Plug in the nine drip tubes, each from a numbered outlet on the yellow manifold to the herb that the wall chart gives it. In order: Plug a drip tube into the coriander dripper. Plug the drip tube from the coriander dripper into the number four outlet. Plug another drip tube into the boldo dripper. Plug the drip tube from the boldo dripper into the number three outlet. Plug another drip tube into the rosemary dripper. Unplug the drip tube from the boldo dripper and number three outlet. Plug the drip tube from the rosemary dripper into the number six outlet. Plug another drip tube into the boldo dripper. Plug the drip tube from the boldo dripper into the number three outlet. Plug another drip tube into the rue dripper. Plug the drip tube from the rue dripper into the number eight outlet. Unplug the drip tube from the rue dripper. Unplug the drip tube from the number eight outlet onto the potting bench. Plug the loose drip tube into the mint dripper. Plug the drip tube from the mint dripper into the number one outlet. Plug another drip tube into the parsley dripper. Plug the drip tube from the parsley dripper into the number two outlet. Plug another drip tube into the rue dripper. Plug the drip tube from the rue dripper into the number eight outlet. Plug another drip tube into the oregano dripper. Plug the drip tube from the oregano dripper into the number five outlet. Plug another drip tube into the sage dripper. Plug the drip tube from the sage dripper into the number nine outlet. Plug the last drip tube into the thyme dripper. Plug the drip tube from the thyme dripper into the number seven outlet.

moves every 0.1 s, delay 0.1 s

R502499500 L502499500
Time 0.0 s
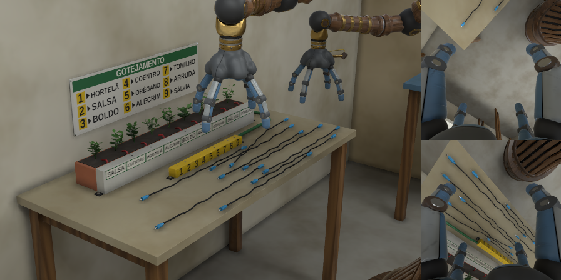C521 R606689859500600500442500419196t500390679i609500679m500609679r391500679e705626892 L513639653500600500558500581195t500610679i610500679m500390679r390500679e557575747

Ri503500499r497500499
Ri513500494r487500494
Ri523500489r477500489
Ri526500486r474500486
Ri521500486r479500486
Ri514500489r486500489
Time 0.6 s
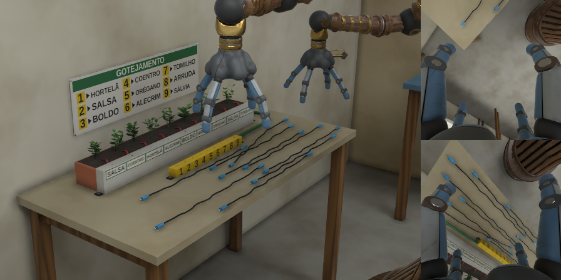C521 R606689859500600500442500419196t500390679i635500667m500609679r365500667e705626892 L513640653500600500558500581195t500610679i610500679m500390679r390500679e557575747

Ri509500493r491500493
hold
hold
Li503500499r497500499
Li513500495r487500495
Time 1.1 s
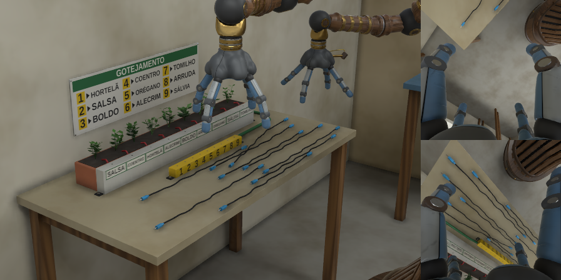C521 R606689859500600500442500419196t500390679i645500659m500609679r355500659e705626892 L513640653500600500558500581195t500610679i610500679m500390679r390500679e557575747

Ri502500498r498500498 Li523500489r477500489
Li529500483r471500483
Li523500484r477500484
Li513500490r487500490
Li506500495r494500495
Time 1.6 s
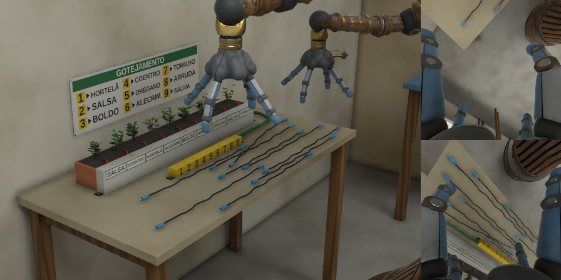C521 R606689859500600500442500419196t500390679i644500659m500609679r356500659e705626892 L513640653500600500558500581195t500610679i642500661m500390679r358500661e557575747

Li504500496r496500496
Li505500495m500503500r495500495
Li505500495m500508502r495500495
Li493500506m500516505r507500506
Li489500509m500516504r511500509
Li486500511m500517504r514500511
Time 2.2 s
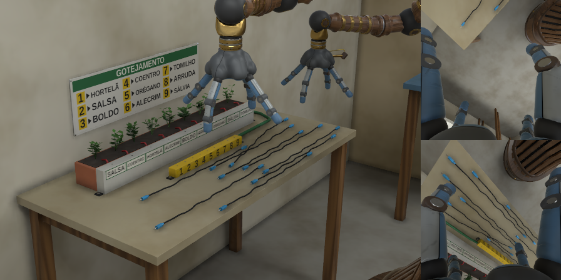C521 R606689859500600500442500419196t500390679i644500659m500609679r356500660e705626892 L513640653500600500558500581186t500610679i639500664m500404683r361500664e557575747

Li486500510m500517503r514500510
Li485500509m500517502r515500509
Li485500509m500517501r515500509
Li484500508m500517500r516500508
Li484500507m500517500r516500507
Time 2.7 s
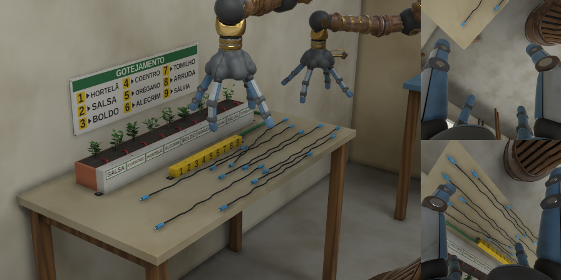C521 R606689859500600500442500419196t500390679i644500659m500609679r356500660e705626892 L513640653500600500558500581163t500610679i619500677m500427685r381500677e557575747

Li484500507m500516499r516500507
Li484500506m500516498r516500506
Li483500505m500516497r517500505
Li483500505m500516497r517500505
Li483500504m500516496r517500504
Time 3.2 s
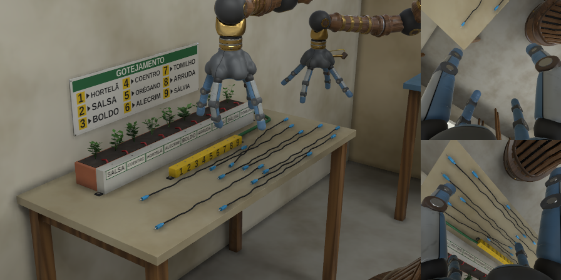C521 R606689859500600500442500419196t500390679i644500659m500609679r356500660e705626892 L513640653500600500558500581136t500610679i591500687m500454683r409500687e557575747

L502498501i483500503m500515495r517500503
L503497501i483500502m500515495r517500502
Li483500501m500515494r517500501
Li483500501m500514493r517500501
Li483500500m500514493r517500500
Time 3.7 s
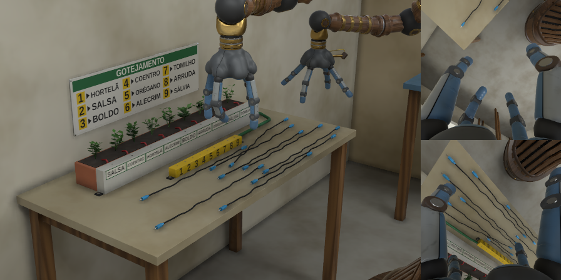C521 R606689859500600500442500419196t500390679i644500659m500609679r356500660e705626892 L514639653500600500558500581115t500610679i568500691m500475676r432500691e557575747

Li484500499m500513492r516500499
Rt500501499m500499499 Lm500513492
Rt500514505m500484505 Li492500499m500513491r508500499
Rt500525507m500484505 Li493500498m500512491r507500498
Rt500525506m500484504 Lm500512490
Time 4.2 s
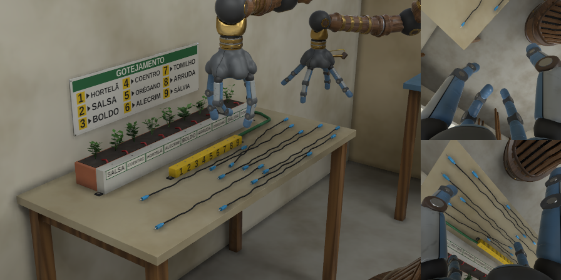C521 R606689859500600500442500419184t500398682i644500659m500602681r356500660e705626892 L514639653500600500558500581095t500610679i549500690m500495663r451500690e557575747

Rt500526504m500483503 Li495500498m500511490r505500498
Rt500524502m500483502 Li495500498m500510489r505500498
Rt500520501m500483502 Li495500498m500510489r505500498
Rt500514499m500483501 Li495500498m500509489r505500498
Rt500509498m500483500 Li495500498m500509488r505500498
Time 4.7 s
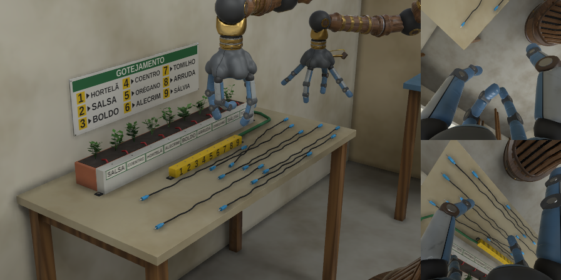C521 R606689859500600500442500419119t500437687i644500659m500576686r356500660e705626892 L514639653500600500558500581079t500610679i540500687m500512647r460500687e557575747

Rt500509497m500483499 Li495500498m500508488r505500498
Rt500510496m500485499 Li495500497m500507488r505500497
Rt500510495m500487499 Li496500497m500507487r504500497
Rt500509495m500488499 Li496500497m500506487r504500497
Rt500506497m500489499 Li496500497m500505488r504500497
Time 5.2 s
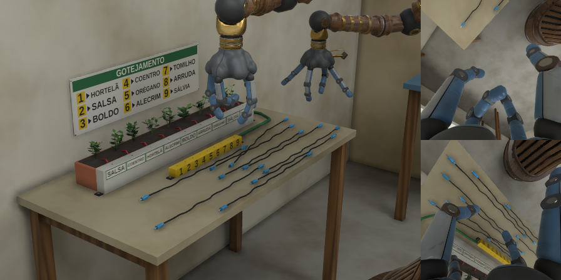C521 R606689859500600500442500419080t500454681i644500659m500553685r356500660e705626892 L514639653500600500558500581067t500610679i533500682m500523629r467500682e557575747

Rm500489499 Li495500497m500502491r505500497
Rm500489499 Lm500501493
R503499501m500489499 Lm500500494
Rm500489498
Rm500489498
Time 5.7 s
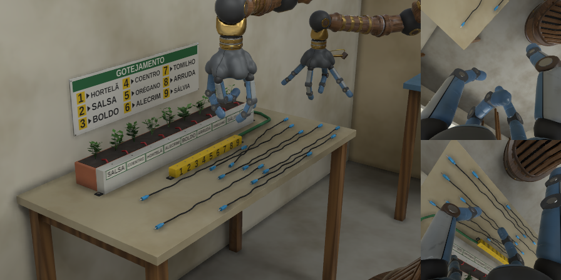C521 R606689859500600500442500419058t500458679i644500659m500535683r356500660e705626892 L514639653500600500558500581064t500610679i528500679m500526615r472500679e557575747

Rm500489497
Rm500489497
Rm500492498 B501502500
B503508499
B506516499
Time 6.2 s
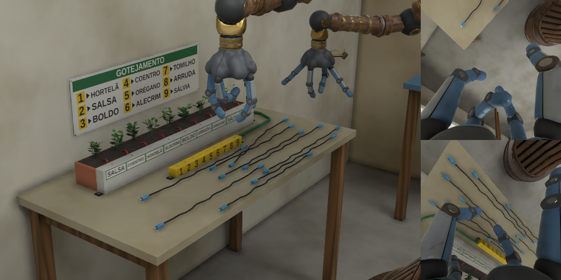C521 R606688859500600500442500419044t500458679i644500659m500521680r356500659e705626892 L513639653500600500558500581064t500610679i527500679m500526614r472500679e557575747

B509525498
B512533498
B514540498
B516546497
B518550496
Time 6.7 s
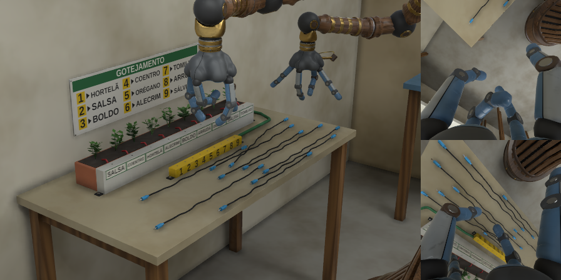C521 R590689848500600500441500419043t500458679i644500659m500520679r356500659e689626880 L495639643500600500559500581064t500610679i527500679m500526614r472500679e540575736

B519553496
B520555497
B520556497
B520555496
B519552496
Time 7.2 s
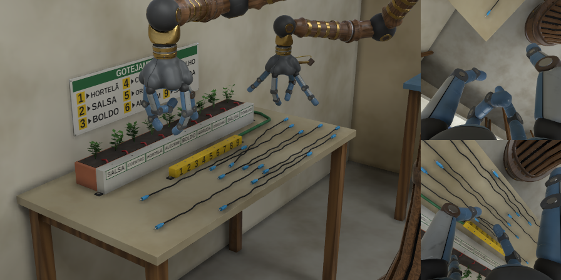C521 R567689833500600500440500420043t500458679i644500659m500520679r356500659e669626866 L470639629500600500560500580064t500610679i527500679m500526614r473500679e518575724

B517549497
B515544498
L504497501 B514538498
B511531498
B508524498
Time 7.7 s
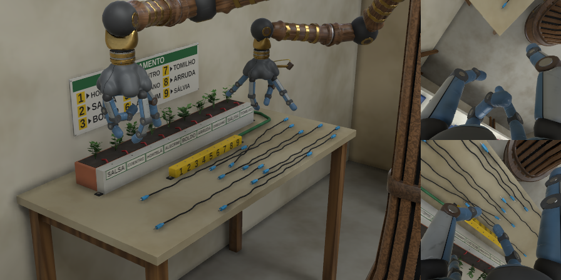C521 R547688820500600500439500421043t500458679i644500659m500520679r356500659e649626851 L447639617500600500561500579064t500610679i527500679m500526614r473500679e496575711

B505515499
B503506500
hold
hold
hold
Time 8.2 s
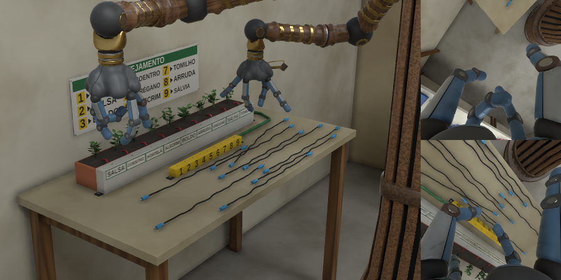C521 R542689817500600500439500421043t500458679i644500659m500520679r356500659e643626847 L443639615500600500561500579064t500610679i527500679m500526614r473500679e489575708

hold
hold
hold
hold
hold
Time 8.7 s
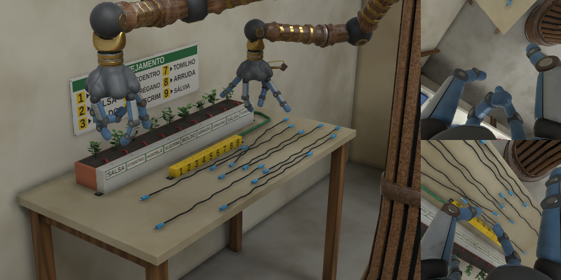C521 R542689817500600500439500421043t500458679i644500659m500520679r356500659e642626847 L442639615500600500561500579064t500610679i527500679m500526614r473500679e489575707

hold
Lt500496500
Lt500480505
Lt500471506
Lt500476505
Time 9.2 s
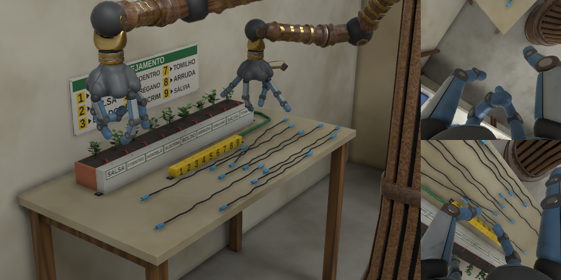C521 R542689817500600500439500421043t500458679i644500659m500520679r356500659e642626847 L443639615500600500561500579051t500597682i527500679m500526614r473500679e489575707

Lt500467500
Lt500467498
Lt500467495
Lt500469491
Lt500472490
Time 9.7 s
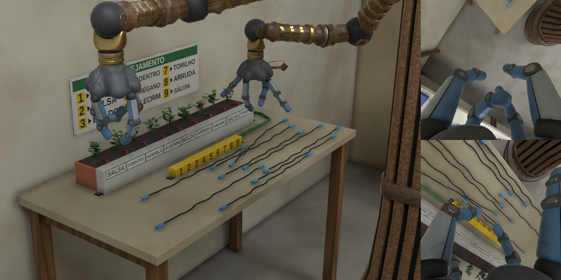C521 R542689817500600500439500421043t500458679i644500659m500520679r356500659e642626847 L443639615500600500561500579001t500547681i527500679m500526614r473500679e489575707

Lt500476490
Lt500480491
Lt500482492
Lt500484492
R503500503500503500500 Lt500485492
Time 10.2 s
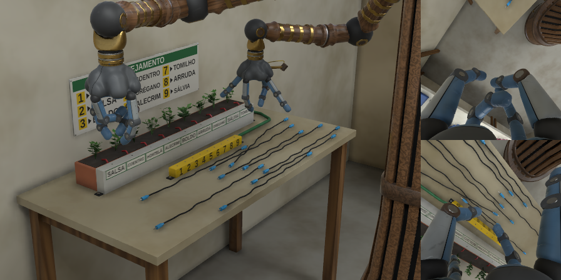C521 R542689817500600500439500421043t500458679i644500659m500520679r356500659e642626847 L443639615500600500561500579000t500509666i527500679m500526614r473500679e489575707

R505500506500507500500 Lt500485491
R507500509500512500500 Lt500486491
R509500510500515500500 Lt500486490
R510501512500517500500 Lt500486489
R510501513500517500500 Lt500485482m500500499
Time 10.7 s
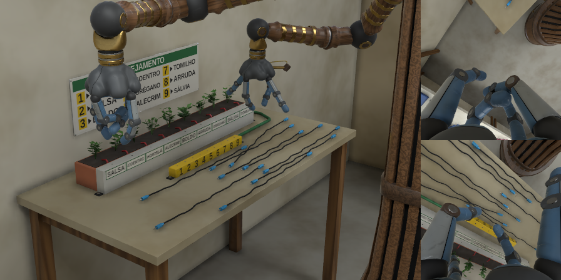C521 R545689822500600500422500437043t500458679i644500659m500520679r356500659e647629845 L443639615500600500561500579000t500486652i527500679m500525614r473500679e489575707

R510501513500518500500 Lt500485480
R509501512500518500500 Lt500485481
R509501512501518500500 Lt500486481
R509501512501518500500 Lt500486481
R509501512500518500500 Lt500486481
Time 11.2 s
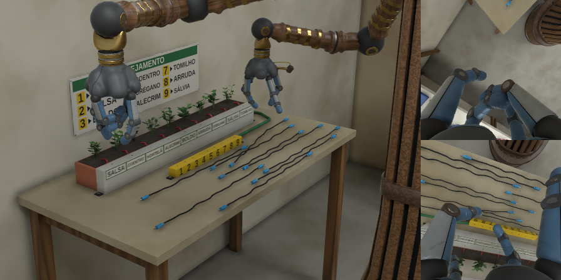C521 R549690828500600500407500464043t500458679i644500659m500520679r356500659e652633841 L443639615500600500561500579000t500480646i527500679m500523613r473500679e489575707

R509500511500518500500e506505494 Lm500503501
R510500511501518500500e505505495
R510501512501518500500 Lt500486480
R509501512500518500500
R508500511500518500500 Lt500486479
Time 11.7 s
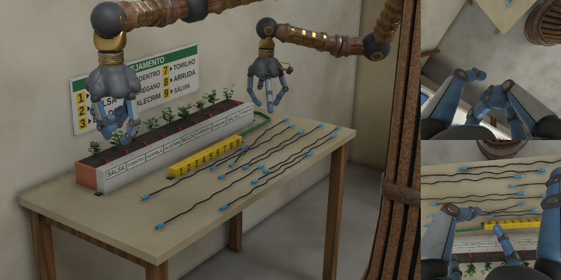C521 R554690834500600500400500498043t500458679i644500659m500520679r356500659e657637836 L443639615500600500561500579000t500480648i527500679m500523612r473500679e489575707

R509501511500518500500 Lt500486478m500503501
R510501512500518500500 Lt500486477
R510501512500518500500 Lt500486476
R509501512501518500500
R509501512501518500500 Lt500486480
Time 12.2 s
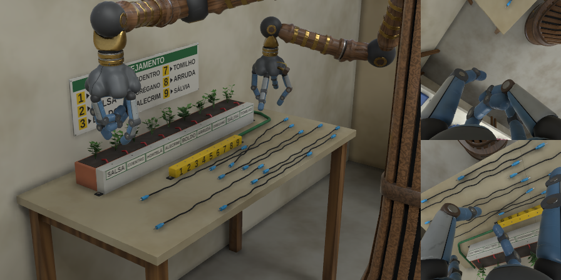C521 R558691841500600499405500533043t500458679i644500659m500520679r356500659e660642829 L443639615500600500561500579000t500480645i527500679m500523612r473500679e489575707

R509501512500517500500e501502495
R510501513500518500500e501501496
R510501513500518500500 Lt500486480
R510501512500517500500
R509500511501515500500
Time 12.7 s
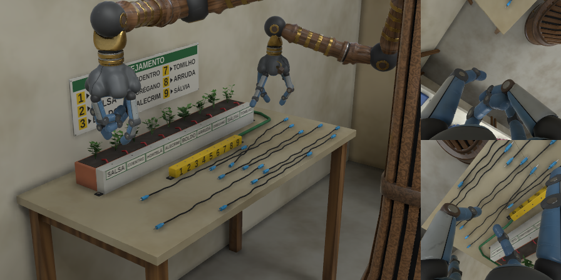C521 R563692847500600499422500562043t500458679i644500659m500520679r356500659e662644824 L443639615500600500561500579000t500480647i527500679m500523611r473500679e489575707

R507500509501512500500 Lt500486477
R506500507500509500500
hold
Lt500486480
hold
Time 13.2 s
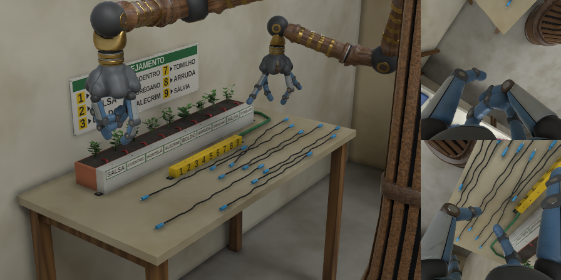C521 R565692851500600500433500575043t500458679i644500659m500520679r356500659e663646821 L443639615500600500561500579000t500480646i527500679m500523611r473500679e489575707

Lt500486481
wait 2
L502498499t500486478
L502498498499501500500
L502497497498501500500t500486476
L502497496498501499500t500486477
L502496495497501499500t500486481m500503501e502507499
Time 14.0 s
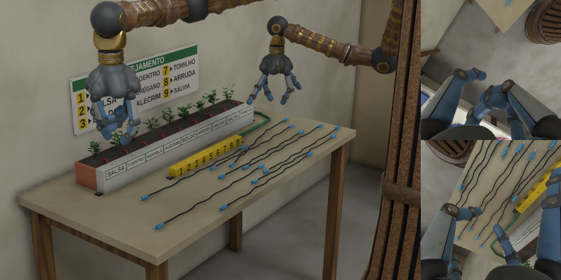C521 R565692851500600500433500575043t500458679i644500659m500520679r356500659e663646821 L443639614500600499562501579000t500480646i527500679m500523611r473500679e489575707

L503496494497501499500t500486481e502509498
L503496493496502499500e502508499
L503495492496503499500e502507499
L503494492495503499500e502507499
L502493491495502498500e503510498
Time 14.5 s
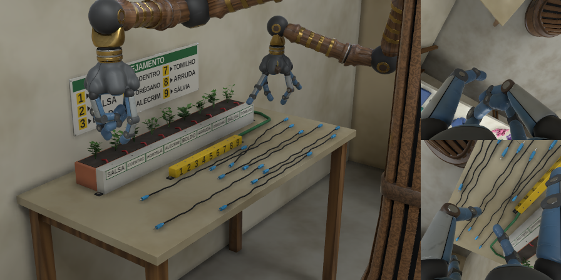C521 R565692851500600500433500575043t500458679i644500659m500520679r356500659e663646821 L443637610503600492565505576000t500480647i527500679m500523611r473500679e490580706

L502493491494503498500t500486477e503512496
L503493490494504498500e504512498
L502492490493504498500e504512498
L502491490493504497500t500487481e505514497
L502490490492504497500e505514497
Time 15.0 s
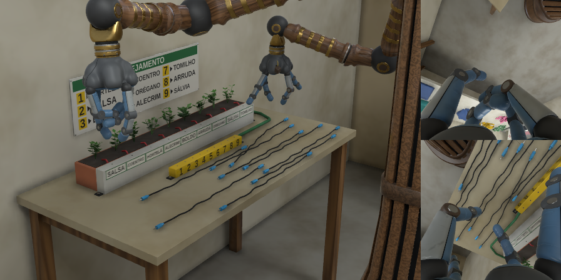C521 R565692851500600500433500575043t500458679i644500659m500520679r356500659e663646821 L443633604506598480570510571000t500479645i527500679m500522611r473500679e493586704

L502491490492504497500e506515497
L501490491492505496500e506515497
L500490492491506496500t500486480e507516497
L499489493491506496500t500486478e508517498
L499489494491506495500e508517497
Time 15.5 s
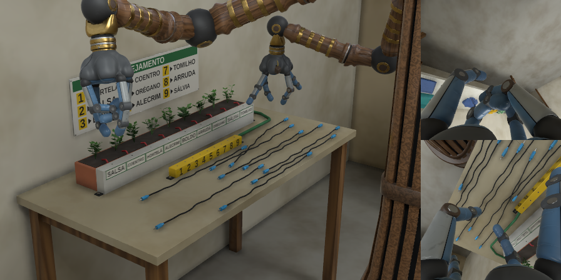C521 R565692851500600500433500575043t500458679i644500659m500520679r356500659e663646821 L443629599510593466576515563000t500480647i527500679m500523611r473500679e495593703

L499490495490507495500e509518496
L497490497490508495500e510519497
L497490498490508494500t500487481m500503501e511519496
L497491500490508494500e511520495
L496491502489508494500e512520496
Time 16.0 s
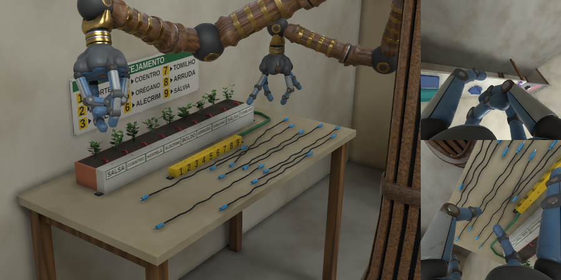C521 R565692851500600500433500575043t500458679i644500659m500520679r356500659e663646821 L441623596513584448586517549000t500479645i527500679m500522611r473500679e500603700

L495493504489508493500e513521496
L494493506489509492500e514520495
L494495508489510492500t500486479e515521495
L494497512489510492500t500486477e517521496
L493499515489510491500e518522495
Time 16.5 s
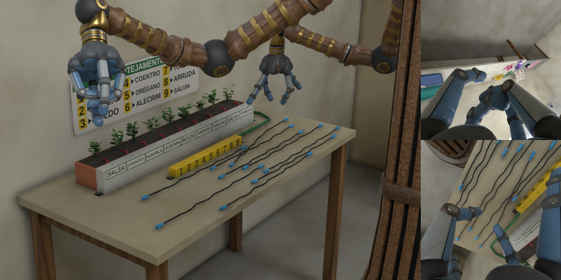C521 R565692851500600500433500575043t500458679i644500659m500520679r356500659e663646821 L436619598513568428595512528000t500480648i527500679m500523610r473500679e509616697

L493501516489510491500e518521494
L493503518489511491500t500487481e519521494
L493503519489511493500e519520493
L494502519490510495500e519519492
L494502518492509497500e517517490
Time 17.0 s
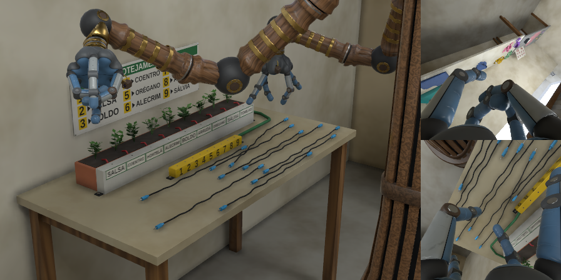C521 R565692851500600500433500575043t500458679i644500659m500520679r356500659e663646821 L432620606507552415600501510000t500479646i527500679m500522611r473500679e518626694

L495501516494508500500e515514489
L496499514496507504500t500487479m500503501e514513487
L495497513498506507500t500486477e512511485
L495495511499506509500t500487477e511509484
L495493511501506512500e510508484
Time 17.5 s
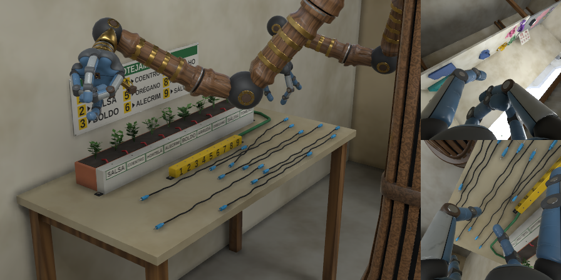C521 R565692851500600500433500574043t500458679i644500659m500520679r356500659e663646821 L428620615494542410600505495000t500480646i527500679m500523610r473500679e527634687

L496493512504506513500t500487481e510508483
L497493514505506513500t500487481e510507483
L497494517506507513500e511507483
L497497521507508513500e512507484
L499499524507508512500e512508485
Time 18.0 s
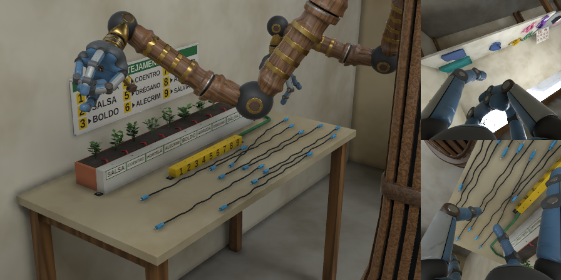C521 R565692851500600500433500575043t500458679i644500659m500520679r356500659e663646821 L424617623473544414595528485000t500479645i527500679m500522610r473500679e533639678

L500501528508508511500e513507486
L502504532509509510500t500487478e514507486
L504506535510510508500t500487477e515507487
L506508537511510507500e515507489
L508510540511511505500t500487480e516506490
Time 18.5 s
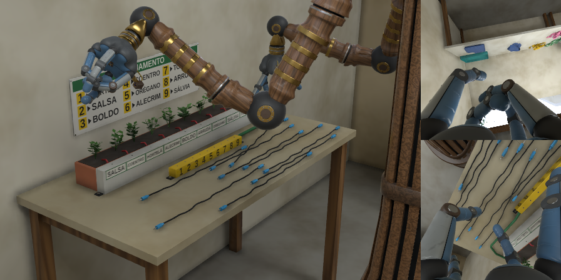C521 R565692851500600500433500574043t500458679i644500659m500520679r356500659e663646821 L423619640452550428584548477000t500479644i527500679m500523610r473500679e541643670

L509512541510513502500e516506490
L510515540508516498500e516506490
L511516538505518495500t500487480e515506491
L512517537502520493500e515505492
L513517536500523491500e514505493
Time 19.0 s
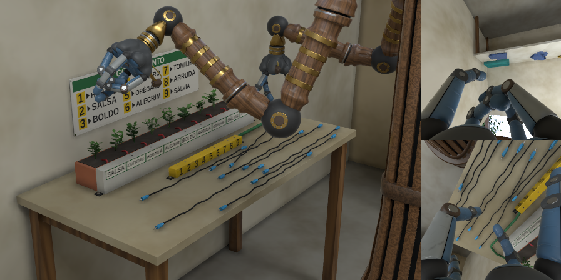C521 R565692851500600500433500575043t500458679i644500659m500520679r356500659e663646821 L428629665435560454576552461000t500479645i527500679m500523610r473500679e553648664

L513517534498525490500t500487478e514504493
L514516534496527490500e513503494
L515515534495528491500e513503494
L516514534494529492500t500487480e513503495
L516513536494529493500e512503496
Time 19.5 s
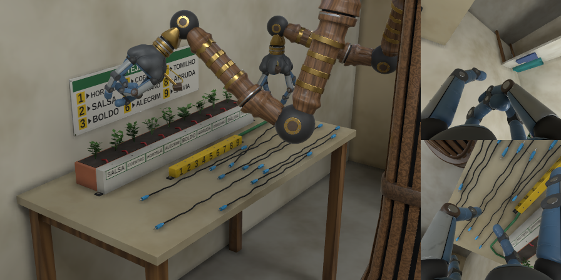C521 R565692851500600500433500574043t500458679i644500659m500520679r356500659e663646821 L434637683430569479559538428000t500479643i527500679m500522610r473500679e560650662

L517510540495530495500e511502496
L518507547497531498500t500487480e510502495
L517502557501529501500e507501493
L514499566506524503500e500498489
L511498571512516504500t500487478e492495484
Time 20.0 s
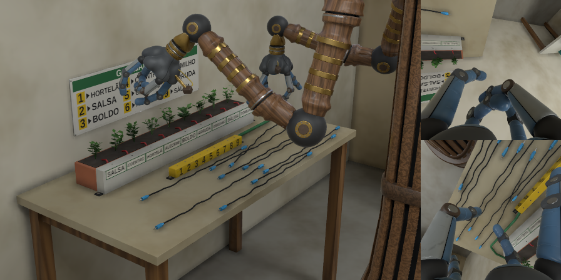C521 R565692851500600500433500575043t500458679i644500659m500520679r356500659e663646821 L444643710432572512514529405000t500479645i527500679m500523610r473500679e567652660

L508499568517508502500e487493481
L507500558519502500500e485492482
L507501549518499499500t500487481e485491484
L508502543517499497500t500487480e484491485
L509503540517499496500t500487480e483491486
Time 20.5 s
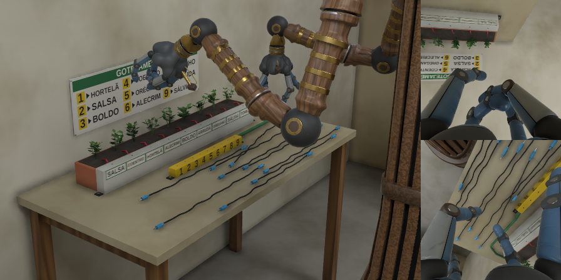C521 R565692851500600500433500574043t500458679i644500659m500520679r356500659e662646821 L449643745433563539502554416000t500479644i527500679m500522610r473500679e561649652

L510505537516498495500t500487480e483491487
L511506534516498495500e483490487
L513506533515499494500e483489488
L514507531515499493500t500487478e482489489
L515508530514499492500e482489490
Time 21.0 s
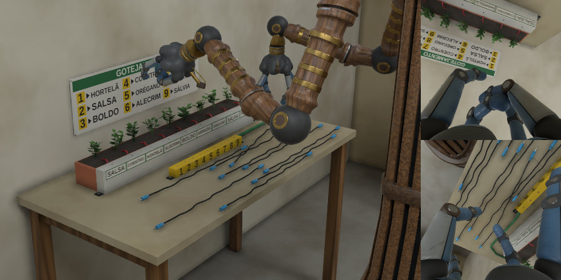C521 R565692851500600500433500575043t500458679i644500659m500520679r356500659e663646821 L455646766437556554511575435000t500480646i527500679m500523609r473500679e553644646

L517510528514499491500e482489491
L518510526513499491500e482488491
L518511523512500491500e482488491
L518512521512500490500t500487480e482487492
L519512519511500489500t500487480e482487492
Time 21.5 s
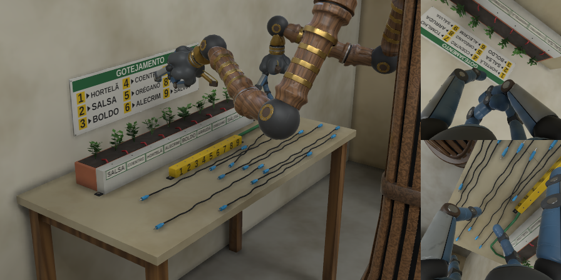C521 R565692851500600500433500575043t500458679i644500659m500520679r356500659e663646821 L465652782445552566527585455000t500479644i527500679m500523610r473500679e545639642

L520512517510500489500e481486493
L520513514509501490500e481486493
L519514511508501490500t500487478e481485492
L519514508507501490500e480484492
L519515504506501491500e480482491
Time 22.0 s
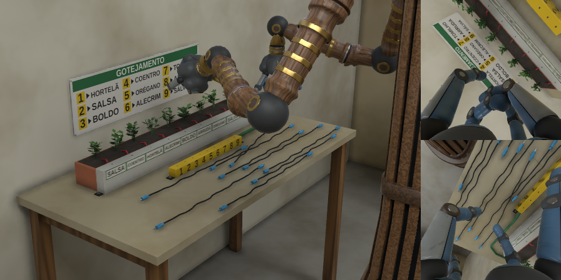C521 R565692851500600500433500575043t500458679i644500659m500520679r356500659e663646821 L476659791455550575545584471000t500480645i527500679m500523609r473500679e537633638

L518515500505502492500t500487481e481481489
L516514495503503494500t500487481e482480488
L513513491500503496500e483480488
L510512487499504499500e484479488
L508510485498504501500e485479487
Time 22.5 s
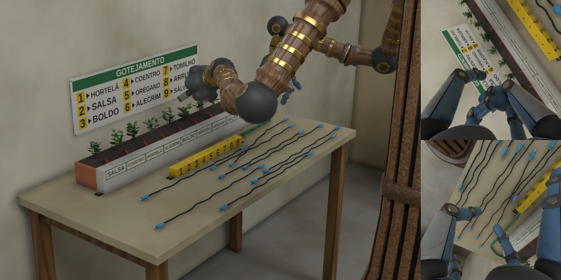C521 R565692851500600500433500575043t500458679i644500659m500520679r356500659e663646821 L485668790464550579555580475000t500479645i527500679m500523610r473500679e529624632

L506510483497504502500e487481488
L505509482497504503500t500487478e489481488
L504507481496504504500t500487477e490481488
L504506481496504504500t500487478e491482489
L504507481496504504500e492483489
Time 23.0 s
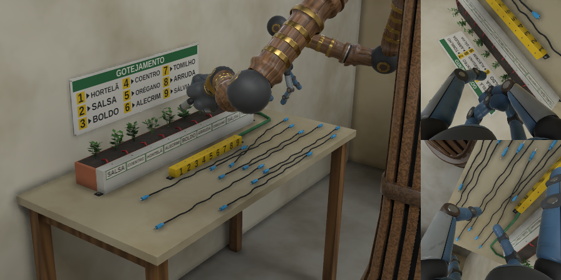C521 R565692851500600500433500575043t500458679i644500659m500520679r356500659e663646821 L487673781467552579549581467000t500479643i527500679m500523610r473500679e524614624

L502506481496504505500
L502505481496504505500
L503505481495503504500t500487481
L503504482496503504500t500487480
L502503483496504505500e494485492
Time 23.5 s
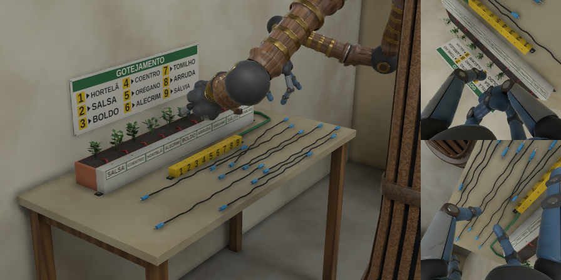C521 R565692851500600500433500575043t500458679i644500659m500520679r356500659e663646821 L488677770468555577539582458000t500479644i527500679m500523610r473500679e523607617

L503503484496503504500t500487478e493485493
L503503485496503503500t500487477e495487494
L502504486497503503500t500487478e497489495
L502503488497502503500e497490495
L503502489497502503500e497492496
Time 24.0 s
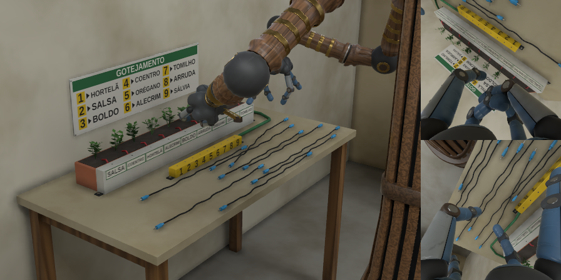C521 R565692851500600500433500574043t500458679i644500659m500520679r356500659e663646821 L489679761468558575530581451000t500479643i527500679m500523610r473500679e522600612

L503501490498502503500e498493496
L502501491498502502500t500487481e498493497
L502501493t500487480e498494498
L502500495499501501500e497495499
L502500496t500487478
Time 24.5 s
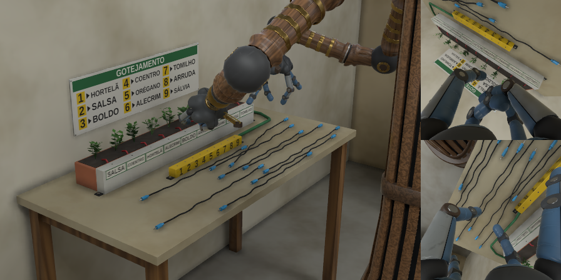C521 R565692851500600500433500574043t500458679i644500659m500520679r356500659e663646821 L489681756468559574525581447000t500479645i527500679m500523609r473500679e522597609

L502500497499501501500
L502499498
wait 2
Lt500487481
hold
L502500500
R502504500e499503504 L502505500t500487479e499506502
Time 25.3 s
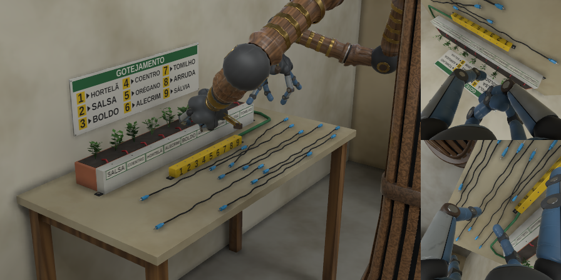C521 R565692851500600500433500574043t500458679i644500659m500520679r356500659e663646821 L489681755468560574524580445000t500479645i527500679m500523610r473500679e522595608

R502513500e499511504 L502512500t500487478e498514502
R501521501e498519502 L501519501t500487477e499521502
R501524501e498521500 L501524501e499524503
R501524500e499521500 L501524500t500487481e500524502
R502523500e499520501 L502522499t500487481e500522502
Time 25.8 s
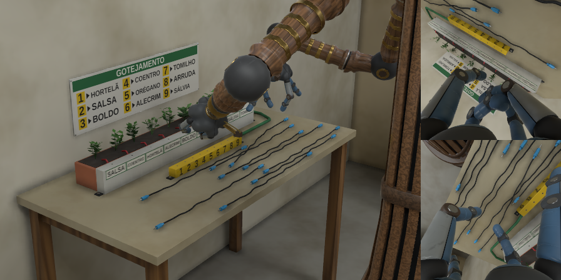C521 R565702851500600500433500574043t500458679i644500659m500520679r356500659e663655821 L489691755468560574524580445000t500479643i527500679m500523610r473500679e523606609

R502518499e499519502 L501517499e498519501
R502510500e498516504 L501510500e495513501
Le495504501
hold
Lt500487478
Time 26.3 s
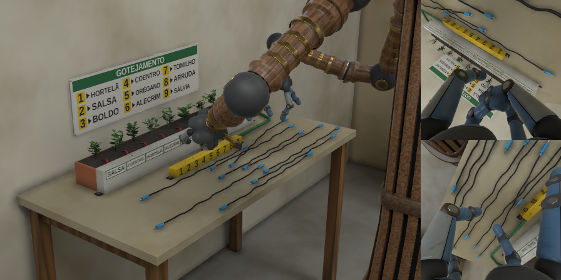C521 R565708851500600500433500575043t500458679i644500659m500520679r356500659e663662822 L489697754468559574524580445000t500479645i527500679m500523609r473500679e522612608

hold
hold
R501506499t500502492i502500498m500496483r498500498 L496499493t500487481
R500512499t500506487 L490500484t500487481
R499520499t500508485m500499487 L483500475
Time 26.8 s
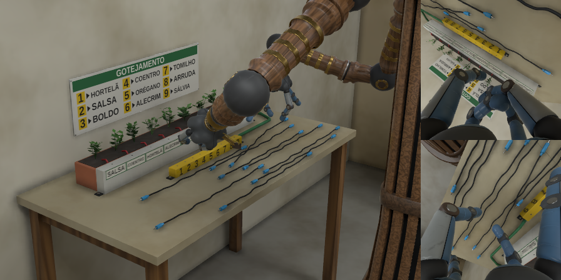C521 R565710851500600500433500574036t500460675i644500659m500515670r356500659e663662821 L488697752468560574524580445000t500479644i527500679m500523610r473500679e522611608

R499525498501499500500t500510491i502500498r498500498 L478500469
R500522498t500508496 L474500464
R500514499t500506499 L473501462
R501507500500500500500t500506500 L474501463t500487478
Rt500508500 L477500467500499500500t500487477
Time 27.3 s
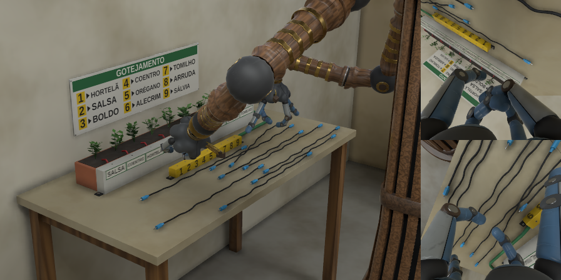C521 R564721850500600500433500574024t500474663i643500660m500517663r357500660e662664818 L472698733468560574524580445000t500479645i527500679m500523609r473500679e524598599

Rt500505500 L482499474t500487478
Rt500505500 L487499481t500487481
Rt500501500m500499500 L493500490t500487481
Rt500502498i502500498m500496497r498500498
Rt500502500i503500497m500501500r497500497
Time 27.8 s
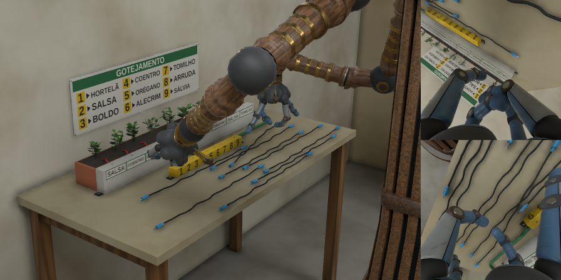C521 R564721850500600500433500574016t500480663i643500661m500516662r357500661e662664818 L466698724468559574524580446000t500479644i527500679m500523609r473500679e524594596

Rt500502499i503500497m500498499r497500497
R501501500t500504498i500500499m500496497r500500499
R501507500t500505497i496500504m500492495r504500503e500499503 Lt500487478
R502515500t500500501i503500497m500503502r497500497e501500501 Lm500502502
R503523501i505500496r492500493
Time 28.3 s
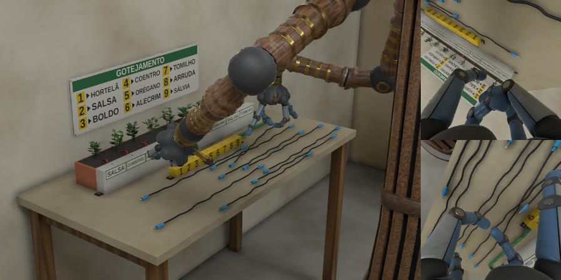C521 R564723850500600500433500574005t500485660i639500664m500510658r363500666e662664818 L466698724468560574524580446000t500479644i527500679m500523609r473500679e524594596

R502529502i507500494r488500490 Lt500487481
R502533502500499501500r491500492 Lt500487481
R502532501r496500496
R503526501
R502520500e499499501
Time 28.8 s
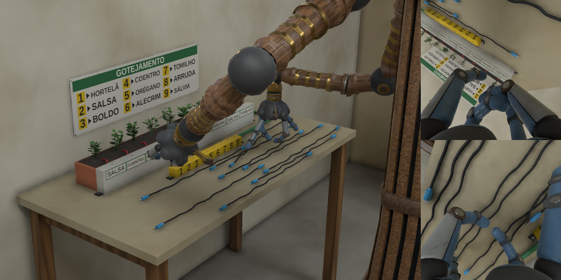C521 R564739851500600500432500573014t500483662i646500658m500517663r354500657e662665815 L466698724468560574524580446000t500479645i527500679m500523609r473500679e524594596

R502515500 Lt500487479
R502511500 Lt500487478
R501508500 Lt500487477
R501505500
R501503500 Lt500487481
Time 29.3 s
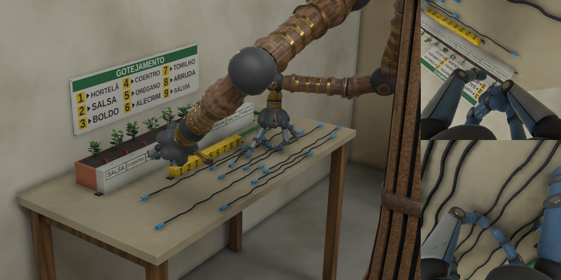C521 R564746851500600500432500573015t500483662i646500658m500517663r354500657e662665815 L466698724468560574524580446000t500479643i527500679m500522609r473500679e524594596

Lt500487481
Rt500501501
Lt500487481
Rt500502501m500498501 Lt500487480
Rt500499500m500495500 Lt500487479
Rt500499500 Lt500487478
Rm500495500 Lt500487477m500503502
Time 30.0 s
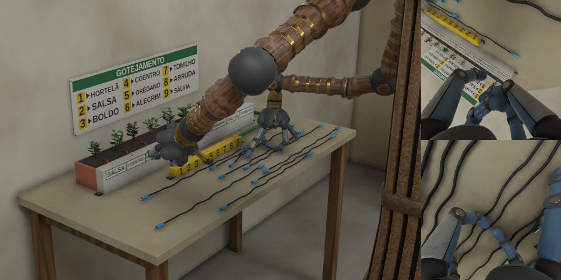C521 R564746851500600500432500573012t500484663i646500658m500515663r354500657e662665815 L466698724468560574524580446000t500479646i527500679m500522609r473500679e524594597

Rm500496501
Rm500496501 Lt500487481
Rm500495501 Lt500487481
Rm500495502 Lt500487481
Rm500495502 Lt500487481
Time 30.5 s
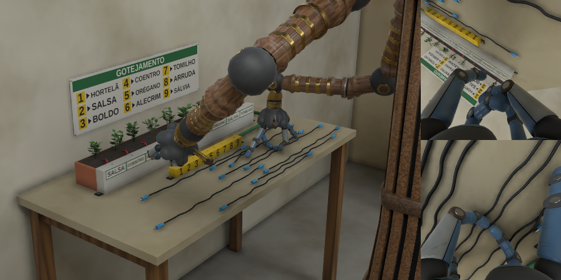C521 R564747851500600500432500573005t500483662i646500658m500507663r354500657e662665815 L466698724468560574524580446000t500479644i527500679m500522609r473500679e524594596

Rt500501500m500499499r500500501 Lt500487480
Rt500504498i498500502m500497496r504500504 Lt500487479
Rt500506496i493500506m500494493r507500506 Lt500487478
Rt500506497i491500507m500493494r509500508 Lt500487477
Ri491500507r510500508
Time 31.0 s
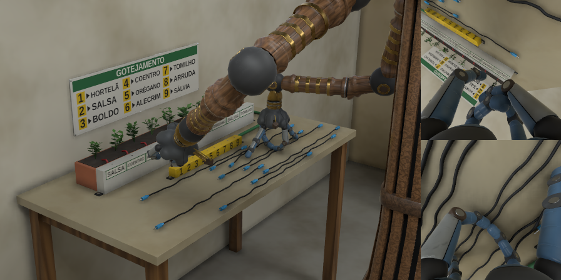C521 R564747851500600500432500573000t500484661i644500660m500503661r357500661e662665815 L466698724468560574524580446000t500479645i527500679m500523608r473500679e524594597

Ri492500506r509500507 Lt500487481
Ri492500506r509500506 Lt500487481
Rm500492494r508500506
Ri492500506 Lt500487481
Rr508500506 Lt500487480
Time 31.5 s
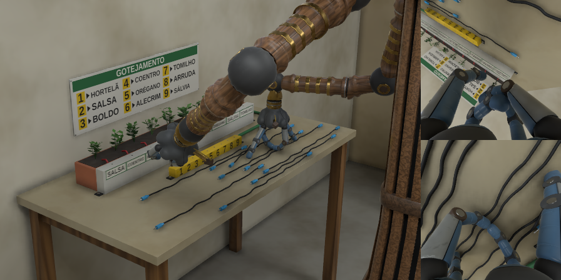C521 R564746851500600500432500573000t500485662i637500665m500503662r363500666e662665815 L466698724468560574524580446000t500479644i527500679m500522609r473500679e524594597

Lt500487479
Ri492500506r507500505 Lt500487478
R502503500499500500500 Lt500487477
hold
Lt500487481
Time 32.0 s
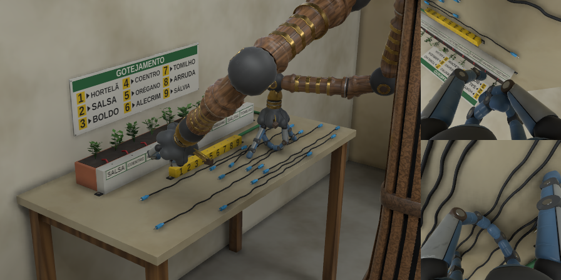C521 R564746851500600500432500573000t500485662i636500666m500503662r364500666e662665815 L466698724468560574524580446000t500479643i527500679m500522609r473500679e524594597

Lt500487481
hold
Lt500487481
Lt500487480
Ri497500502r504500503 Lt500487479
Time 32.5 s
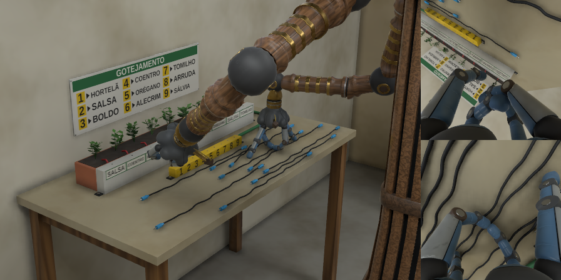C521 R564746851500600500432500573000t500485662i636500666m500503662r364500666e662665815 L466698724468560574524580446000t500479645i527500679m500523609r473500679e524594597

R502497500i499500501m500494495r502500501 Lt500487478
R502487500t500502498i502500499m500503498r495500496 Lt500487477
R502474500t500499500i509500493m500511500r494500495
R501462499t500498501i507500494m500513501r486500489 Lt500487481
R505456502500499500500i507500494m500512503r491500492e503496510 Lt500487481
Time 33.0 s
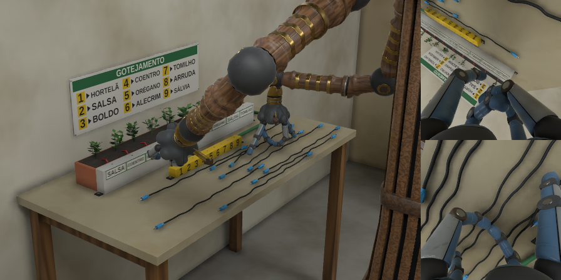C521 R564738851500600500432500573004t500485661i639500664m500508661r361500664e663665815 L466698724468560574524580446000t500479643i527500679m500522609r473500679e524594596

R510454507i506500495m500506502e506495513
R520464516500497500500e511496511 L502499500t500487481
R532480525500494499500e518497507 Lt500487480
R539492529499493499500e522498504 Lt500487479
R539498528499493499500e522497504 Lt500487478
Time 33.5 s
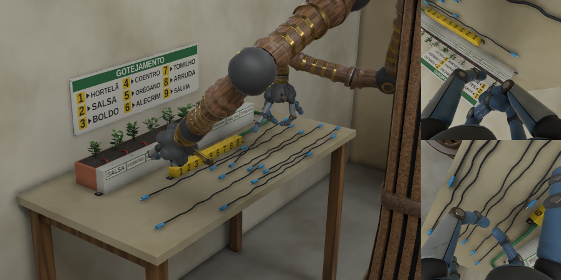C521 R575721859499600501427499569014t500483663i646500658m500517663r354500657e672664817 L466698724468560574524580446000t500479646i527500679m500523609r473500679e525594596

R533500524500494499500e518497504 Lt500487477
R525500519500496499500e513497505
R515500511e508498505 Lt500487481
R507499505e502498504 Lt500487481
R502499501500500500500
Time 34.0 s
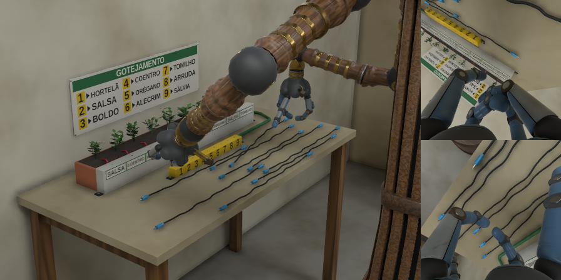C521 R587721868500600500422500563014t500483663i646500658m500517663r354500657e678663818 L466698724468560574524580446000t500479643i527500679m500522609r473500679e524594596

R502500500 Lt500487481
Lt500487480
Lt500487479
R501504500 Lt500487478
R501512501500501500500 Lt500487477
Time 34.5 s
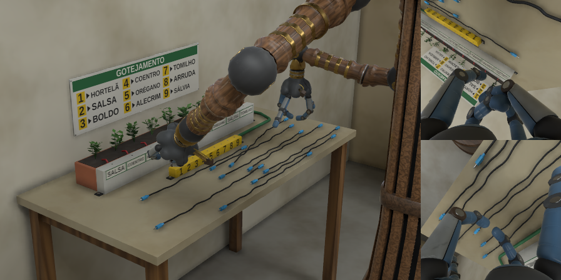C521 R588721868500600500422500563014t500483663i646500658m500517663r354500657e678663818 L466698724468560574524580446000t500479646i527500679m500523608r473500679e524594596

R502521500
R502527500500502500500 Lt500487481
R503531501500503500500 Lt500487481
R503533500500503500500 Lt500487481
R502529500e498501497 Lt500487481
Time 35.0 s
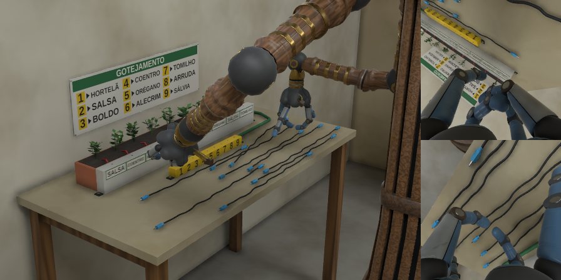C521 R588733869500600499424501565014t500483663i646500658m500517663r354500657e677665815 L466698724468560574524580446000t500479644i527500679m500522609r473500679e524594596

R502523500501501500500e498500500 Lt500487480
R502517501 Lt500487479
R501513500 Lt500487478
R501509500 Lt500487477
R501506500
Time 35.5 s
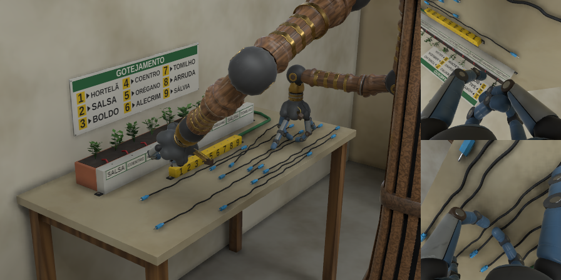C521 R588745869501600500425501567014t500483663i646500658m500517663r354500657e676665813 L466698724468560574524580446000t500479645i527500679m500523608r473500679e524594596

R501504500 Lt500487481
Lt500487481
Lt500487481
Lt500487481
Lt500487480
Rt500505500m500496500 Lt500487479
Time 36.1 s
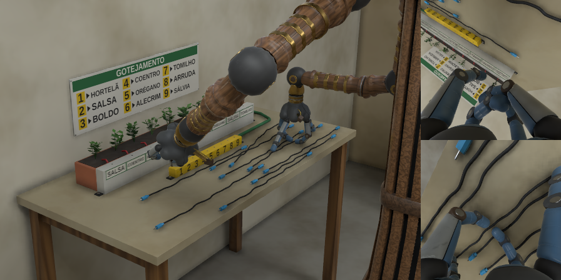C521 R588746869500600500425500567014t500483663i646500658m500516662r354500657e676665813 L466698724468560574524580446000t500479645i527500679m500523609r473500679e524594596

Lt500487478
Rt500505500m500496500 Lt500487477
Rt500505500m500501500
Rt500504500 Lt500487481
Rt500504500 Lt500487481
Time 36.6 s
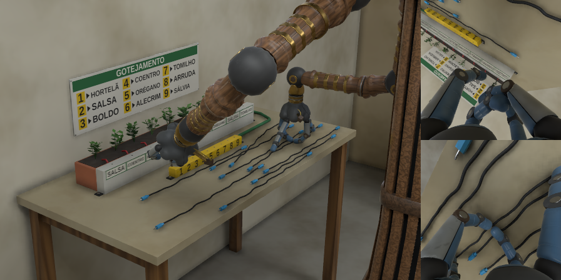C521 R588747869500600500425500566003t500492662i646500658m500514662r354500657e676665813 L466698724468560574524580446000t500479643i527500679m500523609r473500679e524594596

Rt500504500m500502501 Lt500487481
Rt500504500 Lt500487481
Rt500504501 Lt500487480
Rt500499500m500500501 Lt500487479
Rt500501498i498500502m500496498r503500503 Lt500487478
Rt500503496i494500505m500492495r507500506 Lt500487477
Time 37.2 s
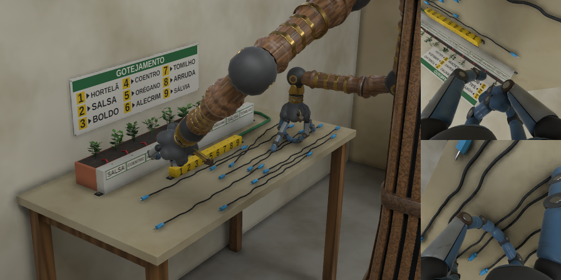C521 R588746869500600500425500567000t500497663i646500658m500515662r354500657e676665813 L466698724468560574524580446000t500479646i527500679m500523608r473500679e524594596

Rt500505495i491500507m500491494
Rt500505496r508500506 Lt500487481
Rr508500506 Lt500487481
Ri492500506r508500506 Lt500487481
Rr508500506 Lt500487481
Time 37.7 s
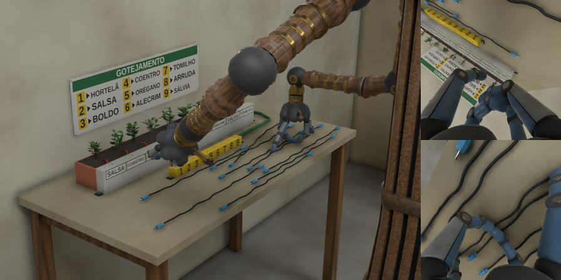C521 R588746869500600500425500567000t500496662i644500659m500514661r361500664e676665813 L466698724468560574524580446000t500479644i527500679m500523609r473500679e524594596

R502500500r508500506 Lt500487480
R502497500r508500506 Lt500487479
R502492500i492500506r508500505 Lt500487478
R501486499i492500506r508500505 Lt500487477
R501484499i492500505r506500504
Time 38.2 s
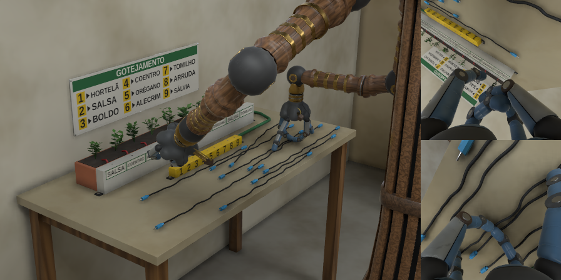C521 R588745869500600500425500567000t500496662i638500664m500513661r369500670e676665813 L466698724468560574524580446000t500479645i527500679m500523608r473500679e524594596

R502485500i492500505r507500504 Lt500487481
R502491500i492500505r505500503 Lt500487481
R501496500i492500505r502500501 Lt500487481
Ri492500504r502500501 Lt500487481
Ri492500504 Lt500487480
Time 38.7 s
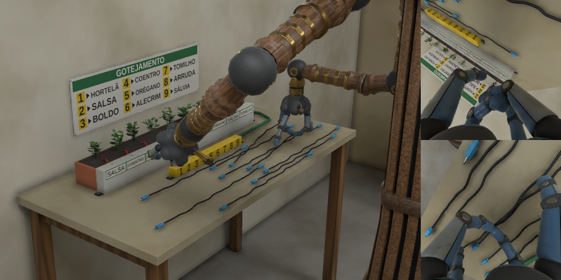C521 R588739869500600500425500567000t500496662i625500672m500513661r377500675e676665813 L466698724468560574524580446000t500479645i527500679m500523608r473500679e524594596

Ri493500504 Lt500487479
Rr501500500 Lt500487478
Ri496500502r501500500 Lt500487477
R501500500r502500500
Rr503500501 Lt500487481
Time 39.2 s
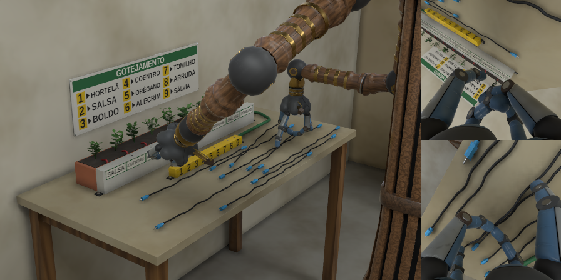C521 R588739869501600500425500567000t500496662i617500676m500513661r380500675e676665813 L466698724468560574524580446000t500479643i527500679m500523608r473500679e524594596

R501500500r504500502 Lt500487481
Lt500487481
Lt500487481
Lt500487480
Lt500487479
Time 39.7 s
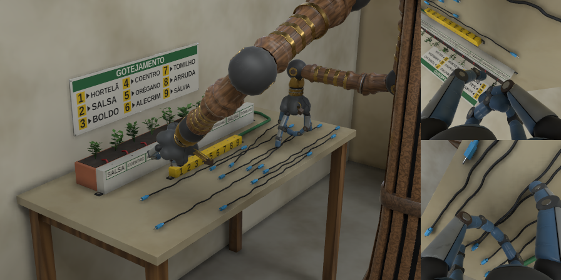C521 R588739869501600500425500567000t500496662i615500677m500513661r384500677e676665813 L466698724468560574524580446000t500479645i527500679m500523608r473500679e524594596

Lt500487478
Lt500487477
R501494500
R501484500 Lt500487481
R501471500e503497508
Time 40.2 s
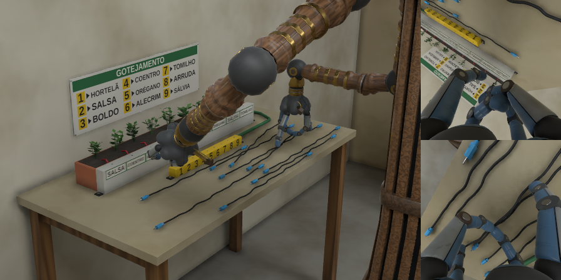C521 R588738869501600500425500567000t500496662i615500677m500513661r384500677e676665813 L466698724468560574524580446000t500479643i527500679m500523608r473500679e524594596

R501460499e503495512
R499454496500501500500e500495513 Lt500487481
R494451492 Lt500487480
R489451487499502500500 Lt500487479
R486452483499503500500 Lt500487478
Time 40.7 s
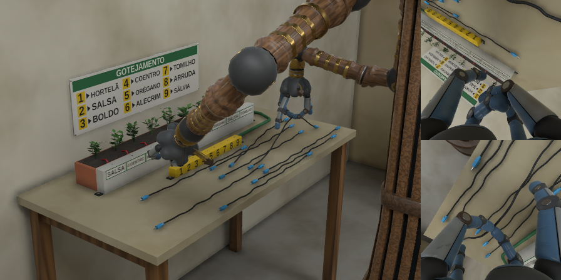C521 R587717867500600501426499567000t500496662i615500677m500513661r384500677e677664817 L466698724468560574524580446000t500479645i527500679m500523608r473500679e525594596

R484455481499503499500 Lt500487477
R484459480500503499500e486488525
R484460480500504500500e495477543 Lt500487481
R485460481499504500500e497467556
R484459481499503500500e491462557
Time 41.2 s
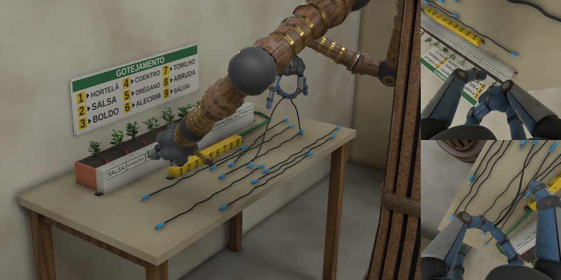C521 R577690856501600501431500572000t500496662i615500677m500513661r384500677e672654836 L466698724468560574524580446000t500479644i527500679m500523608r473500679e525594596

R482457479499503500500e484460552 Lt500487481
R481455478498503501500e478459547 Lt500487480
R481454477498504501500e474458542 Lt500487479
R481455477499504501500e471454540 Lt500487478
R479457475499503500500e467448538 Lt500487477
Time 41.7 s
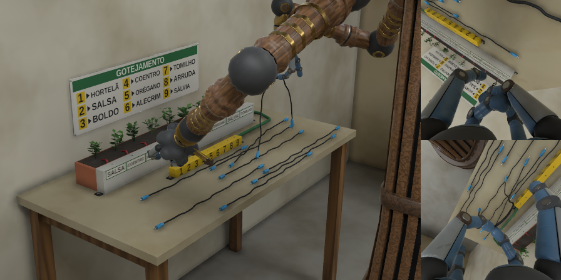C521 R567669846501600501436500576000t500496662i615500677m500514661r384500677e664637856 L466698724468560574524580446000t500479646i527500679m500523608r473500679e525594596

R477460473498503500500e463444534
R474463470498504501500e461442529 Lt500487481
R472467467498504501500e458440523
R470472465499503500500e454438516
R469476464499503500500e452438509 Lt500487481
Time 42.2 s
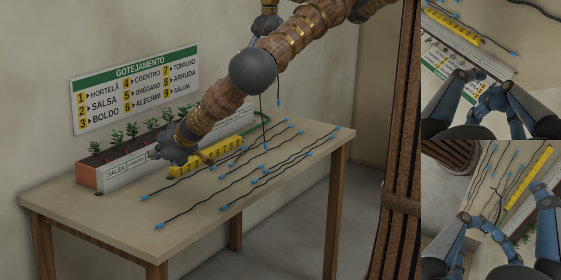C521 R553649830501600501441500581000t500496662i615500677m500514661r384500677e644606874 L466698724468560574524580446000t500479644i527500679m500523608r473500679e525594596

R467481462498503501500e452438502 Lt500487480
R466485461498503501500e452455492 Lt500487479
R466489460499503501500e452478482 Lt500487478
R466492460499503501500e453493476 Lt500487477
R466493460499503501500e454495473
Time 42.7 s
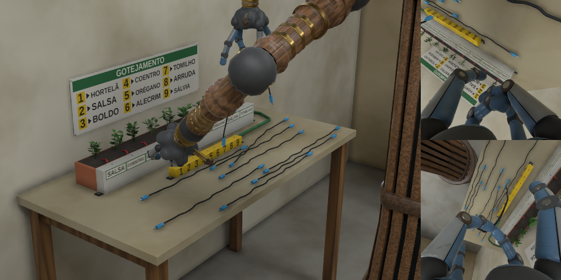C521 R535640810501600501446500584000t500496662i615500677m500514661r384500677e617580872 L466698724468560574524580446000t500479645i527500679m500523608r473500679e525594596

R466494460499503501500e456496471 Lt500487481
R466493460e458495469
R466493460500502502500e459495466
R466494460500503502500e461495464 Lt500487481
R467494460500503501500e463495462 Lt500487480
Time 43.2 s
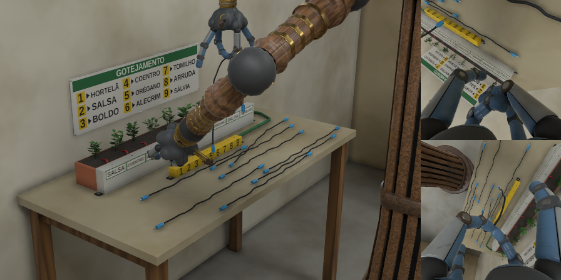C521 R515637789501600500450500587000t500496662i615500677m500514661r384500677e593577857 L466698724468560574524580446000t500479645i527500679m500523608r473500679e525594596

R467493460500502501500e465495460 Lt500487479
R466494460500502501500e467494458 Lt500487478
R466494461500503502500e468491456 Lt500487477
R466493461500503502500e471493454
R467493461500502502500e473492452 Lt500487481
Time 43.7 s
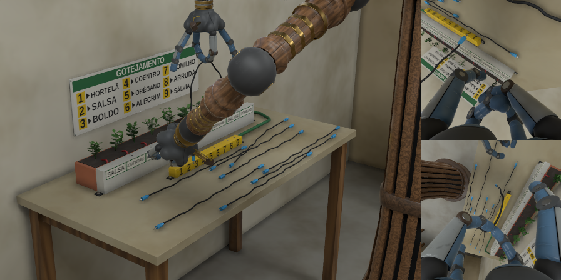C521 R495634767502600500455500589000t500496662i615500677m500513661r384500677e573573835 L466698724468560574524580446000t500479643i527500679m500523608r473500679e525594596

R467494461500502502500e474491448
R469494463500503502500e478491449
R472494467e482492451 Lt500487481
R478495474500501501500e488493458
R485495482499501502500 Lt500487479
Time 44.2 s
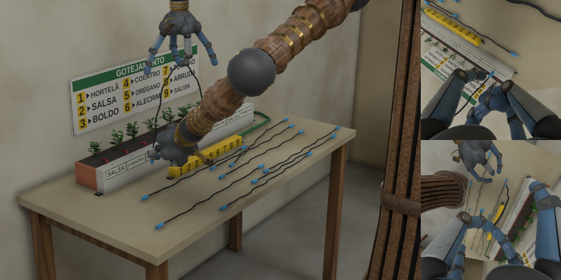C521 R476632747502600500459500591000t500496662i615500677m500513661r384500677e560569808 L466698724468560574524580446000t500479645i527500679m500523608r473500679e525594596

R494497492500501502500 Lt500487478
R500498499 Lt500487477
hold
Lt500487481
hold
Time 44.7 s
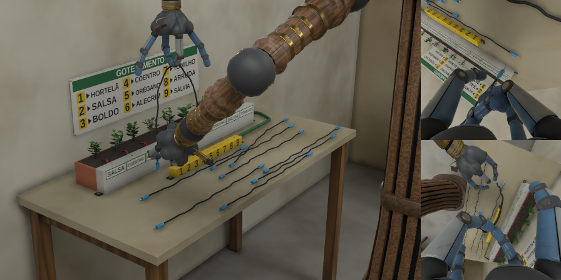C521 R472631742501600500460500592000t500496662i615500677m500513661r384500677e558567801 L466698724468560574524580446000t500479643i527500679m500523608r473500679e525594596

hold
L501499499t500487481
R503498500 L501499499
Lt500487479
L501499500
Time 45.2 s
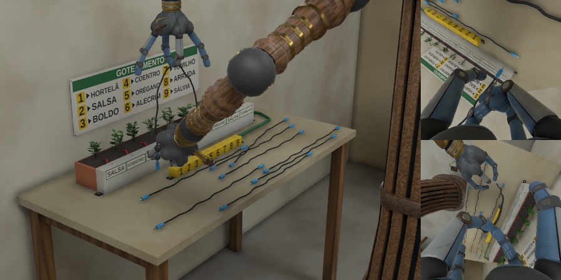C521 R472631742500600500460500592000t500496662i615500677m500513661r384500677e558567801 L466698724468560574524580446000t500479646i527500679m500523608r473500679e525594596

R502499500 Lt500487477
hold
Lt500487481
hold
hold
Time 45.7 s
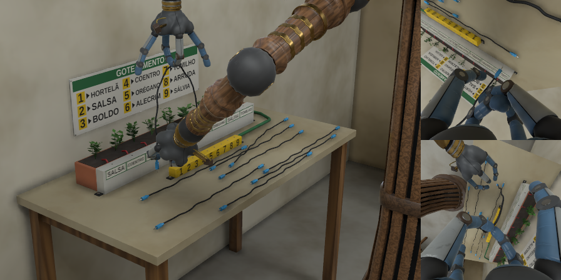C521 R472631742500600500460500592000t500496662i615500677m500513661r384500677e558567801 L465698724468560574524580446000t500479643i527500679m500523608r473500679e525594596

Lt500487481
hold
Lt500487479
hold
Lt500487477
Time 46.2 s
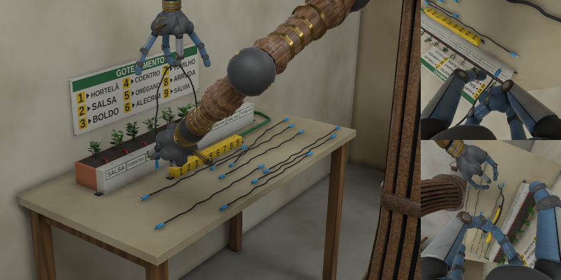C521 R472631742500600500460500592000t500496662i615500677m500513661r384500677e558567801 L466698724468560574524580446000t500479646i527500679m500523608r473500679e525594596

hold
Lt500487481
hold
hold
L500501502500500501500t500487481
L497504503
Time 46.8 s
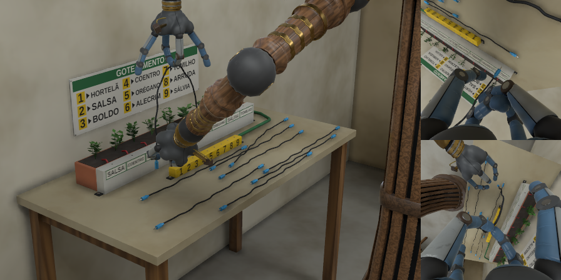C521 R472631742500600500460500592000t500496662i615500677m500513661r384500677e558567801 L465698724468559574524580446000t500478645i527500679m500523608r473500679e525594596

L494508505499500502500t500487479
L491512506499500503500
L491511509t500487477
L491508510499500502500m500502503
L492504510t500487481
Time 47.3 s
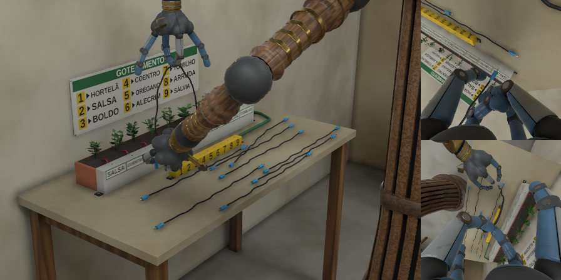C521 R472631742500600500460500592000t500496662i615500677m500513661r384500677e558567801 L461704727466559573521581445000t500478643i527500679m500523608r473500679e523600600

L494501509
L496500508
L498499506t500487481
L500499503
L501499501t500487479
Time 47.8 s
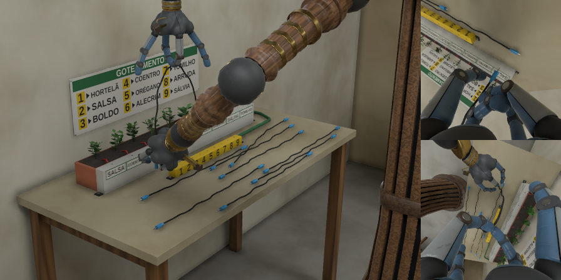C521 R472631742500600500460500592000t500496662i615500677m500513661r384500677e558567801 L457705731465559573521581444000t500478645i527500679m500523608r473500679e520602604

Lm500502502
Lt500487477
hold
Lt500488482
Lt500488482
L502498501
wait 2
L501499501t500488480
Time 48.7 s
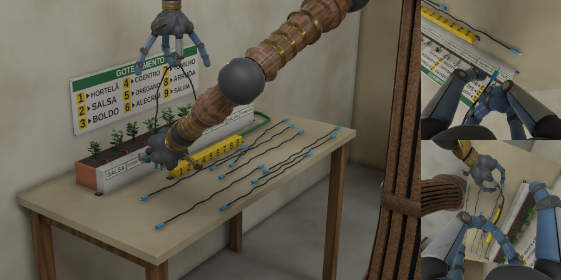C521 R472631742500600500460500592000t500496662i615500677m500513661r384500677e558567801 L457705732465559573521581444000t500478644i527500679m500522607r473500679e520602604

L501499502t500487478
L501500503t500487477
hold
Lt500488482
Lt500488482
hold
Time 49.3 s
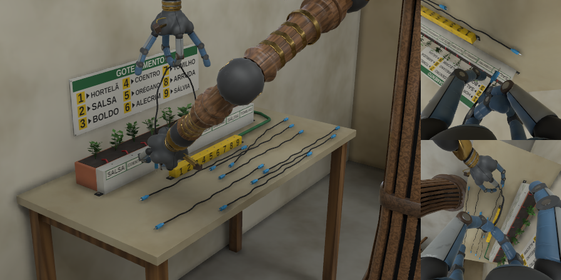C521 R472631742500600500460500592000t500496662i615500677m500513661r384500677e558567801 L457705733465559573521581444000t500478643i527500679m500522607r473500679e519602605

Li493500500r507500500
hold
Li493500500r507500500
Lt500487478i493500500r507500500
Li493500500m500502503r507500500
Li493500499r507500499
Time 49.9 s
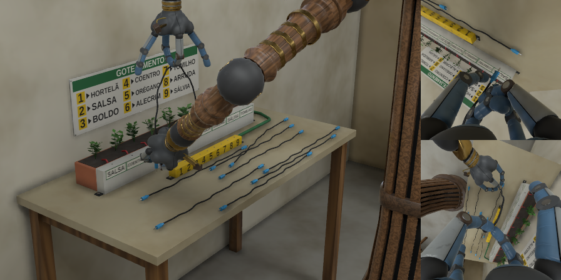C521 R472631742500600500460500592000t500496662i615500677m500513661r384500677e558567801 L457705732465559573521580444000t500478643i519500680m500522607r481500680e519602605

Lt500488482i491500497r509500497
Lt500488482i490500496r510500496
hold
Li493500497r506500498
Li490500495r510500495
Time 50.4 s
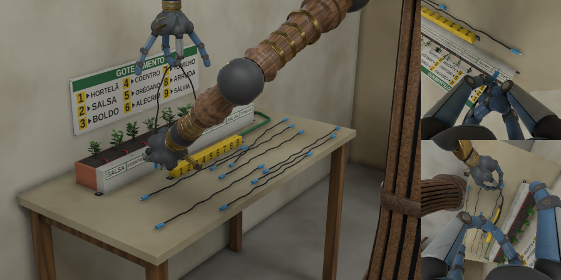C521 R472631742500600500460500592000t500496662i615500677m500513661r384500677e558567801 L457705732465559573521580444000t500478644i510500678m500522607r490500678e519602605

Lt500488481i489500494r512500494
Lt500489483i488500493r513500492
Li486500492r514500491
Li486500491r514500491
R502499501 L501498501t500488483
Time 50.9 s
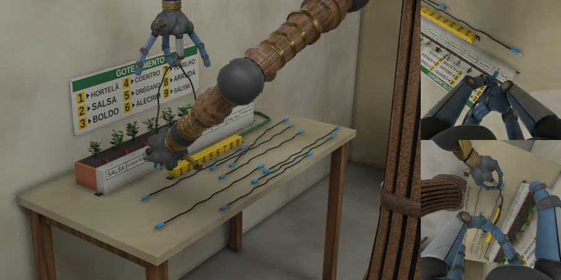C521 R472631742500600500460500592000t500496662i615500677m500513661r384500677e558567801 L457705732465559573521580444000t500478643i509500678m500522607r492500678e519602605

R503503506 L496498508500502500500
R504508512500500499500 L490499516500503499500
R504515520 L482499526500505499500
R504519526500500499500 L476499533500506499500
R506522530501500498500 L472498538500507499500
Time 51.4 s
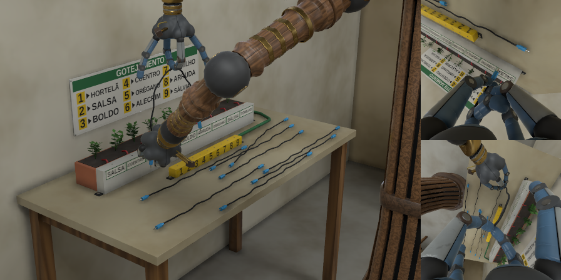C521 R473636748501600501460500592000t500496662i615500677m500513661r384500677e559570805 L451705741471559575518580444000t500478644i508500677m500521608r492500678e511600612

R507523530501500498500 L470498541500508499500
R507523530501500498500e506510512 L473499540500507499500
R507524531501500498500e506511511 L477500539500506499500
R507523531501500498500e506511510 L482502536500504500500
R507524531e504512509 L487503534500502500500
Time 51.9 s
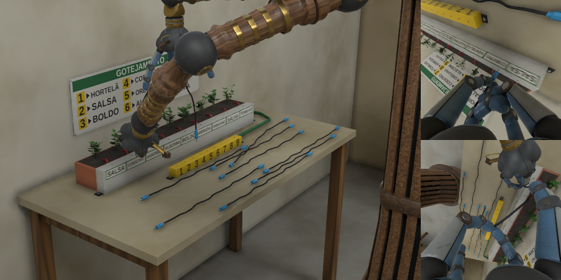C521 R475649765506600502460501591000t500496662i615500677m500513661r384500677e563576814 L437706763482560578513580442000t500478644i508500677m500522608r492500678e494594640

R506523529501500499500 L492504531
R506520527501500498500 L495505527
R505516521 L496504521
R504512516501500499500 L497502515
R503506509501500500500 L500500508
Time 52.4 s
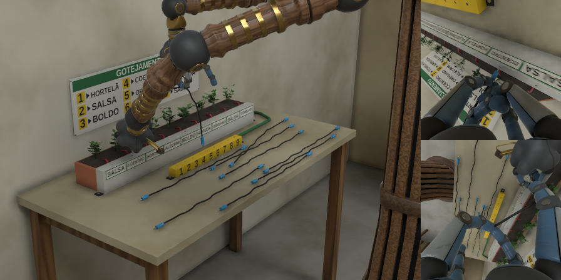C521 R478661779509600503460501592000t500496662i615500677m500513661r384500677e567582821 L432709778483560579512580442000t500478645i508500677m500522607r492500678e489597657

hold
L502499500
hold
hold
hold
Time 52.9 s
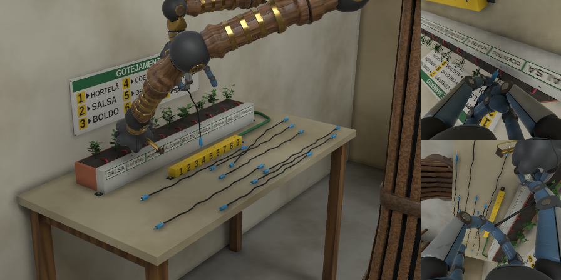C521 R478662780509600504460500592000t500496662i615500677m500513661r384500677e568583821 L432709779483560578512580442000t500478644i508500677m500522608r492500678e489598659

hold
hold
L502498500
hold
hold
hold
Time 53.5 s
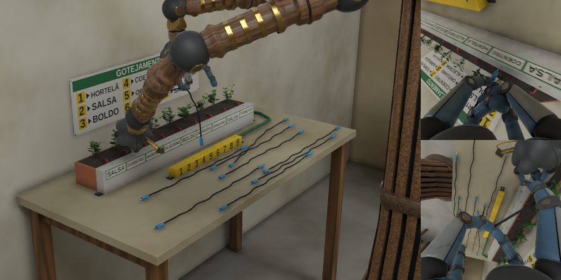C521 R478662780509600504460500592000t500496662i615500677m500513661r384500677e568583821 L432709779483560578512580442000t500478644i508500677m500522608r492500678e489598659

Lt500489484i507500501r493500501
hold
Lt500488482i507500501r493500501
Lt500488480i507500501r493500501
Lt500488481i507500500r493500500
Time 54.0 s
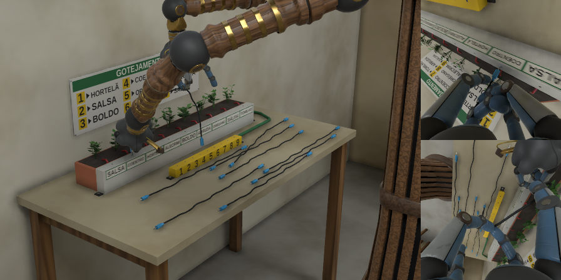C521 R478662781509600504460500592000t500496662i615500677m500513661r384500677e568583821 L432709779483560578512580442000t500478645i515500678m500522607r485500678e489598659

Lt500489484i507500500r493500500
Lt500489484i507500500r493500500
Li507500501r492500501
hold
hold
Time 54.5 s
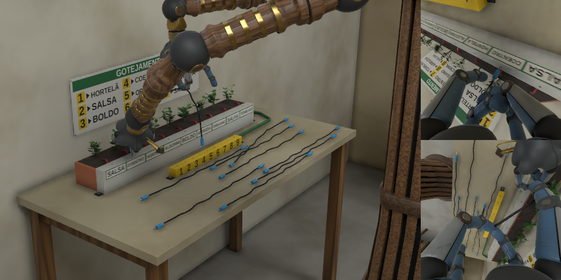C521 R478662781509600504460500592000t500496662i615500677m500513661r384500677e568583821 L432709779483560578512580442000t500478645i525500678m500522607r475500679e489598659

L503498495t500488482
L504496489t500488480i501500500
L505494483t500488479
R503498499 L508493478t500488478
R503492500 L512492470t500487477m500502503
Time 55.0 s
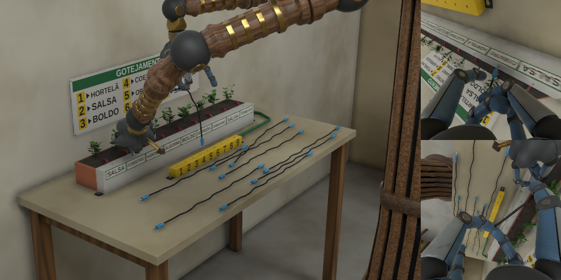C521 R478662780509600504460500592000t500496662i615500677m500513661r384500677e568583821 L433708774483560578512580442000t500478645i527500679m500523605r472500679e490597654

R502486501500500501500 L515490464500499500500
R502479501499500502500e499489503 L520489459500498500500t500488482
R502473500499500502500 L524488456500497500500
R502469501499500502500 L526488454501497500500
R503468500499500502500 L527488455501497500500
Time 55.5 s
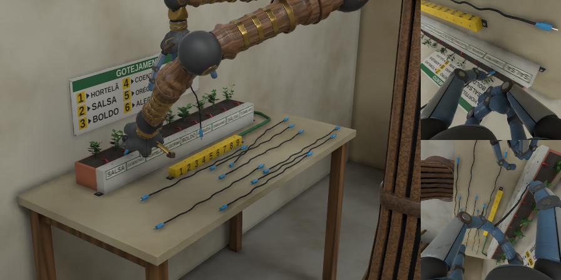C521 R478652780506600503460500592000t500496662i615500677m500513661r384500677e568579825 L442702752479560577514580442000t500478643i527500679m500522606r472500679e496592632

R502467500498500502500 L529490456500497500500
R502468500498500502500e498484502 L531491459500496499500t500488480
R501468497499500502500 L534494465501494499500t500488479
R501471491499500502500 L535497471500493500500t500488478m500502503
R500478484 L531498479500494500500t500488478
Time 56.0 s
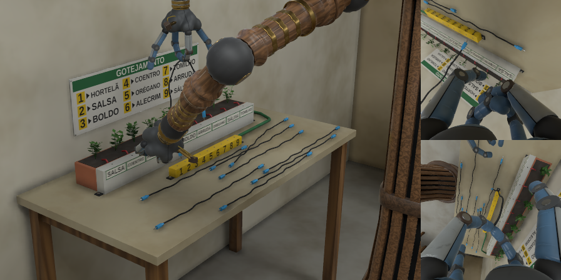C521 R478635779501600501460500591000t500496662i615500677m500513661r384500677e569571829 L458698730472559575520580444000t500478643i527500679m500522606r472500679e513591606

R499486478 L523498486501496500500t500488482
R498494474 L513500493500498500500t500488482
R497499474500500501500
R497501475e490497479 Lt500488482
R498501475 Lt500488481
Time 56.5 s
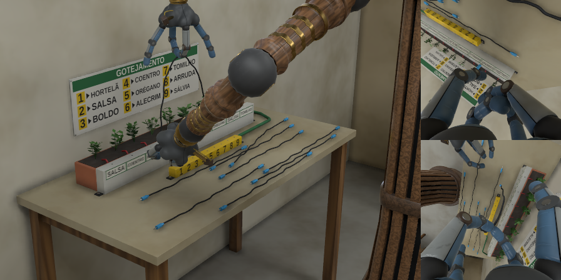C521 R476630766500600500460500592000t500496662i615500677m500513661r384500677e566569821 L466698724468560574523580445000t500478643i527500679m500522606r472500679e525595596

R499500474 Lt500488480
R500500473 Lt500488479
R499500473 Lt500488478m500502503
R498500474
R498501475 Lt500488482
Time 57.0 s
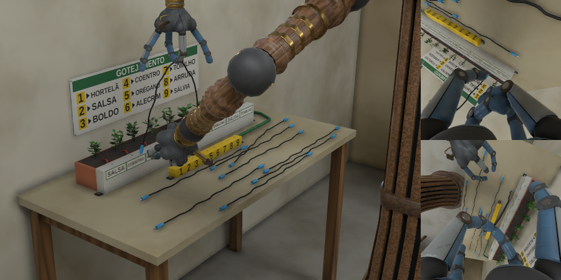C521 R473631750501600500460500591000t500496662i615500677m500513661r384500677e560568808 L466698724468560574523580445000t500478641i527500679m500522606r472500679e525594596

R499501478e493496477 Lt500488482
R500500483e495498481
R501498488e496498485 Lt500488482
R502499494e496500488 Lt500488481
Lt500488480
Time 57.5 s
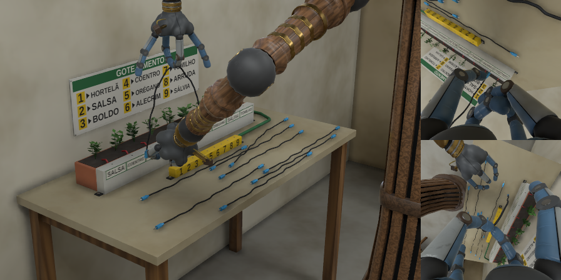C521 R472632742500600500460500591000t500496662i615500677m500513661r384500677e558567802 L466698724468560574523580445000t500478643i527500679m500522605r472500679e525594596

Lt500488479
Lt500488478m500502503
R502499500
Lt500488482
hold
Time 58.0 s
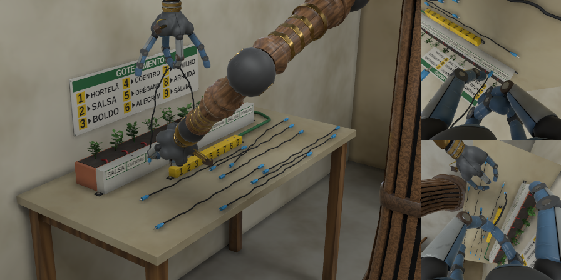C521 R472632742500600500460500591000t500496662i615500677m500513661r384500677e558568801 L466698724468560574523580445000t500478641i527500679m500522605r472500679e525594596

hold
Lt500488482
Lt500488481
Lt500488480
Lt500488479
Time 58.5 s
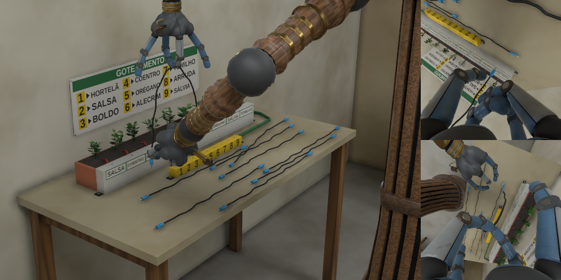C521 R472632742500600500460500591000t500496662i615500677m500513661r384500677e558568802 L466698724468560574523580445000t500477644i527500679m500522605r472500679e525594596

Lt500488478m500502503
hold
Lt500488482
Lt500489482
Lt500489482
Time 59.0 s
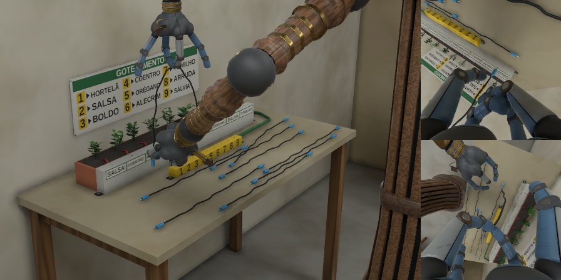C521 R472632742500600500460500591000t500496662i615500677m500513661r384500677e558568802 L466698724468560574523580445000t500477642i527500679m500522605r472500679e525594596

hold
Lt500488481
Lt500488480
hold
Lm500502503
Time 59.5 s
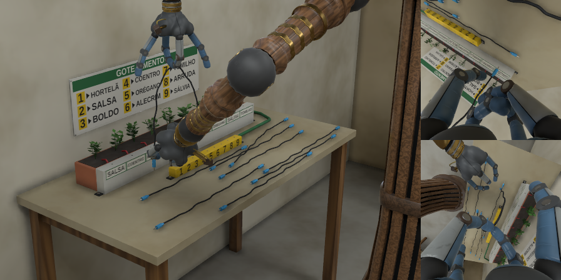C521 R472632742500600500460500591000t500496662i615500677m500513661r384500677e558568802 L466698724468560574523580445000t500477642i527500679m500522604r472500679e525594596

hold
Lt500489482
hold
hold
hold
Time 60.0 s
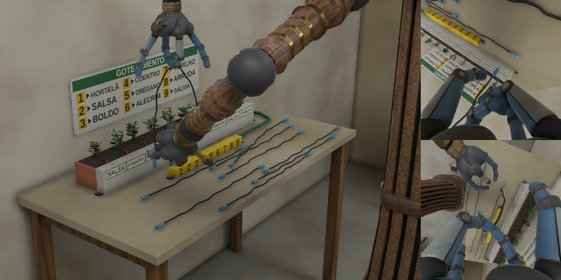C521 R472632742500600500460500591000t500496662i615500677m500513661r384500677e558568802 L466698724468560574523580445000t500477641i527500679m500521605r472500679e525594596

hold
Lt500488480
hold
Lm500502503
hold
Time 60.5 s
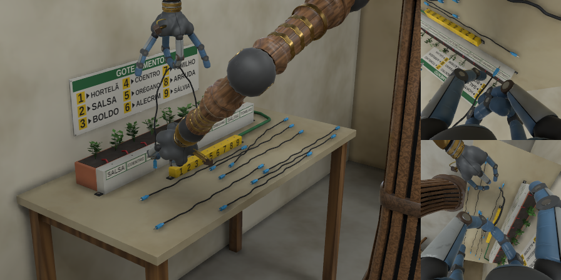C521 R472632742500600500460500591000t500496662i615500677m500513661r384500677e558568802 L466698724468560574523580445000t500477641i527500679m500521604r472500679e525594596

Lt500489482
hold
Lt500489483
Lt500489482
L501499500
L498502502t500489480
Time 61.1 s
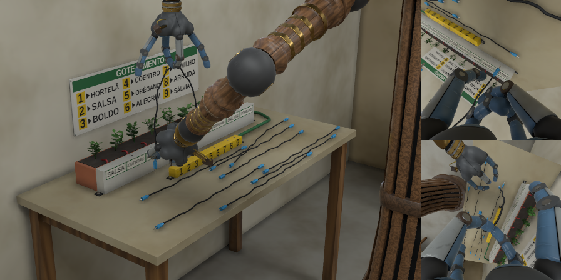C521 R472632742500600500460500591000t500496662i615500677m500513661r384500677e558568802 L466698724468560574523580445000t500477642i527500679m500521604r472500679e525594596

L495507505501500501500
L492511509501499502500m500502503
L489514511500499502500
L488513513
L488511514500500502500
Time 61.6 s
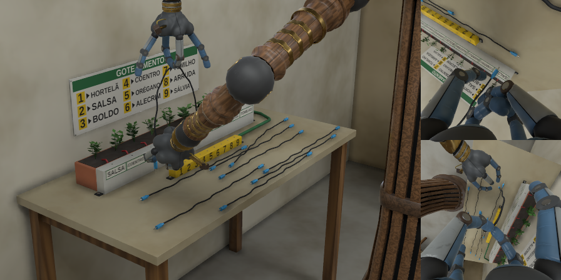C521 R472632742500600500460500591000t500496662i615500677m500513661r384500677e558568801 L462703728467558574522581446000t500477640i527500679m500521604r472500679e524601600

L490506513t500489482
L494502510
L496499507
L498499506t500489480
L499499504
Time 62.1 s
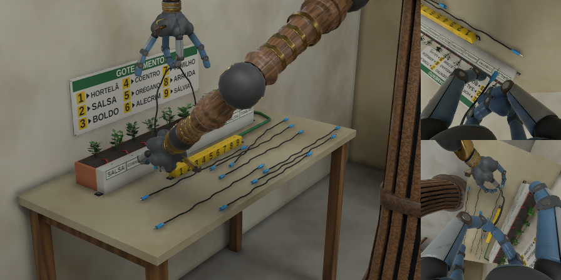C521 R472632742500600500460500591000t500496662i615500677m500513661r384500677e558568802 L456707734466558574521582446000t500477642i527500679m500521604r472500679e520605606

Lm500502503
hold
hold
Lt500489482i493500500r507500500
hold
Li493500500r507500500
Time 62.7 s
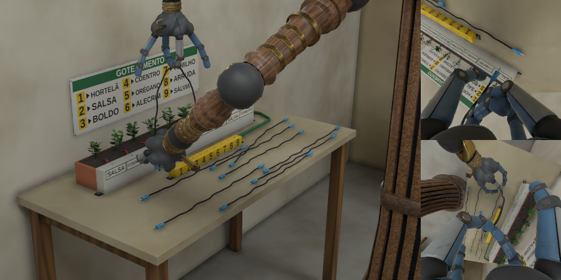C521 R472632742500600500460500591000t500496662i615500677m500513661r384500677e558568801 L456707735466558574521582446000t500477640i526500679m500521604r473500679e519605607

Li493500500r507500500
Li493500500r507500500
Li493500499r507500499
Li492500498m500502503r509500498
Li490500497r510500496
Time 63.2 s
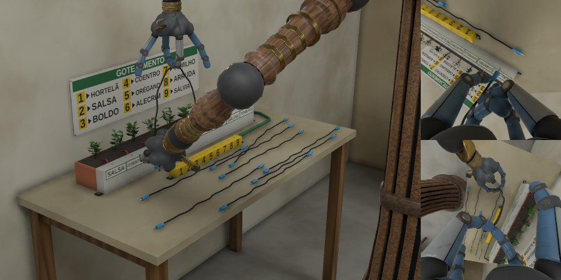C521 R472632742500600500460500591000t500496662i615500677m500513661r384500677e558568802 L456707735466558574521582446000t500477640i514500679m500521603r485500679e519605607

Li492500497
Li490500495r510500495
Lt500489482i487500493r512500494
Li486500492r513500493
Li507500501r493500501
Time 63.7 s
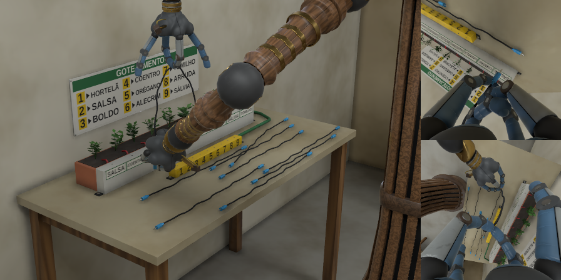C521 R472632742500600500460500591000t500496662i615500677m500513661r384500677e558568802 L456707735466558574521582446000t500477641i510500678m500521603r489500679e519605607

hold
Lt500489484
Li507500501m500503502r493500500
Li507500500r493500500
Li507500500r493500500
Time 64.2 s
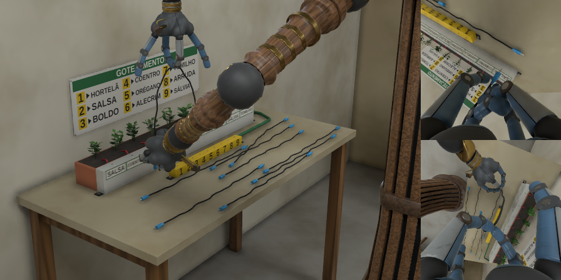C521 R472632742500600500460500591000t500496662i615500677m500513661r384500677e558568802 L456707735466558574521582446000t500477641i517500679m500521604r482500679e519605607

Lt500489483i507500500r493500500
Lt500489482i506500500r495500500
Lt500489481
Lt500489479
hold
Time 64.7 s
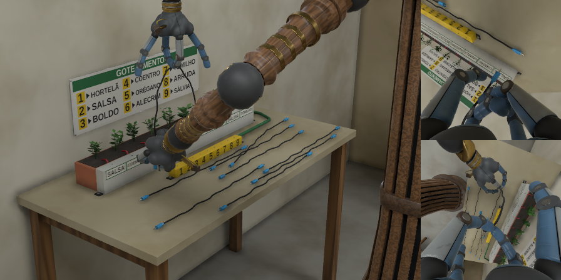C521 R472632742500600500460500591000t500496662i615500677m500513661r384500677e558568802 L456707735466558574521582446000t500477643i527500679m500521603r474500679e519605607

hold
Lt500489482
L502498499
L506495495
L511491491500500499500t500489482
L517486485500500498500
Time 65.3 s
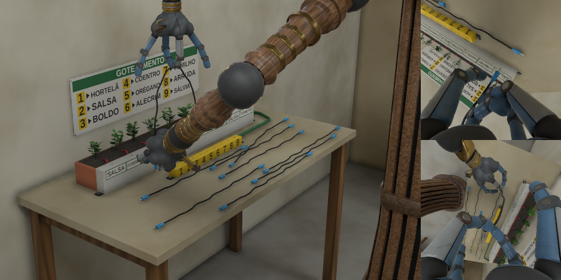C521 R472632742500600500460500591000t500496662i615500677m500513661r384500677e558568802 L457706733466558574521581446000t500477641i527500679m500521604r473500679e521603604

L521483480500500497500t500489481
L519484482
L514488488500500499500
L508494495
hold
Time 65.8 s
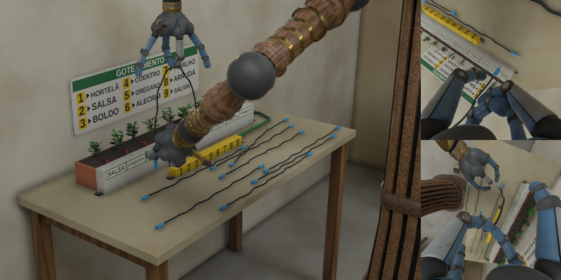C521 R472632742500600500460500591000t500496662i615500677m500513661r384500677e558568802 L465699725467559574524581446000t500477640i527500679m500521604r473500679e525596597

hold
Lt500489482
Lt500489482
L502500500
L499502502t500489481
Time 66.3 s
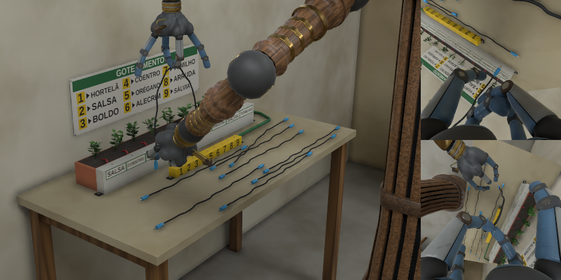C521 R472632742500600500460500591000t500496662i615500677m500513661r384500677e558568801 L465699725467559574524581446000t500477641i527500679m500522603r473500679e525596597

L496506505499501500500t500489480
L492510508498501499500
L490513510
L489512511499500499500t500489482
L490509511498500500500
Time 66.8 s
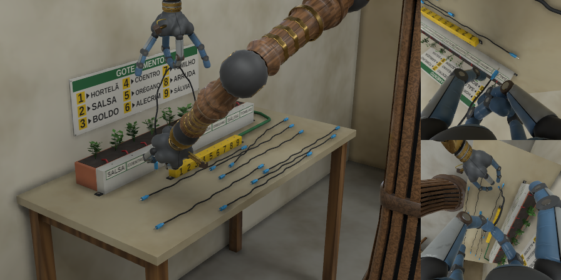C521 R472632742500600500460500591000t500496662i615500677m500513661r384500677e558568801 L461704728469561573524580445000t500477640i527500679m500521604r473500679e520597602

L492504511t500489482
L495501510t500489482
L497499508
L498499505t500489481
hold
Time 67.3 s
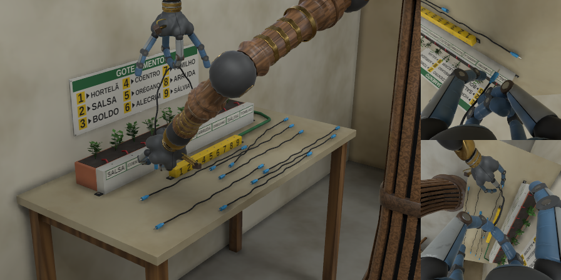C521 R472632742500600500460500591000t500496662i615500677m500513661r384500677e558568802 L457707733469562572524579443000t500477641i527500679m500522603r473500679e515599608

L501499501
hold
Lt500489482
Li493500500r507500500
hold
Lt500489482i493500500r507500500
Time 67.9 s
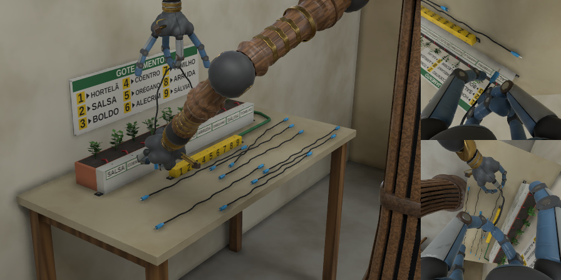C521 R472632742500600500460500591000t500496662i615500677m500513661r384500677e558568802 L456707734469562572525579443000t500477641i526500679m500521604r474500679e514599609

Li493500500r507500500
Lt500489481i493500500r507500499
Li493500499r507500499
Li492500498r508500498
Li490500497r509500497
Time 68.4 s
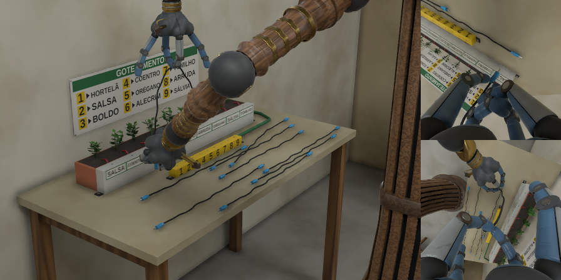C521 R472632742500600500460500591000t500496662i615500677m500513661r384500677e558568802 L456707734469562572525579443000t500477641i515500679m500522603r485500679e514599609

Lt500489482i492500497r508500497
Li489500495r510500496
Li487500493r511500495
Li486500491r512500493
Lt500489482i486499491r514500491
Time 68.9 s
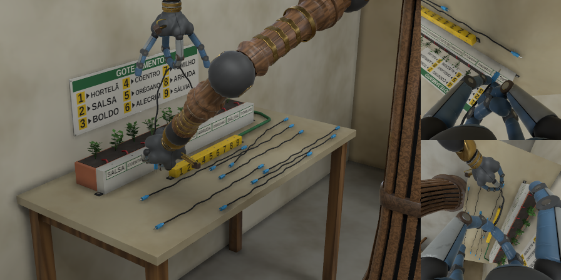C521 R472632742500600500460500591000t500496662i615500677m500513661r384500677e558568802 L456707734469562572525579443000t500477641i511500679m500521603r489500679e514599609

R502499501 L500498502t500489484
R503503506 L496498509501502500500r514500491
R504509513500500499500 L490498517501504500500
R505514521 L482499526500505500500
R505518526501500498500 L476498534500506500500
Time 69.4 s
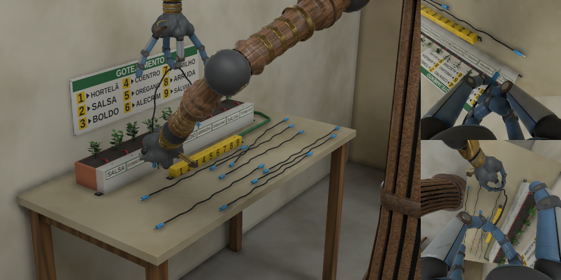C521 R472634744501600500460500591000t500496662i615500677m500513661r384500677e559569803 L454706738471561574523579443000t500477642i511500679m500521604r489500678e510598613

R506521530 L473497539501507501500
R506522531501500498500e505510512 L472497540501508501500e471496549
R507523531501500498500e505509511 L475498540501507501500e475499550
R507523530501500498500e505511510 L478499539500505501500e479502549
R507522530501500498500e505512510 L483501536500503501500e485506545
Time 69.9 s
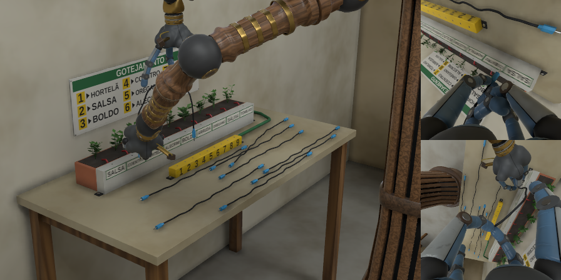C521 R475646760504600502460500591000t500496662i615500677m500513661r384500677e562575813 L440706759481560578515580442000t500477642i511500679m500521605r489500678e495595637

R507522531e505511510 L488503534500502500500
R506521529501500498500 L492504531
R506519527 L495504527
R505515521501500499500 L497503520
R504511515 L499502514
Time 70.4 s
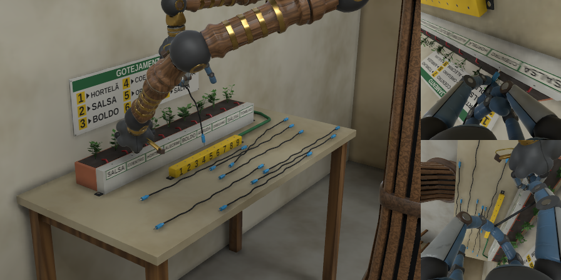C521 R477658776508600503459501591000t500496662i615500677m500513661r384500677e567581820 L433709777484560579513580441000t500477641i511500679m500521604r489500678e490597656

R503505507 L500501507
hold
hold
hold
hold
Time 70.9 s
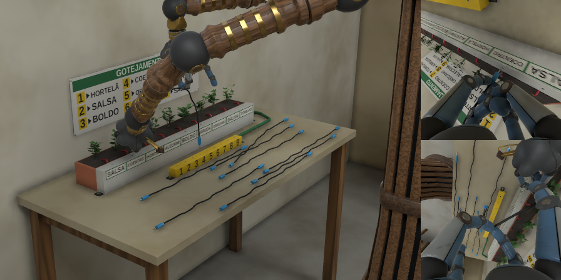C521 R478661780508600503460500591000t500496662i615500677m500513661r384500677e568583822 L432710781484560578513580442000t500477642i511500679m500522604r489500678e489598660

hold
R502498501
R502498502
hold
hold
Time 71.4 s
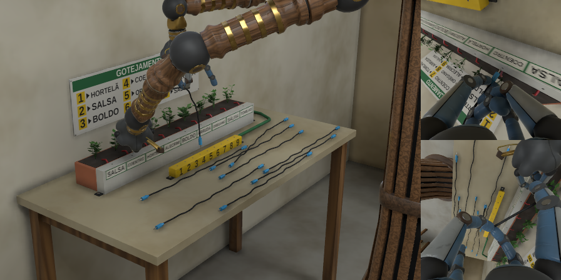C521 R478661781508600504460500591000t500496662i615500677m500513661r384500677e568582822 L432710781484560578513580441000t500476642i511500679m500521604r489500678e489599660

hold
hold
hold
hold
L502501500
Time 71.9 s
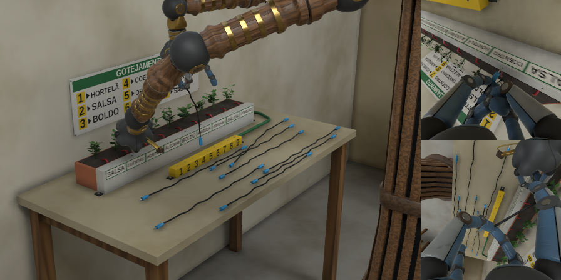C521 R478661781508600504460500591000t500496662i615500677m500513661r384500677e568582822 L432710781484560578513580442000t500477641i511500679m500521604r489500678e489599660

L502503500
L501502501
L499501502
L499501503
R502499500 L500501503
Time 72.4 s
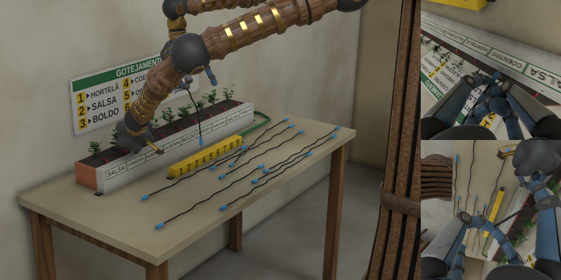C521 R478661781508600504460500591000t500496662i615500677m500513661r384500677e568582822 L431711782484560578513580442000t500477641i511500679m500521604r489500678e490600662

L500501502
L501501501
hold
L503499500
hold
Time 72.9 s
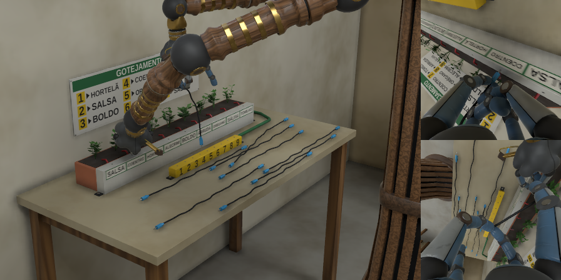C521 R478661781508600504460500591000t500496662i615500677m500513661r384500677e568582822 L431712782484560578513580442000t500477642i511499679m500522603r489499678e490601663

hold
L501500500499500500500
L500501499497500500500
L501504499495500499500
L501506499493500499500
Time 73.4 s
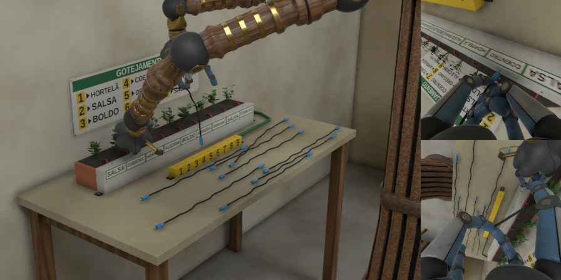C521 R478661781508600504460500591000t500496662i615500677m500513661r384500677e568582822 L431713782484562577513578439000t500476641i511498679m500521604r490498678e489600664

L501506499493500499500
L502506499494500499500
L502506499
L502507498
L502507498
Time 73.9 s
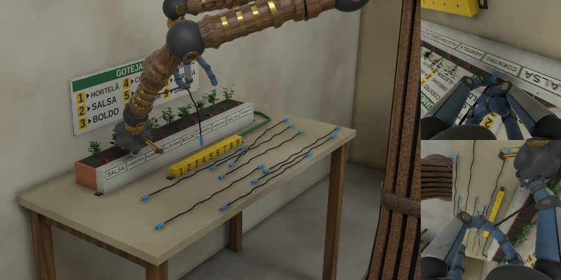C521 R478661781508600504460500591000t500496662i615500677m500513661r384500677e568582822 L431715781485568571514573433000t500477641i511494678m500521604r490494678e486593670

hold
L501505501
L501505503
L501503503i489511495r509511496
L501501502t500489481r510511495
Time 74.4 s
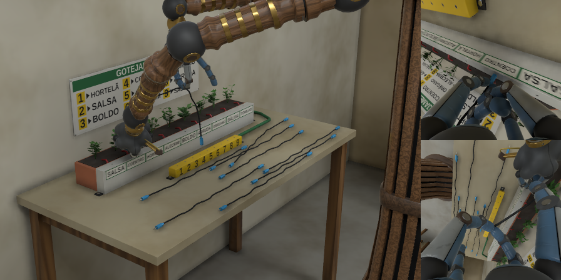C521 R478661781508600504460500591000t500496662i615500677m500513661r384500677e568583821 L431716781485568571514573433000t500477642i511494678m500522603r490495678e486594671

L501500501t500489482i488511494
L502499501t500490484i487510493r511510494
Li486510491r512510494
L501502500t500490484r512509493
hold
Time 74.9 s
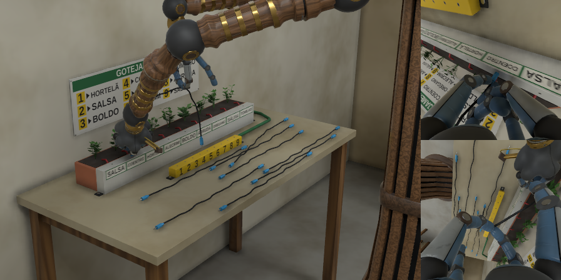C521 R478661781508600504460500591000t500496662i615500677m500513661r384500677e568583822 L431715782485568571514573433000t500476642i511502679m500522603r490502678e486593671

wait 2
Lt500489482i507500501r493500501
Lt500490484
hold
Li507501500r493501500
Lt500490484i507500500r493499500
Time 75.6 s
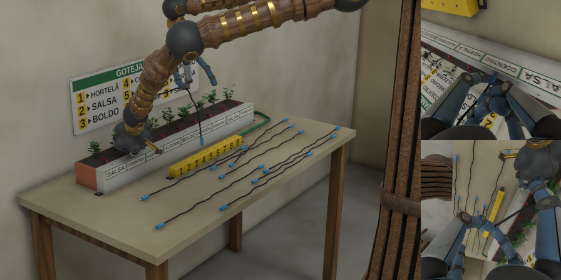C521 R478661781508600504460500591000t500496662i615500677m500513661r384500677e568583822 L431716782485569571514573433000t500476641i517502679m500522603r484502679e486593672

Lt500489483i507499500r493498500
Lt500489482i507498500r493498500
Lt500489480i504498500r494499500
Lr496499500
Lm500501504
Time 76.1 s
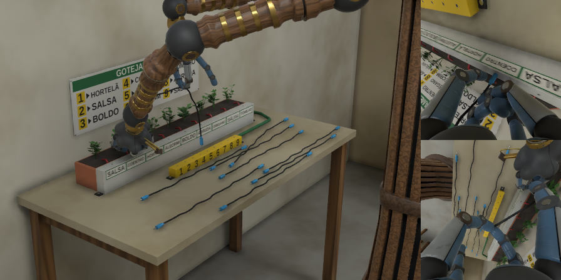C521 R478661781508600504460500591000t500496662i615500677m500513661r384500677e568582822 L431716782485569571514573433000t500477642i527501679m500522601r474501678e486593672

hold
Lt500489483
L502498499
L503497495
L504496490
L506495485
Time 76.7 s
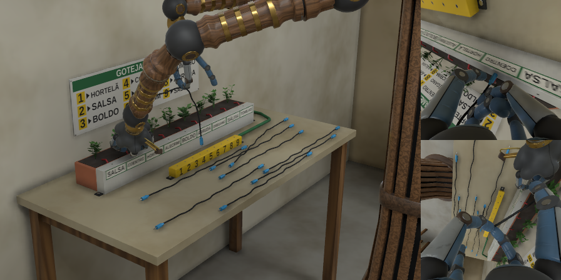C521 R478661781508600504460500591000t500496662i615500677m500513661r384500677e568582822 L431716780485569571514573433000t500476641i527500679m500521602r473500678e486592669

L507494479t500490481
L511491473
L514488467501499500500m500502504
L518483463
L522480461502498500500
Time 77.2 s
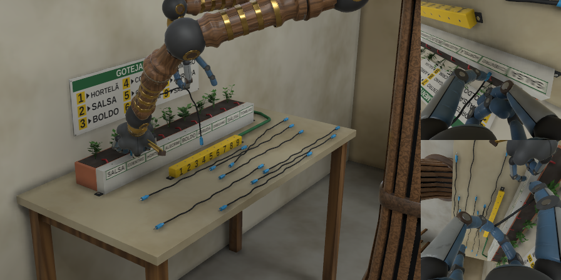C521 R478661781508600504460500591000t500496662i615500677m500513661r384500677e568582822 L436711766484568571515573433000t500476639i527500679m500521601r473500678e488587651

L524479460502498500500
L525479460502498500500
L528480463502497500500
L533481468502497501500
L541484482502497501500
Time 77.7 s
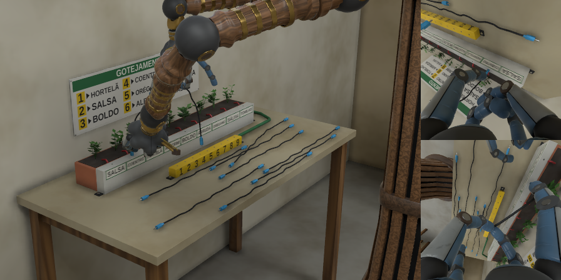C521 R478661781508600504460500591000t500496662i615500677m500513661r384500677e568582822 L447701746480566572518575436000t500476640i527500679m500521601r473500678e496582627

L547488497503497500500
L548493512503497500500
L546497521502497501500
L546499526502497501500
L545499527502497501500e514535501
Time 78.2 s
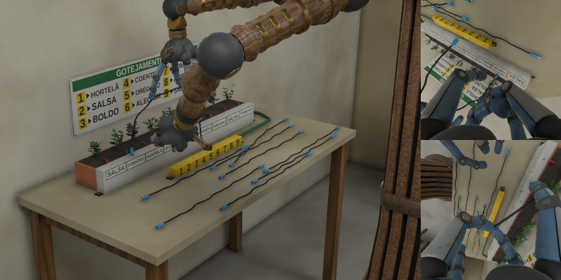C521 R478661781508600504460500591000t500496662i615500677m500513661r384500677e568583822 L473696747474563573520578441000t500476639i527500679m500521601r473500678e511595611

L545499527502497501500e513535505
L545499528502497500500
L543500530502497500500
L541500532502498501500
L534500534501498501500
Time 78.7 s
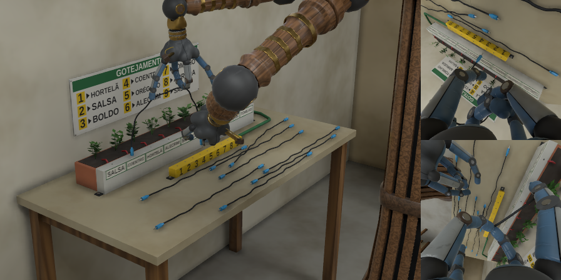C521 R478661781508600504460500591000t500496662i615500677m500513661r384500677e568582822 L496696762469560574523580445000t500476640i527500679m500522600r473500678e519616615

L526499535e497527528
L518499531e493518527
L512499523e494512521
L507499512m500502504
Lt500490483
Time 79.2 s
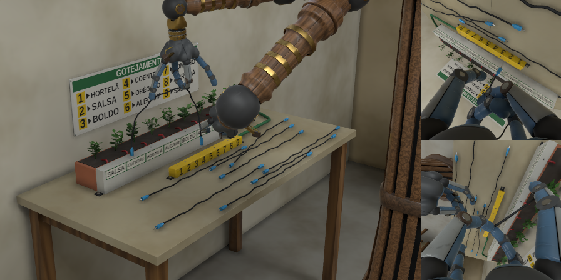C521 R478661781508600503460500591000t500496662i615500677m500513661r384500677e568582821 L506696777468560574523580445000t500476640i527500679m500521601r473500678e518625625

hold
Lt500490482
hold
L501500501
L498503502501500499500
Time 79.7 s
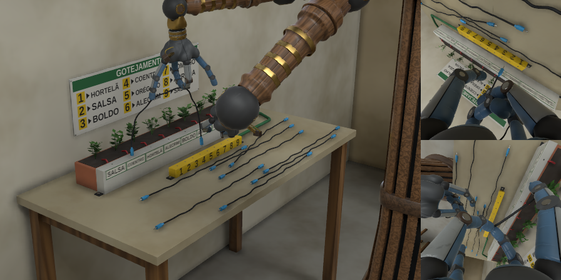C521 R478661781508600504460500591000t500496662i615500677m500513661r384500677e568583822 L507696777468559574523580445000t500476640i527500679m500522600r473500678e518626626

L494506503501500498500
L490510504501500498500
L488513506501500497500t500490483
L486515507501500496500
L484515507501500496500
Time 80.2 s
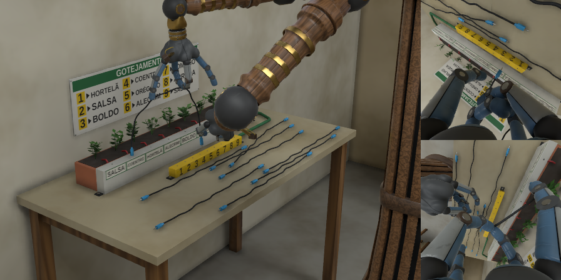C521 R478661781508600504460500591000t500496662i615500677m500513661r384500677e568583822 L501701780470559575527580447000t500476640i527500679m500522601r473500678e517626629

L485512508501500497500t500490482
L488508510
L492504510500500499500
L495501509
L496500507
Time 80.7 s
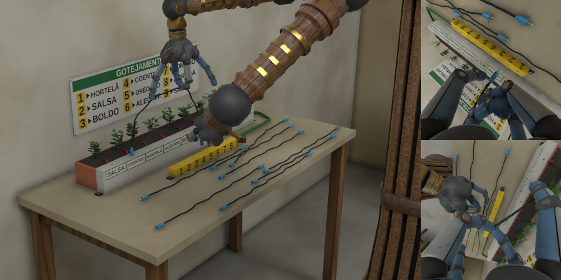C521 R478661781508600504460500591000t500496662i615500677m500513661r384500677e568583822 L495706785473560575530580448000t500476640i527500679m500522600r473500678e514626634

L498499505
L500499502t500490483
hold
hold
L501499500t500490482
hold
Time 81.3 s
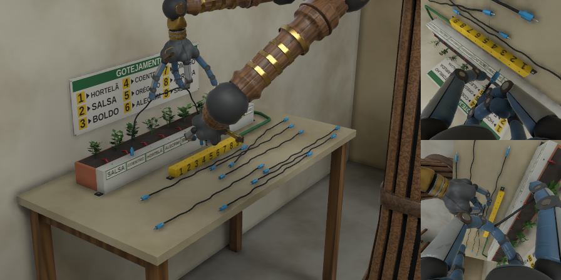C521 R478661781508600504460500591000t500496662i615500677m500513661r384500677e568583822 L493707787473560575531579448000t500476640i527500679m500522600r473500678e512626637

hold
Li493500500r507500500
hold
Li493500500r507500500
Lt500490483i493500500r507500500
Li493500499r507500500
Li493500499r507500499
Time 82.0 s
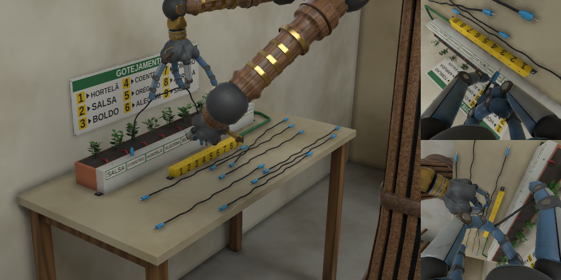C521 R478661781508600504460500591000t500496662i615500677m500513661r384500677e568583822 L493707787473560575531579448000t500476640i518500680m500522601r481500679e512626637

Lt500490482i492500498r507500499
Li491500497r509500498
Li492500497r508500497
Li490500496r511500495
Lt500490484i489499494r513500493
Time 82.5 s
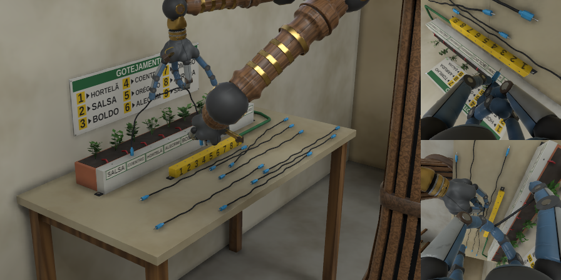C521 R478661781508600504460500591000t500496662i615500677m500513661r384500677e568583822 L493707787473560575531579448000t500476639i511500679m500522601r489500679e512626637

Li487499493r514500492
Li486499491
hold
Lt500490482
hold
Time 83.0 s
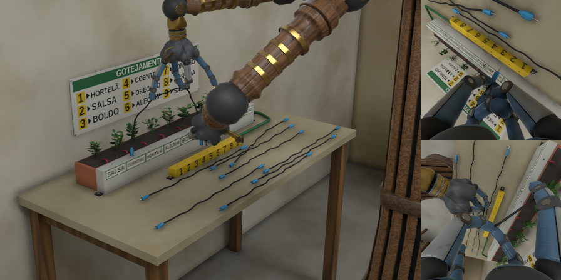C521 R478661781508600504460500591000t500496662i615500677m500513661r384500677e568583822 L493707787473560575531579448000t500476640i510500679m500522601r489500679e512626637

hold
hold
hold
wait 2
Rt500504496i501500500m500492495r499500499
Rt500499498i511500495m500495497r490500494
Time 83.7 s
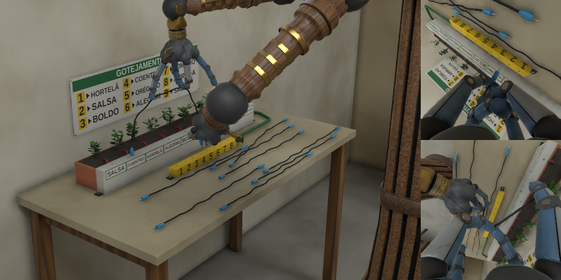C521 R478661781508600504460500591000t500496662i615500677m500513661r384500677e568583822 L493707787473560575531579448000t500476640i510500678m500522600r489499679e512626637

Rt500492500i520500489m500501500r477500486
Rt500489501i522500486m500504501r478500486 Lt500490485i493500496r508501495
Rt500489501i519500486m500505502r483500489 Li489501494r513501492
Rt500494501i513500490r490500492 Li486501492r514502491
Rr493500494 Li486500491
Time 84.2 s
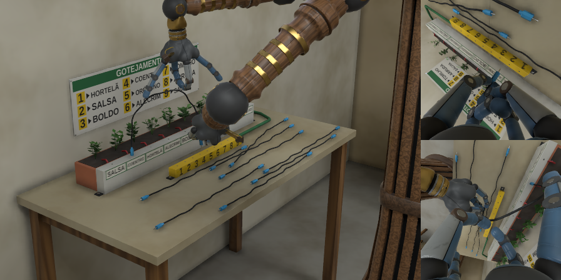C521 R478661781508600504460500591011t500485662i638500664m500516662r361500663e568583822 L493707787473560575531579448000t500476641i511500678m500522601r489500679e512626637

R502498500 Lt500490482
R503496500 Li486498491r514500491
R504492499
R506487498 L503500502
R510480499 L506503509499498502500
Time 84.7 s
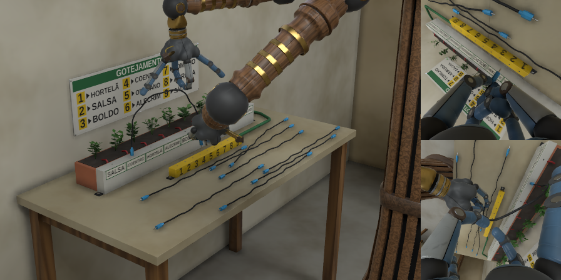C521 R478659780508600504460500591015t500483663i646500658m500517662r354500657e568582822 L493707787473560575531579448000t500476640i510500678m500522601r488500678e512626637

R517477504e504490513 L509507517499495503500e511523518
R526483517500499500500t500501500e513493527 L513511525499492503500e519535526
R534491530e522500538 L515514530499490504500e526541533
R538497537499498500500e528505541 L513515534498490504500e528540539
R538500539e530506540 L508516533498491504500e525534540
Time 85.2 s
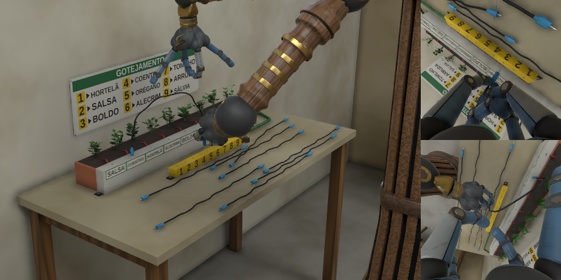C521 R489651786507600504459499591014t500483663i646500658m500517662r354500657e575579836 L497712796463560571532580450000t500476640i510500678m500522601r488500678e520640647

R538502539499498499500e532506537 L501516529499494503500e518524536
R537502538499498499500e533506535 L494514524500496502500e510515531
R537501537499498499500e535505533 L490511519e504508526
R538502537500498499500e538506532 L490509515t500490483i492500496r511501495
R538502538500498499500e539504530 L492506512t500490482i490500496
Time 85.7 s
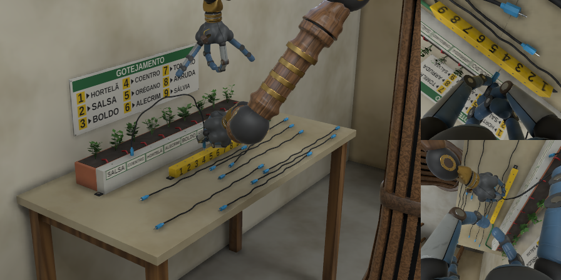C521 R509652807506600503455500589014t500484663i646500658m500517662r354500657e595582857 L496720812454559566534580451000t500476640i510500677m500522600r488500679e529651664

R538502538500498500500e540503528 L495504508
R538501538499498500500e541502526 L499502504t500491485i489499494r514502492
R538503538499498499500e541503523 Li486499491
R537509537500498499500e541507519 Li486498491
R535516533500498500500e541509516
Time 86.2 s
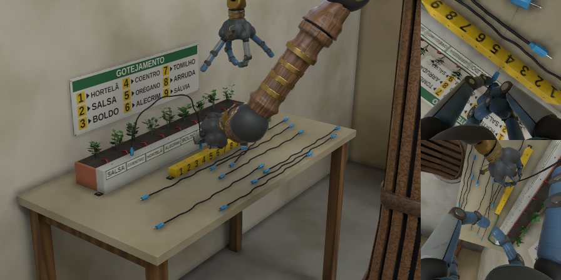C521 R529653827505600502451500587014t500484663i646500658m500517662r354500657e619583873 L493723816454559566534581452000t500476640i508501678m500522601r487500680e528652669

R533525529500497500500e538512512 L500499499
R530533524500497500500e535516508
R526539519500497500500e530520504
R522543514499496501500e525520501
R519547509499496501500
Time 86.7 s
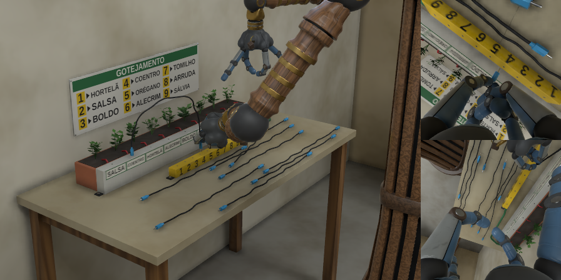C521 R546668842504600502447500584014t500484663i646500658m500517663r354500657e641591879 L493722816454559566534581452000t500476640i508500678m500522601r487499680e528652669

R517547507500497501500
R517548506500497501500e516522495
R516548506500496501500e515520495
R516548507500496501500e515522493
R516547507500497501500e514521493
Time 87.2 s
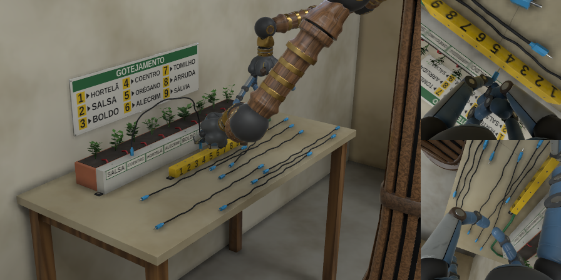C521 R556695847502600501440501580014t500484663i646500658m500517663r354500657e652603877 L493722816454559566534581452000t500476640i508501677m500522600r487499680e528652669

R516544506500497502500e513518493
R514539505500497502500e511516493
R511530504500498501500 Li496499497
R508520502 Li493498495
R504509500500499500500 Lt500490484i492498494
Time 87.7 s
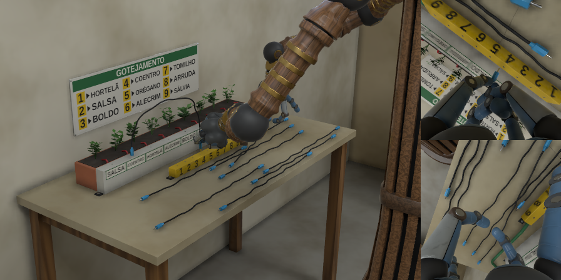C521 R564719851501600500436501577014t500484663i646500658m500517663r354500657e659613872 L493722816454559566534581451000t500476640i509501677m500522600r487500680e528651669

Lt500490482i488497492
Lt500490483i487496492
Lt500491485i488496493
hold
hold
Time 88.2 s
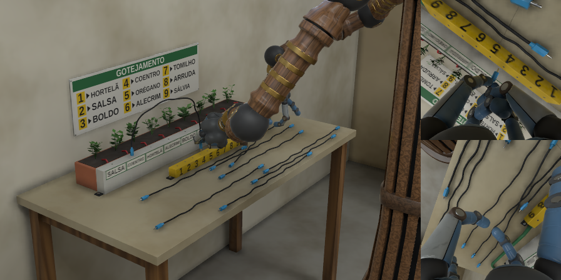C521 R564721851501600500435501576014t500484663i646500658m500517663r354500657e659614872 L493722816454559566534581452000t500475640i509500677m500522601r487499680e528651669

R500499499 L500499498
R499499498 L499499498
hold
hold
hold
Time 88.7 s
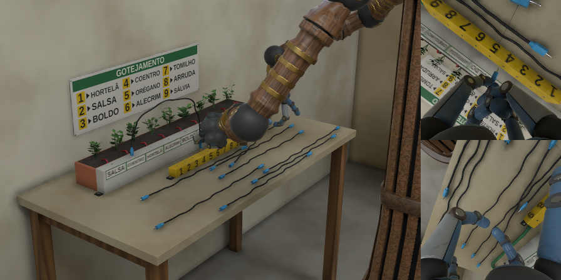C521 R564720850501600500435501576014t500484663i646500658m500517663r354500657e659614872 L493722815454559566534581452000t500476640i509500677m500522601r488499680e528651669

hold
hold
hold
hold
hold
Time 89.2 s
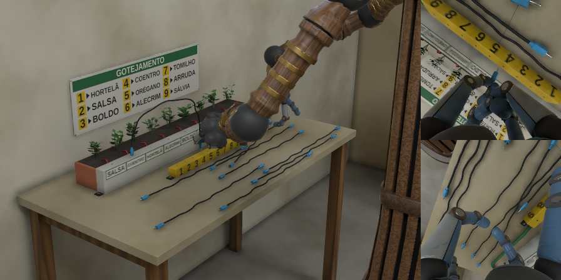C521 R564720850501600500435501576014t500484663i646500658m500517663r354500657e659614872 L493722816454559566534581451000t500476640i509500677m500522600r488499680e528651669

hold
hold
hold
hold
hold
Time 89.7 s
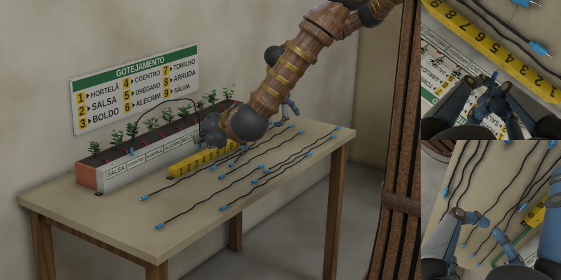C521 R564720850501600500435501576014t500484663i646500658m500517663r354500657e659614872 L493722816454559566534581452000t500476640i509500677m500522600r488499680e528651669

hold
hold
hold
hold
hold
hold
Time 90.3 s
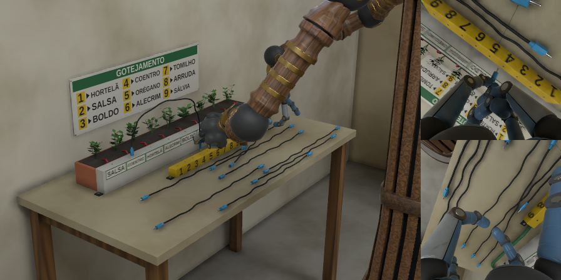C521 R564720850501600500435501576014t500484663i646500658m500517663r354500657e659614872 L493722816454559566534581452000t500475640i509499677m500522600r488499680e528651669

hold
hold
hold
hold
hold
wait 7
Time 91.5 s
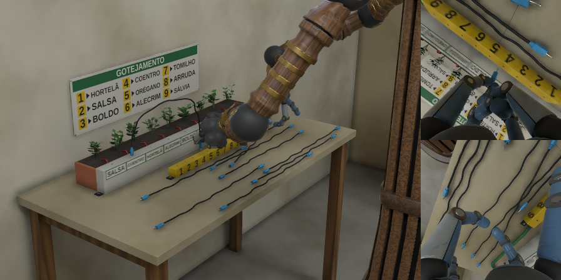C521 R564720850501600500435501576014t500484663i646500658m500517663r354500657e659614872 L493722816454559566534581452000t500476640i509499677m500522600r488499680e528651669

hold
R501507499 L500500498496500497500
R501516499500501501500 L501502497491500495500
R500524499500502501500 L501502497490500494500
R500529499e493514492 L501502498490500494500
R500532500501501501500e491514491 L498501499
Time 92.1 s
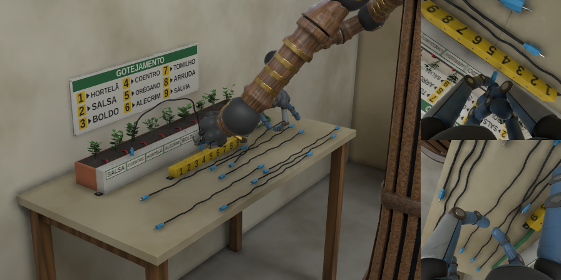C521 R564727850500600499436500577014t500484663i646500658m500517663r354500657e659618870 L493724815457568560538573444000t500476640i509499677m500522599r488499680e522647672

R500532499501501501500e492515489 L497501500
R501526499 L497502500499500500500
R501519499500501501500 L498501500
R501514500 L499501500
R501511499 L500502499
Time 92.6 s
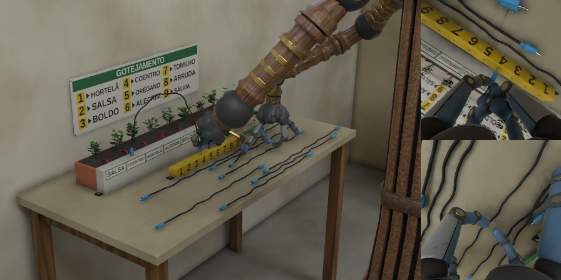C521 R563743851499600500438500578014t500484663i646500658m500517663r354500657e656625865 L492725815459572556540569440000t500475640i509499677m500523600r488499680e518644676

R500508499 L501502499
R500505499
hold
hold
Rt500499501
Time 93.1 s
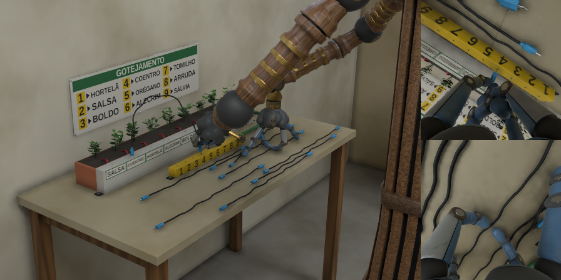C521 R563747851499600500438500578013t500484662i646500658m500517662r354500657e655627864 L492725815459572556540569440000t500475640i509498677m500522600r488498680e518644676

hold
Rm500500501
hold
hold
L501502499
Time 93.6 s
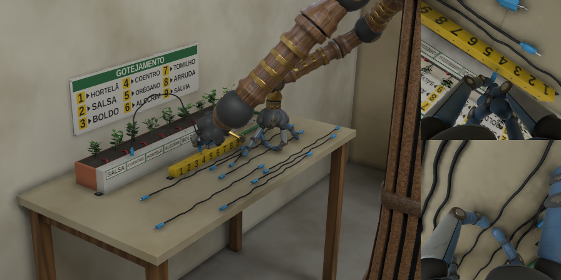C521 R563747851499600500438500578013t500484662i646500658m500516663r354500657e655627864 L492725815459572556540569440000t500475639i509497677m500522600r488498680e518644676

Rt500498501
hold
Rm500501501
hold
hold
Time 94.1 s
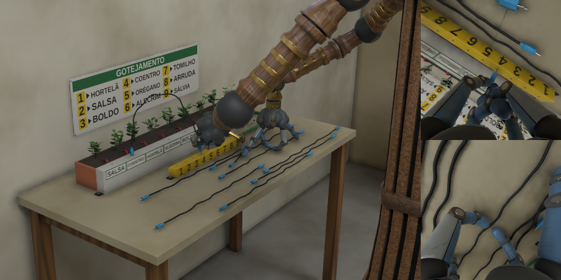C521 R563747851499600500438499578014t500483662i646500658m500516663r354500657e655627864 L492726815459572556540569440000t500475640i509497677m500523599r488497680e519644676

Rt500499502
hold
hold
L502499499
Rm500502501 L502497499
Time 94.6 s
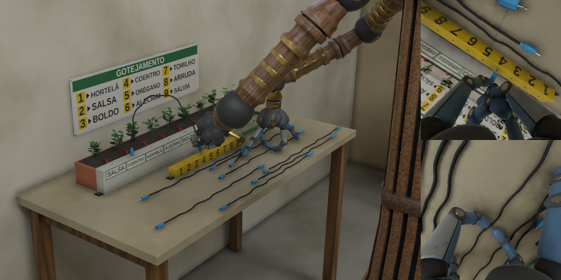C521 R563746851499600500438499578013t500484663i646500658m500516663r354500657e655627864 L492726815459572556540569440000t500475640i509497677m500522600r488497680e519644676

L502494499
L503493498
L503494498
hold
L501498499
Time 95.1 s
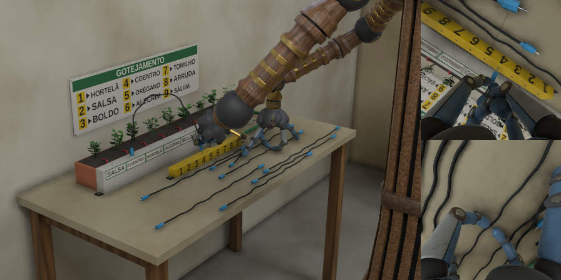C521 R563746851499600500438500578014t500484663i646500658m500517663r354500657e655627864 L493723814459573556540569440000t500475639i509499677m500522600r488499680e518644675

Rt500498502
hold
hold
hold
hold
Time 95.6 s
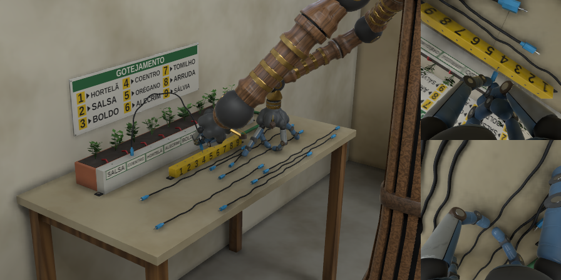C521 R563746851499600500438500578014t500484663i646500658m500517663r354500657e655627864 L493723814459573556540569440000t500475640i509499677m500523599r488499680e518644675

hold
hold
Rt500497501
hold
L500501499
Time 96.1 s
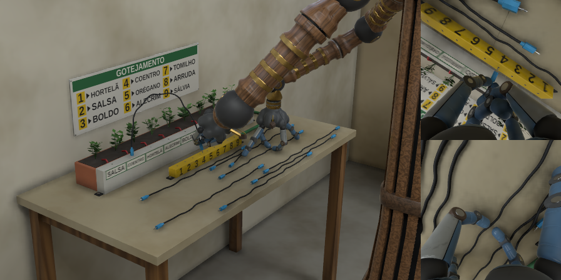C521 R563746851499600500438500578014t500483663i646500658m500517663r354500657e655627864 L493723814459573556540569440000t500475640i509499677m500523599r488499680e518644675

Rt500498502m499501501 L498503499
L497503500
Rt500499502 L497502501
L498502501
L498502501
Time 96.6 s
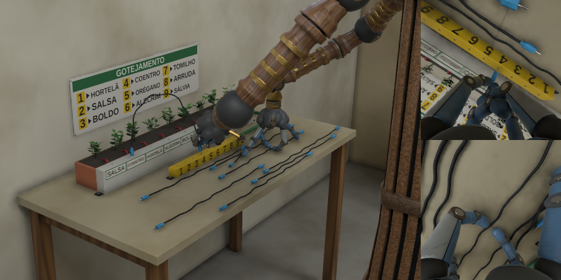C521 R563746851499600500438500578015t500483663i646500658m500517663r354500657e655627864 L492725815459573556540569440000t500475639i509499677m500522600r488499680e518644675

L498501501
Rm500500501 L500501500
L501501499
hold
Rt500499501
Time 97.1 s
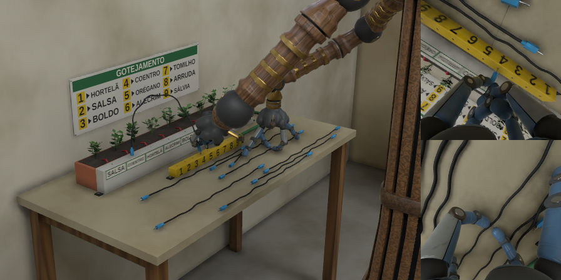C521 R563746851499600500438500578015t500483663i646500658m500517663r354500657e655627864 L491726815459572556540569440000t500475639i509498677m500522600r488499680e519644676

hold
Rt500500501
hold
hold
Rm501500500
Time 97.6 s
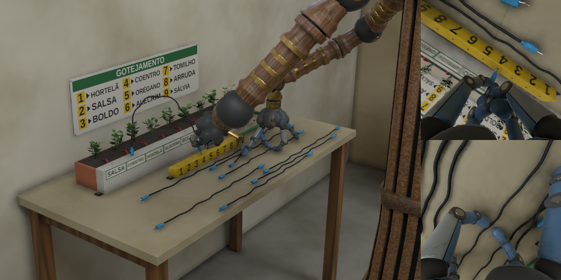C521 R563746851499600500438500578014t500483663i646500658m500517663r354500657e655627864 L491726815459572556540569440000t500475639i509497677m500523599r488499680e519644676

hold
Rt500504500m500496500
Rt500505500m500495500 L502501501499500499500
Rt500505500m500495500 L503503501497500498500
Rt500505500m500495500 L503506500495500496500e489491514
Rt500505500m500495500 L503508499494500495500e488489515
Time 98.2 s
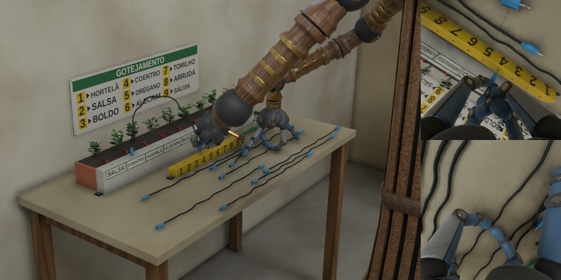C521 R563746851499600500438499578002t500490663i646500658m500511663r354500657e655627864 L492726816461576553542566437000t500475640i509494677m500523599r488496679e516642679

Rt500504500m500495500 L502509498494500496500t500491483i495508498e491491514
Rt500505500m500494501 L503509497495500497500i492511497
Rt500502498m500497497r500500501 L503510497t500491485i491511497
Rt500505496i496500503m500492494r503500503 L503512497i491511497
Rt500509493i493500506m500488490r508500506 L504512497i490511495
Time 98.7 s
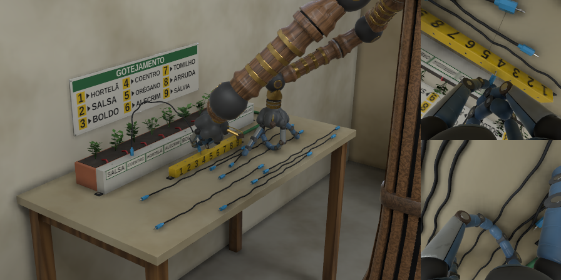C521 R563746851499600500438499578000t500491664i646500658m500509664r354500657e655626864 L491728816464579549544561434000t500475639i508490677m500523599r487492679e514640682

Ri492500506r508500506 L504511497i489511494
Ri492500506r508500506 L504510498
Ri492500506r508500506 L504509499
Ri492500505r508500505 L503508499
Ri492500505r508500505 L503507499
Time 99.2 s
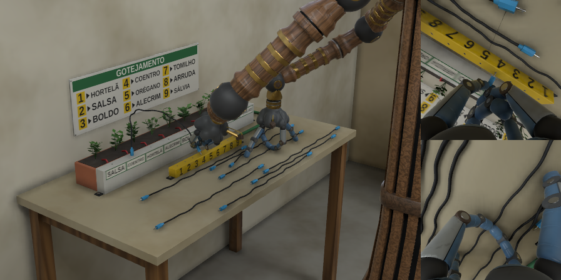C521 R563746851499600500438499578000t500492664i636500666m500509664r363500664e655627864 L491729816463579549544561434000t500475639i506487676m500522599r486490680e514640682

R500502499i492500505m500487491r508500505 L504505499
Ri492500505r508500505 L501497500t500491485i501508500
R501502499 Li502503500
Ri492501505r508500505 Lt500491484
Ri492501505r508500505 Lt500491483i497501499
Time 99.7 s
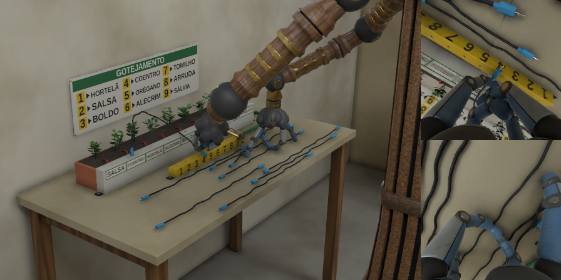C521 R563746851499600500438499578000t500492664i634499667m500509664r365500665e655627864 L492730816464580548545560433000t500475640i509500677m500523598r494503676e514640683

hold
Rr508500505 Lt500491486
hold
Ri492500505
Rt500507494i494500504m500488491r506500504 L501498498
Rt500500496i499500501m500497494r501500501 L503495496t500491484
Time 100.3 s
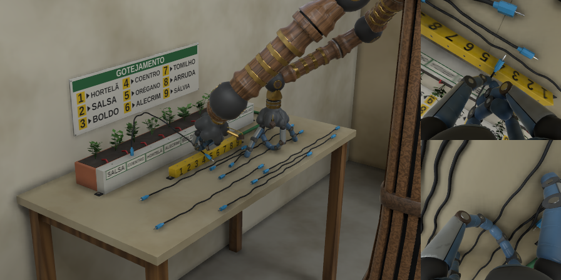C521 R563746851499600500438499578000t500492664i633500667m500509664r365500666e655626864 L492729816465580548545559433000t500475640i510500679m500523599r496503675e514640683

Rt500489498i505500497m500509497r498500499 L506492494t500491483
Rt500484499i506500496m500515499r493500495 L509488491
R501501499t500485501i506501495m500516502r493500495 L511483486501501500500t500491486e497497484
R501495499500500500500t500493501i507501494m500510502r494500495 L512476480503502501500e496495473
R501487498t500497501i509501493m500504501r493500495 L511471474505503502500e497494464
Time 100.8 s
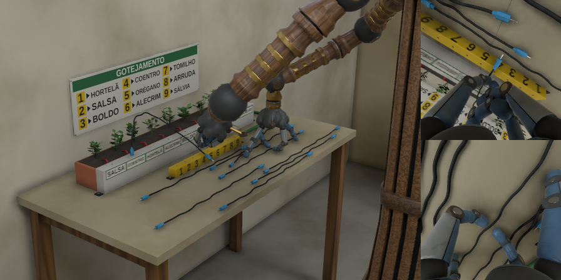C521 R563746851499600500438500578027t500476662i640500662m500523662r358500661e655626864 L496723811465580549544561434000t500475640i511500679m500522599r496503675e513639673

R500479498i506500495r496500497 L511468470506504503500e499492458
R499471499i501500499e499486509 L510466468506505503500t500491484
R496461501e498481512 L510466468507505503500t500491483
R492454502i502500498e496479513 L510467468507506503500
R489451500499501500500e494480512 L510467468507506503500t500492486
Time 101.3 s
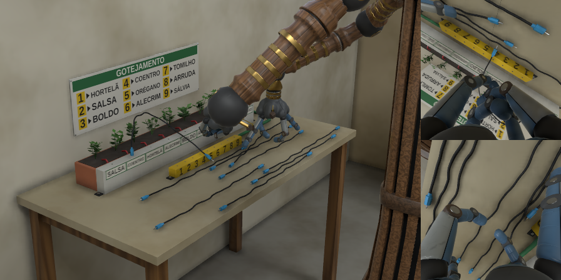C521 R562731851499600500438499578031t500475663i643500660m500525663r353500657e657618870 L501705795465571561535570438000t500475639i511500679m500522599r496503675e514633648

R485452499499502501500e491481510 L509467469507505503500
R478456498499505502500 L510469470507505503500t500491486
R470460496499508503500 L509472473506505503500t500491485
R464466495499511504500 L507478479505504502500t500491484
R460471493499513506500e476497497 L504485486503503502500t500491483
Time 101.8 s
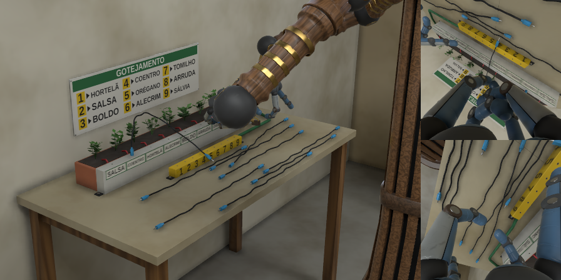C521 R552709851496600499444498583031t500475663i645500659m500525663r354500657e653612873 L505689781467562571526578444000t500475640i511500679m500523598r496503675e517626629

R458476493499514507500 L502493493
R457478493499515507500 Lt500491486
R457480492498515507500
R457480492499515508500e473501491
R456480491499515508500e472500490 L502499500
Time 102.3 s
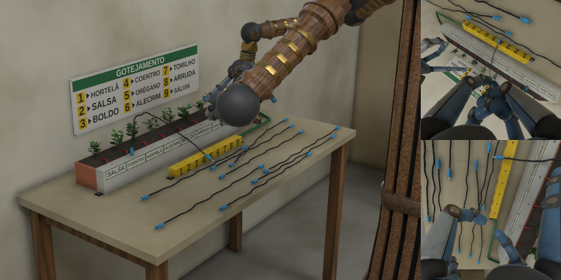C521 R528696847485599499469496595031t500475663i645500659m500525663r354500657e640612870 L506685777468560574524580445000t500475640i511500679m500523599r496503675e518623623

R455482490499515508500e470501488 Lt500491484
R454487490499515508500e469503485 Lt500491483
R453493489499515508500e468504482
R454500488499514508500e467506479 Lt500492486
R454506488500514508500e467507477
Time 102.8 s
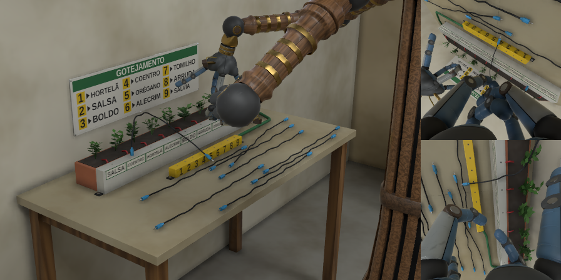C521 R502688843473596503498496600031t500475663i645500659m500525663r354500657e623612863 L506685777468560574524580445000t500475639i511500679m500522599r496503675e518623623

R456513488500513508500e467509474
R459519487500512507500e468509471 Lt500491485
R463521487500511507500e470508470 Lt500491484
R467520489500509506500 Lt500491483
R475515492500507505500
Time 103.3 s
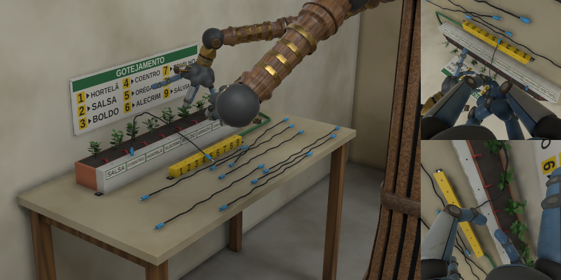C521 R477696837464593509523499597031t500475663i645500659m500525663r354500657e605616849 L506685777468560574524580445000t500475639i511500679m500523598r496503675e518623623

R484511494501505504500 Lt500491486
R493505498501502503500
hold
hold
Lt500491484
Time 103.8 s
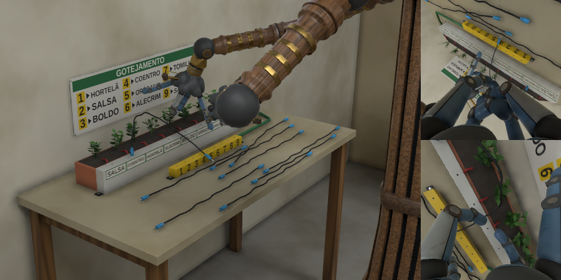C521 R469701834461591512530500595031t500475663i645500659m500525663r354500657e598617842 L506685777468560574524580445000t500475640i511500679m500523598r496503675e518623624

Lt500491483
hold
R502499501 Lt500492486
hold
hold
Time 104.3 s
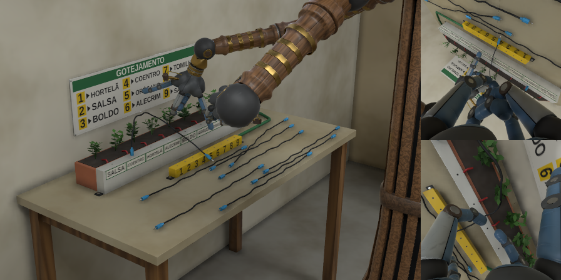C521 R469701834460591512530500595031t500475663i645500659m500525663r354500657e599618842 L506685777468560574524580445000t500475639i511500679m500523598r496503675e518623623

Lt500491485
Lt500491484
Lt500491483
R501502501500501500500
R500505501500502500500 Lt500492486
R498508501500503499500
R496511502499504499500
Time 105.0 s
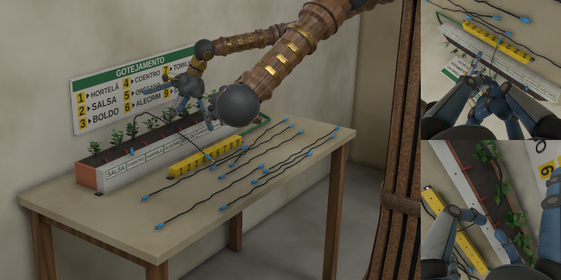C521 R468703835461591513532500595031t500475663i645500659m500525663r354500657e597618840 L506685777468560574524580445000t500475639i511500679m500523598r496503675e518623623

R495513503499505499500 Lt500491485
R495515503500505499500 Lt500491484
R495515503500506499500 Lt500491482
R495515503500506499500 Lt500491483
R496514502500505499500 Lt500492486
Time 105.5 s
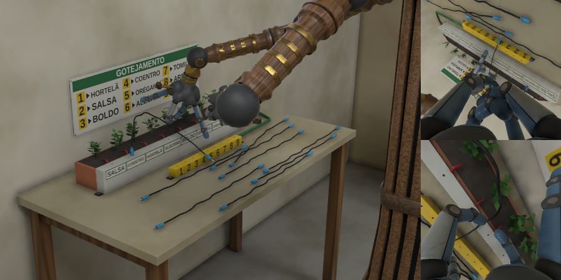C521 R465711837465592515541500591031t500475663i645500659m500525663r354500657e591618833 L506685777468560574524580445000t500475638i511500679m500523598r496503675e518623624

R496513502500505500500
R497511502500504500500 Lt500491486
R499508502500503500500 Lt500491485
R500504501500502500500 Lt500491484
Lt500491483
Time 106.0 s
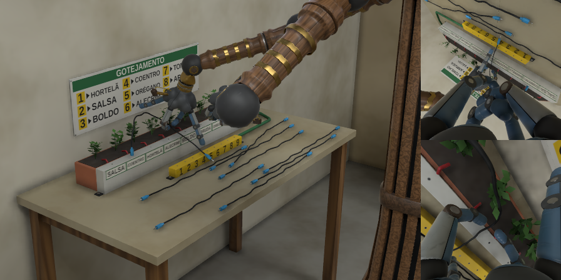C521 R462718838468593517548500588031t500475663i645500659m500525663r354500657e585618824 L506685777468560574524580445000t500474639i511500679m500523598r496503675e518623624

hold
Lt500492486
hold
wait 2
R503498500 Lt500491484
Lt500491483
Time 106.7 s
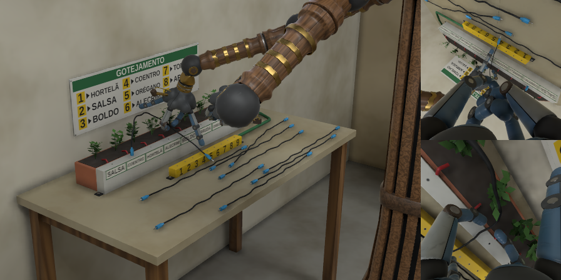C521 R462718838468593518548500588031t500475663i645500659m500525663r354500657e584617823 L506685777468560574524580445000t500475639i511500679m500523597r496503675e518623624

hold
Lt500492486
hold
Rt500504500i501500499m500496500
Rt500505500m500495500 Lt500491485
Rt500505500m500495500 Lt500491484
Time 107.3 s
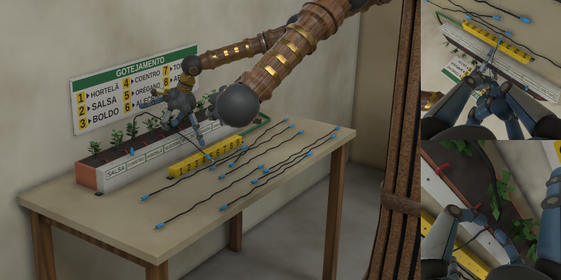C521 R462718838468593518548500588027t500477663i644500659m500523663r354500657e584618824 L506685777468560574524580445000t500475639i511500679m500523598r496503675e518623624

Rt500505500m500495500 Lt500491483
Rt500505500m500495500
Rt500505500m500495500 Lt500492486
Rt500505500m500495500
Rt500505500m500495500
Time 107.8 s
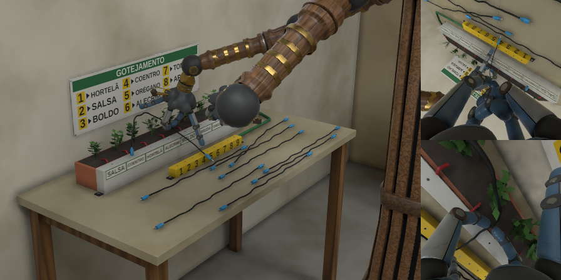C521 R462718838468593518548500588011t500485663i644500660m500516663r354500657e584618824 L506685777468560574524580445000t500475639i511500679m500523598r496503675e518623624

Rt500505500m500494500 Lt500491485
Rt500505500m500494500 Lt500491484
Rt500505500m500494500 Lt500491483
Rt500506499m500492500 Lt500491484
Rt500503497m500495496r501500501 Lt500492486
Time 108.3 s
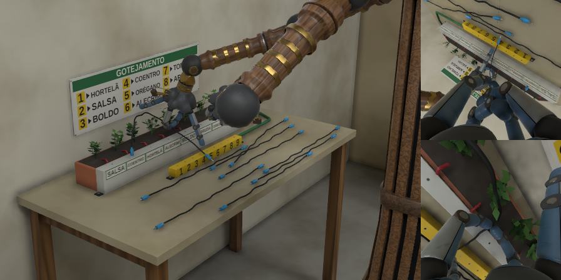C521 R462718838468593518548500588001t500490665i644500660m500511666r354500657e584618824 L506685777468560574524580445000t500475638i511500679m500523598r496503675e518623624

Rt500507494i500499500m500490492r503500503
Rt500510492i496500503m500487489r507500506
Rt500510493i492500506m500486490r508500507 Lt500491485
Ri491500507r508500506 Lt500491484
Ri495500504r508500506 Lt500491483
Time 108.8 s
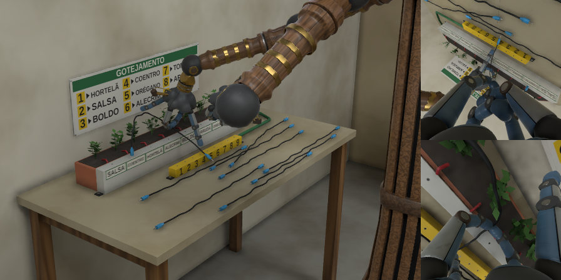C521 R462718838468593518548500588000t500492664i634500667m500508664r360500663e584618824 L506685777468560574524580445000t500474639i511500679m500523597r496503675e518623624

Ri498500501r508500506 Lt500491484
Ri499500500r508500505 Lt500492486
Rr508500505
Ri495500503r505500503
Ri493500504r506500503 Lt500491485i507500501r493497501
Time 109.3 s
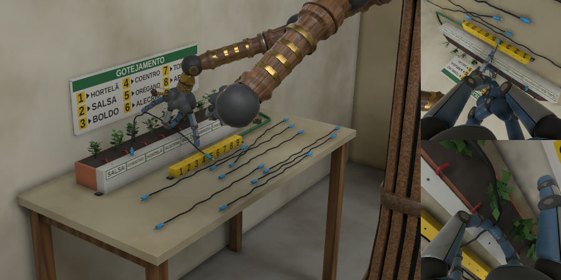C521 R462718838468593518548500588000t500492664i629500670m500508664r372500671e584618824 L506685777468560574524580445000t500475639i511500679m500523598r496503675e518623624

Ri493500504r506500503 Lt500491484
Lt500491483
Ri496500502r506500503 Lt500491484i507500501r493500501
Lt500492486i507500500r493500501
Ri497500501r505500502 Li507500500r493500501
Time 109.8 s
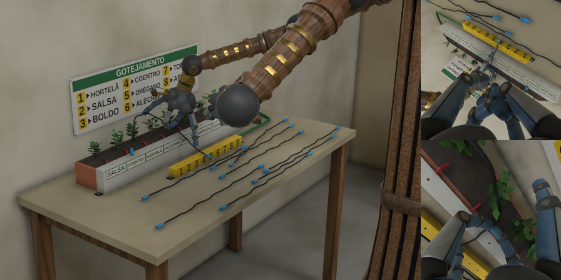C521 R462718838468593518548500588000t500492664i621500675m500508664r379500675e584618824 L506685777468560574524580445000t500474639i519500680m500523598r487500676e518623624

Ri497500501r504500502 Li507500500r492500501
Rr504500501 Li506500500r492500501
Ri497500501 Lt500491485i503500499r491500502
Lt500491484
Lt500491483
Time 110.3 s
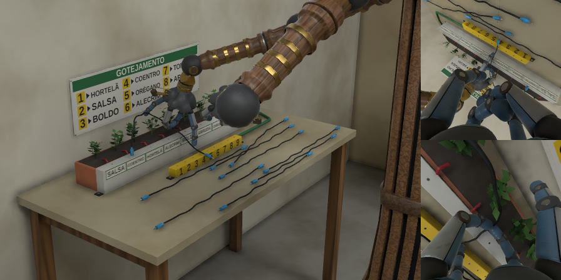C521 R462718838468593518548500588000t500492664i616500677m500508664r384500676e584618824 L506685777468560574524580445000t500474639i527500679m500523597r475500678e518623624

Lm500500508
Lm500500508
hold
Lm500500508
L502499501t500491485
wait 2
R503495499e497496501
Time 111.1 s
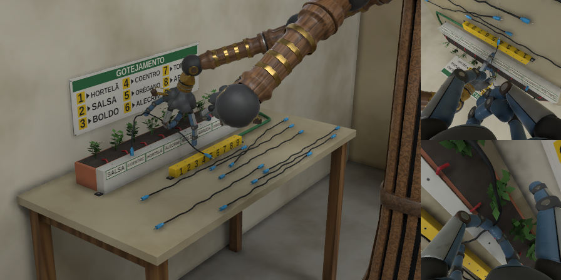C521 R462718838468593518548500588000t500492664i615500677m500508664r384500676e584618824 L506685777468560574524580445000t500474639i527500679m500523597r473500679e518623624

R503491498 Lt500492484
R504486497 Lt500492483
R505482496
R505475495500498499500 Lm500500508
R505469493500496498500
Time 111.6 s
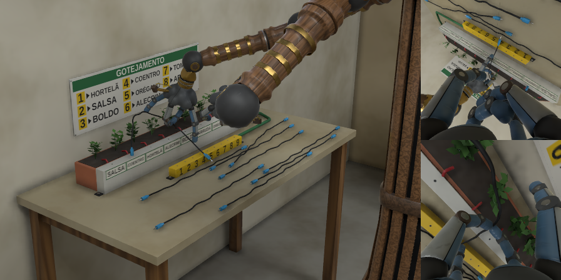C521 R463713837467593518548500588000t500492664i615500677m500508664r384500676e587617829 L506685777468560574524580445000t500474638i527500679m500523595r473500679e518624624

R505465493500495497500e498485511 Lt500491485
R506462492499493496500e496482512
R506460489499492495500e494481509
R507463485499490494500
R507465481500488493500 L502499500
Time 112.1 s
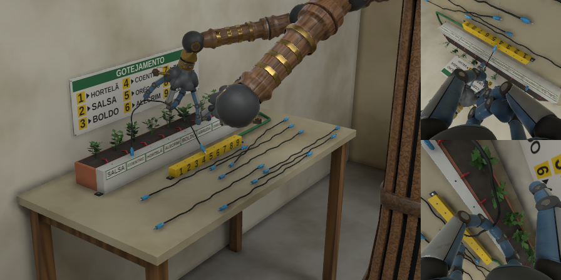C521 R465694832471595514538498592000t500492664i615500677m500508664r384500676e588610837 L506685777468560574524580445000t500474638i527500679m500522596r473500679e518624624

R507467477500487492500 Lt500492483
R508468474499487492500
R509471472499486491500 Lm500500508
R509472472499485491500e483479491
R508472471499485491500 Lt500491485
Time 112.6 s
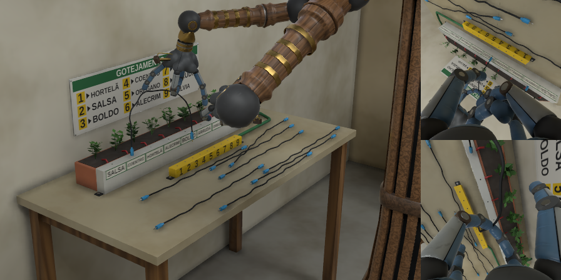C521 R469677820481598508514495599000t500492664i615500677m500508664r384500676e585602838 L506685777468560574524580445000t500474638i527500679m500522596r473500679e518624624

R508473472500486492500
R509476471500487492500
R509480471499488493500 Lt500492485
R508482472499488493500 Lt500492484
R508485472500489493500
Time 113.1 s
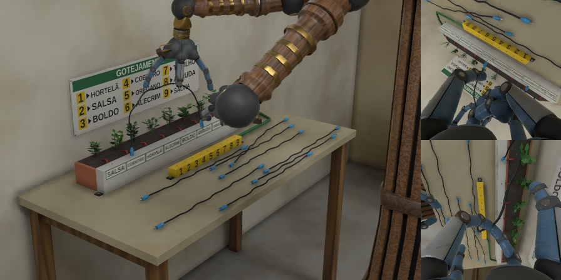C521 R473665804493600504488495599000t500492664i615500677m500508664r384500676e578594834 L506685777468560574524580445000t500474638i527500679m500522596r473500679e518624624

R508487472500490494500e487488483 Lm500500507
R508490473499491495500e487489484 Lt500492484
R508490475500492495500
R508492476500492495500 Lt500492485
R508493478500493496500
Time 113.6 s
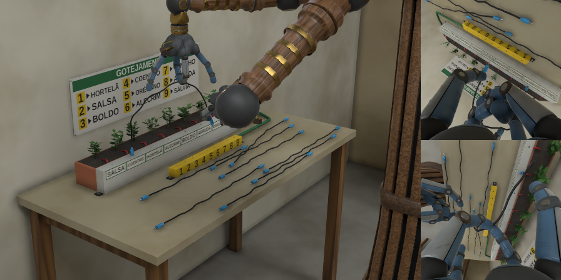C521 R477658788503600504468497595000t500492664i615500677m500508664r384500676e571588825 L506685777468560574524580445000t500474638i527500679m500522596r473500679e518624624

R506494483499494497500
R505495488499496497500
R503497494500498498500 Lt500492484
hold
R502499500
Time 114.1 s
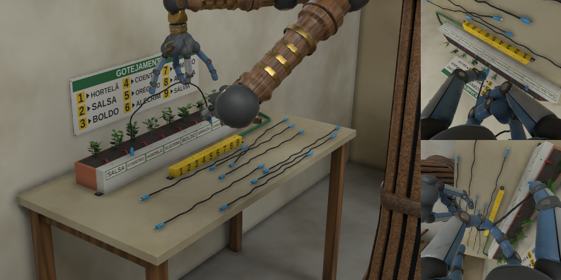C521 R478656781508600504460500592000t500492664i615500677m500508664r384500676e569587821 L506685777468560574524580445000t500474638i527500679m500522595r473500679e518624624

hold
hold
Lt500492485
Lt500492486
hold
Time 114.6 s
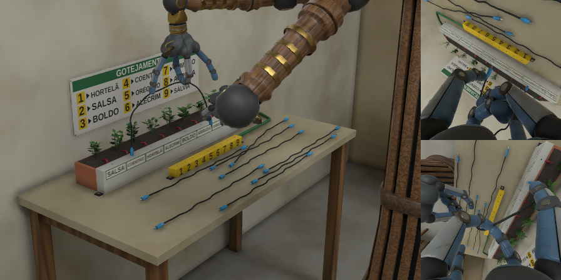C521 R478656781508600504460500592000t500492664i615500677m500508664r384500676e569587821 L506685777468560574524580445000t500474638i527500679m500521596r473500679e518624624

Lt500492485
Lt500492484
hold
hold
Lt500492484
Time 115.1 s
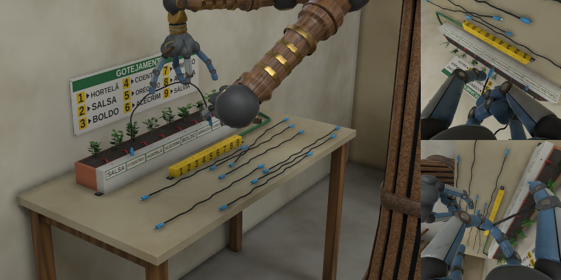C521 R478656781508600504460500592000t500492664i615500677m500508664r384500676e569587821 L506685777468560574524580445000t500474638i527500679m500522595r473500679e518624624

hold
Lt500492485
Lt500492486
hold
Lt500492485
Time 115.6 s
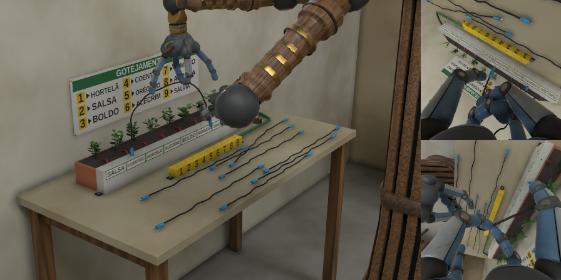C521 R478656781508600504460500592000t500492664i615500677m500508664r384500676e569587821 L506685777468560574524580445000t500474638i527500679m500522595r473500679e518624624

Lt500492484
hold
hold
L500501502502500497500t500492484
L498503505503500494500
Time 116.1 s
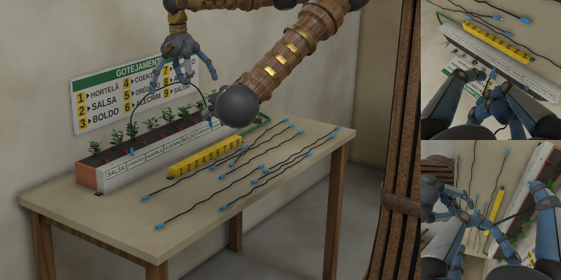C521 R478656781508600504460500592000t500492664i615500677m500508664r384500676e569587821 L506685777468560574524580445000t500474638i527500679m500522594r473500679e518624624

L495506507504500492500t500492485
L494507509505500490500t500492486
L493506510505500491500
L493504511504500494500t500492485
L494502511502500497500t500492484
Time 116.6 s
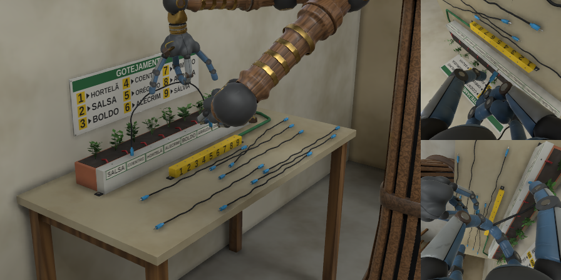C521 R478656781508600504460500592000t500492664i615500677m500508664r384500676e569587821 L503688782477558578536580451000t500474638i527500679m500522595r473500679e517623626

L495501509
L497500507
L498500505t500492484
hold
Lt500492485
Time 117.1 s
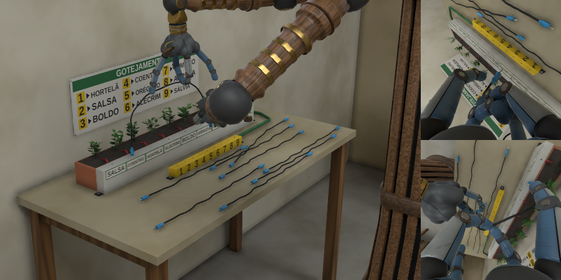C521 R478656781508600504460500592000t500492664i615500677m500508664r384500676e569587821 L500689786478557579538579453000t500474638i527500679m500521595r473500679e514623630

L502499500t500492486
hold
Lt500492485
L502500499
L502500497t500492483
Lt500492484
hold
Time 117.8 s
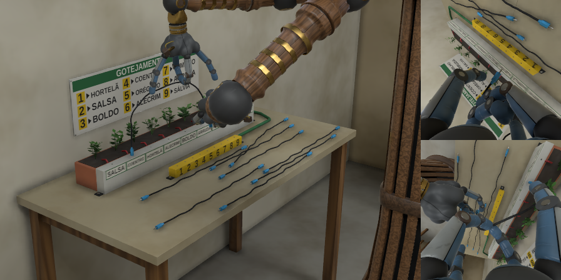C521 R478656781508600504460500592000t500492664i615500677m500508664r384500676e569587821 L500690786478557579538579453000t500473638i527500679m500522594r473500679e514623629

Lt500492484
Lt500492485
Lt500492486i493500500r507500500
hold
Lt500492485i493500500r507500500
Li493500500r507500500
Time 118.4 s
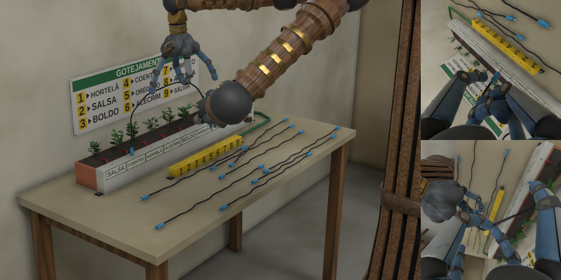C521 R478656781508600504460500592000t500492664i615500677m500508664r384500676e569587821 L500690786478557579538579453000t500473638i522500679m500522595r479500679e514623629

Lt500492483i493500500r507500499
Lt500492484i493500499r507500499
Li492500498m500500508r508500498
Li491500497r508500498
Lt500492485r507500497
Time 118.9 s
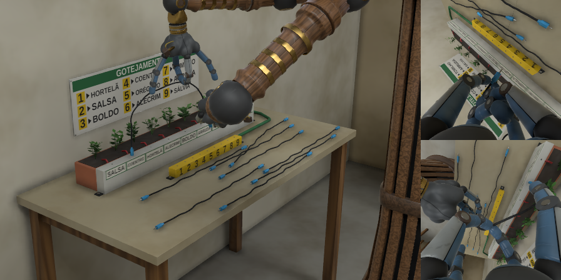C521 R478656781508600504460500592000t500492664i615500677m500508664r384500676e569587821 L500690786478557579538579453000t500474638i512500678m500521595r488500678e514623629

Lt500492486i490501495r510500496
Li488501494r511500495
Lt500492485i487502493r512499494
Lt500492483i486502492r514499491
R502500501 L502500501t500492484
R504504504500499501500 L502505505499499501500t500493487r514498491
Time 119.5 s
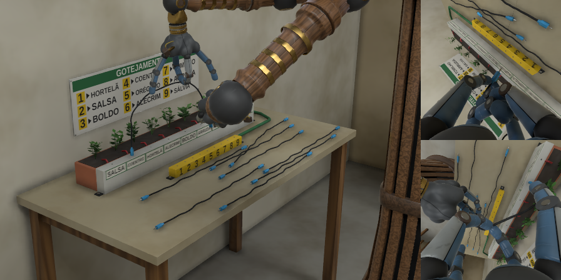C521 R478656781508600504460500592000t500492664i615500677m500508664r384500676e569587821 L500690786478557579538579453000t500473638i511500679m500521595r489501679e514623629

R505510509 L502512509498497502500
R506518515499498501500 L502518515498495504500e510525520
R507523519498497502500 L503523519497494505500e515532525
R509526521498497502500 L503528522496494505500
R509527522499497502500 L503529523496493506500
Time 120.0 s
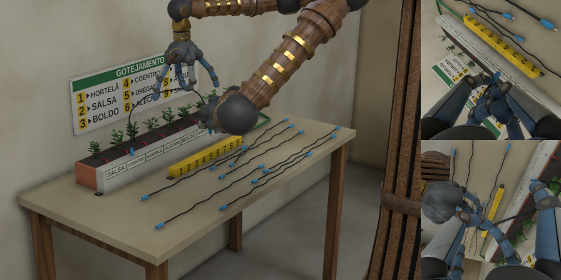C521 R481665788506600502457500590000t500492664i615500677m500508664r384500676e573592826 L500699793470559575537580452000t500473638i511500679m500521595r489501679e519633637

R508528522499497502500e512512512 L502529523497493506500
R507526521499497503500 L500528523497493506500
R504523521499497502500 L498525522497494505500
R501520520499497502500 L496521521498495504500
R498516519499498502500 L493517519499497503500
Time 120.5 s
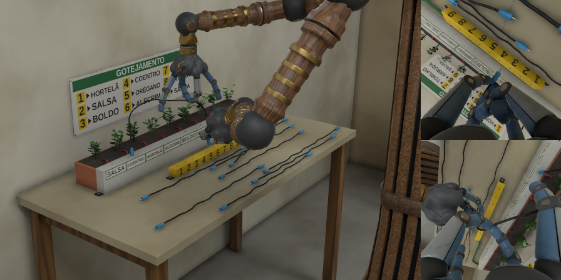C521 R483680800502600500451500587000t500492664i615500677m500508664r384500676e581601834 L499716806456560567535580452000t500473638i511500679m500521595r489501679e533653657

R496513518499498502500 L491514518
R495510517 L490511517
R495507515500498502500 L490508515
R497505511 L492506511e495499517
R498503509500499501500 L495504508e495498513
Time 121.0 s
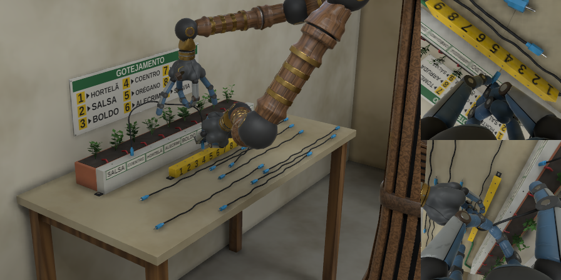C521 R480686808499600499448500585000t500492664i615500677m500508664r384500676e582602834 L494722814454560566535580452000t500474638i511500679m500521596r489501679e535655666

L498501504
L500499501
R502499500
hold
hold
hold
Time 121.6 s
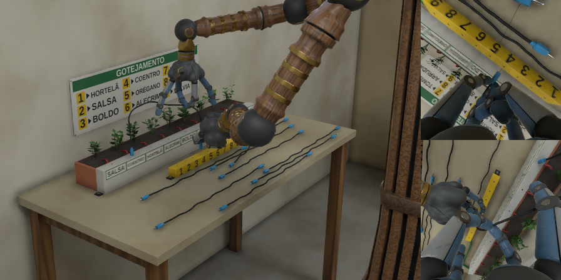C521 R479687810499600499448500585000t500492664i615500677m500508664r384500676e582602834 L493723816454559566534581452000t500474638i511500679m500521596r489501679e534655668

R502500500 L502502500
L502505499
R502501500 L500505500
R502502500 L498502501
R502503500 L498501502
R501502500 L498501502
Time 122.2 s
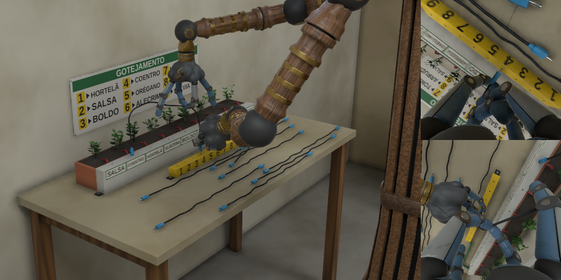C521 R479688810499600499448500585000t500492664i615500677m500508664r384500676e582603833 L492725816454559566535581452000t500474638i511500679m500521595r489501679e534655669

R501501500 L499501501
R502501500 L501501499
hold
hold
L501500500
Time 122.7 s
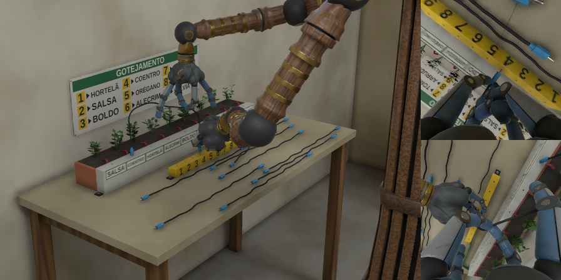C521 R479689810499600499448500585000t500492664i615500677m500508664r384500676e582603833 L491726817454559566534581452000t500473638i511500679m500522595r489500679e534656670

hold
hold
hold
R502500500 L502501499498500500500
R502501500 L503503498497500498500
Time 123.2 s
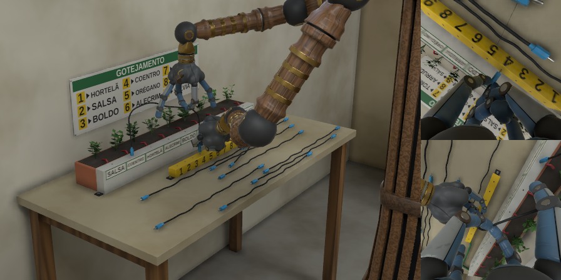C521 R479689810499600499448500585000t500492664i615500677m500508664r384500676e582603833 L491726816454559566534580452000t500473638i511499679m500521595r489500679e534656670

R502502500 L503505499496500497500
R501502500 L503507499494500496500
R501503500 L503507499494500496500
R501503500 L502506499495500497500
R502502500 L503507499497500498500
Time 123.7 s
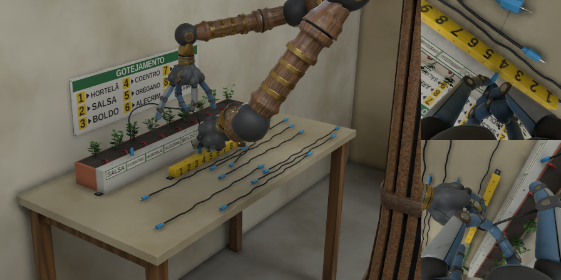C521 R479691810499600499448500585000t500492664i615500677m500508664r384500676e581604832 L492728816457567561538574445000t500474638i511496678m500521595r489496678e530653672

L503508499
R502500500 L502508499
Li493508496r508508496
L501506501t500492485i488511494r512511494
L501504502t500492484i486510492
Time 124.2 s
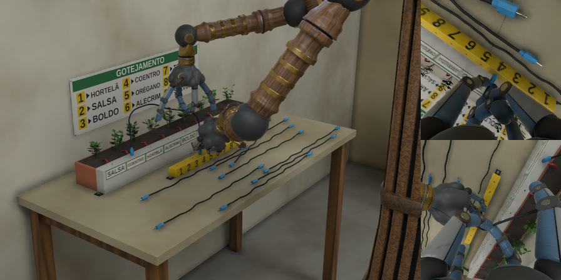C521 R480692810499600499448500585000t500492664i615500677m500508664r384500676e581605832 L492730815458568560539573444000t500473638i511495678m500522595r489495678e529652673

L501503502t500492485i486510491r513510493
L500503502t500493488i486510491r514510492
L501502501i486510491r514510491
L501501501
L501501500
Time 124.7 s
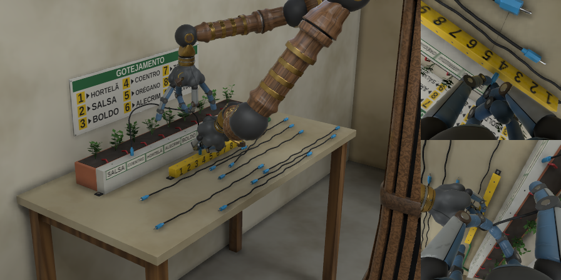C521 R479692810499600499448500585000t500492664i615500677m500508664r384500676e581605832 L492729816458568560539573444000t500473638i511500678m500521595r490500678e528652674

hold
hold
Lt500492485i507500501r493500501
Lt500493488m500501507
hold
Li507501500r493501500
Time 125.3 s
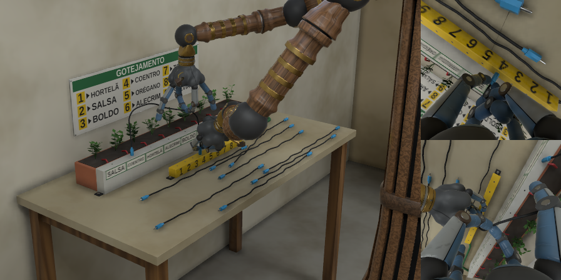C521 R479692810499600499448500585000t500492664i615500677m500508664r384500676e582605832 L492729816458568560539573444000t500473638i515501678m500521595r486501678e528652674

Lt500493487i507501500r493500500
Lt500493486i507500500r493499500
Lt500493485i507499500r493499500
Lt500492484r494499501
Lr496499501
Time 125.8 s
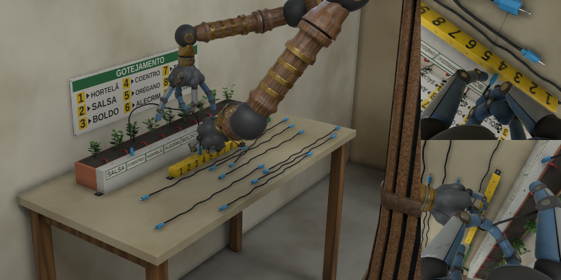C521 R479692810499600499448500585000t500492664i615500677m500508664r384500676e582605832 L492730816458569560539573444000t500473638i525501678m500522594r476501678e528652674

Li502499501
hold
Lt500492486
L502499500
Rt500504495i508500496m500493493r492500497 L505498496e497498499
Rt500497498i520500489m500502497r481500490 L508497492
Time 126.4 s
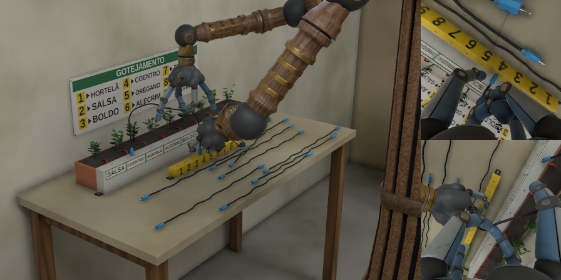C521 R479692810499600499448500585000t500492664i616500677m500508664r384500676e582605832 L492730816458569560539573444000t500473638i528500679m500522595r473500679e528652673

R502498500t500492499i520500489m500508499r477500486 L511495487t500493485
R502496500t500492500i520500486m500509500r478500485 L514493483t500493484
R502492500t500493500i514500489m500507500 L517488478501501500500
R503487501t500498500m500503500r493500494e498492503 L520482475501503501500
R504479501e499489507 L521474472502505502500e494488465
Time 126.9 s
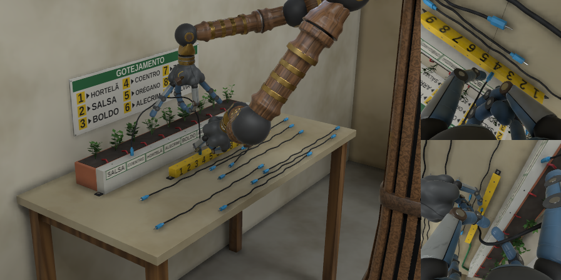C521 R479690810499600499448500585014t500483663i641500661m500516663r356500659e582604833 L498726808459568560539573444000t500474637i528500679m500522594r473500679e530652664

R506471502r498500498e501488509 L523468471503506502500t500492485e491483462
R511463504r496500496e505487515 L523465471503507502500t500492486m500500509
R518458506e510487521 L523465471503508502500
R526458511499499500500e516490526 L520465470503507502500t500492485
R534463516499498499500e522492529 L514467468503507502500
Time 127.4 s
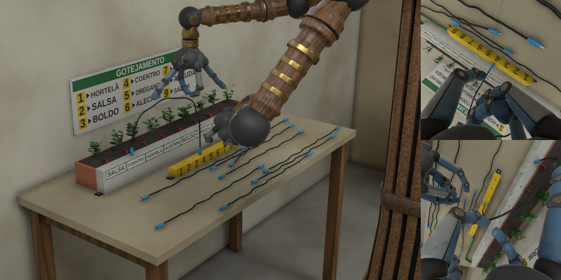C521 R484674811498600500448499585015t500483663i646500658m500517663r357500660e586598842 L509709792463563568530578444000t500473638i528500679m500522595r473500679e527644642

R542477521500498499500e528497531 L500476467502505501500t500492484
R546490525500498499500e535504531 L486485469502503501500m500500509
R548501527499498498500e539508529 L480493476m500500509
R548507527499498498500 L482498483500501500500
R548510527500498499500 L490499491t500492486
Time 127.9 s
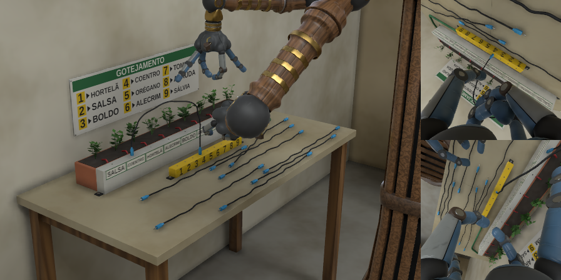C521 R508664823498600499444499583015t500483663i646500658m500517663r357500660e610599862 L506698775467560573524580446000t500473637i528500679m500522595r473500679e524628622

R549511527500498499500e544511521
R549513526500498498500e544510518
R547516526500498499500e543511515
R545522524500498499500e542513511 Lt500493485
R543527522500498499500e542514508 Lt500493484
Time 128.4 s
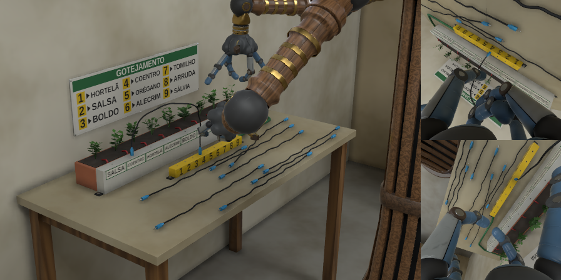C521 R531670836498600500441499581015t500483663i646500658m500517663r357500660e631604871 L504698773467560573524580445000t500473638i528500679m500523594r473500679e523627622

R539532520500498499500e538514504
R535537518500498499500e535515501
R531541515500498499500e530516497
R528544513500498499500e526517495 Lt500492485m500500509
R524547511e522517493 Lt500492486
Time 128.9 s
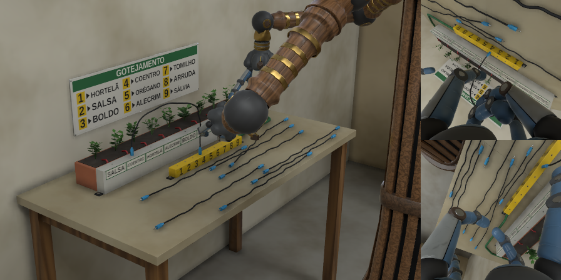C521 R551689846499600500438500578015t500483663i646500658m500517663r357500660e653613872 L504698774467560573524580445000t500474637i528500679m500523594r473500679e523627622

R522548509501498500500e518517492
R520545507e516516492 Lt500492485
R519540507500499500500e514514492
R515532506500499500500e510511493 Lt500492484
R511523504e506508495
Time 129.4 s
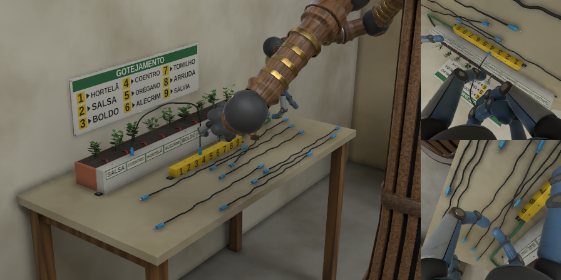C521 R563714851500600500436500577015t500483663i646500658m500517663r357500660e664622868 L504698774467560573524580445000t500473638i528500679m500523594r473500679e523627622

R507512502
hold
Lt500492486
hold
hold
hold
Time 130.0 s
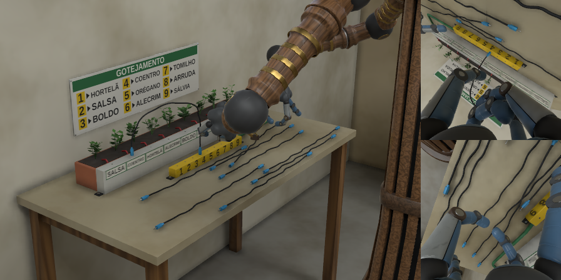C521 R565721852500600500435500576015t500483663i646500658m500517663r357500660e666624867 L504698774467560573524580445000t500473638i528500679m500523594r473500679e523627622

R500500499 Lt500493485
Lt500493484
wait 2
R500506500
R500515499 Lt500492485
R500524499500501500500 Lt500492486
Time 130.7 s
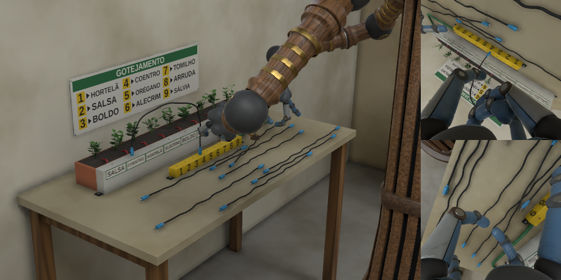C521 R565722852500600500435500576015t500483663i646500658m500517663r357500660e665624866 L504698774467560573524580445000t500474637i528500679m500523594r473500679e523627622

R500529499500502500500
R501532499500503500500e492512490 Lt500492485
R501531499e492511491
R501526499501501501500e493511491 Lt500492484
R501520499e495508493
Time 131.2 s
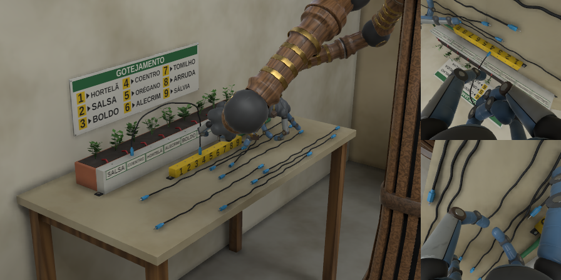C521 R565738852500600499438501578015t500483663i646500658m500517663r357500660e662631861 L504698774467560573524580445000t500473638i528500679m500523594r473500679e523627622

R501514500
R501511499
R501508500 Lt500492486
R501505500
R501502500
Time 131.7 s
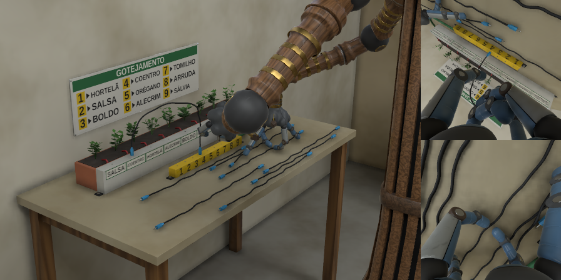C521 R565746852500600500438500578015t500483663i646500658m500517663r357500660e661634858 L504698774467560573524580445000t500473637i528500679m500523594r473500679e523627622

hold
Lt500493485
Lt500493484
Rt500502500m500497500r497500497
Rt500505500m500495500
hold
Rt500504500m500495500 Lt500492485
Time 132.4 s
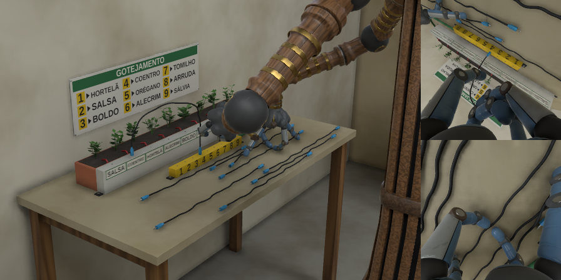C521 R565747852500600500438500578010t500486662i646500658m500515662r357500660e661634858 L504698774467560573524580445000t500474637i528500679m500523594r473500679e523627622

Rt500504500m500496500 Lt500492486
Rt500504501m500496501
Rt500504501m500496501
Rt500504500m500495501 Lt500492484
hold
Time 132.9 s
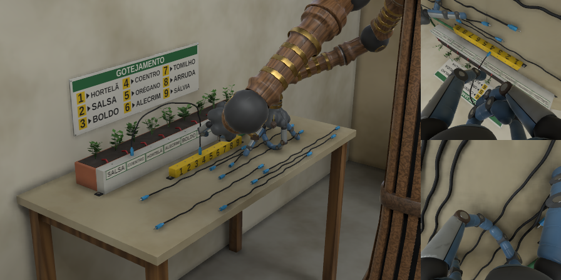C521 R565746852500600500438500578000t500491663i646500658m500510664r357500661e661634858 L504698773467560573524580445000t500473638i528500679m500523594r473500679e523627622

Rt500504497i499500501m500495496r498500498
Rt500507494i493500506m500490492r501500501
Rt500509493m500488490r505500504
Ri492500506r507500506 Lt500492486
Ri492500506r508500506
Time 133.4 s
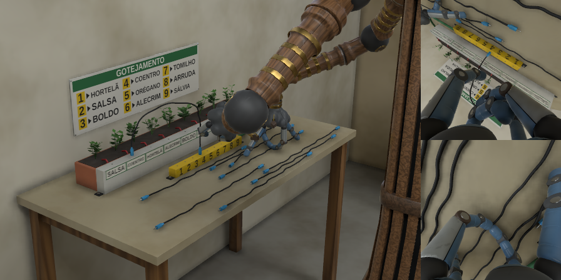C521 R565746852500600500438500578000t500492664i641500662m500509664r360500663e661634858 L504698774467560573524580445000t500473637i528500679m500523594r473500679e523627622

Ri492500506r508500506
Ri492500505r508500506
Ri492500505 Lt500493485
Ri492500505 Lt500493484
R501499500i492500505
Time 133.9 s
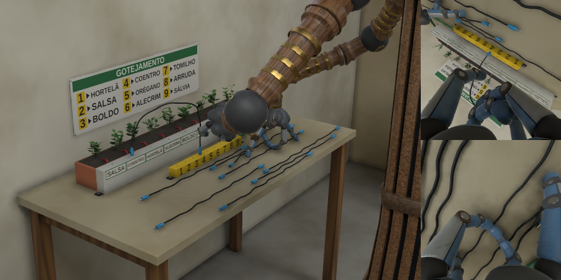C521 R565746852500600500438500578000t500492664i635500666m500509664r364500666e661634858 L504698773467560573524580445000t500473638i528500679m500523594r473500679e523627622

R501496500
R501487500i492500505
R501476499i492500505 Lt500492486
R501462500i491500505e504485512
R500451499i491500504e504481516
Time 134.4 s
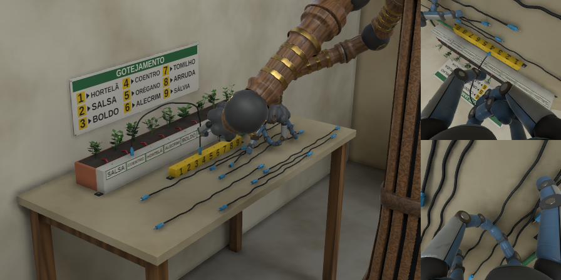C521 R565740852500600500438499579000t500492664i626500672m500509664r370500671e662632860 L504698774467560573524580445000t500473637i528500679m500523594r473500679e523627622

R500446497i493500504e503480516
R499445495499501499500i495500502e501481514 Lt500493485
R498446492499502499500e498482512 Lt500493484
R497447489e495483510
R496447486500502499500e492484509
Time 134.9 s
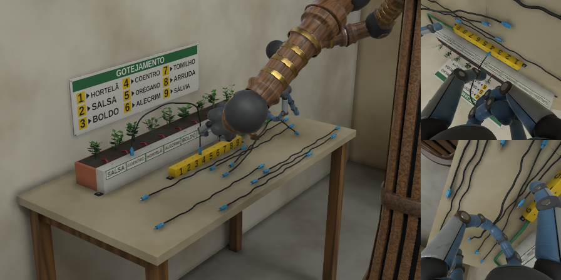C521 R564712850499600500439499579000t500492664i616500677m500509664r371500671e666622868 L504698774467560573524580445000t500473637i528500679m500523593r473500679e523627622

R496447485500502499500e489484509
R495448483499502499500e487485509 Lt500492486
R495448484499503500500e485484508
R495448483500503500500e484483508
R495447483500502499500e481483507
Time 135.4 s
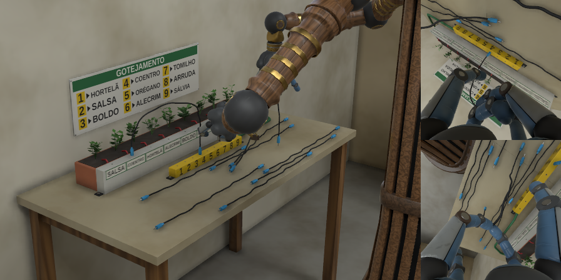C521 R561681841499600500443499582000t500492664i615500677m500509664r371500671e660612874 L504698774467560573524580445000t500473637i528500679m500523594r473500679e523627622

R494448482499502499500e477479508 Lt500493485
R492449482499503500500e474463513 Lt500493484
R488452479500503500500e468458512
R484453476500503499500e463454509
R478458472499503499500e457461502
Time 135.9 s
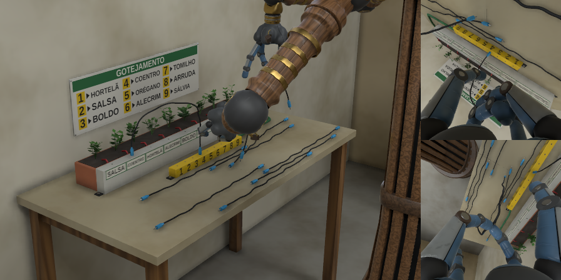C521 R556654831499600501447499585000t500492664i615500677m500509664r371500671e646593879 L504698774467560573524580445000t500473637i528500679m500523593r473500679e523627622

R474462470499503500500e455472495 Lt500492486
R470469468499503500500e452477490
R467474467500503500500e451467489
R463480466500503500500e451470485
R462484465499503501500e452482479 Lt500493485
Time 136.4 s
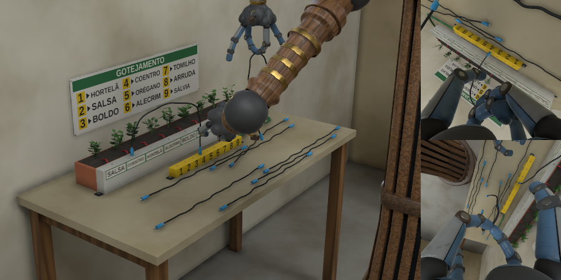C521 R541638817500600501452500588000t500492664i615500677m500509664r371500671e626579877 L504698774467560573524580445000t500473637i528500679m500523594r473500679e523627622

R462487465499503501500e453490475 Lt500493484
R462488467500503501500e456494473
R464489468500503501500e459493472
R468490471500503501500e464492473
R475491477 Lt500492486
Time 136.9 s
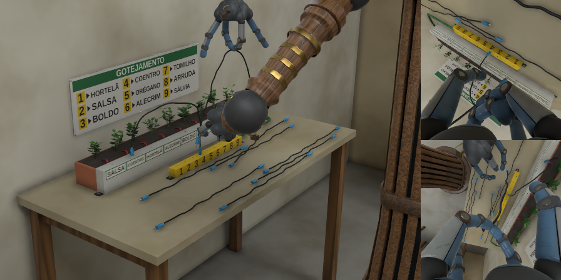C521 R518631797501600500458500591000t500492664i615500677m500509664r371500671e596571860 L504698773467560573524580445000t500473637i528500679m500523594r473500679e523627622

R482493484500501501500
R492497492
R499499499
Lt500493485
R502499501499500501500
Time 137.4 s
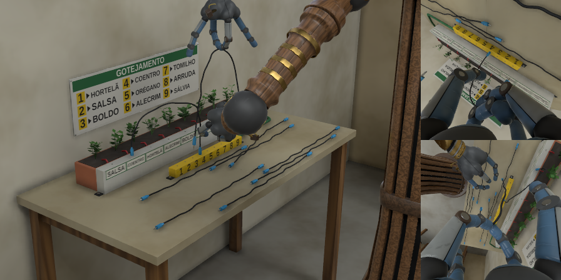C521 R510629791501600501460500591000t500492664i615500677m500509664r371500671e591570856 L504698773467560573524580445000t500473637i528500679m500523594r473500679e523627622

hold
Lt500493485
hold
Lt500492486
hold
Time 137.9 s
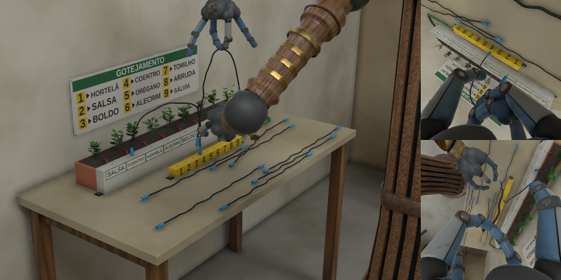C521 R510629791500600500459500591000t500492664i615500677m500509664r371500671e591570856 L504698773467560573524580445000t500473637i528500679m500523594r473500679e523627622

hold
hold
Lt500493485
hold
hold
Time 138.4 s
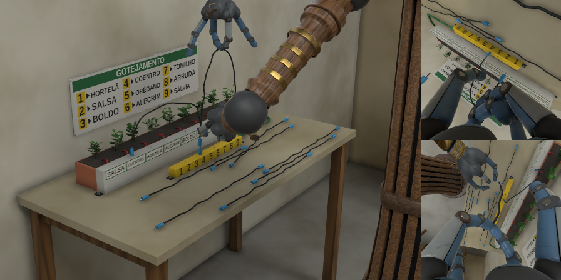C521 R510629791500600500459500591000t500492664i615500677m500509664r371500671e591570856 L504698773467560573524580445000t500473637i528500679m500523593r473500679e523627622

hold
Lt500492485
Lt500492486
hold
hold
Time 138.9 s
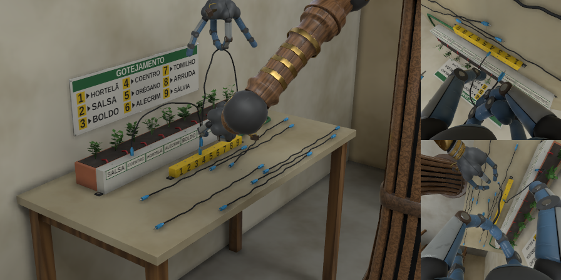C521 R510629791500600500459500591000t500492664i615500677m500509664r371500671e591570856 L504698773467560573524580445000t500473637i528500679m500523594r473500679e523627622

hold
Lt500493485
Lt500493484
hold
hold
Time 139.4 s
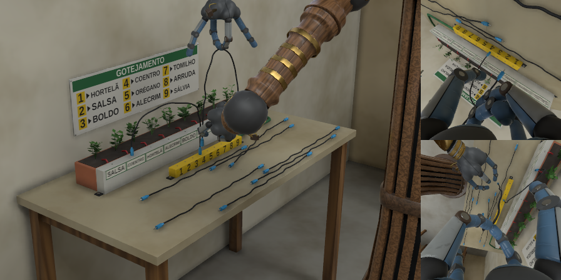C521 R510629791500600500459500591000t500492664i615500677m500509664r371500671e591570856 L504698773467560573524580445000t500473637i528500679m500523593r473500679e523627622

hold
Lt500492486
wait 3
Lt500493485
L501500500t500493484
L499503500503501503500
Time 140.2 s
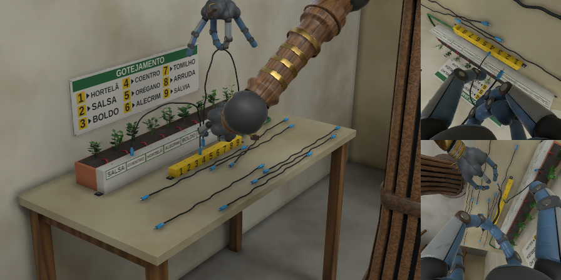C521 R510629791500600500459500591000t500492664i615500677m500509664r371500671e591570856 L504698773467560573524580445000t500473637i528500679m500523593r473500679e523627622

L497506500505501506500
L495510500508501508500
L494513501510501510500t500492486
L492514502510501511500
L491513505509501510500
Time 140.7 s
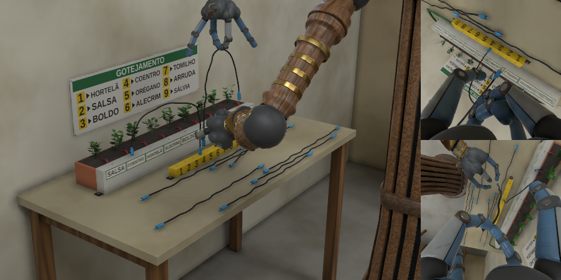C521 R510629791500600500459500591000t500492664i615500677m500509664r371500671e591570856 L500703774462545581512589456000t500473637i528500679m500523594r473500679e544642619

L492508508506500506500
L494503509502500503500t500493485
L495500508t500493484
L496500506500500500500
hold
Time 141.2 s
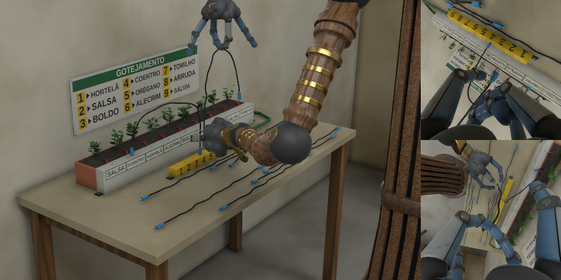C521 R510629792500600500460500591000t500492664i615500677m500509664r371500671e591570856 L496706778459536584504592462000t500473637i528500679m500523593r473500679e551648623

hold
Lt500492486
R503499500
hold
L502499500t500493486
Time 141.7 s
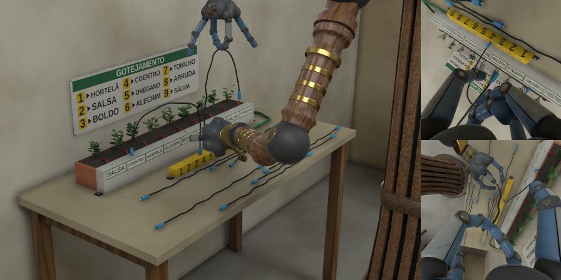C521 R510629791500600500459500591000t500492664i615500677m500509664r371500671e591570856 L496706779459536584505592462000t500473637i528500679m500523594r473500679e550648623

L503498499t500493485
L503498498t500493484
L504498499
Lt500493485
L502499500
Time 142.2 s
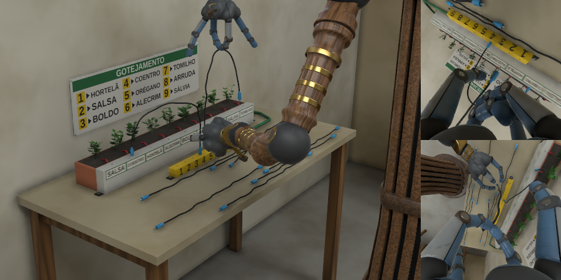C521 R510629791500600500459500591000t500492664i615500677m500509664r371500671e591570856 L496706778459536584505592462000t500473637i528500679m500523593r473500679e551648623

hold
Lt500493486
Li493500500r507500500
hold
Lt500493485i493500500r507500500
Li493500500r507500500
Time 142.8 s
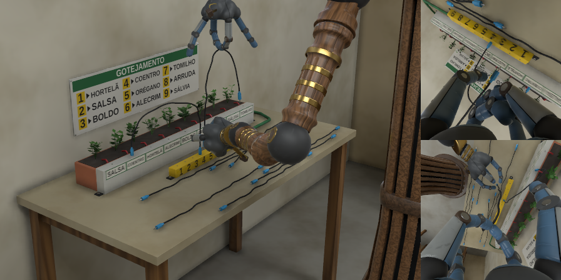C521 R510629791500600500459500591000t500492664i615500677m500509664r371500671e591570856 L497706778459536584505592462000t500473637i522500679m500523593r479500679e551648623

Li493500500r507500500
Li493500499r507500499
Li492500498r509500498
Lt500492486i490500497r510500496
Li492500497
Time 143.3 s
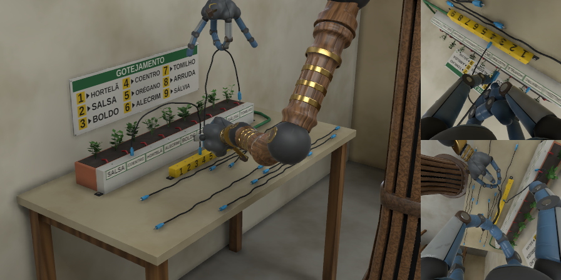C521 R510629791500600500459500591000t500492664i615500677m500509664r371500671e591570856 L497706778459536584505592462000t500473637i512500679m500523594r489500678e551648623

Li489500495r509500495
Li487500493r512500493
Lt500493484i486500492r513500493
Lt500493485i486500491r513500492
R502499501 L501499501t500493488r514500491
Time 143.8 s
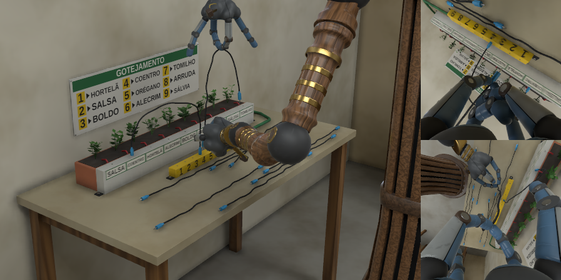C521 R510629791500600500459500591000t500492664i615500677m500509664r371500671e591570856 L497706778459536584505592462000t500473637i510500679m500523594r489500678e551648623

R502502505 L498499509499501499500
R502507510 L494499520497502498500
R502511516501500499500 L490499531496503497500e454489527
R503514519 L488498538495504495500e453490534
R503515520501500499500 L487497541494505495500e455489539
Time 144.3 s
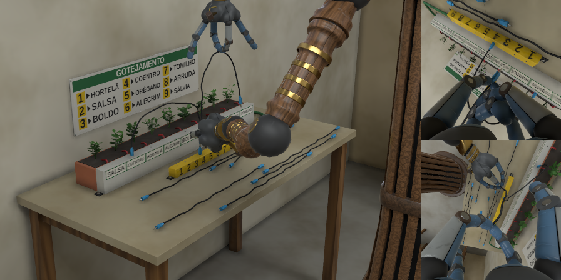C521 R511632796501600501459500591000t500492664i615500677m500509664r371500671e593572858 L493706788464541584507591458000t500473638i510500678m500523593r490500678e539646630

R504514519501500499500 L487497541494505495500e456486542
R504514520501500499500 L486497541494505495500e458484545
R504516520501500499500 L486497543494505495500e459482549
R503516521501500499500 L486498544494505495500e461479552
R503517523501500499500 L486499544494504496500
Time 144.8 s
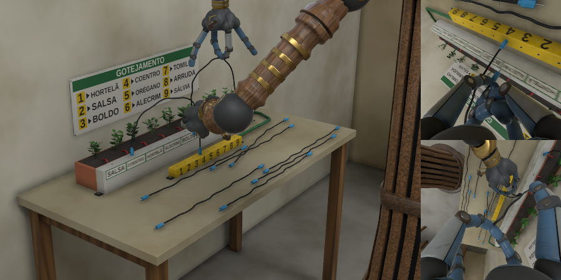C521 R512642808504600502459499591000t500492664i615500677m500509664r371500671e598576861 L485706814478555581511584446000t500473638i510500678m500523594r490500678e513636658

R503518524500500498500 L487500543496503497500
R503518524500500498500e507506504 L489501540497502498500
R504517523501501499500 L492503534498501499500
R504515522 L494503529
R504514518501500499500 L495504524500500500500
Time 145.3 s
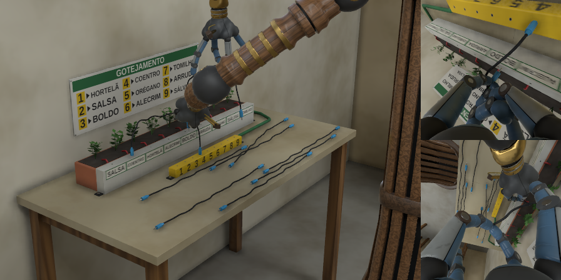C521 R513653822507600503460500592000t500492664i615500677m500509664r371500671e603580864 L480708835484560579512580442000t500473638i510500678m500523594r490500678e503627683

R503511514 L496503518
R502507509 L498502511
R501503504501500500500 L500501504
hold
L501499499
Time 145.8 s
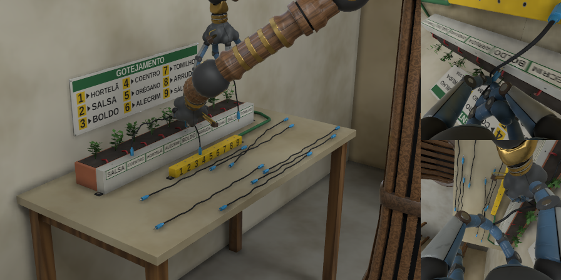C521 R513656826508600504460500592000t500492664i615500677m500509664r371500671e604582865 L478709841484560579513580442000t500473638i510500678m500523594r490500678e503625690

hold
hold
hold
hold
hold
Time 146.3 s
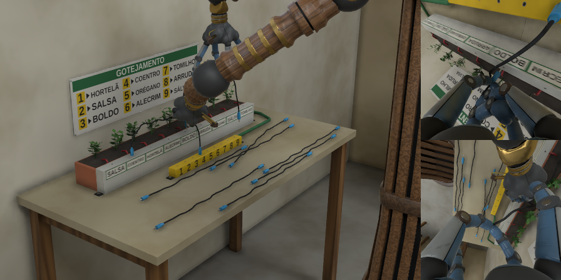C521 R513656826508600504460499592000t500492664i615500677m500509664r371500671e604582864 L478709841483560579513580442000t500473638i510500678m500523594r490500678e503626690

hold
hold
hold
hold
L502502499
L502505499
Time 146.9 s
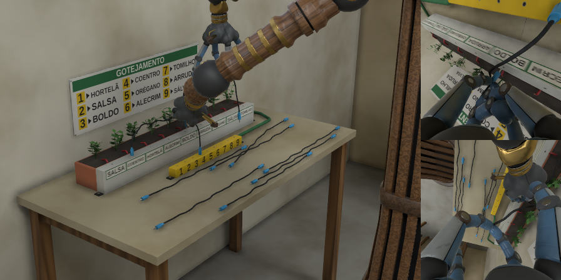C521 R513656826508600504460499592000t500492664i615500677m500509664r371500671e604582864 L478710841483560579513580442000t500473638i510500678m500523594r489500678e503626690

L501504500
L499502502
L499501503
L499501502
L500501501
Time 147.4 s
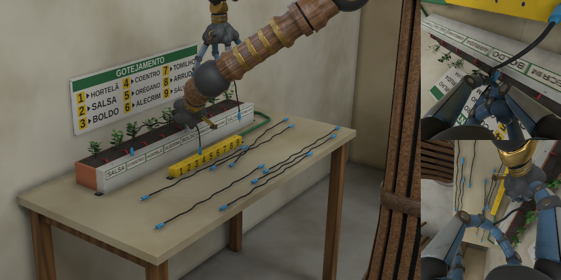C521 R513656826508600504460499592000t500492664i615500677m500509664r371500671e604582864 L477711842484559579513580442000t500473638i510500678m500523594r489500678e503626692

L501502499
hold
hold
hold
hold
hold
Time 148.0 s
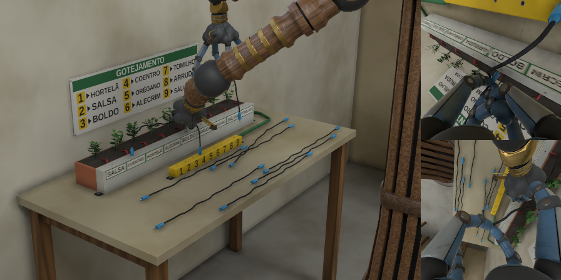C521 R513656826508600504460499592000t500492664i615500677m500509664r371500671e604582864 L477712842483559579513580442000t500473638i510499678m500523594r489499678e503626692

L502499499
L502497499
L502495498
L503494498
L503494498
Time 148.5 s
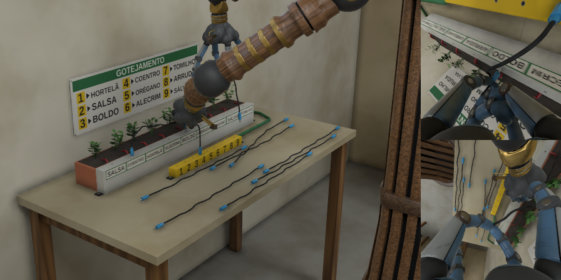C521 R513656826508600504460500592000t500492664i615500677m500509664r371500671e604582864 L477711842483560579513580442000t500473638i510500678m500523593r489500678e503626691

L503496498
hold
hold
hold
L502500500
L501502500
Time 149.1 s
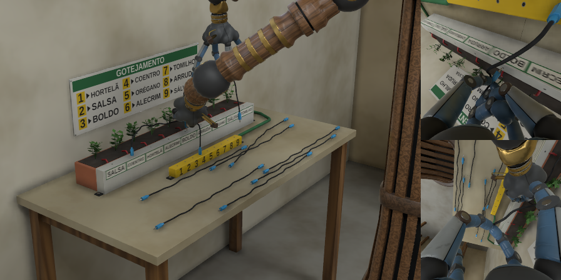C521 R513656826508600504460499592000t500492664i615500677m500509664r371500671e604582864 L478710841483560579513580442000t500473638i510500678m500523594r489500678e503626690

L500502501
L499502502
L499501502
L499501502
L500501501
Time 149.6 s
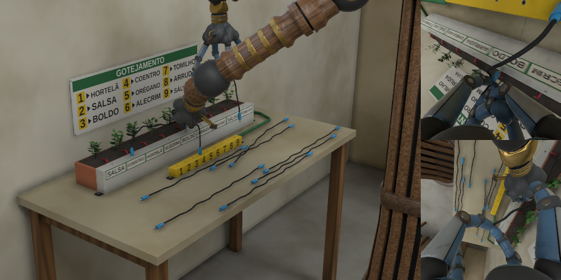C521 R513656826508600504460499592000t500492664i615500677m500509664r371500671e604582864 L477711842484560579513580442000t500473638i510500678m500523594r489500678e503626693

L502501499
L502501499
hold
hold
hold
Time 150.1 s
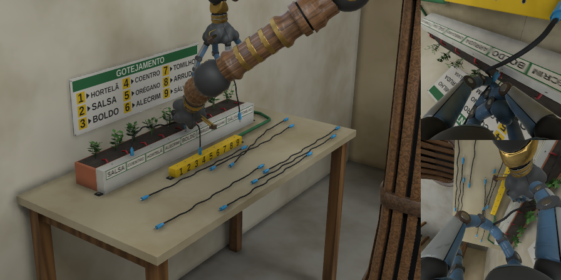C521 R513656826508600504460499592000t500492664i615500677m500509664r371500671e604582864 L477712842483559579513580442000t500473638i510499678m500523594r489499678e503626693

L502499499
L502497498
L503495498
L503494498
L503494498
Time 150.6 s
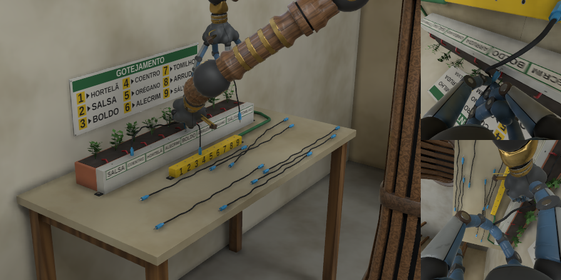C521 R513656826508600504460500592000t500492664i615500677m500509664r371500671e604582864 L477711842483560579513580442000t500473638i510500678m500523593r489500678e503626691

L502495498
hold
hold
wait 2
L502500499
L504501497
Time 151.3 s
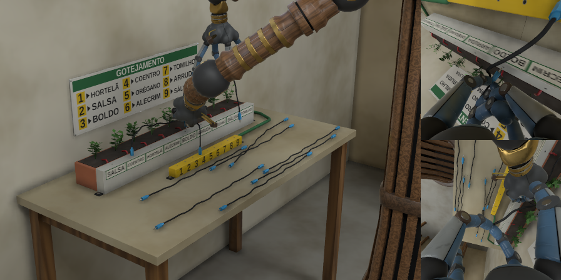C521 R513656826508600504460499592000t500492664i615500677m500509664r371500671e604582864 L478710842483560579513580442000t500473638i510500678m500523593r489500678e503626691

L505503495
L503503497
L500502500
L499501503
L499501503
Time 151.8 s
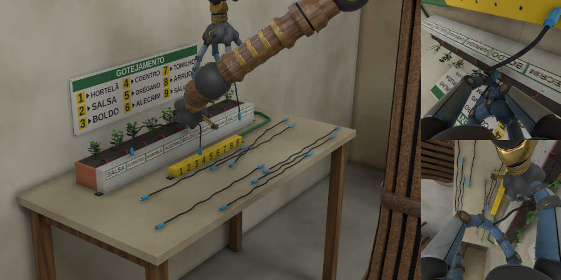C521 R513656826508600504460499592000t500492664i615500677m500509664r371500671e604582864 L478711841483559579513580442000t500473638i510500678m500523594r489500678e504627691

L500502501
L501502499
hold
hold
hold
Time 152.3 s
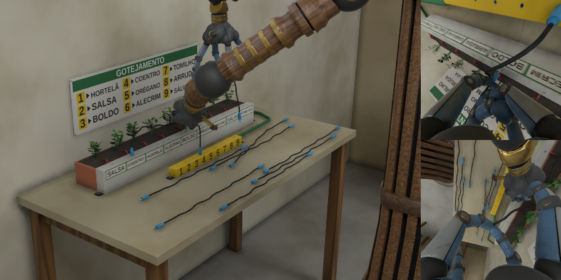C521 R513656826508600504460499592000t500492664i615500677m500509664r371500671e604582864 L478712841483559579513580442000t500473638i510499678m500523594r489499678e504627691

L502499499
L502498499
L502496498
L503494497
L503494497
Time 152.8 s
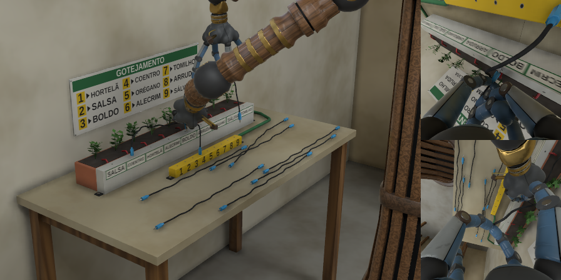C521 R513656826508600504460500592000t500492664i615500677m500509664r371500671e604582864 L478711841483560579513580442000t500473638i510500678m500523593r489500678e504627691

L503495498
hold
hold
hold
hold
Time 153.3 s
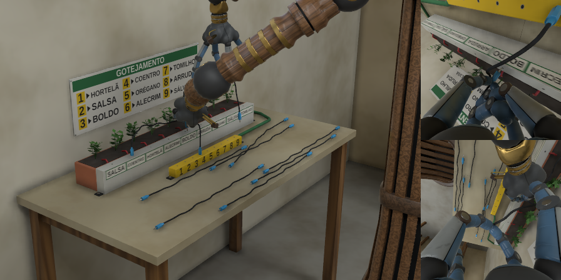C521 R513656826508600504460499592000t500492664i615500677m500509664r371500671e604582864 L478710840483560579513580442000t500473638i510500678m500523593r489500678e503627689

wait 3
L499501501
L498502503
L498502504
L499502504
L499501503
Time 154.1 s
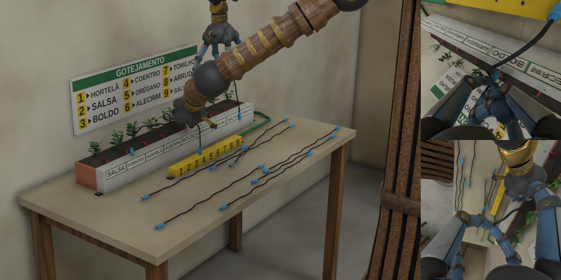C521 R513656826508600504460499592000t500492664i615500677m500509664r371500671e604582864 L477711842484560579513580442000t500473638i510500678m500523593r489500678e503626691

L500501502
L500501500
L502502499
hold
hold
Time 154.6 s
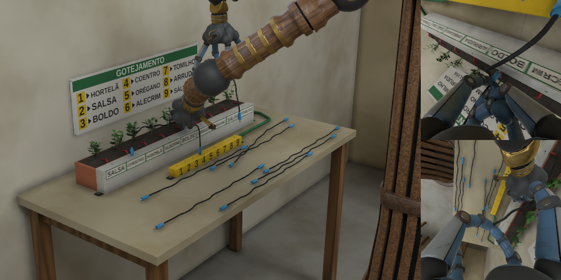C521 R513656826508600504460499592000t500492664i615500677m500509664r371500671e604582864 L476712843483560579513580442000t500473638i510500678m500523594r489500678e503626693

hold
hold
L501501496499500500500
L502503493497500500500e492487507
L502505494494500499500e489481514
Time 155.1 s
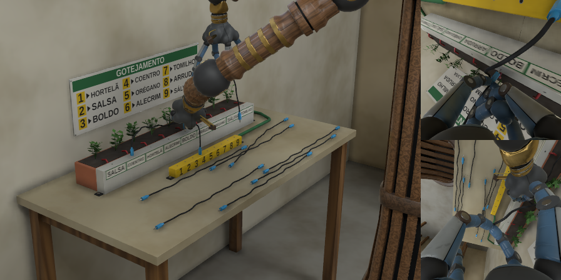C521 R513656826508600504460499592000t500492664i615500677m500509664r371500671e604582864 L476712842483560578513580441000t500473638i510498678m500523594r489499678e503626693

L502507497493500498500
L502508498493500498500
L501508498494500499500
L501508498
L502509497t500493485i491509496r509508496
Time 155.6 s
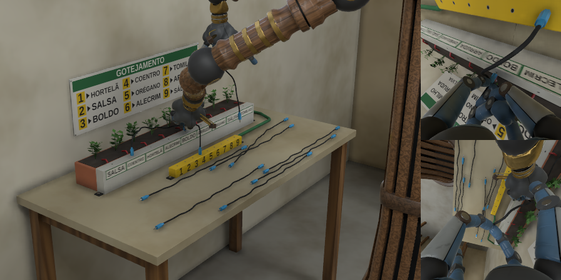C521 R514656826508600504460499592000t500492664i615500677m500509664r371500671e604582864 L477714840485567572514574434000t500473637i510495678m500523594r490495677e499618697

L502509497t500493488i489511495r509511497
L501509498i489511494
L501509500i487511493r510511496
L501509501i486510492r513510493
L501508502t500493487i486510491r514510491
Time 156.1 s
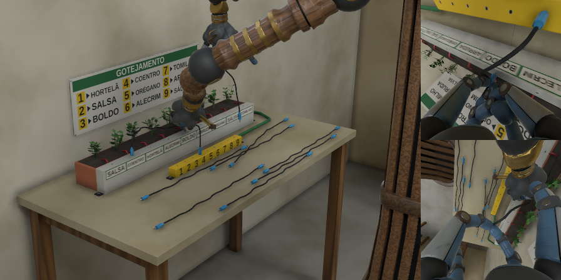C521 R514656826508600504460499592000t500492664i615500677m500509664r371500671e604582864 L476715840485567572514574434000t500472638i510494678m500523593r490496679e499618698

L501507502
L501506501
L502504500
L502505500498500500500
hold
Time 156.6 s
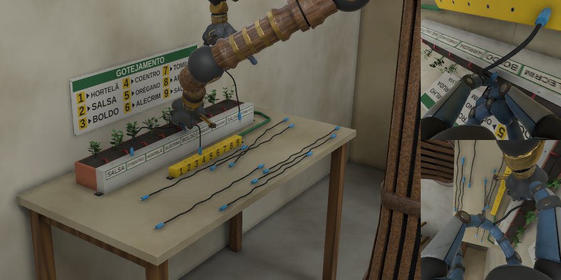C521 R513656826508600504460499592000t500492664i615500677m500509664r371500671e604582864 L476714841485568572514574434000t500472638i510498678m500523594r491500678e499617699

hold
hold
L503507498
L503508497
L504510496
L504513496
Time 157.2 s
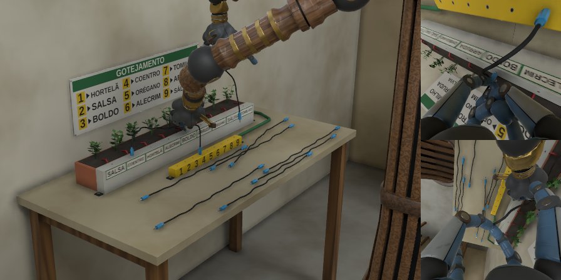C521 R513656826508600504460499592000t500492664i615500677m500509664r371500671e604582864 L476715840484568572514573434000t500473638i510497678m500523594r491499678e499618698

L503513497
L502511500
L501509501
L501509502
L501509502
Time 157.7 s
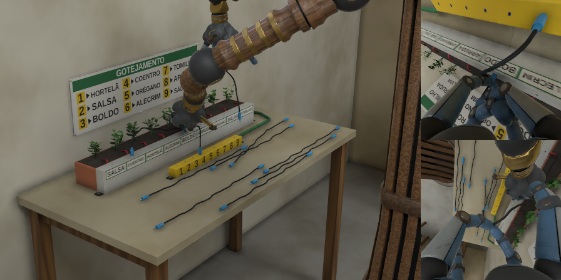C521 R514656826508600504460499592000t500492664i615500677m500509664r371500671e604582864 L477716840484568572514574434000t500473638i511497678m500523593r491499677e500619698

L501508503
L501506502
L501504500
L502502500
L502500499
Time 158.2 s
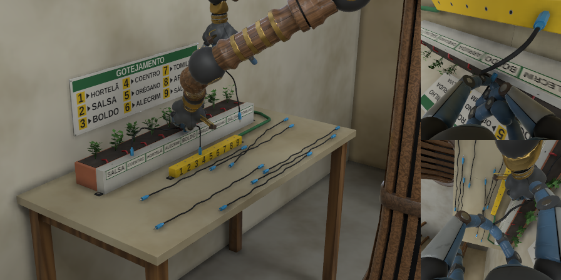C521 R513656826508600504460499592000t500492664i615500677m500509664r371500671e604582864 L477716841484568572514573433000t500472638i511498678m500523593r491501677e499618699

L502500499
hold
hold
hold
Lt500494489i507500501r493500501
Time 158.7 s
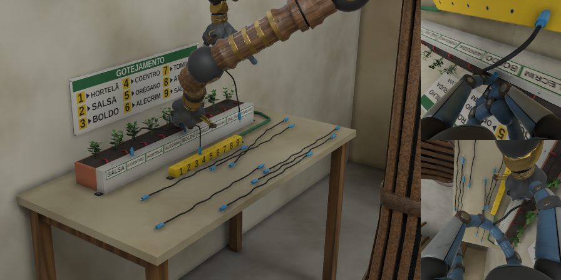C521 R513656826508600504460499592000t500492664i615500677m500509664r371500671e604582864 L477715841485568571514573433000t500472638i511501678m500523594r491504678e499618698

Lt500494488
Lt500493486
Lt500493484i507500500r493500501
Lt500493485i507500500r493500500
Lt500494488i507500500r493498500
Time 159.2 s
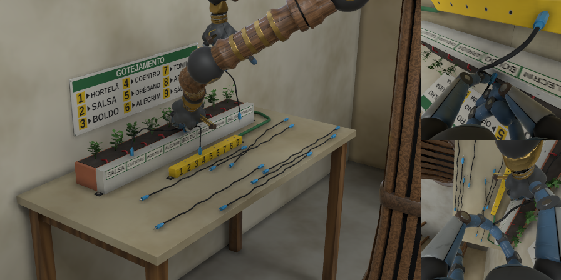C521 R513656826508600504460500592000t500492664i615500677m500509664r371500671e604582864 L477716841485569571514573433000t500473637i517501678m500523593r484503678e499618699

Li508499501r493497500
Lr493497501
Lt500493488
hold
Lr499500500
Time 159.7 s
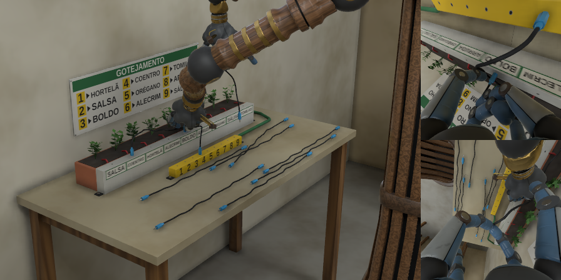C521 R513656826508600504460499592000t500492664i615500677m500509664r371500671e604581864 L477716841485569571514573433000t500473637i526500678m500523593r474500679e499618699

Lt500493487
L502499498t500493486
L503498494t500493485
L504497490t500493484
L505496484
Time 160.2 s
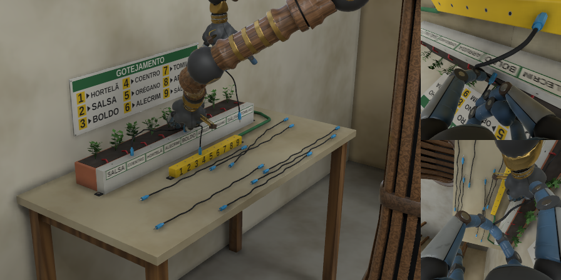C521 R513656826508600504460500592000t500492664i615500677m500509664r371500671e604581864 L477715840485569571514573433000t500472637i527500678m500523592r473500679e499618697

L507494479m500499511
L509491472t500493485e497500473
L513487468501499500500t500493486e498501466
L517481465t500493487e502505459
L521477463501498500500e506507455
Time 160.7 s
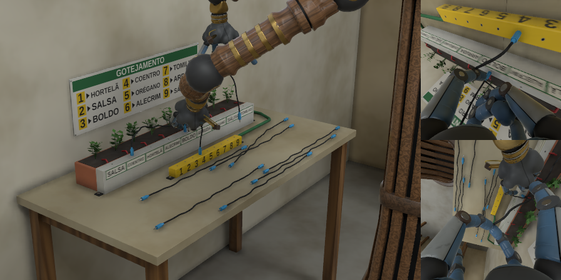C521 R513656826508600504460500592000t500492664i615500677m500509664r371500671e604582864 L481710825483568571515573434000t500473637i527500679m500523593r473500679e499621676

L523476462501498500500t500493486
R502499500 L523475462501498500500
L524475463502498500500t500493485
L528477466502497500500
L535480474502496501500e522515470
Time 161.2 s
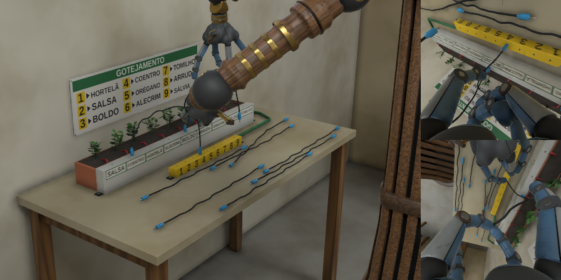C521 R513656826508600504460500592000t500492664i615500677m500509664r371500671e604582865 L493697804480566573517575436000t500472637i527500679m500523592r473500679e507626649

L543483484502496501500e526521481
L548488499502496501500t500493486
L549494510502496501500t500493487
L550499517502496501500
L549500520503495501500t500493486
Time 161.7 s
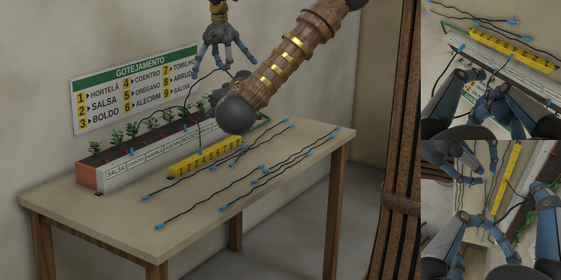C521 R513656826508600504460499592000t500492664i615500677m500509664r371500671e604582864 L516690801473562573521578441000t500472637i527500679m500523593r473500679e524643647

L548500523503496501500
L544499526502496501500t500493485
L536499530
L526500533
L518500529
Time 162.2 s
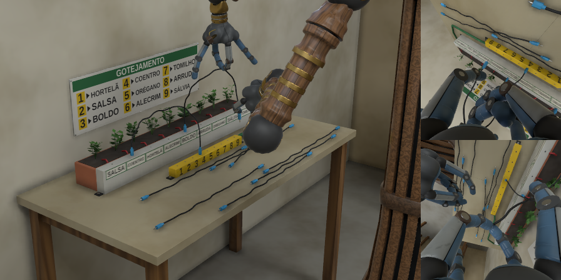C521 R514656826508600504460499592000t500492664i615500677m500509664r371500671e604582864 L536690813468560574523580445000t500472637i527500679m500523592r473500679e538656659

L512500522t500493487
L507499511
L503499502501500500500
hold
Lt500493485
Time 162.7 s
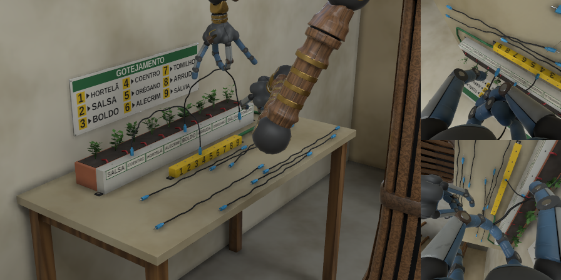C521 R514656826508600504460500592000t500492664i615500677m500509664r371500671e604582864 L542690823468560574523580445000t500472637i527500679m500523593r473500679e544661669

hold
hold
L500500500
hold
Lt500493487
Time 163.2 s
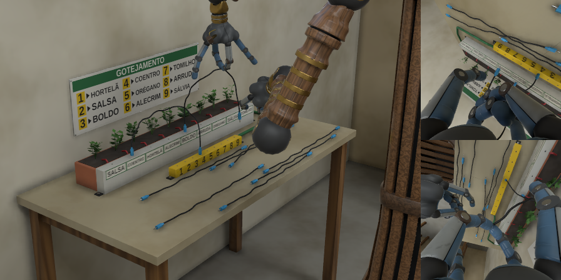C521 R514656826508600504460500592000t500492664i615500677m500509664r371500671e604582864 L542690823468559574523580445000t500472637i527500679m500523593r473500679e544661669

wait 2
L497502501501499499500
L494506504t500493485
L491509507502500498500
L488512508503500497500
L486514509504500496500
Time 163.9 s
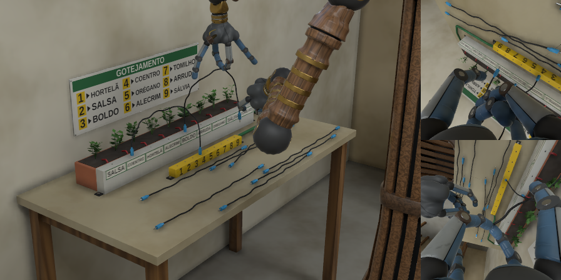C521 R514656826508600504460499592000t500492664i615500677m500509664r371500671e604582864 L539693825469559575526581447000t500472637i527500679m500523592r473500679e545661670

L486513510504500496500
L488510511503500497500t500493487
L490507511502500498500
L492504509
L494501508
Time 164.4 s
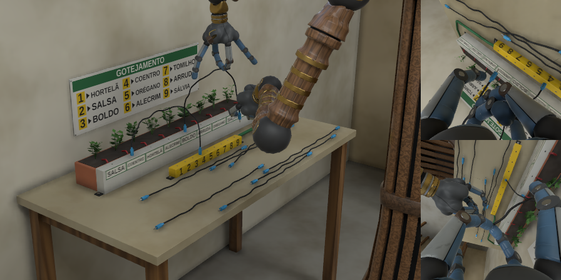C521 R513656826508600504460499592000t500492664i615500677m500509664r371500671e604582864 L532699831472557577531582451000t500472637i527500679m500523593r473500679e545662673

L496499506t500493485
L498500504
hold
hold
hold
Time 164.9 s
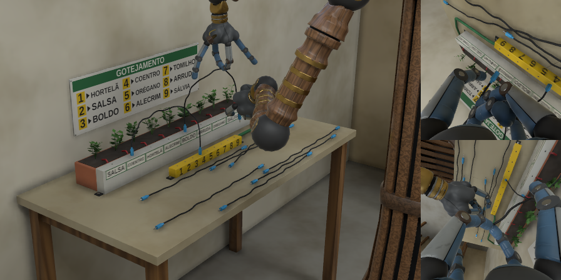C521 R514656826508600504460499592000t500492664i615500677m500509664r371500671e604582864 L529700835472557577531582451000t500472637i527500679m500523592r473500679e544661676

Lt500493487
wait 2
Li493500500r507500500
Lt500493486
Lt500493485i493500500r507500500
Li493500500r507500500
Li493500500r507500500
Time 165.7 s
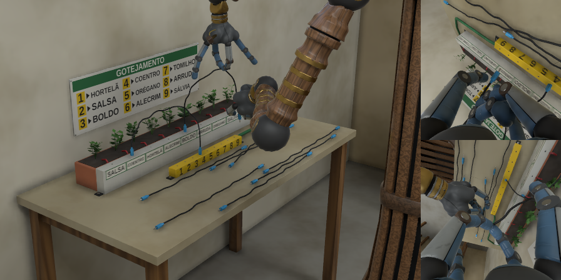C521 R514656826508600504460500592000t500492664i615500677m500509664r371500671e604582864 L529700835472557578531582451000t500472637i520500679m500523592r479500679e544661675

Li493500499r507500499
Lt500493487i492500498r508500498
Li491500497r509500497
Li492500497r508500497
Li491501496r510500496
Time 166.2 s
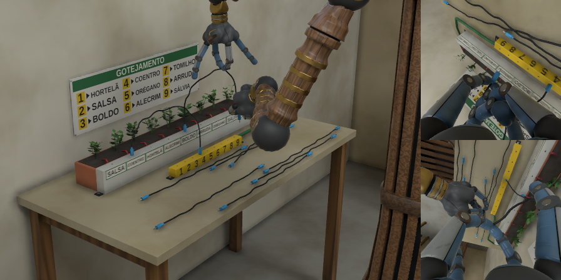C521 R514656826508600504460500592000t500492664i615500677m500509664r371500671e604582864 L529700835472557578531582451000t500472637i511500678m500523592r489500679e544661675

Lt500494485i490501496r512500494
Lt500493486i489501495r513499493
Ri501500500 Lt500494488i487501493r514499491
Rt500504495i508500496m500492493r496500497 Li486501491
Rt500497497i520500489m500501496r495500496
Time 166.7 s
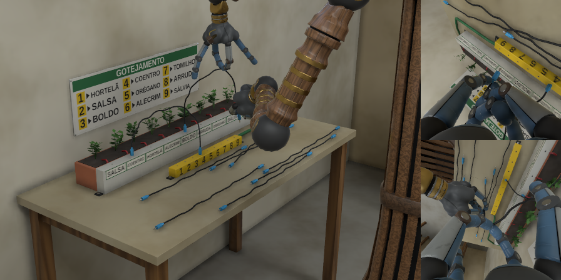C521 R514656826508600504460500592000t500492664i617500676m500509664r370500671e604582864 L529700835472557578531582451000t500472637i511500679m500523593r489500679e544661675

Rt500492499i523500486m500507499r486500489
Rt500492500i520500487m500508500r486500489
Ri513500490
Ri507500494r492500493
hold
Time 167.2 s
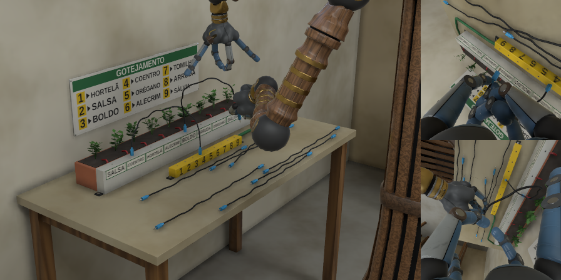C521 R514656826508600504460500592014t500483663i643500660m500516663r358500661e604582864 L529700835472557578531582451000t500473637i511500679m500523593r489500679e544661675

Ri504500496r495500496
R501498499
R501497499
R503493498
R505489497 L500499498
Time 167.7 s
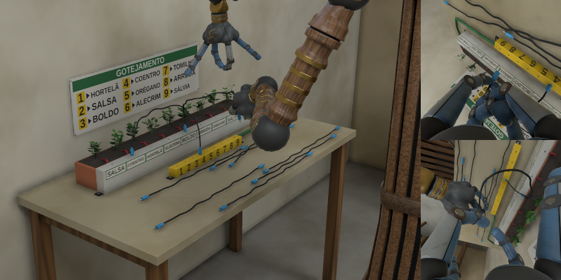C521 R514655826508600504460500592014t500483663i643500661m500517663r354500658e604581864 L529700835472557578531582451000t500473637i511500679m500523593r489500679e544661675

R508482496500499500500e501490503 L495501493500499500500
R513478497500497500500e505488506 L490504487499498501500
R522483503499492500500e516492512 L484507479499497502500e494496486
R531494510498487501500e528499518 L479509473499496502500e493495481
R535505518498484501500e535505520 L475511470498496501500e495495478
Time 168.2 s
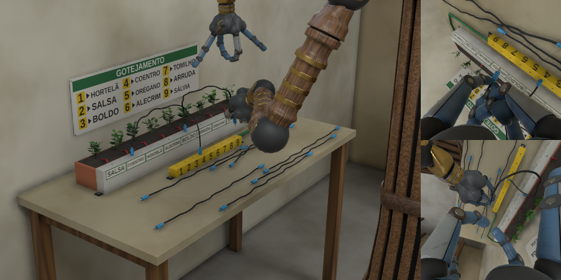C521 R523647827506600504449500586014t500483663i643500660m500517663r354500657e612577871 L522703826468557576531582452000t500473637i511500679m500523593r489500679e543660669

R534514524498484501500e537509518 L473512468498496501500e496495478
R529524527499486500500e535513514 L472512467498495502500e496494478
R523531529499488500500e531515510 L472512467497495502500e496494480
R519535529499490500500e527516507 L473512467497495502500e497495481
R516537530499492501500e524517505 L472513467498495502500e498495481
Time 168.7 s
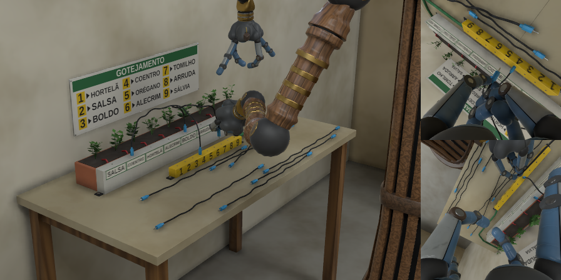C521 R537659840504600503430501572014t500483663i643500660m500517663r354500657e629582877 L508709811461558571533581452000t500473637i511500678m500523593r489500679e542658658

R514537529500493501500e521517503 L472513470498496502500e499495484
R513537529500493501500e518516501 L472513475498496501500e498496490
R513538529500493501500e517516500 L473515487498496501500e497499502
R513538530500494501500e516515500 L476516501
R513538530500494501500e514515499 L482513511
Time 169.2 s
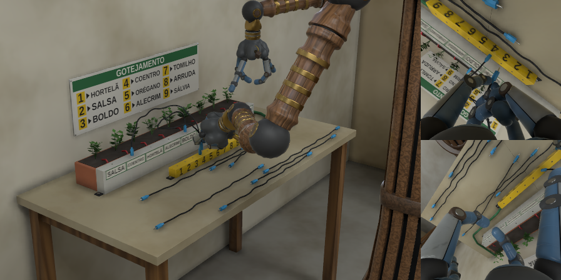C521 R544680856502600502421501561014t500483663i643500660m500517663r354500657e641591879 L492717799454559566534581452000t500473637i511500678m500523593r489500679e541656651

R513537530500493501500e513515498 L487510515
R513537529500493501500e511515497 L491507513
R513537529500493501500e509516496 L494505509
R513537528500493501500e507515496 L498502504
R512536528500494501500e505515495
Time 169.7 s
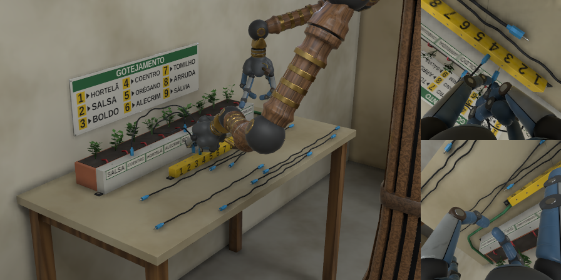C521 R551702873501600501413501550014t500483663i643500660m500517663r354500657e649599878 L486722806454560566534580451000t500473637i511500678m500523593r489500679e539657659

R511534527500494501500e503515494
R510531524500494501500e501514494
R509525519501495501500e499511495
R507518513501497501500e498509496
R504509506
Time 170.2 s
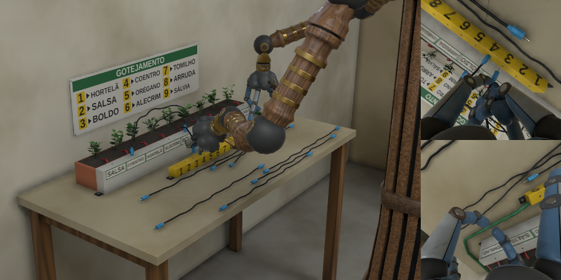C521 R556719886500600500408500540014t500483663i643500660m500517663r354500657e651606875 L486722806454559566534580451000t500473637i511500678m500523593r489500679e539657660

hold
R500498499
hold
R500499499500500500500
hold
L500499499
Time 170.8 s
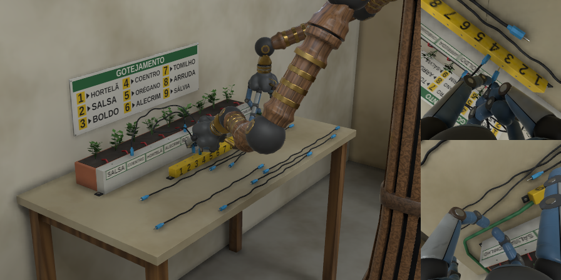C521 R557721888500600500408500540014t500483663i643500660m500517663r354500657e652607875 L486722806454559566534580451000t500473637i511500678m500523593r489500679e539657660

L500499498
L500499498
hold
hold
R501506500 L499502498
R501514500 L498505497
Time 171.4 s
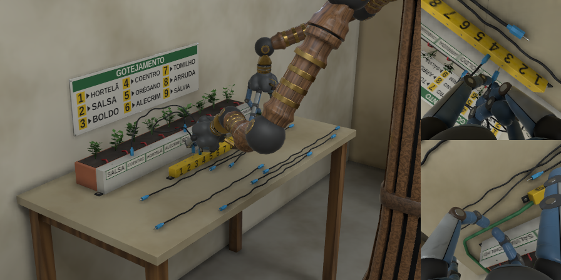C521 R557721887500600500408500540014t500483663i643500660m500517663r354500657e652607875 L486722806454559566534580451000t500473637i511500678m500523593r489500679e539657660

R501523500500501500500 L498505498
R501529501 L497503500
R502532502501501500500e486516489 L497502501
R502531502501501500500e486516488 L497501500
R501525501e488514489 L499501499
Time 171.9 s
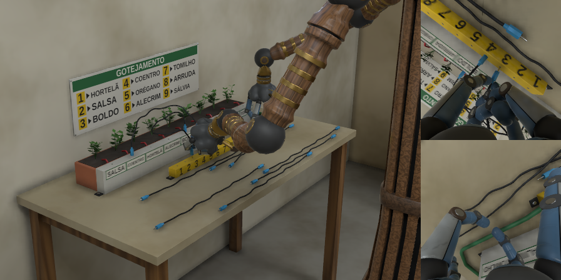C521 R557734889500600500409500541014t500483663i643500660m500517663r354500657e648614871 L484725806454559566534580451000t500473637i510500678m500523593r488500679e539657661

R501520499e491511490 L501502499
R501514499e491508493
R501511499e492506494
R501507500
R501505499i505500496
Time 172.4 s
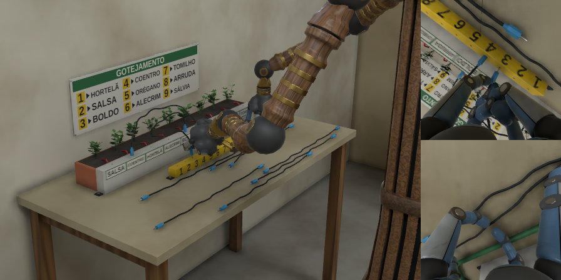C521 R557745889500600500409500541014t500483663i643500660m500517663r354500657e644620867 L484725806454559566534581452000t500473637i510499678m500523593r488499679e539657661

Ri505500495
Ri503500496
R500500499i501500499
Ri500500501
hold
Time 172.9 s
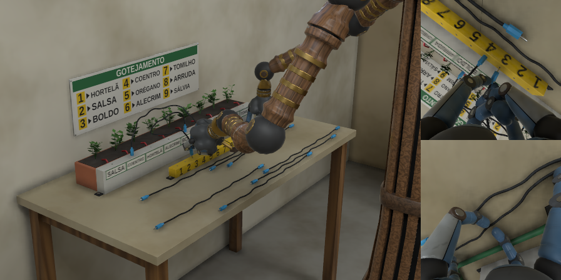C521 R558746889500600500409500541014t500483663i647500656m500517663r354500657e643620866 L484725806454559566534581452000t500473637i510499678m500523593r488499679e539657661

Ri498500502 L500499499
L501498499
L502496498
Ri501500499 L503494498
L502494498
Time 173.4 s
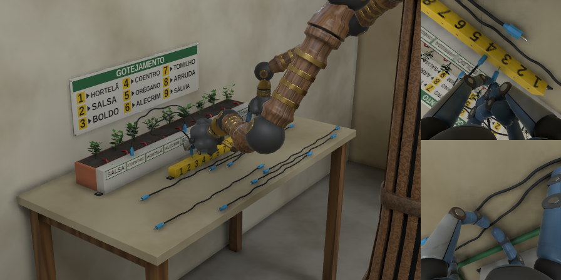C521 R557747889500600500409500541014t500483663i645500658m500516662r354500657e643620866 L484724806454559566534580451000t500473637i510500678m500523593r488500679e539657660

Ri501500498 L502496498
hold
Ri502500497m501501501
Ri505499495
Ri506499494
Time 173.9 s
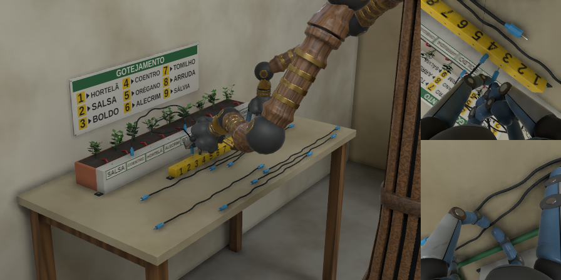C521 R557746889500600500409500541014t500483663i644500659m500517663r354500657e643620866 L485723806454559566534580451000t500473637i510500678m500523593r488500679e539657660

Ri506500493m500500501
Ri505500494 L500501499
Ri505500493 L500503499
Ri506500492 L499503500
Ri508500490m499501500 L497502501
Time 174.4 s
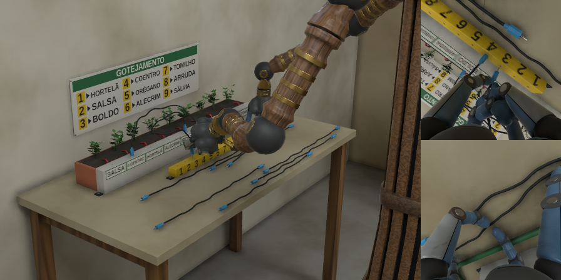C521 R557746889500600500409500541014t500483663i645500658m500516663r354500657e643620866 L484724806454559566534580451000t500473637i510500678m500523593r488500679e539657660

Ri509500489 L497501501
Ri504500495 L498501501
Ri501500499 L499501500
Ri500500501m500501501 L500502499
hold
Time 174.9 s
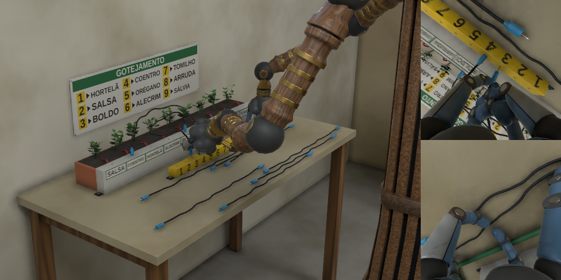C521 R557747889500600500409500541014t500483663i647500656m500517662r354500657e643620866 L483725806454559566534580451000t500473637i510499678m500523593r488500679e539657661

Ri499500501
hold
hold
Rt500499501
L501500499
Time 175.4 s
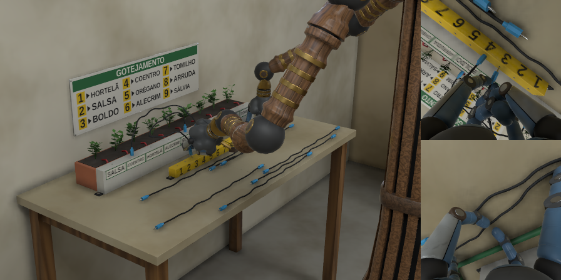C521 R557747889500600500409500541014t500483663i647500657m500517663r354500657e643620866 L483725806454559566534581452000t500473637i510499678m500523593r488499679e539657661

L502499499
L502497498
L502495498
Rm500502501 L502494498
L503495498
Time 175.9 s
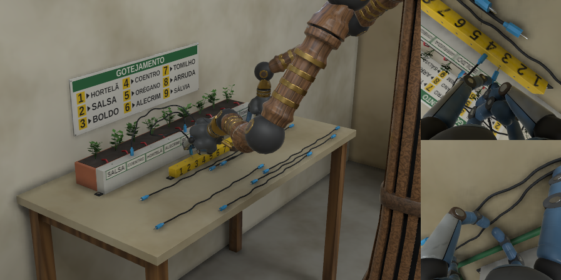C521 R557747889500600500409500541014t500483663i647500657m500517663r354500657e643620866 L484724806454559566534580451000t500473637i510500678m500523593r488500679e539657661

L502496498
hold
Rm500501502 L500499499
Rt500499502
hold
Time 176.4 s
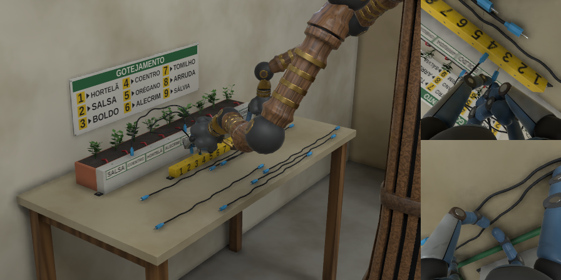C521 R557746889500600500409500541014t500483663i647500657m500517663r354500657e643620866 L484723806454559566534580451000t500473637i510500678m500523593r488500679e539657660

hold
Rt500499501
hold
Rm501501501
hold
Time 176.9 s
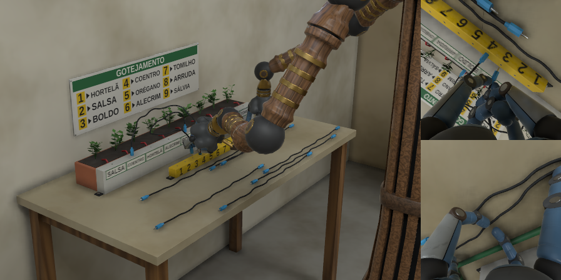C521 R557746889500600500409500541014t500483663i647500657m500517663r354500657e643620866 L484723806454559566534580451000t500473637i510500678m500523593r488500679e539657660

hold
Rt500499500 L503501498
Rm501501500 L507503496
L506503496
L501502499
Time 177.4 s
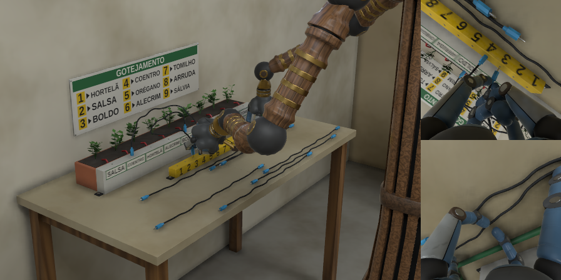C521 R557746889500600500409500542014t500483663i647500657m500517663r354500657e643620866 L486724805454559566534580451000t500473637i510500678m500523593r488500679e540657659

L497502501
Rm500501501 L497502501
L499502500
L500501499
Li494500497r509500495
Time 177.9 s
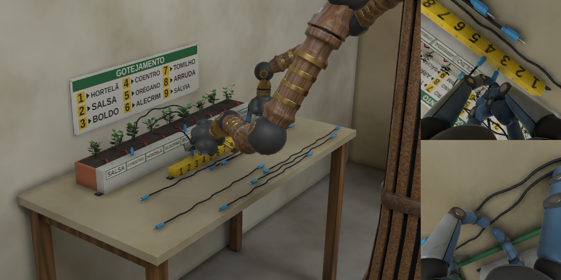C521 R557746889500600500409500541014t500483663i647500657m500517663r354500657e643620866 L485725805454559566534580451000t500473637i510500678m500523593r488500679e540658660

L501500499t500493488i491500495r513500493
Lt500493486i489500494r514500491
Lt500493485
Lt500493486i488501494
Lt500494488
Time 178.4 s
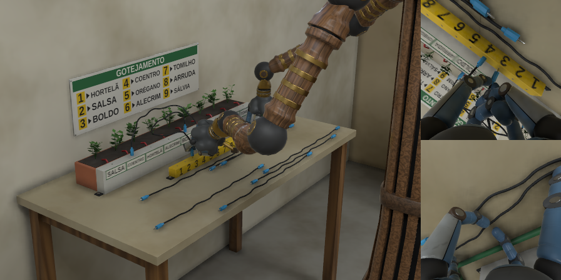C521 R557746889500600500409500541014t500483663i647500657m500517663r354500657e643620866 L485726805454559566534580451000t500473637i509500677m500523593r487500679e540658660

hold
hold
hold
Rt500504500m500496500 L501501502499499499500
Rt500505500m500495500 L502503505497499498500
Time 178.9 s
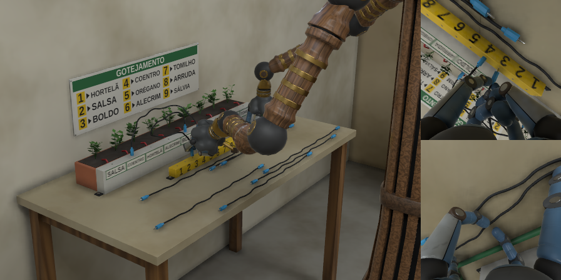C521 R557746889500600500409500541014t500483663i647500657m500517663r354500657e643620866 L485726805454560566534580451000t500473637i508499678m500523592r487500679e540658660

Rt500505500m500495500 L503506504496500497500
Rt500505500m500495500 L502508500494500496500
Rt500505500m500495500 L501507498494500496500
Rt500504500m500495500 L502507498496500497500e485491507
Rt500504500m500495501 L501508498497500498500e491495506
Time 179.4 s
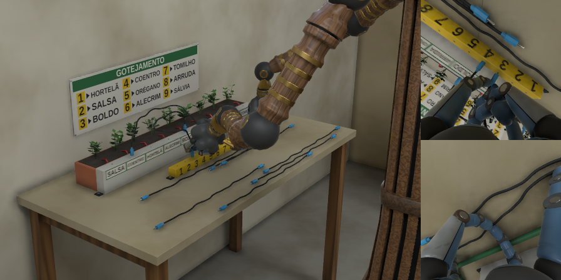C521 R557746889500600500409500541000t500491663i647500657m500510663r354500657e643620866 L486728807457567560539574445000t500473637i508496677m500523593r486496679e535656664

Rt500505499m500494501 L501508498e497499505
Rt500503498i499500501m500496497r501500501 L502508498
Rt500507495i496500503m500491493r505500504 L501508499t500493486i495510497r511509495
Rt500509493i492500507m500487490r507500506 L500507500t500493488i492511495r511511496
Rt500509493i492500506r508500506 L499506501i490511494
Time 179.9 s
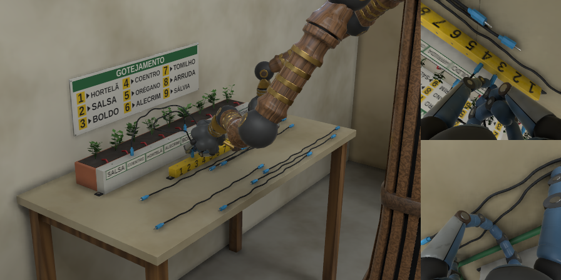C521 R558746889500600500409500541000t500492664i643500660m500509664r358500661e643620866 L486729806457568559539573444000t500473637i509495677m500523593r487495679e534655665

Ri492500506r508500506 Li487510492r512511495
Ri492500506r508500506 L499504501i486510491r514510492
Ri492500506r508500505 L499503501t500494486i486510491r515510491
Ri492500506m500487490r508500505 L500502500
R500501499500500500500r508500505
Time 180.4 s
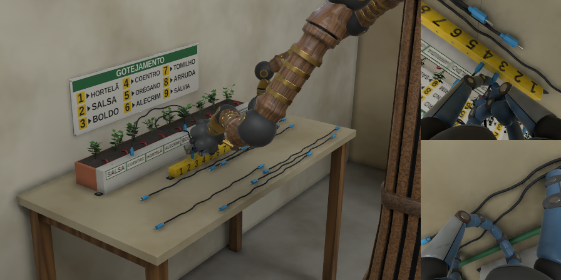C521 R557746889500600500409500542000t500492664i639500663m500508664r365500666e643620866 L485729807457568559539573444000t500473637i510501677m500523593r488501679e533654666

Ri492500506r508500505 L500503499
R501502498i492500506
Ri492500505
Ri492500506r508500505
hold
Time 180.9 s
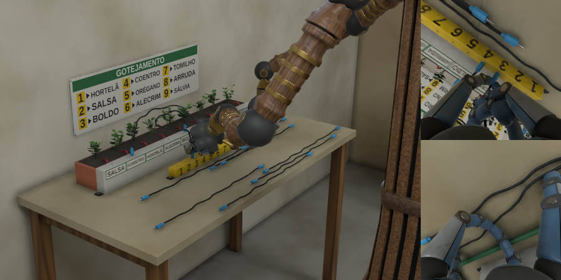C521 R557746889500600500409500542000t500492664i636500666m500508664r366500667e643620866 L485728807457568559540573444000t500473637i510502677m500523593r488502679e533654666

Ri492500505
Ri493500505 Lt500493486i507500501r493500501
Lt500493488
Ri492499505
Ri494499504 L501501499i507501500r493501500
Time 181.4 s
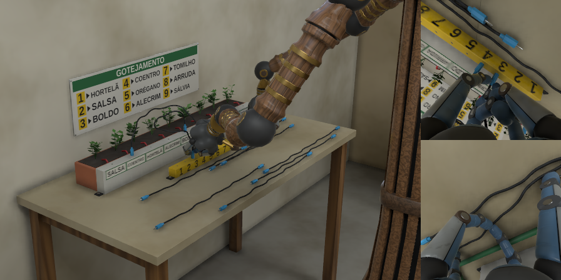C521 R557746889500600500409500542000t500492664i635501667m500508664r366500667e643620866 L485730807458569559540573444000t500473637i515502678m500523593r483502680e533654666

Li507500500r493500500
Ri492500505 Lt500493486i507499500r493499500
Li508498501r494498500
Lt500493485i506498501
hold
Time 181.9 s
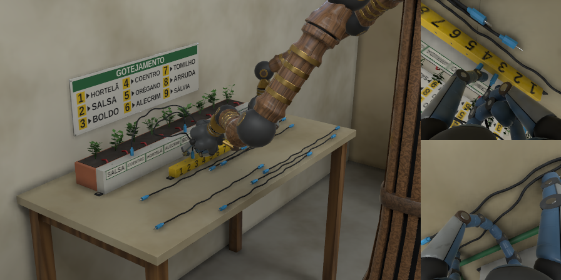C521 R557746889500600500409500542000t500492664i635500667m500508664r366500667e643620866 L485730807458569559540572444000t500472637i524501678m500523592r474501679e533654666

R501502499i492500505 Lm500499511
hold
Ri492500505 Lt500493487
hold
R501501499 L501499498
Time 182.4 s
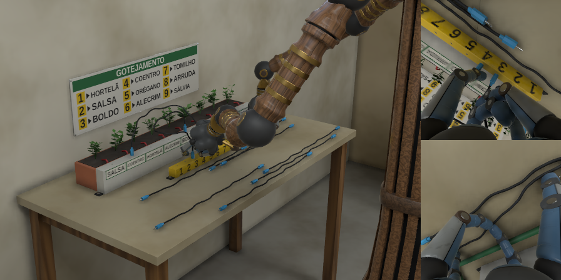C521 R557746889500600500409500542000t500492664i634501667m500508664r367499667e643620866 L485730807458569559540572444000t500472637i527500679m500523592r473501679e533654666

R501499499i492499505 L504498495
R501494499r508501505 L507497491t500494486
R502485499i492500505r508501505 L510496486t500494485
R502473499i492500505r508500505 L512494482501501500500
R501458499i492500504r509500504e509479514 L515489477
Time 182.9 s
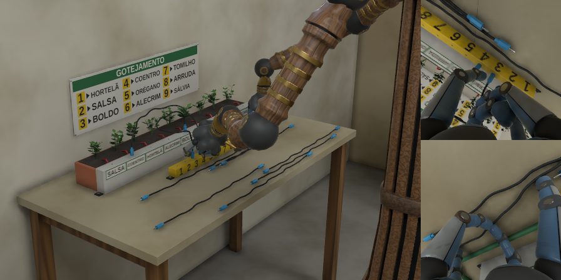C521 R557740889500600500409500542000t500492664i625500673m500508664r375500673e647617869 L489728801458569559539573444000t500473636i527500679m500523591r473501679e535655659

R500449497500501500500r509500504e510473517 L514484471501502501500
R501445494i496500502e511473516 L512478467502504501500t500493486
R502447489499502499500i496500502e512476513 L510473464503506501500t500493487m500499511
R502448483499503499500e510478511 L510471463503506502500
R503451477499505500500r501500501e509479510 L510471462503506502500t500493486
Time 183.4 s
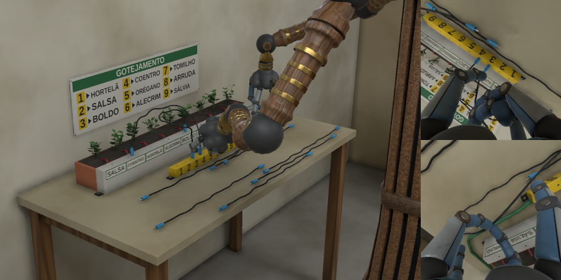C521 R558714886500600501410499544000t500492664i617500677m500508664r384500676e654605876 L495717786460565564534576444000t500472637i527500679m500523592r473501679e535649642

R504453473499506500500e508480509 L510470463503507501500
R504454470499506499500e506482507 L508471462503507501500t500493485
R504454469499506499500e504483506 L503473461503506501500
R504454469499506499500e503482506 L496476461503505501500m500499511
R505455469499506499500e500483505 L487484464502504501500
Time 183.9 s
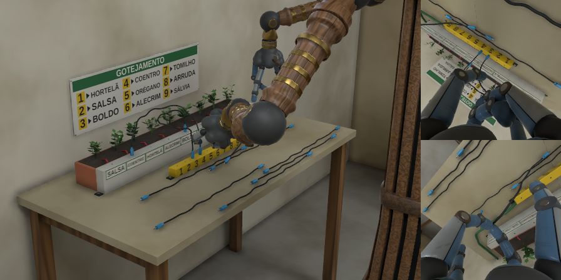C521 R560687869499600500416499554000t500492664i616500677m500508664r385500677e661592881 L498700764466560572526580446000t500472637i527500679m500523592r473501679e533629613

R504455470500506499500e498485504 L479491470t500493487
R504455470499506499500e497484504 L479496478
R504455469499506500500e495482504 L484499486
R503455469499506500500e491482503 L492499493
R501456467499506499500e486485502 Lt500494486
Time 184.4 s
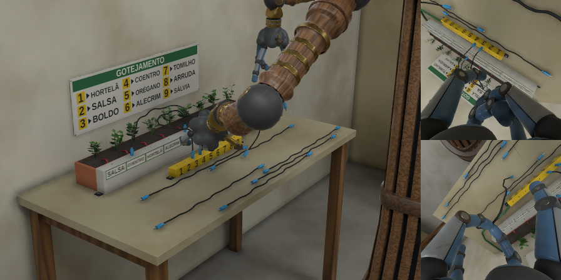C521 R561665854499600501422499563000t500492664i616500677m500508664r385500677e662585883 L489698754467560573524580446000t500472637i527500679m500523592r473501679e530619606

R497458465499507499500e480485501 Lt500494485
R492461463499507499500e471485499
R486465461499507499500e465488497
R480470459499507500500e458488494
R474475459500507500500 Lt500493486m500499511
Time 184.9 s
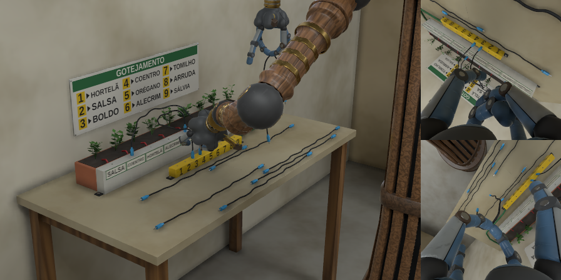C521 R555642833500600500432500573000t500492664i616500677m500508664r385500677e646575883 L489698753467559573524580446000t500473636i527500679m500523592r473501679e530618606

R471480459500506500500 Lt500493487
R468486460499506500500
R465489461499506500500e449495481 Lt500493486
R465491462500506500500e449492478
R464492462500505501500e451495475 Lt500493485
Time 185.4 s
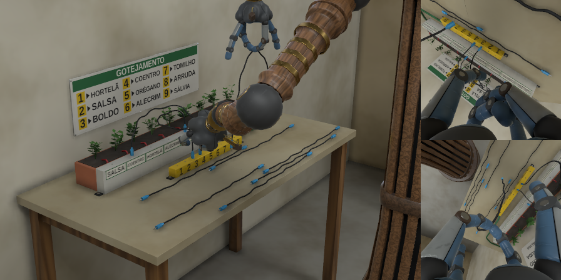C521 R538635813501600500441500580000t500492664i616500677m500508664r385500677e624572877 L489698753467559573524580446000t500472637i527500679m500523592r473501679e530618606

R464493462500505501500e455497474
R465493463500506501500e457497472
R465492463500506501500e459497470 Lm500499511
R464492462499506501500e459495467 Lt500493487
R464492462500505502500
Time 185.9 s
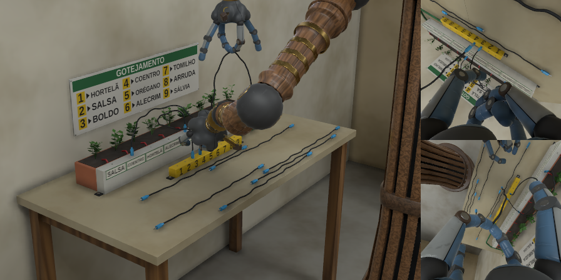C521 R515631791502600500451501587000t500492664i616500677m500508664r385500677e593568858 L489698753467559573524580446000t500472637i527500679m500523592r473501679e530618606

R465492464500505502500
R467492466500505501500
R471494470500505501500e472494466 Lt500494486
R478495476500504502500e479493473 Lt500494485
R485496484
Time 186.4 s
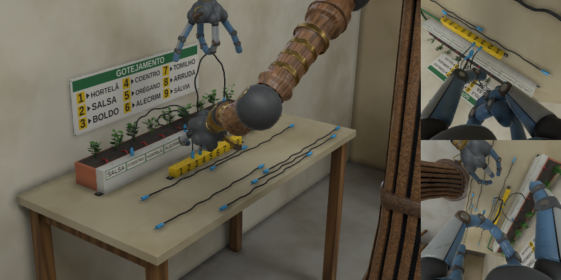C521 R497628773501600500459500591000t500492664i616500677m500508664r385500677e576565840 L489698753467559573524580446000t500472637i527500679m500523591r473501679e530619606

R494498494
R500498500
Lt500493486m500499511
Lt500493487
hold
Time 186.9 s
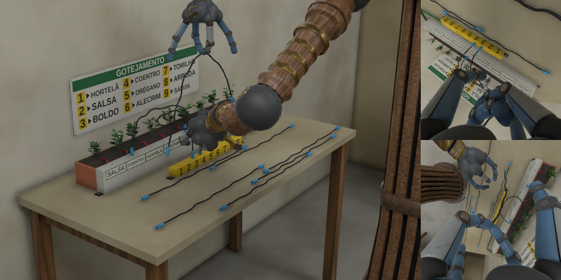C521 R495627772500600500459500591000t500492664i616500677m500508664r385500677e575565838 L489698753467559573524580446000t500472637i527500679m500523592r473501679e530619606

R501500500500501500500 Lt500493486
R502500500 L502500500
Lt500493485
R503499501
hold
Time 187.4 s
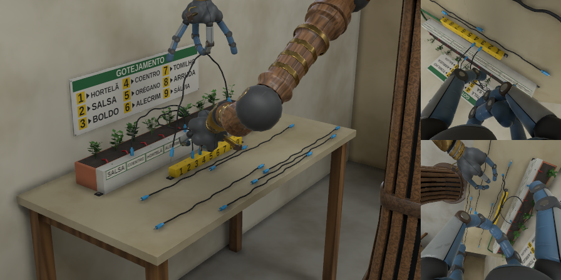C521 R495628771500600500460500592000t500492664i616500677m500508664r385500677e575565838 L489699753467559573524580446000t500472637i527500679m500523591r473501679e530619606

Lm500499511
Lt500493487
hold
hold
hold
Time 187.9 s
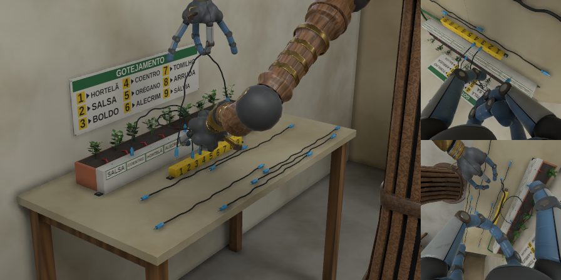C521 R495628772500600500460500592000t500492664i616500677m500508664r385500677e575565838 L489698753467559573524580446000t500472637i527500679m500523592r473501679e530619606

Lt500494486
Lt500494485
hold
hold
hold
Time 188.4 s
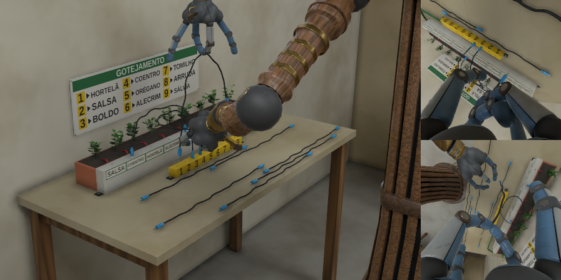C521 R495628772500600500460500592000t500492664i616500677m500508664r385500677e575565838 L489698753467559573524580446000t500473636i527500679m500523592r473501679e530619606

Lt500493486m500499511
Lt500493487
hold
hold
Lt500493486
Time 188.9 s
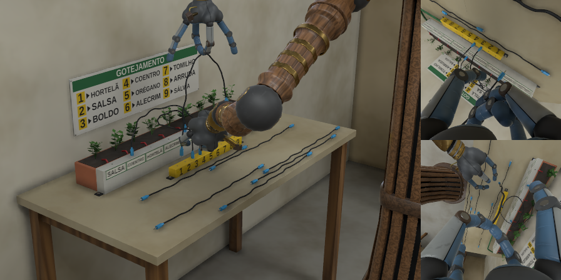C521 R495628772500600500460500592000t500492664i616500677m500508664r385500677e575565838 L489698753467559573524580446000t500472637i527500679m500523592r473501679e530619606

Lt500494485
hold
hold
hold
Lt500493486
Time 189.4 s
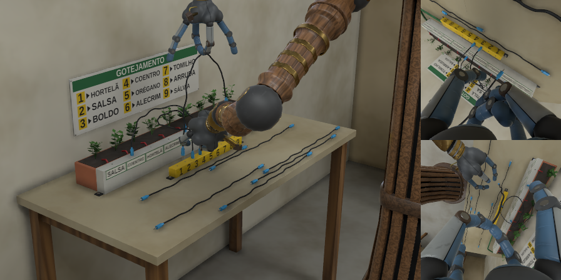C521 R495628772500600500460500592000t500492664i616500677m500508664r385500677e575565838 L489698753467559573524580446000t500473636i527500679m500523592r473501679e530619606

Lt500493487m500499511
hold
Lt500493486
hold
Lt500493485
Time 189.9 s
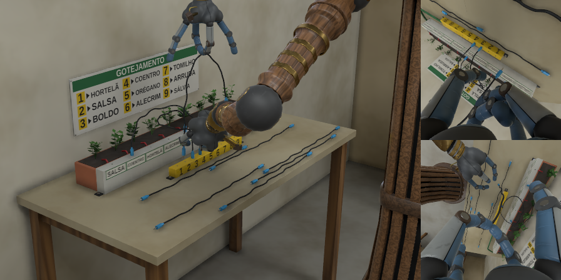C521 R495628772500600500460500592000t500492664i616500677m500508664r385500677e575565838 L489698753467559573524580446000t500472637i527500679m500524592r473501679e530619606

hold
hold
hold
Lt500493487
hold
hold
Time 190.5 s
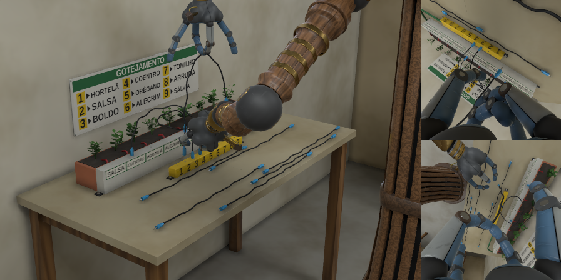C521 R495628772500600500460500592000t500492664i616500677m500508664r385500677e575565838 L489698753467559573524580446000t500472637i527500679m500523592r473501679e530619606

hold
L499503503500501501500t500494486
L496507506500501502500t500494485
L494511508499500503500
L491514510499500504500
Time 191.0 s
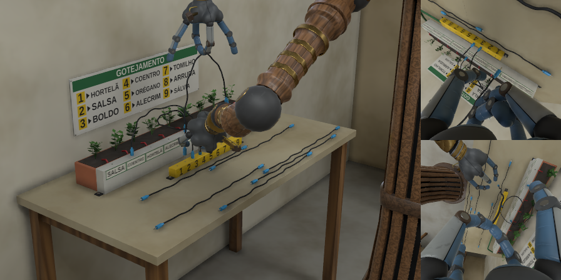C521 R495628772500600500460500592000t500492664i616500677m500508664r385500677e575565838 L487701755467559574522581445000t500472637i527500679m500524591r473501679e529622609

L491512512499501504500
L491509512499500503500t500493486
L493505511t500493487
L494501509
L496499507t500493486
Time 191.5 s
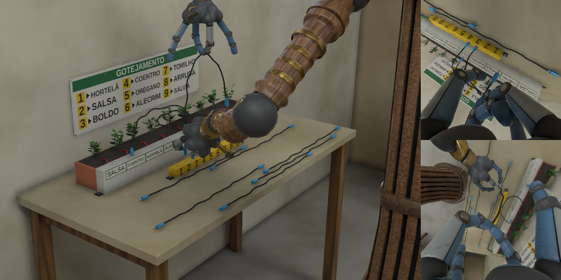C521 R495628772500600500460500592000t500492664i616500677m500508664r385500677e575565838 L482706761464558573518581444000t500472637i527500679m500524592r473501679e528626614

L498499506
Lt500493485
L501499501
hold
hold
Lt500493487
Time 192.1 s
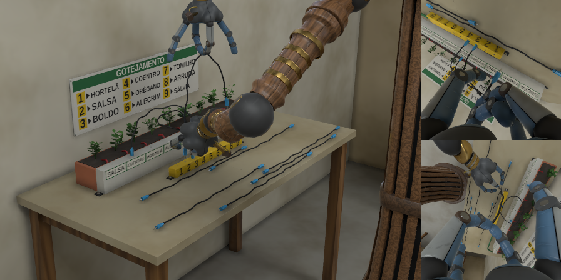C521 R495628772500600500460500592000t500492664i616500677m500508664r385500677e575565838 L481706763464558573518581444000t500472637i527500679m500523592r473501679e526627617

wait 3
Lt500494486
Lt500494485
hold
hold
Li493500500r507499500
Lt500493486
Lt500493487i493500500r507500500
Li493500500r507500500
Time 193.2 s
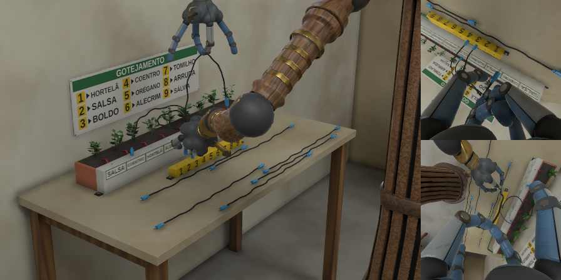C521 R495628772500600500460500592000t500492664i616500677m500508664r385500677e575565838 L481706763464558573518581444000t500472637i522500679m500524592r478500680e526627617

Li493500500r507500499
Lt500493485i493500499r508500499
Li492500498r509500497
Li491500497r510500496
Li492500497r507500497
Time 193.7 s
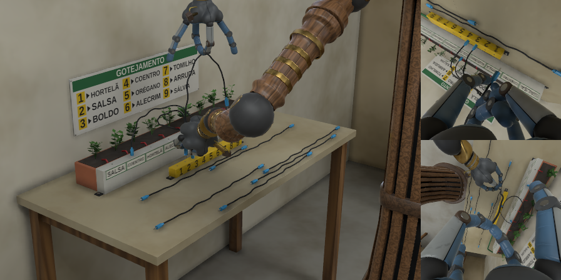C521 R495628772500600500460500592000t500492664i616500677m500508664r385500677e575565838 L481706763464558573518581444000t500472637i512500678m500524591r489500678e526627617

Li490500495r511500495
Lt500493487i488500494r512500494
Li487500493r513500493
R502499501 L501499502t500494486i486500492r514500491
R503502505 L498498510500502500500t500494485i486500491
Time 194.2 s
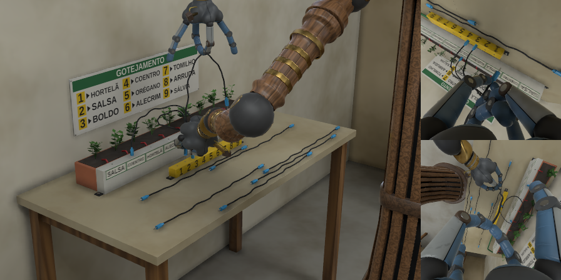C521 R495628772500600500460500592000t500492664i616500677m500508664r385500677e575565838 L481706763464558573518581444000t500472637i511500679m500524592r489500679e526627617

R503507511 L494498519500503500500
R503512517500500499500 L490498528500504499500e469488528
R504515521500500498500 L488498536500505498500e462484536
R505517524 L485497542500506498500e459482543
R505518526501500499500 L484497545500506498500e459480548
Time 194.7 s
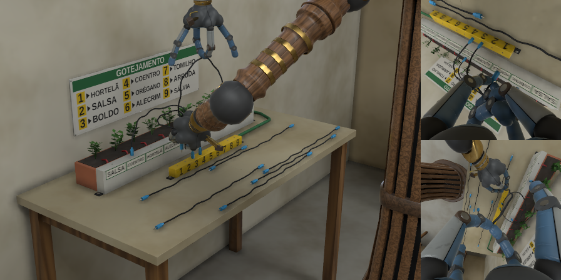C521 R496634779502600500460500592000t500492664i616500677m500508664r385500677e578567842 L475706777471559575516581443000t500472637i511500678m500524592r489500678e515623628

R505518526501500499500 L484496545500506498500
R506518525501500498500 L484496544501506498500
R506518525 L486497542501505499500
R505518525501500499500 L488500539500504499500
R505519526501500499500e506507506 L490502535500503499500
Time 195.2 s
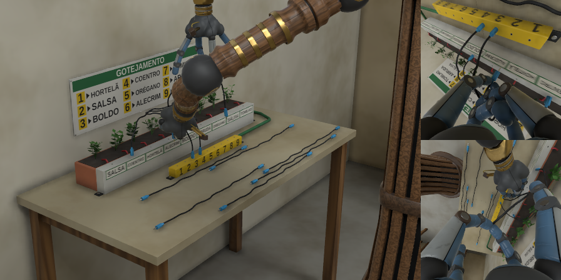C521 R498644794505600502460500592000t500492665i616500677m500508664r385500677e583573848 L467705802481559579513581442000t500473637i511500678m500524592r489500678e497613654

R505519526501500498500 L492502532
R505517524 L494504528
R505516521501500499500 L496505525
R504512518 L498503520
R503508513501500499500 L499502514
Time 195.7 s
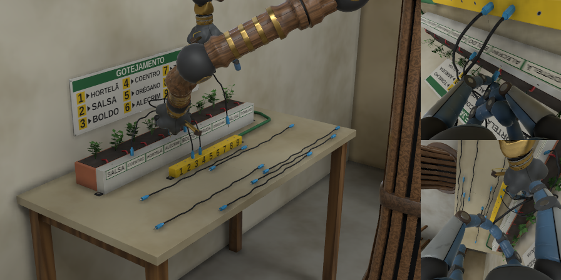C521 R500654807508600503460500592000t500492665i616500677m500508664r385500677e588577852 L463708819484559579513581442000t500473636i511500678m500524592r489500678e493610675

R503504506 L500500507
hold
hold
hold
hold
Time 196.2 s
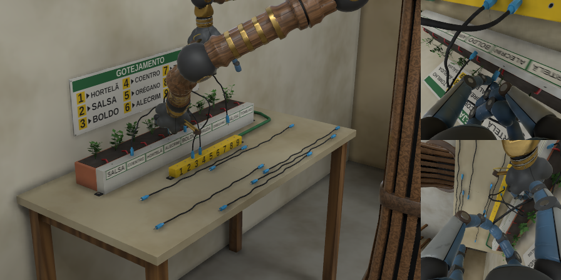C521 R501656809509600504460500592000t500492665i616500677m500508664r385500677e589579852 L462708821483559579513581442000t500472637i511500678m500524592r489500678e493611679

hold
hold
hold
hold
hold
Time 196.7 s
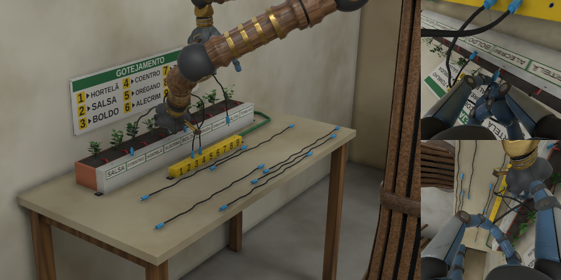C521 R501656809509600504460500592000t500492665i616500677m500508664r385500677e589579852 L462709821483559579513581442000t500472637i511500678m500524592r489500678e493611679

L501500499
L500503498
L498505498
L498504500
L499503501
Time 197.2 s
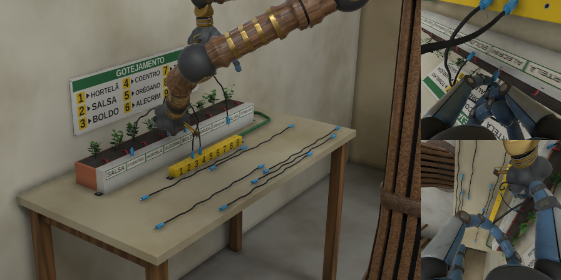C521 R501656809509600504460500592000t500492665i616500677m500508664r385500677e589579852 L461710821483559579513581442000t500473636i511500678m500524592r489500678e493611679

L500502502
L501501502
L501501501
L501501500
hold
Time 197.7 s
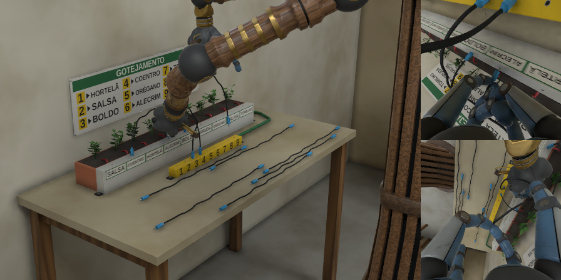C521 R501656809509600504460500592000t500492665i616500677m500508664r385500677e589579852 L460712821483559579512581442000t500472636i511500678m500524592r489500678e493612681

L502500500
hold
hold
L504502500498500500500
L505504500496500500500
L504506500494500499500
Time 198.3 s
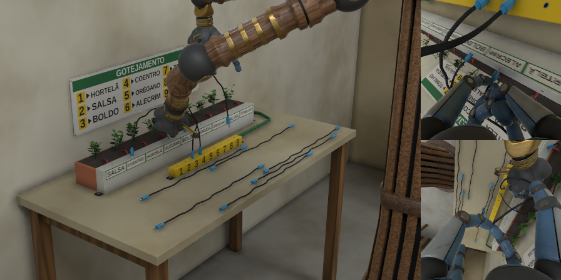C521 R501656809509600504460500592000t500492665i616500677m500508664r385500677e589579852 L461712821483560578512580441000t500472637i511498678m500524592r489498678e493611681

L502508499493500498500
L502507499493500498500
L502507498494500499500
R501499500 L502508498t500493488i490508495m500499511r510508495
L502509498i489511494r512511494
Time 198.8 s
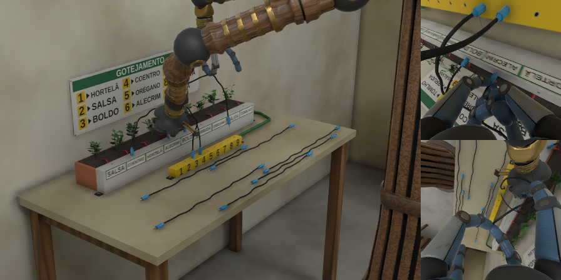C521 R501656809509600504460500592000t500492665i616500677m500508664r385500677e589579852 L461715821484568572514574434000t500472637i511494678m500524592r489494678e490603689

L502509498r513511493
L502508499t500494486i488511494r513510492
L502506500t500494485i488510494r514510491
L502506501i488510493
L501505502
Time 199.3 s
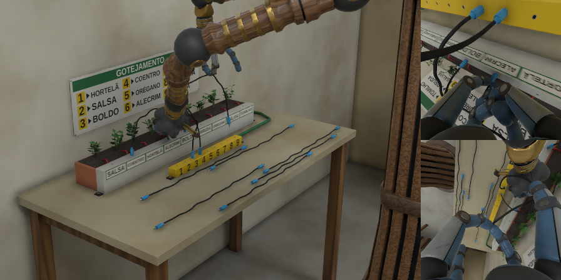C521 R501656809509600504460500592000t500492665i616500677m500508664r385500677e589579852 L462716821485568572514573434000t500473637i511498678m500524593r490499678e490603690

L501504502
L501503501
L501502500
hold
hold
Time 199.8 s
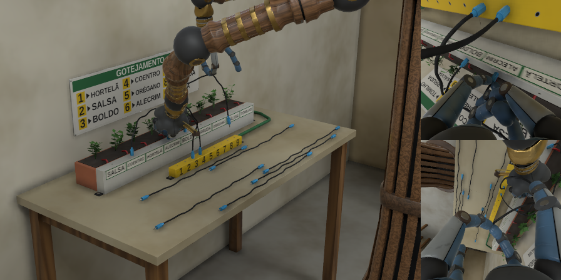C521 R500656809509600504460500592000t500492665i616500677m500508664r385500677e588579852 L461715821485568572514573433000t500473637i511501678m500524592r490503678e490602691

hold
hold
Lt500493488i507500501r493500501
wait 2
Lt500494486i507501500r493501500
Lt500494485i507501500r493500500
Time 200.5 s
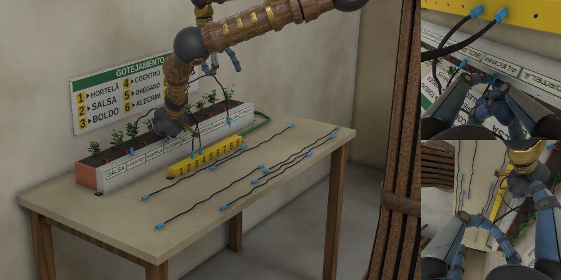C521 R500656809509600504460500592000t500492665i616500677m500508664r385500677e589579852 L461716821485569571514573433000t500472637i517501679m500524592r484503679e490602691

Li507500500r493499500
L502498500t500493488i507499500r493498500
Lr494498500
Li503499500
Lt500494489r498499501
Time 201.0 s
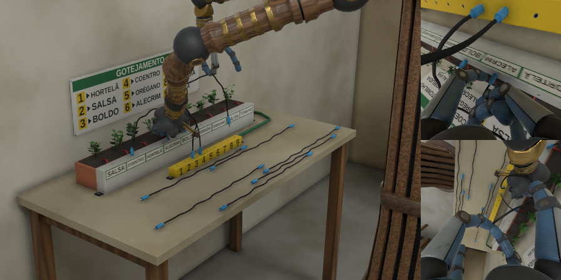C521 R501656809509600504460500592000t500492665i616500677m500508664r385500677e589578852 L461716821485569571514573433000t500473637i526501678m500524593r475501678e490602691

Li501499501
Lt500494488
L502499499
L503498495t500494487
L504497490t500493486
L506495484t500493485
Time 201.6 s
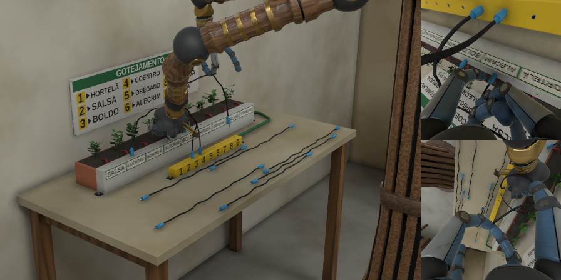C521 R500656809509600504460500592000t500492665i616500677m500508664r385500677e589578852 L462716819484569571514573433000t500472637i528500679m500524592r473500679e489602688

L508493479
L511489472
L514484467500499500500
L519479464501498500500e501495456
L522474462502498500500t500493487e504495452
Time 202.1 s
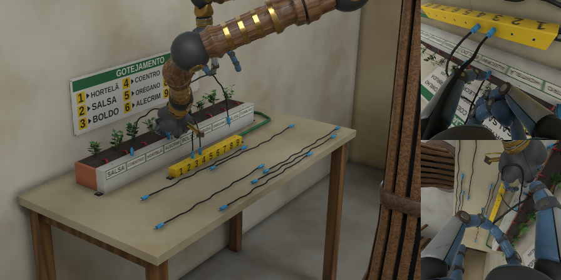C521 R500656809509600504460500592000t500492665i616500677m500508664r385500677e589578852 L466710806483569571515573433000t500472637i528500679m500524592r473500679e489602673

L523470461502499500500e507494449
L524468459502499499500e510492449
L528467460503499498500e510488452
L534460457504501497500t500494486e509479452
L543467463505501498500t500494485e515492457
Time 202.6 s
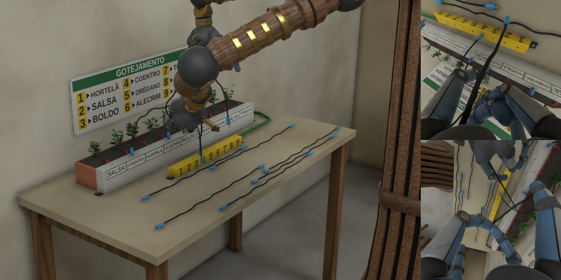C521 R500656811509600503460500592000t500492665i616500677m500508664r385500677e589578853 L478696786475568568518573434000t500472637i528500679m500524592r473500679e497604641

L550473476508501498500e523512463
L550489499506499498500
L548498516504498499500
L549502526503497500500t500493487
L549502527502497501500
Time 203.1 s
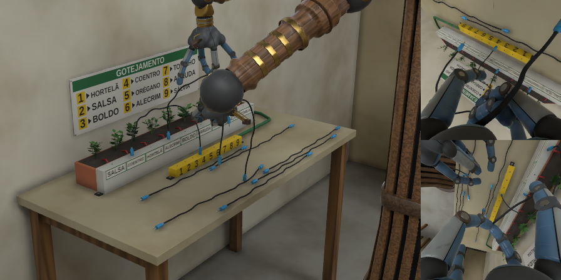C521 R500656809509600504460500592000t500492665i616500677m500508664r385500677e589579852 L504688783472562573521578441000t500473636i528500679m500524592r473500679e511621632

L549499526502497501500e523542523
L546498526503497500500e521538528
L538499530502497500500t500493486e517534534
L529500533t500493485e512529539
L519500530e507520534
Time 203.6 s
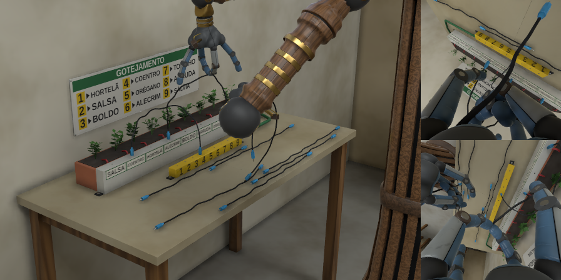C521 R501656809508600504460500592000t500492665i616500677m500508664r385500677e589579852 L525688798469560574524580445000t500472637i528500679m500524592r473500679e521638643

L512500524e504513526
L506499513e502506515
Lt500493487e500502505
L502498499
hold
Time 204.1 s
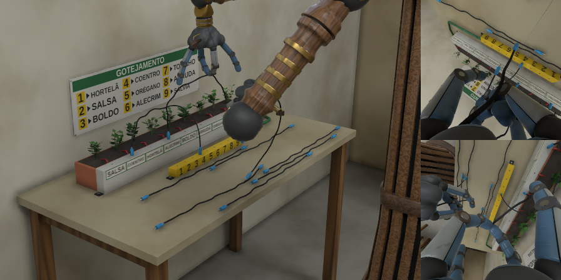C521 R500656809509600504460500592000t500492665i616500677m500508664r385500677e588579852 L529688806468560573524580445000t500472637i528500679m500524592r473500679e523645654

hold
Lt500494486
Lt500494485
hold
hold
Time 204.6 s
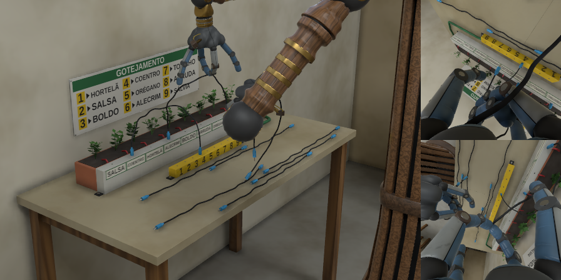C521 R500656809509600504460500592000t500492665i616500677m500508664r385500677e588579852 L529688806468560573524580445000t500472636i528500679m500524591r473500679e523645654

hold
Lt500493487
hold
hold
hold
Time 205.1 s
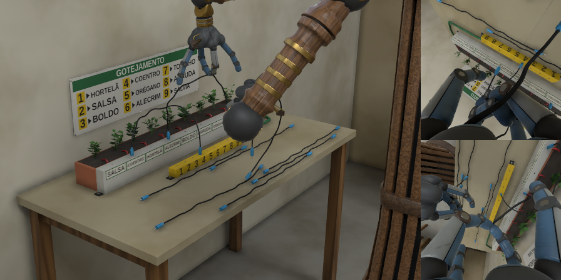C521 R501656809509600504460500592000t500492665i616500677m500508664r385500677e588579852 L529688806468560573524580445000t500472637i528500679m500524592r473500679e523645654

Lt500493486
Lt500494485
hold
hold
hold
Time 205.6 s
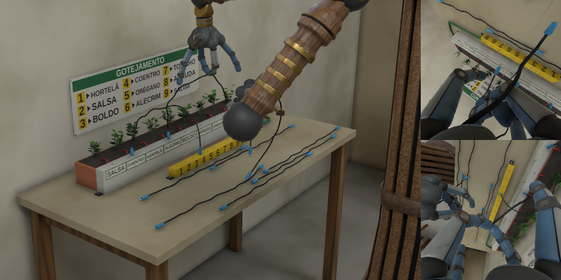C521 R500656809509600504460500592000t500492665i616500677m500508664r385500677e588579852 L529688806468560573524580445000t500473636i528500679m500524592r473500679e523645654

Lt500493487
hold
hold
hold
Lt500493486
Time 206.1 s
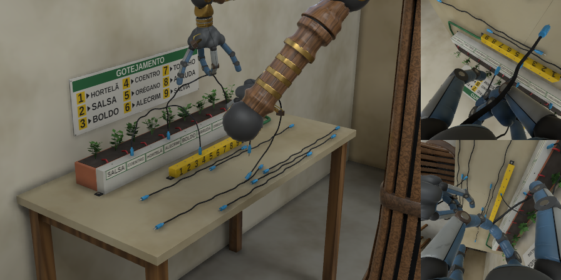C521 R500656809509600504460500592000t500492665i616500677m500508664r385500677e588579852 L529688806468560573524580445000t500472637i528500679m500524592r473500679e523645654

Lt500494485
hold
hold
hold
Lt500493487
hold
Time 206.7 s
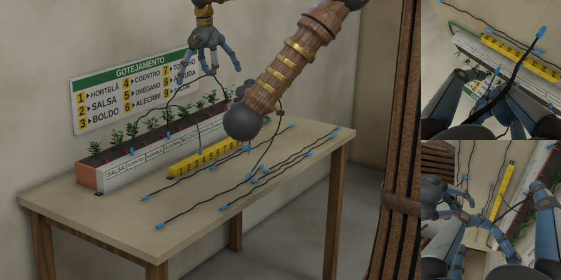C521 R500656809509600504460500592000t500492665i616500677m500508664r385500677e588579852 L529688806468560573524580445000t500473636i528500679m500524592r473500679e523645654

hold
hold
Lt500493486
L501501501t500494485
L498504503
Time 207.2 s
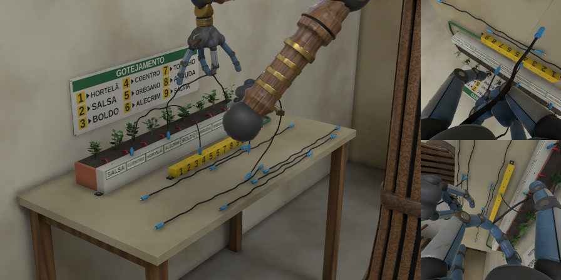C521 R500656809509600504460500592000t500492665i616500677m500508664r385500677e588579852 L529688806468560573524580445000t500472637i528500679m500524591r473500679e523645654

L495507505501500499500
L493510507501499497500
L491513509501499496500t500493487
L490514510501500496500
L489512510501500497500
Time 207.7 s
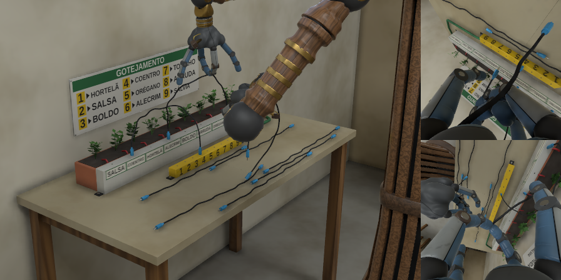C521 R500656809509600504460500592000t500492665i616500677m500508664r385500677e588579852 L524695811471561574528579446000t500472637i528500679m500524592r473500679e524646656

L491509510500500498500e493496511
L493505510t500493486
L494502509t500494485
L496500508
L497499506
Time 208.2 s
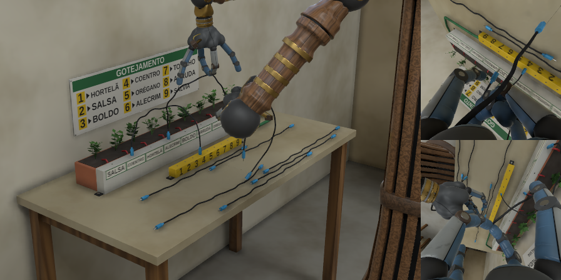C521 R500656809509600504460500592000t500492665i616500677m500508664r385500677e588579852 L520698815472561574530579446000t500472636i528500679m500524591r473500679e522645661

L499499504
Lt500493487
hold
hold
hold
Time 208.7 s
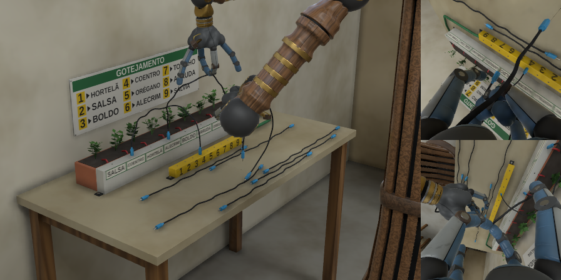C521 R501656809509600504460500592000t500492665i616500677m500508664r385500677e589579852 L519698817472561574530579446000t500472637i528500679m500524592r473500679e522645662

Lt500493486
Lt500494485
hold
hold
hold
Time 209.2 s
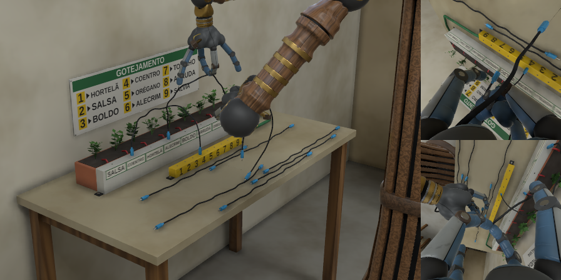C521 R500656809509600504460500592000t500492665i616500677m500508664r385500677e589579852 L519698817472561574530579446000t500473636i528500679m500524592r473500679e522645662

Lt500493487
hold
hold
Li493500500r507500500
Lt500493486
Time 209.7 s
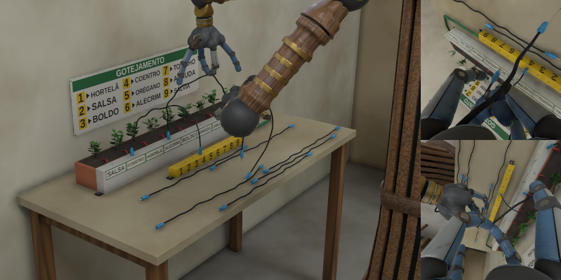C521 R501656809509600504460500592000t500492665i616500677m500508664r385500677e588579852 L519698817472561574530579446000t500472637i528500679m500524592r473500679e522645662

Lt500494485i493500500r507500500
Li493500500r507500500
Li493500500r507500500
Li493500499r507500499
Lt500493487i491500498r509500498
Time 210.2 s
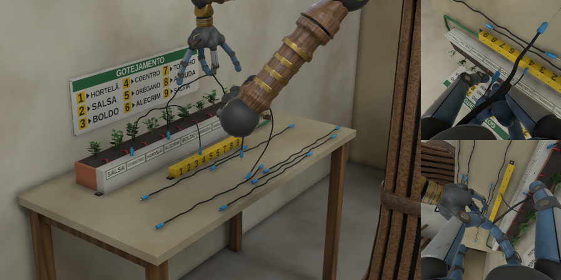C521 R501656809509600504460500592000t500492665i616500677m500508664r385500677e588579852 L519698817472561574530579446000t500473636i517500680m500524592r484500680e522645662

Li490500496r510500497
Li492500497r508500497
Li489500494r511500495
Lt500493486i487500493r514500492
Li486501492r514499491
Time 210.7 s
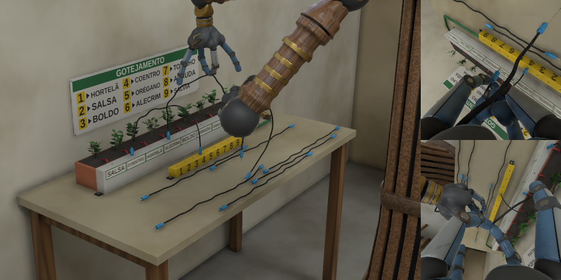C521 R501656809509600504460500592000t500492665i616500677m500508664r385500677e589579852 L519698817472561574530579446000t500472637i512500679m500524593r490500679e522645662

Rm500488491r499500500 Lt500494489r514499491
Rt500505495i508500496m500493493r492500496
Rt500497497i520500488m500502497r481500490 Li486501491
Rt500492498i521500487m500508498r478500486
Rt500492499i516500489m500509499r480500486
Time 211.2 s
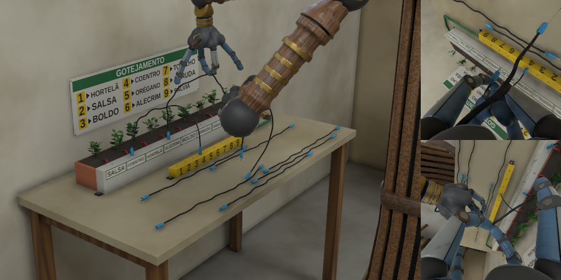C521 R501656809509600504460500592000t500490663i628500671m500509662r371500671e589579852 L519698817472561574530579446000t500472637i512500679m500524592r490500678e522645662

Ri513500490r486500489
Ri510500492m500503501
hold
hold
R502498500
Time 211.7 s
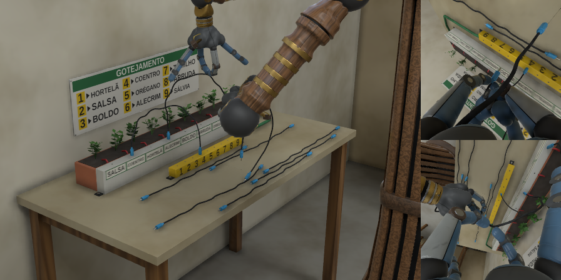C521 R500656809509600504460500592015t500483663i646500658m500517663r354500658e588579852 L519698817472561574530579446000t500472637i512500678m500524593r490500678e522645662

R502497500
R503493499
R505488498 L501501500
R510481497e503490505 L500507502500498501500
R516477499500499500500e508487510 L498514504500495502500
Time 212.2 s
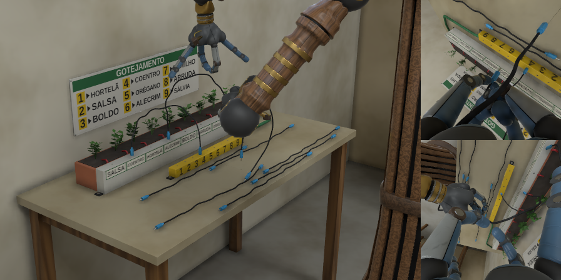C521 R502652808508600504460500592015t500483663i646500657m500517663r354500658e589577853 L518698817472561574530579446000t500472637i512500678m500523593r490500678e522645662

R528481509500498500500e519493519 L496523506500492503500
R539490519499497500500e530498527 L495529509499490504500
R546497526499497500500e540502532 L494530512499490504500
R547501529499497500500e542504530 L492528515499491504500
R547502529499497500500e544504528 L489524516500494503500
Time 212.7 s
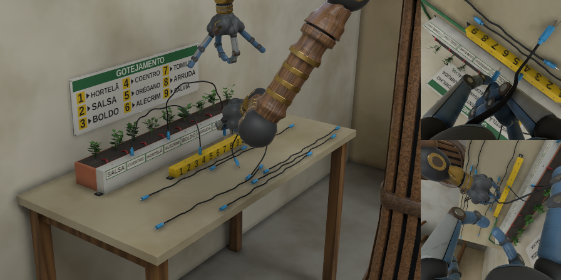C521 R520646816506600504456499590015t500483663i646500657m500517663r354500658e602574865 L514712822458560568533580450000t500472637i512500678m500524592r490500678e535656670

R547502528499497499500e546503526 L488519516500497501500
R546502526500497499500e546503523 L488513515
R546502526500496499500e546502520 L489509514
R547502526499496499500e549503518 L491507511
R546503527499497500500e551501516 L494504508
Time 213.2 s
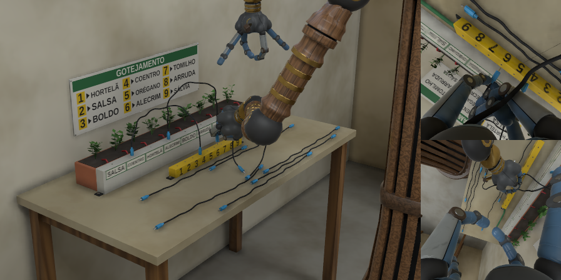C521 R545647831505600503450500586015t500483663i646500657m500517663r354500658e629575879 L508721831454559566534580451000t500472637i512500678m500524592r490500678e540659681

R546507526500497500500
R545512525500496499500 L500499500
R543519523499496499500
R539525521499495500500e547510503
R535532517500495500500e541512500
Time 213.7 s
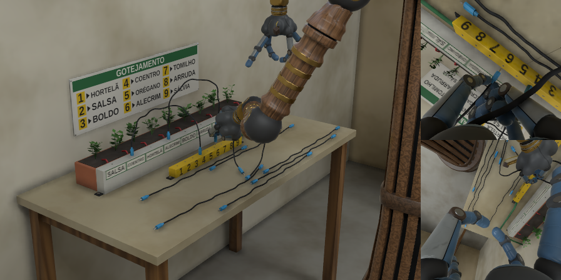C521 R571656846504600502442501582015t500483663i646500657m500517663r354500658e664579885 L507722833454559566534581452000t500472637i512500678m500523593r490500678e539659684

R531538514500495500500e535516497
R527542511500495500500e531518496
R525544510500495501500e527519494
R523545509500496501500e525520493
R523545509500496501500e523519492
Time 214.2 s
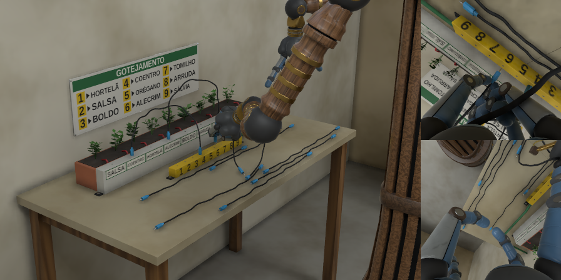C521 R585677852503600502436501577015t500483663i646500657m500517663r354500658e679587882 L507722833454559566534581452000t500472637i512500678m500524592r490500678e539659684

R523545508499495501500e522517492
R524545509500495501500e521517491
R524545508500495501500e520517491
R523544508500495501500e518516491
R522542508500496501500e515515491
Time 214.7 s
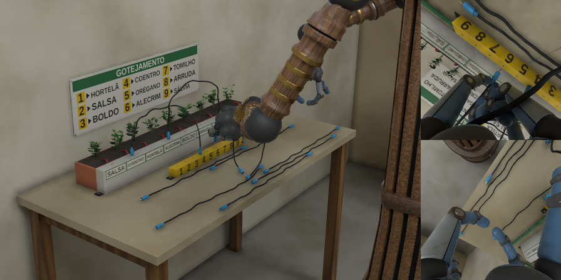C521 R598703858501600501429501570015t500483663i646500657m500517663r354500658e692596877 L507722833454559566534581452000t500472637i512500678m500524592r490500678e539659684

R520538508500496501500e512512492
R516530506500497501500
R512521504500498501500
R506511501
hold
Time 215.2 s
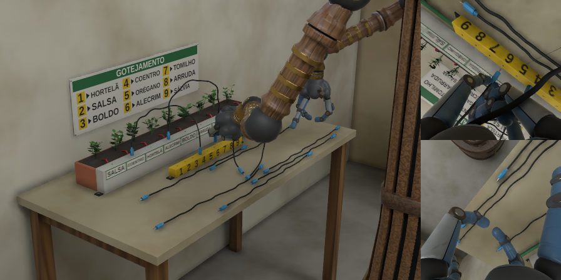C521 R606720861500600500425500566015t500483663i646500657m500517663r354500658e698602873 L507722833454559566534581452000t500472637i512500678m500523593r490500678e539659684

hold
hold
hold
hold
R500498498 L499500497
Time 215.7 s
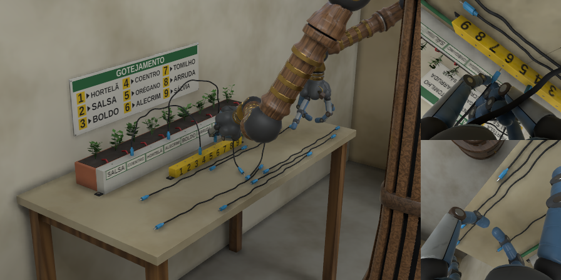C521 R606720861500600500425500566015t500483663i646500657m500517663r354500658e699603873 L507722833454559566534581452000t500472637i512500678m500523593r490500678e539659684

hold
R499499498
hold
hold
R501506499 L501502499
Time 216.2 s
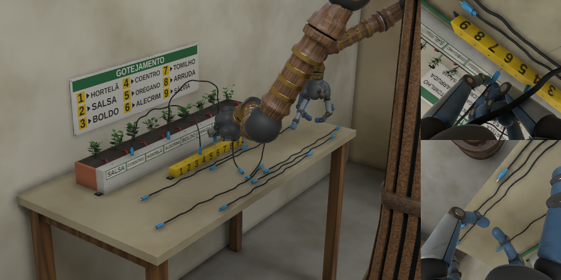C521 R606720861500600500425500566015t500483663i646500657m500517663r354500658e698603873 L506722832454559566534581452000t500472637i512500678m500524592r490500678e539659684

R501515499 L502504499
R500524498 L500504500
R499529498 L498502501
R499532499500499500500e487517495 L497502501
R500532498e487516495 L497501500
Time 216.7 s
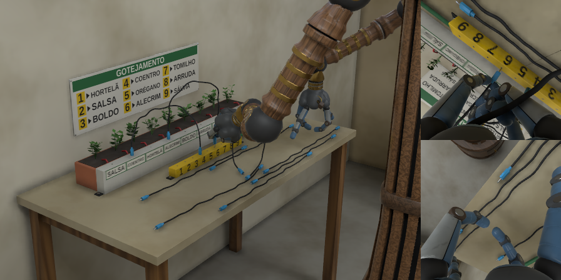C521 R606734861500600499424501565015t500483663i646500657m500517663r354500658e695611870 L506724833454559566534581452000t500472637i512500678m500524592r490500678e540659685

R500526498501500500500 L498501499
R501519498 L500501499
R501514499
R500511499 L501500498
R500507499
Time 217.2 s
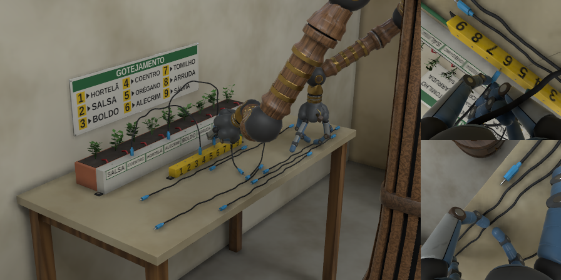C521 R606745861500600500424500565015t500483663i646500657m500517663r354500658e692617868 L505725834454559566534581452000t500472637i512500678m500523593r490500678e540659685

R500505498
hold
hold
Rt500500501
Rt500502501m500498500
Rt500504501m500495500 L501501499499500500500
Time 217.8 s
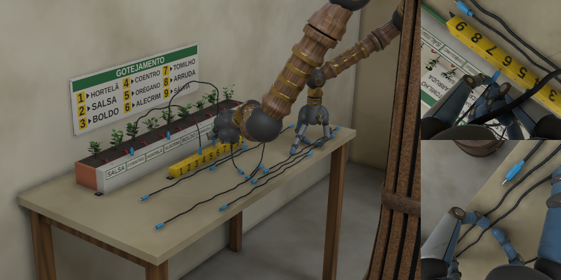C521 R606746861500600500424500565014t500483662i646500657m500517663r354500658e692618867 L505725834454559566534581452000t500472637i512500678m500523593r490500678e540659685

Rt500504500 L502504499498500499500
Rt500505500m500495500 L502506499496500497500
Rt500505500m500495500 L501507498494500495500
Rt500504500m500495500 L500507498494500496500
Rt500504500m500495500 L500507497495500497500
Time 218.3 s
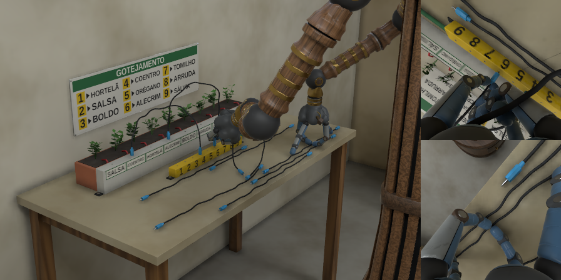C521 R606746861500600500424500565002t500489663i646500657m500511663r354500658e692618867 L506727833456564563537577447000t500472637i512497678m500524592r490497678e537657688

Rt500504500m500494501 L501507497
Rt500499500m500494501 L500508497
Rt500502498i499500501m500496497 L500508497
Rt500506495i495500504m500493493r503500502 L500507498i490510496r508510496
Rt500510494i493500506m500490491r507500506 Li491511497r512511494
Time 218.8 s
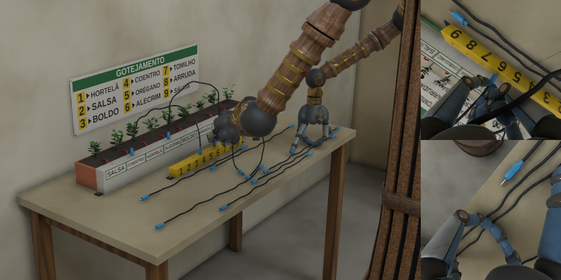C521 R606746861500600500424500565000t500489664i646500657m500506665r354500658e692617867 L506729833458567560538574444000t500472637i512494678m500523593r490494678e536656689

Rt500509494i492500506m500488491r507500506 L499504500t500494487i491511497r512510493
Ri492500506r508500506 L499504500t500494485i489511495r513510493
Ri492500506r508500506 L499503500t500493486i487510493r514510492e495497506
Ri492500506r508500506 L499502500t500494488i485510491r514510491
Rr508500506 L500501499
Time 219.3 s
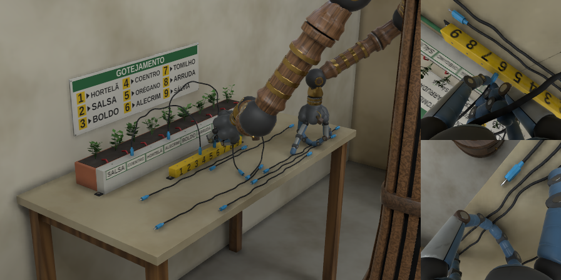C521 R606746861500600500424500565000t500491664i642500661m501508664r361500664e692617867 L506729833458568560538574444000t500473637i511499679m500524593r490499678e535656690

hold
hold
Rr508500506 L501503498
hold
hold
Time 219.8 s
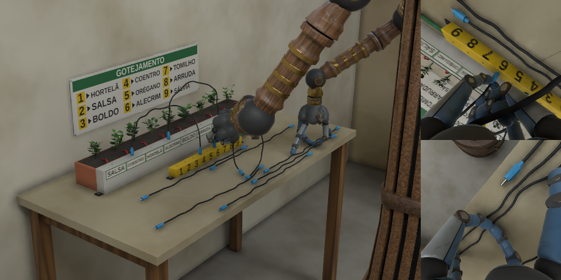C521 R606746861500600500424500565000t500491664i642500661m501507664r363500665e692617867 L506728834458568560539574444000t500473637i511502679m500524592r490502678e534655690

Rr508500506
hold
Li507500501r493500501
Lt500493488
Lt500493486
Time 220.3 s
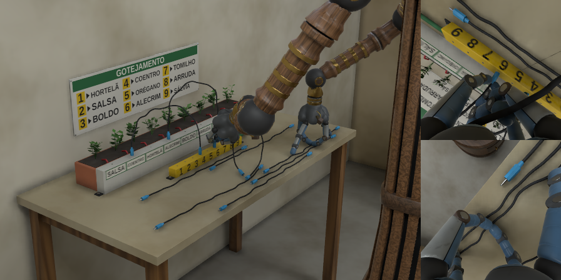C521 R606746861500600500424500565000t500491664i642500661m501507664r364500666e692617867 L506728834458568560539573444000t500472637i512502679m500524592r489502678e534655690

Li507502500r493500500
Li507500500r493500500
Lt500494489i507499500r493499500
Li507498500r493499500
Li505498500r494499501
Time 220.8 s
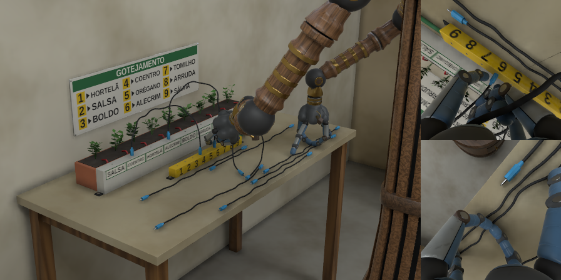C521 R606746861500600500424500565000t500491664i642500661m501507664r364499666e692617867 L506729833458568560539573444000t500472637i523502679m500523593r479502678e534655690

hold
Li501499500
hold
Lt500494488
Lt500494487
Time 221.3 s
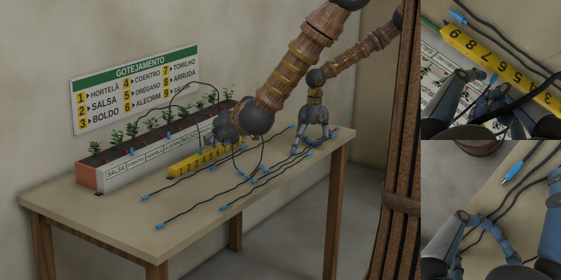C521 R606746861500600500424500565000t500491664i642500661m501507664r364499666e692617867 L506729833458568560539573444000t500472637i527500679m500524592r473501679e534655690

Lt500494486r500499500
Lt500493485
hold
L501499498
L503499495
L506498491t500493487
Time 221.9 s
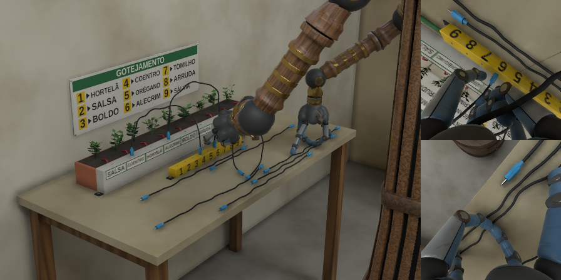C521 R606746861500600500424500565000t500491664i642499661m501507664r364499666e692617867 L506729833458568560539573444000t500472637i527500679m500524592r473500679e534655690

L510497486
L512496482500499499500
L514496479498499499500e502502484
L515496478495499498500t500494486
L514496480491498496500t500494485
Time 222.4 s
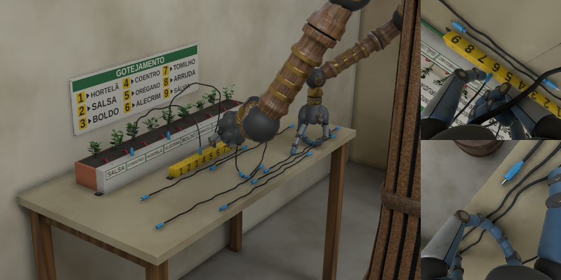C521 R606746861500600500424500565000t500491664i642500661m501507664r364499666e692617867 L511728826458569559540572443000t500472637i527500679m500524592r473500679e537658682

L514496482487498494500
L513497484484498493500
L512497485484497493500
L512498486484497493500t500493487
L511499486484497493500
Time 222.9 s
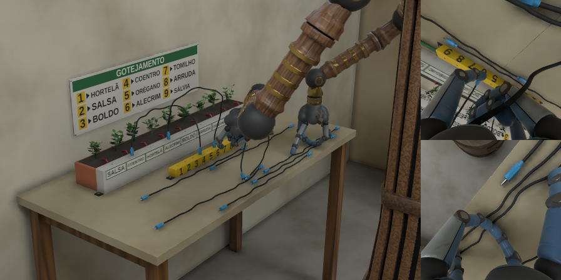C521 R606746861500600500424500565000t500491664i642499661m501507664r365499667e692617867 L519727815463584540548554431000t500473636i527500679m500524592r473500679e534656684

L509501487484497493500e490490527
L507503489484498493500e490489529
L505504491483498493500t500493486
L505505491484497493500t500494485
L504505492485497494500
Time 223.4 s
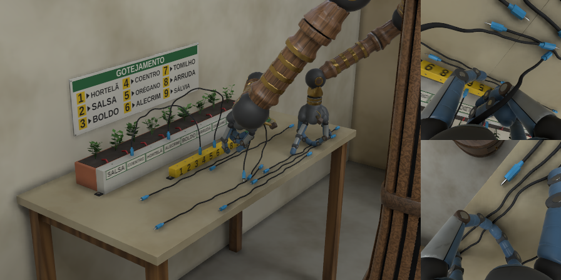C521 R606746861500600500424500565000t500491664i642499661m501507664r365499667e692617867 L524729808473596512556525421000t500472637i527500679m500524592r473500679e530652697

L503505492487498494500
L503503493490498495500
L502502495493499497500t500493487
L501501497496499499500
hold
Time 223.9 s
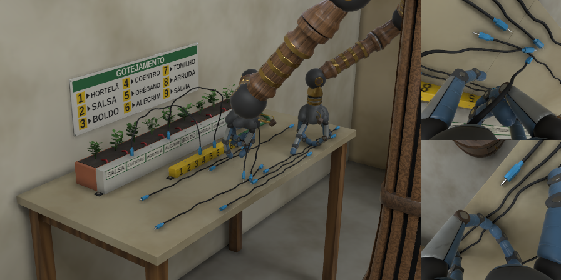C521 R606746861500600500424500565000t500491664i642499661m501507664r365499667e692617867 L526731804482598490560503420000t500473636i527500679m500524592r473500679e530648708

hold
Lt500493486
Lt500494485
hold
hold
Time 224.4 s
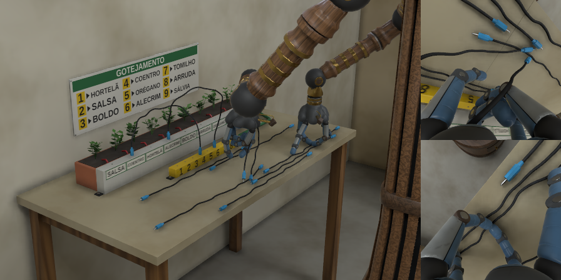C521 R606746861500600500424500565000t500491664i642499661m501507664r365499667e692617867 L526731804482598488561502421000t500472637i527500679m500524591r473500679e530648709

hold
Lt500493487i507500499
hold
Li508500500
Li510500502
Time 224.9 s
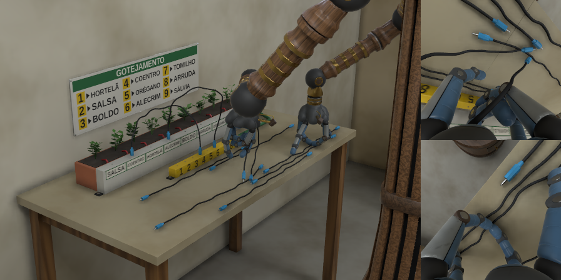C521 R606746861500600500424500565000t500491664i642499661m501507664r365499667e692617867 L526731804482598488561502421000t500472637i531500678m500524592r473500679e530648709

Lt500493486i511500502
Lt500494485i511500502
Li511500501
Li511500501
Li511500500
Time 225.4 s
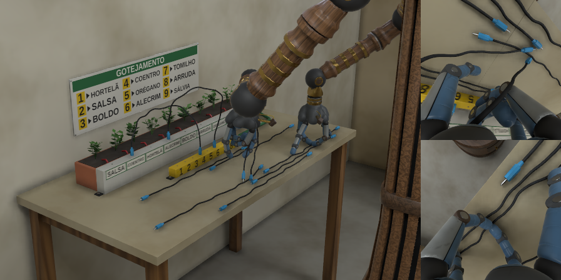C521 R606746861500600500424500565000t500491664i642499661m501507664r365499667e692617867 L526731804482598488561502421000t500472636i546500681m500524591r473500679e530648709

Lt500493487i511500500
Li511500500
Li511500500
L500499499i511500499
L500495498t500493486i511500499
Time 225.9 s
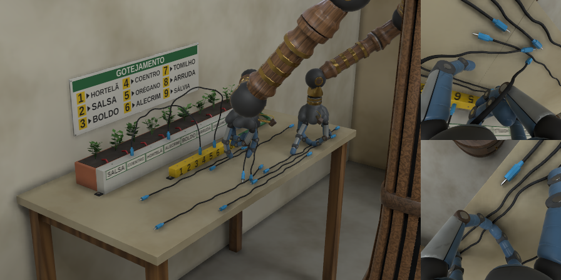C521 R606746861500600500424500565000t500491664i642499661m501507664r365499667e692617867 L526731804482598488561502421000t500472637i562500681m500524592r473500679e530648709

L500490498t500494485i511500499
L500485497i511500499
L500481497
L500478497i504500499e491494500
L500477497t500493487
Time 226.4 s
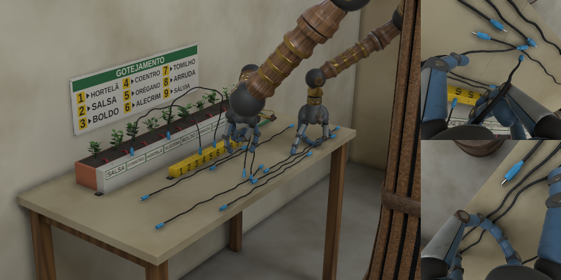C521 R606746861500600500424500565000t500491664i642499661m501507664r365499667e692617867 L526725803482598489561502421000t500473636i578500680m500524592r473500679e529647707

L499476497
L499476497
L500477496t500493486
L500477496t500494485
L500478497
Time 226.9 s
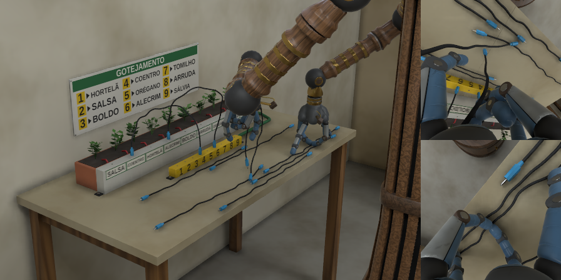C521 R606746861500600500424500565000t500491664i642499661m501507664r365499667e692617867 L525713802482598489561502421000t500472637i579500679m500524591r473500679e525645706

L500480498e493492503
L500483498m500498513
L499488497
L500494498
hold
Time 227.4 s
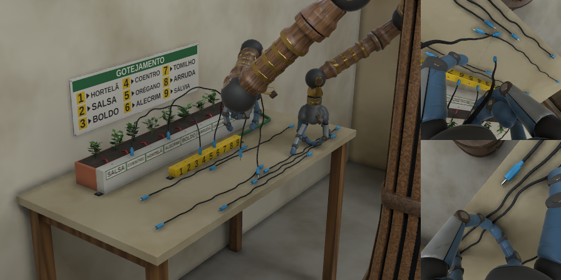C521 R606746861500600500424500565000t500491664i642499661m501507664r365499667e692617867 L525703801482598489561502421000t500473636i579500679m500524591r473500679e522643706

hold
hold
hold
hold
hold
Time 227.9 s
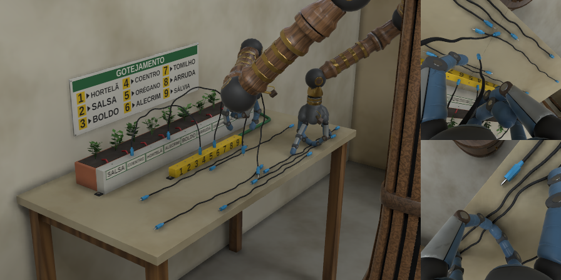C521 R606746861500600500424500565000t500491664i642499661m501507664r365499667e692617867 L525703801482598488561502421000t500473636i579500679m500524591r473500679e522643706

hold
hold
Lm500499512
Lm500499512
hold
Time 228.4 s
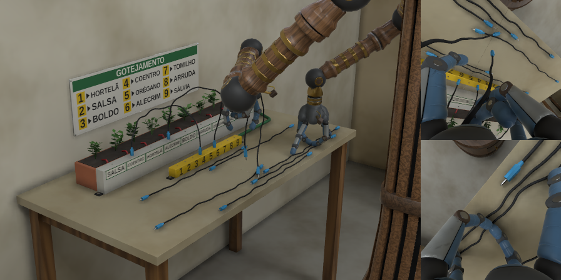C521 R606746861500600500424500565000t500491664i642499661m501507664r365499667e692617867 L525703801482598488561502421000t500473636i579500679m500524591r473500679e522643706

hold
hold
hold
hold
hold
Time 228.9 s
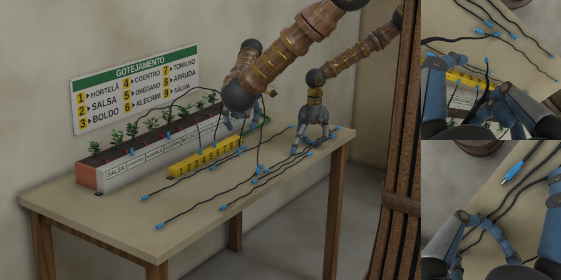C521 R606746861500600500424500565000t500491664i642499661m501507664r365499667e692617867 L525703801482598488561502421000t500473636i579500679m500524591r473500679e522643706

hold
hold
hold
hold
hold
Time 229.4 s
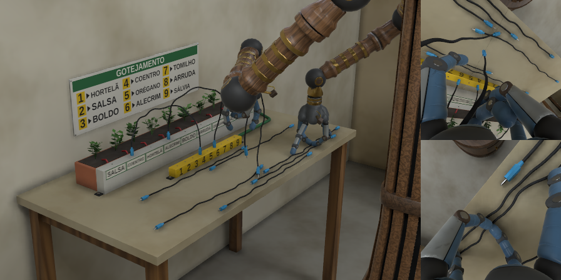C521 R606746861500600500424500565000t500491664i642499661m501507664r365499667e692617867 L525703801482598488561502421000t500473636i579500679m500524591r473500679e522643706

hold
hold
hold
hold
hold
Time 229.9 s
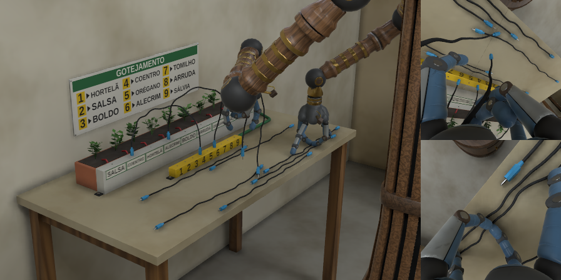C521 R606746861500600500424500565000t500491664i642499661m501507664r365499667e692617867 L525703801482598488561502421000t500473636i579500679m500524591r473500679e522643706

hold
hold
hold
hold
hold
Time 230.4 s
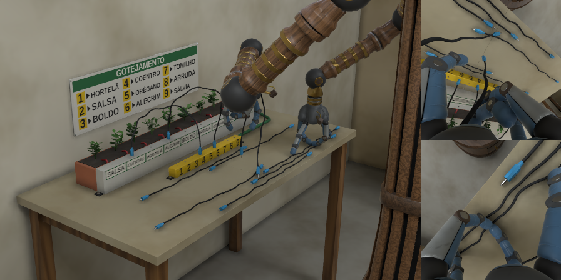C521 R606746861500600500424500565000t500491664i642499661m501507664r365499667e692617867 L525703801482598488561502421000t500473636i579500679m500524591r473500679e522643706

hold
hold
hold
hold
hold
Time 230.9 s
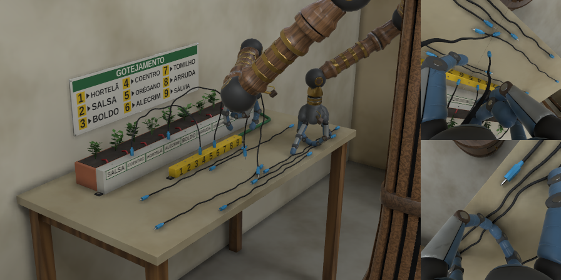C521 R606746861500600500424500565000t500491664i642499661m501507664r365499667e692617867 L525703801482598488561502421000t500473636i579500679m500524591r473500679e522643706

hold
hold
hold
hold
hold
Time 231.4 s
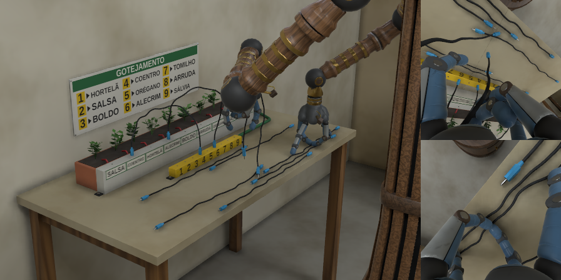C521 R606746861500600500424500565000t500491664i642499661m501507664r365499667e692617867 L525703801482598488561502421000t500473636i579500679m500524591r473500679e522643706

hold
hold
hold
hold
L497494497501500501500
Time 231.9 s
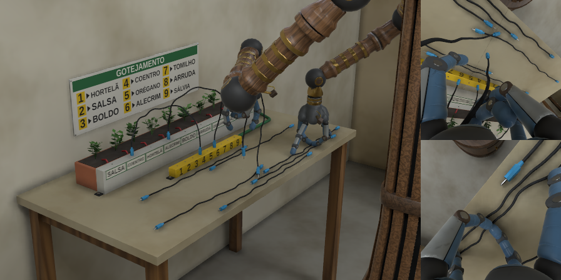C521 R606746861500600500424500565000t500491664i642499661m501507664r365499667e692617867 L525703801482598488561502421000t500472636i579500679m500524591r473500679e522643706

L494488495502499502500
L490482492503497503500
L487477491504496505500
L485474490505496506500
L483474489506495506500e491496487
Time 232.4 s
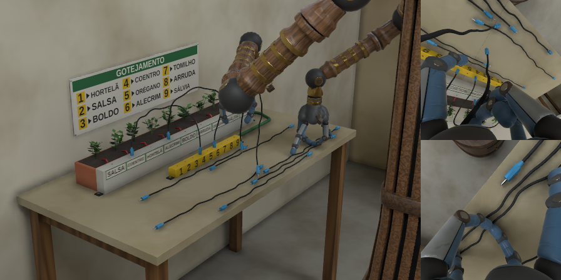C521 R606746861500600500424500565000t500491664i642499661m501507664r365499667e692617867 L520694799476597493564510424000t500473636i579500679m500524591r473500679e521642702

L481476488506495507500e490495485
L478479487506495508500
L475485486506494509500
L473491485507493509500
L471497485507494509500
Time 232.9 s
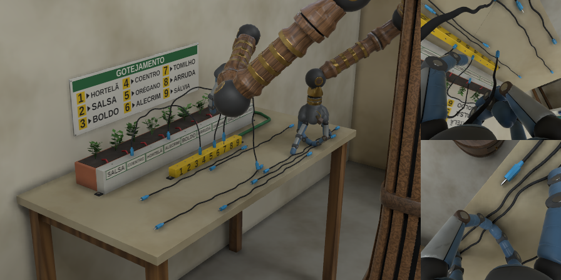C521 R606746861500600500424500565000t500491664i642499661m501507664r365499667e692617867 L506683792461592503569531435000t500472636i579500679m500524591r473500679e517642690

L471503484507494509500e500502474
L472506482508494509500e502503472
L473509481508494509500e506506470
L475512480507494509500e509507471
L477515479507494509500e511507471
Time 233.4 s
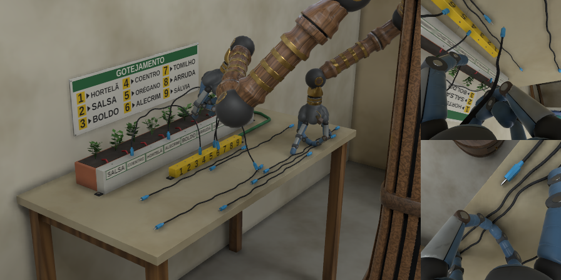C521 R606746861500600500424500565000t500491664i642500661m501507664r365499667e692617867 L491686784448585509569549447000t500473636i579500679m500524591r473500679e518644677

L479518478507494509500e513507470
L481520477507494508500e514507471
L481520477507494508500e513506472
L481520477507495508500e513505474
L482520477507495508500e513504476
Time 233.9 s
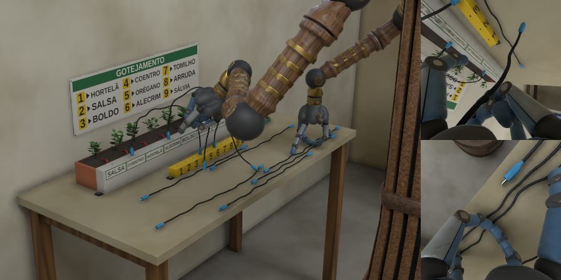C521 R606746861500600500424500565000t500491664i642500661m501507664r365499667e692617867 L478697772433573514565567464000t500472636i579500679m500524591r473500679e526648658

L482520477507495508500e512503478
L482520476506495507500
L481519475505496506500
L481518475505496505500
L481518475505496505500
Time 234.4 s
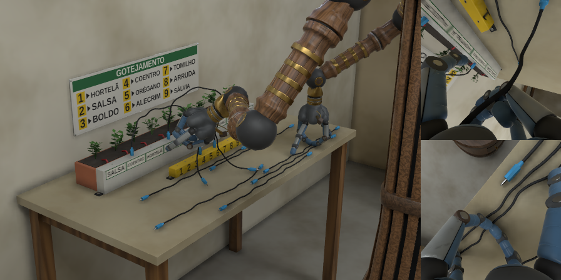C521 R606746861500600500424500565000t500491664i642500661m501507664r365499667e692617867 L468707761424563515559577476000t500473636i579500679m500524591r473500679e531649648

L482518475504497505500e506498486
L482517475504497505500e504497486
L482517474504497504500
L482517474503497504500
L483516476503497504500
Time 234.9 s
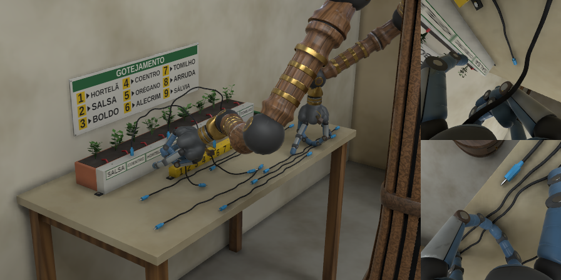C521 R606746861500600500424500565000t500491664i642500661m501507664r365499667e692617867 L455717746417554514553584487000t500472636i579500679m500524591r473500679e536649639

L485515478503498504500
L488511482503498503500
L492508487502499502500
L496504493
hold
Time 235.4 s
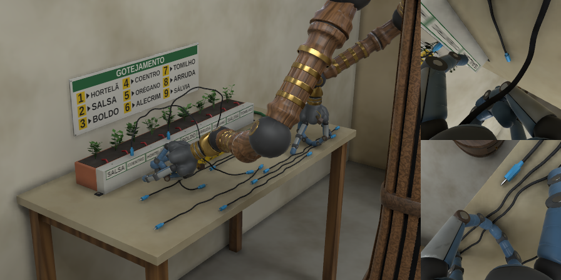C521 R606746861500600500424500565000t500491664i642500661m501507664r365499667e692617867 L449723738414550514549587492000t500473636i579500679m500524591r473500679e539649636

hold
hold
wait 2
L501499501
hold
L501500500
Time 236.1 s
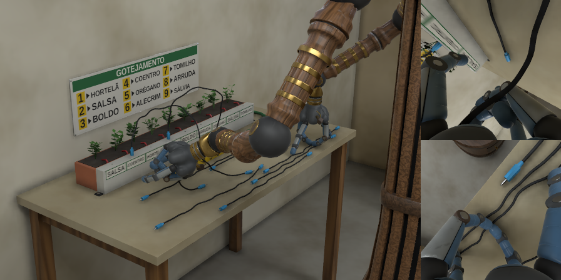C521 R606746861500600500424500565000t500491664i642500661m501507664r365499667e692617867 L449723738414550514549587492000t500472636i579500679m500524590r473500679e539649636

hold
hold
Rm499488491r502501502 L502500500499502499500
Rt500504495i495500504m499494493r499501499 L503501500497505497500
Rt500496498i501500500m499504497r496501496 L503501500495508494500
R500501500t500491499i504500497m500510499r491501492 L503502501493511493500e476479491
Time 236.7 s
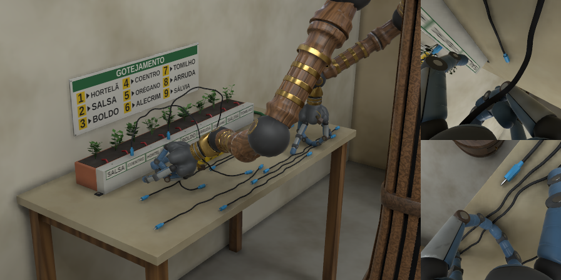C521 R606746861500600500424500565000t500490663i642499661m500508664r363499666e692617867 L450723739417553516551585487000t500473636i579500679m500524591r473500679e536646634

R500497499t500490500i504501496m500511500 L504503501492512492500
R500489499t500492501i503501497r492500494 L504503501492513491500m500499512
R499480498t500497501i504500497m500504501r497500497 L504502500491513491500
R496472495t500500501i503500497e498486508 L504502501491514491500
R488465488t500501500e492485510 L505503501491514490500
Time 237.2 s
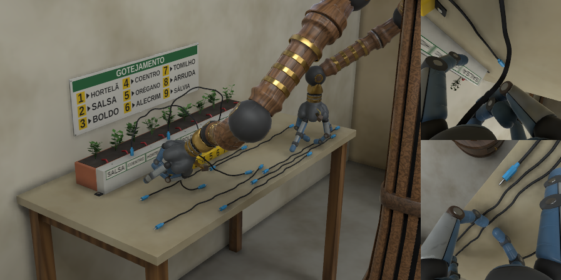C521 R605740860500600500424500565019t500480663i645500659m500519663r354500658e693614869 L453726740430567525556573461000t500473636i579500679m500524591r473500679e521632630

R479461480 L504503501491513490500
R473461475 L503503502491513490500
R471465473 L503502502492514490500e463459515
R468472470499501499500 L504502502492514490500
R465479466499502500500e462507501 L504502501491513490500
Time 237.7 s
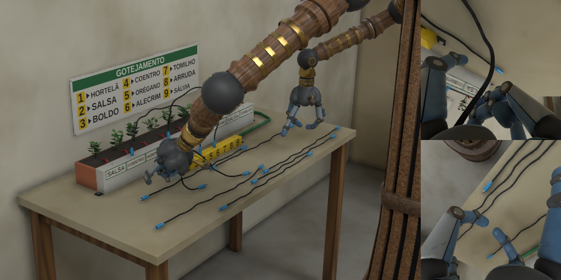C521 R592720849500600500424500565019t500481663i646500658m500519663r354500657e683610873 L455728741449582528554555436000t500473636i579500679m500524591r473500679e503612636

R463487463500503500500e457512498 L504503502491513490500
R462492464500503500500e455515494 L503502502491514491500e473467529
R462496463500503500500e454517491 L503502502491514491500e480475527
R462496463500503500500e454516488 L504502502490513490500e483480527
R462496462500503501500e454516486 L505503502491513490500e485484529
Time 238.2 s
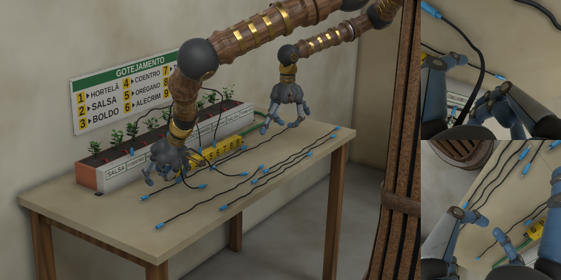C521 R573715832501600500428501569019t500481663i646500658m500519663r354500657e665616871 L457730742468592524543537418000t500473636i579500679m500524591r473500679e493599646

R462497463500502501500e455514484 L505503502491513491500e488488528
R463498463500502501500e454512482 L504503503491513491500e492495526
R463498463500503501500e455511480 L504502504491513491500e495502524
R464500463e455510477 L505503503491513491500e498509521
R464504462500502501500e456509475 L505503503492512492500e501514518
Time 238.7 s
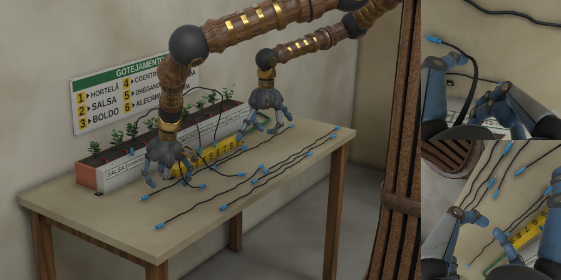C521 R551714812501600500432501573019t500481663i646500658m500519663r354500657e639623863 L460733743488598513525516405000t500473636i579500679m500524591r473500679e488594658

R465508462e457509472 L505502502494509494500e502514515
R466511463e460509470 L503501501495506496500e502512511
R469513465e463507470 L503500501497503498500
R473514469e468506472
R479512475500500502500e475504476
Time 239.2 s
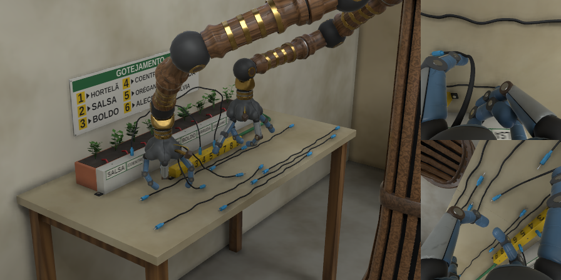C521 R531719792502600500433501574019t500481663i646500658m500519663r354500657e616628848 L462734744499600504512504401000t500473636i579500679m500524591r473500679e489599663

R485508482
R492503492
hold
hold
hold
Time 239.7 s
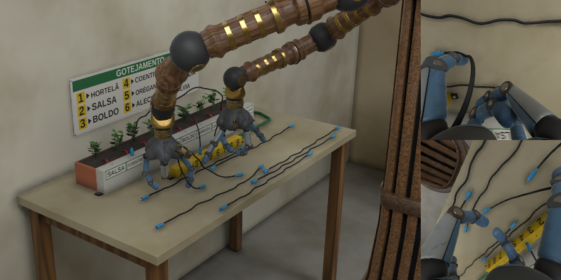C521 R523723784501600500433500575019t500481663i646500658m500519663r354500657e608629840 L462734744499600503512503401000t500473636i579500679m500524591r473500679e489599663

hold
hold
R502500501
hold
hold
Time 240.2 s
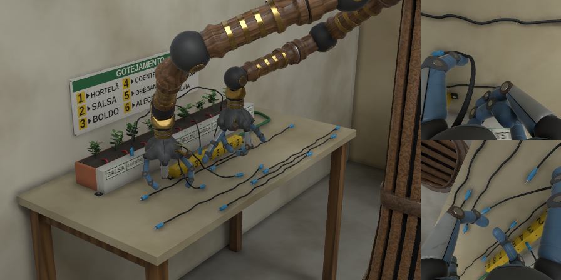C521 R523723784500600500433500574019t500481663i646500658m500519663r354500657e608629840 L462734744499600503512503401000t500473636i579500679m500524591r473500679e489599663

hold
R500506498500498500500
R498513496500495500500
R496519494500492500500
R495524492500491500500
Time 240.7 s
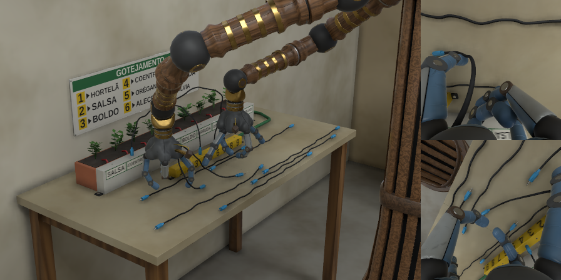C521 R523726784501600500431500572019t500481663i646500658m500519663r354500657e607630839 L462734744499600503512503401000t500473636i579500679m500524591r473500679e489599663

R496526492500491501500e488503485
R496525493500491501500
R497521496500494501500
R500518498500497501500
R501513500
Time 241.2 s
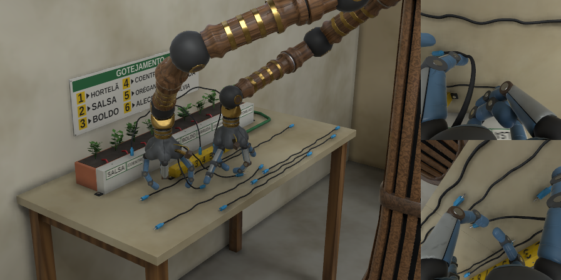C521 R520741780501600500420501560019t500481663i646500658m500519663r354500657e602633830 L462734744499600503512503401000t500473636i579500679m500524591r473500679e489599663

R501510500
R502508500
R502506500
hold
hold
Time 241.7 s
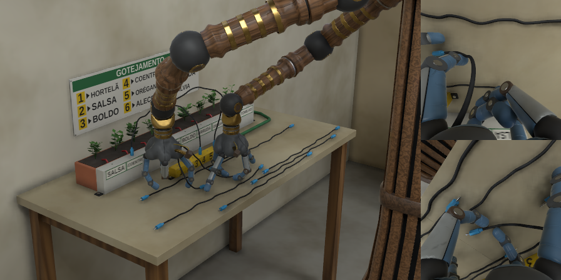C521 R520746780500600500420500560019t500481663i646500658m500519663r354500657e603635828 L462734744499600503512503401000t500473636i579500679m500524591r473500679e489599663

hold
R501499500
Rt500503500m500497500
Rt500505500m500495500
Rt500505500m500495500
Rt500505500m500495500
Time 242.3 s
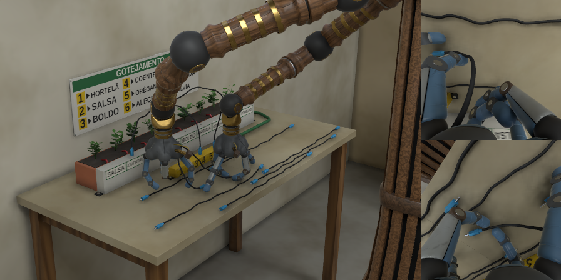C521 R519746780500600500420500560012t500484663i646500658m500516663r354500657e603635828 L462734744499600503512503401000t500473636i579500679m500524591r473500679e489599663

Rt500505500m500495500
Rt500505500m500494500
Rt500505500m500494499
Rt500506499m499493499
Rt500502499m499497499
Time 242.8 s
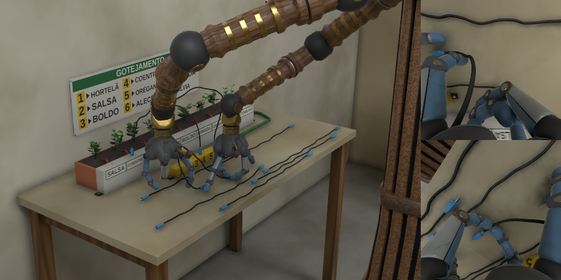C521 R519746780500600500420500560000t500491665i646500658m500510665r354500657e602635828 L462734744499600503512503401000t500473636i579500679m500524591r473500679e489599663

Rt500504496i499500501m500493495r501500501
Rt500507494i494500505m500489491r504500503
Rt500509493i492500506m500486490r507500506
Ri492500506r508500506
Ri492500506r508500506
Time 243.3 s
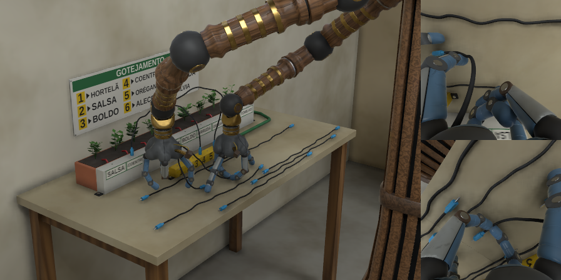C521 R519746780500600500420500560000t500492663i638500663m500508664r360500662e603635828 L462734744499600503512503401000t500473636i579500679m500524591r473500679e489599663

Ri492500505r508500506
Ri492500505r508500505
Ri492500505r508500505
Ri492500505r508500505
Ri492500505r507500504
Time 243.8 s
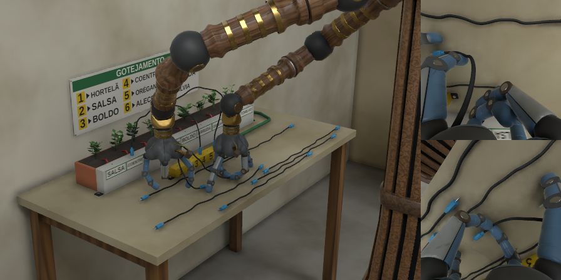C521 R519746780500600500420500560000t500492663i632500667m500508664r368500667e603635828 L462734744499600503512503401000t500473636i579500679m500524591r473500679e489599663

Ri492500505r507500504
Ri492500505r507500504 L501499499
Ri492500505 L499499496
Ri492500505 L496498492
Ri492500505 L493498488
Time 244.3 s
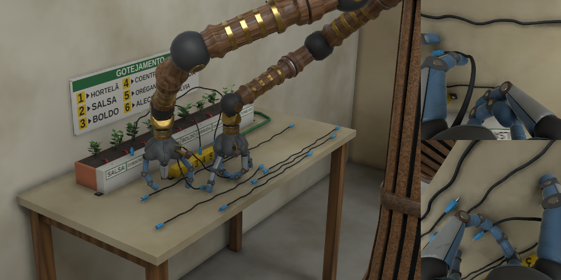C521 R519745780500600500420500560000t500492663i630500669m500508664r370500669e603634829 L461734742499600503512503401000t500473636i579500679m500524591r473500679e489599662

Ri492500505 L490498485
Ri492500505 L489498483
Rr506500504 L489498482
Ri492500505 L489497482e501498493
Ri492500505r506500504 L488496480e501497492
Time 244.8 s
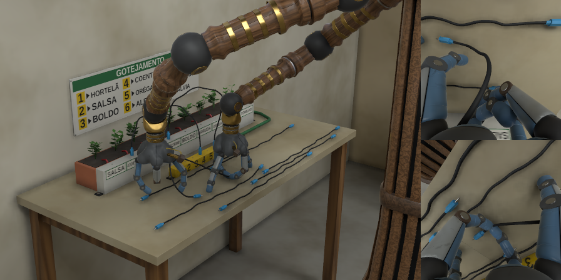C521 R519745779500600500420500560000t500492663i627500671m501507663r371500670e602634828 L455734734498600503512503401000t500473636i579501679m500524591r473500679e490598657

Ri491500505m499489492r507500504 L486495479e502499490
Rr508500504 L486495479e503502489
Rr508500504 L486495480e504503489
L487494481e504503489
Ri493500503 L489494483503502495500e504504490
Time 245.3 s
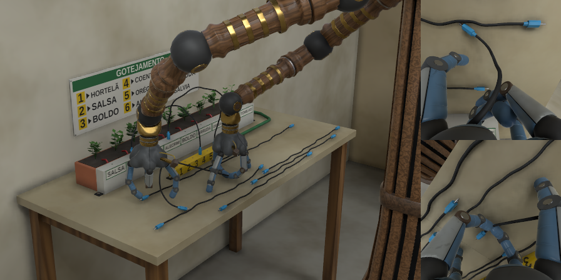C521 R518744779500600500420500560000t500493662i624500673m504508662r375500672e602634828 L449734726495600501513502401000t500473636i578501679m500524591r473500679e490597654

L492495486
hold
Rr505500503
hold
Ri492500504
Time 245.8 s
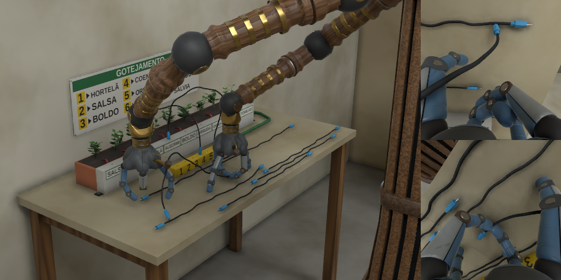C521 R519745779500600500420500560000t500493663i626500672m503508663r377501673e602634829 L446733721499600503512503401000t500473636i579500679m500524591r473500679e491597650

Rr505499503
Rr506499503
L503498501
Ri492500504r506500503
hold
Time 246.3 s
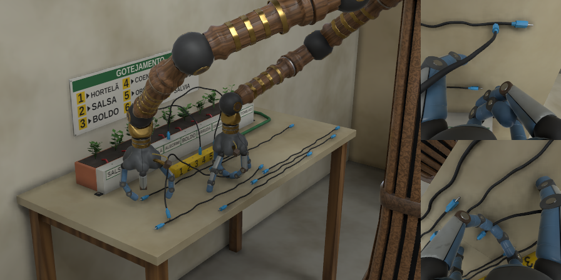C521 R519745779500600501420500559000t500493663i626500671m503508663r378500674e602634828 L446733722500600504511504401000t500473636i579500679m500524591r473500679e491597650

hold
Ri492500504
R503504501 L500498500
R503501501i493500504 L497496497
R503496502 L493493494
R503490501i493500504e499495505 L489490490
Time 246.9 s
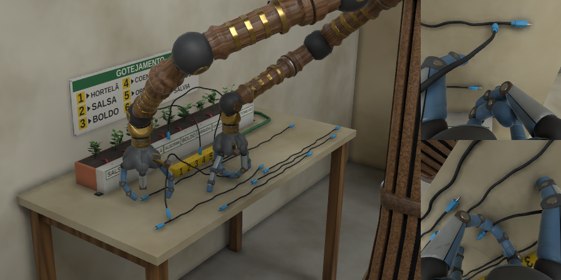C521 R519744779500600501420500559000t500493663i626500672m503508663r379500674e602634829 L446733721500600504511504401000t500473636i579500679m500524591r473500679e491597650

R505487505i493500504 L487486488
R509487516i495500503 L488480486502499501500
R514491526 L493474487505498502500
R517494533e518496522 L503468490509498503500e508484467
R519498535e518496521 L510464494512497503500e512482460
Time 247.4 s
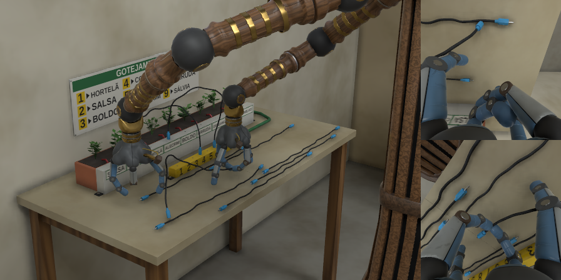C521 R522739786500600500420500560000t500493663i616500677m503508663r384500676e607632836 L439724715498600507513507401000t500473636i579500679m500524591r473500679e492592642

R518499535e519497519 L514463495513496504500
R518500533e518497517 L517466497514495504500
R516499533e517496516 L519472500516495504500
R516500532e517497515 L520480504517495504500
R515500531e516497514 L521488507517495504500
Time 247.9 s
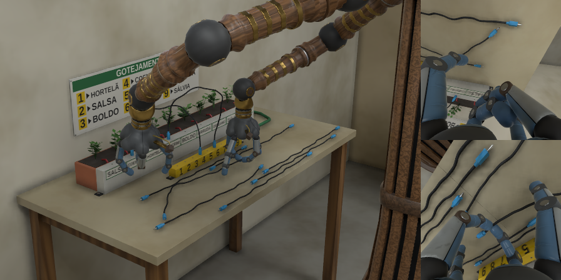C521 R532739804500600500420500560000t500493663i616500677m503508663r384500676e620630848 L446706713490595530519532407000t500473636i579500679m500524591r473500679e502584617

R515501530e515496512 L521492509517495504500
R515502528e514496510 L522494510517495504500
R513503525 L522495510516495505500
R510506519 L522496510516495505500
R507507513 L522496510516496505500
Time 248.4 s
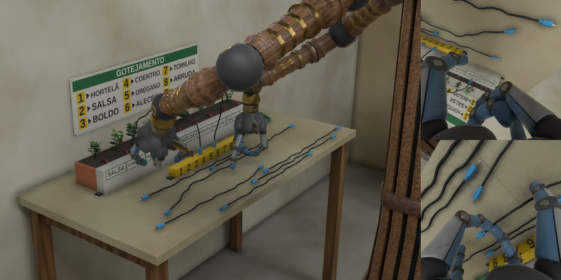C521 R540740820500600500420500560000t500493663i616500677m503508663r384500676e630629855 L456701718479580556523560423000t500473636i579500679m500524591r473500679e520595601

R505506508 L520496509515496504500
R504504505 L517496508514496504500
R503502503 L514497507511497503500
L511498505507498502500
L506498503504499501500
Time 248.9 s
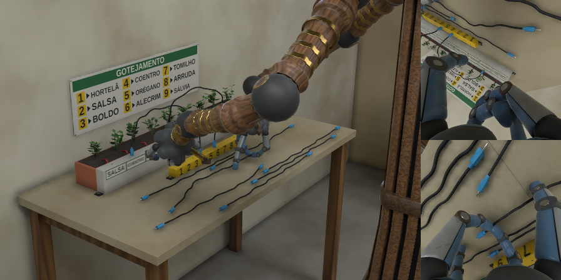C521 R542743824500600500420500560000t500493663i616500677m503508663r384500676e632630855 L465699723469562572524579443000t500473636i579500679m500524591r473500679e539610594

L503499501
hold
hold
hold
hold
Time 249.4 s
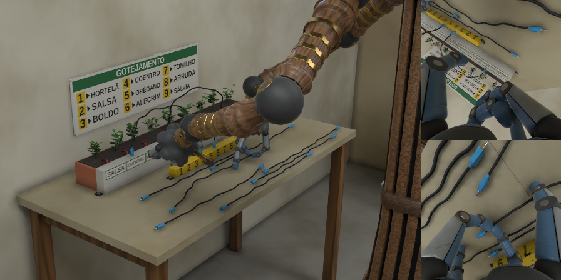C521 R542743824500600500420500560000t500493663i616500677m503508663r384500676e632630855 L466698724468559574524581446000t500473636i579500679m500524591r473500679e540610593

hold
L501499499
hold
hold
hold
Rt500505497i501500499m497491494r499500500 L503501506498499498500t500515512i548500491m500477561r438500507
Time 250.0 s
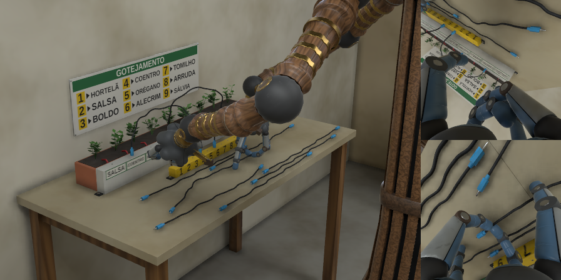C521 R542743824500600500420500560000t500493663i616500677m503508663r384500676e632630855 L466698724468559574524581446000t500473636i579500679m500524591r473500679e540610593

Rt500492504i511500494m497507504r489500495 L503503512495497496500t500544527i560500483m500466566r381500478
Rt500471513i517500491m497530513r480500488 L503506517493495495500t500539523i547500486m500463563
Rt500463514i522500487m497541515r474500482 L502507521491493493500t500522509i523500487m500470534
R501495500t500470510i518500488m498535511r482500487 L502508524490492492500t500507502i510500492m500481516r480500486
R501491500t500483504i511500491m499519504r488500491 L502509525489491491500t500503500i506500494m500488509
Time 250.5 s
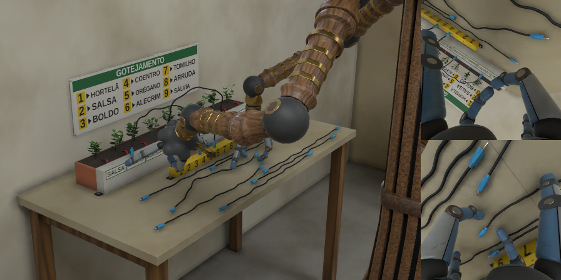C521 R542742824500600500420500560067t500457677i638500664m500543678r359500661e632629855 L467702733469572562538570439004t500515663i638500664m500490658r355500658e544628604

R502485500t500494501i506500494m500507501 L503510525488491491500i509500492
R503480499i505500496e501491508 L503510525488491491500
R506473500501499502500t500499500e507488513 L503509525488492491500i508500493m500499501
R510467501501498504500e515486517 L503509526488492490500i505500496
R514463502502497506500i505500496 L503509526489492491500i502500498
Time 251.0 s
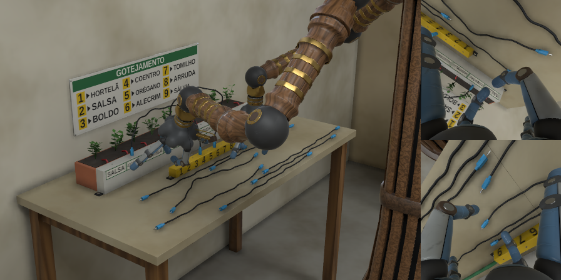C521 R543732824498600501419497559080t500451679i643500661m500550679r354500657e635626859 L468708744474587543556549434014t500517663i645500658m500483663r354500657e536637619

R516462503503496508500 L503510525489491491500
R516461504504495509500i502500498 L503510525488491491500
R515462505504494511500e530483517 L503510526488492491500
R511471505505493513500 L502510525489492491500
R507480505505493513500 L501510525489492491500
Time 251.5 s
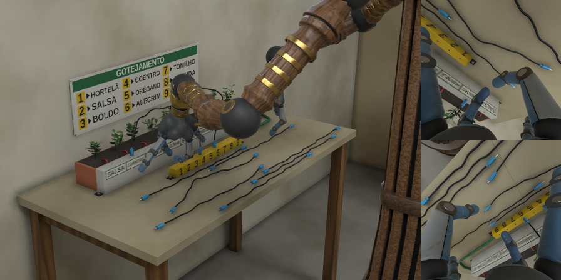C521 R550710826477597508416476549080t500450679i646500658m500550679r354500657e655616870 L469715758487598518575521437014t500517663i646500657m500483663r354500657e518639649

R504487504505493514500 L502509524490493492500
R503491504506493514500 L502508522491494493500
R503493504506493514500 L502507517492495494500
R502493504505492515500 L502505512495496496500
R502493504505492515500e531502498 L501502506498498498500
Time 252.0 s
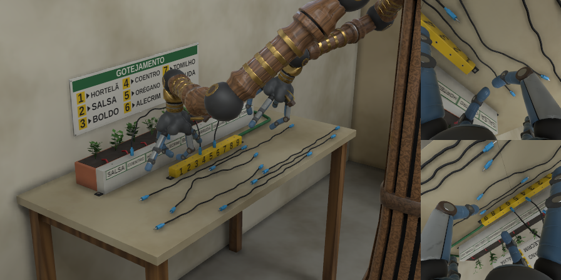C521 R550705829451586513420450533080t500450679i646500657m500550679r354500657e672617871 L470720768499600501583501444014t500517663i646500657m500483663r354500657e510636672

R502492504506493515500e530504496 L501499501
R501492504506493515500
R501493503505493514500
R502494503505493514500
R502494504505494513500
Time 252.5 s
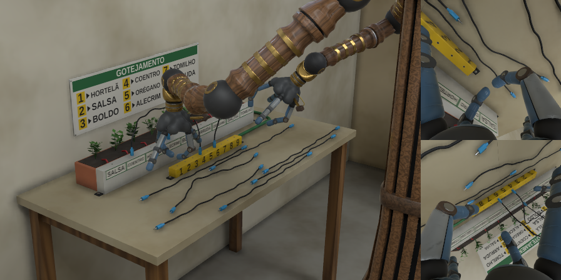C521 R550700832429569514433428516080t500450679i646500657m500550679r354500657e689620867 L470720769500600500583500445014t500517663i646500657m500483663r354500657e510636673

R501495504504495510500
R501497502503496507500
R501498501501498504500
R501499500500500502500
hold
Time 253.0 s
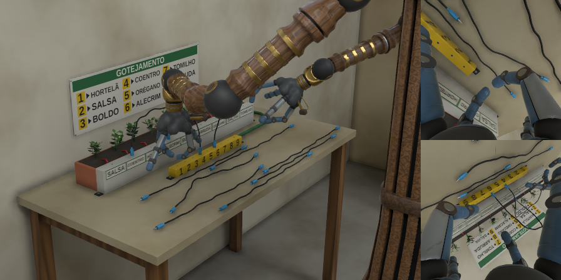C521 R550698833421560512441420509080t500450679i646500657m500550679r354500657e697623862 L470720769500600500583500444014t500517663i646500657m500483663r354500657e510636673

hold
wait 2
L500499498
R500499498
hold
L500500499
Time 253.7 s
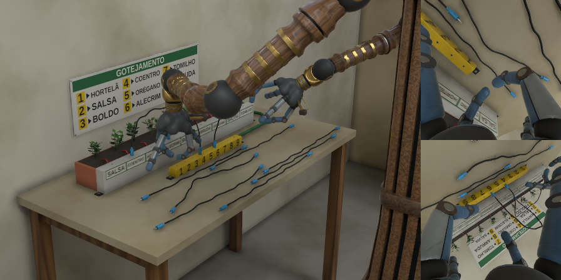C521 R550698833421560513441420510080t500450679i646500657m500550679r354500657e697623862 L470720769500600500583500444014t500517663i646500657m500483663r354500657e510636672

R501500499
hold
Ri502500497m500493502r498500497
Ri486500511r514500511
Rm500485496 L501499499
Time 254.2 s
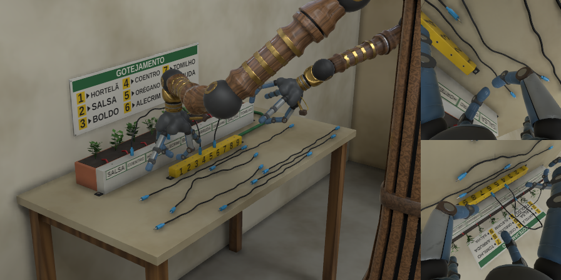C521 R550699833421560513441420510078t500450679i646500657m500547680r354500657e697623862 L470721769500600500583500444014t500517663i646500657m500483663r354500657e510636672

Ri486500510m500485495r514500510
Ri485500509m500485495r515500509
Ri485500509m500486494r515500509
Ri485500508m500486493r515500508
Ri484500507m500486493r516500507
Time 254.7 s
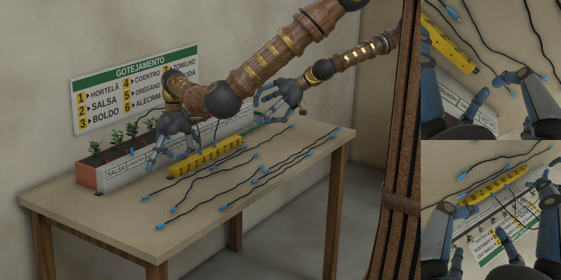C521 R550699833421560513441420510056t500450679i622500674m500526673r378500674e697623862 L470721769500600500583500444014t500517663i646500657m500483663r354500657e510636672

Ri484500507m500487492r516500507
Ri484500506m500487492r516500506
Ri484500505m500488491r516500505
Ri483500504m500488491r517500504
Ri483500504m500489490r517500504
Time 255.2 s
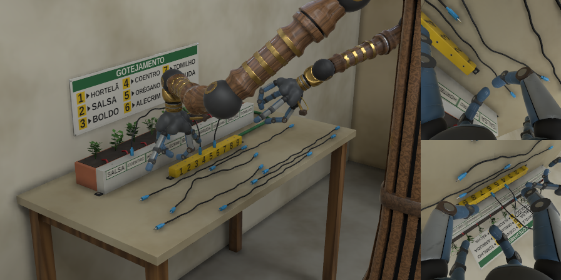C521 R550699833421560513441420510034t500451679i595500684m500504659r405500684e697623862 L470721769500600500583500444014t500517663i646500657m500483663r354500657e510636672

Ri483500503m500490490r517500503
Ri483500502m500490490r517500502
Ri483500501m500491489r517500501
Ri483500500m500491489r517500500
Ri483500500m500492489r517500500
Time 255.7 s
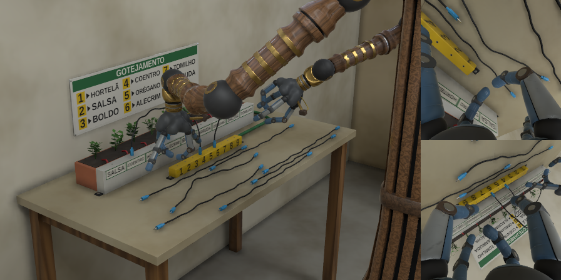C521 R550699833421560513441420510021t500450679i572500687m500491645r428500687e697623862 L470721769500600500583500444014t500517663i646500657m500483663r354500657e510636672

Rt500509503i483500499m500492488r517500499
Rt500511502i483500498m500493488r517500498
Rt500514500i484500497m500494488r516500497
Rt500527489i484500497m500494488r516500497
Rt500527487i484500496m500495487r516500496
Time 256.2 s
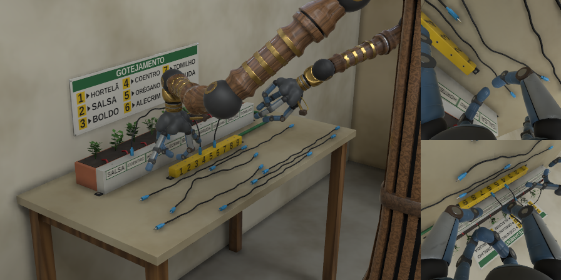C521 R550699833421560513441420510000t500464680i546500685m500480627r454500685e697623862 L470721769500600500583500444014t500517663i646500657m500483663r354500657e510636672

Rt500524487i484500495m500495488r516500495
Rt500519489m500497492r512500496
Rt500517490
Rt500516490i497500499
Rt500515490
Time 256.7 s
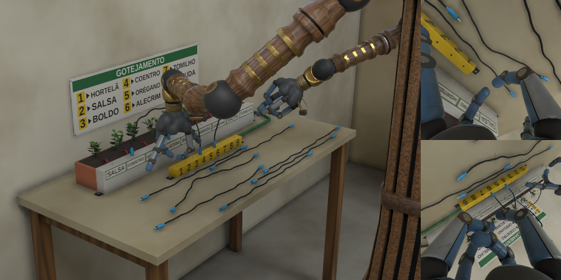C521 R550699833421560513441420510000t500502661i528500680m500474614r472500679e697623862 L470721769500600500583500444014t500517663i646500657m500483663r354500657e510636672

Rt500514489
Rt500514488
Rt500515481
Rt500515480 L501502499
Rt500515481 L500509498
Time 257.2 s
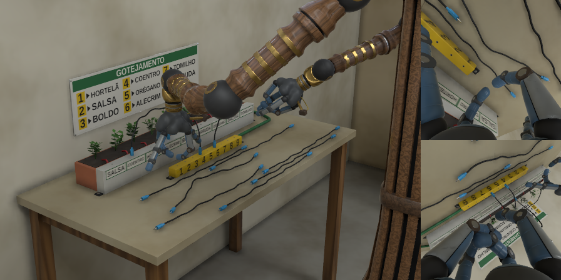C521 R550699833421560513441420510000t500518647i527500679m500476613r472500679e697623862 L470721769500600500583500444014t500517663i646500657m500483663r354500657e510636672

Rt500514481 L499518498
Rt500514481 L499526498500501500500
L499531497e503504511
L499533496500502501500e503503511
Rt500514481 L499529497
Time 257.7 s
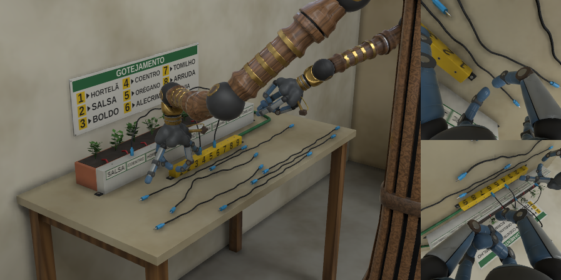C521 R550698833421560513441420510000t500520646i527500679m500477612r472500679e697623862 L469734768500600500582500443014t500517663i646500657m500483663r354500657e512638675

L500523498
Rt500514480 L501517498500500500500
L501513499
Rt500514478 L500510499
Rt500514477 L500507499
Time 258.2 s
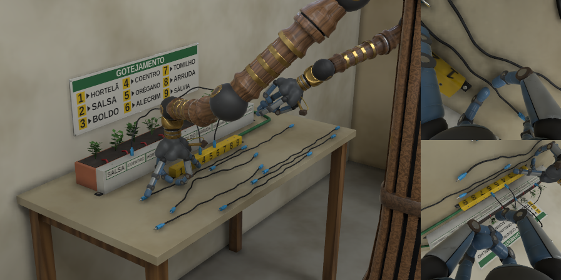C521 R550699833421560513441420510000t500520649i527500679m500477612r472500679e697623862 L469746767500600499582499442014t500517663i646500657m500483663r354500657e515640680

Rt500514476 L501504499
hold
Rt500514480
hold
Lt500500501
Rt500514480 Lm500499501
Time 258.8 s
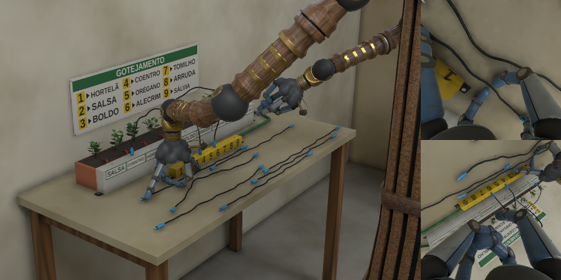C521 R550699833421560513441420510000t500520647i527500679m500477612r472500679e697623862 L469746767500600500582500442013t500516663i646500657m500484662r354500657e515641680

hold
Rt500514478 Lt500495500m500504500
hold
Rt500514477 Lt500495500m500505500
Lt500496501m500504501
Rt500514481 Lt500496501m500504501
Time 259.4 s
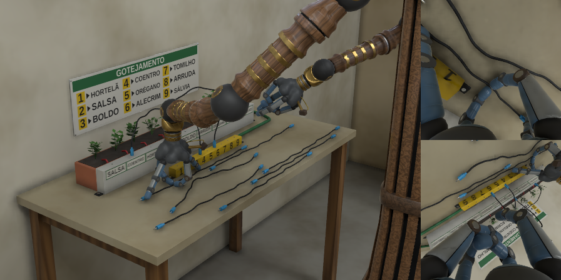C521 R550699833421560513441420510000t500520645i527500679m500477612r472500679e697623862 L469747767500600500582500442001t500510662i646500657m500489662r354500657e515641680

Rt500514481 Lt500496501m500504501
Lt500495500m500505500
Lt500495500m500506501
Lt500497497i499500501m500505496r501500501
Rt500514478 Lt500493494i494500505m500510492r504500504
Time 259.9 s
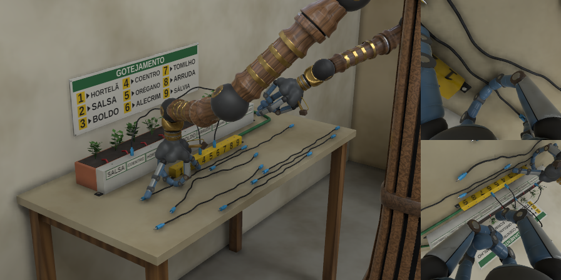C521 R550698833421560513441420510000t500520648i527500679m500477611r472500679e697623862 L469746767500600500582500442000t500508665i646500657m500491665r354500657e515641680

R500499499 Lt500490492i493500506m500514489r508500507
Rt500514477 Li492500506m500513491r509500507
Li492500506r508500507
Rt500514481 Li492500506r508500506
Rt500514481 Lt500491493i492500506r508500506
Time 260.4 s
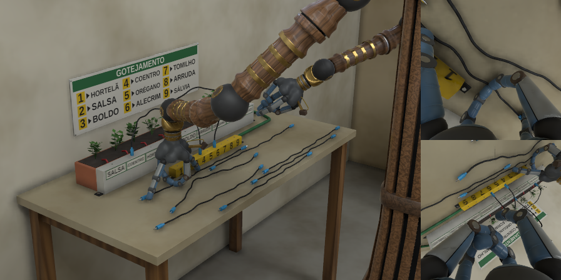C521 R550698833421560513441420510000t500520646i527500679m500477612r472500679e697623862 L469746767500600500582500443000t500507664i642500661m500491664r363500665e515641680

hold
hold
hold
Rt500514478 L501500499
L500497496
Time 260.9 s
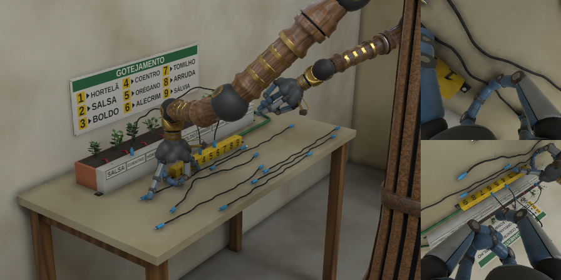C521 R550698833421560513441420510000t500520648i527500679m500477611r472500679e697623862 L469746767500600500582500442000t500507665i641500661m500491664r365500667e515641680

Rt500514477 L499497485
L498498473i492500506e502501479
Rt500514481 L498499465i492500506e503502472
Rt500514481 L497500461i492500505e505502471
L497501461i492500505e507502474
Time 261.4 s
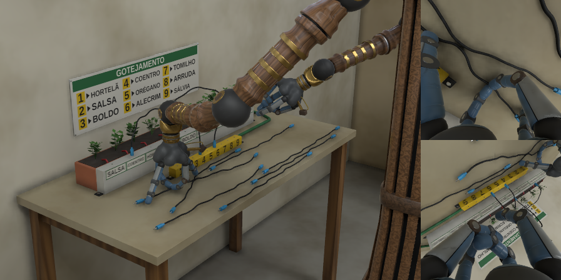C521 R550698833421560513441420510000t500520646i527500679m500477611r472500679e697623862 L467745756500600500582500442000t500507665i636500665m500491664r370500670e516641671

L497502465i492500505e507501477
L499502472i492500505e505501483
Rt500514478 L499502479e503500489
L500502488
Rt500514477 Li492501505
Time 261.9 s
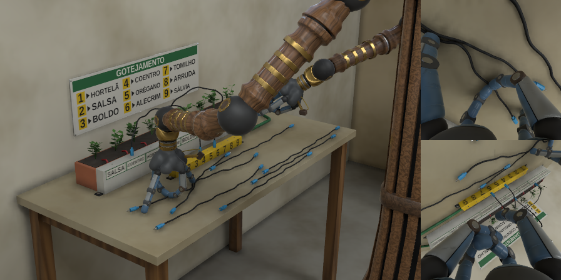C521 R550698833421560513441420510000t500520648i527500679m500477611r472500679e697623862 L466745742500600500582500442000t500507665i634499666m500491664r370499670e519642658

hold
Rt500514481
Rt500514481 Lr500501500
Lt500495495i497501502m500508493r498501499
Lt500503497i506501496m500499496r490501492
Lt500509498i510501493m500493498r492500493
Rt500514478 Lt500509499i510501492m500492499r486500488
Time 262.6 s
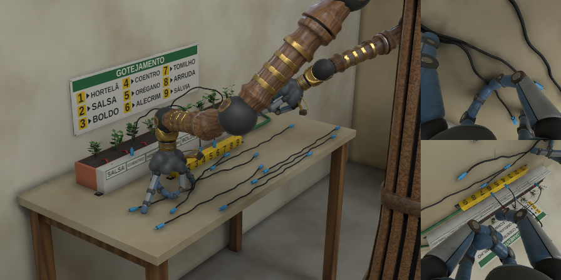C521 R550698833421560513441420510000t500520648i527500679m500477611r472500679e697623862 L465745741500600500582500443000t500509663i638499664m500490662r367500668e519642657

Li508500493r486500488
Rt500514477m500497502 L501499499i503500497m500497501r486500487
Lr491500492
Rt500514481 Lr495500495
Lr497500497
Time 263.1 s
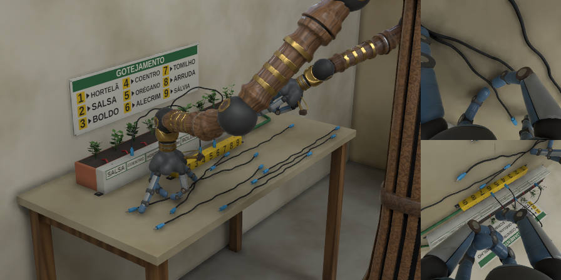C521 R550698833421560513441420510000t500520645i527500679m500477611r472500679e697623862 L466745741500600500582500442015t500517663i646500657m500483663r356500659e519642657

L501498500r501500500
L501494500r501500501
L501490499
Rt500514478 L501484500500502500500
L503479503500504500500
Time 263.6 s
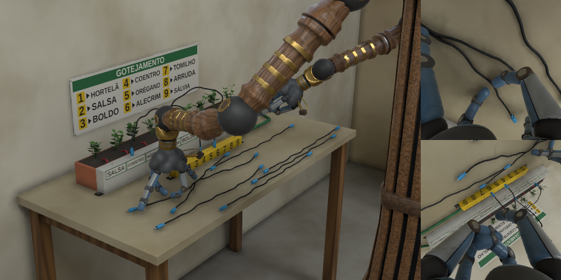C521 R550698833421560513441420510000t500520648i527500679m500477611r472500679e697623862 L466743741500600499582500442015t500517663i646500657m500483663r354500657e519642657

Rt500514477 L507482506500508500500
Rt500514477 L511487510500513500500
Rt500514481 L512490512500515500500e490492504
L512492512500516500500
L512492512500516500500
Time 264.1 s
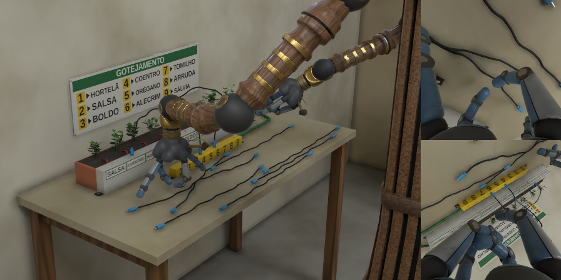C521 R550698833421560513441420510000t500520646i527500679m500477611r472500679e697623862 L470735745499600500570500429015t500517663i646500657m500483663r354500658e517639655

L513492512500515499500
L512492511500514499500
Rt500514478 L510492510500513500500
L508494508500511500500
Rt500514477 L507496506500508500500
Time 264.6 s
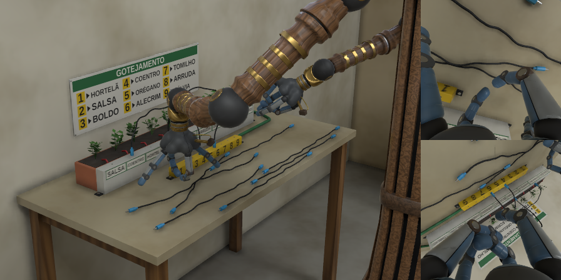C521 R550698833421560513441420510000t500520648i527500679m500477611r472500679e697623862 L476731752499600500545500411015t500517663i646500657m500483663r354500658e513636657

Rt500514477
Rt500514481
L501499499
hold
hold
L500502499500497500500
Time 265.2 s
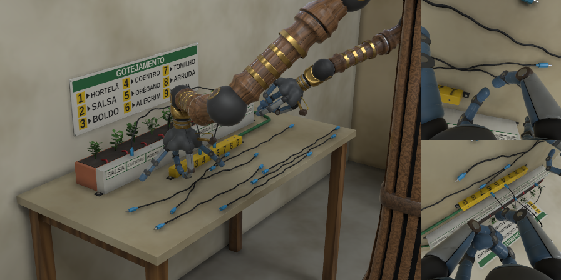C521 R550698833421560513441420510000t500520647i527500679m500477611r472500679e697623862 L477730753499600499541500409015t500517663i646500657m500483663r354500658e512635658

Rt500514478 L499506499500494499500
L498510499500491499500
Rt500514476 L498513499501488500500e504506507
L498515499501486501500
Rt500514481 L498516499500486500500
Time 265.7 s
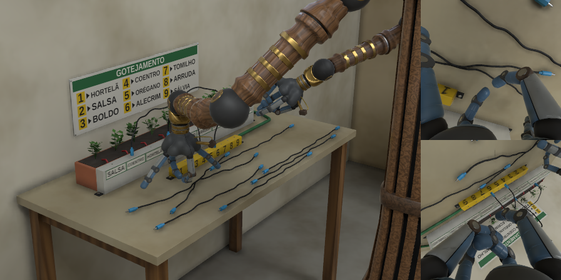C521 R550698833421560513441420510000t500520645i527500679m500477611r472500679e697623862 L476735753501600500555500417015t500517663i646500657m500483663r354500658e514638659

Rt500513481 L499518500500490500500
L499518500500494501500
L500514499
L500510499
Rt500514479 L501507499501500500500
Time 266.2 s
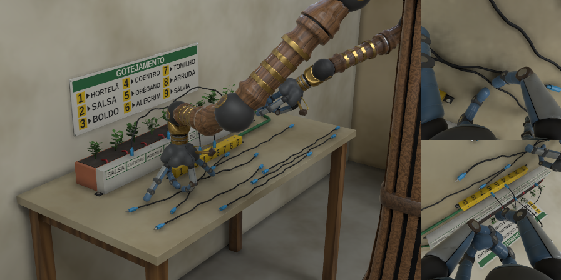C521 R550698833421560513441420510000t500520647i527500679m500477611r472500679e697623862 L475744753501600500566499425015t500517663i646500657m500483663r354500658e518642663

Rt500514478 L501505499
Rt500514477
L501501500
Rt500514481 Lt500499500
Rt500513481
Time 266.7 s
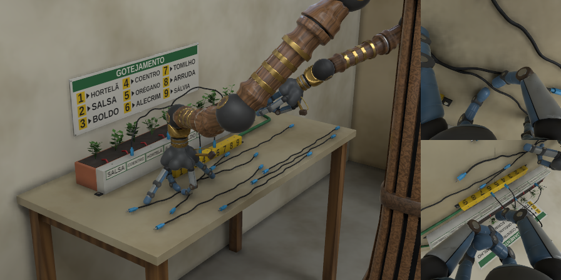C521 R550698833421560513441420510000t500520645i527500679m500477611r472500679e697623862 L475746753501600500566500425014t500517662i646500657m500483662r354500657e518643664

hold
Rt500514480 Lt500500501m500500501
Lt500499501m500501501
Rt500514479 Lt500495501m500504501
Lt500495500m500505500
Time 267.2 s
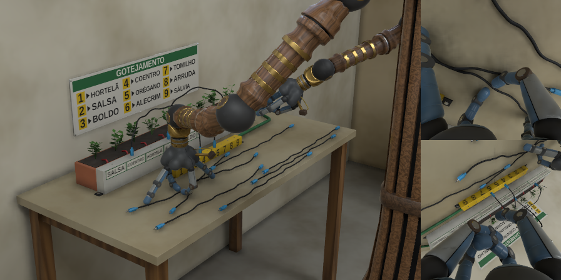C521 R550698833421560513441420510000t500520648i527500679m500477611r472500679e697623862 L475746753501600500566500425012t500515663i646500657m500484663r354500657e518643664

Rt500514477 Lt500495500m500505500
Lt500495500m500505500
Rt500514481 Lt500496500m500505500
L501500499t500496500m500505500
Lt500495500m500506501
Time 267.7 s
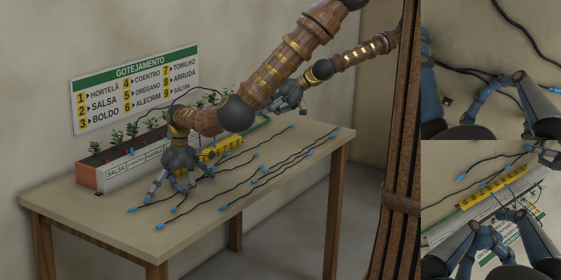C521 R550698833421560513441420510000t500520646i527500679m500477611r472500679e697623862 L475746753501600500566500425000t500508663i646500657m500490663r354500657e518643664

Lt500498498i499500501m500504497
Lt500494495i494500505m500508493r505500504
Rt500514479m500497502 Lt500491493i493500506m500513490r507500506
Rt500514478 Li492500506r508500506
Rt500514476 Lt500491494i492500506r508500506
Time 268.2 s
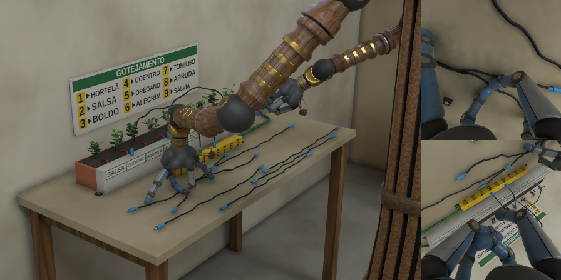C521 R550698833421560513441420510000t500520648i527500679m500477610r472500679e697623862 L475746753501600500566500425000t500508664i641500662m500491664r357500660e518643664

Rt500514477 Li492500506r508500506
Rt500513481 Li492500505r508500506
Rt500513481 Li492500505
Li492500505r508500506
Li492500505
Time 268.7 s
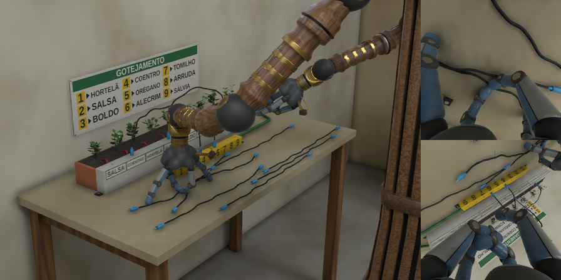C521 R550698833421560513441420510000t500521646i527500679m500477611r472500679e697623862 L475746753500600500566500425000t500508664i634500667m500491664r360500663e518643664

Li492500505
Rt500514479m500497502 L501500499i492500505
Rt500514478 L501497499i492500505
Rt500514477 L501488499i492500505r508500506
L501478499i492500505r508500505e493493495
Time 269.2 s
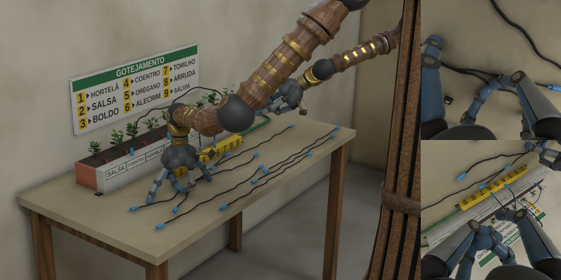C521 R550698833421560513441420510000t500521645i527500679m500477611r472500679e697623862 L475744753501600500566500425000t500508665i627500671m500491664r366500667e518642663

Rt500513481 L500463499i491500504r508500505e489488491
Rt500513481 L500451499i491500504r508500505e488486490
L503446500500499500500r508500505e489486491
L505446501i497500502r509500505e489486493
L510447503499497499500r506500503e490488496
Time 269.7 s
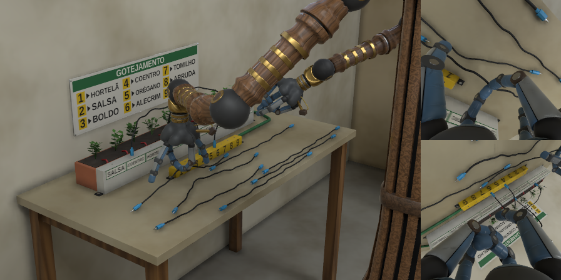C521 R550698833421560513441420510000t500521646i527500679m500477610r472500679e697623862 L476722753500600501567501426000t500508665i616500676m500491664r377500674e514637657

Rt500514479 L512447503499495499500r504500502e490489499
Rt500514478 L516448505500495499500r503500501e491491500
Rt500513477 L518449505500494499500r503500501e492492503
L519449505499494499500e491491506
Rt500514481 L519449506499494499500e484483506
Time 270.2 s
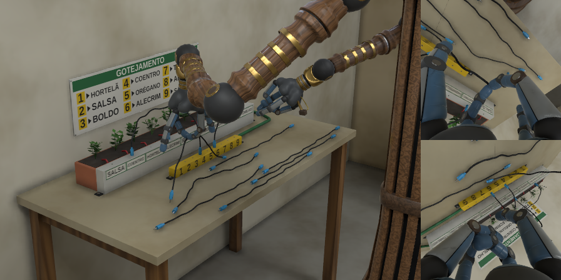C521 R550698833421560513441420510000t500521644i527500679m500477610r472500679e697623862 L484694756500600501573501432000t500508665i616500677m500491664r384500677e510632654

Rt500513481 L519449506499494499500e473466503
L519449506500494499500e465450502
L520449506500494499500e463440503
L520449507500493499500e468443507
L521449510500493499500e473446513
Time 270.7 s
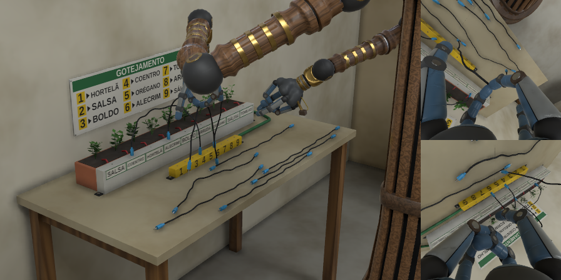C521 R550698833421560513441420510000t500520646i527500679m500477610r472500679e697623862 L494666759499600500581501441000t500508665i615500677m500491664r384500677e496612655

Rt500513478 L522451514500493498500e478454520
Rt500513477 L523454521500493498500e480455527
L525459527500492499500e483460534
Rt500513480 L525464533500492499500e488472542
L525469537500492499500e490468547
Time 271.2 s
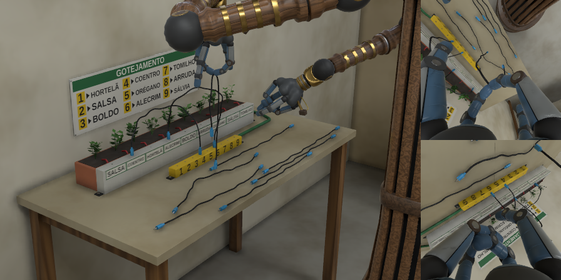C521 R550698833421560513441420510000t500520643i527500679m500477610r472500679e697623862 L506642769500600500589500454000t500508665i615500677m500491664r384500677e485586666

L525475541500492499500e493468551
Rt500513480 L525480544500492500500e498480554
L524485546501492500500e502489553
L523488546501492500500e506492554
Rt500513478 L523489546501492500500e509495553
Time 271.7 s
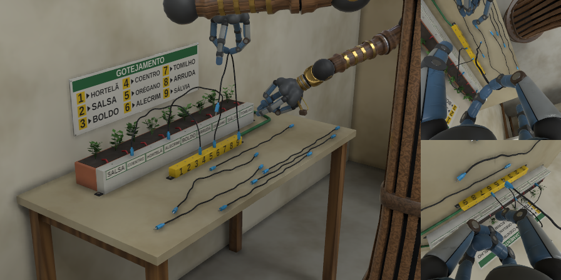C521 R550698833421560513441420510000t500520646i527500679m500476610r472500679e697623862 L521631796500600499595500470000t500508665i615500677m500491664r384500677e484573699

L522489546501492500500e511495550
L521490544501493500500e513493548
Rt500513480 L520490540501494500500e514494543
L516492531501495500500e512495533
L511494522501496500500
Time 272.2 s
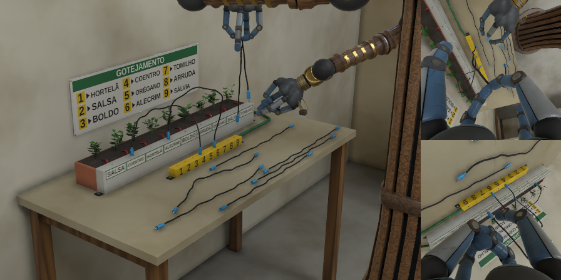C521 R550698833421560513441420510000t500520644i527500679m500477610r472500679e697623862 L531626818501600499598499481000t500508665i615500677m500491664r384500677e490569721

Rt500513480 L505497510
L502498502
L500499498
Rt500513478 L500499497501500500500
hold
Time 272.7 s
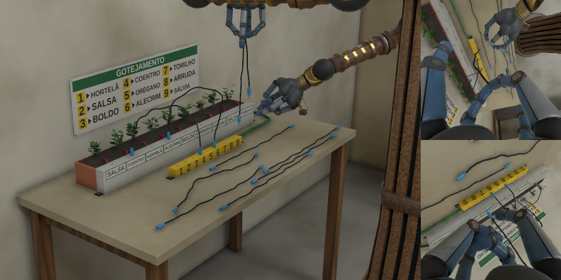C521 R550698833421560513441420510000t500520646i527500679m500476609r472500679e697623862 L533625822501600500599499484000t500508665i615500677m500491664r384500677e492568727

Rm500498503
Rt500513480
hold
hold
Rt500513480 L500499498
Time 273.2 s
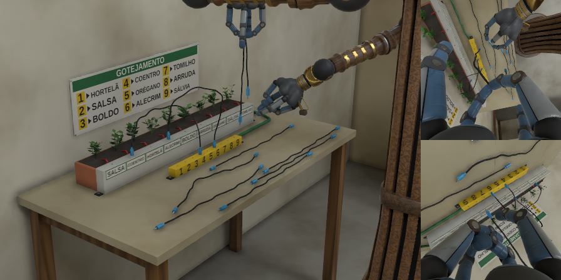C521 R550698833421560513441420510000t500520644i527500679m500477610r472500679e697623862 L533625822501600500599499484000t500508665i615500677m500491664r384500677e492568727

hold
hold
Rt500513478
Rm500498503
hold
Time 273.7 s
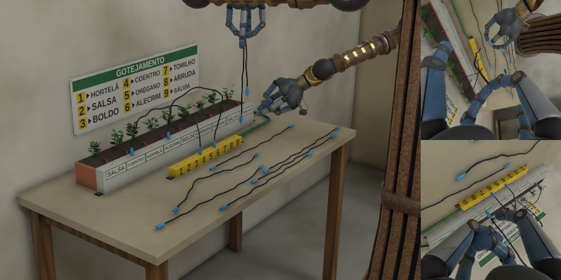C521 R550698833421560513441420510000t500520644i527500679m500477609r472500679e697623862 L533625822501600500599499484000t500508665i615500677m500491664r384500677e492568727

Rt500513480
hold
hold
R496501500t500513480
R492503503
R488506505501500501500m500498502
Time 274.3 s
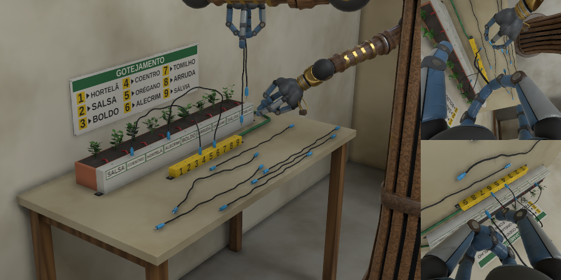C521 R549699833421560513441420510000t500521644i527500679m500477609r472500679e697624862 L533625822501600500599499484000t500508665i615500677m500491664r384500677e492568727

R484507506501500502500t500513478
R482508508501500502500e484507499
R481509508501500502500e482506500
R482507507e483506499
R485504505e485505500
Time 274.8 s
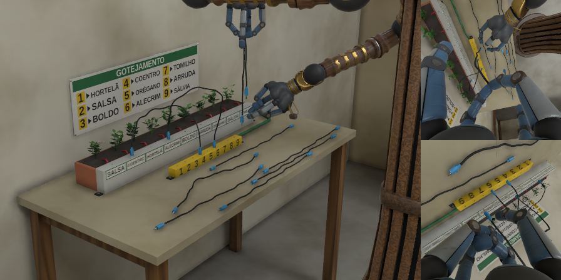C521 R541703838419557513443418509000t500521643i527500679m500477609r472500679e690627861 L533625822501600500599499484000t500508665i615500677m500491664r384500677e492568727

R488501504e487502501
R490500502t500513480e488501502
R493500501e490500502
R495500500e492500502
R497499499t500513478e494499501
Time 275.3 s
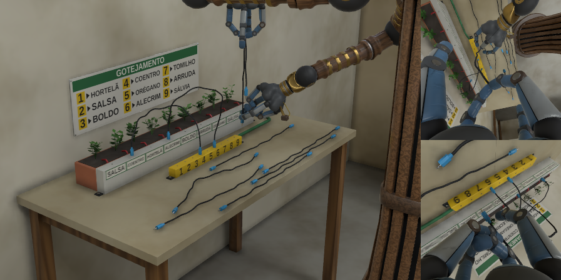C521 R534705841419557513444418508000t500521645i527500679m500477609r472500679e684629862 L533625822501600500599499484000t500508665i615500677m500491664r384500677e492568727

Rm500498502e496500501
hold
Rt500513481
R500498499t500513481
hold
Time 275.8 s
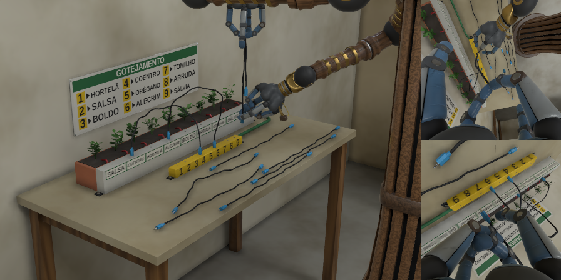C521 R533705841419557513444418508000t500521643i527500679m500478609r472500679e683629862 L533625822501600500599499484000t500508665i615500677m500491664r384500677e492568727

Rt500513481
R500499498t500513480
Rt500513479
Rt500513478
Rt500513477
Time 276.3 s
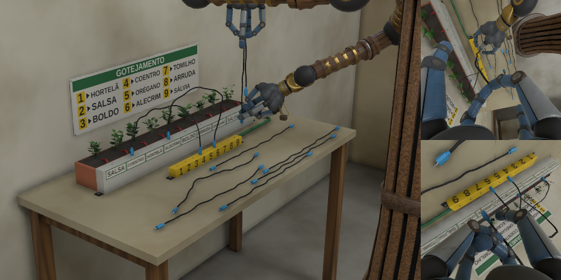C521 R533705841419557513444418508000t500521646i527500679m500478608r472500679e683629862 L533625822501600500599499484000t500508665i615500677m500491664r384500677e492568727

hold
R500499499t500513481
Rt500513481
Rt500513481i497500500
Rt500513481i493500500r507500500
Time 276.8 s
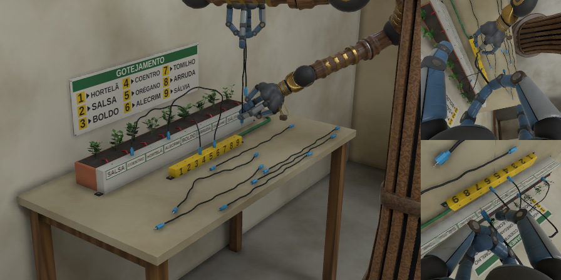C521 R533705841419557513444418508000t500521644i527500679m500478609r472500679e683629862 L533625822501600500599499484000t500508665i615500677m500491664r384500677e492568727

Rt500513480
Rt500513479i493500500r507500500
Rt500513478i493500500r507500500
Rt500513477i493500499m500497502r507500500
Ri492500498r507500499
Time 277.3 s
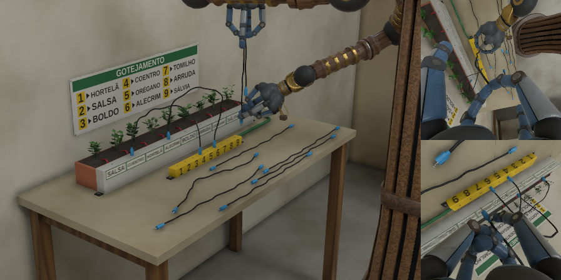C521 R533705841419557513444418508000t500521645i519500680m500478608r480500680e683629862 L533625822501600500599499484000t500508665i615500677m500491664r384500677e492568727

Rt500513481i491500497r509500497
Ri491500497r510500496
hold
Rt500513481i493500497r509499496
Rt500513480i489500494r511499495
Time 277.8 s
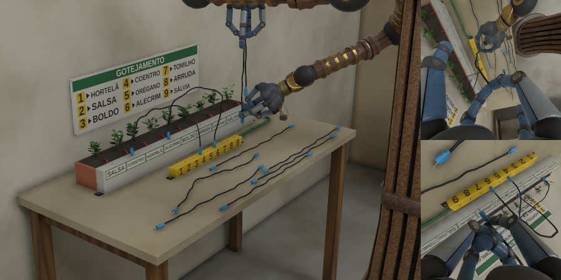C521 R533705841419557513444418508000t500521645i510500678m500478609r489500678e683629862 L533625822501600500599499484000t500508665i615500677m500491664r384500677e492568727

Ri487499493r512499494
Rt500512483i486500491r514499492
R498499501500498500500r514499491 L498501497
R495498506500495500500r514500491 L495505496
R491498512500491500500 L490509494499500500500
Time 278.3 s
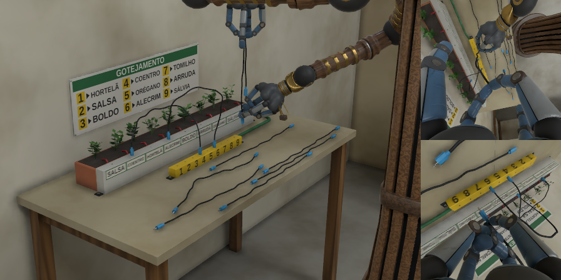C521 R533705841419557512444418508000t500522645i509500678m500478609r490499678e683628862 L533625822501600500599499484000t500508665i615500677m500491664r384500677e492569727

R487498516500487499500 L486513493
R483498519500485499500 L483516492499500500500
R479497520500483499500 L481517492499500501500e497506491
R472497516500483499500 L481517491499500501500e498504494
R463497510500483498500 L482517491498500500500
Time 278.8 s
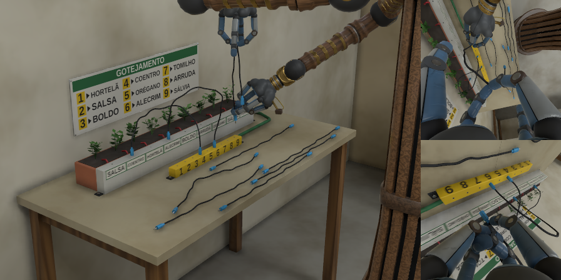C521 R525704850419558493442418494000t500521644i509500678m500478610r490500678e669610875 L525633819500600498599499484000t500508665i615500677m500491664r384500677e491572722

R456499500500486498500 L482517490
R454499493500489499500 L480517490499500501500
R455500488501492500500 L480517490499500501500
R457500487501494500500 L483517491499500501500
R461502486500495499500 L483517491499500501500
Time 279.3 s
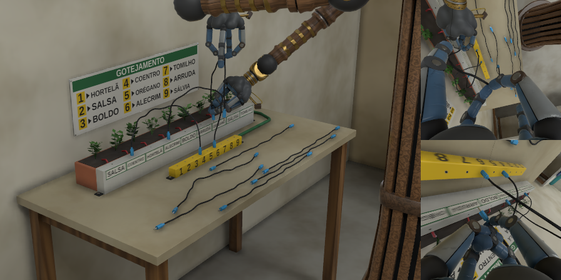C521 R501705850424559474444419481000t500521646i509500678m500478609r491500678e637597876 L514643815500600495599499484000t500508665i615500677m500491664r384500677e489577717

R464503486500497499500 L482517491499500500500e499505495
R468505487501498500500 L482517492499500500500
R473506488 L483515493499500501500
R480504490 L487513493499500501500
R485503492 L490509495499500501500
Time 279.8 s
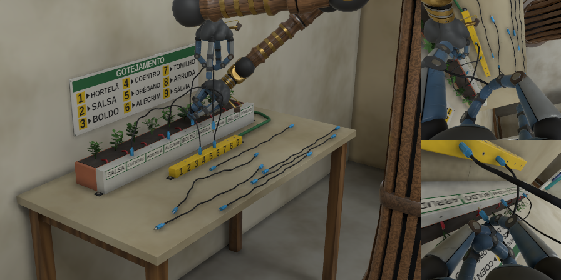C521 R482707843426560469445420477000t500521645i509500678m500478609r491500678e615598866 L504653812500600492599499484000t500508665i615500677m500491664r384500677e488580713

R492502495 L495505497
R498500497 L499502498
hold
hold
hold
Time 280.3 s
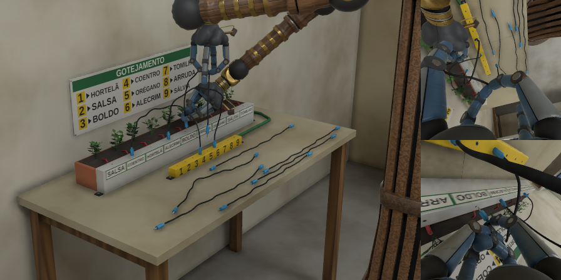C521 R477709841426560469445420477000t500522645i509500678m500478609r491500678e611599863 L501656810499600491599500484000t500508665i615500677m500491664r384500677e488581712

hold
hold
R501500500
hold
R502499499
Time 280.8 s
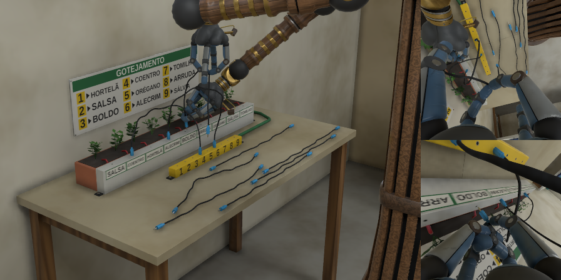C521 R477709841426560469445420477000t500521644i509500678m500478609r491500678e611599863 L501656810499600492599500484000t500508665i615500677m500491664r384500677e488581712

hold
hold
R500501500
R499503501
R498503500
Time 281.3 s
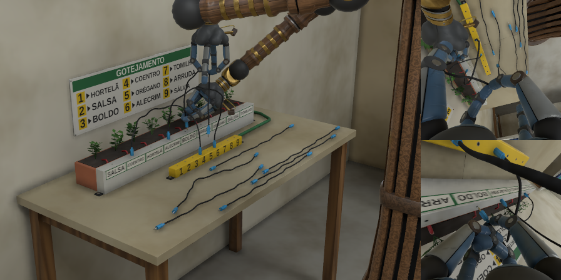C521 R477709842426560469445420477000t500521646i509500678m500478609r491500678e611600863 L501656810499600492599500484000t500508665i615500677m500491664r384500677e488581712

R498502499
R498502498
R498501499
R500501498
R501502499
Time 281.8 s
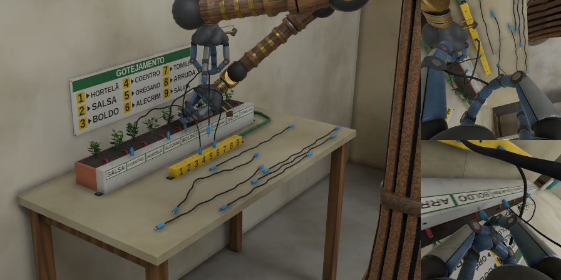C521 R476711842426560469445420477000t500522645i509500678m500478609r491500678e609601861 L501656810499600492599500484000t500508665i615500677m500491664r384500677e488581712

hold
R501502499
hold
hold
hold
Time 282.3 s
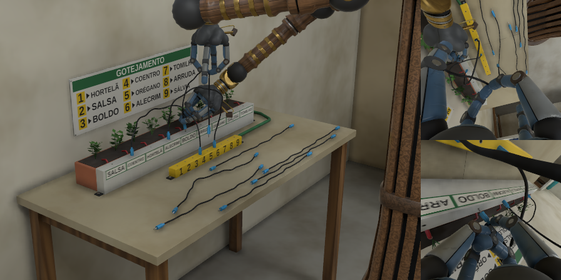C521 R476712842426560469445420477000t500522645i509502678m500478609r491502678e609602860 L501656810499600492599500484000t500508665i615500677m500491664r384500677e488581712

hold
R502499500
R503497500
R503495500
R504494499
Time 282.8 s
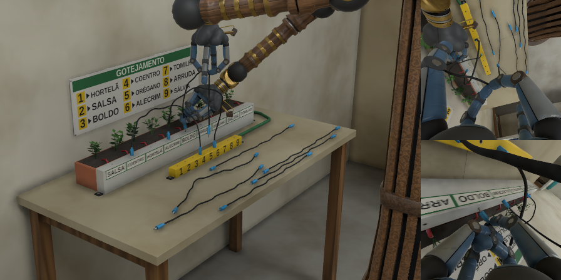C521 R476711842426560469445420477000t500521645i509501678m500478609r491501678e609602861 L501656810499600492599500484000t500508665i615500677m500491664r384500677e488581712

R505494498
R504495499
R503497499
hold
hold
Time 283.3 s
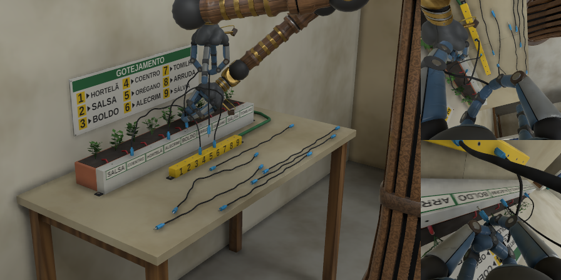C521 R478709842426560469445420477000t500522645i509500678m500478609r491500678e611600863 L501656810499600492599500484000t500508665i615500677m500491664r384500677e488581712

hold
R500501499
R500502499
R499502499
R498502499
R498502499
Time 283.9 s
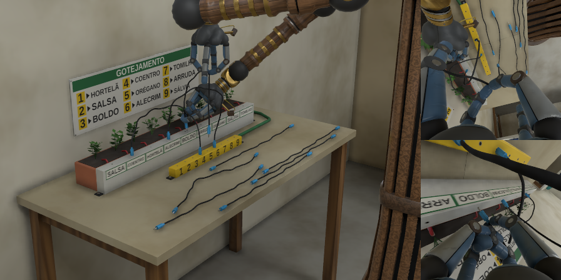C521 R477710842426560469445420477000t500522645i509500678m500478609r491500678e610601862 L501656810499600492599500484000t500508665i615500677m500491664r384500677e488581712

R498501499
R499501498
R501502498
hold
hold
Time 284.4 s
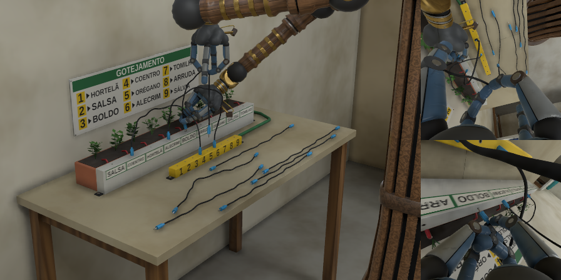C521 R476711842426560469445420477000t500522644i509501678m500478609r491501678e609602861 L501656810499600492599500484000t500508665i615500677m500491664r384500677e488581712

R501500500
hold
hold
R501499499
R501497499
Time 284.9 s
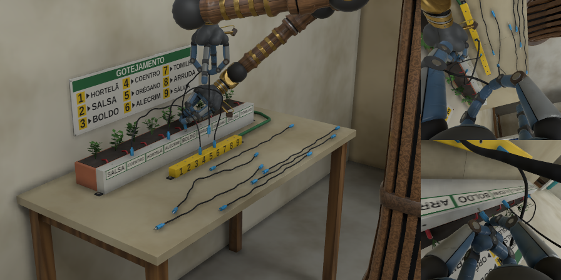C521 R476711842426560469445420477000t500521645i509501678m500477608r491501678e609602861 L501656810499600492599500484000t500508665i615500677m500491664r384500677e488581712

R501497499
R500497499
hold
hold
hold
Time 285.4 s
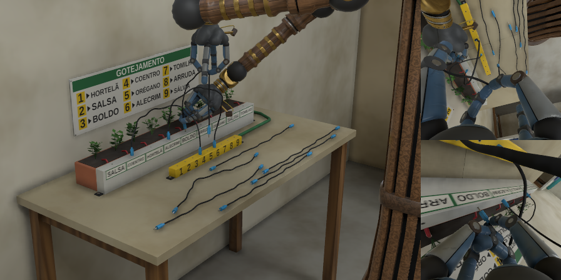C521 R475711842426560469445420477000t500522645i509500678m500478608r491500678e609601861 L501656810499600492599500484000t500508665i615500677m500491664r384500677e488581712

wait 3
R501500499
R501501500
R501502500
R501502499
R501503499
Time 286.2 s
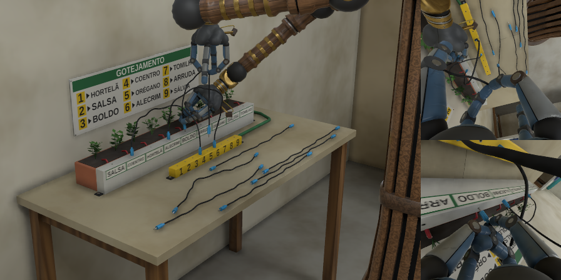C521 R475712842426560469445420477000t500522646i509500678m500477608r491500678e609602860 L501656810499600492599500484000t500508665i615500677m500491664r384500677e488581712

hold
R502501499
hold
hold
hold
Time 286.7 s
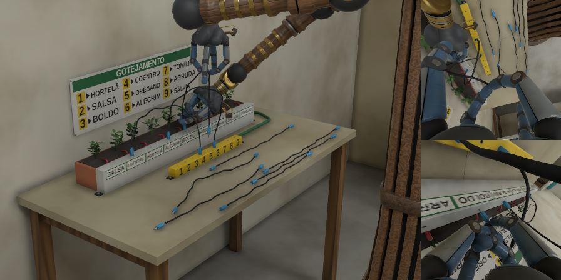C521 R476712842426560469445420477000t500522645i509502677m500477608r491502678e609603860 L501656810499600492599500484000t500508665i615500677m500491664r384500677e488581712

hold
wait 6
R501502500
R502503500
R503504499
R503505500
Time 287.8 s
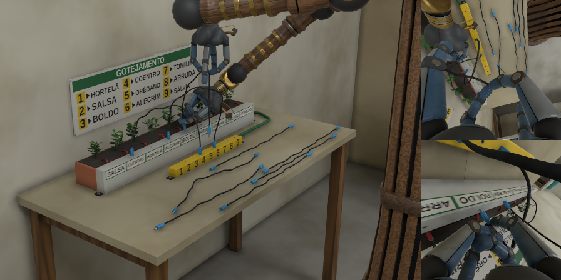C521 R476713842426560469445420477000t500522644i509503677m500478608r491503678e609603860 L501656810499600492599500484000t500508665i615500677m500491664r384500677e488581712

R503505500
R502505499i493494497r508494496
Rt500512483i490491495r511491494
Rt500512482i488490494r513490493
Rt500512480i487490492r513490492
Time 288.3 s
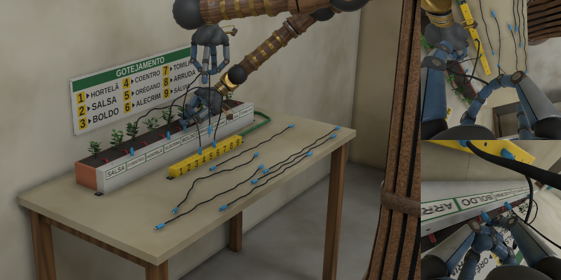C521 R476714842426559469445420477000t500522646i509502678m500477608r490503678e609604859 L501656810499600492599500484000t500508665i615500677m500491664r384500677e488581712

Rt500512481i486490491r514490491
Rt500512483
hold
hold
hold
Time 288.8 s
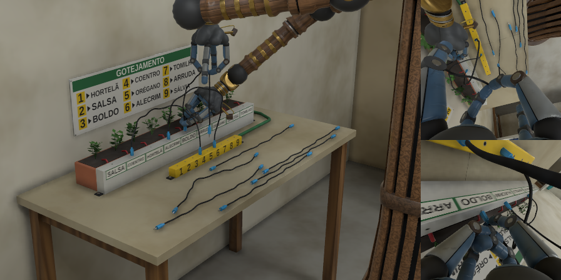C521 R476713842426559469445420477000t500522645i508498677m500478608r490498678e609604859 L501656810499600492599500484000t500508665i615500677m500491664r384500677e488581713

hold
hold
R502507498501500496500
R502509499503500493500
R502508499504500492500i497503499r507503497
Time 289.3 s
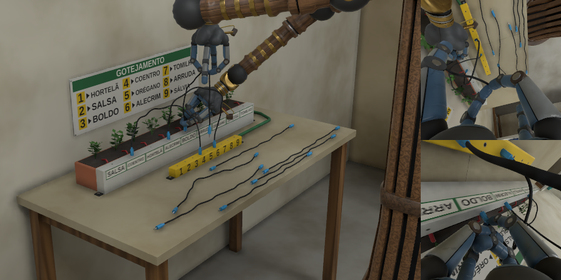C521 R476714842427561470444421477000t500522644i508498676m500478608r490498678e607603859 L501656810499600492599500484000t500508665i615500677m500491664r384500677e488581713

R503508500503500492500i495505498r509504495
R502508500502500495500i494504497r511503494
R502506500t500512482i491497496r512497494
R502504499t500512480i490490495r511491494
R502503498t500512481i489489494
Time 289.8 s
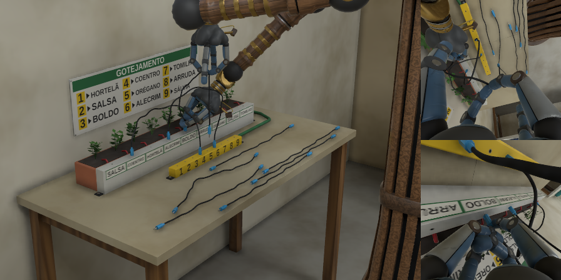C521 R476716843433568472437427474000t500522645i507508677m500477607r495507675e600596857 L501656810499600492599500484000t500508665i615500677m500491664r384500677e488581713

R501502498
R501502498
R502501498
R502500499
R503500499
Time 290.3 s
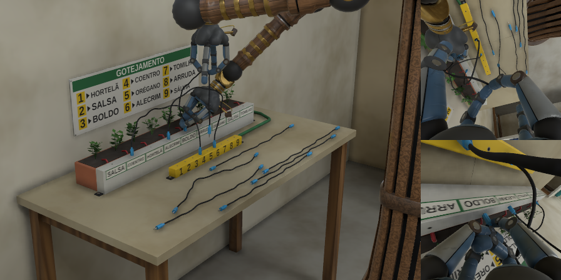C521 R476716842433569472437427473000t500522645i507503677m500477607r495503676e600595857 L501656810499600492599500484000t500508665i615500677m500491664r384500677e488581712

R503501499
hold
hold
hold
hold
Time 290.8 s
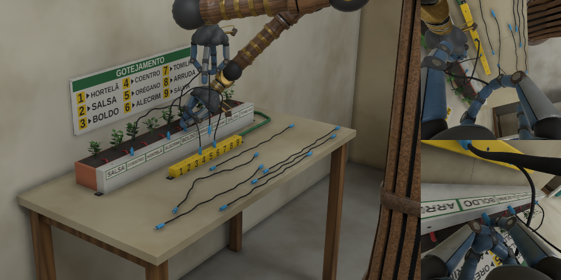C521 R476715842433569472437427473000t500522644i507502677m500478608r495502676e600595857 L501656810499600492599500484000t500508665i615500677m500491664r384500677e488581712

hold
hold
Rt500512480i507500501r493500501
Rt500512481
Rt500512483
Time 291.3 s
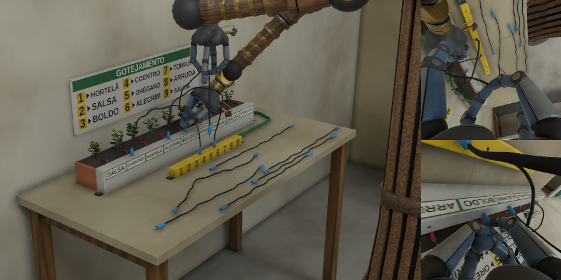C521 R476715842433569472437427473000t500522643i507502677m500478608r494502676e600595857 L501656810499600492599500484000t500508665i615500677m500491664r384500677e488581712

Ri507498501r493497501
Ri507498501r493497501
Ri507499500r493497500
Ri506500501r493499501
Rt500512480m500498503r495501501
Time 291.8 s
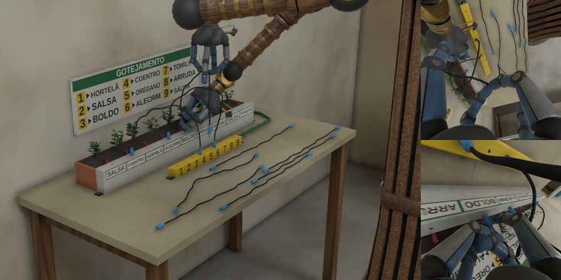C521 R476716842433569472436427473000t500522645i518501678m500477607r483500677e600595857 L501656810499600492599500484000t500508665i615500677m500491664r384500677e488581712

Rt500512481i502499501
Rt500512483i501499500
Rt500511483r499500501
Rt500511483
L501499499
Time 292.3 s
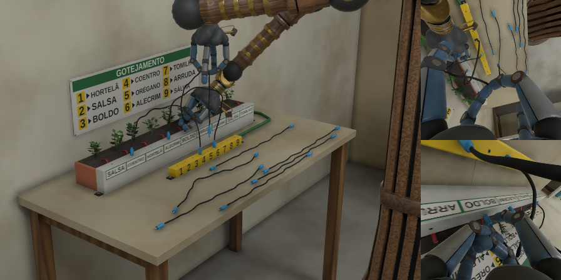C521 R476716842433569472436428473000t500522643i522500679m500478607r478500679e600595857 L501656810499600492599500484000t500508665i615500677m500491664r384500677e488581712

Rt500512483
R502498499499500501500
R503497500499500503500
R505497501498500505500
R506495501497500507500
R506495501497500507500t500512480m500498503
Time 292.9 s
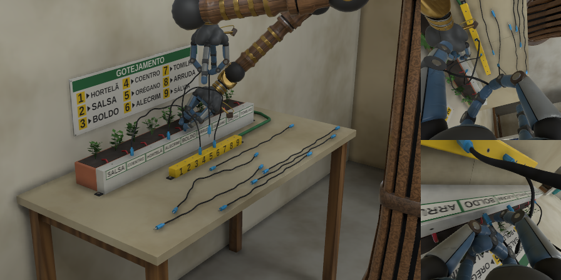C521 R477715843430565471440424475000t500522645i522500679m500477607r477500679e604598859 L501656810499600492599500484000t500508665i615500677m500491664r384500677e488581712

R505496501498501505500t500512479m500498503
Rt500512477
R501498499499500501500
Rt500512482m500498503
Rt500512482
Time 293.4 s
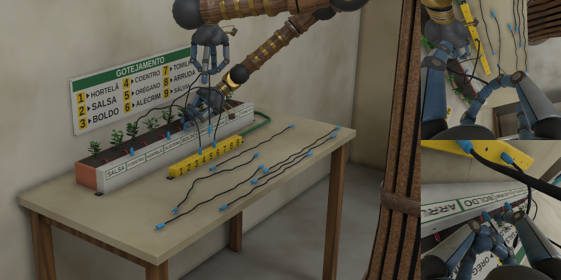C521 R478714843426559469445420478000t500522642i522500679m500477606r477500679e611604861 L501656810499600492599500484000t500508665i615500677m500491664r384500677e488581712

Ri493500500r507500500
Rt500512482
Rt500512481i493500500r507500500
Rt500512480i493500499m500498503r508500499
Rt500512479i491500498r509500497
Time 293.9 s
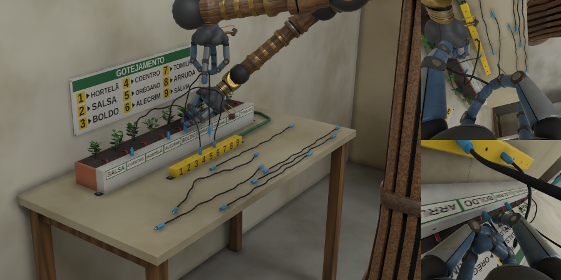C521 R478714843426559469445420478000t500522644i515500679m500477605r485500679e611604861 L501656810499600492599500484000t500508665i615500677m500491664r384500677e488581712

Rt500512478i491500497r510500496
Ri491500496r509500496
Rt500511483i487499493r512499494
Rt500511483i486499492r513499493
Ri486499491r514498491
hold
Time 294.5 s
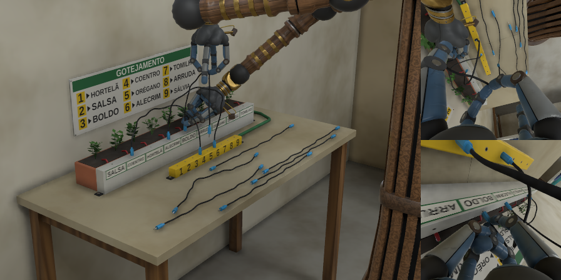C521 R478714843426559469445420478000t500522642i511500679m500478606r489500679e611604861 L501656810499600492599500484000t500508665i615500677m500491664r384500677e488581712

Rt500512482
hold
R501500499501500500500
R501501499502500496500
R501503499503500492500
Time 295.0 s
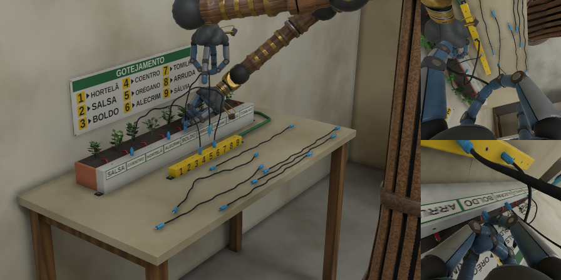C521 R478714843426560470444420477000t500523642i511500678m500478606r489500678e611604861 L501656810499600492599500484000t500508665i615500677m500491664r384500677e488581712

R500504499504500492500
R501506499503500494500
R502507499502500496500
R503508499
R503508499
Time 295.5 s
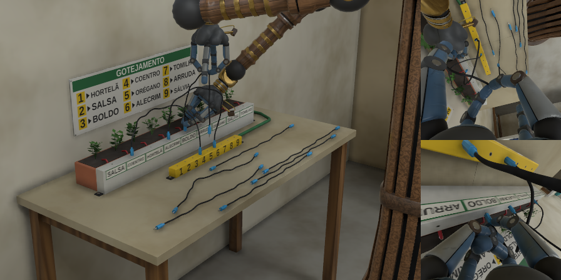C521 R478715843432568473437427474000t500522643i511505678m500478606r489505678e603595859 L501656810499600492599500484000t500508665i615500677m500491664r384500677e488581713

R502508499
Rt500511484i491492496r510492496
R500504498i490489495r510489496
R499503498
R499503497r512490493
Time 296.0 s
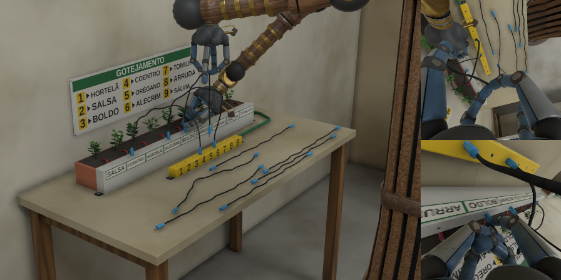C521 R478716843432568473437427474000t500522644i511503678m500478606r490502679e602596859 L501656810499600492599500484000t500508665i615500677m500491664r384500677e488581713

R500503498t500512480i489490494r514490491
R501502498t500512481i488490494
R501502498
hold
hold
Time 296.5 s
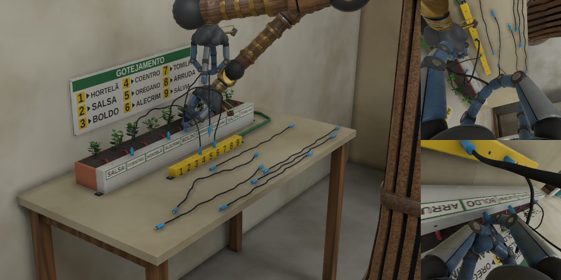C521 R478715843432568473437427474000t500523643i511498679m500478606r490497679e602594859 L501656810499600492599500484000t500508665i615500677m500491664r384500677e488581713

hold
Rt500511482i507500501r493500501
Rt500512481
Rr493500501
Rt500511484i507499500r493500501
Ri507500500r493500500
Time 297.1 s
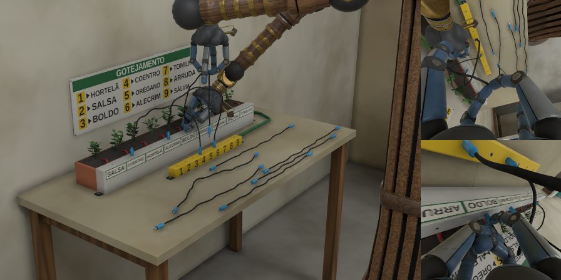C521 R478716843433569473436427474000t500523643i517498679m500478606r483497679e601595858 L501656811499600491599500484000t500508665i615500677m500491664r384500677e488581713

Ri507501500r493501500
Ri507502500r493502500
Rr495502500
Rt500512482r497502500
Rt500512480
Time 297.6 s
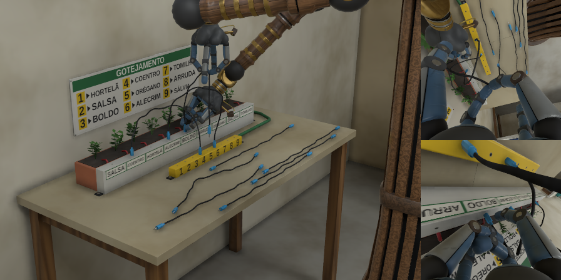C521 R478716843433569473436427474000t500522644i526499679m500478605r474499679e601595858 L501656810499600492599500484000t500508665i615500677m500491664r384500677e488581712

Rt500512479m500498503r499501500
Rt500512478
hold
Rt500512482
hold
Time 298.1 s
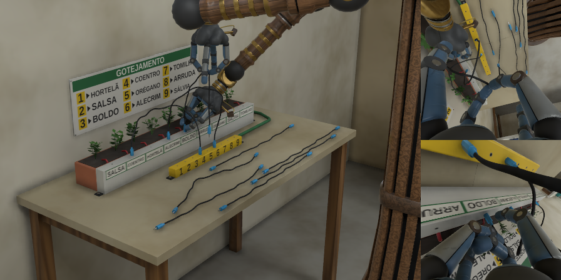C521 R478716843433569473436427474000t500523642i527499679m500478605r473500679e601595858 L501656810499600492599500484000t500508665i615500677m500491664r384500677e488581712

R503499500
R507497503
R512495507
R518494510
R524493513t500512479
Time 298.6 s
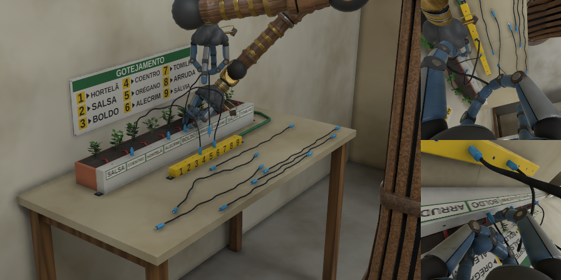C521 R482715846433569473436428474000t500522644i527499679m500477604r473500679e606593862 L501656810499600492599500484000t500508665i615500677m500491664r384500677e488581712

R532490518t500512478
R538488522499500500500
R542487525499501500500t500511482m500498503
R545487522500502500500
R547487515500503501500
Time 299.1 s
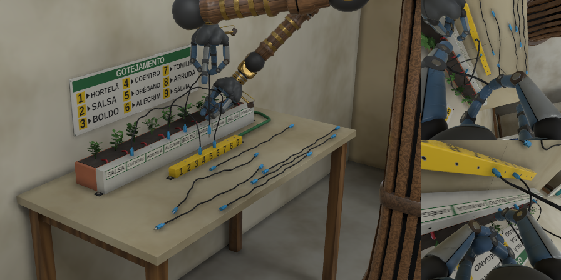C521 R501709856432569474436427475000t500523642i527499679m500478605r473500679e621587873 L501656810499600492599500484000t500508665i615500677m500491664r384500677e488581712

R548487502499505502500t500512482
R547487486499507502500
R543488472499509502500t500512480
R537490462499511502500e549524502
R532491457500511503500t500512478m500498503e543531496
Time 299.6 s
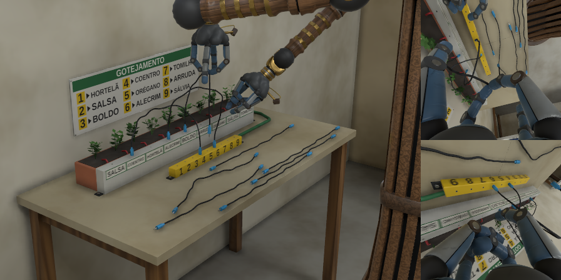C521 R525703851427566483436425484000t500523643i527499679m500478604r473500679e651587882 L501656811499600491599500484000t500508665i615500677m500491664r384500677e488581712

R528492454500511503500e540536491
R523491452499511503500t500511482m500498503
R515490450499511503500
R506490448500511502500
R495490447500510502500e490544478
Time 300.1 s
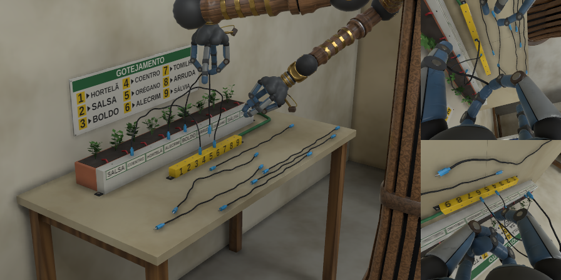C521 R537698827422563499438422498000t500523641i527499679m500478604r473500679e673607876 L501656811499600491599500484000t500508665i615500677m500491664r384500677e488581712

R486490448500508502500
R479491450500507502500t500511480m500498503
R475491452500507502500e464538471
R473490454500506501500
R472490457500504501500
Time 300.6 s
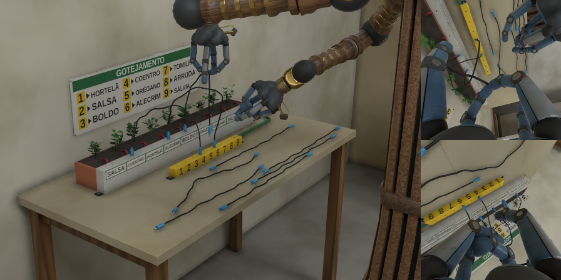C521 R526692801421560510440420508000t500523641i527499679m500478603r473500679e662629862 L501656811499600491599500484000t500508665i615500677m500491664r384500677e488581713

R472490462500503501500
R474490469e465514477
R478492477t500511482e470507484
R486494485
R495497493
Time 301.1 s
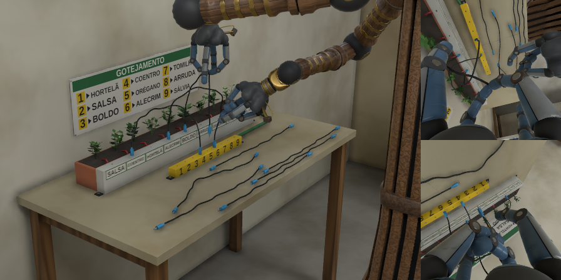C521 R512688785421560513441420510000t500523641i527499679m500478604r473500679e642640849 L501656810499600492599500484000t500508665i615500677m500491664r384500677e488581713

R500498498t500511481
hold
Rm500498504
R500501501
R499504504499500500500
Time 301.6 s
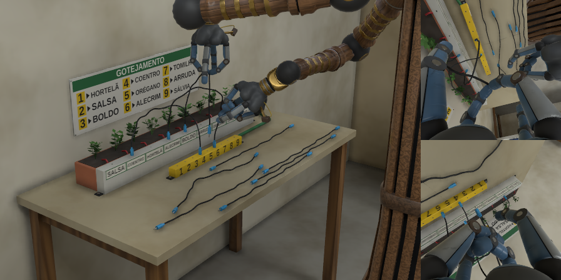C521 R511687784421560513441420510000t500523640i527499679m500478604r473500679e641641848 L501656810499600492599500484000t500508665i615500677m500491664r384500677e488581713

R497508507498500501500
R496512510497500501500t500511482
R496515513496500500500
R495516515495499501500
R493515514495499501500e504496505
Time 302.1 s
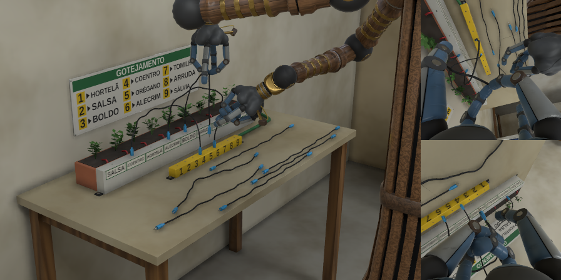C521 R508695790420559509442420515000t500523641i527499679m500478603r473500679e645641849 L501656810499600492599500484000t500508665i615500677m500491664r384500677e488581713

R491511512t500511480e497495504
R489506509498500500500e493496502
R490503505499500500500
R492501503
R494499501t500511482
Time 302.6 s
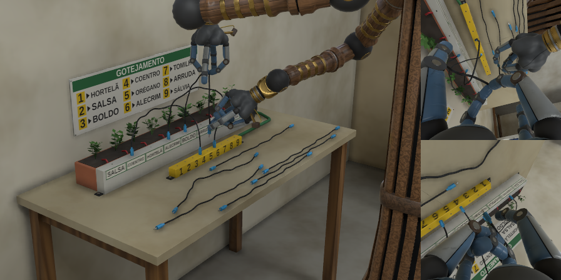C521 R503699794420560507442420518000t500523640i527499679m500478604r473500679e643640850 L501656810499600492599500484000t500508665i615500677m500491664r384500677e488581713

R496499501
hold
Rt500511481
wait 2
Ri493501500r507500500
hold
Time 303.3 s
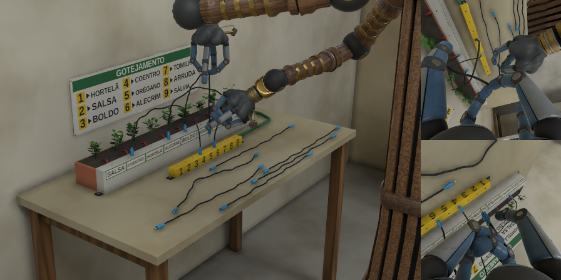C521 R501698795420559507442420517000t500523640i527499679m500478603r473500679e642640850 L501656810499600492599500484000t500508665i615500677m500491664r384500677e488581713

Ri493500500r507500500
Rt500511482i493500500r507500500
Ri493500500r507500500
Ri493500499r507500499
Ri491500498r509500498
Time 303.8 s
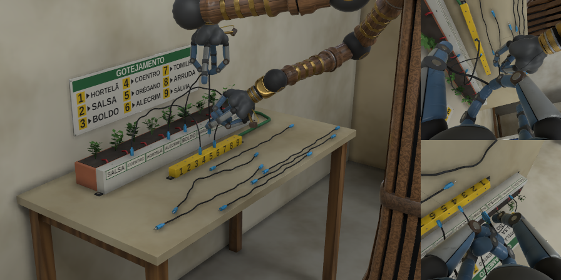C521 R501699795420559507442420517000t500523641i515500679m500478603r485500679e642640850 L501656810499600492599500484000t500508665i615500677m500491664r384500677e488581713

Ri490500496r510500496
hold
Ri489500494r512500494
Rt500511483i488500494r513500493
Ri487500493r513500492
Ri486500492r514500491
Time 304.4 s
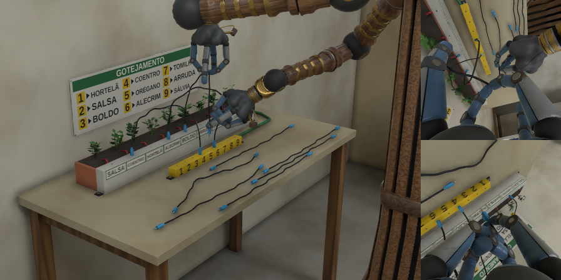C521 R501698795420559507442420517000t500523640i511500679m500478604r489500679e642640850 L501656810499600492599500484000t500508665i615500677m500491664r384500677e488581713

Rt500511483i486500491 Lt500497495i508500496m500507493r492500496
Rt500511481 Lt500506497i517500491m500496497r483500491
Lt500512498i523500486m500489498r478500487
Lt500512500i520500486m500487500r481500487
Li515500488m500490502r486500489
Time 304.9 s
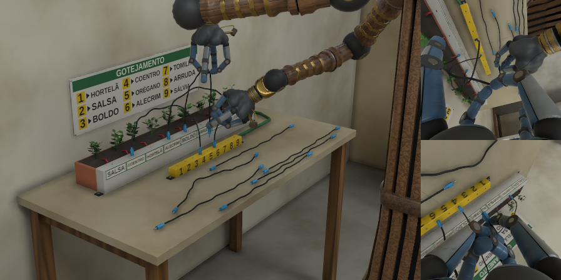C521 R501699795420559507442420517000t500523641i511500678m500478604r489500678e642640850 L501656810499600492599500484005t500513662i631500669m500488661r369500669e488581713

Lm500496501r491500492
Lr495500496
hold
L501498499t500499500
L501496499
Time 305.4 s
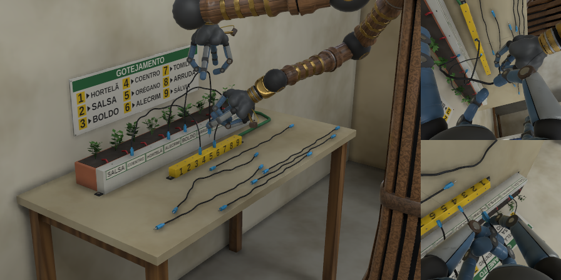C521 R501699795420559507442420517000t500523641i511500678m500478603r489500678e642640850 L501656810499600492599500484022t500521663i645500658m500479663r353500657e488581713

L503493498
R501500499 L504488496
R500503499501503500500 L505481492
R498506499501507500500 L504477486e495487490
R497509498501511500500 L496482472500501499500
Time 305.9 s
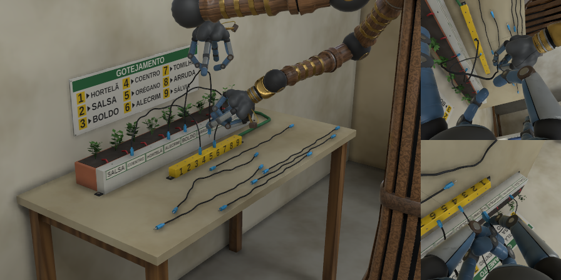C521 R501699795420559508442420518000t500523641i511500678m500478604r489500678e642641848 L502651809499600492599500484021t500520663i645500657m500479663r354500658e488579711

R495512498502514499500e489521469 L487491458500502499500
R494515497503516499500e484521464 L481498450501503499500
R494515498504518499500e482521460 L478501449501503499500
R494516498504519499500e481519458 L479503449500503499500
R495516498503519499500e478515459 L480503450500503500500
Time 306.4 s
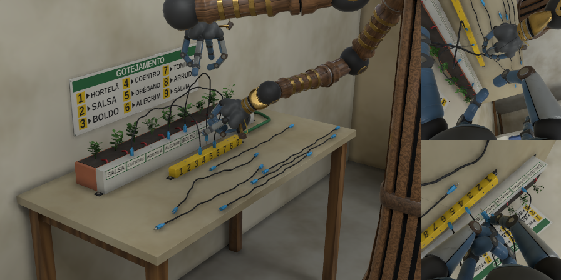C521 R498707796428560533448420531000t500523641i511500678m500478604r489500678e634653828 L493647785499600494598500479021t500520663i646500657m500479663r354500658e482577683

R494517501503518499500e474510462 L481502452500502500500
R492518503503517500500e471504466 L482503454500502499500
R488518508502513500500 L482507454500503499500
R484517513502508500500 L482512453500503500500e509505456
R484513517501504500500 L483518454500504500500e511507458
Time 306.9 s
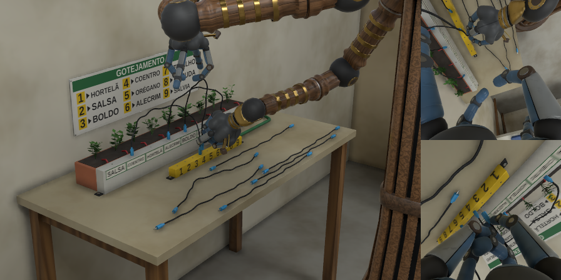C521 R493717799441559555457420541000t500523640i511500678m500478604r489500678e620655813 L481650759500600495597499474021t500520663i646500657m500479663r354500658e485579655

R486510515 L485524457500504500500e513510461
R489507512 L488530460500504500500e515515464
R492505510 L490534463501504500500e515515469
R496502505 L492538466501504500500
L492540468501504500500
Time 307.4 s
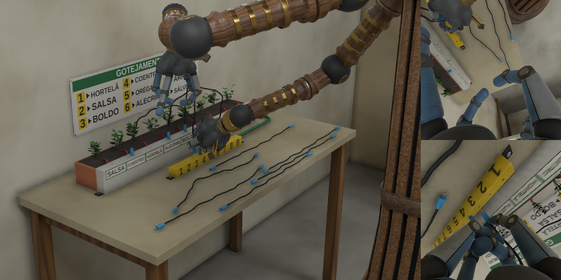C521 R486722805443559557458419541000t500523641i511500678m500478603r489500678e616653812 L473664738500600497594499467021t500520663i646500657m500479663r354500658e491585638

L492542469501505500500
L492541469501505500500e516516480
L494539471501504500500e515514482
L494536473501503501500e514514485
L496529478501503501500e511512489
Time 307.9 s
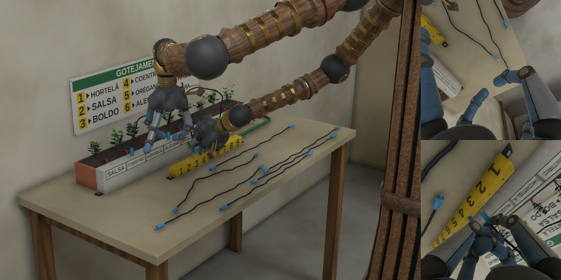C521 R486723806442559556458419541000t500523641i511500678m500478604r489500678e615652813 L468687721501600499591499459021t500520663i646500657m500479663r354500658e500594625

L497520484501502500500e508508493
L499510492
hold
L502499500
hold
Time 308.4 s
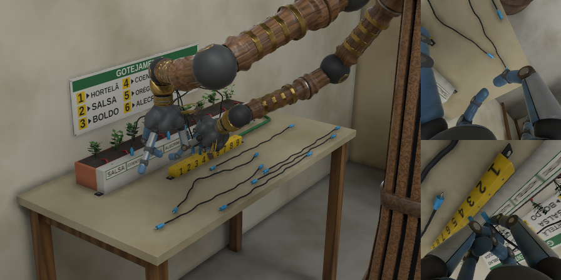C521 R486723806442559556458419541000t500523640i511500678m500478604r489500678e615652813 L466697714501600500590499456021t500520663i646500657m500479663r354500658e504598621

hold
hold
hold
R502499501 L502499501
hold
L502498501
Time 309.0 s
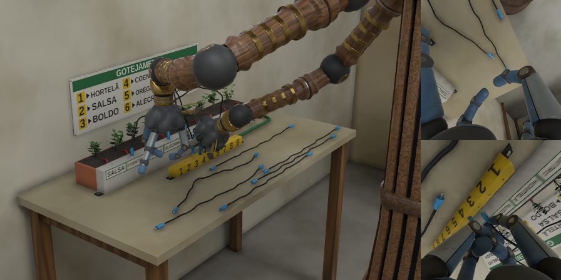C521 R486723806442559556458419541000t500523640i511500678m500478603r489500678e616652813 L466697714501600500590499456021t500520663i646500657m500479663r354500658e504598621

hold
hold
R501502499
R501504499
R501504501
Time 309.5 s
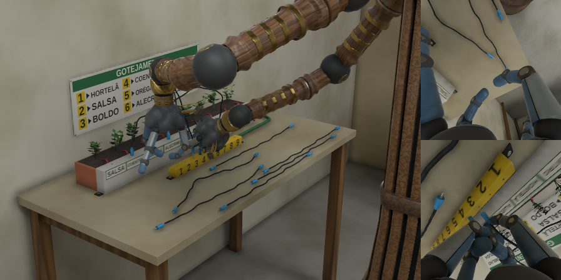C521 R486723806442559556458419541000t500523641i511500678m500478603r489500678e615652812 L466697714501600500590499456021t500520663i646500657m500479663r354500658e504598621

R500502504
R500501504
R500501504
R501501502
R501501500
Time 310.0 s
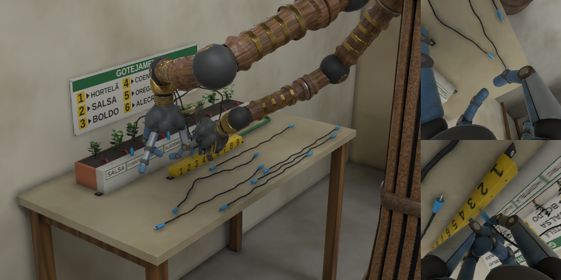C521 R485725807443559556458419541000t500524641i511500678m500478603r489500678e615652812 L466697714501600500590499456021t500520663i646500657m500479663r354500658e504598621

hold
R502500500
hold
hold
R502501501499500499500
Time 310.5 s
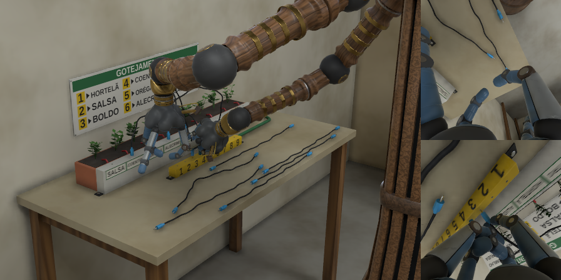C521 R485726807442559556458419541000t500523640i511500678m500478603r489500678e615652812 L466697714501600500590499456021t500520663i646500657m500479663r354500658e504598621

R503502501498500498500
R503504500496500496500
R503507500495500495500
R503507500495500495500
R502506499496500496500
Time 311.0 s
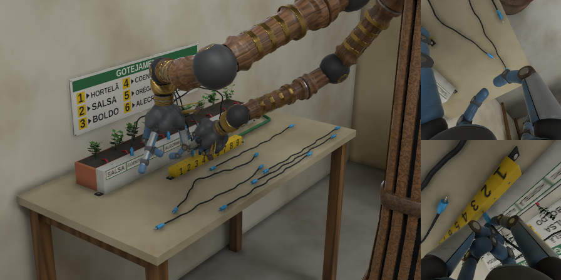C521 R486727807445565553454424545000t500523641i511502678m500478602r489503678e615652812 L466697714501600500590499456021t500520663i646500657m500479663r354500658e504598621

R503507499
R503508499
R503507500
R503507500
R502506501
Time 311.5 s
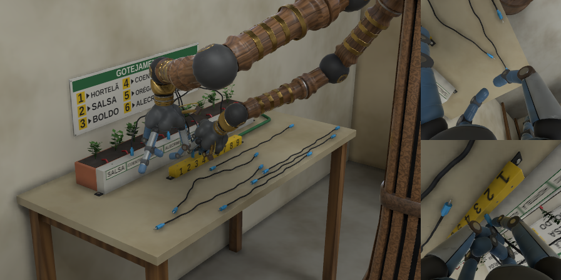C521 R486729806447568551452426548000t500524641i511506678m500478603r489506678e614652812 L466697714501600500590499456021t500520663i646500657m500479663r354500658e504598621

R501505502
R500503502i490489496r510489496
R501501501t500510484i491489497
R501500501i491489497r510489496
R501500501i489490494r512490493
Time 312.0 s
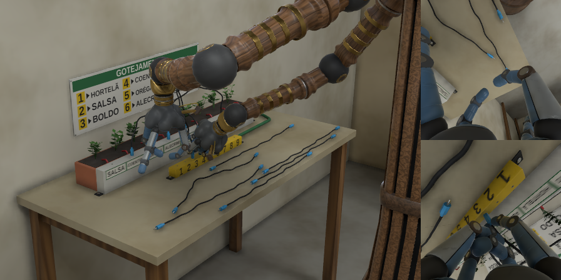C521 R485729807447568551452427548000t500524641i511502679m500478603r489502679e614652812 L466697714501600500590499456021t500520663i646500657m500479663r354500658e504598621

Ri486490491r514490491
Rt500511483
hold
hold
hold
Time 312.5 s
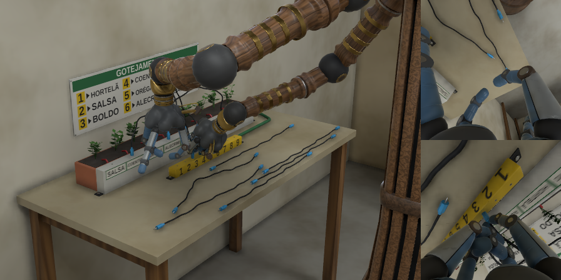C521 R485728807447568551452427548000t500524641i511497679m500478603r489498679e614651813 L466697714501600500590499456021t500520663i646500657m500479663r354500658e504598621

hold
hold
Rt500510484i507500501r493500501
Rt500510483
R503503499t500511481r493500501
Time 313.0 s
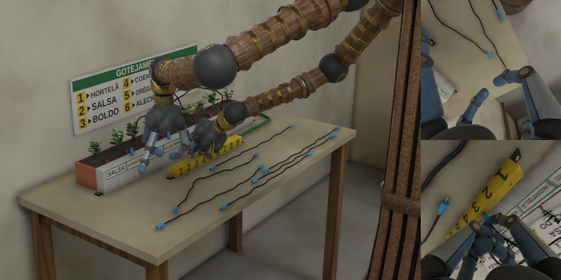C521 R485729807448568551451427548000t500524642i513498678m500478602r488498678e614652812 L466697714501600500590499456021t500520663i646500657m500479663r354500658e504598621

Rt500511482i507499500r493499500
Rt500510485i507500500r493500500
Ri507501500r493501500 L502499500
Ri505502500r495502500
Ri502502500
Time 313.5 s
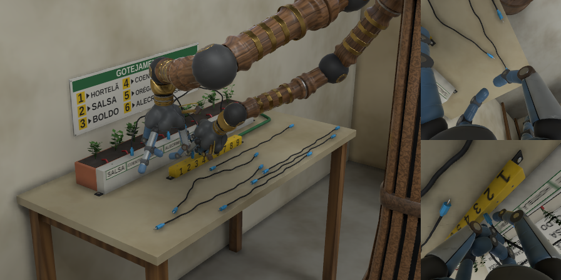C521 R485729807448568551451427548000t500524642i522498679m500478603r478498679e614652812 L466697714501600500590499456021t500520663i646500657m500479663r354500658e504598621

hold
Rr500501500
Rt500511482
Rt500511481
Rt500511480
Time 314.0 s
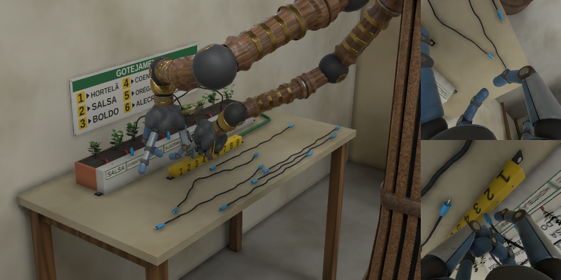C521 R485729807448568551451427548000t500524642i525499679m500477602r475500679e614652812 L466697714501600500590499456021t500520663i646500657m500479663r354500658e504598621

Rm500499505
Rt500511480
Rt500510483
hold
hold
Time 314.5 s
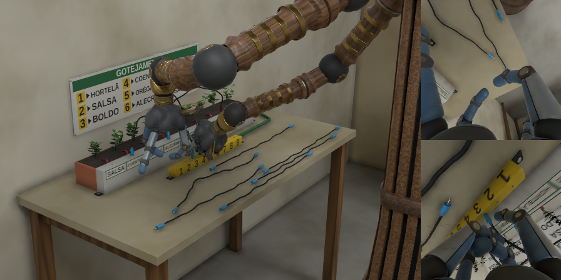C521 R485729807448568551451427548000t500524640i525499679m500478602r475500679e614652812 L466697714501600500590499456021t500520663i646500657m500479663r354500658e504598621

hold
Rt500510482
Rt500511481
Rm500499505
R503499499m500499505 L503500504t500496500m500504500
R506498496e498499501 L505504512t500498499i499500501m500503499
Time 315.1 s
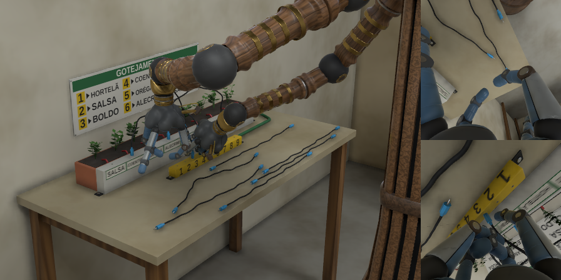C521 R486729807448568551451427548000t500524640i525499679m500478601r475500679e614652812 L466697714501600500590499456021t500520663i646500657m500479663r354500658e504598621

R510496492t500510483 L509508522500498500500t500499500i501500500m500501500
R514495489 L512512532500496501500t500499499m500501499
R520494490t500510483 L514514539500496501500t500496498i497500503m500504497r502500502e490517532
R528491495500497500500 L516516543500496500500t500499500i499500501m500501500r500500499e489517536
R531487502501495501500e533509516 L516516542500496500500t500499499i498500502m500503498r501500501e491517537
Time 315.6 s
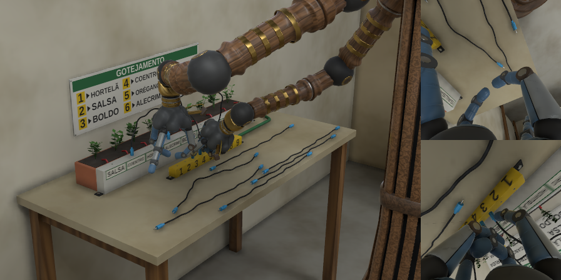C521 R493727802447569550451427548000t500524640i525499679m500478601r476500679e619654813 L471703730501600500592499461013t500516661i645500658m500483661r355500658e501604632

R530487509501494501500t500510481e531503524 L515513537500497501500t500502501i501500499m500498502r499500499e494516532
R528489515501494501500e530499525 L512511531500497501500t500499499i499500500m500502499r498500498e496513528
R526490517501494501500m500499505e531498525 L511511529501497501500t500496498i496500503m500504497r502500502e497513527
R527488518501493501500e532496527 L511512530501497500500i493500506m500507496r507500506e498513528
R529487519501493501500t500510483e533492530 L512512532501497500500i493500505m500505497r509500507e498513531
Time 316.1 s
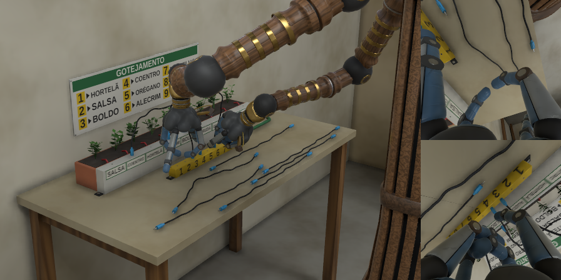C521 R508721807440567544447425540000t500524639i525499679m500478601r476500679e638657824 L478711749501600500594499467008t500514660i639500664m500486660r358500661e498612649

R531487520500492501500e534487534 L513512534500496501500t500504503i510500491m500496504r495500495e499513533
R535485524501491501500e537480540 L515514537500496501500t500504503i510500491r494500494e500514537
R540484527501490502500e541473545 L514514537501497501500i510500492r491500492e501513536
R542483527501489502500t500510482e543467545 L512511530501497500500e502510530
R542483527501489501500e543463542 L508507520
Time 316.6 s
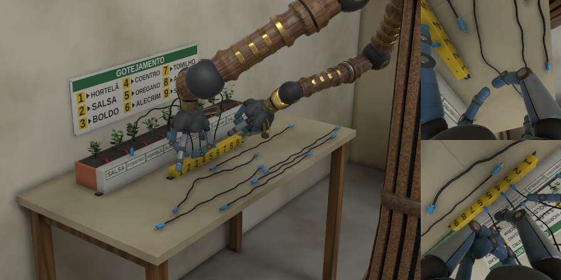C521 R526712818431564534444423530000t500524640i525499679m500478600r476500679e660648844 L485719768501600500596499473013t500516662i646500658m500484662r356500659e498619666

R541483526501489501500e542459539 L504503509501499501500
R541483526500489501500m500499505e542456536 L502500502
R541483526500489501500e543454531
R541483527501490502500t500510483e543453526 L501499499500500500500
R539485530501490502500m500498504
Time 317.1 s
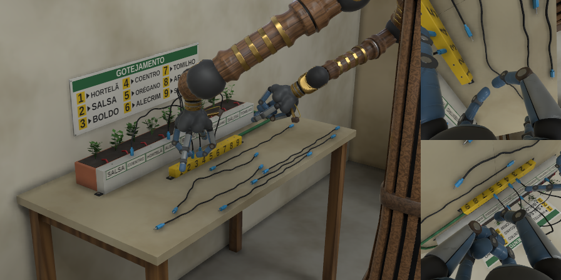C521 R548703831424561521441421517000t500524639i525499679m500479600r476500679e685627863 L487720772501600500597500475013t500516663i646500657m500484663r355500658e499621671

R536488533500491501500t500510483
R530491535500494501500t500510483 L500499499
R523495535t500510482
R515498529500499500500
R510499520
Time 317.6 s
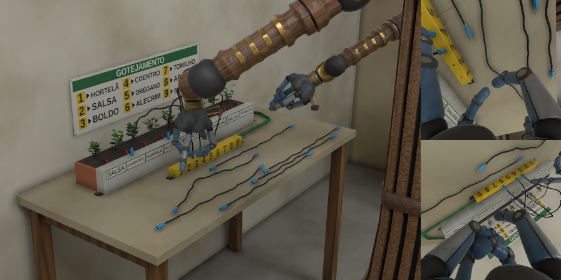C521 R564698849420559513442419510000t500524640i525499679m500478600r476500679e706607868 L487720772501600500597499475013t500516663i646500657m500484663r355500658e499621672

R505499509
hold
R500499500t500510483
hold
Rt500510483
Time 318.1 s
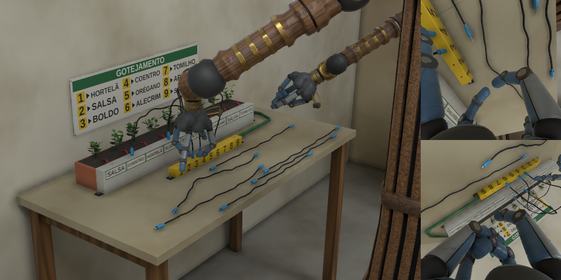C521 R566698853421559513442419510000t500524640i525499679m500479600r476500679e709604868 L487720772501600500597499475013t500516663i646500657m500484663r355500658e499621672

Rt500510483
R500500498 L500500498
Rt500510482e494498504 L499500498
hold
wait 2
Rt500510483 L501506498
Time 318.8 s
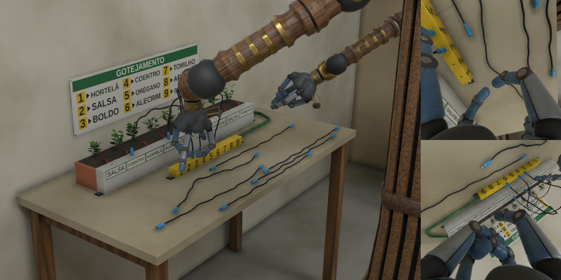C521 R566698853421559513441420510000t500524639i525499679m500479600r476500679e708604869 L486720771501600500597499475013t500516663i646500657m500484663r355500658e499621671

Rt500510484 L501515498500501500500
L501524497500502500500
L501530497
Rt500510482 L501533497500502501500e508511510
L501532497e507509510
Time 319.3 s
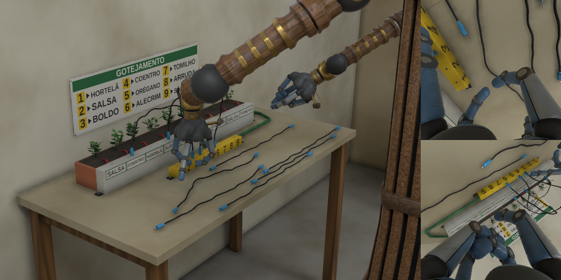C521 R566698853421559513441420510000t500524640i525499679m500478600r476500679e708604869 L486730771501600500596499473013t500516663i646500657m500484663r355500658e502625673

L501526497
L501520498
Rt500510482 L501514499
Rt500510484 L501511499
L500508498
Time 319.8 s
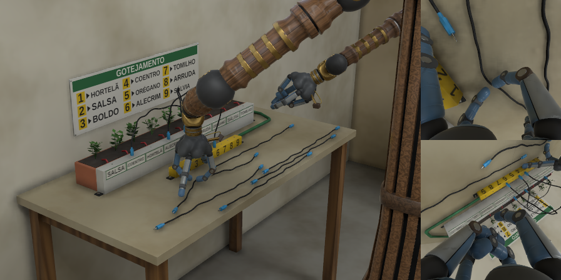C521 R566698853421559513441420510000t500524639i525499679m500478600r476500679e708604869 L487744770500600500596500472013t500516663i646500657m500484663r355500658e506630677

L500505499
L500502499
Rt500510483
Rt500510482
Rt500510481
Lt500498500m500502500
L501500499500501500500t500495500m500505500
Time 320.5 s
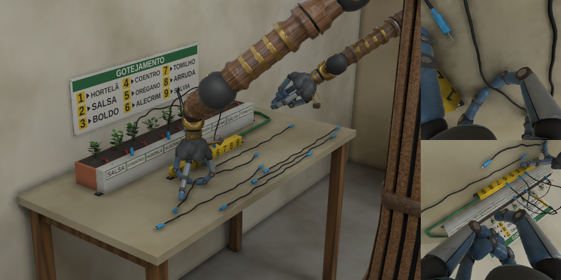C521 R566698853421559513442419510000t500524639i525499679m500478599r476500679e708604869 L486746770500600500596500472013t500516663i646500657m500484663r355500658e506631678

Rt500510484
Lt500495500m500505500
Lt500496500m500504500
Lt500496500m500505500
Lt500495500m500505500
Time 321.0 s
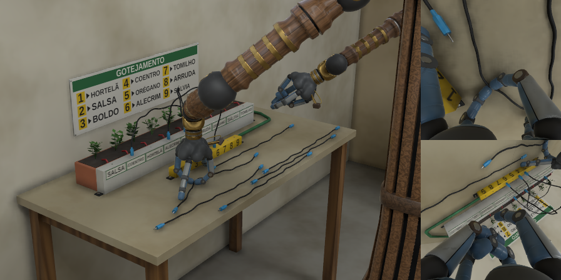C521 R566698853421559513442419510000t500525640i525499679m500478600r476500679e708604869 L487746770500600500596500471001t500510663i646500657m500489663r355500658e506631678

Rt500510482 Lt500499499m500501499
Lt500496497i499500501m500506496r502500502
Lt500494495i495500505m500510493r506500505
Rt500510482 Lt500492494i492500507m500512491r508500506
Rt500510484 Li492500507r508500506
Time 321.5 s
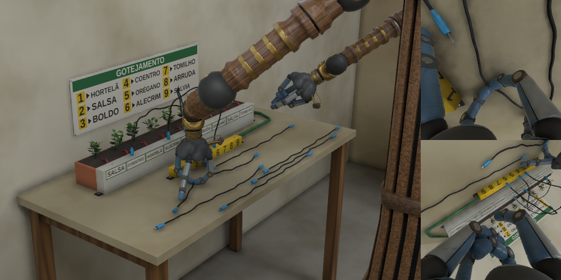C521 R566698853421559513442419510000t500525639i525499679m500478600r476500679e708604869 L486746770500600500596500471000t500508663i642500661m500491663r360500662e506631678

Li492500506m500511492r508500506
Li491500507r508500505
Lr508500505
Li492500506r508500505
Rt500510482 Li492500506r508500505
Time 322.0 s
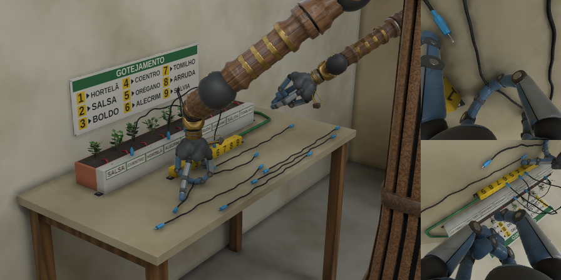C521 R566698853421559513442419510000t500525640i525499679m500478600r476500679e708604869 L487746770500600500596500471000t500508663i637500665m500491663r365500666e506631678

Rt500510481 Lr508500505
Lr508500505
L500501498r508500505
Rt500510484 L500499498
L500495498r508500505
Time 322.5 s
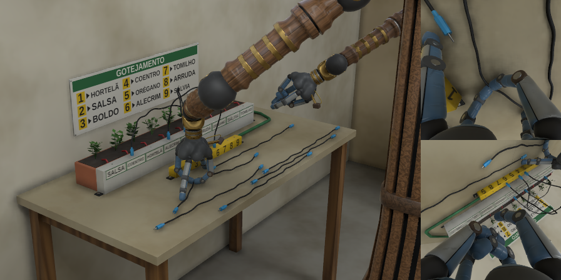C521 R566698853421559513442419510000t500525639i525499679m500478600r476500679e708604869 L486746770500600500596500471000t500508663i635500667m500491663r368500667e506631677

L500486499r507500505e494493498
L500475499r507500504e491488495
L500460499r507500504e489484491
Rt500510482 L502449500r508500504e488481489
L503445500r506500503e487479489
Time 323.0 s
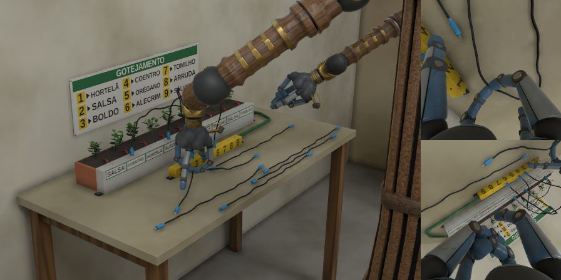C521 R566698853421559513442419510000t500525640i525499679m500478599r476500679e708604869 L486732770500600500596500471000t500508663i630500671m500491663r378500674e502626674

L507446501500499499500r505500503e487479493
L511447503e488480496
Rt500510484 L515448504e489482500
L518448505499499500500r501500500e490483502
L521449506e491483505
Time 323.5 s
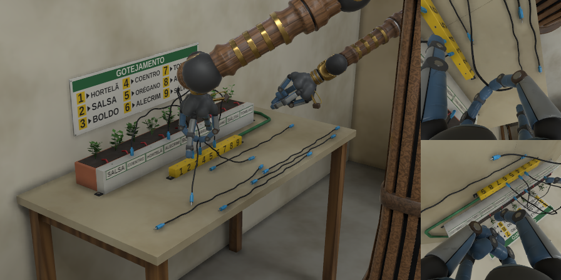C521 R566698853421559513442419510000t500525640i525499679m500478600r476500679e708604869 L493701772499600500596501472000t500508663i630500671m500492662r385500677e495614668

L522449506500499499500e491483507
L522450506500498499500e491483509
Rt500509482 L521450506e491483511
L521449506499499499500e491483514
L521450507499499499500e491483516
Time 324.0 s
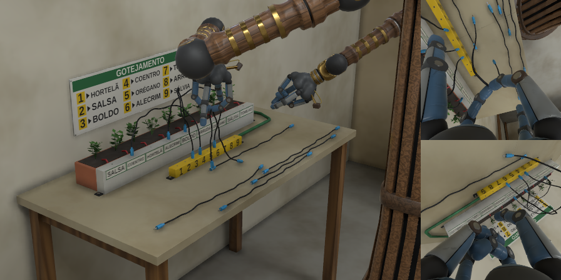C521 R566698853421559513442419510000t500525639i525499679m500478598r476500679e708604869 L505673775499600500597501475000t500508663i630500671m500492662r385500677e490604671

L523451509e491482520
L524452513500499500500e492481526
Rt500510484 L525454518500498500500e489468531
L525458525500498499500e489461538
L526463530e494469544
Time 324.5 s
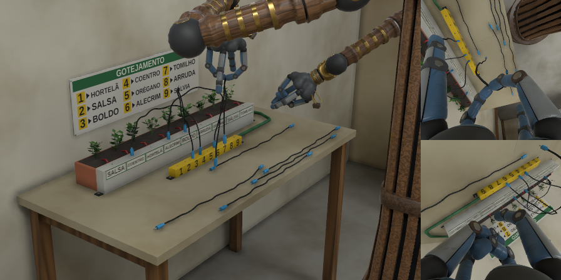C521 R566698853421559513442419510000t500525640i525499679m500478599r476500679e708604869 L516651782499600500597501477000t500508663i630500671m500492662r385500677e486594681

L526469536500499499500e500481549
Rt500510482 L526474539500498499500e505486553
L525480542e508488552
L524485544500499500500e511489552
R500499498 L524488545500499500500e514491551
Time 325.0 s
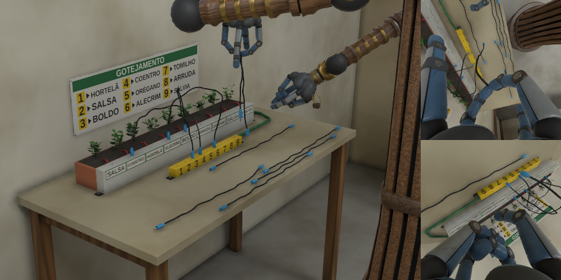C521 R566698853421559513442419510000t500525639i525499679m500478599r476500679e708604869 L531636806500600499598500480000t500508663i630500671m500492662r385500677e488581713

Rt500509484 L524489546501498500500e517492550
L523490546e520492549
L522490545e522491547
L521490543502499500500e522490542
Rt500510483 L519492538502498500500e522491538
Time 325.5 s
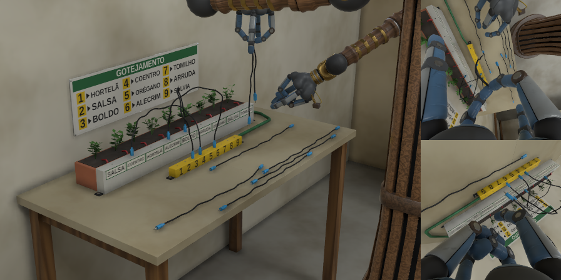C521 R566698853421559513442419510000t500525639i525499679m500478599r476500679e708604869 L543631829500600499598499482000t500508663i630500671m500492662r385500677e497577734

Rt500510482 L515493530
L510495520
L505497509
Rm500499506
Rt500509484
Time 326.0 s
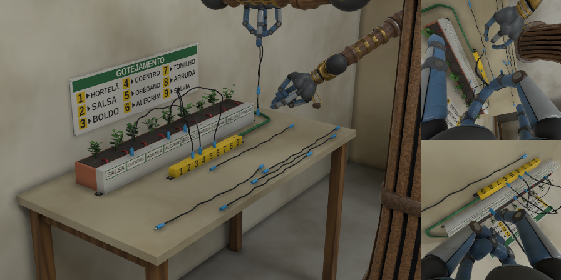C521 R566698853421559513442419510000t500525639i525499679m500478599r476500679e708604869 L550629842500600500599500484000t500508663i630500671m500492662r385500677e506573748

hold
hold
hold
Rt500509483
hold
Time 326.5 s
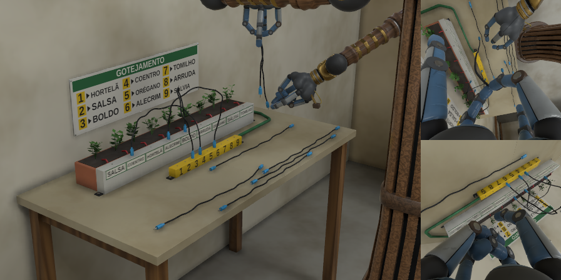C521 R566698853421559513442419510000t500525639i525499679m500478599r476500679e708604869 L550629842500600500599500484000t500508663i630500671m500492662r385500677e506573748

hold
hold
Rt500510483
Rt500510484
hold
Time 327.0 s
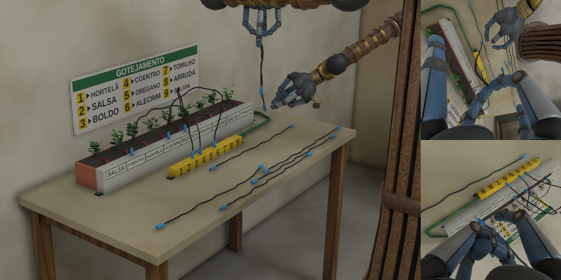C521 R566698853421559513442419510000t500525639i525499679m500478599r476500679e708604869 L549629842500600500599500484000t500508663i630500671m500492662r385500677e506573748

hold
hold
hold
Rt500509482
hold
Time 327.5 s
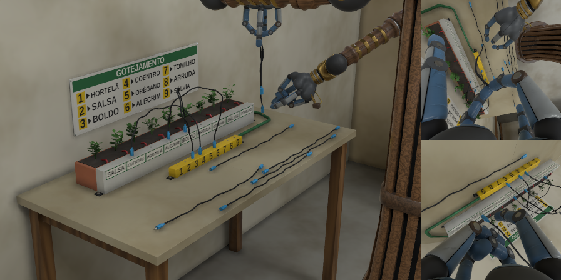C521 R566698853421559513442419510000t500525640i525499679m500478598r476500679e708604869 L549629842500600500599500484000t500508663i630500671m500492662r385500677e506573748

Rm500499506
hold
Rt500510484
Rt500509484
hold
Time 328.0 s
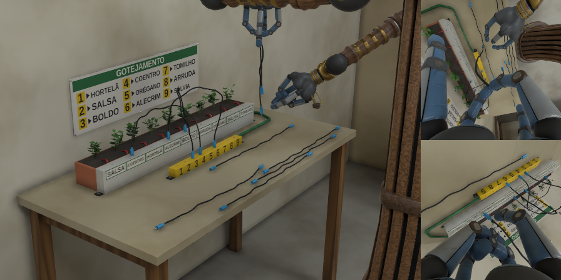C521 R566698853421559513442419510000t500525639i525499679m500478599r476500679e708604869 L549629842500600500599500484000t500508663i630500671m500492662r385500677e506573748

Rt500509484
Rt500509483
hold
hold
hold
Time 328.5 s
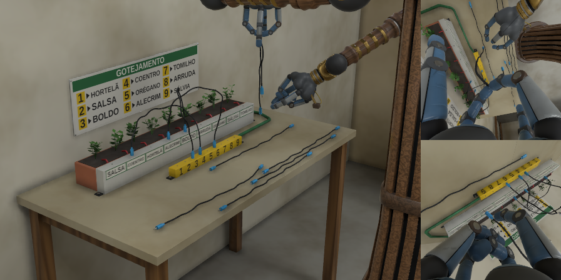C521 R566698853421559513442419510000t500525639i525499679m500478597r476500679e708604869 L549629842500600500599500484000t500508663i630500671m500492662r385500677e506573748

hold
hold
Rt500509484
hold
hold
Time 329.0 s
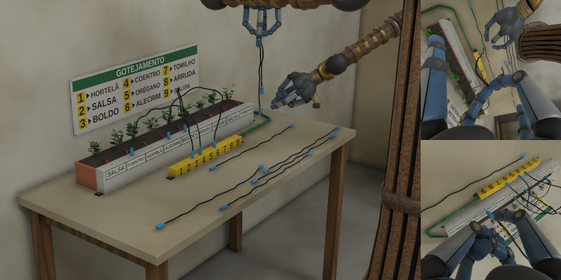C521 R566698853421559513442419510000t500525639i525499679m500478598r476500679e708604869 L549629842500600500599500484000t500508663i630500671m500492662r385500677e506573748

Rt500509483
hold
hold
hold
R496501498503500499500
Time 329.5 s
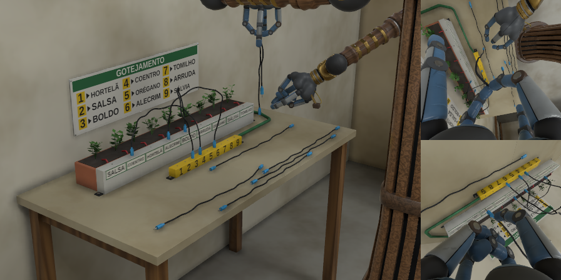C521 R566698853421559513442419510000t500525638i525499679m500478598r476500679e708604869 L549629842500600500599500484000t500508663i630500671m500492662r385500677e506573748

R490502498506500497500t500509484
R484504497509500496500
R481506498510500495500
R480506499509500495500
R481503500507501497500t500509483
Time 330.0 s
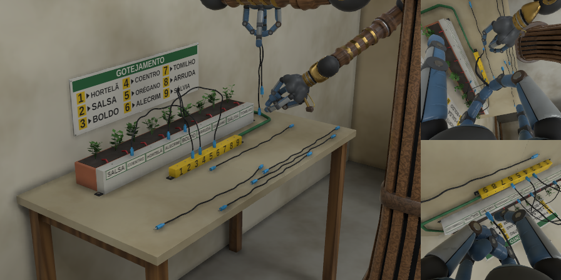C521 R558701853424562520436423499000t500525639i525499679m500478598r476500679e696604873 L549629842500600500599500484000t500508663i630500671m500492662r385500677e506573748

R485501501504501498500
R489500502
R492500501
R495500500
Rt500509484
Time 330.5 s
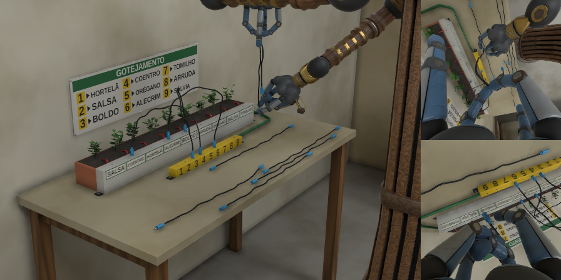C521 R552702855426563524434425496000t500525638i525499679m500478598r476500679e686605875 L550629842500600500599500484000t500508663i630500671m500492662r385500677e506573748

R499499499
Rt500509484
hold
Rt500509483i493501500r507500500
hold
Ri493500500r507500500
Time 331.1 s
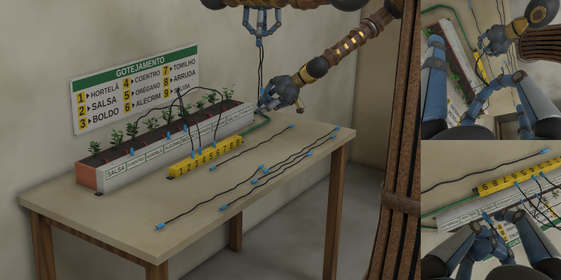C521 R551702855426563524434425496000t500525639i524500679m500478598r477500679e685606875 L549629842500600500599500484000t500508663i630500671m500492662r385500677e506573748

Ri493500499r507500499
Ri493500499r507500499
Rt500509484i492500498r507500499
Ri491500497r508500498
Rt500509484i492500497r508500497
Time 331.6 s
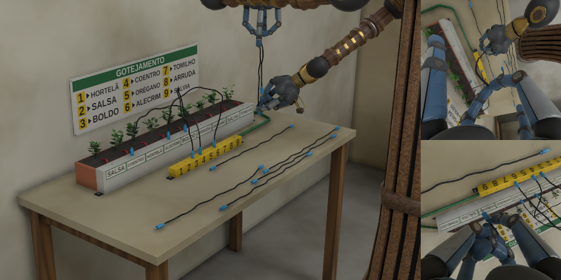C521 R551702855426563524434425496000t500525639i512500678m500478598r488500678e685606875 L549629842500600500599500484000t500508663i630500671m500492662r385500677e506573748

Ri489500495r510500495
Rt500509483i487500493r512500494
Rt500509484i486500491r513500493
Rt500509486i486500491r514500492
Rr514500491
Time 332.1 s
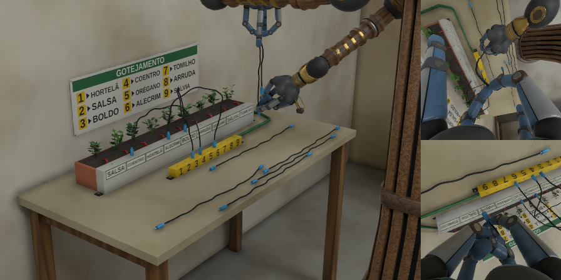C521 R551702855426563524434425496000t500525639i511500679m500478599r489500679e685606875 L549629842500600500599500484000t500508663i630500671m500492662r385500677e506573748

R499499499r514500491 L500499498
R492499500499499501500 L496502497
R482500502498497501500e483496504 L491507495499500501500
R472502504496495501500e474493506 L486512493
R464503506495494502500e469494505 L482515491499499500500
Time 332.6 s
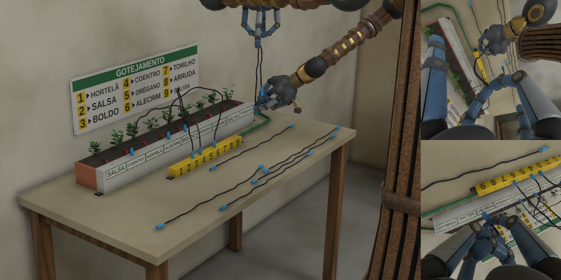C521 R547702855425563522435424496000t500525640i511500679m500478598r489500678e682605876 L548630841500600500599500484000t500508663i630500671m500492662r385500677e505574747

R458502508494494502500 L479517490498500500500
R456502508494493502500 L479518490498500500500
R456502508494493502500 L479518490498500500500
R457502507495493502500 L479518490
R460502506496495502500 L478518489499500501500e496506493
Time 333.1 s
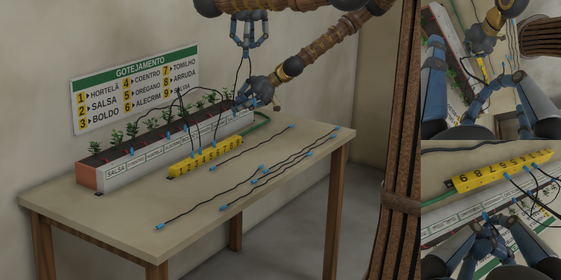C521 R524705860421561506438421497000t500525640i511500679m500478598r489500678e664603878 L536640837500600496599499484000t500508663i630500671m500492662r385500677e502579741

R462503504496496502500 L478519489498500501500e496504492
R466504501 L479518490
R469504499499499500500 L479518490498500501500
R473505497 L479517490
R476504497 L481515491499500500500
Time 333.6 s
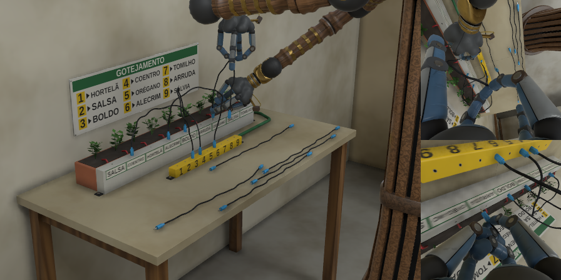C521 R502708862420560496440420498000t500526639i511500679m500478599r489500678e642605874 L523652833499600492599500484000t500508663i630500671m500492662r385500677e499583735

R481503497 L485512492
R487502498 L490508494499500501500
R494500498 L496504496
R499499499
hold
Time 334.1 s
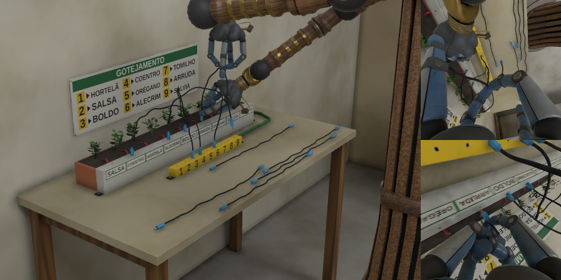C521 R494710862420560497440420498000t500525639i511500679m500478599r489500678e636606872 L517657830498600491599500484000t500508663i630500671m500492662r385500677e499585733

hold
hold
hold
hold
hold
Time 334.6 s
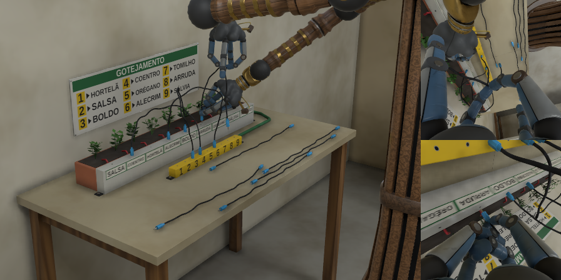C521 R495710862420560497440420498000t500526640i511500679m500478598r489500678e636606872 L517657830498600491599500484000t500508663i630500671m500492662r385500677e499585733

hold
hold
hold
hold
hold
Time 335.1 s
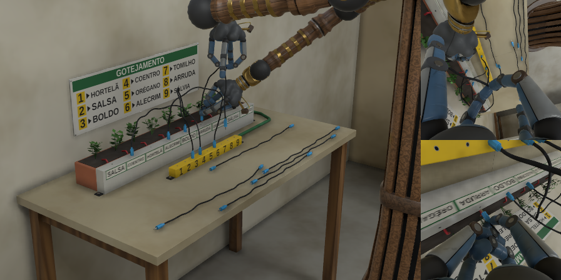C521 R495710862420560497440420498000t500526639i511500679m500478598r489500678e636606872 L517657830498600491599500484000t500508663i630500671m500492662r385500677e499585733

hold
hold
hold
hold
hold
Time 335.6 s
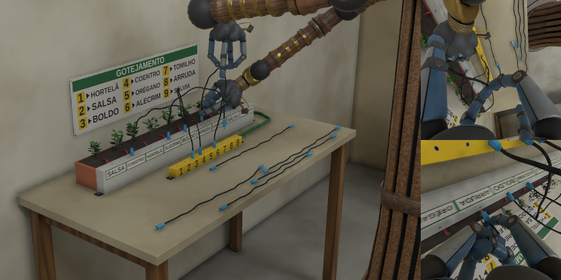C521 R495710862420560497440420498000t500525639i511500679m500478598r489500678e636606872 L517657830498600491599500484000t500508663i630500671m500492662r385500677e499585733

hold
hold
R500501498
R499503498
R497502498
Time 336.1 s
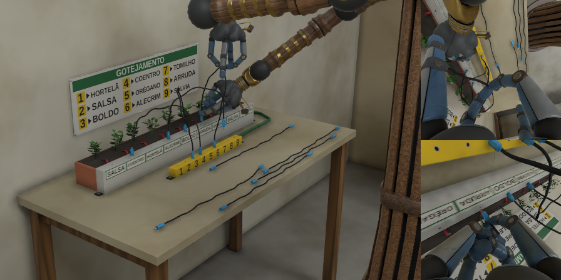C521 R494710862420560497440420498000t500525639i511500679m500478598r489500678e636606872 L517657830498600491599500484000t500508663i630500671m500492662r385500677e499585733

R496501499
R497501500
R498501501
R499501500
R500502498
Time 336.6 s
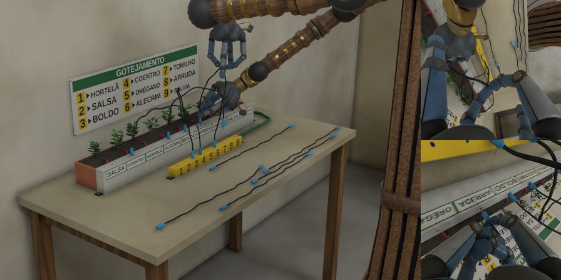C521 R493712863420560497440420498000t500526639i511501679m500478597r489501678e634608870 L517657830498600491599500484000t500508663i630500671m500492662r385500677e499585733

hold
hold
hold
R500498499
R501497499
R502497498
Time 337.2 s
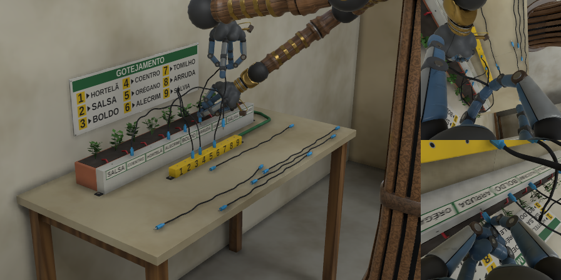C521 R493712862420560497440420498000t500526639i511501678m500478598r489501678e634608870 L517657830498600491599500484000t500508663i630500671m500492662r385500677e499585733

R503497497
R503497497
hold
hold
hold
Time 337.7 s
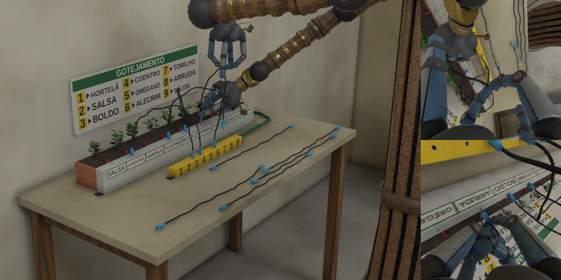C521 R494711862420560497440420498000t500526639i511500678m500478598r489500678e635607871 L517657830498600491599501484000t500508663i630500671m500492662r385500677e499585733

R500500499
R500501499
R500501499
R500501499
R500501498
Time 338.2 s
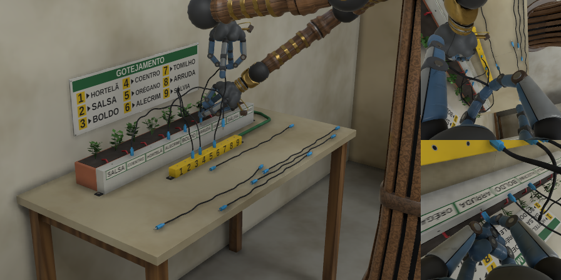C521 R493712862420560497440420498000t500526639i511500678m500478598r489500678e635608870 L517657830498600491599500484000t500508663i630500671m500492662r385500677e499585733

R500501498
hold
hold
hold
R500500498500500499500
R499501498500500497500
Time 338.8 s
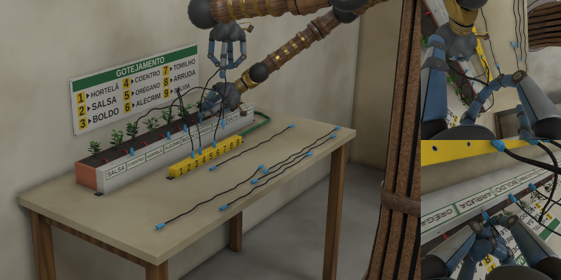C521 R493712862420560497440420498000t500526639i511501678m500478597r489501678e634608870 L517657830498600491599500484000t500508663i630500671m500492662r385500677e499585733

R500504498501500495500
R501507498501500493500
R501507499501500493500
R501505499500500494500
R502506499 L500499499
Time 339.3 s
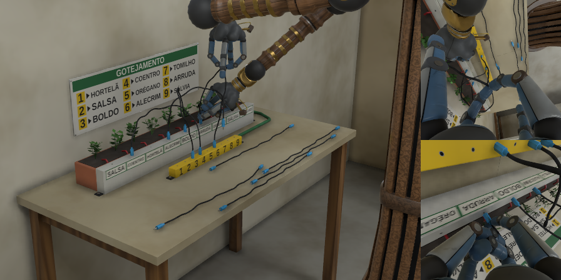C521 R493715862426568497433426497000t500526639i511504678m500478597r489504678e624598871 L517657830498600491599500484000t500508663i630500671m500492662r385500677e499585733

R503507500
R503508498
R502507498
R500506498
R498505498t500508487i490489495r510489496
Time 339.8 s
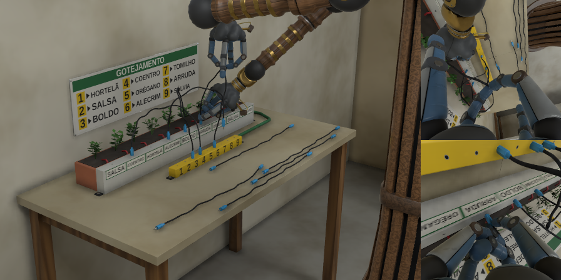C521 R494716862427568497432427497000t500526639i511506678m500478598r489506678e624598870 L517657830498600491599501484000t500508663i630500671m500492662r385500677e499585734

R498504497i489489495
R499501497t500508486i488490494r510489495
R499501497t500508485i488490493r512490494
R500501498t500509483i486490491r513490492
R500502498r514492491
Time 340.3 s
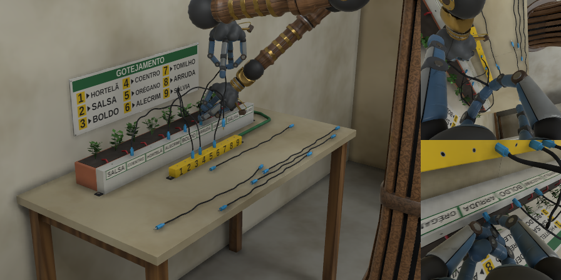C521 R493715862427568497432427497000t500526639i511499679m500478597r489499679e623598870 L517657830498600491599501484000t500508663i630500671m500492662r385500677e499585734

R501503498
hold
hold
Rt500508486i507500501r493500501
Rt500508485
Rt500508483i507500501r493500501
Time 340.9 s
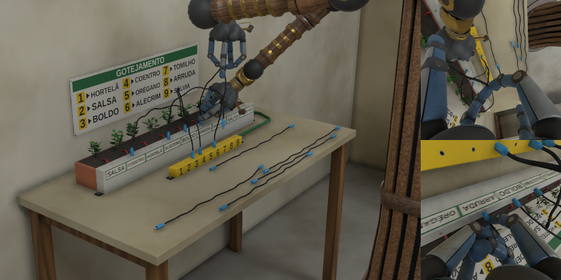C521 R493715862427568497432427497000t500526639i513497678m500478597r487497678e622597870 L517657830498600491599500484000t500508663i630500671m500492662r385500677e499585733

Ri507500500r493499500
Rt500508486i507501500r493500500
Ri507502500r493502500
Ri507502500r493502501
Rr495502500
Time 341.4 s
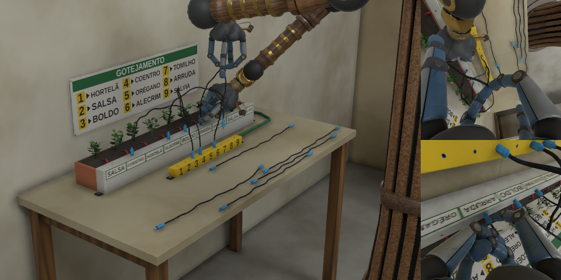C521 R493716862427569497431427498000t500526639i524499679m500478597r477498678e622597870 L517657830498600491599501484000t500508663i630500671m500492662r385500677e499585733

Rr497501500
hold
Rt500509484
Rt500509483
R501498498
R506497499
R511497499m500500508
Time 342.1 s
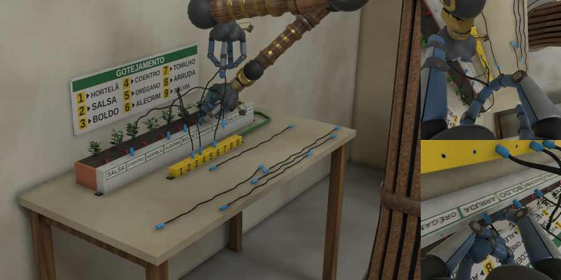C521 R493716862427569497431427498000t500526638i527499678m500478595r473500679e623597870 L517657830498600491599500484000t500508663i630500671m500492662r385500677e499585733

R518495500
R524493499t500508485
R531488498t500508486e522491512
R538484495500501500500e529489514
R543479492500502501500t500508485e539489515
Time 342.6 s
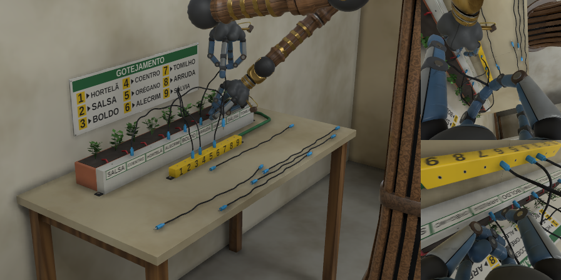C521 R506711862427569498432427498000t500526638i527499678m500478596r473500679e633595875 L517657830498600491599500484000t500508663i630500671m500492662r385500677e499585733

R546475489500502502500t500508484
R546473489500502502500t500508483
R546474487500502502500
R543475482500503502500m500500508
R539477474500503502500e539499502
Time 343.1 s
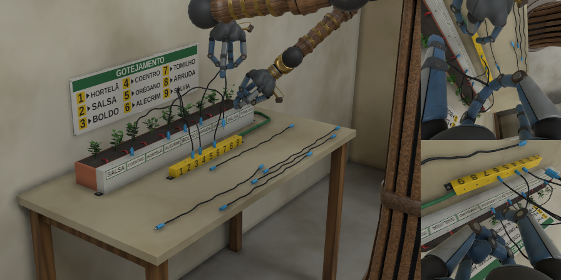C521 R533697855425566502434425501000t500526638i527499678m500478596r473500679e665589882 L517657830498600491599500484000t500508663i630500671m500492662r385500677e499585733

R530482462500504503500t500509485e529511497
R519487453500505503500
R507493446500505503500
R498498444500505503500
R492500444500505503500t500508484e484547481
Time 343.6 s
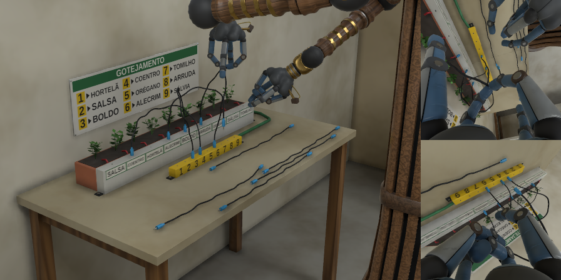C521 R541691830422562509438422507000t500526638i527499678m500478596r473500679e674603877 L517657830498600491599500484000t500508663i630500671m500492662r385500677e499585733

R488500446501504503500t500508483e476543480
R481500452501503503500m500500507e469536481
R476500460t500508484
R476500471
R481499480t500508485
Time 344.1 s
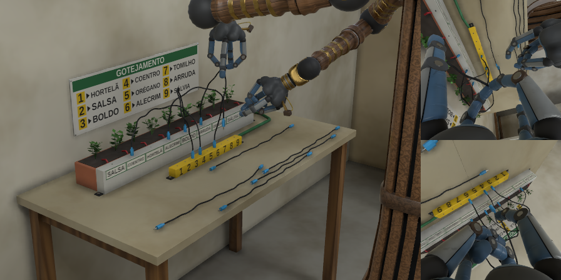C521 R530691808421559513441420509000t500526638i527499678m500479596r473500679e658621868 L517657830498600491599500484000t500508663i630500671m500492662r385500677e499585734

R490499489t500508486m500499507
hold
Rt500508485
R501499499t500508484
R500500499
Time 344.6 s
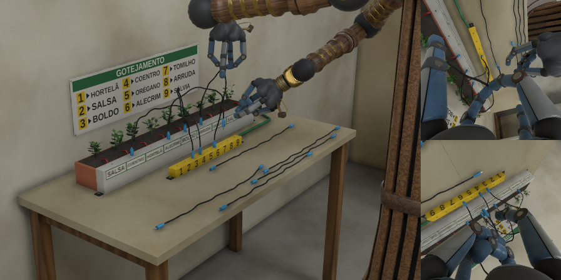C521 R527691806420559513441419509000t500526638i527499678m500478595r473500679e655623867 L517657830498600491599501484000t500508663i630500671m500492662r385500677e499585734

R496503501
R493506503499500500500t500508484
R489509505e493500500
R486512508499500500500t500508485e491500499
R485511508e490501498
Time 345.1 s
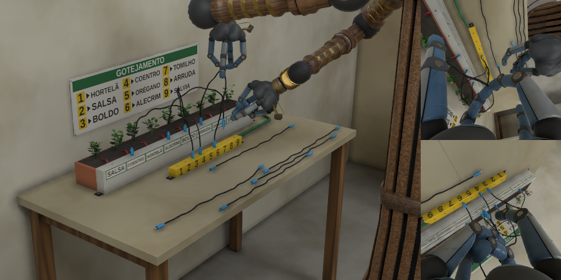C521 R523694808420559512441419510000t500526638i527499678m500478596r473500679e654623866 L517657830498600491599500484000t500508663i630500671m500492662r385500677e499585734

R485509507499500500500e490500498
R487505505e489499498
R489501503t500508484e490498499
R492500501e491499499
R494500501e493499499
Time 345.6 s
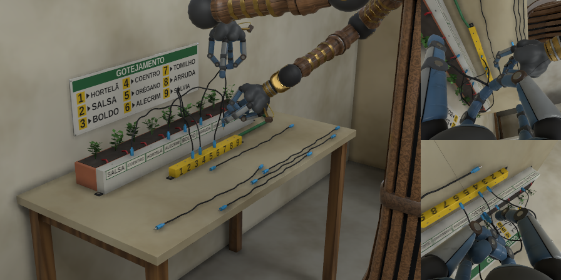C521 R516698812420559511442420511000t500526638i527499678m500478595r473500679e650623865 L517657830498600491599500484000t500508663i630500671m500492662r385500677e499585734

Re496499500
hold
Rt500508485
R500499499
Rt500508485i493501500r507500500
hold
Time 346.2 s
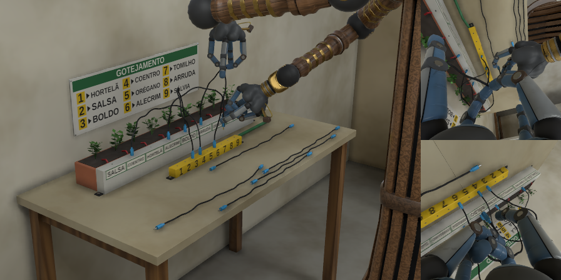C521 R515698812420559511442420511000t500526638i527499678m500478596r473500679e648623865 L517657830498600491599500484000t500508663i630500671m500492662r385500677e499585734

Rt500508484i493500500r507500500
Ri493500500r507500500
Ri493500500r507500500
Ri493500499r507500499
Ri493500499r508500498
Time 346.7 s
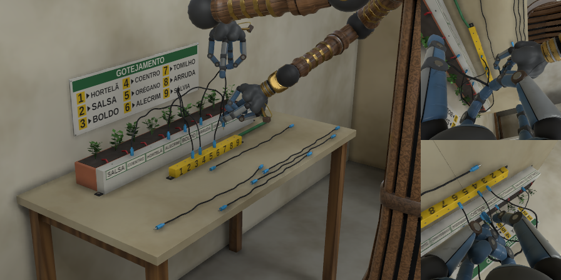C521 R515698812420559511442420511000t500526638i518500679m500478595r483500679e648623865 L517657830498600491599500484000t500508663i630500671m500492662r385500677e499585734

Rt500508485i492500498r509500497
Ri492500497r508500497
Ri490500496r510501496
Ri489500495r511501495
Rt500508484i488500493r512502494
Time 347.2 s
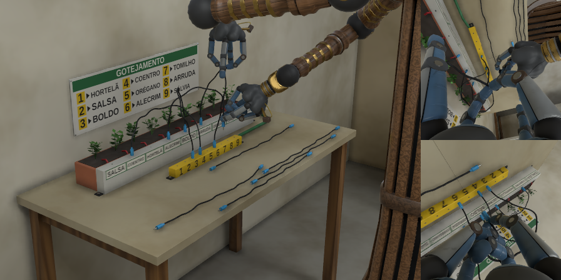C521 R515698812420559511442420511000t500526638i512500679m500478595r489500679e648623865 L517657830498600491599500484000t500508663i630500671m500492662r385500677e499585734

Ri486500491r514502491
Rt500508486 Lr499500500
Ri486499491m500499507r514501491 Lt500497497i504500497m500505495r492500496
Lt500504499i506500496m500498499r480500489
Lt500508500i513500490m500492500r478500486
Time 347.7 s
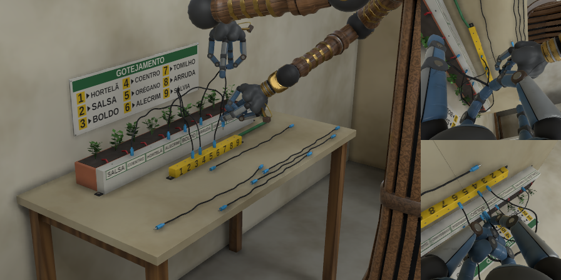C521 R515698812420559511442420511000t500526638i512501679m500478596r490501678e648623865 L517657830498600491599500484000t500508663i630500670m500492662r383500676e499585734

Lt500508500i512500490m500492501r480500486
Li510500491m500493501r487500490
Li505500496m500497501r493500495
Li505500496r496500497
hold
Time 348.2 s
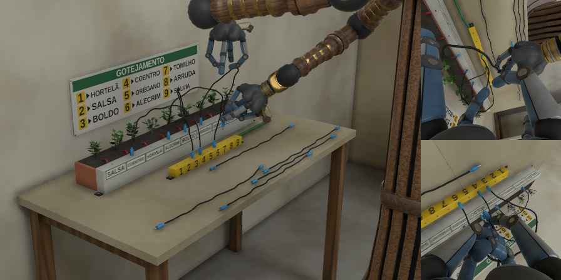C521 R515698812420559511442420511000t500526638i512501679m500478597r490501678e648623865 L517657830498600491599500484015t500517663i641500662m500483663r356500659e499585734

Lt500499500i502500498
L501497498
L502492497i502500498
R501500500 L504488495i503500497e498493499
R504502505 L506482492e496490496
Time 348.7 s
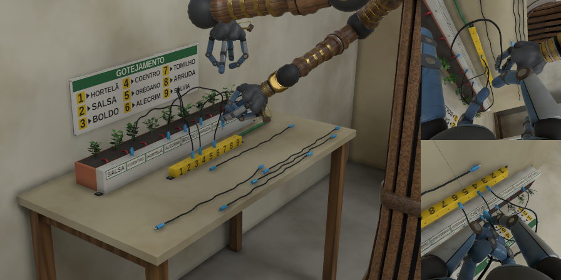C521 R515698812420559511442420511000t500526638i512501679m500477596r490501678e648623865 L517655830498600491599501484014t500517662i644500660m500483663r354500658e498585733

R508506513 L508478486500501499500
R513510522501499500500e516494507 L506482472500505499500
R516513529e520491509 L504491457501509499500
R517514533500498500500e523491509 L502499449501510499500
R519516535500498500500e524491508 L501504446501511499500
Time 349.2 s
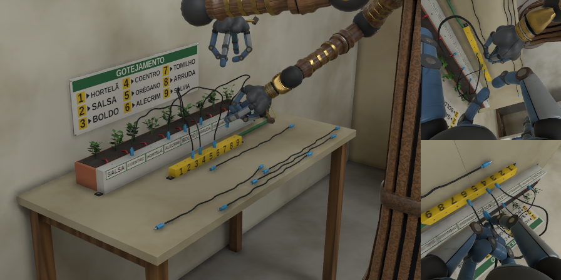C521 R521703824420559511441420510000t500526638i512501679m500477596r490501678e659620869 L520647816498600493597500475014t500516662i643500660m500483663r354500658e491583718

R519516537e523492506 L500509446500511499500
R519517537501499500500e522494505 L498514448500511498500
R517517537501498500500 L495521451500510498500
R513518534 L493526454500509499500e497513455
R501518527500499499500 L491531458500509499500
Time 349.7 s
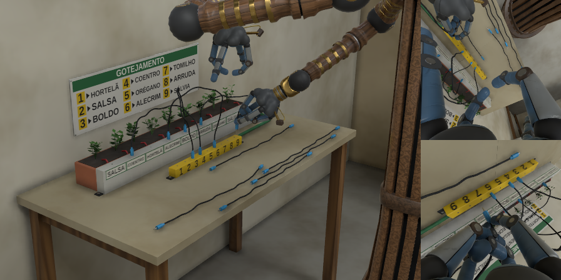C521 R531713844420559509442419507000t500526638i512501679m500477596r490501678e672618870 L518655789498600496590500456014t500516662i643500660m500483663r354500658e485589690

R489518519 L490535461500508499500
R482515510 L489538464500507499500
R480511503 L488538466500507499500e506514466
R483507500 L488538467500507500500e506511467
R489505500 L489538467501507500500e508511467
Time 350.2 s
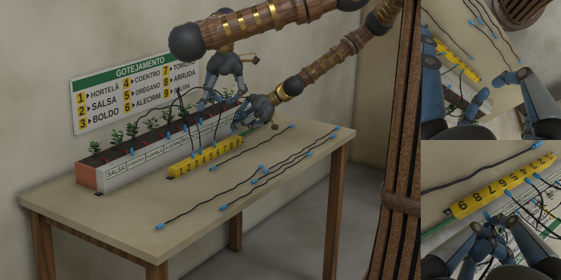C521 R524721851420560508441420507000t500526638i512501679m500478596r490501678e665621868 L512673771499600497583499444014t500516662i643500660m500483663r354500658e487596673

R495502500 L490538467501507500500e509511467
L489538467501506500500e510510469
L488538467501506500500e510509471
L488538468501507500500
L488539468501507500500
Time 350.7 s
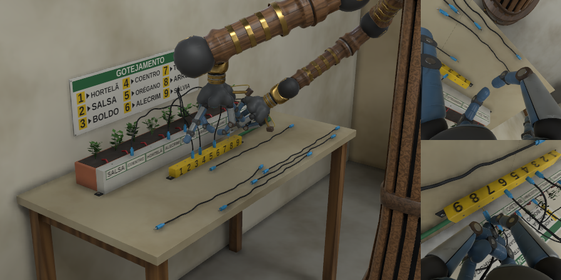C521 R521723852420560509441420507000t500526638i512501679m500477595r490501678e662623867 L504697752499600499574500433014t500516662i643500660m500483663r354500658e493602651

L489538468501506500500
L489536469500506500500e509505481
L491532472500506500500e507503485
L493525478501505500500e506503489
L495518484501503500500
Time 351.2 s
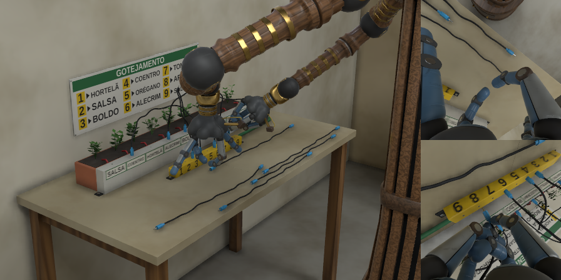C521 R521723852420560509441420507000t500526638i512501679m500477596r490501678e662623867 L498717736500600500565500424014t500516662i643500660m500483663r354500658e498606640

L497509491
hold
L501499500
hold
hold
hold
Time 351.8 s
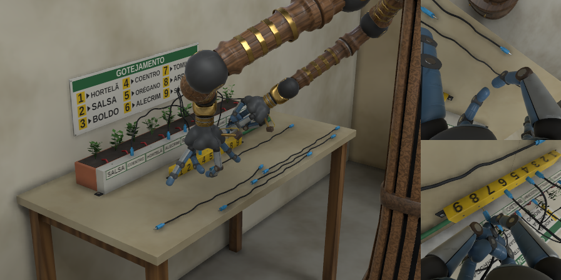C521 R521723852420560509441420507000t500526638i512501679m500477596r490501678e662623867 L496720733500600500564500423014t500516662i643500660m500483663r354500658e499606638

R501499500 L502499500
L502499501
hold
hold
hold
R503502502 L501507499500501500500
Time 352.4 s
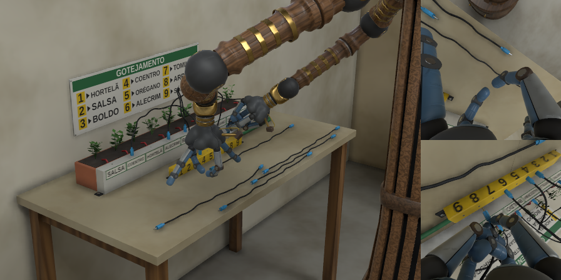C521 R521723852420560509441420507000t500526638i512501679m500477596r490501678e662623867 L497720733500600500564500423014t500516662i643500660m500483663r354500658e499606638

R504504503 L501515499
R502504503 L501524500500501500500
R499503503 L501530500
R498502502 L501532499500501501500
R498501501 L500531499500502501500e503514512
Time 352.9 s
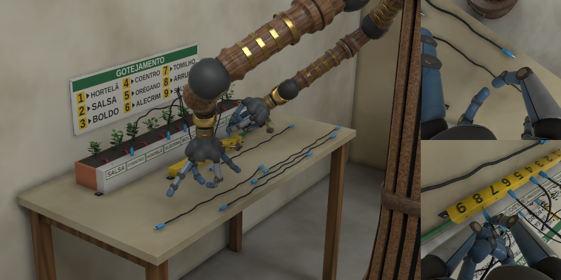C521 R521725853420560509441420507000t500526638i512501679m500477596r490501678e662624866 L497732733501600500562500422014t500516662i643500660m500483663r354500658e501612641

R499501500 L501526499
R501501500 L501520499
L501514499
R501500500 L501511499
L501507500
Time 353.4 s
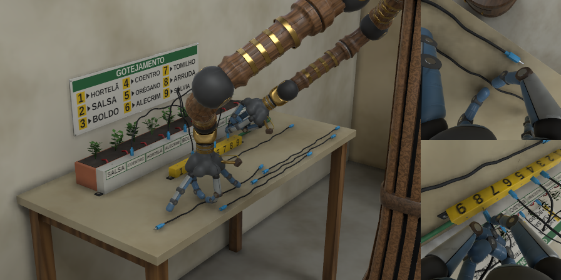C521 R521725854420560509441420507000t500526638i512501679m500477595r490501678e661624866 L496745733500600500561500421014t500516662i643500660m500483663r354500658e503618645

L501505500
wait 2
L501500499
Lm500501500
R501499499 Lt500498500i503500498m500503500
R501500496500500499500 Lt500496500m500505500
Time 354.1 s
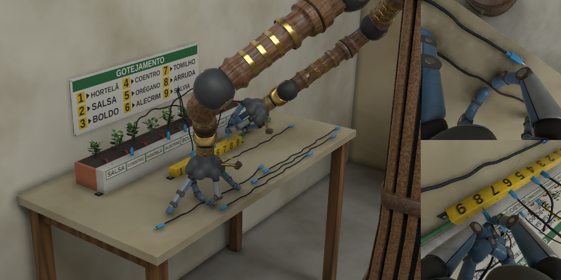C521 R521726854420560509441420507000t500526638i512501679m500477596r490501678e661625866 L496746733500600500561500421013t500516662i643500660m500483663r354500658e504620645

R501502494500500497500 L501500500t500496500
R501505495500500495500 Lt500496500m500504500
R501507498499500493500 Lt500496501m500504501
R501507500499500493500 Lt500496501m500504501
R501506501500500494500 Lt500496501m500504501
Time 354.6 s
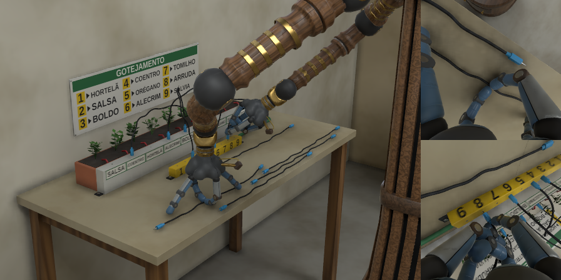C521 R521727852424565508436424507000t500526638i512503678m500477596r490503678e655619869 L496747733500600500561500421001t500510662i646500658m500489662r354500658e504620645

R502507500 Lt500495500m500506501
R503507499 Lt500499499m500502499
R503507499 Lt500496497i498500502m500506496r502500501
R502506500t500508484i489489496r509490496 Lt500493494i493500506m500510492r507500506
R500506500t500508487i490489496m500500508r512489494 Lt500491494i492500506m500513491r508500506
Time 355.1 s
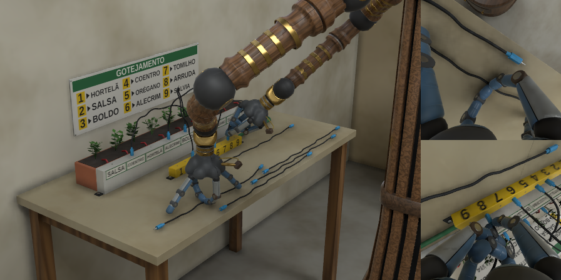C521 R522729852427568508432427507000t500526638i512507678m500477596r490506678e651616870 L496746733500600500561500421000t500509664i646500658m500491664r355500658e504620646

R498505500i489489495e490498499 Li492500506r508500506
R499503500i487490492r514490491 Li492500506r508500506
R499502500i486490491r514490491 Li492500505r508500505
R500502500t500508485i486490491r514490491 Li492500505r508500505
R501501500 Li492500505r508500505
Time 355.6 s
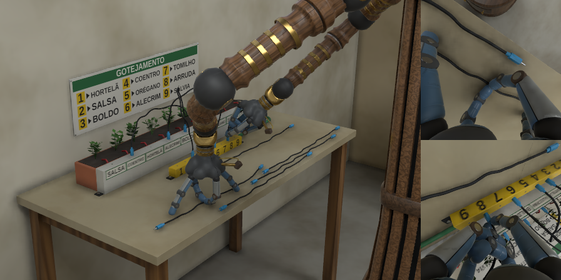C521 R521729852427568508432427507000t500527638i511501679m500477595r489501678e649615870 L496746733500600500561500421000t500508664i636500665m500491664r365500666e504620645

R501501499 Li492500505r508500505
Li492500505r508500505
hold
Li492500505r508500505
Rt500507487i507500501r493500501
Rt500507485 Li492500505
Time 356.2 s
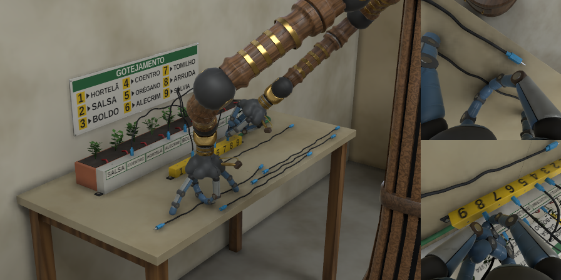C521 R520728852427568508432427507000t500527638i511497678m500477595r489497678e649614871 L496746733500600500561500421000t500508664i634500666m500491664r366500667e504620645

Rt500508484i507500501
Ri507500500r493500500
R501499500t500507487i507501500r493501500
Ri507502500r493502500
Ri507502500r493502500
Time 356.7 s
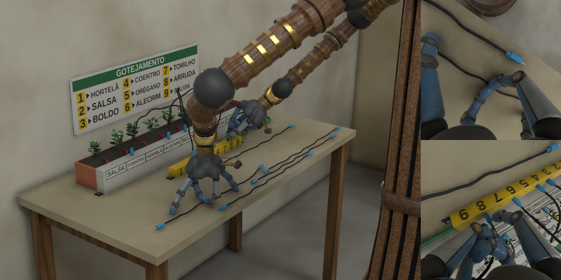C521 R520729852428569508432427508000t500527638i521498679m500477596r480497678e649615870 L496746733500600500561500421000t500508664i634500666m500491664r366500667e504619645

Rr495502500 Li492500505
Rt500508487
Rt500508486
Rt500508485
hold
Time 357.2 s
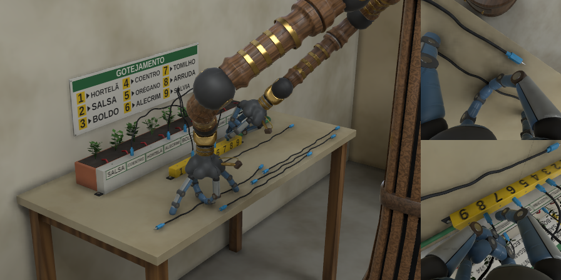C521 R520729852428569508432427508000t500527638i527500679m500477595r473500678e649615871 L496746733500600500561500421000t500508664i634500666m500491664r367500667e504619645

Rt500507484
Rm500500509
hold
hold
Rt500508485
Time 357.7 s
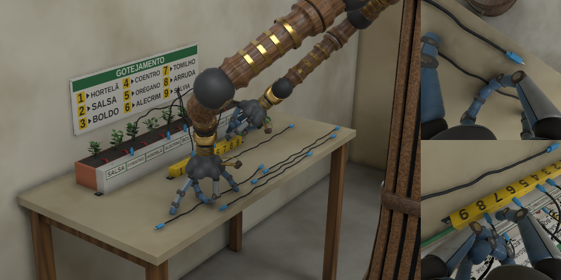C521 R520729852428569508432427508000t500526637i528500679m500477594r473500678e649615870 L496746733500600500561500421000t500508664i634500666m500491664r367500667e504619645

Rt500508486
R503499499
R508499499t500508485
R513498499t500508484
R519498498
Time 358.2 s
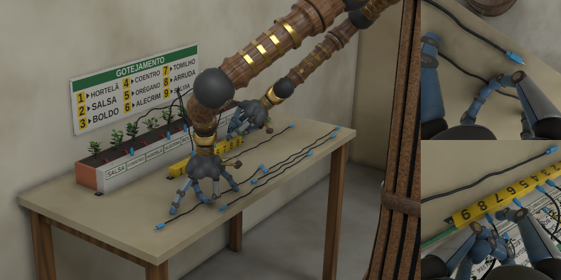C521 R523729852428569508432427508000t500527638i528500679m500477594r473500678e652615871 L496746733500600500561500421000t500508664i634500666m500491664r367500667e504619645

R526497499500499501500
R534496500500497503500
R541494504500495505500e551505500
R546493511500493508500t500508486e559503497
R545492519500491509500e564506491 Lr508500505
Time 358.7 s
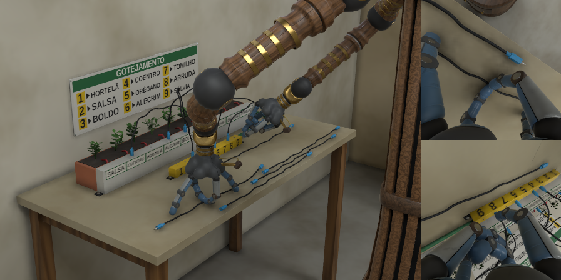C521 R540727852424565505435424504000t500527637i528500679m500477595r473500678e669616871 L496746733500600500561500421000t500508664i634500667m500491664r367500667e504620645

R540492529499488509500e564514482
R534491538499485508500e555520475 Li492500505r508500505
R529491545499484507500t500508485e538522475
R522491548498484507500t500507484 Li492500505r508500505
R514492546498484507500
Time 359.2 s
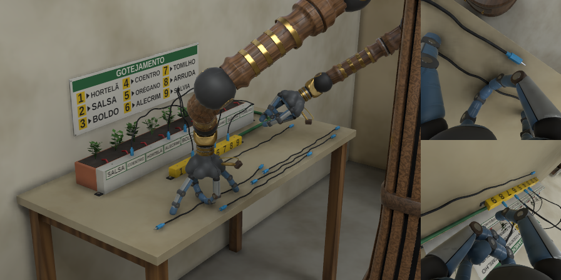C521 R560721873416552482449414489000t500527638i528500679m500477594r473500678e700624860 L497746733500600500561500421000t500508664i633500667m500491664r367500667e504620645

R505492542498484506500 Lr508500505
R493494533498485506500 Li492500505
R485495526498486505500t500508485
R481497519498488504500t500508486
R481497514499491503500e444506500
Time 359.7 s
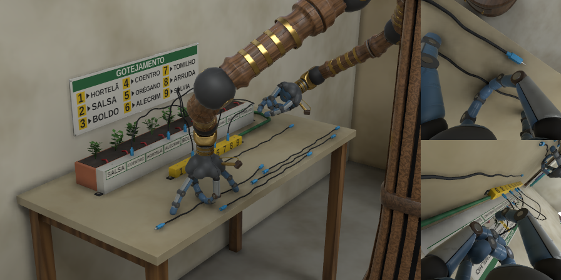C521 R558718889420543459462410481000t500526637i528500679m500477594r473500678e684628862 L496746734500600500561500421000t500508664i633501667m500491664r368501667e504620645

R482499509499493502500t500508485e445506496
R484500508499493502500
R485499507499494502500t500508484 Lr508499505
R487498505500496501500
R491498503500497501500
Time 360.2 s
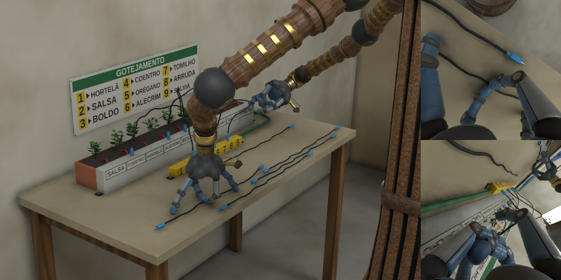C521 R549718894424538447468408478000t500527637i528500679m500477593r473500678e652629861 L497746733500600500561500421000t500508665i633500667m500491664r368500667e504619645

R496497500
R498497497t500508486e474499491
Re490500496
hold
Lr508500505
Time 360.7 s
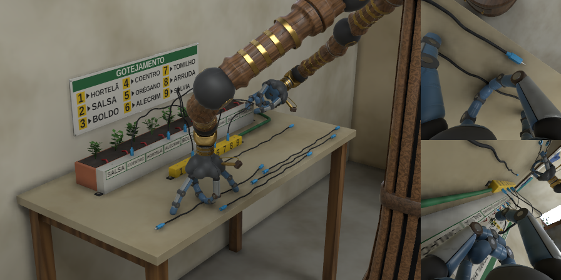C521 R547718895425538446470407478000t500527638i528500679m500477594r473500678e634628857 L497746733500600500561500421000t500508665i633500667m500491664r368500668e504619645

Rt500507485
Rt500507484
R501498497
R498497494e521501507
R495496490e535500510
R494496487501501500500t500508485e531502508
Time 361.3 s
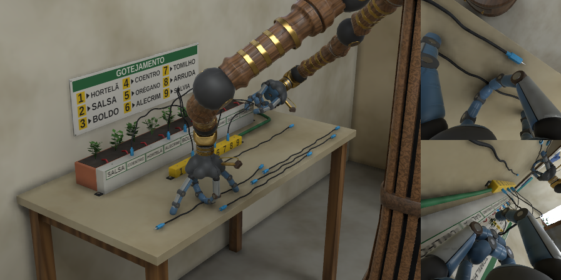C521 R546718894425538446469407478000t500526637i528500679m500477594r473500678e638629858 L496746733500600500561500421000t500508665i633500667m500491664r368501668e504619645

R489496483501502500500t500508486e525502504
R484494478e523502503
R482492476501502499500e521502504
R484488480t500508484
R490480489
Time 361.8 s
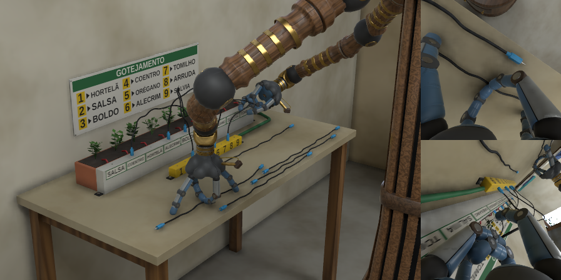C521 R537714884424539448468408478000t500527637i528500679m500477594r473500678e656629862 L496746733500600500561500421000t500508665i633500667m500491664r368500668e504619645

R495475495500501500500
R497472497
R496472495
R493472494t500508486
R490473492
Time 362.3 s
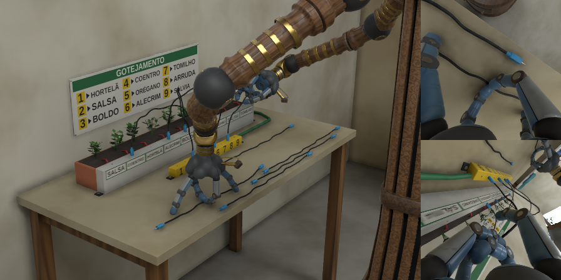C521 R535702882423539449467408478000t500527637i528500679m500477594r473500678e664624866 L497746733500600500561500421000t500508665i633500667m500491664r368500668e504619645

R488474490
R488475487
R487476486t500507485
R486478484t500507484
R484479483500499500500
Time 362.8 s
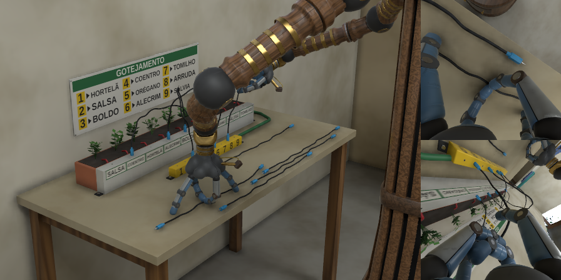C521 R527688875424540449467408478000t500527637i528500679m500477593r473500678e667617871 L496746733500600500561500421000t500508665i633500667m500491664r368500668e504619645

R483481482500497500500
R482484481501496499500 Li492500505
R482485480501496499500t500508486
R482487480501496499500
R482489479501496499500
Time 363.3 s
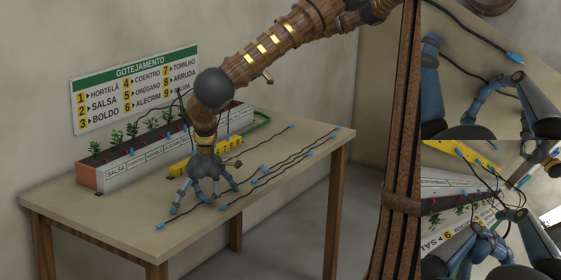C521 R518680866427541445467409475000t500527637i528500679m500477594r473500678e662612874 L496746733500600500561500421000t500508665i633501667m500491664r368501668e504619645

R481491478501497499500
R481494477500498500500t500507485
R481496477t500507484
R482498477
R482499477
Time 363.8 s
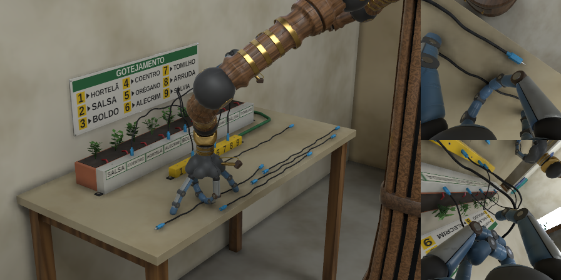C521 R506677854430542442468409473000t500527637i528500679m500477593r473500678e651609874 L496746733500600500561500421000t500508665i633500667m500491664r368501668e504619645

R483502477
R485504477t500508486
R487504480
R491503485
R494501490
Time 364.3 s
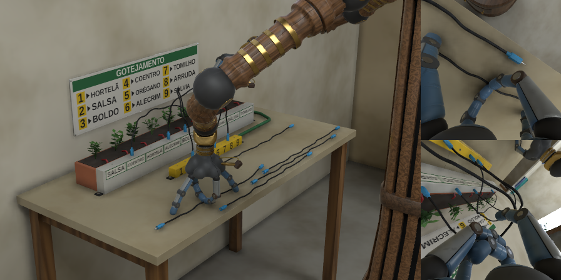C521 R497679843430542442468409473000t500527637i528500679m500477594r473500678e643610872 L496746733500600500561500421000t500508665i633500667m500491664r368501668e504619645

R498500495t500507485
Rt500507484
hold
hold
R498500497
R494501495t500508486
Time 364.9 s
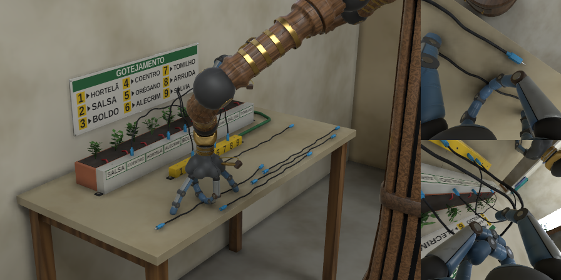C521 R497679842430542442468409473000t500527637i528499679m500477594r473500678e643610872 L496746733500600500561500421000t500508665i633500667m500491664r368500668e504619645

R491502492 Lr508500505
R488504490
R487506490
R488507490t500507485
R491510492t500507484
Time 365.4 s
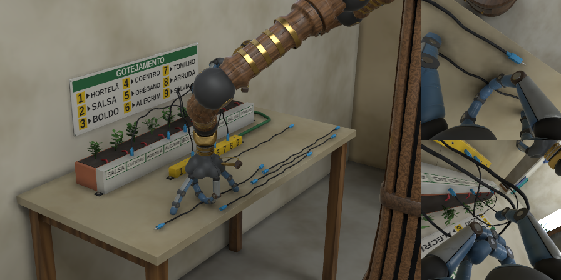C521 R491681838430542442468409473000t500527637i528499679m500477594r473500678e637612869 L496746733500600500561500421000t500508665i633500667m500491664r368500668e504619645

R495512495
R502514501
R509513507
R515510513t500508486
R519507516
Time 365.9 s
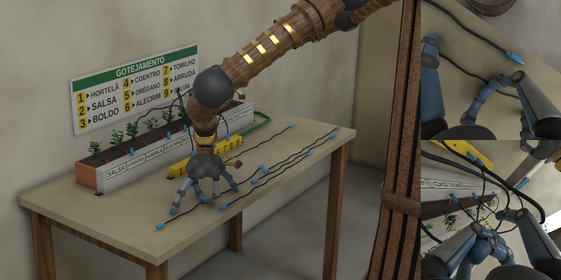C521 R490688838430542442468409473000t500527637i528500679m500477594r473500678e634616866 L496746733500600500561500421000t500508665i633500667m500491664r368500668e504619645

R522504518
R524502519
R526500521t500507485
R527500522
R529499522e519502504
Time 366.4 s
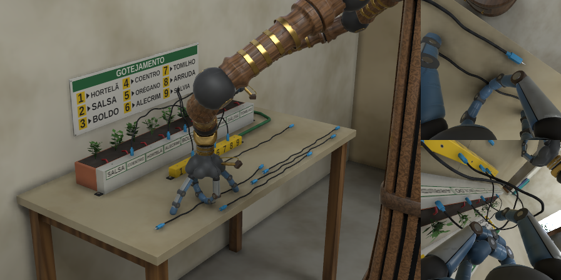C521 R502691848430542443468409473000t500527637i528500679m500477593r473500678e644617868 L496746733500600500561500421000t500508665i633500667m500491664r368500668e504619645

R530498521t500507485e520501504
R530498520e519499504
R528498519t500508486e517499503
R522498515e512499502
R516498511e507499501
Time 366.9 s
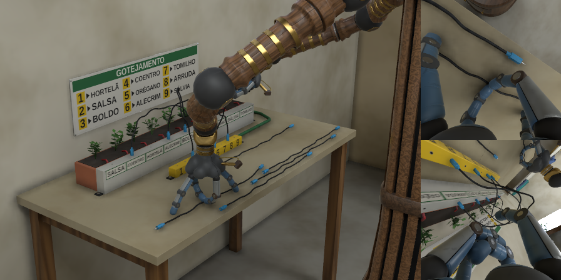C521 R518690859430542443468409473000t500527637i528500679m500477594r473500678e658617871 L496746733500600500561500421000t500508665i633500667m500491664r368500668e504619645

R508499505e501500500
Rt500507485e497501499
R500499499
hold
R501499499t500507485
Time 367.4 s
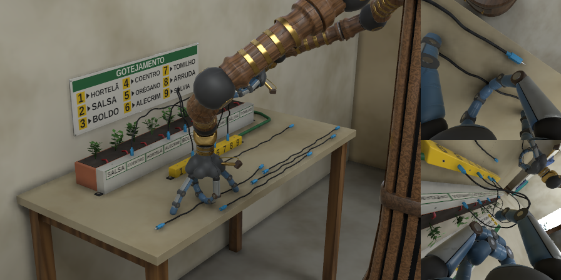C521 R522690862430542442468409473000t500527637i528500679m500477593r473500678e661616871 L496746733500600500561500421000t500508665i633500667m500491664r368501668e504619645

hold
Rt500508486
hold
hold
hold
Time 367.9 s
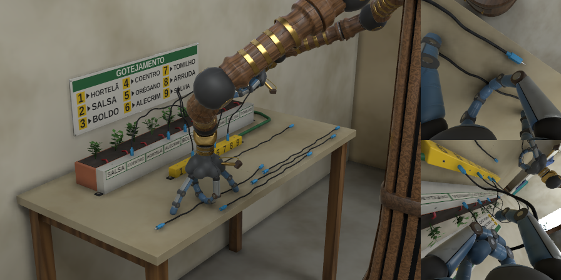C521 R522690862430542442468409473000t500527637i528500679m500477594r473500678e661616871 L496746733500600500561500421000t500508665i632500667m500491664r368501668e504619645

Rt500507485
hold
hold
R496494498500499500500
R491489496500498500500t500507485
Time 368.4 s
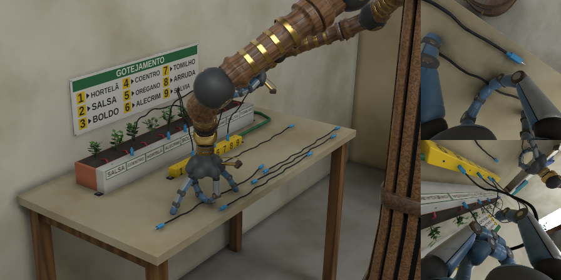C521 R522690862430542442468409473000t500527637i528500679m500477593r473500678e661616871 L496746733500600500561500421000t500508665i632500667m500491664r368501668e504619645

R487485495501497500500t500508486
R483482493501496500500
R479481491500497500500
R476484487500497500500
R475488484t500507485
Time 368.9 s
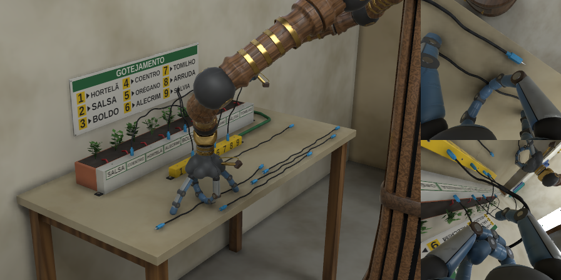C521 R514682860433542439469409471000t500527637i528500679m500477594r473500678e653612873 L496746733500600500561500421000t500508665i632500667m500491664r368501668e504619645

R474492481t500507484
R475495480
R476497480
R478499480
R480500480t500508486
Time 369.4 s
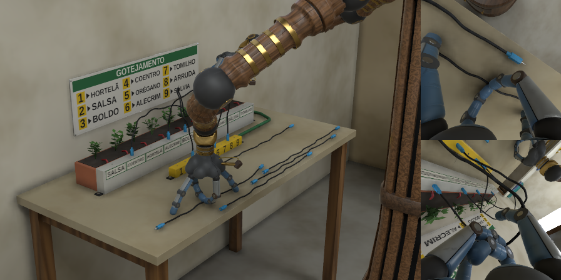C521 R498679849435542437470409470000t500527637i528500679m500477594r473500678e638610871 L496746733500600500561500421000t500508665i632500667m500491664r368501668e504619645

R482501481
R483502482 Lr508499505
R484502482r499502501
R485502482t500507485
R488500485t500507484
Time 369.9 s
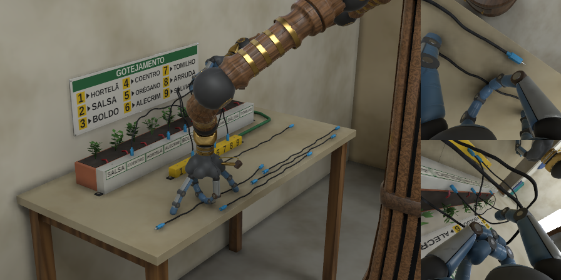C521 R489680841434542438470409470000t500527638i527498678m500477594r474496678e631611867 L496746734500600500561500421000t500508665i632501667m500491664r368501668e504619645

R491498489
R495497493500500500500 Li492499505
hold
Rt500508486
hold
hold
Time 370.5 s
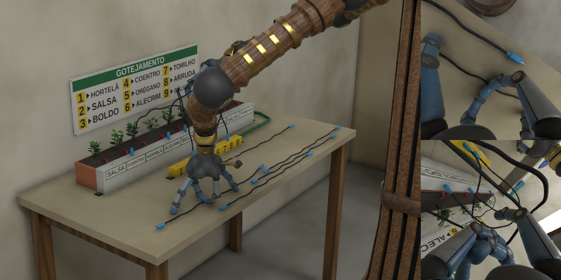C521 R485682837434542438469409471000t500527638i527497678m500477594r475493678e627612865 L497746734500600500561500421000t500508665i632500668m500491664r368500668e504619645

R499495496502500498500
R499496494505500495500t500507485
R498496493508500492500t500507484
R498496492510500490500i501504501
R497497491511500489500
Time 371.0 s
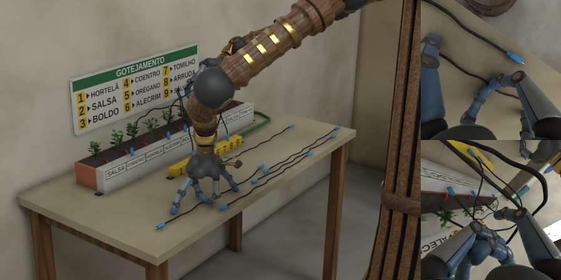C521 R485683836438553442462415464000t500527637i526496678m500477593r475493678e625605868 L497746733500600500561500421000t500508665i632500668m500491664r368500668e504619645

R497497491511501488500
R497496490512501487500t500508485
R497495492512501487500t500508486m500501510
R501489496510501490500
R505481501507501493500
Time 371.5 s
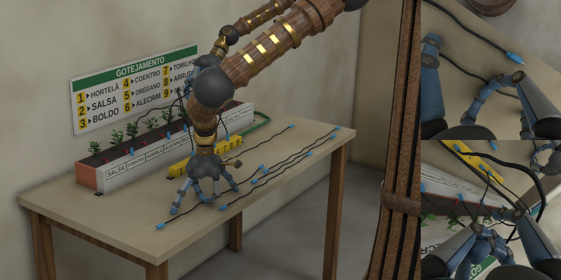C521 R485684834451576456445435448000t500527638i523494678m500477594r475494678e610577869 L496746734500600500561500421000t500508665i632500668m500491664r368500668e504619645

R509475505503500495500t500508485
R511472507t500507484
R514469510e513483509
R517466511t500508483
R521464512
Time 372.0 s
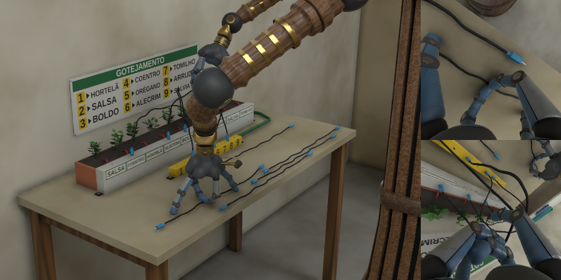C521 R493675841454579459442438446000t500525641i520493676m500476595r478493677e616565874 L496746734500600500561500421000t500508665i632501668m500491664r368501668e504619645

R524463513t500509484m500500510r495507502 Li492499505
R524464513500500500500t500510484
R527474516t500508486
R521484514 Li492500505r508501505
R515490512t500508484
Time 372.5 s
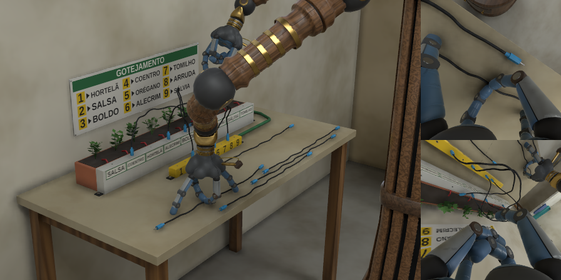C521 R504660847454579459442439446000t500527638i527500679m500476595r473500679e627554879 L497746733499600500561501421000t500508665i632499668m500491664r369499669e504619645

R507495507t500508483
Rt500508484m500501510
hold
hold
Rt500508486 Li492500505
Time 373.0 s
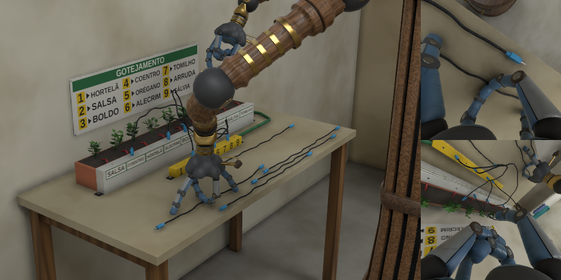C521 R507659849455579459442439447000t500527637i527500679m500477595r473500679e631553880 L496746733500600500561500421000t500508665i632500668m500491664r369501669e504619645

hold
R501499500
hold
Rt500508484
Rm500501509
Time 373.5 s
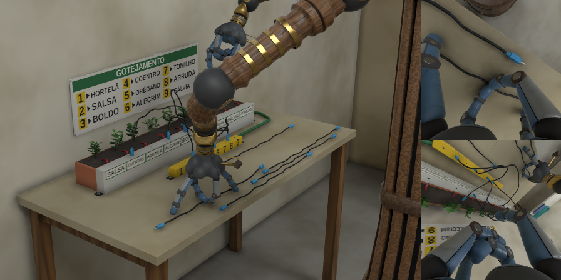C521 R507659849455579459442439447000t500527638i527500679m500477594r473500679e631553880 L496746733500600500561500421000t500508665i632501668m500491664r369500669e504619645

hold
R501499499
Rm500500509
Rt500507486m500500509
hold
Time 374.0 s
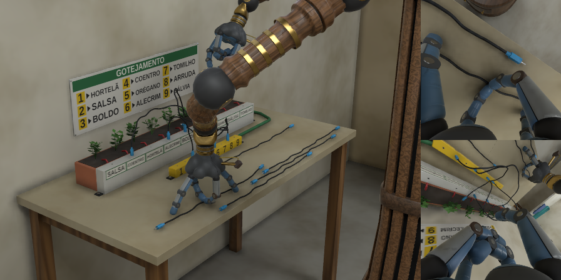C521 R507659849455579459442439446000t500527637i527500679m500477594r473500679e631553880 L496746733500600500561500421000t500508665i632501668m500491664r369500669e504619645

hold
R502500500
R509503503499503501500t500507485
R519507508499505502500
R529511513498508503500
R536514516498510504500t500508485
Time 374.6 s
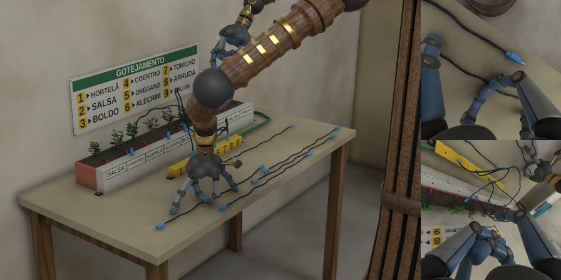C521 R512661852451578460440437450000t500527637i527500679m500477593r473500679e635553881 L496746733500600500561500421000t500508665i632501668m500491664r369501669e504619645

R542518518497512504500
R543522518497513504500t500508486
R540529514497514505500
R534536507497515506500
R526543499498516505500 Li492500505
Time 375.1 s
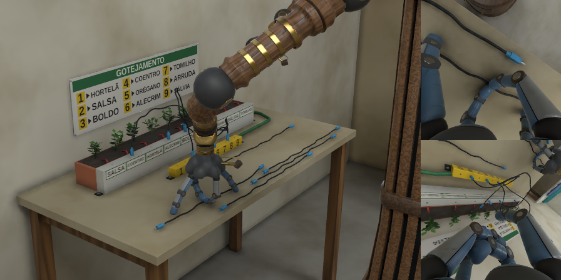C521 R533674861436571470436430469000t500527638i527500679m500477594r473500679e658557886 L496746733500600500561500421000t500508665i631500668m500491664r369500669e504619645

R518547494499515505500t500507485
R512549490499515505500t500507484
R511550488499515505500e493538496
R510550487499514504500
R507548487500514504500
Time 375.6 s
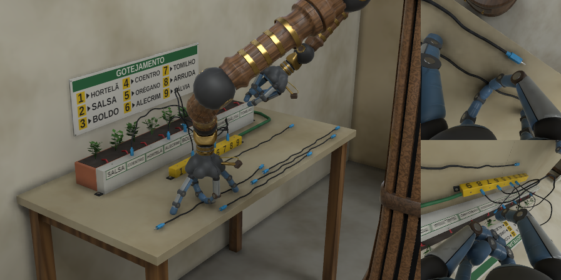C521 R541702857423563489438422491000t500527637i527500679m500477594r473500679e663581884 L496745733500600500561500421000t500508665i631501669m500491664r369500669e504619645

R500545488500512504500t500508486e498554486
R492541489500509503500e498554483
R484532492500506501500e487540485
R478524493e477527488
R475518495t500507485e474519489
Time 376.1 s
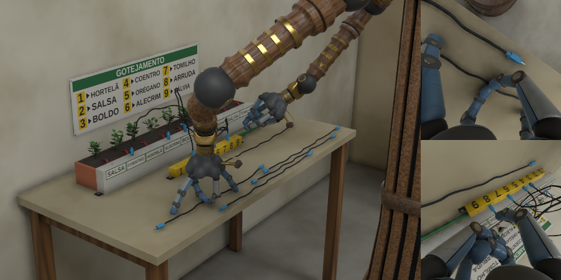C521 R537721853419559500441419500000t500527638i527500679m500477594r473500679e662602878 L497745733500600500561500421000t500508665i631500669m500491664r369500669e504619645

R475514495t500507484e474515490
R479509497e477510492
R483505498e480506494
R485502499e483503495
R488501499t500508486e486502496
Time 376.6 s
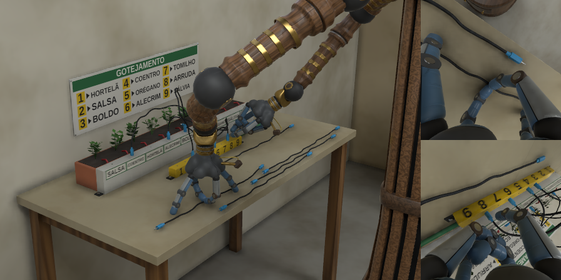C521 R525727851420560500440420500000t500527637i527500679m500477594r473500679e651610873 L496745733500600500561500421000t500508665i631501669m500491664r369501669e504619645

R491500500e489502497
R493499500e491502498
R496499499e494502498
Rt500507485e497501499
Rt500507484
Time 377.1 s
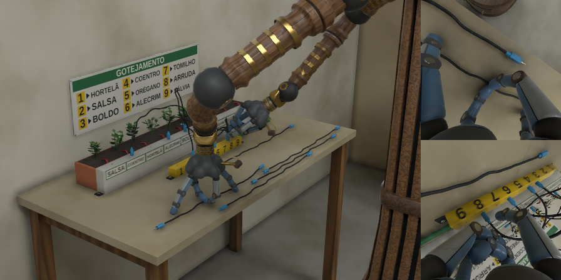C521 R521728851420560500440420500000t500527637i527500679m500477594r473500679e646610872 L496745733500600500561500421000t500508665i631501669m500491664r369501669e504619645

hold
hold
R500501500
R500502501t500508486
R500502501
R500502501
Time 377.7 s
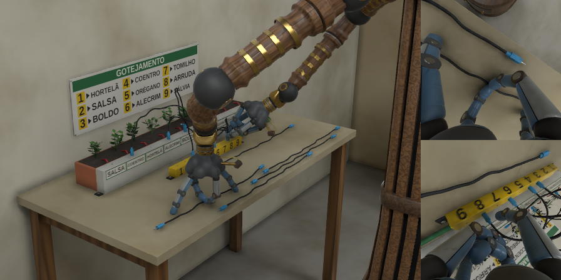C521 R521728852420560501440420500000t500527637i527500679m500477594r473500679e646611872 L496745733500600500561500421000t500508665i631501669m500491664r369500669e504619645

hold
Rt500507485
Rt500507484
hold
Ri493500500r507500500
hold
Rt500508486i493500500r507500500
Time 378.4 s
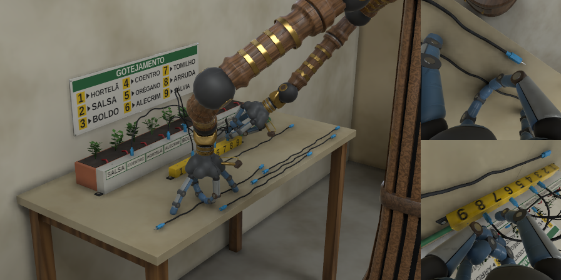C521 R521729852420560501440420500000t500527637i523500679m500477594r477500679e647612872 L496745733500600500561500421000t500508665i631501669m500491664r369500669e504619645

Ri493500500r507500500
Ri493500500r507500499
Ri492500498r508500498
Rt500507485i490500496r510500497
Rt500507484i489500495r510500496
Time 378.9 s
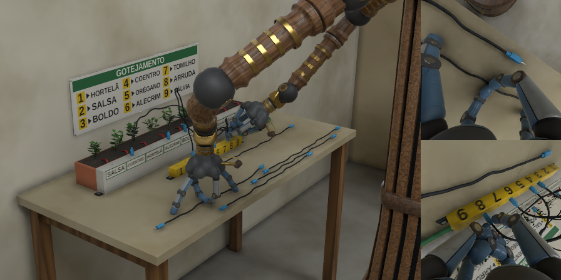C521 R521729852420560501440420500000t500527637i513500678m500477593r488500678e647612872 L496745733500600500561500421000t500508665i631501669m500491664r369500669e504619645

Ri489500495r510500496
Ri489500495r511500494
Ri488499494r513500493
Rt500507487i486499492r514500491
Ri486499491
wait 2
R500498500
R500497500
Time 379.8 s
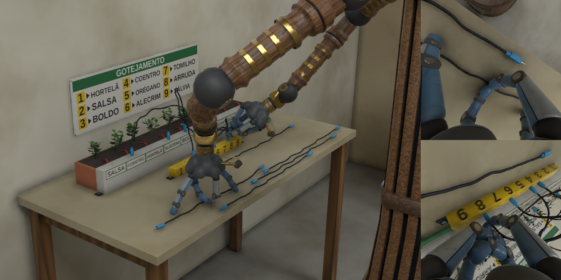C521 R521729852420560501440420500000t500527637i511500678m500477594r489500678e647612872 L496745733500600500561500421000t500508665i631501669m500491664r369500669e504619645

R501495500
R501494500
R500492500
R501490500
R501490500
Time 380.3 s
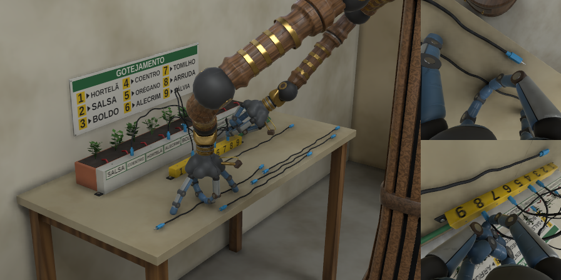C521 R520727852420560500440420500000t500527637i511496678m500477594r490497677e646610873 L496745733500600500561500421000t500508665i631501669m500491664r369501669e504619645

R501491499t500507486i490506495r509505495
R501489499t500507485i487510493r512508494
R502491500i487510492r512508493
R501495499t500507487i486507491r514504492e496498500
R500498499i486502491r514498491e496500499
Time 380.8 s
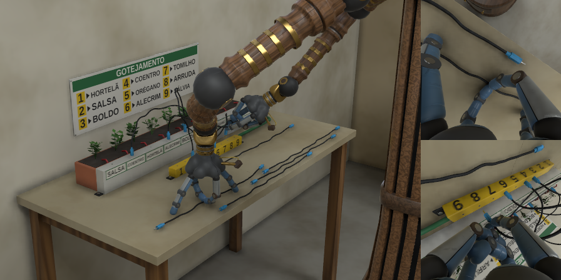C521 R521722852420560501440420500000t500527637i510505678m500477594r491506678e646606875 L496745733500600500561500421000t500508665i631500669m500491664r369500669e504619645

Ri486495491r514491491e497501499
R501499499
R501499499
hold
hold
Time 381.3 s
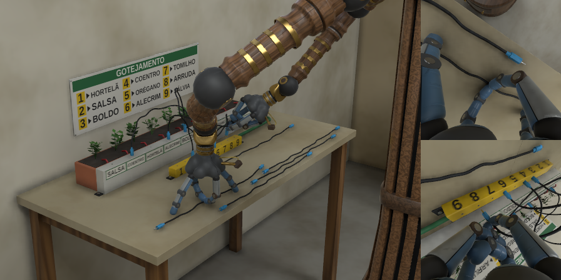C521 R521722852420560501440420500000t500527637i510500678m500477594r491500677e646605875 L496745733500600500561500421000t500508665i631501669m500491664r369500669e504619645

hold
hold
hold
hold
hold
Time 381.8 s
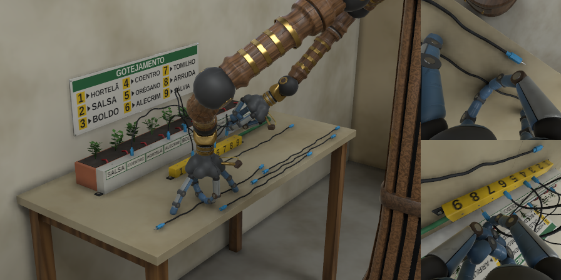C521 R521722852420560501440420500000t500527637i510499678m500477594r491500677e646605875 L496745733500600500561500421000t500508665i631501669m500491664r369500669e504619645

hold
hold
hold
hold
hold
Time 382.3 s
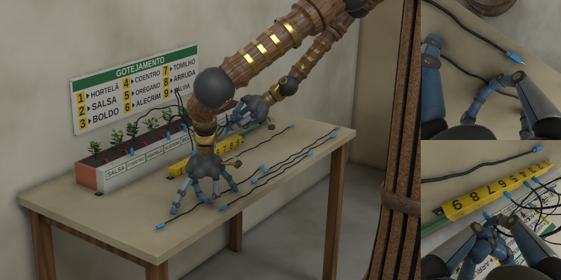C521 R521722852420560501440420500000t500527637i510499678m500477594r491500677e646605875 L496745733500600500561500421000t500508665i631501669m500491664r369500669e504619645

hold
hold
hold
hold
hold
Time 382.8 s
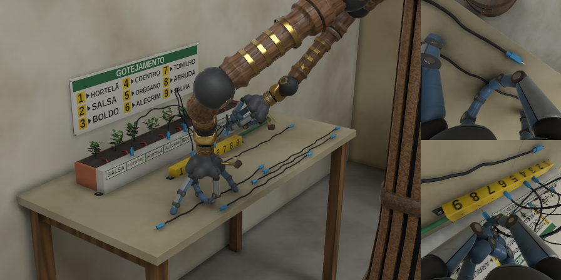C521 R521722852420560501440420500000t500527637i510499678m500477594r491499677e646605875 L496745733500600500561500421000t500508665i631501669m500491664r369500669e504619645

hold
hold
hold
hold
hold
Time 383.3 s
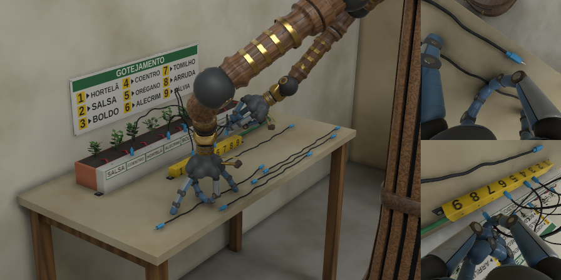C521 R521722852420560501440420500000t500527637i510499678m500477594r491499677e646605875 L496745733500600500561500421000t500508665i631501669m500491664r369500669e504619645

hold
hold
hold
hold
hold
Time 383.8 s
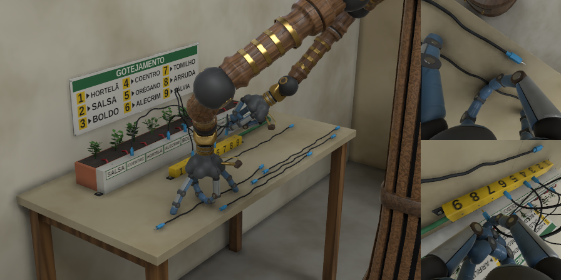C521 R521722852420560501440420500000t500527637i510499678m500477594r491499677e646605875 L496745733500600500561500421000t500508665i631501669m500491664r369500669e504619645

hold
hold
hold
hold
hold
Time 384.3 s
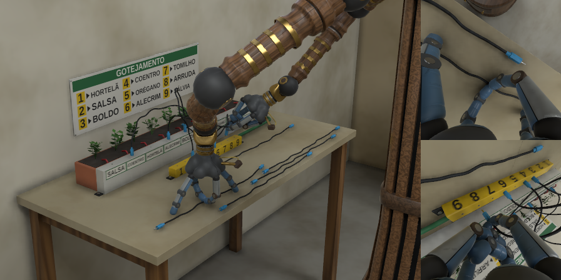C521 R521722852420560501440420500000t500527637i510499678m500477594r491499677e646605875 L496745733500600500561500421000t500508665i631501669m500491664r369500669e504619645

hold
hold
hold
hold
hold
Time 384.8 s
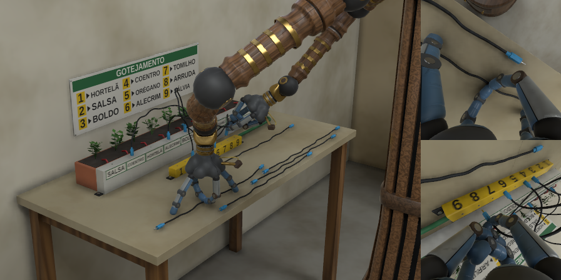C521 R521722852420560501440420500000t500527637i510499678m500477594r491499677e646605875 L496745733500600500561500421000t500508665i631501669m500491664r369500669e504619645

hold
hold
hold
hold
hold
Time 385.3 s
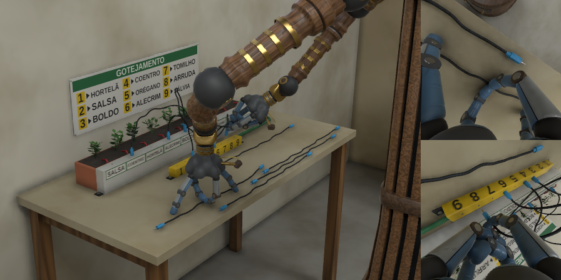C521 R521722852420560501440420500000t500527637i510500678m500477594r491499677e646605875 L496745733500600500561500421000t500508665i631501669m500491664r369500669e504619645

hold
hold
hold
hold
hold
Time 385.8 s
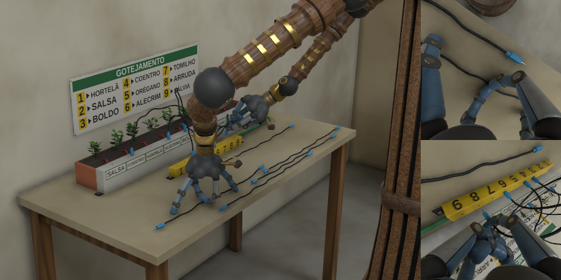C521 R521722852420560501440420500000t500527637i510500678m500477594r491499677e646605875 L496745733500600500561500421000t500508665i631501669m500491664r369500669e504619645

hold
hold
hold
hold
hold
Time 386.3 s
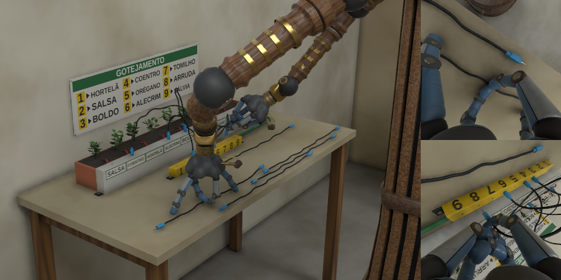C521 R521722852420560501440420500000t500527637i510499678m500477594r491499677e646605875 L496745733500600500561500421000t500508665i631501669m500491664r369500669e504619645

hold
hold
hold
hold
hold
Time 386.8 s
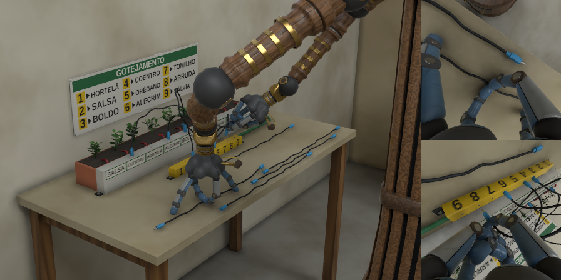C521 R521722852420560501440420500000t500527637i511500678m500477593r491499677e646605875 L496745733500600500561500421000t500508665i631501669m500491664r369500669e504619645

hold
hold
hold
hold
hold
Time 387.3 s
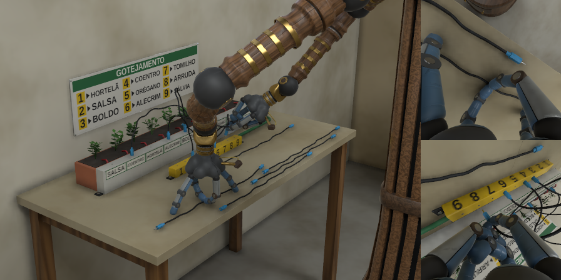C521 R521722852420560501440420500000t500527637i511500678m500477594r491499677e646605875 L496745733500600500561500421000t500508665i631501669m500491664r369500669e504619645

hold
hold
hold
hold
hold
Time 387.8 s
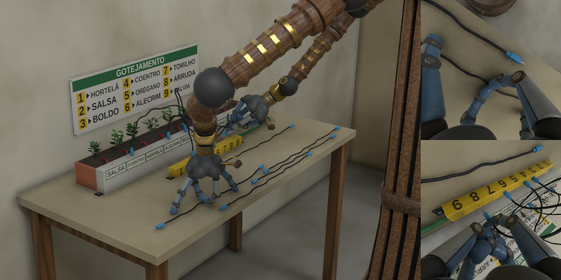C521 R521722852420560501440420500000t500527637i511500678m500477594r491499677e646605875 L496745733500600500561500421000t500508665i631501669m500491664r369500669e504619645

hold
hold
hold
hold
hold
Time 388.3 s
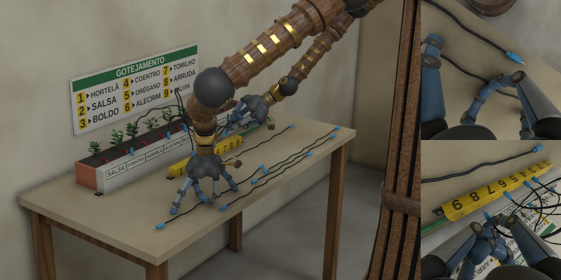C521 R521722852420560501440420500000t500527637i511499678m500477594r491499677e646605875 L496745733500600500561500421000t500508665i631501669m500491664r369500669e504619645

hold
hold
hold
hold
hold
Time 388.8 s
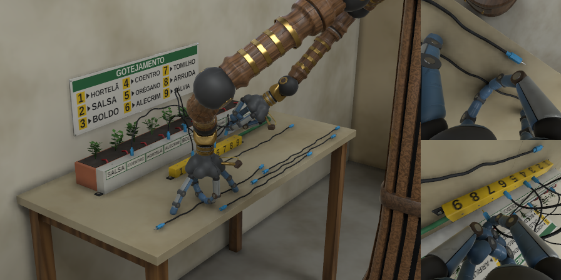C521 R521722852420560501440420500000t500527637i511499678m500477594r491499677e646605875 L496745733500600500561500421000t500508665i631501669m500491664r369500669e504619645

hold
hold
hold
hold
hold
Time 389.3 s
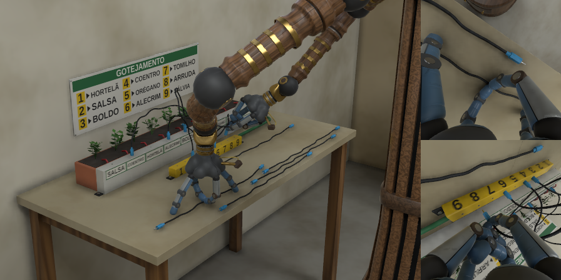C521 R521722852420560501440420500000t500527637i511499678m500477594r492499677e646605875 L496745733500600500561500421000t500508665i631501669m500491664r369500669e504619645

hold
hold
hold
hold
hold
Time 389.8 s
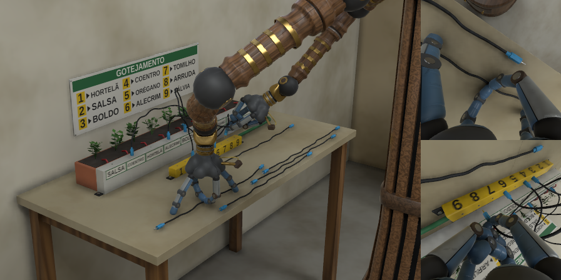C521 R521722852420560501440420500000t500527637i511500678m500477594r492499677e646605875 L496745733500600500561500421000t500508665i631501669m500491664r369500669e504619645

hold
hold
hold
hold
hold
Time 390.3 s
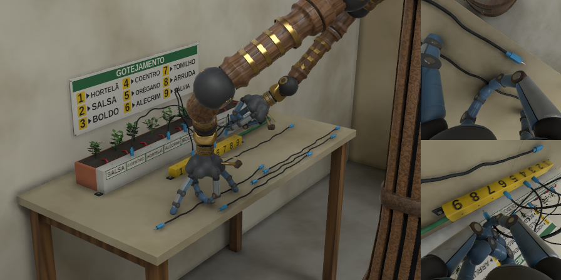C521 R521722852420560501440420500000t500527637i511500678m500477593r492499677e646605875 L496745733500600500561500421000t500508665i631501669m500491664r369500669e504619645

hold
hold
hold
hold
hold
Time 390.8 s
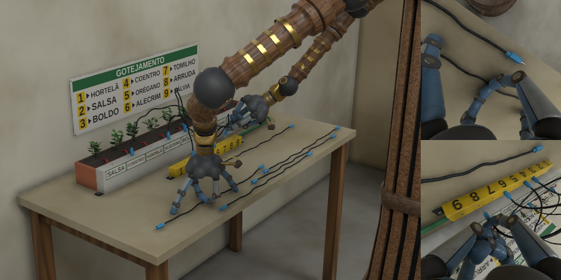C521 R521722852420560501440420500000t500527637i511500678m500477594r492499677e646605875 L496745733500600500561500421000t500508665i631501669m500491664r369500669e504619645

hold
hold
hold
hold
hold
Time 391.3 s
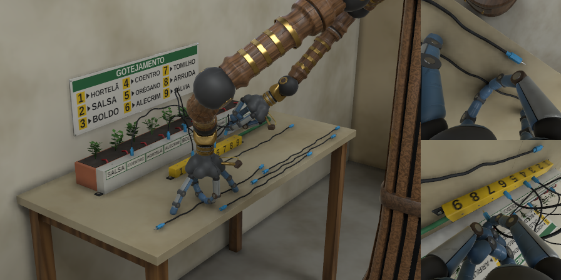C521 R521722852420560501440420500000t500527637i511500678m500477594r492499677e646605875 L496745733500600500561500421000t500508665i631501669m500491664r369500669e504619645

hold
hold
hold
hold
hold
hold
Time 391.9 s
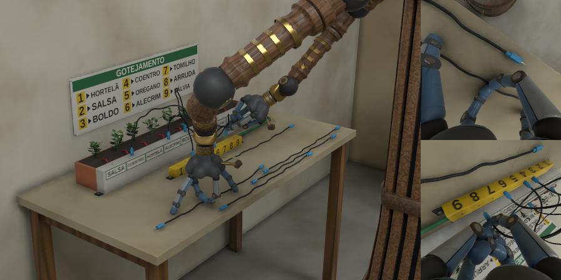C521 R521722852420560501440420500000t500527637i511500678m500477594r492499677e646605875 L496745733500600500561500421000t500508665i631501669m500491664r369500669e504619645

hold
hold
hold
hold
hold
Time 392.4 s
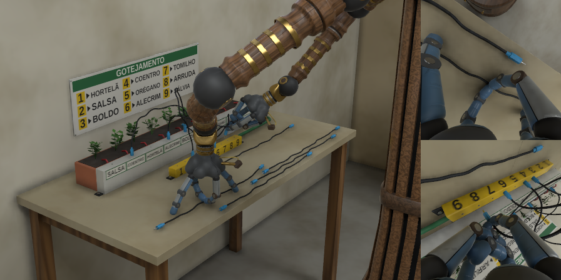C521 R521722852420560501440420500000t500527637i511500678m500477593r492499677e646605875 L496745733500600500561500421000t500508665i631501669m500491664r369500669e504619645

hold
hold
hold
hold
hold
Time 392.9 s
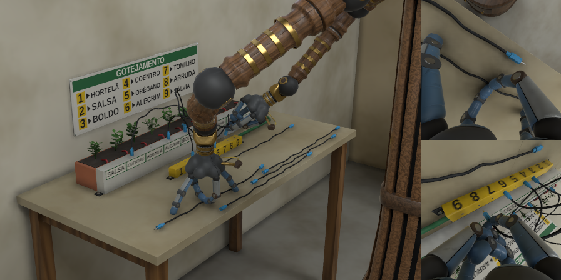C521 R521722852420560501440420500000t500527637i511500678m500477594r492499677e646605875 L496745733500600500561500421000t500508665i631501669m500491664r369500669e504619645

hold
hold
hold
hold
hold
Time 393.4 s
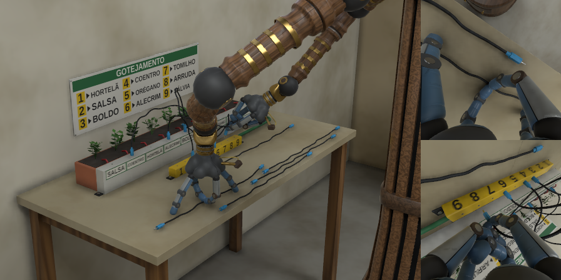C521 R521722852420560501440420500000t500527637i511500678m500477594r492499677e646605875 L496745733500600500561500421000t500508665i631501669m500491664r369500669e504619645

hold
hold
hold
hold
hold
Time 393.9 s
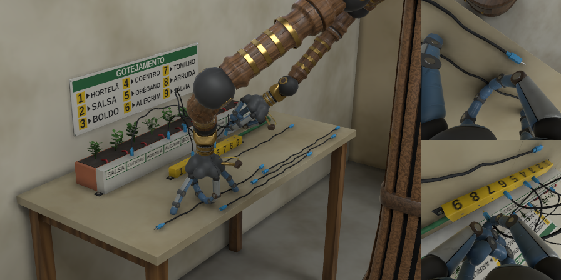C521 R521722852420560501440420500000t500527637i511500678m500477593r492499677e646605875 L496745733500600500561500421000t500508665i631501669m500491664r369500669e504619645

R504494501
R507488502500498500500
R510482504500496500500
R513477505500495501500e513485509
R515474507500495501500e517481510
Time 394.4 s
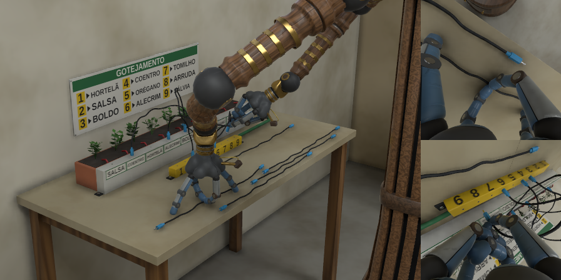C521 R523718853420560498440420499000t500527637i511500678m500477594r492499677e649601877 L496745733500600500561500421000t500508665i631501669m500491664r369501669e504619645

R516473507500494500500e520483509
R517472508500494500500
R520472509500493500500
R524475512500493499500
R527478515500493499500
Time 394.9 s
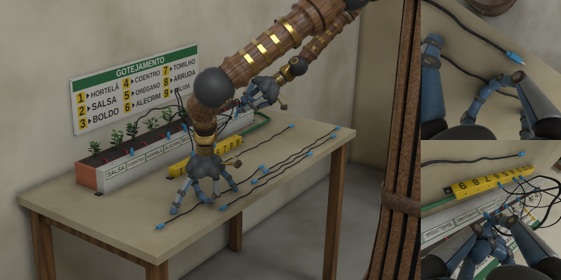C521 R533703857420560490441420492000t500527637i511500678m500477594r492499677e661589882 L496745733500600500561500421000t500508665i631501669m500491664r369500669e504619645

R530481516500493499500
R532483517500492498500
R533484518500492498500
R533483518500493498500
R534484517500493498500e540503492
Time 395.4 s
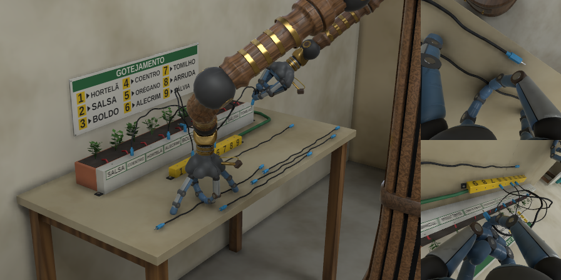C521 R549693866424563481440422483000t500527637i511500678m500477594r492499677e684584882 L496745733500600500561500421000t500508665i631501669m500491664r369500669e504619645

R533484518501493498500e537503491
R533486519501493498500e533502491 Li492499505
R534488519500493498500
R535493519501494497500
R534496520501495496500
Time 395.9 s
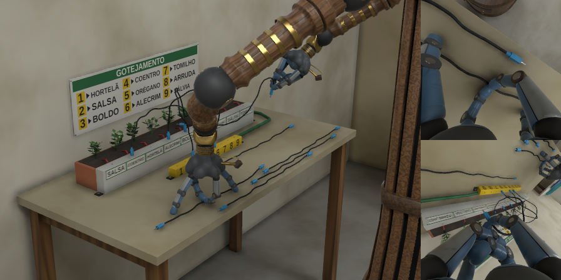C521 R568686875430566473439425475000t500527637i511500678m500477593r492499677e704582878 L496745733500600500561500421000t500508665i631500669m500491664r369500669e504619645

R534499520501495496500 Li492500505
R533503520502495496500
R533507521502496496500
R532510521502497495500e508502496
R531512520503497495500e506501497
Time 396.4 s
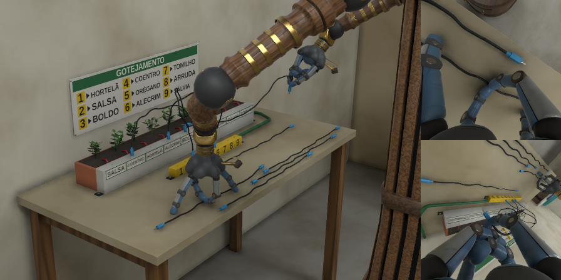C521 R588687887437572469436430467000t500527637i510500678m500477594r492499677e713580875 L496745733500600500561500421000t500508665i631500669m500491664r369501669e504619645

R531513520503498495500
R531513520503498495500
R531514519503497495500
R529517518503498494500
R526521516503499493500
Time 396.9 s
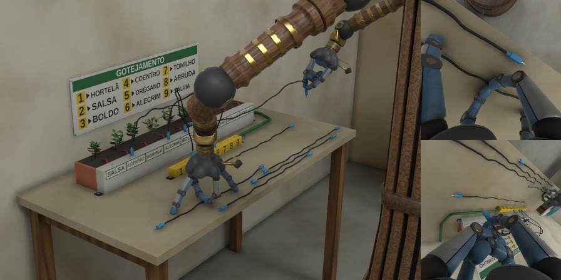C521 R606695898446578470432438461000t500527637i510500678m500477594r492498677e716580873 L496745734500600500561500421000t500508665i631501669m500491664r369501669e504619645

R521526512504499492500t500507488i496499498r503502499
R516530509505499492500
R512533506506499492500t500507486
R508534503506499492500t500507485e481508506
R505534501505500492500
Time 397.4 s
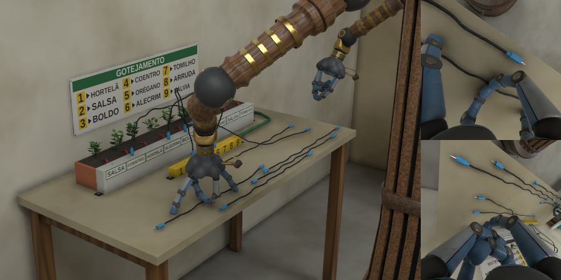C521 R617710905457587474426450455000t500527637i509501677m500477593r493498676e711582875 L496745734500600500561500421000t500508665i631501669m500491664r369501669e504619645

R504534500505500492500t500507488e480512504
R504532500506500492500e484518501
R503529499505501493500e489522498
R503523500504501494500e493521496
R502517500503500496500t500507486e494518496
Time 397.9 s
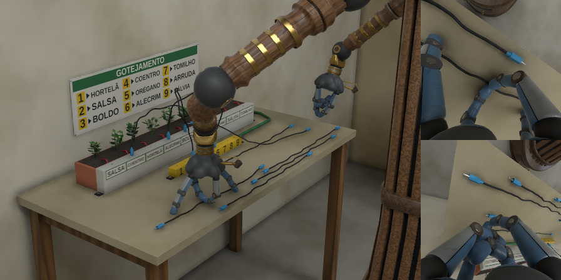C521 R620729906469593482420464452000t500528638i509501677m500477593r493498676e703591876 L496745734500600500561500421000t500508665i631501669m500491664r369501669e504619645

R501508499502500497500t500507485e496509498
R500502499
Rt500507488
Li492499505
hold
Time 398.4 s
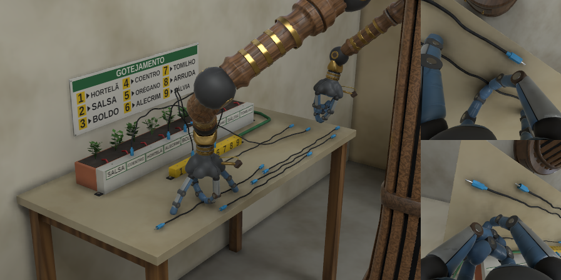C521 R621734907474595484418469451000t500527638i509501677m500477594r493498676e702596874 L496745734500600500561500421000t500508664i631501669m500491665r369501669e504619645

hold
Rt500507486
R499499498t500507485
hold
Rt500506488
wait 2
R498492496500503500500t500479516i558499513m500531566r440502514e504498499 Lt500495496i494500504m500508493r506499504
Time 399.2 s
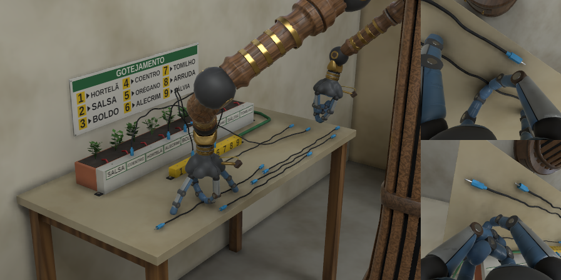C521 R620734906474595484418469451000t500527637i509501677m500477593r493498676e702596875 L497745734500600500561500421000t500508664i631500669m500491665r369501669e504619645

R496485494500507499500t500460525i623499492m500539569r376502493e506495500 Lt500512506i503500498m500490504r497499498
R494478493500511497500i620499484r378501484e505485503 Lt500531513i510499493m500468513r494499496
R493474491500514496500i583500469r422500473e502478506 L501503498t500539514m500459515
R490472489500516496500t500493499r469500481e504480504 L501498498t500533513i512500490m500462513r486500489
R487474487499517496500t500496500i515500488m500507505r488500491e502485503 L501495497t500531508i507500494m500464510r489500491
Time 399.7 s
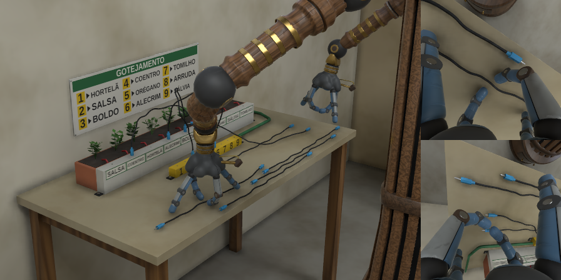C521 R618724903475596489409473467005t500487663i636500666m500512660r367500668e705589876 L497744734500600500561500421038t500529672i640500663m500471672r363500665e503619645

R483479485499517496500r490500492e496490504 L500489498t500529505m500470507r493500494
R480484483499517496500i503500497e495503501 L499480499t500518500i504500496m500477504
R477492480499517496500e497520496 L498470499501501501500t500500499i502500498m500497500
R477498479499516496500e497535491 L498467499503501502500t500491500m500509499
R481501482499512497500e503550482 L497475498504501502500i503500497m500512498
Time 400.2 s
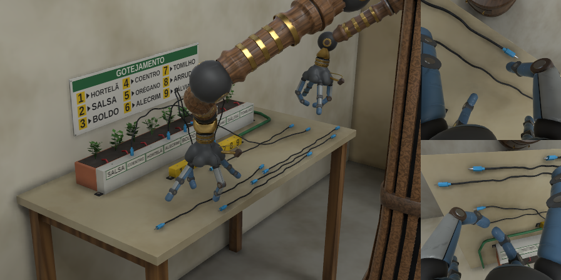C521 R605716894481598495402481502013t500484663i646500658m500516662r355500658e705592875 L496732734498600502561503421093t500555678i644500660m500441680r354500658e501612640

R488500489500508499500e509561472 L497485498505501502500t500495501m500509499
R491500492500506499500e507562468 L497491498505501503500
R492501493500505499500e500558468 L496492499504502503500
R491502493501505498500e494552469 L495492499504502502500
R491502493501506498500e489548469 L496491499505501502500
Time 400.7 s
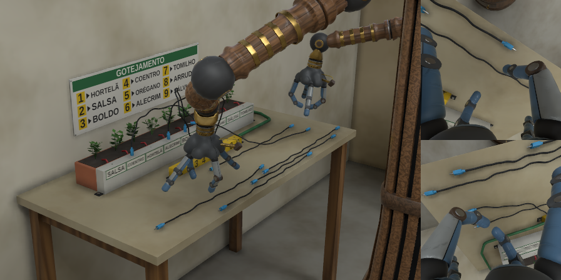C521 R600716890482598496402483513013t500484663i646500657m500516663r354500658e708617862 L494726733494599509558511419080t500550679i644500660m500450679r354500658e502609634

R490501491501507498500e484549466 L495491498506501503500
R488501489500507498500e478551462 L495491498506502504500
R487501488500508498500e472548461 L495491499507502504500
R487502488501508498500e469543462 L494491498507502504500
R486502488501509497500e464540461 L494491498507502505500
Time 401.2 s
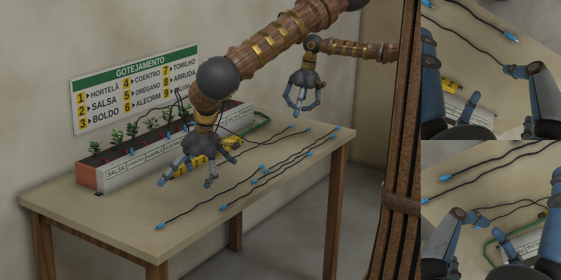C521 R593717885485599498405486528013t500484663i646500657m500516663r354500658e696648838 L490720733488597522554525420080t500550679i644500660m500450679r354500658e507607624

R484502487501510497500e458537459 L494489499508502505500
R482502485500510497500e454533457 L493489499509502505500
R483502485500510497500e454527460 L493489498509502505500
R484502487501509497500e458520465 L494490498508502505500
R486502488501508497500e462514469 L494491499507502505500
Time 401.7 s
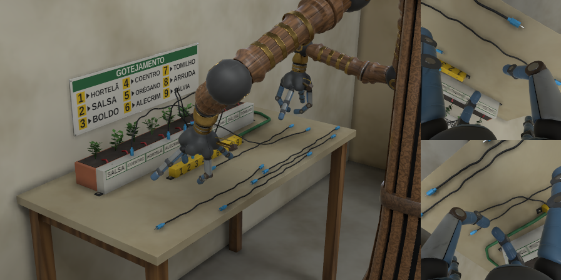C521 R585718879490599499412491546013t500484663i646500657m500516663r354500658e674664817 L486715733481591537548541423080t500550679i644500660m500450679r354500658e513606614

R487502489500507498500e467510474 L495491500507502505500
R491503492499505499500e476506482 L494489500508502505500
R496502496500502500500 L492486499511503506500
L492485499511503507500
L496491499507502504500
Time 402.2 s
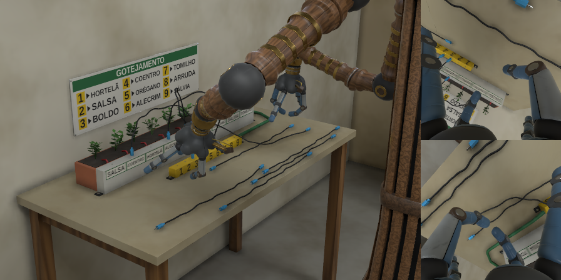C521 R581719876491600499416493553013t500484663i646500657m500516663r354500658e663667808 L481709734475582551541556428080t500550679i644500660m500450679r354500658e520606607

hold
hold
hold
hold
L502498500500500501500
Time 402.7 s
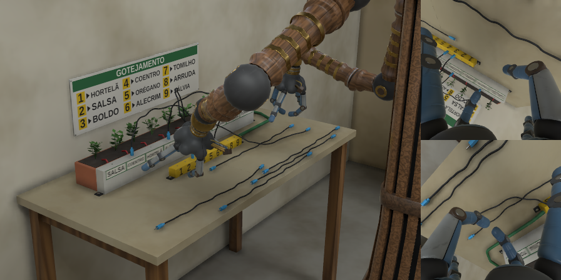C521 R580719876491600499415493553013t500484663i646500657m500516663r354500658e663667808 L480708734474580554539560430080t500550679i644500660m500450679r354500658e522606605

R503500500
R503500501
R502500501
L501500500
hold
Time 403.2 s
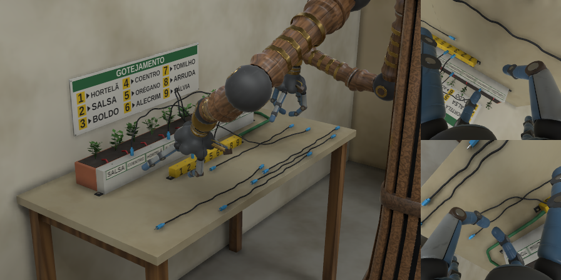C521 R581719876491600499415493553013t500484663i646500657m500516663r354500658e664667808 L480708734473580554538560430080t500550679i644500660m500450679r354500658e523607604

R502499500 L501499500
R504492501500499500500 L500496500502500501500
R508483502500497500500 L498493500504501503500
R512472503500495500500 L495490499507502505500
R516463503500493500500 L492487499509503506500
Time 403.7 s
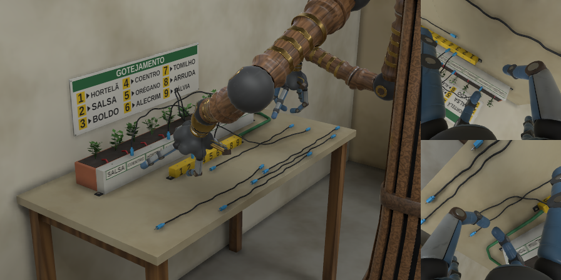C521 R583714877491600499414493550013t500484663i646500657m500516663r354500658e664667808 L479706734472577558536564432080t500550679i644500660m500450679r354500658e524607603

R517460504499492500500 L492487499510503506500
R516460504499493500500e507493520 L493488499510503505500
R514462505500493500500e518488532 L494490500508502505500
R513469504500494499500e530482542 L495492499506501504500
R513474504499495499500e533478543 L498494500504501502500
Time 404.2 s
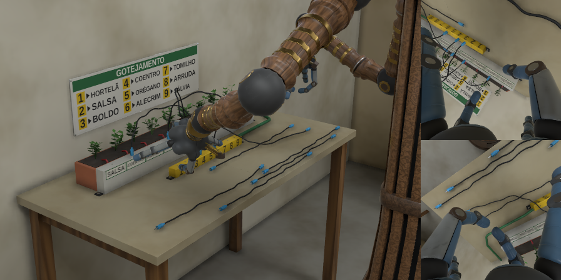C521 R591692878491600499408492537013t500484663i646500657m500516663r354500658e673663820 L474699734468562571526578443080t500550679i644500660m500450679r354500658e531607598

R513476503498495500500e529477538 L499495500503501502500
R512477503498495501500e523480531
R510480503499495501500e517484523 L500498500501500501500
R507488502e508490513
hold
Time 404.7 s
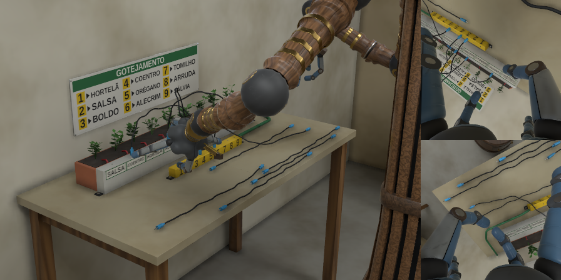C521 R596681880491600498405492530013t500484663i646500657m500516663r354500658e684655833 L473698734468560574524580445080t500550679i644500660m500450679r354500658e532607597

hold
hold
hold
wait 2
R500500499500499501500
R498500499
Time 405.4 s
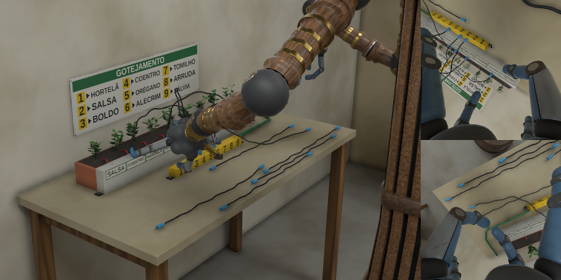C521 R596681880491600497405492529013t500484663i646500657m500516663r354500658e684654833 L473698734468560574524580445080t500550679i644500660m500450679r354500658e532607597

R497500498500498502500
R495500498500497502500e502498504
R494501497500496503500e503497505
R492501497500495504500e503497503
R490500496500494505500e502498502
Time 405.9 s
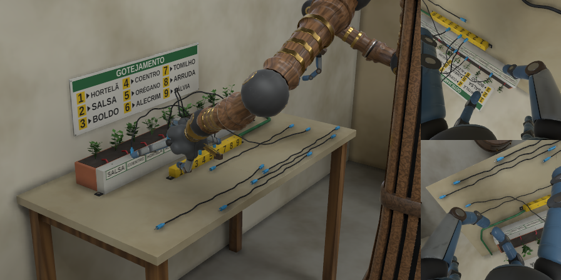C521 R592682879487599497404488524013t500484663i646500657m500516663r354500658e685653834 L473698734468560574524580445080t500550679i644500660m500450679r354500658e532607597

R489500494499493506500e503498503
R488501493499492507500e504498503
R486500493500492507500e504497503
R484500491500492508500e504497503
R483500490499491509500e505497503
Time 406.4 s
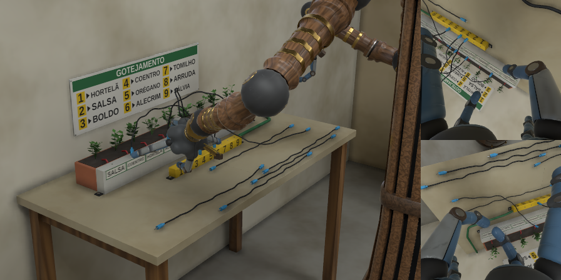C521 R583682875476597494403476509013t500484663i646500657m500516663r354500658e687652836 L473698734468560574524580445080t500550679i644500660m500450679r354500658e532607597

R483500488499490510500e506497503
R482499487499490510500e507496503
R482499485499490511500e507496503
R481498484498490512500e508496503
R481497482498489513500e508496503
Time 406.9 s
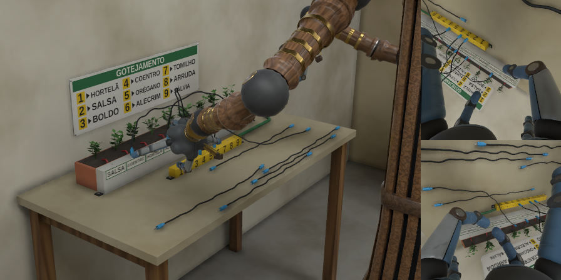C521 R572682867460591486409459492013t500484663i646500657m500516663r354500658e691650838 L473698734468560574524580445080t500550679i644500660m500450679r354500658e532607597

R482496481498490513500e508495503
R482495481498490514500e509495502
R482494480498491514500e509495502
R483494479498492515500e510495503
R484493479497492515500e511495503
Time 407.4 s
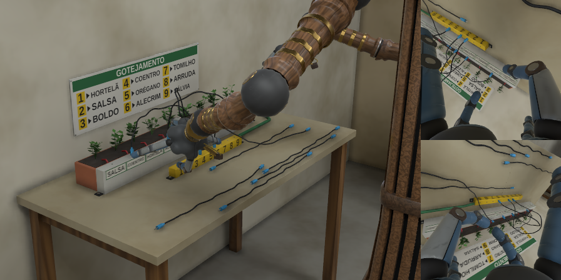C521 R561679857445580476423440479013t500484663i646500657m500516663r354500658e695647839 L473698734468560574524580445080t500550679i644500660m500450679r354500658e532607597

R486492479497493516500e511495502
R487491481497494516500e512494501
R489490482497496516500e512494501
R490490484496497516500e513493502
R492490487496499516500e514493502
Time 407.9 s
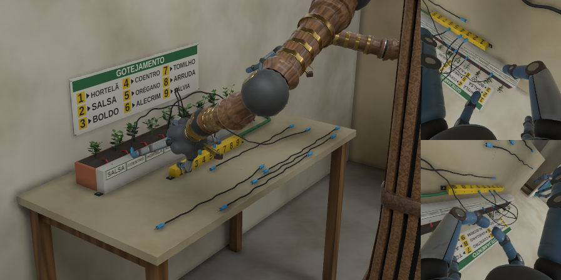C521 R552674846426558465448419474013t500484663i646500657m500516663r354500658e703643841 L473698734468560574524580445080t500550679i644500660m500450679r354500658e532607597

R493490490497501516500e514493501
R495491494497503515500e514494500
R496492497497505514500e513494500
R497493501497507513500e513493500
R498494504497508512500e512493500
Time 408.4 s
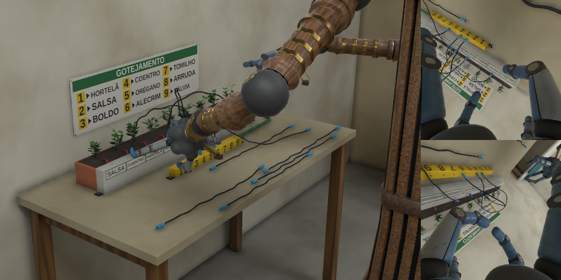C521 R548669843413537468468407480013t500484663i646500657m500516663r354500658e710640841 L473698734468560574524580445080t500550679i644500660m500450679r354500658e532608597

R499495508497510511500e511493500
R500496512497512509500e510494500
R501497515497513508500e508494501
R501497516497514507500e506494502
R501498518497515505500e504494503
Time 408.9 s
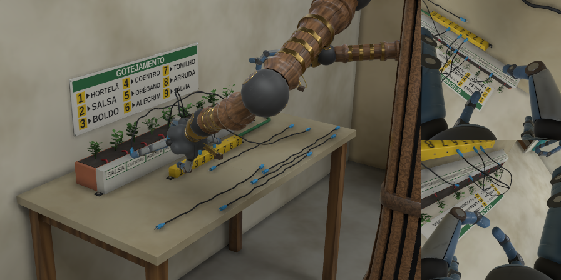C521 R547666851402519488482402492013t500484663i646500657m500516663r354500658e717634842 L473698734468560574524580445080t500550679i644500660m500450679r354500658e532607597

R501500520497516504500e502494504
R502501521497517503500e500495506
R503502521496517502500e499495507
R505504521496517501500e497493509
R508506521496517500500e496493509
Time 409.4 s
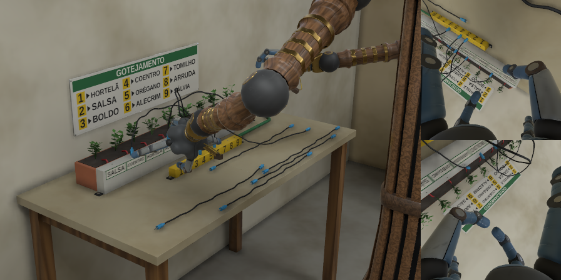C521 R547667863402514515486401502013t500484663i646500657m500516663r354500658e717632845 L473698734468560574524580445080t500550679i644500660m500450679r354500658e532608597

R511509521496518498500e495493509
R513511521495518497500e494492511
R516512521495518496500e494491512
R519513521494518494500e493491513
R522513520493518493500e492489514
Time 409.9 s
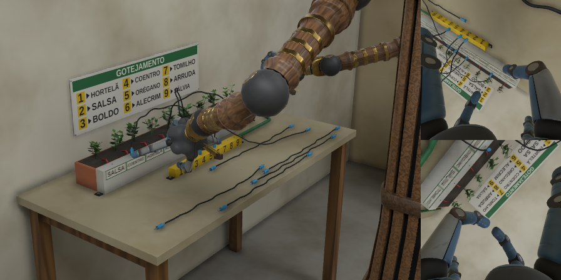C521 R555673876413522544484403516013t500484663i646500657m500516663r354500658e716628849 L473698734468560574524580445080t500550679i644500660m500450679r354500658e532607597

R524514519492518493500e491488515
R526515519491519492500e489487516
R527516517491518490500e486485518
R526516514491516488500e485485518
R523516511491514487500e484487517
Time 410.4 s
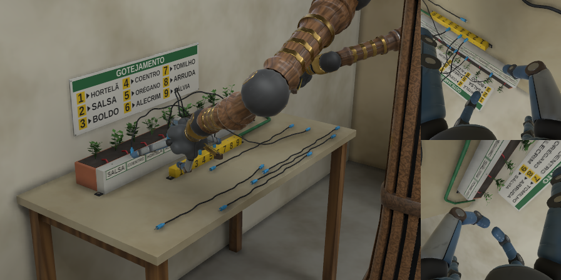C521 R569682886436542564478410537013t500484663i646500657m500516663r354500658e713621857 L473698734468560574524580445080t500550679i644500660m500450679r354500658e532607597

R519516509491511487500e483487516
R516515507491509487500e483487516
R513514505491507487500
R511514503491504488500
R508512502491503488500
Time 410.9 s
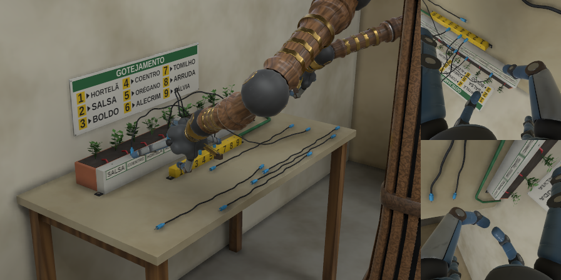C521 R580692891460565564466424556013t500484663i646500657m500516663r354500658e706614865 L473698734468560574524580445080t500550679i644500660m500450679r354500658e532608597

R506511501491502488500
R505509500490501489500
R504508498490500490500
R503505497491500491500
R501504495491500491500e485493508
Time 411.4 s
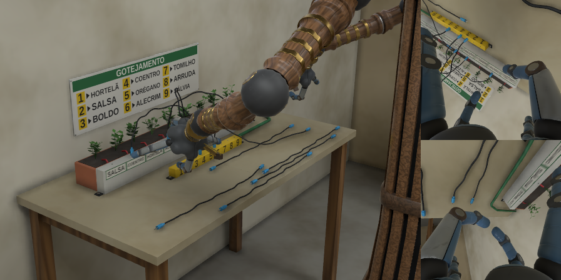C521 R583699890477583551453445569013t500484663i646500657m500516663r354500658e697607872 L473698734468560574524580445080t500550679i644500660m500450679r354500658e532607597

R501503494490499492500
R500502493490499493500
R500500492491499493500
R499499491491499494500
R498497491491499495500
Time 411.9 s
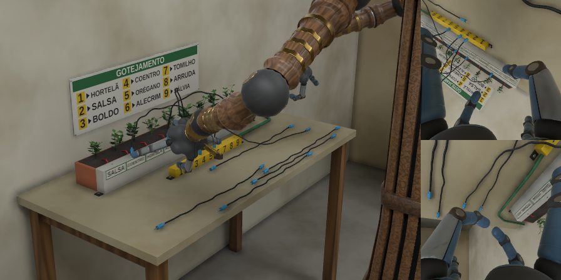C521 R583701886487592537446462575013t500484663i646500657m500516663r354500658e691604874 L473698734468560574524580445080t500550679i644500660m500450679r354500658e532607597

R498496490491498495500
R498496490492498495500
R498496490492499496500
R497495490492499497500e488492505
R497494490493498497500e488492505
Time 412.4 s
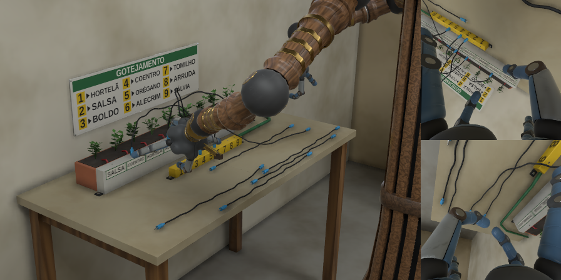C521 R582699880494598521442479578013t500484663i646500657m500516663r354500658e686601877 L473698734468560574524580445080t500550679i644500660m500450679r354500658e532607597

R497494490493498497500e489496503
R497494490493498497500e489496503
R497494491494499498500e490495503
R497494492495499498500
R497494493495499499500
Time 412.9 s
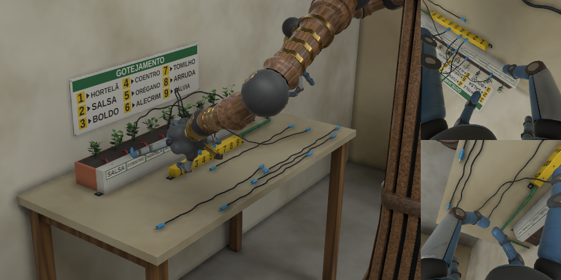C521 R579696874498600508438492578013t500484663i646500657m500516663r354500658e681597879 L473698734468560574524580445080t500550679i644500660m500450679r354500658e532607597

R498495493495499499500
R499495494496499499500
R499496494497499499500e493496502
R499496495498499499500e493495502
R499497497498499500500e495498501
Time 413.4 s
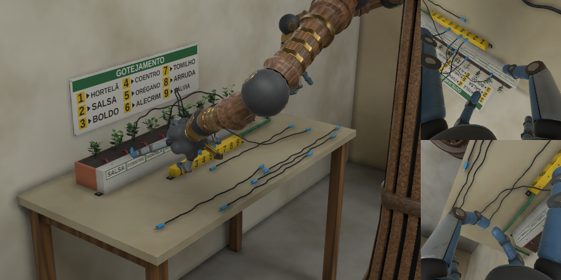C521 R578693871500600502437499577013t500484663i646500657m500516663r354500658e678596880 L473698734468560574524580445080t500550679i644500660m500450679r354500658e532607597

R500498498
R501498498499500500500
hold
hold
Li505500495m500507500r497500496
R500500500 Lm500507502r502500502
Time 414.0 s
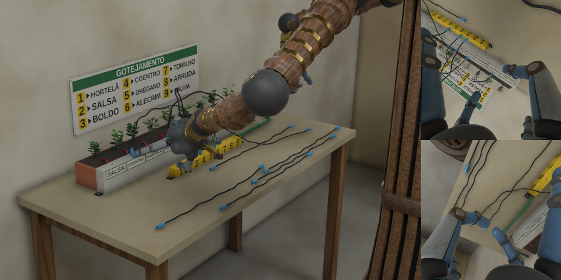C521 R578693870500600500436500577013t500484663i646500657m500516663r354500658e678596880 L473698734468560574524580445079t500550679i644500660m500451679r354500658e532607597

Li490500508m500508501r514500511
Li488500510m500515495r514500511
Li486500510m500515495r514500510
Li485500509m500515494r515500509
Li485500509m500514493r515500509
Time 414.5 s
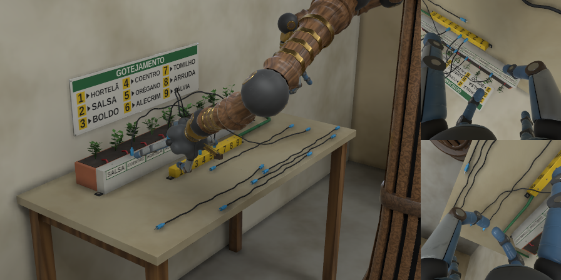C521 R577693870500600500436500577013t500484663i646500657m500516663r354500658e678596880 L473698734468560574524580445063t500550679i632500669m500467676r367500667e532607597

Li485500508m500514493r515500508
Li484500507m500513492r516500507
Li484500507m500513492r516500507
Li484500506m500512491r516500506
Li483500505m500512491r516500505
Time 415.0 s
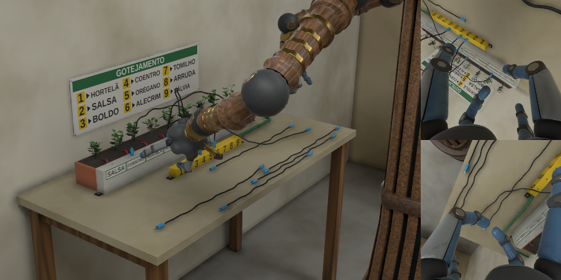C521 R577693870500600500436500577013t500484663i646500657m500516663r354500658e678596880 L473698734468560574524580445041t500550679i606500682m500489664r393500681e532607597

R501501499 Li483500504m500511490r517500504
R498509498 Li483500504m500511490r517500504
R493518497500499500500 Li483500503m500510490r517500503
R489529495 Li483500502m500510489r517500502
R486537493500499500500e477520493 Li483500501m500509489r517500501
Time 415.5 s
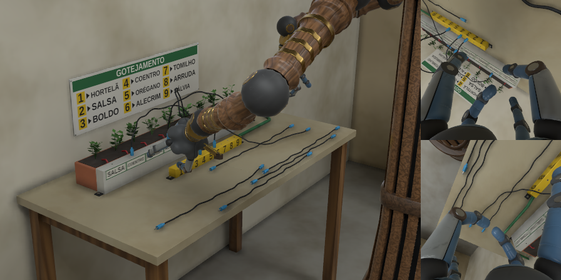C521 R576697869500600500436500577013t500484663i646500657m500516663r354500658e676598879 L473698734468560574524580445026t500550679i583500688m500504651r415500687e532607597

R484541492500498500500e475520492 Li483500500m500508489r517500500
R484539493e476521491 Li483500500m500508488r517500500
R488532494501499501500e481518491 Li483500499m500507488r517500499
R492522496501499501500 Li483500498m500507488r517500498
R496511497 Li483500497m500506488r516500497
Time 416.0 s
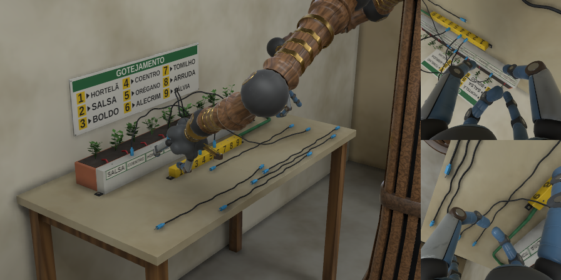C521 R567718866501600500434501575013t500484663i646500657m500516663r354500658e664609875 L473698734468560573524580445013t500550679i557500689m500517633r441500687e532607597

Li486500497m500505488r516500497
Li489500497m500505487r516500496
Li492500497r515500495
Lt500487500i494500497
Lt500491503i495500497r506500497
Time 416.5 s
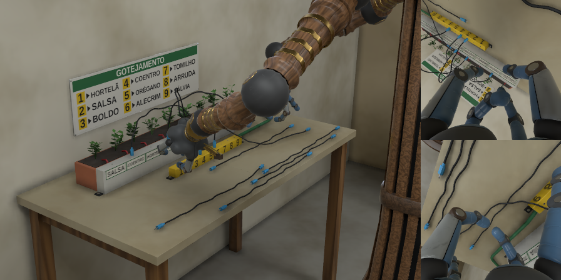C521 R566721866500600500434500575013t500484663i646500657m500516663r354500658e662611874 L473698734468560574524580445005t500550679i536500685m500525615r466500682e532607597

Lt500488501i496500497
Lt500479493i496500497r502500499
Lt500474488i496500497
Lt500476487
Lt500480489
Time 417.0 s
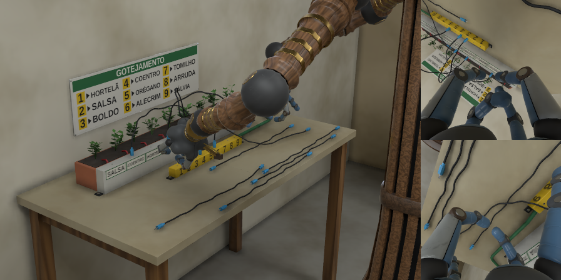C521 R566721866500600500434500575013t500484663i646500657m500516663r354500658e662611874 L473698734468560574524580445000t500522674i529500680m500526614r472500679e532607597

Lt500483490
Lt500484491
Lt500485490
Lt500486490
Lt500486488
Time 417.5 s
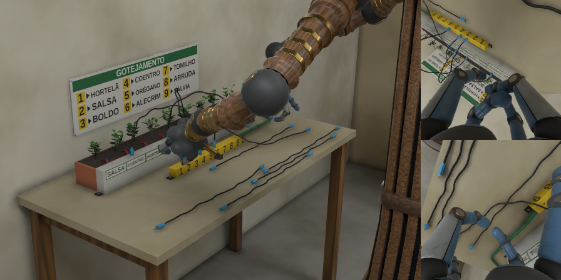C521 R566721866500600500434500575013t500484663i646500657m500516663r354500658e662611874 L473698734468560574524580445000t500493658i527500679m500526614r472500679e532607597

Lt500485481
R501501500 Lt500485480
R501507500 Lt500485481
R502515500 Lt500486481
R502524500 Lt500486481
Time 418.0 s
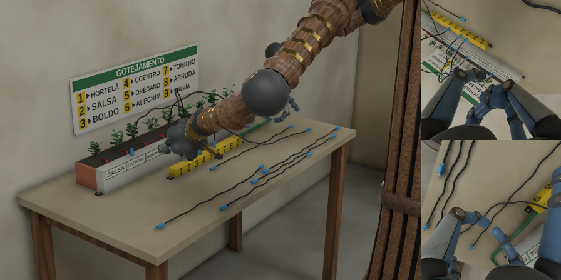C521 R566723866500600500434500575013t500484663i646500657m500516663r354500658e662613873 L473698734468560574524580445000t500480646i527500679m500523612r472500679e532607597

R502529500500501501500
R502532501e492515491
R502531501500501500500e490514491
R501526500e493513491 Lt500486480
R501520499e493510493 Lt500486479
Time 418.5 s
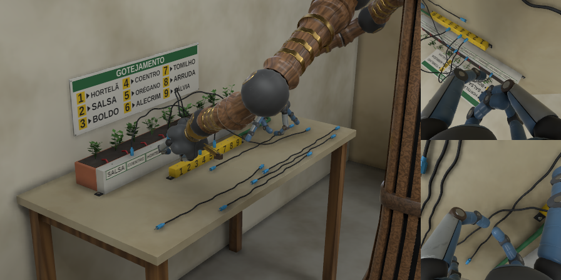C521 R566738866500600499435501576013t500484663i646500657m500516663r354500658e659619869 L473698734468560574524580445000t500480647i527500679m500523612r472500679e532607597

R501514500
R502511499 Lt500486477
R502508500
R501505500
Lt500486481
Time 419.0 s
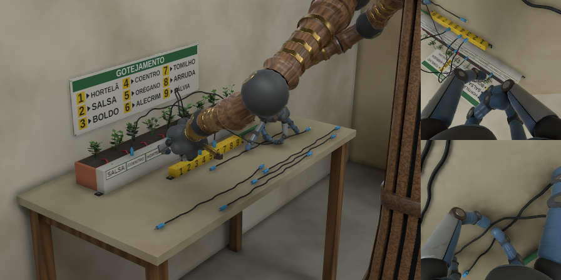C521 R566746866500600499435501576013t500484663i646500657m500516663r354500658e657623866 L473698734468560574524580445000t500480645i527500679m500523611r472500679e532607597

R501501500 Lt500486481
Rm500501501
Rt500499500
Rt500502500m500498501
Rt500505501m500496501
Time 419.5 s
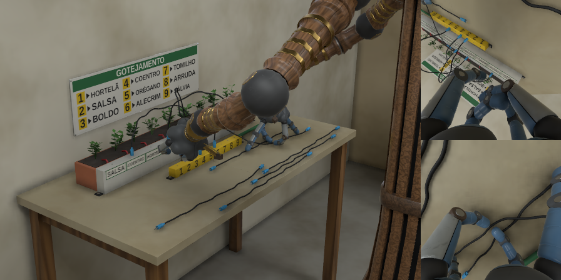C521 R566747866500600500435500576013t500484663i646500657m500516662r354500658e657624866 L473698734468560574524580445000t500480647i527500679m500523611r472500679e532607597

Rt500505500 Lt500486478
Rt500505500m500495500 Lt500486477
Rt500505500m500495500
Rt500505500m500495500 Lt500486481
Rt500505500m500495500 Lt500486481
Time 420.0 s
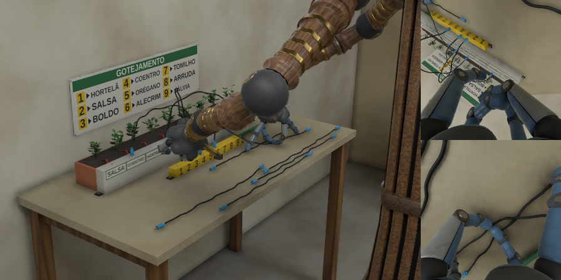C521 R566746866500600500435500576000t500491663i646500657m500511663r354500658e657624866 L473698734468560574524580445000t500480645i527500679m500523611r472500679e532607597

Rt500505500m500500499
Rt500502498i499500501m500496497r501500500
Rt500505495i495500505m500491493r503500503
Rt500506494i492500506m500486491r508500506 Lt500486478
Rt500507494i492500506
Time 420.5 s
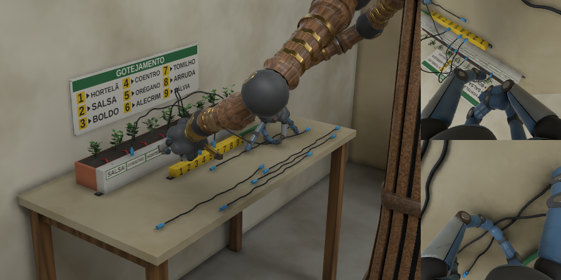C521 R566746866500600500435500576000t500493663i645500658m500511664r355500658e657624866 L473698734468560574524580445000t500480648i527500679m500523611r472500679e532607597

Ri492500506r510500508 Lt500486477m500503502
Ri492500506r510500508
Rr510500508 Lt500486481
hold
Ri492500505r510500507
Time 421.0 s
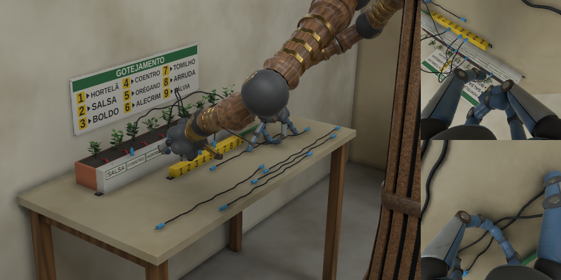C521 R566746866501600501435500576000t500492664i637500665m500510664r361500664e656623866 L473698734468560574524580445000t500480646i527500679m500523611r472500679e532607597

Ri492500505
hold
R501502499i492500505r508500506 Lt500486478
R501500499
R502497500i492500505 Lt500486477
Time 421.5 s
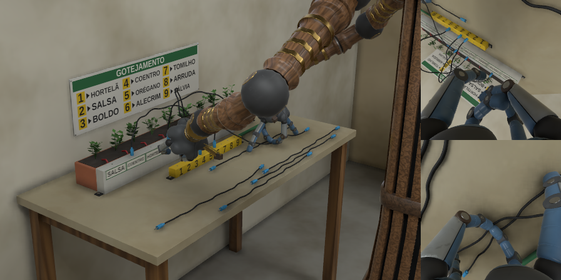C521 R566746866501600500435500576000t500492664i635500666m500510664r360500663e656623866 L473698734468560574524580445000t500480648i527500679m500523611r472500679e532607597

R503490500i492499505 Lt500486477
R504481499i492499505r508500506 Lt500486481
R506469498i492500505r507500505e511484511
R509461498i492500504e515480513
R511457498i492500504r502500501e516479513
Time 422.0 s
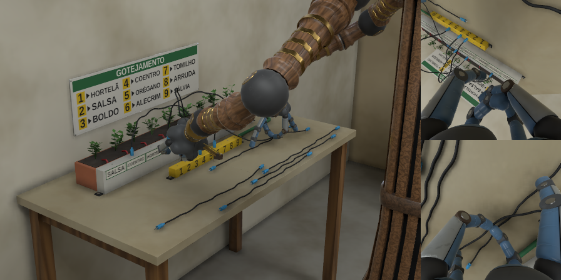C521 R567738866500600500435500576000t500492664i625500672m500510664r369500670e661620869 L473698734468560574524580445000t500480647i527500679m500523611r472500679e532607597

R511456497i493500503e516479512
R510456496i496500502e514478512 Lt500486478
R510455495r503500501e512478511
R509454494r504500502e512478510 Lt500486477
R509454493r505500503e510477509 Lt500486477
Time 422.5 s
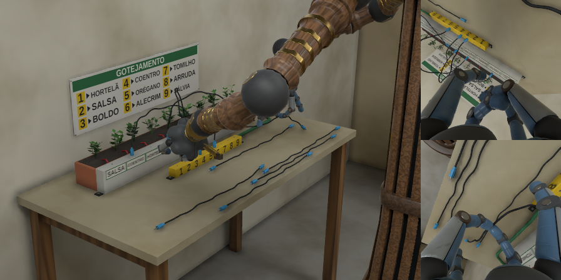C521 R573711863500600500435499576000t500492664i616500677m500510664r374500672e672605877 L473698734468560574524580445000t500480647i527500679m500523611r472500679e532607597

R509453492r506500503e509477509 Lt500486481
R509452492e508478508
R508453491e507477508
R508453491r503500501e505477507
R508452491r503500501e505476507
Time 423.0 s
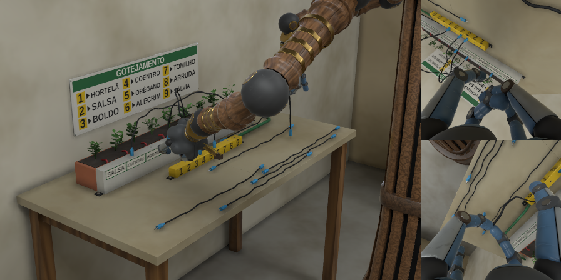C521 R577689859499600500435499576000t500492664i616500677m500510664r380500675e677595880 L473698734468560574524580445000t500480647i527500679m500523611r472500679e532607597

R508452490r504500501e503477506 Lt500486478
R506452487e500476506
R503453484499501500500e496478505 Lt500486476
R497455479e488481505
R492459473500502499500e478483505 Lt500486481
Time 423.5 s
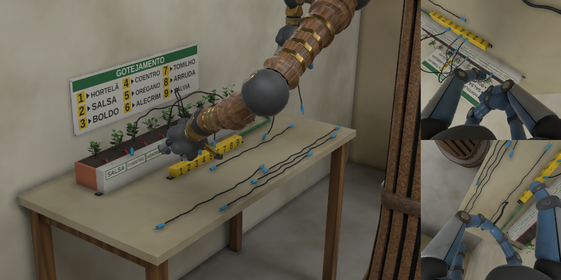C521 R580663853499600500435499576000t500492664i616500677m500510664r385500677e680583883 L473698734468560574524580445000t500480646i527500679m500523611r472500679e532607597

R486464468500503499500e467485504 Lt500487481
R481469463e461488503
R477475460499503500500e455493500
R474479459499504500500e450495497
R474481458500503500500e448495495 Lt500486479
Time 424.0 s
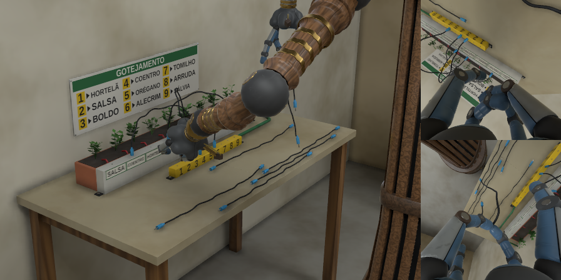C521 R569644833500600500440500580000t500492664i616500677m500510664r385500677e657574885 L473698734468560574524580445000t500480647i527500679m500523611r472500679e532607597

R474482458500503500500e447494492 Lt500486478
R474482458499503500500e449493490 Lt500486477
R474482459499503500500e449491487
R473484459500503500500 L502499500t500486481m500503502
R471485460500503501500 Lt500486481
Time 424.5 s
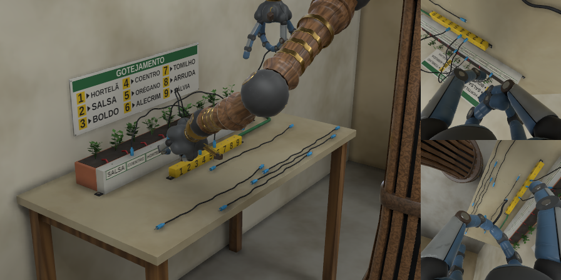C521 R555635813500600500444500583000t500492664i616500677m500510664r385500677e634571881 L473698734468560574524580445000t500480645i527500679m500523611r472500679e532608597

R469486461499503501500
R468488463499503501500e454494476
R466491464500503501500e454492473
R464492464500503501500e456494471
R463494465499503501500e459496470 Lt500486478
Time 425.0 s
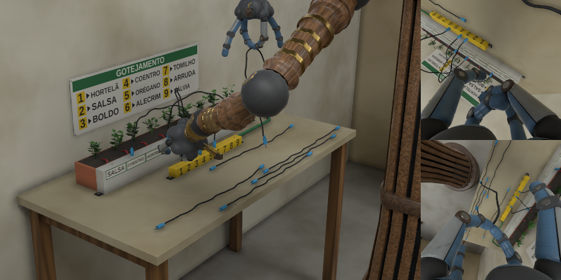C521 R534628790501600500450500587000t500492664i616500677m500509664r385500677e602566865 L473698734468560574524580445000t500480648i527500679m500523611r472500679e532607597

R462496467499502501500e462496469 Lt500486477
R460497469500502501500e462498465
R459497470500502501500e463497462 Lt500487481
R459501471500502501500e466499461
R459501472500503502500e468499460
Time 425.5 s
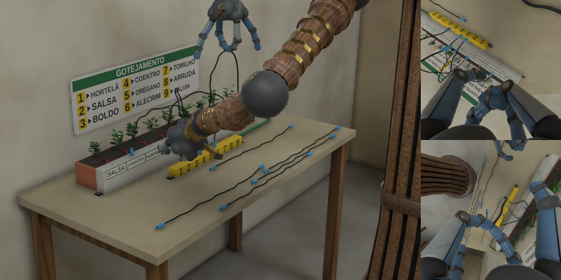C521 R514626774501600500454501589000t500492664i616500677m500509664r385500677e584564850 L473698734468560574524580445000t500479645i527500679m500523611r472500679e532608597

R459501472e471499460
R459500472500502502500e473499458 Lt500486480
R461499473500502502500e475497457 Lt500486479m500503502
R465500475500502502500e479498459 Lt500486478
R472500481500502502500 Lt500486477
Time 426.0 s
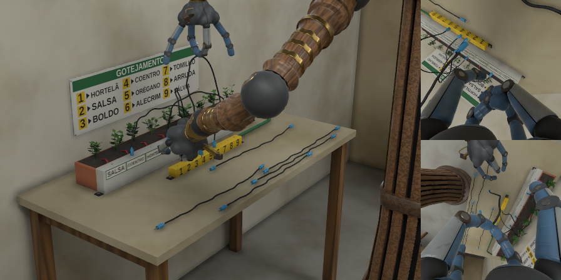C521 R490627759501600500458501591000t500492664i616500677m500509664r385500677e568563828 L473698734468560574524580445000t500480648i527500679m500523610r472500679e532608597

R481499487
R491499495 Lt500487481
hold
R502499502
hold
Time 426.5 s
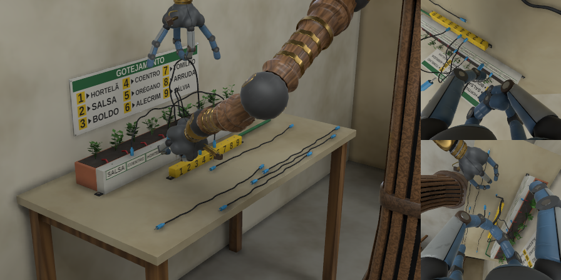C521 R480627752500600500460500591000t500492664i616500677m500509664r385500677e563563817 L473698734468560574524580445000t500479646i527500679m500523611r472500679e532608597

Lt500487480
Lt500486479
Lt500486478
Lt500486477
hold
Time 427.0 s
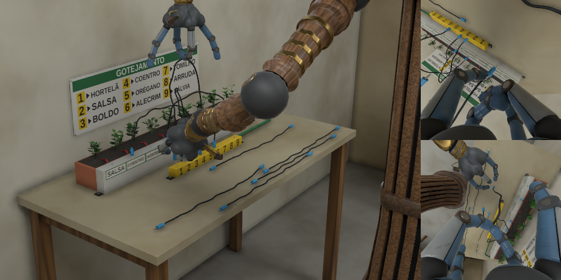C521 R480627752500600500459500591000t500492664i616500677m500509664r385500677e563563817 L473698734468560574524580445000t500480647i527500679m500523610r472500679e532608597

Lt500487481
Lt500487481
hold
hold
hold
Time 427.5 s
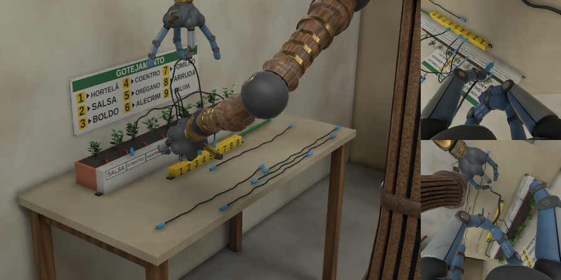C521 R480627752500600500459500591000t500492664i616500677m500509664r385500677e563563817 L473698734468560574524580445000t500479646i527500679m500523610r472500679e532608597

Lt500486479
Lt500486478
Lt500486477
hold
Lt500487481
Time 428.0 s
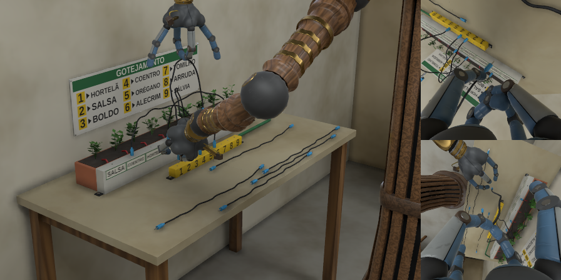C521 R480627752500600500459500591000t500492664i616500677m500509664r385500677e563563817 L473698734468560574524580445000t500479645i527500679m500523610r472500679e532608597

Lt500487481
hold
hold
hold
Lt500486479
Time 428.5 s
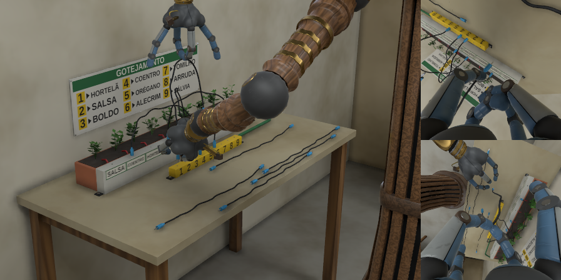C521 R480627752500600500459500591000t500492664i616500677m500509664r385500677e563563817 L473698734468560574524580445000t500479646i527500679m500523610r472500679e532608597

Lt500486478
Lt500487477m500502502
hold
Lt500487481
Lt500487481
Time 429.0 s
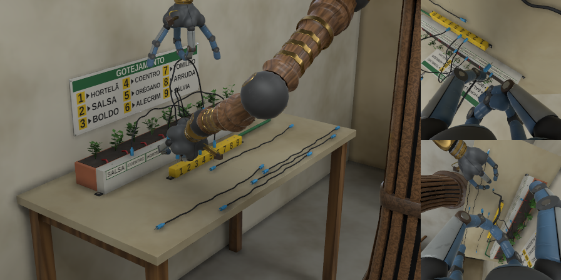C521 R480627752500600500459500591000t500492664i616500677m500509664r385500677e563563817 L473698734468560574524580445000t500479644i527500679m500523610r472500679e532608597

hold
hold
hold
Lt500487479
Lt500487478
L504501503500500501500t500487477
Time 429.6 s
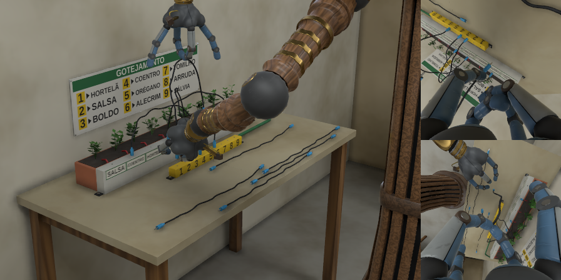C521 R480627752500600500459500591000t500492664i616500677m500509664r385500677e563563817 L473698734468560574524580445000t500480646i527500679m500523609r472500679e532608597

L506503508499500503500
L508505512499500506500t500487481
L510506515498500507500t500487481
L507506516498500506500
L502504516499499504500
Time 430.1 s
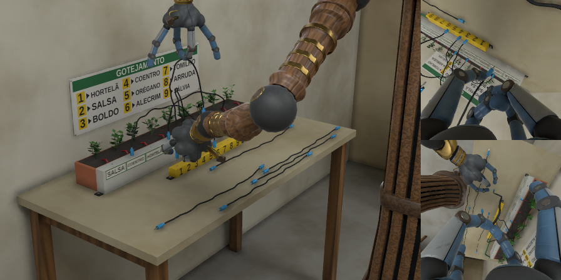C521 R480627752500600500459500591000t500492664i616500677m500509664r385500677e563563817 L476701740463558573517581444000t500479644i527500679m500523610r472500679e540621600

L498503512
L496501509500500501500
L496500507t500487478m500502502
L498499505t500487477
L500499502t500487478
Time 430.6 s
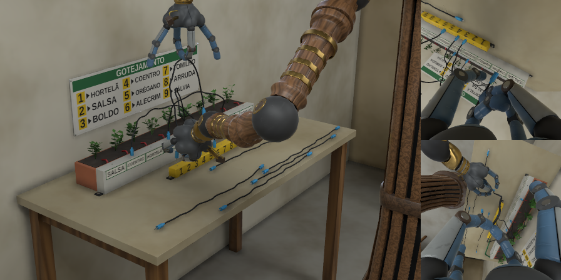C521 R480627752500600500459500591000t500492664i616500677m500509664r385500677e563563817 L475702745462557572515581443000t500479645i527500679m500523609r473500679e539625604

L501499501t500487481
Lt500487481
hold
Li493500500r507500500
hold
Li493500500r507500500
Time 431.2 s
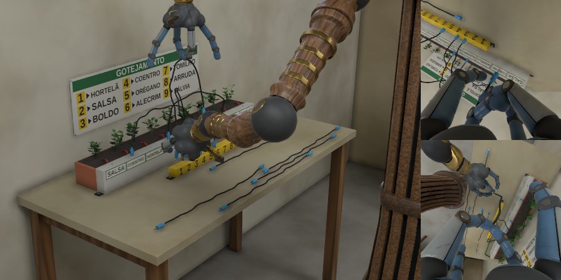C521 R480627752500600500459500591000t500492664i616500677m500509664r385500677e563563817 L474702746461557572515581443000t500479645i525500679m500523609r475500679e539625604

Lt500487478i493500500r507500500
Lt500487477i493500500m500502502r507500500
Lt500487478i493500499r507500499
Lt500487481i492500498r508500498
Lt500487481i491500497r509500497
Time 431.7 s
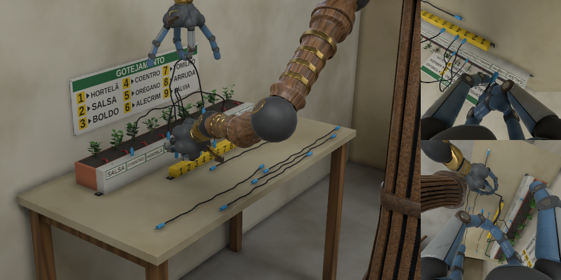C521 R480627752500600500459500591000t500492664i616500677m500509664r385500677e563563817 L474702746461557572515581443000t500479643i514500679m500522609r486500679e539625604

Li492500497r508500497
Lt500487481i491500496r509500496
Lt500487479i489500495r512501494
Lt500487480i488500494r513501493
Lt500488483i487500492r514501491
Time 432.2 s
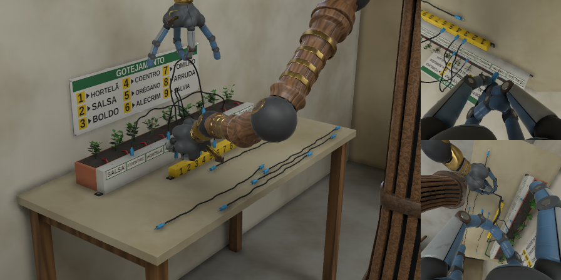C521 R480627752500600500459500591000t500492664i616500677m500509664r385500677e563563817 L474702746461557572515581443000t500478643i510500679m500522610r490500679e539625604

Lt500488483i499500498r495501500
Li507500501r493500501
Lr493500501
Li507500501r493500501
Lt500487479m500503501r497500500
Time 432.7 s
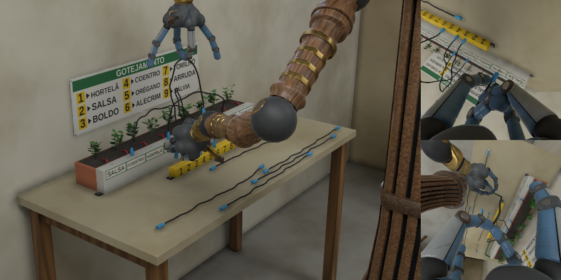C521 R480627752500600500459500591000t500492664i616500677m500509664r385500677e563563817 L474702746461557572515581443000t500479646i515500679m500522609r484500679e539625604

Lt500487480i501500500r499500500
Lt500488483r501500500
Lt500488483
Lt500488483
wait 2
L501498502
L500498503
Lt500487480
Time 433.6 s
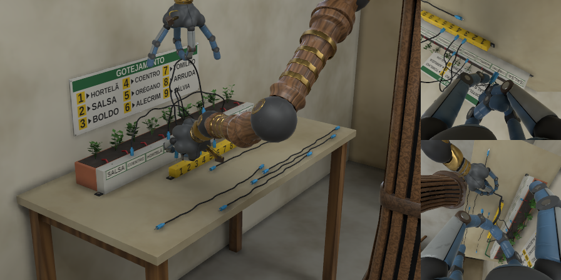C521 R480627752500600500459500591000t500492664i616500677m500509664r385500677e563563817 L474702746461557572515581443000t500479646i517500679m500522609r482500679e538625605

hold
Lt500488483
hold
Lt500488483
Lt500488483
Li492500498r507500499
hold
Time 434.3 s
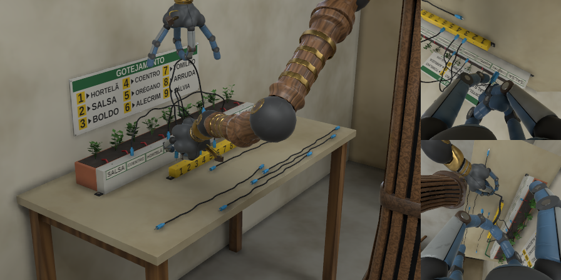C521 R480627752500600500459500591000t500492664i616500677m500509664r385500677e563563817 L474702746461557572515581443000t500479646i517500679m500522609r482500679e538626605

Lt500488481i492500498r508500498
Lt500487479i493500498r508500497
Lt500487480i490499496r511499495
Lt500488483i489499495r511499494
Li487499493r513499493
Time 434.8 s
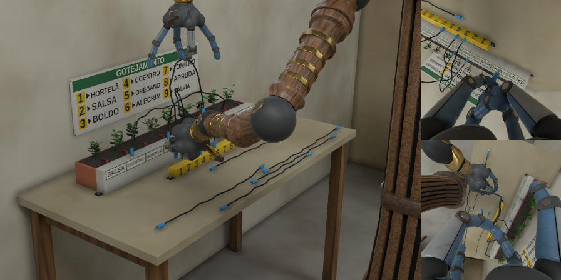C521 R480627752500600500459500591000t500492664i616500677m500509664r385500677e563563817 L474702746461557572515581443000t500478645i510500678m500521610r488500679e538626605

Li486500491r514500491
Lt500488483i486500491
Lt500488482i486501491
hold
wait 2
R502503505 L498500509500499499500
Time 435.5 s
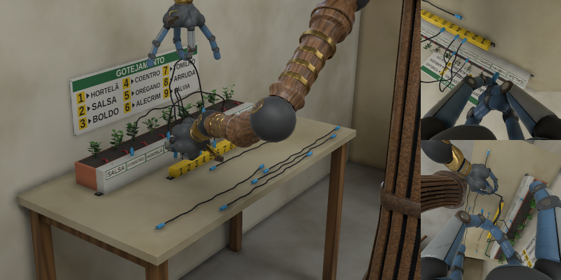C521 R480627752500600500459500591000t500492664i616500677m500509664r385500677e563563817 L474702746461557572515581443000t500478645i509500678m500521610r488500679e538626605

R502507510500500499500 L493501518
R502512516 L488501529501499498500
R503515520501500499500 L484502536501498497500
R504517522501500499500 L482502541501497497500
R504518523501500498500e504506507 L481502543501497497500
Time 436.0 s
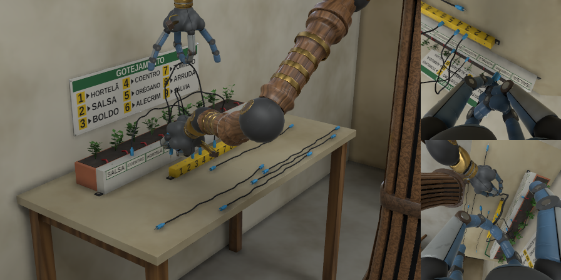C521 R481632758501600500459500591000t500492664i616500677m500509664r385500677e565566820 L468703758462558572519581445000t500479646i509500678m500522609r488500679e531629615

R504519524 L481502543501497497500
R504518523501500498500 L481501542501497497500
R504519523 L482502539501497497500
R503518524501501499500 L482503536e481503540
R503519524501500499500 L484504533500498500500e483502538
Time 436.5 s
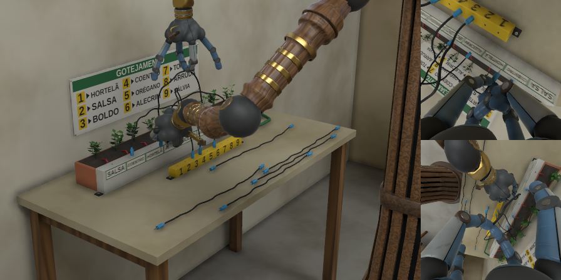C521 R482643771505600502459500591000t500492664i616500677m500509664r385500677e568570826 L458706781463559571527580447000t500478646i509500678m500522609r488500679e520634637

R503518524501500498500 L486504530
R504517522 L487504526501499500500
R504515520501500499500 L488504522
R503513516 L491503517
R503509512 L494501512
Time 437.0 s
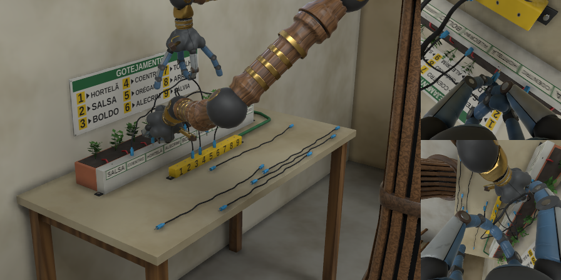C521 R483653784507600503460500591000t500492664i616500677m500509664r385500677e571575830 L449709797463559571529580448000t500478645i509500678m500522609r488500679e513635654

R503504506 L498499506
R502500501
hold
hold
hold
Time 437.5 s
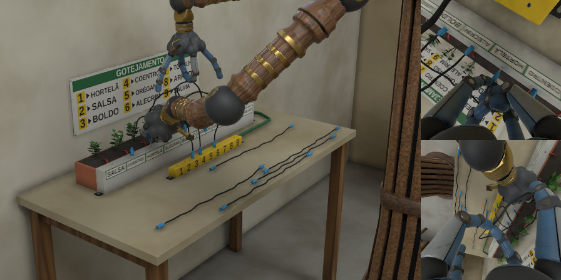C521 R483656787508600503460500591000t500492664i616500677m500509664r385500677e572577831 L448709801462559571528581448000t500478645i509500678m500522609r488500679e512635658

hold
R502499501
hold
hold
hold
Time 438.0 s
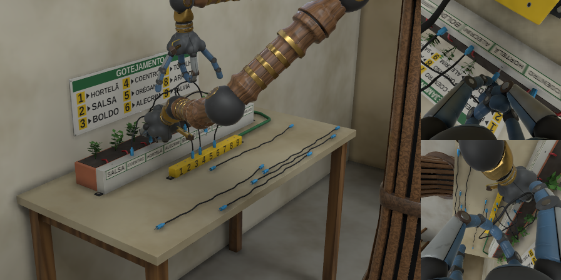C521 R483656787508600503460500591000t500492664i616500677m500509664r385500677e572577831 L447709801462559571528581448000t500479646i509500678m500522609r488500679e512635658

hold
hold
hold
hold
hold
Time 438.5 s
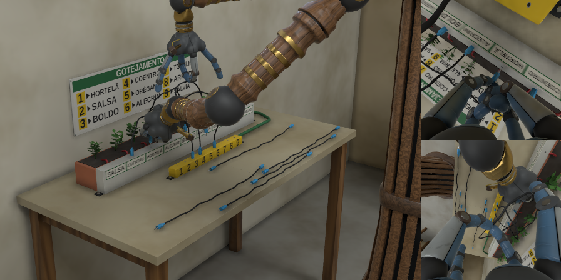C521 R483656787508600503460500591000t500492664i616500677m500509664r385500677e572577831 L447709801462559571528581448000t500478646i509500678m500522609r488500679e512635658

hold
L502502500
L503504500
L502504501
L500502502
L499501503
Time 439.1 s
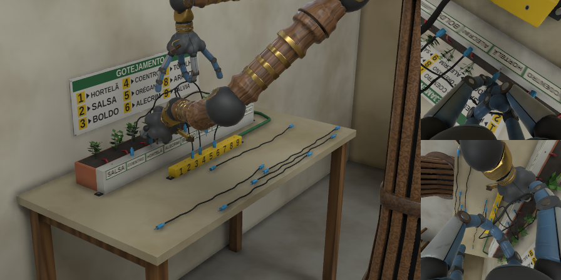C521 R483656787508600503460500591000t500492664i616500677m500509664r385500677e572577831 L448711801462559571528581448000t500478645i509500678m500522609r489500678e512636659

L499501502
L501501501
L502501500
hold
hold
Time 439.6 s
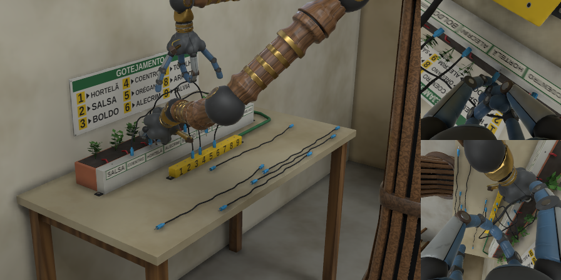C521 R483656787508600503460500591000t500492664i616500677m500509664r385500677e572577831 L447712802462559571528581448000t500478645i509500678m500522609r489500678e512636660

R502499501
hold
L502500500499500500500
L502501500498500499500
L502502501497500499500
L502504501495500498500
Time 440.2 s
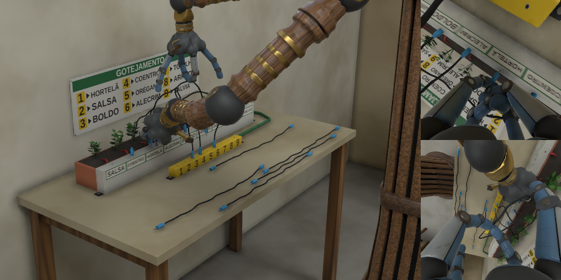C521 R483656787508600503460500591000t500492664i616500677m500509664r385500677e572577831 L447713802462560571529580447000t500478646i509499678m500522608r489499678e511635660

R502499500 L503506500494500496500
L502507499494500496500
L501506499495500497500
L503507499
L503508499
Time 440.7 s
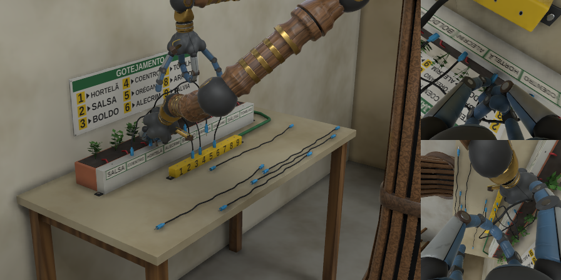C521 R483656787508600503460500591000t500492664i616500677m500509664r385500677e572577831 L447715801465567565532574441000t500478646i509496678m500522609r489496678e506630664

L502508499
L502508499t500488481i493510496r510510496
R501499501500500499500 L501507501t500488483i490511494
Li488510492r510511496
L501503503i486510491r511510494
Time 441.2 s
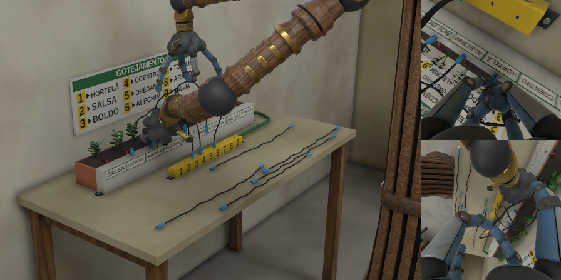C521 R483656787508600503460500591000t500492664i616500677m500509664r385500677e571577831 L447716801466568565532573440000t500478645i510497678m500522609r489497678e506630664

L501503503t500488483i486510491r513510493
L502502503t500488482i486510491r514510491
L502501502
hold
hold
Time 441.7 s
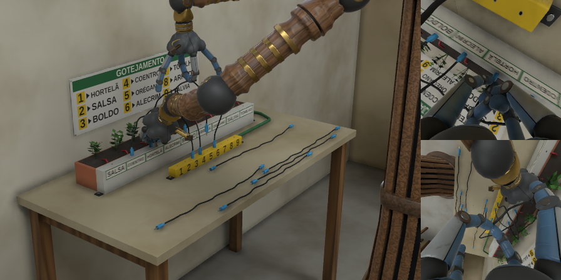C521 R483656787508600503460500591000t500492664i616500677m500509664r385500677e571577831 L447715802466568565533573440000t500478645i510503678m500522609r490503678e506629665

hold
L502504499499500500500
L502506497498500500500
L502508496
L503510496
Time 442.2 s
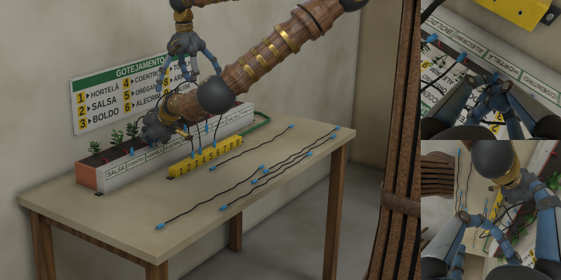C521 R483656787508600503460500591000t500492664i616500677m500509664r385500677e571577831 L447715801465568564532573440000t500478646i510503678m500522608r490503678e506629665

L502511497
L501510499
L501510500t500489484i494500497r506500497
L500510502i490501495r510500495
L499509503t500488483r511502495
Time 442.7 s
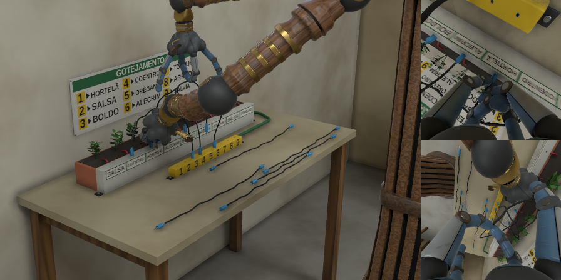C521 R484656787508600503460500591000t500492664i616500677m500509664r385500677e571577830 L447716801465568564532573440000t500478645i510497678m500522608r490497678e506630665

L499506504t500488482i490508496r511508495
L499504503t500488480i490511496r512510494
L500503502t500488481r513510492e494494507
Re499497498 L501501501e495494505
L501500500
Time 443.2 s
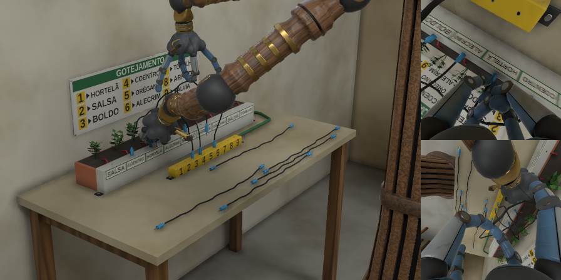C521 R483656787508600503460500591000t500492664i616500677m500509664r385500677e571577830 L447716801466569564532573440000t500478644i510499679m500522608r490500678e505629665

hold
L502502500
L502502500i491498494r508497495
Lt500488480i489496493r511494493
Lt500488481i507499501r493498501
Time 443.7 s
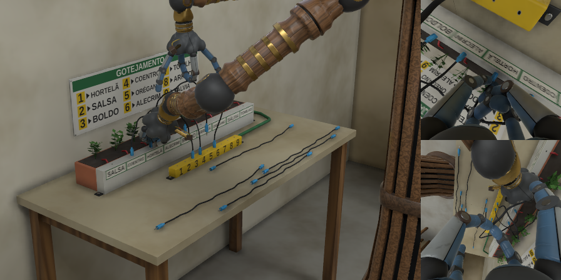C521 R483656787508600503460500591000t500492664i616500677m500509664r385500677e571576831 L447715801466569564533572439000t500478644i511499678m500522608r490499678e505628665

Lt500488484i507503501r493502501
Lt500488484i507507501r493506501
Li507508500r493505500
Lt500488483i507504500r493501500
Lt500488482i507498500r493498500
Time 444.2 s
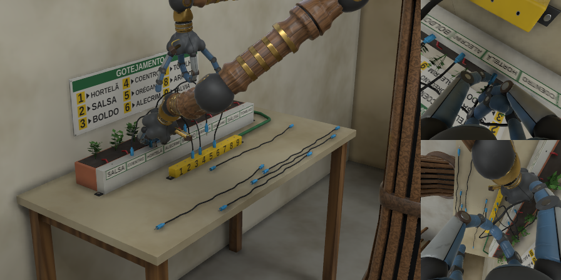C521 R483656787509600503460500591000t500492664i616500677m500509664r385500677e571576831 L447716801466569564533572439000t500478646i519506679m500522608r482504678e505628665

Lt500488480i507495500r493497500
Lt500488481i505495500r494498500
Lt500489484
Lt500489484r498499501
hold
hold
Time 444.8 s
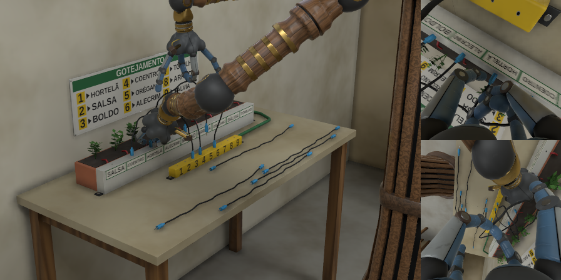C521 R483656787508600503460500591000t500492664i616500677m500509664r385500677e571576831 L447716801466569564533572439000t500478644i527500679m500522608r473501679e505628665

L504498496t500488483
L507496491
L509495486
L512494482
L515491477t500488481
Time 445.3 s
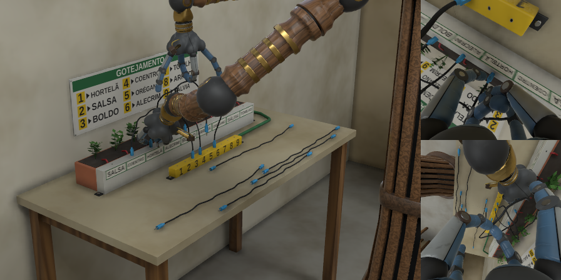C521 R483656787509600503460500591000t500492664i616500677m500509664r385500677e571576831 L450714796466569564533572439000t500478646i527500679m500522607r473500679e507630658

L519487473501501500500t500488479
R502499500 L522481469t500487478
L525477467501501501500t500487476m500502503e510492460
L526474466501502501500e510489460
L527475467501502500500t500488482e513488460
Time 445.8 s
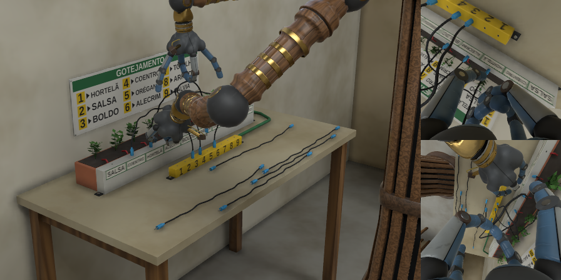C521 R483656787509600503460500591000t500492664i616500677m500509664r385500677e571576831 L461704778466567565531574440000t500478643i527500679m500523607r473500679e515629636

L529476469502502500500t500488482e515489463
L533477473502502501500e518492465
L540481482502502501500e521499472
L546485493502502501500
L548491505503503501500t500488480
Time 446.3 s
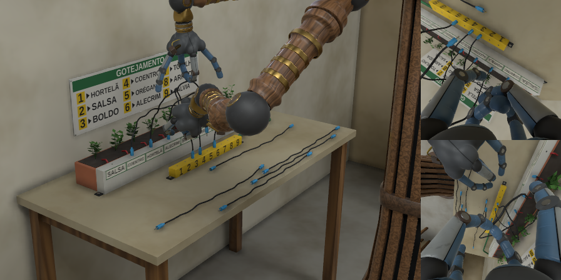C521 R483656787509600503460500591000t500492664i616500677m500509664r385500677e571576831 L477693766466564568528576442000t500478644i527500679m500523607r473500679e525627620

L547496515503503501500t500487478m500502503
L546499522503502501500t500487477
L542500527502502501500
L534500531t500488482
L527500533501501501500t500488482
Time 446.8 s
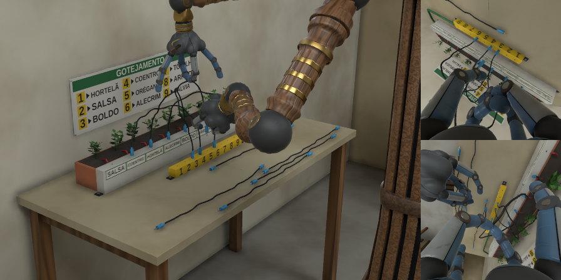C521 R483656787509600503460500591000t500492664i616500677m500509664r385500677e571576831 L501692776468561573524580445000t500478642i527500679m500522607r473500679e538640621

L519500529
L512499522
L507499511
Lt500488480
Lt500488478m500502503
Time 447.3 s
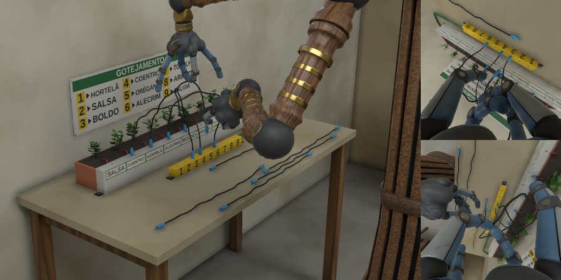C521 R483656787509600503460500591000t500492664i616500677m500509664r385500677e571576830 L508692787468560573524580445000t500478644i527500679m500523606r473500679e542648632

L501499500
hold
L498502504499500500500t500488481
L495506506497500500500
L491509509495500499500
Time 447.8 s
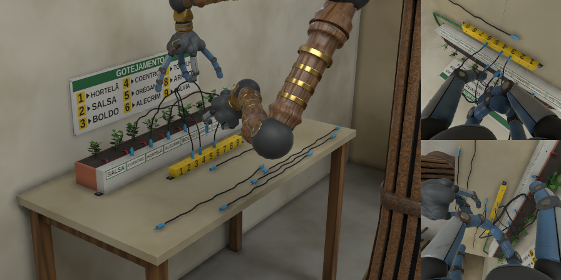C521 R483656787508600503460500591000t500492664i616500677m500509664r385500677e571576831 L507693788468561573524580444000t500478642i527500679m500522606r473500679e541649633

L489511511494500499500t500488481
L487510512495500500500
L489507513496500500500t500488480m500502503
L492504512t500488479
L495501510
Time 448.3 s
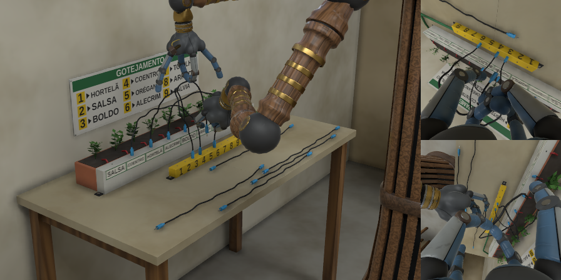C521 R483656787509600503460500591000t500492664i616500677m500509664r385500677e571576830 L500698795469567567524574437000t500478643i527500679m500523605r473500679e534649643

L496499507m500502503
L498499505
L499499503t500488482
hold
hold
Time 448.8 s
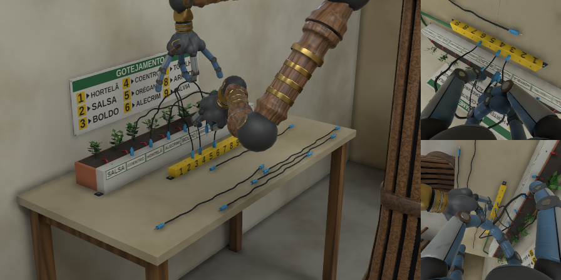C521 R483656787508600503460500591000t500492664i616500677m500509664r385500677e571576831 L498699798469567567524574437000t500478643i527500679m500522605r473500679e532649647

hold
Lt500488480i493500500r507500500
Lt500488479
Li493500500r507500500
Li493500500r507500500
Lt500488482i493500500r507500499
Lt500488482i493500499r507500499
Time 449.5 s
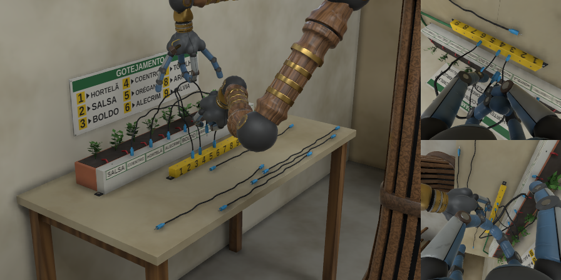C521 R483656787508600503460500591000t500492664i616500677m500509664r385500677e571576831 L498699798469567567524574437000t500478641i519500679m500522606r481500680e533649647

Li492500498r508500498
Lt500488482i491500497r509500497
Lt500488481i492500497r508500497
Lt500488480i490500495r511500495
Lt500488481i488499494r512499494
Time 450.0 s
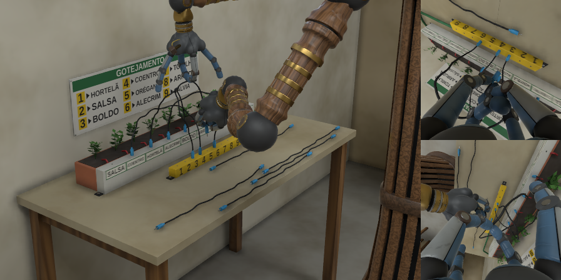C521 R483656787508600503460500591000t500492664i616500677m500509664r385500677e571576831 L498699798469567567524574437000t500478643i511500679m500522605r489500679e533649647

Lt500489483i487499493r513499493
Li486499492r514499491
Lt500489483i486500491r514500491
Lr514501491
hold
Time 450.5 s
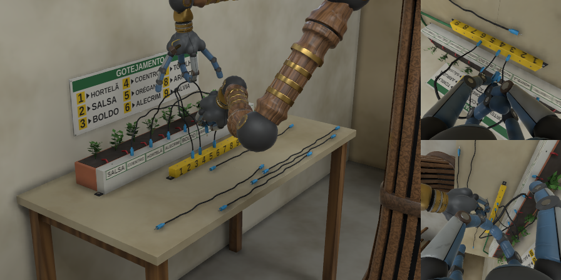C521 R483656787508600503460500591000t500492664i616500677m500509664r385500677e571576831 L498699798469567567524574437000t500478643i511499679m500522606r489499679e533649647

hold
hold
hold
hold
hold
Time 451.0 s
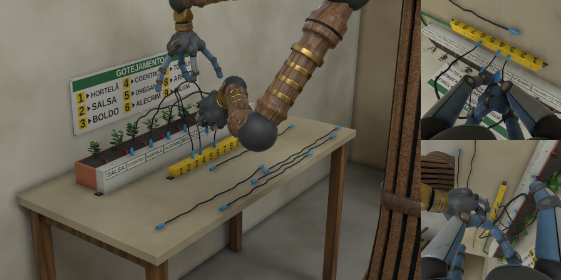C521 R483656787508600503460500591000t500492664i616500677m500509664r385500677e571576831 L498699798469567567524574437000t500478642i511500678m500522606r489500679e533649647

hold
hold
hold
hold
hold
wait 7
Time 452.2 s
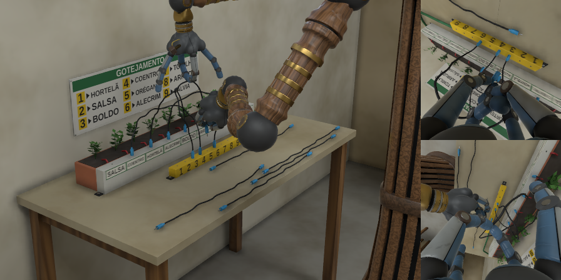C521 R483656787508600503460500591000t500492664i616500677m500509664r385500677e571576831 L498699798469567567524574437000t500478642i511500678m500522606r489500679e533649647

hold
hold
hold
hold
hold
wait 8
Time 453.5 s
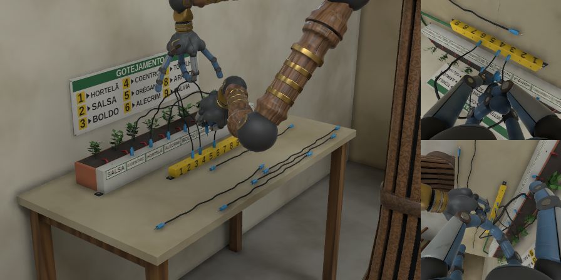C521 R483656787508600503460500591000t500492664i616500677m500509664r385500677e571576831 L498699798469567567524574437000t500478643i511500678m500522606r489500679e533649647

hold
hold
hold
hold
hold
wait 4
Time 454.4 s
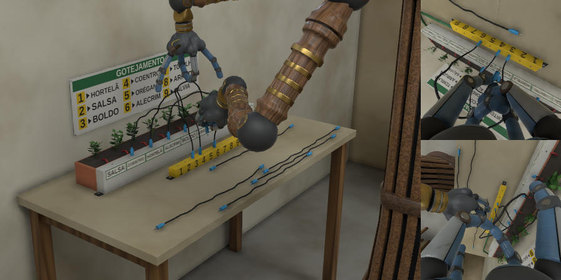C521 R483656787508600503460500591000t500492664i616500677m500509664r385500677e571576831 L498699798469567567524574437000t500478642i511500678m500522606r489500679e533649647

hold
hold
Li492500496r508501496
Lt500488481i488500494r513501493
hold
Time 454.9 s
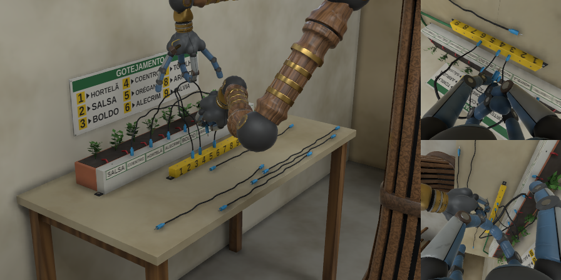C521 R483656787508600503460500591000t500492664i616500677m500509664r385500677e571576831 L498699798469567567524574437000t500478643i511500678m500522605r489500679e533649647

Lt500489483i486500492r514501491
Lt500489484i486499491
hold
hold
hold
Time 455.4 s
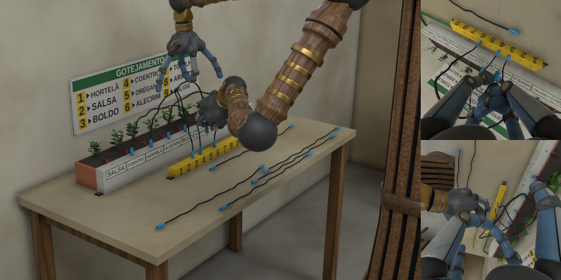C521 R483656787508600503460500591000t500492664i616500677m500509664r385500677e571576831 L498699798469567567524574437000t500477644i510500678m500522606r488500679e533649647

hold
hold
hold
hold
hold
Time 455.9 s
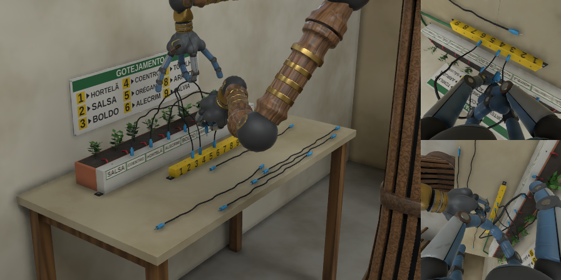C521 R483656787508600503460500591000t500492664i616500677m500509664r385500677e571576831 L498699798469567567524574437000t500477643i510500678m500522606r489500678e533649647

R501502501500503501500 L497501496
R499504501500506502500 L492503491502500501500
R497507501500509502500 L486505486503500501500
R496509502499511502500 L482506482503500500500
R495512502499513502500 L479508479504500500500
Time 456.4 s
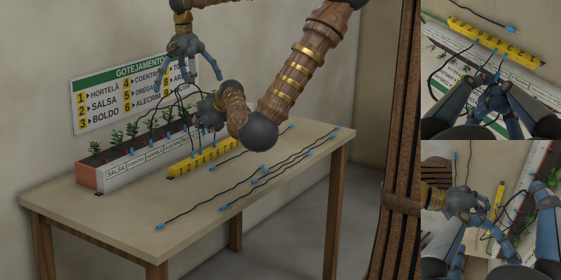C521 R482658787507600503467500595000t500492664i616500677m500509664r385500677e571577830 L494700794468565569524576439000t500477643i511500678m500522606r489500678e533648643

R495513503500514503500 L478508479504500500500
R495512503500514503500 L477509481504500500500
R495512503499514503500e499506496 L478510483504500500500
R496512502499513503500 L480512489
R496510502500511503500 L482512495
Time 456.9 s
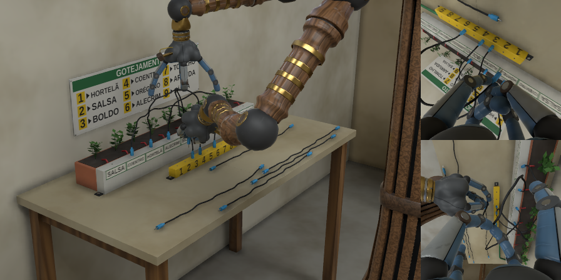C521 R478666789503600500495500600000t500492664i616500677m500509664r385500677e572582829 L480706783468560573524580445000t500477644i511500678m500522605r489500678e530642634

R497508502500509502500 L486510499
R498505502500507502500 L491508500
R500502501 L496504501
R502500500500501501500
hold
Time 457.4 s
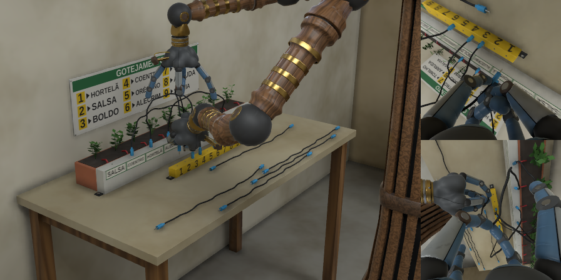C521 R475670789500600500508500600000t500492664i616500677m500509664r385500677e572584829 L474711783468560573524580445000t500477643i511500678m500522606r489500678e527640635

hold
R503498503500503500500
R504497507500506500500
R505496511500509500500
R505495513500512500500
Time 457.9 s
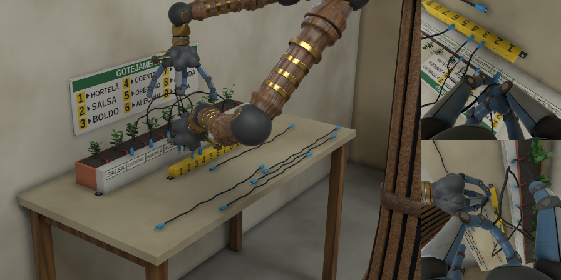C521 R476669791500600500513500599000t500492664i616500677m500509664r385500677e573585830 L474711783468560573524580445000t500477642i510500678m500522606r489500678e527640636

R506494514500513500500
R506495513500512500500e503497506
R505496510500510500500
R504496508500507500500
R503497504
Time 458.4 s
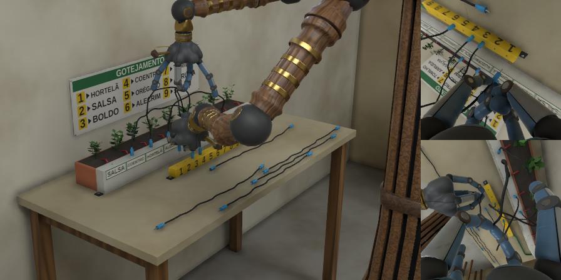C521 R478667797500600500534500594000t500492664i616500677m500509664r385500677e576584835 L474711783468560573524580445000t500477644i510500678m500522605r489500678e527641635

R502498501500501499500
hold
R502499500500500500500
hold
Rr499500500
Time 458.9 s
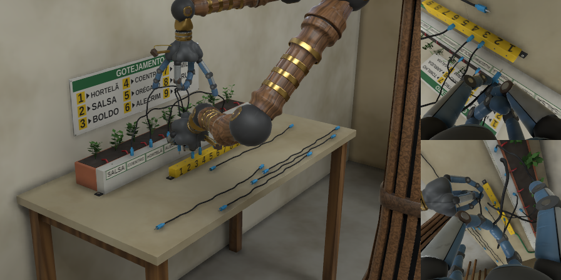C521 R478667798500600500537500593000t500492664i616500677m500509664r385500677e576584835 L474711783468560573524580445000t500477643i510500678m500522605r489500678e527641635

Rt500504495i508500496m500493493r491500496
Rt500496498i517500491m500501497r480500489
Rt500492499i525500485m500507499r477500486
Rt500492500i517500489m500508501r481500487
Rt500494501i514500489r486500490
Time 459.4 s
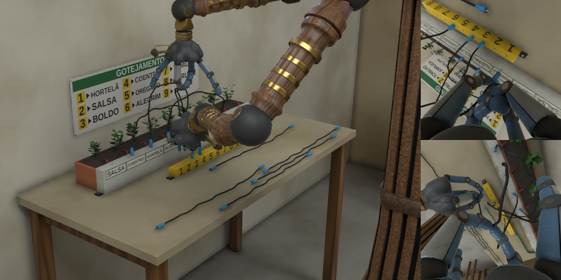C521 R479667798500600500537500593006t500487662i636500666m500512661r364500666e576584836 L474711783468560573524580445000t500477643i510500678m500522605r489500678e527641635

Rt500498500
hold
hold
R502498500
R502496500
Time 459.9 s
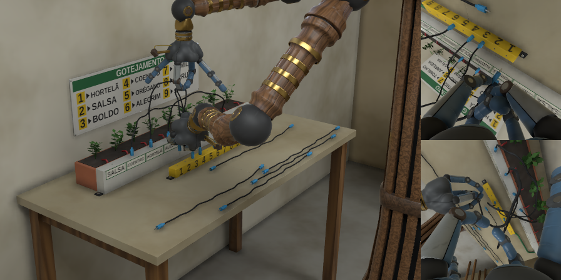C521 R479667798500600500537500593014t500483663i645500658m500517663r354500658e576584836 L474711783468560573524580445000t500477642i510500678m500522605r489500678e527641635

R502492500
R503487500
R505480499
R509474501500499500500
R521476510500494500500e511489519 L501502501
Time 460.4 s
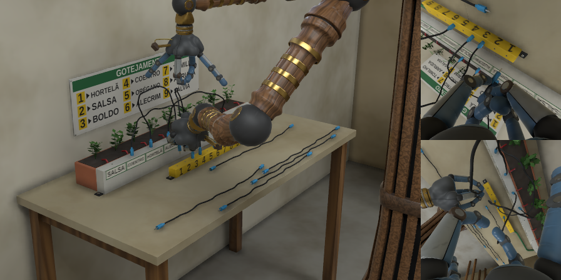C521 R480660798500600500537500593015t500483663i645500658m500517663r354500658e576581837 L474711783468560573524580445000t500477644i510500678m500523605r488500678e527641635

R534483519500490500500e523492532 L500506503
R543491525499487500500e530498537 L500509506
R547497528499485499500e535502537 L499511508
R548499528500485499500e537502535 L498513508
R548500527500485499500e537501532 L498514506
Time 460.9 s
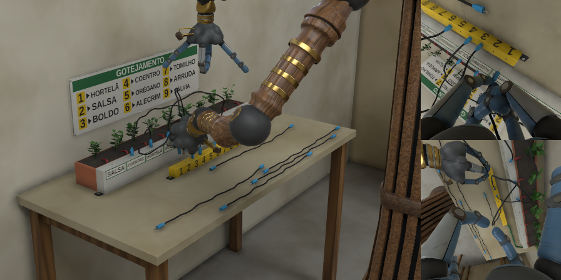C521 R499653809499600500516500599015t500483663i645500658m500517663r354500658e591578855 L473715786468560573524580445000t500477643i510500678m500522605r489500678e527642639

R548499527500485499500e539502530 L499513504
R548500528500485498500e540501528 L500511504
R547504529499485498500e542501526 L500508503
R545509530499485499500e543504523 L500506502
R542515531500485499500e541506519
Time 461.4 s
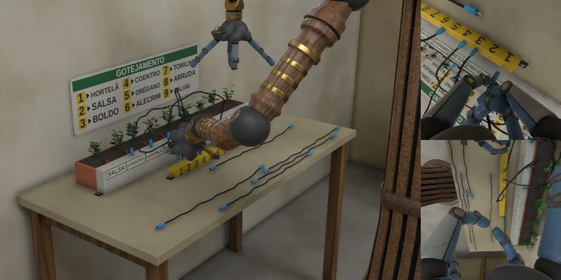C521 R524654823499600500487500599015t500483663i645500658m500517663r354500658e615578872 L472722788468560573524580445000t500477642i510500678m500522605r489500678e527644643

R539522530500486499500e538508515
R533529529500488499500e534511511 L501499500
R528535529500489499500e530515507
R523539527500490499500e525517504
R519542526500491500500e521517502
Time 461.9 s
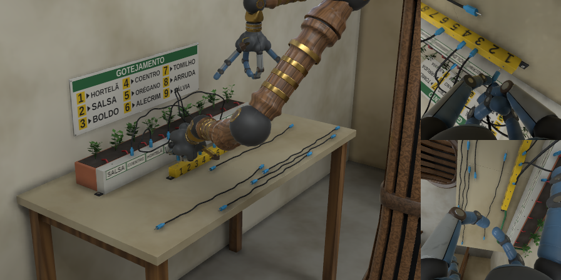C521 R543670840500600500463500593015t500483663i645500658m500517663r354500658e637583880 L472722789468560573524580445000t500477643i510500678m500522605r489500678e527645644

R517543525500492500500e517517500
R516543525501492500500e514519498
R516543524501492500500e513517498
R515543524501492500500e512517497
R515543524500492501500e511516497
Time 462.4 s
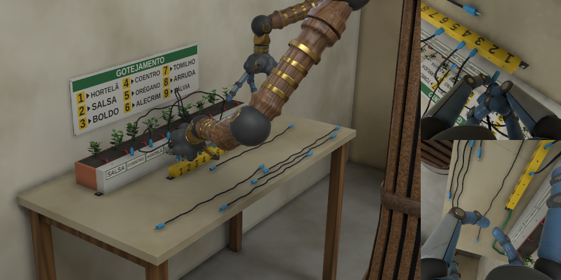C521 R551694853500600499449501586015t500483663i645500658m500517663r354500658e647593880 L472722789468560573524580445000t500477643i510500678m500523605r489500678e527645644

R516543524500492501500
R515540523501493500500
R513536520501493500500
R511529516500494501500
R509521512501496501500e501508497
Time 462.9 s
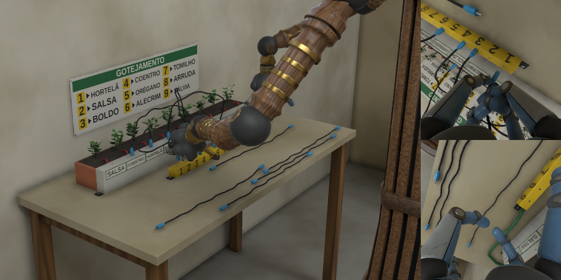C521 R559716866500600499437501577015t500483663i645500658m500517663r354500658e653602877 L472722789468560573524580445000t500477643i511500678m500522605r489500678e527645644

R505511506
hold
R500499499500500500500
hold
hold
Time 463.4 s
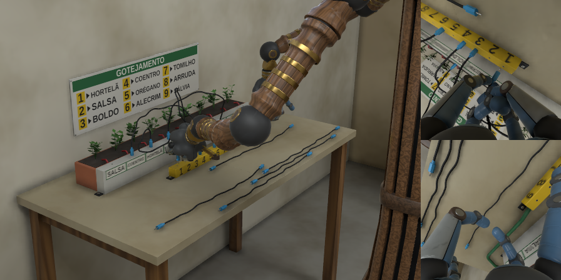C521 R560721868500600500435500576015t500483663i645500658m500517663r354500658e654604877 L472722789468560573524580445000t500477642i511500678m500522605r489500678e527645644

R501499499
hold
hold
R500499498
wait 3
R501506499 L500502497
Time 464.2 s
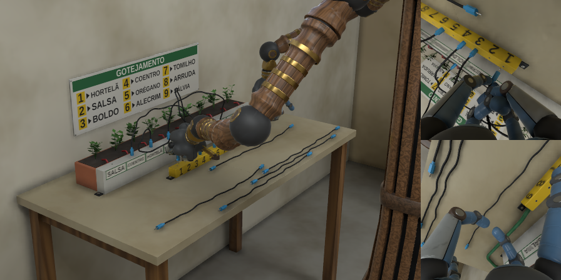C521 R560721868500600500435500576015t500483663i645500658m500517663r354500658e654604877 L472722789468560573524580445000t500477642i511500678m500522605r489500678e527645644

R501515499500501500500 L500505496
R500524498500502500500 L499504498
R500529498e489515491 L498502501
R500532498501501500500 L497501502
R500531499501502500500 L498501502501500500500
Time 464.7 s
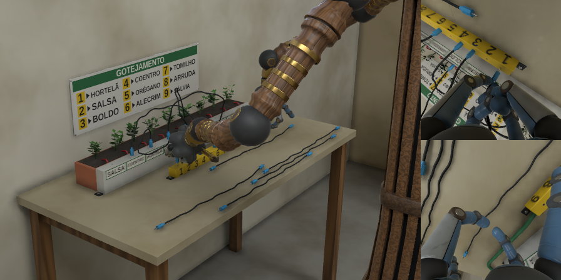C521 R560730867500600499436501577015t500483663i645500658m500517663r354500658e651609874 L471724788468560573524580445000t500477643i511500678m500523604r489500678e527645645

R501526499 L499502500
R501519499 L501502499
R501514499
R501511499
R501508500
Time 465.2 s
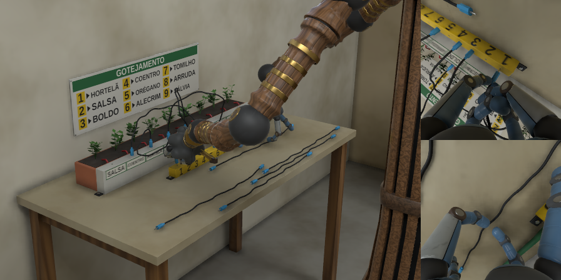C521 R560744867501600500437501578015t500483663i645500658m500517663r354500658e648617869 L470725789468559574524580446000t500477643i511500678m500523604r489500678e527645646

R501505499
R501502499
hold
hold
Rt500505500m500495500 L502501500498500500500
L503503500497500499500
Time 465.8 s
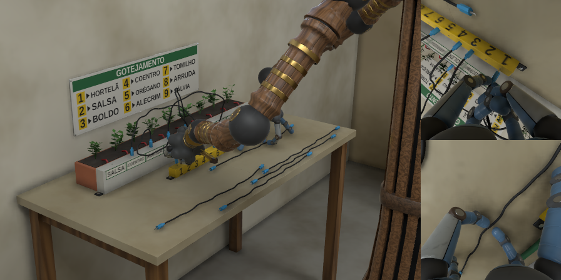C521 R560746867500600500437500578014t500483663i645500658m500517663r354500658e647619868 L470726789468559574524580446000t500477643i511500678m500522604r489500678e527645646

Rt500505500m500495500 L503505500495500498500i493501497r508501496
Rt500505500m500495500 L502507499494500497500t500489481i488502494r511503495
Rt500505500m500495500 L501508498494500497500i488505493r511506495
Rt500505500m500495500 L501507498494500498500t500489484i486507492r512508494
Rt500501499m500497498r501500500 L501508498i486510491r514510492
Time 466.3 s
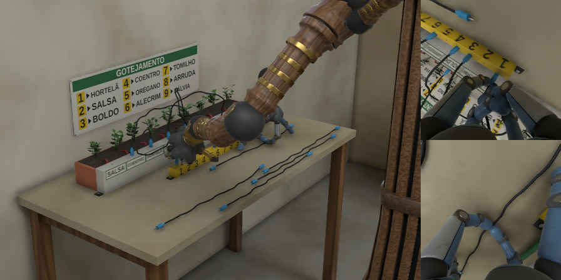C521 R560746867500600500437500578000t500491663i645500658m500510663r354500658e647619868 L471728789470567568527574439000t500477642i511497679m500522604r489497679e522642648

Rt500504496i496500504m500493495r504500504 L501509498i486510491r514510491
Rt500507494i492500506m500489491r508500506 L501509498499500499500
Rm500489492 L501508499
Ri492500506r510500508 L501507499
Ri492500506r506500505 L500506500
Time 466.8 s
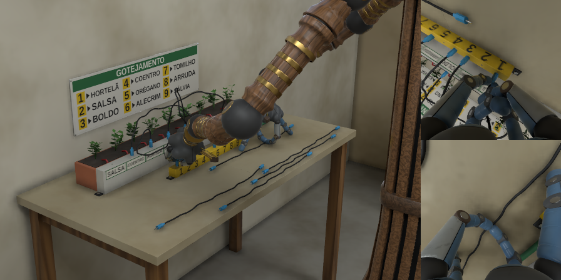C521 R560746867500600500437500578000t500492663i639500663m500509663r363500665e647619868 L471729789471568567528573438000t500477643i511500678m500523604r489500678e522642649

Rr506500504 L500506501
Ri492500505 L500505501
Ri492500505r506500504 L500503500
Ri492500505r508500505 L500502500
Ri492500505
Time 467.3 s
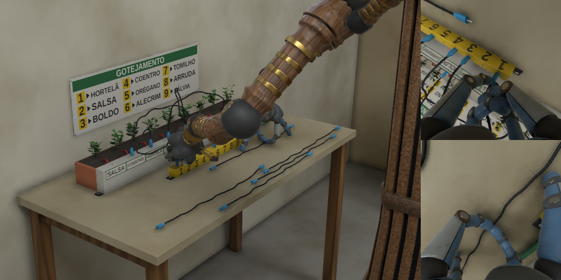C521 R560746867500600500437500578000t500492663i635500666m500509663r365500667e647619868 L471729789471568567528573438000t500477643i511502678m500523604r489501678e521642650

Ri492500505
Ri492500505r508500505
Ri492500505r508500505
Ri492500505r508500505 Lt500490484i507500501r493500501
Rr508500505 Lt500490484
Ri492500505 Lr493500501
Lt500489483i507501500r493500500
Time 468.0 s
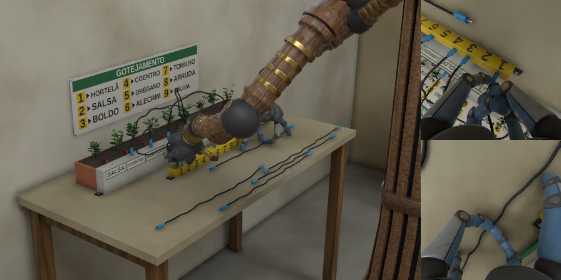C521 R560746867500600500437500578000t500492663i634500667m500509663r367500668e647619868 L471729789471569567528573437000t500477643i516502678m500523604r484502678e521642650

Lt500489481i507500500r493500500
Lt500489482i507498500r493499500
Ri492500505r508500505 Lt500490484i507498500r493498501
Li505498501
hold
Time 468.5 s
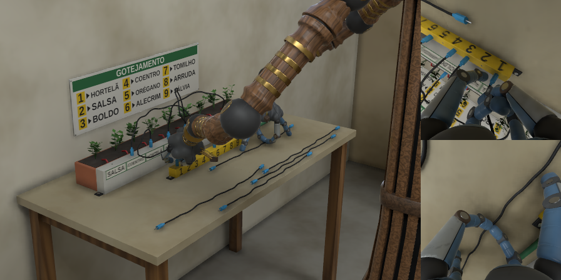C521 R560746867500600500437500578000t500492663i633500667m500509663r367500668e647619868 L471730789471569566528573437000t500477642i524501678m500522604r476501678e521642650

hold
L501499499
R501500500e496499500 L502499495t500489484
R501496499e497496502 L504499491t500489483
R502488499i492500505r508500505e501494504 L507498487
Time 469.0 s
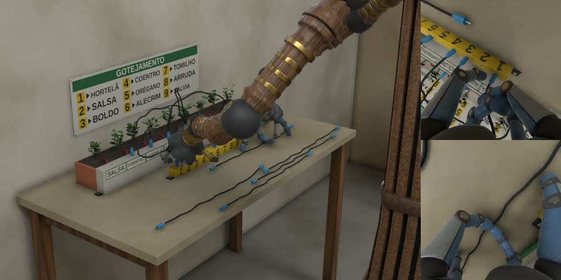C521 R560745867500600500437500578000t500492663i631500668m500509663r369500669e647618868 L471730788471569566528572437000t500477643i527500679m500523604r473500679e521642649

R504478498i492500505r508500505e506489507 L509497483t500489481
R506464496i492500504r506500503e511481512 L511497478t500489480
R509454492i492500504e514476515 L513497474t500489479m500501505
R509449490i493500504r503500501e514474515 L514496470m500501505
R506449487r503500501e511476512 L515496467
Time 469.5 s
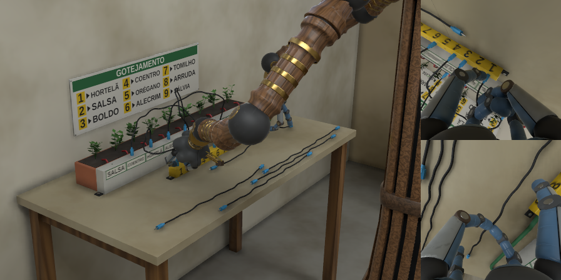C521 R563725864500600501438499578000t500492663i618500676m500509663r380500675e655607876 L477728775471569566528573437000t500477640i527500679m500523603r473500679e528641635

R503450484499501500500r504500502e505477510 L515495464
R500452480499502499500r504500501e501478509 L514493462501501500500t500489483
R497453476500502499500e495480507 L511489459502501500500
R495454473500502499500e491482505 L508486457503501501500
R494454473499502499500e489482504 L505482455504500501500
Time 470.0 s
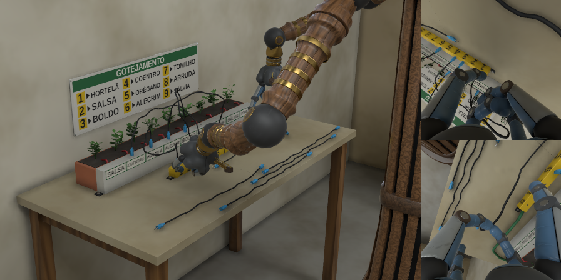C521 R562702854499600501440499580000t500492663i616500677m500509663r385500677e658597880 L483724756470567568527574438000t500477641i527500679m500523602r473500679e534636619

R494455472499502499500e487482504 L503479454504500501500t500489481
R494455473500502500500e485482503 L501477454504501502500t500489480m500501505
R494455472499502500500e484483502 L499476455504501502500m500501505
R493455473499502500500e484482502 L493475457504501502500
R494456473500502499500e481482501 L486473461503501501500t500489483
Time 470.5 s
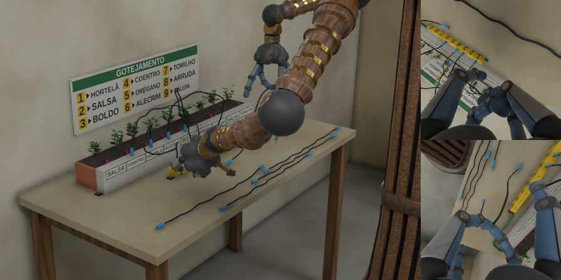C521 R559677840499600500443499582000t500492663i616500677m500509663r385500677e653587882 L483712731468561572524579444000t500477640i527500679m500522602r473500679e542620598

R494456473500502499500e478483499 L479472469
R492457472499502499500e476482498 L475473478501500500500
R490459471499503500500e473483496 L478478486t500489483
R487461468e469484494 L483484490t500489482
R484465466500502500500e463485491 L492491495t500489481
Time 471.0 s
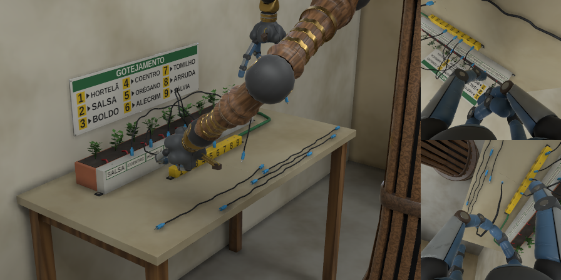C521 R552652822499600501447499585000t500492663i616500677m500509663r385500677e638575881 L470698718468559574524580446000t500476642i527500679m500522602r473500679e532595591

R481468464500502499500e459487488 L498496498
R477473462499502499500e457489485 Lm500501505
R474478462499502500500e454491480 Lt500489481
R471484462500502500500e453493477 Lt500490483m500502504
R470488462500502501500e454495474
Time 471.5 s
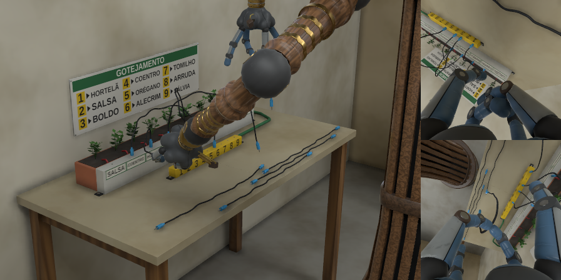C521 R538638802501600501450500587000t500492663i616500677m500509663r385500677e614568873 L469698717468559574524581446000t500476640i527500679m500522602r473500679e532594591

R469490461500502501500e456497472
R468492462e458498470 L502499500
R467494462499502501500e459498467
R467494462e461496466 Lt500489481
R468494462500501501500e463498464
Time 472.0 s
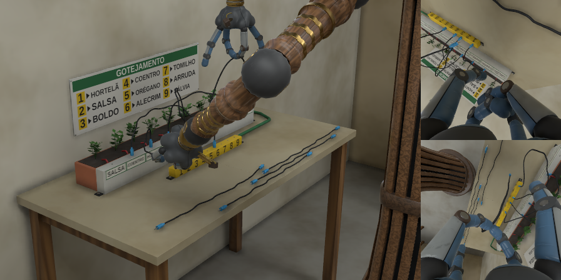C521 R518634781501600500454500589000t500492663i616500677m500509663r385500677e591566856 L469698717468559574524581446000t500476641i527500679m500522601r473500679e532594591

R467493462500502501500e464499461 Lm500501505
R467493462e467496461
R468495462500502502500e468496458 Lt500490483
R467493462e470496456
R467493462500501501500e472497453 Lt500490483
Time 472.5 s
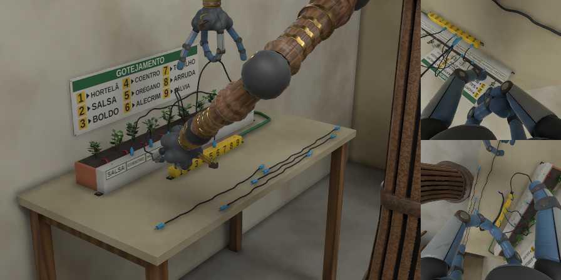C521 R499631760501600501457500590000t500492663i616500677m500509663r385500677e572563834 L469697717468559574524581446000t500476640i527500679m500522602r473500679e532594591

R468494462500502501500e474497452
R468493463e478495452 Lt500490482
R469494465500501502500e480496451
R471492468500502502500e483494452
R479496475 Lm500501505
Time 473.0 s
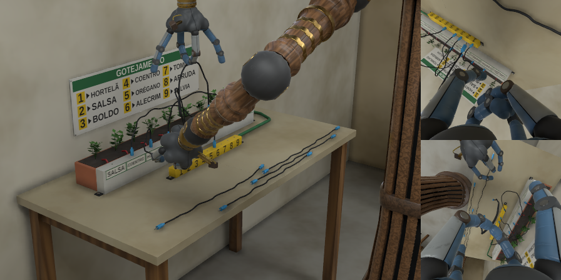C521 R482629742501600500459500591000t500492663i616500677m500509663r385500677e562561813 L469698717468559574524581446000t500476640i527500679m500522600r473500679e532594590

R485497483
R493498492
Lt500490483
hold
R502499502
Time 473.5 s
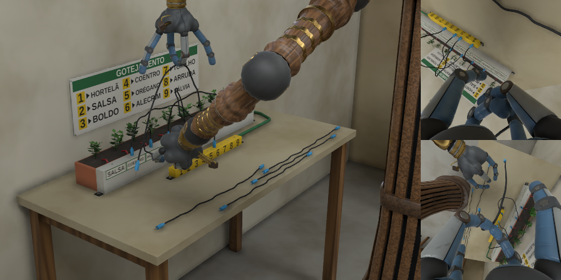C521 R476628735501600501460500592000t500492663i616500677m500509663r385500677e558561801 L469698717468559574524581446000t500476640i527500679m500522601r473500679e532595590

Lt500490482
Lm500502504
hold
R503499501
hold
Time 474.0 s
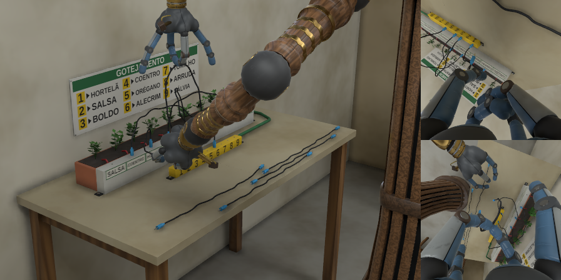C521 R476628735500600501460500592000t500492663i616500677m500509663r385500677e558561801 L469698717468559574524581446000t500476639i527500679m500522600r473500679e532594590

hold
R502499500 Lt500490483m500502504
hold
hold
Lt500490482
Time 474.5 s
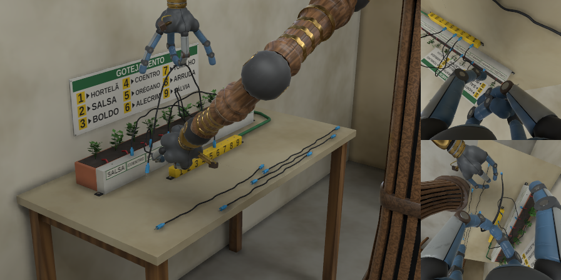C521 R476628736500600501460500592000t500492663i616500677m500509663r385500677e558561801 L469698717468559574524581446000t500476640i527500679m500522601r473500679e532594590

hold
hold
Lm500501505
hold
hold
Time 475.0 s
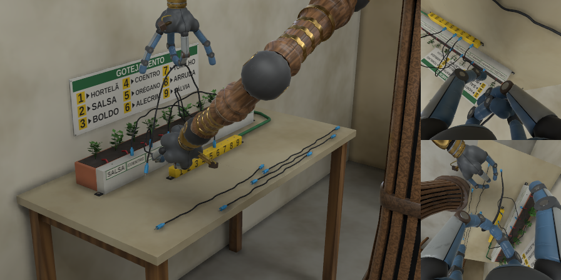C521 R476628736500600501460500592000t500492663i616500677m500509663r385500677e558561801 L469698717468559574524581446000t500476639i527500679m500522601r473500679e532594590

Lt500490483
Lt500490483
hold
Lt500490482
hold
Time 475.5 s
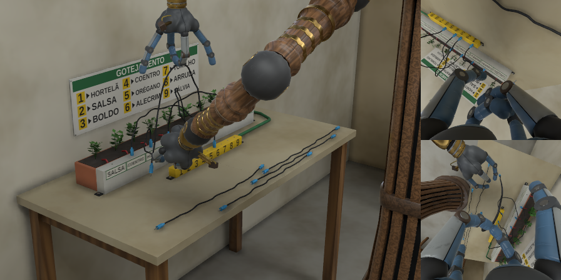C521 R476628736500600501460500592000t500492663i616500677m500509663r385500677e558561801 L469698717468559574524581446000t500476640i527500679m500522600r473500679e532594590

hold
Lm500501505
hold
Lt500490483
hold
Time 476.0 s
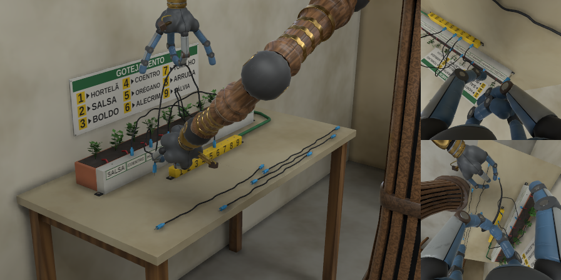C521 R476628736500600501460500592000t500492663i616500677m500509663r385500677e558561801 L469698717468559574524581446000t500476640i527500679m500521600r473500679e532594590

Lt500490483
Lt500490483
hold
Lt500490482
Lm500502504
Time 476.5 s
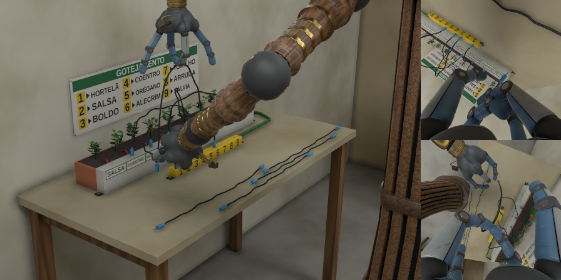C521 R476628736500600501460500592000t500492663i616500677m500509663r385500677e558561801 L469698717468559574524581446000t500476640i527500679m500521600r473500679e532594590

hold
hold
Lt500490483m500502504
Lt500490484m500502504
hold
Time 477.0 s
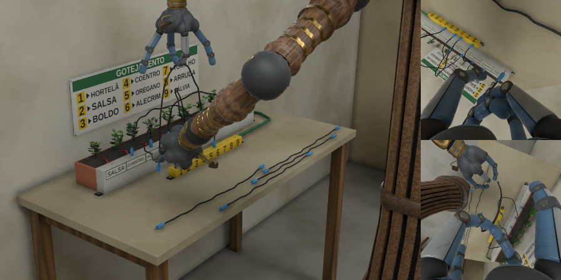C521 R476628736500600501460500592000t500492663i616500677m500509663r385500677e558561801 L469698717468559574524581446000t500476640i527500679m500521600r473500679e532594590

hold
Lt500490482
hold
hold
hold
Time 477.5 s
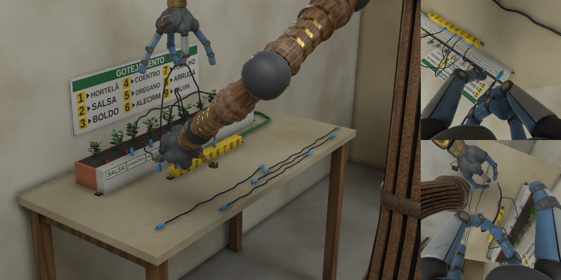C521 R476628736500600501460500592000t500492663i616500677m500509663r385500677e558561801 L469698717468559574524581446000t500476640i527500679m500522599r473500679e532594590

Lt500490482
Lt500490484
hold
hold
hold
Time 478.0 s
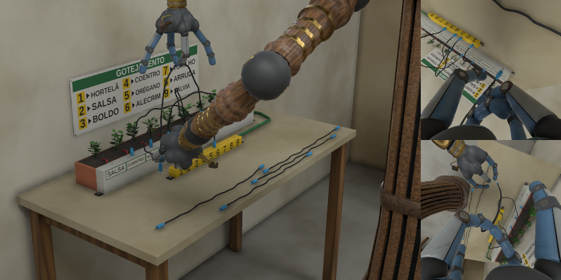C521 R476628736500600501460500592000t500492663i616500677m500509663r385500677e558561801 L469698717468559574524581446000t500476640i527500679m500522600r473500679e532594590

hold
Lt500490482
Lt500490481
hold
hold
Lt500490484
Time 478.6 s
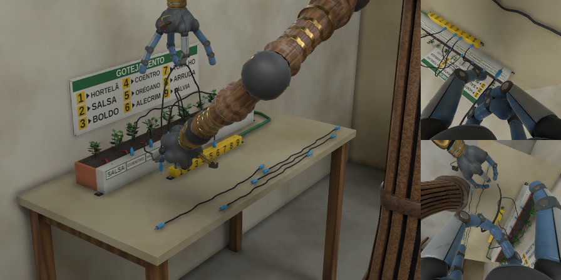C521 R476628736500600501460500592000t500492663i616500677m500509663r385500677e558561801 L469698717468559574524581446000t500476639i527500679m500522600r473500679e532594590

hold
hold
L500501501
L497504502499500501500t500490483
L494508504499500502500t500490482
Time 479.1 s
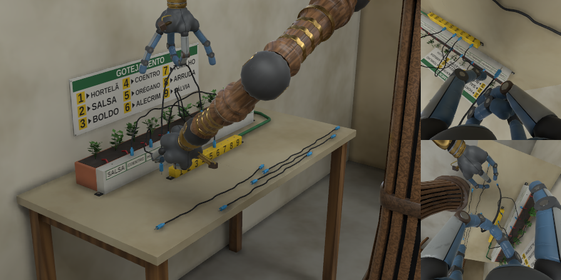C521 R476628736500600501460500592000t500492663i616500677m500509663r385500677e558561801 L469698717468559574524581446000t500475640i527500679m500522600r473500679e532595591

L492511505499500502500
L491511507498500502500m500501505
L491508509t500490482
L493504510t500490484
L495501509
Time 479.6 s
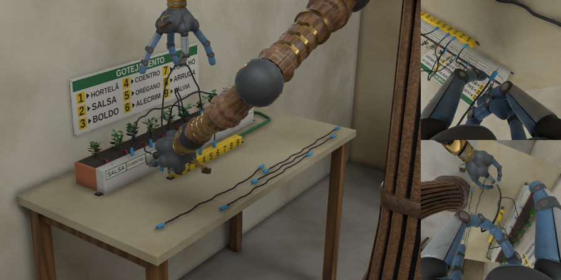C521 R476628736500600501460500592000t500492663i616500677m500509663r385500677e558561801 L464704721467560573521580444000t500475639i527500679m500521600r473500679e529600595

L497499507
L498499505
L499499504
Lt500491482
hold
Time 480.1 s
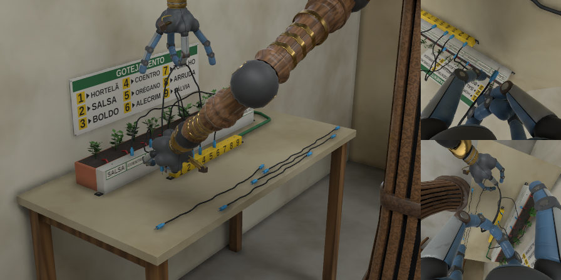C521 R476628736500600501460500592000t500492663i616500677m500509663r385500677e558561801 L461704724466560573521580444000t500475640i527500679m500521598r473500679e527602598

Lm500501505
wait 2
Lt500490484i493500500r507500500
hold
Li493500500r507500500
Li493500500r507500500
Lt500491482i493500499r507500499
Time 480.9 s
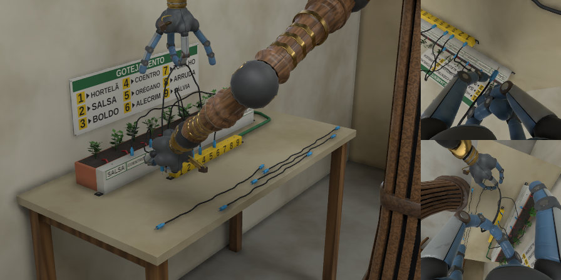C521 R476628736500600501460500592000t500492663i616500677m500509663r385500677e558561801 L461704724466560573521580444000t500475640i520500679m500521599r480500679e527602598

Li493500499r507500499
Li491500498m500501505r508500498
Li491500497r509500497
Lt500490484i492500497r508500497
Li489499494r511499495
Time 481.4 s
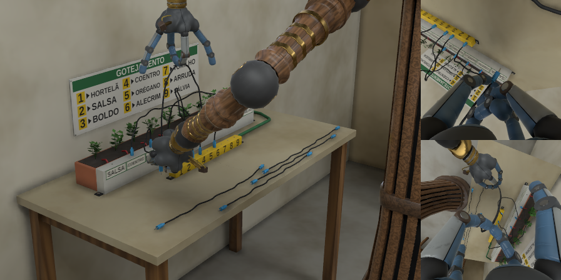C521 R476628736500600501460500592000t500492663i616500677m500509663r385500677e558561801 L461704724466560573521580444000t500475639i511500679m500521599r488500679e527602598

Li487499493r511499494
Li486499491r513499493
R502500501 L500498500t500491482r514500492
R500503505 L492495501500502500500t500491483i486500491r514501491
R498508511 L483491503500505499500t500491486m500502504r514501491
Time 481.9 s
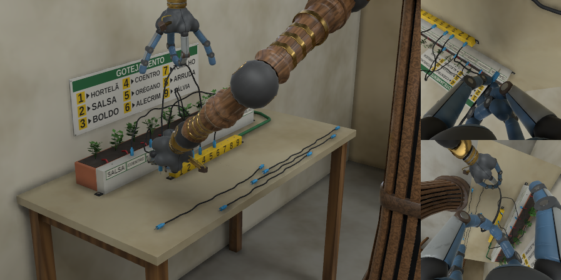C521 R476628736500600501460500592000t500492663i616500677m500509663r385500677e558561801 L461704724467560573521580444000t500475639i511499679m500521599r490499678e524600599

R496513517 L471488505501509499500
R494517521 L461485507501510499500
R493519524500500500500 L455488513501510499500
R493521525e501510501 L455494519500508499500
R493521526500501499500e500508499 L457501524500505499500e466496558
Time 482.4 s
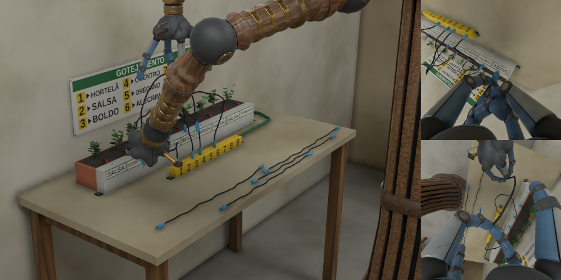C521 R472637746501600501460500592000t500492663i616500677m500509663r385500677e559566805 L442699729480559578514581442000t500475640i511500678m500521599r490500678e496576624

R494520525 L461508527500502500500e479518547
R494521524 L468514529e487530540
R493520524 L472513530e490532539
R493521525501500500500 L479512531e493527537
R493521526 L485511531e495525535
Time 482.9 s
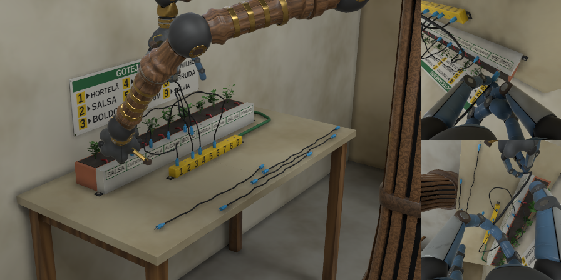C521 R467649760502600500461500592000t500492663i616500677m500509663r385500677e560572807 L422704745484559579512581442000t500475640i511500678m500521600r490500678e489586646

R494520525 L491508530e498523528
R495517522 L495506526
R496513517 L498504520
R498509512501500500500 L499502514
R500504506 L500501508
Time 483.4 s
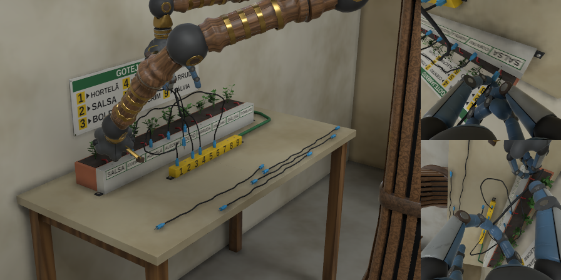C521 R463659771503600501460500592000t500492663i616500677m500509663r385500677e560576806 L418708759483559579512580442000t500475640i511500678m500521600r490500678e488592656

hold
hold
R503499500
hold
hold
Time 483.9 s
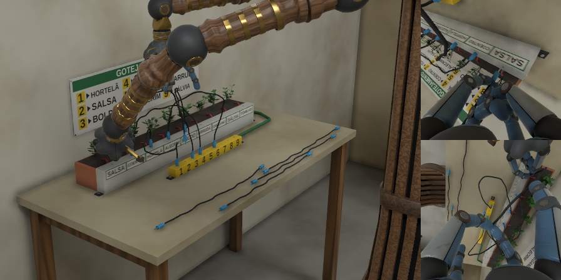C521 R463660773503600502460499592000t500492663i616500677m500509663r385500677e560576805 L417709761483559579512581442000t500475640i511500678m500521599r490500678e488593657

hold
R503498500 L503498500
hold
hold
hold
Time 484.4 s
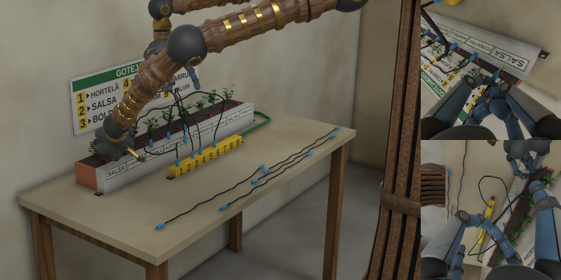C521 R463660773503600502461499592000t500492663i616500677m500509663r385500677e560576806 L418709761483559579512580442000t500475640i511500678m500521599r490500678e488593657

R503499501
hold
hold
hold
hold
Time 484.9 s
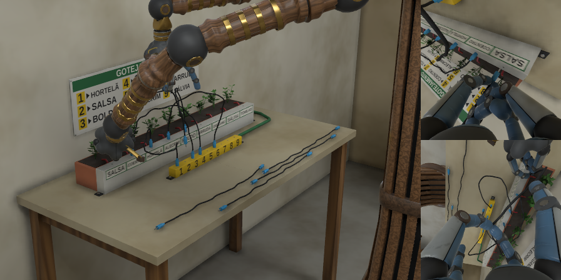C521 R463660773503600502460499592000t500492663i616500677m500509663r385500677e561576806 L417709761483559579512580442000t500475640i511500678m500521599r490500678e488593657

hold
hold
hold
hold
hold
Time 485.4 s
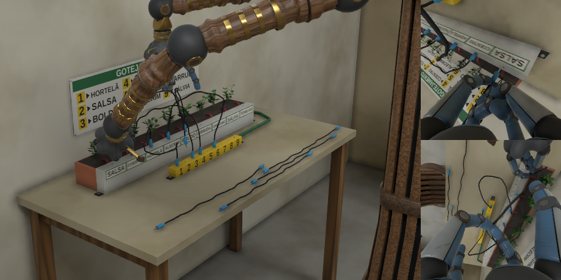C521 R463660773503600502460499592000t500492663i616500677m500509663r385500677e560576806 L417709761483559579512581442000t500475640i511500678m500521599r490500678e488593657

L500502499
L498504498
L498504500
L499502503
L500501504e501511510
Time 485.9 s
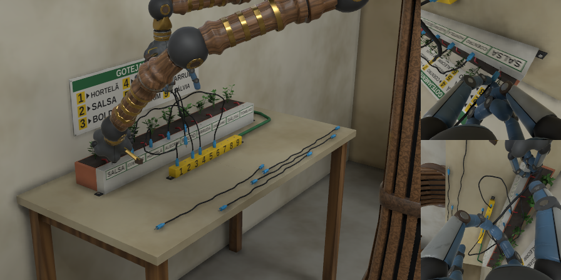C521 R463660773503600502460499592000t500492663i616500677m500509663r385500677e560576806 L416711761483559579512581442000t500475640i511500678m500521598r490500678e488595659

L499501503e502512509
L501501501e501508509
L502500500e501507507
hold
hold
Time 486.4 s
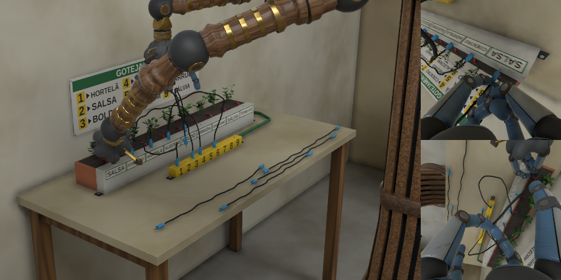C521 R463660773503600502460499592000t500492663i616500677m500509663r385500677e560576806 L415712762483559579512581442000t500475640i511500678m500521599r490500678e489598660

L502499500
hold
hold
L501500500499500500500
L501502500497500499500
L502505500494500499500
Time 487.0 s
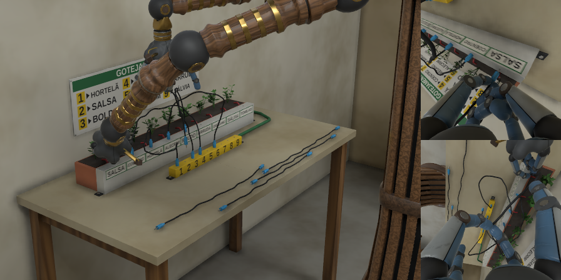C521 R463660773503600502460499592000t500492663i616500677m500509663r385500677e560576806 L415712762483560578513580441000t500474640i511499678m500521599r490499678e489598660

L502506500493500499500
L502507500493500498500e497498518
L502506499494500499500
L502506498
L502507498t500492486i492506497r507506497
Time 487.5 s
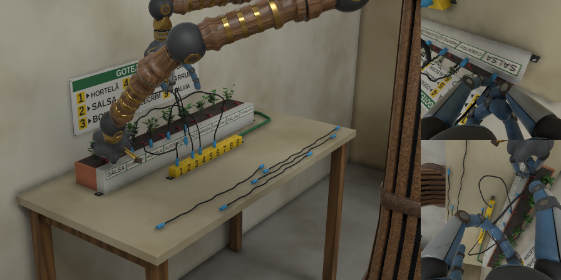C521 R463660773503600502460499592000t500492663i616500677m500509663r385500677e560576806 L415715761484568572514573433000t500475639i511495678m500521599r490495678e487594665

L502507499499500499500i489511495r511511495e503513508
L503507500i489511495r511511495
L502506501t500491486i487511493r512510493
L502506503t500491484i486510492r514510491
Lt500491483i486510491
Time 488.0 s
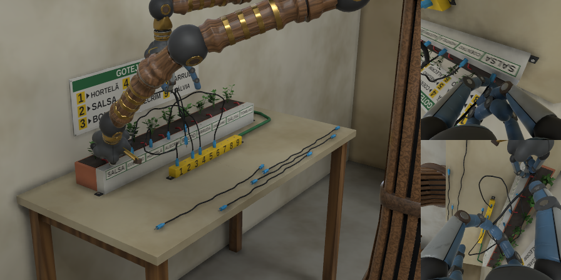C521 R464660773503600502460499592000t500492663i616500677m500509663r385500677e560576805 L415715761485568572514573433000t500475640i511495678m500521598r490497678e487595665

L502505503
L502503502
L503502502
hold
hold
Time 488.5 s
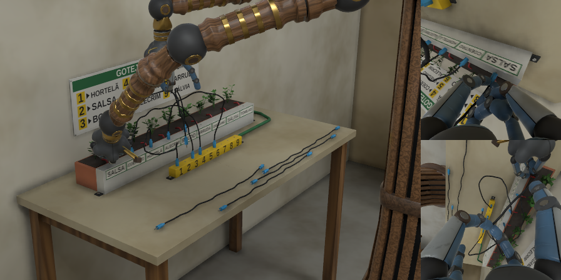C521 R463660773503600502460499592000t500492663i616500677m500509663r385500677e560576805 L415715762485568571514573433000t500474639i511498678m500521598r491501678e487594665

hold
L503504500
L504506500
L504508499
L504510498
L504511499
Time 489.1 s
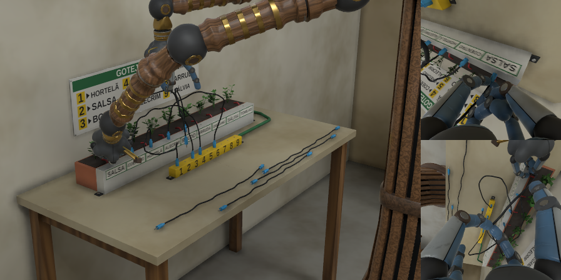C521 R464660773503600502460499592000t500492663i616500677m500509663r385500677e560576806 L415715761484568571514573433000t500474639i511497678m500521598r491500678e487595665

L503509501
L503508502
L502508504
L502507505
hold
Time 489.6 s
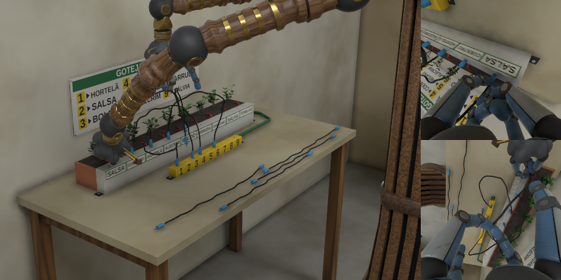C521 R464660773503600502460499592000t500492663i616500677m500509663r385500677e560576805 L415716761484568572514573433000t500475639i511497678m500521598r491499677e488596666

L502505503t500492486i491506496r506501497
L503503502i491508497r510502496
L503500501i492511497r510502495
L503498501t500491484i491511497r511503495
L503499502t500491483i489510494r514502492
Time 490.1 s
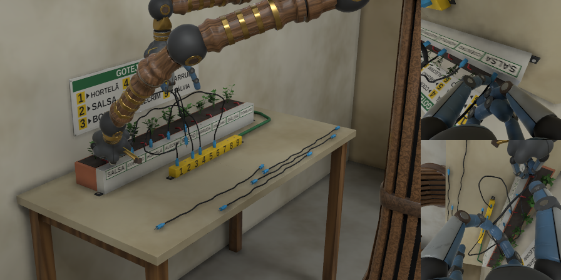C521 R463660773503600502460499592000t500492663i616500677m500509663r385500677e560576805 L415715762485569571514573433000t500475639i512499679m500522597r491501678e487595665

L503500501i486509492r514500491
hold
hold
Lt500492486i507500501r493500501
hold
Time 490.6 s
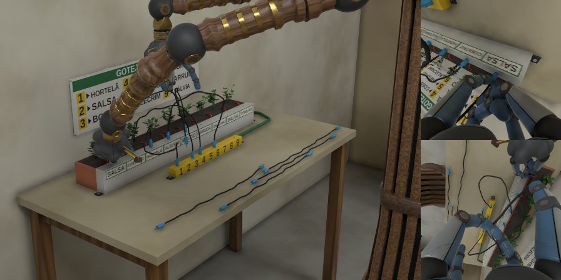C521 R463660773503600502461499592000t500492663i616500677m500509663r385500677e560576806 L415715762485569571514573433000t500474639i511501679m500522598r491503678e487594665

R502499500 Lt500491484r493500501
Lt500491483i507500501r493501501
Li507500500r493500500
Lt500492486i507499500r493499500
Li507499500r493498500
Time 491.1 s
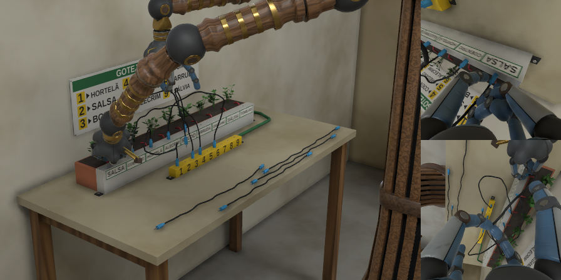C521 R463660773503600502460499592000t500492663i616500677m500509663r385500677e560576806 L415716762485569571515573433000t500475639i521501680m500521598r480503679e487594665

Li505499499r493498500
hold
hold
L503497495
L504495489t500491485
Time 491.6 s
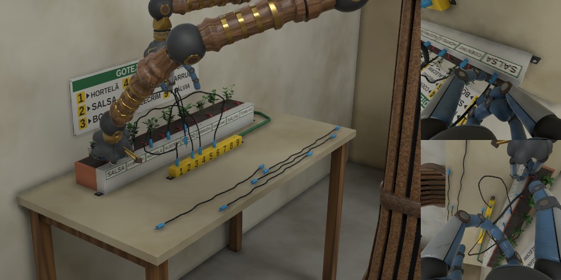C521 R463660773503600502460499592000t500492663i616500677m500509663r385500677e560576806 L416716762485569571515573433000t500474639i527500679m500522598r473501679e487594665

L505493483t500491484
L509492478t500491483
L514487472
L521481469501499500500
L527475467502497500500m500501507
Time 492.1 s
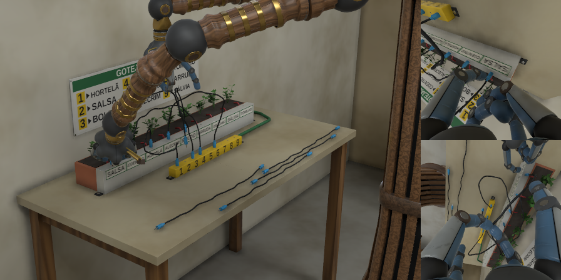C521 R463660773503600502460500592000t500492663i616500677m500509663r385500677e560576806 L420711750484569571515573433000t500474639i527500679m500522596r472501679e488589654

L534472467503497500500
L539472471503497501500t500491485
L543474476503496501500
L547478485503496500500
L551481492503496500500
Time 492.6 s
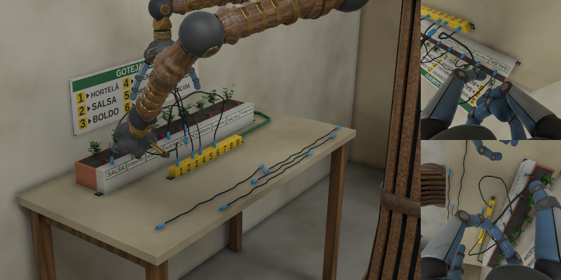C521 R463660773503600502460499592000t500492663i616500677m500509663r385500677e560576806 L439697734477565572519576437000t500474639i527500679m500522597r472501679e497579623

L554486500503496501500t500492484
L554489505503496501500t500492483
L553491512504496501500
L552493519503497501500t500491483
L547497528502497500500
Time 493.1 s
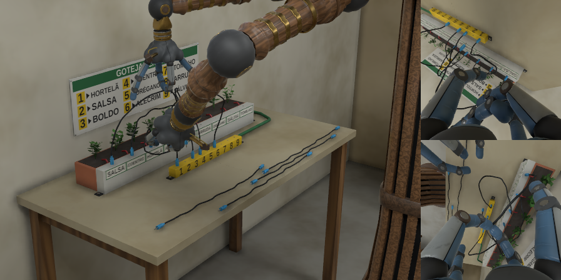C521 R463660773503600502460500592000t500492663i616500677m500509663r385500677e560576806 L467690735470561573522579443000t500475638i527500679m500522596r472501679e514586603

L540501536502498500500t500491485e504534511
L531506544
L524508549
L519508548
L517507543t500491484
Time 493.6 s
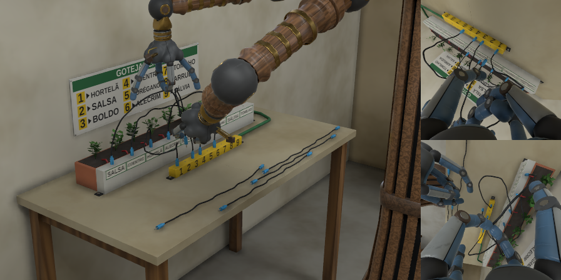C521 R463660773503600502461500592000t500492663i616500677m500509663r385500677e560576805 L485693757469559574523580445000t500474639i527500679m500522597r472501679e516604610

L514505534t500492483
L510502525
L505500513
Lt500491484
hold
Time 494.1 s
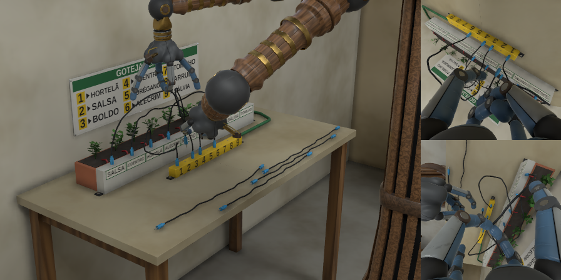C521 R463660773503600502460499592000t500492663i616500677m500509663r385500677e560576805 L489695771469560574523580445000t500475638i527500679m500522597r472501679e512614622

Lt500491485m500501507
hold
hold
L498503503501499499500t500491484
L494508505502499497500t500492483
L491512507503500496500
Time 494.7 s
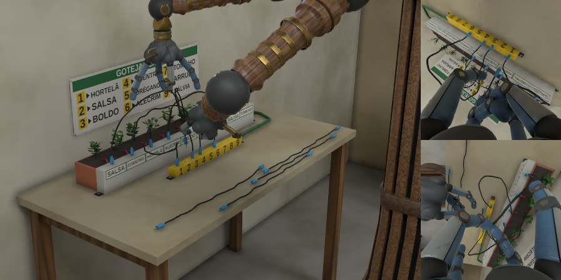C521 R463660773503600502460499592000t500492663i616500677m500509663r385500677e560576805 L489696771468559574524581446000t500474639i527500679m500522596r472501679e513615623

L487514508504500496500
L486514511504499496500t500491484
L488512512503499496500
L491506512502500498500t500491485
L493501511e490498514
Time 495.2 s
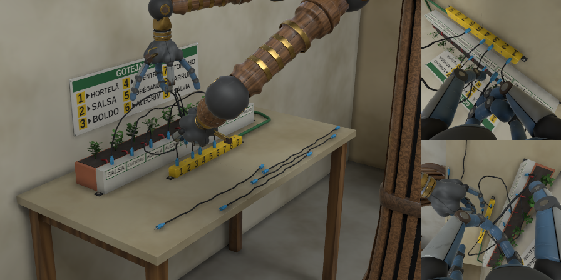C521 R463660773503600502460499592000t500492663i616500677m500509663r385500677e560576805 L482703777473557577532581451000t500474638i527500679m500522597r472501679e512619628

L495500508
L497500505t500491483
hold
L501499501
hold
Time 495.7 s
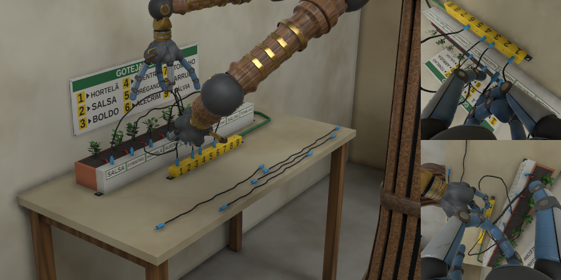C521 R463660773503600502460499592000t500492663i616500677m500509663r385500677e560576805 L479704781473556578532582452000t500474638i527500679m500522596r472501679e509619632

hold
Lt500491485i493500500r507499500
hold
Li493500500r507500500
Li493500500r507500500
Li493500500r507500500
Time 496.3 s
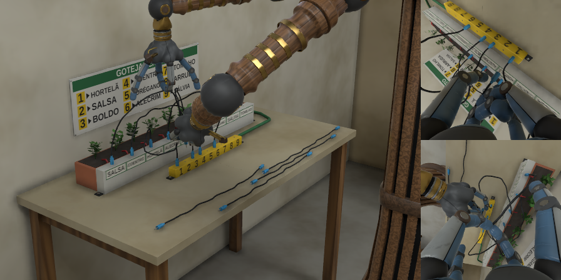C521 R463660773503600502460499592000t500492663i616500677m500509663r385500677e560576805 L479704781473556578532582452000t500474639i521500679m500522597r479500679e509619632

Lt500492483i493500499r507500499
Li492500498r508500499
Li491500497r509500497
Li492500497r508500497
Lt500491485i490500496r510500495
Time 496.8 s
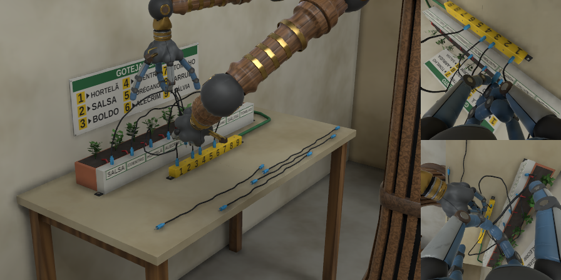C521 R463660773503600502460499592000t500492663i616500677m500509663r385500677e560576805 L479704781473556578532582452000t500474638i511500678m500522597r488500679e509619632

Li489500495r512500494
Li488500494
Ri500500499r499500500 Lt500491483i486500491r514500492
Rt500497502i508500496m500501500r492500497 Lt500491484
Rt500476512i520500488m500522511r480500489 Lt500492487
Rt500467514i528500482m500539515r477500486
Rt500472510i522500484m500537513r480500487
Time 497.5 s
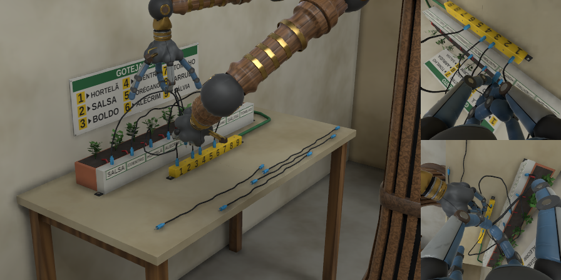C521 R463660773503600502460499592008t500485667i624500673m500513665r376500673e560576805 L479704781473556578532582452000t500474639i510500678m500522597r488500679e509619632

Rt500479505i512500491m500523506r487500490
Rt500489502i505500496r493500494
Rt500495500
Rt500498500
hold
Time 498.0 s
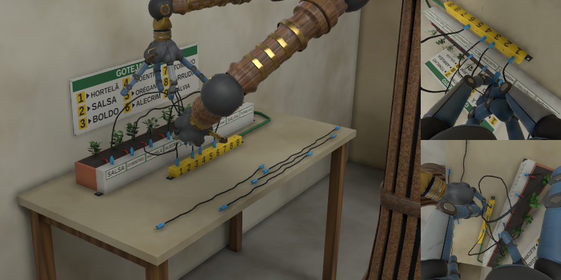C521 R463660773503600502460499592078t500452678i646500657m500549679r355500658e560576805 L479704781473556578532582452000t500474639i510500678m500522598r488500679e509619632

hold
R503498500
R503496500
R504492499
R506488498 L502499500
R510482498 L505502502499497500500
R514477500500499501500 L508505505498493501500
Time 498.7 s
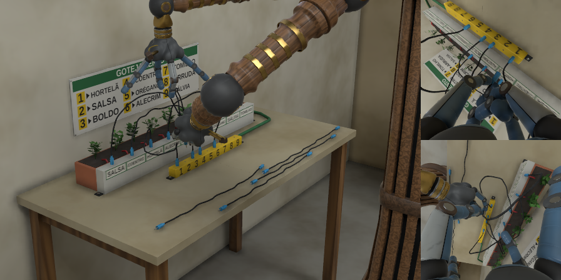C521 R464657772503600502460499592079t500451679i646500657m500549679r354500658e561574809 L479704781472557578532582452000t500474639i510500678m500522598r488500679e510620633

R523482509501497502500e509490530 L511507508498490502500
R532489520502495503500 L512508510498487502500
R538495527503494504500 L515510512497485503500
R541499531503494505500 L516513513496483503500
R542502533503494505500e529498548 L516515514496482503500
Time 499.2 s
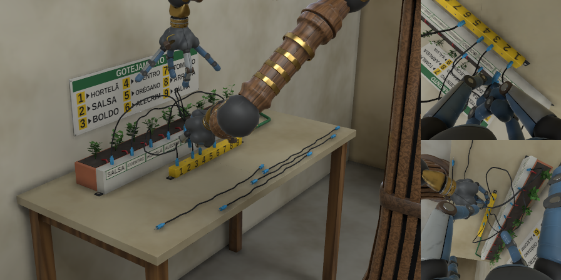C521 R477650779497600506455493589079t500451679i646500657m500549679r354500658e569571829 L483709785457559569539581455000t500474639i510500678m500523597r488500679e522637637

R542502533504494504500 L514515515497481503500
R542501532504493504500 L505516517497484503500
R542502532504493504500e536499540 L495518519498489502500
R541503533504493504500e538496538 L488516517499494502500
R541502533504494505500e540495536 L485513514499497501500
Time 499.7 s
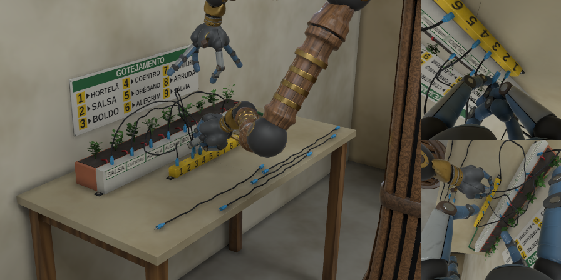C521 R499651796485598512445482582079t500451679i646500657m500549679r354500658e589570854 L486718793438560551547580463000t500474639i510500678m500522597r488500679e540657655

R542502532504494505500e544498535 L487509511
R542503532504493505500e545498532 L490506508
R542506531504492505500e548500530 L495503504
R542510531505492506500e549500527
R540514531506492507500e552502525
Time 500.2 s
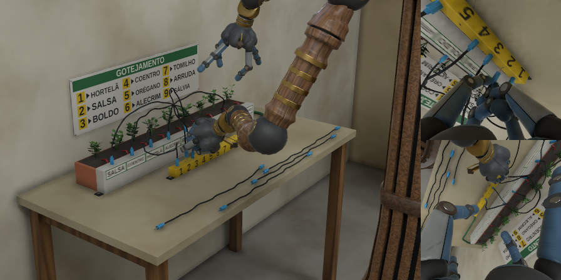C521 R521653814472595517437469572079t500451679i646500657m500549679r354500658e614568873 L480723799436560549548580464000t500474639i510500678m500522597r488500679e541659663

R539520530506490508500e554507521
R537524528506489509500e555511517
R535528526507489509500e557515515
R533530524507489509500e556519510
R531532522507489510500e557519507
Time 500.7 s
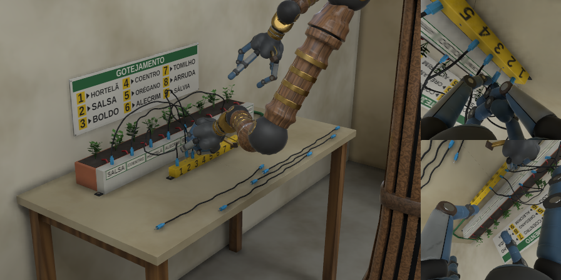C521 R542666831452585521431449552079t500451679i646500657m500549679r354500658e651574884 L480723799436560549547580464000t500474639i510500678m500522597r488500679e541659663

R530534522507489510500
R530533522507488510500
R531534522507488511500e564524494
R531534522507488511500
R529533522507489510500
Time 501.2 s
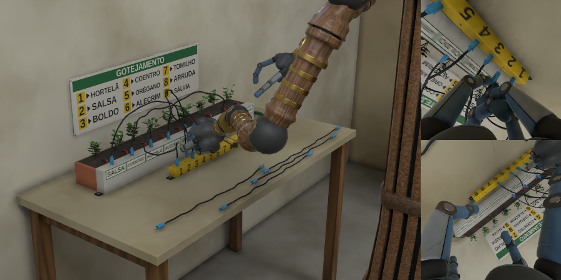C521 R557682842435573519433432531079t500451679i646500657m500550679r354500658e678584883 L480723799436560549547580464000t500474639i510500678m500523597r488500679e541659663

R527530521506490509500
R522525517505491507500
R517520513504493506500
R510512507502496504500
R504504502
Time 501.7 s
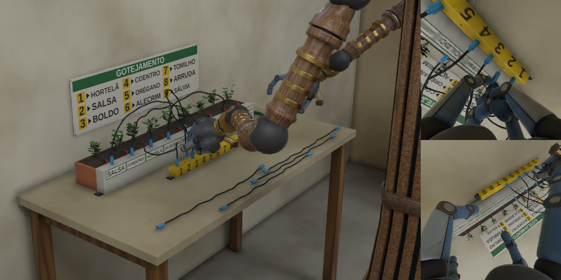C521 R569697852421560513441420511079t500451679i646500657m500549679r354500658e707598872 L480723799436560549547580464000t500474639i510500678m500522597r488500679e541659663

hold
hold
hold
hold
R499498498 L500499498
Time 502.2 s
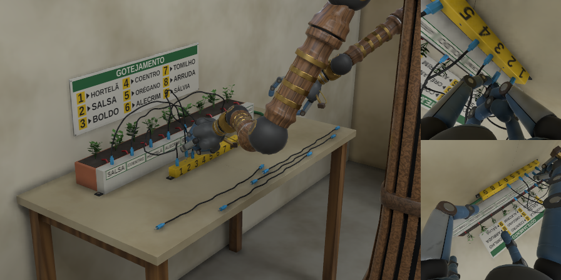C521 R570698853420559513441419510079t500451679i646500657m500549679r354500658e709599870 L480723799436560549547580464000t500474639i510500678m500522597r488500679e541659664

L499499498
R499499498
hold
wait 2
R500499498 L500502497
L500504496
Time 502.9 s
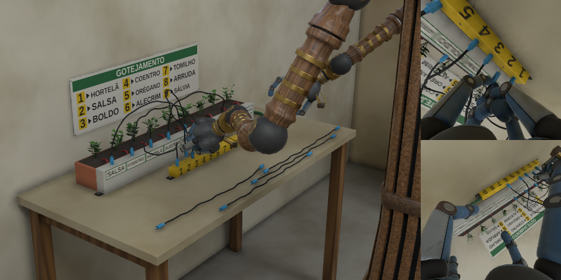C521 R570698853420559513441419510079t500451679i646500657m500549679r354500658e709599871 L479723799436560549547580464000t500474639i510500678m500522597r488500679e541659663

L498504497
L497502499
L496501500
L497501500
L499502499
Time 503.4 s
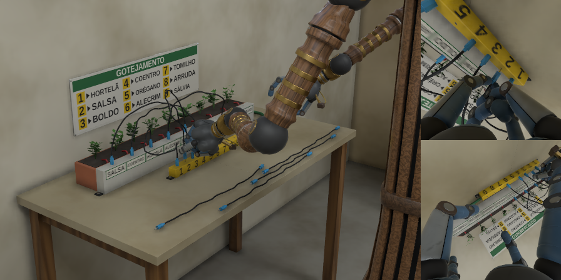C521 R570698852420559513441419510079t500451679i646500657m500549679r354500658e708599871 L478725798436560549547580464000t500474639i510500678m500523596r488500679e541659664

hold
L501501498
hold
hold
hold
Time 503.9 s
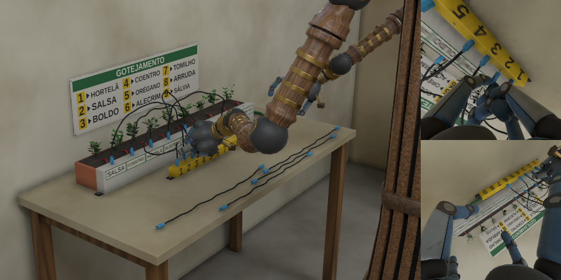C521 R570698852420559513442419510079t500451679i646500657m500549679r354500658e709599871 L478726798436560549547580464000t500474639i510500678m500522597r488500679e541659664

hold
L501501499499500499500
L502502499498500498500
L502504498497500496500
L501506498496500494500
L501507498496500494500e487493506
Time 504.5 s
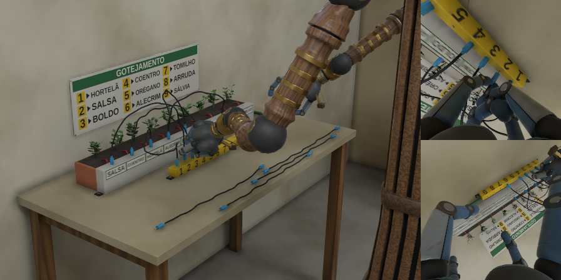C521 R570698852420559513442419510079t500451679i646500657m500549679r354500658e708599871 L478727798438563547550578461000t500474639i510498678m500522597r489498679e540658665

L501507498497500495500
L501507498
L502508498
L501508498
hold
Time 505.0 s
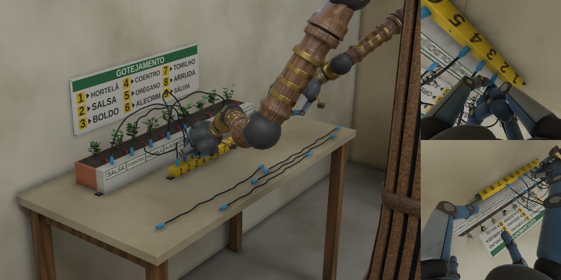C521 R570698852420559513442419510079t500451679i646500657m500549679r354500658e708599871 L479729798442568544554573458000t500474638i510494678m500522597r489494678e536656666

L499504499i493507497r508508496
L499503499i488511494r513511493
L498502500r514510492
L498502500t500492485i487510492r514510491
L499502499t500492484i486510491r514510491
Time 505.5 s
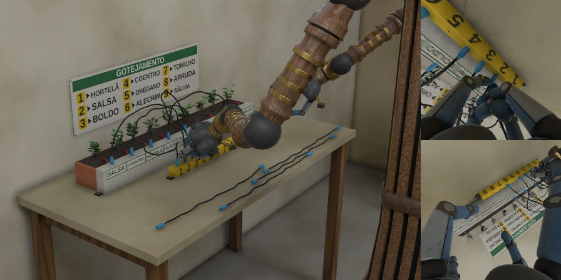C521 R570698852420559513442419510079t500451679i646500657m500549679r354500658e708599871 L479729798442568544554573458000t500474639i511498678m500523596r489497679e536656667

L499501499i486510491r514510491
L500501499
hold
hold
hold
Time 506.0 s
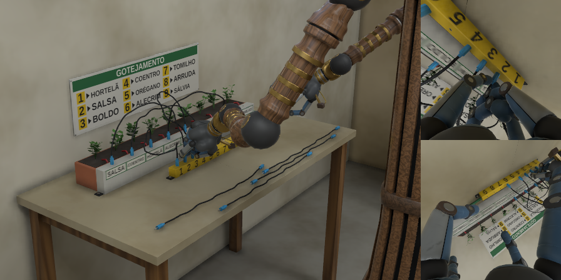C521 R570698852420559513442419510079t500451679i646500657m500549679r354500658e708599871 L478729799442569544554573458000t500474638i511502678m500523596r489502678e536656667

hold
L501503498t500492484i507500501r493500501
hold
Lt500492487r493500501
Li507501500r493501500
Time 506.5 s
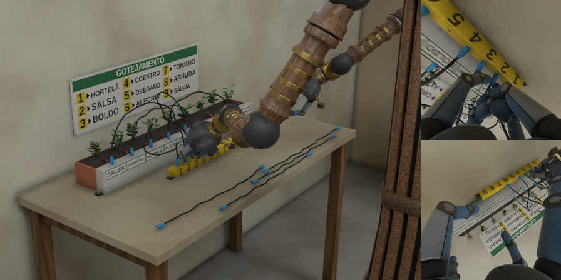C521 R570698852420559513441419510079t500451679i646500657m500549679r354500658e708599871 L478730798442569544555573458000t500474638i516502678m500523596r484502679e536656667

Li507500500r496500500
Li503499500r498499500
Lt500492486i501498501
Lt500492485r500498501
Lt500492483
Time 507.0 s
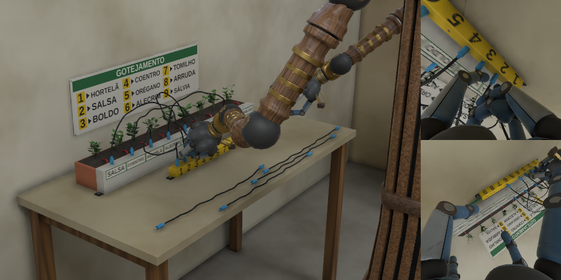C521 R570698852420559513441419510079t500451679i646500657m500549679r354500658e709599871 L478730798442569544555572458000t500474638i520502678m500523595r480502678e536656667

hold
hold
hold
Lt500492485
hold
Lt500492485
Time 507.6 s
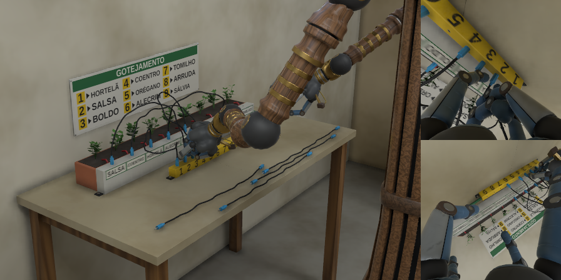C521 R570698852420559513441419510079t500451679i646500657m500549679r354500658e709599871 L478730798442569544555572458000t500474638i520501679m500523595r480501679e536656667

hold
Lt500492484
L503498496
L507498493
L512498490i500499500
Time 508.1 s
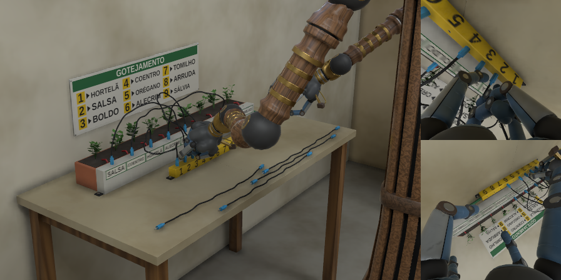C521 R570698852420559513441419510079t500451679i646500657m500549679r354500658e709599871 L479729798442569544555573458000t500474638i520501679m500523594r480500679e536656667

L516497487
L519493482500500499500t500492485e503498483
L522489478499501499500t500492486e499495478
L523483473497501498500
L522478470496501496500t500492485
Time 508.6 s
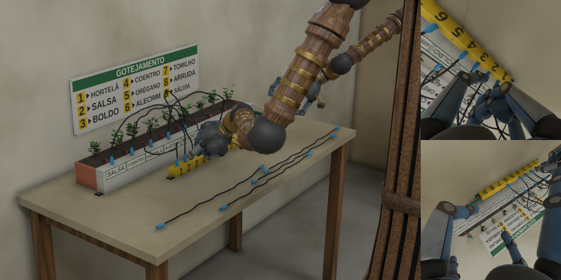C521 R570698852420559513442419510079t500451679i646500657m500549679r354500658e709599871 L489725789444570544555572457000t500474638i520500679m500523595r480500679e539656657

L521476470496501495500t500492484
L520477471496501495500
L516482476496501496500
L511487482497501497500
L506492490
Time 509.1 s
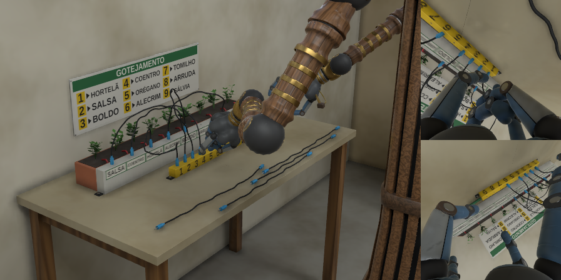C521 R570698852420559513442419510079t500451679i646500657m500549679r354500658e709599871 L499714774449576541559565451000t500474637i520500679m500523595r480500679e536650642

L502497496t500492485
L501500499499500500500t500492486
hold
Lt500502499i527500508m500493535r473500508
L500498493498501498500t500533522i599500498m500465566r401500497
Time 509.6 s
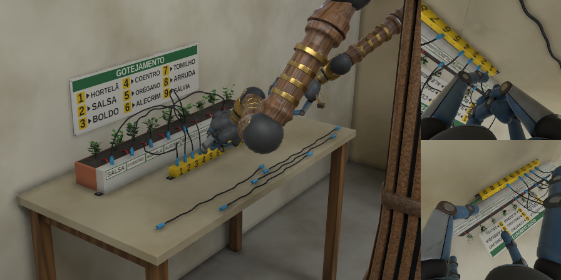C521 R570698852420559513441419510079t500451679i646500657m500549679r354500658e708599871 L500713773450577540559564450000t500474638i521500679m500523595r479500680e535649641

L500496486496502496500t500538524i619500479m500465562r381500478
L500495478494503493500t500528514m500466543
L500495471492503491500t500515505i540500476m500479517r459500476
L500494467490504489500t500506501i512500490m500484513r485500488e476474487
L500494466489505488500t500503500i505500496m500491508r494500495
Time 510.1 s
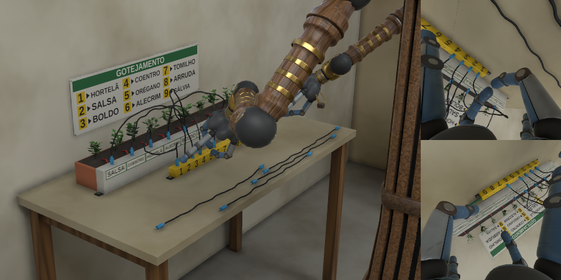C521 R570698852420559513442419510079t500451679i646500657m500549679r354500658e708599871 L501712762461586533563551441005t500515664i640500663m500491656r359500661e530643636

L498497466488505487500
L497501467488505487500
L495506469488505488500i505500496
L494511470488504488500
L493514473489504488500
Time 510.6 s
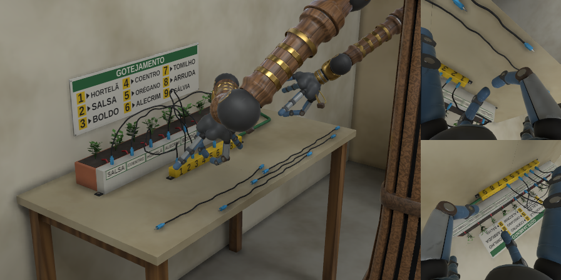C521 R570698852420559513441419510079t500451679i646500657m500549679r354500658e709599871 L499714743485598513565520426013t500516663i645500659m500484663r354500657e517628630

L492516476490504489500
L493515481492503491500
L495511486494502493500
L498506492496501496500
L500501497
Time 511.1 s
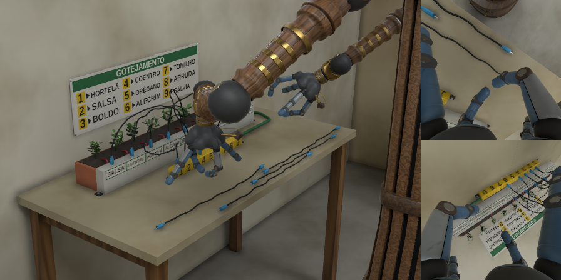C521 R569698852421559513441420510079t500451679i646500657m500549679r354500658e709599871 L496721734500600501562501422013t500516663i646500658m500484663r354500658e513624633

hold
hold
hold
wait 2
L501501500
hold
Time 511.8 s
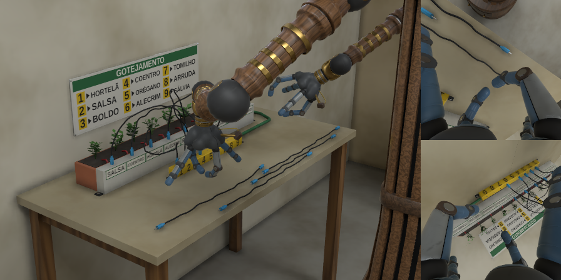C521 R570698852421559513441420510079t500451679i646500657m500549679r354500658e709599871 L496721733500600500562500422013t500516663i646500658m500484663r354500658e512624634

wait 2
Ri505500495m500493502r499500498
Ri492500507r513500510
Ri487500511m500485495r514500511
Rm500485495r514500510
Ri486500510m500485495r515500509
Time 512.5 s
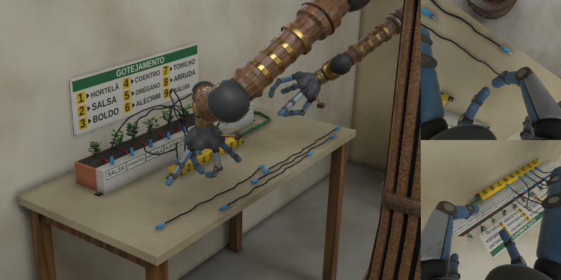C521 R570698852421559513441420510068t500451679i639500664m500538677r365500666e709599871 L496721734500600500562500422013t500516663i646500658m500484663r354500658e512624634

Ri485500510m500486494r515500509
Ri485500509m500486493r515500508
Ri485500508m500487493r516500507
Ri484500508m500487492r516500506
Ri484500507m500488492r516500506
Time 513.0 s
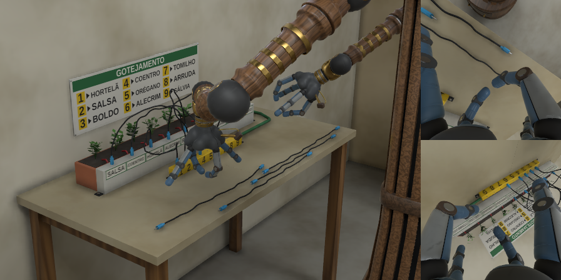C521 R570698852421559513441419510049t500451679i619500677m500519669r385500677e709599871 L496721734500600500562500422013t500516663i646500658m500484663r354500658e512624634

Ri484500506m500488491r516500505
Ri483500505m500489491r517500504
Ri483500505m500489490r517500503
Ri483500504m500490490r517500503
Ri483500503m500490490r517500502
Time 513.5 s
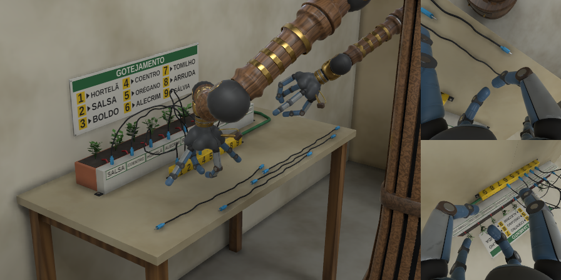C521 R570698852421559513441419510031t500451679i594500686m500501656r411500685e709599871 L496721734500600500562500422013t500516663i646500658m500484663r354500658e512624634

Ri483500502m500491489r517500501
Ri483500501m500491489r517500500
Rt500510500i483500501m500492489r517500499
Rt500509503i483500500m500493488r517500499
Rt500512501i483500499m500493488r516500498
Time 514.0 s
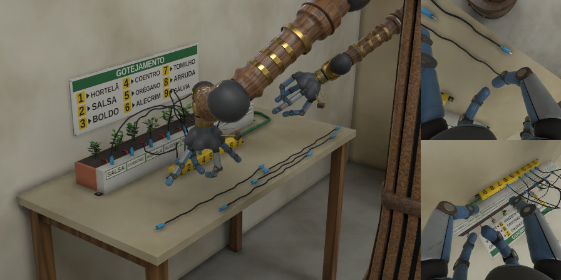C521 R570698852421559513441419510011t500456679i566500690m500486638r439500686e709599871 L496721734500600500562500422013t500516663i646500658m500484663r354500658e512624634

Rt500520495i483500498m500494488r516500497
Rt500526488i483500498m500494488r516500497
Rt500525488i486500497m500495488r515500496
Rt500521488i490500497m500495489r514500496
Rt500518490i494500498r512500497
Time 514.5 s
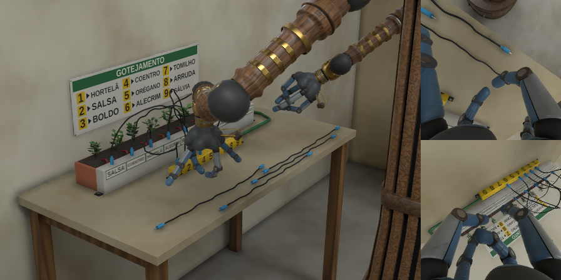C521 R570698852421559513441419510000t500485671i543500687m500478621r461500682e709599871 L496721734500600500562500422013t500516663i646500658m500484663r354500658e512624634

Rt500517489i494500497
Rt500515489i495500497m500499498
Rt500515489i495500497
Rt500514488i495500497
Rt500514487i495500497
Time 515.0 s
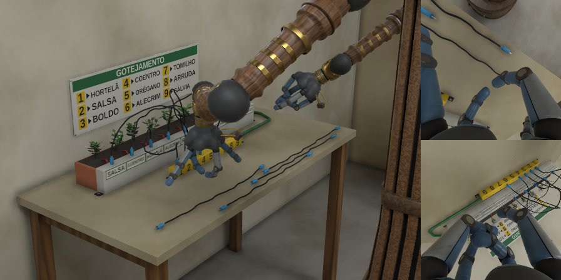C521 R570698852421559513441420510000t500509657i532500682m500475614r473500679e709599871 L496721734500600500562500422013t500516663i646500658m500484663r354500658e512624634

Rt500515480i495500497
Rt500515480 L501506499500501500500
Rt500515481 L501514499
Rt500514481 L501522499
Rt500514481 L500528499e503509508
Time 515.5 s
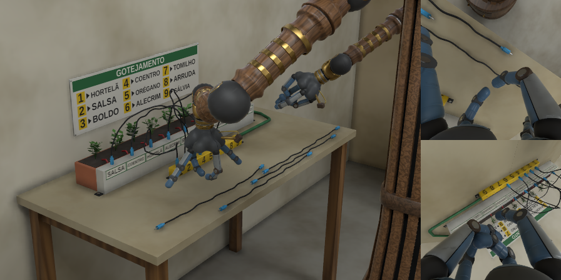C521 R570698852421559513441420510000t500519646i527500679m500477613r473500679e709599871 L496724734500600500562500421013t500516663i646500658m500484663r354500658e513625634

Rt500514481 L501531499500501501500
L501531499
L501526499501501500500
L501520499
L501514499
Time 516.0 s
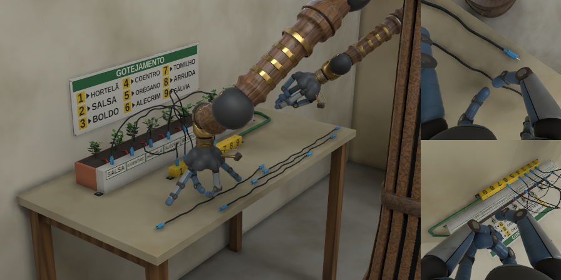C521 R570698852421559513441420510000t500520648i527500679m500478613r473500679e708599871 L496740734500600500561500420013t500516663i646500658m500484663r354500658e516631638

Rt500514479 L501511499
Rt500514478 L501508500
Rt500514477 L501506500
Rt500514476
Rt500514477
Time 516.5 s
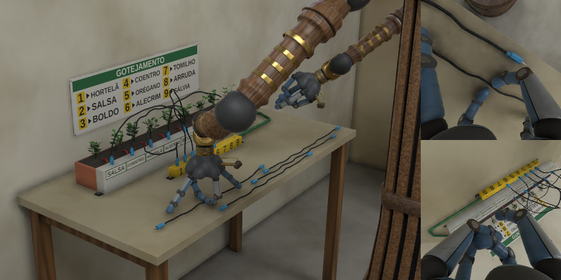C521 R570698852421559513441420510000t500520648i527500679m500477612r473500679e709599871 L497746734500600500560500420013t500516663i646500658m500484663r354500658e517634640

Rt500514481
Rt500514481 L500500499
Lt500498500m500502500
Lt500495500m500505500
hold
Lt500495500m500505500
Rt500514478 Lt500495500m500505500
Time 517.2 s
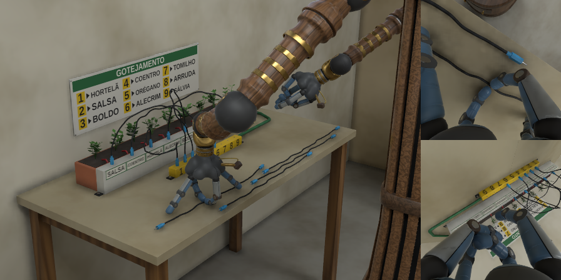C521 R570698852421559513441419510000t500520648i527500679m500477612r473500679e709599871 L496746734500600500560500420003t500511663i646500658m500489663r354500658e517634640

Rt500514477 Lm500505500
Lt500496500m500505501
Rt500514481 Lt500495499m500506501
Rt500514481 Lt500498498m500503497
Lt500494495i496500503m500508493r503500502
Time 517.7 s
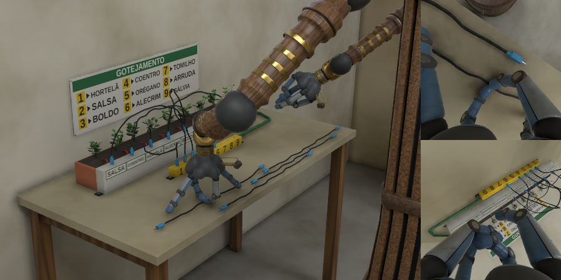C521 R570698852420559513442419510000t500520646i527500679m500477612r473500679e709599871 L496746734500600501560500420000t500509665i646500658m500492665r354500658e517634640

Lt500491493i493500506m500512490r507500506
Li492500506m500513491r508500506
Li492500506r508500506
Rt500514478 L501501499i492500506r508500506
Rt500514477 Li492500505r508500505
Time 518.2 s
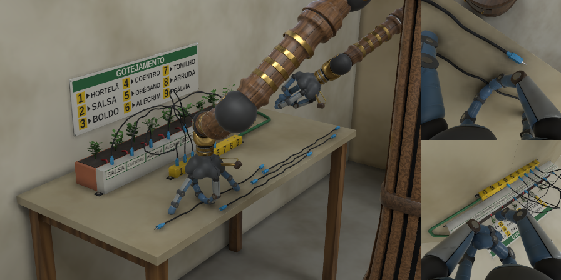C521 R570698852420559513441419510000t500520648i527500679m500477612r473500679e708599871 L496746734500600500560500420000t500508664i636500665m500491664r363500665e517634640

Li492500505r508500505
Rt500514481 Lt500491493i492500505r508500505
Rt500514481 Li492500505r508500505
L501500499i492500505r508500505
L501496499i492500505
L502489498i492500505r508500505
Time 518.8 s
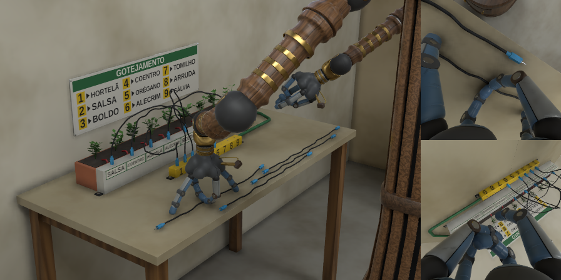C521 R570698852420559513441419510000t500520647i527500679m500477612r473500679e708599871 L497745734500600500560500420000t500508664i631500668m500491665r368500668e517633640

Rt500514478 L503479497i492500505r508500505e494490494
Rm500497501 L506465495i491500505r509500505
Rt500514477 L508454493i491500504r509500504
L510448495500499500500r508500504
Rt500514481 L510447499499498500500i496500502
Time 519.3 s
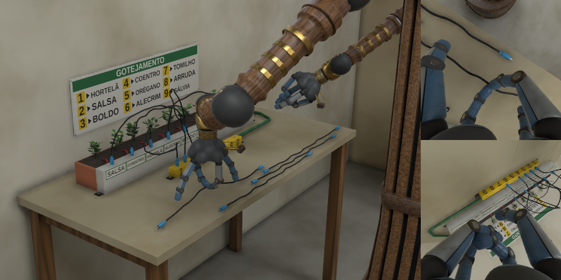C521 R570698852420559513442419510000t500520645i527500679m500478612r473500679e709599871 L500725731499600501561501421000t500508664i617500676m500491665r382500676e515626632

Rt500514481 L509448505499497499500e489485498
L509450511500496499500e487487505
L508450516500494499500
L508451520500493499500
Rt500514478 L508451521499493500500
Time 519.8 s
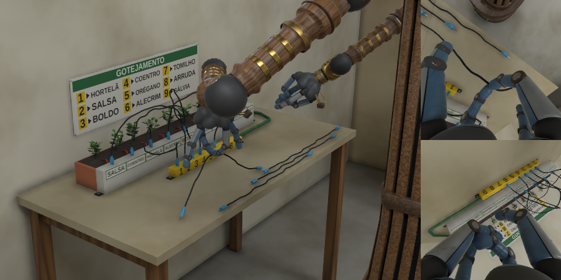C521 R569698852421559513441419510000t500520648i527500679m500477612r473500679e708599871 L504698738500600501568501427000t500508664i615500677m500491665r385500677e509620633

Rm500497501 L509451522499493500500
Rt500514477 L509452522500493499500e482491526
L508452522500493499500e480487527
Rt500514481 L507452522500493500500e473472528
Rt500514481 L508452523500493500500e467458530
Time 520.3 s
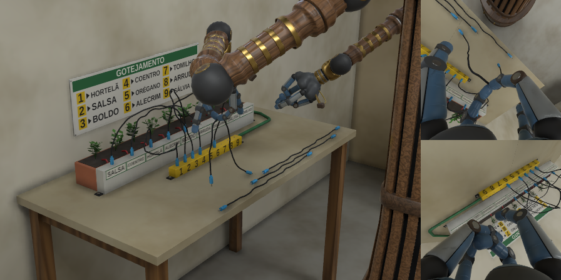C521 R570698852420559513441419510000t500520645i527500679m500478612r473500679e709599871 L508674749500600500576500435000t500508664i615500677m500491665r385500677e502616643

L510453525500493500500e468454533
L512455528500493499500e473458536
L514459532500493499500e477460542
Rt500514478 L516463535500492499500e483470546
L518467538501492499500e487471548
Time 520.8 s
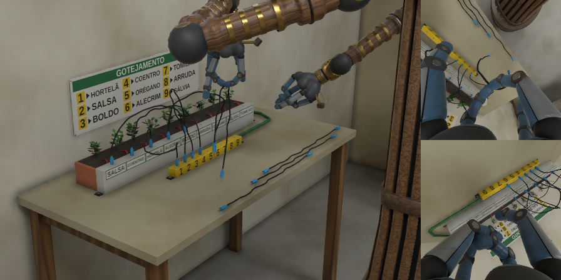C521 R570698852421559513441419510000t500520648i527500679m500478612r473500679e709599871 L514651764499600500584500446000t500508664i615500677m500491665r385500677e487593662

Rt500514477m500497501 L520473540501493500500e489466550
L521478542501493500500e494474553
Rt500514481 L522483544501493499500e500487554
L524488545501494499500e504494554
L524490545501494500500e507497553
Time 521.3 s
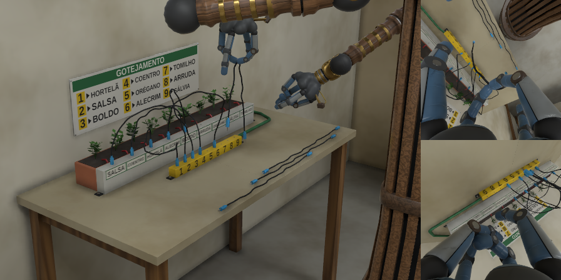C521 R570698852421559513441419510000t500520646i527500679m500478612r473500679e709599871 L526638787500600500591500459000t500508664i615500677m500491665r385500677e483579690

L524491545501493500500e510496553
L524492545501494500500e513495552
Rt500514479 L524492545501494500500e515494550
Rt500514478 L524492544501494500500e518495549
Rt500514476 L523492544501494500500e520496547
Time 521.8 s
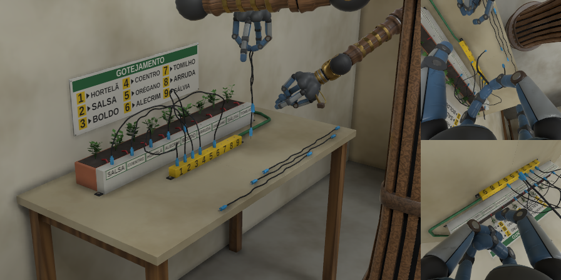C521 R570698852421559513441419510000t500520649i527500679m500478611r473500679e709599871 L540634813500600499596500471000t500508664i615500677m500491665r385500677e490576719

Rt500514477 L523492544501494501500e522493546
Rt500514481 L522492542502494501500e523492543
Rt500513481 L520492539502494500500e523494538
L516494530501495500500e520495530
L511496521501497500500
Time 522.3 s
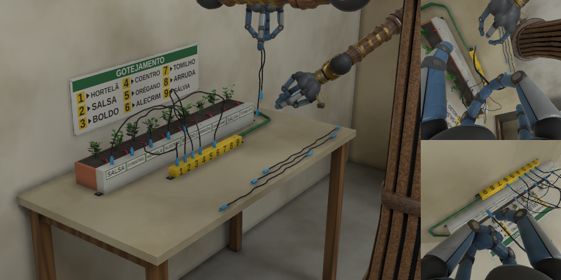C521 R570698853420559513442419510000t500520646i527500679m500478612r473500679e709599871 L553630838500600499598500483000t500508664i615500677m500491665r385500677e505571746

L505497511
Rt500514479
Rt500514478
Rt500514477 L500499497
L501499498501500501500
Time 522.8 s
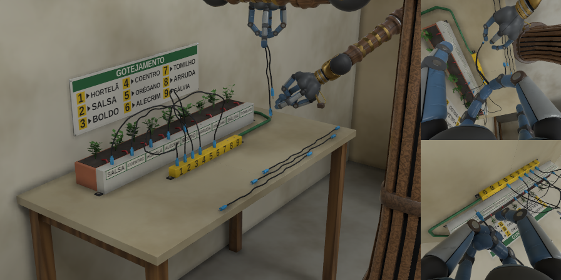C521 R570698852420559513441419510000t500520645i527500679m500478611r473500679e708599871 L554629841500600500599500483000t500508664i615500677m500491665r385500677e506571749

Rt500514481
Rt500513481
hold
Rt500514480
hold
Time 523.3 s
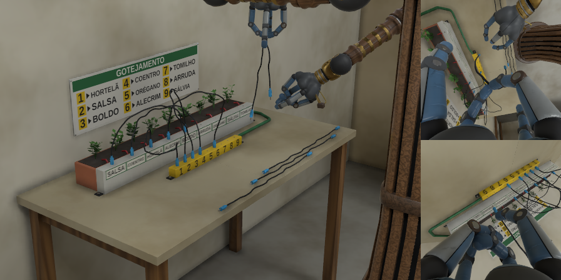C521 R570698852420559513442419510000t500520647i527500679m500478611r473500679e709599871 L554629841499600500599501483000t500508664i615500677m500491665r385500677e506571749

Rt500514479
hold
Rt500514477m500497501
hold
Rt500513481
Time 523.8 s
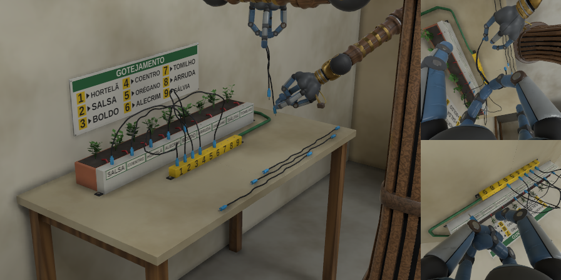C521 R570698852420559513442419510000t500521645i527500679m500478611r473500679e709599871 L554629841499600500599501483000t500508664i615500677m500491665r385500677e506571749

hold
hold
hold
Rt500514480
Rt500514479
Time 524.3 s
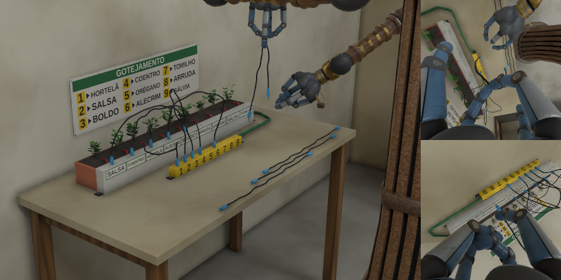C521 R570698852420559513441419510000t500520647i527500679m500478611r473500679e709599871 L554629841499600500599501483000t500508664i615500677m500491665r385500677e506571749

Rt500514478
Rt500514476
Rt500514477
Rt500513481
Rt500513481
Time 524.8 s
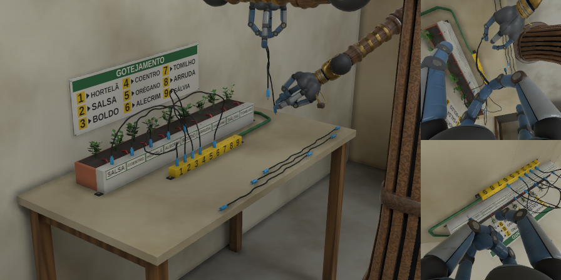C521 R570698852420559513441419510000t500521645i527500679m500478611r473500679e709599871 L554629841499600500599501483000t500508664i615500677m500491665r385500677e506571749

hold
hold
hold
Rt500514479
Rt500514478
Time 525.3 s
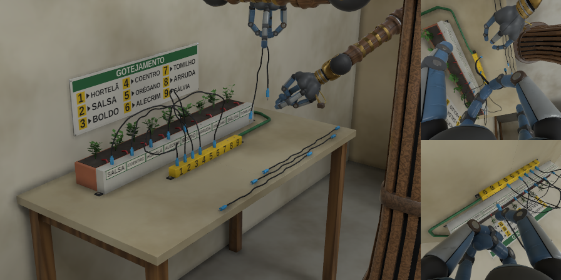C521 R570698852420559513441419510000t500520647i527500679m500478611r473500679e709599871 L554629841499600500599501483000t500508664i615500677m500491665r385500677e506571749

Rt500514477
hold
Rt500513481
Rt500513481
hold
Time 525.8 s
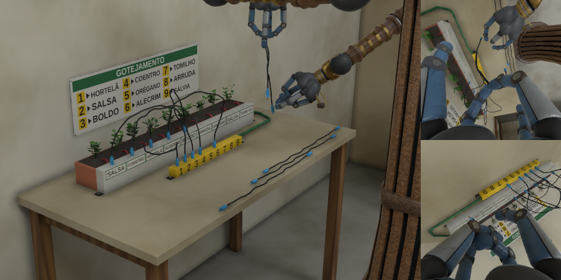C521 R570698852420559513441419510000t500521646i527500679m500478611r473500679e709599871 L554629841499600500599501483000t500508664i615500677m500491665r385500677e506571749

hold
hold
Rt500514479
Rt500514478
Rt500514477
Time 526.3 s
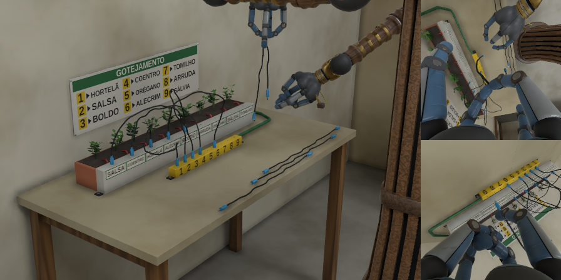C521 R570698852420559513441419510000t500520647i527500679m500477611r473500679e709599871 L554629841499600500599501483000t500508664i615500677m500491665r385500677e506571749

hold
Rt500513481
Rt500513481
hold
hold
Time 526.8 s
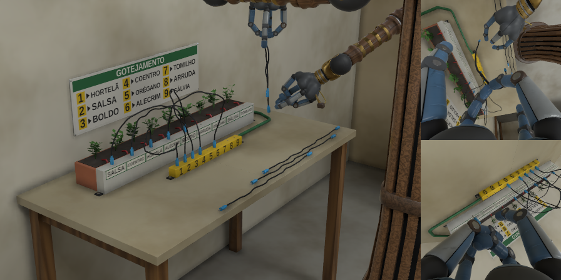C521 R570698852420559513441419510000t500521646i527500679m500478611r473500679e709599871 L554629841499600500599501483000t500508664i615500677m500491665r385500677e506571749

hold
Rt500514479
Rt500514478
Rt500514477
hold
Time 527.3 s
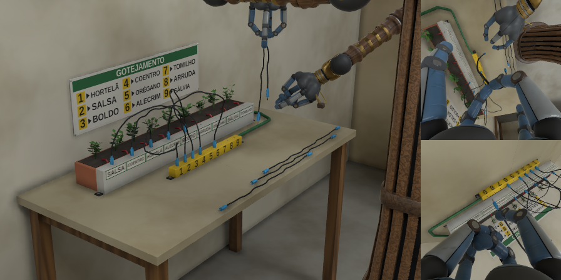C521 R570698852420559513441419510000t500520646i527500679m500478611r473500679e709599871 L554629841499600500599501483000t500508664i615500677m500491665r385500677e506571749

Rt500513481
Rt500513481
hold
hold
hold
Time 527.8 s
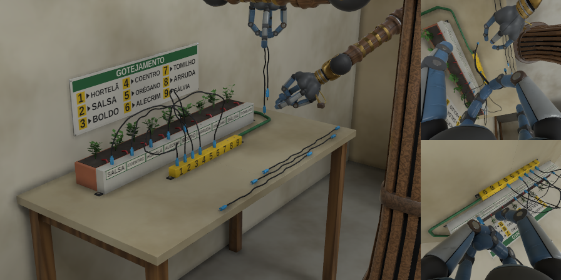C521 R570698852420559513441419510000t500521646i527500679m500478611r473500679e709599871 L554629841499600500599501483000t500508664i615500677m500491665r385500677e506571749

Rt500514479
Rt500514478
Rt500514477
hold
Rt500513481
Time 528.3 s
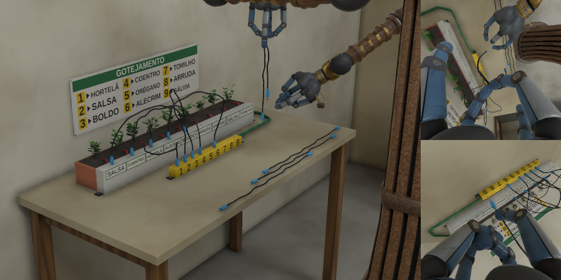C521 R570698852420559513441419510000t500521645i527500679m500478611r473500679e709599871 L554629841499600500599501483000t500508664i615500677m500491665r385500677e506571749

Rt500513481
hold
hold
hold
Rt500514479
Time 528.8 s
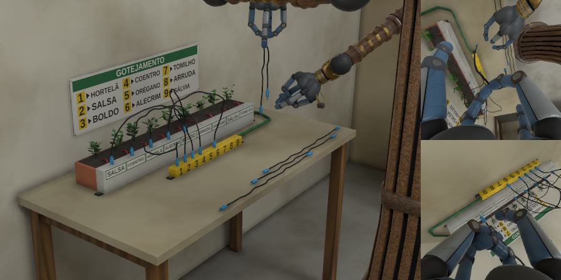C521 R570698852420559513441419510000t500520646i527500679m500478611r473500679e709599871 L554629841499600500599501483000t500508664i615500677m500491665r385500677e506571749

Rt500514478
Rt500514477
hold
Rt500513481
Rt500513481
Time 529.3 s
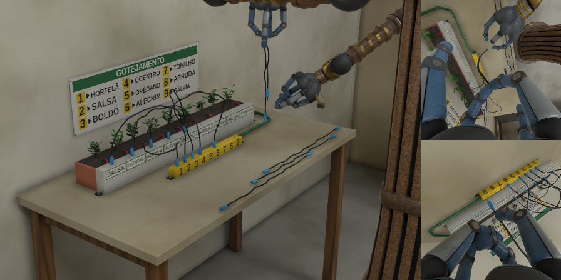C521 R570698852420559513441419510000t500521645i527500679m500478611r473500679e709599871 L554629841499600500599501483000t500508664i615500677m500491665r385500677e506571749

hold
hold
Rm500497501
Rt500514479
Rt500514478
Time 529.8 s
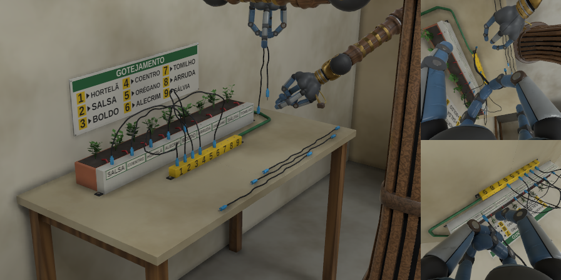C521 R570698852420559513441419510000t500520647i527500679m500477610r473500679e709599871 L554629841499600500599501483000t500508664i615500677m500491665r385500677e506571749

Rt500513477
hold
Rt500513481
Rt500513481
hold
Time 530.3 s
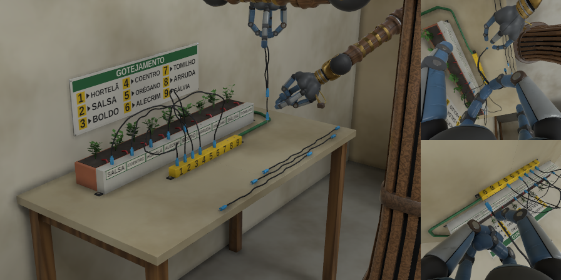C521 R570698852420559513441419510000t500521645i527500679m500478611r473500679e709599871 L554629841499600500599501483000t500508664i615500677m500491665r385500677e506571749

hold
hold
hold
Rt500513478
Rt500513477
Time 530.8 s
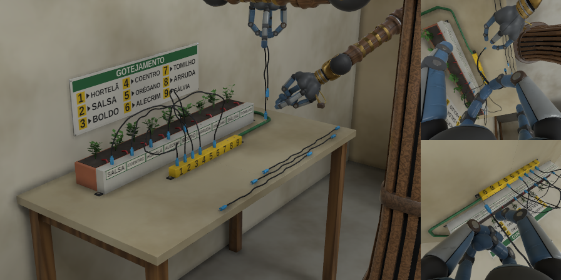C521 R570698852420559513441419510000t500520647i527500679m500477610r473500679e709599871 L554629841499600500599501483000t500508664i615500677m500491665r385500677e506571749

hold
Rt500513480
hold
hold
Rt500513480
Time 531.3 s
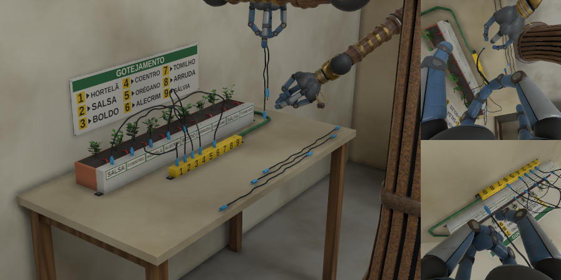C521 R570698852420559513441419510000t500521644i527500679m500477610r473500679e709599871 L554629841499600500599501483000t500508664i615500677m500491665r385500677e506571749

hold
hold
Rt500513478
Rt500513477
Rt500513478
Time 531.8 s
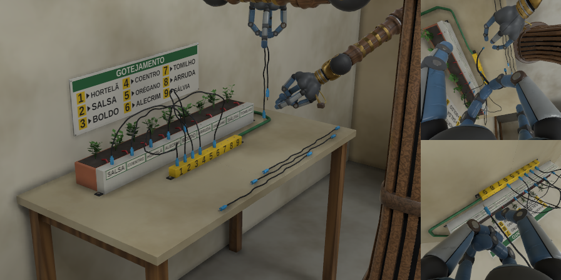C521 R570698852420559513441419510000t500520644i527500679m500477610r473500679e709599871 L554629841499600500599501483000t500508664i615500677m500491665r385500677e506571749

hold
hold
hold
Rt500513481
Rt500513480
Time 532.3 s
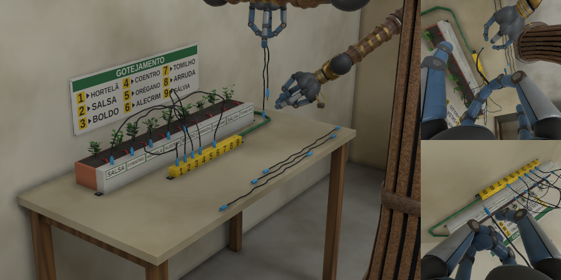C521 R570698852420559513441419510000t500521644i527500679m500477610r473500679e709599871 L554629841499600500599501483000t500508664i615500677m500491665r385500677e506571749

hold
R499500499t500513478
R495504501
R490508502500500499500e483502506
R486511504e478503507
R483512506499500499500
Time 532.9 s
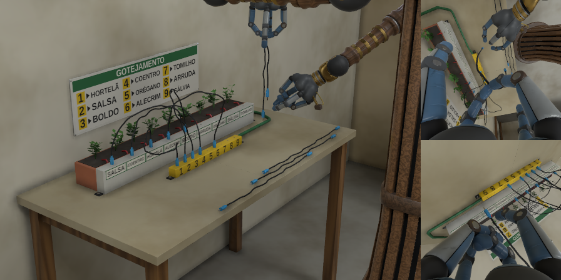C521 R567701854421560512441420510000t500521643i527500679m500477610r473500679e705600872 L554629841499600500599501483000t500508664i615500677m500491665r385500677e506571749

R482511506
R484507504t500513480
R487503503
R490500502
R492500501t500513478
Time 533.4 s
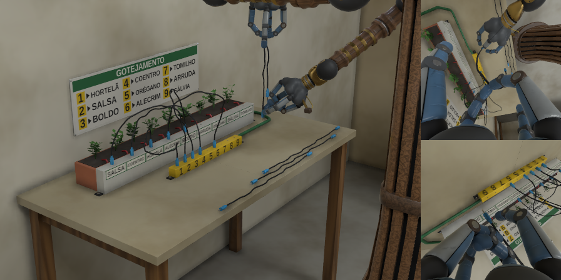C521 R557705857421560512441420511000t500520646i527500679m500477609r473500679e695603874 L554629841499600500599501483000t500508664i615500677m500491665r385500677e506571749

R495500501
R498499500
Rt500513481
Rt500513480
Rt500513480
R500498499t500513480
R499498500
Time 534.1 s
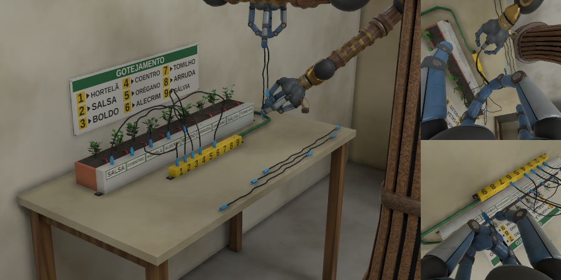C521 R556706858421560512440420511000t500521644i527500679m500477610r473500679e694603874 L554629841499600500599501483000t500508664i615500677m500491665r385500677e506571749

R499498500
Rt500513478
hold
R500499499
Rt500513481
Rt500513481
R499499499
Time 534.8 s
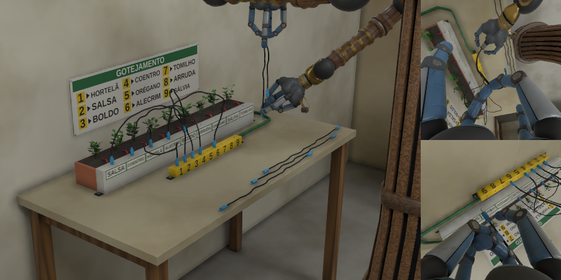C521 R556705858421560512440420511000t500521644i527500679m500477610r473500679e693603874 L554629841499600500599501483000t500508664i615500677m500491665r385500677e506571749

R498499500
hold
hold
R501499498t500513478
Rt500513477
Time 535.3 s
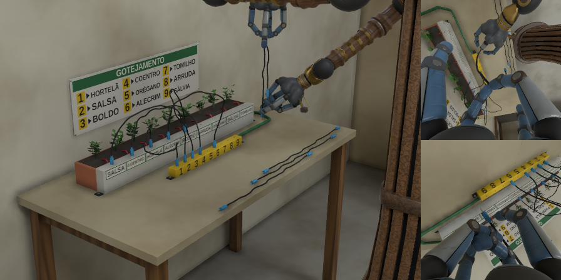C521 R555705859421560512440420511000t500520645i527500679m500477609r473500679e693603874 L554629841499600500599501483000t500508664i615500677m500491665r385500677e506571749

Rt500513478
Ri493500500r507500500
hold
Ri493500500r507500500
Rt500513481i493500500r507500500
Rt500513480i493500499r507500499
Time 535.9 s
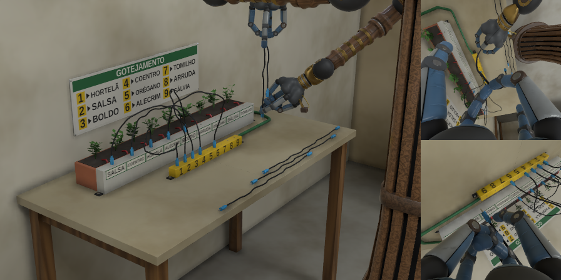C521 R555705859421560512440420511000t500521644i521500679m500477610r479500680e693603874 L554629841499600500599501483000t500508664i615500677m500491665r385500677e506571749

Ri493500499r507500499
Rt500513478i492500498r509500497
Rt500513477i491500497r509500497
Rt500513478i492500497r508500497
Rt500513481i489501495r510501496
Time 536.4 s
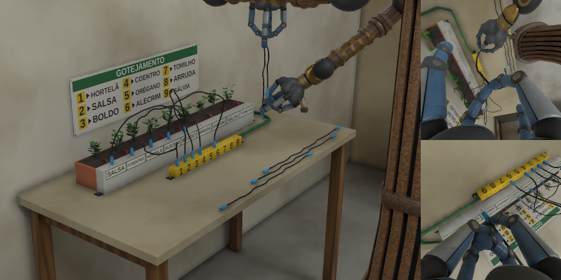C521 R555705859421560512440420511000t500521643i512500679m500478610r489500678e693603874 L554629841499600500599501483000t500508664i615500677m500491665r385500677e506571749

Ri488501494r511501495
Ri487501493r513501493
Rt500513481i486500491r514500491
R499499499 L500499498
R492499499500499500500t500513479r514499491 L497502497
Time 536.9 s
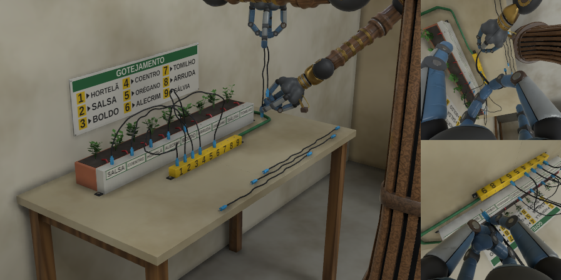C521 R555705859421560512440420511000t500521645i511501679m500478610r490501679e693603874 L554629841499600500599501483000t500508664i615500677m500491665r385500677e506571749

R482499500500498500500 L492506495499499500500
R471499501501496500500 L486511493
R462499502501495500500e458493509 L482515492499498500500
R456499503500494500500 L480517490498498500500
R453499502500494500500 L480518489498498500500
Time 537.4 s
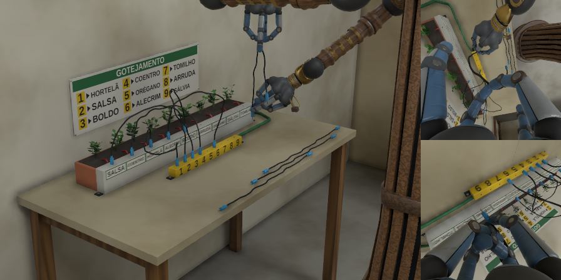C521 R543705860421560508440420507000t500521644i511500679m500478610r490500678e680602877 L549634839499600499599500485000t500508664i615500677m500491665r385500677e504574746

R452498502501494500500 L480518490499498500500
R454498502501494501500 L480518490499498500500e495507491
R456499502501495501500 L480518489498498501500
R459501501501496500500 L479518489498498501500
R463502499501497500500 L479518490499498500500
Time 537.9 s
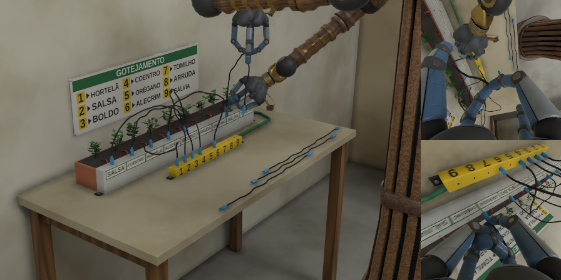C521 R517706862420560499440420500000t500521643i511500679m500478610r490500678e656601878 L537645835499600495599500489000t500508664i615500677m500491665r385500677e501578740

R466503498 L479518490499498500500
R471505497 L480517490498498501500
R475505497500500500500 L482516491498498501500
R481503498 L486512493e499503497
R486502498 L490509494
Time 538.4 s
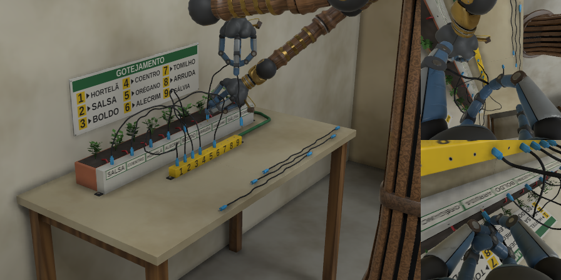C521 R498709862420560497440420498000t500521644i511500679m500478610r490500678e637603873 L525656830499600492600500493000t500508664i615500677m500491665r385500677e499583734

R493500498 L495504496
L499500497500499500500
hold
L501499498500500500500
hold
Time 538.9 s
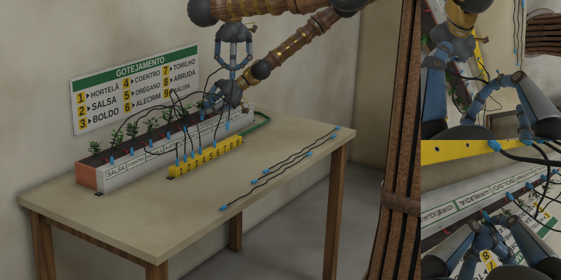C521 R495709862420560497440420498000t500521645i511500679m500478610r490500678e635604872 L523657829499600491600500494000t500508664i615500677m500491665r385500677e498584733

hold
hold
hold
hold
hold
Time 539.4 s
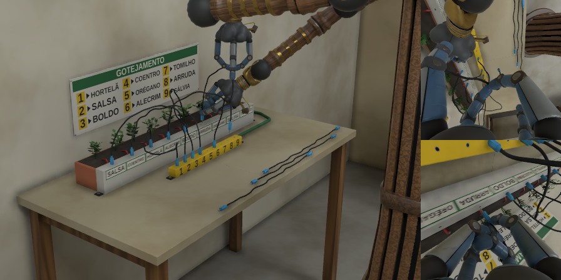C521 R495709862420560497440420498000t500521644i511500679m500478610r490500678e635604872 L523658829499600491600500494000t500508664i615500677m500491665r385500677e498584733

hold
hold
hold
hold
hold
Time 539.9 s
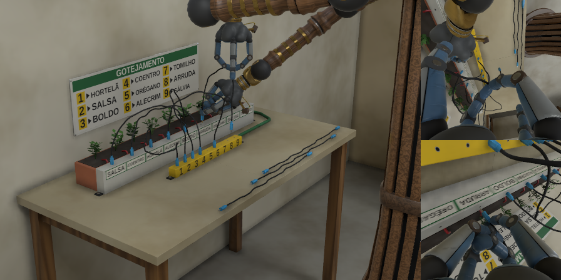C521 R495709862420560497440420498000t500521644i511500679m500478610r490500678e635604872 L523657829499600491600500494000t500508664i615500677m500491665r385500677e498584733

hold
hold
hold
hold
hold
R500502498
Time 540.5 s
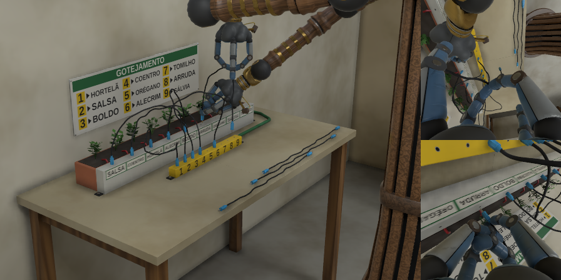C521 R495709862420560497440420498000t500521644i511500679m500478610r490500678e635604872 L523657829499600491600500494000t500508664i615500677m500491664r385500677e498584733

R499504498
R498503499
R497501500
R496501500
R497501500
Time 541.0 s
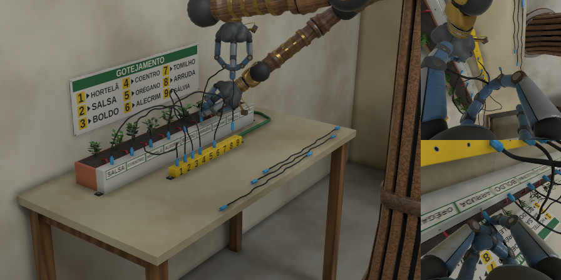C521 R494711862420560497440420498000t500521645i511500679m500477609r490500678e633606871 L523657829499600491600500494000t500508664i615500677m500491665r385500677e498584733

R499501499
R500501498
hold
hold
hold
hold
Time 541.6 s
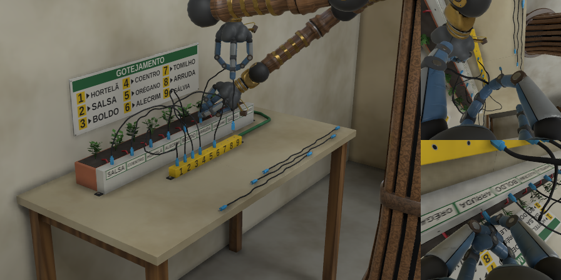C521 R493712862420560497440420498000t500521645i511500679m500478610r490500678e633606871 L523657829499600491600500494000t500508664i615500677m500491665r385500677e498584734

R500500498
hold
hold
hold
R501501498500500499500 L500499499
R501503498500500497500
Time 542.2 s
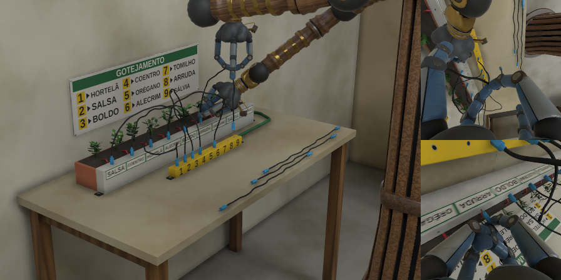C521 R493712862420560497440420498000t500521644i511501679m500478610r490501678e633606871 L523657829499600491600500494000t500508664i615500677m500491665r385500677e498584734

R501505498501500494500
R501507499501500492500
R501507499501500493500
R502507500500500494500
R502507500
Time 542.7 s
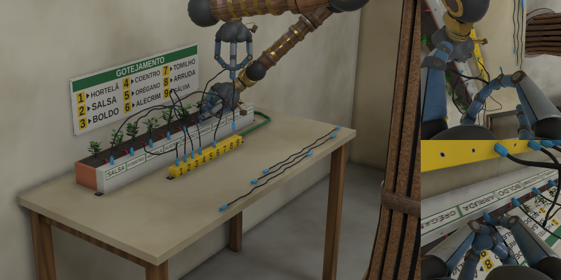C521 R494715862426567497433426497000t500521643i511505678m500478610r490505678e623596871 L523657829499600491600500494000t500508664i615500677m500491665r385500677e498584734

R502508499
R502508499t500512482i490490495m500497501r509491496
R501507499i489489495r512489494
Rt500513481r513490493
R499504498t500513479i488489494r514490492
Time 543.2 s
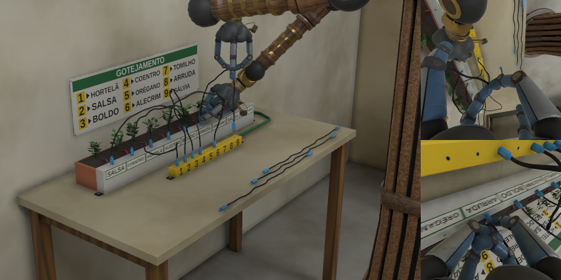C521 R494716862427568497432427497000t500521645i512504679m500477609r490504678e622596870 L523657829499600491600500494000t500508664i615500677m500491665r385500677e498584734

Rt500513480i487490493r514490491
R499504498t500512482i486490492r514490491
R499503498
R499501498
hold
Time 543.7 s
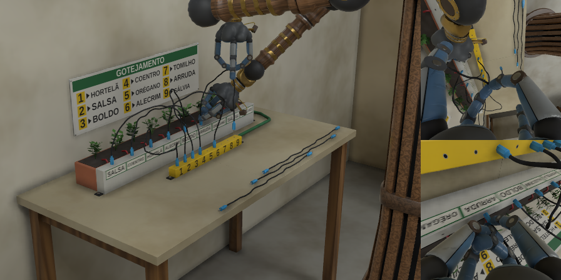C521 R494715862427568497432427497000t500521645i511501678m500478609r489501678e621596870 L523657829499600491600500494000t500508664i615500677m500491665r385500677e499584734

hold
hold
Rt500513480i507500501r493500501
Rt500512482
Rr493500501
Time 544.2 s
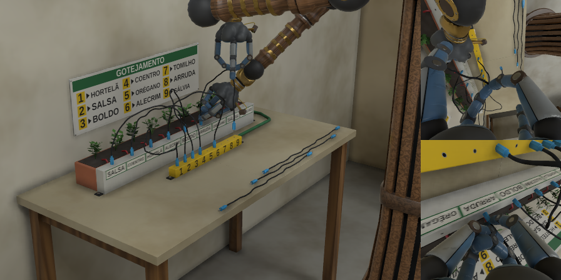C521 R493716862427569497431427497000t500521644i513499678m500478610r488499678e621595870 L523657829499600491600500494000t500508664i615500677m500491665r385500677e498584734

Ri507500500r493500500
Rt500512482i507500500r493500500
Rt500513481i507500500r493501500
Rt500513480i507501500r493501500
Rt500513478r495501500
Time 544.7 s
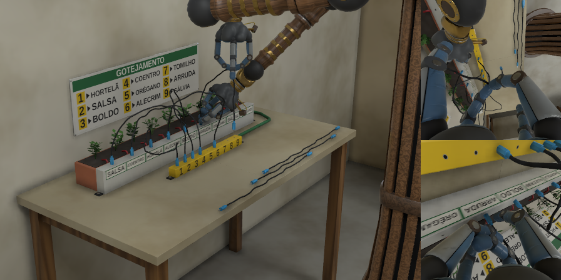C521 R493716862428569497431428497000t500521646i523499679m500477609r477500678e621595870 L523657829499600491600500494000t500508664i615500677m500491665r385500677e498584734

Rt500513477
Rr498500501
Rt500513481
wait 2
Rt500513481
Rt500513480
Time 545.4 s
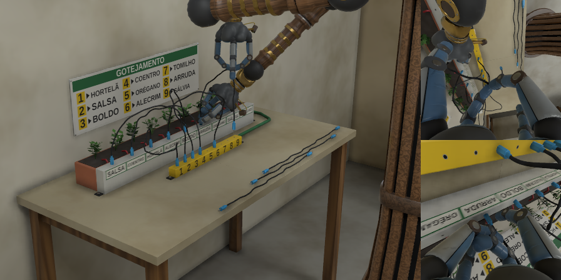C521 R493716862428569497431428497000t500521645i527500679m500477609r472500679e621595870 L523657829499600491600500494000t500508664i615500677m500491665r385500677e498584734

R504499499t500513479
R508497499t500513478
R514496500t500513477
R520495500 L501499498
R526492498t500513481e517493510
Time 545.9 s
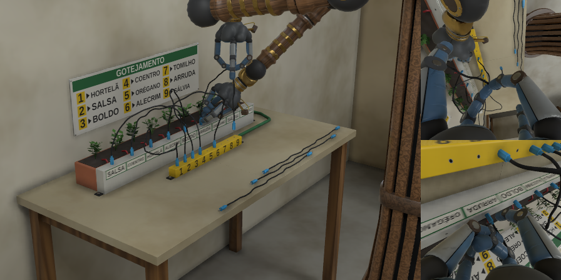C521 R497715862428569497431428497000t500521643i527500679m500478608r472500679e624595872 L523658829499600491600500494000t500508664i615500677m500491665r385500677e498584734

R532488497500501500500e524489513
R538483495500502501500e530490514
R542480491500502502500t500513481
R543477490500502502500t500513480
R544477489500502501500t500513479
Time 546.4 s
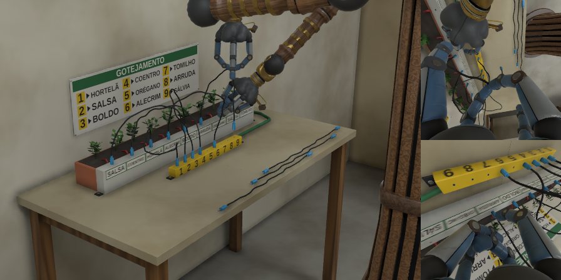C521 R515708860427568499432427499000t500521645i527500679m500477608r472500679e641589879 L523657829499600491600500494000t500508664i615500677m500491665r385500677e498584734

R543477487500502502500t500513478
R542478484500502502500t500513477e540492507
R539481476500503502500e534496504
R533484467500503502500t500513481
R525489458500504503500
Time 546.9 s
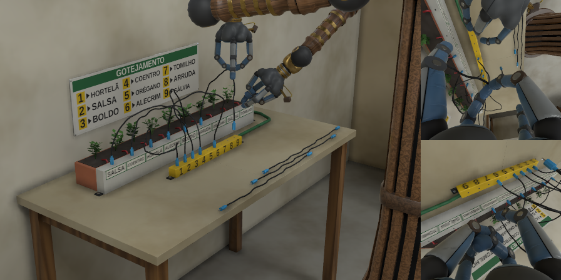C521 R538696852425566503434425502000t500521643i527500679m500478608r472500679e664584884 L523658829499600491600500494000t500508664i615500677m500491664r385500677e498584733

R517494453500504503500e512528493
R512498449500504503500t500513481e502532491
R508499448500504503500t500513480e496537488
R503500447500504503500t500513479e491541485
R499501447500504502500t500513478e484541483
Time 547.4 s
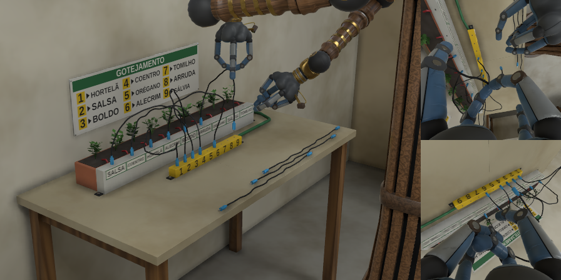C521 R547693828422562509439421507000t500521646i527500679m500477608r472500679e670598880 L523657829499600491600500494000t500508664i615500677m500491664r385500677e498584734

R491500452501503502500t500513477e476537483
R482500459e470531483
R478500469t500513481e470522486
R480500478e474513490
R487499487e483507494
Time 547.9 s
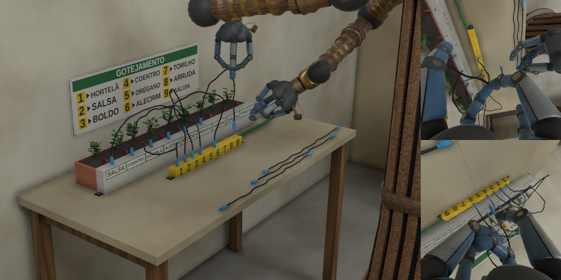C521 R540693805421560513441420509000t500521643i527500679m500477608r472500679e658616871 L523657829499600491600500494000t500508664i615500677m500491665r385500677e498584734

Rt500513481e493502498
R500499498
Rt500513479
Rt500513478
Rt500513477
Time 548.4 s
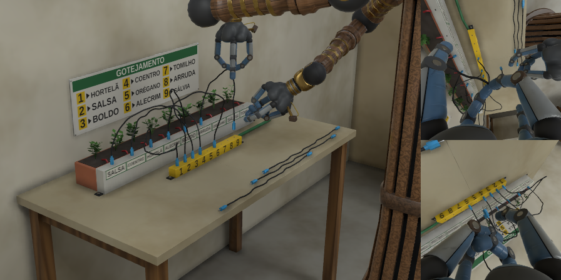C521 R537693802421560513441420509000t500521646i527500679m500477608r472500679e654618869 L523657829499600491600500494000t500508664i615500677m500491665r385500677e498584734

R498501501498500500500
R494504503496500501500t500513481
R491508506494500501500
R488511508492500501500
R486511509492500501500t500513481e500499500
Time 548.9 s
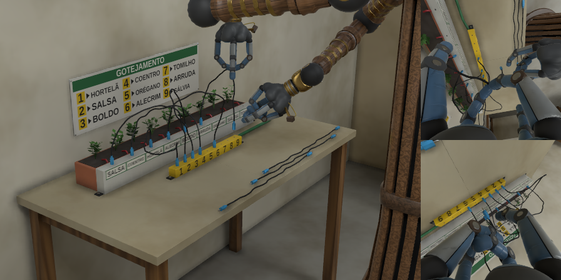C521 R534695804420559510442420513000t500521644i527500679m500477608r472500679e655618869 L523658829499600491600500494000t500508664i615500677m500491665r385500677e498584734

R485508509494500501500
R486504507497500500500t500513479
R488502503t500513478
R491500501t500513477
R493500501
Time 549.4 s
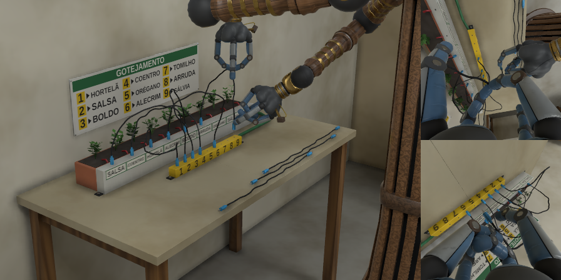C521 R526700808420559505443421521000t500521645i527500679m500477608r472500679e654618869 L523658829499600491600500494000t500508664i615500677m500491665r385500677e498584734

Rt500513481
R499499499
hold
Rt500513481
Ri495500500r505500500
Rt500513479i493500500r507500500
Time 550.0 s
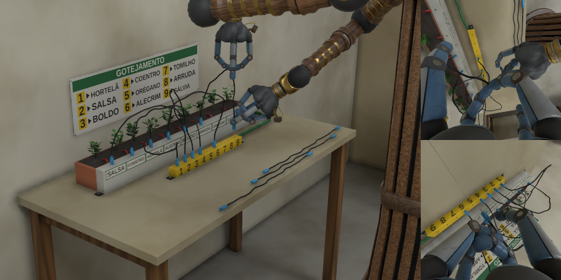C521 R524700809420559505443421521000t500521645i527500679m500477608r472500679e653618869 L523657829499600491600500494000t500508664i615500677m500491665r385500677e498584734

Ri493500500r507500500
Rt500513477i493500500r507500500
Ri493500500r507500500
Rt500513481i493500499r507500499
Ri493500499r508500498
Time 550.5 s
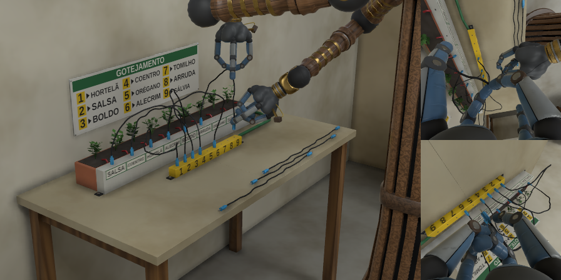C521 R524700809420559505443421521000t500521643i518500679m500477608r482500680e653618869 L523658829499600491600500494000t500508664i615500677m500491665r385500677e498584734

Ri492500498r509500497
Rt500513481i492500497r509500497
Ri491500496r509500496
Ri489499495r511500495
Rt500512483i488499494r512500494
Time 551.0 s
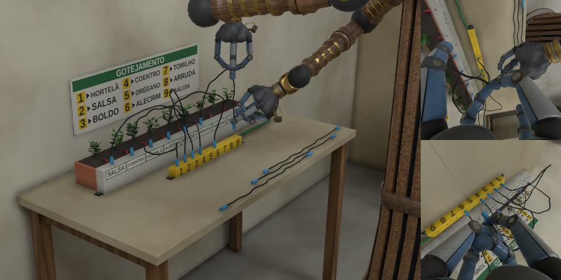C521 R524700809420559505443421521000t500522644i512500679m500478609r489500678e653618869 L523658829499600491600500494000t500508664i615500677m500491665r385500677e498584734

Ri487499492r513500493
Rt500512483i486499491r514500491
R502499504r514501491 L499500499500498500500
R505499511501499500500t500512481r514501491 L497501500501495500500
R507498519502498500500e507485509 L495503501502491500500
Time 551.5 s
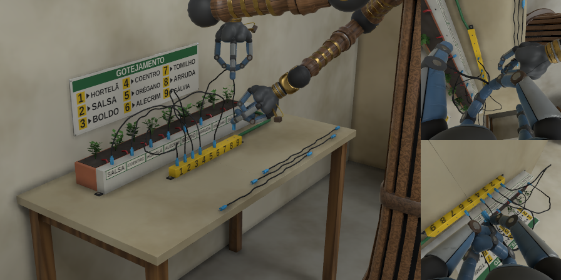C521 R525700810420559505443421521000t500521646i511500679m500478608r489500678e655617870 L522658830499600491600500496000t500508664i615500677m500491665r385500677e499584734

R509497525503498500500e510481512 L494504502503487501500
R509497530503498500500e512480512 L492505503504485501500
R508499533503498500500e512481511 L491506504504484500500
R505502533503498500500e509483509 L489507503504484500500
R502506531503498500500 L487510503503484501500
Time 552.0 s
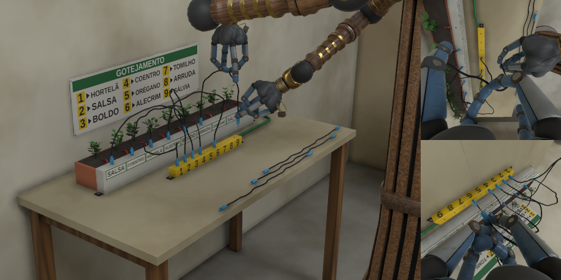C521 R529699824420559505442420515000t500522645i511500679m500478609r489499678e661609875 L519660832500600496598500519000t500508664i615500677m500491665r385500677e498587732

R499509529503498500500 L484512502502483501500
R496511527503498500500 L482514502502483501500e503508502
R494512525503498499500 L479515502501483501500e503506502
R493513523503498499500 L478517502501484500500e504507503
R493513521 L479517501501484500500
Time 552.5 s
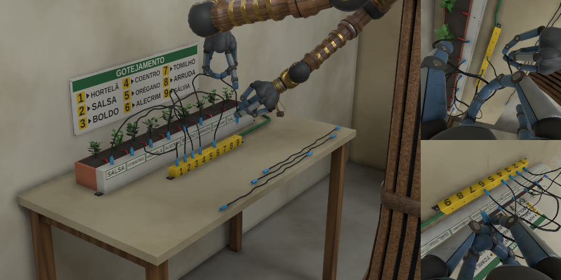C521 R528704840420559505441420508000t500522644i511500679m500478609r489499678e663606877 L510668835500600500587500549000t500508664i615500677m500491665r385500677e499591731

R494512518502499500500 L480516501501485500500
R495509515 L483513500500488501500
R496506512502499500500 L488509500500491501500
R498503507 L494505499501495501500
L498501499501498500500
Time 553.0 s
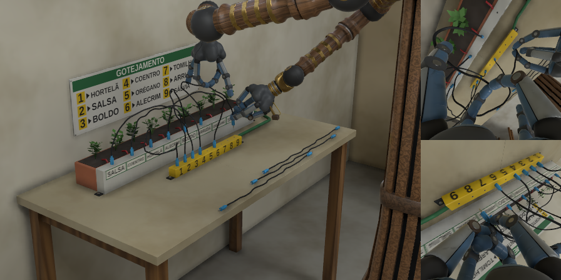C521 R525711851420559505441420504000t500521645i511500679m500477608r489499678e662608876 L499676836500600500572500569000t500508664i615500677m501491664r385500677e501595732

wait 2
L500499498
hold
L500499498
L500498497
hold
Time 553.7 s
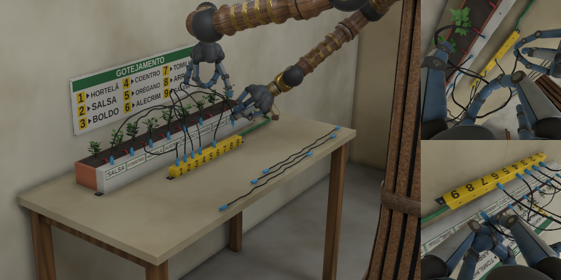C521 R525711851420559505441420504000t500521645i511500679m500477608r489500678e661608876 L499676836500600500571500571000t500508664i615500677m501491664r385500677e501596732

L500499498
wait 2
Lt500492493i501500499r499500499
Lt500497495i511500494m499506493r489500495
Lt500505498i524500486m499497497r483500491
Lt500508499i522500487m499492499r478500486
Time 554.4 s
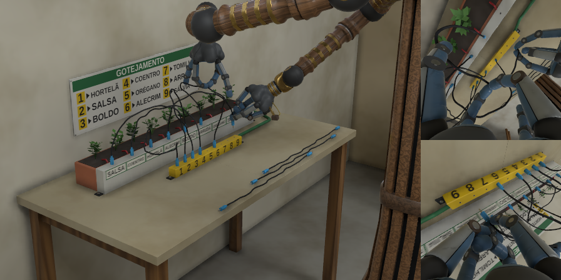C521 R525711852420559505441420504000t500521645i511500679m500477608r489500678e661608876 L499676836500600500571500571000t500508664i617500676m501492664r382500676e501596731

Lt500508500i516500489m500491501r483500488
Li511500491m500493501r485500489
Lm500497500
hold
Lr499500499
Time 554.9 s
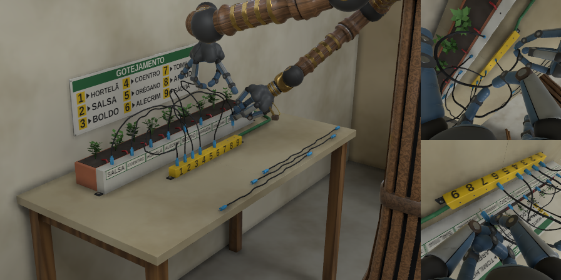C521 R525711852420559505441420504000t500522645i511500679m500478608r489500678e661608875 L499676836500600500571500571014t500517663i644500659m500483663r355500659e501596731

L500498498
L500495498
L500491498
L500486497
L500480496e497488502
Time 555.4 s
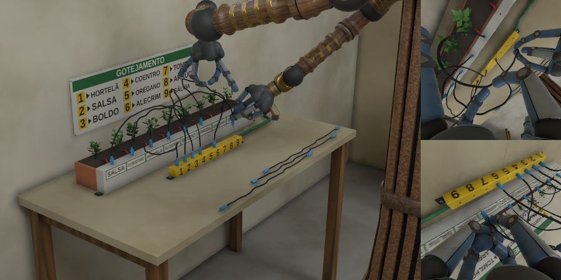C521 R525711851420559505441420504000t500522644i511500679m500478608r489500678e661608875 L498674836500600500571500571015t500517663i646500658m500483663r354500658e500595731

R500500498 L500473495
R499502498 L501468493500502500500
R498505499 L504470488500505500500
R497509499 L512479478500510500500
R496512499 L518489470499515500500e489496478
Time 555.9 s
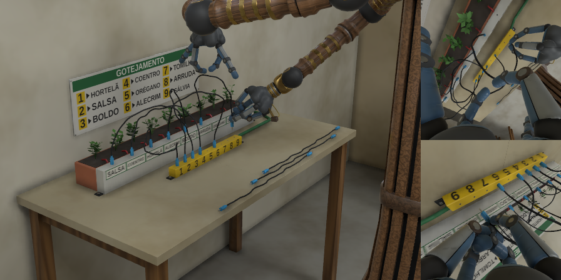C521 R524714852420559505441420504000t500522644i511500679m500478608r489500678e661610874 L500659831499600501576500565015t500517663i646500658m500483663r354500658e495589725

R496513498 L521495467499517500500
R496513499 L521496468499517499500
R497512499e493510494 L521498468499517499500
R498510499e493509494 L521497469499518499500
R498508499e494507495 L521497468499518499500
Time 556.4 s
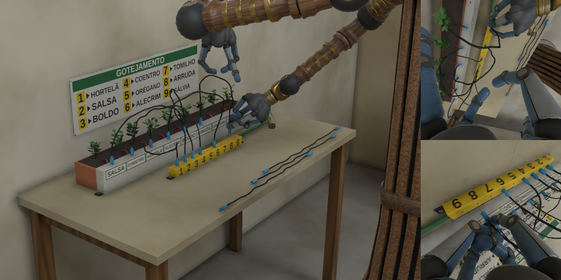C521 R522720851420559505441420504000t500522645i511500679m500477608r489500678e659616871 L510657815499600501592501540015t500517663i646500658m500483663r354500658e490589713

R499505499e495505496 L521498468499517499500
Re496503498 L521501468499517499500
L520504468499517499500
L520510467499517499500e497504479
R500499499 L520516467499517500500e498505479
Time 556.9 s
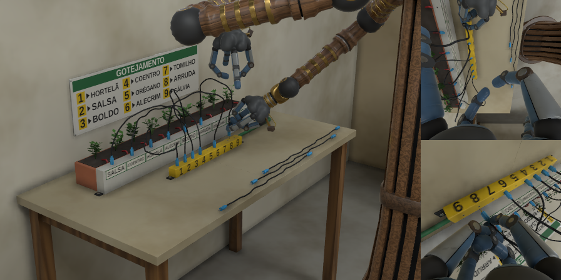C521 R521723852420559505441420504000t500522645i511500679m500478608r489500678e659618870 L521658798499600501600501508015t500517663i646500658m500483663r354500658e487590700

L519524467499517500500e500510478
L517532468499516499500e501513477
L515538470499515499500
L513541473500514500500
L512543475500512500500
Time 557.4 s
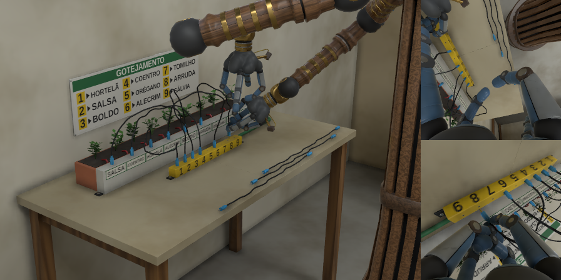C521 R521723852420559505441420504000t500522644i511500679m500478608r489500678e658618870 L530674782499600500597501477015t500517663i646500658m500483663r354500658e487596688

L512544476500511499500e506516484
L511544477500511500500e505513486
L510544477500511500500e506514487
L510544477500511500500e506515488
L510543477500511500500e506514489
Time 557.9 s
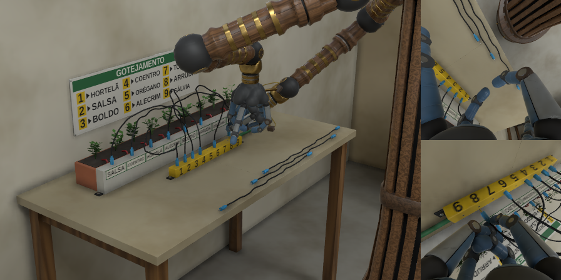C521 R521723852420559505441420504000t500522644i511500679m500478608r489500678e658618870 L535702768500600500589500454015t500517663i646500658m500483663r354500658e491606677

L510541478500510500500e506512491
L509536480500509500500
L507529484500507500500
L505520489500505500500
L503508495
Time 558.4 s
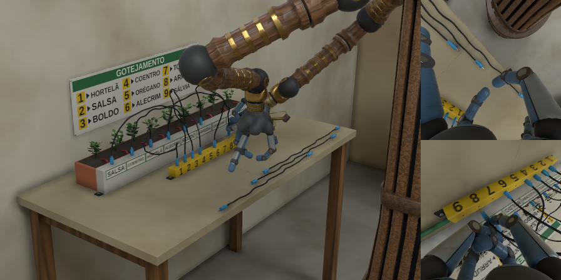C521 R521723851420559505441420504000t500522645i511500679m500477608r490500678e658618870 L539719759500600500581500442015t500517663i646500658m500483663r354500658e493611673

L501501498
hold
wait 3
L501500500
R501498500
hold
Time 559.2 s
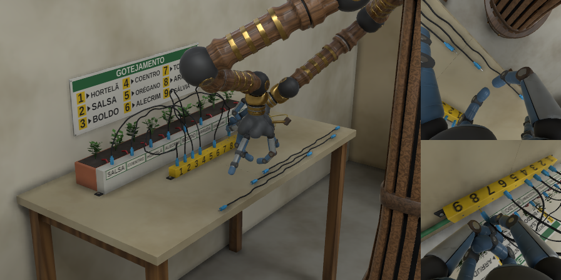C521 R521723852420559505441420504000t500522645i511500679m500477607r490500678e658618870 L540720759500600500581500441015t500517663i646500658m500483663r354500658e494612673

hold
L501499499
hold
R501502498 L501505499
R501504496 L501512500
R499504496 L501521500e504509505
R497502499 L501528500e506512506
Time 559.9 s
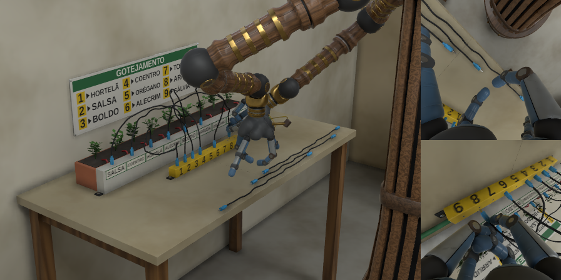C521 R521723851420559505441420504000t500522645i511500679m500477607r490500678e659619869 L540723759500600500581500441015t500517663i646500658m500483663r354500658e495614673

R497502501 L500532500e508515505
R498501502 L500532500e510516504
R499501500 L501528499e509514504
R500501499 L502522499501500500500e507511504
L501516499e505508503
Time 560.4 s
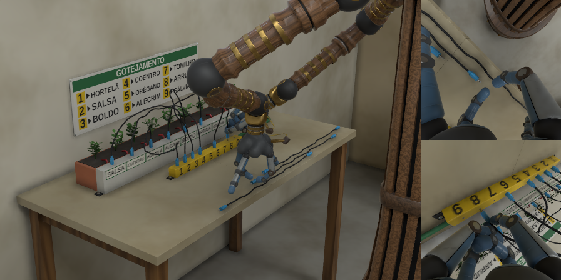C521 R520725852420559505441420504000t500522644i511500679m500477608r490500678e657620869 L540739759500600500581500441015t500517663i646500658m500483663r354500658e499621676

R501500499 L500512499e504506503
L500509499
L501506499
L501503499
hold
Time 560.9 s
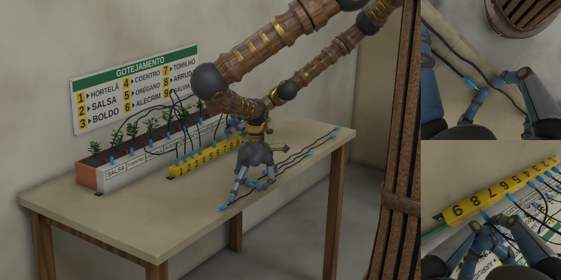C521 R520725851420559505441420504000t500522644i512500679m500478608r490500678e657620868 L540746759500600500581500441015t500517663i646500658m500483663r354500657e501625677

hold
hold
Lt500499500
R501500499 Lt500496500m500504500
R501502500500500498500 Lt500495500m500505500
R502504500500500496500 Lt500495500
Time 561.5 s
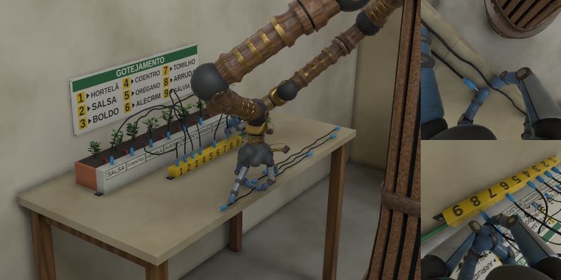C521 R520726851420560505440420504000t500522644i512501679m500478608r490501678e657620868 L540746759500600500581500441011t500515663i646500658m500484663r354500657e501625677

R501506500499500494500 Lt500495500m500505500
R501507499499500493500 Lt500495500m500505500
R501507499500500493500 Lt500495500m500505500
R502506500500500495500i493496497m500498503r506497497 Lt500495500m500505500
R503507500500500497500t500512480i488492494r510493495 Lt500495500m500506501
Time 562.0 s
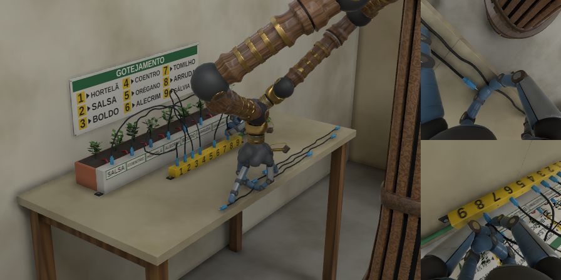C521 R521728852426567504433426504000t500522645i511504678m500477607r490504678e648612872 L540746759500600500581500441000t500508664i646500658m500490664r354500657e501625677

R503508499t500512481i488489494r512490494 Lt500498498m500504497r501500501
R502507499t500511483i487490493 Lt500494495i495500504m500509493r505500505
R501507499i486490492r513490493 Lt500491492i492500506m500514489r507500506
R499507499i486490491m500498502r514490492 Li492500506r508500506
R498506498t500512483i486490491r514490491 Li492500506r508500506
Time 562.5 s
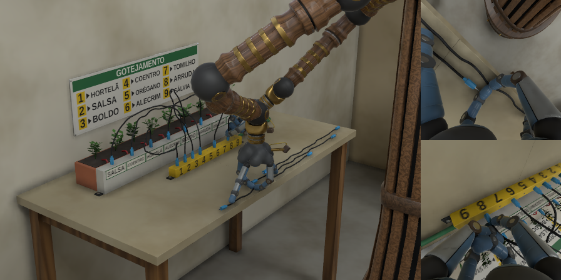C521 R521729852427568504432427504000t500522644i512503679m500477607r490503678e647611872 L540746759500600500581500441000t500508664i640500662m500490664r357500660e501624677

R499504498 Li492500506r508500506
R499503498 Li492500505r508500506
R500501498 Li492500505
R500500498 Li492500505
Li492500505
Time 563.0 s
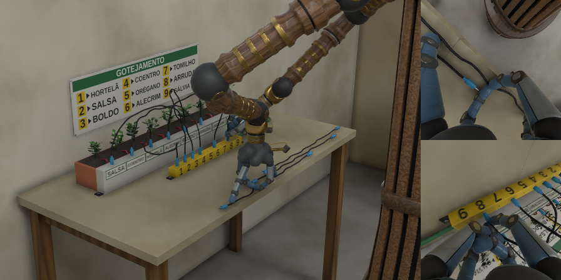C521 R520729852427568504432427504000t500523644i511499678m500478607r490499678e645610872 L540746759500600500581500441000t500508665i634500666m500491665r358500661e501624677

Li492500505
Li492500505
Li492500505
Rt500512480i507500501m500498502r493500501 Li492500505
Rt500512481 Li492500505
Rt500511484i507500501 Li492500505
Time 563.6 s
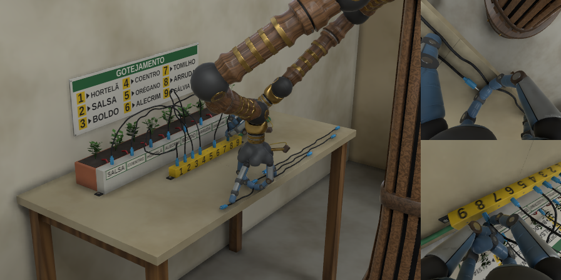C521 R520729852427569504432427504000t500523643i513499678m500478607r488499678e645610872 L540746759500600500581500441000t500508665i632500667m500491665r358500661e501624677

Ri507500500r493499500
Ri507500500r493499500 Li492500505
Ri507501500r493500500 Li492500505
Rt500511482i507501501r493501500
Rt500512481r494501501 L500503499i492500505
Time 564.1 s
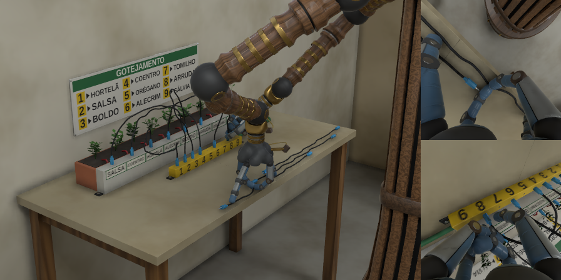C521 R520729852427569504431427504000t500523645i524499678m500478606r477498678e645610872 L540746759500600501581500441000t500508665i631500668m500491665r358500661e501624677

Rt500512480r496501501
Rt500512478m500498503
Rt500512477m500498503
hold
Rt500512482i500501500
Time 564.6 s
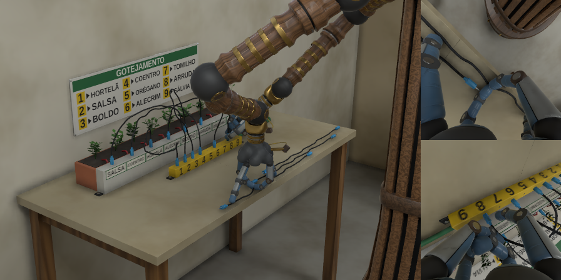C521 R520729852427569504431427504000t500523641i527499679m500478605r473499679e645610872 L540746759500600501581500441000t500508665i631500668m500491665r358500661e501624677

Rt500511482
Rt500511482
hold
Rt500512481
R504499500t500512480 L500501499
R510498499m500498503e503497502 L500498499
R516496499 L500490499i492500505
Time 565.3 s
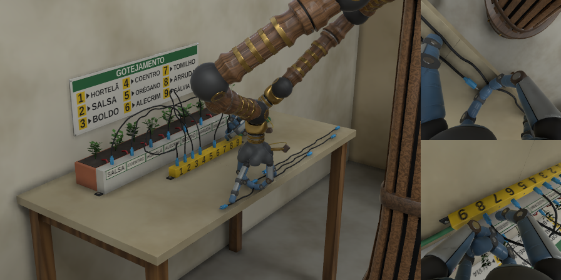C521 R521729852427569504431427504000t500523643i527500679m500478604r473499679e645610872 L540746759500600501581500441000t500508665i631500669m500491665r359500661e501624677

R521494498 L500480499i492500505r508500506
R528490499500501501500t500511482 L500466500i491500504r508500505e489484498
R534485500 L499453500i492500504r508500505e485477498
R540480500500501502500 L499446502r508500505e485474498
R543476502500502503500 L501446505499499500500r508500505e487476501
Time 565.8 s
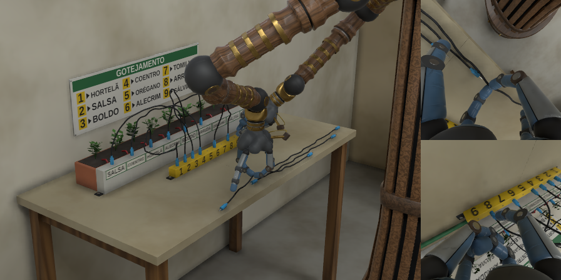C521 R533725851427568505432427505000t500523641i527500679m500478605r473499679e658607876 L539731760500600501581501441000t500508665i618500676m500491665r371500670e496617675

R544473503500503504500 L502446508499498500500r509500505e489478505
R544472502500503504500t500512480 L503447511500497500500r508500504e490480508
R544472502501502504500 L504447513500496500500r506500503e491481513
R544472503501502504500 L505448514499496500500r504500502e491482516
R543473506500503503500m500498503 L506448515499496499500e492482518
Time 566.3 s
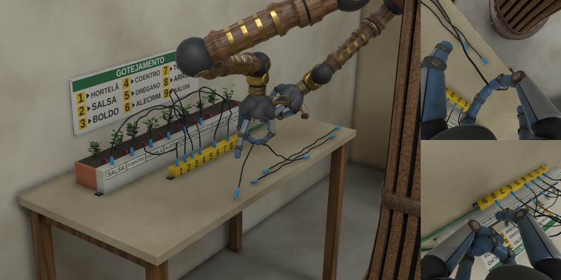C521 R557710853423564509437423508000t500523642i527500679m500478604r473499679e688601876 L540702764500600501583501445000t500508665i616500677m500491665r382500676e490605676

R543474510500503503500t500511482 L506448516500496499500e494482520
R538481518500501503500 L506448516500496500500e494481520
R531488527500500502500t500511482 L506448515500496500500e495481522
R521494529500500501500 L506448515499496500500e494479523
R513498524 L505448516499496500500e495478525
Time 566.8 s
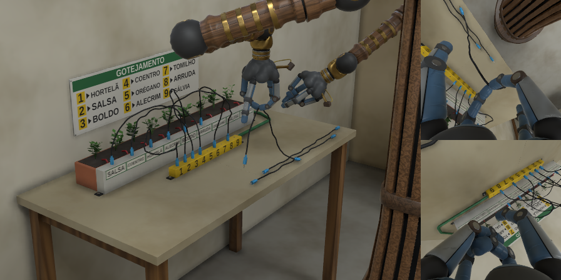C521 R578699861421560513441420509000t500523641i527500679m500478604r473499679e715593870 L544674773500600501587500451000t500508665i616500677m500491665r384500677e487595686

R507499515t500511480 L506449519500496500500e497479527
L506451521500495500500e498477529
L508453525500495499500e501477535
L510456531500495499500e503478539
L511462537500495500500e507479545
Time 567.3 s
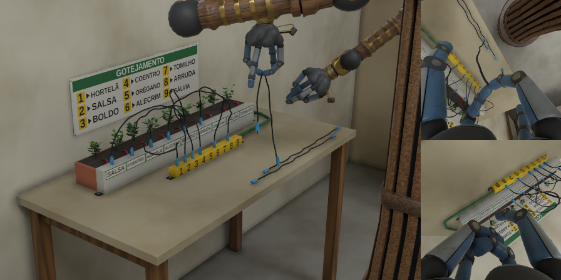C521 R582698868421560512441420510000t500523640i527500679m500478604r473499679e719591868 L547647785500600500591500459000t500508665i616500677m500491665r384500677e486583700

L511467541500494500500e510481546
Rt500511482 L512473545500494500500e512484545
L512479547501495500500e516485546
L512484549501496500500
L513488549501495500500
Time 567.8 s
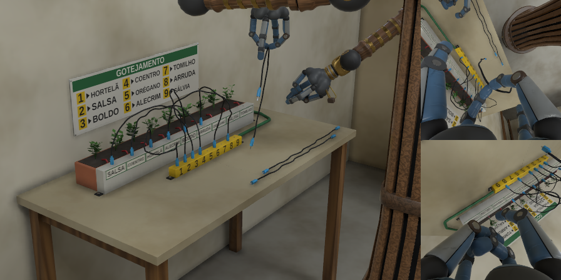C521 R582698868421560512441420510000t500523641i527500679m500478604r473499679e719591868 L554630808500600500595500468000t500508665i616500677m500491665r384500677e492572725

L513489550501495500500
R500499499t500512480 L512490550501495501500e527489544
L512490550501495501500e528487541
Rt500511482 L513490550502495500500e530491539
L511491545502496500500e529492534
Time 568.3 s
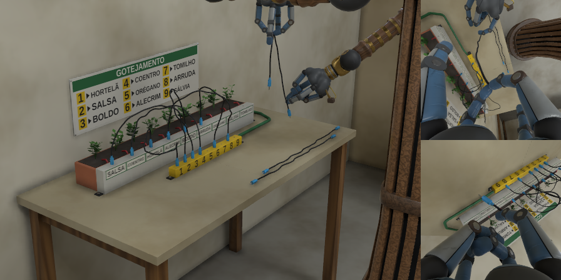C521 R582698868421560512441420510000t500523640i527500679m500479604r473499679e719591868 L561625836500600498597499477000t500508665i616500677m500491665r384500677e506567749

L509493537502497501500
Rt500511482 L506494528502497501500
L504495520
Rt500511481 L502497511
R500499498
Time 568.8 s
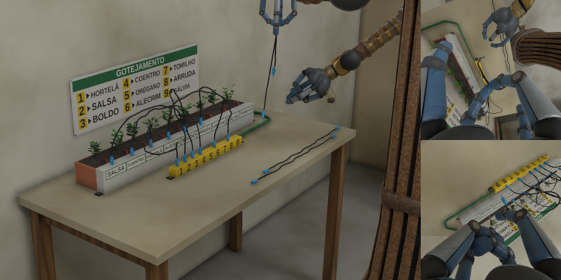C521 R582698868421560512441420510000t500523642i527500679m500478603r473499679e719591868 L566621857500600499599499483000t500508665i616500677m500491665r384500677e520563764

L500499498501499500500
hold
hold
hold
Rt500511482
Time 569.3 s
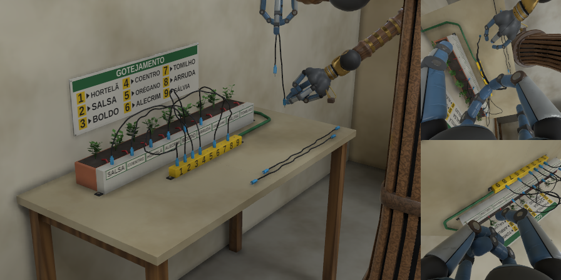C521 R582698868421560512441420510000t500523641i527500679m500478604r473499679e719591868 L566621857500600500599500484000t500508665i616500677m500491665r384500677e520563763

hold
hold
Rt500511480 L500499498
hold
hold
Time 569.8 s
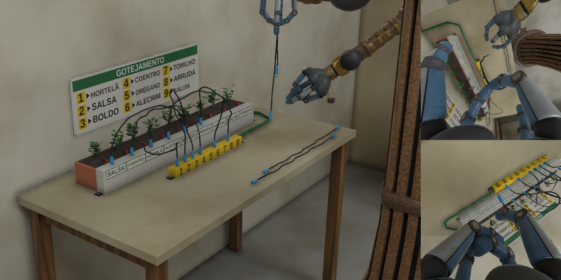C521 R582698868421560512441420510000t500523641i527500679m500478602r473499679e719591868 L566621857500600500599500484000t500508665i616500677m500491665r384500677e520563763

hold
hold
Rt500511482
hold
hold
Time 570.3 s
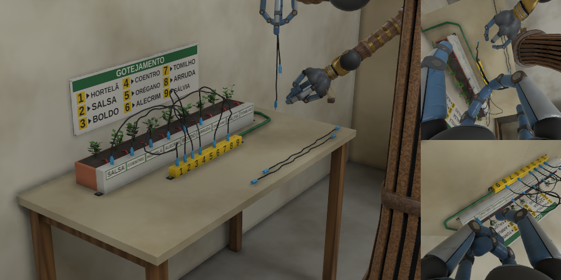C521 R582698868421560512441420510000t500523640i527500679m500478603r473499679e719591868 L566621857500600500599500484000t500508665i616500677m500491665r384500677e520563763

hold
hold
hold
hold
hold
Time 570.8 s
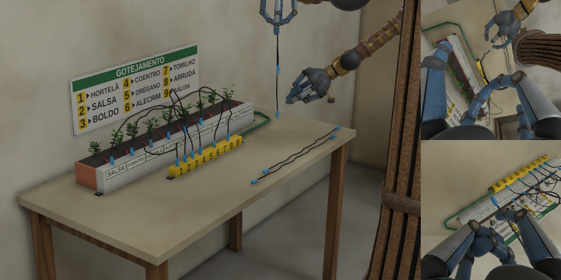C521 R582698868421560512441420510000t500523641i527500679m500478602r473499679e719591868 L566621857500600500599500484000t500508665i616500677m500491665r384500677e520563763

hold
hold
Rt500511482
hold
hold
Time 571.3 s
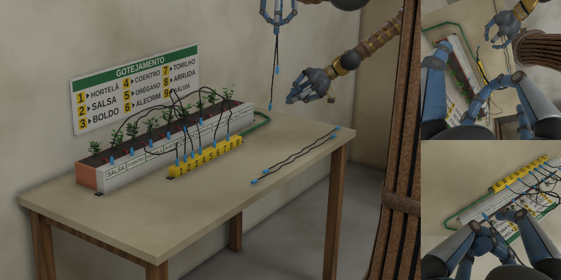C521 R582698868421560512441420510000t500523641i527500679m500478603r473499679e719591868 L566621857500600500599500484000t500508665i616500677m500491665r384500677e520563763

hold
hold
hold
hold
hold
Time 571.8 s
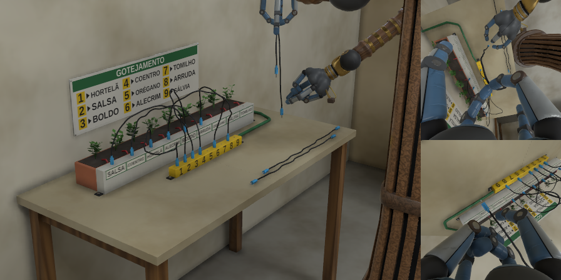C521 R582698868421560512441420510000t500523640i527500679m500478603r473499679e719591868 L566621857500600500599500484000t500508665i616500677m500491665r384500677e520563763

hold
Rt500511482
hold
hold
hold
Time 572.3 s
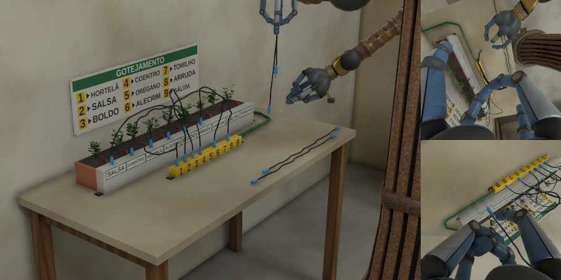C521 R582698868421560512441420510000t500523641i527500679m500478603r473499679e719591868 L566621857500600500599500484000t500508665i616500677m500491665r384500677e520563763

hold
hold
hold
hold
hold
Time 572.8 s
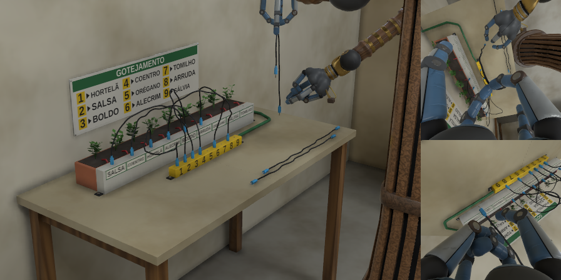C521 R582698868421560512441420510000t500523640i527500679m500478603r473499679e719591868 L566621857500600500599500484000t500508665i616500677m500491665r384500677e520563763

hold
Rt500511482
hold
Rt500511480
Rt500511480
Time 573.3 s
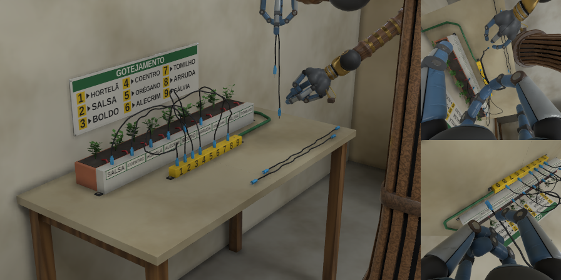C521 R582698868421560512441420510000t500523641i527500679m500478603r473499679e719591868 L566621857500600500599500484000t500508665i616500677m500491665r384500677e520563763

hold
hold
Rt500511482
hold
Rt500511482
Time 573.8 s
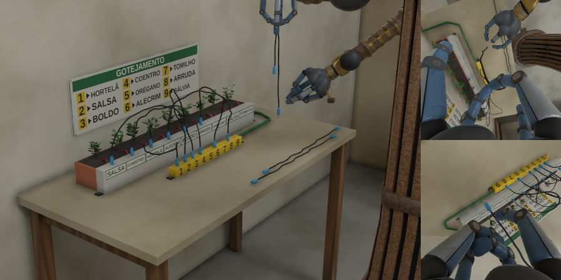C521 R582698868421560512441420510000t500523640i527500679m500478603r473499679e719591868 L566621857500600500599500484000t500508665i616500677m500491665r384500677e520563763

Rt500511482
hold
Rt500511481
hold
hold
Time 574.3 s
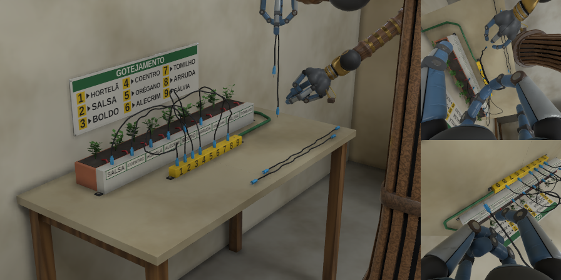C521 R582698868421560512441420510000t500523642i527500679m500478602r473499679e719591868 L566621857500600500599500484000t500508665i616500677m500491665r384500677e520563763

hold
Rt500511482
hold
Rt500511482
Rt500511482
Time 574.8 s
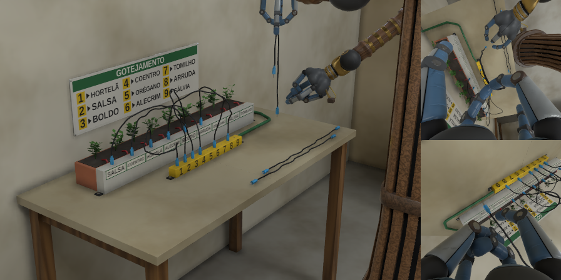C521 R582698868421560512441420510000t500523641i527500679m500478603r473499679e719591868 L566621857500600500599500484000t500508665i616500677m500491665r384500677e520563763

hold
Rt500511481
hold
hold
hold
R497503499t500511482
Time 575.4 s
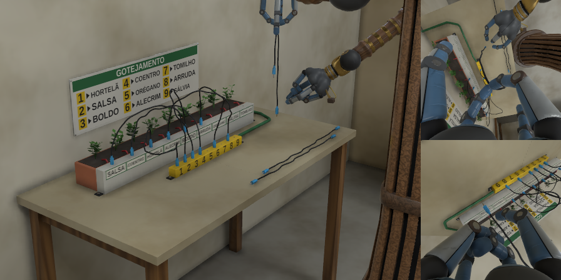C521 R582698868421560512441420510000t500523640i527500679m500478603r473499679e719591868 L566621857500600500599500484000t500508665i616500677m500491665r384500677e520563763

R493507499501500500500t500511483
R490511499
R488514500501501499500
R486512501502501499500
R485509501t500511481
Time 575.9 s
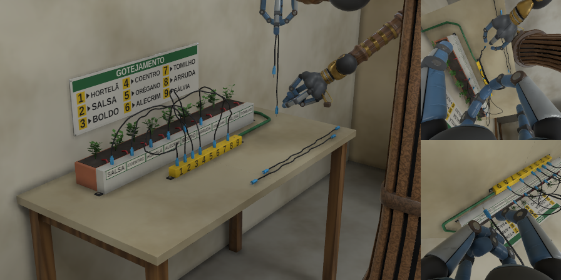C521 R578703869421560513441420509000t500523642i527500679m500478603r473499679e715596869 L566621857500600500599500484000t500508665i616500677m500491665r384500677e520563763

R487504502t500511480
R489501502
R492500501
R495499501t500511482
R498499500
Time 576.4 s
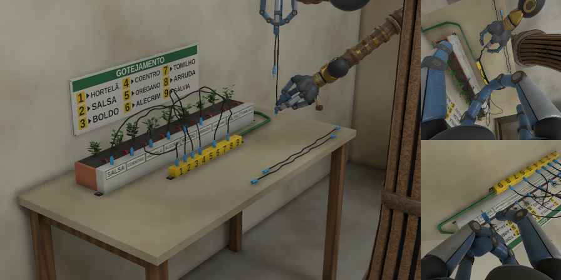C521 R571706871421560514441420508000t500523640i527500679m500478603r473499679e708599871 L566621857500600500599500484000t500508665i616500677m500491665r384500677e520563763

hold
R500499498t500511482
hold
Rt500511481
hold
R500498499t500511480
R499498500
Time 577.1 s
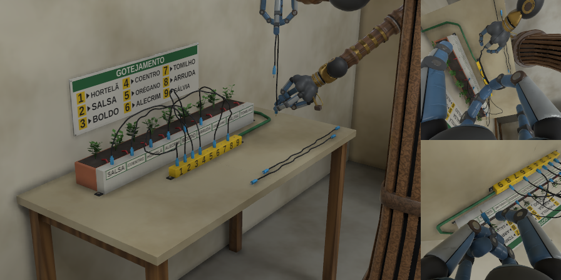C521 R571706871421560514441420508000t500523641i527500679m500478602r473499679e707599871 L566621857500600500599500484000t500508665i616500677m500491665r384500677e520563763

R499498501t500511482
R499499501
Rt500511483
R500498499
Rt500511482
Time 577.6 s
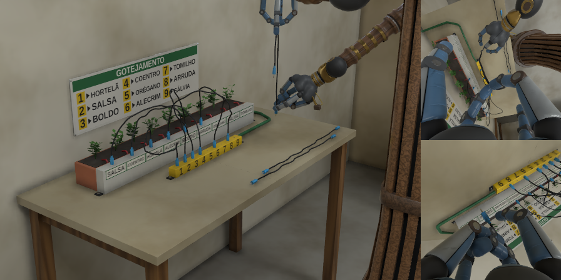C521 R570706872421560514441420508000t500523641i527500679m500478603r473499679e706599872 L566621857500600500599500484000t500508665i616500677m500491665r384500677e520563763

Rt500511481
Rt500511480
Ri493500500r507501500
hold
Rt500511483i493500500r507500500
Ri493500500r507500500
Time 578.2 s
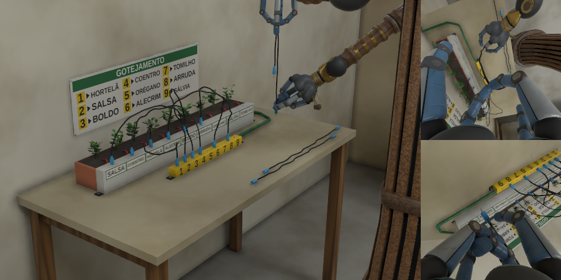C521 R570706872421560514441420508000t500523640i522500679m500478603r478500679e707598872 L566621857500600500599500484000t500508665i616500677m500491665r384500677e520563763

Ri493500500r507500500
Ri493500499r507500499
Ri491500497r508500498
Rt500511481i490500496r509500497
Rt500511480r508500497
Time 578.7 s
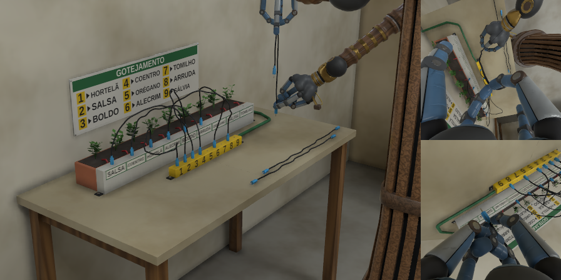C521 R570706872421560514441420508000t500523642i512500678m500478602r488500678e707598872 L566621857500600500599500484000t500508665i616500677m500491665r384500677e520563763

Ri490500496r510500496
Rt500511483i489499495r511500495
Ri488499494r512500494
Ri486499491r514500491
R500499499t500511483
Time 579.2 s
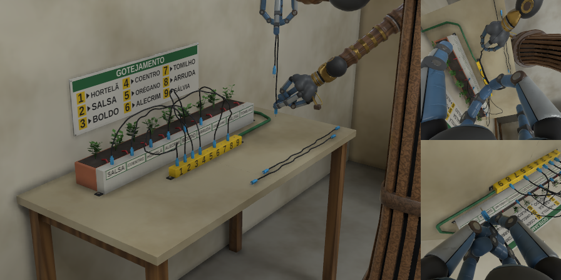C521 R570706872421560514441420508000t500524641i511500679m500478603r489500679e707598872 L566621857500600500599500484000t500508665i616500677m500491665r384500677e520563763

R494499500500499500500t500511481 L498502496
R485499502500498500500e479496509 L494507493
R474498505500496500500e470495512 L488513488499500500500
R465498508500495500500e465498511 L483518485
R458497509499495500500e460500510 L481522483498500500500
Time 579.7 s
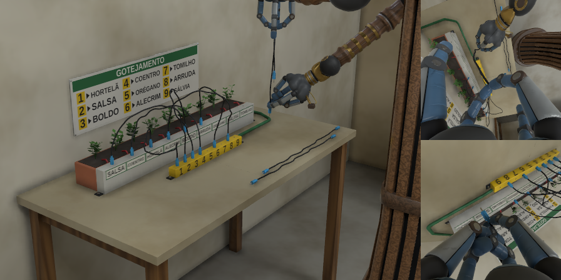C521 R560706875420560510440420505000t500524641i511500678m500478603r489500679e696597876 L562627854500600499599500484000t500508665i616500677m500491665r384500677e516567760

R454496509500494500500 L480524481
R453496510500494500500 L480525480498500501500e488513485
R453497510500494500500 L479525479498500501500e488510485
R454498508500494501500 L479525480498500500500
R457499506500495501500 L480525481498500500500
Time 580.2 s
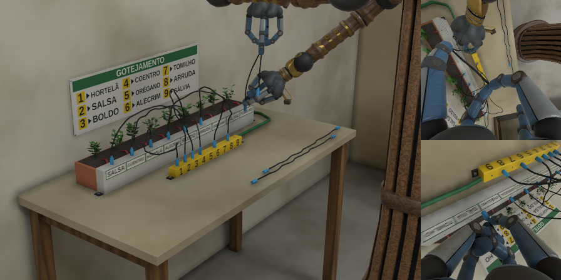C521 R534705881420559500441420499000t500524640i511500678m500478603r489500679e672598880 L550641844500600496599500484000t500508665i616500677m500491665r384500677e508574751

R461501504500497500500 L480525480
R464503501 L479525480498500501500
R468503498500500500500 L480524481e493511488
R473504497 L482522482498500500500e494509489
R478503498 L484518485
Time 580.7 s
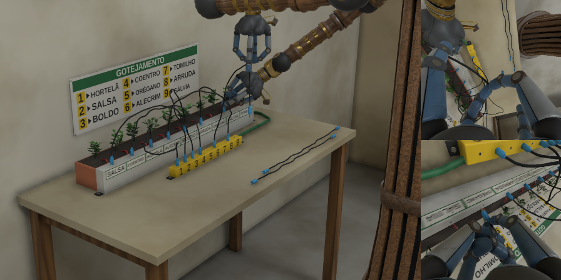C521 R515707882420559497441420498000t500524641i511500678m500478602r489500679e654601878 L538655835499600492599500484000t500508665i616500677m500491665r384500677e503581742

R483503498 L489514488499500500500
R491501498 L493508492
R497499498 L498502496
hold
L501499498
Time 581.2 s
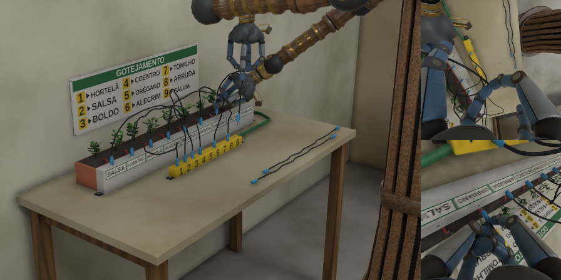C521 R509708882420559497441420498000t500524641i511500678m500478603r489500679e649602876 L535659832499600491599500484000t500508665i616500677m500491665r384500677e501583739

hold
hold
hold
R500499498 L499499497
hold
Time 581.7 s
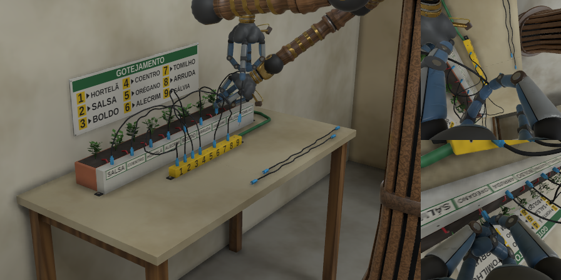C521 R509708882420559497441420498000t500524641i511500678m500478603r489500679e649602876 L535659831499600491599500484000t500508665i616500677m500491665r384500677e501583739

hold
hold
hold
hold
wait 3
R501502499
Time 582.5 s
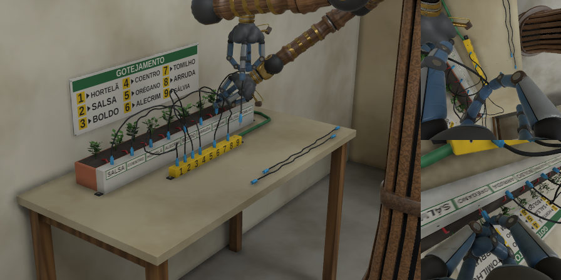C521 R509709882420559497441420498000t500524641i511500678m500478603r489500679e649602876 L534659831499600491599500484000t500508665i616500677m500491665r384500677e501583738

R501504499
R499504499
R497502500
R496501499
R497500500
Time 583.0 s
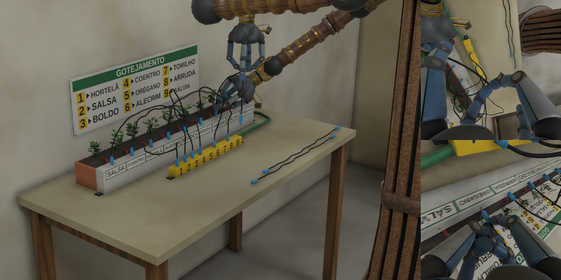C521 R509711882420559497441420498000t500524640i511500678m500478603r489499679e648605875 L534659831499600491599500484000t500508665i616500677m500491665r384500677e501583738

R499501500
R500501499
hold
hold
R501500499
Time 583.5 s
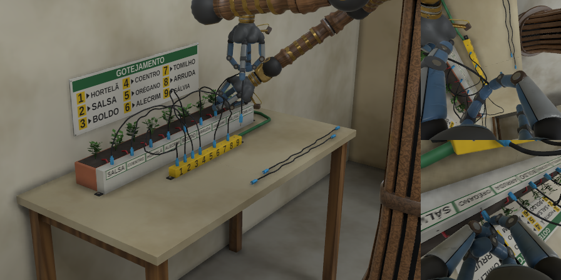C521 R508712883420559497441420498000t500524641i511500678m500478602r489500679e648606875 L534659831499600491599500484000t500508665i616500677m500491665r384500677e501583738

R500501499
hold
hold
R501500498
hold
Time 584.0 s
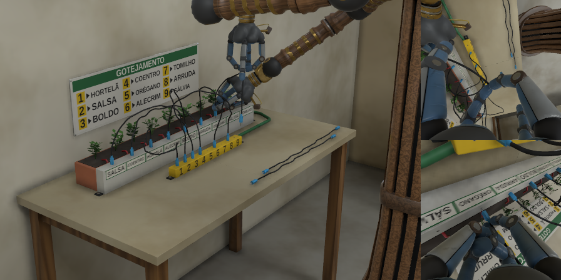C521 R508712883420559497441419498000t500524641i511501678m500478603r489501679e647606875 L534659831499600491599500484000t500508665i616500677m500491665r384500677e501583738

hold
R500501496500500499500
R501502495501500497500
R501505495501500494500
R501507497500500493500
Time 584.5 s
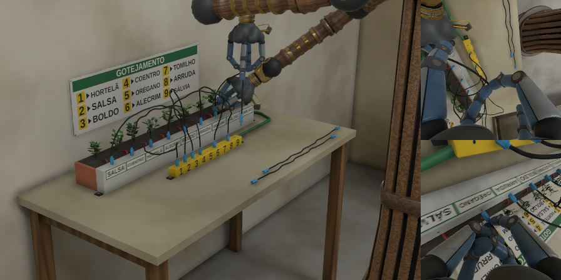C521 R508712882421561498439421498000t500524640i511502678m500478603r489502678e646604875 L534659831499600491599500484000t500508665i616500677m500491665r384500677e501583738

R501507498500500493500t500510485i493497496r508498496
R502506498500500494500t500510484i488495494r512495494
R502507498t500510483i487491493r513491493
R502508499t500510481i487490493r513490492
R502508498i486490492r514490491
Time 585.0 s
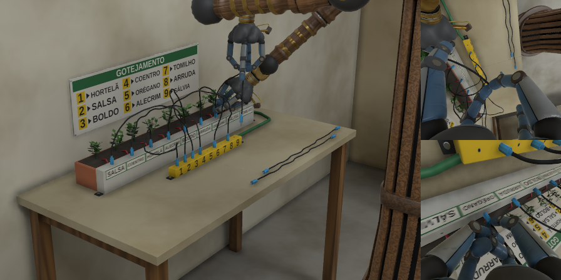C521 R509715882426568498432426498000t500524641i511504678m500478602r489503678e637596876 L534659831499600491599500484000t500508665i616500677m500491665r384500677e501583738

R501506498t500510484i486490491r514490491
hold
R499505498
R499505498
R499504498
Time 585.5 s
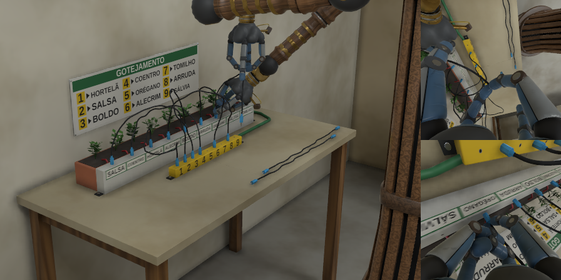C521 R509715882426568498432426498000t500524641i511501678m500478602r489501678e637596876 L534659831499600491599500484000t500508665i616500677m500491665r384500677e501583738

R500502498
R500501498
hold
hold
hold
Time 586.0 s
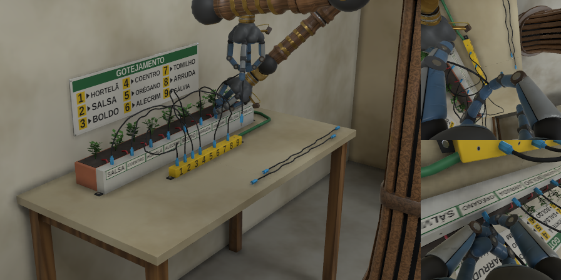C521 R508715882427568497432427498000t500524641i511498678m500478603r489498678e636595876 L534659831499600491599500484000t500508665i616500677m500491665r384500677e501583738

Ri507500501r493500501
hold
Rt500511482
R500499498i507500500r493500500
Rt500510484i507501500r493501500
Rt500510485i507501500r493501500
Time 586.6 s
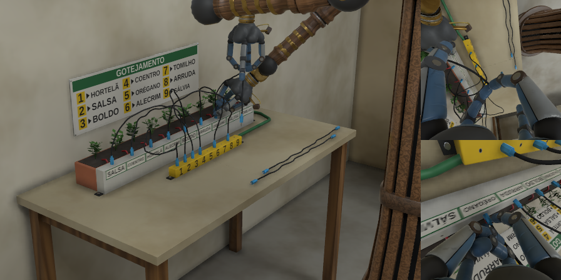C521 R508716882427568497432427498000t500524641i519498678m500478603r481498678e636596876 L534659831499600491599500484000t500508665i616500677m500491665r384500677e501583738

Ri508501501r492501501
Ri505501501r495501501
hold
Rr499501500
Rt500510482
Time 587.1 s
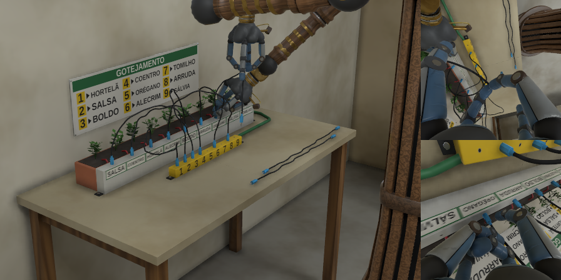C521 R508716882427568497432427498000t500524642i527500679m500477602r473500679e636595876 L534659831499600491599500484000t500508665i616500677m500491665r384500677e501583738

hold
R501499498t500511480
R505498499m500499505
R511497499
R517495500t500510484
R522493499
R528489498
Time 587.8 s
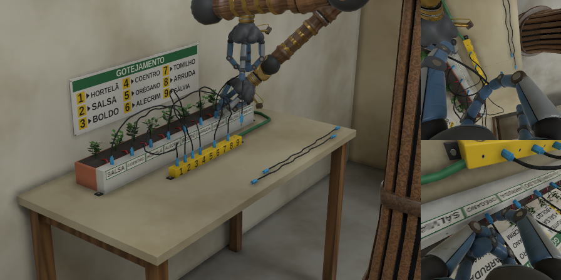C521 R512715882427568498432427498000t500524640i527500679m500478601r473500679e640594878 L534659831499600491599500484000t500508665i616500677m500491665r384500677e501583738

R534484496
R537477494500501501500t500510482
R539472491500502501500t500510481e535476511
R541471489500502501500e535475509
R541471489500502502500e538478506
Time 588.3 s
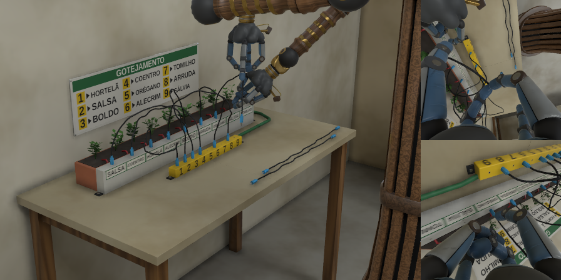C521 R531705880426568499432426499000t500524640i527500679m500478600r473500679e658584883 L534659831499600491599500484000t500508665i616500677m500491665r384500677e501583738

R540470489500502502500e539478504
R539471486500502502500e539480502
R535474478500502502500t500510483e535484500
R530478468500502502500e528492498
R520484458500503502500e516501498
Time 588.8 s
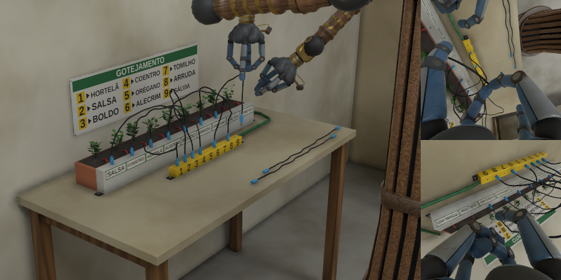C521 R552690872424565503435424502000t500524640i527500679m500478601r473500679e679571885 L534659831499600491599500484000t500508665i616500677m500491665r384500677e501583738

R511490451499503502500t500510482e505508499
R504496448499503502500e494516499
R499499448500502502500
R498500447500502502500
R499500447500503502500e483530497
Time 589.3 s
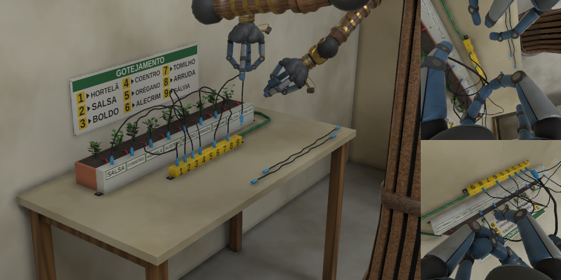C521 R557685847422563507438422505000t500524640i527500679m500478600r473500679e682576884 L534659831499600491599500484000t500508665i616500677m500491665r384500677e501583738

R499500447500503502500t500510483
R498500447501503502500
R494500448t500510483e475539490
R490499450500502501500e468537488
R482499456500502501500t500510482e464533487
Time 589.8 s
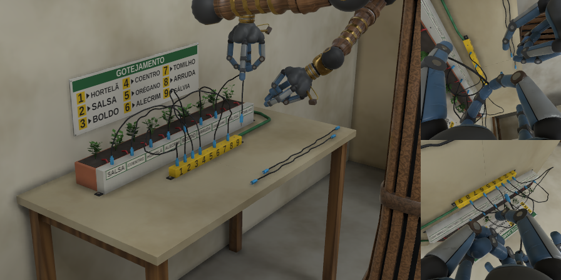C521 R555685819421560511440420508000t500524640i527500679m500478601r473500679e672595881 L534659831499600491599500484000t500508665i616500677m500491665r384500677e501583738

R477500463500501501500e463528486
R477500473e469520489
R482499482e477512492
R491499491
R498499496t500510483
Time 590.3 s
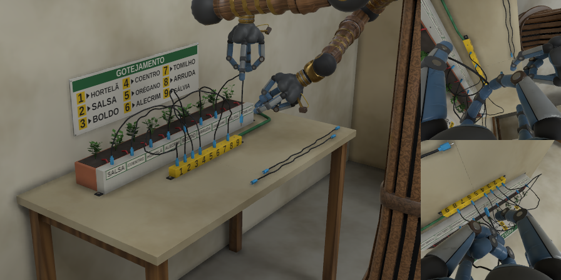C521 R544685803421559513441420509000t500524639i527500679m500478600r473500679e655609875 L534659831499600491599500484000t500508665i616500677m500491665r384500677e501583738

hold
Rt500510483
hold
R496503501498500501500t500510482
R493506504495500503500
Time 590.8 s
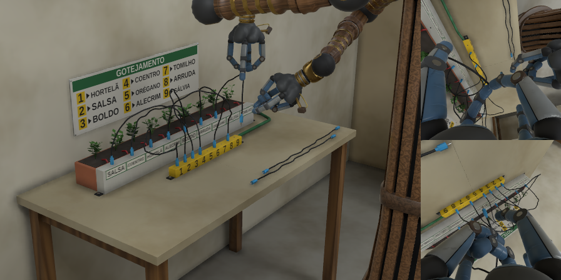C521 R544685802420559513441419509000t500524640i527500679m500478600r473500679e654609874 L534659831499600491599500484000t500508665i616500677m500491665r384500677e501583738

R490510508492501505500
R489512511490501506500m500499506
R487512511490500506500e518508497
R485509510492500505500t500510483
R486505507
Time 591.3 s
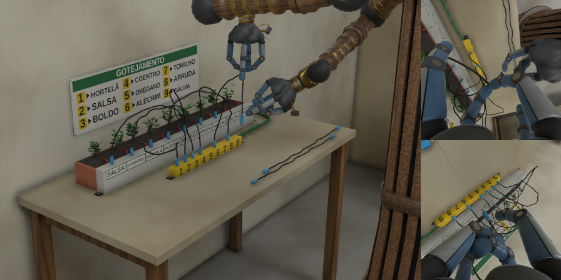C521 R538691807416553506449417522000t500524639i527500679m500478600r473500679e663614873 L535659831499600491599500484000t500508665i616500677m500491665r384500677e501583738

R488502504t500510483
R491501502
R494500501
Rt500510482
R500499499
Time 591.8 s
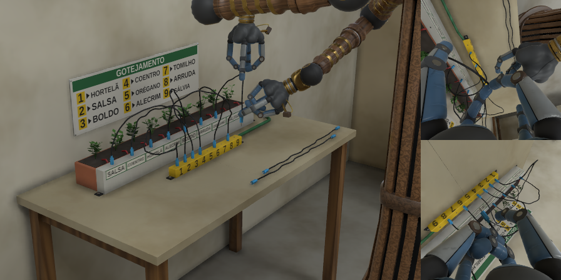C521 R532692810415552504451417524000t500524640i527500679m500478600r473500679e662615872 L534659831499600491599500484000t500508665i616500677m500491665r384500677e501583738

Rm500499506
hold
Rt500510483i493500500r507500500
Rt500510484
Ri493500500r507500500
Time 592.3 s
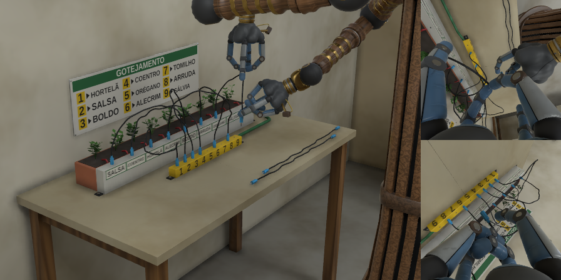C521 R531692810415552504451417524000t500524640i524500679m500478600r475500679e662615872 L534659831499600491599500484000t500508665i616500677m500491665r384500677e501583738

Ri493500500r507500500
Rt500510483i493500499r507500500
Rt500510482i493500499r507500499
Ri492500498m500499505r508500498
Ri491500497r509500497
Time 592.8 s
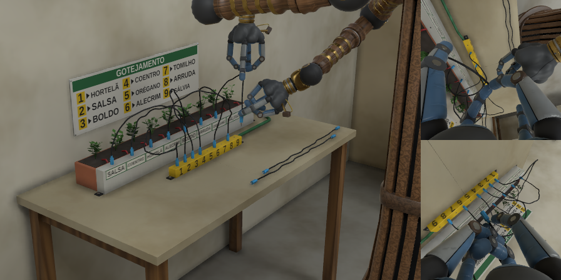C521 R532692810415552504451417524000t500524640i513500678m500478599r487500679e662615872 L534659831499600491599500484000t500508665i616500677m500491665r384500677e501583738

Rt500510482r508500497
Rt500510484i491501496r509500496
Ri489501494r511500495
Ri488501493r512500494
Rt500510482i486501492r514500492
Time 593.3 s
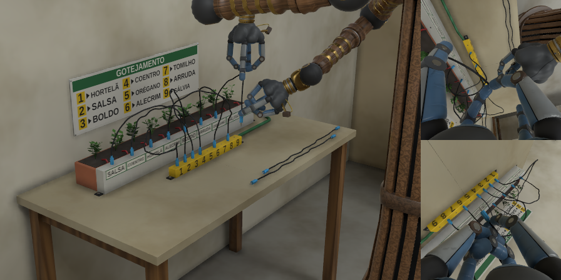C521 R531692810415552504451417524000t500525640i511500679m500478600r489500679e662615872 L534659831499600491599500484000t500508665i616500677m500491665r384500677e501583738

Rt500510483r514499491
Rt500509485
Lt500492493i503500499m500511491r497500499
Lt500499496i515500492m500504495r486500492
Lt500506498i517500490m500495498r478500487
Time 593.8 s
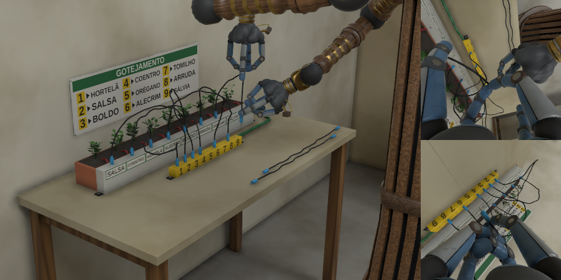C521 R531692810415552504451417524000t500525640i511500679m500478600r489501679e662615872 L534659831499600491599500484000t500508664i620500675m500491664r380500675e501583738

Lt500508499i525500483m500493499r481500488
Lt500508499m500491500r484500489
Lt500504500i512500491m500495501r489500491
Lr493500494
hold
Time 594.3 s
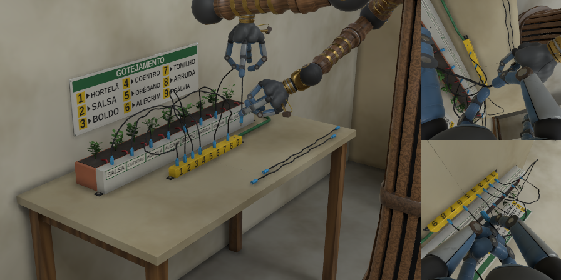C521 R531692810415552504451417524000t500524640i511500679m500478601r489500679e662615872 L534659831499600491599500484014t500517662i645500658m500483663r356500659e501583738

hold
L500498498
L500495498
L501490496
R499502497500501500500 L501484494
R496506496501504499500 L501478491e495488496
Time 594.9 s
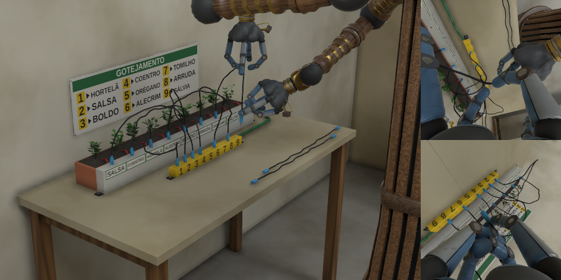C521 R531692810415552504451417524000t500524640i511500679m500478601r489500679e662615872 L534657831499600491599500484015t500517663i646500658m500483663r354500658e501582738

R492512495503508498500 L499476483501502500500
R489518494504512497500e475525481 L497478470501505500500
R487522492504514496500 L494483458501507499500
R486523491505515495500 L493489451502508499500
R485525492505516495500 L492493449502509499500e481501452
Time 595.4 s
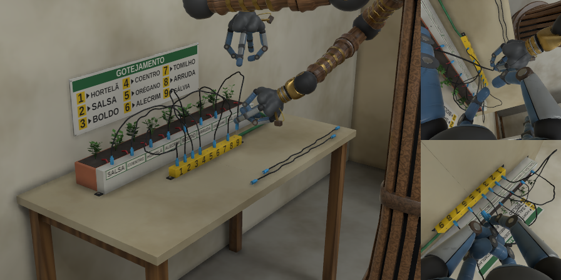C521 R527700809419555519451418529000t500525640i511500679m500478600r489500679e653626864 L533646819498600494597500478015t500517663i646500658m500483663r354500658e494577727

R483525495505517495500 L493493448502510498500e483501449
R482524501505515495500 L493493450502510498500e486501449
R480520507504512496500 L493495453502509499500e490501452
R479516512503510498500 L495496461501507499500e493501459
R479512515502507499500 L497497470500506499500
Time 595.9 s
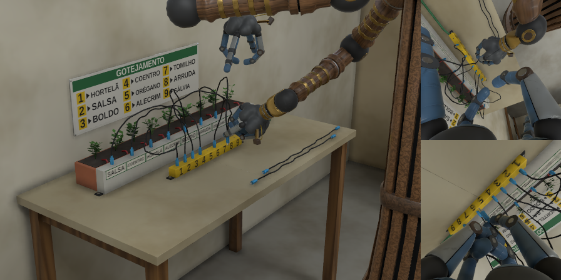C521 R517714809432559544453419535000t500525640i511500679m500478600r489500679e638642846 L528642793499600500592501461015t500517663i646500658m500483663r354500658e484577699

R480510516501505499500e481501490 L498498481
R480508517500503499500 L500498492
R481507517
R483506515500501500500
R486504512 L502500500500500500500
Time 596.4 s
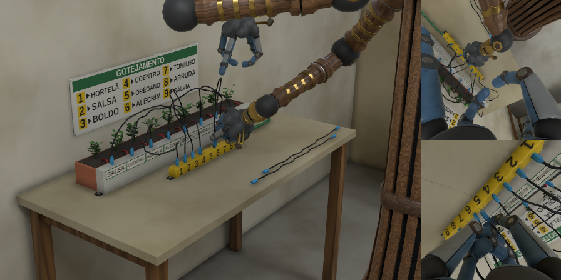C521 R506720818438560551454420538000t500525640i511500679m500478600r489500679e629643840 L526642783500600500590500456015t500517663i646500658m500483663r354500658e483578689

R489502509e490495499
R494500506
R498500503 L501499500
hold
hold
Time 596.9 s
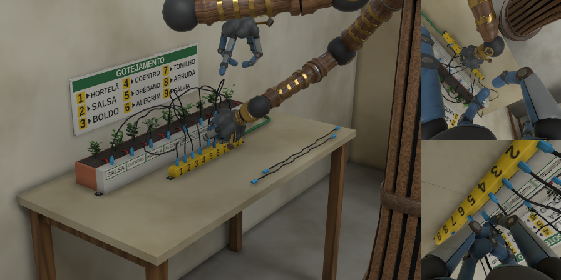C521 R500722823438560551454420538000t500525640i511500679m500478599r489500679e626642839 L526642783500600500590500456015t500517663i646500658m500483663r354500658e483578689

L502499500
hold
hold
R502499500 L503499501
hold
R502499501
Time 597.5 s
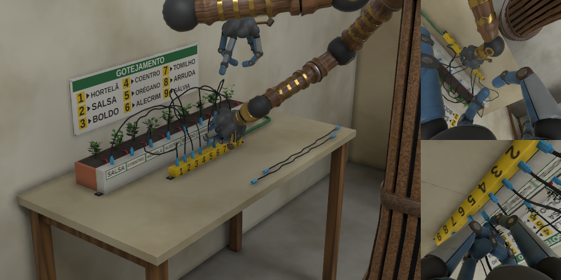C521 R500722823438560551454420538000t500525640i511500679m500478599r489500679e626642839 L527642784500600500590500456015t500517663i646500658m500483663r354500658e483578690

hold
hold
R500502498
R499504497
R499504499
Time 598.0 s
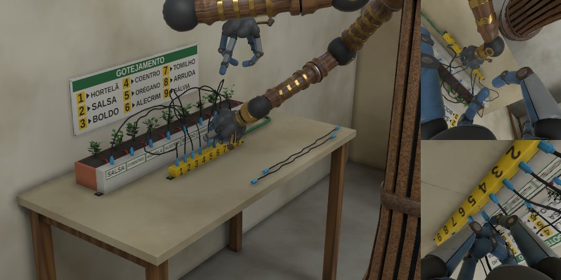C521 R500723823438560551454420538000t500525640i511500679m500478600r489500679e626642839 L527642784500600500590500456015t500517663i646500658m500483663r354500658e483578690

R499502503
R499502504
R500501503
R501501501
R501501500
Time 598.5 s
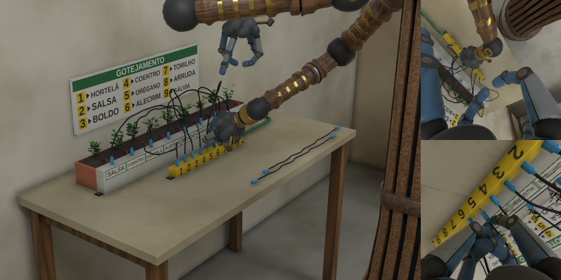C521 R499724824438560551454420538000t500525640i511500679m500478600r489500679e626643838 L527642784500600500590500456015t500517663i646500658m500483663r354500658e483578690

hold
R501500500
hold
hold
R502502501499500499500
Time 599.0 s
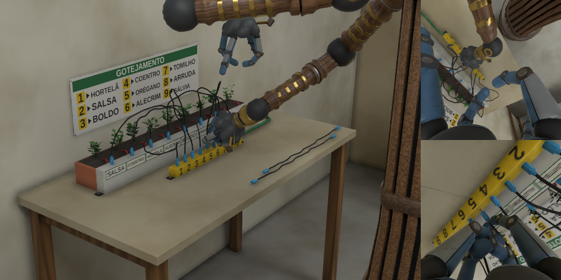C521 R499725824438560551454420538000t500525640i511500679m500478599r489500679e625643838 L527642784500600500590500456015t500517663i646500658m500483663r354500658e483578690

R502505502498500498500
R502507502497500496500
R503508500496500494500
R502507499496500494500t500509485i492497496r508496496e493495502
R502507499496500496500t500509484i488494493r513493493e493495502
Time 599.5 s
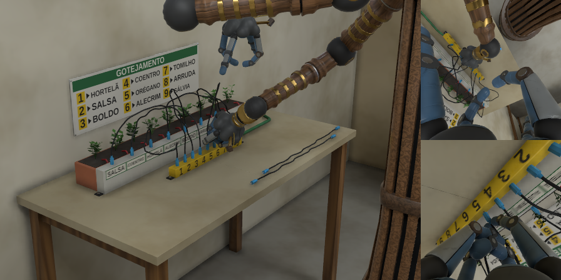C521 R500727824442566548449424542000t500525640i511504678m500478599r489504678e625642838 L527641784500600500590500456015t500517663i646500658m500483663r354500658e483578690

R502508499t500509483i486490491r513490492e496498500
R502508499499500498500r514490491e498501497
R503508499t500509485e498502496
R503509499499500499500i486490492e498501497
R502508499
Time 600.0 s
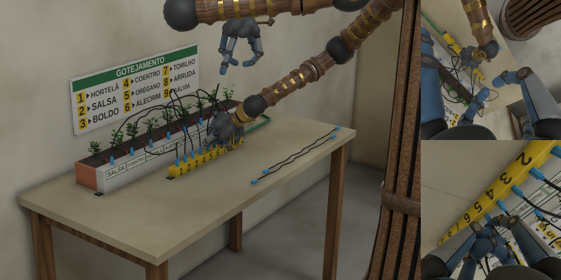C521 R500729824444568547448427543000t500525639i511503678m500478600r489504678e624641839 L527641784500600500590500456015t500517663i646500658m500483663r354500658e483578690

R501507500
R500506501
R500505501
R501502500
R501501500 L502499500
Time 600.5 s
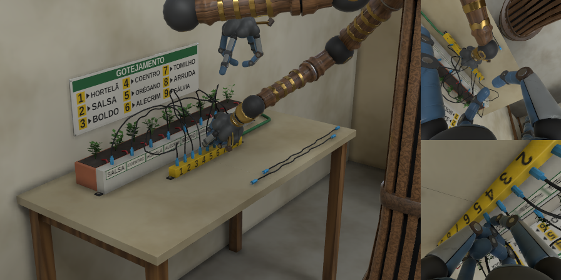C521 R500729824444568547447427543000t500525639i511501678m500478600r489501678e623641839 L527642784500600500590500456015t500517663i646500658m500483663r354500658e483578690

R501501500
hold
hold
hold
Rt500509482i507500501r493500501
Rt500509483
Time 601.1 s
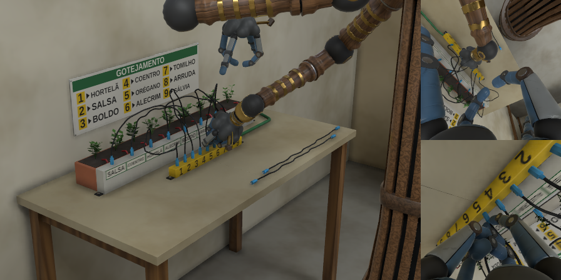C521 R499728825444568546447427544000t500525639i511499678m500478599r489499678e623641839 L527642784500600500590500456015t500517663i646500658m500483663r354500658e483578690

Rt500509485
Ri507500500r493500500
Ri506501500
Rt500509485i503501500r498501500
Ri500501501
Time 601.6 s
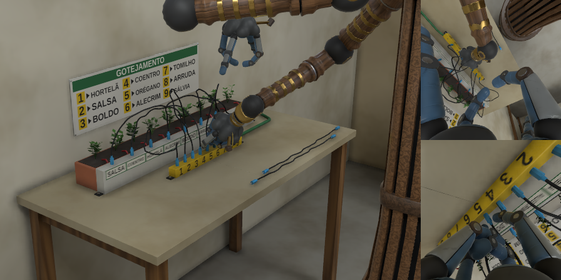C521 R500729824444569546447427544000t500525639i521499678m500478599r480499678e623641839 L527641784500600500590500456015t500517663i646500658m500483663r354500658e483578690

Rt500509483
Rt500509482
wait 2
R505499497m500499507
R510498493t500509484
R514497490
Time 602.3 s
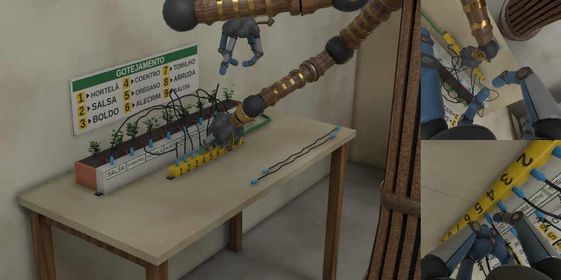C521 R501729824444569546447427544000t500525638i520500679m500478598r480500678e624641839 L527642784500600500590500456015t500517663i646500658m500483663r354500658e483578690

R517496488
R521496485e509503502
R526495483t500509483e511503503
R531494483e516504504
R535493484e520504505
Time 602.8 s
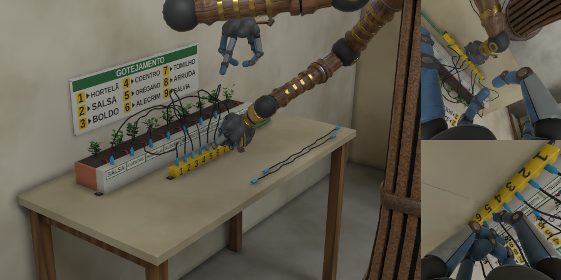C521 R512727816444569546447427544000t500525639i520500679m500477597r480500678e630643840 L527642784500600500590500456015t500517663i646500658m500483663r354500658e483578690

R539490491501498500500e525499513
R542488501501496501500e530492522
R542486517501494502500r500500501e535481533
R541486530501492501500t500509484e538471541
R539486537501490501500e540463543
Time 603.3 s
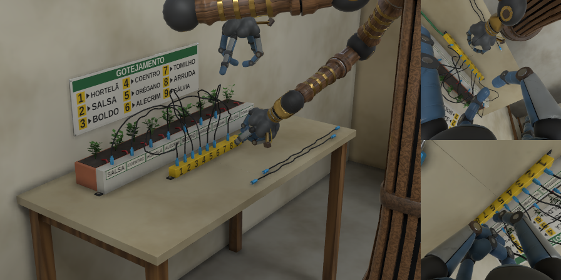C521 R535720818438567541445426538000t500525639i520500679m500478598r480500679e651637855 L527642784500600500590500456015t500517663i646500658m500483663r354500658e483578690

R538486539501490502500e542459541 L502501500
R538485539501490502500t500509483e543455537 L506507502500501500500
R539485539501490502500e544453532 L512516506
R539484539501489502500 L518525510500502500500
R538485539501489502500 L523532513500503500500
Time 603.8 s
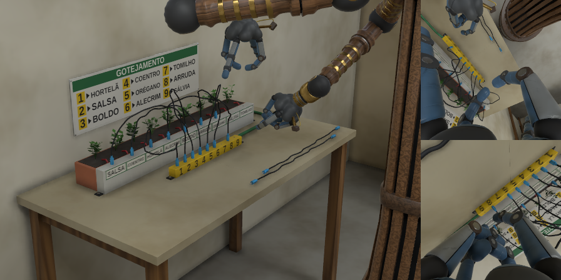C521 R556712838429563530442423525000t500525638i520500679m500477597r480500679e676613872 L531648787500600500589500454015t500517663i646500658m500483663r354500658e484582694

R538485538501489502500e546455516 L527537514e509520525
R538485538501490502500t500509484e546457510 L528539515501502501500
R537484539501490502500e548460504 L528540516501503500500
R536485539501490502500 L528541515501503500500
R535486540500492501500 L528541515501503500500
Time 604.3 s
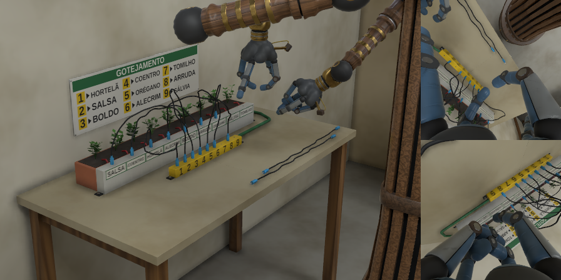C521 R574705856422560518441420514000t500525639i520500679m500477598r480500679e697595876 L545668795500600500587500450015t500517663i646500658m500483663r354500658e489591706

R533487542500494501500t500509483 L528540515501503500500
R529488541e541490484 L528540516501503500500e517522526
R525491539e532496485 L528541516501503500500e519520527
R518493531e524501487 L528541515501503500500e521522525
R513495522e517504489 L528540515e522523523
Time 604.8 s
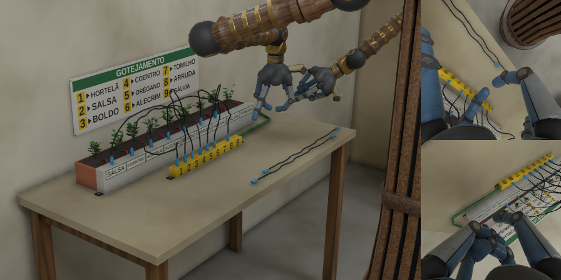C521 R591699879421560513441420510000t500525638i520500679m500478598r480500679e724586867 L562693805500600499584499445015t500517663i646500658m500483663r354500658e501606722

R507496511t500509484e508503494 L528540515502502500500e524522524
Re502502498 L527540516502503500500e525521523
Rt500509484 L526538515501503500500e525520522
L524534513501502500500e524518520
Rt500509483 L519526510501502500500e520514515
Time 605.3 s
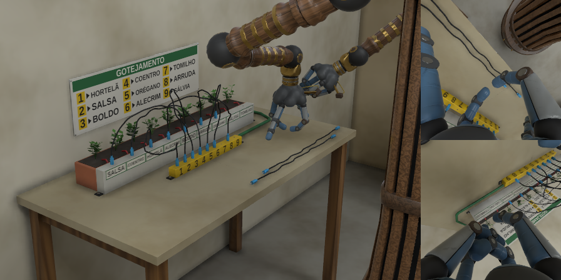C521 R593698882421560513441420510000t500525639i520500679m500477598r480500679e726586865 L575713813500600499581499442015t500517663i646500658m500483663r354500658e512616733

L514519507e515510510
L507509504
L503502500
hold
Rt500509484
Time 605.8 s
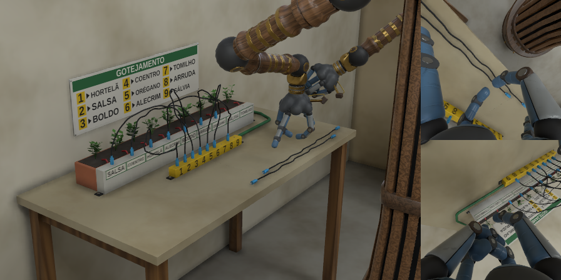C521 R593698882421560513441420510000t500525638i520500679m500478598r480500679e726586866 L581720816500600500580500441015t500517663i646500658m500483663r354500658e518620737

hold
hold
R500499498 L499499499
R499499498t500509483
L499499498
hold
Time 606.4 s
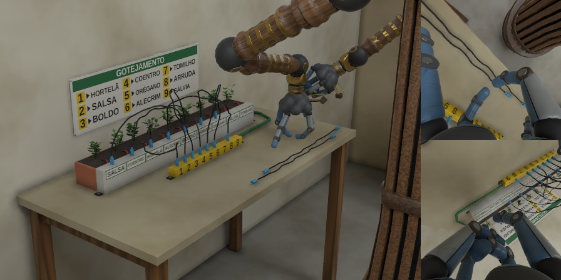C521 R593698882421560513441420510000t500525639i520500679m500477597r480500679e726586866 L580720816500600500580500441015t500517663i646500658m500483663r354500658e518620737

hold
hold
Rt500509484 L500507498
L500516498
Rt500509485 L499524497
Rt500509484 L498529497501500500500e509511500
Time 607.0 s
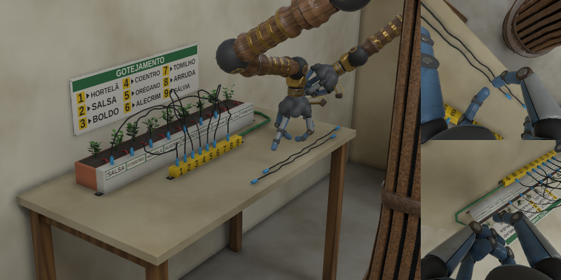C521 R593698882421560513441420510000t500525638i520500679m500477598r480500679e726586866 L580724815500600500580500441015t500517663i646500658m500483663r354500658e519622737

Rt500509483 L499532497e510511500
L499532498501499500500e512512500
L499527498
L499520497
L500514498
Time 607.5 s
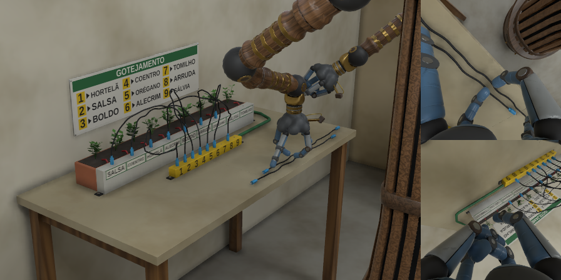C521 R593698882421560513441420510000t500525638i520500679m500477597r480500679e726586866 L579740815500600500581500441015t500517663i646500658m500483663r354500658e525628736

Rt500509485 L500511498
L500508499
L500505499
L500502499
Rt500509483
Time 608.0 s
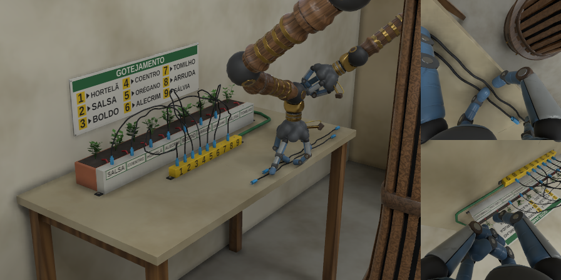C521 R593698882421560513441420510000t500525639i520500679m500477598r480500679e726586866 L579746815500600500581500441014t500517663i646500658m500483663r354500658e527631735

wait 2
Lt500495500m500504500
hold
Rt500509485 Lt500495500m500504500
Lt500495500m500505500
Lt500495500
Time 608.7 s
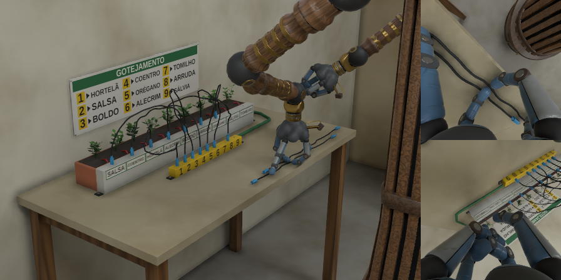C521 R593698882421560513441420510000t500525639i520500679m500477598r480500679e726586866 L579746815500600501581501441005t500512663i646500658m500487662r354500658e527631735

Lt500495500m500505500
Rt500509484 Lt500495500m500505500
Rt500509483 Lt500495500m501500500
Lt500498499m501501499
Lt500497497i499500501m501506496r502500501
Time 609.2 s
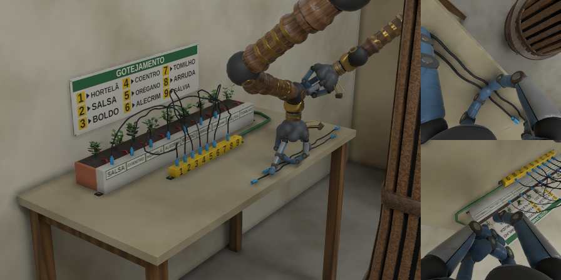C521 R593698882421560513441420510000t500526639i520500679m500477597r480500679e726586866 L579746815500600501581501441000t500506664i646500658m499489664r354500658e527631735

Lt500496495i496500504m501510493r507500506
Rt500509485 Lt500493494i491500507m501513492r508500506
Lt500493494i491500507r508500506
Lr508500506
Li492500506r508500505
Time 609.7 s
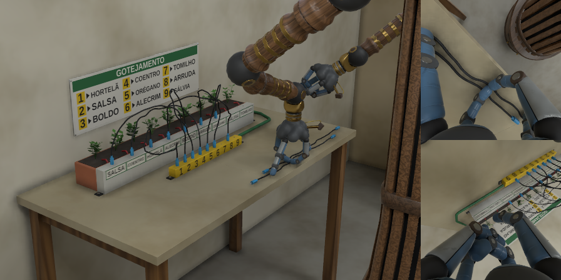C521 R593698882421560513441420510000t500526639i520500679m500477597r480500679e726586866 L579746815500600501581501441000t500507664i641500661m499490663r362500664e527631735

Rt500509484 Lr508500505
Rt500509483 Lr508500505
L501501498i492500506r508500505
L501499498r508500505
L501493498r508500505e497495503
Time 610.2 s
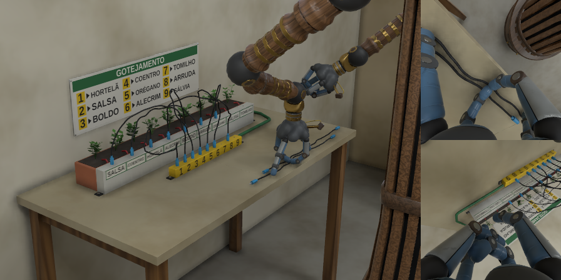C521 R593698882421560513441420510000t500526639i520500679m500477596r480500679e726586866 L579746815500600501581500441000t500507664i641500662m499490664r365500666e527631735

Rt500509485 L500484498i492500506r508500505e493492502
L499471498i492500505r507500504e489488501
L500458498i492500505r507500504e485483501
L501450499i492500505r506500504e484480502
Rt500509484 L500448500i492500505r506500503e486479504
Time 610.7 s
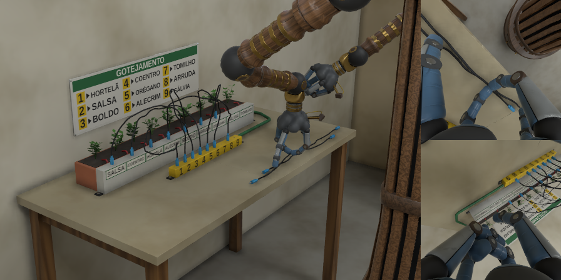C521 R593698882421560513441420510000t500526639i520500679m500477597r480500679e726586866 L579734815500600501581501441000t500507664i629500670m499490664r376500672e522626735

Rt500509483 L500448503499498500500i491500505r506500503e488479506
L500449505499497500500i494500503e490479508
L500449506499497500500e492479509
L500448508499496500500i497500501e494479510
Rt500509485 L501449509499495500500i497500501e495479512
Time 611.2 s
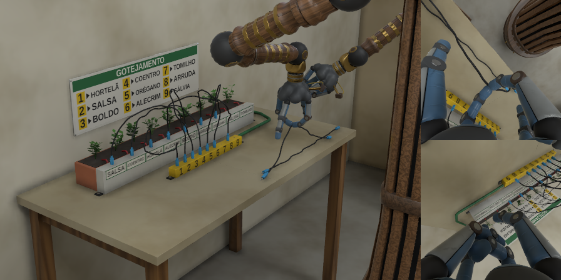C521 R593698882421560513441420510000t500526638i520500679m500478597r480500679e726587866 L579706817500600501583501444000t500507664i619500676m499490664r384500676e514615737

L501449509500495500500e496478513
L500449509500495500500e497478513
L500449509499496500500e498477514
L500450510499496500500e500477515
Rt500508483 L500450512500495500500e501476516
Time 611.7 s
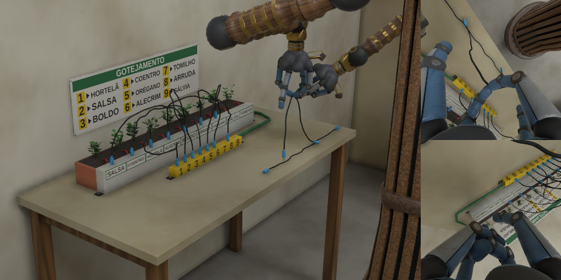C521 R593698882421560513441420510000t500526639i520500679m500477597r480500679e726587866 L579679823500600501588500452000t500507664i616500677m499490664r384500677e511603742

L500451515500494500500e503476517
Rm500500508 L500453519500494500500e506476519
Rt500509484 L499455524499494500500e509474522
L498459529499493500500e513476524
Rt500509485 L498464534500493500500e516478525
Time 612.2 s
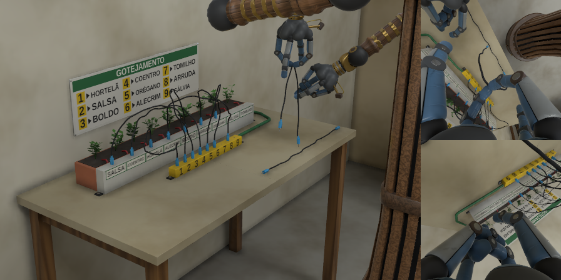C521 R593698882421560513441420510000t500525638i520500679m500477597r480500679e726586866 L579653833500600500592500461000t500507664i616500677m499490664r384500677e513589751

L498471539501493500500e520478527
L497476543501492500500
L496481545501492500500
Rt500508483 L497485543501493500500
Rm500500507 L497488536501494501500
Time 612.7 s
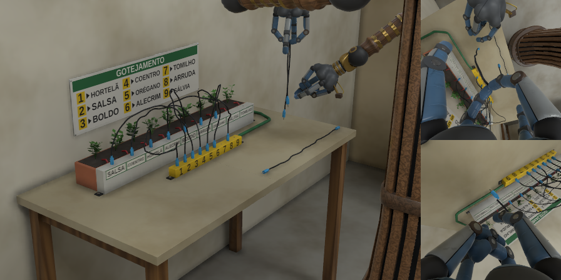C521 R593698882421560513441420510000t500526639i520500679m500478596r480500679e726586866 L578638856501600499597499475000t500507664i616500677m499490664r384500677e525578766

L498490528502495501500
L498493520502496501500
L498495512
Rt500509485
hold
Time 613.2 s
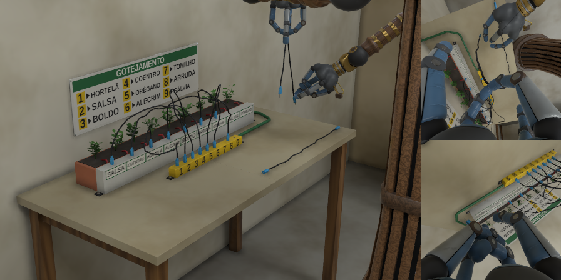C521 R593698882421560513441420510000t500526638i520500679m500478596r480500679e726586866 L577633871500600500599500483000t500507664i616500677m499490664r384500677e536573774

hold
Rt500508484 L500499498
Rt500508483
hold
hold
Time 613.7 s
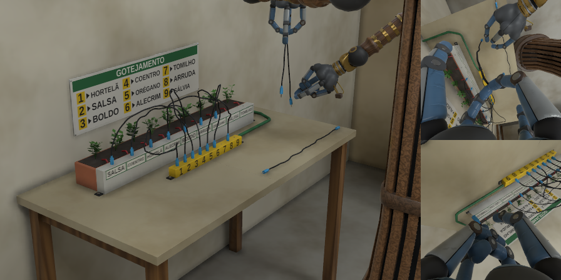C521 R593698882421560513441420510000t500526638i520500679m500478595r480500679e726586866 L577633871500600500599500483000t500507664i616500677m499490664r384500677e536573774

hold
Rt500509485
hold
hold
hold
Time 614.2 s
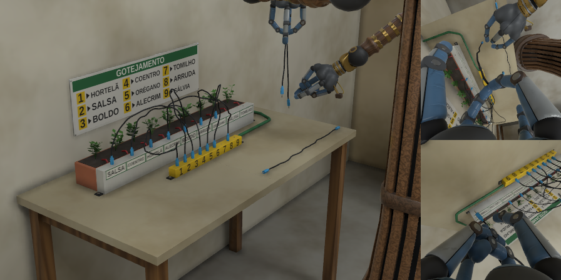C521 R593698882421560513441420510000t500526638i520500679m500478596r480500679e726586866 L577633871500600501599500483000t500507664i616500677m499490664r384500677e536573774

hold
Rt500508483
hold
hold
hold
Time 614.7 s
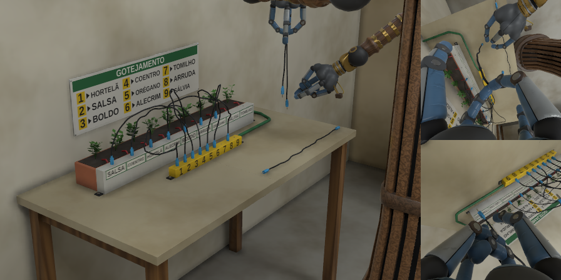C521 R593698882421560513441420510000t500526638i520500679m500478595r480500679e726586866 L577633871500600501599500483000t500507664i616500677m499490664r384500677e536573774

Rt500509485
hold
hold
hold
Rt500508484
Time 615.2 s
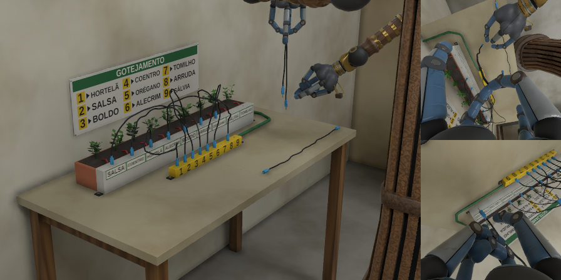C521 R593698882421560513441420510000t500526638i520500679m500478596r480500679e726586866 L577633871500600501599500483000t500507664i616500677m499490664r384500677e536573774

Rt500508483
hold
Rm500500508
hold
Rt500508485
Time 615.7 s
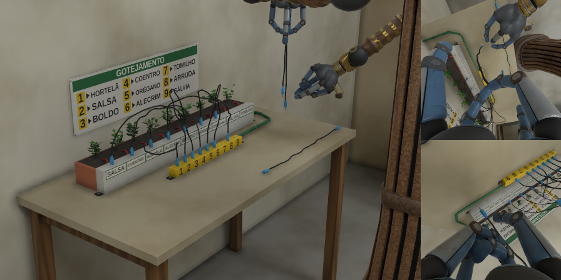C521 R593698882421560513441420510000t500526638i520500679m500478596r480500679e726586866 L577633871500600501599500483000t500507664i616500677m499490664r384500677e536573774

hold
hold
hold
Rt500508484
Ri507500500r493500500
hold
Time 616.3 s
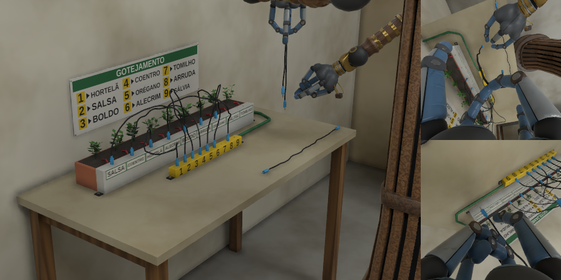C521 R593698882421560513441420510000t500526638i521500679m500478595r479500679e726586866 L577633871500600501599500483000t500507664i616500677m499490664r384500677e536573774

Rm500500508
Ri503500500r497500500
Rt500508485
hold
Rt500508485
hold
Rt500508484
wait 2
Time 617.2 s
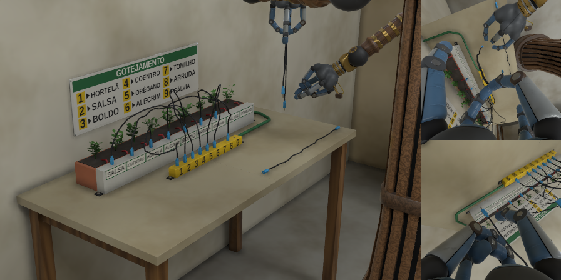C521 R593698882421560513441420510000t500526638i527500679m500478595r473500679e726586866 L577633871500600501599500483000t500507664i616500677m499490664r384500677e536573774

R497502500501499499500m500500508
R493506503
R488510505502500498500t500508485
R486512507503501497500t500508486
R484510507502500496500
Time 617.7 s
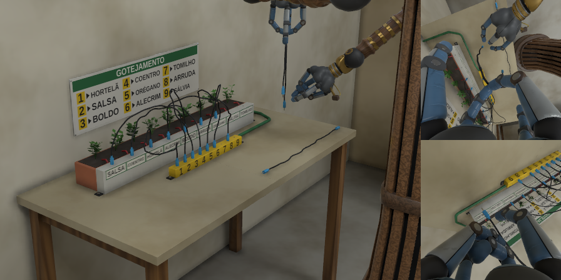C521 R589702884422561513439421507000t500526638i527500679m500478596r473500679e721587868 L577633871500600501599500483000t500507664i616500677m499490664r384500677e536573774

R484508507502500497500t500508485
R486504505t500508484
R489501503e482500507
R492499501e485499506
R494499501t500508484e491502503
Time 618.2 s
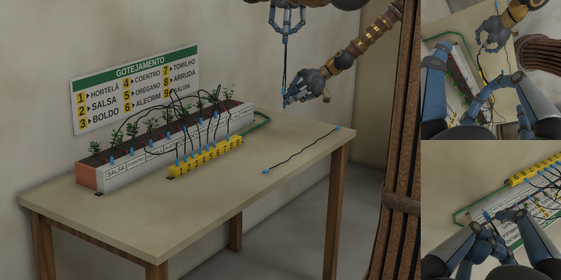C521 R581705888424563515437423506000t500526638i527500679m500478594r473500679e709586875 L577633871500600501599500483000t500507664i616500677m499490664r384500677e536573774

Rm500500507e495503501
R499499499t500508485m500499507
Rt500508486
hold
Rt500508485
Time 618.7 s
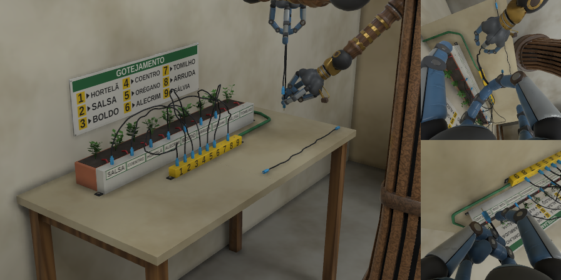C521 R580706889424563515437423506000t500526638i527500679m500478595r473500679e706585876 L577633871500600500599500483000t500507664i616500677m499490664r384500677e536573774

Rt500508484i493500500r507500500
hold
Ri493500500r507500500
Rt500508484i493500500r507500500
Ri493500500r507500500
Rt500508485i493500499r507500499
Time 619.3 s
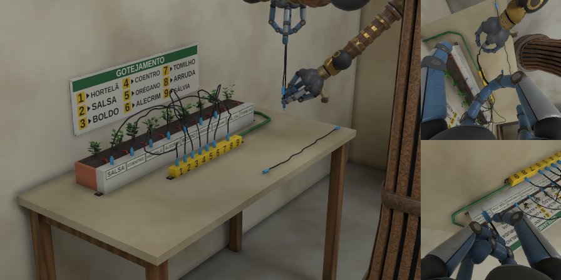C521 R580706889424563515437423506000t500526638i519500679m500478595r480500680e706585876 L577633871500600501599500483000t500507664i616500677m499490664r384500677e536573774

Rt500508486i491500498r509500497
Ri490500497m500500507r510500496
Rt500508485
Rt500508484i489501494r510500496
Ri486501491r511500495
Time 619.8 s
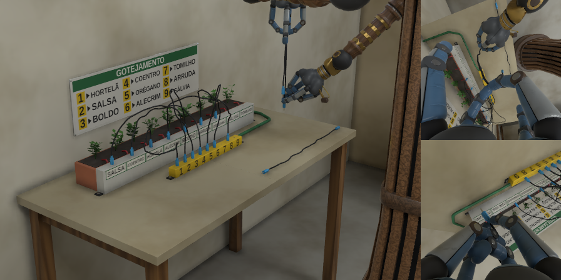C521 R580706889424563515437423506000t500526638i511500679m500478595r488500679e706585876 L577633871500600501599500483000t500507664i616500677m499490664r384500677e536573774

Rr512500494
Rt500508487r514500491
R498498499r514500491 L500500498
R491498502500499500500 L496503498
R482498505499497501500 L492506498
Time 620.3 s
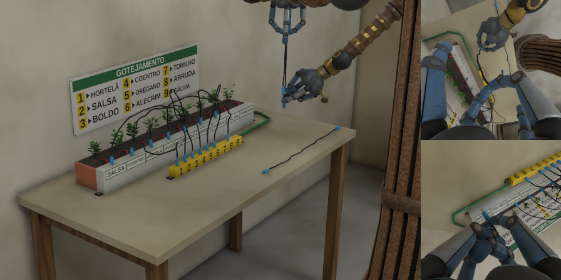C521 R579705889424563515437423506000t500527638i511500679m500478596r489500679e705586876 L577633871500600501599500483000t500507664i616500677m499490664r384500677e536573774

R471499508499495501500 L487510497e499503500
R464499511499495501500 L485513497499500500500e499503498
R459498513499494501500 L482515497e499505498
R458497513499493502500 L481516497
R458498512499494502500 L481516497
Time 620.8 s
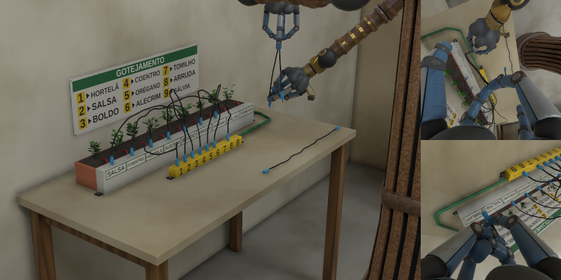C521 R564705895422562507438422502000t500526638i511500679m500479596r489500678e696592878 L570639871500600499599500483000t500507664i616500677m499490664r384500677e534575772

R459498511499495502500 L482516497
R460499509499495502500 L482516497499500500500
R463501506500496501500 L481517497
R466503502 L481517497
R468503500 L481516497500499501500
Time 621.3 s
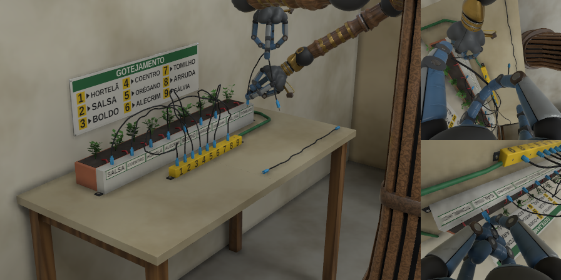C521 R539706901420560496440420497000t500526638i511500679m500479596r489500678e677605876 L558650871500600498599499483000t500507664i616500677m499490664r384500677e531581769

R472503498 L482514497
R477503497 L485513497
R482503497 L489511497e503501503
R488502497 L492507497
R494500498 L496502498
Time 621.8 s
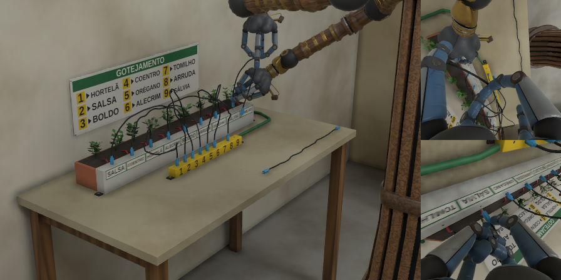C521 R527709901420560497440420497000t500527639i511500679m500478596r489500678e666608876 L550658870500600498599500484000t500507664i616500677m499490664r384500677e530583768

L499500498500501500500
hold
hold
hold
R500498498500499500500
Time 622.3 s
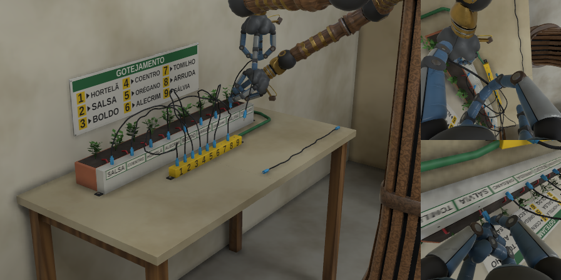C521 R525709901420560497440420497000t500527638i511500679m500479596r489500678e664608875 L549658870500600498599500483000t500507664i616500677m499490664r384500677e530583768

L500499497
R500497498
L501499497
R500498498
hold
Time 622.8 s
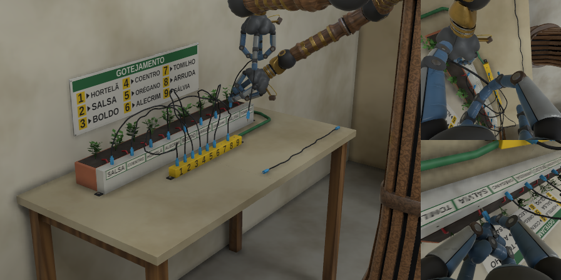C521 R525709901420560496440420497000t500527638i511500679m500479596r489500679e664608875 L548658870500600498599500483000t500507664i616500677m499490664r384500677e530583768

hold
hold
hold
hold
hold
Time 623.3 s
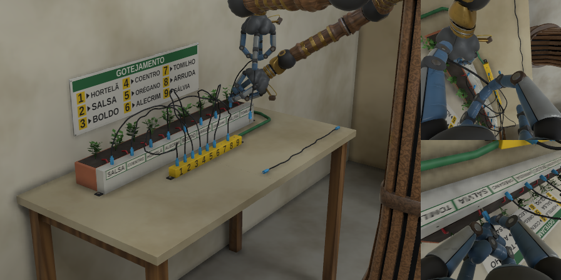C521 R525709901420560496440420497000t500527638i511500679m500478595r489500679e664608875 L549658870500600498599500483000t500507664i616500677m499490664r384500677e530583768

hold
hold
hold
hold
hold
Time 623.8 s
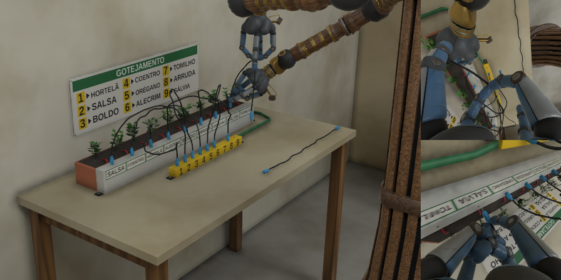C521 R525709901420560496440420497000t500527638i511500679m500478596r489500679e664608875 L549658870500600498599500483000t500507664i616500677m499490664r384500677e530583768

hold
hold
hold
hold
hold
R501502500
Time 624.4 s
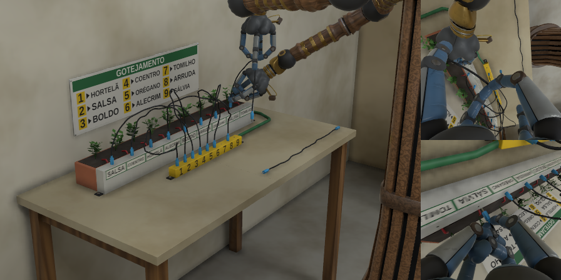C521 R525709901420560496440420497000t500527638i511500679m500478596r489500679e664608875 L549658870500600498599500483000t500507664i616500677m499490664r384500677e530583768

R502505502
R500505502
R498503501
R496501499
R496500500
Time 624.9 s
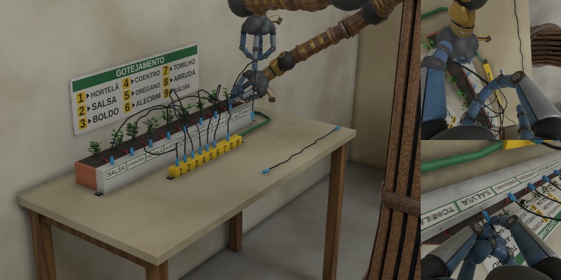C521 R525711902420560496440420497000t500527638i511500679m500479596r489500679e663611874 L549658870500600498599500483000t500507664i616500677m499490664r384500677e530583768

R498500499
R501500498
hold
hold
hold
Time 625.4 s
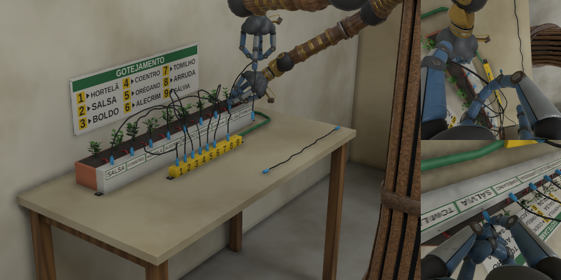C521 R524712902420560496440420497000t500527638i511501679m500478595r489501679e662612874 L549658870500600498599500483000t500507664i616500677m499490664r384500677e530583768

R500500499
R500501499
hold
hold
hold
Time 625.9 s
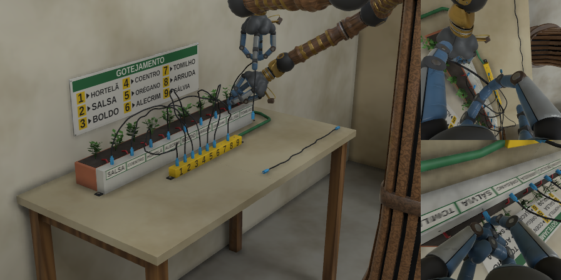C521 R524712903420560496440420497000t500527638i511501679m500478595r489502678e662612873 L549658870500600498599500483000t500507664i616500677m499490664r384500677e530583768

R500500495500500499500
R499500493500500497500
R500503494501500495500
R501505497501500493500
R501506498501500493500
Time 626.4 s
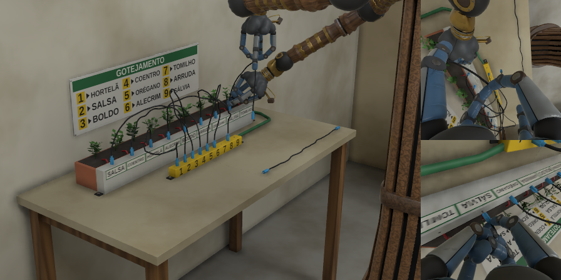C521 R524714901423563497437423497000t500527638i511503678m500478596r489503678e660608875 L549658870500600498599500483000t500507664i616500677m499490664r384500677e530583768

R501505499501500494500
R502506498500500496500
R501507498
R501507498
R501505498
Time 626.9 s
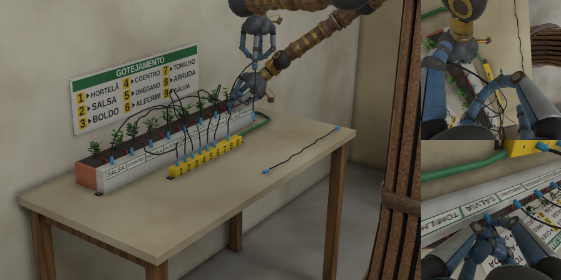C521 R525716901427568497432427497000t500527638i511505678m500478595r489505678e654602877 L549658870500600498599500483000t500507664i616500677m499490664r384500677e530583768

R500503498t500507488i490490495r511490495
R499502497i488489493
R498501497i487490493r511489495
R498502497t500507487i486490492r512490493
R499501497t500507485i486490491r514490492
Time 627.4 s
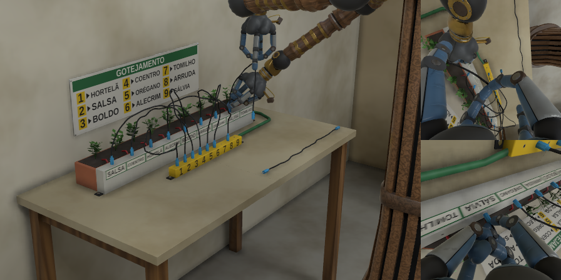C521 R524716901427568497432427497000t500527639i511501678m500478595r489501679e653602877 L549658870500600498599500483000t500507664i616500677m499490664r384500677e530583768

R499500497t500508484i486490491r514490491
hold
R501502497
hold
hold
Rt500507487i507500501r493500501
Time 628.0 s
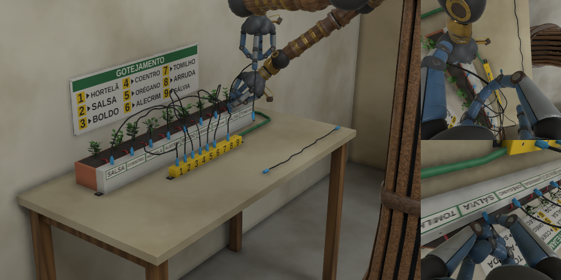C521 R523715901427568497432427497000t500527638i511497678m500478595r489497678e653601878 L549658870500600498599500483000t500507664i616500677m499490664r384500677e530583768

Rt500507486
Rt500507484i507500501
Ri507500500r493499500
Rt500507487i507500500r493500500
Ri507502500r493501500
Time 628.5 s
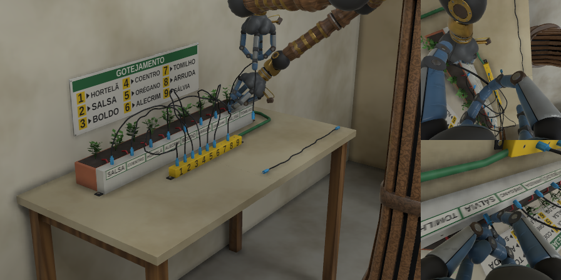C521 R524716901427569497431427497000t500526638i520497678m500478595r480497678e653601877 L549658870500600498599500483000t500507664i616500677m499490664r384500677e530583768

Ri507502500r493502500
Ri505502500
Rr497502500
Ri502501501
Rt500508486
Rt500508485
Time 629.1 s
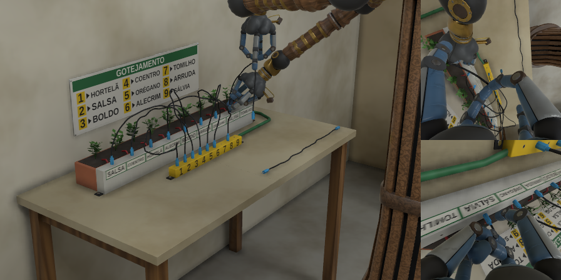C521 R524716901427569497431427497000t500527638i528500679m500478594r473500679e653601877 L549658870500600498599500483000t500507664i616500677m499490664r384500677e530583768

R501498499t500508484
R505497499
R511496499m500500508
R518495499
R524493499t500507486
R532488497500501501500
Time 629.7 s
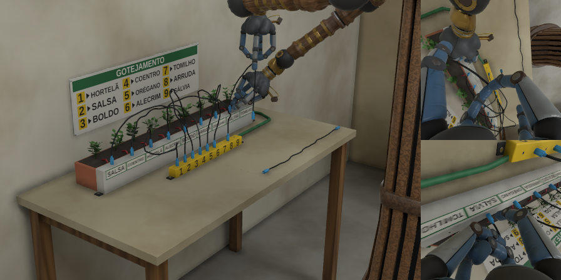C521 R530715901427569497431427497000t500527637i528500679m500478594r473500679e657599879 L549658870500600498599500483000t500507664i616500677m499490664r384500677e530583768

R539484495
R544481492500502501500
R547478489500502502500t500508485
R548477487500502502500t500508484m500500508
R548477485500502502500
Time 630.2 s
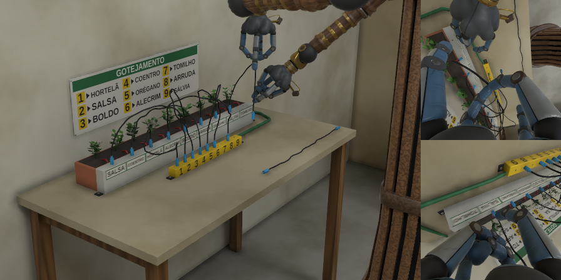C521 R553705898426567501433426499000t500527638i528500679m500478594r473500679e678588882 L549658870500600498599500483000t500507664i616500677m499490664r384500677e529583768

R544479478500503502500
R538482468499504503500e536484495
R525486457499504503500t500507486e518486498
R512491449500504503500
R501496444500504503500
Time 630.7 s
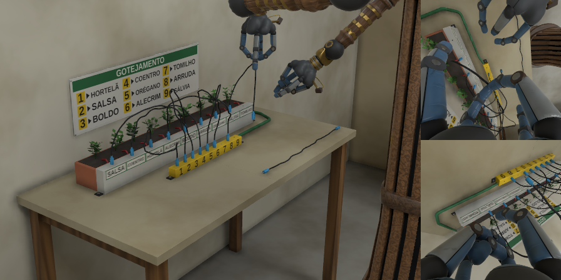C521 R572696881423564506436423504000t500527637i528500679m500478594r473500679e698576881 L549658870500600498599500483000t500507664i616500677m499490664r384500677e529583768

R496499443500504503500
R492500444500504503500t500507485e490525498
R488500446500504503500t500507484
R481499453500503502500e483531497
R475499461e479531496
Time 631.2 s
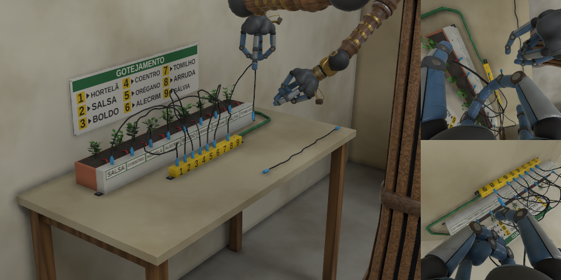C521 R567695853421560513441420509000t500527637i528500679m500478593r473500679e692583881 L549658870500600498599500483000t500507664i616500677m499490664r384500677e530583768

R476500471t500508485e476522498
R480499480e476510501
R489499489t500508486e485504501
Rm500500508e495502500
hold
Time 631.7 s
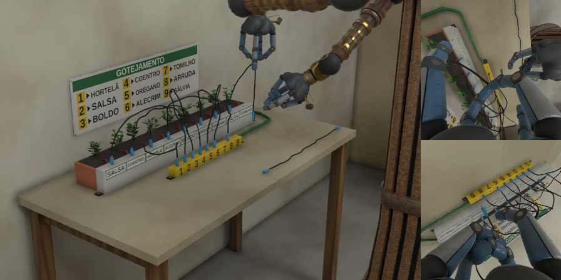C521 R557696842421560513441420509000t500527638i528500679m500478594r473500679e682592880 L548659870500600498599500483000t500507664i616500677m499490664r384500677e530583768

R501498499t500507484
hold
R500499498500501500500
R498501500499501500500
R495504502498500500500t500508485
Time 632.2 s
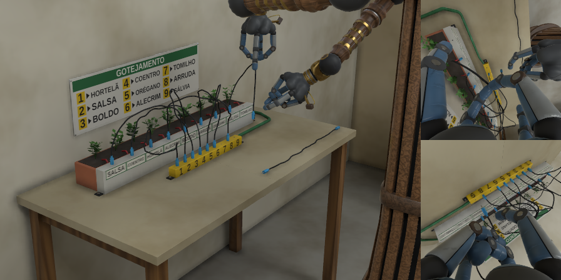C521 R557696842421560513441420510000t500526637i528500679m500478594r473500679e682593880 L549658870500600498599500483000t500507664i616500677m499490664r384500677e530583768

R492509505496500501500m500500509
R488513508494500501500t500508486
R486513509494500500500e492506499
R485511509495500500500e488504500
R485508507496500500500t500507485e489506499
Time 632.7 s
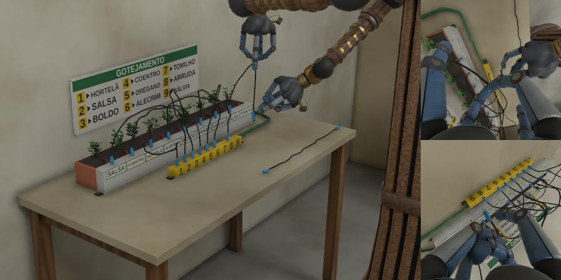C521 R551702846420560508442420517000t500527638i528500679m500478594r473500679e681596879 L549658870500600498599500483000t500507664i616500677m499490664r384500677e530583768

R487504504t500507484e489503500
R490500502
R493499502
R495499500
R498499499t500508486
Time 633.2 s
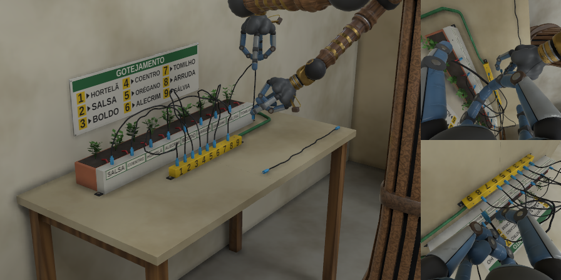C521 R545704849420560506442421519000t500526637i528500679m500477594r473500679e676597879 L549658870500600498599500483000t500507664i616500677m499490664r384500677e530583768

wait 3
Rt500508485
Rt500507484
R501500499
hold
hold
Rt500508486
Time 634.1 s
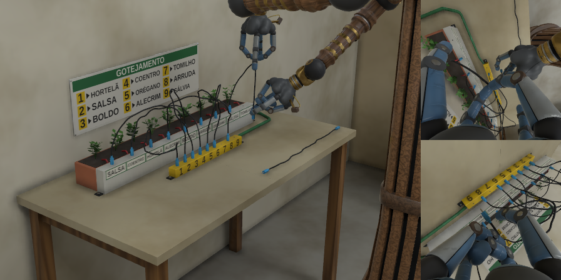C521 R545704849420560506442421519000t500527637i528500679m500477594r473500679e676598879 L549658870500600498599500483000t500507664i616500677m499490664r384500677e530583768

hold
Ri493500500r507500500
hold
Rt500507485i493500500r507500500
Rt500507484i493500500r507500500
Ri493500500r507500500
Ri493500499r507500499
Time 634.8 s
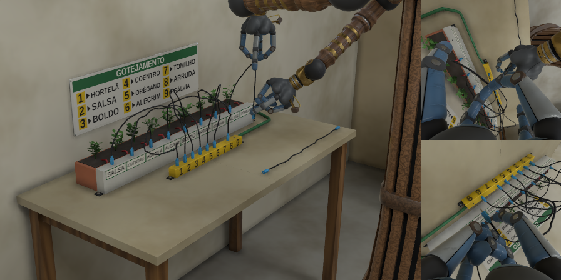C521 R545704849420560506442421519000t500527637i519500680m500477593r481500679e676598879 L549658870500600498599500483000t500507664i616500677m499490664r384500677e530583768

Ri492500498r508500499
Rt500508485i490500497r509500497
Rt500508486i492500497r508500497
Ri489501495r511500495
Ri487501493r512500494
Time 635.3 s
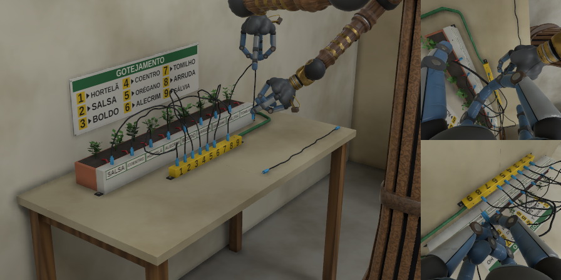C521 R545704849420560506442421519000t500527637i511500679m500477594r488500679e676598879 L549658870500600498599500483000t500507664i616500677m499490664r384500677e530583768

Rt500507484i486501492r513500493
Rt500507485r514500491
Rt500507487 L499499498500499500500
R498500500501499500500r514499491 L492500498501497500500
R495502503 L484502497504494500500
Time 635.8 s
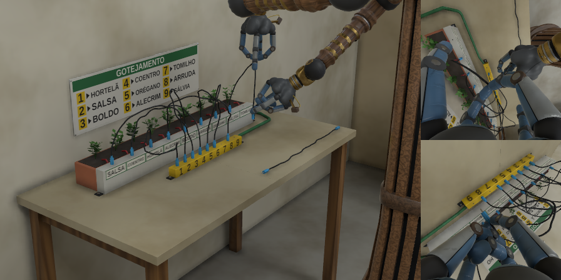C521 R545704849420560506442421519000t500527638i511500679m500478595r489500679e676598879 L548658870500600498599500485000t500507664i616500677m499490664r384500677e530583768

R491504506502498500500 L474504497506491500500
R489505507503498500500 L467505497508488501500
R488506508503498500500 L462507498509486501500
R487506509503497500500 L460509499509486501500e485509483
R487506510503497500500 L461512500509487501500e488509486
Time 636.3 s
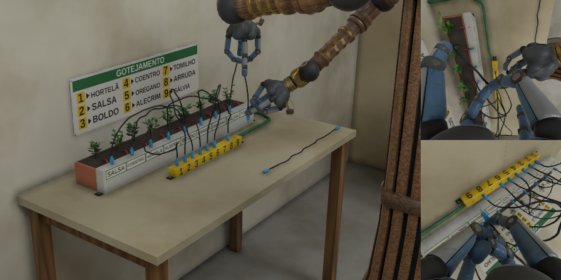C521 R539707854420560506441420513000t500527638i511500679m500478595r488500679e672599879 L531662871498599510600501505000t500507664i616500677m500490664r384500677e521587760

R488506510504497500500 L463513501508488501500e492509488
R488505509504497500500 L467515501507490500500e496510493
R489505508503498500500 L470515501506492500500e498509494
R491504506502499500500 L476512500505494501500
R494502504502499500500 L483507500504495501500
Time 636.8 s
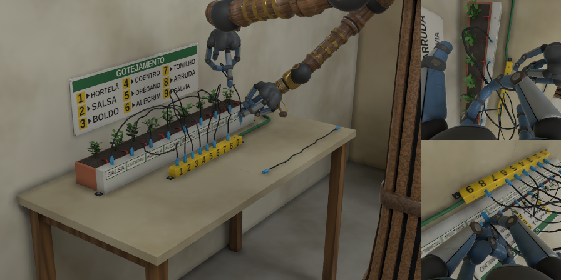C521 R533711859420559505441420506000t500527638i511500679m500477594r488500679e666601879 L512670873495597522597500525000t500507664i616500677m500490664r384500677e515592753

R497500501 L492503499
R500499499 L498500498
hold
hold
R500499499
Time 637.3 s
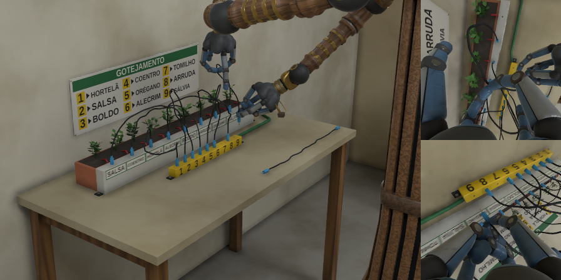C521 R532711860420559505441420504000t500527638i511500679m500477594r488500679e665601878 L509672873494597524596499528000t500507664i616500677m500490664r384500677e515593751

Lt500497495i508500496m500507493r493500497
Lt500504498i517500491m500499497r483500491
Lt500509499i522500487m500494499r478500487
L501499498t500509501i519500487m500492501
Lt500507501i514500489r485500488
Lt500502500i509500493m500497501
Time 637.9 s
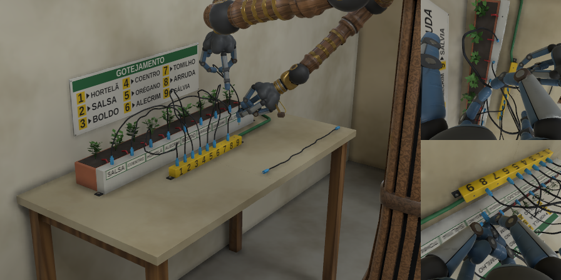C521 R532711860420559505441420504000t500527638i511500679m500478595r488500679e664601878 L509672873493597524596500528009t500515663i637500665m500486662r363500665e515594751

hold
hold
L500498498
L501496498
L501492496
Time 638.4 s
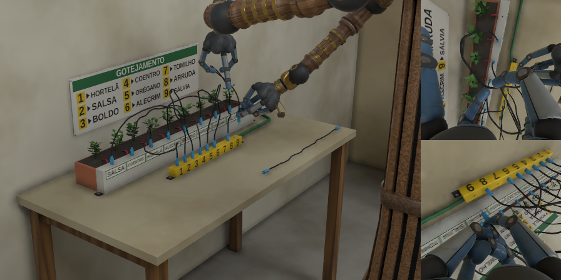C521 R532711860420559505441420504000t500527637i511500679m500478595r489500679e664601878 L509672873493597524596500528014t500517663i646500658m500483663r354500657e515594751

L501488495
L501482494
L503475492
R499502499 L503471489e492487495
R498505499 L506470485499502500500
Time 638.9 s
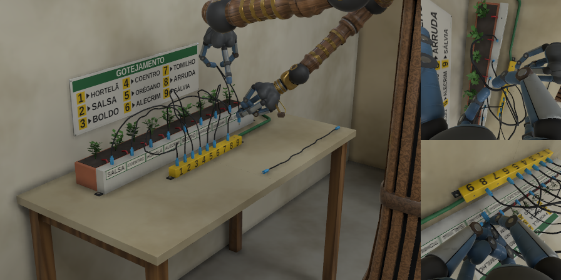C521 R532711860420559505441420504000t500527638i511500679m500477594r489500679e665601878 L510664871493597524596500528014t500517663i646500658m500483663r354500657e511591749

R497508498 L512476475498506500500
R497511498 L519484465497511500500
R496512499e493513494 L522490458495513500500e484499478
R496513498e492513494 L524492456495514500500e485497479
R497512499 L525494456494515500500e487499478
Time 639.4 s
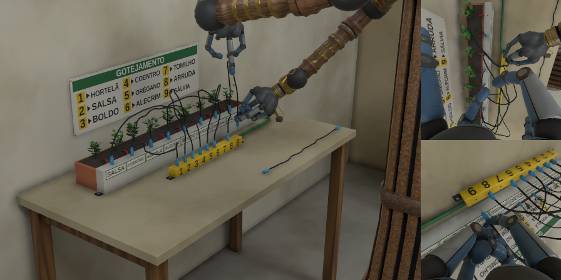C521 R529717860420559505441419504000t500527638i511500679m500477594r489500679e663608876 L518653854495598521599502512014t500517663i646500658m500483663r354500657e500588735

R497511499 L525496456494515500500e490501481
R498509499 L526499456494515500500e491502481
R499505499 L526502456494515500500e492503482
R500502499 L526506456494514499500e494505484
L525510457494514499500e495506484
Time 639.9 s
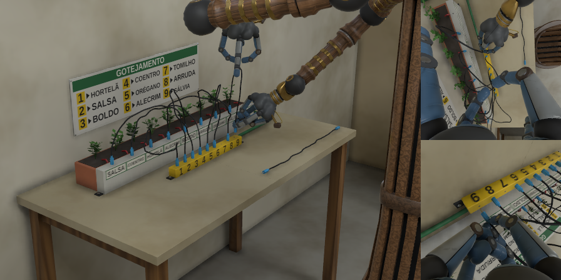C521 R528723861420559505441419504000t500527638i511500679m500478595r489500679e662612873 L531652831498599514599504484014t500517663i646500658m500483663r354500657e494589723

R500499498 L525514458495514500500e496507485
L525518459495513500500e497509485
L525522461495512500500e499512487
L524525463495512500500e500513488
L522525466496511500500e501512490
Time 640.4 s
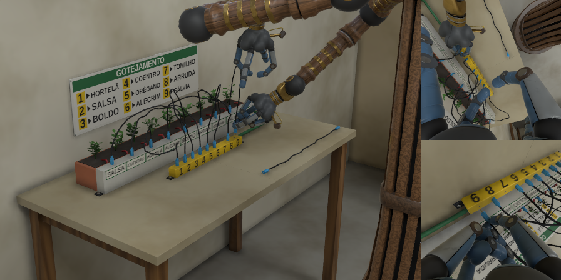C521 R528723860420559505441420504000t500527638i511500679m500477594r489500679e662612873 L543660811500600507593503462014t500517663i646500658m500483663r354500657e492593715

L520522469496510500500e501510492
L516518474497508500500e501508494
L512513481498505499500
L507506489498503499500
hold
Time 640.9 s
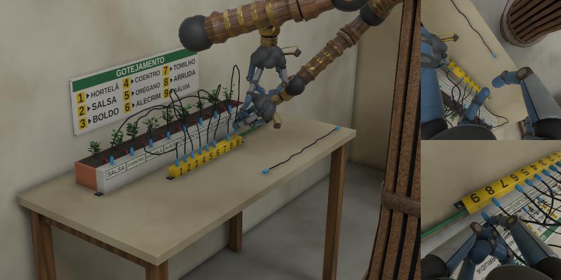C521 R528723861420559505441420504000t500527638i511500679m500477594r489500679e662612873 L552671796500600502585501447014t500517663i646500658m500483663r354500657e492598710

R500499499
hold
hold
hold
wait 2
R501501497
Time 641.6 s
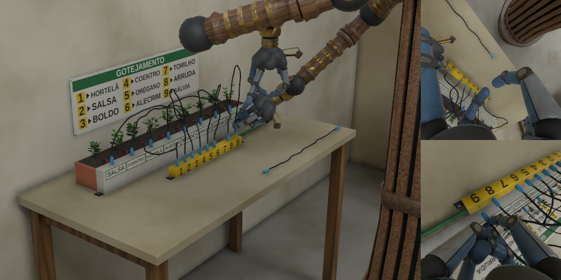C521 R528723861420559505441420504000t500527638i511500679m500477594r489500679e662612873 L553672795500600500584500446014t500517663i646500658m500483663r354500657e492598710

R501503496
R499503498
R497501500
R497501500
R497501501
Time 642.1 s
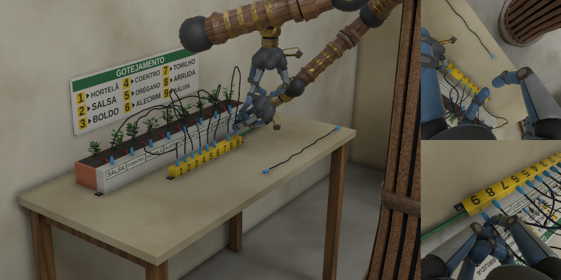C521 R527724860420559505441419504000t500527638i511500679m500477594r489500679e661614872 L553672795500600500584500446014t500517663i646500658m500483663r354500657e492598710

R499501500
R500501498
R501501498
hold
hold
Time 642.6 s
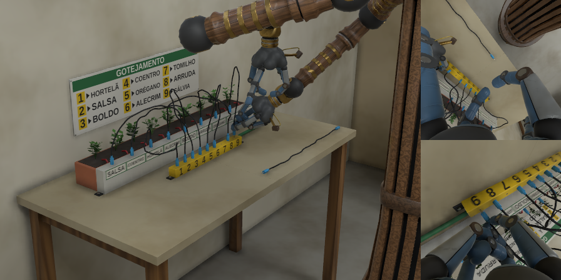C521 R527725861420559505441420504000t500527637i511500679m500478594r489500679e661615872 L553672795500600500584500446014t500517663i646500658m500483663r354500657e492598710

hold
hold
R500500499500500499500
R501502499500500497500
R501505498500500494500
R501506498500500493500
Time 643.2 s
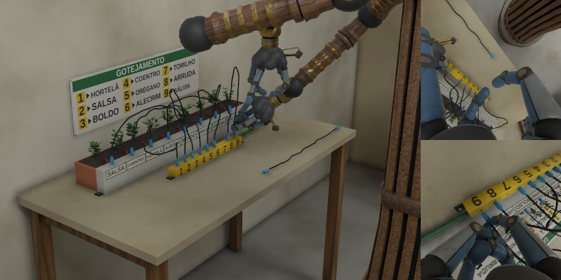C521 R527726861421561505439421504000t500527637i511501679m500477594r489501679e659613873 L553672795500600500584500446014t500517663i646500658m500483663r354500657e492598710

R501507499500500493500
R501506500500500494500
R502506499
R502507498
R502507498
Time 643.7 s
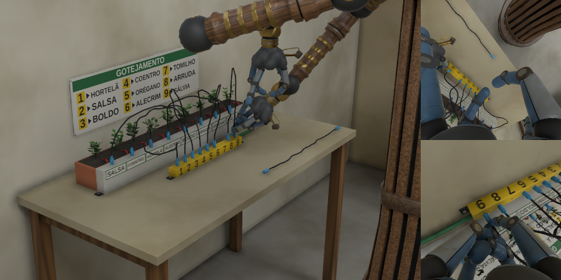C521 R528728861427568505432427504000t500527638i510505678m500477594r488505678e649605875 L553672795500600500584500446014t500517663i646500658m500483663r354500657e492598710

R502506499
R500505499
R498504499
R498502498
R499501498
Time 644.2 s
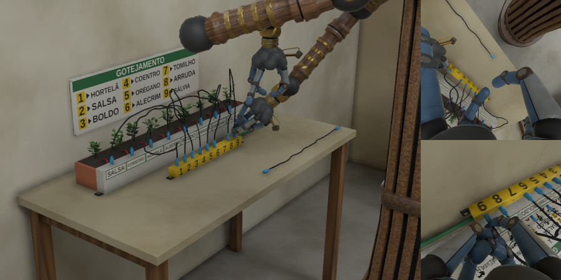C521 R528730861427568505432427504000t500527637i510505678m500477594r488505678e649606875 L553672795500600500584500446014t500517663i646500658m500483663r354500657e492598710

R499500499
R499498499
hold
hold
hold
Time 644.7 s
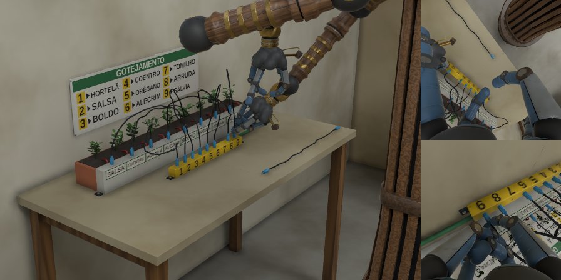C521 R527729861427568505432427505000t500527637i510502678m500477594r488502678e648605875 L553672795500600500584500446014t500517663i646500658m500483663r354500657e492598710

hold
hold
hold
Rt500507486i507500501r493500501
Rt500507484
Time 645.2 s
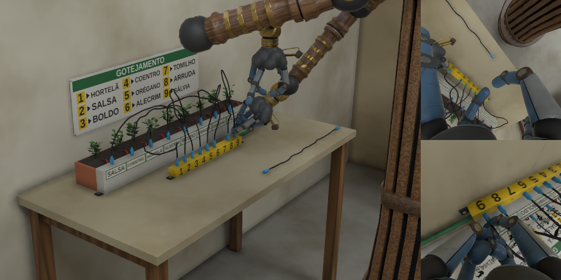C521 R527729861427568505432427505000t500527637i510502678m500477594r488502678e648605875 L553672795500600500584500446014t500517663i646500658m500483663r354500657e492598710

Rt500507485
Rt500507488i507499501r493499500
Ri507499500r493499500
Ri507498500r493498500
Ri507499500r493499500
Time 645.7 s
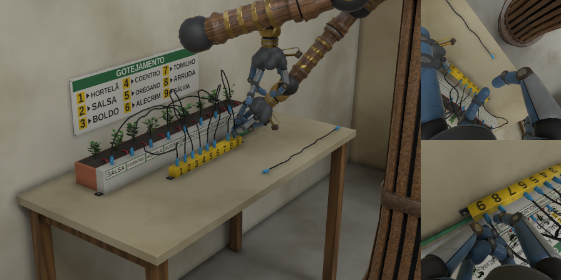C521 R527729861427569505432427505000t500527638i519502679m500477594r479502679e648605875 L553672795500600500584500446014t500517663i646500658m500483663r354500657e492598710

Ri506499500r496499500
Rt500507486
hold
Rt500507484
hold
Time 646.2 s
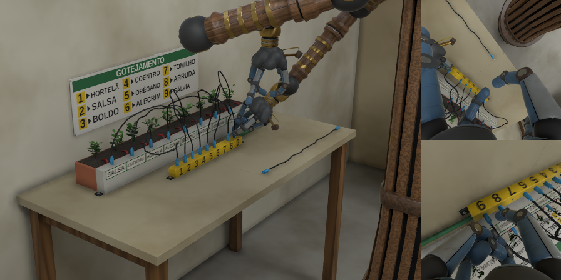C521 R527729861427569505432427505000t500527637i527500679m500477593r473500679e648605875 L553672795500600500584500446014t500517663i646500658m500483663r354500657e492598710

hold
R504498498
R509498498t500507486
R515497498
R520496498e512496504
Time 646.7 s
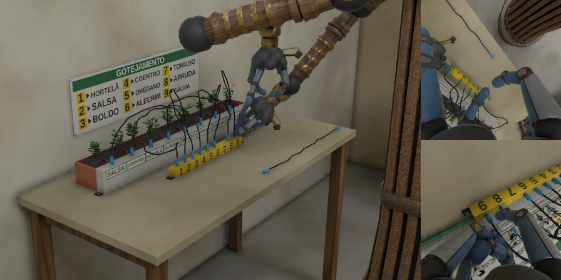C521 R530729860427569505432427505000t500527637i527500679m500477593r473500679e649604876 L553672795500600500584500446014t500517663i646500658m500483663r354500657e492598710

R524495498
R528493498t500507485
R533490497
R537486498 L501501499
R539483504 L505506504
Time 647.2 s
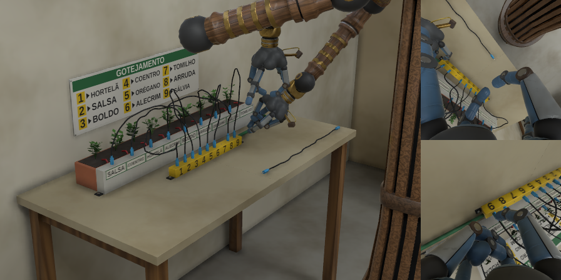C521 R545725860427569505432427505000t500527637i527500679m500477593r473500679e662601878 L553672795500600500584500446014t500517663i646500658m500483663r354500657e492598710

R540483510500500501500e541486504 L510512510500501500500
R539481518500501502500t500508486e545487501 L515520516500503500500
R537480524499501502500e548488498 L518526521501503500500
R536480527500501502500e549489495 L521530524501503501500
R536480528500501503500t500507486e550492491 L522532525501504501500
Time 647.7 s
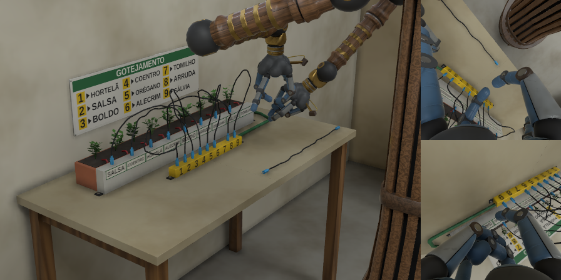C521 R566715869426567506433426506000t500527637i527500679m500477594r473500679e686593880 L560682804500600500583499444014t500517663i646500658m500483663r354500657e497603718

R536479529500502503500t500507485e549494488 L523533526501504500500
R536479528500502503500 L523532526501504500500
R535479527500502503500t500507485 L523532526501504500500e525514529
R536479529 L523532527502504500500e527512530
R536480529501501502500t500507485 L523533527502504500500e529513528
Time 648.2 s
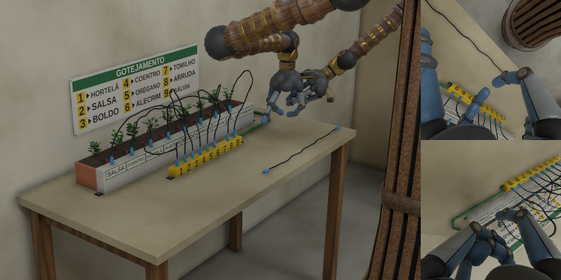C521 R586704884423564509437423508000t500527637i527500679m500477593r473500679e714588872 L573700819500600499578499437014t500517663i646500658m500483663r354500657e510610735

R535480529501502503500t500507486 L523533526501504500500e531513527
R533481526500502503500t500507487 L522530524501504500500e531512526
R531481524500502503500 L520527523502504500500e529510523
R524485518t500507486 L515522518502503500500
R517489513t500507485 L511516512
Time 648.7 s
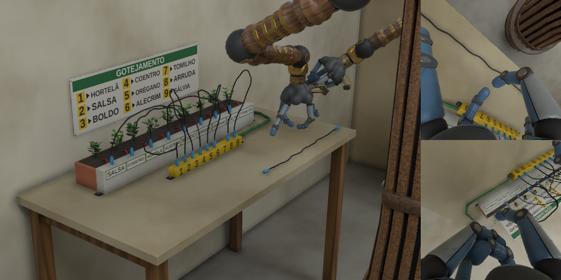C521 R605694899421560512440420509000t500527637i527500679m500477593r473500679e735587859 L585717833500600499573499432014t500517663i646500658m500483663r354500657e527616749

R509494506500500501500 L505507506
hold
R499499498t500507485 L500499499
hold
Rt500507486
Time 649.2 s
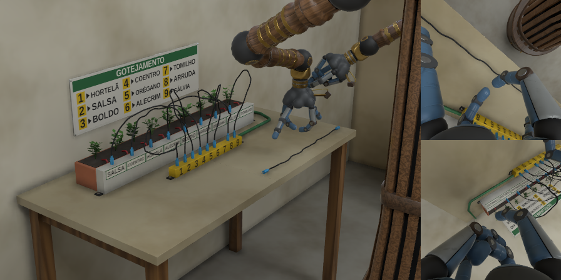C521 R608692902421560512441420509000t500527637i527500679m500477593r473500679e739587856 L587720836500600500573500431014t500517663i646500658m500483663r354500657e531618752

Rt500507487
Rt500507486
L500499499
Rt500507485
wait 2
Rt500507485 L500507499500502500500
L500515499500503500500
Rt500507486 L501524498500503500500
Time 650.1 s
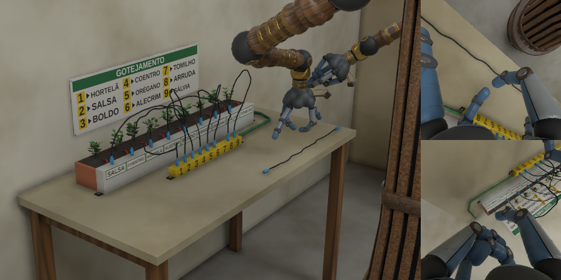C521 R608692902421560512441420509000t500527637i527500679m500477593r473500679e739588856 L587722836500600500572500431014t500517663i646500658m500483663r354500657e532619752

Rt500507487 L500529499500504500500e514509504
L499532499501504500500e515509505
Rt500507486 L499531499501504500500
Rt500507485 L500526498
L500519499
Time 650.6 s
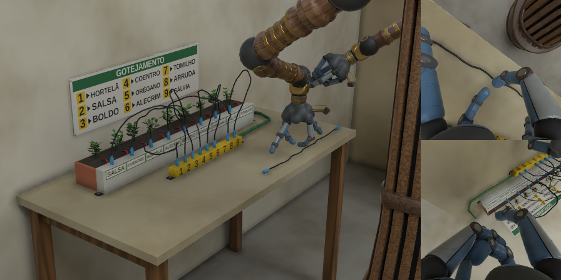C521 R608692902421560512441420509000t500527637i527500679m500477593r473500679e739587856 L586739836500600499566499425014t500517663i646500658m500483663r354500657e540625753

L501514498
Rt500507485 L500510499
L500507499
Rt500507486 L500505498
Rt500507487
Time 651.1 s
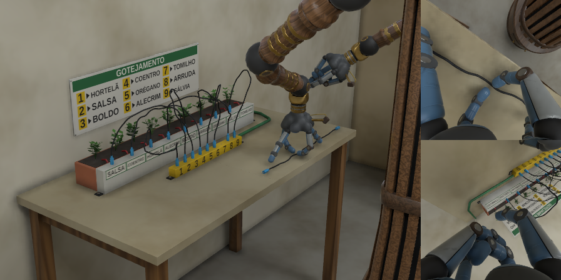C521 R608692902421560512441420509000t500527637i527500679m500477593r473500679e739587856 L586746836500600500567500425014t500517663i646500658m500483663r354500657e543628753

L500500499
Rt500507486
Rt500507485 L501500499500501500500m501500501
hold
Lt500500501
Rt500507485 L500500498t500498501m501502501
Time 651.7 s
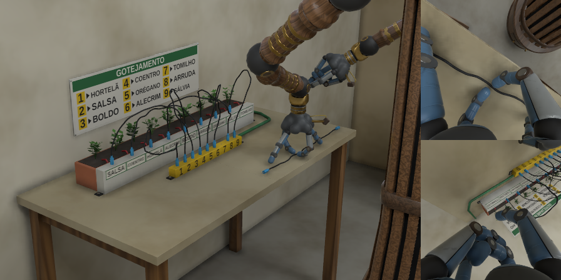C521 R608692902421560512441420509000t500527637i527500679m500477592r473500679e739588856 L587747836500600500566500425013t500517662i646500658m500484662r354500657e544628753

Lt500496501m500504501
Rt500507486 Lt500495500m500505500
Rt500507487 Lt500495500m500505500
Lt500495500m500505500
Rt500507486 Lt500496500m500504500
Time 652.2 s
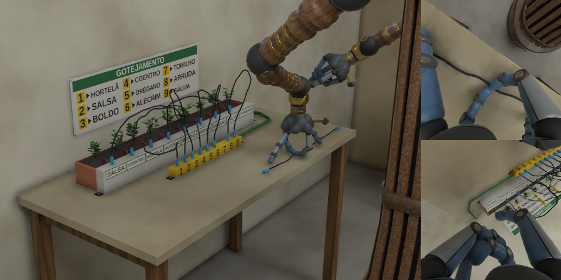C521 R608692902421560512441420509000t500527637i527500679m500477593r473500679e739588856 L586747836500600500566500425001t500510662i646500658m500490662r354500657e544628753

Rt500507485 Lt500496500m500505501
Lt500495500m500506502
Lt500498498m500504497r501500501
Rt500507485 Lt500493495i497500503m500508493r504500503
Lt500490492i493500506m500512489r507500506
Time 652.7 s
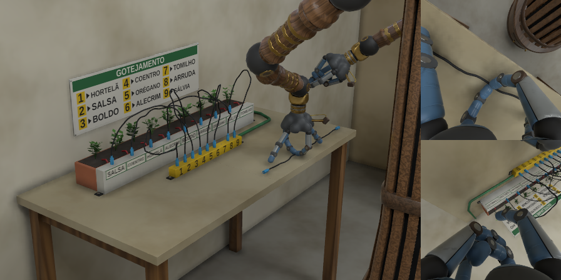C521 R608692902421560512441420509000t500527637i527500679m500477593r473500679e739588856 L586746836500600500566500425000t500509664i646500658m500492664r354500657e543628753

Rt500507486 Li492500506m500513491r508500506
Rt500507487 Li492500506r508500506
Li492500506r508500506
Rt500507486 Li492500505r508500505
Rt500507485 Li492500505r508500505
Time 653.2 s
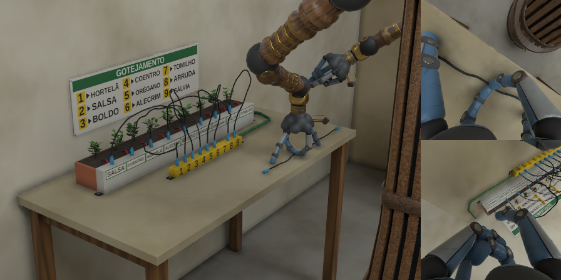C521 R608692902421560512441420509000t500527637i527500679m500477593r473500679e739588856 L586746836500600500566500425000t500508664i635500666m500491664r365500666e543628753

Li492500505r508500505
Li492500505r508500505
Rt500507485 L500499498
L500496498i492500505r508500505
Rt500507486 L500488498i492500505r508500505e496493504
Rt500507487 L500477498i492500505r507500504e490488503
L500462499i491500505r506500504e484484502
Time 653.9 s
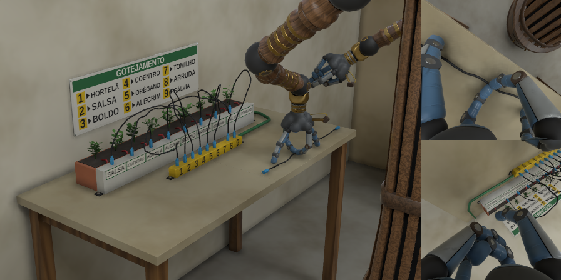C521 R608692902421560512441420509000t500527637i527500679m500477593r473500679e739588856 L587744836500600500566500425000t500508665i627500671m500492665r372500670e542627753

Rt500507486 L500451499i491500504r506500503e482481502
Rt500507485 L500446500500499500500r506500503e482479503
L500446501499498500500i496500502r506500503e485478505
L500446502499496500500e488478507
Rt500507485 L500446504499495500500r503500502e490477507
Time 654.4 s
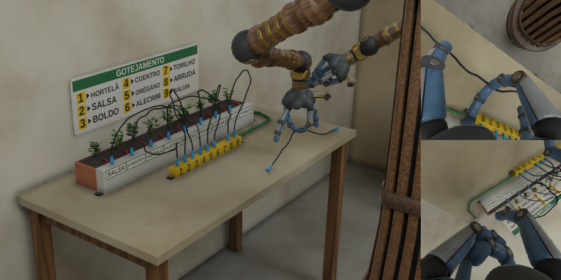C521 R608692902421559512441420509000t500527637i527500679m500477592r473500679e739588856 L586716836500600501567501426000t500508665i616500677m500492665r382500676e529614753

L500446505499494500500e492477508
Rt500507486 L500446506499494500500e494477509
Rt500507487 L499446506499494500500e495477509
L499447506499493500500e497476511
Rt500507486 L500447506499493500500e498476511
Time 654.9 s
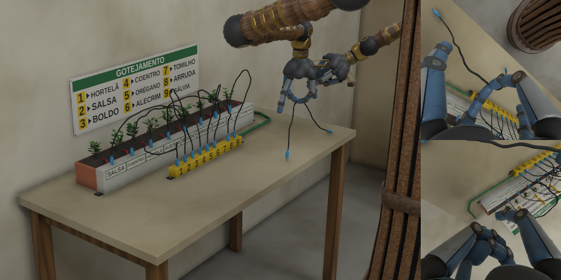C521 R608692902421559512441420509000t500527637i527500679m500477593r473500679e739588856 L586690840500600501575501433000t500508665i616500677m500492665r384500677e524604755

Rt500507485 L500446507500493500500e499476511
L500446508500493500500e500475511
L499448509499493500500e503474513
Rt500507485 L499449512499492500500e505473514
L498449516500490500500e508475515
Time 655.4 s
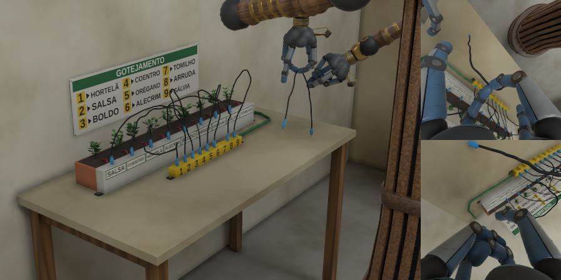C521 R608692902421560512441420509000t500527637i527500679m500477592r473500679e739588856 L586661844500600500583500444000t500508665i616500677m500492665r384500677e523591760

Rt500507486 L496452522500489500500e512475517
R499499497t500507487 L495457527500488500500e517472521
R495501492 L494464535500486500500
R490504484t500507486 L493471540500485500500
R482509474t500507485 L493479537500486500500
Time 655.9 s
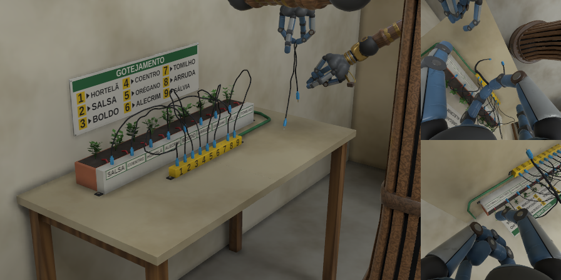C521 R607693901421560512441420509000t500527637i527500679m500477593r473500679e738588856 L583637859500600500593500464000t500508665i616500677m500492665r384500677e529577769

R477511468 L494484532501489501500
R479509471 L495489524502492501500
R486506479t500507485 L496492516502494501500
R493502488 L498495507
R499500495t500507486
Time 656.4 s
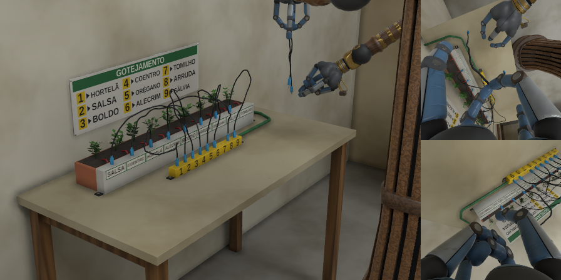C521 R597698888421559512441420510000t500527637i527500679m500477593r473500679e731589861 L581629876500600499599499483000t500508665i616500677m500492665r384500677e543570778

Rt500507487 L500500497501500500500
L500500497
Rt500507486
Rt500507485
hold
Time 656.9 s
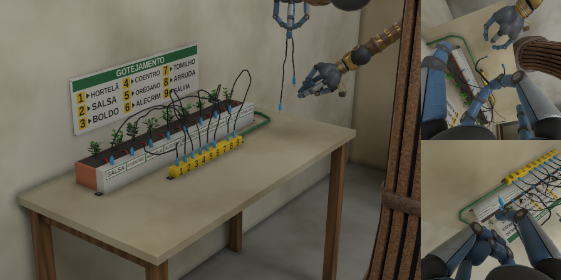C521 R597698887421560512441420509000t500527637i527500679m500477593r473500679e731589861 L581629876500600500599500483000t500508665i616500677m500492665r384500677e543570778

R499499499 L499499498
Rt500507485
hold
Rt500507486
Rt500507487
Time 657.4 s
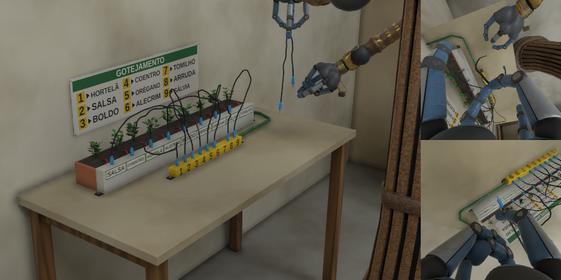C521 R596698887421560512441420509000t500527637i527500679m500477593r473500679e731589862 L580629876500600500599500483000t500508665i616500677m500492665r384500677e543570778

hold
Rt500507486
Rt500507485
hold
hold
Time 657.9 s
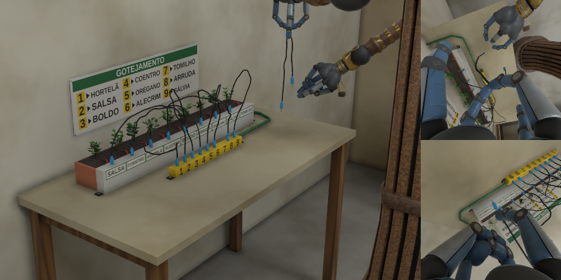C521 R596698887421560512441420509000t500527637i527500679m500477593r473500679e731589862 L580629876500600500599500483000t500508665i616500677m500492665r384500677e543570778

Rt500507485
hold
Rt500507486
Rt500507487
hold
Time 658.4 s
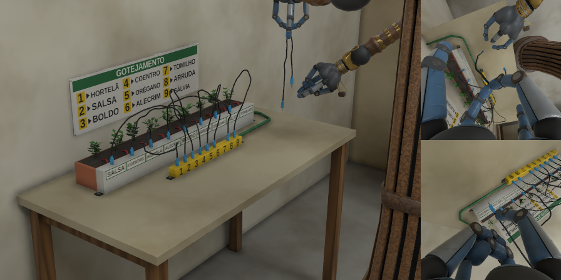C521 R596698887421560512441420509000t500527637i527500679m500477593r473500679e731589862 L580629876500600500599500483000t500508665i616500677m500492665r384500677e543570778

Rt500507486
Rt500507485
hold
hold
Rt500507485
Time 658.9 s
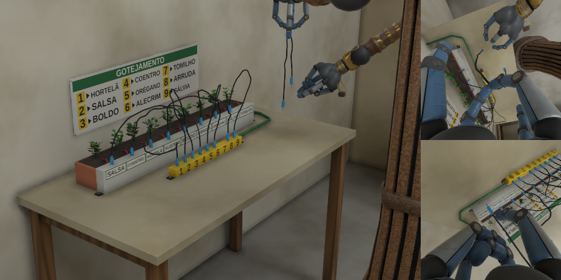C521 R596698887421560512441420509000t500527637i527500679m500477592r473500679e731589862 L580629876500600500599500483000t500508665i616500677m500492665r384500677e543570778

hold
Rt500507486
Rt500507487
hold
Rt500507486
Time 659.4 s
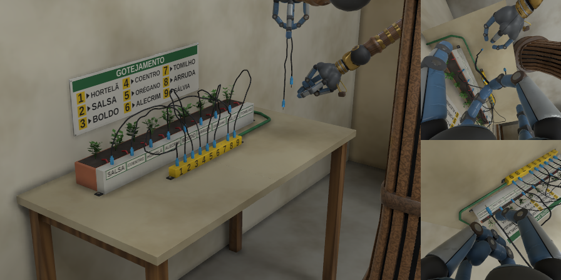C521 R596698887421560512441420509000t500527637i527500679m500477593r473500679e731589862 L580629876500600500599500483000t500508665i616500677m500492665r384500677e543570778

Rt500507485
hold
hold
Rt500507485
hold
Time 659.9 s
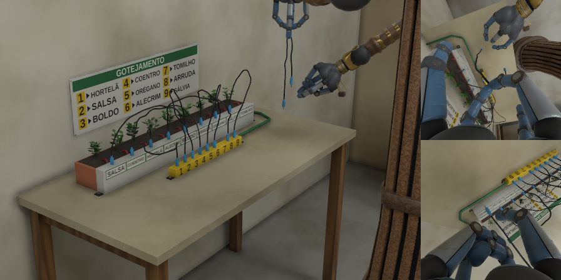C521 R596698887421560512441420509000t500527637i527500679m500477592r473500679e731589862 L580629876500600500599500483000t500508665i616500677m500492665r384500677e543570778

Rt500507486
R498500499t500507487
R495502500
R490505501t500507486
R487508503500501500500t500507485
R484510504
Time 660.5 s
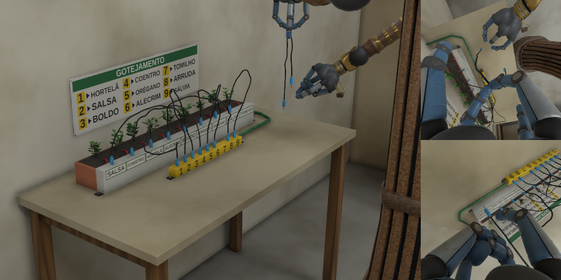C521 R594700888420559512441420509000t500528637i527500679m500477593r473500679e728591863 L580629876500600500599500483000t500508665i616500677m500492665r384500677e543570778

R482511504
R482509503t500507485
R484505504
R487502503t500507486
R489501502t500507487
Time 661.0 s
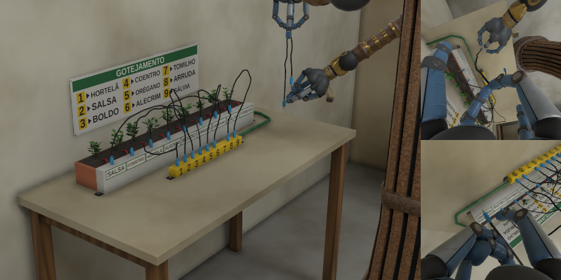C521 R585705891421559512441420510000t500527637i527500679m500477593r473500679e720596866 L580629876500600500599500483000t500508665i616500677m500492665r384500677e543570778

R492500501
R494499501t500507486
R497499501t500507485
hold
R500498498
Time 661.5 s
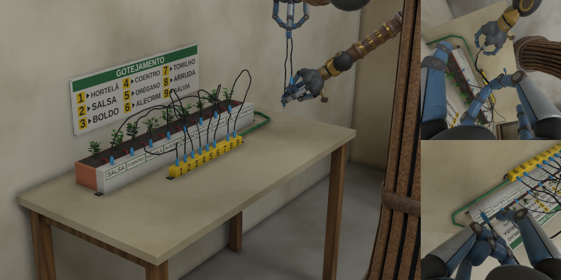C521 R580706893421560513441420510000t500528637i527500679m500477592r473500679e715597868 L580629876500600500599500483000t500508665i616500677m500492665r384500677e543570778

Rt500507485
hold
Rt500507486
Rt500507487i493500500r507500500
hold
Rt500507486i493500500r507500500
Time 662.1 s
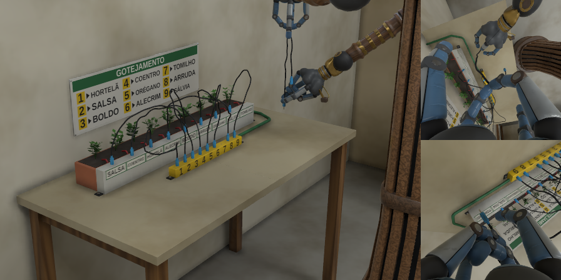C521 R580706893421560513441420510000t500527637i525500679m500477593r476500679e715597869 L580629876500600500599500483000t500508665i616500677m500492665r384500677e543570778

Ri493500500r507500500
Rt500507484i493500500r507500500
Ri493500499r507500499
Rt500507485i492500498r508500498
Ri491500497r509500497
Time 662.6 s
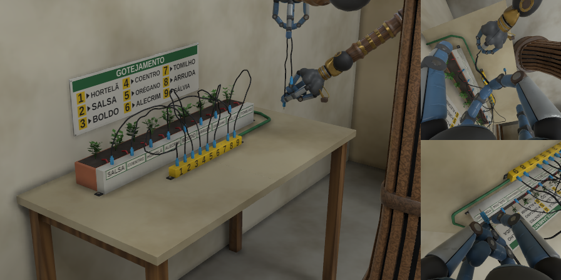C521 R580706893421560513441420510000t500527637i514500679m500477592r486500679e715597868 L580629876500600500599500483000t500508665i616500677m500492665r384500677e543570778

Rt500507486i492500497r508500497
Rt500507487i490500496r507500497
Ri489500495r512499494
Rt500507486i488499494r513499493
Rt500507484i486499491r514499492
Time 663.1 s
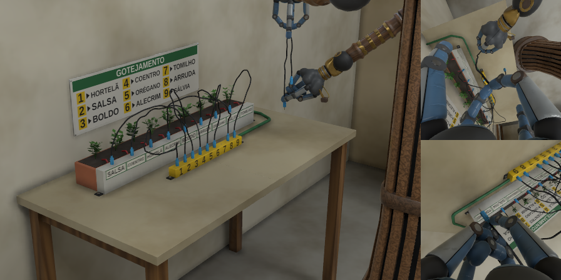C521 R580706893421560513441420510000t500528637i510500679m500477593r490500679e715597868 L580629876500600500599500483000t500508665i616500677m500492665r384500677e543570778

Rt500507485
Rt500506488i506500501r494500501
Ri507500501r493500501
hold
Rt500507488i507501501r493500501
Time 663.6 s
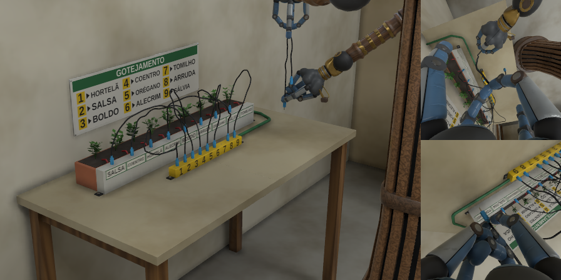C521 R580706893421560513441420510000t500527637i515499679m500477593r485499679e715597868 L580629876500600500599500483000t500508665i616500677m500492665r384500677e543570778

Rt500507486i504501500r496501500
Rt500507484
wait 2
Rt500507485
Rt500507486
Rt500507487
hold
Rt500507486
R500499499t500507485
hold
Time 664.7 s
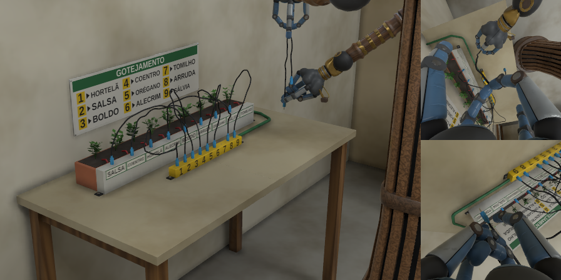C521 R580706893421560513441420510000t500528637i519500679m500477592r481500679e715597868 L580629876500600500599500483000t500508665i616500677m500492665r384500677e543570778

R501500500
R501500501
R501499501t500507485
Rt500507486
Rt500507487
hold
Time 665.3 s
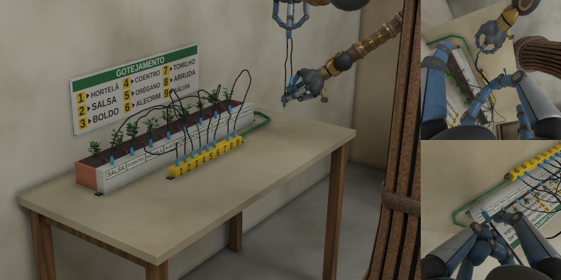C521 R581706894421560513441420510000t500528637i519500679m500477593r481500679e715597868 L580629876500600500599500483000t500508665i616500677m500492665r384500677e543570778

Rt500507486
hold
Rt500507484
Rt500507485
R501499498
hold
Rt500507486
Rt500507487
Ri498500500r502500500
Rt500507486i493500499r507500499
hold
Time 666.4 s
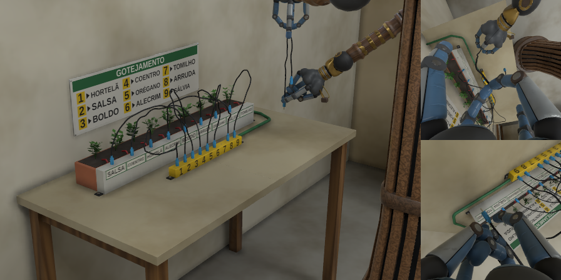C521 R581706894421560513441420510000t500528637i519500679m500477593r481500679e716597868 L580629876500600500599500483000t500508665i616500677m500492665r384500677e543570778

Rt500507484i492500499r508500499
Ri491500497r509500497
Rt500507485
Ri489500494r511500495
Rt500507486i487500493r512500493
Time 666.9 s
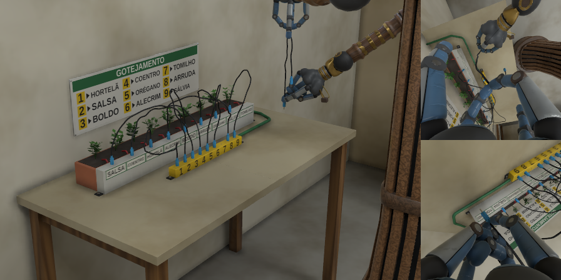C521 R581706894421560513441420510000t500527637i511500679m500477593r489500679e716597868 L580629876500600500599500483000t500508665i616500677m500492665r384500677e543570778

Rt500507487r513499492
Rt500507486i486500492r514499491
Rt500507485i486500491
hold
hold
R494498506500499500500 L498503499
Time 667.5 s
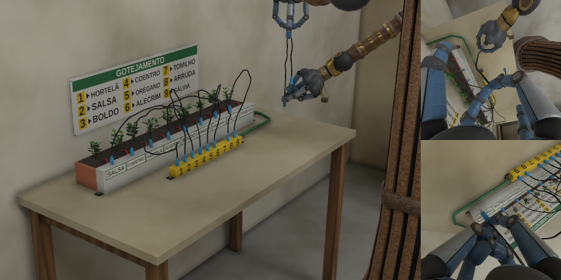C521 R581706894421560513441420510000t500527637i511500678m500477593r489500678e716597868 L580629876500600500599500483000t500508665i616500677m500492665r384500677e543570778

R486498515500497500500 L496509500500499500500
R479498523500495500500 L493515501e506504503
R473497529501493500500 L491518503e506505502
R470496534501492500500e468518505 L489520503500499500500e507507503
R468496536501493500500 L489522503
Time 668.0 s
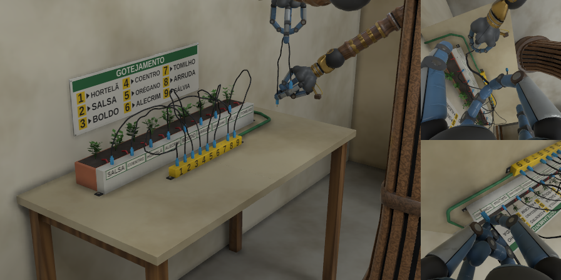C521 R572706903420559507441420505000t500528637i511500678m500477592r490500678e707600871 L577635878500600500599500484000t500508665i616500677m500492665r384500677e543571778

R467498532501494500500 L489523503501499501500
R465499525501495500500 L490523503501499501500
R466501516501496500500 L490522503501498500500
R467503508 L489522503
R470504501 L490521503500499500500
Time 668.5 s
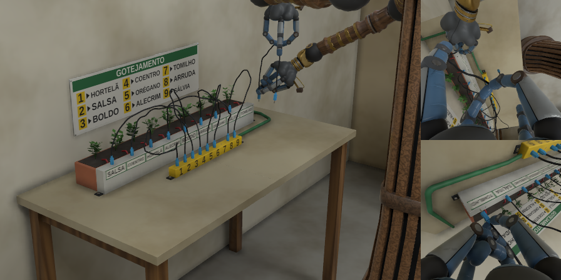C521 R552706920420559497441420498000t500528637i511500678m500477593r490500678e682609874 L571649881500600500599500487000t500508665i616500677m500492665r384500677e546579779

R473504498 L491518502
R479503498 L493515501
R486501497 L495511500501499501500
R493500497
R498499498500500500500 L500500498501500500500
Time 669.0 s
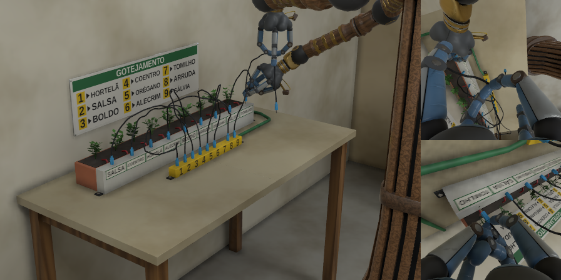C521 R541709920420559497441420498000t500528637i511500678m500477593r490500678e673611874 L566658883500600499599500489000t500508665i616500677m500492665r384500677e549581780

hold
hold
hold
hold
L501498497
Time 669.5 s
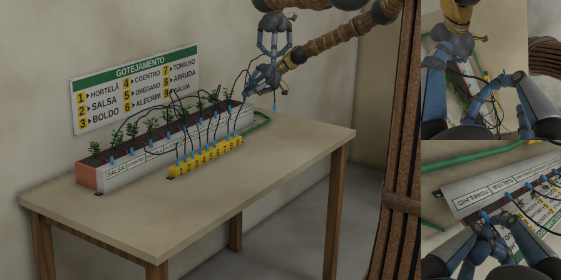C521 R540709920420559497441420498000t500527637i511500678m500477593r490500678e672611874 L566658884500600500599500489000t500508665i616500677m500492665r384500677e549582779

hold
hold
hold
hold
hold
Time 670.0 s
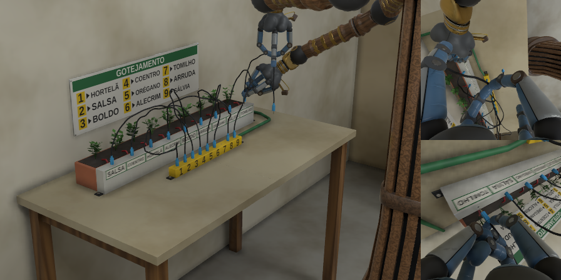C521 R540709920420559497441420498000t500528637i511500678m500477592r490500678e672611874 L566658883500600500599500489000t500508665i616500677m500492665r384500677e549582779

hold
hold
hold
R499501499
R499503500
R498503499
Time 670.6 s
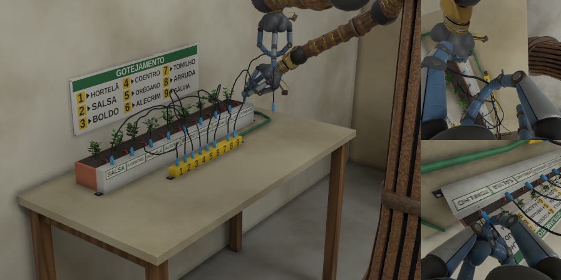C521 R540709921420559497441420498000t500528637i511500678m500477593r490500678e672611874 L566658883500600500599500489000t500508665i616500677m500492665r384500677e549582779

R497502500
R497501500
R497500499
R499500498
R501500498
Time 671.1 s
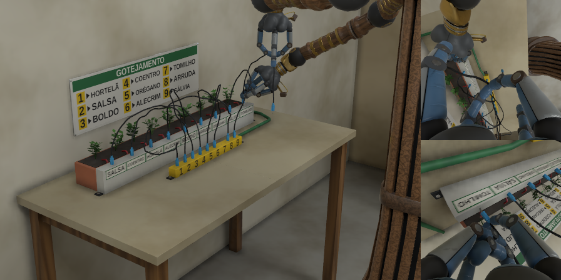C521 R539711921420559497441419498000t500528637i511500678m500477593r490500678e669613873 L566658883500600500599500489000t500508665i616500677m500492665r384500677e549582779

hold
hold
hold
R500500499
hold
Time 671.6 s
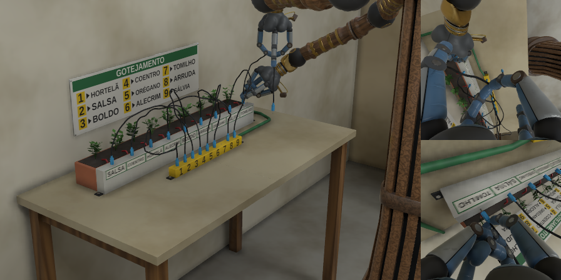C521 R539712921420559497441420498000t500527637i511500678m500477593r490500678e669614873 L566658883500600500599500489000t500508665i616500677m500492665r384500677e549582779

R500500498
hold
hold
hold
R501500498501500498500
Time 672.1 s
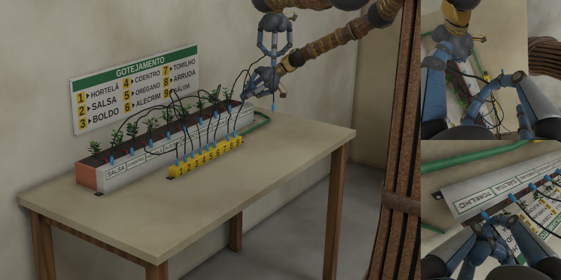C521 R539712921420559497441419498000t500528637i511500678m500477592r490500678e669614873 L566658883500600500599500489000t500508665i616500677m500492665r384500677e549582779

R501501498501500497500
R501503498500500495500
R501505499500500493500
R501506499501500493500
R501505499501500494500
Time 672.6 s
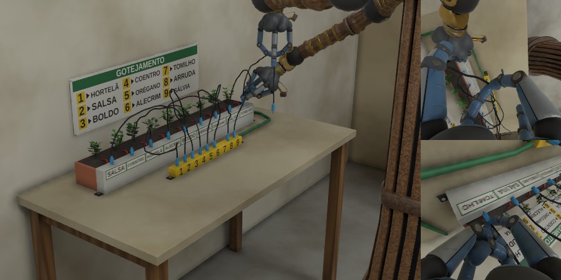C521 R539714921424566497435424497000t500528637i511502678m500477593r490502678e666609875 L566658883500600500599500489000t500508665i616500677m500492665r384500677e549582779

R502506498500500496500
R502507498
R502507498
R501506498t500506488i490490496r510490496
R499505498i491489497
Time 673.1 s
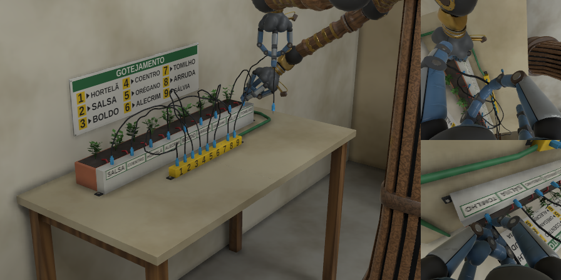C521 R540715921427568498432427497000t500528637i511506678m500477593r490506678e663607876 L567658883500600500599500488000t500508665i616500677m500492665r384500677e549582779

R498505497r511489495
R498504497t500507487i489489495r513490492
R498502498t500507486i487490492r514490491
R499501498t500507484i485490491r514490491
R500500498
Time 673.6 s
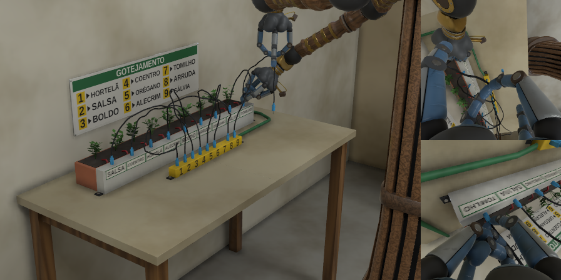C521 R539715921427568497432427497000t500527637i511500679m500477593r489500679e662606876 L566658883500600500599500489000t500508665i616500677m500492665r384500677e549582779

R500500498
R501501498
hold
hold
Rt500507486i507500501r493500501
Rt500507485
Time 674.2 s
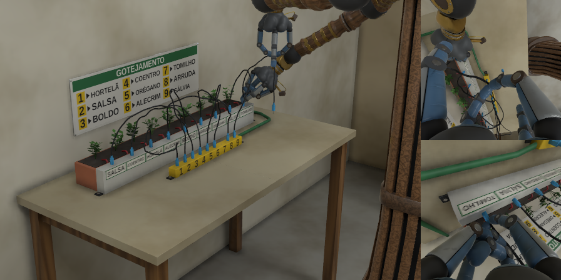C521 R539715921427569497431427497000t500527637i511498679m500477592r489498678e662606877 L566658883500600500599500489000t500508665i616500677m500492665r384500677e549582779

hold
Rt500506488i507499500r493499500
Ri507500500r493500500
Ri507501500r493501500
Rt500507488i507502500r493502500
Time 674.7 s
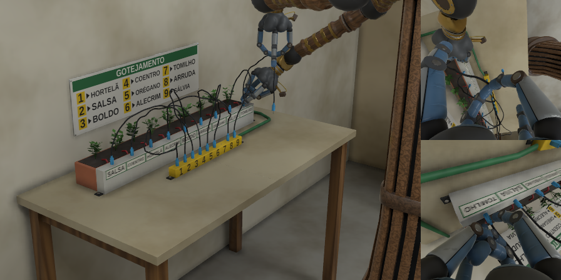C521 R539716921427569497431427497000t500527637i521498679m500477593r479498679e662606877 L566658884500600500599500489000t500508665i616500677m500492665r384500677e549582779

Ri505502500r495502500
Rt500507487
Rt500506486
Rt500506485
hold
Rt500507485
R501498498
R505497498t500507487
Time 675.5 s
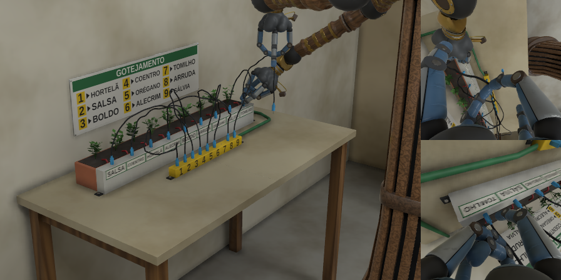C521 R539716921428569497431427497000t500527637i527500679m500477592r473500679e662606877 L566658883500600500599500489000t500508665i616500677m500492665r384500677e549582779

R511496499
R517494500
R522492499
R530489498t500507486
R536485495500501501500t500507485
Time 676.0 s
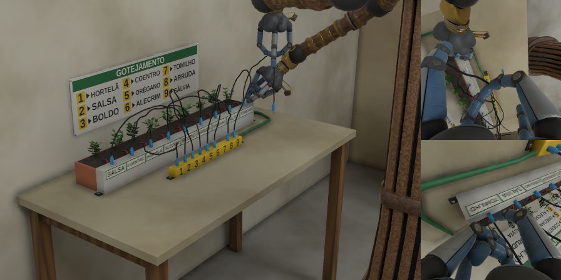C521 R546714921428569498431427497000t500528637i527500679m500477592r473500679e669603878 L566658883500600500599500489000t500508665i616500677m500492665r384500677e549582779

R541480493500502501500
R545477489500502501500e547484499
R546475489500502502500
R545475488500502502500t500507487
R543476484499502502500
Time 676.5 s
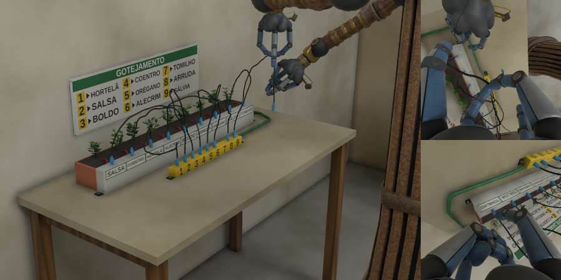C521 R569704917426567501433426500000t500528637i527500679m500477592r473500679e695592878 L566658883500600500599500489000t500508665i616500677m500492665r384500677e549582779

R541478477499502502500
R534482468500503503500
R526486458500503503500t500506486
R516492451500503503500t500506485
R508496448500503503500
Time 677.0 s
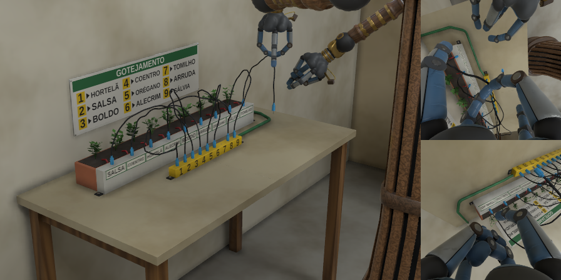C521 R589693901423564507436423504000t500528637i527500679m500477592r473500679e720579871 L566658883500600500599500489000t500508665i616500677m500492665r384500677e549582779

R503499446499503503500t500507485
R501500446499503502500e502500499
R498500446500503502500t500507487e495503502
R494499448500503502500e490506504
R485499454500502502500e480508509
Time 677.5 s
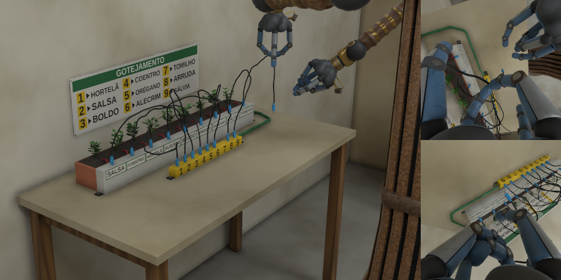C521 R590693872421561512440420508000t500527637i527500679m500477592r473500679e720579871 L566658883500600500599500489000t500508665i616500677m500492665r384500677e549582779

R477499461500501501500
R477500471t500507486
R481500481t500507485
R490499490
hold
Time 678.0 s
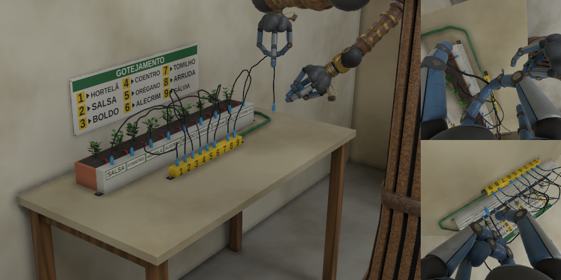C521 R580693857421560513441420509000t500528637i527500679m500477592r473500679e709582876 L566658883500600500599500489000t500508665i616500677m500492665r384500677e549582779

hold
Rt500507487
hold
R498500499
R496503502498500501500
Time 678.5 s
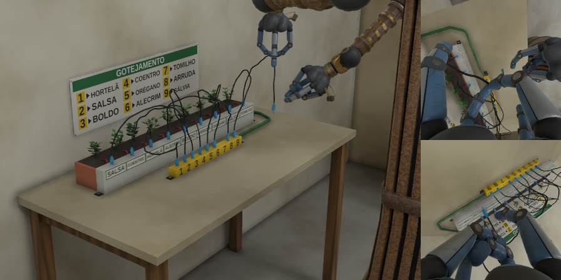C521 R579693857421560513441420509000t500528637i527500679m500477592r473500679e707582876 L566658883500600500599500488000t500508665i616500677m500492665r384500677e549582779

R493507505496500501500t500506486
R490510508494500502500t500506485
R487512509492500503500
R486512509493500503500
R485509509495500502500
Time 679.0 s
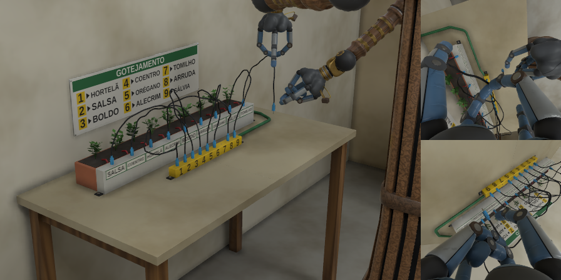C521 R574697860419558508444419517000t500527636i527500679m500477592r473500679e709590874 L566658883500600500599500489000t500508665i616500677m500492665r384500677e549582779

R486504506t500507486
R488501503499500500500t500507487e486501505
R492500502e488500504
R494499501t500507486e493501502
hold
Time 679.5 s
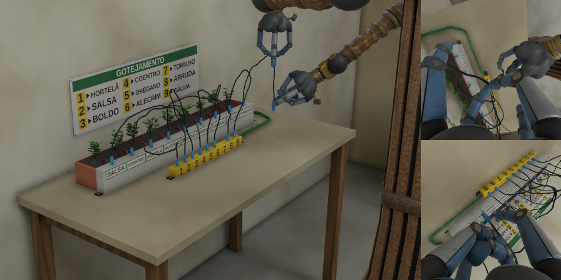C521 R567700864418557504445419521000t500528637i527500679m500477592r473500679e705594874 L566658883500600500599500489000t500508665i616500677m500492665r384500677e549582779

Rt500507485
R501499499
hold
hold
Rt500507487i498500500r502500500
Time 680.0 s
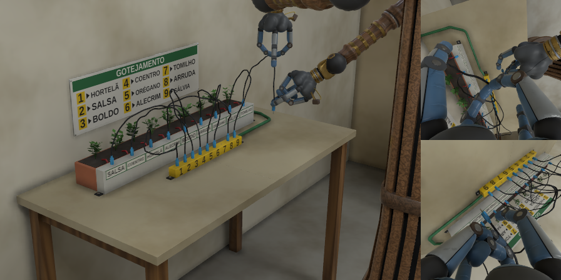C521 R567700864418557505445419521000t500528637i527500679m500477592r473500679e705595874 L566658883500600500599500489000t500508665i616500677m500492665r384500677e549582779

Ri493500500r507500500
hold
Ri493500500r507500500
Rt500506486i493500500r507500500
Rt500506485i493500499r507500499
Ri493500499r507500499
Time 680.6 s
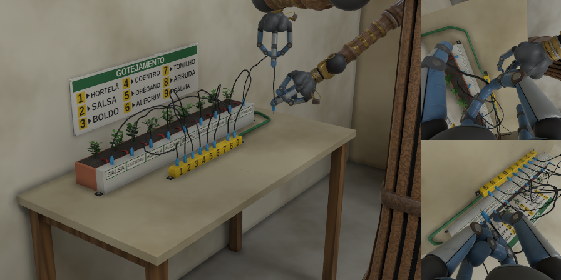C521 R567700864418557505445419521000t500528637i519500680m500477592r481500679e705594874 L566658883500600500599500489000t500508665i616500677m500492665r384500677e549582779

Ri491500497r508500498
Ri491500497r509500497
Rt500507486i492500497r508500497
Rt500507487i490501496r511501495
Ri488501494r512501494
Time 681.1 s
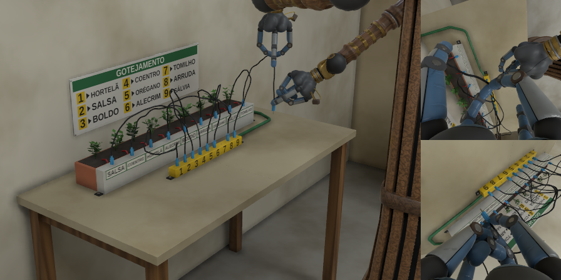C521 R567700864418557505445419521000t500527637i511500679m500477592r488500679e705594874 L566658883500600500599500489000t500508665i616500677m500492665r384500677e549582779

Rt500507486i486501492r514501492
Rt500507485
Ri486499491r514499491 Lt500496495i508500496m500507493r492500496
Rt500506488 Lt500506497i519500489m500496496r483500491
Lt500512498i523500486m500489498r478500487
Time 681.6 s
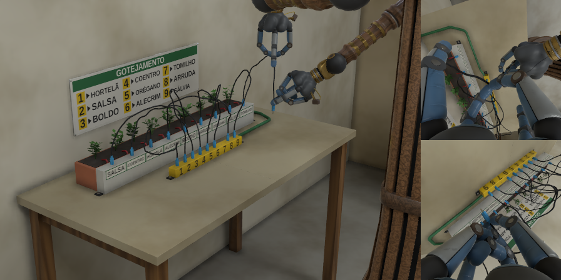C521 R567700864418557505445419521000t500528637i511500679m500477593r489500679e705594874 L566658883500600500599500489000t500509664i620500675m500491664r380500675e549582779

Lt500512500i519500487m500487500r478500485
Li513500490m500490502r485500488
Li508500493m500496501r492500493
hold
hold
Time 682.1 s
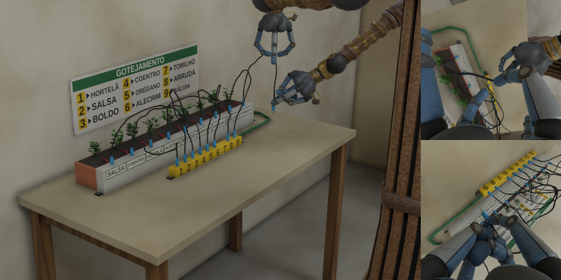C521 R567700864418557505445419521000t500527637i511500679m500477593r489500679e705594874 L566658883500600500599500489022t500521663i644500659m500479663r355500658e549582779

L501498498
L501496497
L501492496
R499499497 L500487494
R495501491501502500500 L501480491e494489500
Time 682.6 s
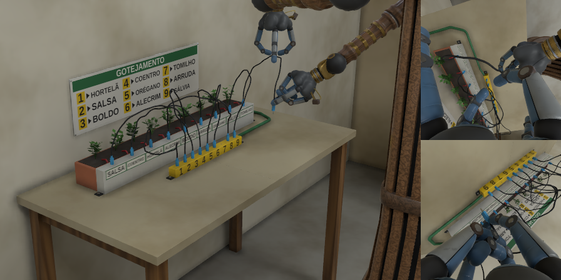C521 R567700864418557505445419521000t500528637i511500679m500477592r489500679e705595874 L567656883500600500599500489022t500521663i646500657m500479663r354500658e548581779

R490504482502505499500 L501474487
R484508473502508499500 L496473477500501500500
R480511467502510498500e461521502 L491476466500503500500
R477512461503512498500e455528499 L486484455499504499500
R475513459504513498500e454537492 L483492449499505499500
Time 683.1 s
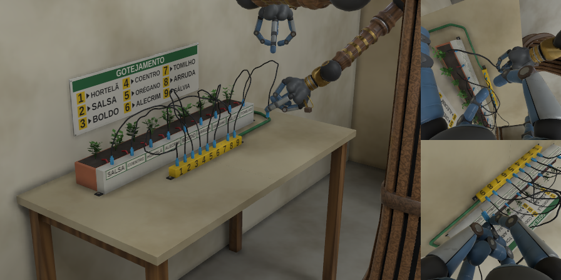C521 R559705853420558516446419525000t500528637i511500678m500477593r489500679e693600876 L564644872499600502599501485022t500521663i646500657m500479663r354500658e534578772

R475514459504513498500e456544485 L481496447499505499500
R474514463503512498500e458545480 L482496447498505500500
R473513468503512498500e459545476 L483497447498505500500
R472513472503511498500e460542472 L483496448498506499500
R471513478503510498500e462537471 L481496448498506499500
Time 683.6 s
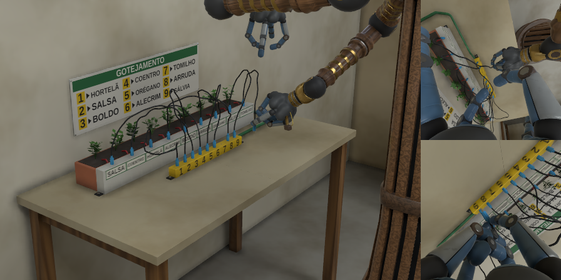C521 R543713834429560538450420533000t500527637i511500678m500477593r489500679e666626865 L553641841500600502597501475022t500521663i646500657m500479663r354500658e507582747

R470512484503509499500e464531472 L481497447498505499500
R470511491502508499500e467524476 L483500446498505499500
R471509497502506499500 L483501447499505500500
R475507503501504500500 L484502447499506500500e480505455
R478504509 L485503447498506500500e482505453
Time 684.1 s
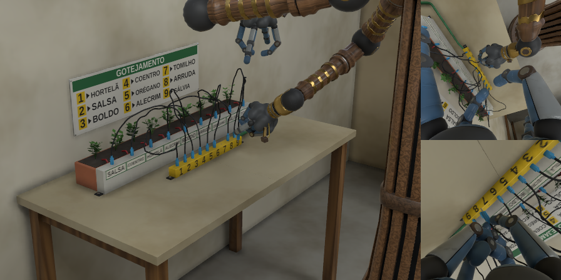C521 R528719831436560548453420536000t500528637i511499678m500477592r489500679e652637855 L543641816500600502594501466022t500521663i646500657m500479663r354500658e495585727

R480502513 L485505447498505500500e485506452
R481502514500500500500 L486507447498505499500e487507450
R482504513 L486508447499506499500e490508448
R482503513 L486510447499506500500e493508447
R486502510 L487511447499506500500e496507446
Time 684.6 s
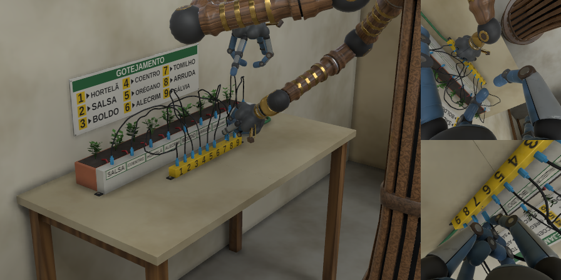C521 R516722839437559549453420537000t500528637i511499678m500477593r489500679e643637852 L534645785500600501589501455022t500521663i646500657m500479663r354500658e486590693

R491502507 L488511448499506500500e499506446
R496501503 L488511448499506500500e502506444
L488512448498505500500e504504442
L488512448498505499500e508503442
L488511449499506500500e511500441
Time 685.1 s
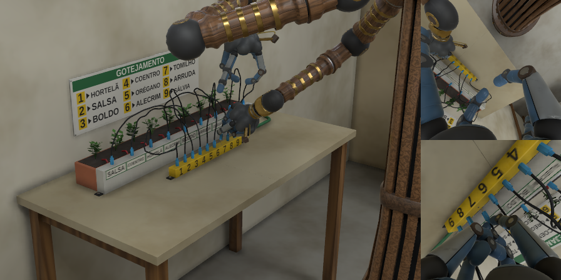C521 R513722841436559549453420537000t500527637i511499678m500477593r488500679e641637852 L527651760500600501584501446022t500521663i646500657m500479663r354500658e486592667

R501499500 L488511452499505500500
L490509456499505500500
L492507465499504500500
L495505475499502500500
L498503487499501500500
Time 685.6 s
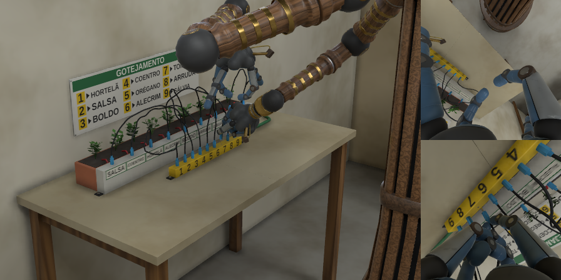C521 R513722841436559549453420536000t500527637i511499678m500477593r489500679e641637852 L520656737500600501579500439022t500521663i646500657m500479663r354500658e494592637

hold
hold
hold
hold
hold
R502499500 L503499501
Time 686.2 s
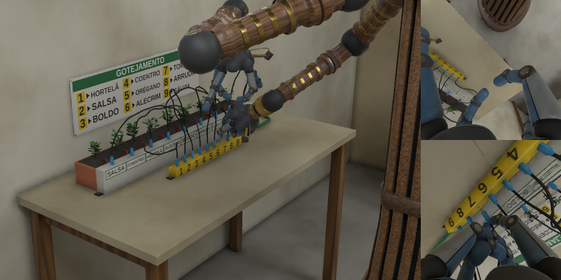C521 R513722841436560549453420537000t500528637i511499678m500477592r489500679e641637852 L520657735500600500579500438022t500521663i646500657m500479663r354500658e495592634

R502499501 L503499502
hold
hold
hold
R504502501
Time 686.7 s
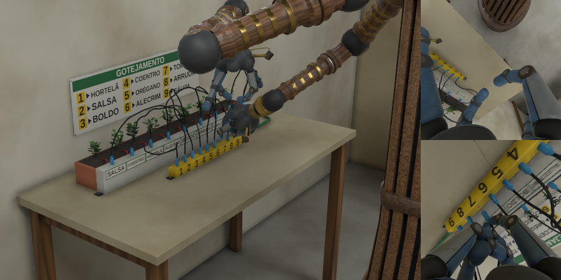C521 R513722841436559549453420537000t500528637i511499678m500477593r489500679e641637852 L520657735500600500579500438022t500521663i646500657m500479663r354500658e495592634

R505505503
R503505504
R501503504
R500501504
R499501503
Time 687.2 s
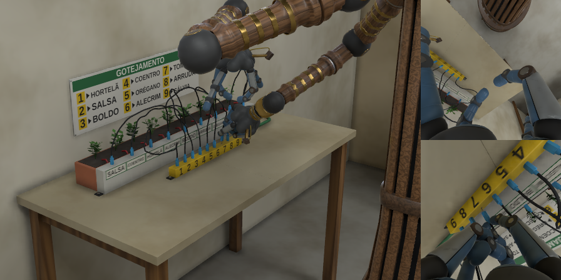C521 R514725843436559549453420537000t500527637i511499678m500477593r489500679e642637852 L520657735500600500579500438022t500521663i646500657m500479663r354500658e495592634

R500501502
R501502500
hold
hold
hold
hold
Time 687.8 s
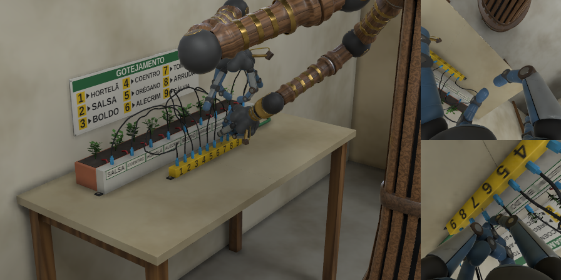C521 R514726843436559549453420537000t500527637i511500678m500477593r489500679e642638852 L520657735500600500579500438022t500521663i646500657m500479663r354500658e495592634

hold
hold
hold
R501500501
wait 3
R501501499499500499500
R500503497498500497500
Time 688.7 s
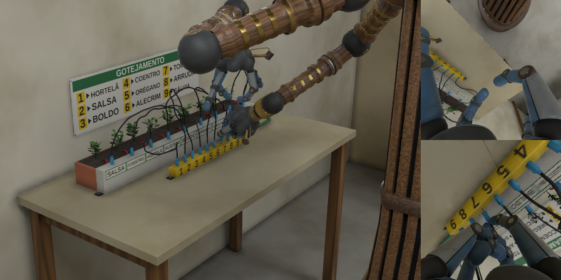C521 R514726843436559549453420537000t500527637i511500678m500477593r489500679e642638852 L520657735500600500579500438022t500521663i646500657m500479663r354500658e495592634

R500505498497500495500
R501507499496500494500
R502507499496500495500e491494503
R503507499497500496500
R503508499498500497500
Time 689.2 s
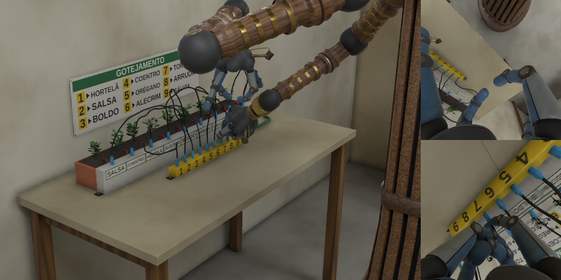C521 R514728842441566546447425541000t500527637i511503678m500477593r489503678e639636853 L520657735500600500579500438022t500521663i646500657m500479663r354500658e495592634

R503508500
R503507500i491492495r511492495
R502507500i488489494r511489494
R501507501t500507486r512489494
R500505502t500507485i487490493r513490493
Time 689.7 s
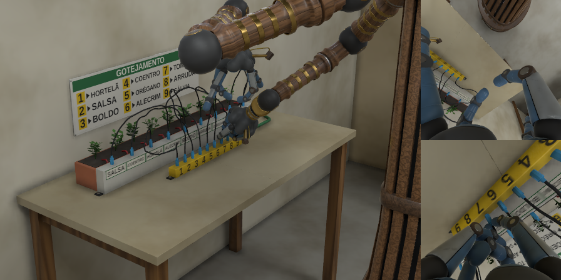C521 R514729842442568545446427542000t500528637i511504678m500477592r489504678e638635853 L520657735500600500579500438022t500521663i646500657m500479663r354500658e495592634

R500504502t500507486i487490492r513490492
R500503502t500506488i486490491r514490492
R501502501
R501501501
hold
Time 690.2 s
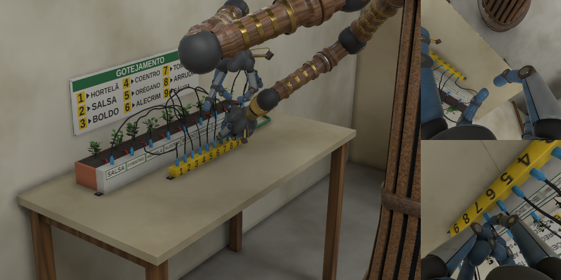C521 R513729843442568545446427542000t500528637i511500678m500477593r489500678e638635853 L520657735500600500579500438022t500521663i646500657m500479663r354500658e495592635

hold
R503503500
hold
Ri507500501r493500501
hold
hold
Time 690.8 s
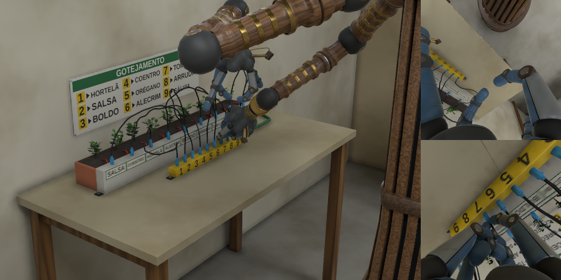C521 R513729843443569545446427542000t500528637i513499678m500477593r488498678e638635853 L520657735500600500579500438022t500521663i646500657m500479663r354500658e495592634

Ri507498500r493500500
Rt500507486i505499500r497500500
Rt500507485i502501500r498501500
hold
Ri499502500r500501500
Rr500501500
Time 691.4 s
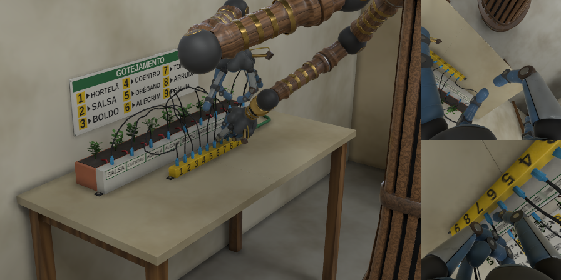C521 R514730843443569545445427542000t500528637i520499679m500477591r480499679e638635853 L520657735500600500579500438022t500521663i646500657m500479663r354500658e495592634

hold
Rt500507487
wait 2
R505499497
R509498494t500506486
R513497491t500506485e505500502
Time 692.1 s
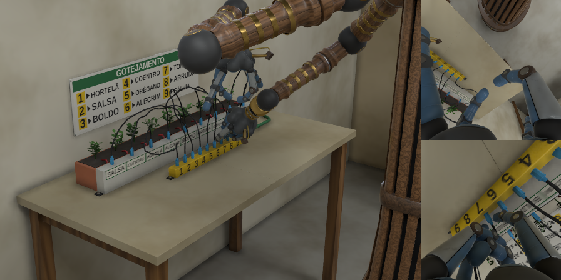C521 R514729842443569545445427542000t500528637i520500679m500477592r480500679e639635853 L520657735500600500579500438022t500521663i646500657m500479663r354500658e495592634

R517497489e507500502
R521496485e511502501
R524495483e514504501
R527494480t500507486e515504501
R530493479t500507487e516503501
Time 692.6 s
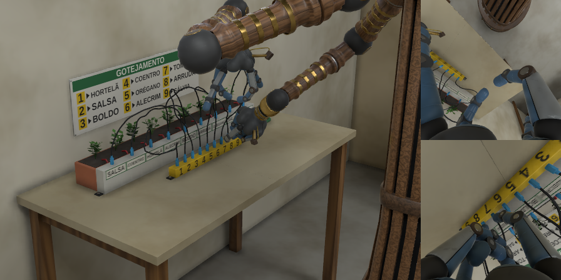C521 R525727834443569544445427542000t500527636i520500679m500477592r480500679e647637854 L520657735500600500579500438022t500521663i646500657m500479663r354500658e495592634

R532489478e517502502
R534484479t500507486e518500504
R534477481e518496507
R534471484t500507485e518493509
R533468486e517492510
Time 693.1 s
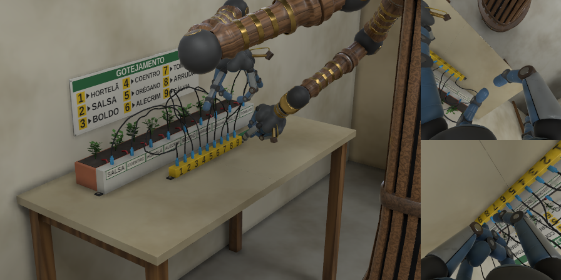C521 R540720823442569544446427542000t500528637i520500679m500477592r480500679e655636856 L520657735500600500579500438022t500521663i646500657m500479663r354500658e495592634

R529468488e514492509
R523474491e510493507
R517481495t500507487
R509489497
hold
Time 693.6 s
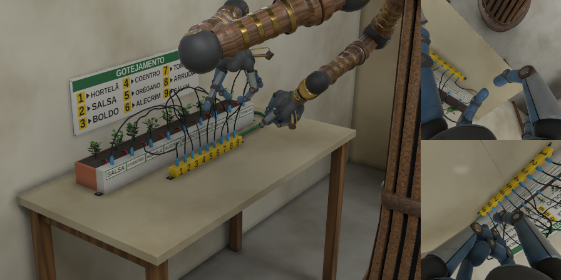C521 R554705817442569544446427542000t500528637i520500679m500477592r480500679e663632860 L520657735500600500579500438022t500521663i646500657m500479663r354500658e495592634

hold
Rt500506486
Rt500506485
hold
hold
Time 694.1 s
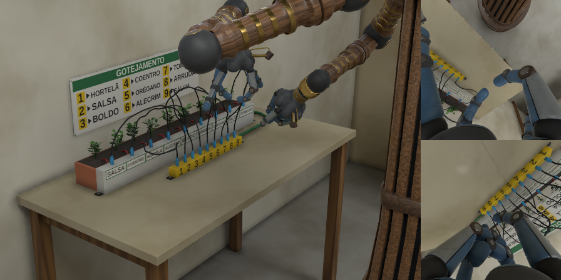C521 R555704817443569545445427542000t500528637i520500679m500477591r480500679e663632860 L520657736500600500579500438022t500521663i646500657m500479663r354500658e495592634

hold
Rt500507486
Rt500507487
hold
Rt500507486
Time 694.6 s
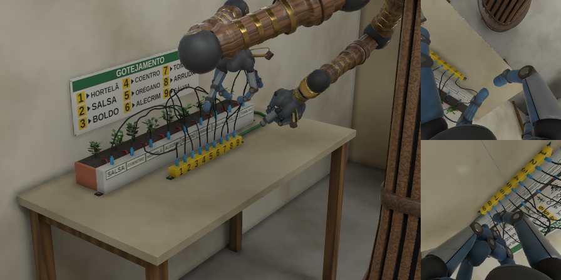C521 R555704817443569545445427542000t500528637i520500679m500477592r480500679e663632860 L520657736500600500579500438022t500521663i646500657m500479663r354500658e495592634

hold
Rt500507485
hold
hold
hold
Rt500507487
hold
hold
hold
Rt500506486
Rt500506485
hold
hold
hold
Rt500507486
Rt500507487
hold
hold
Rt500507485
done
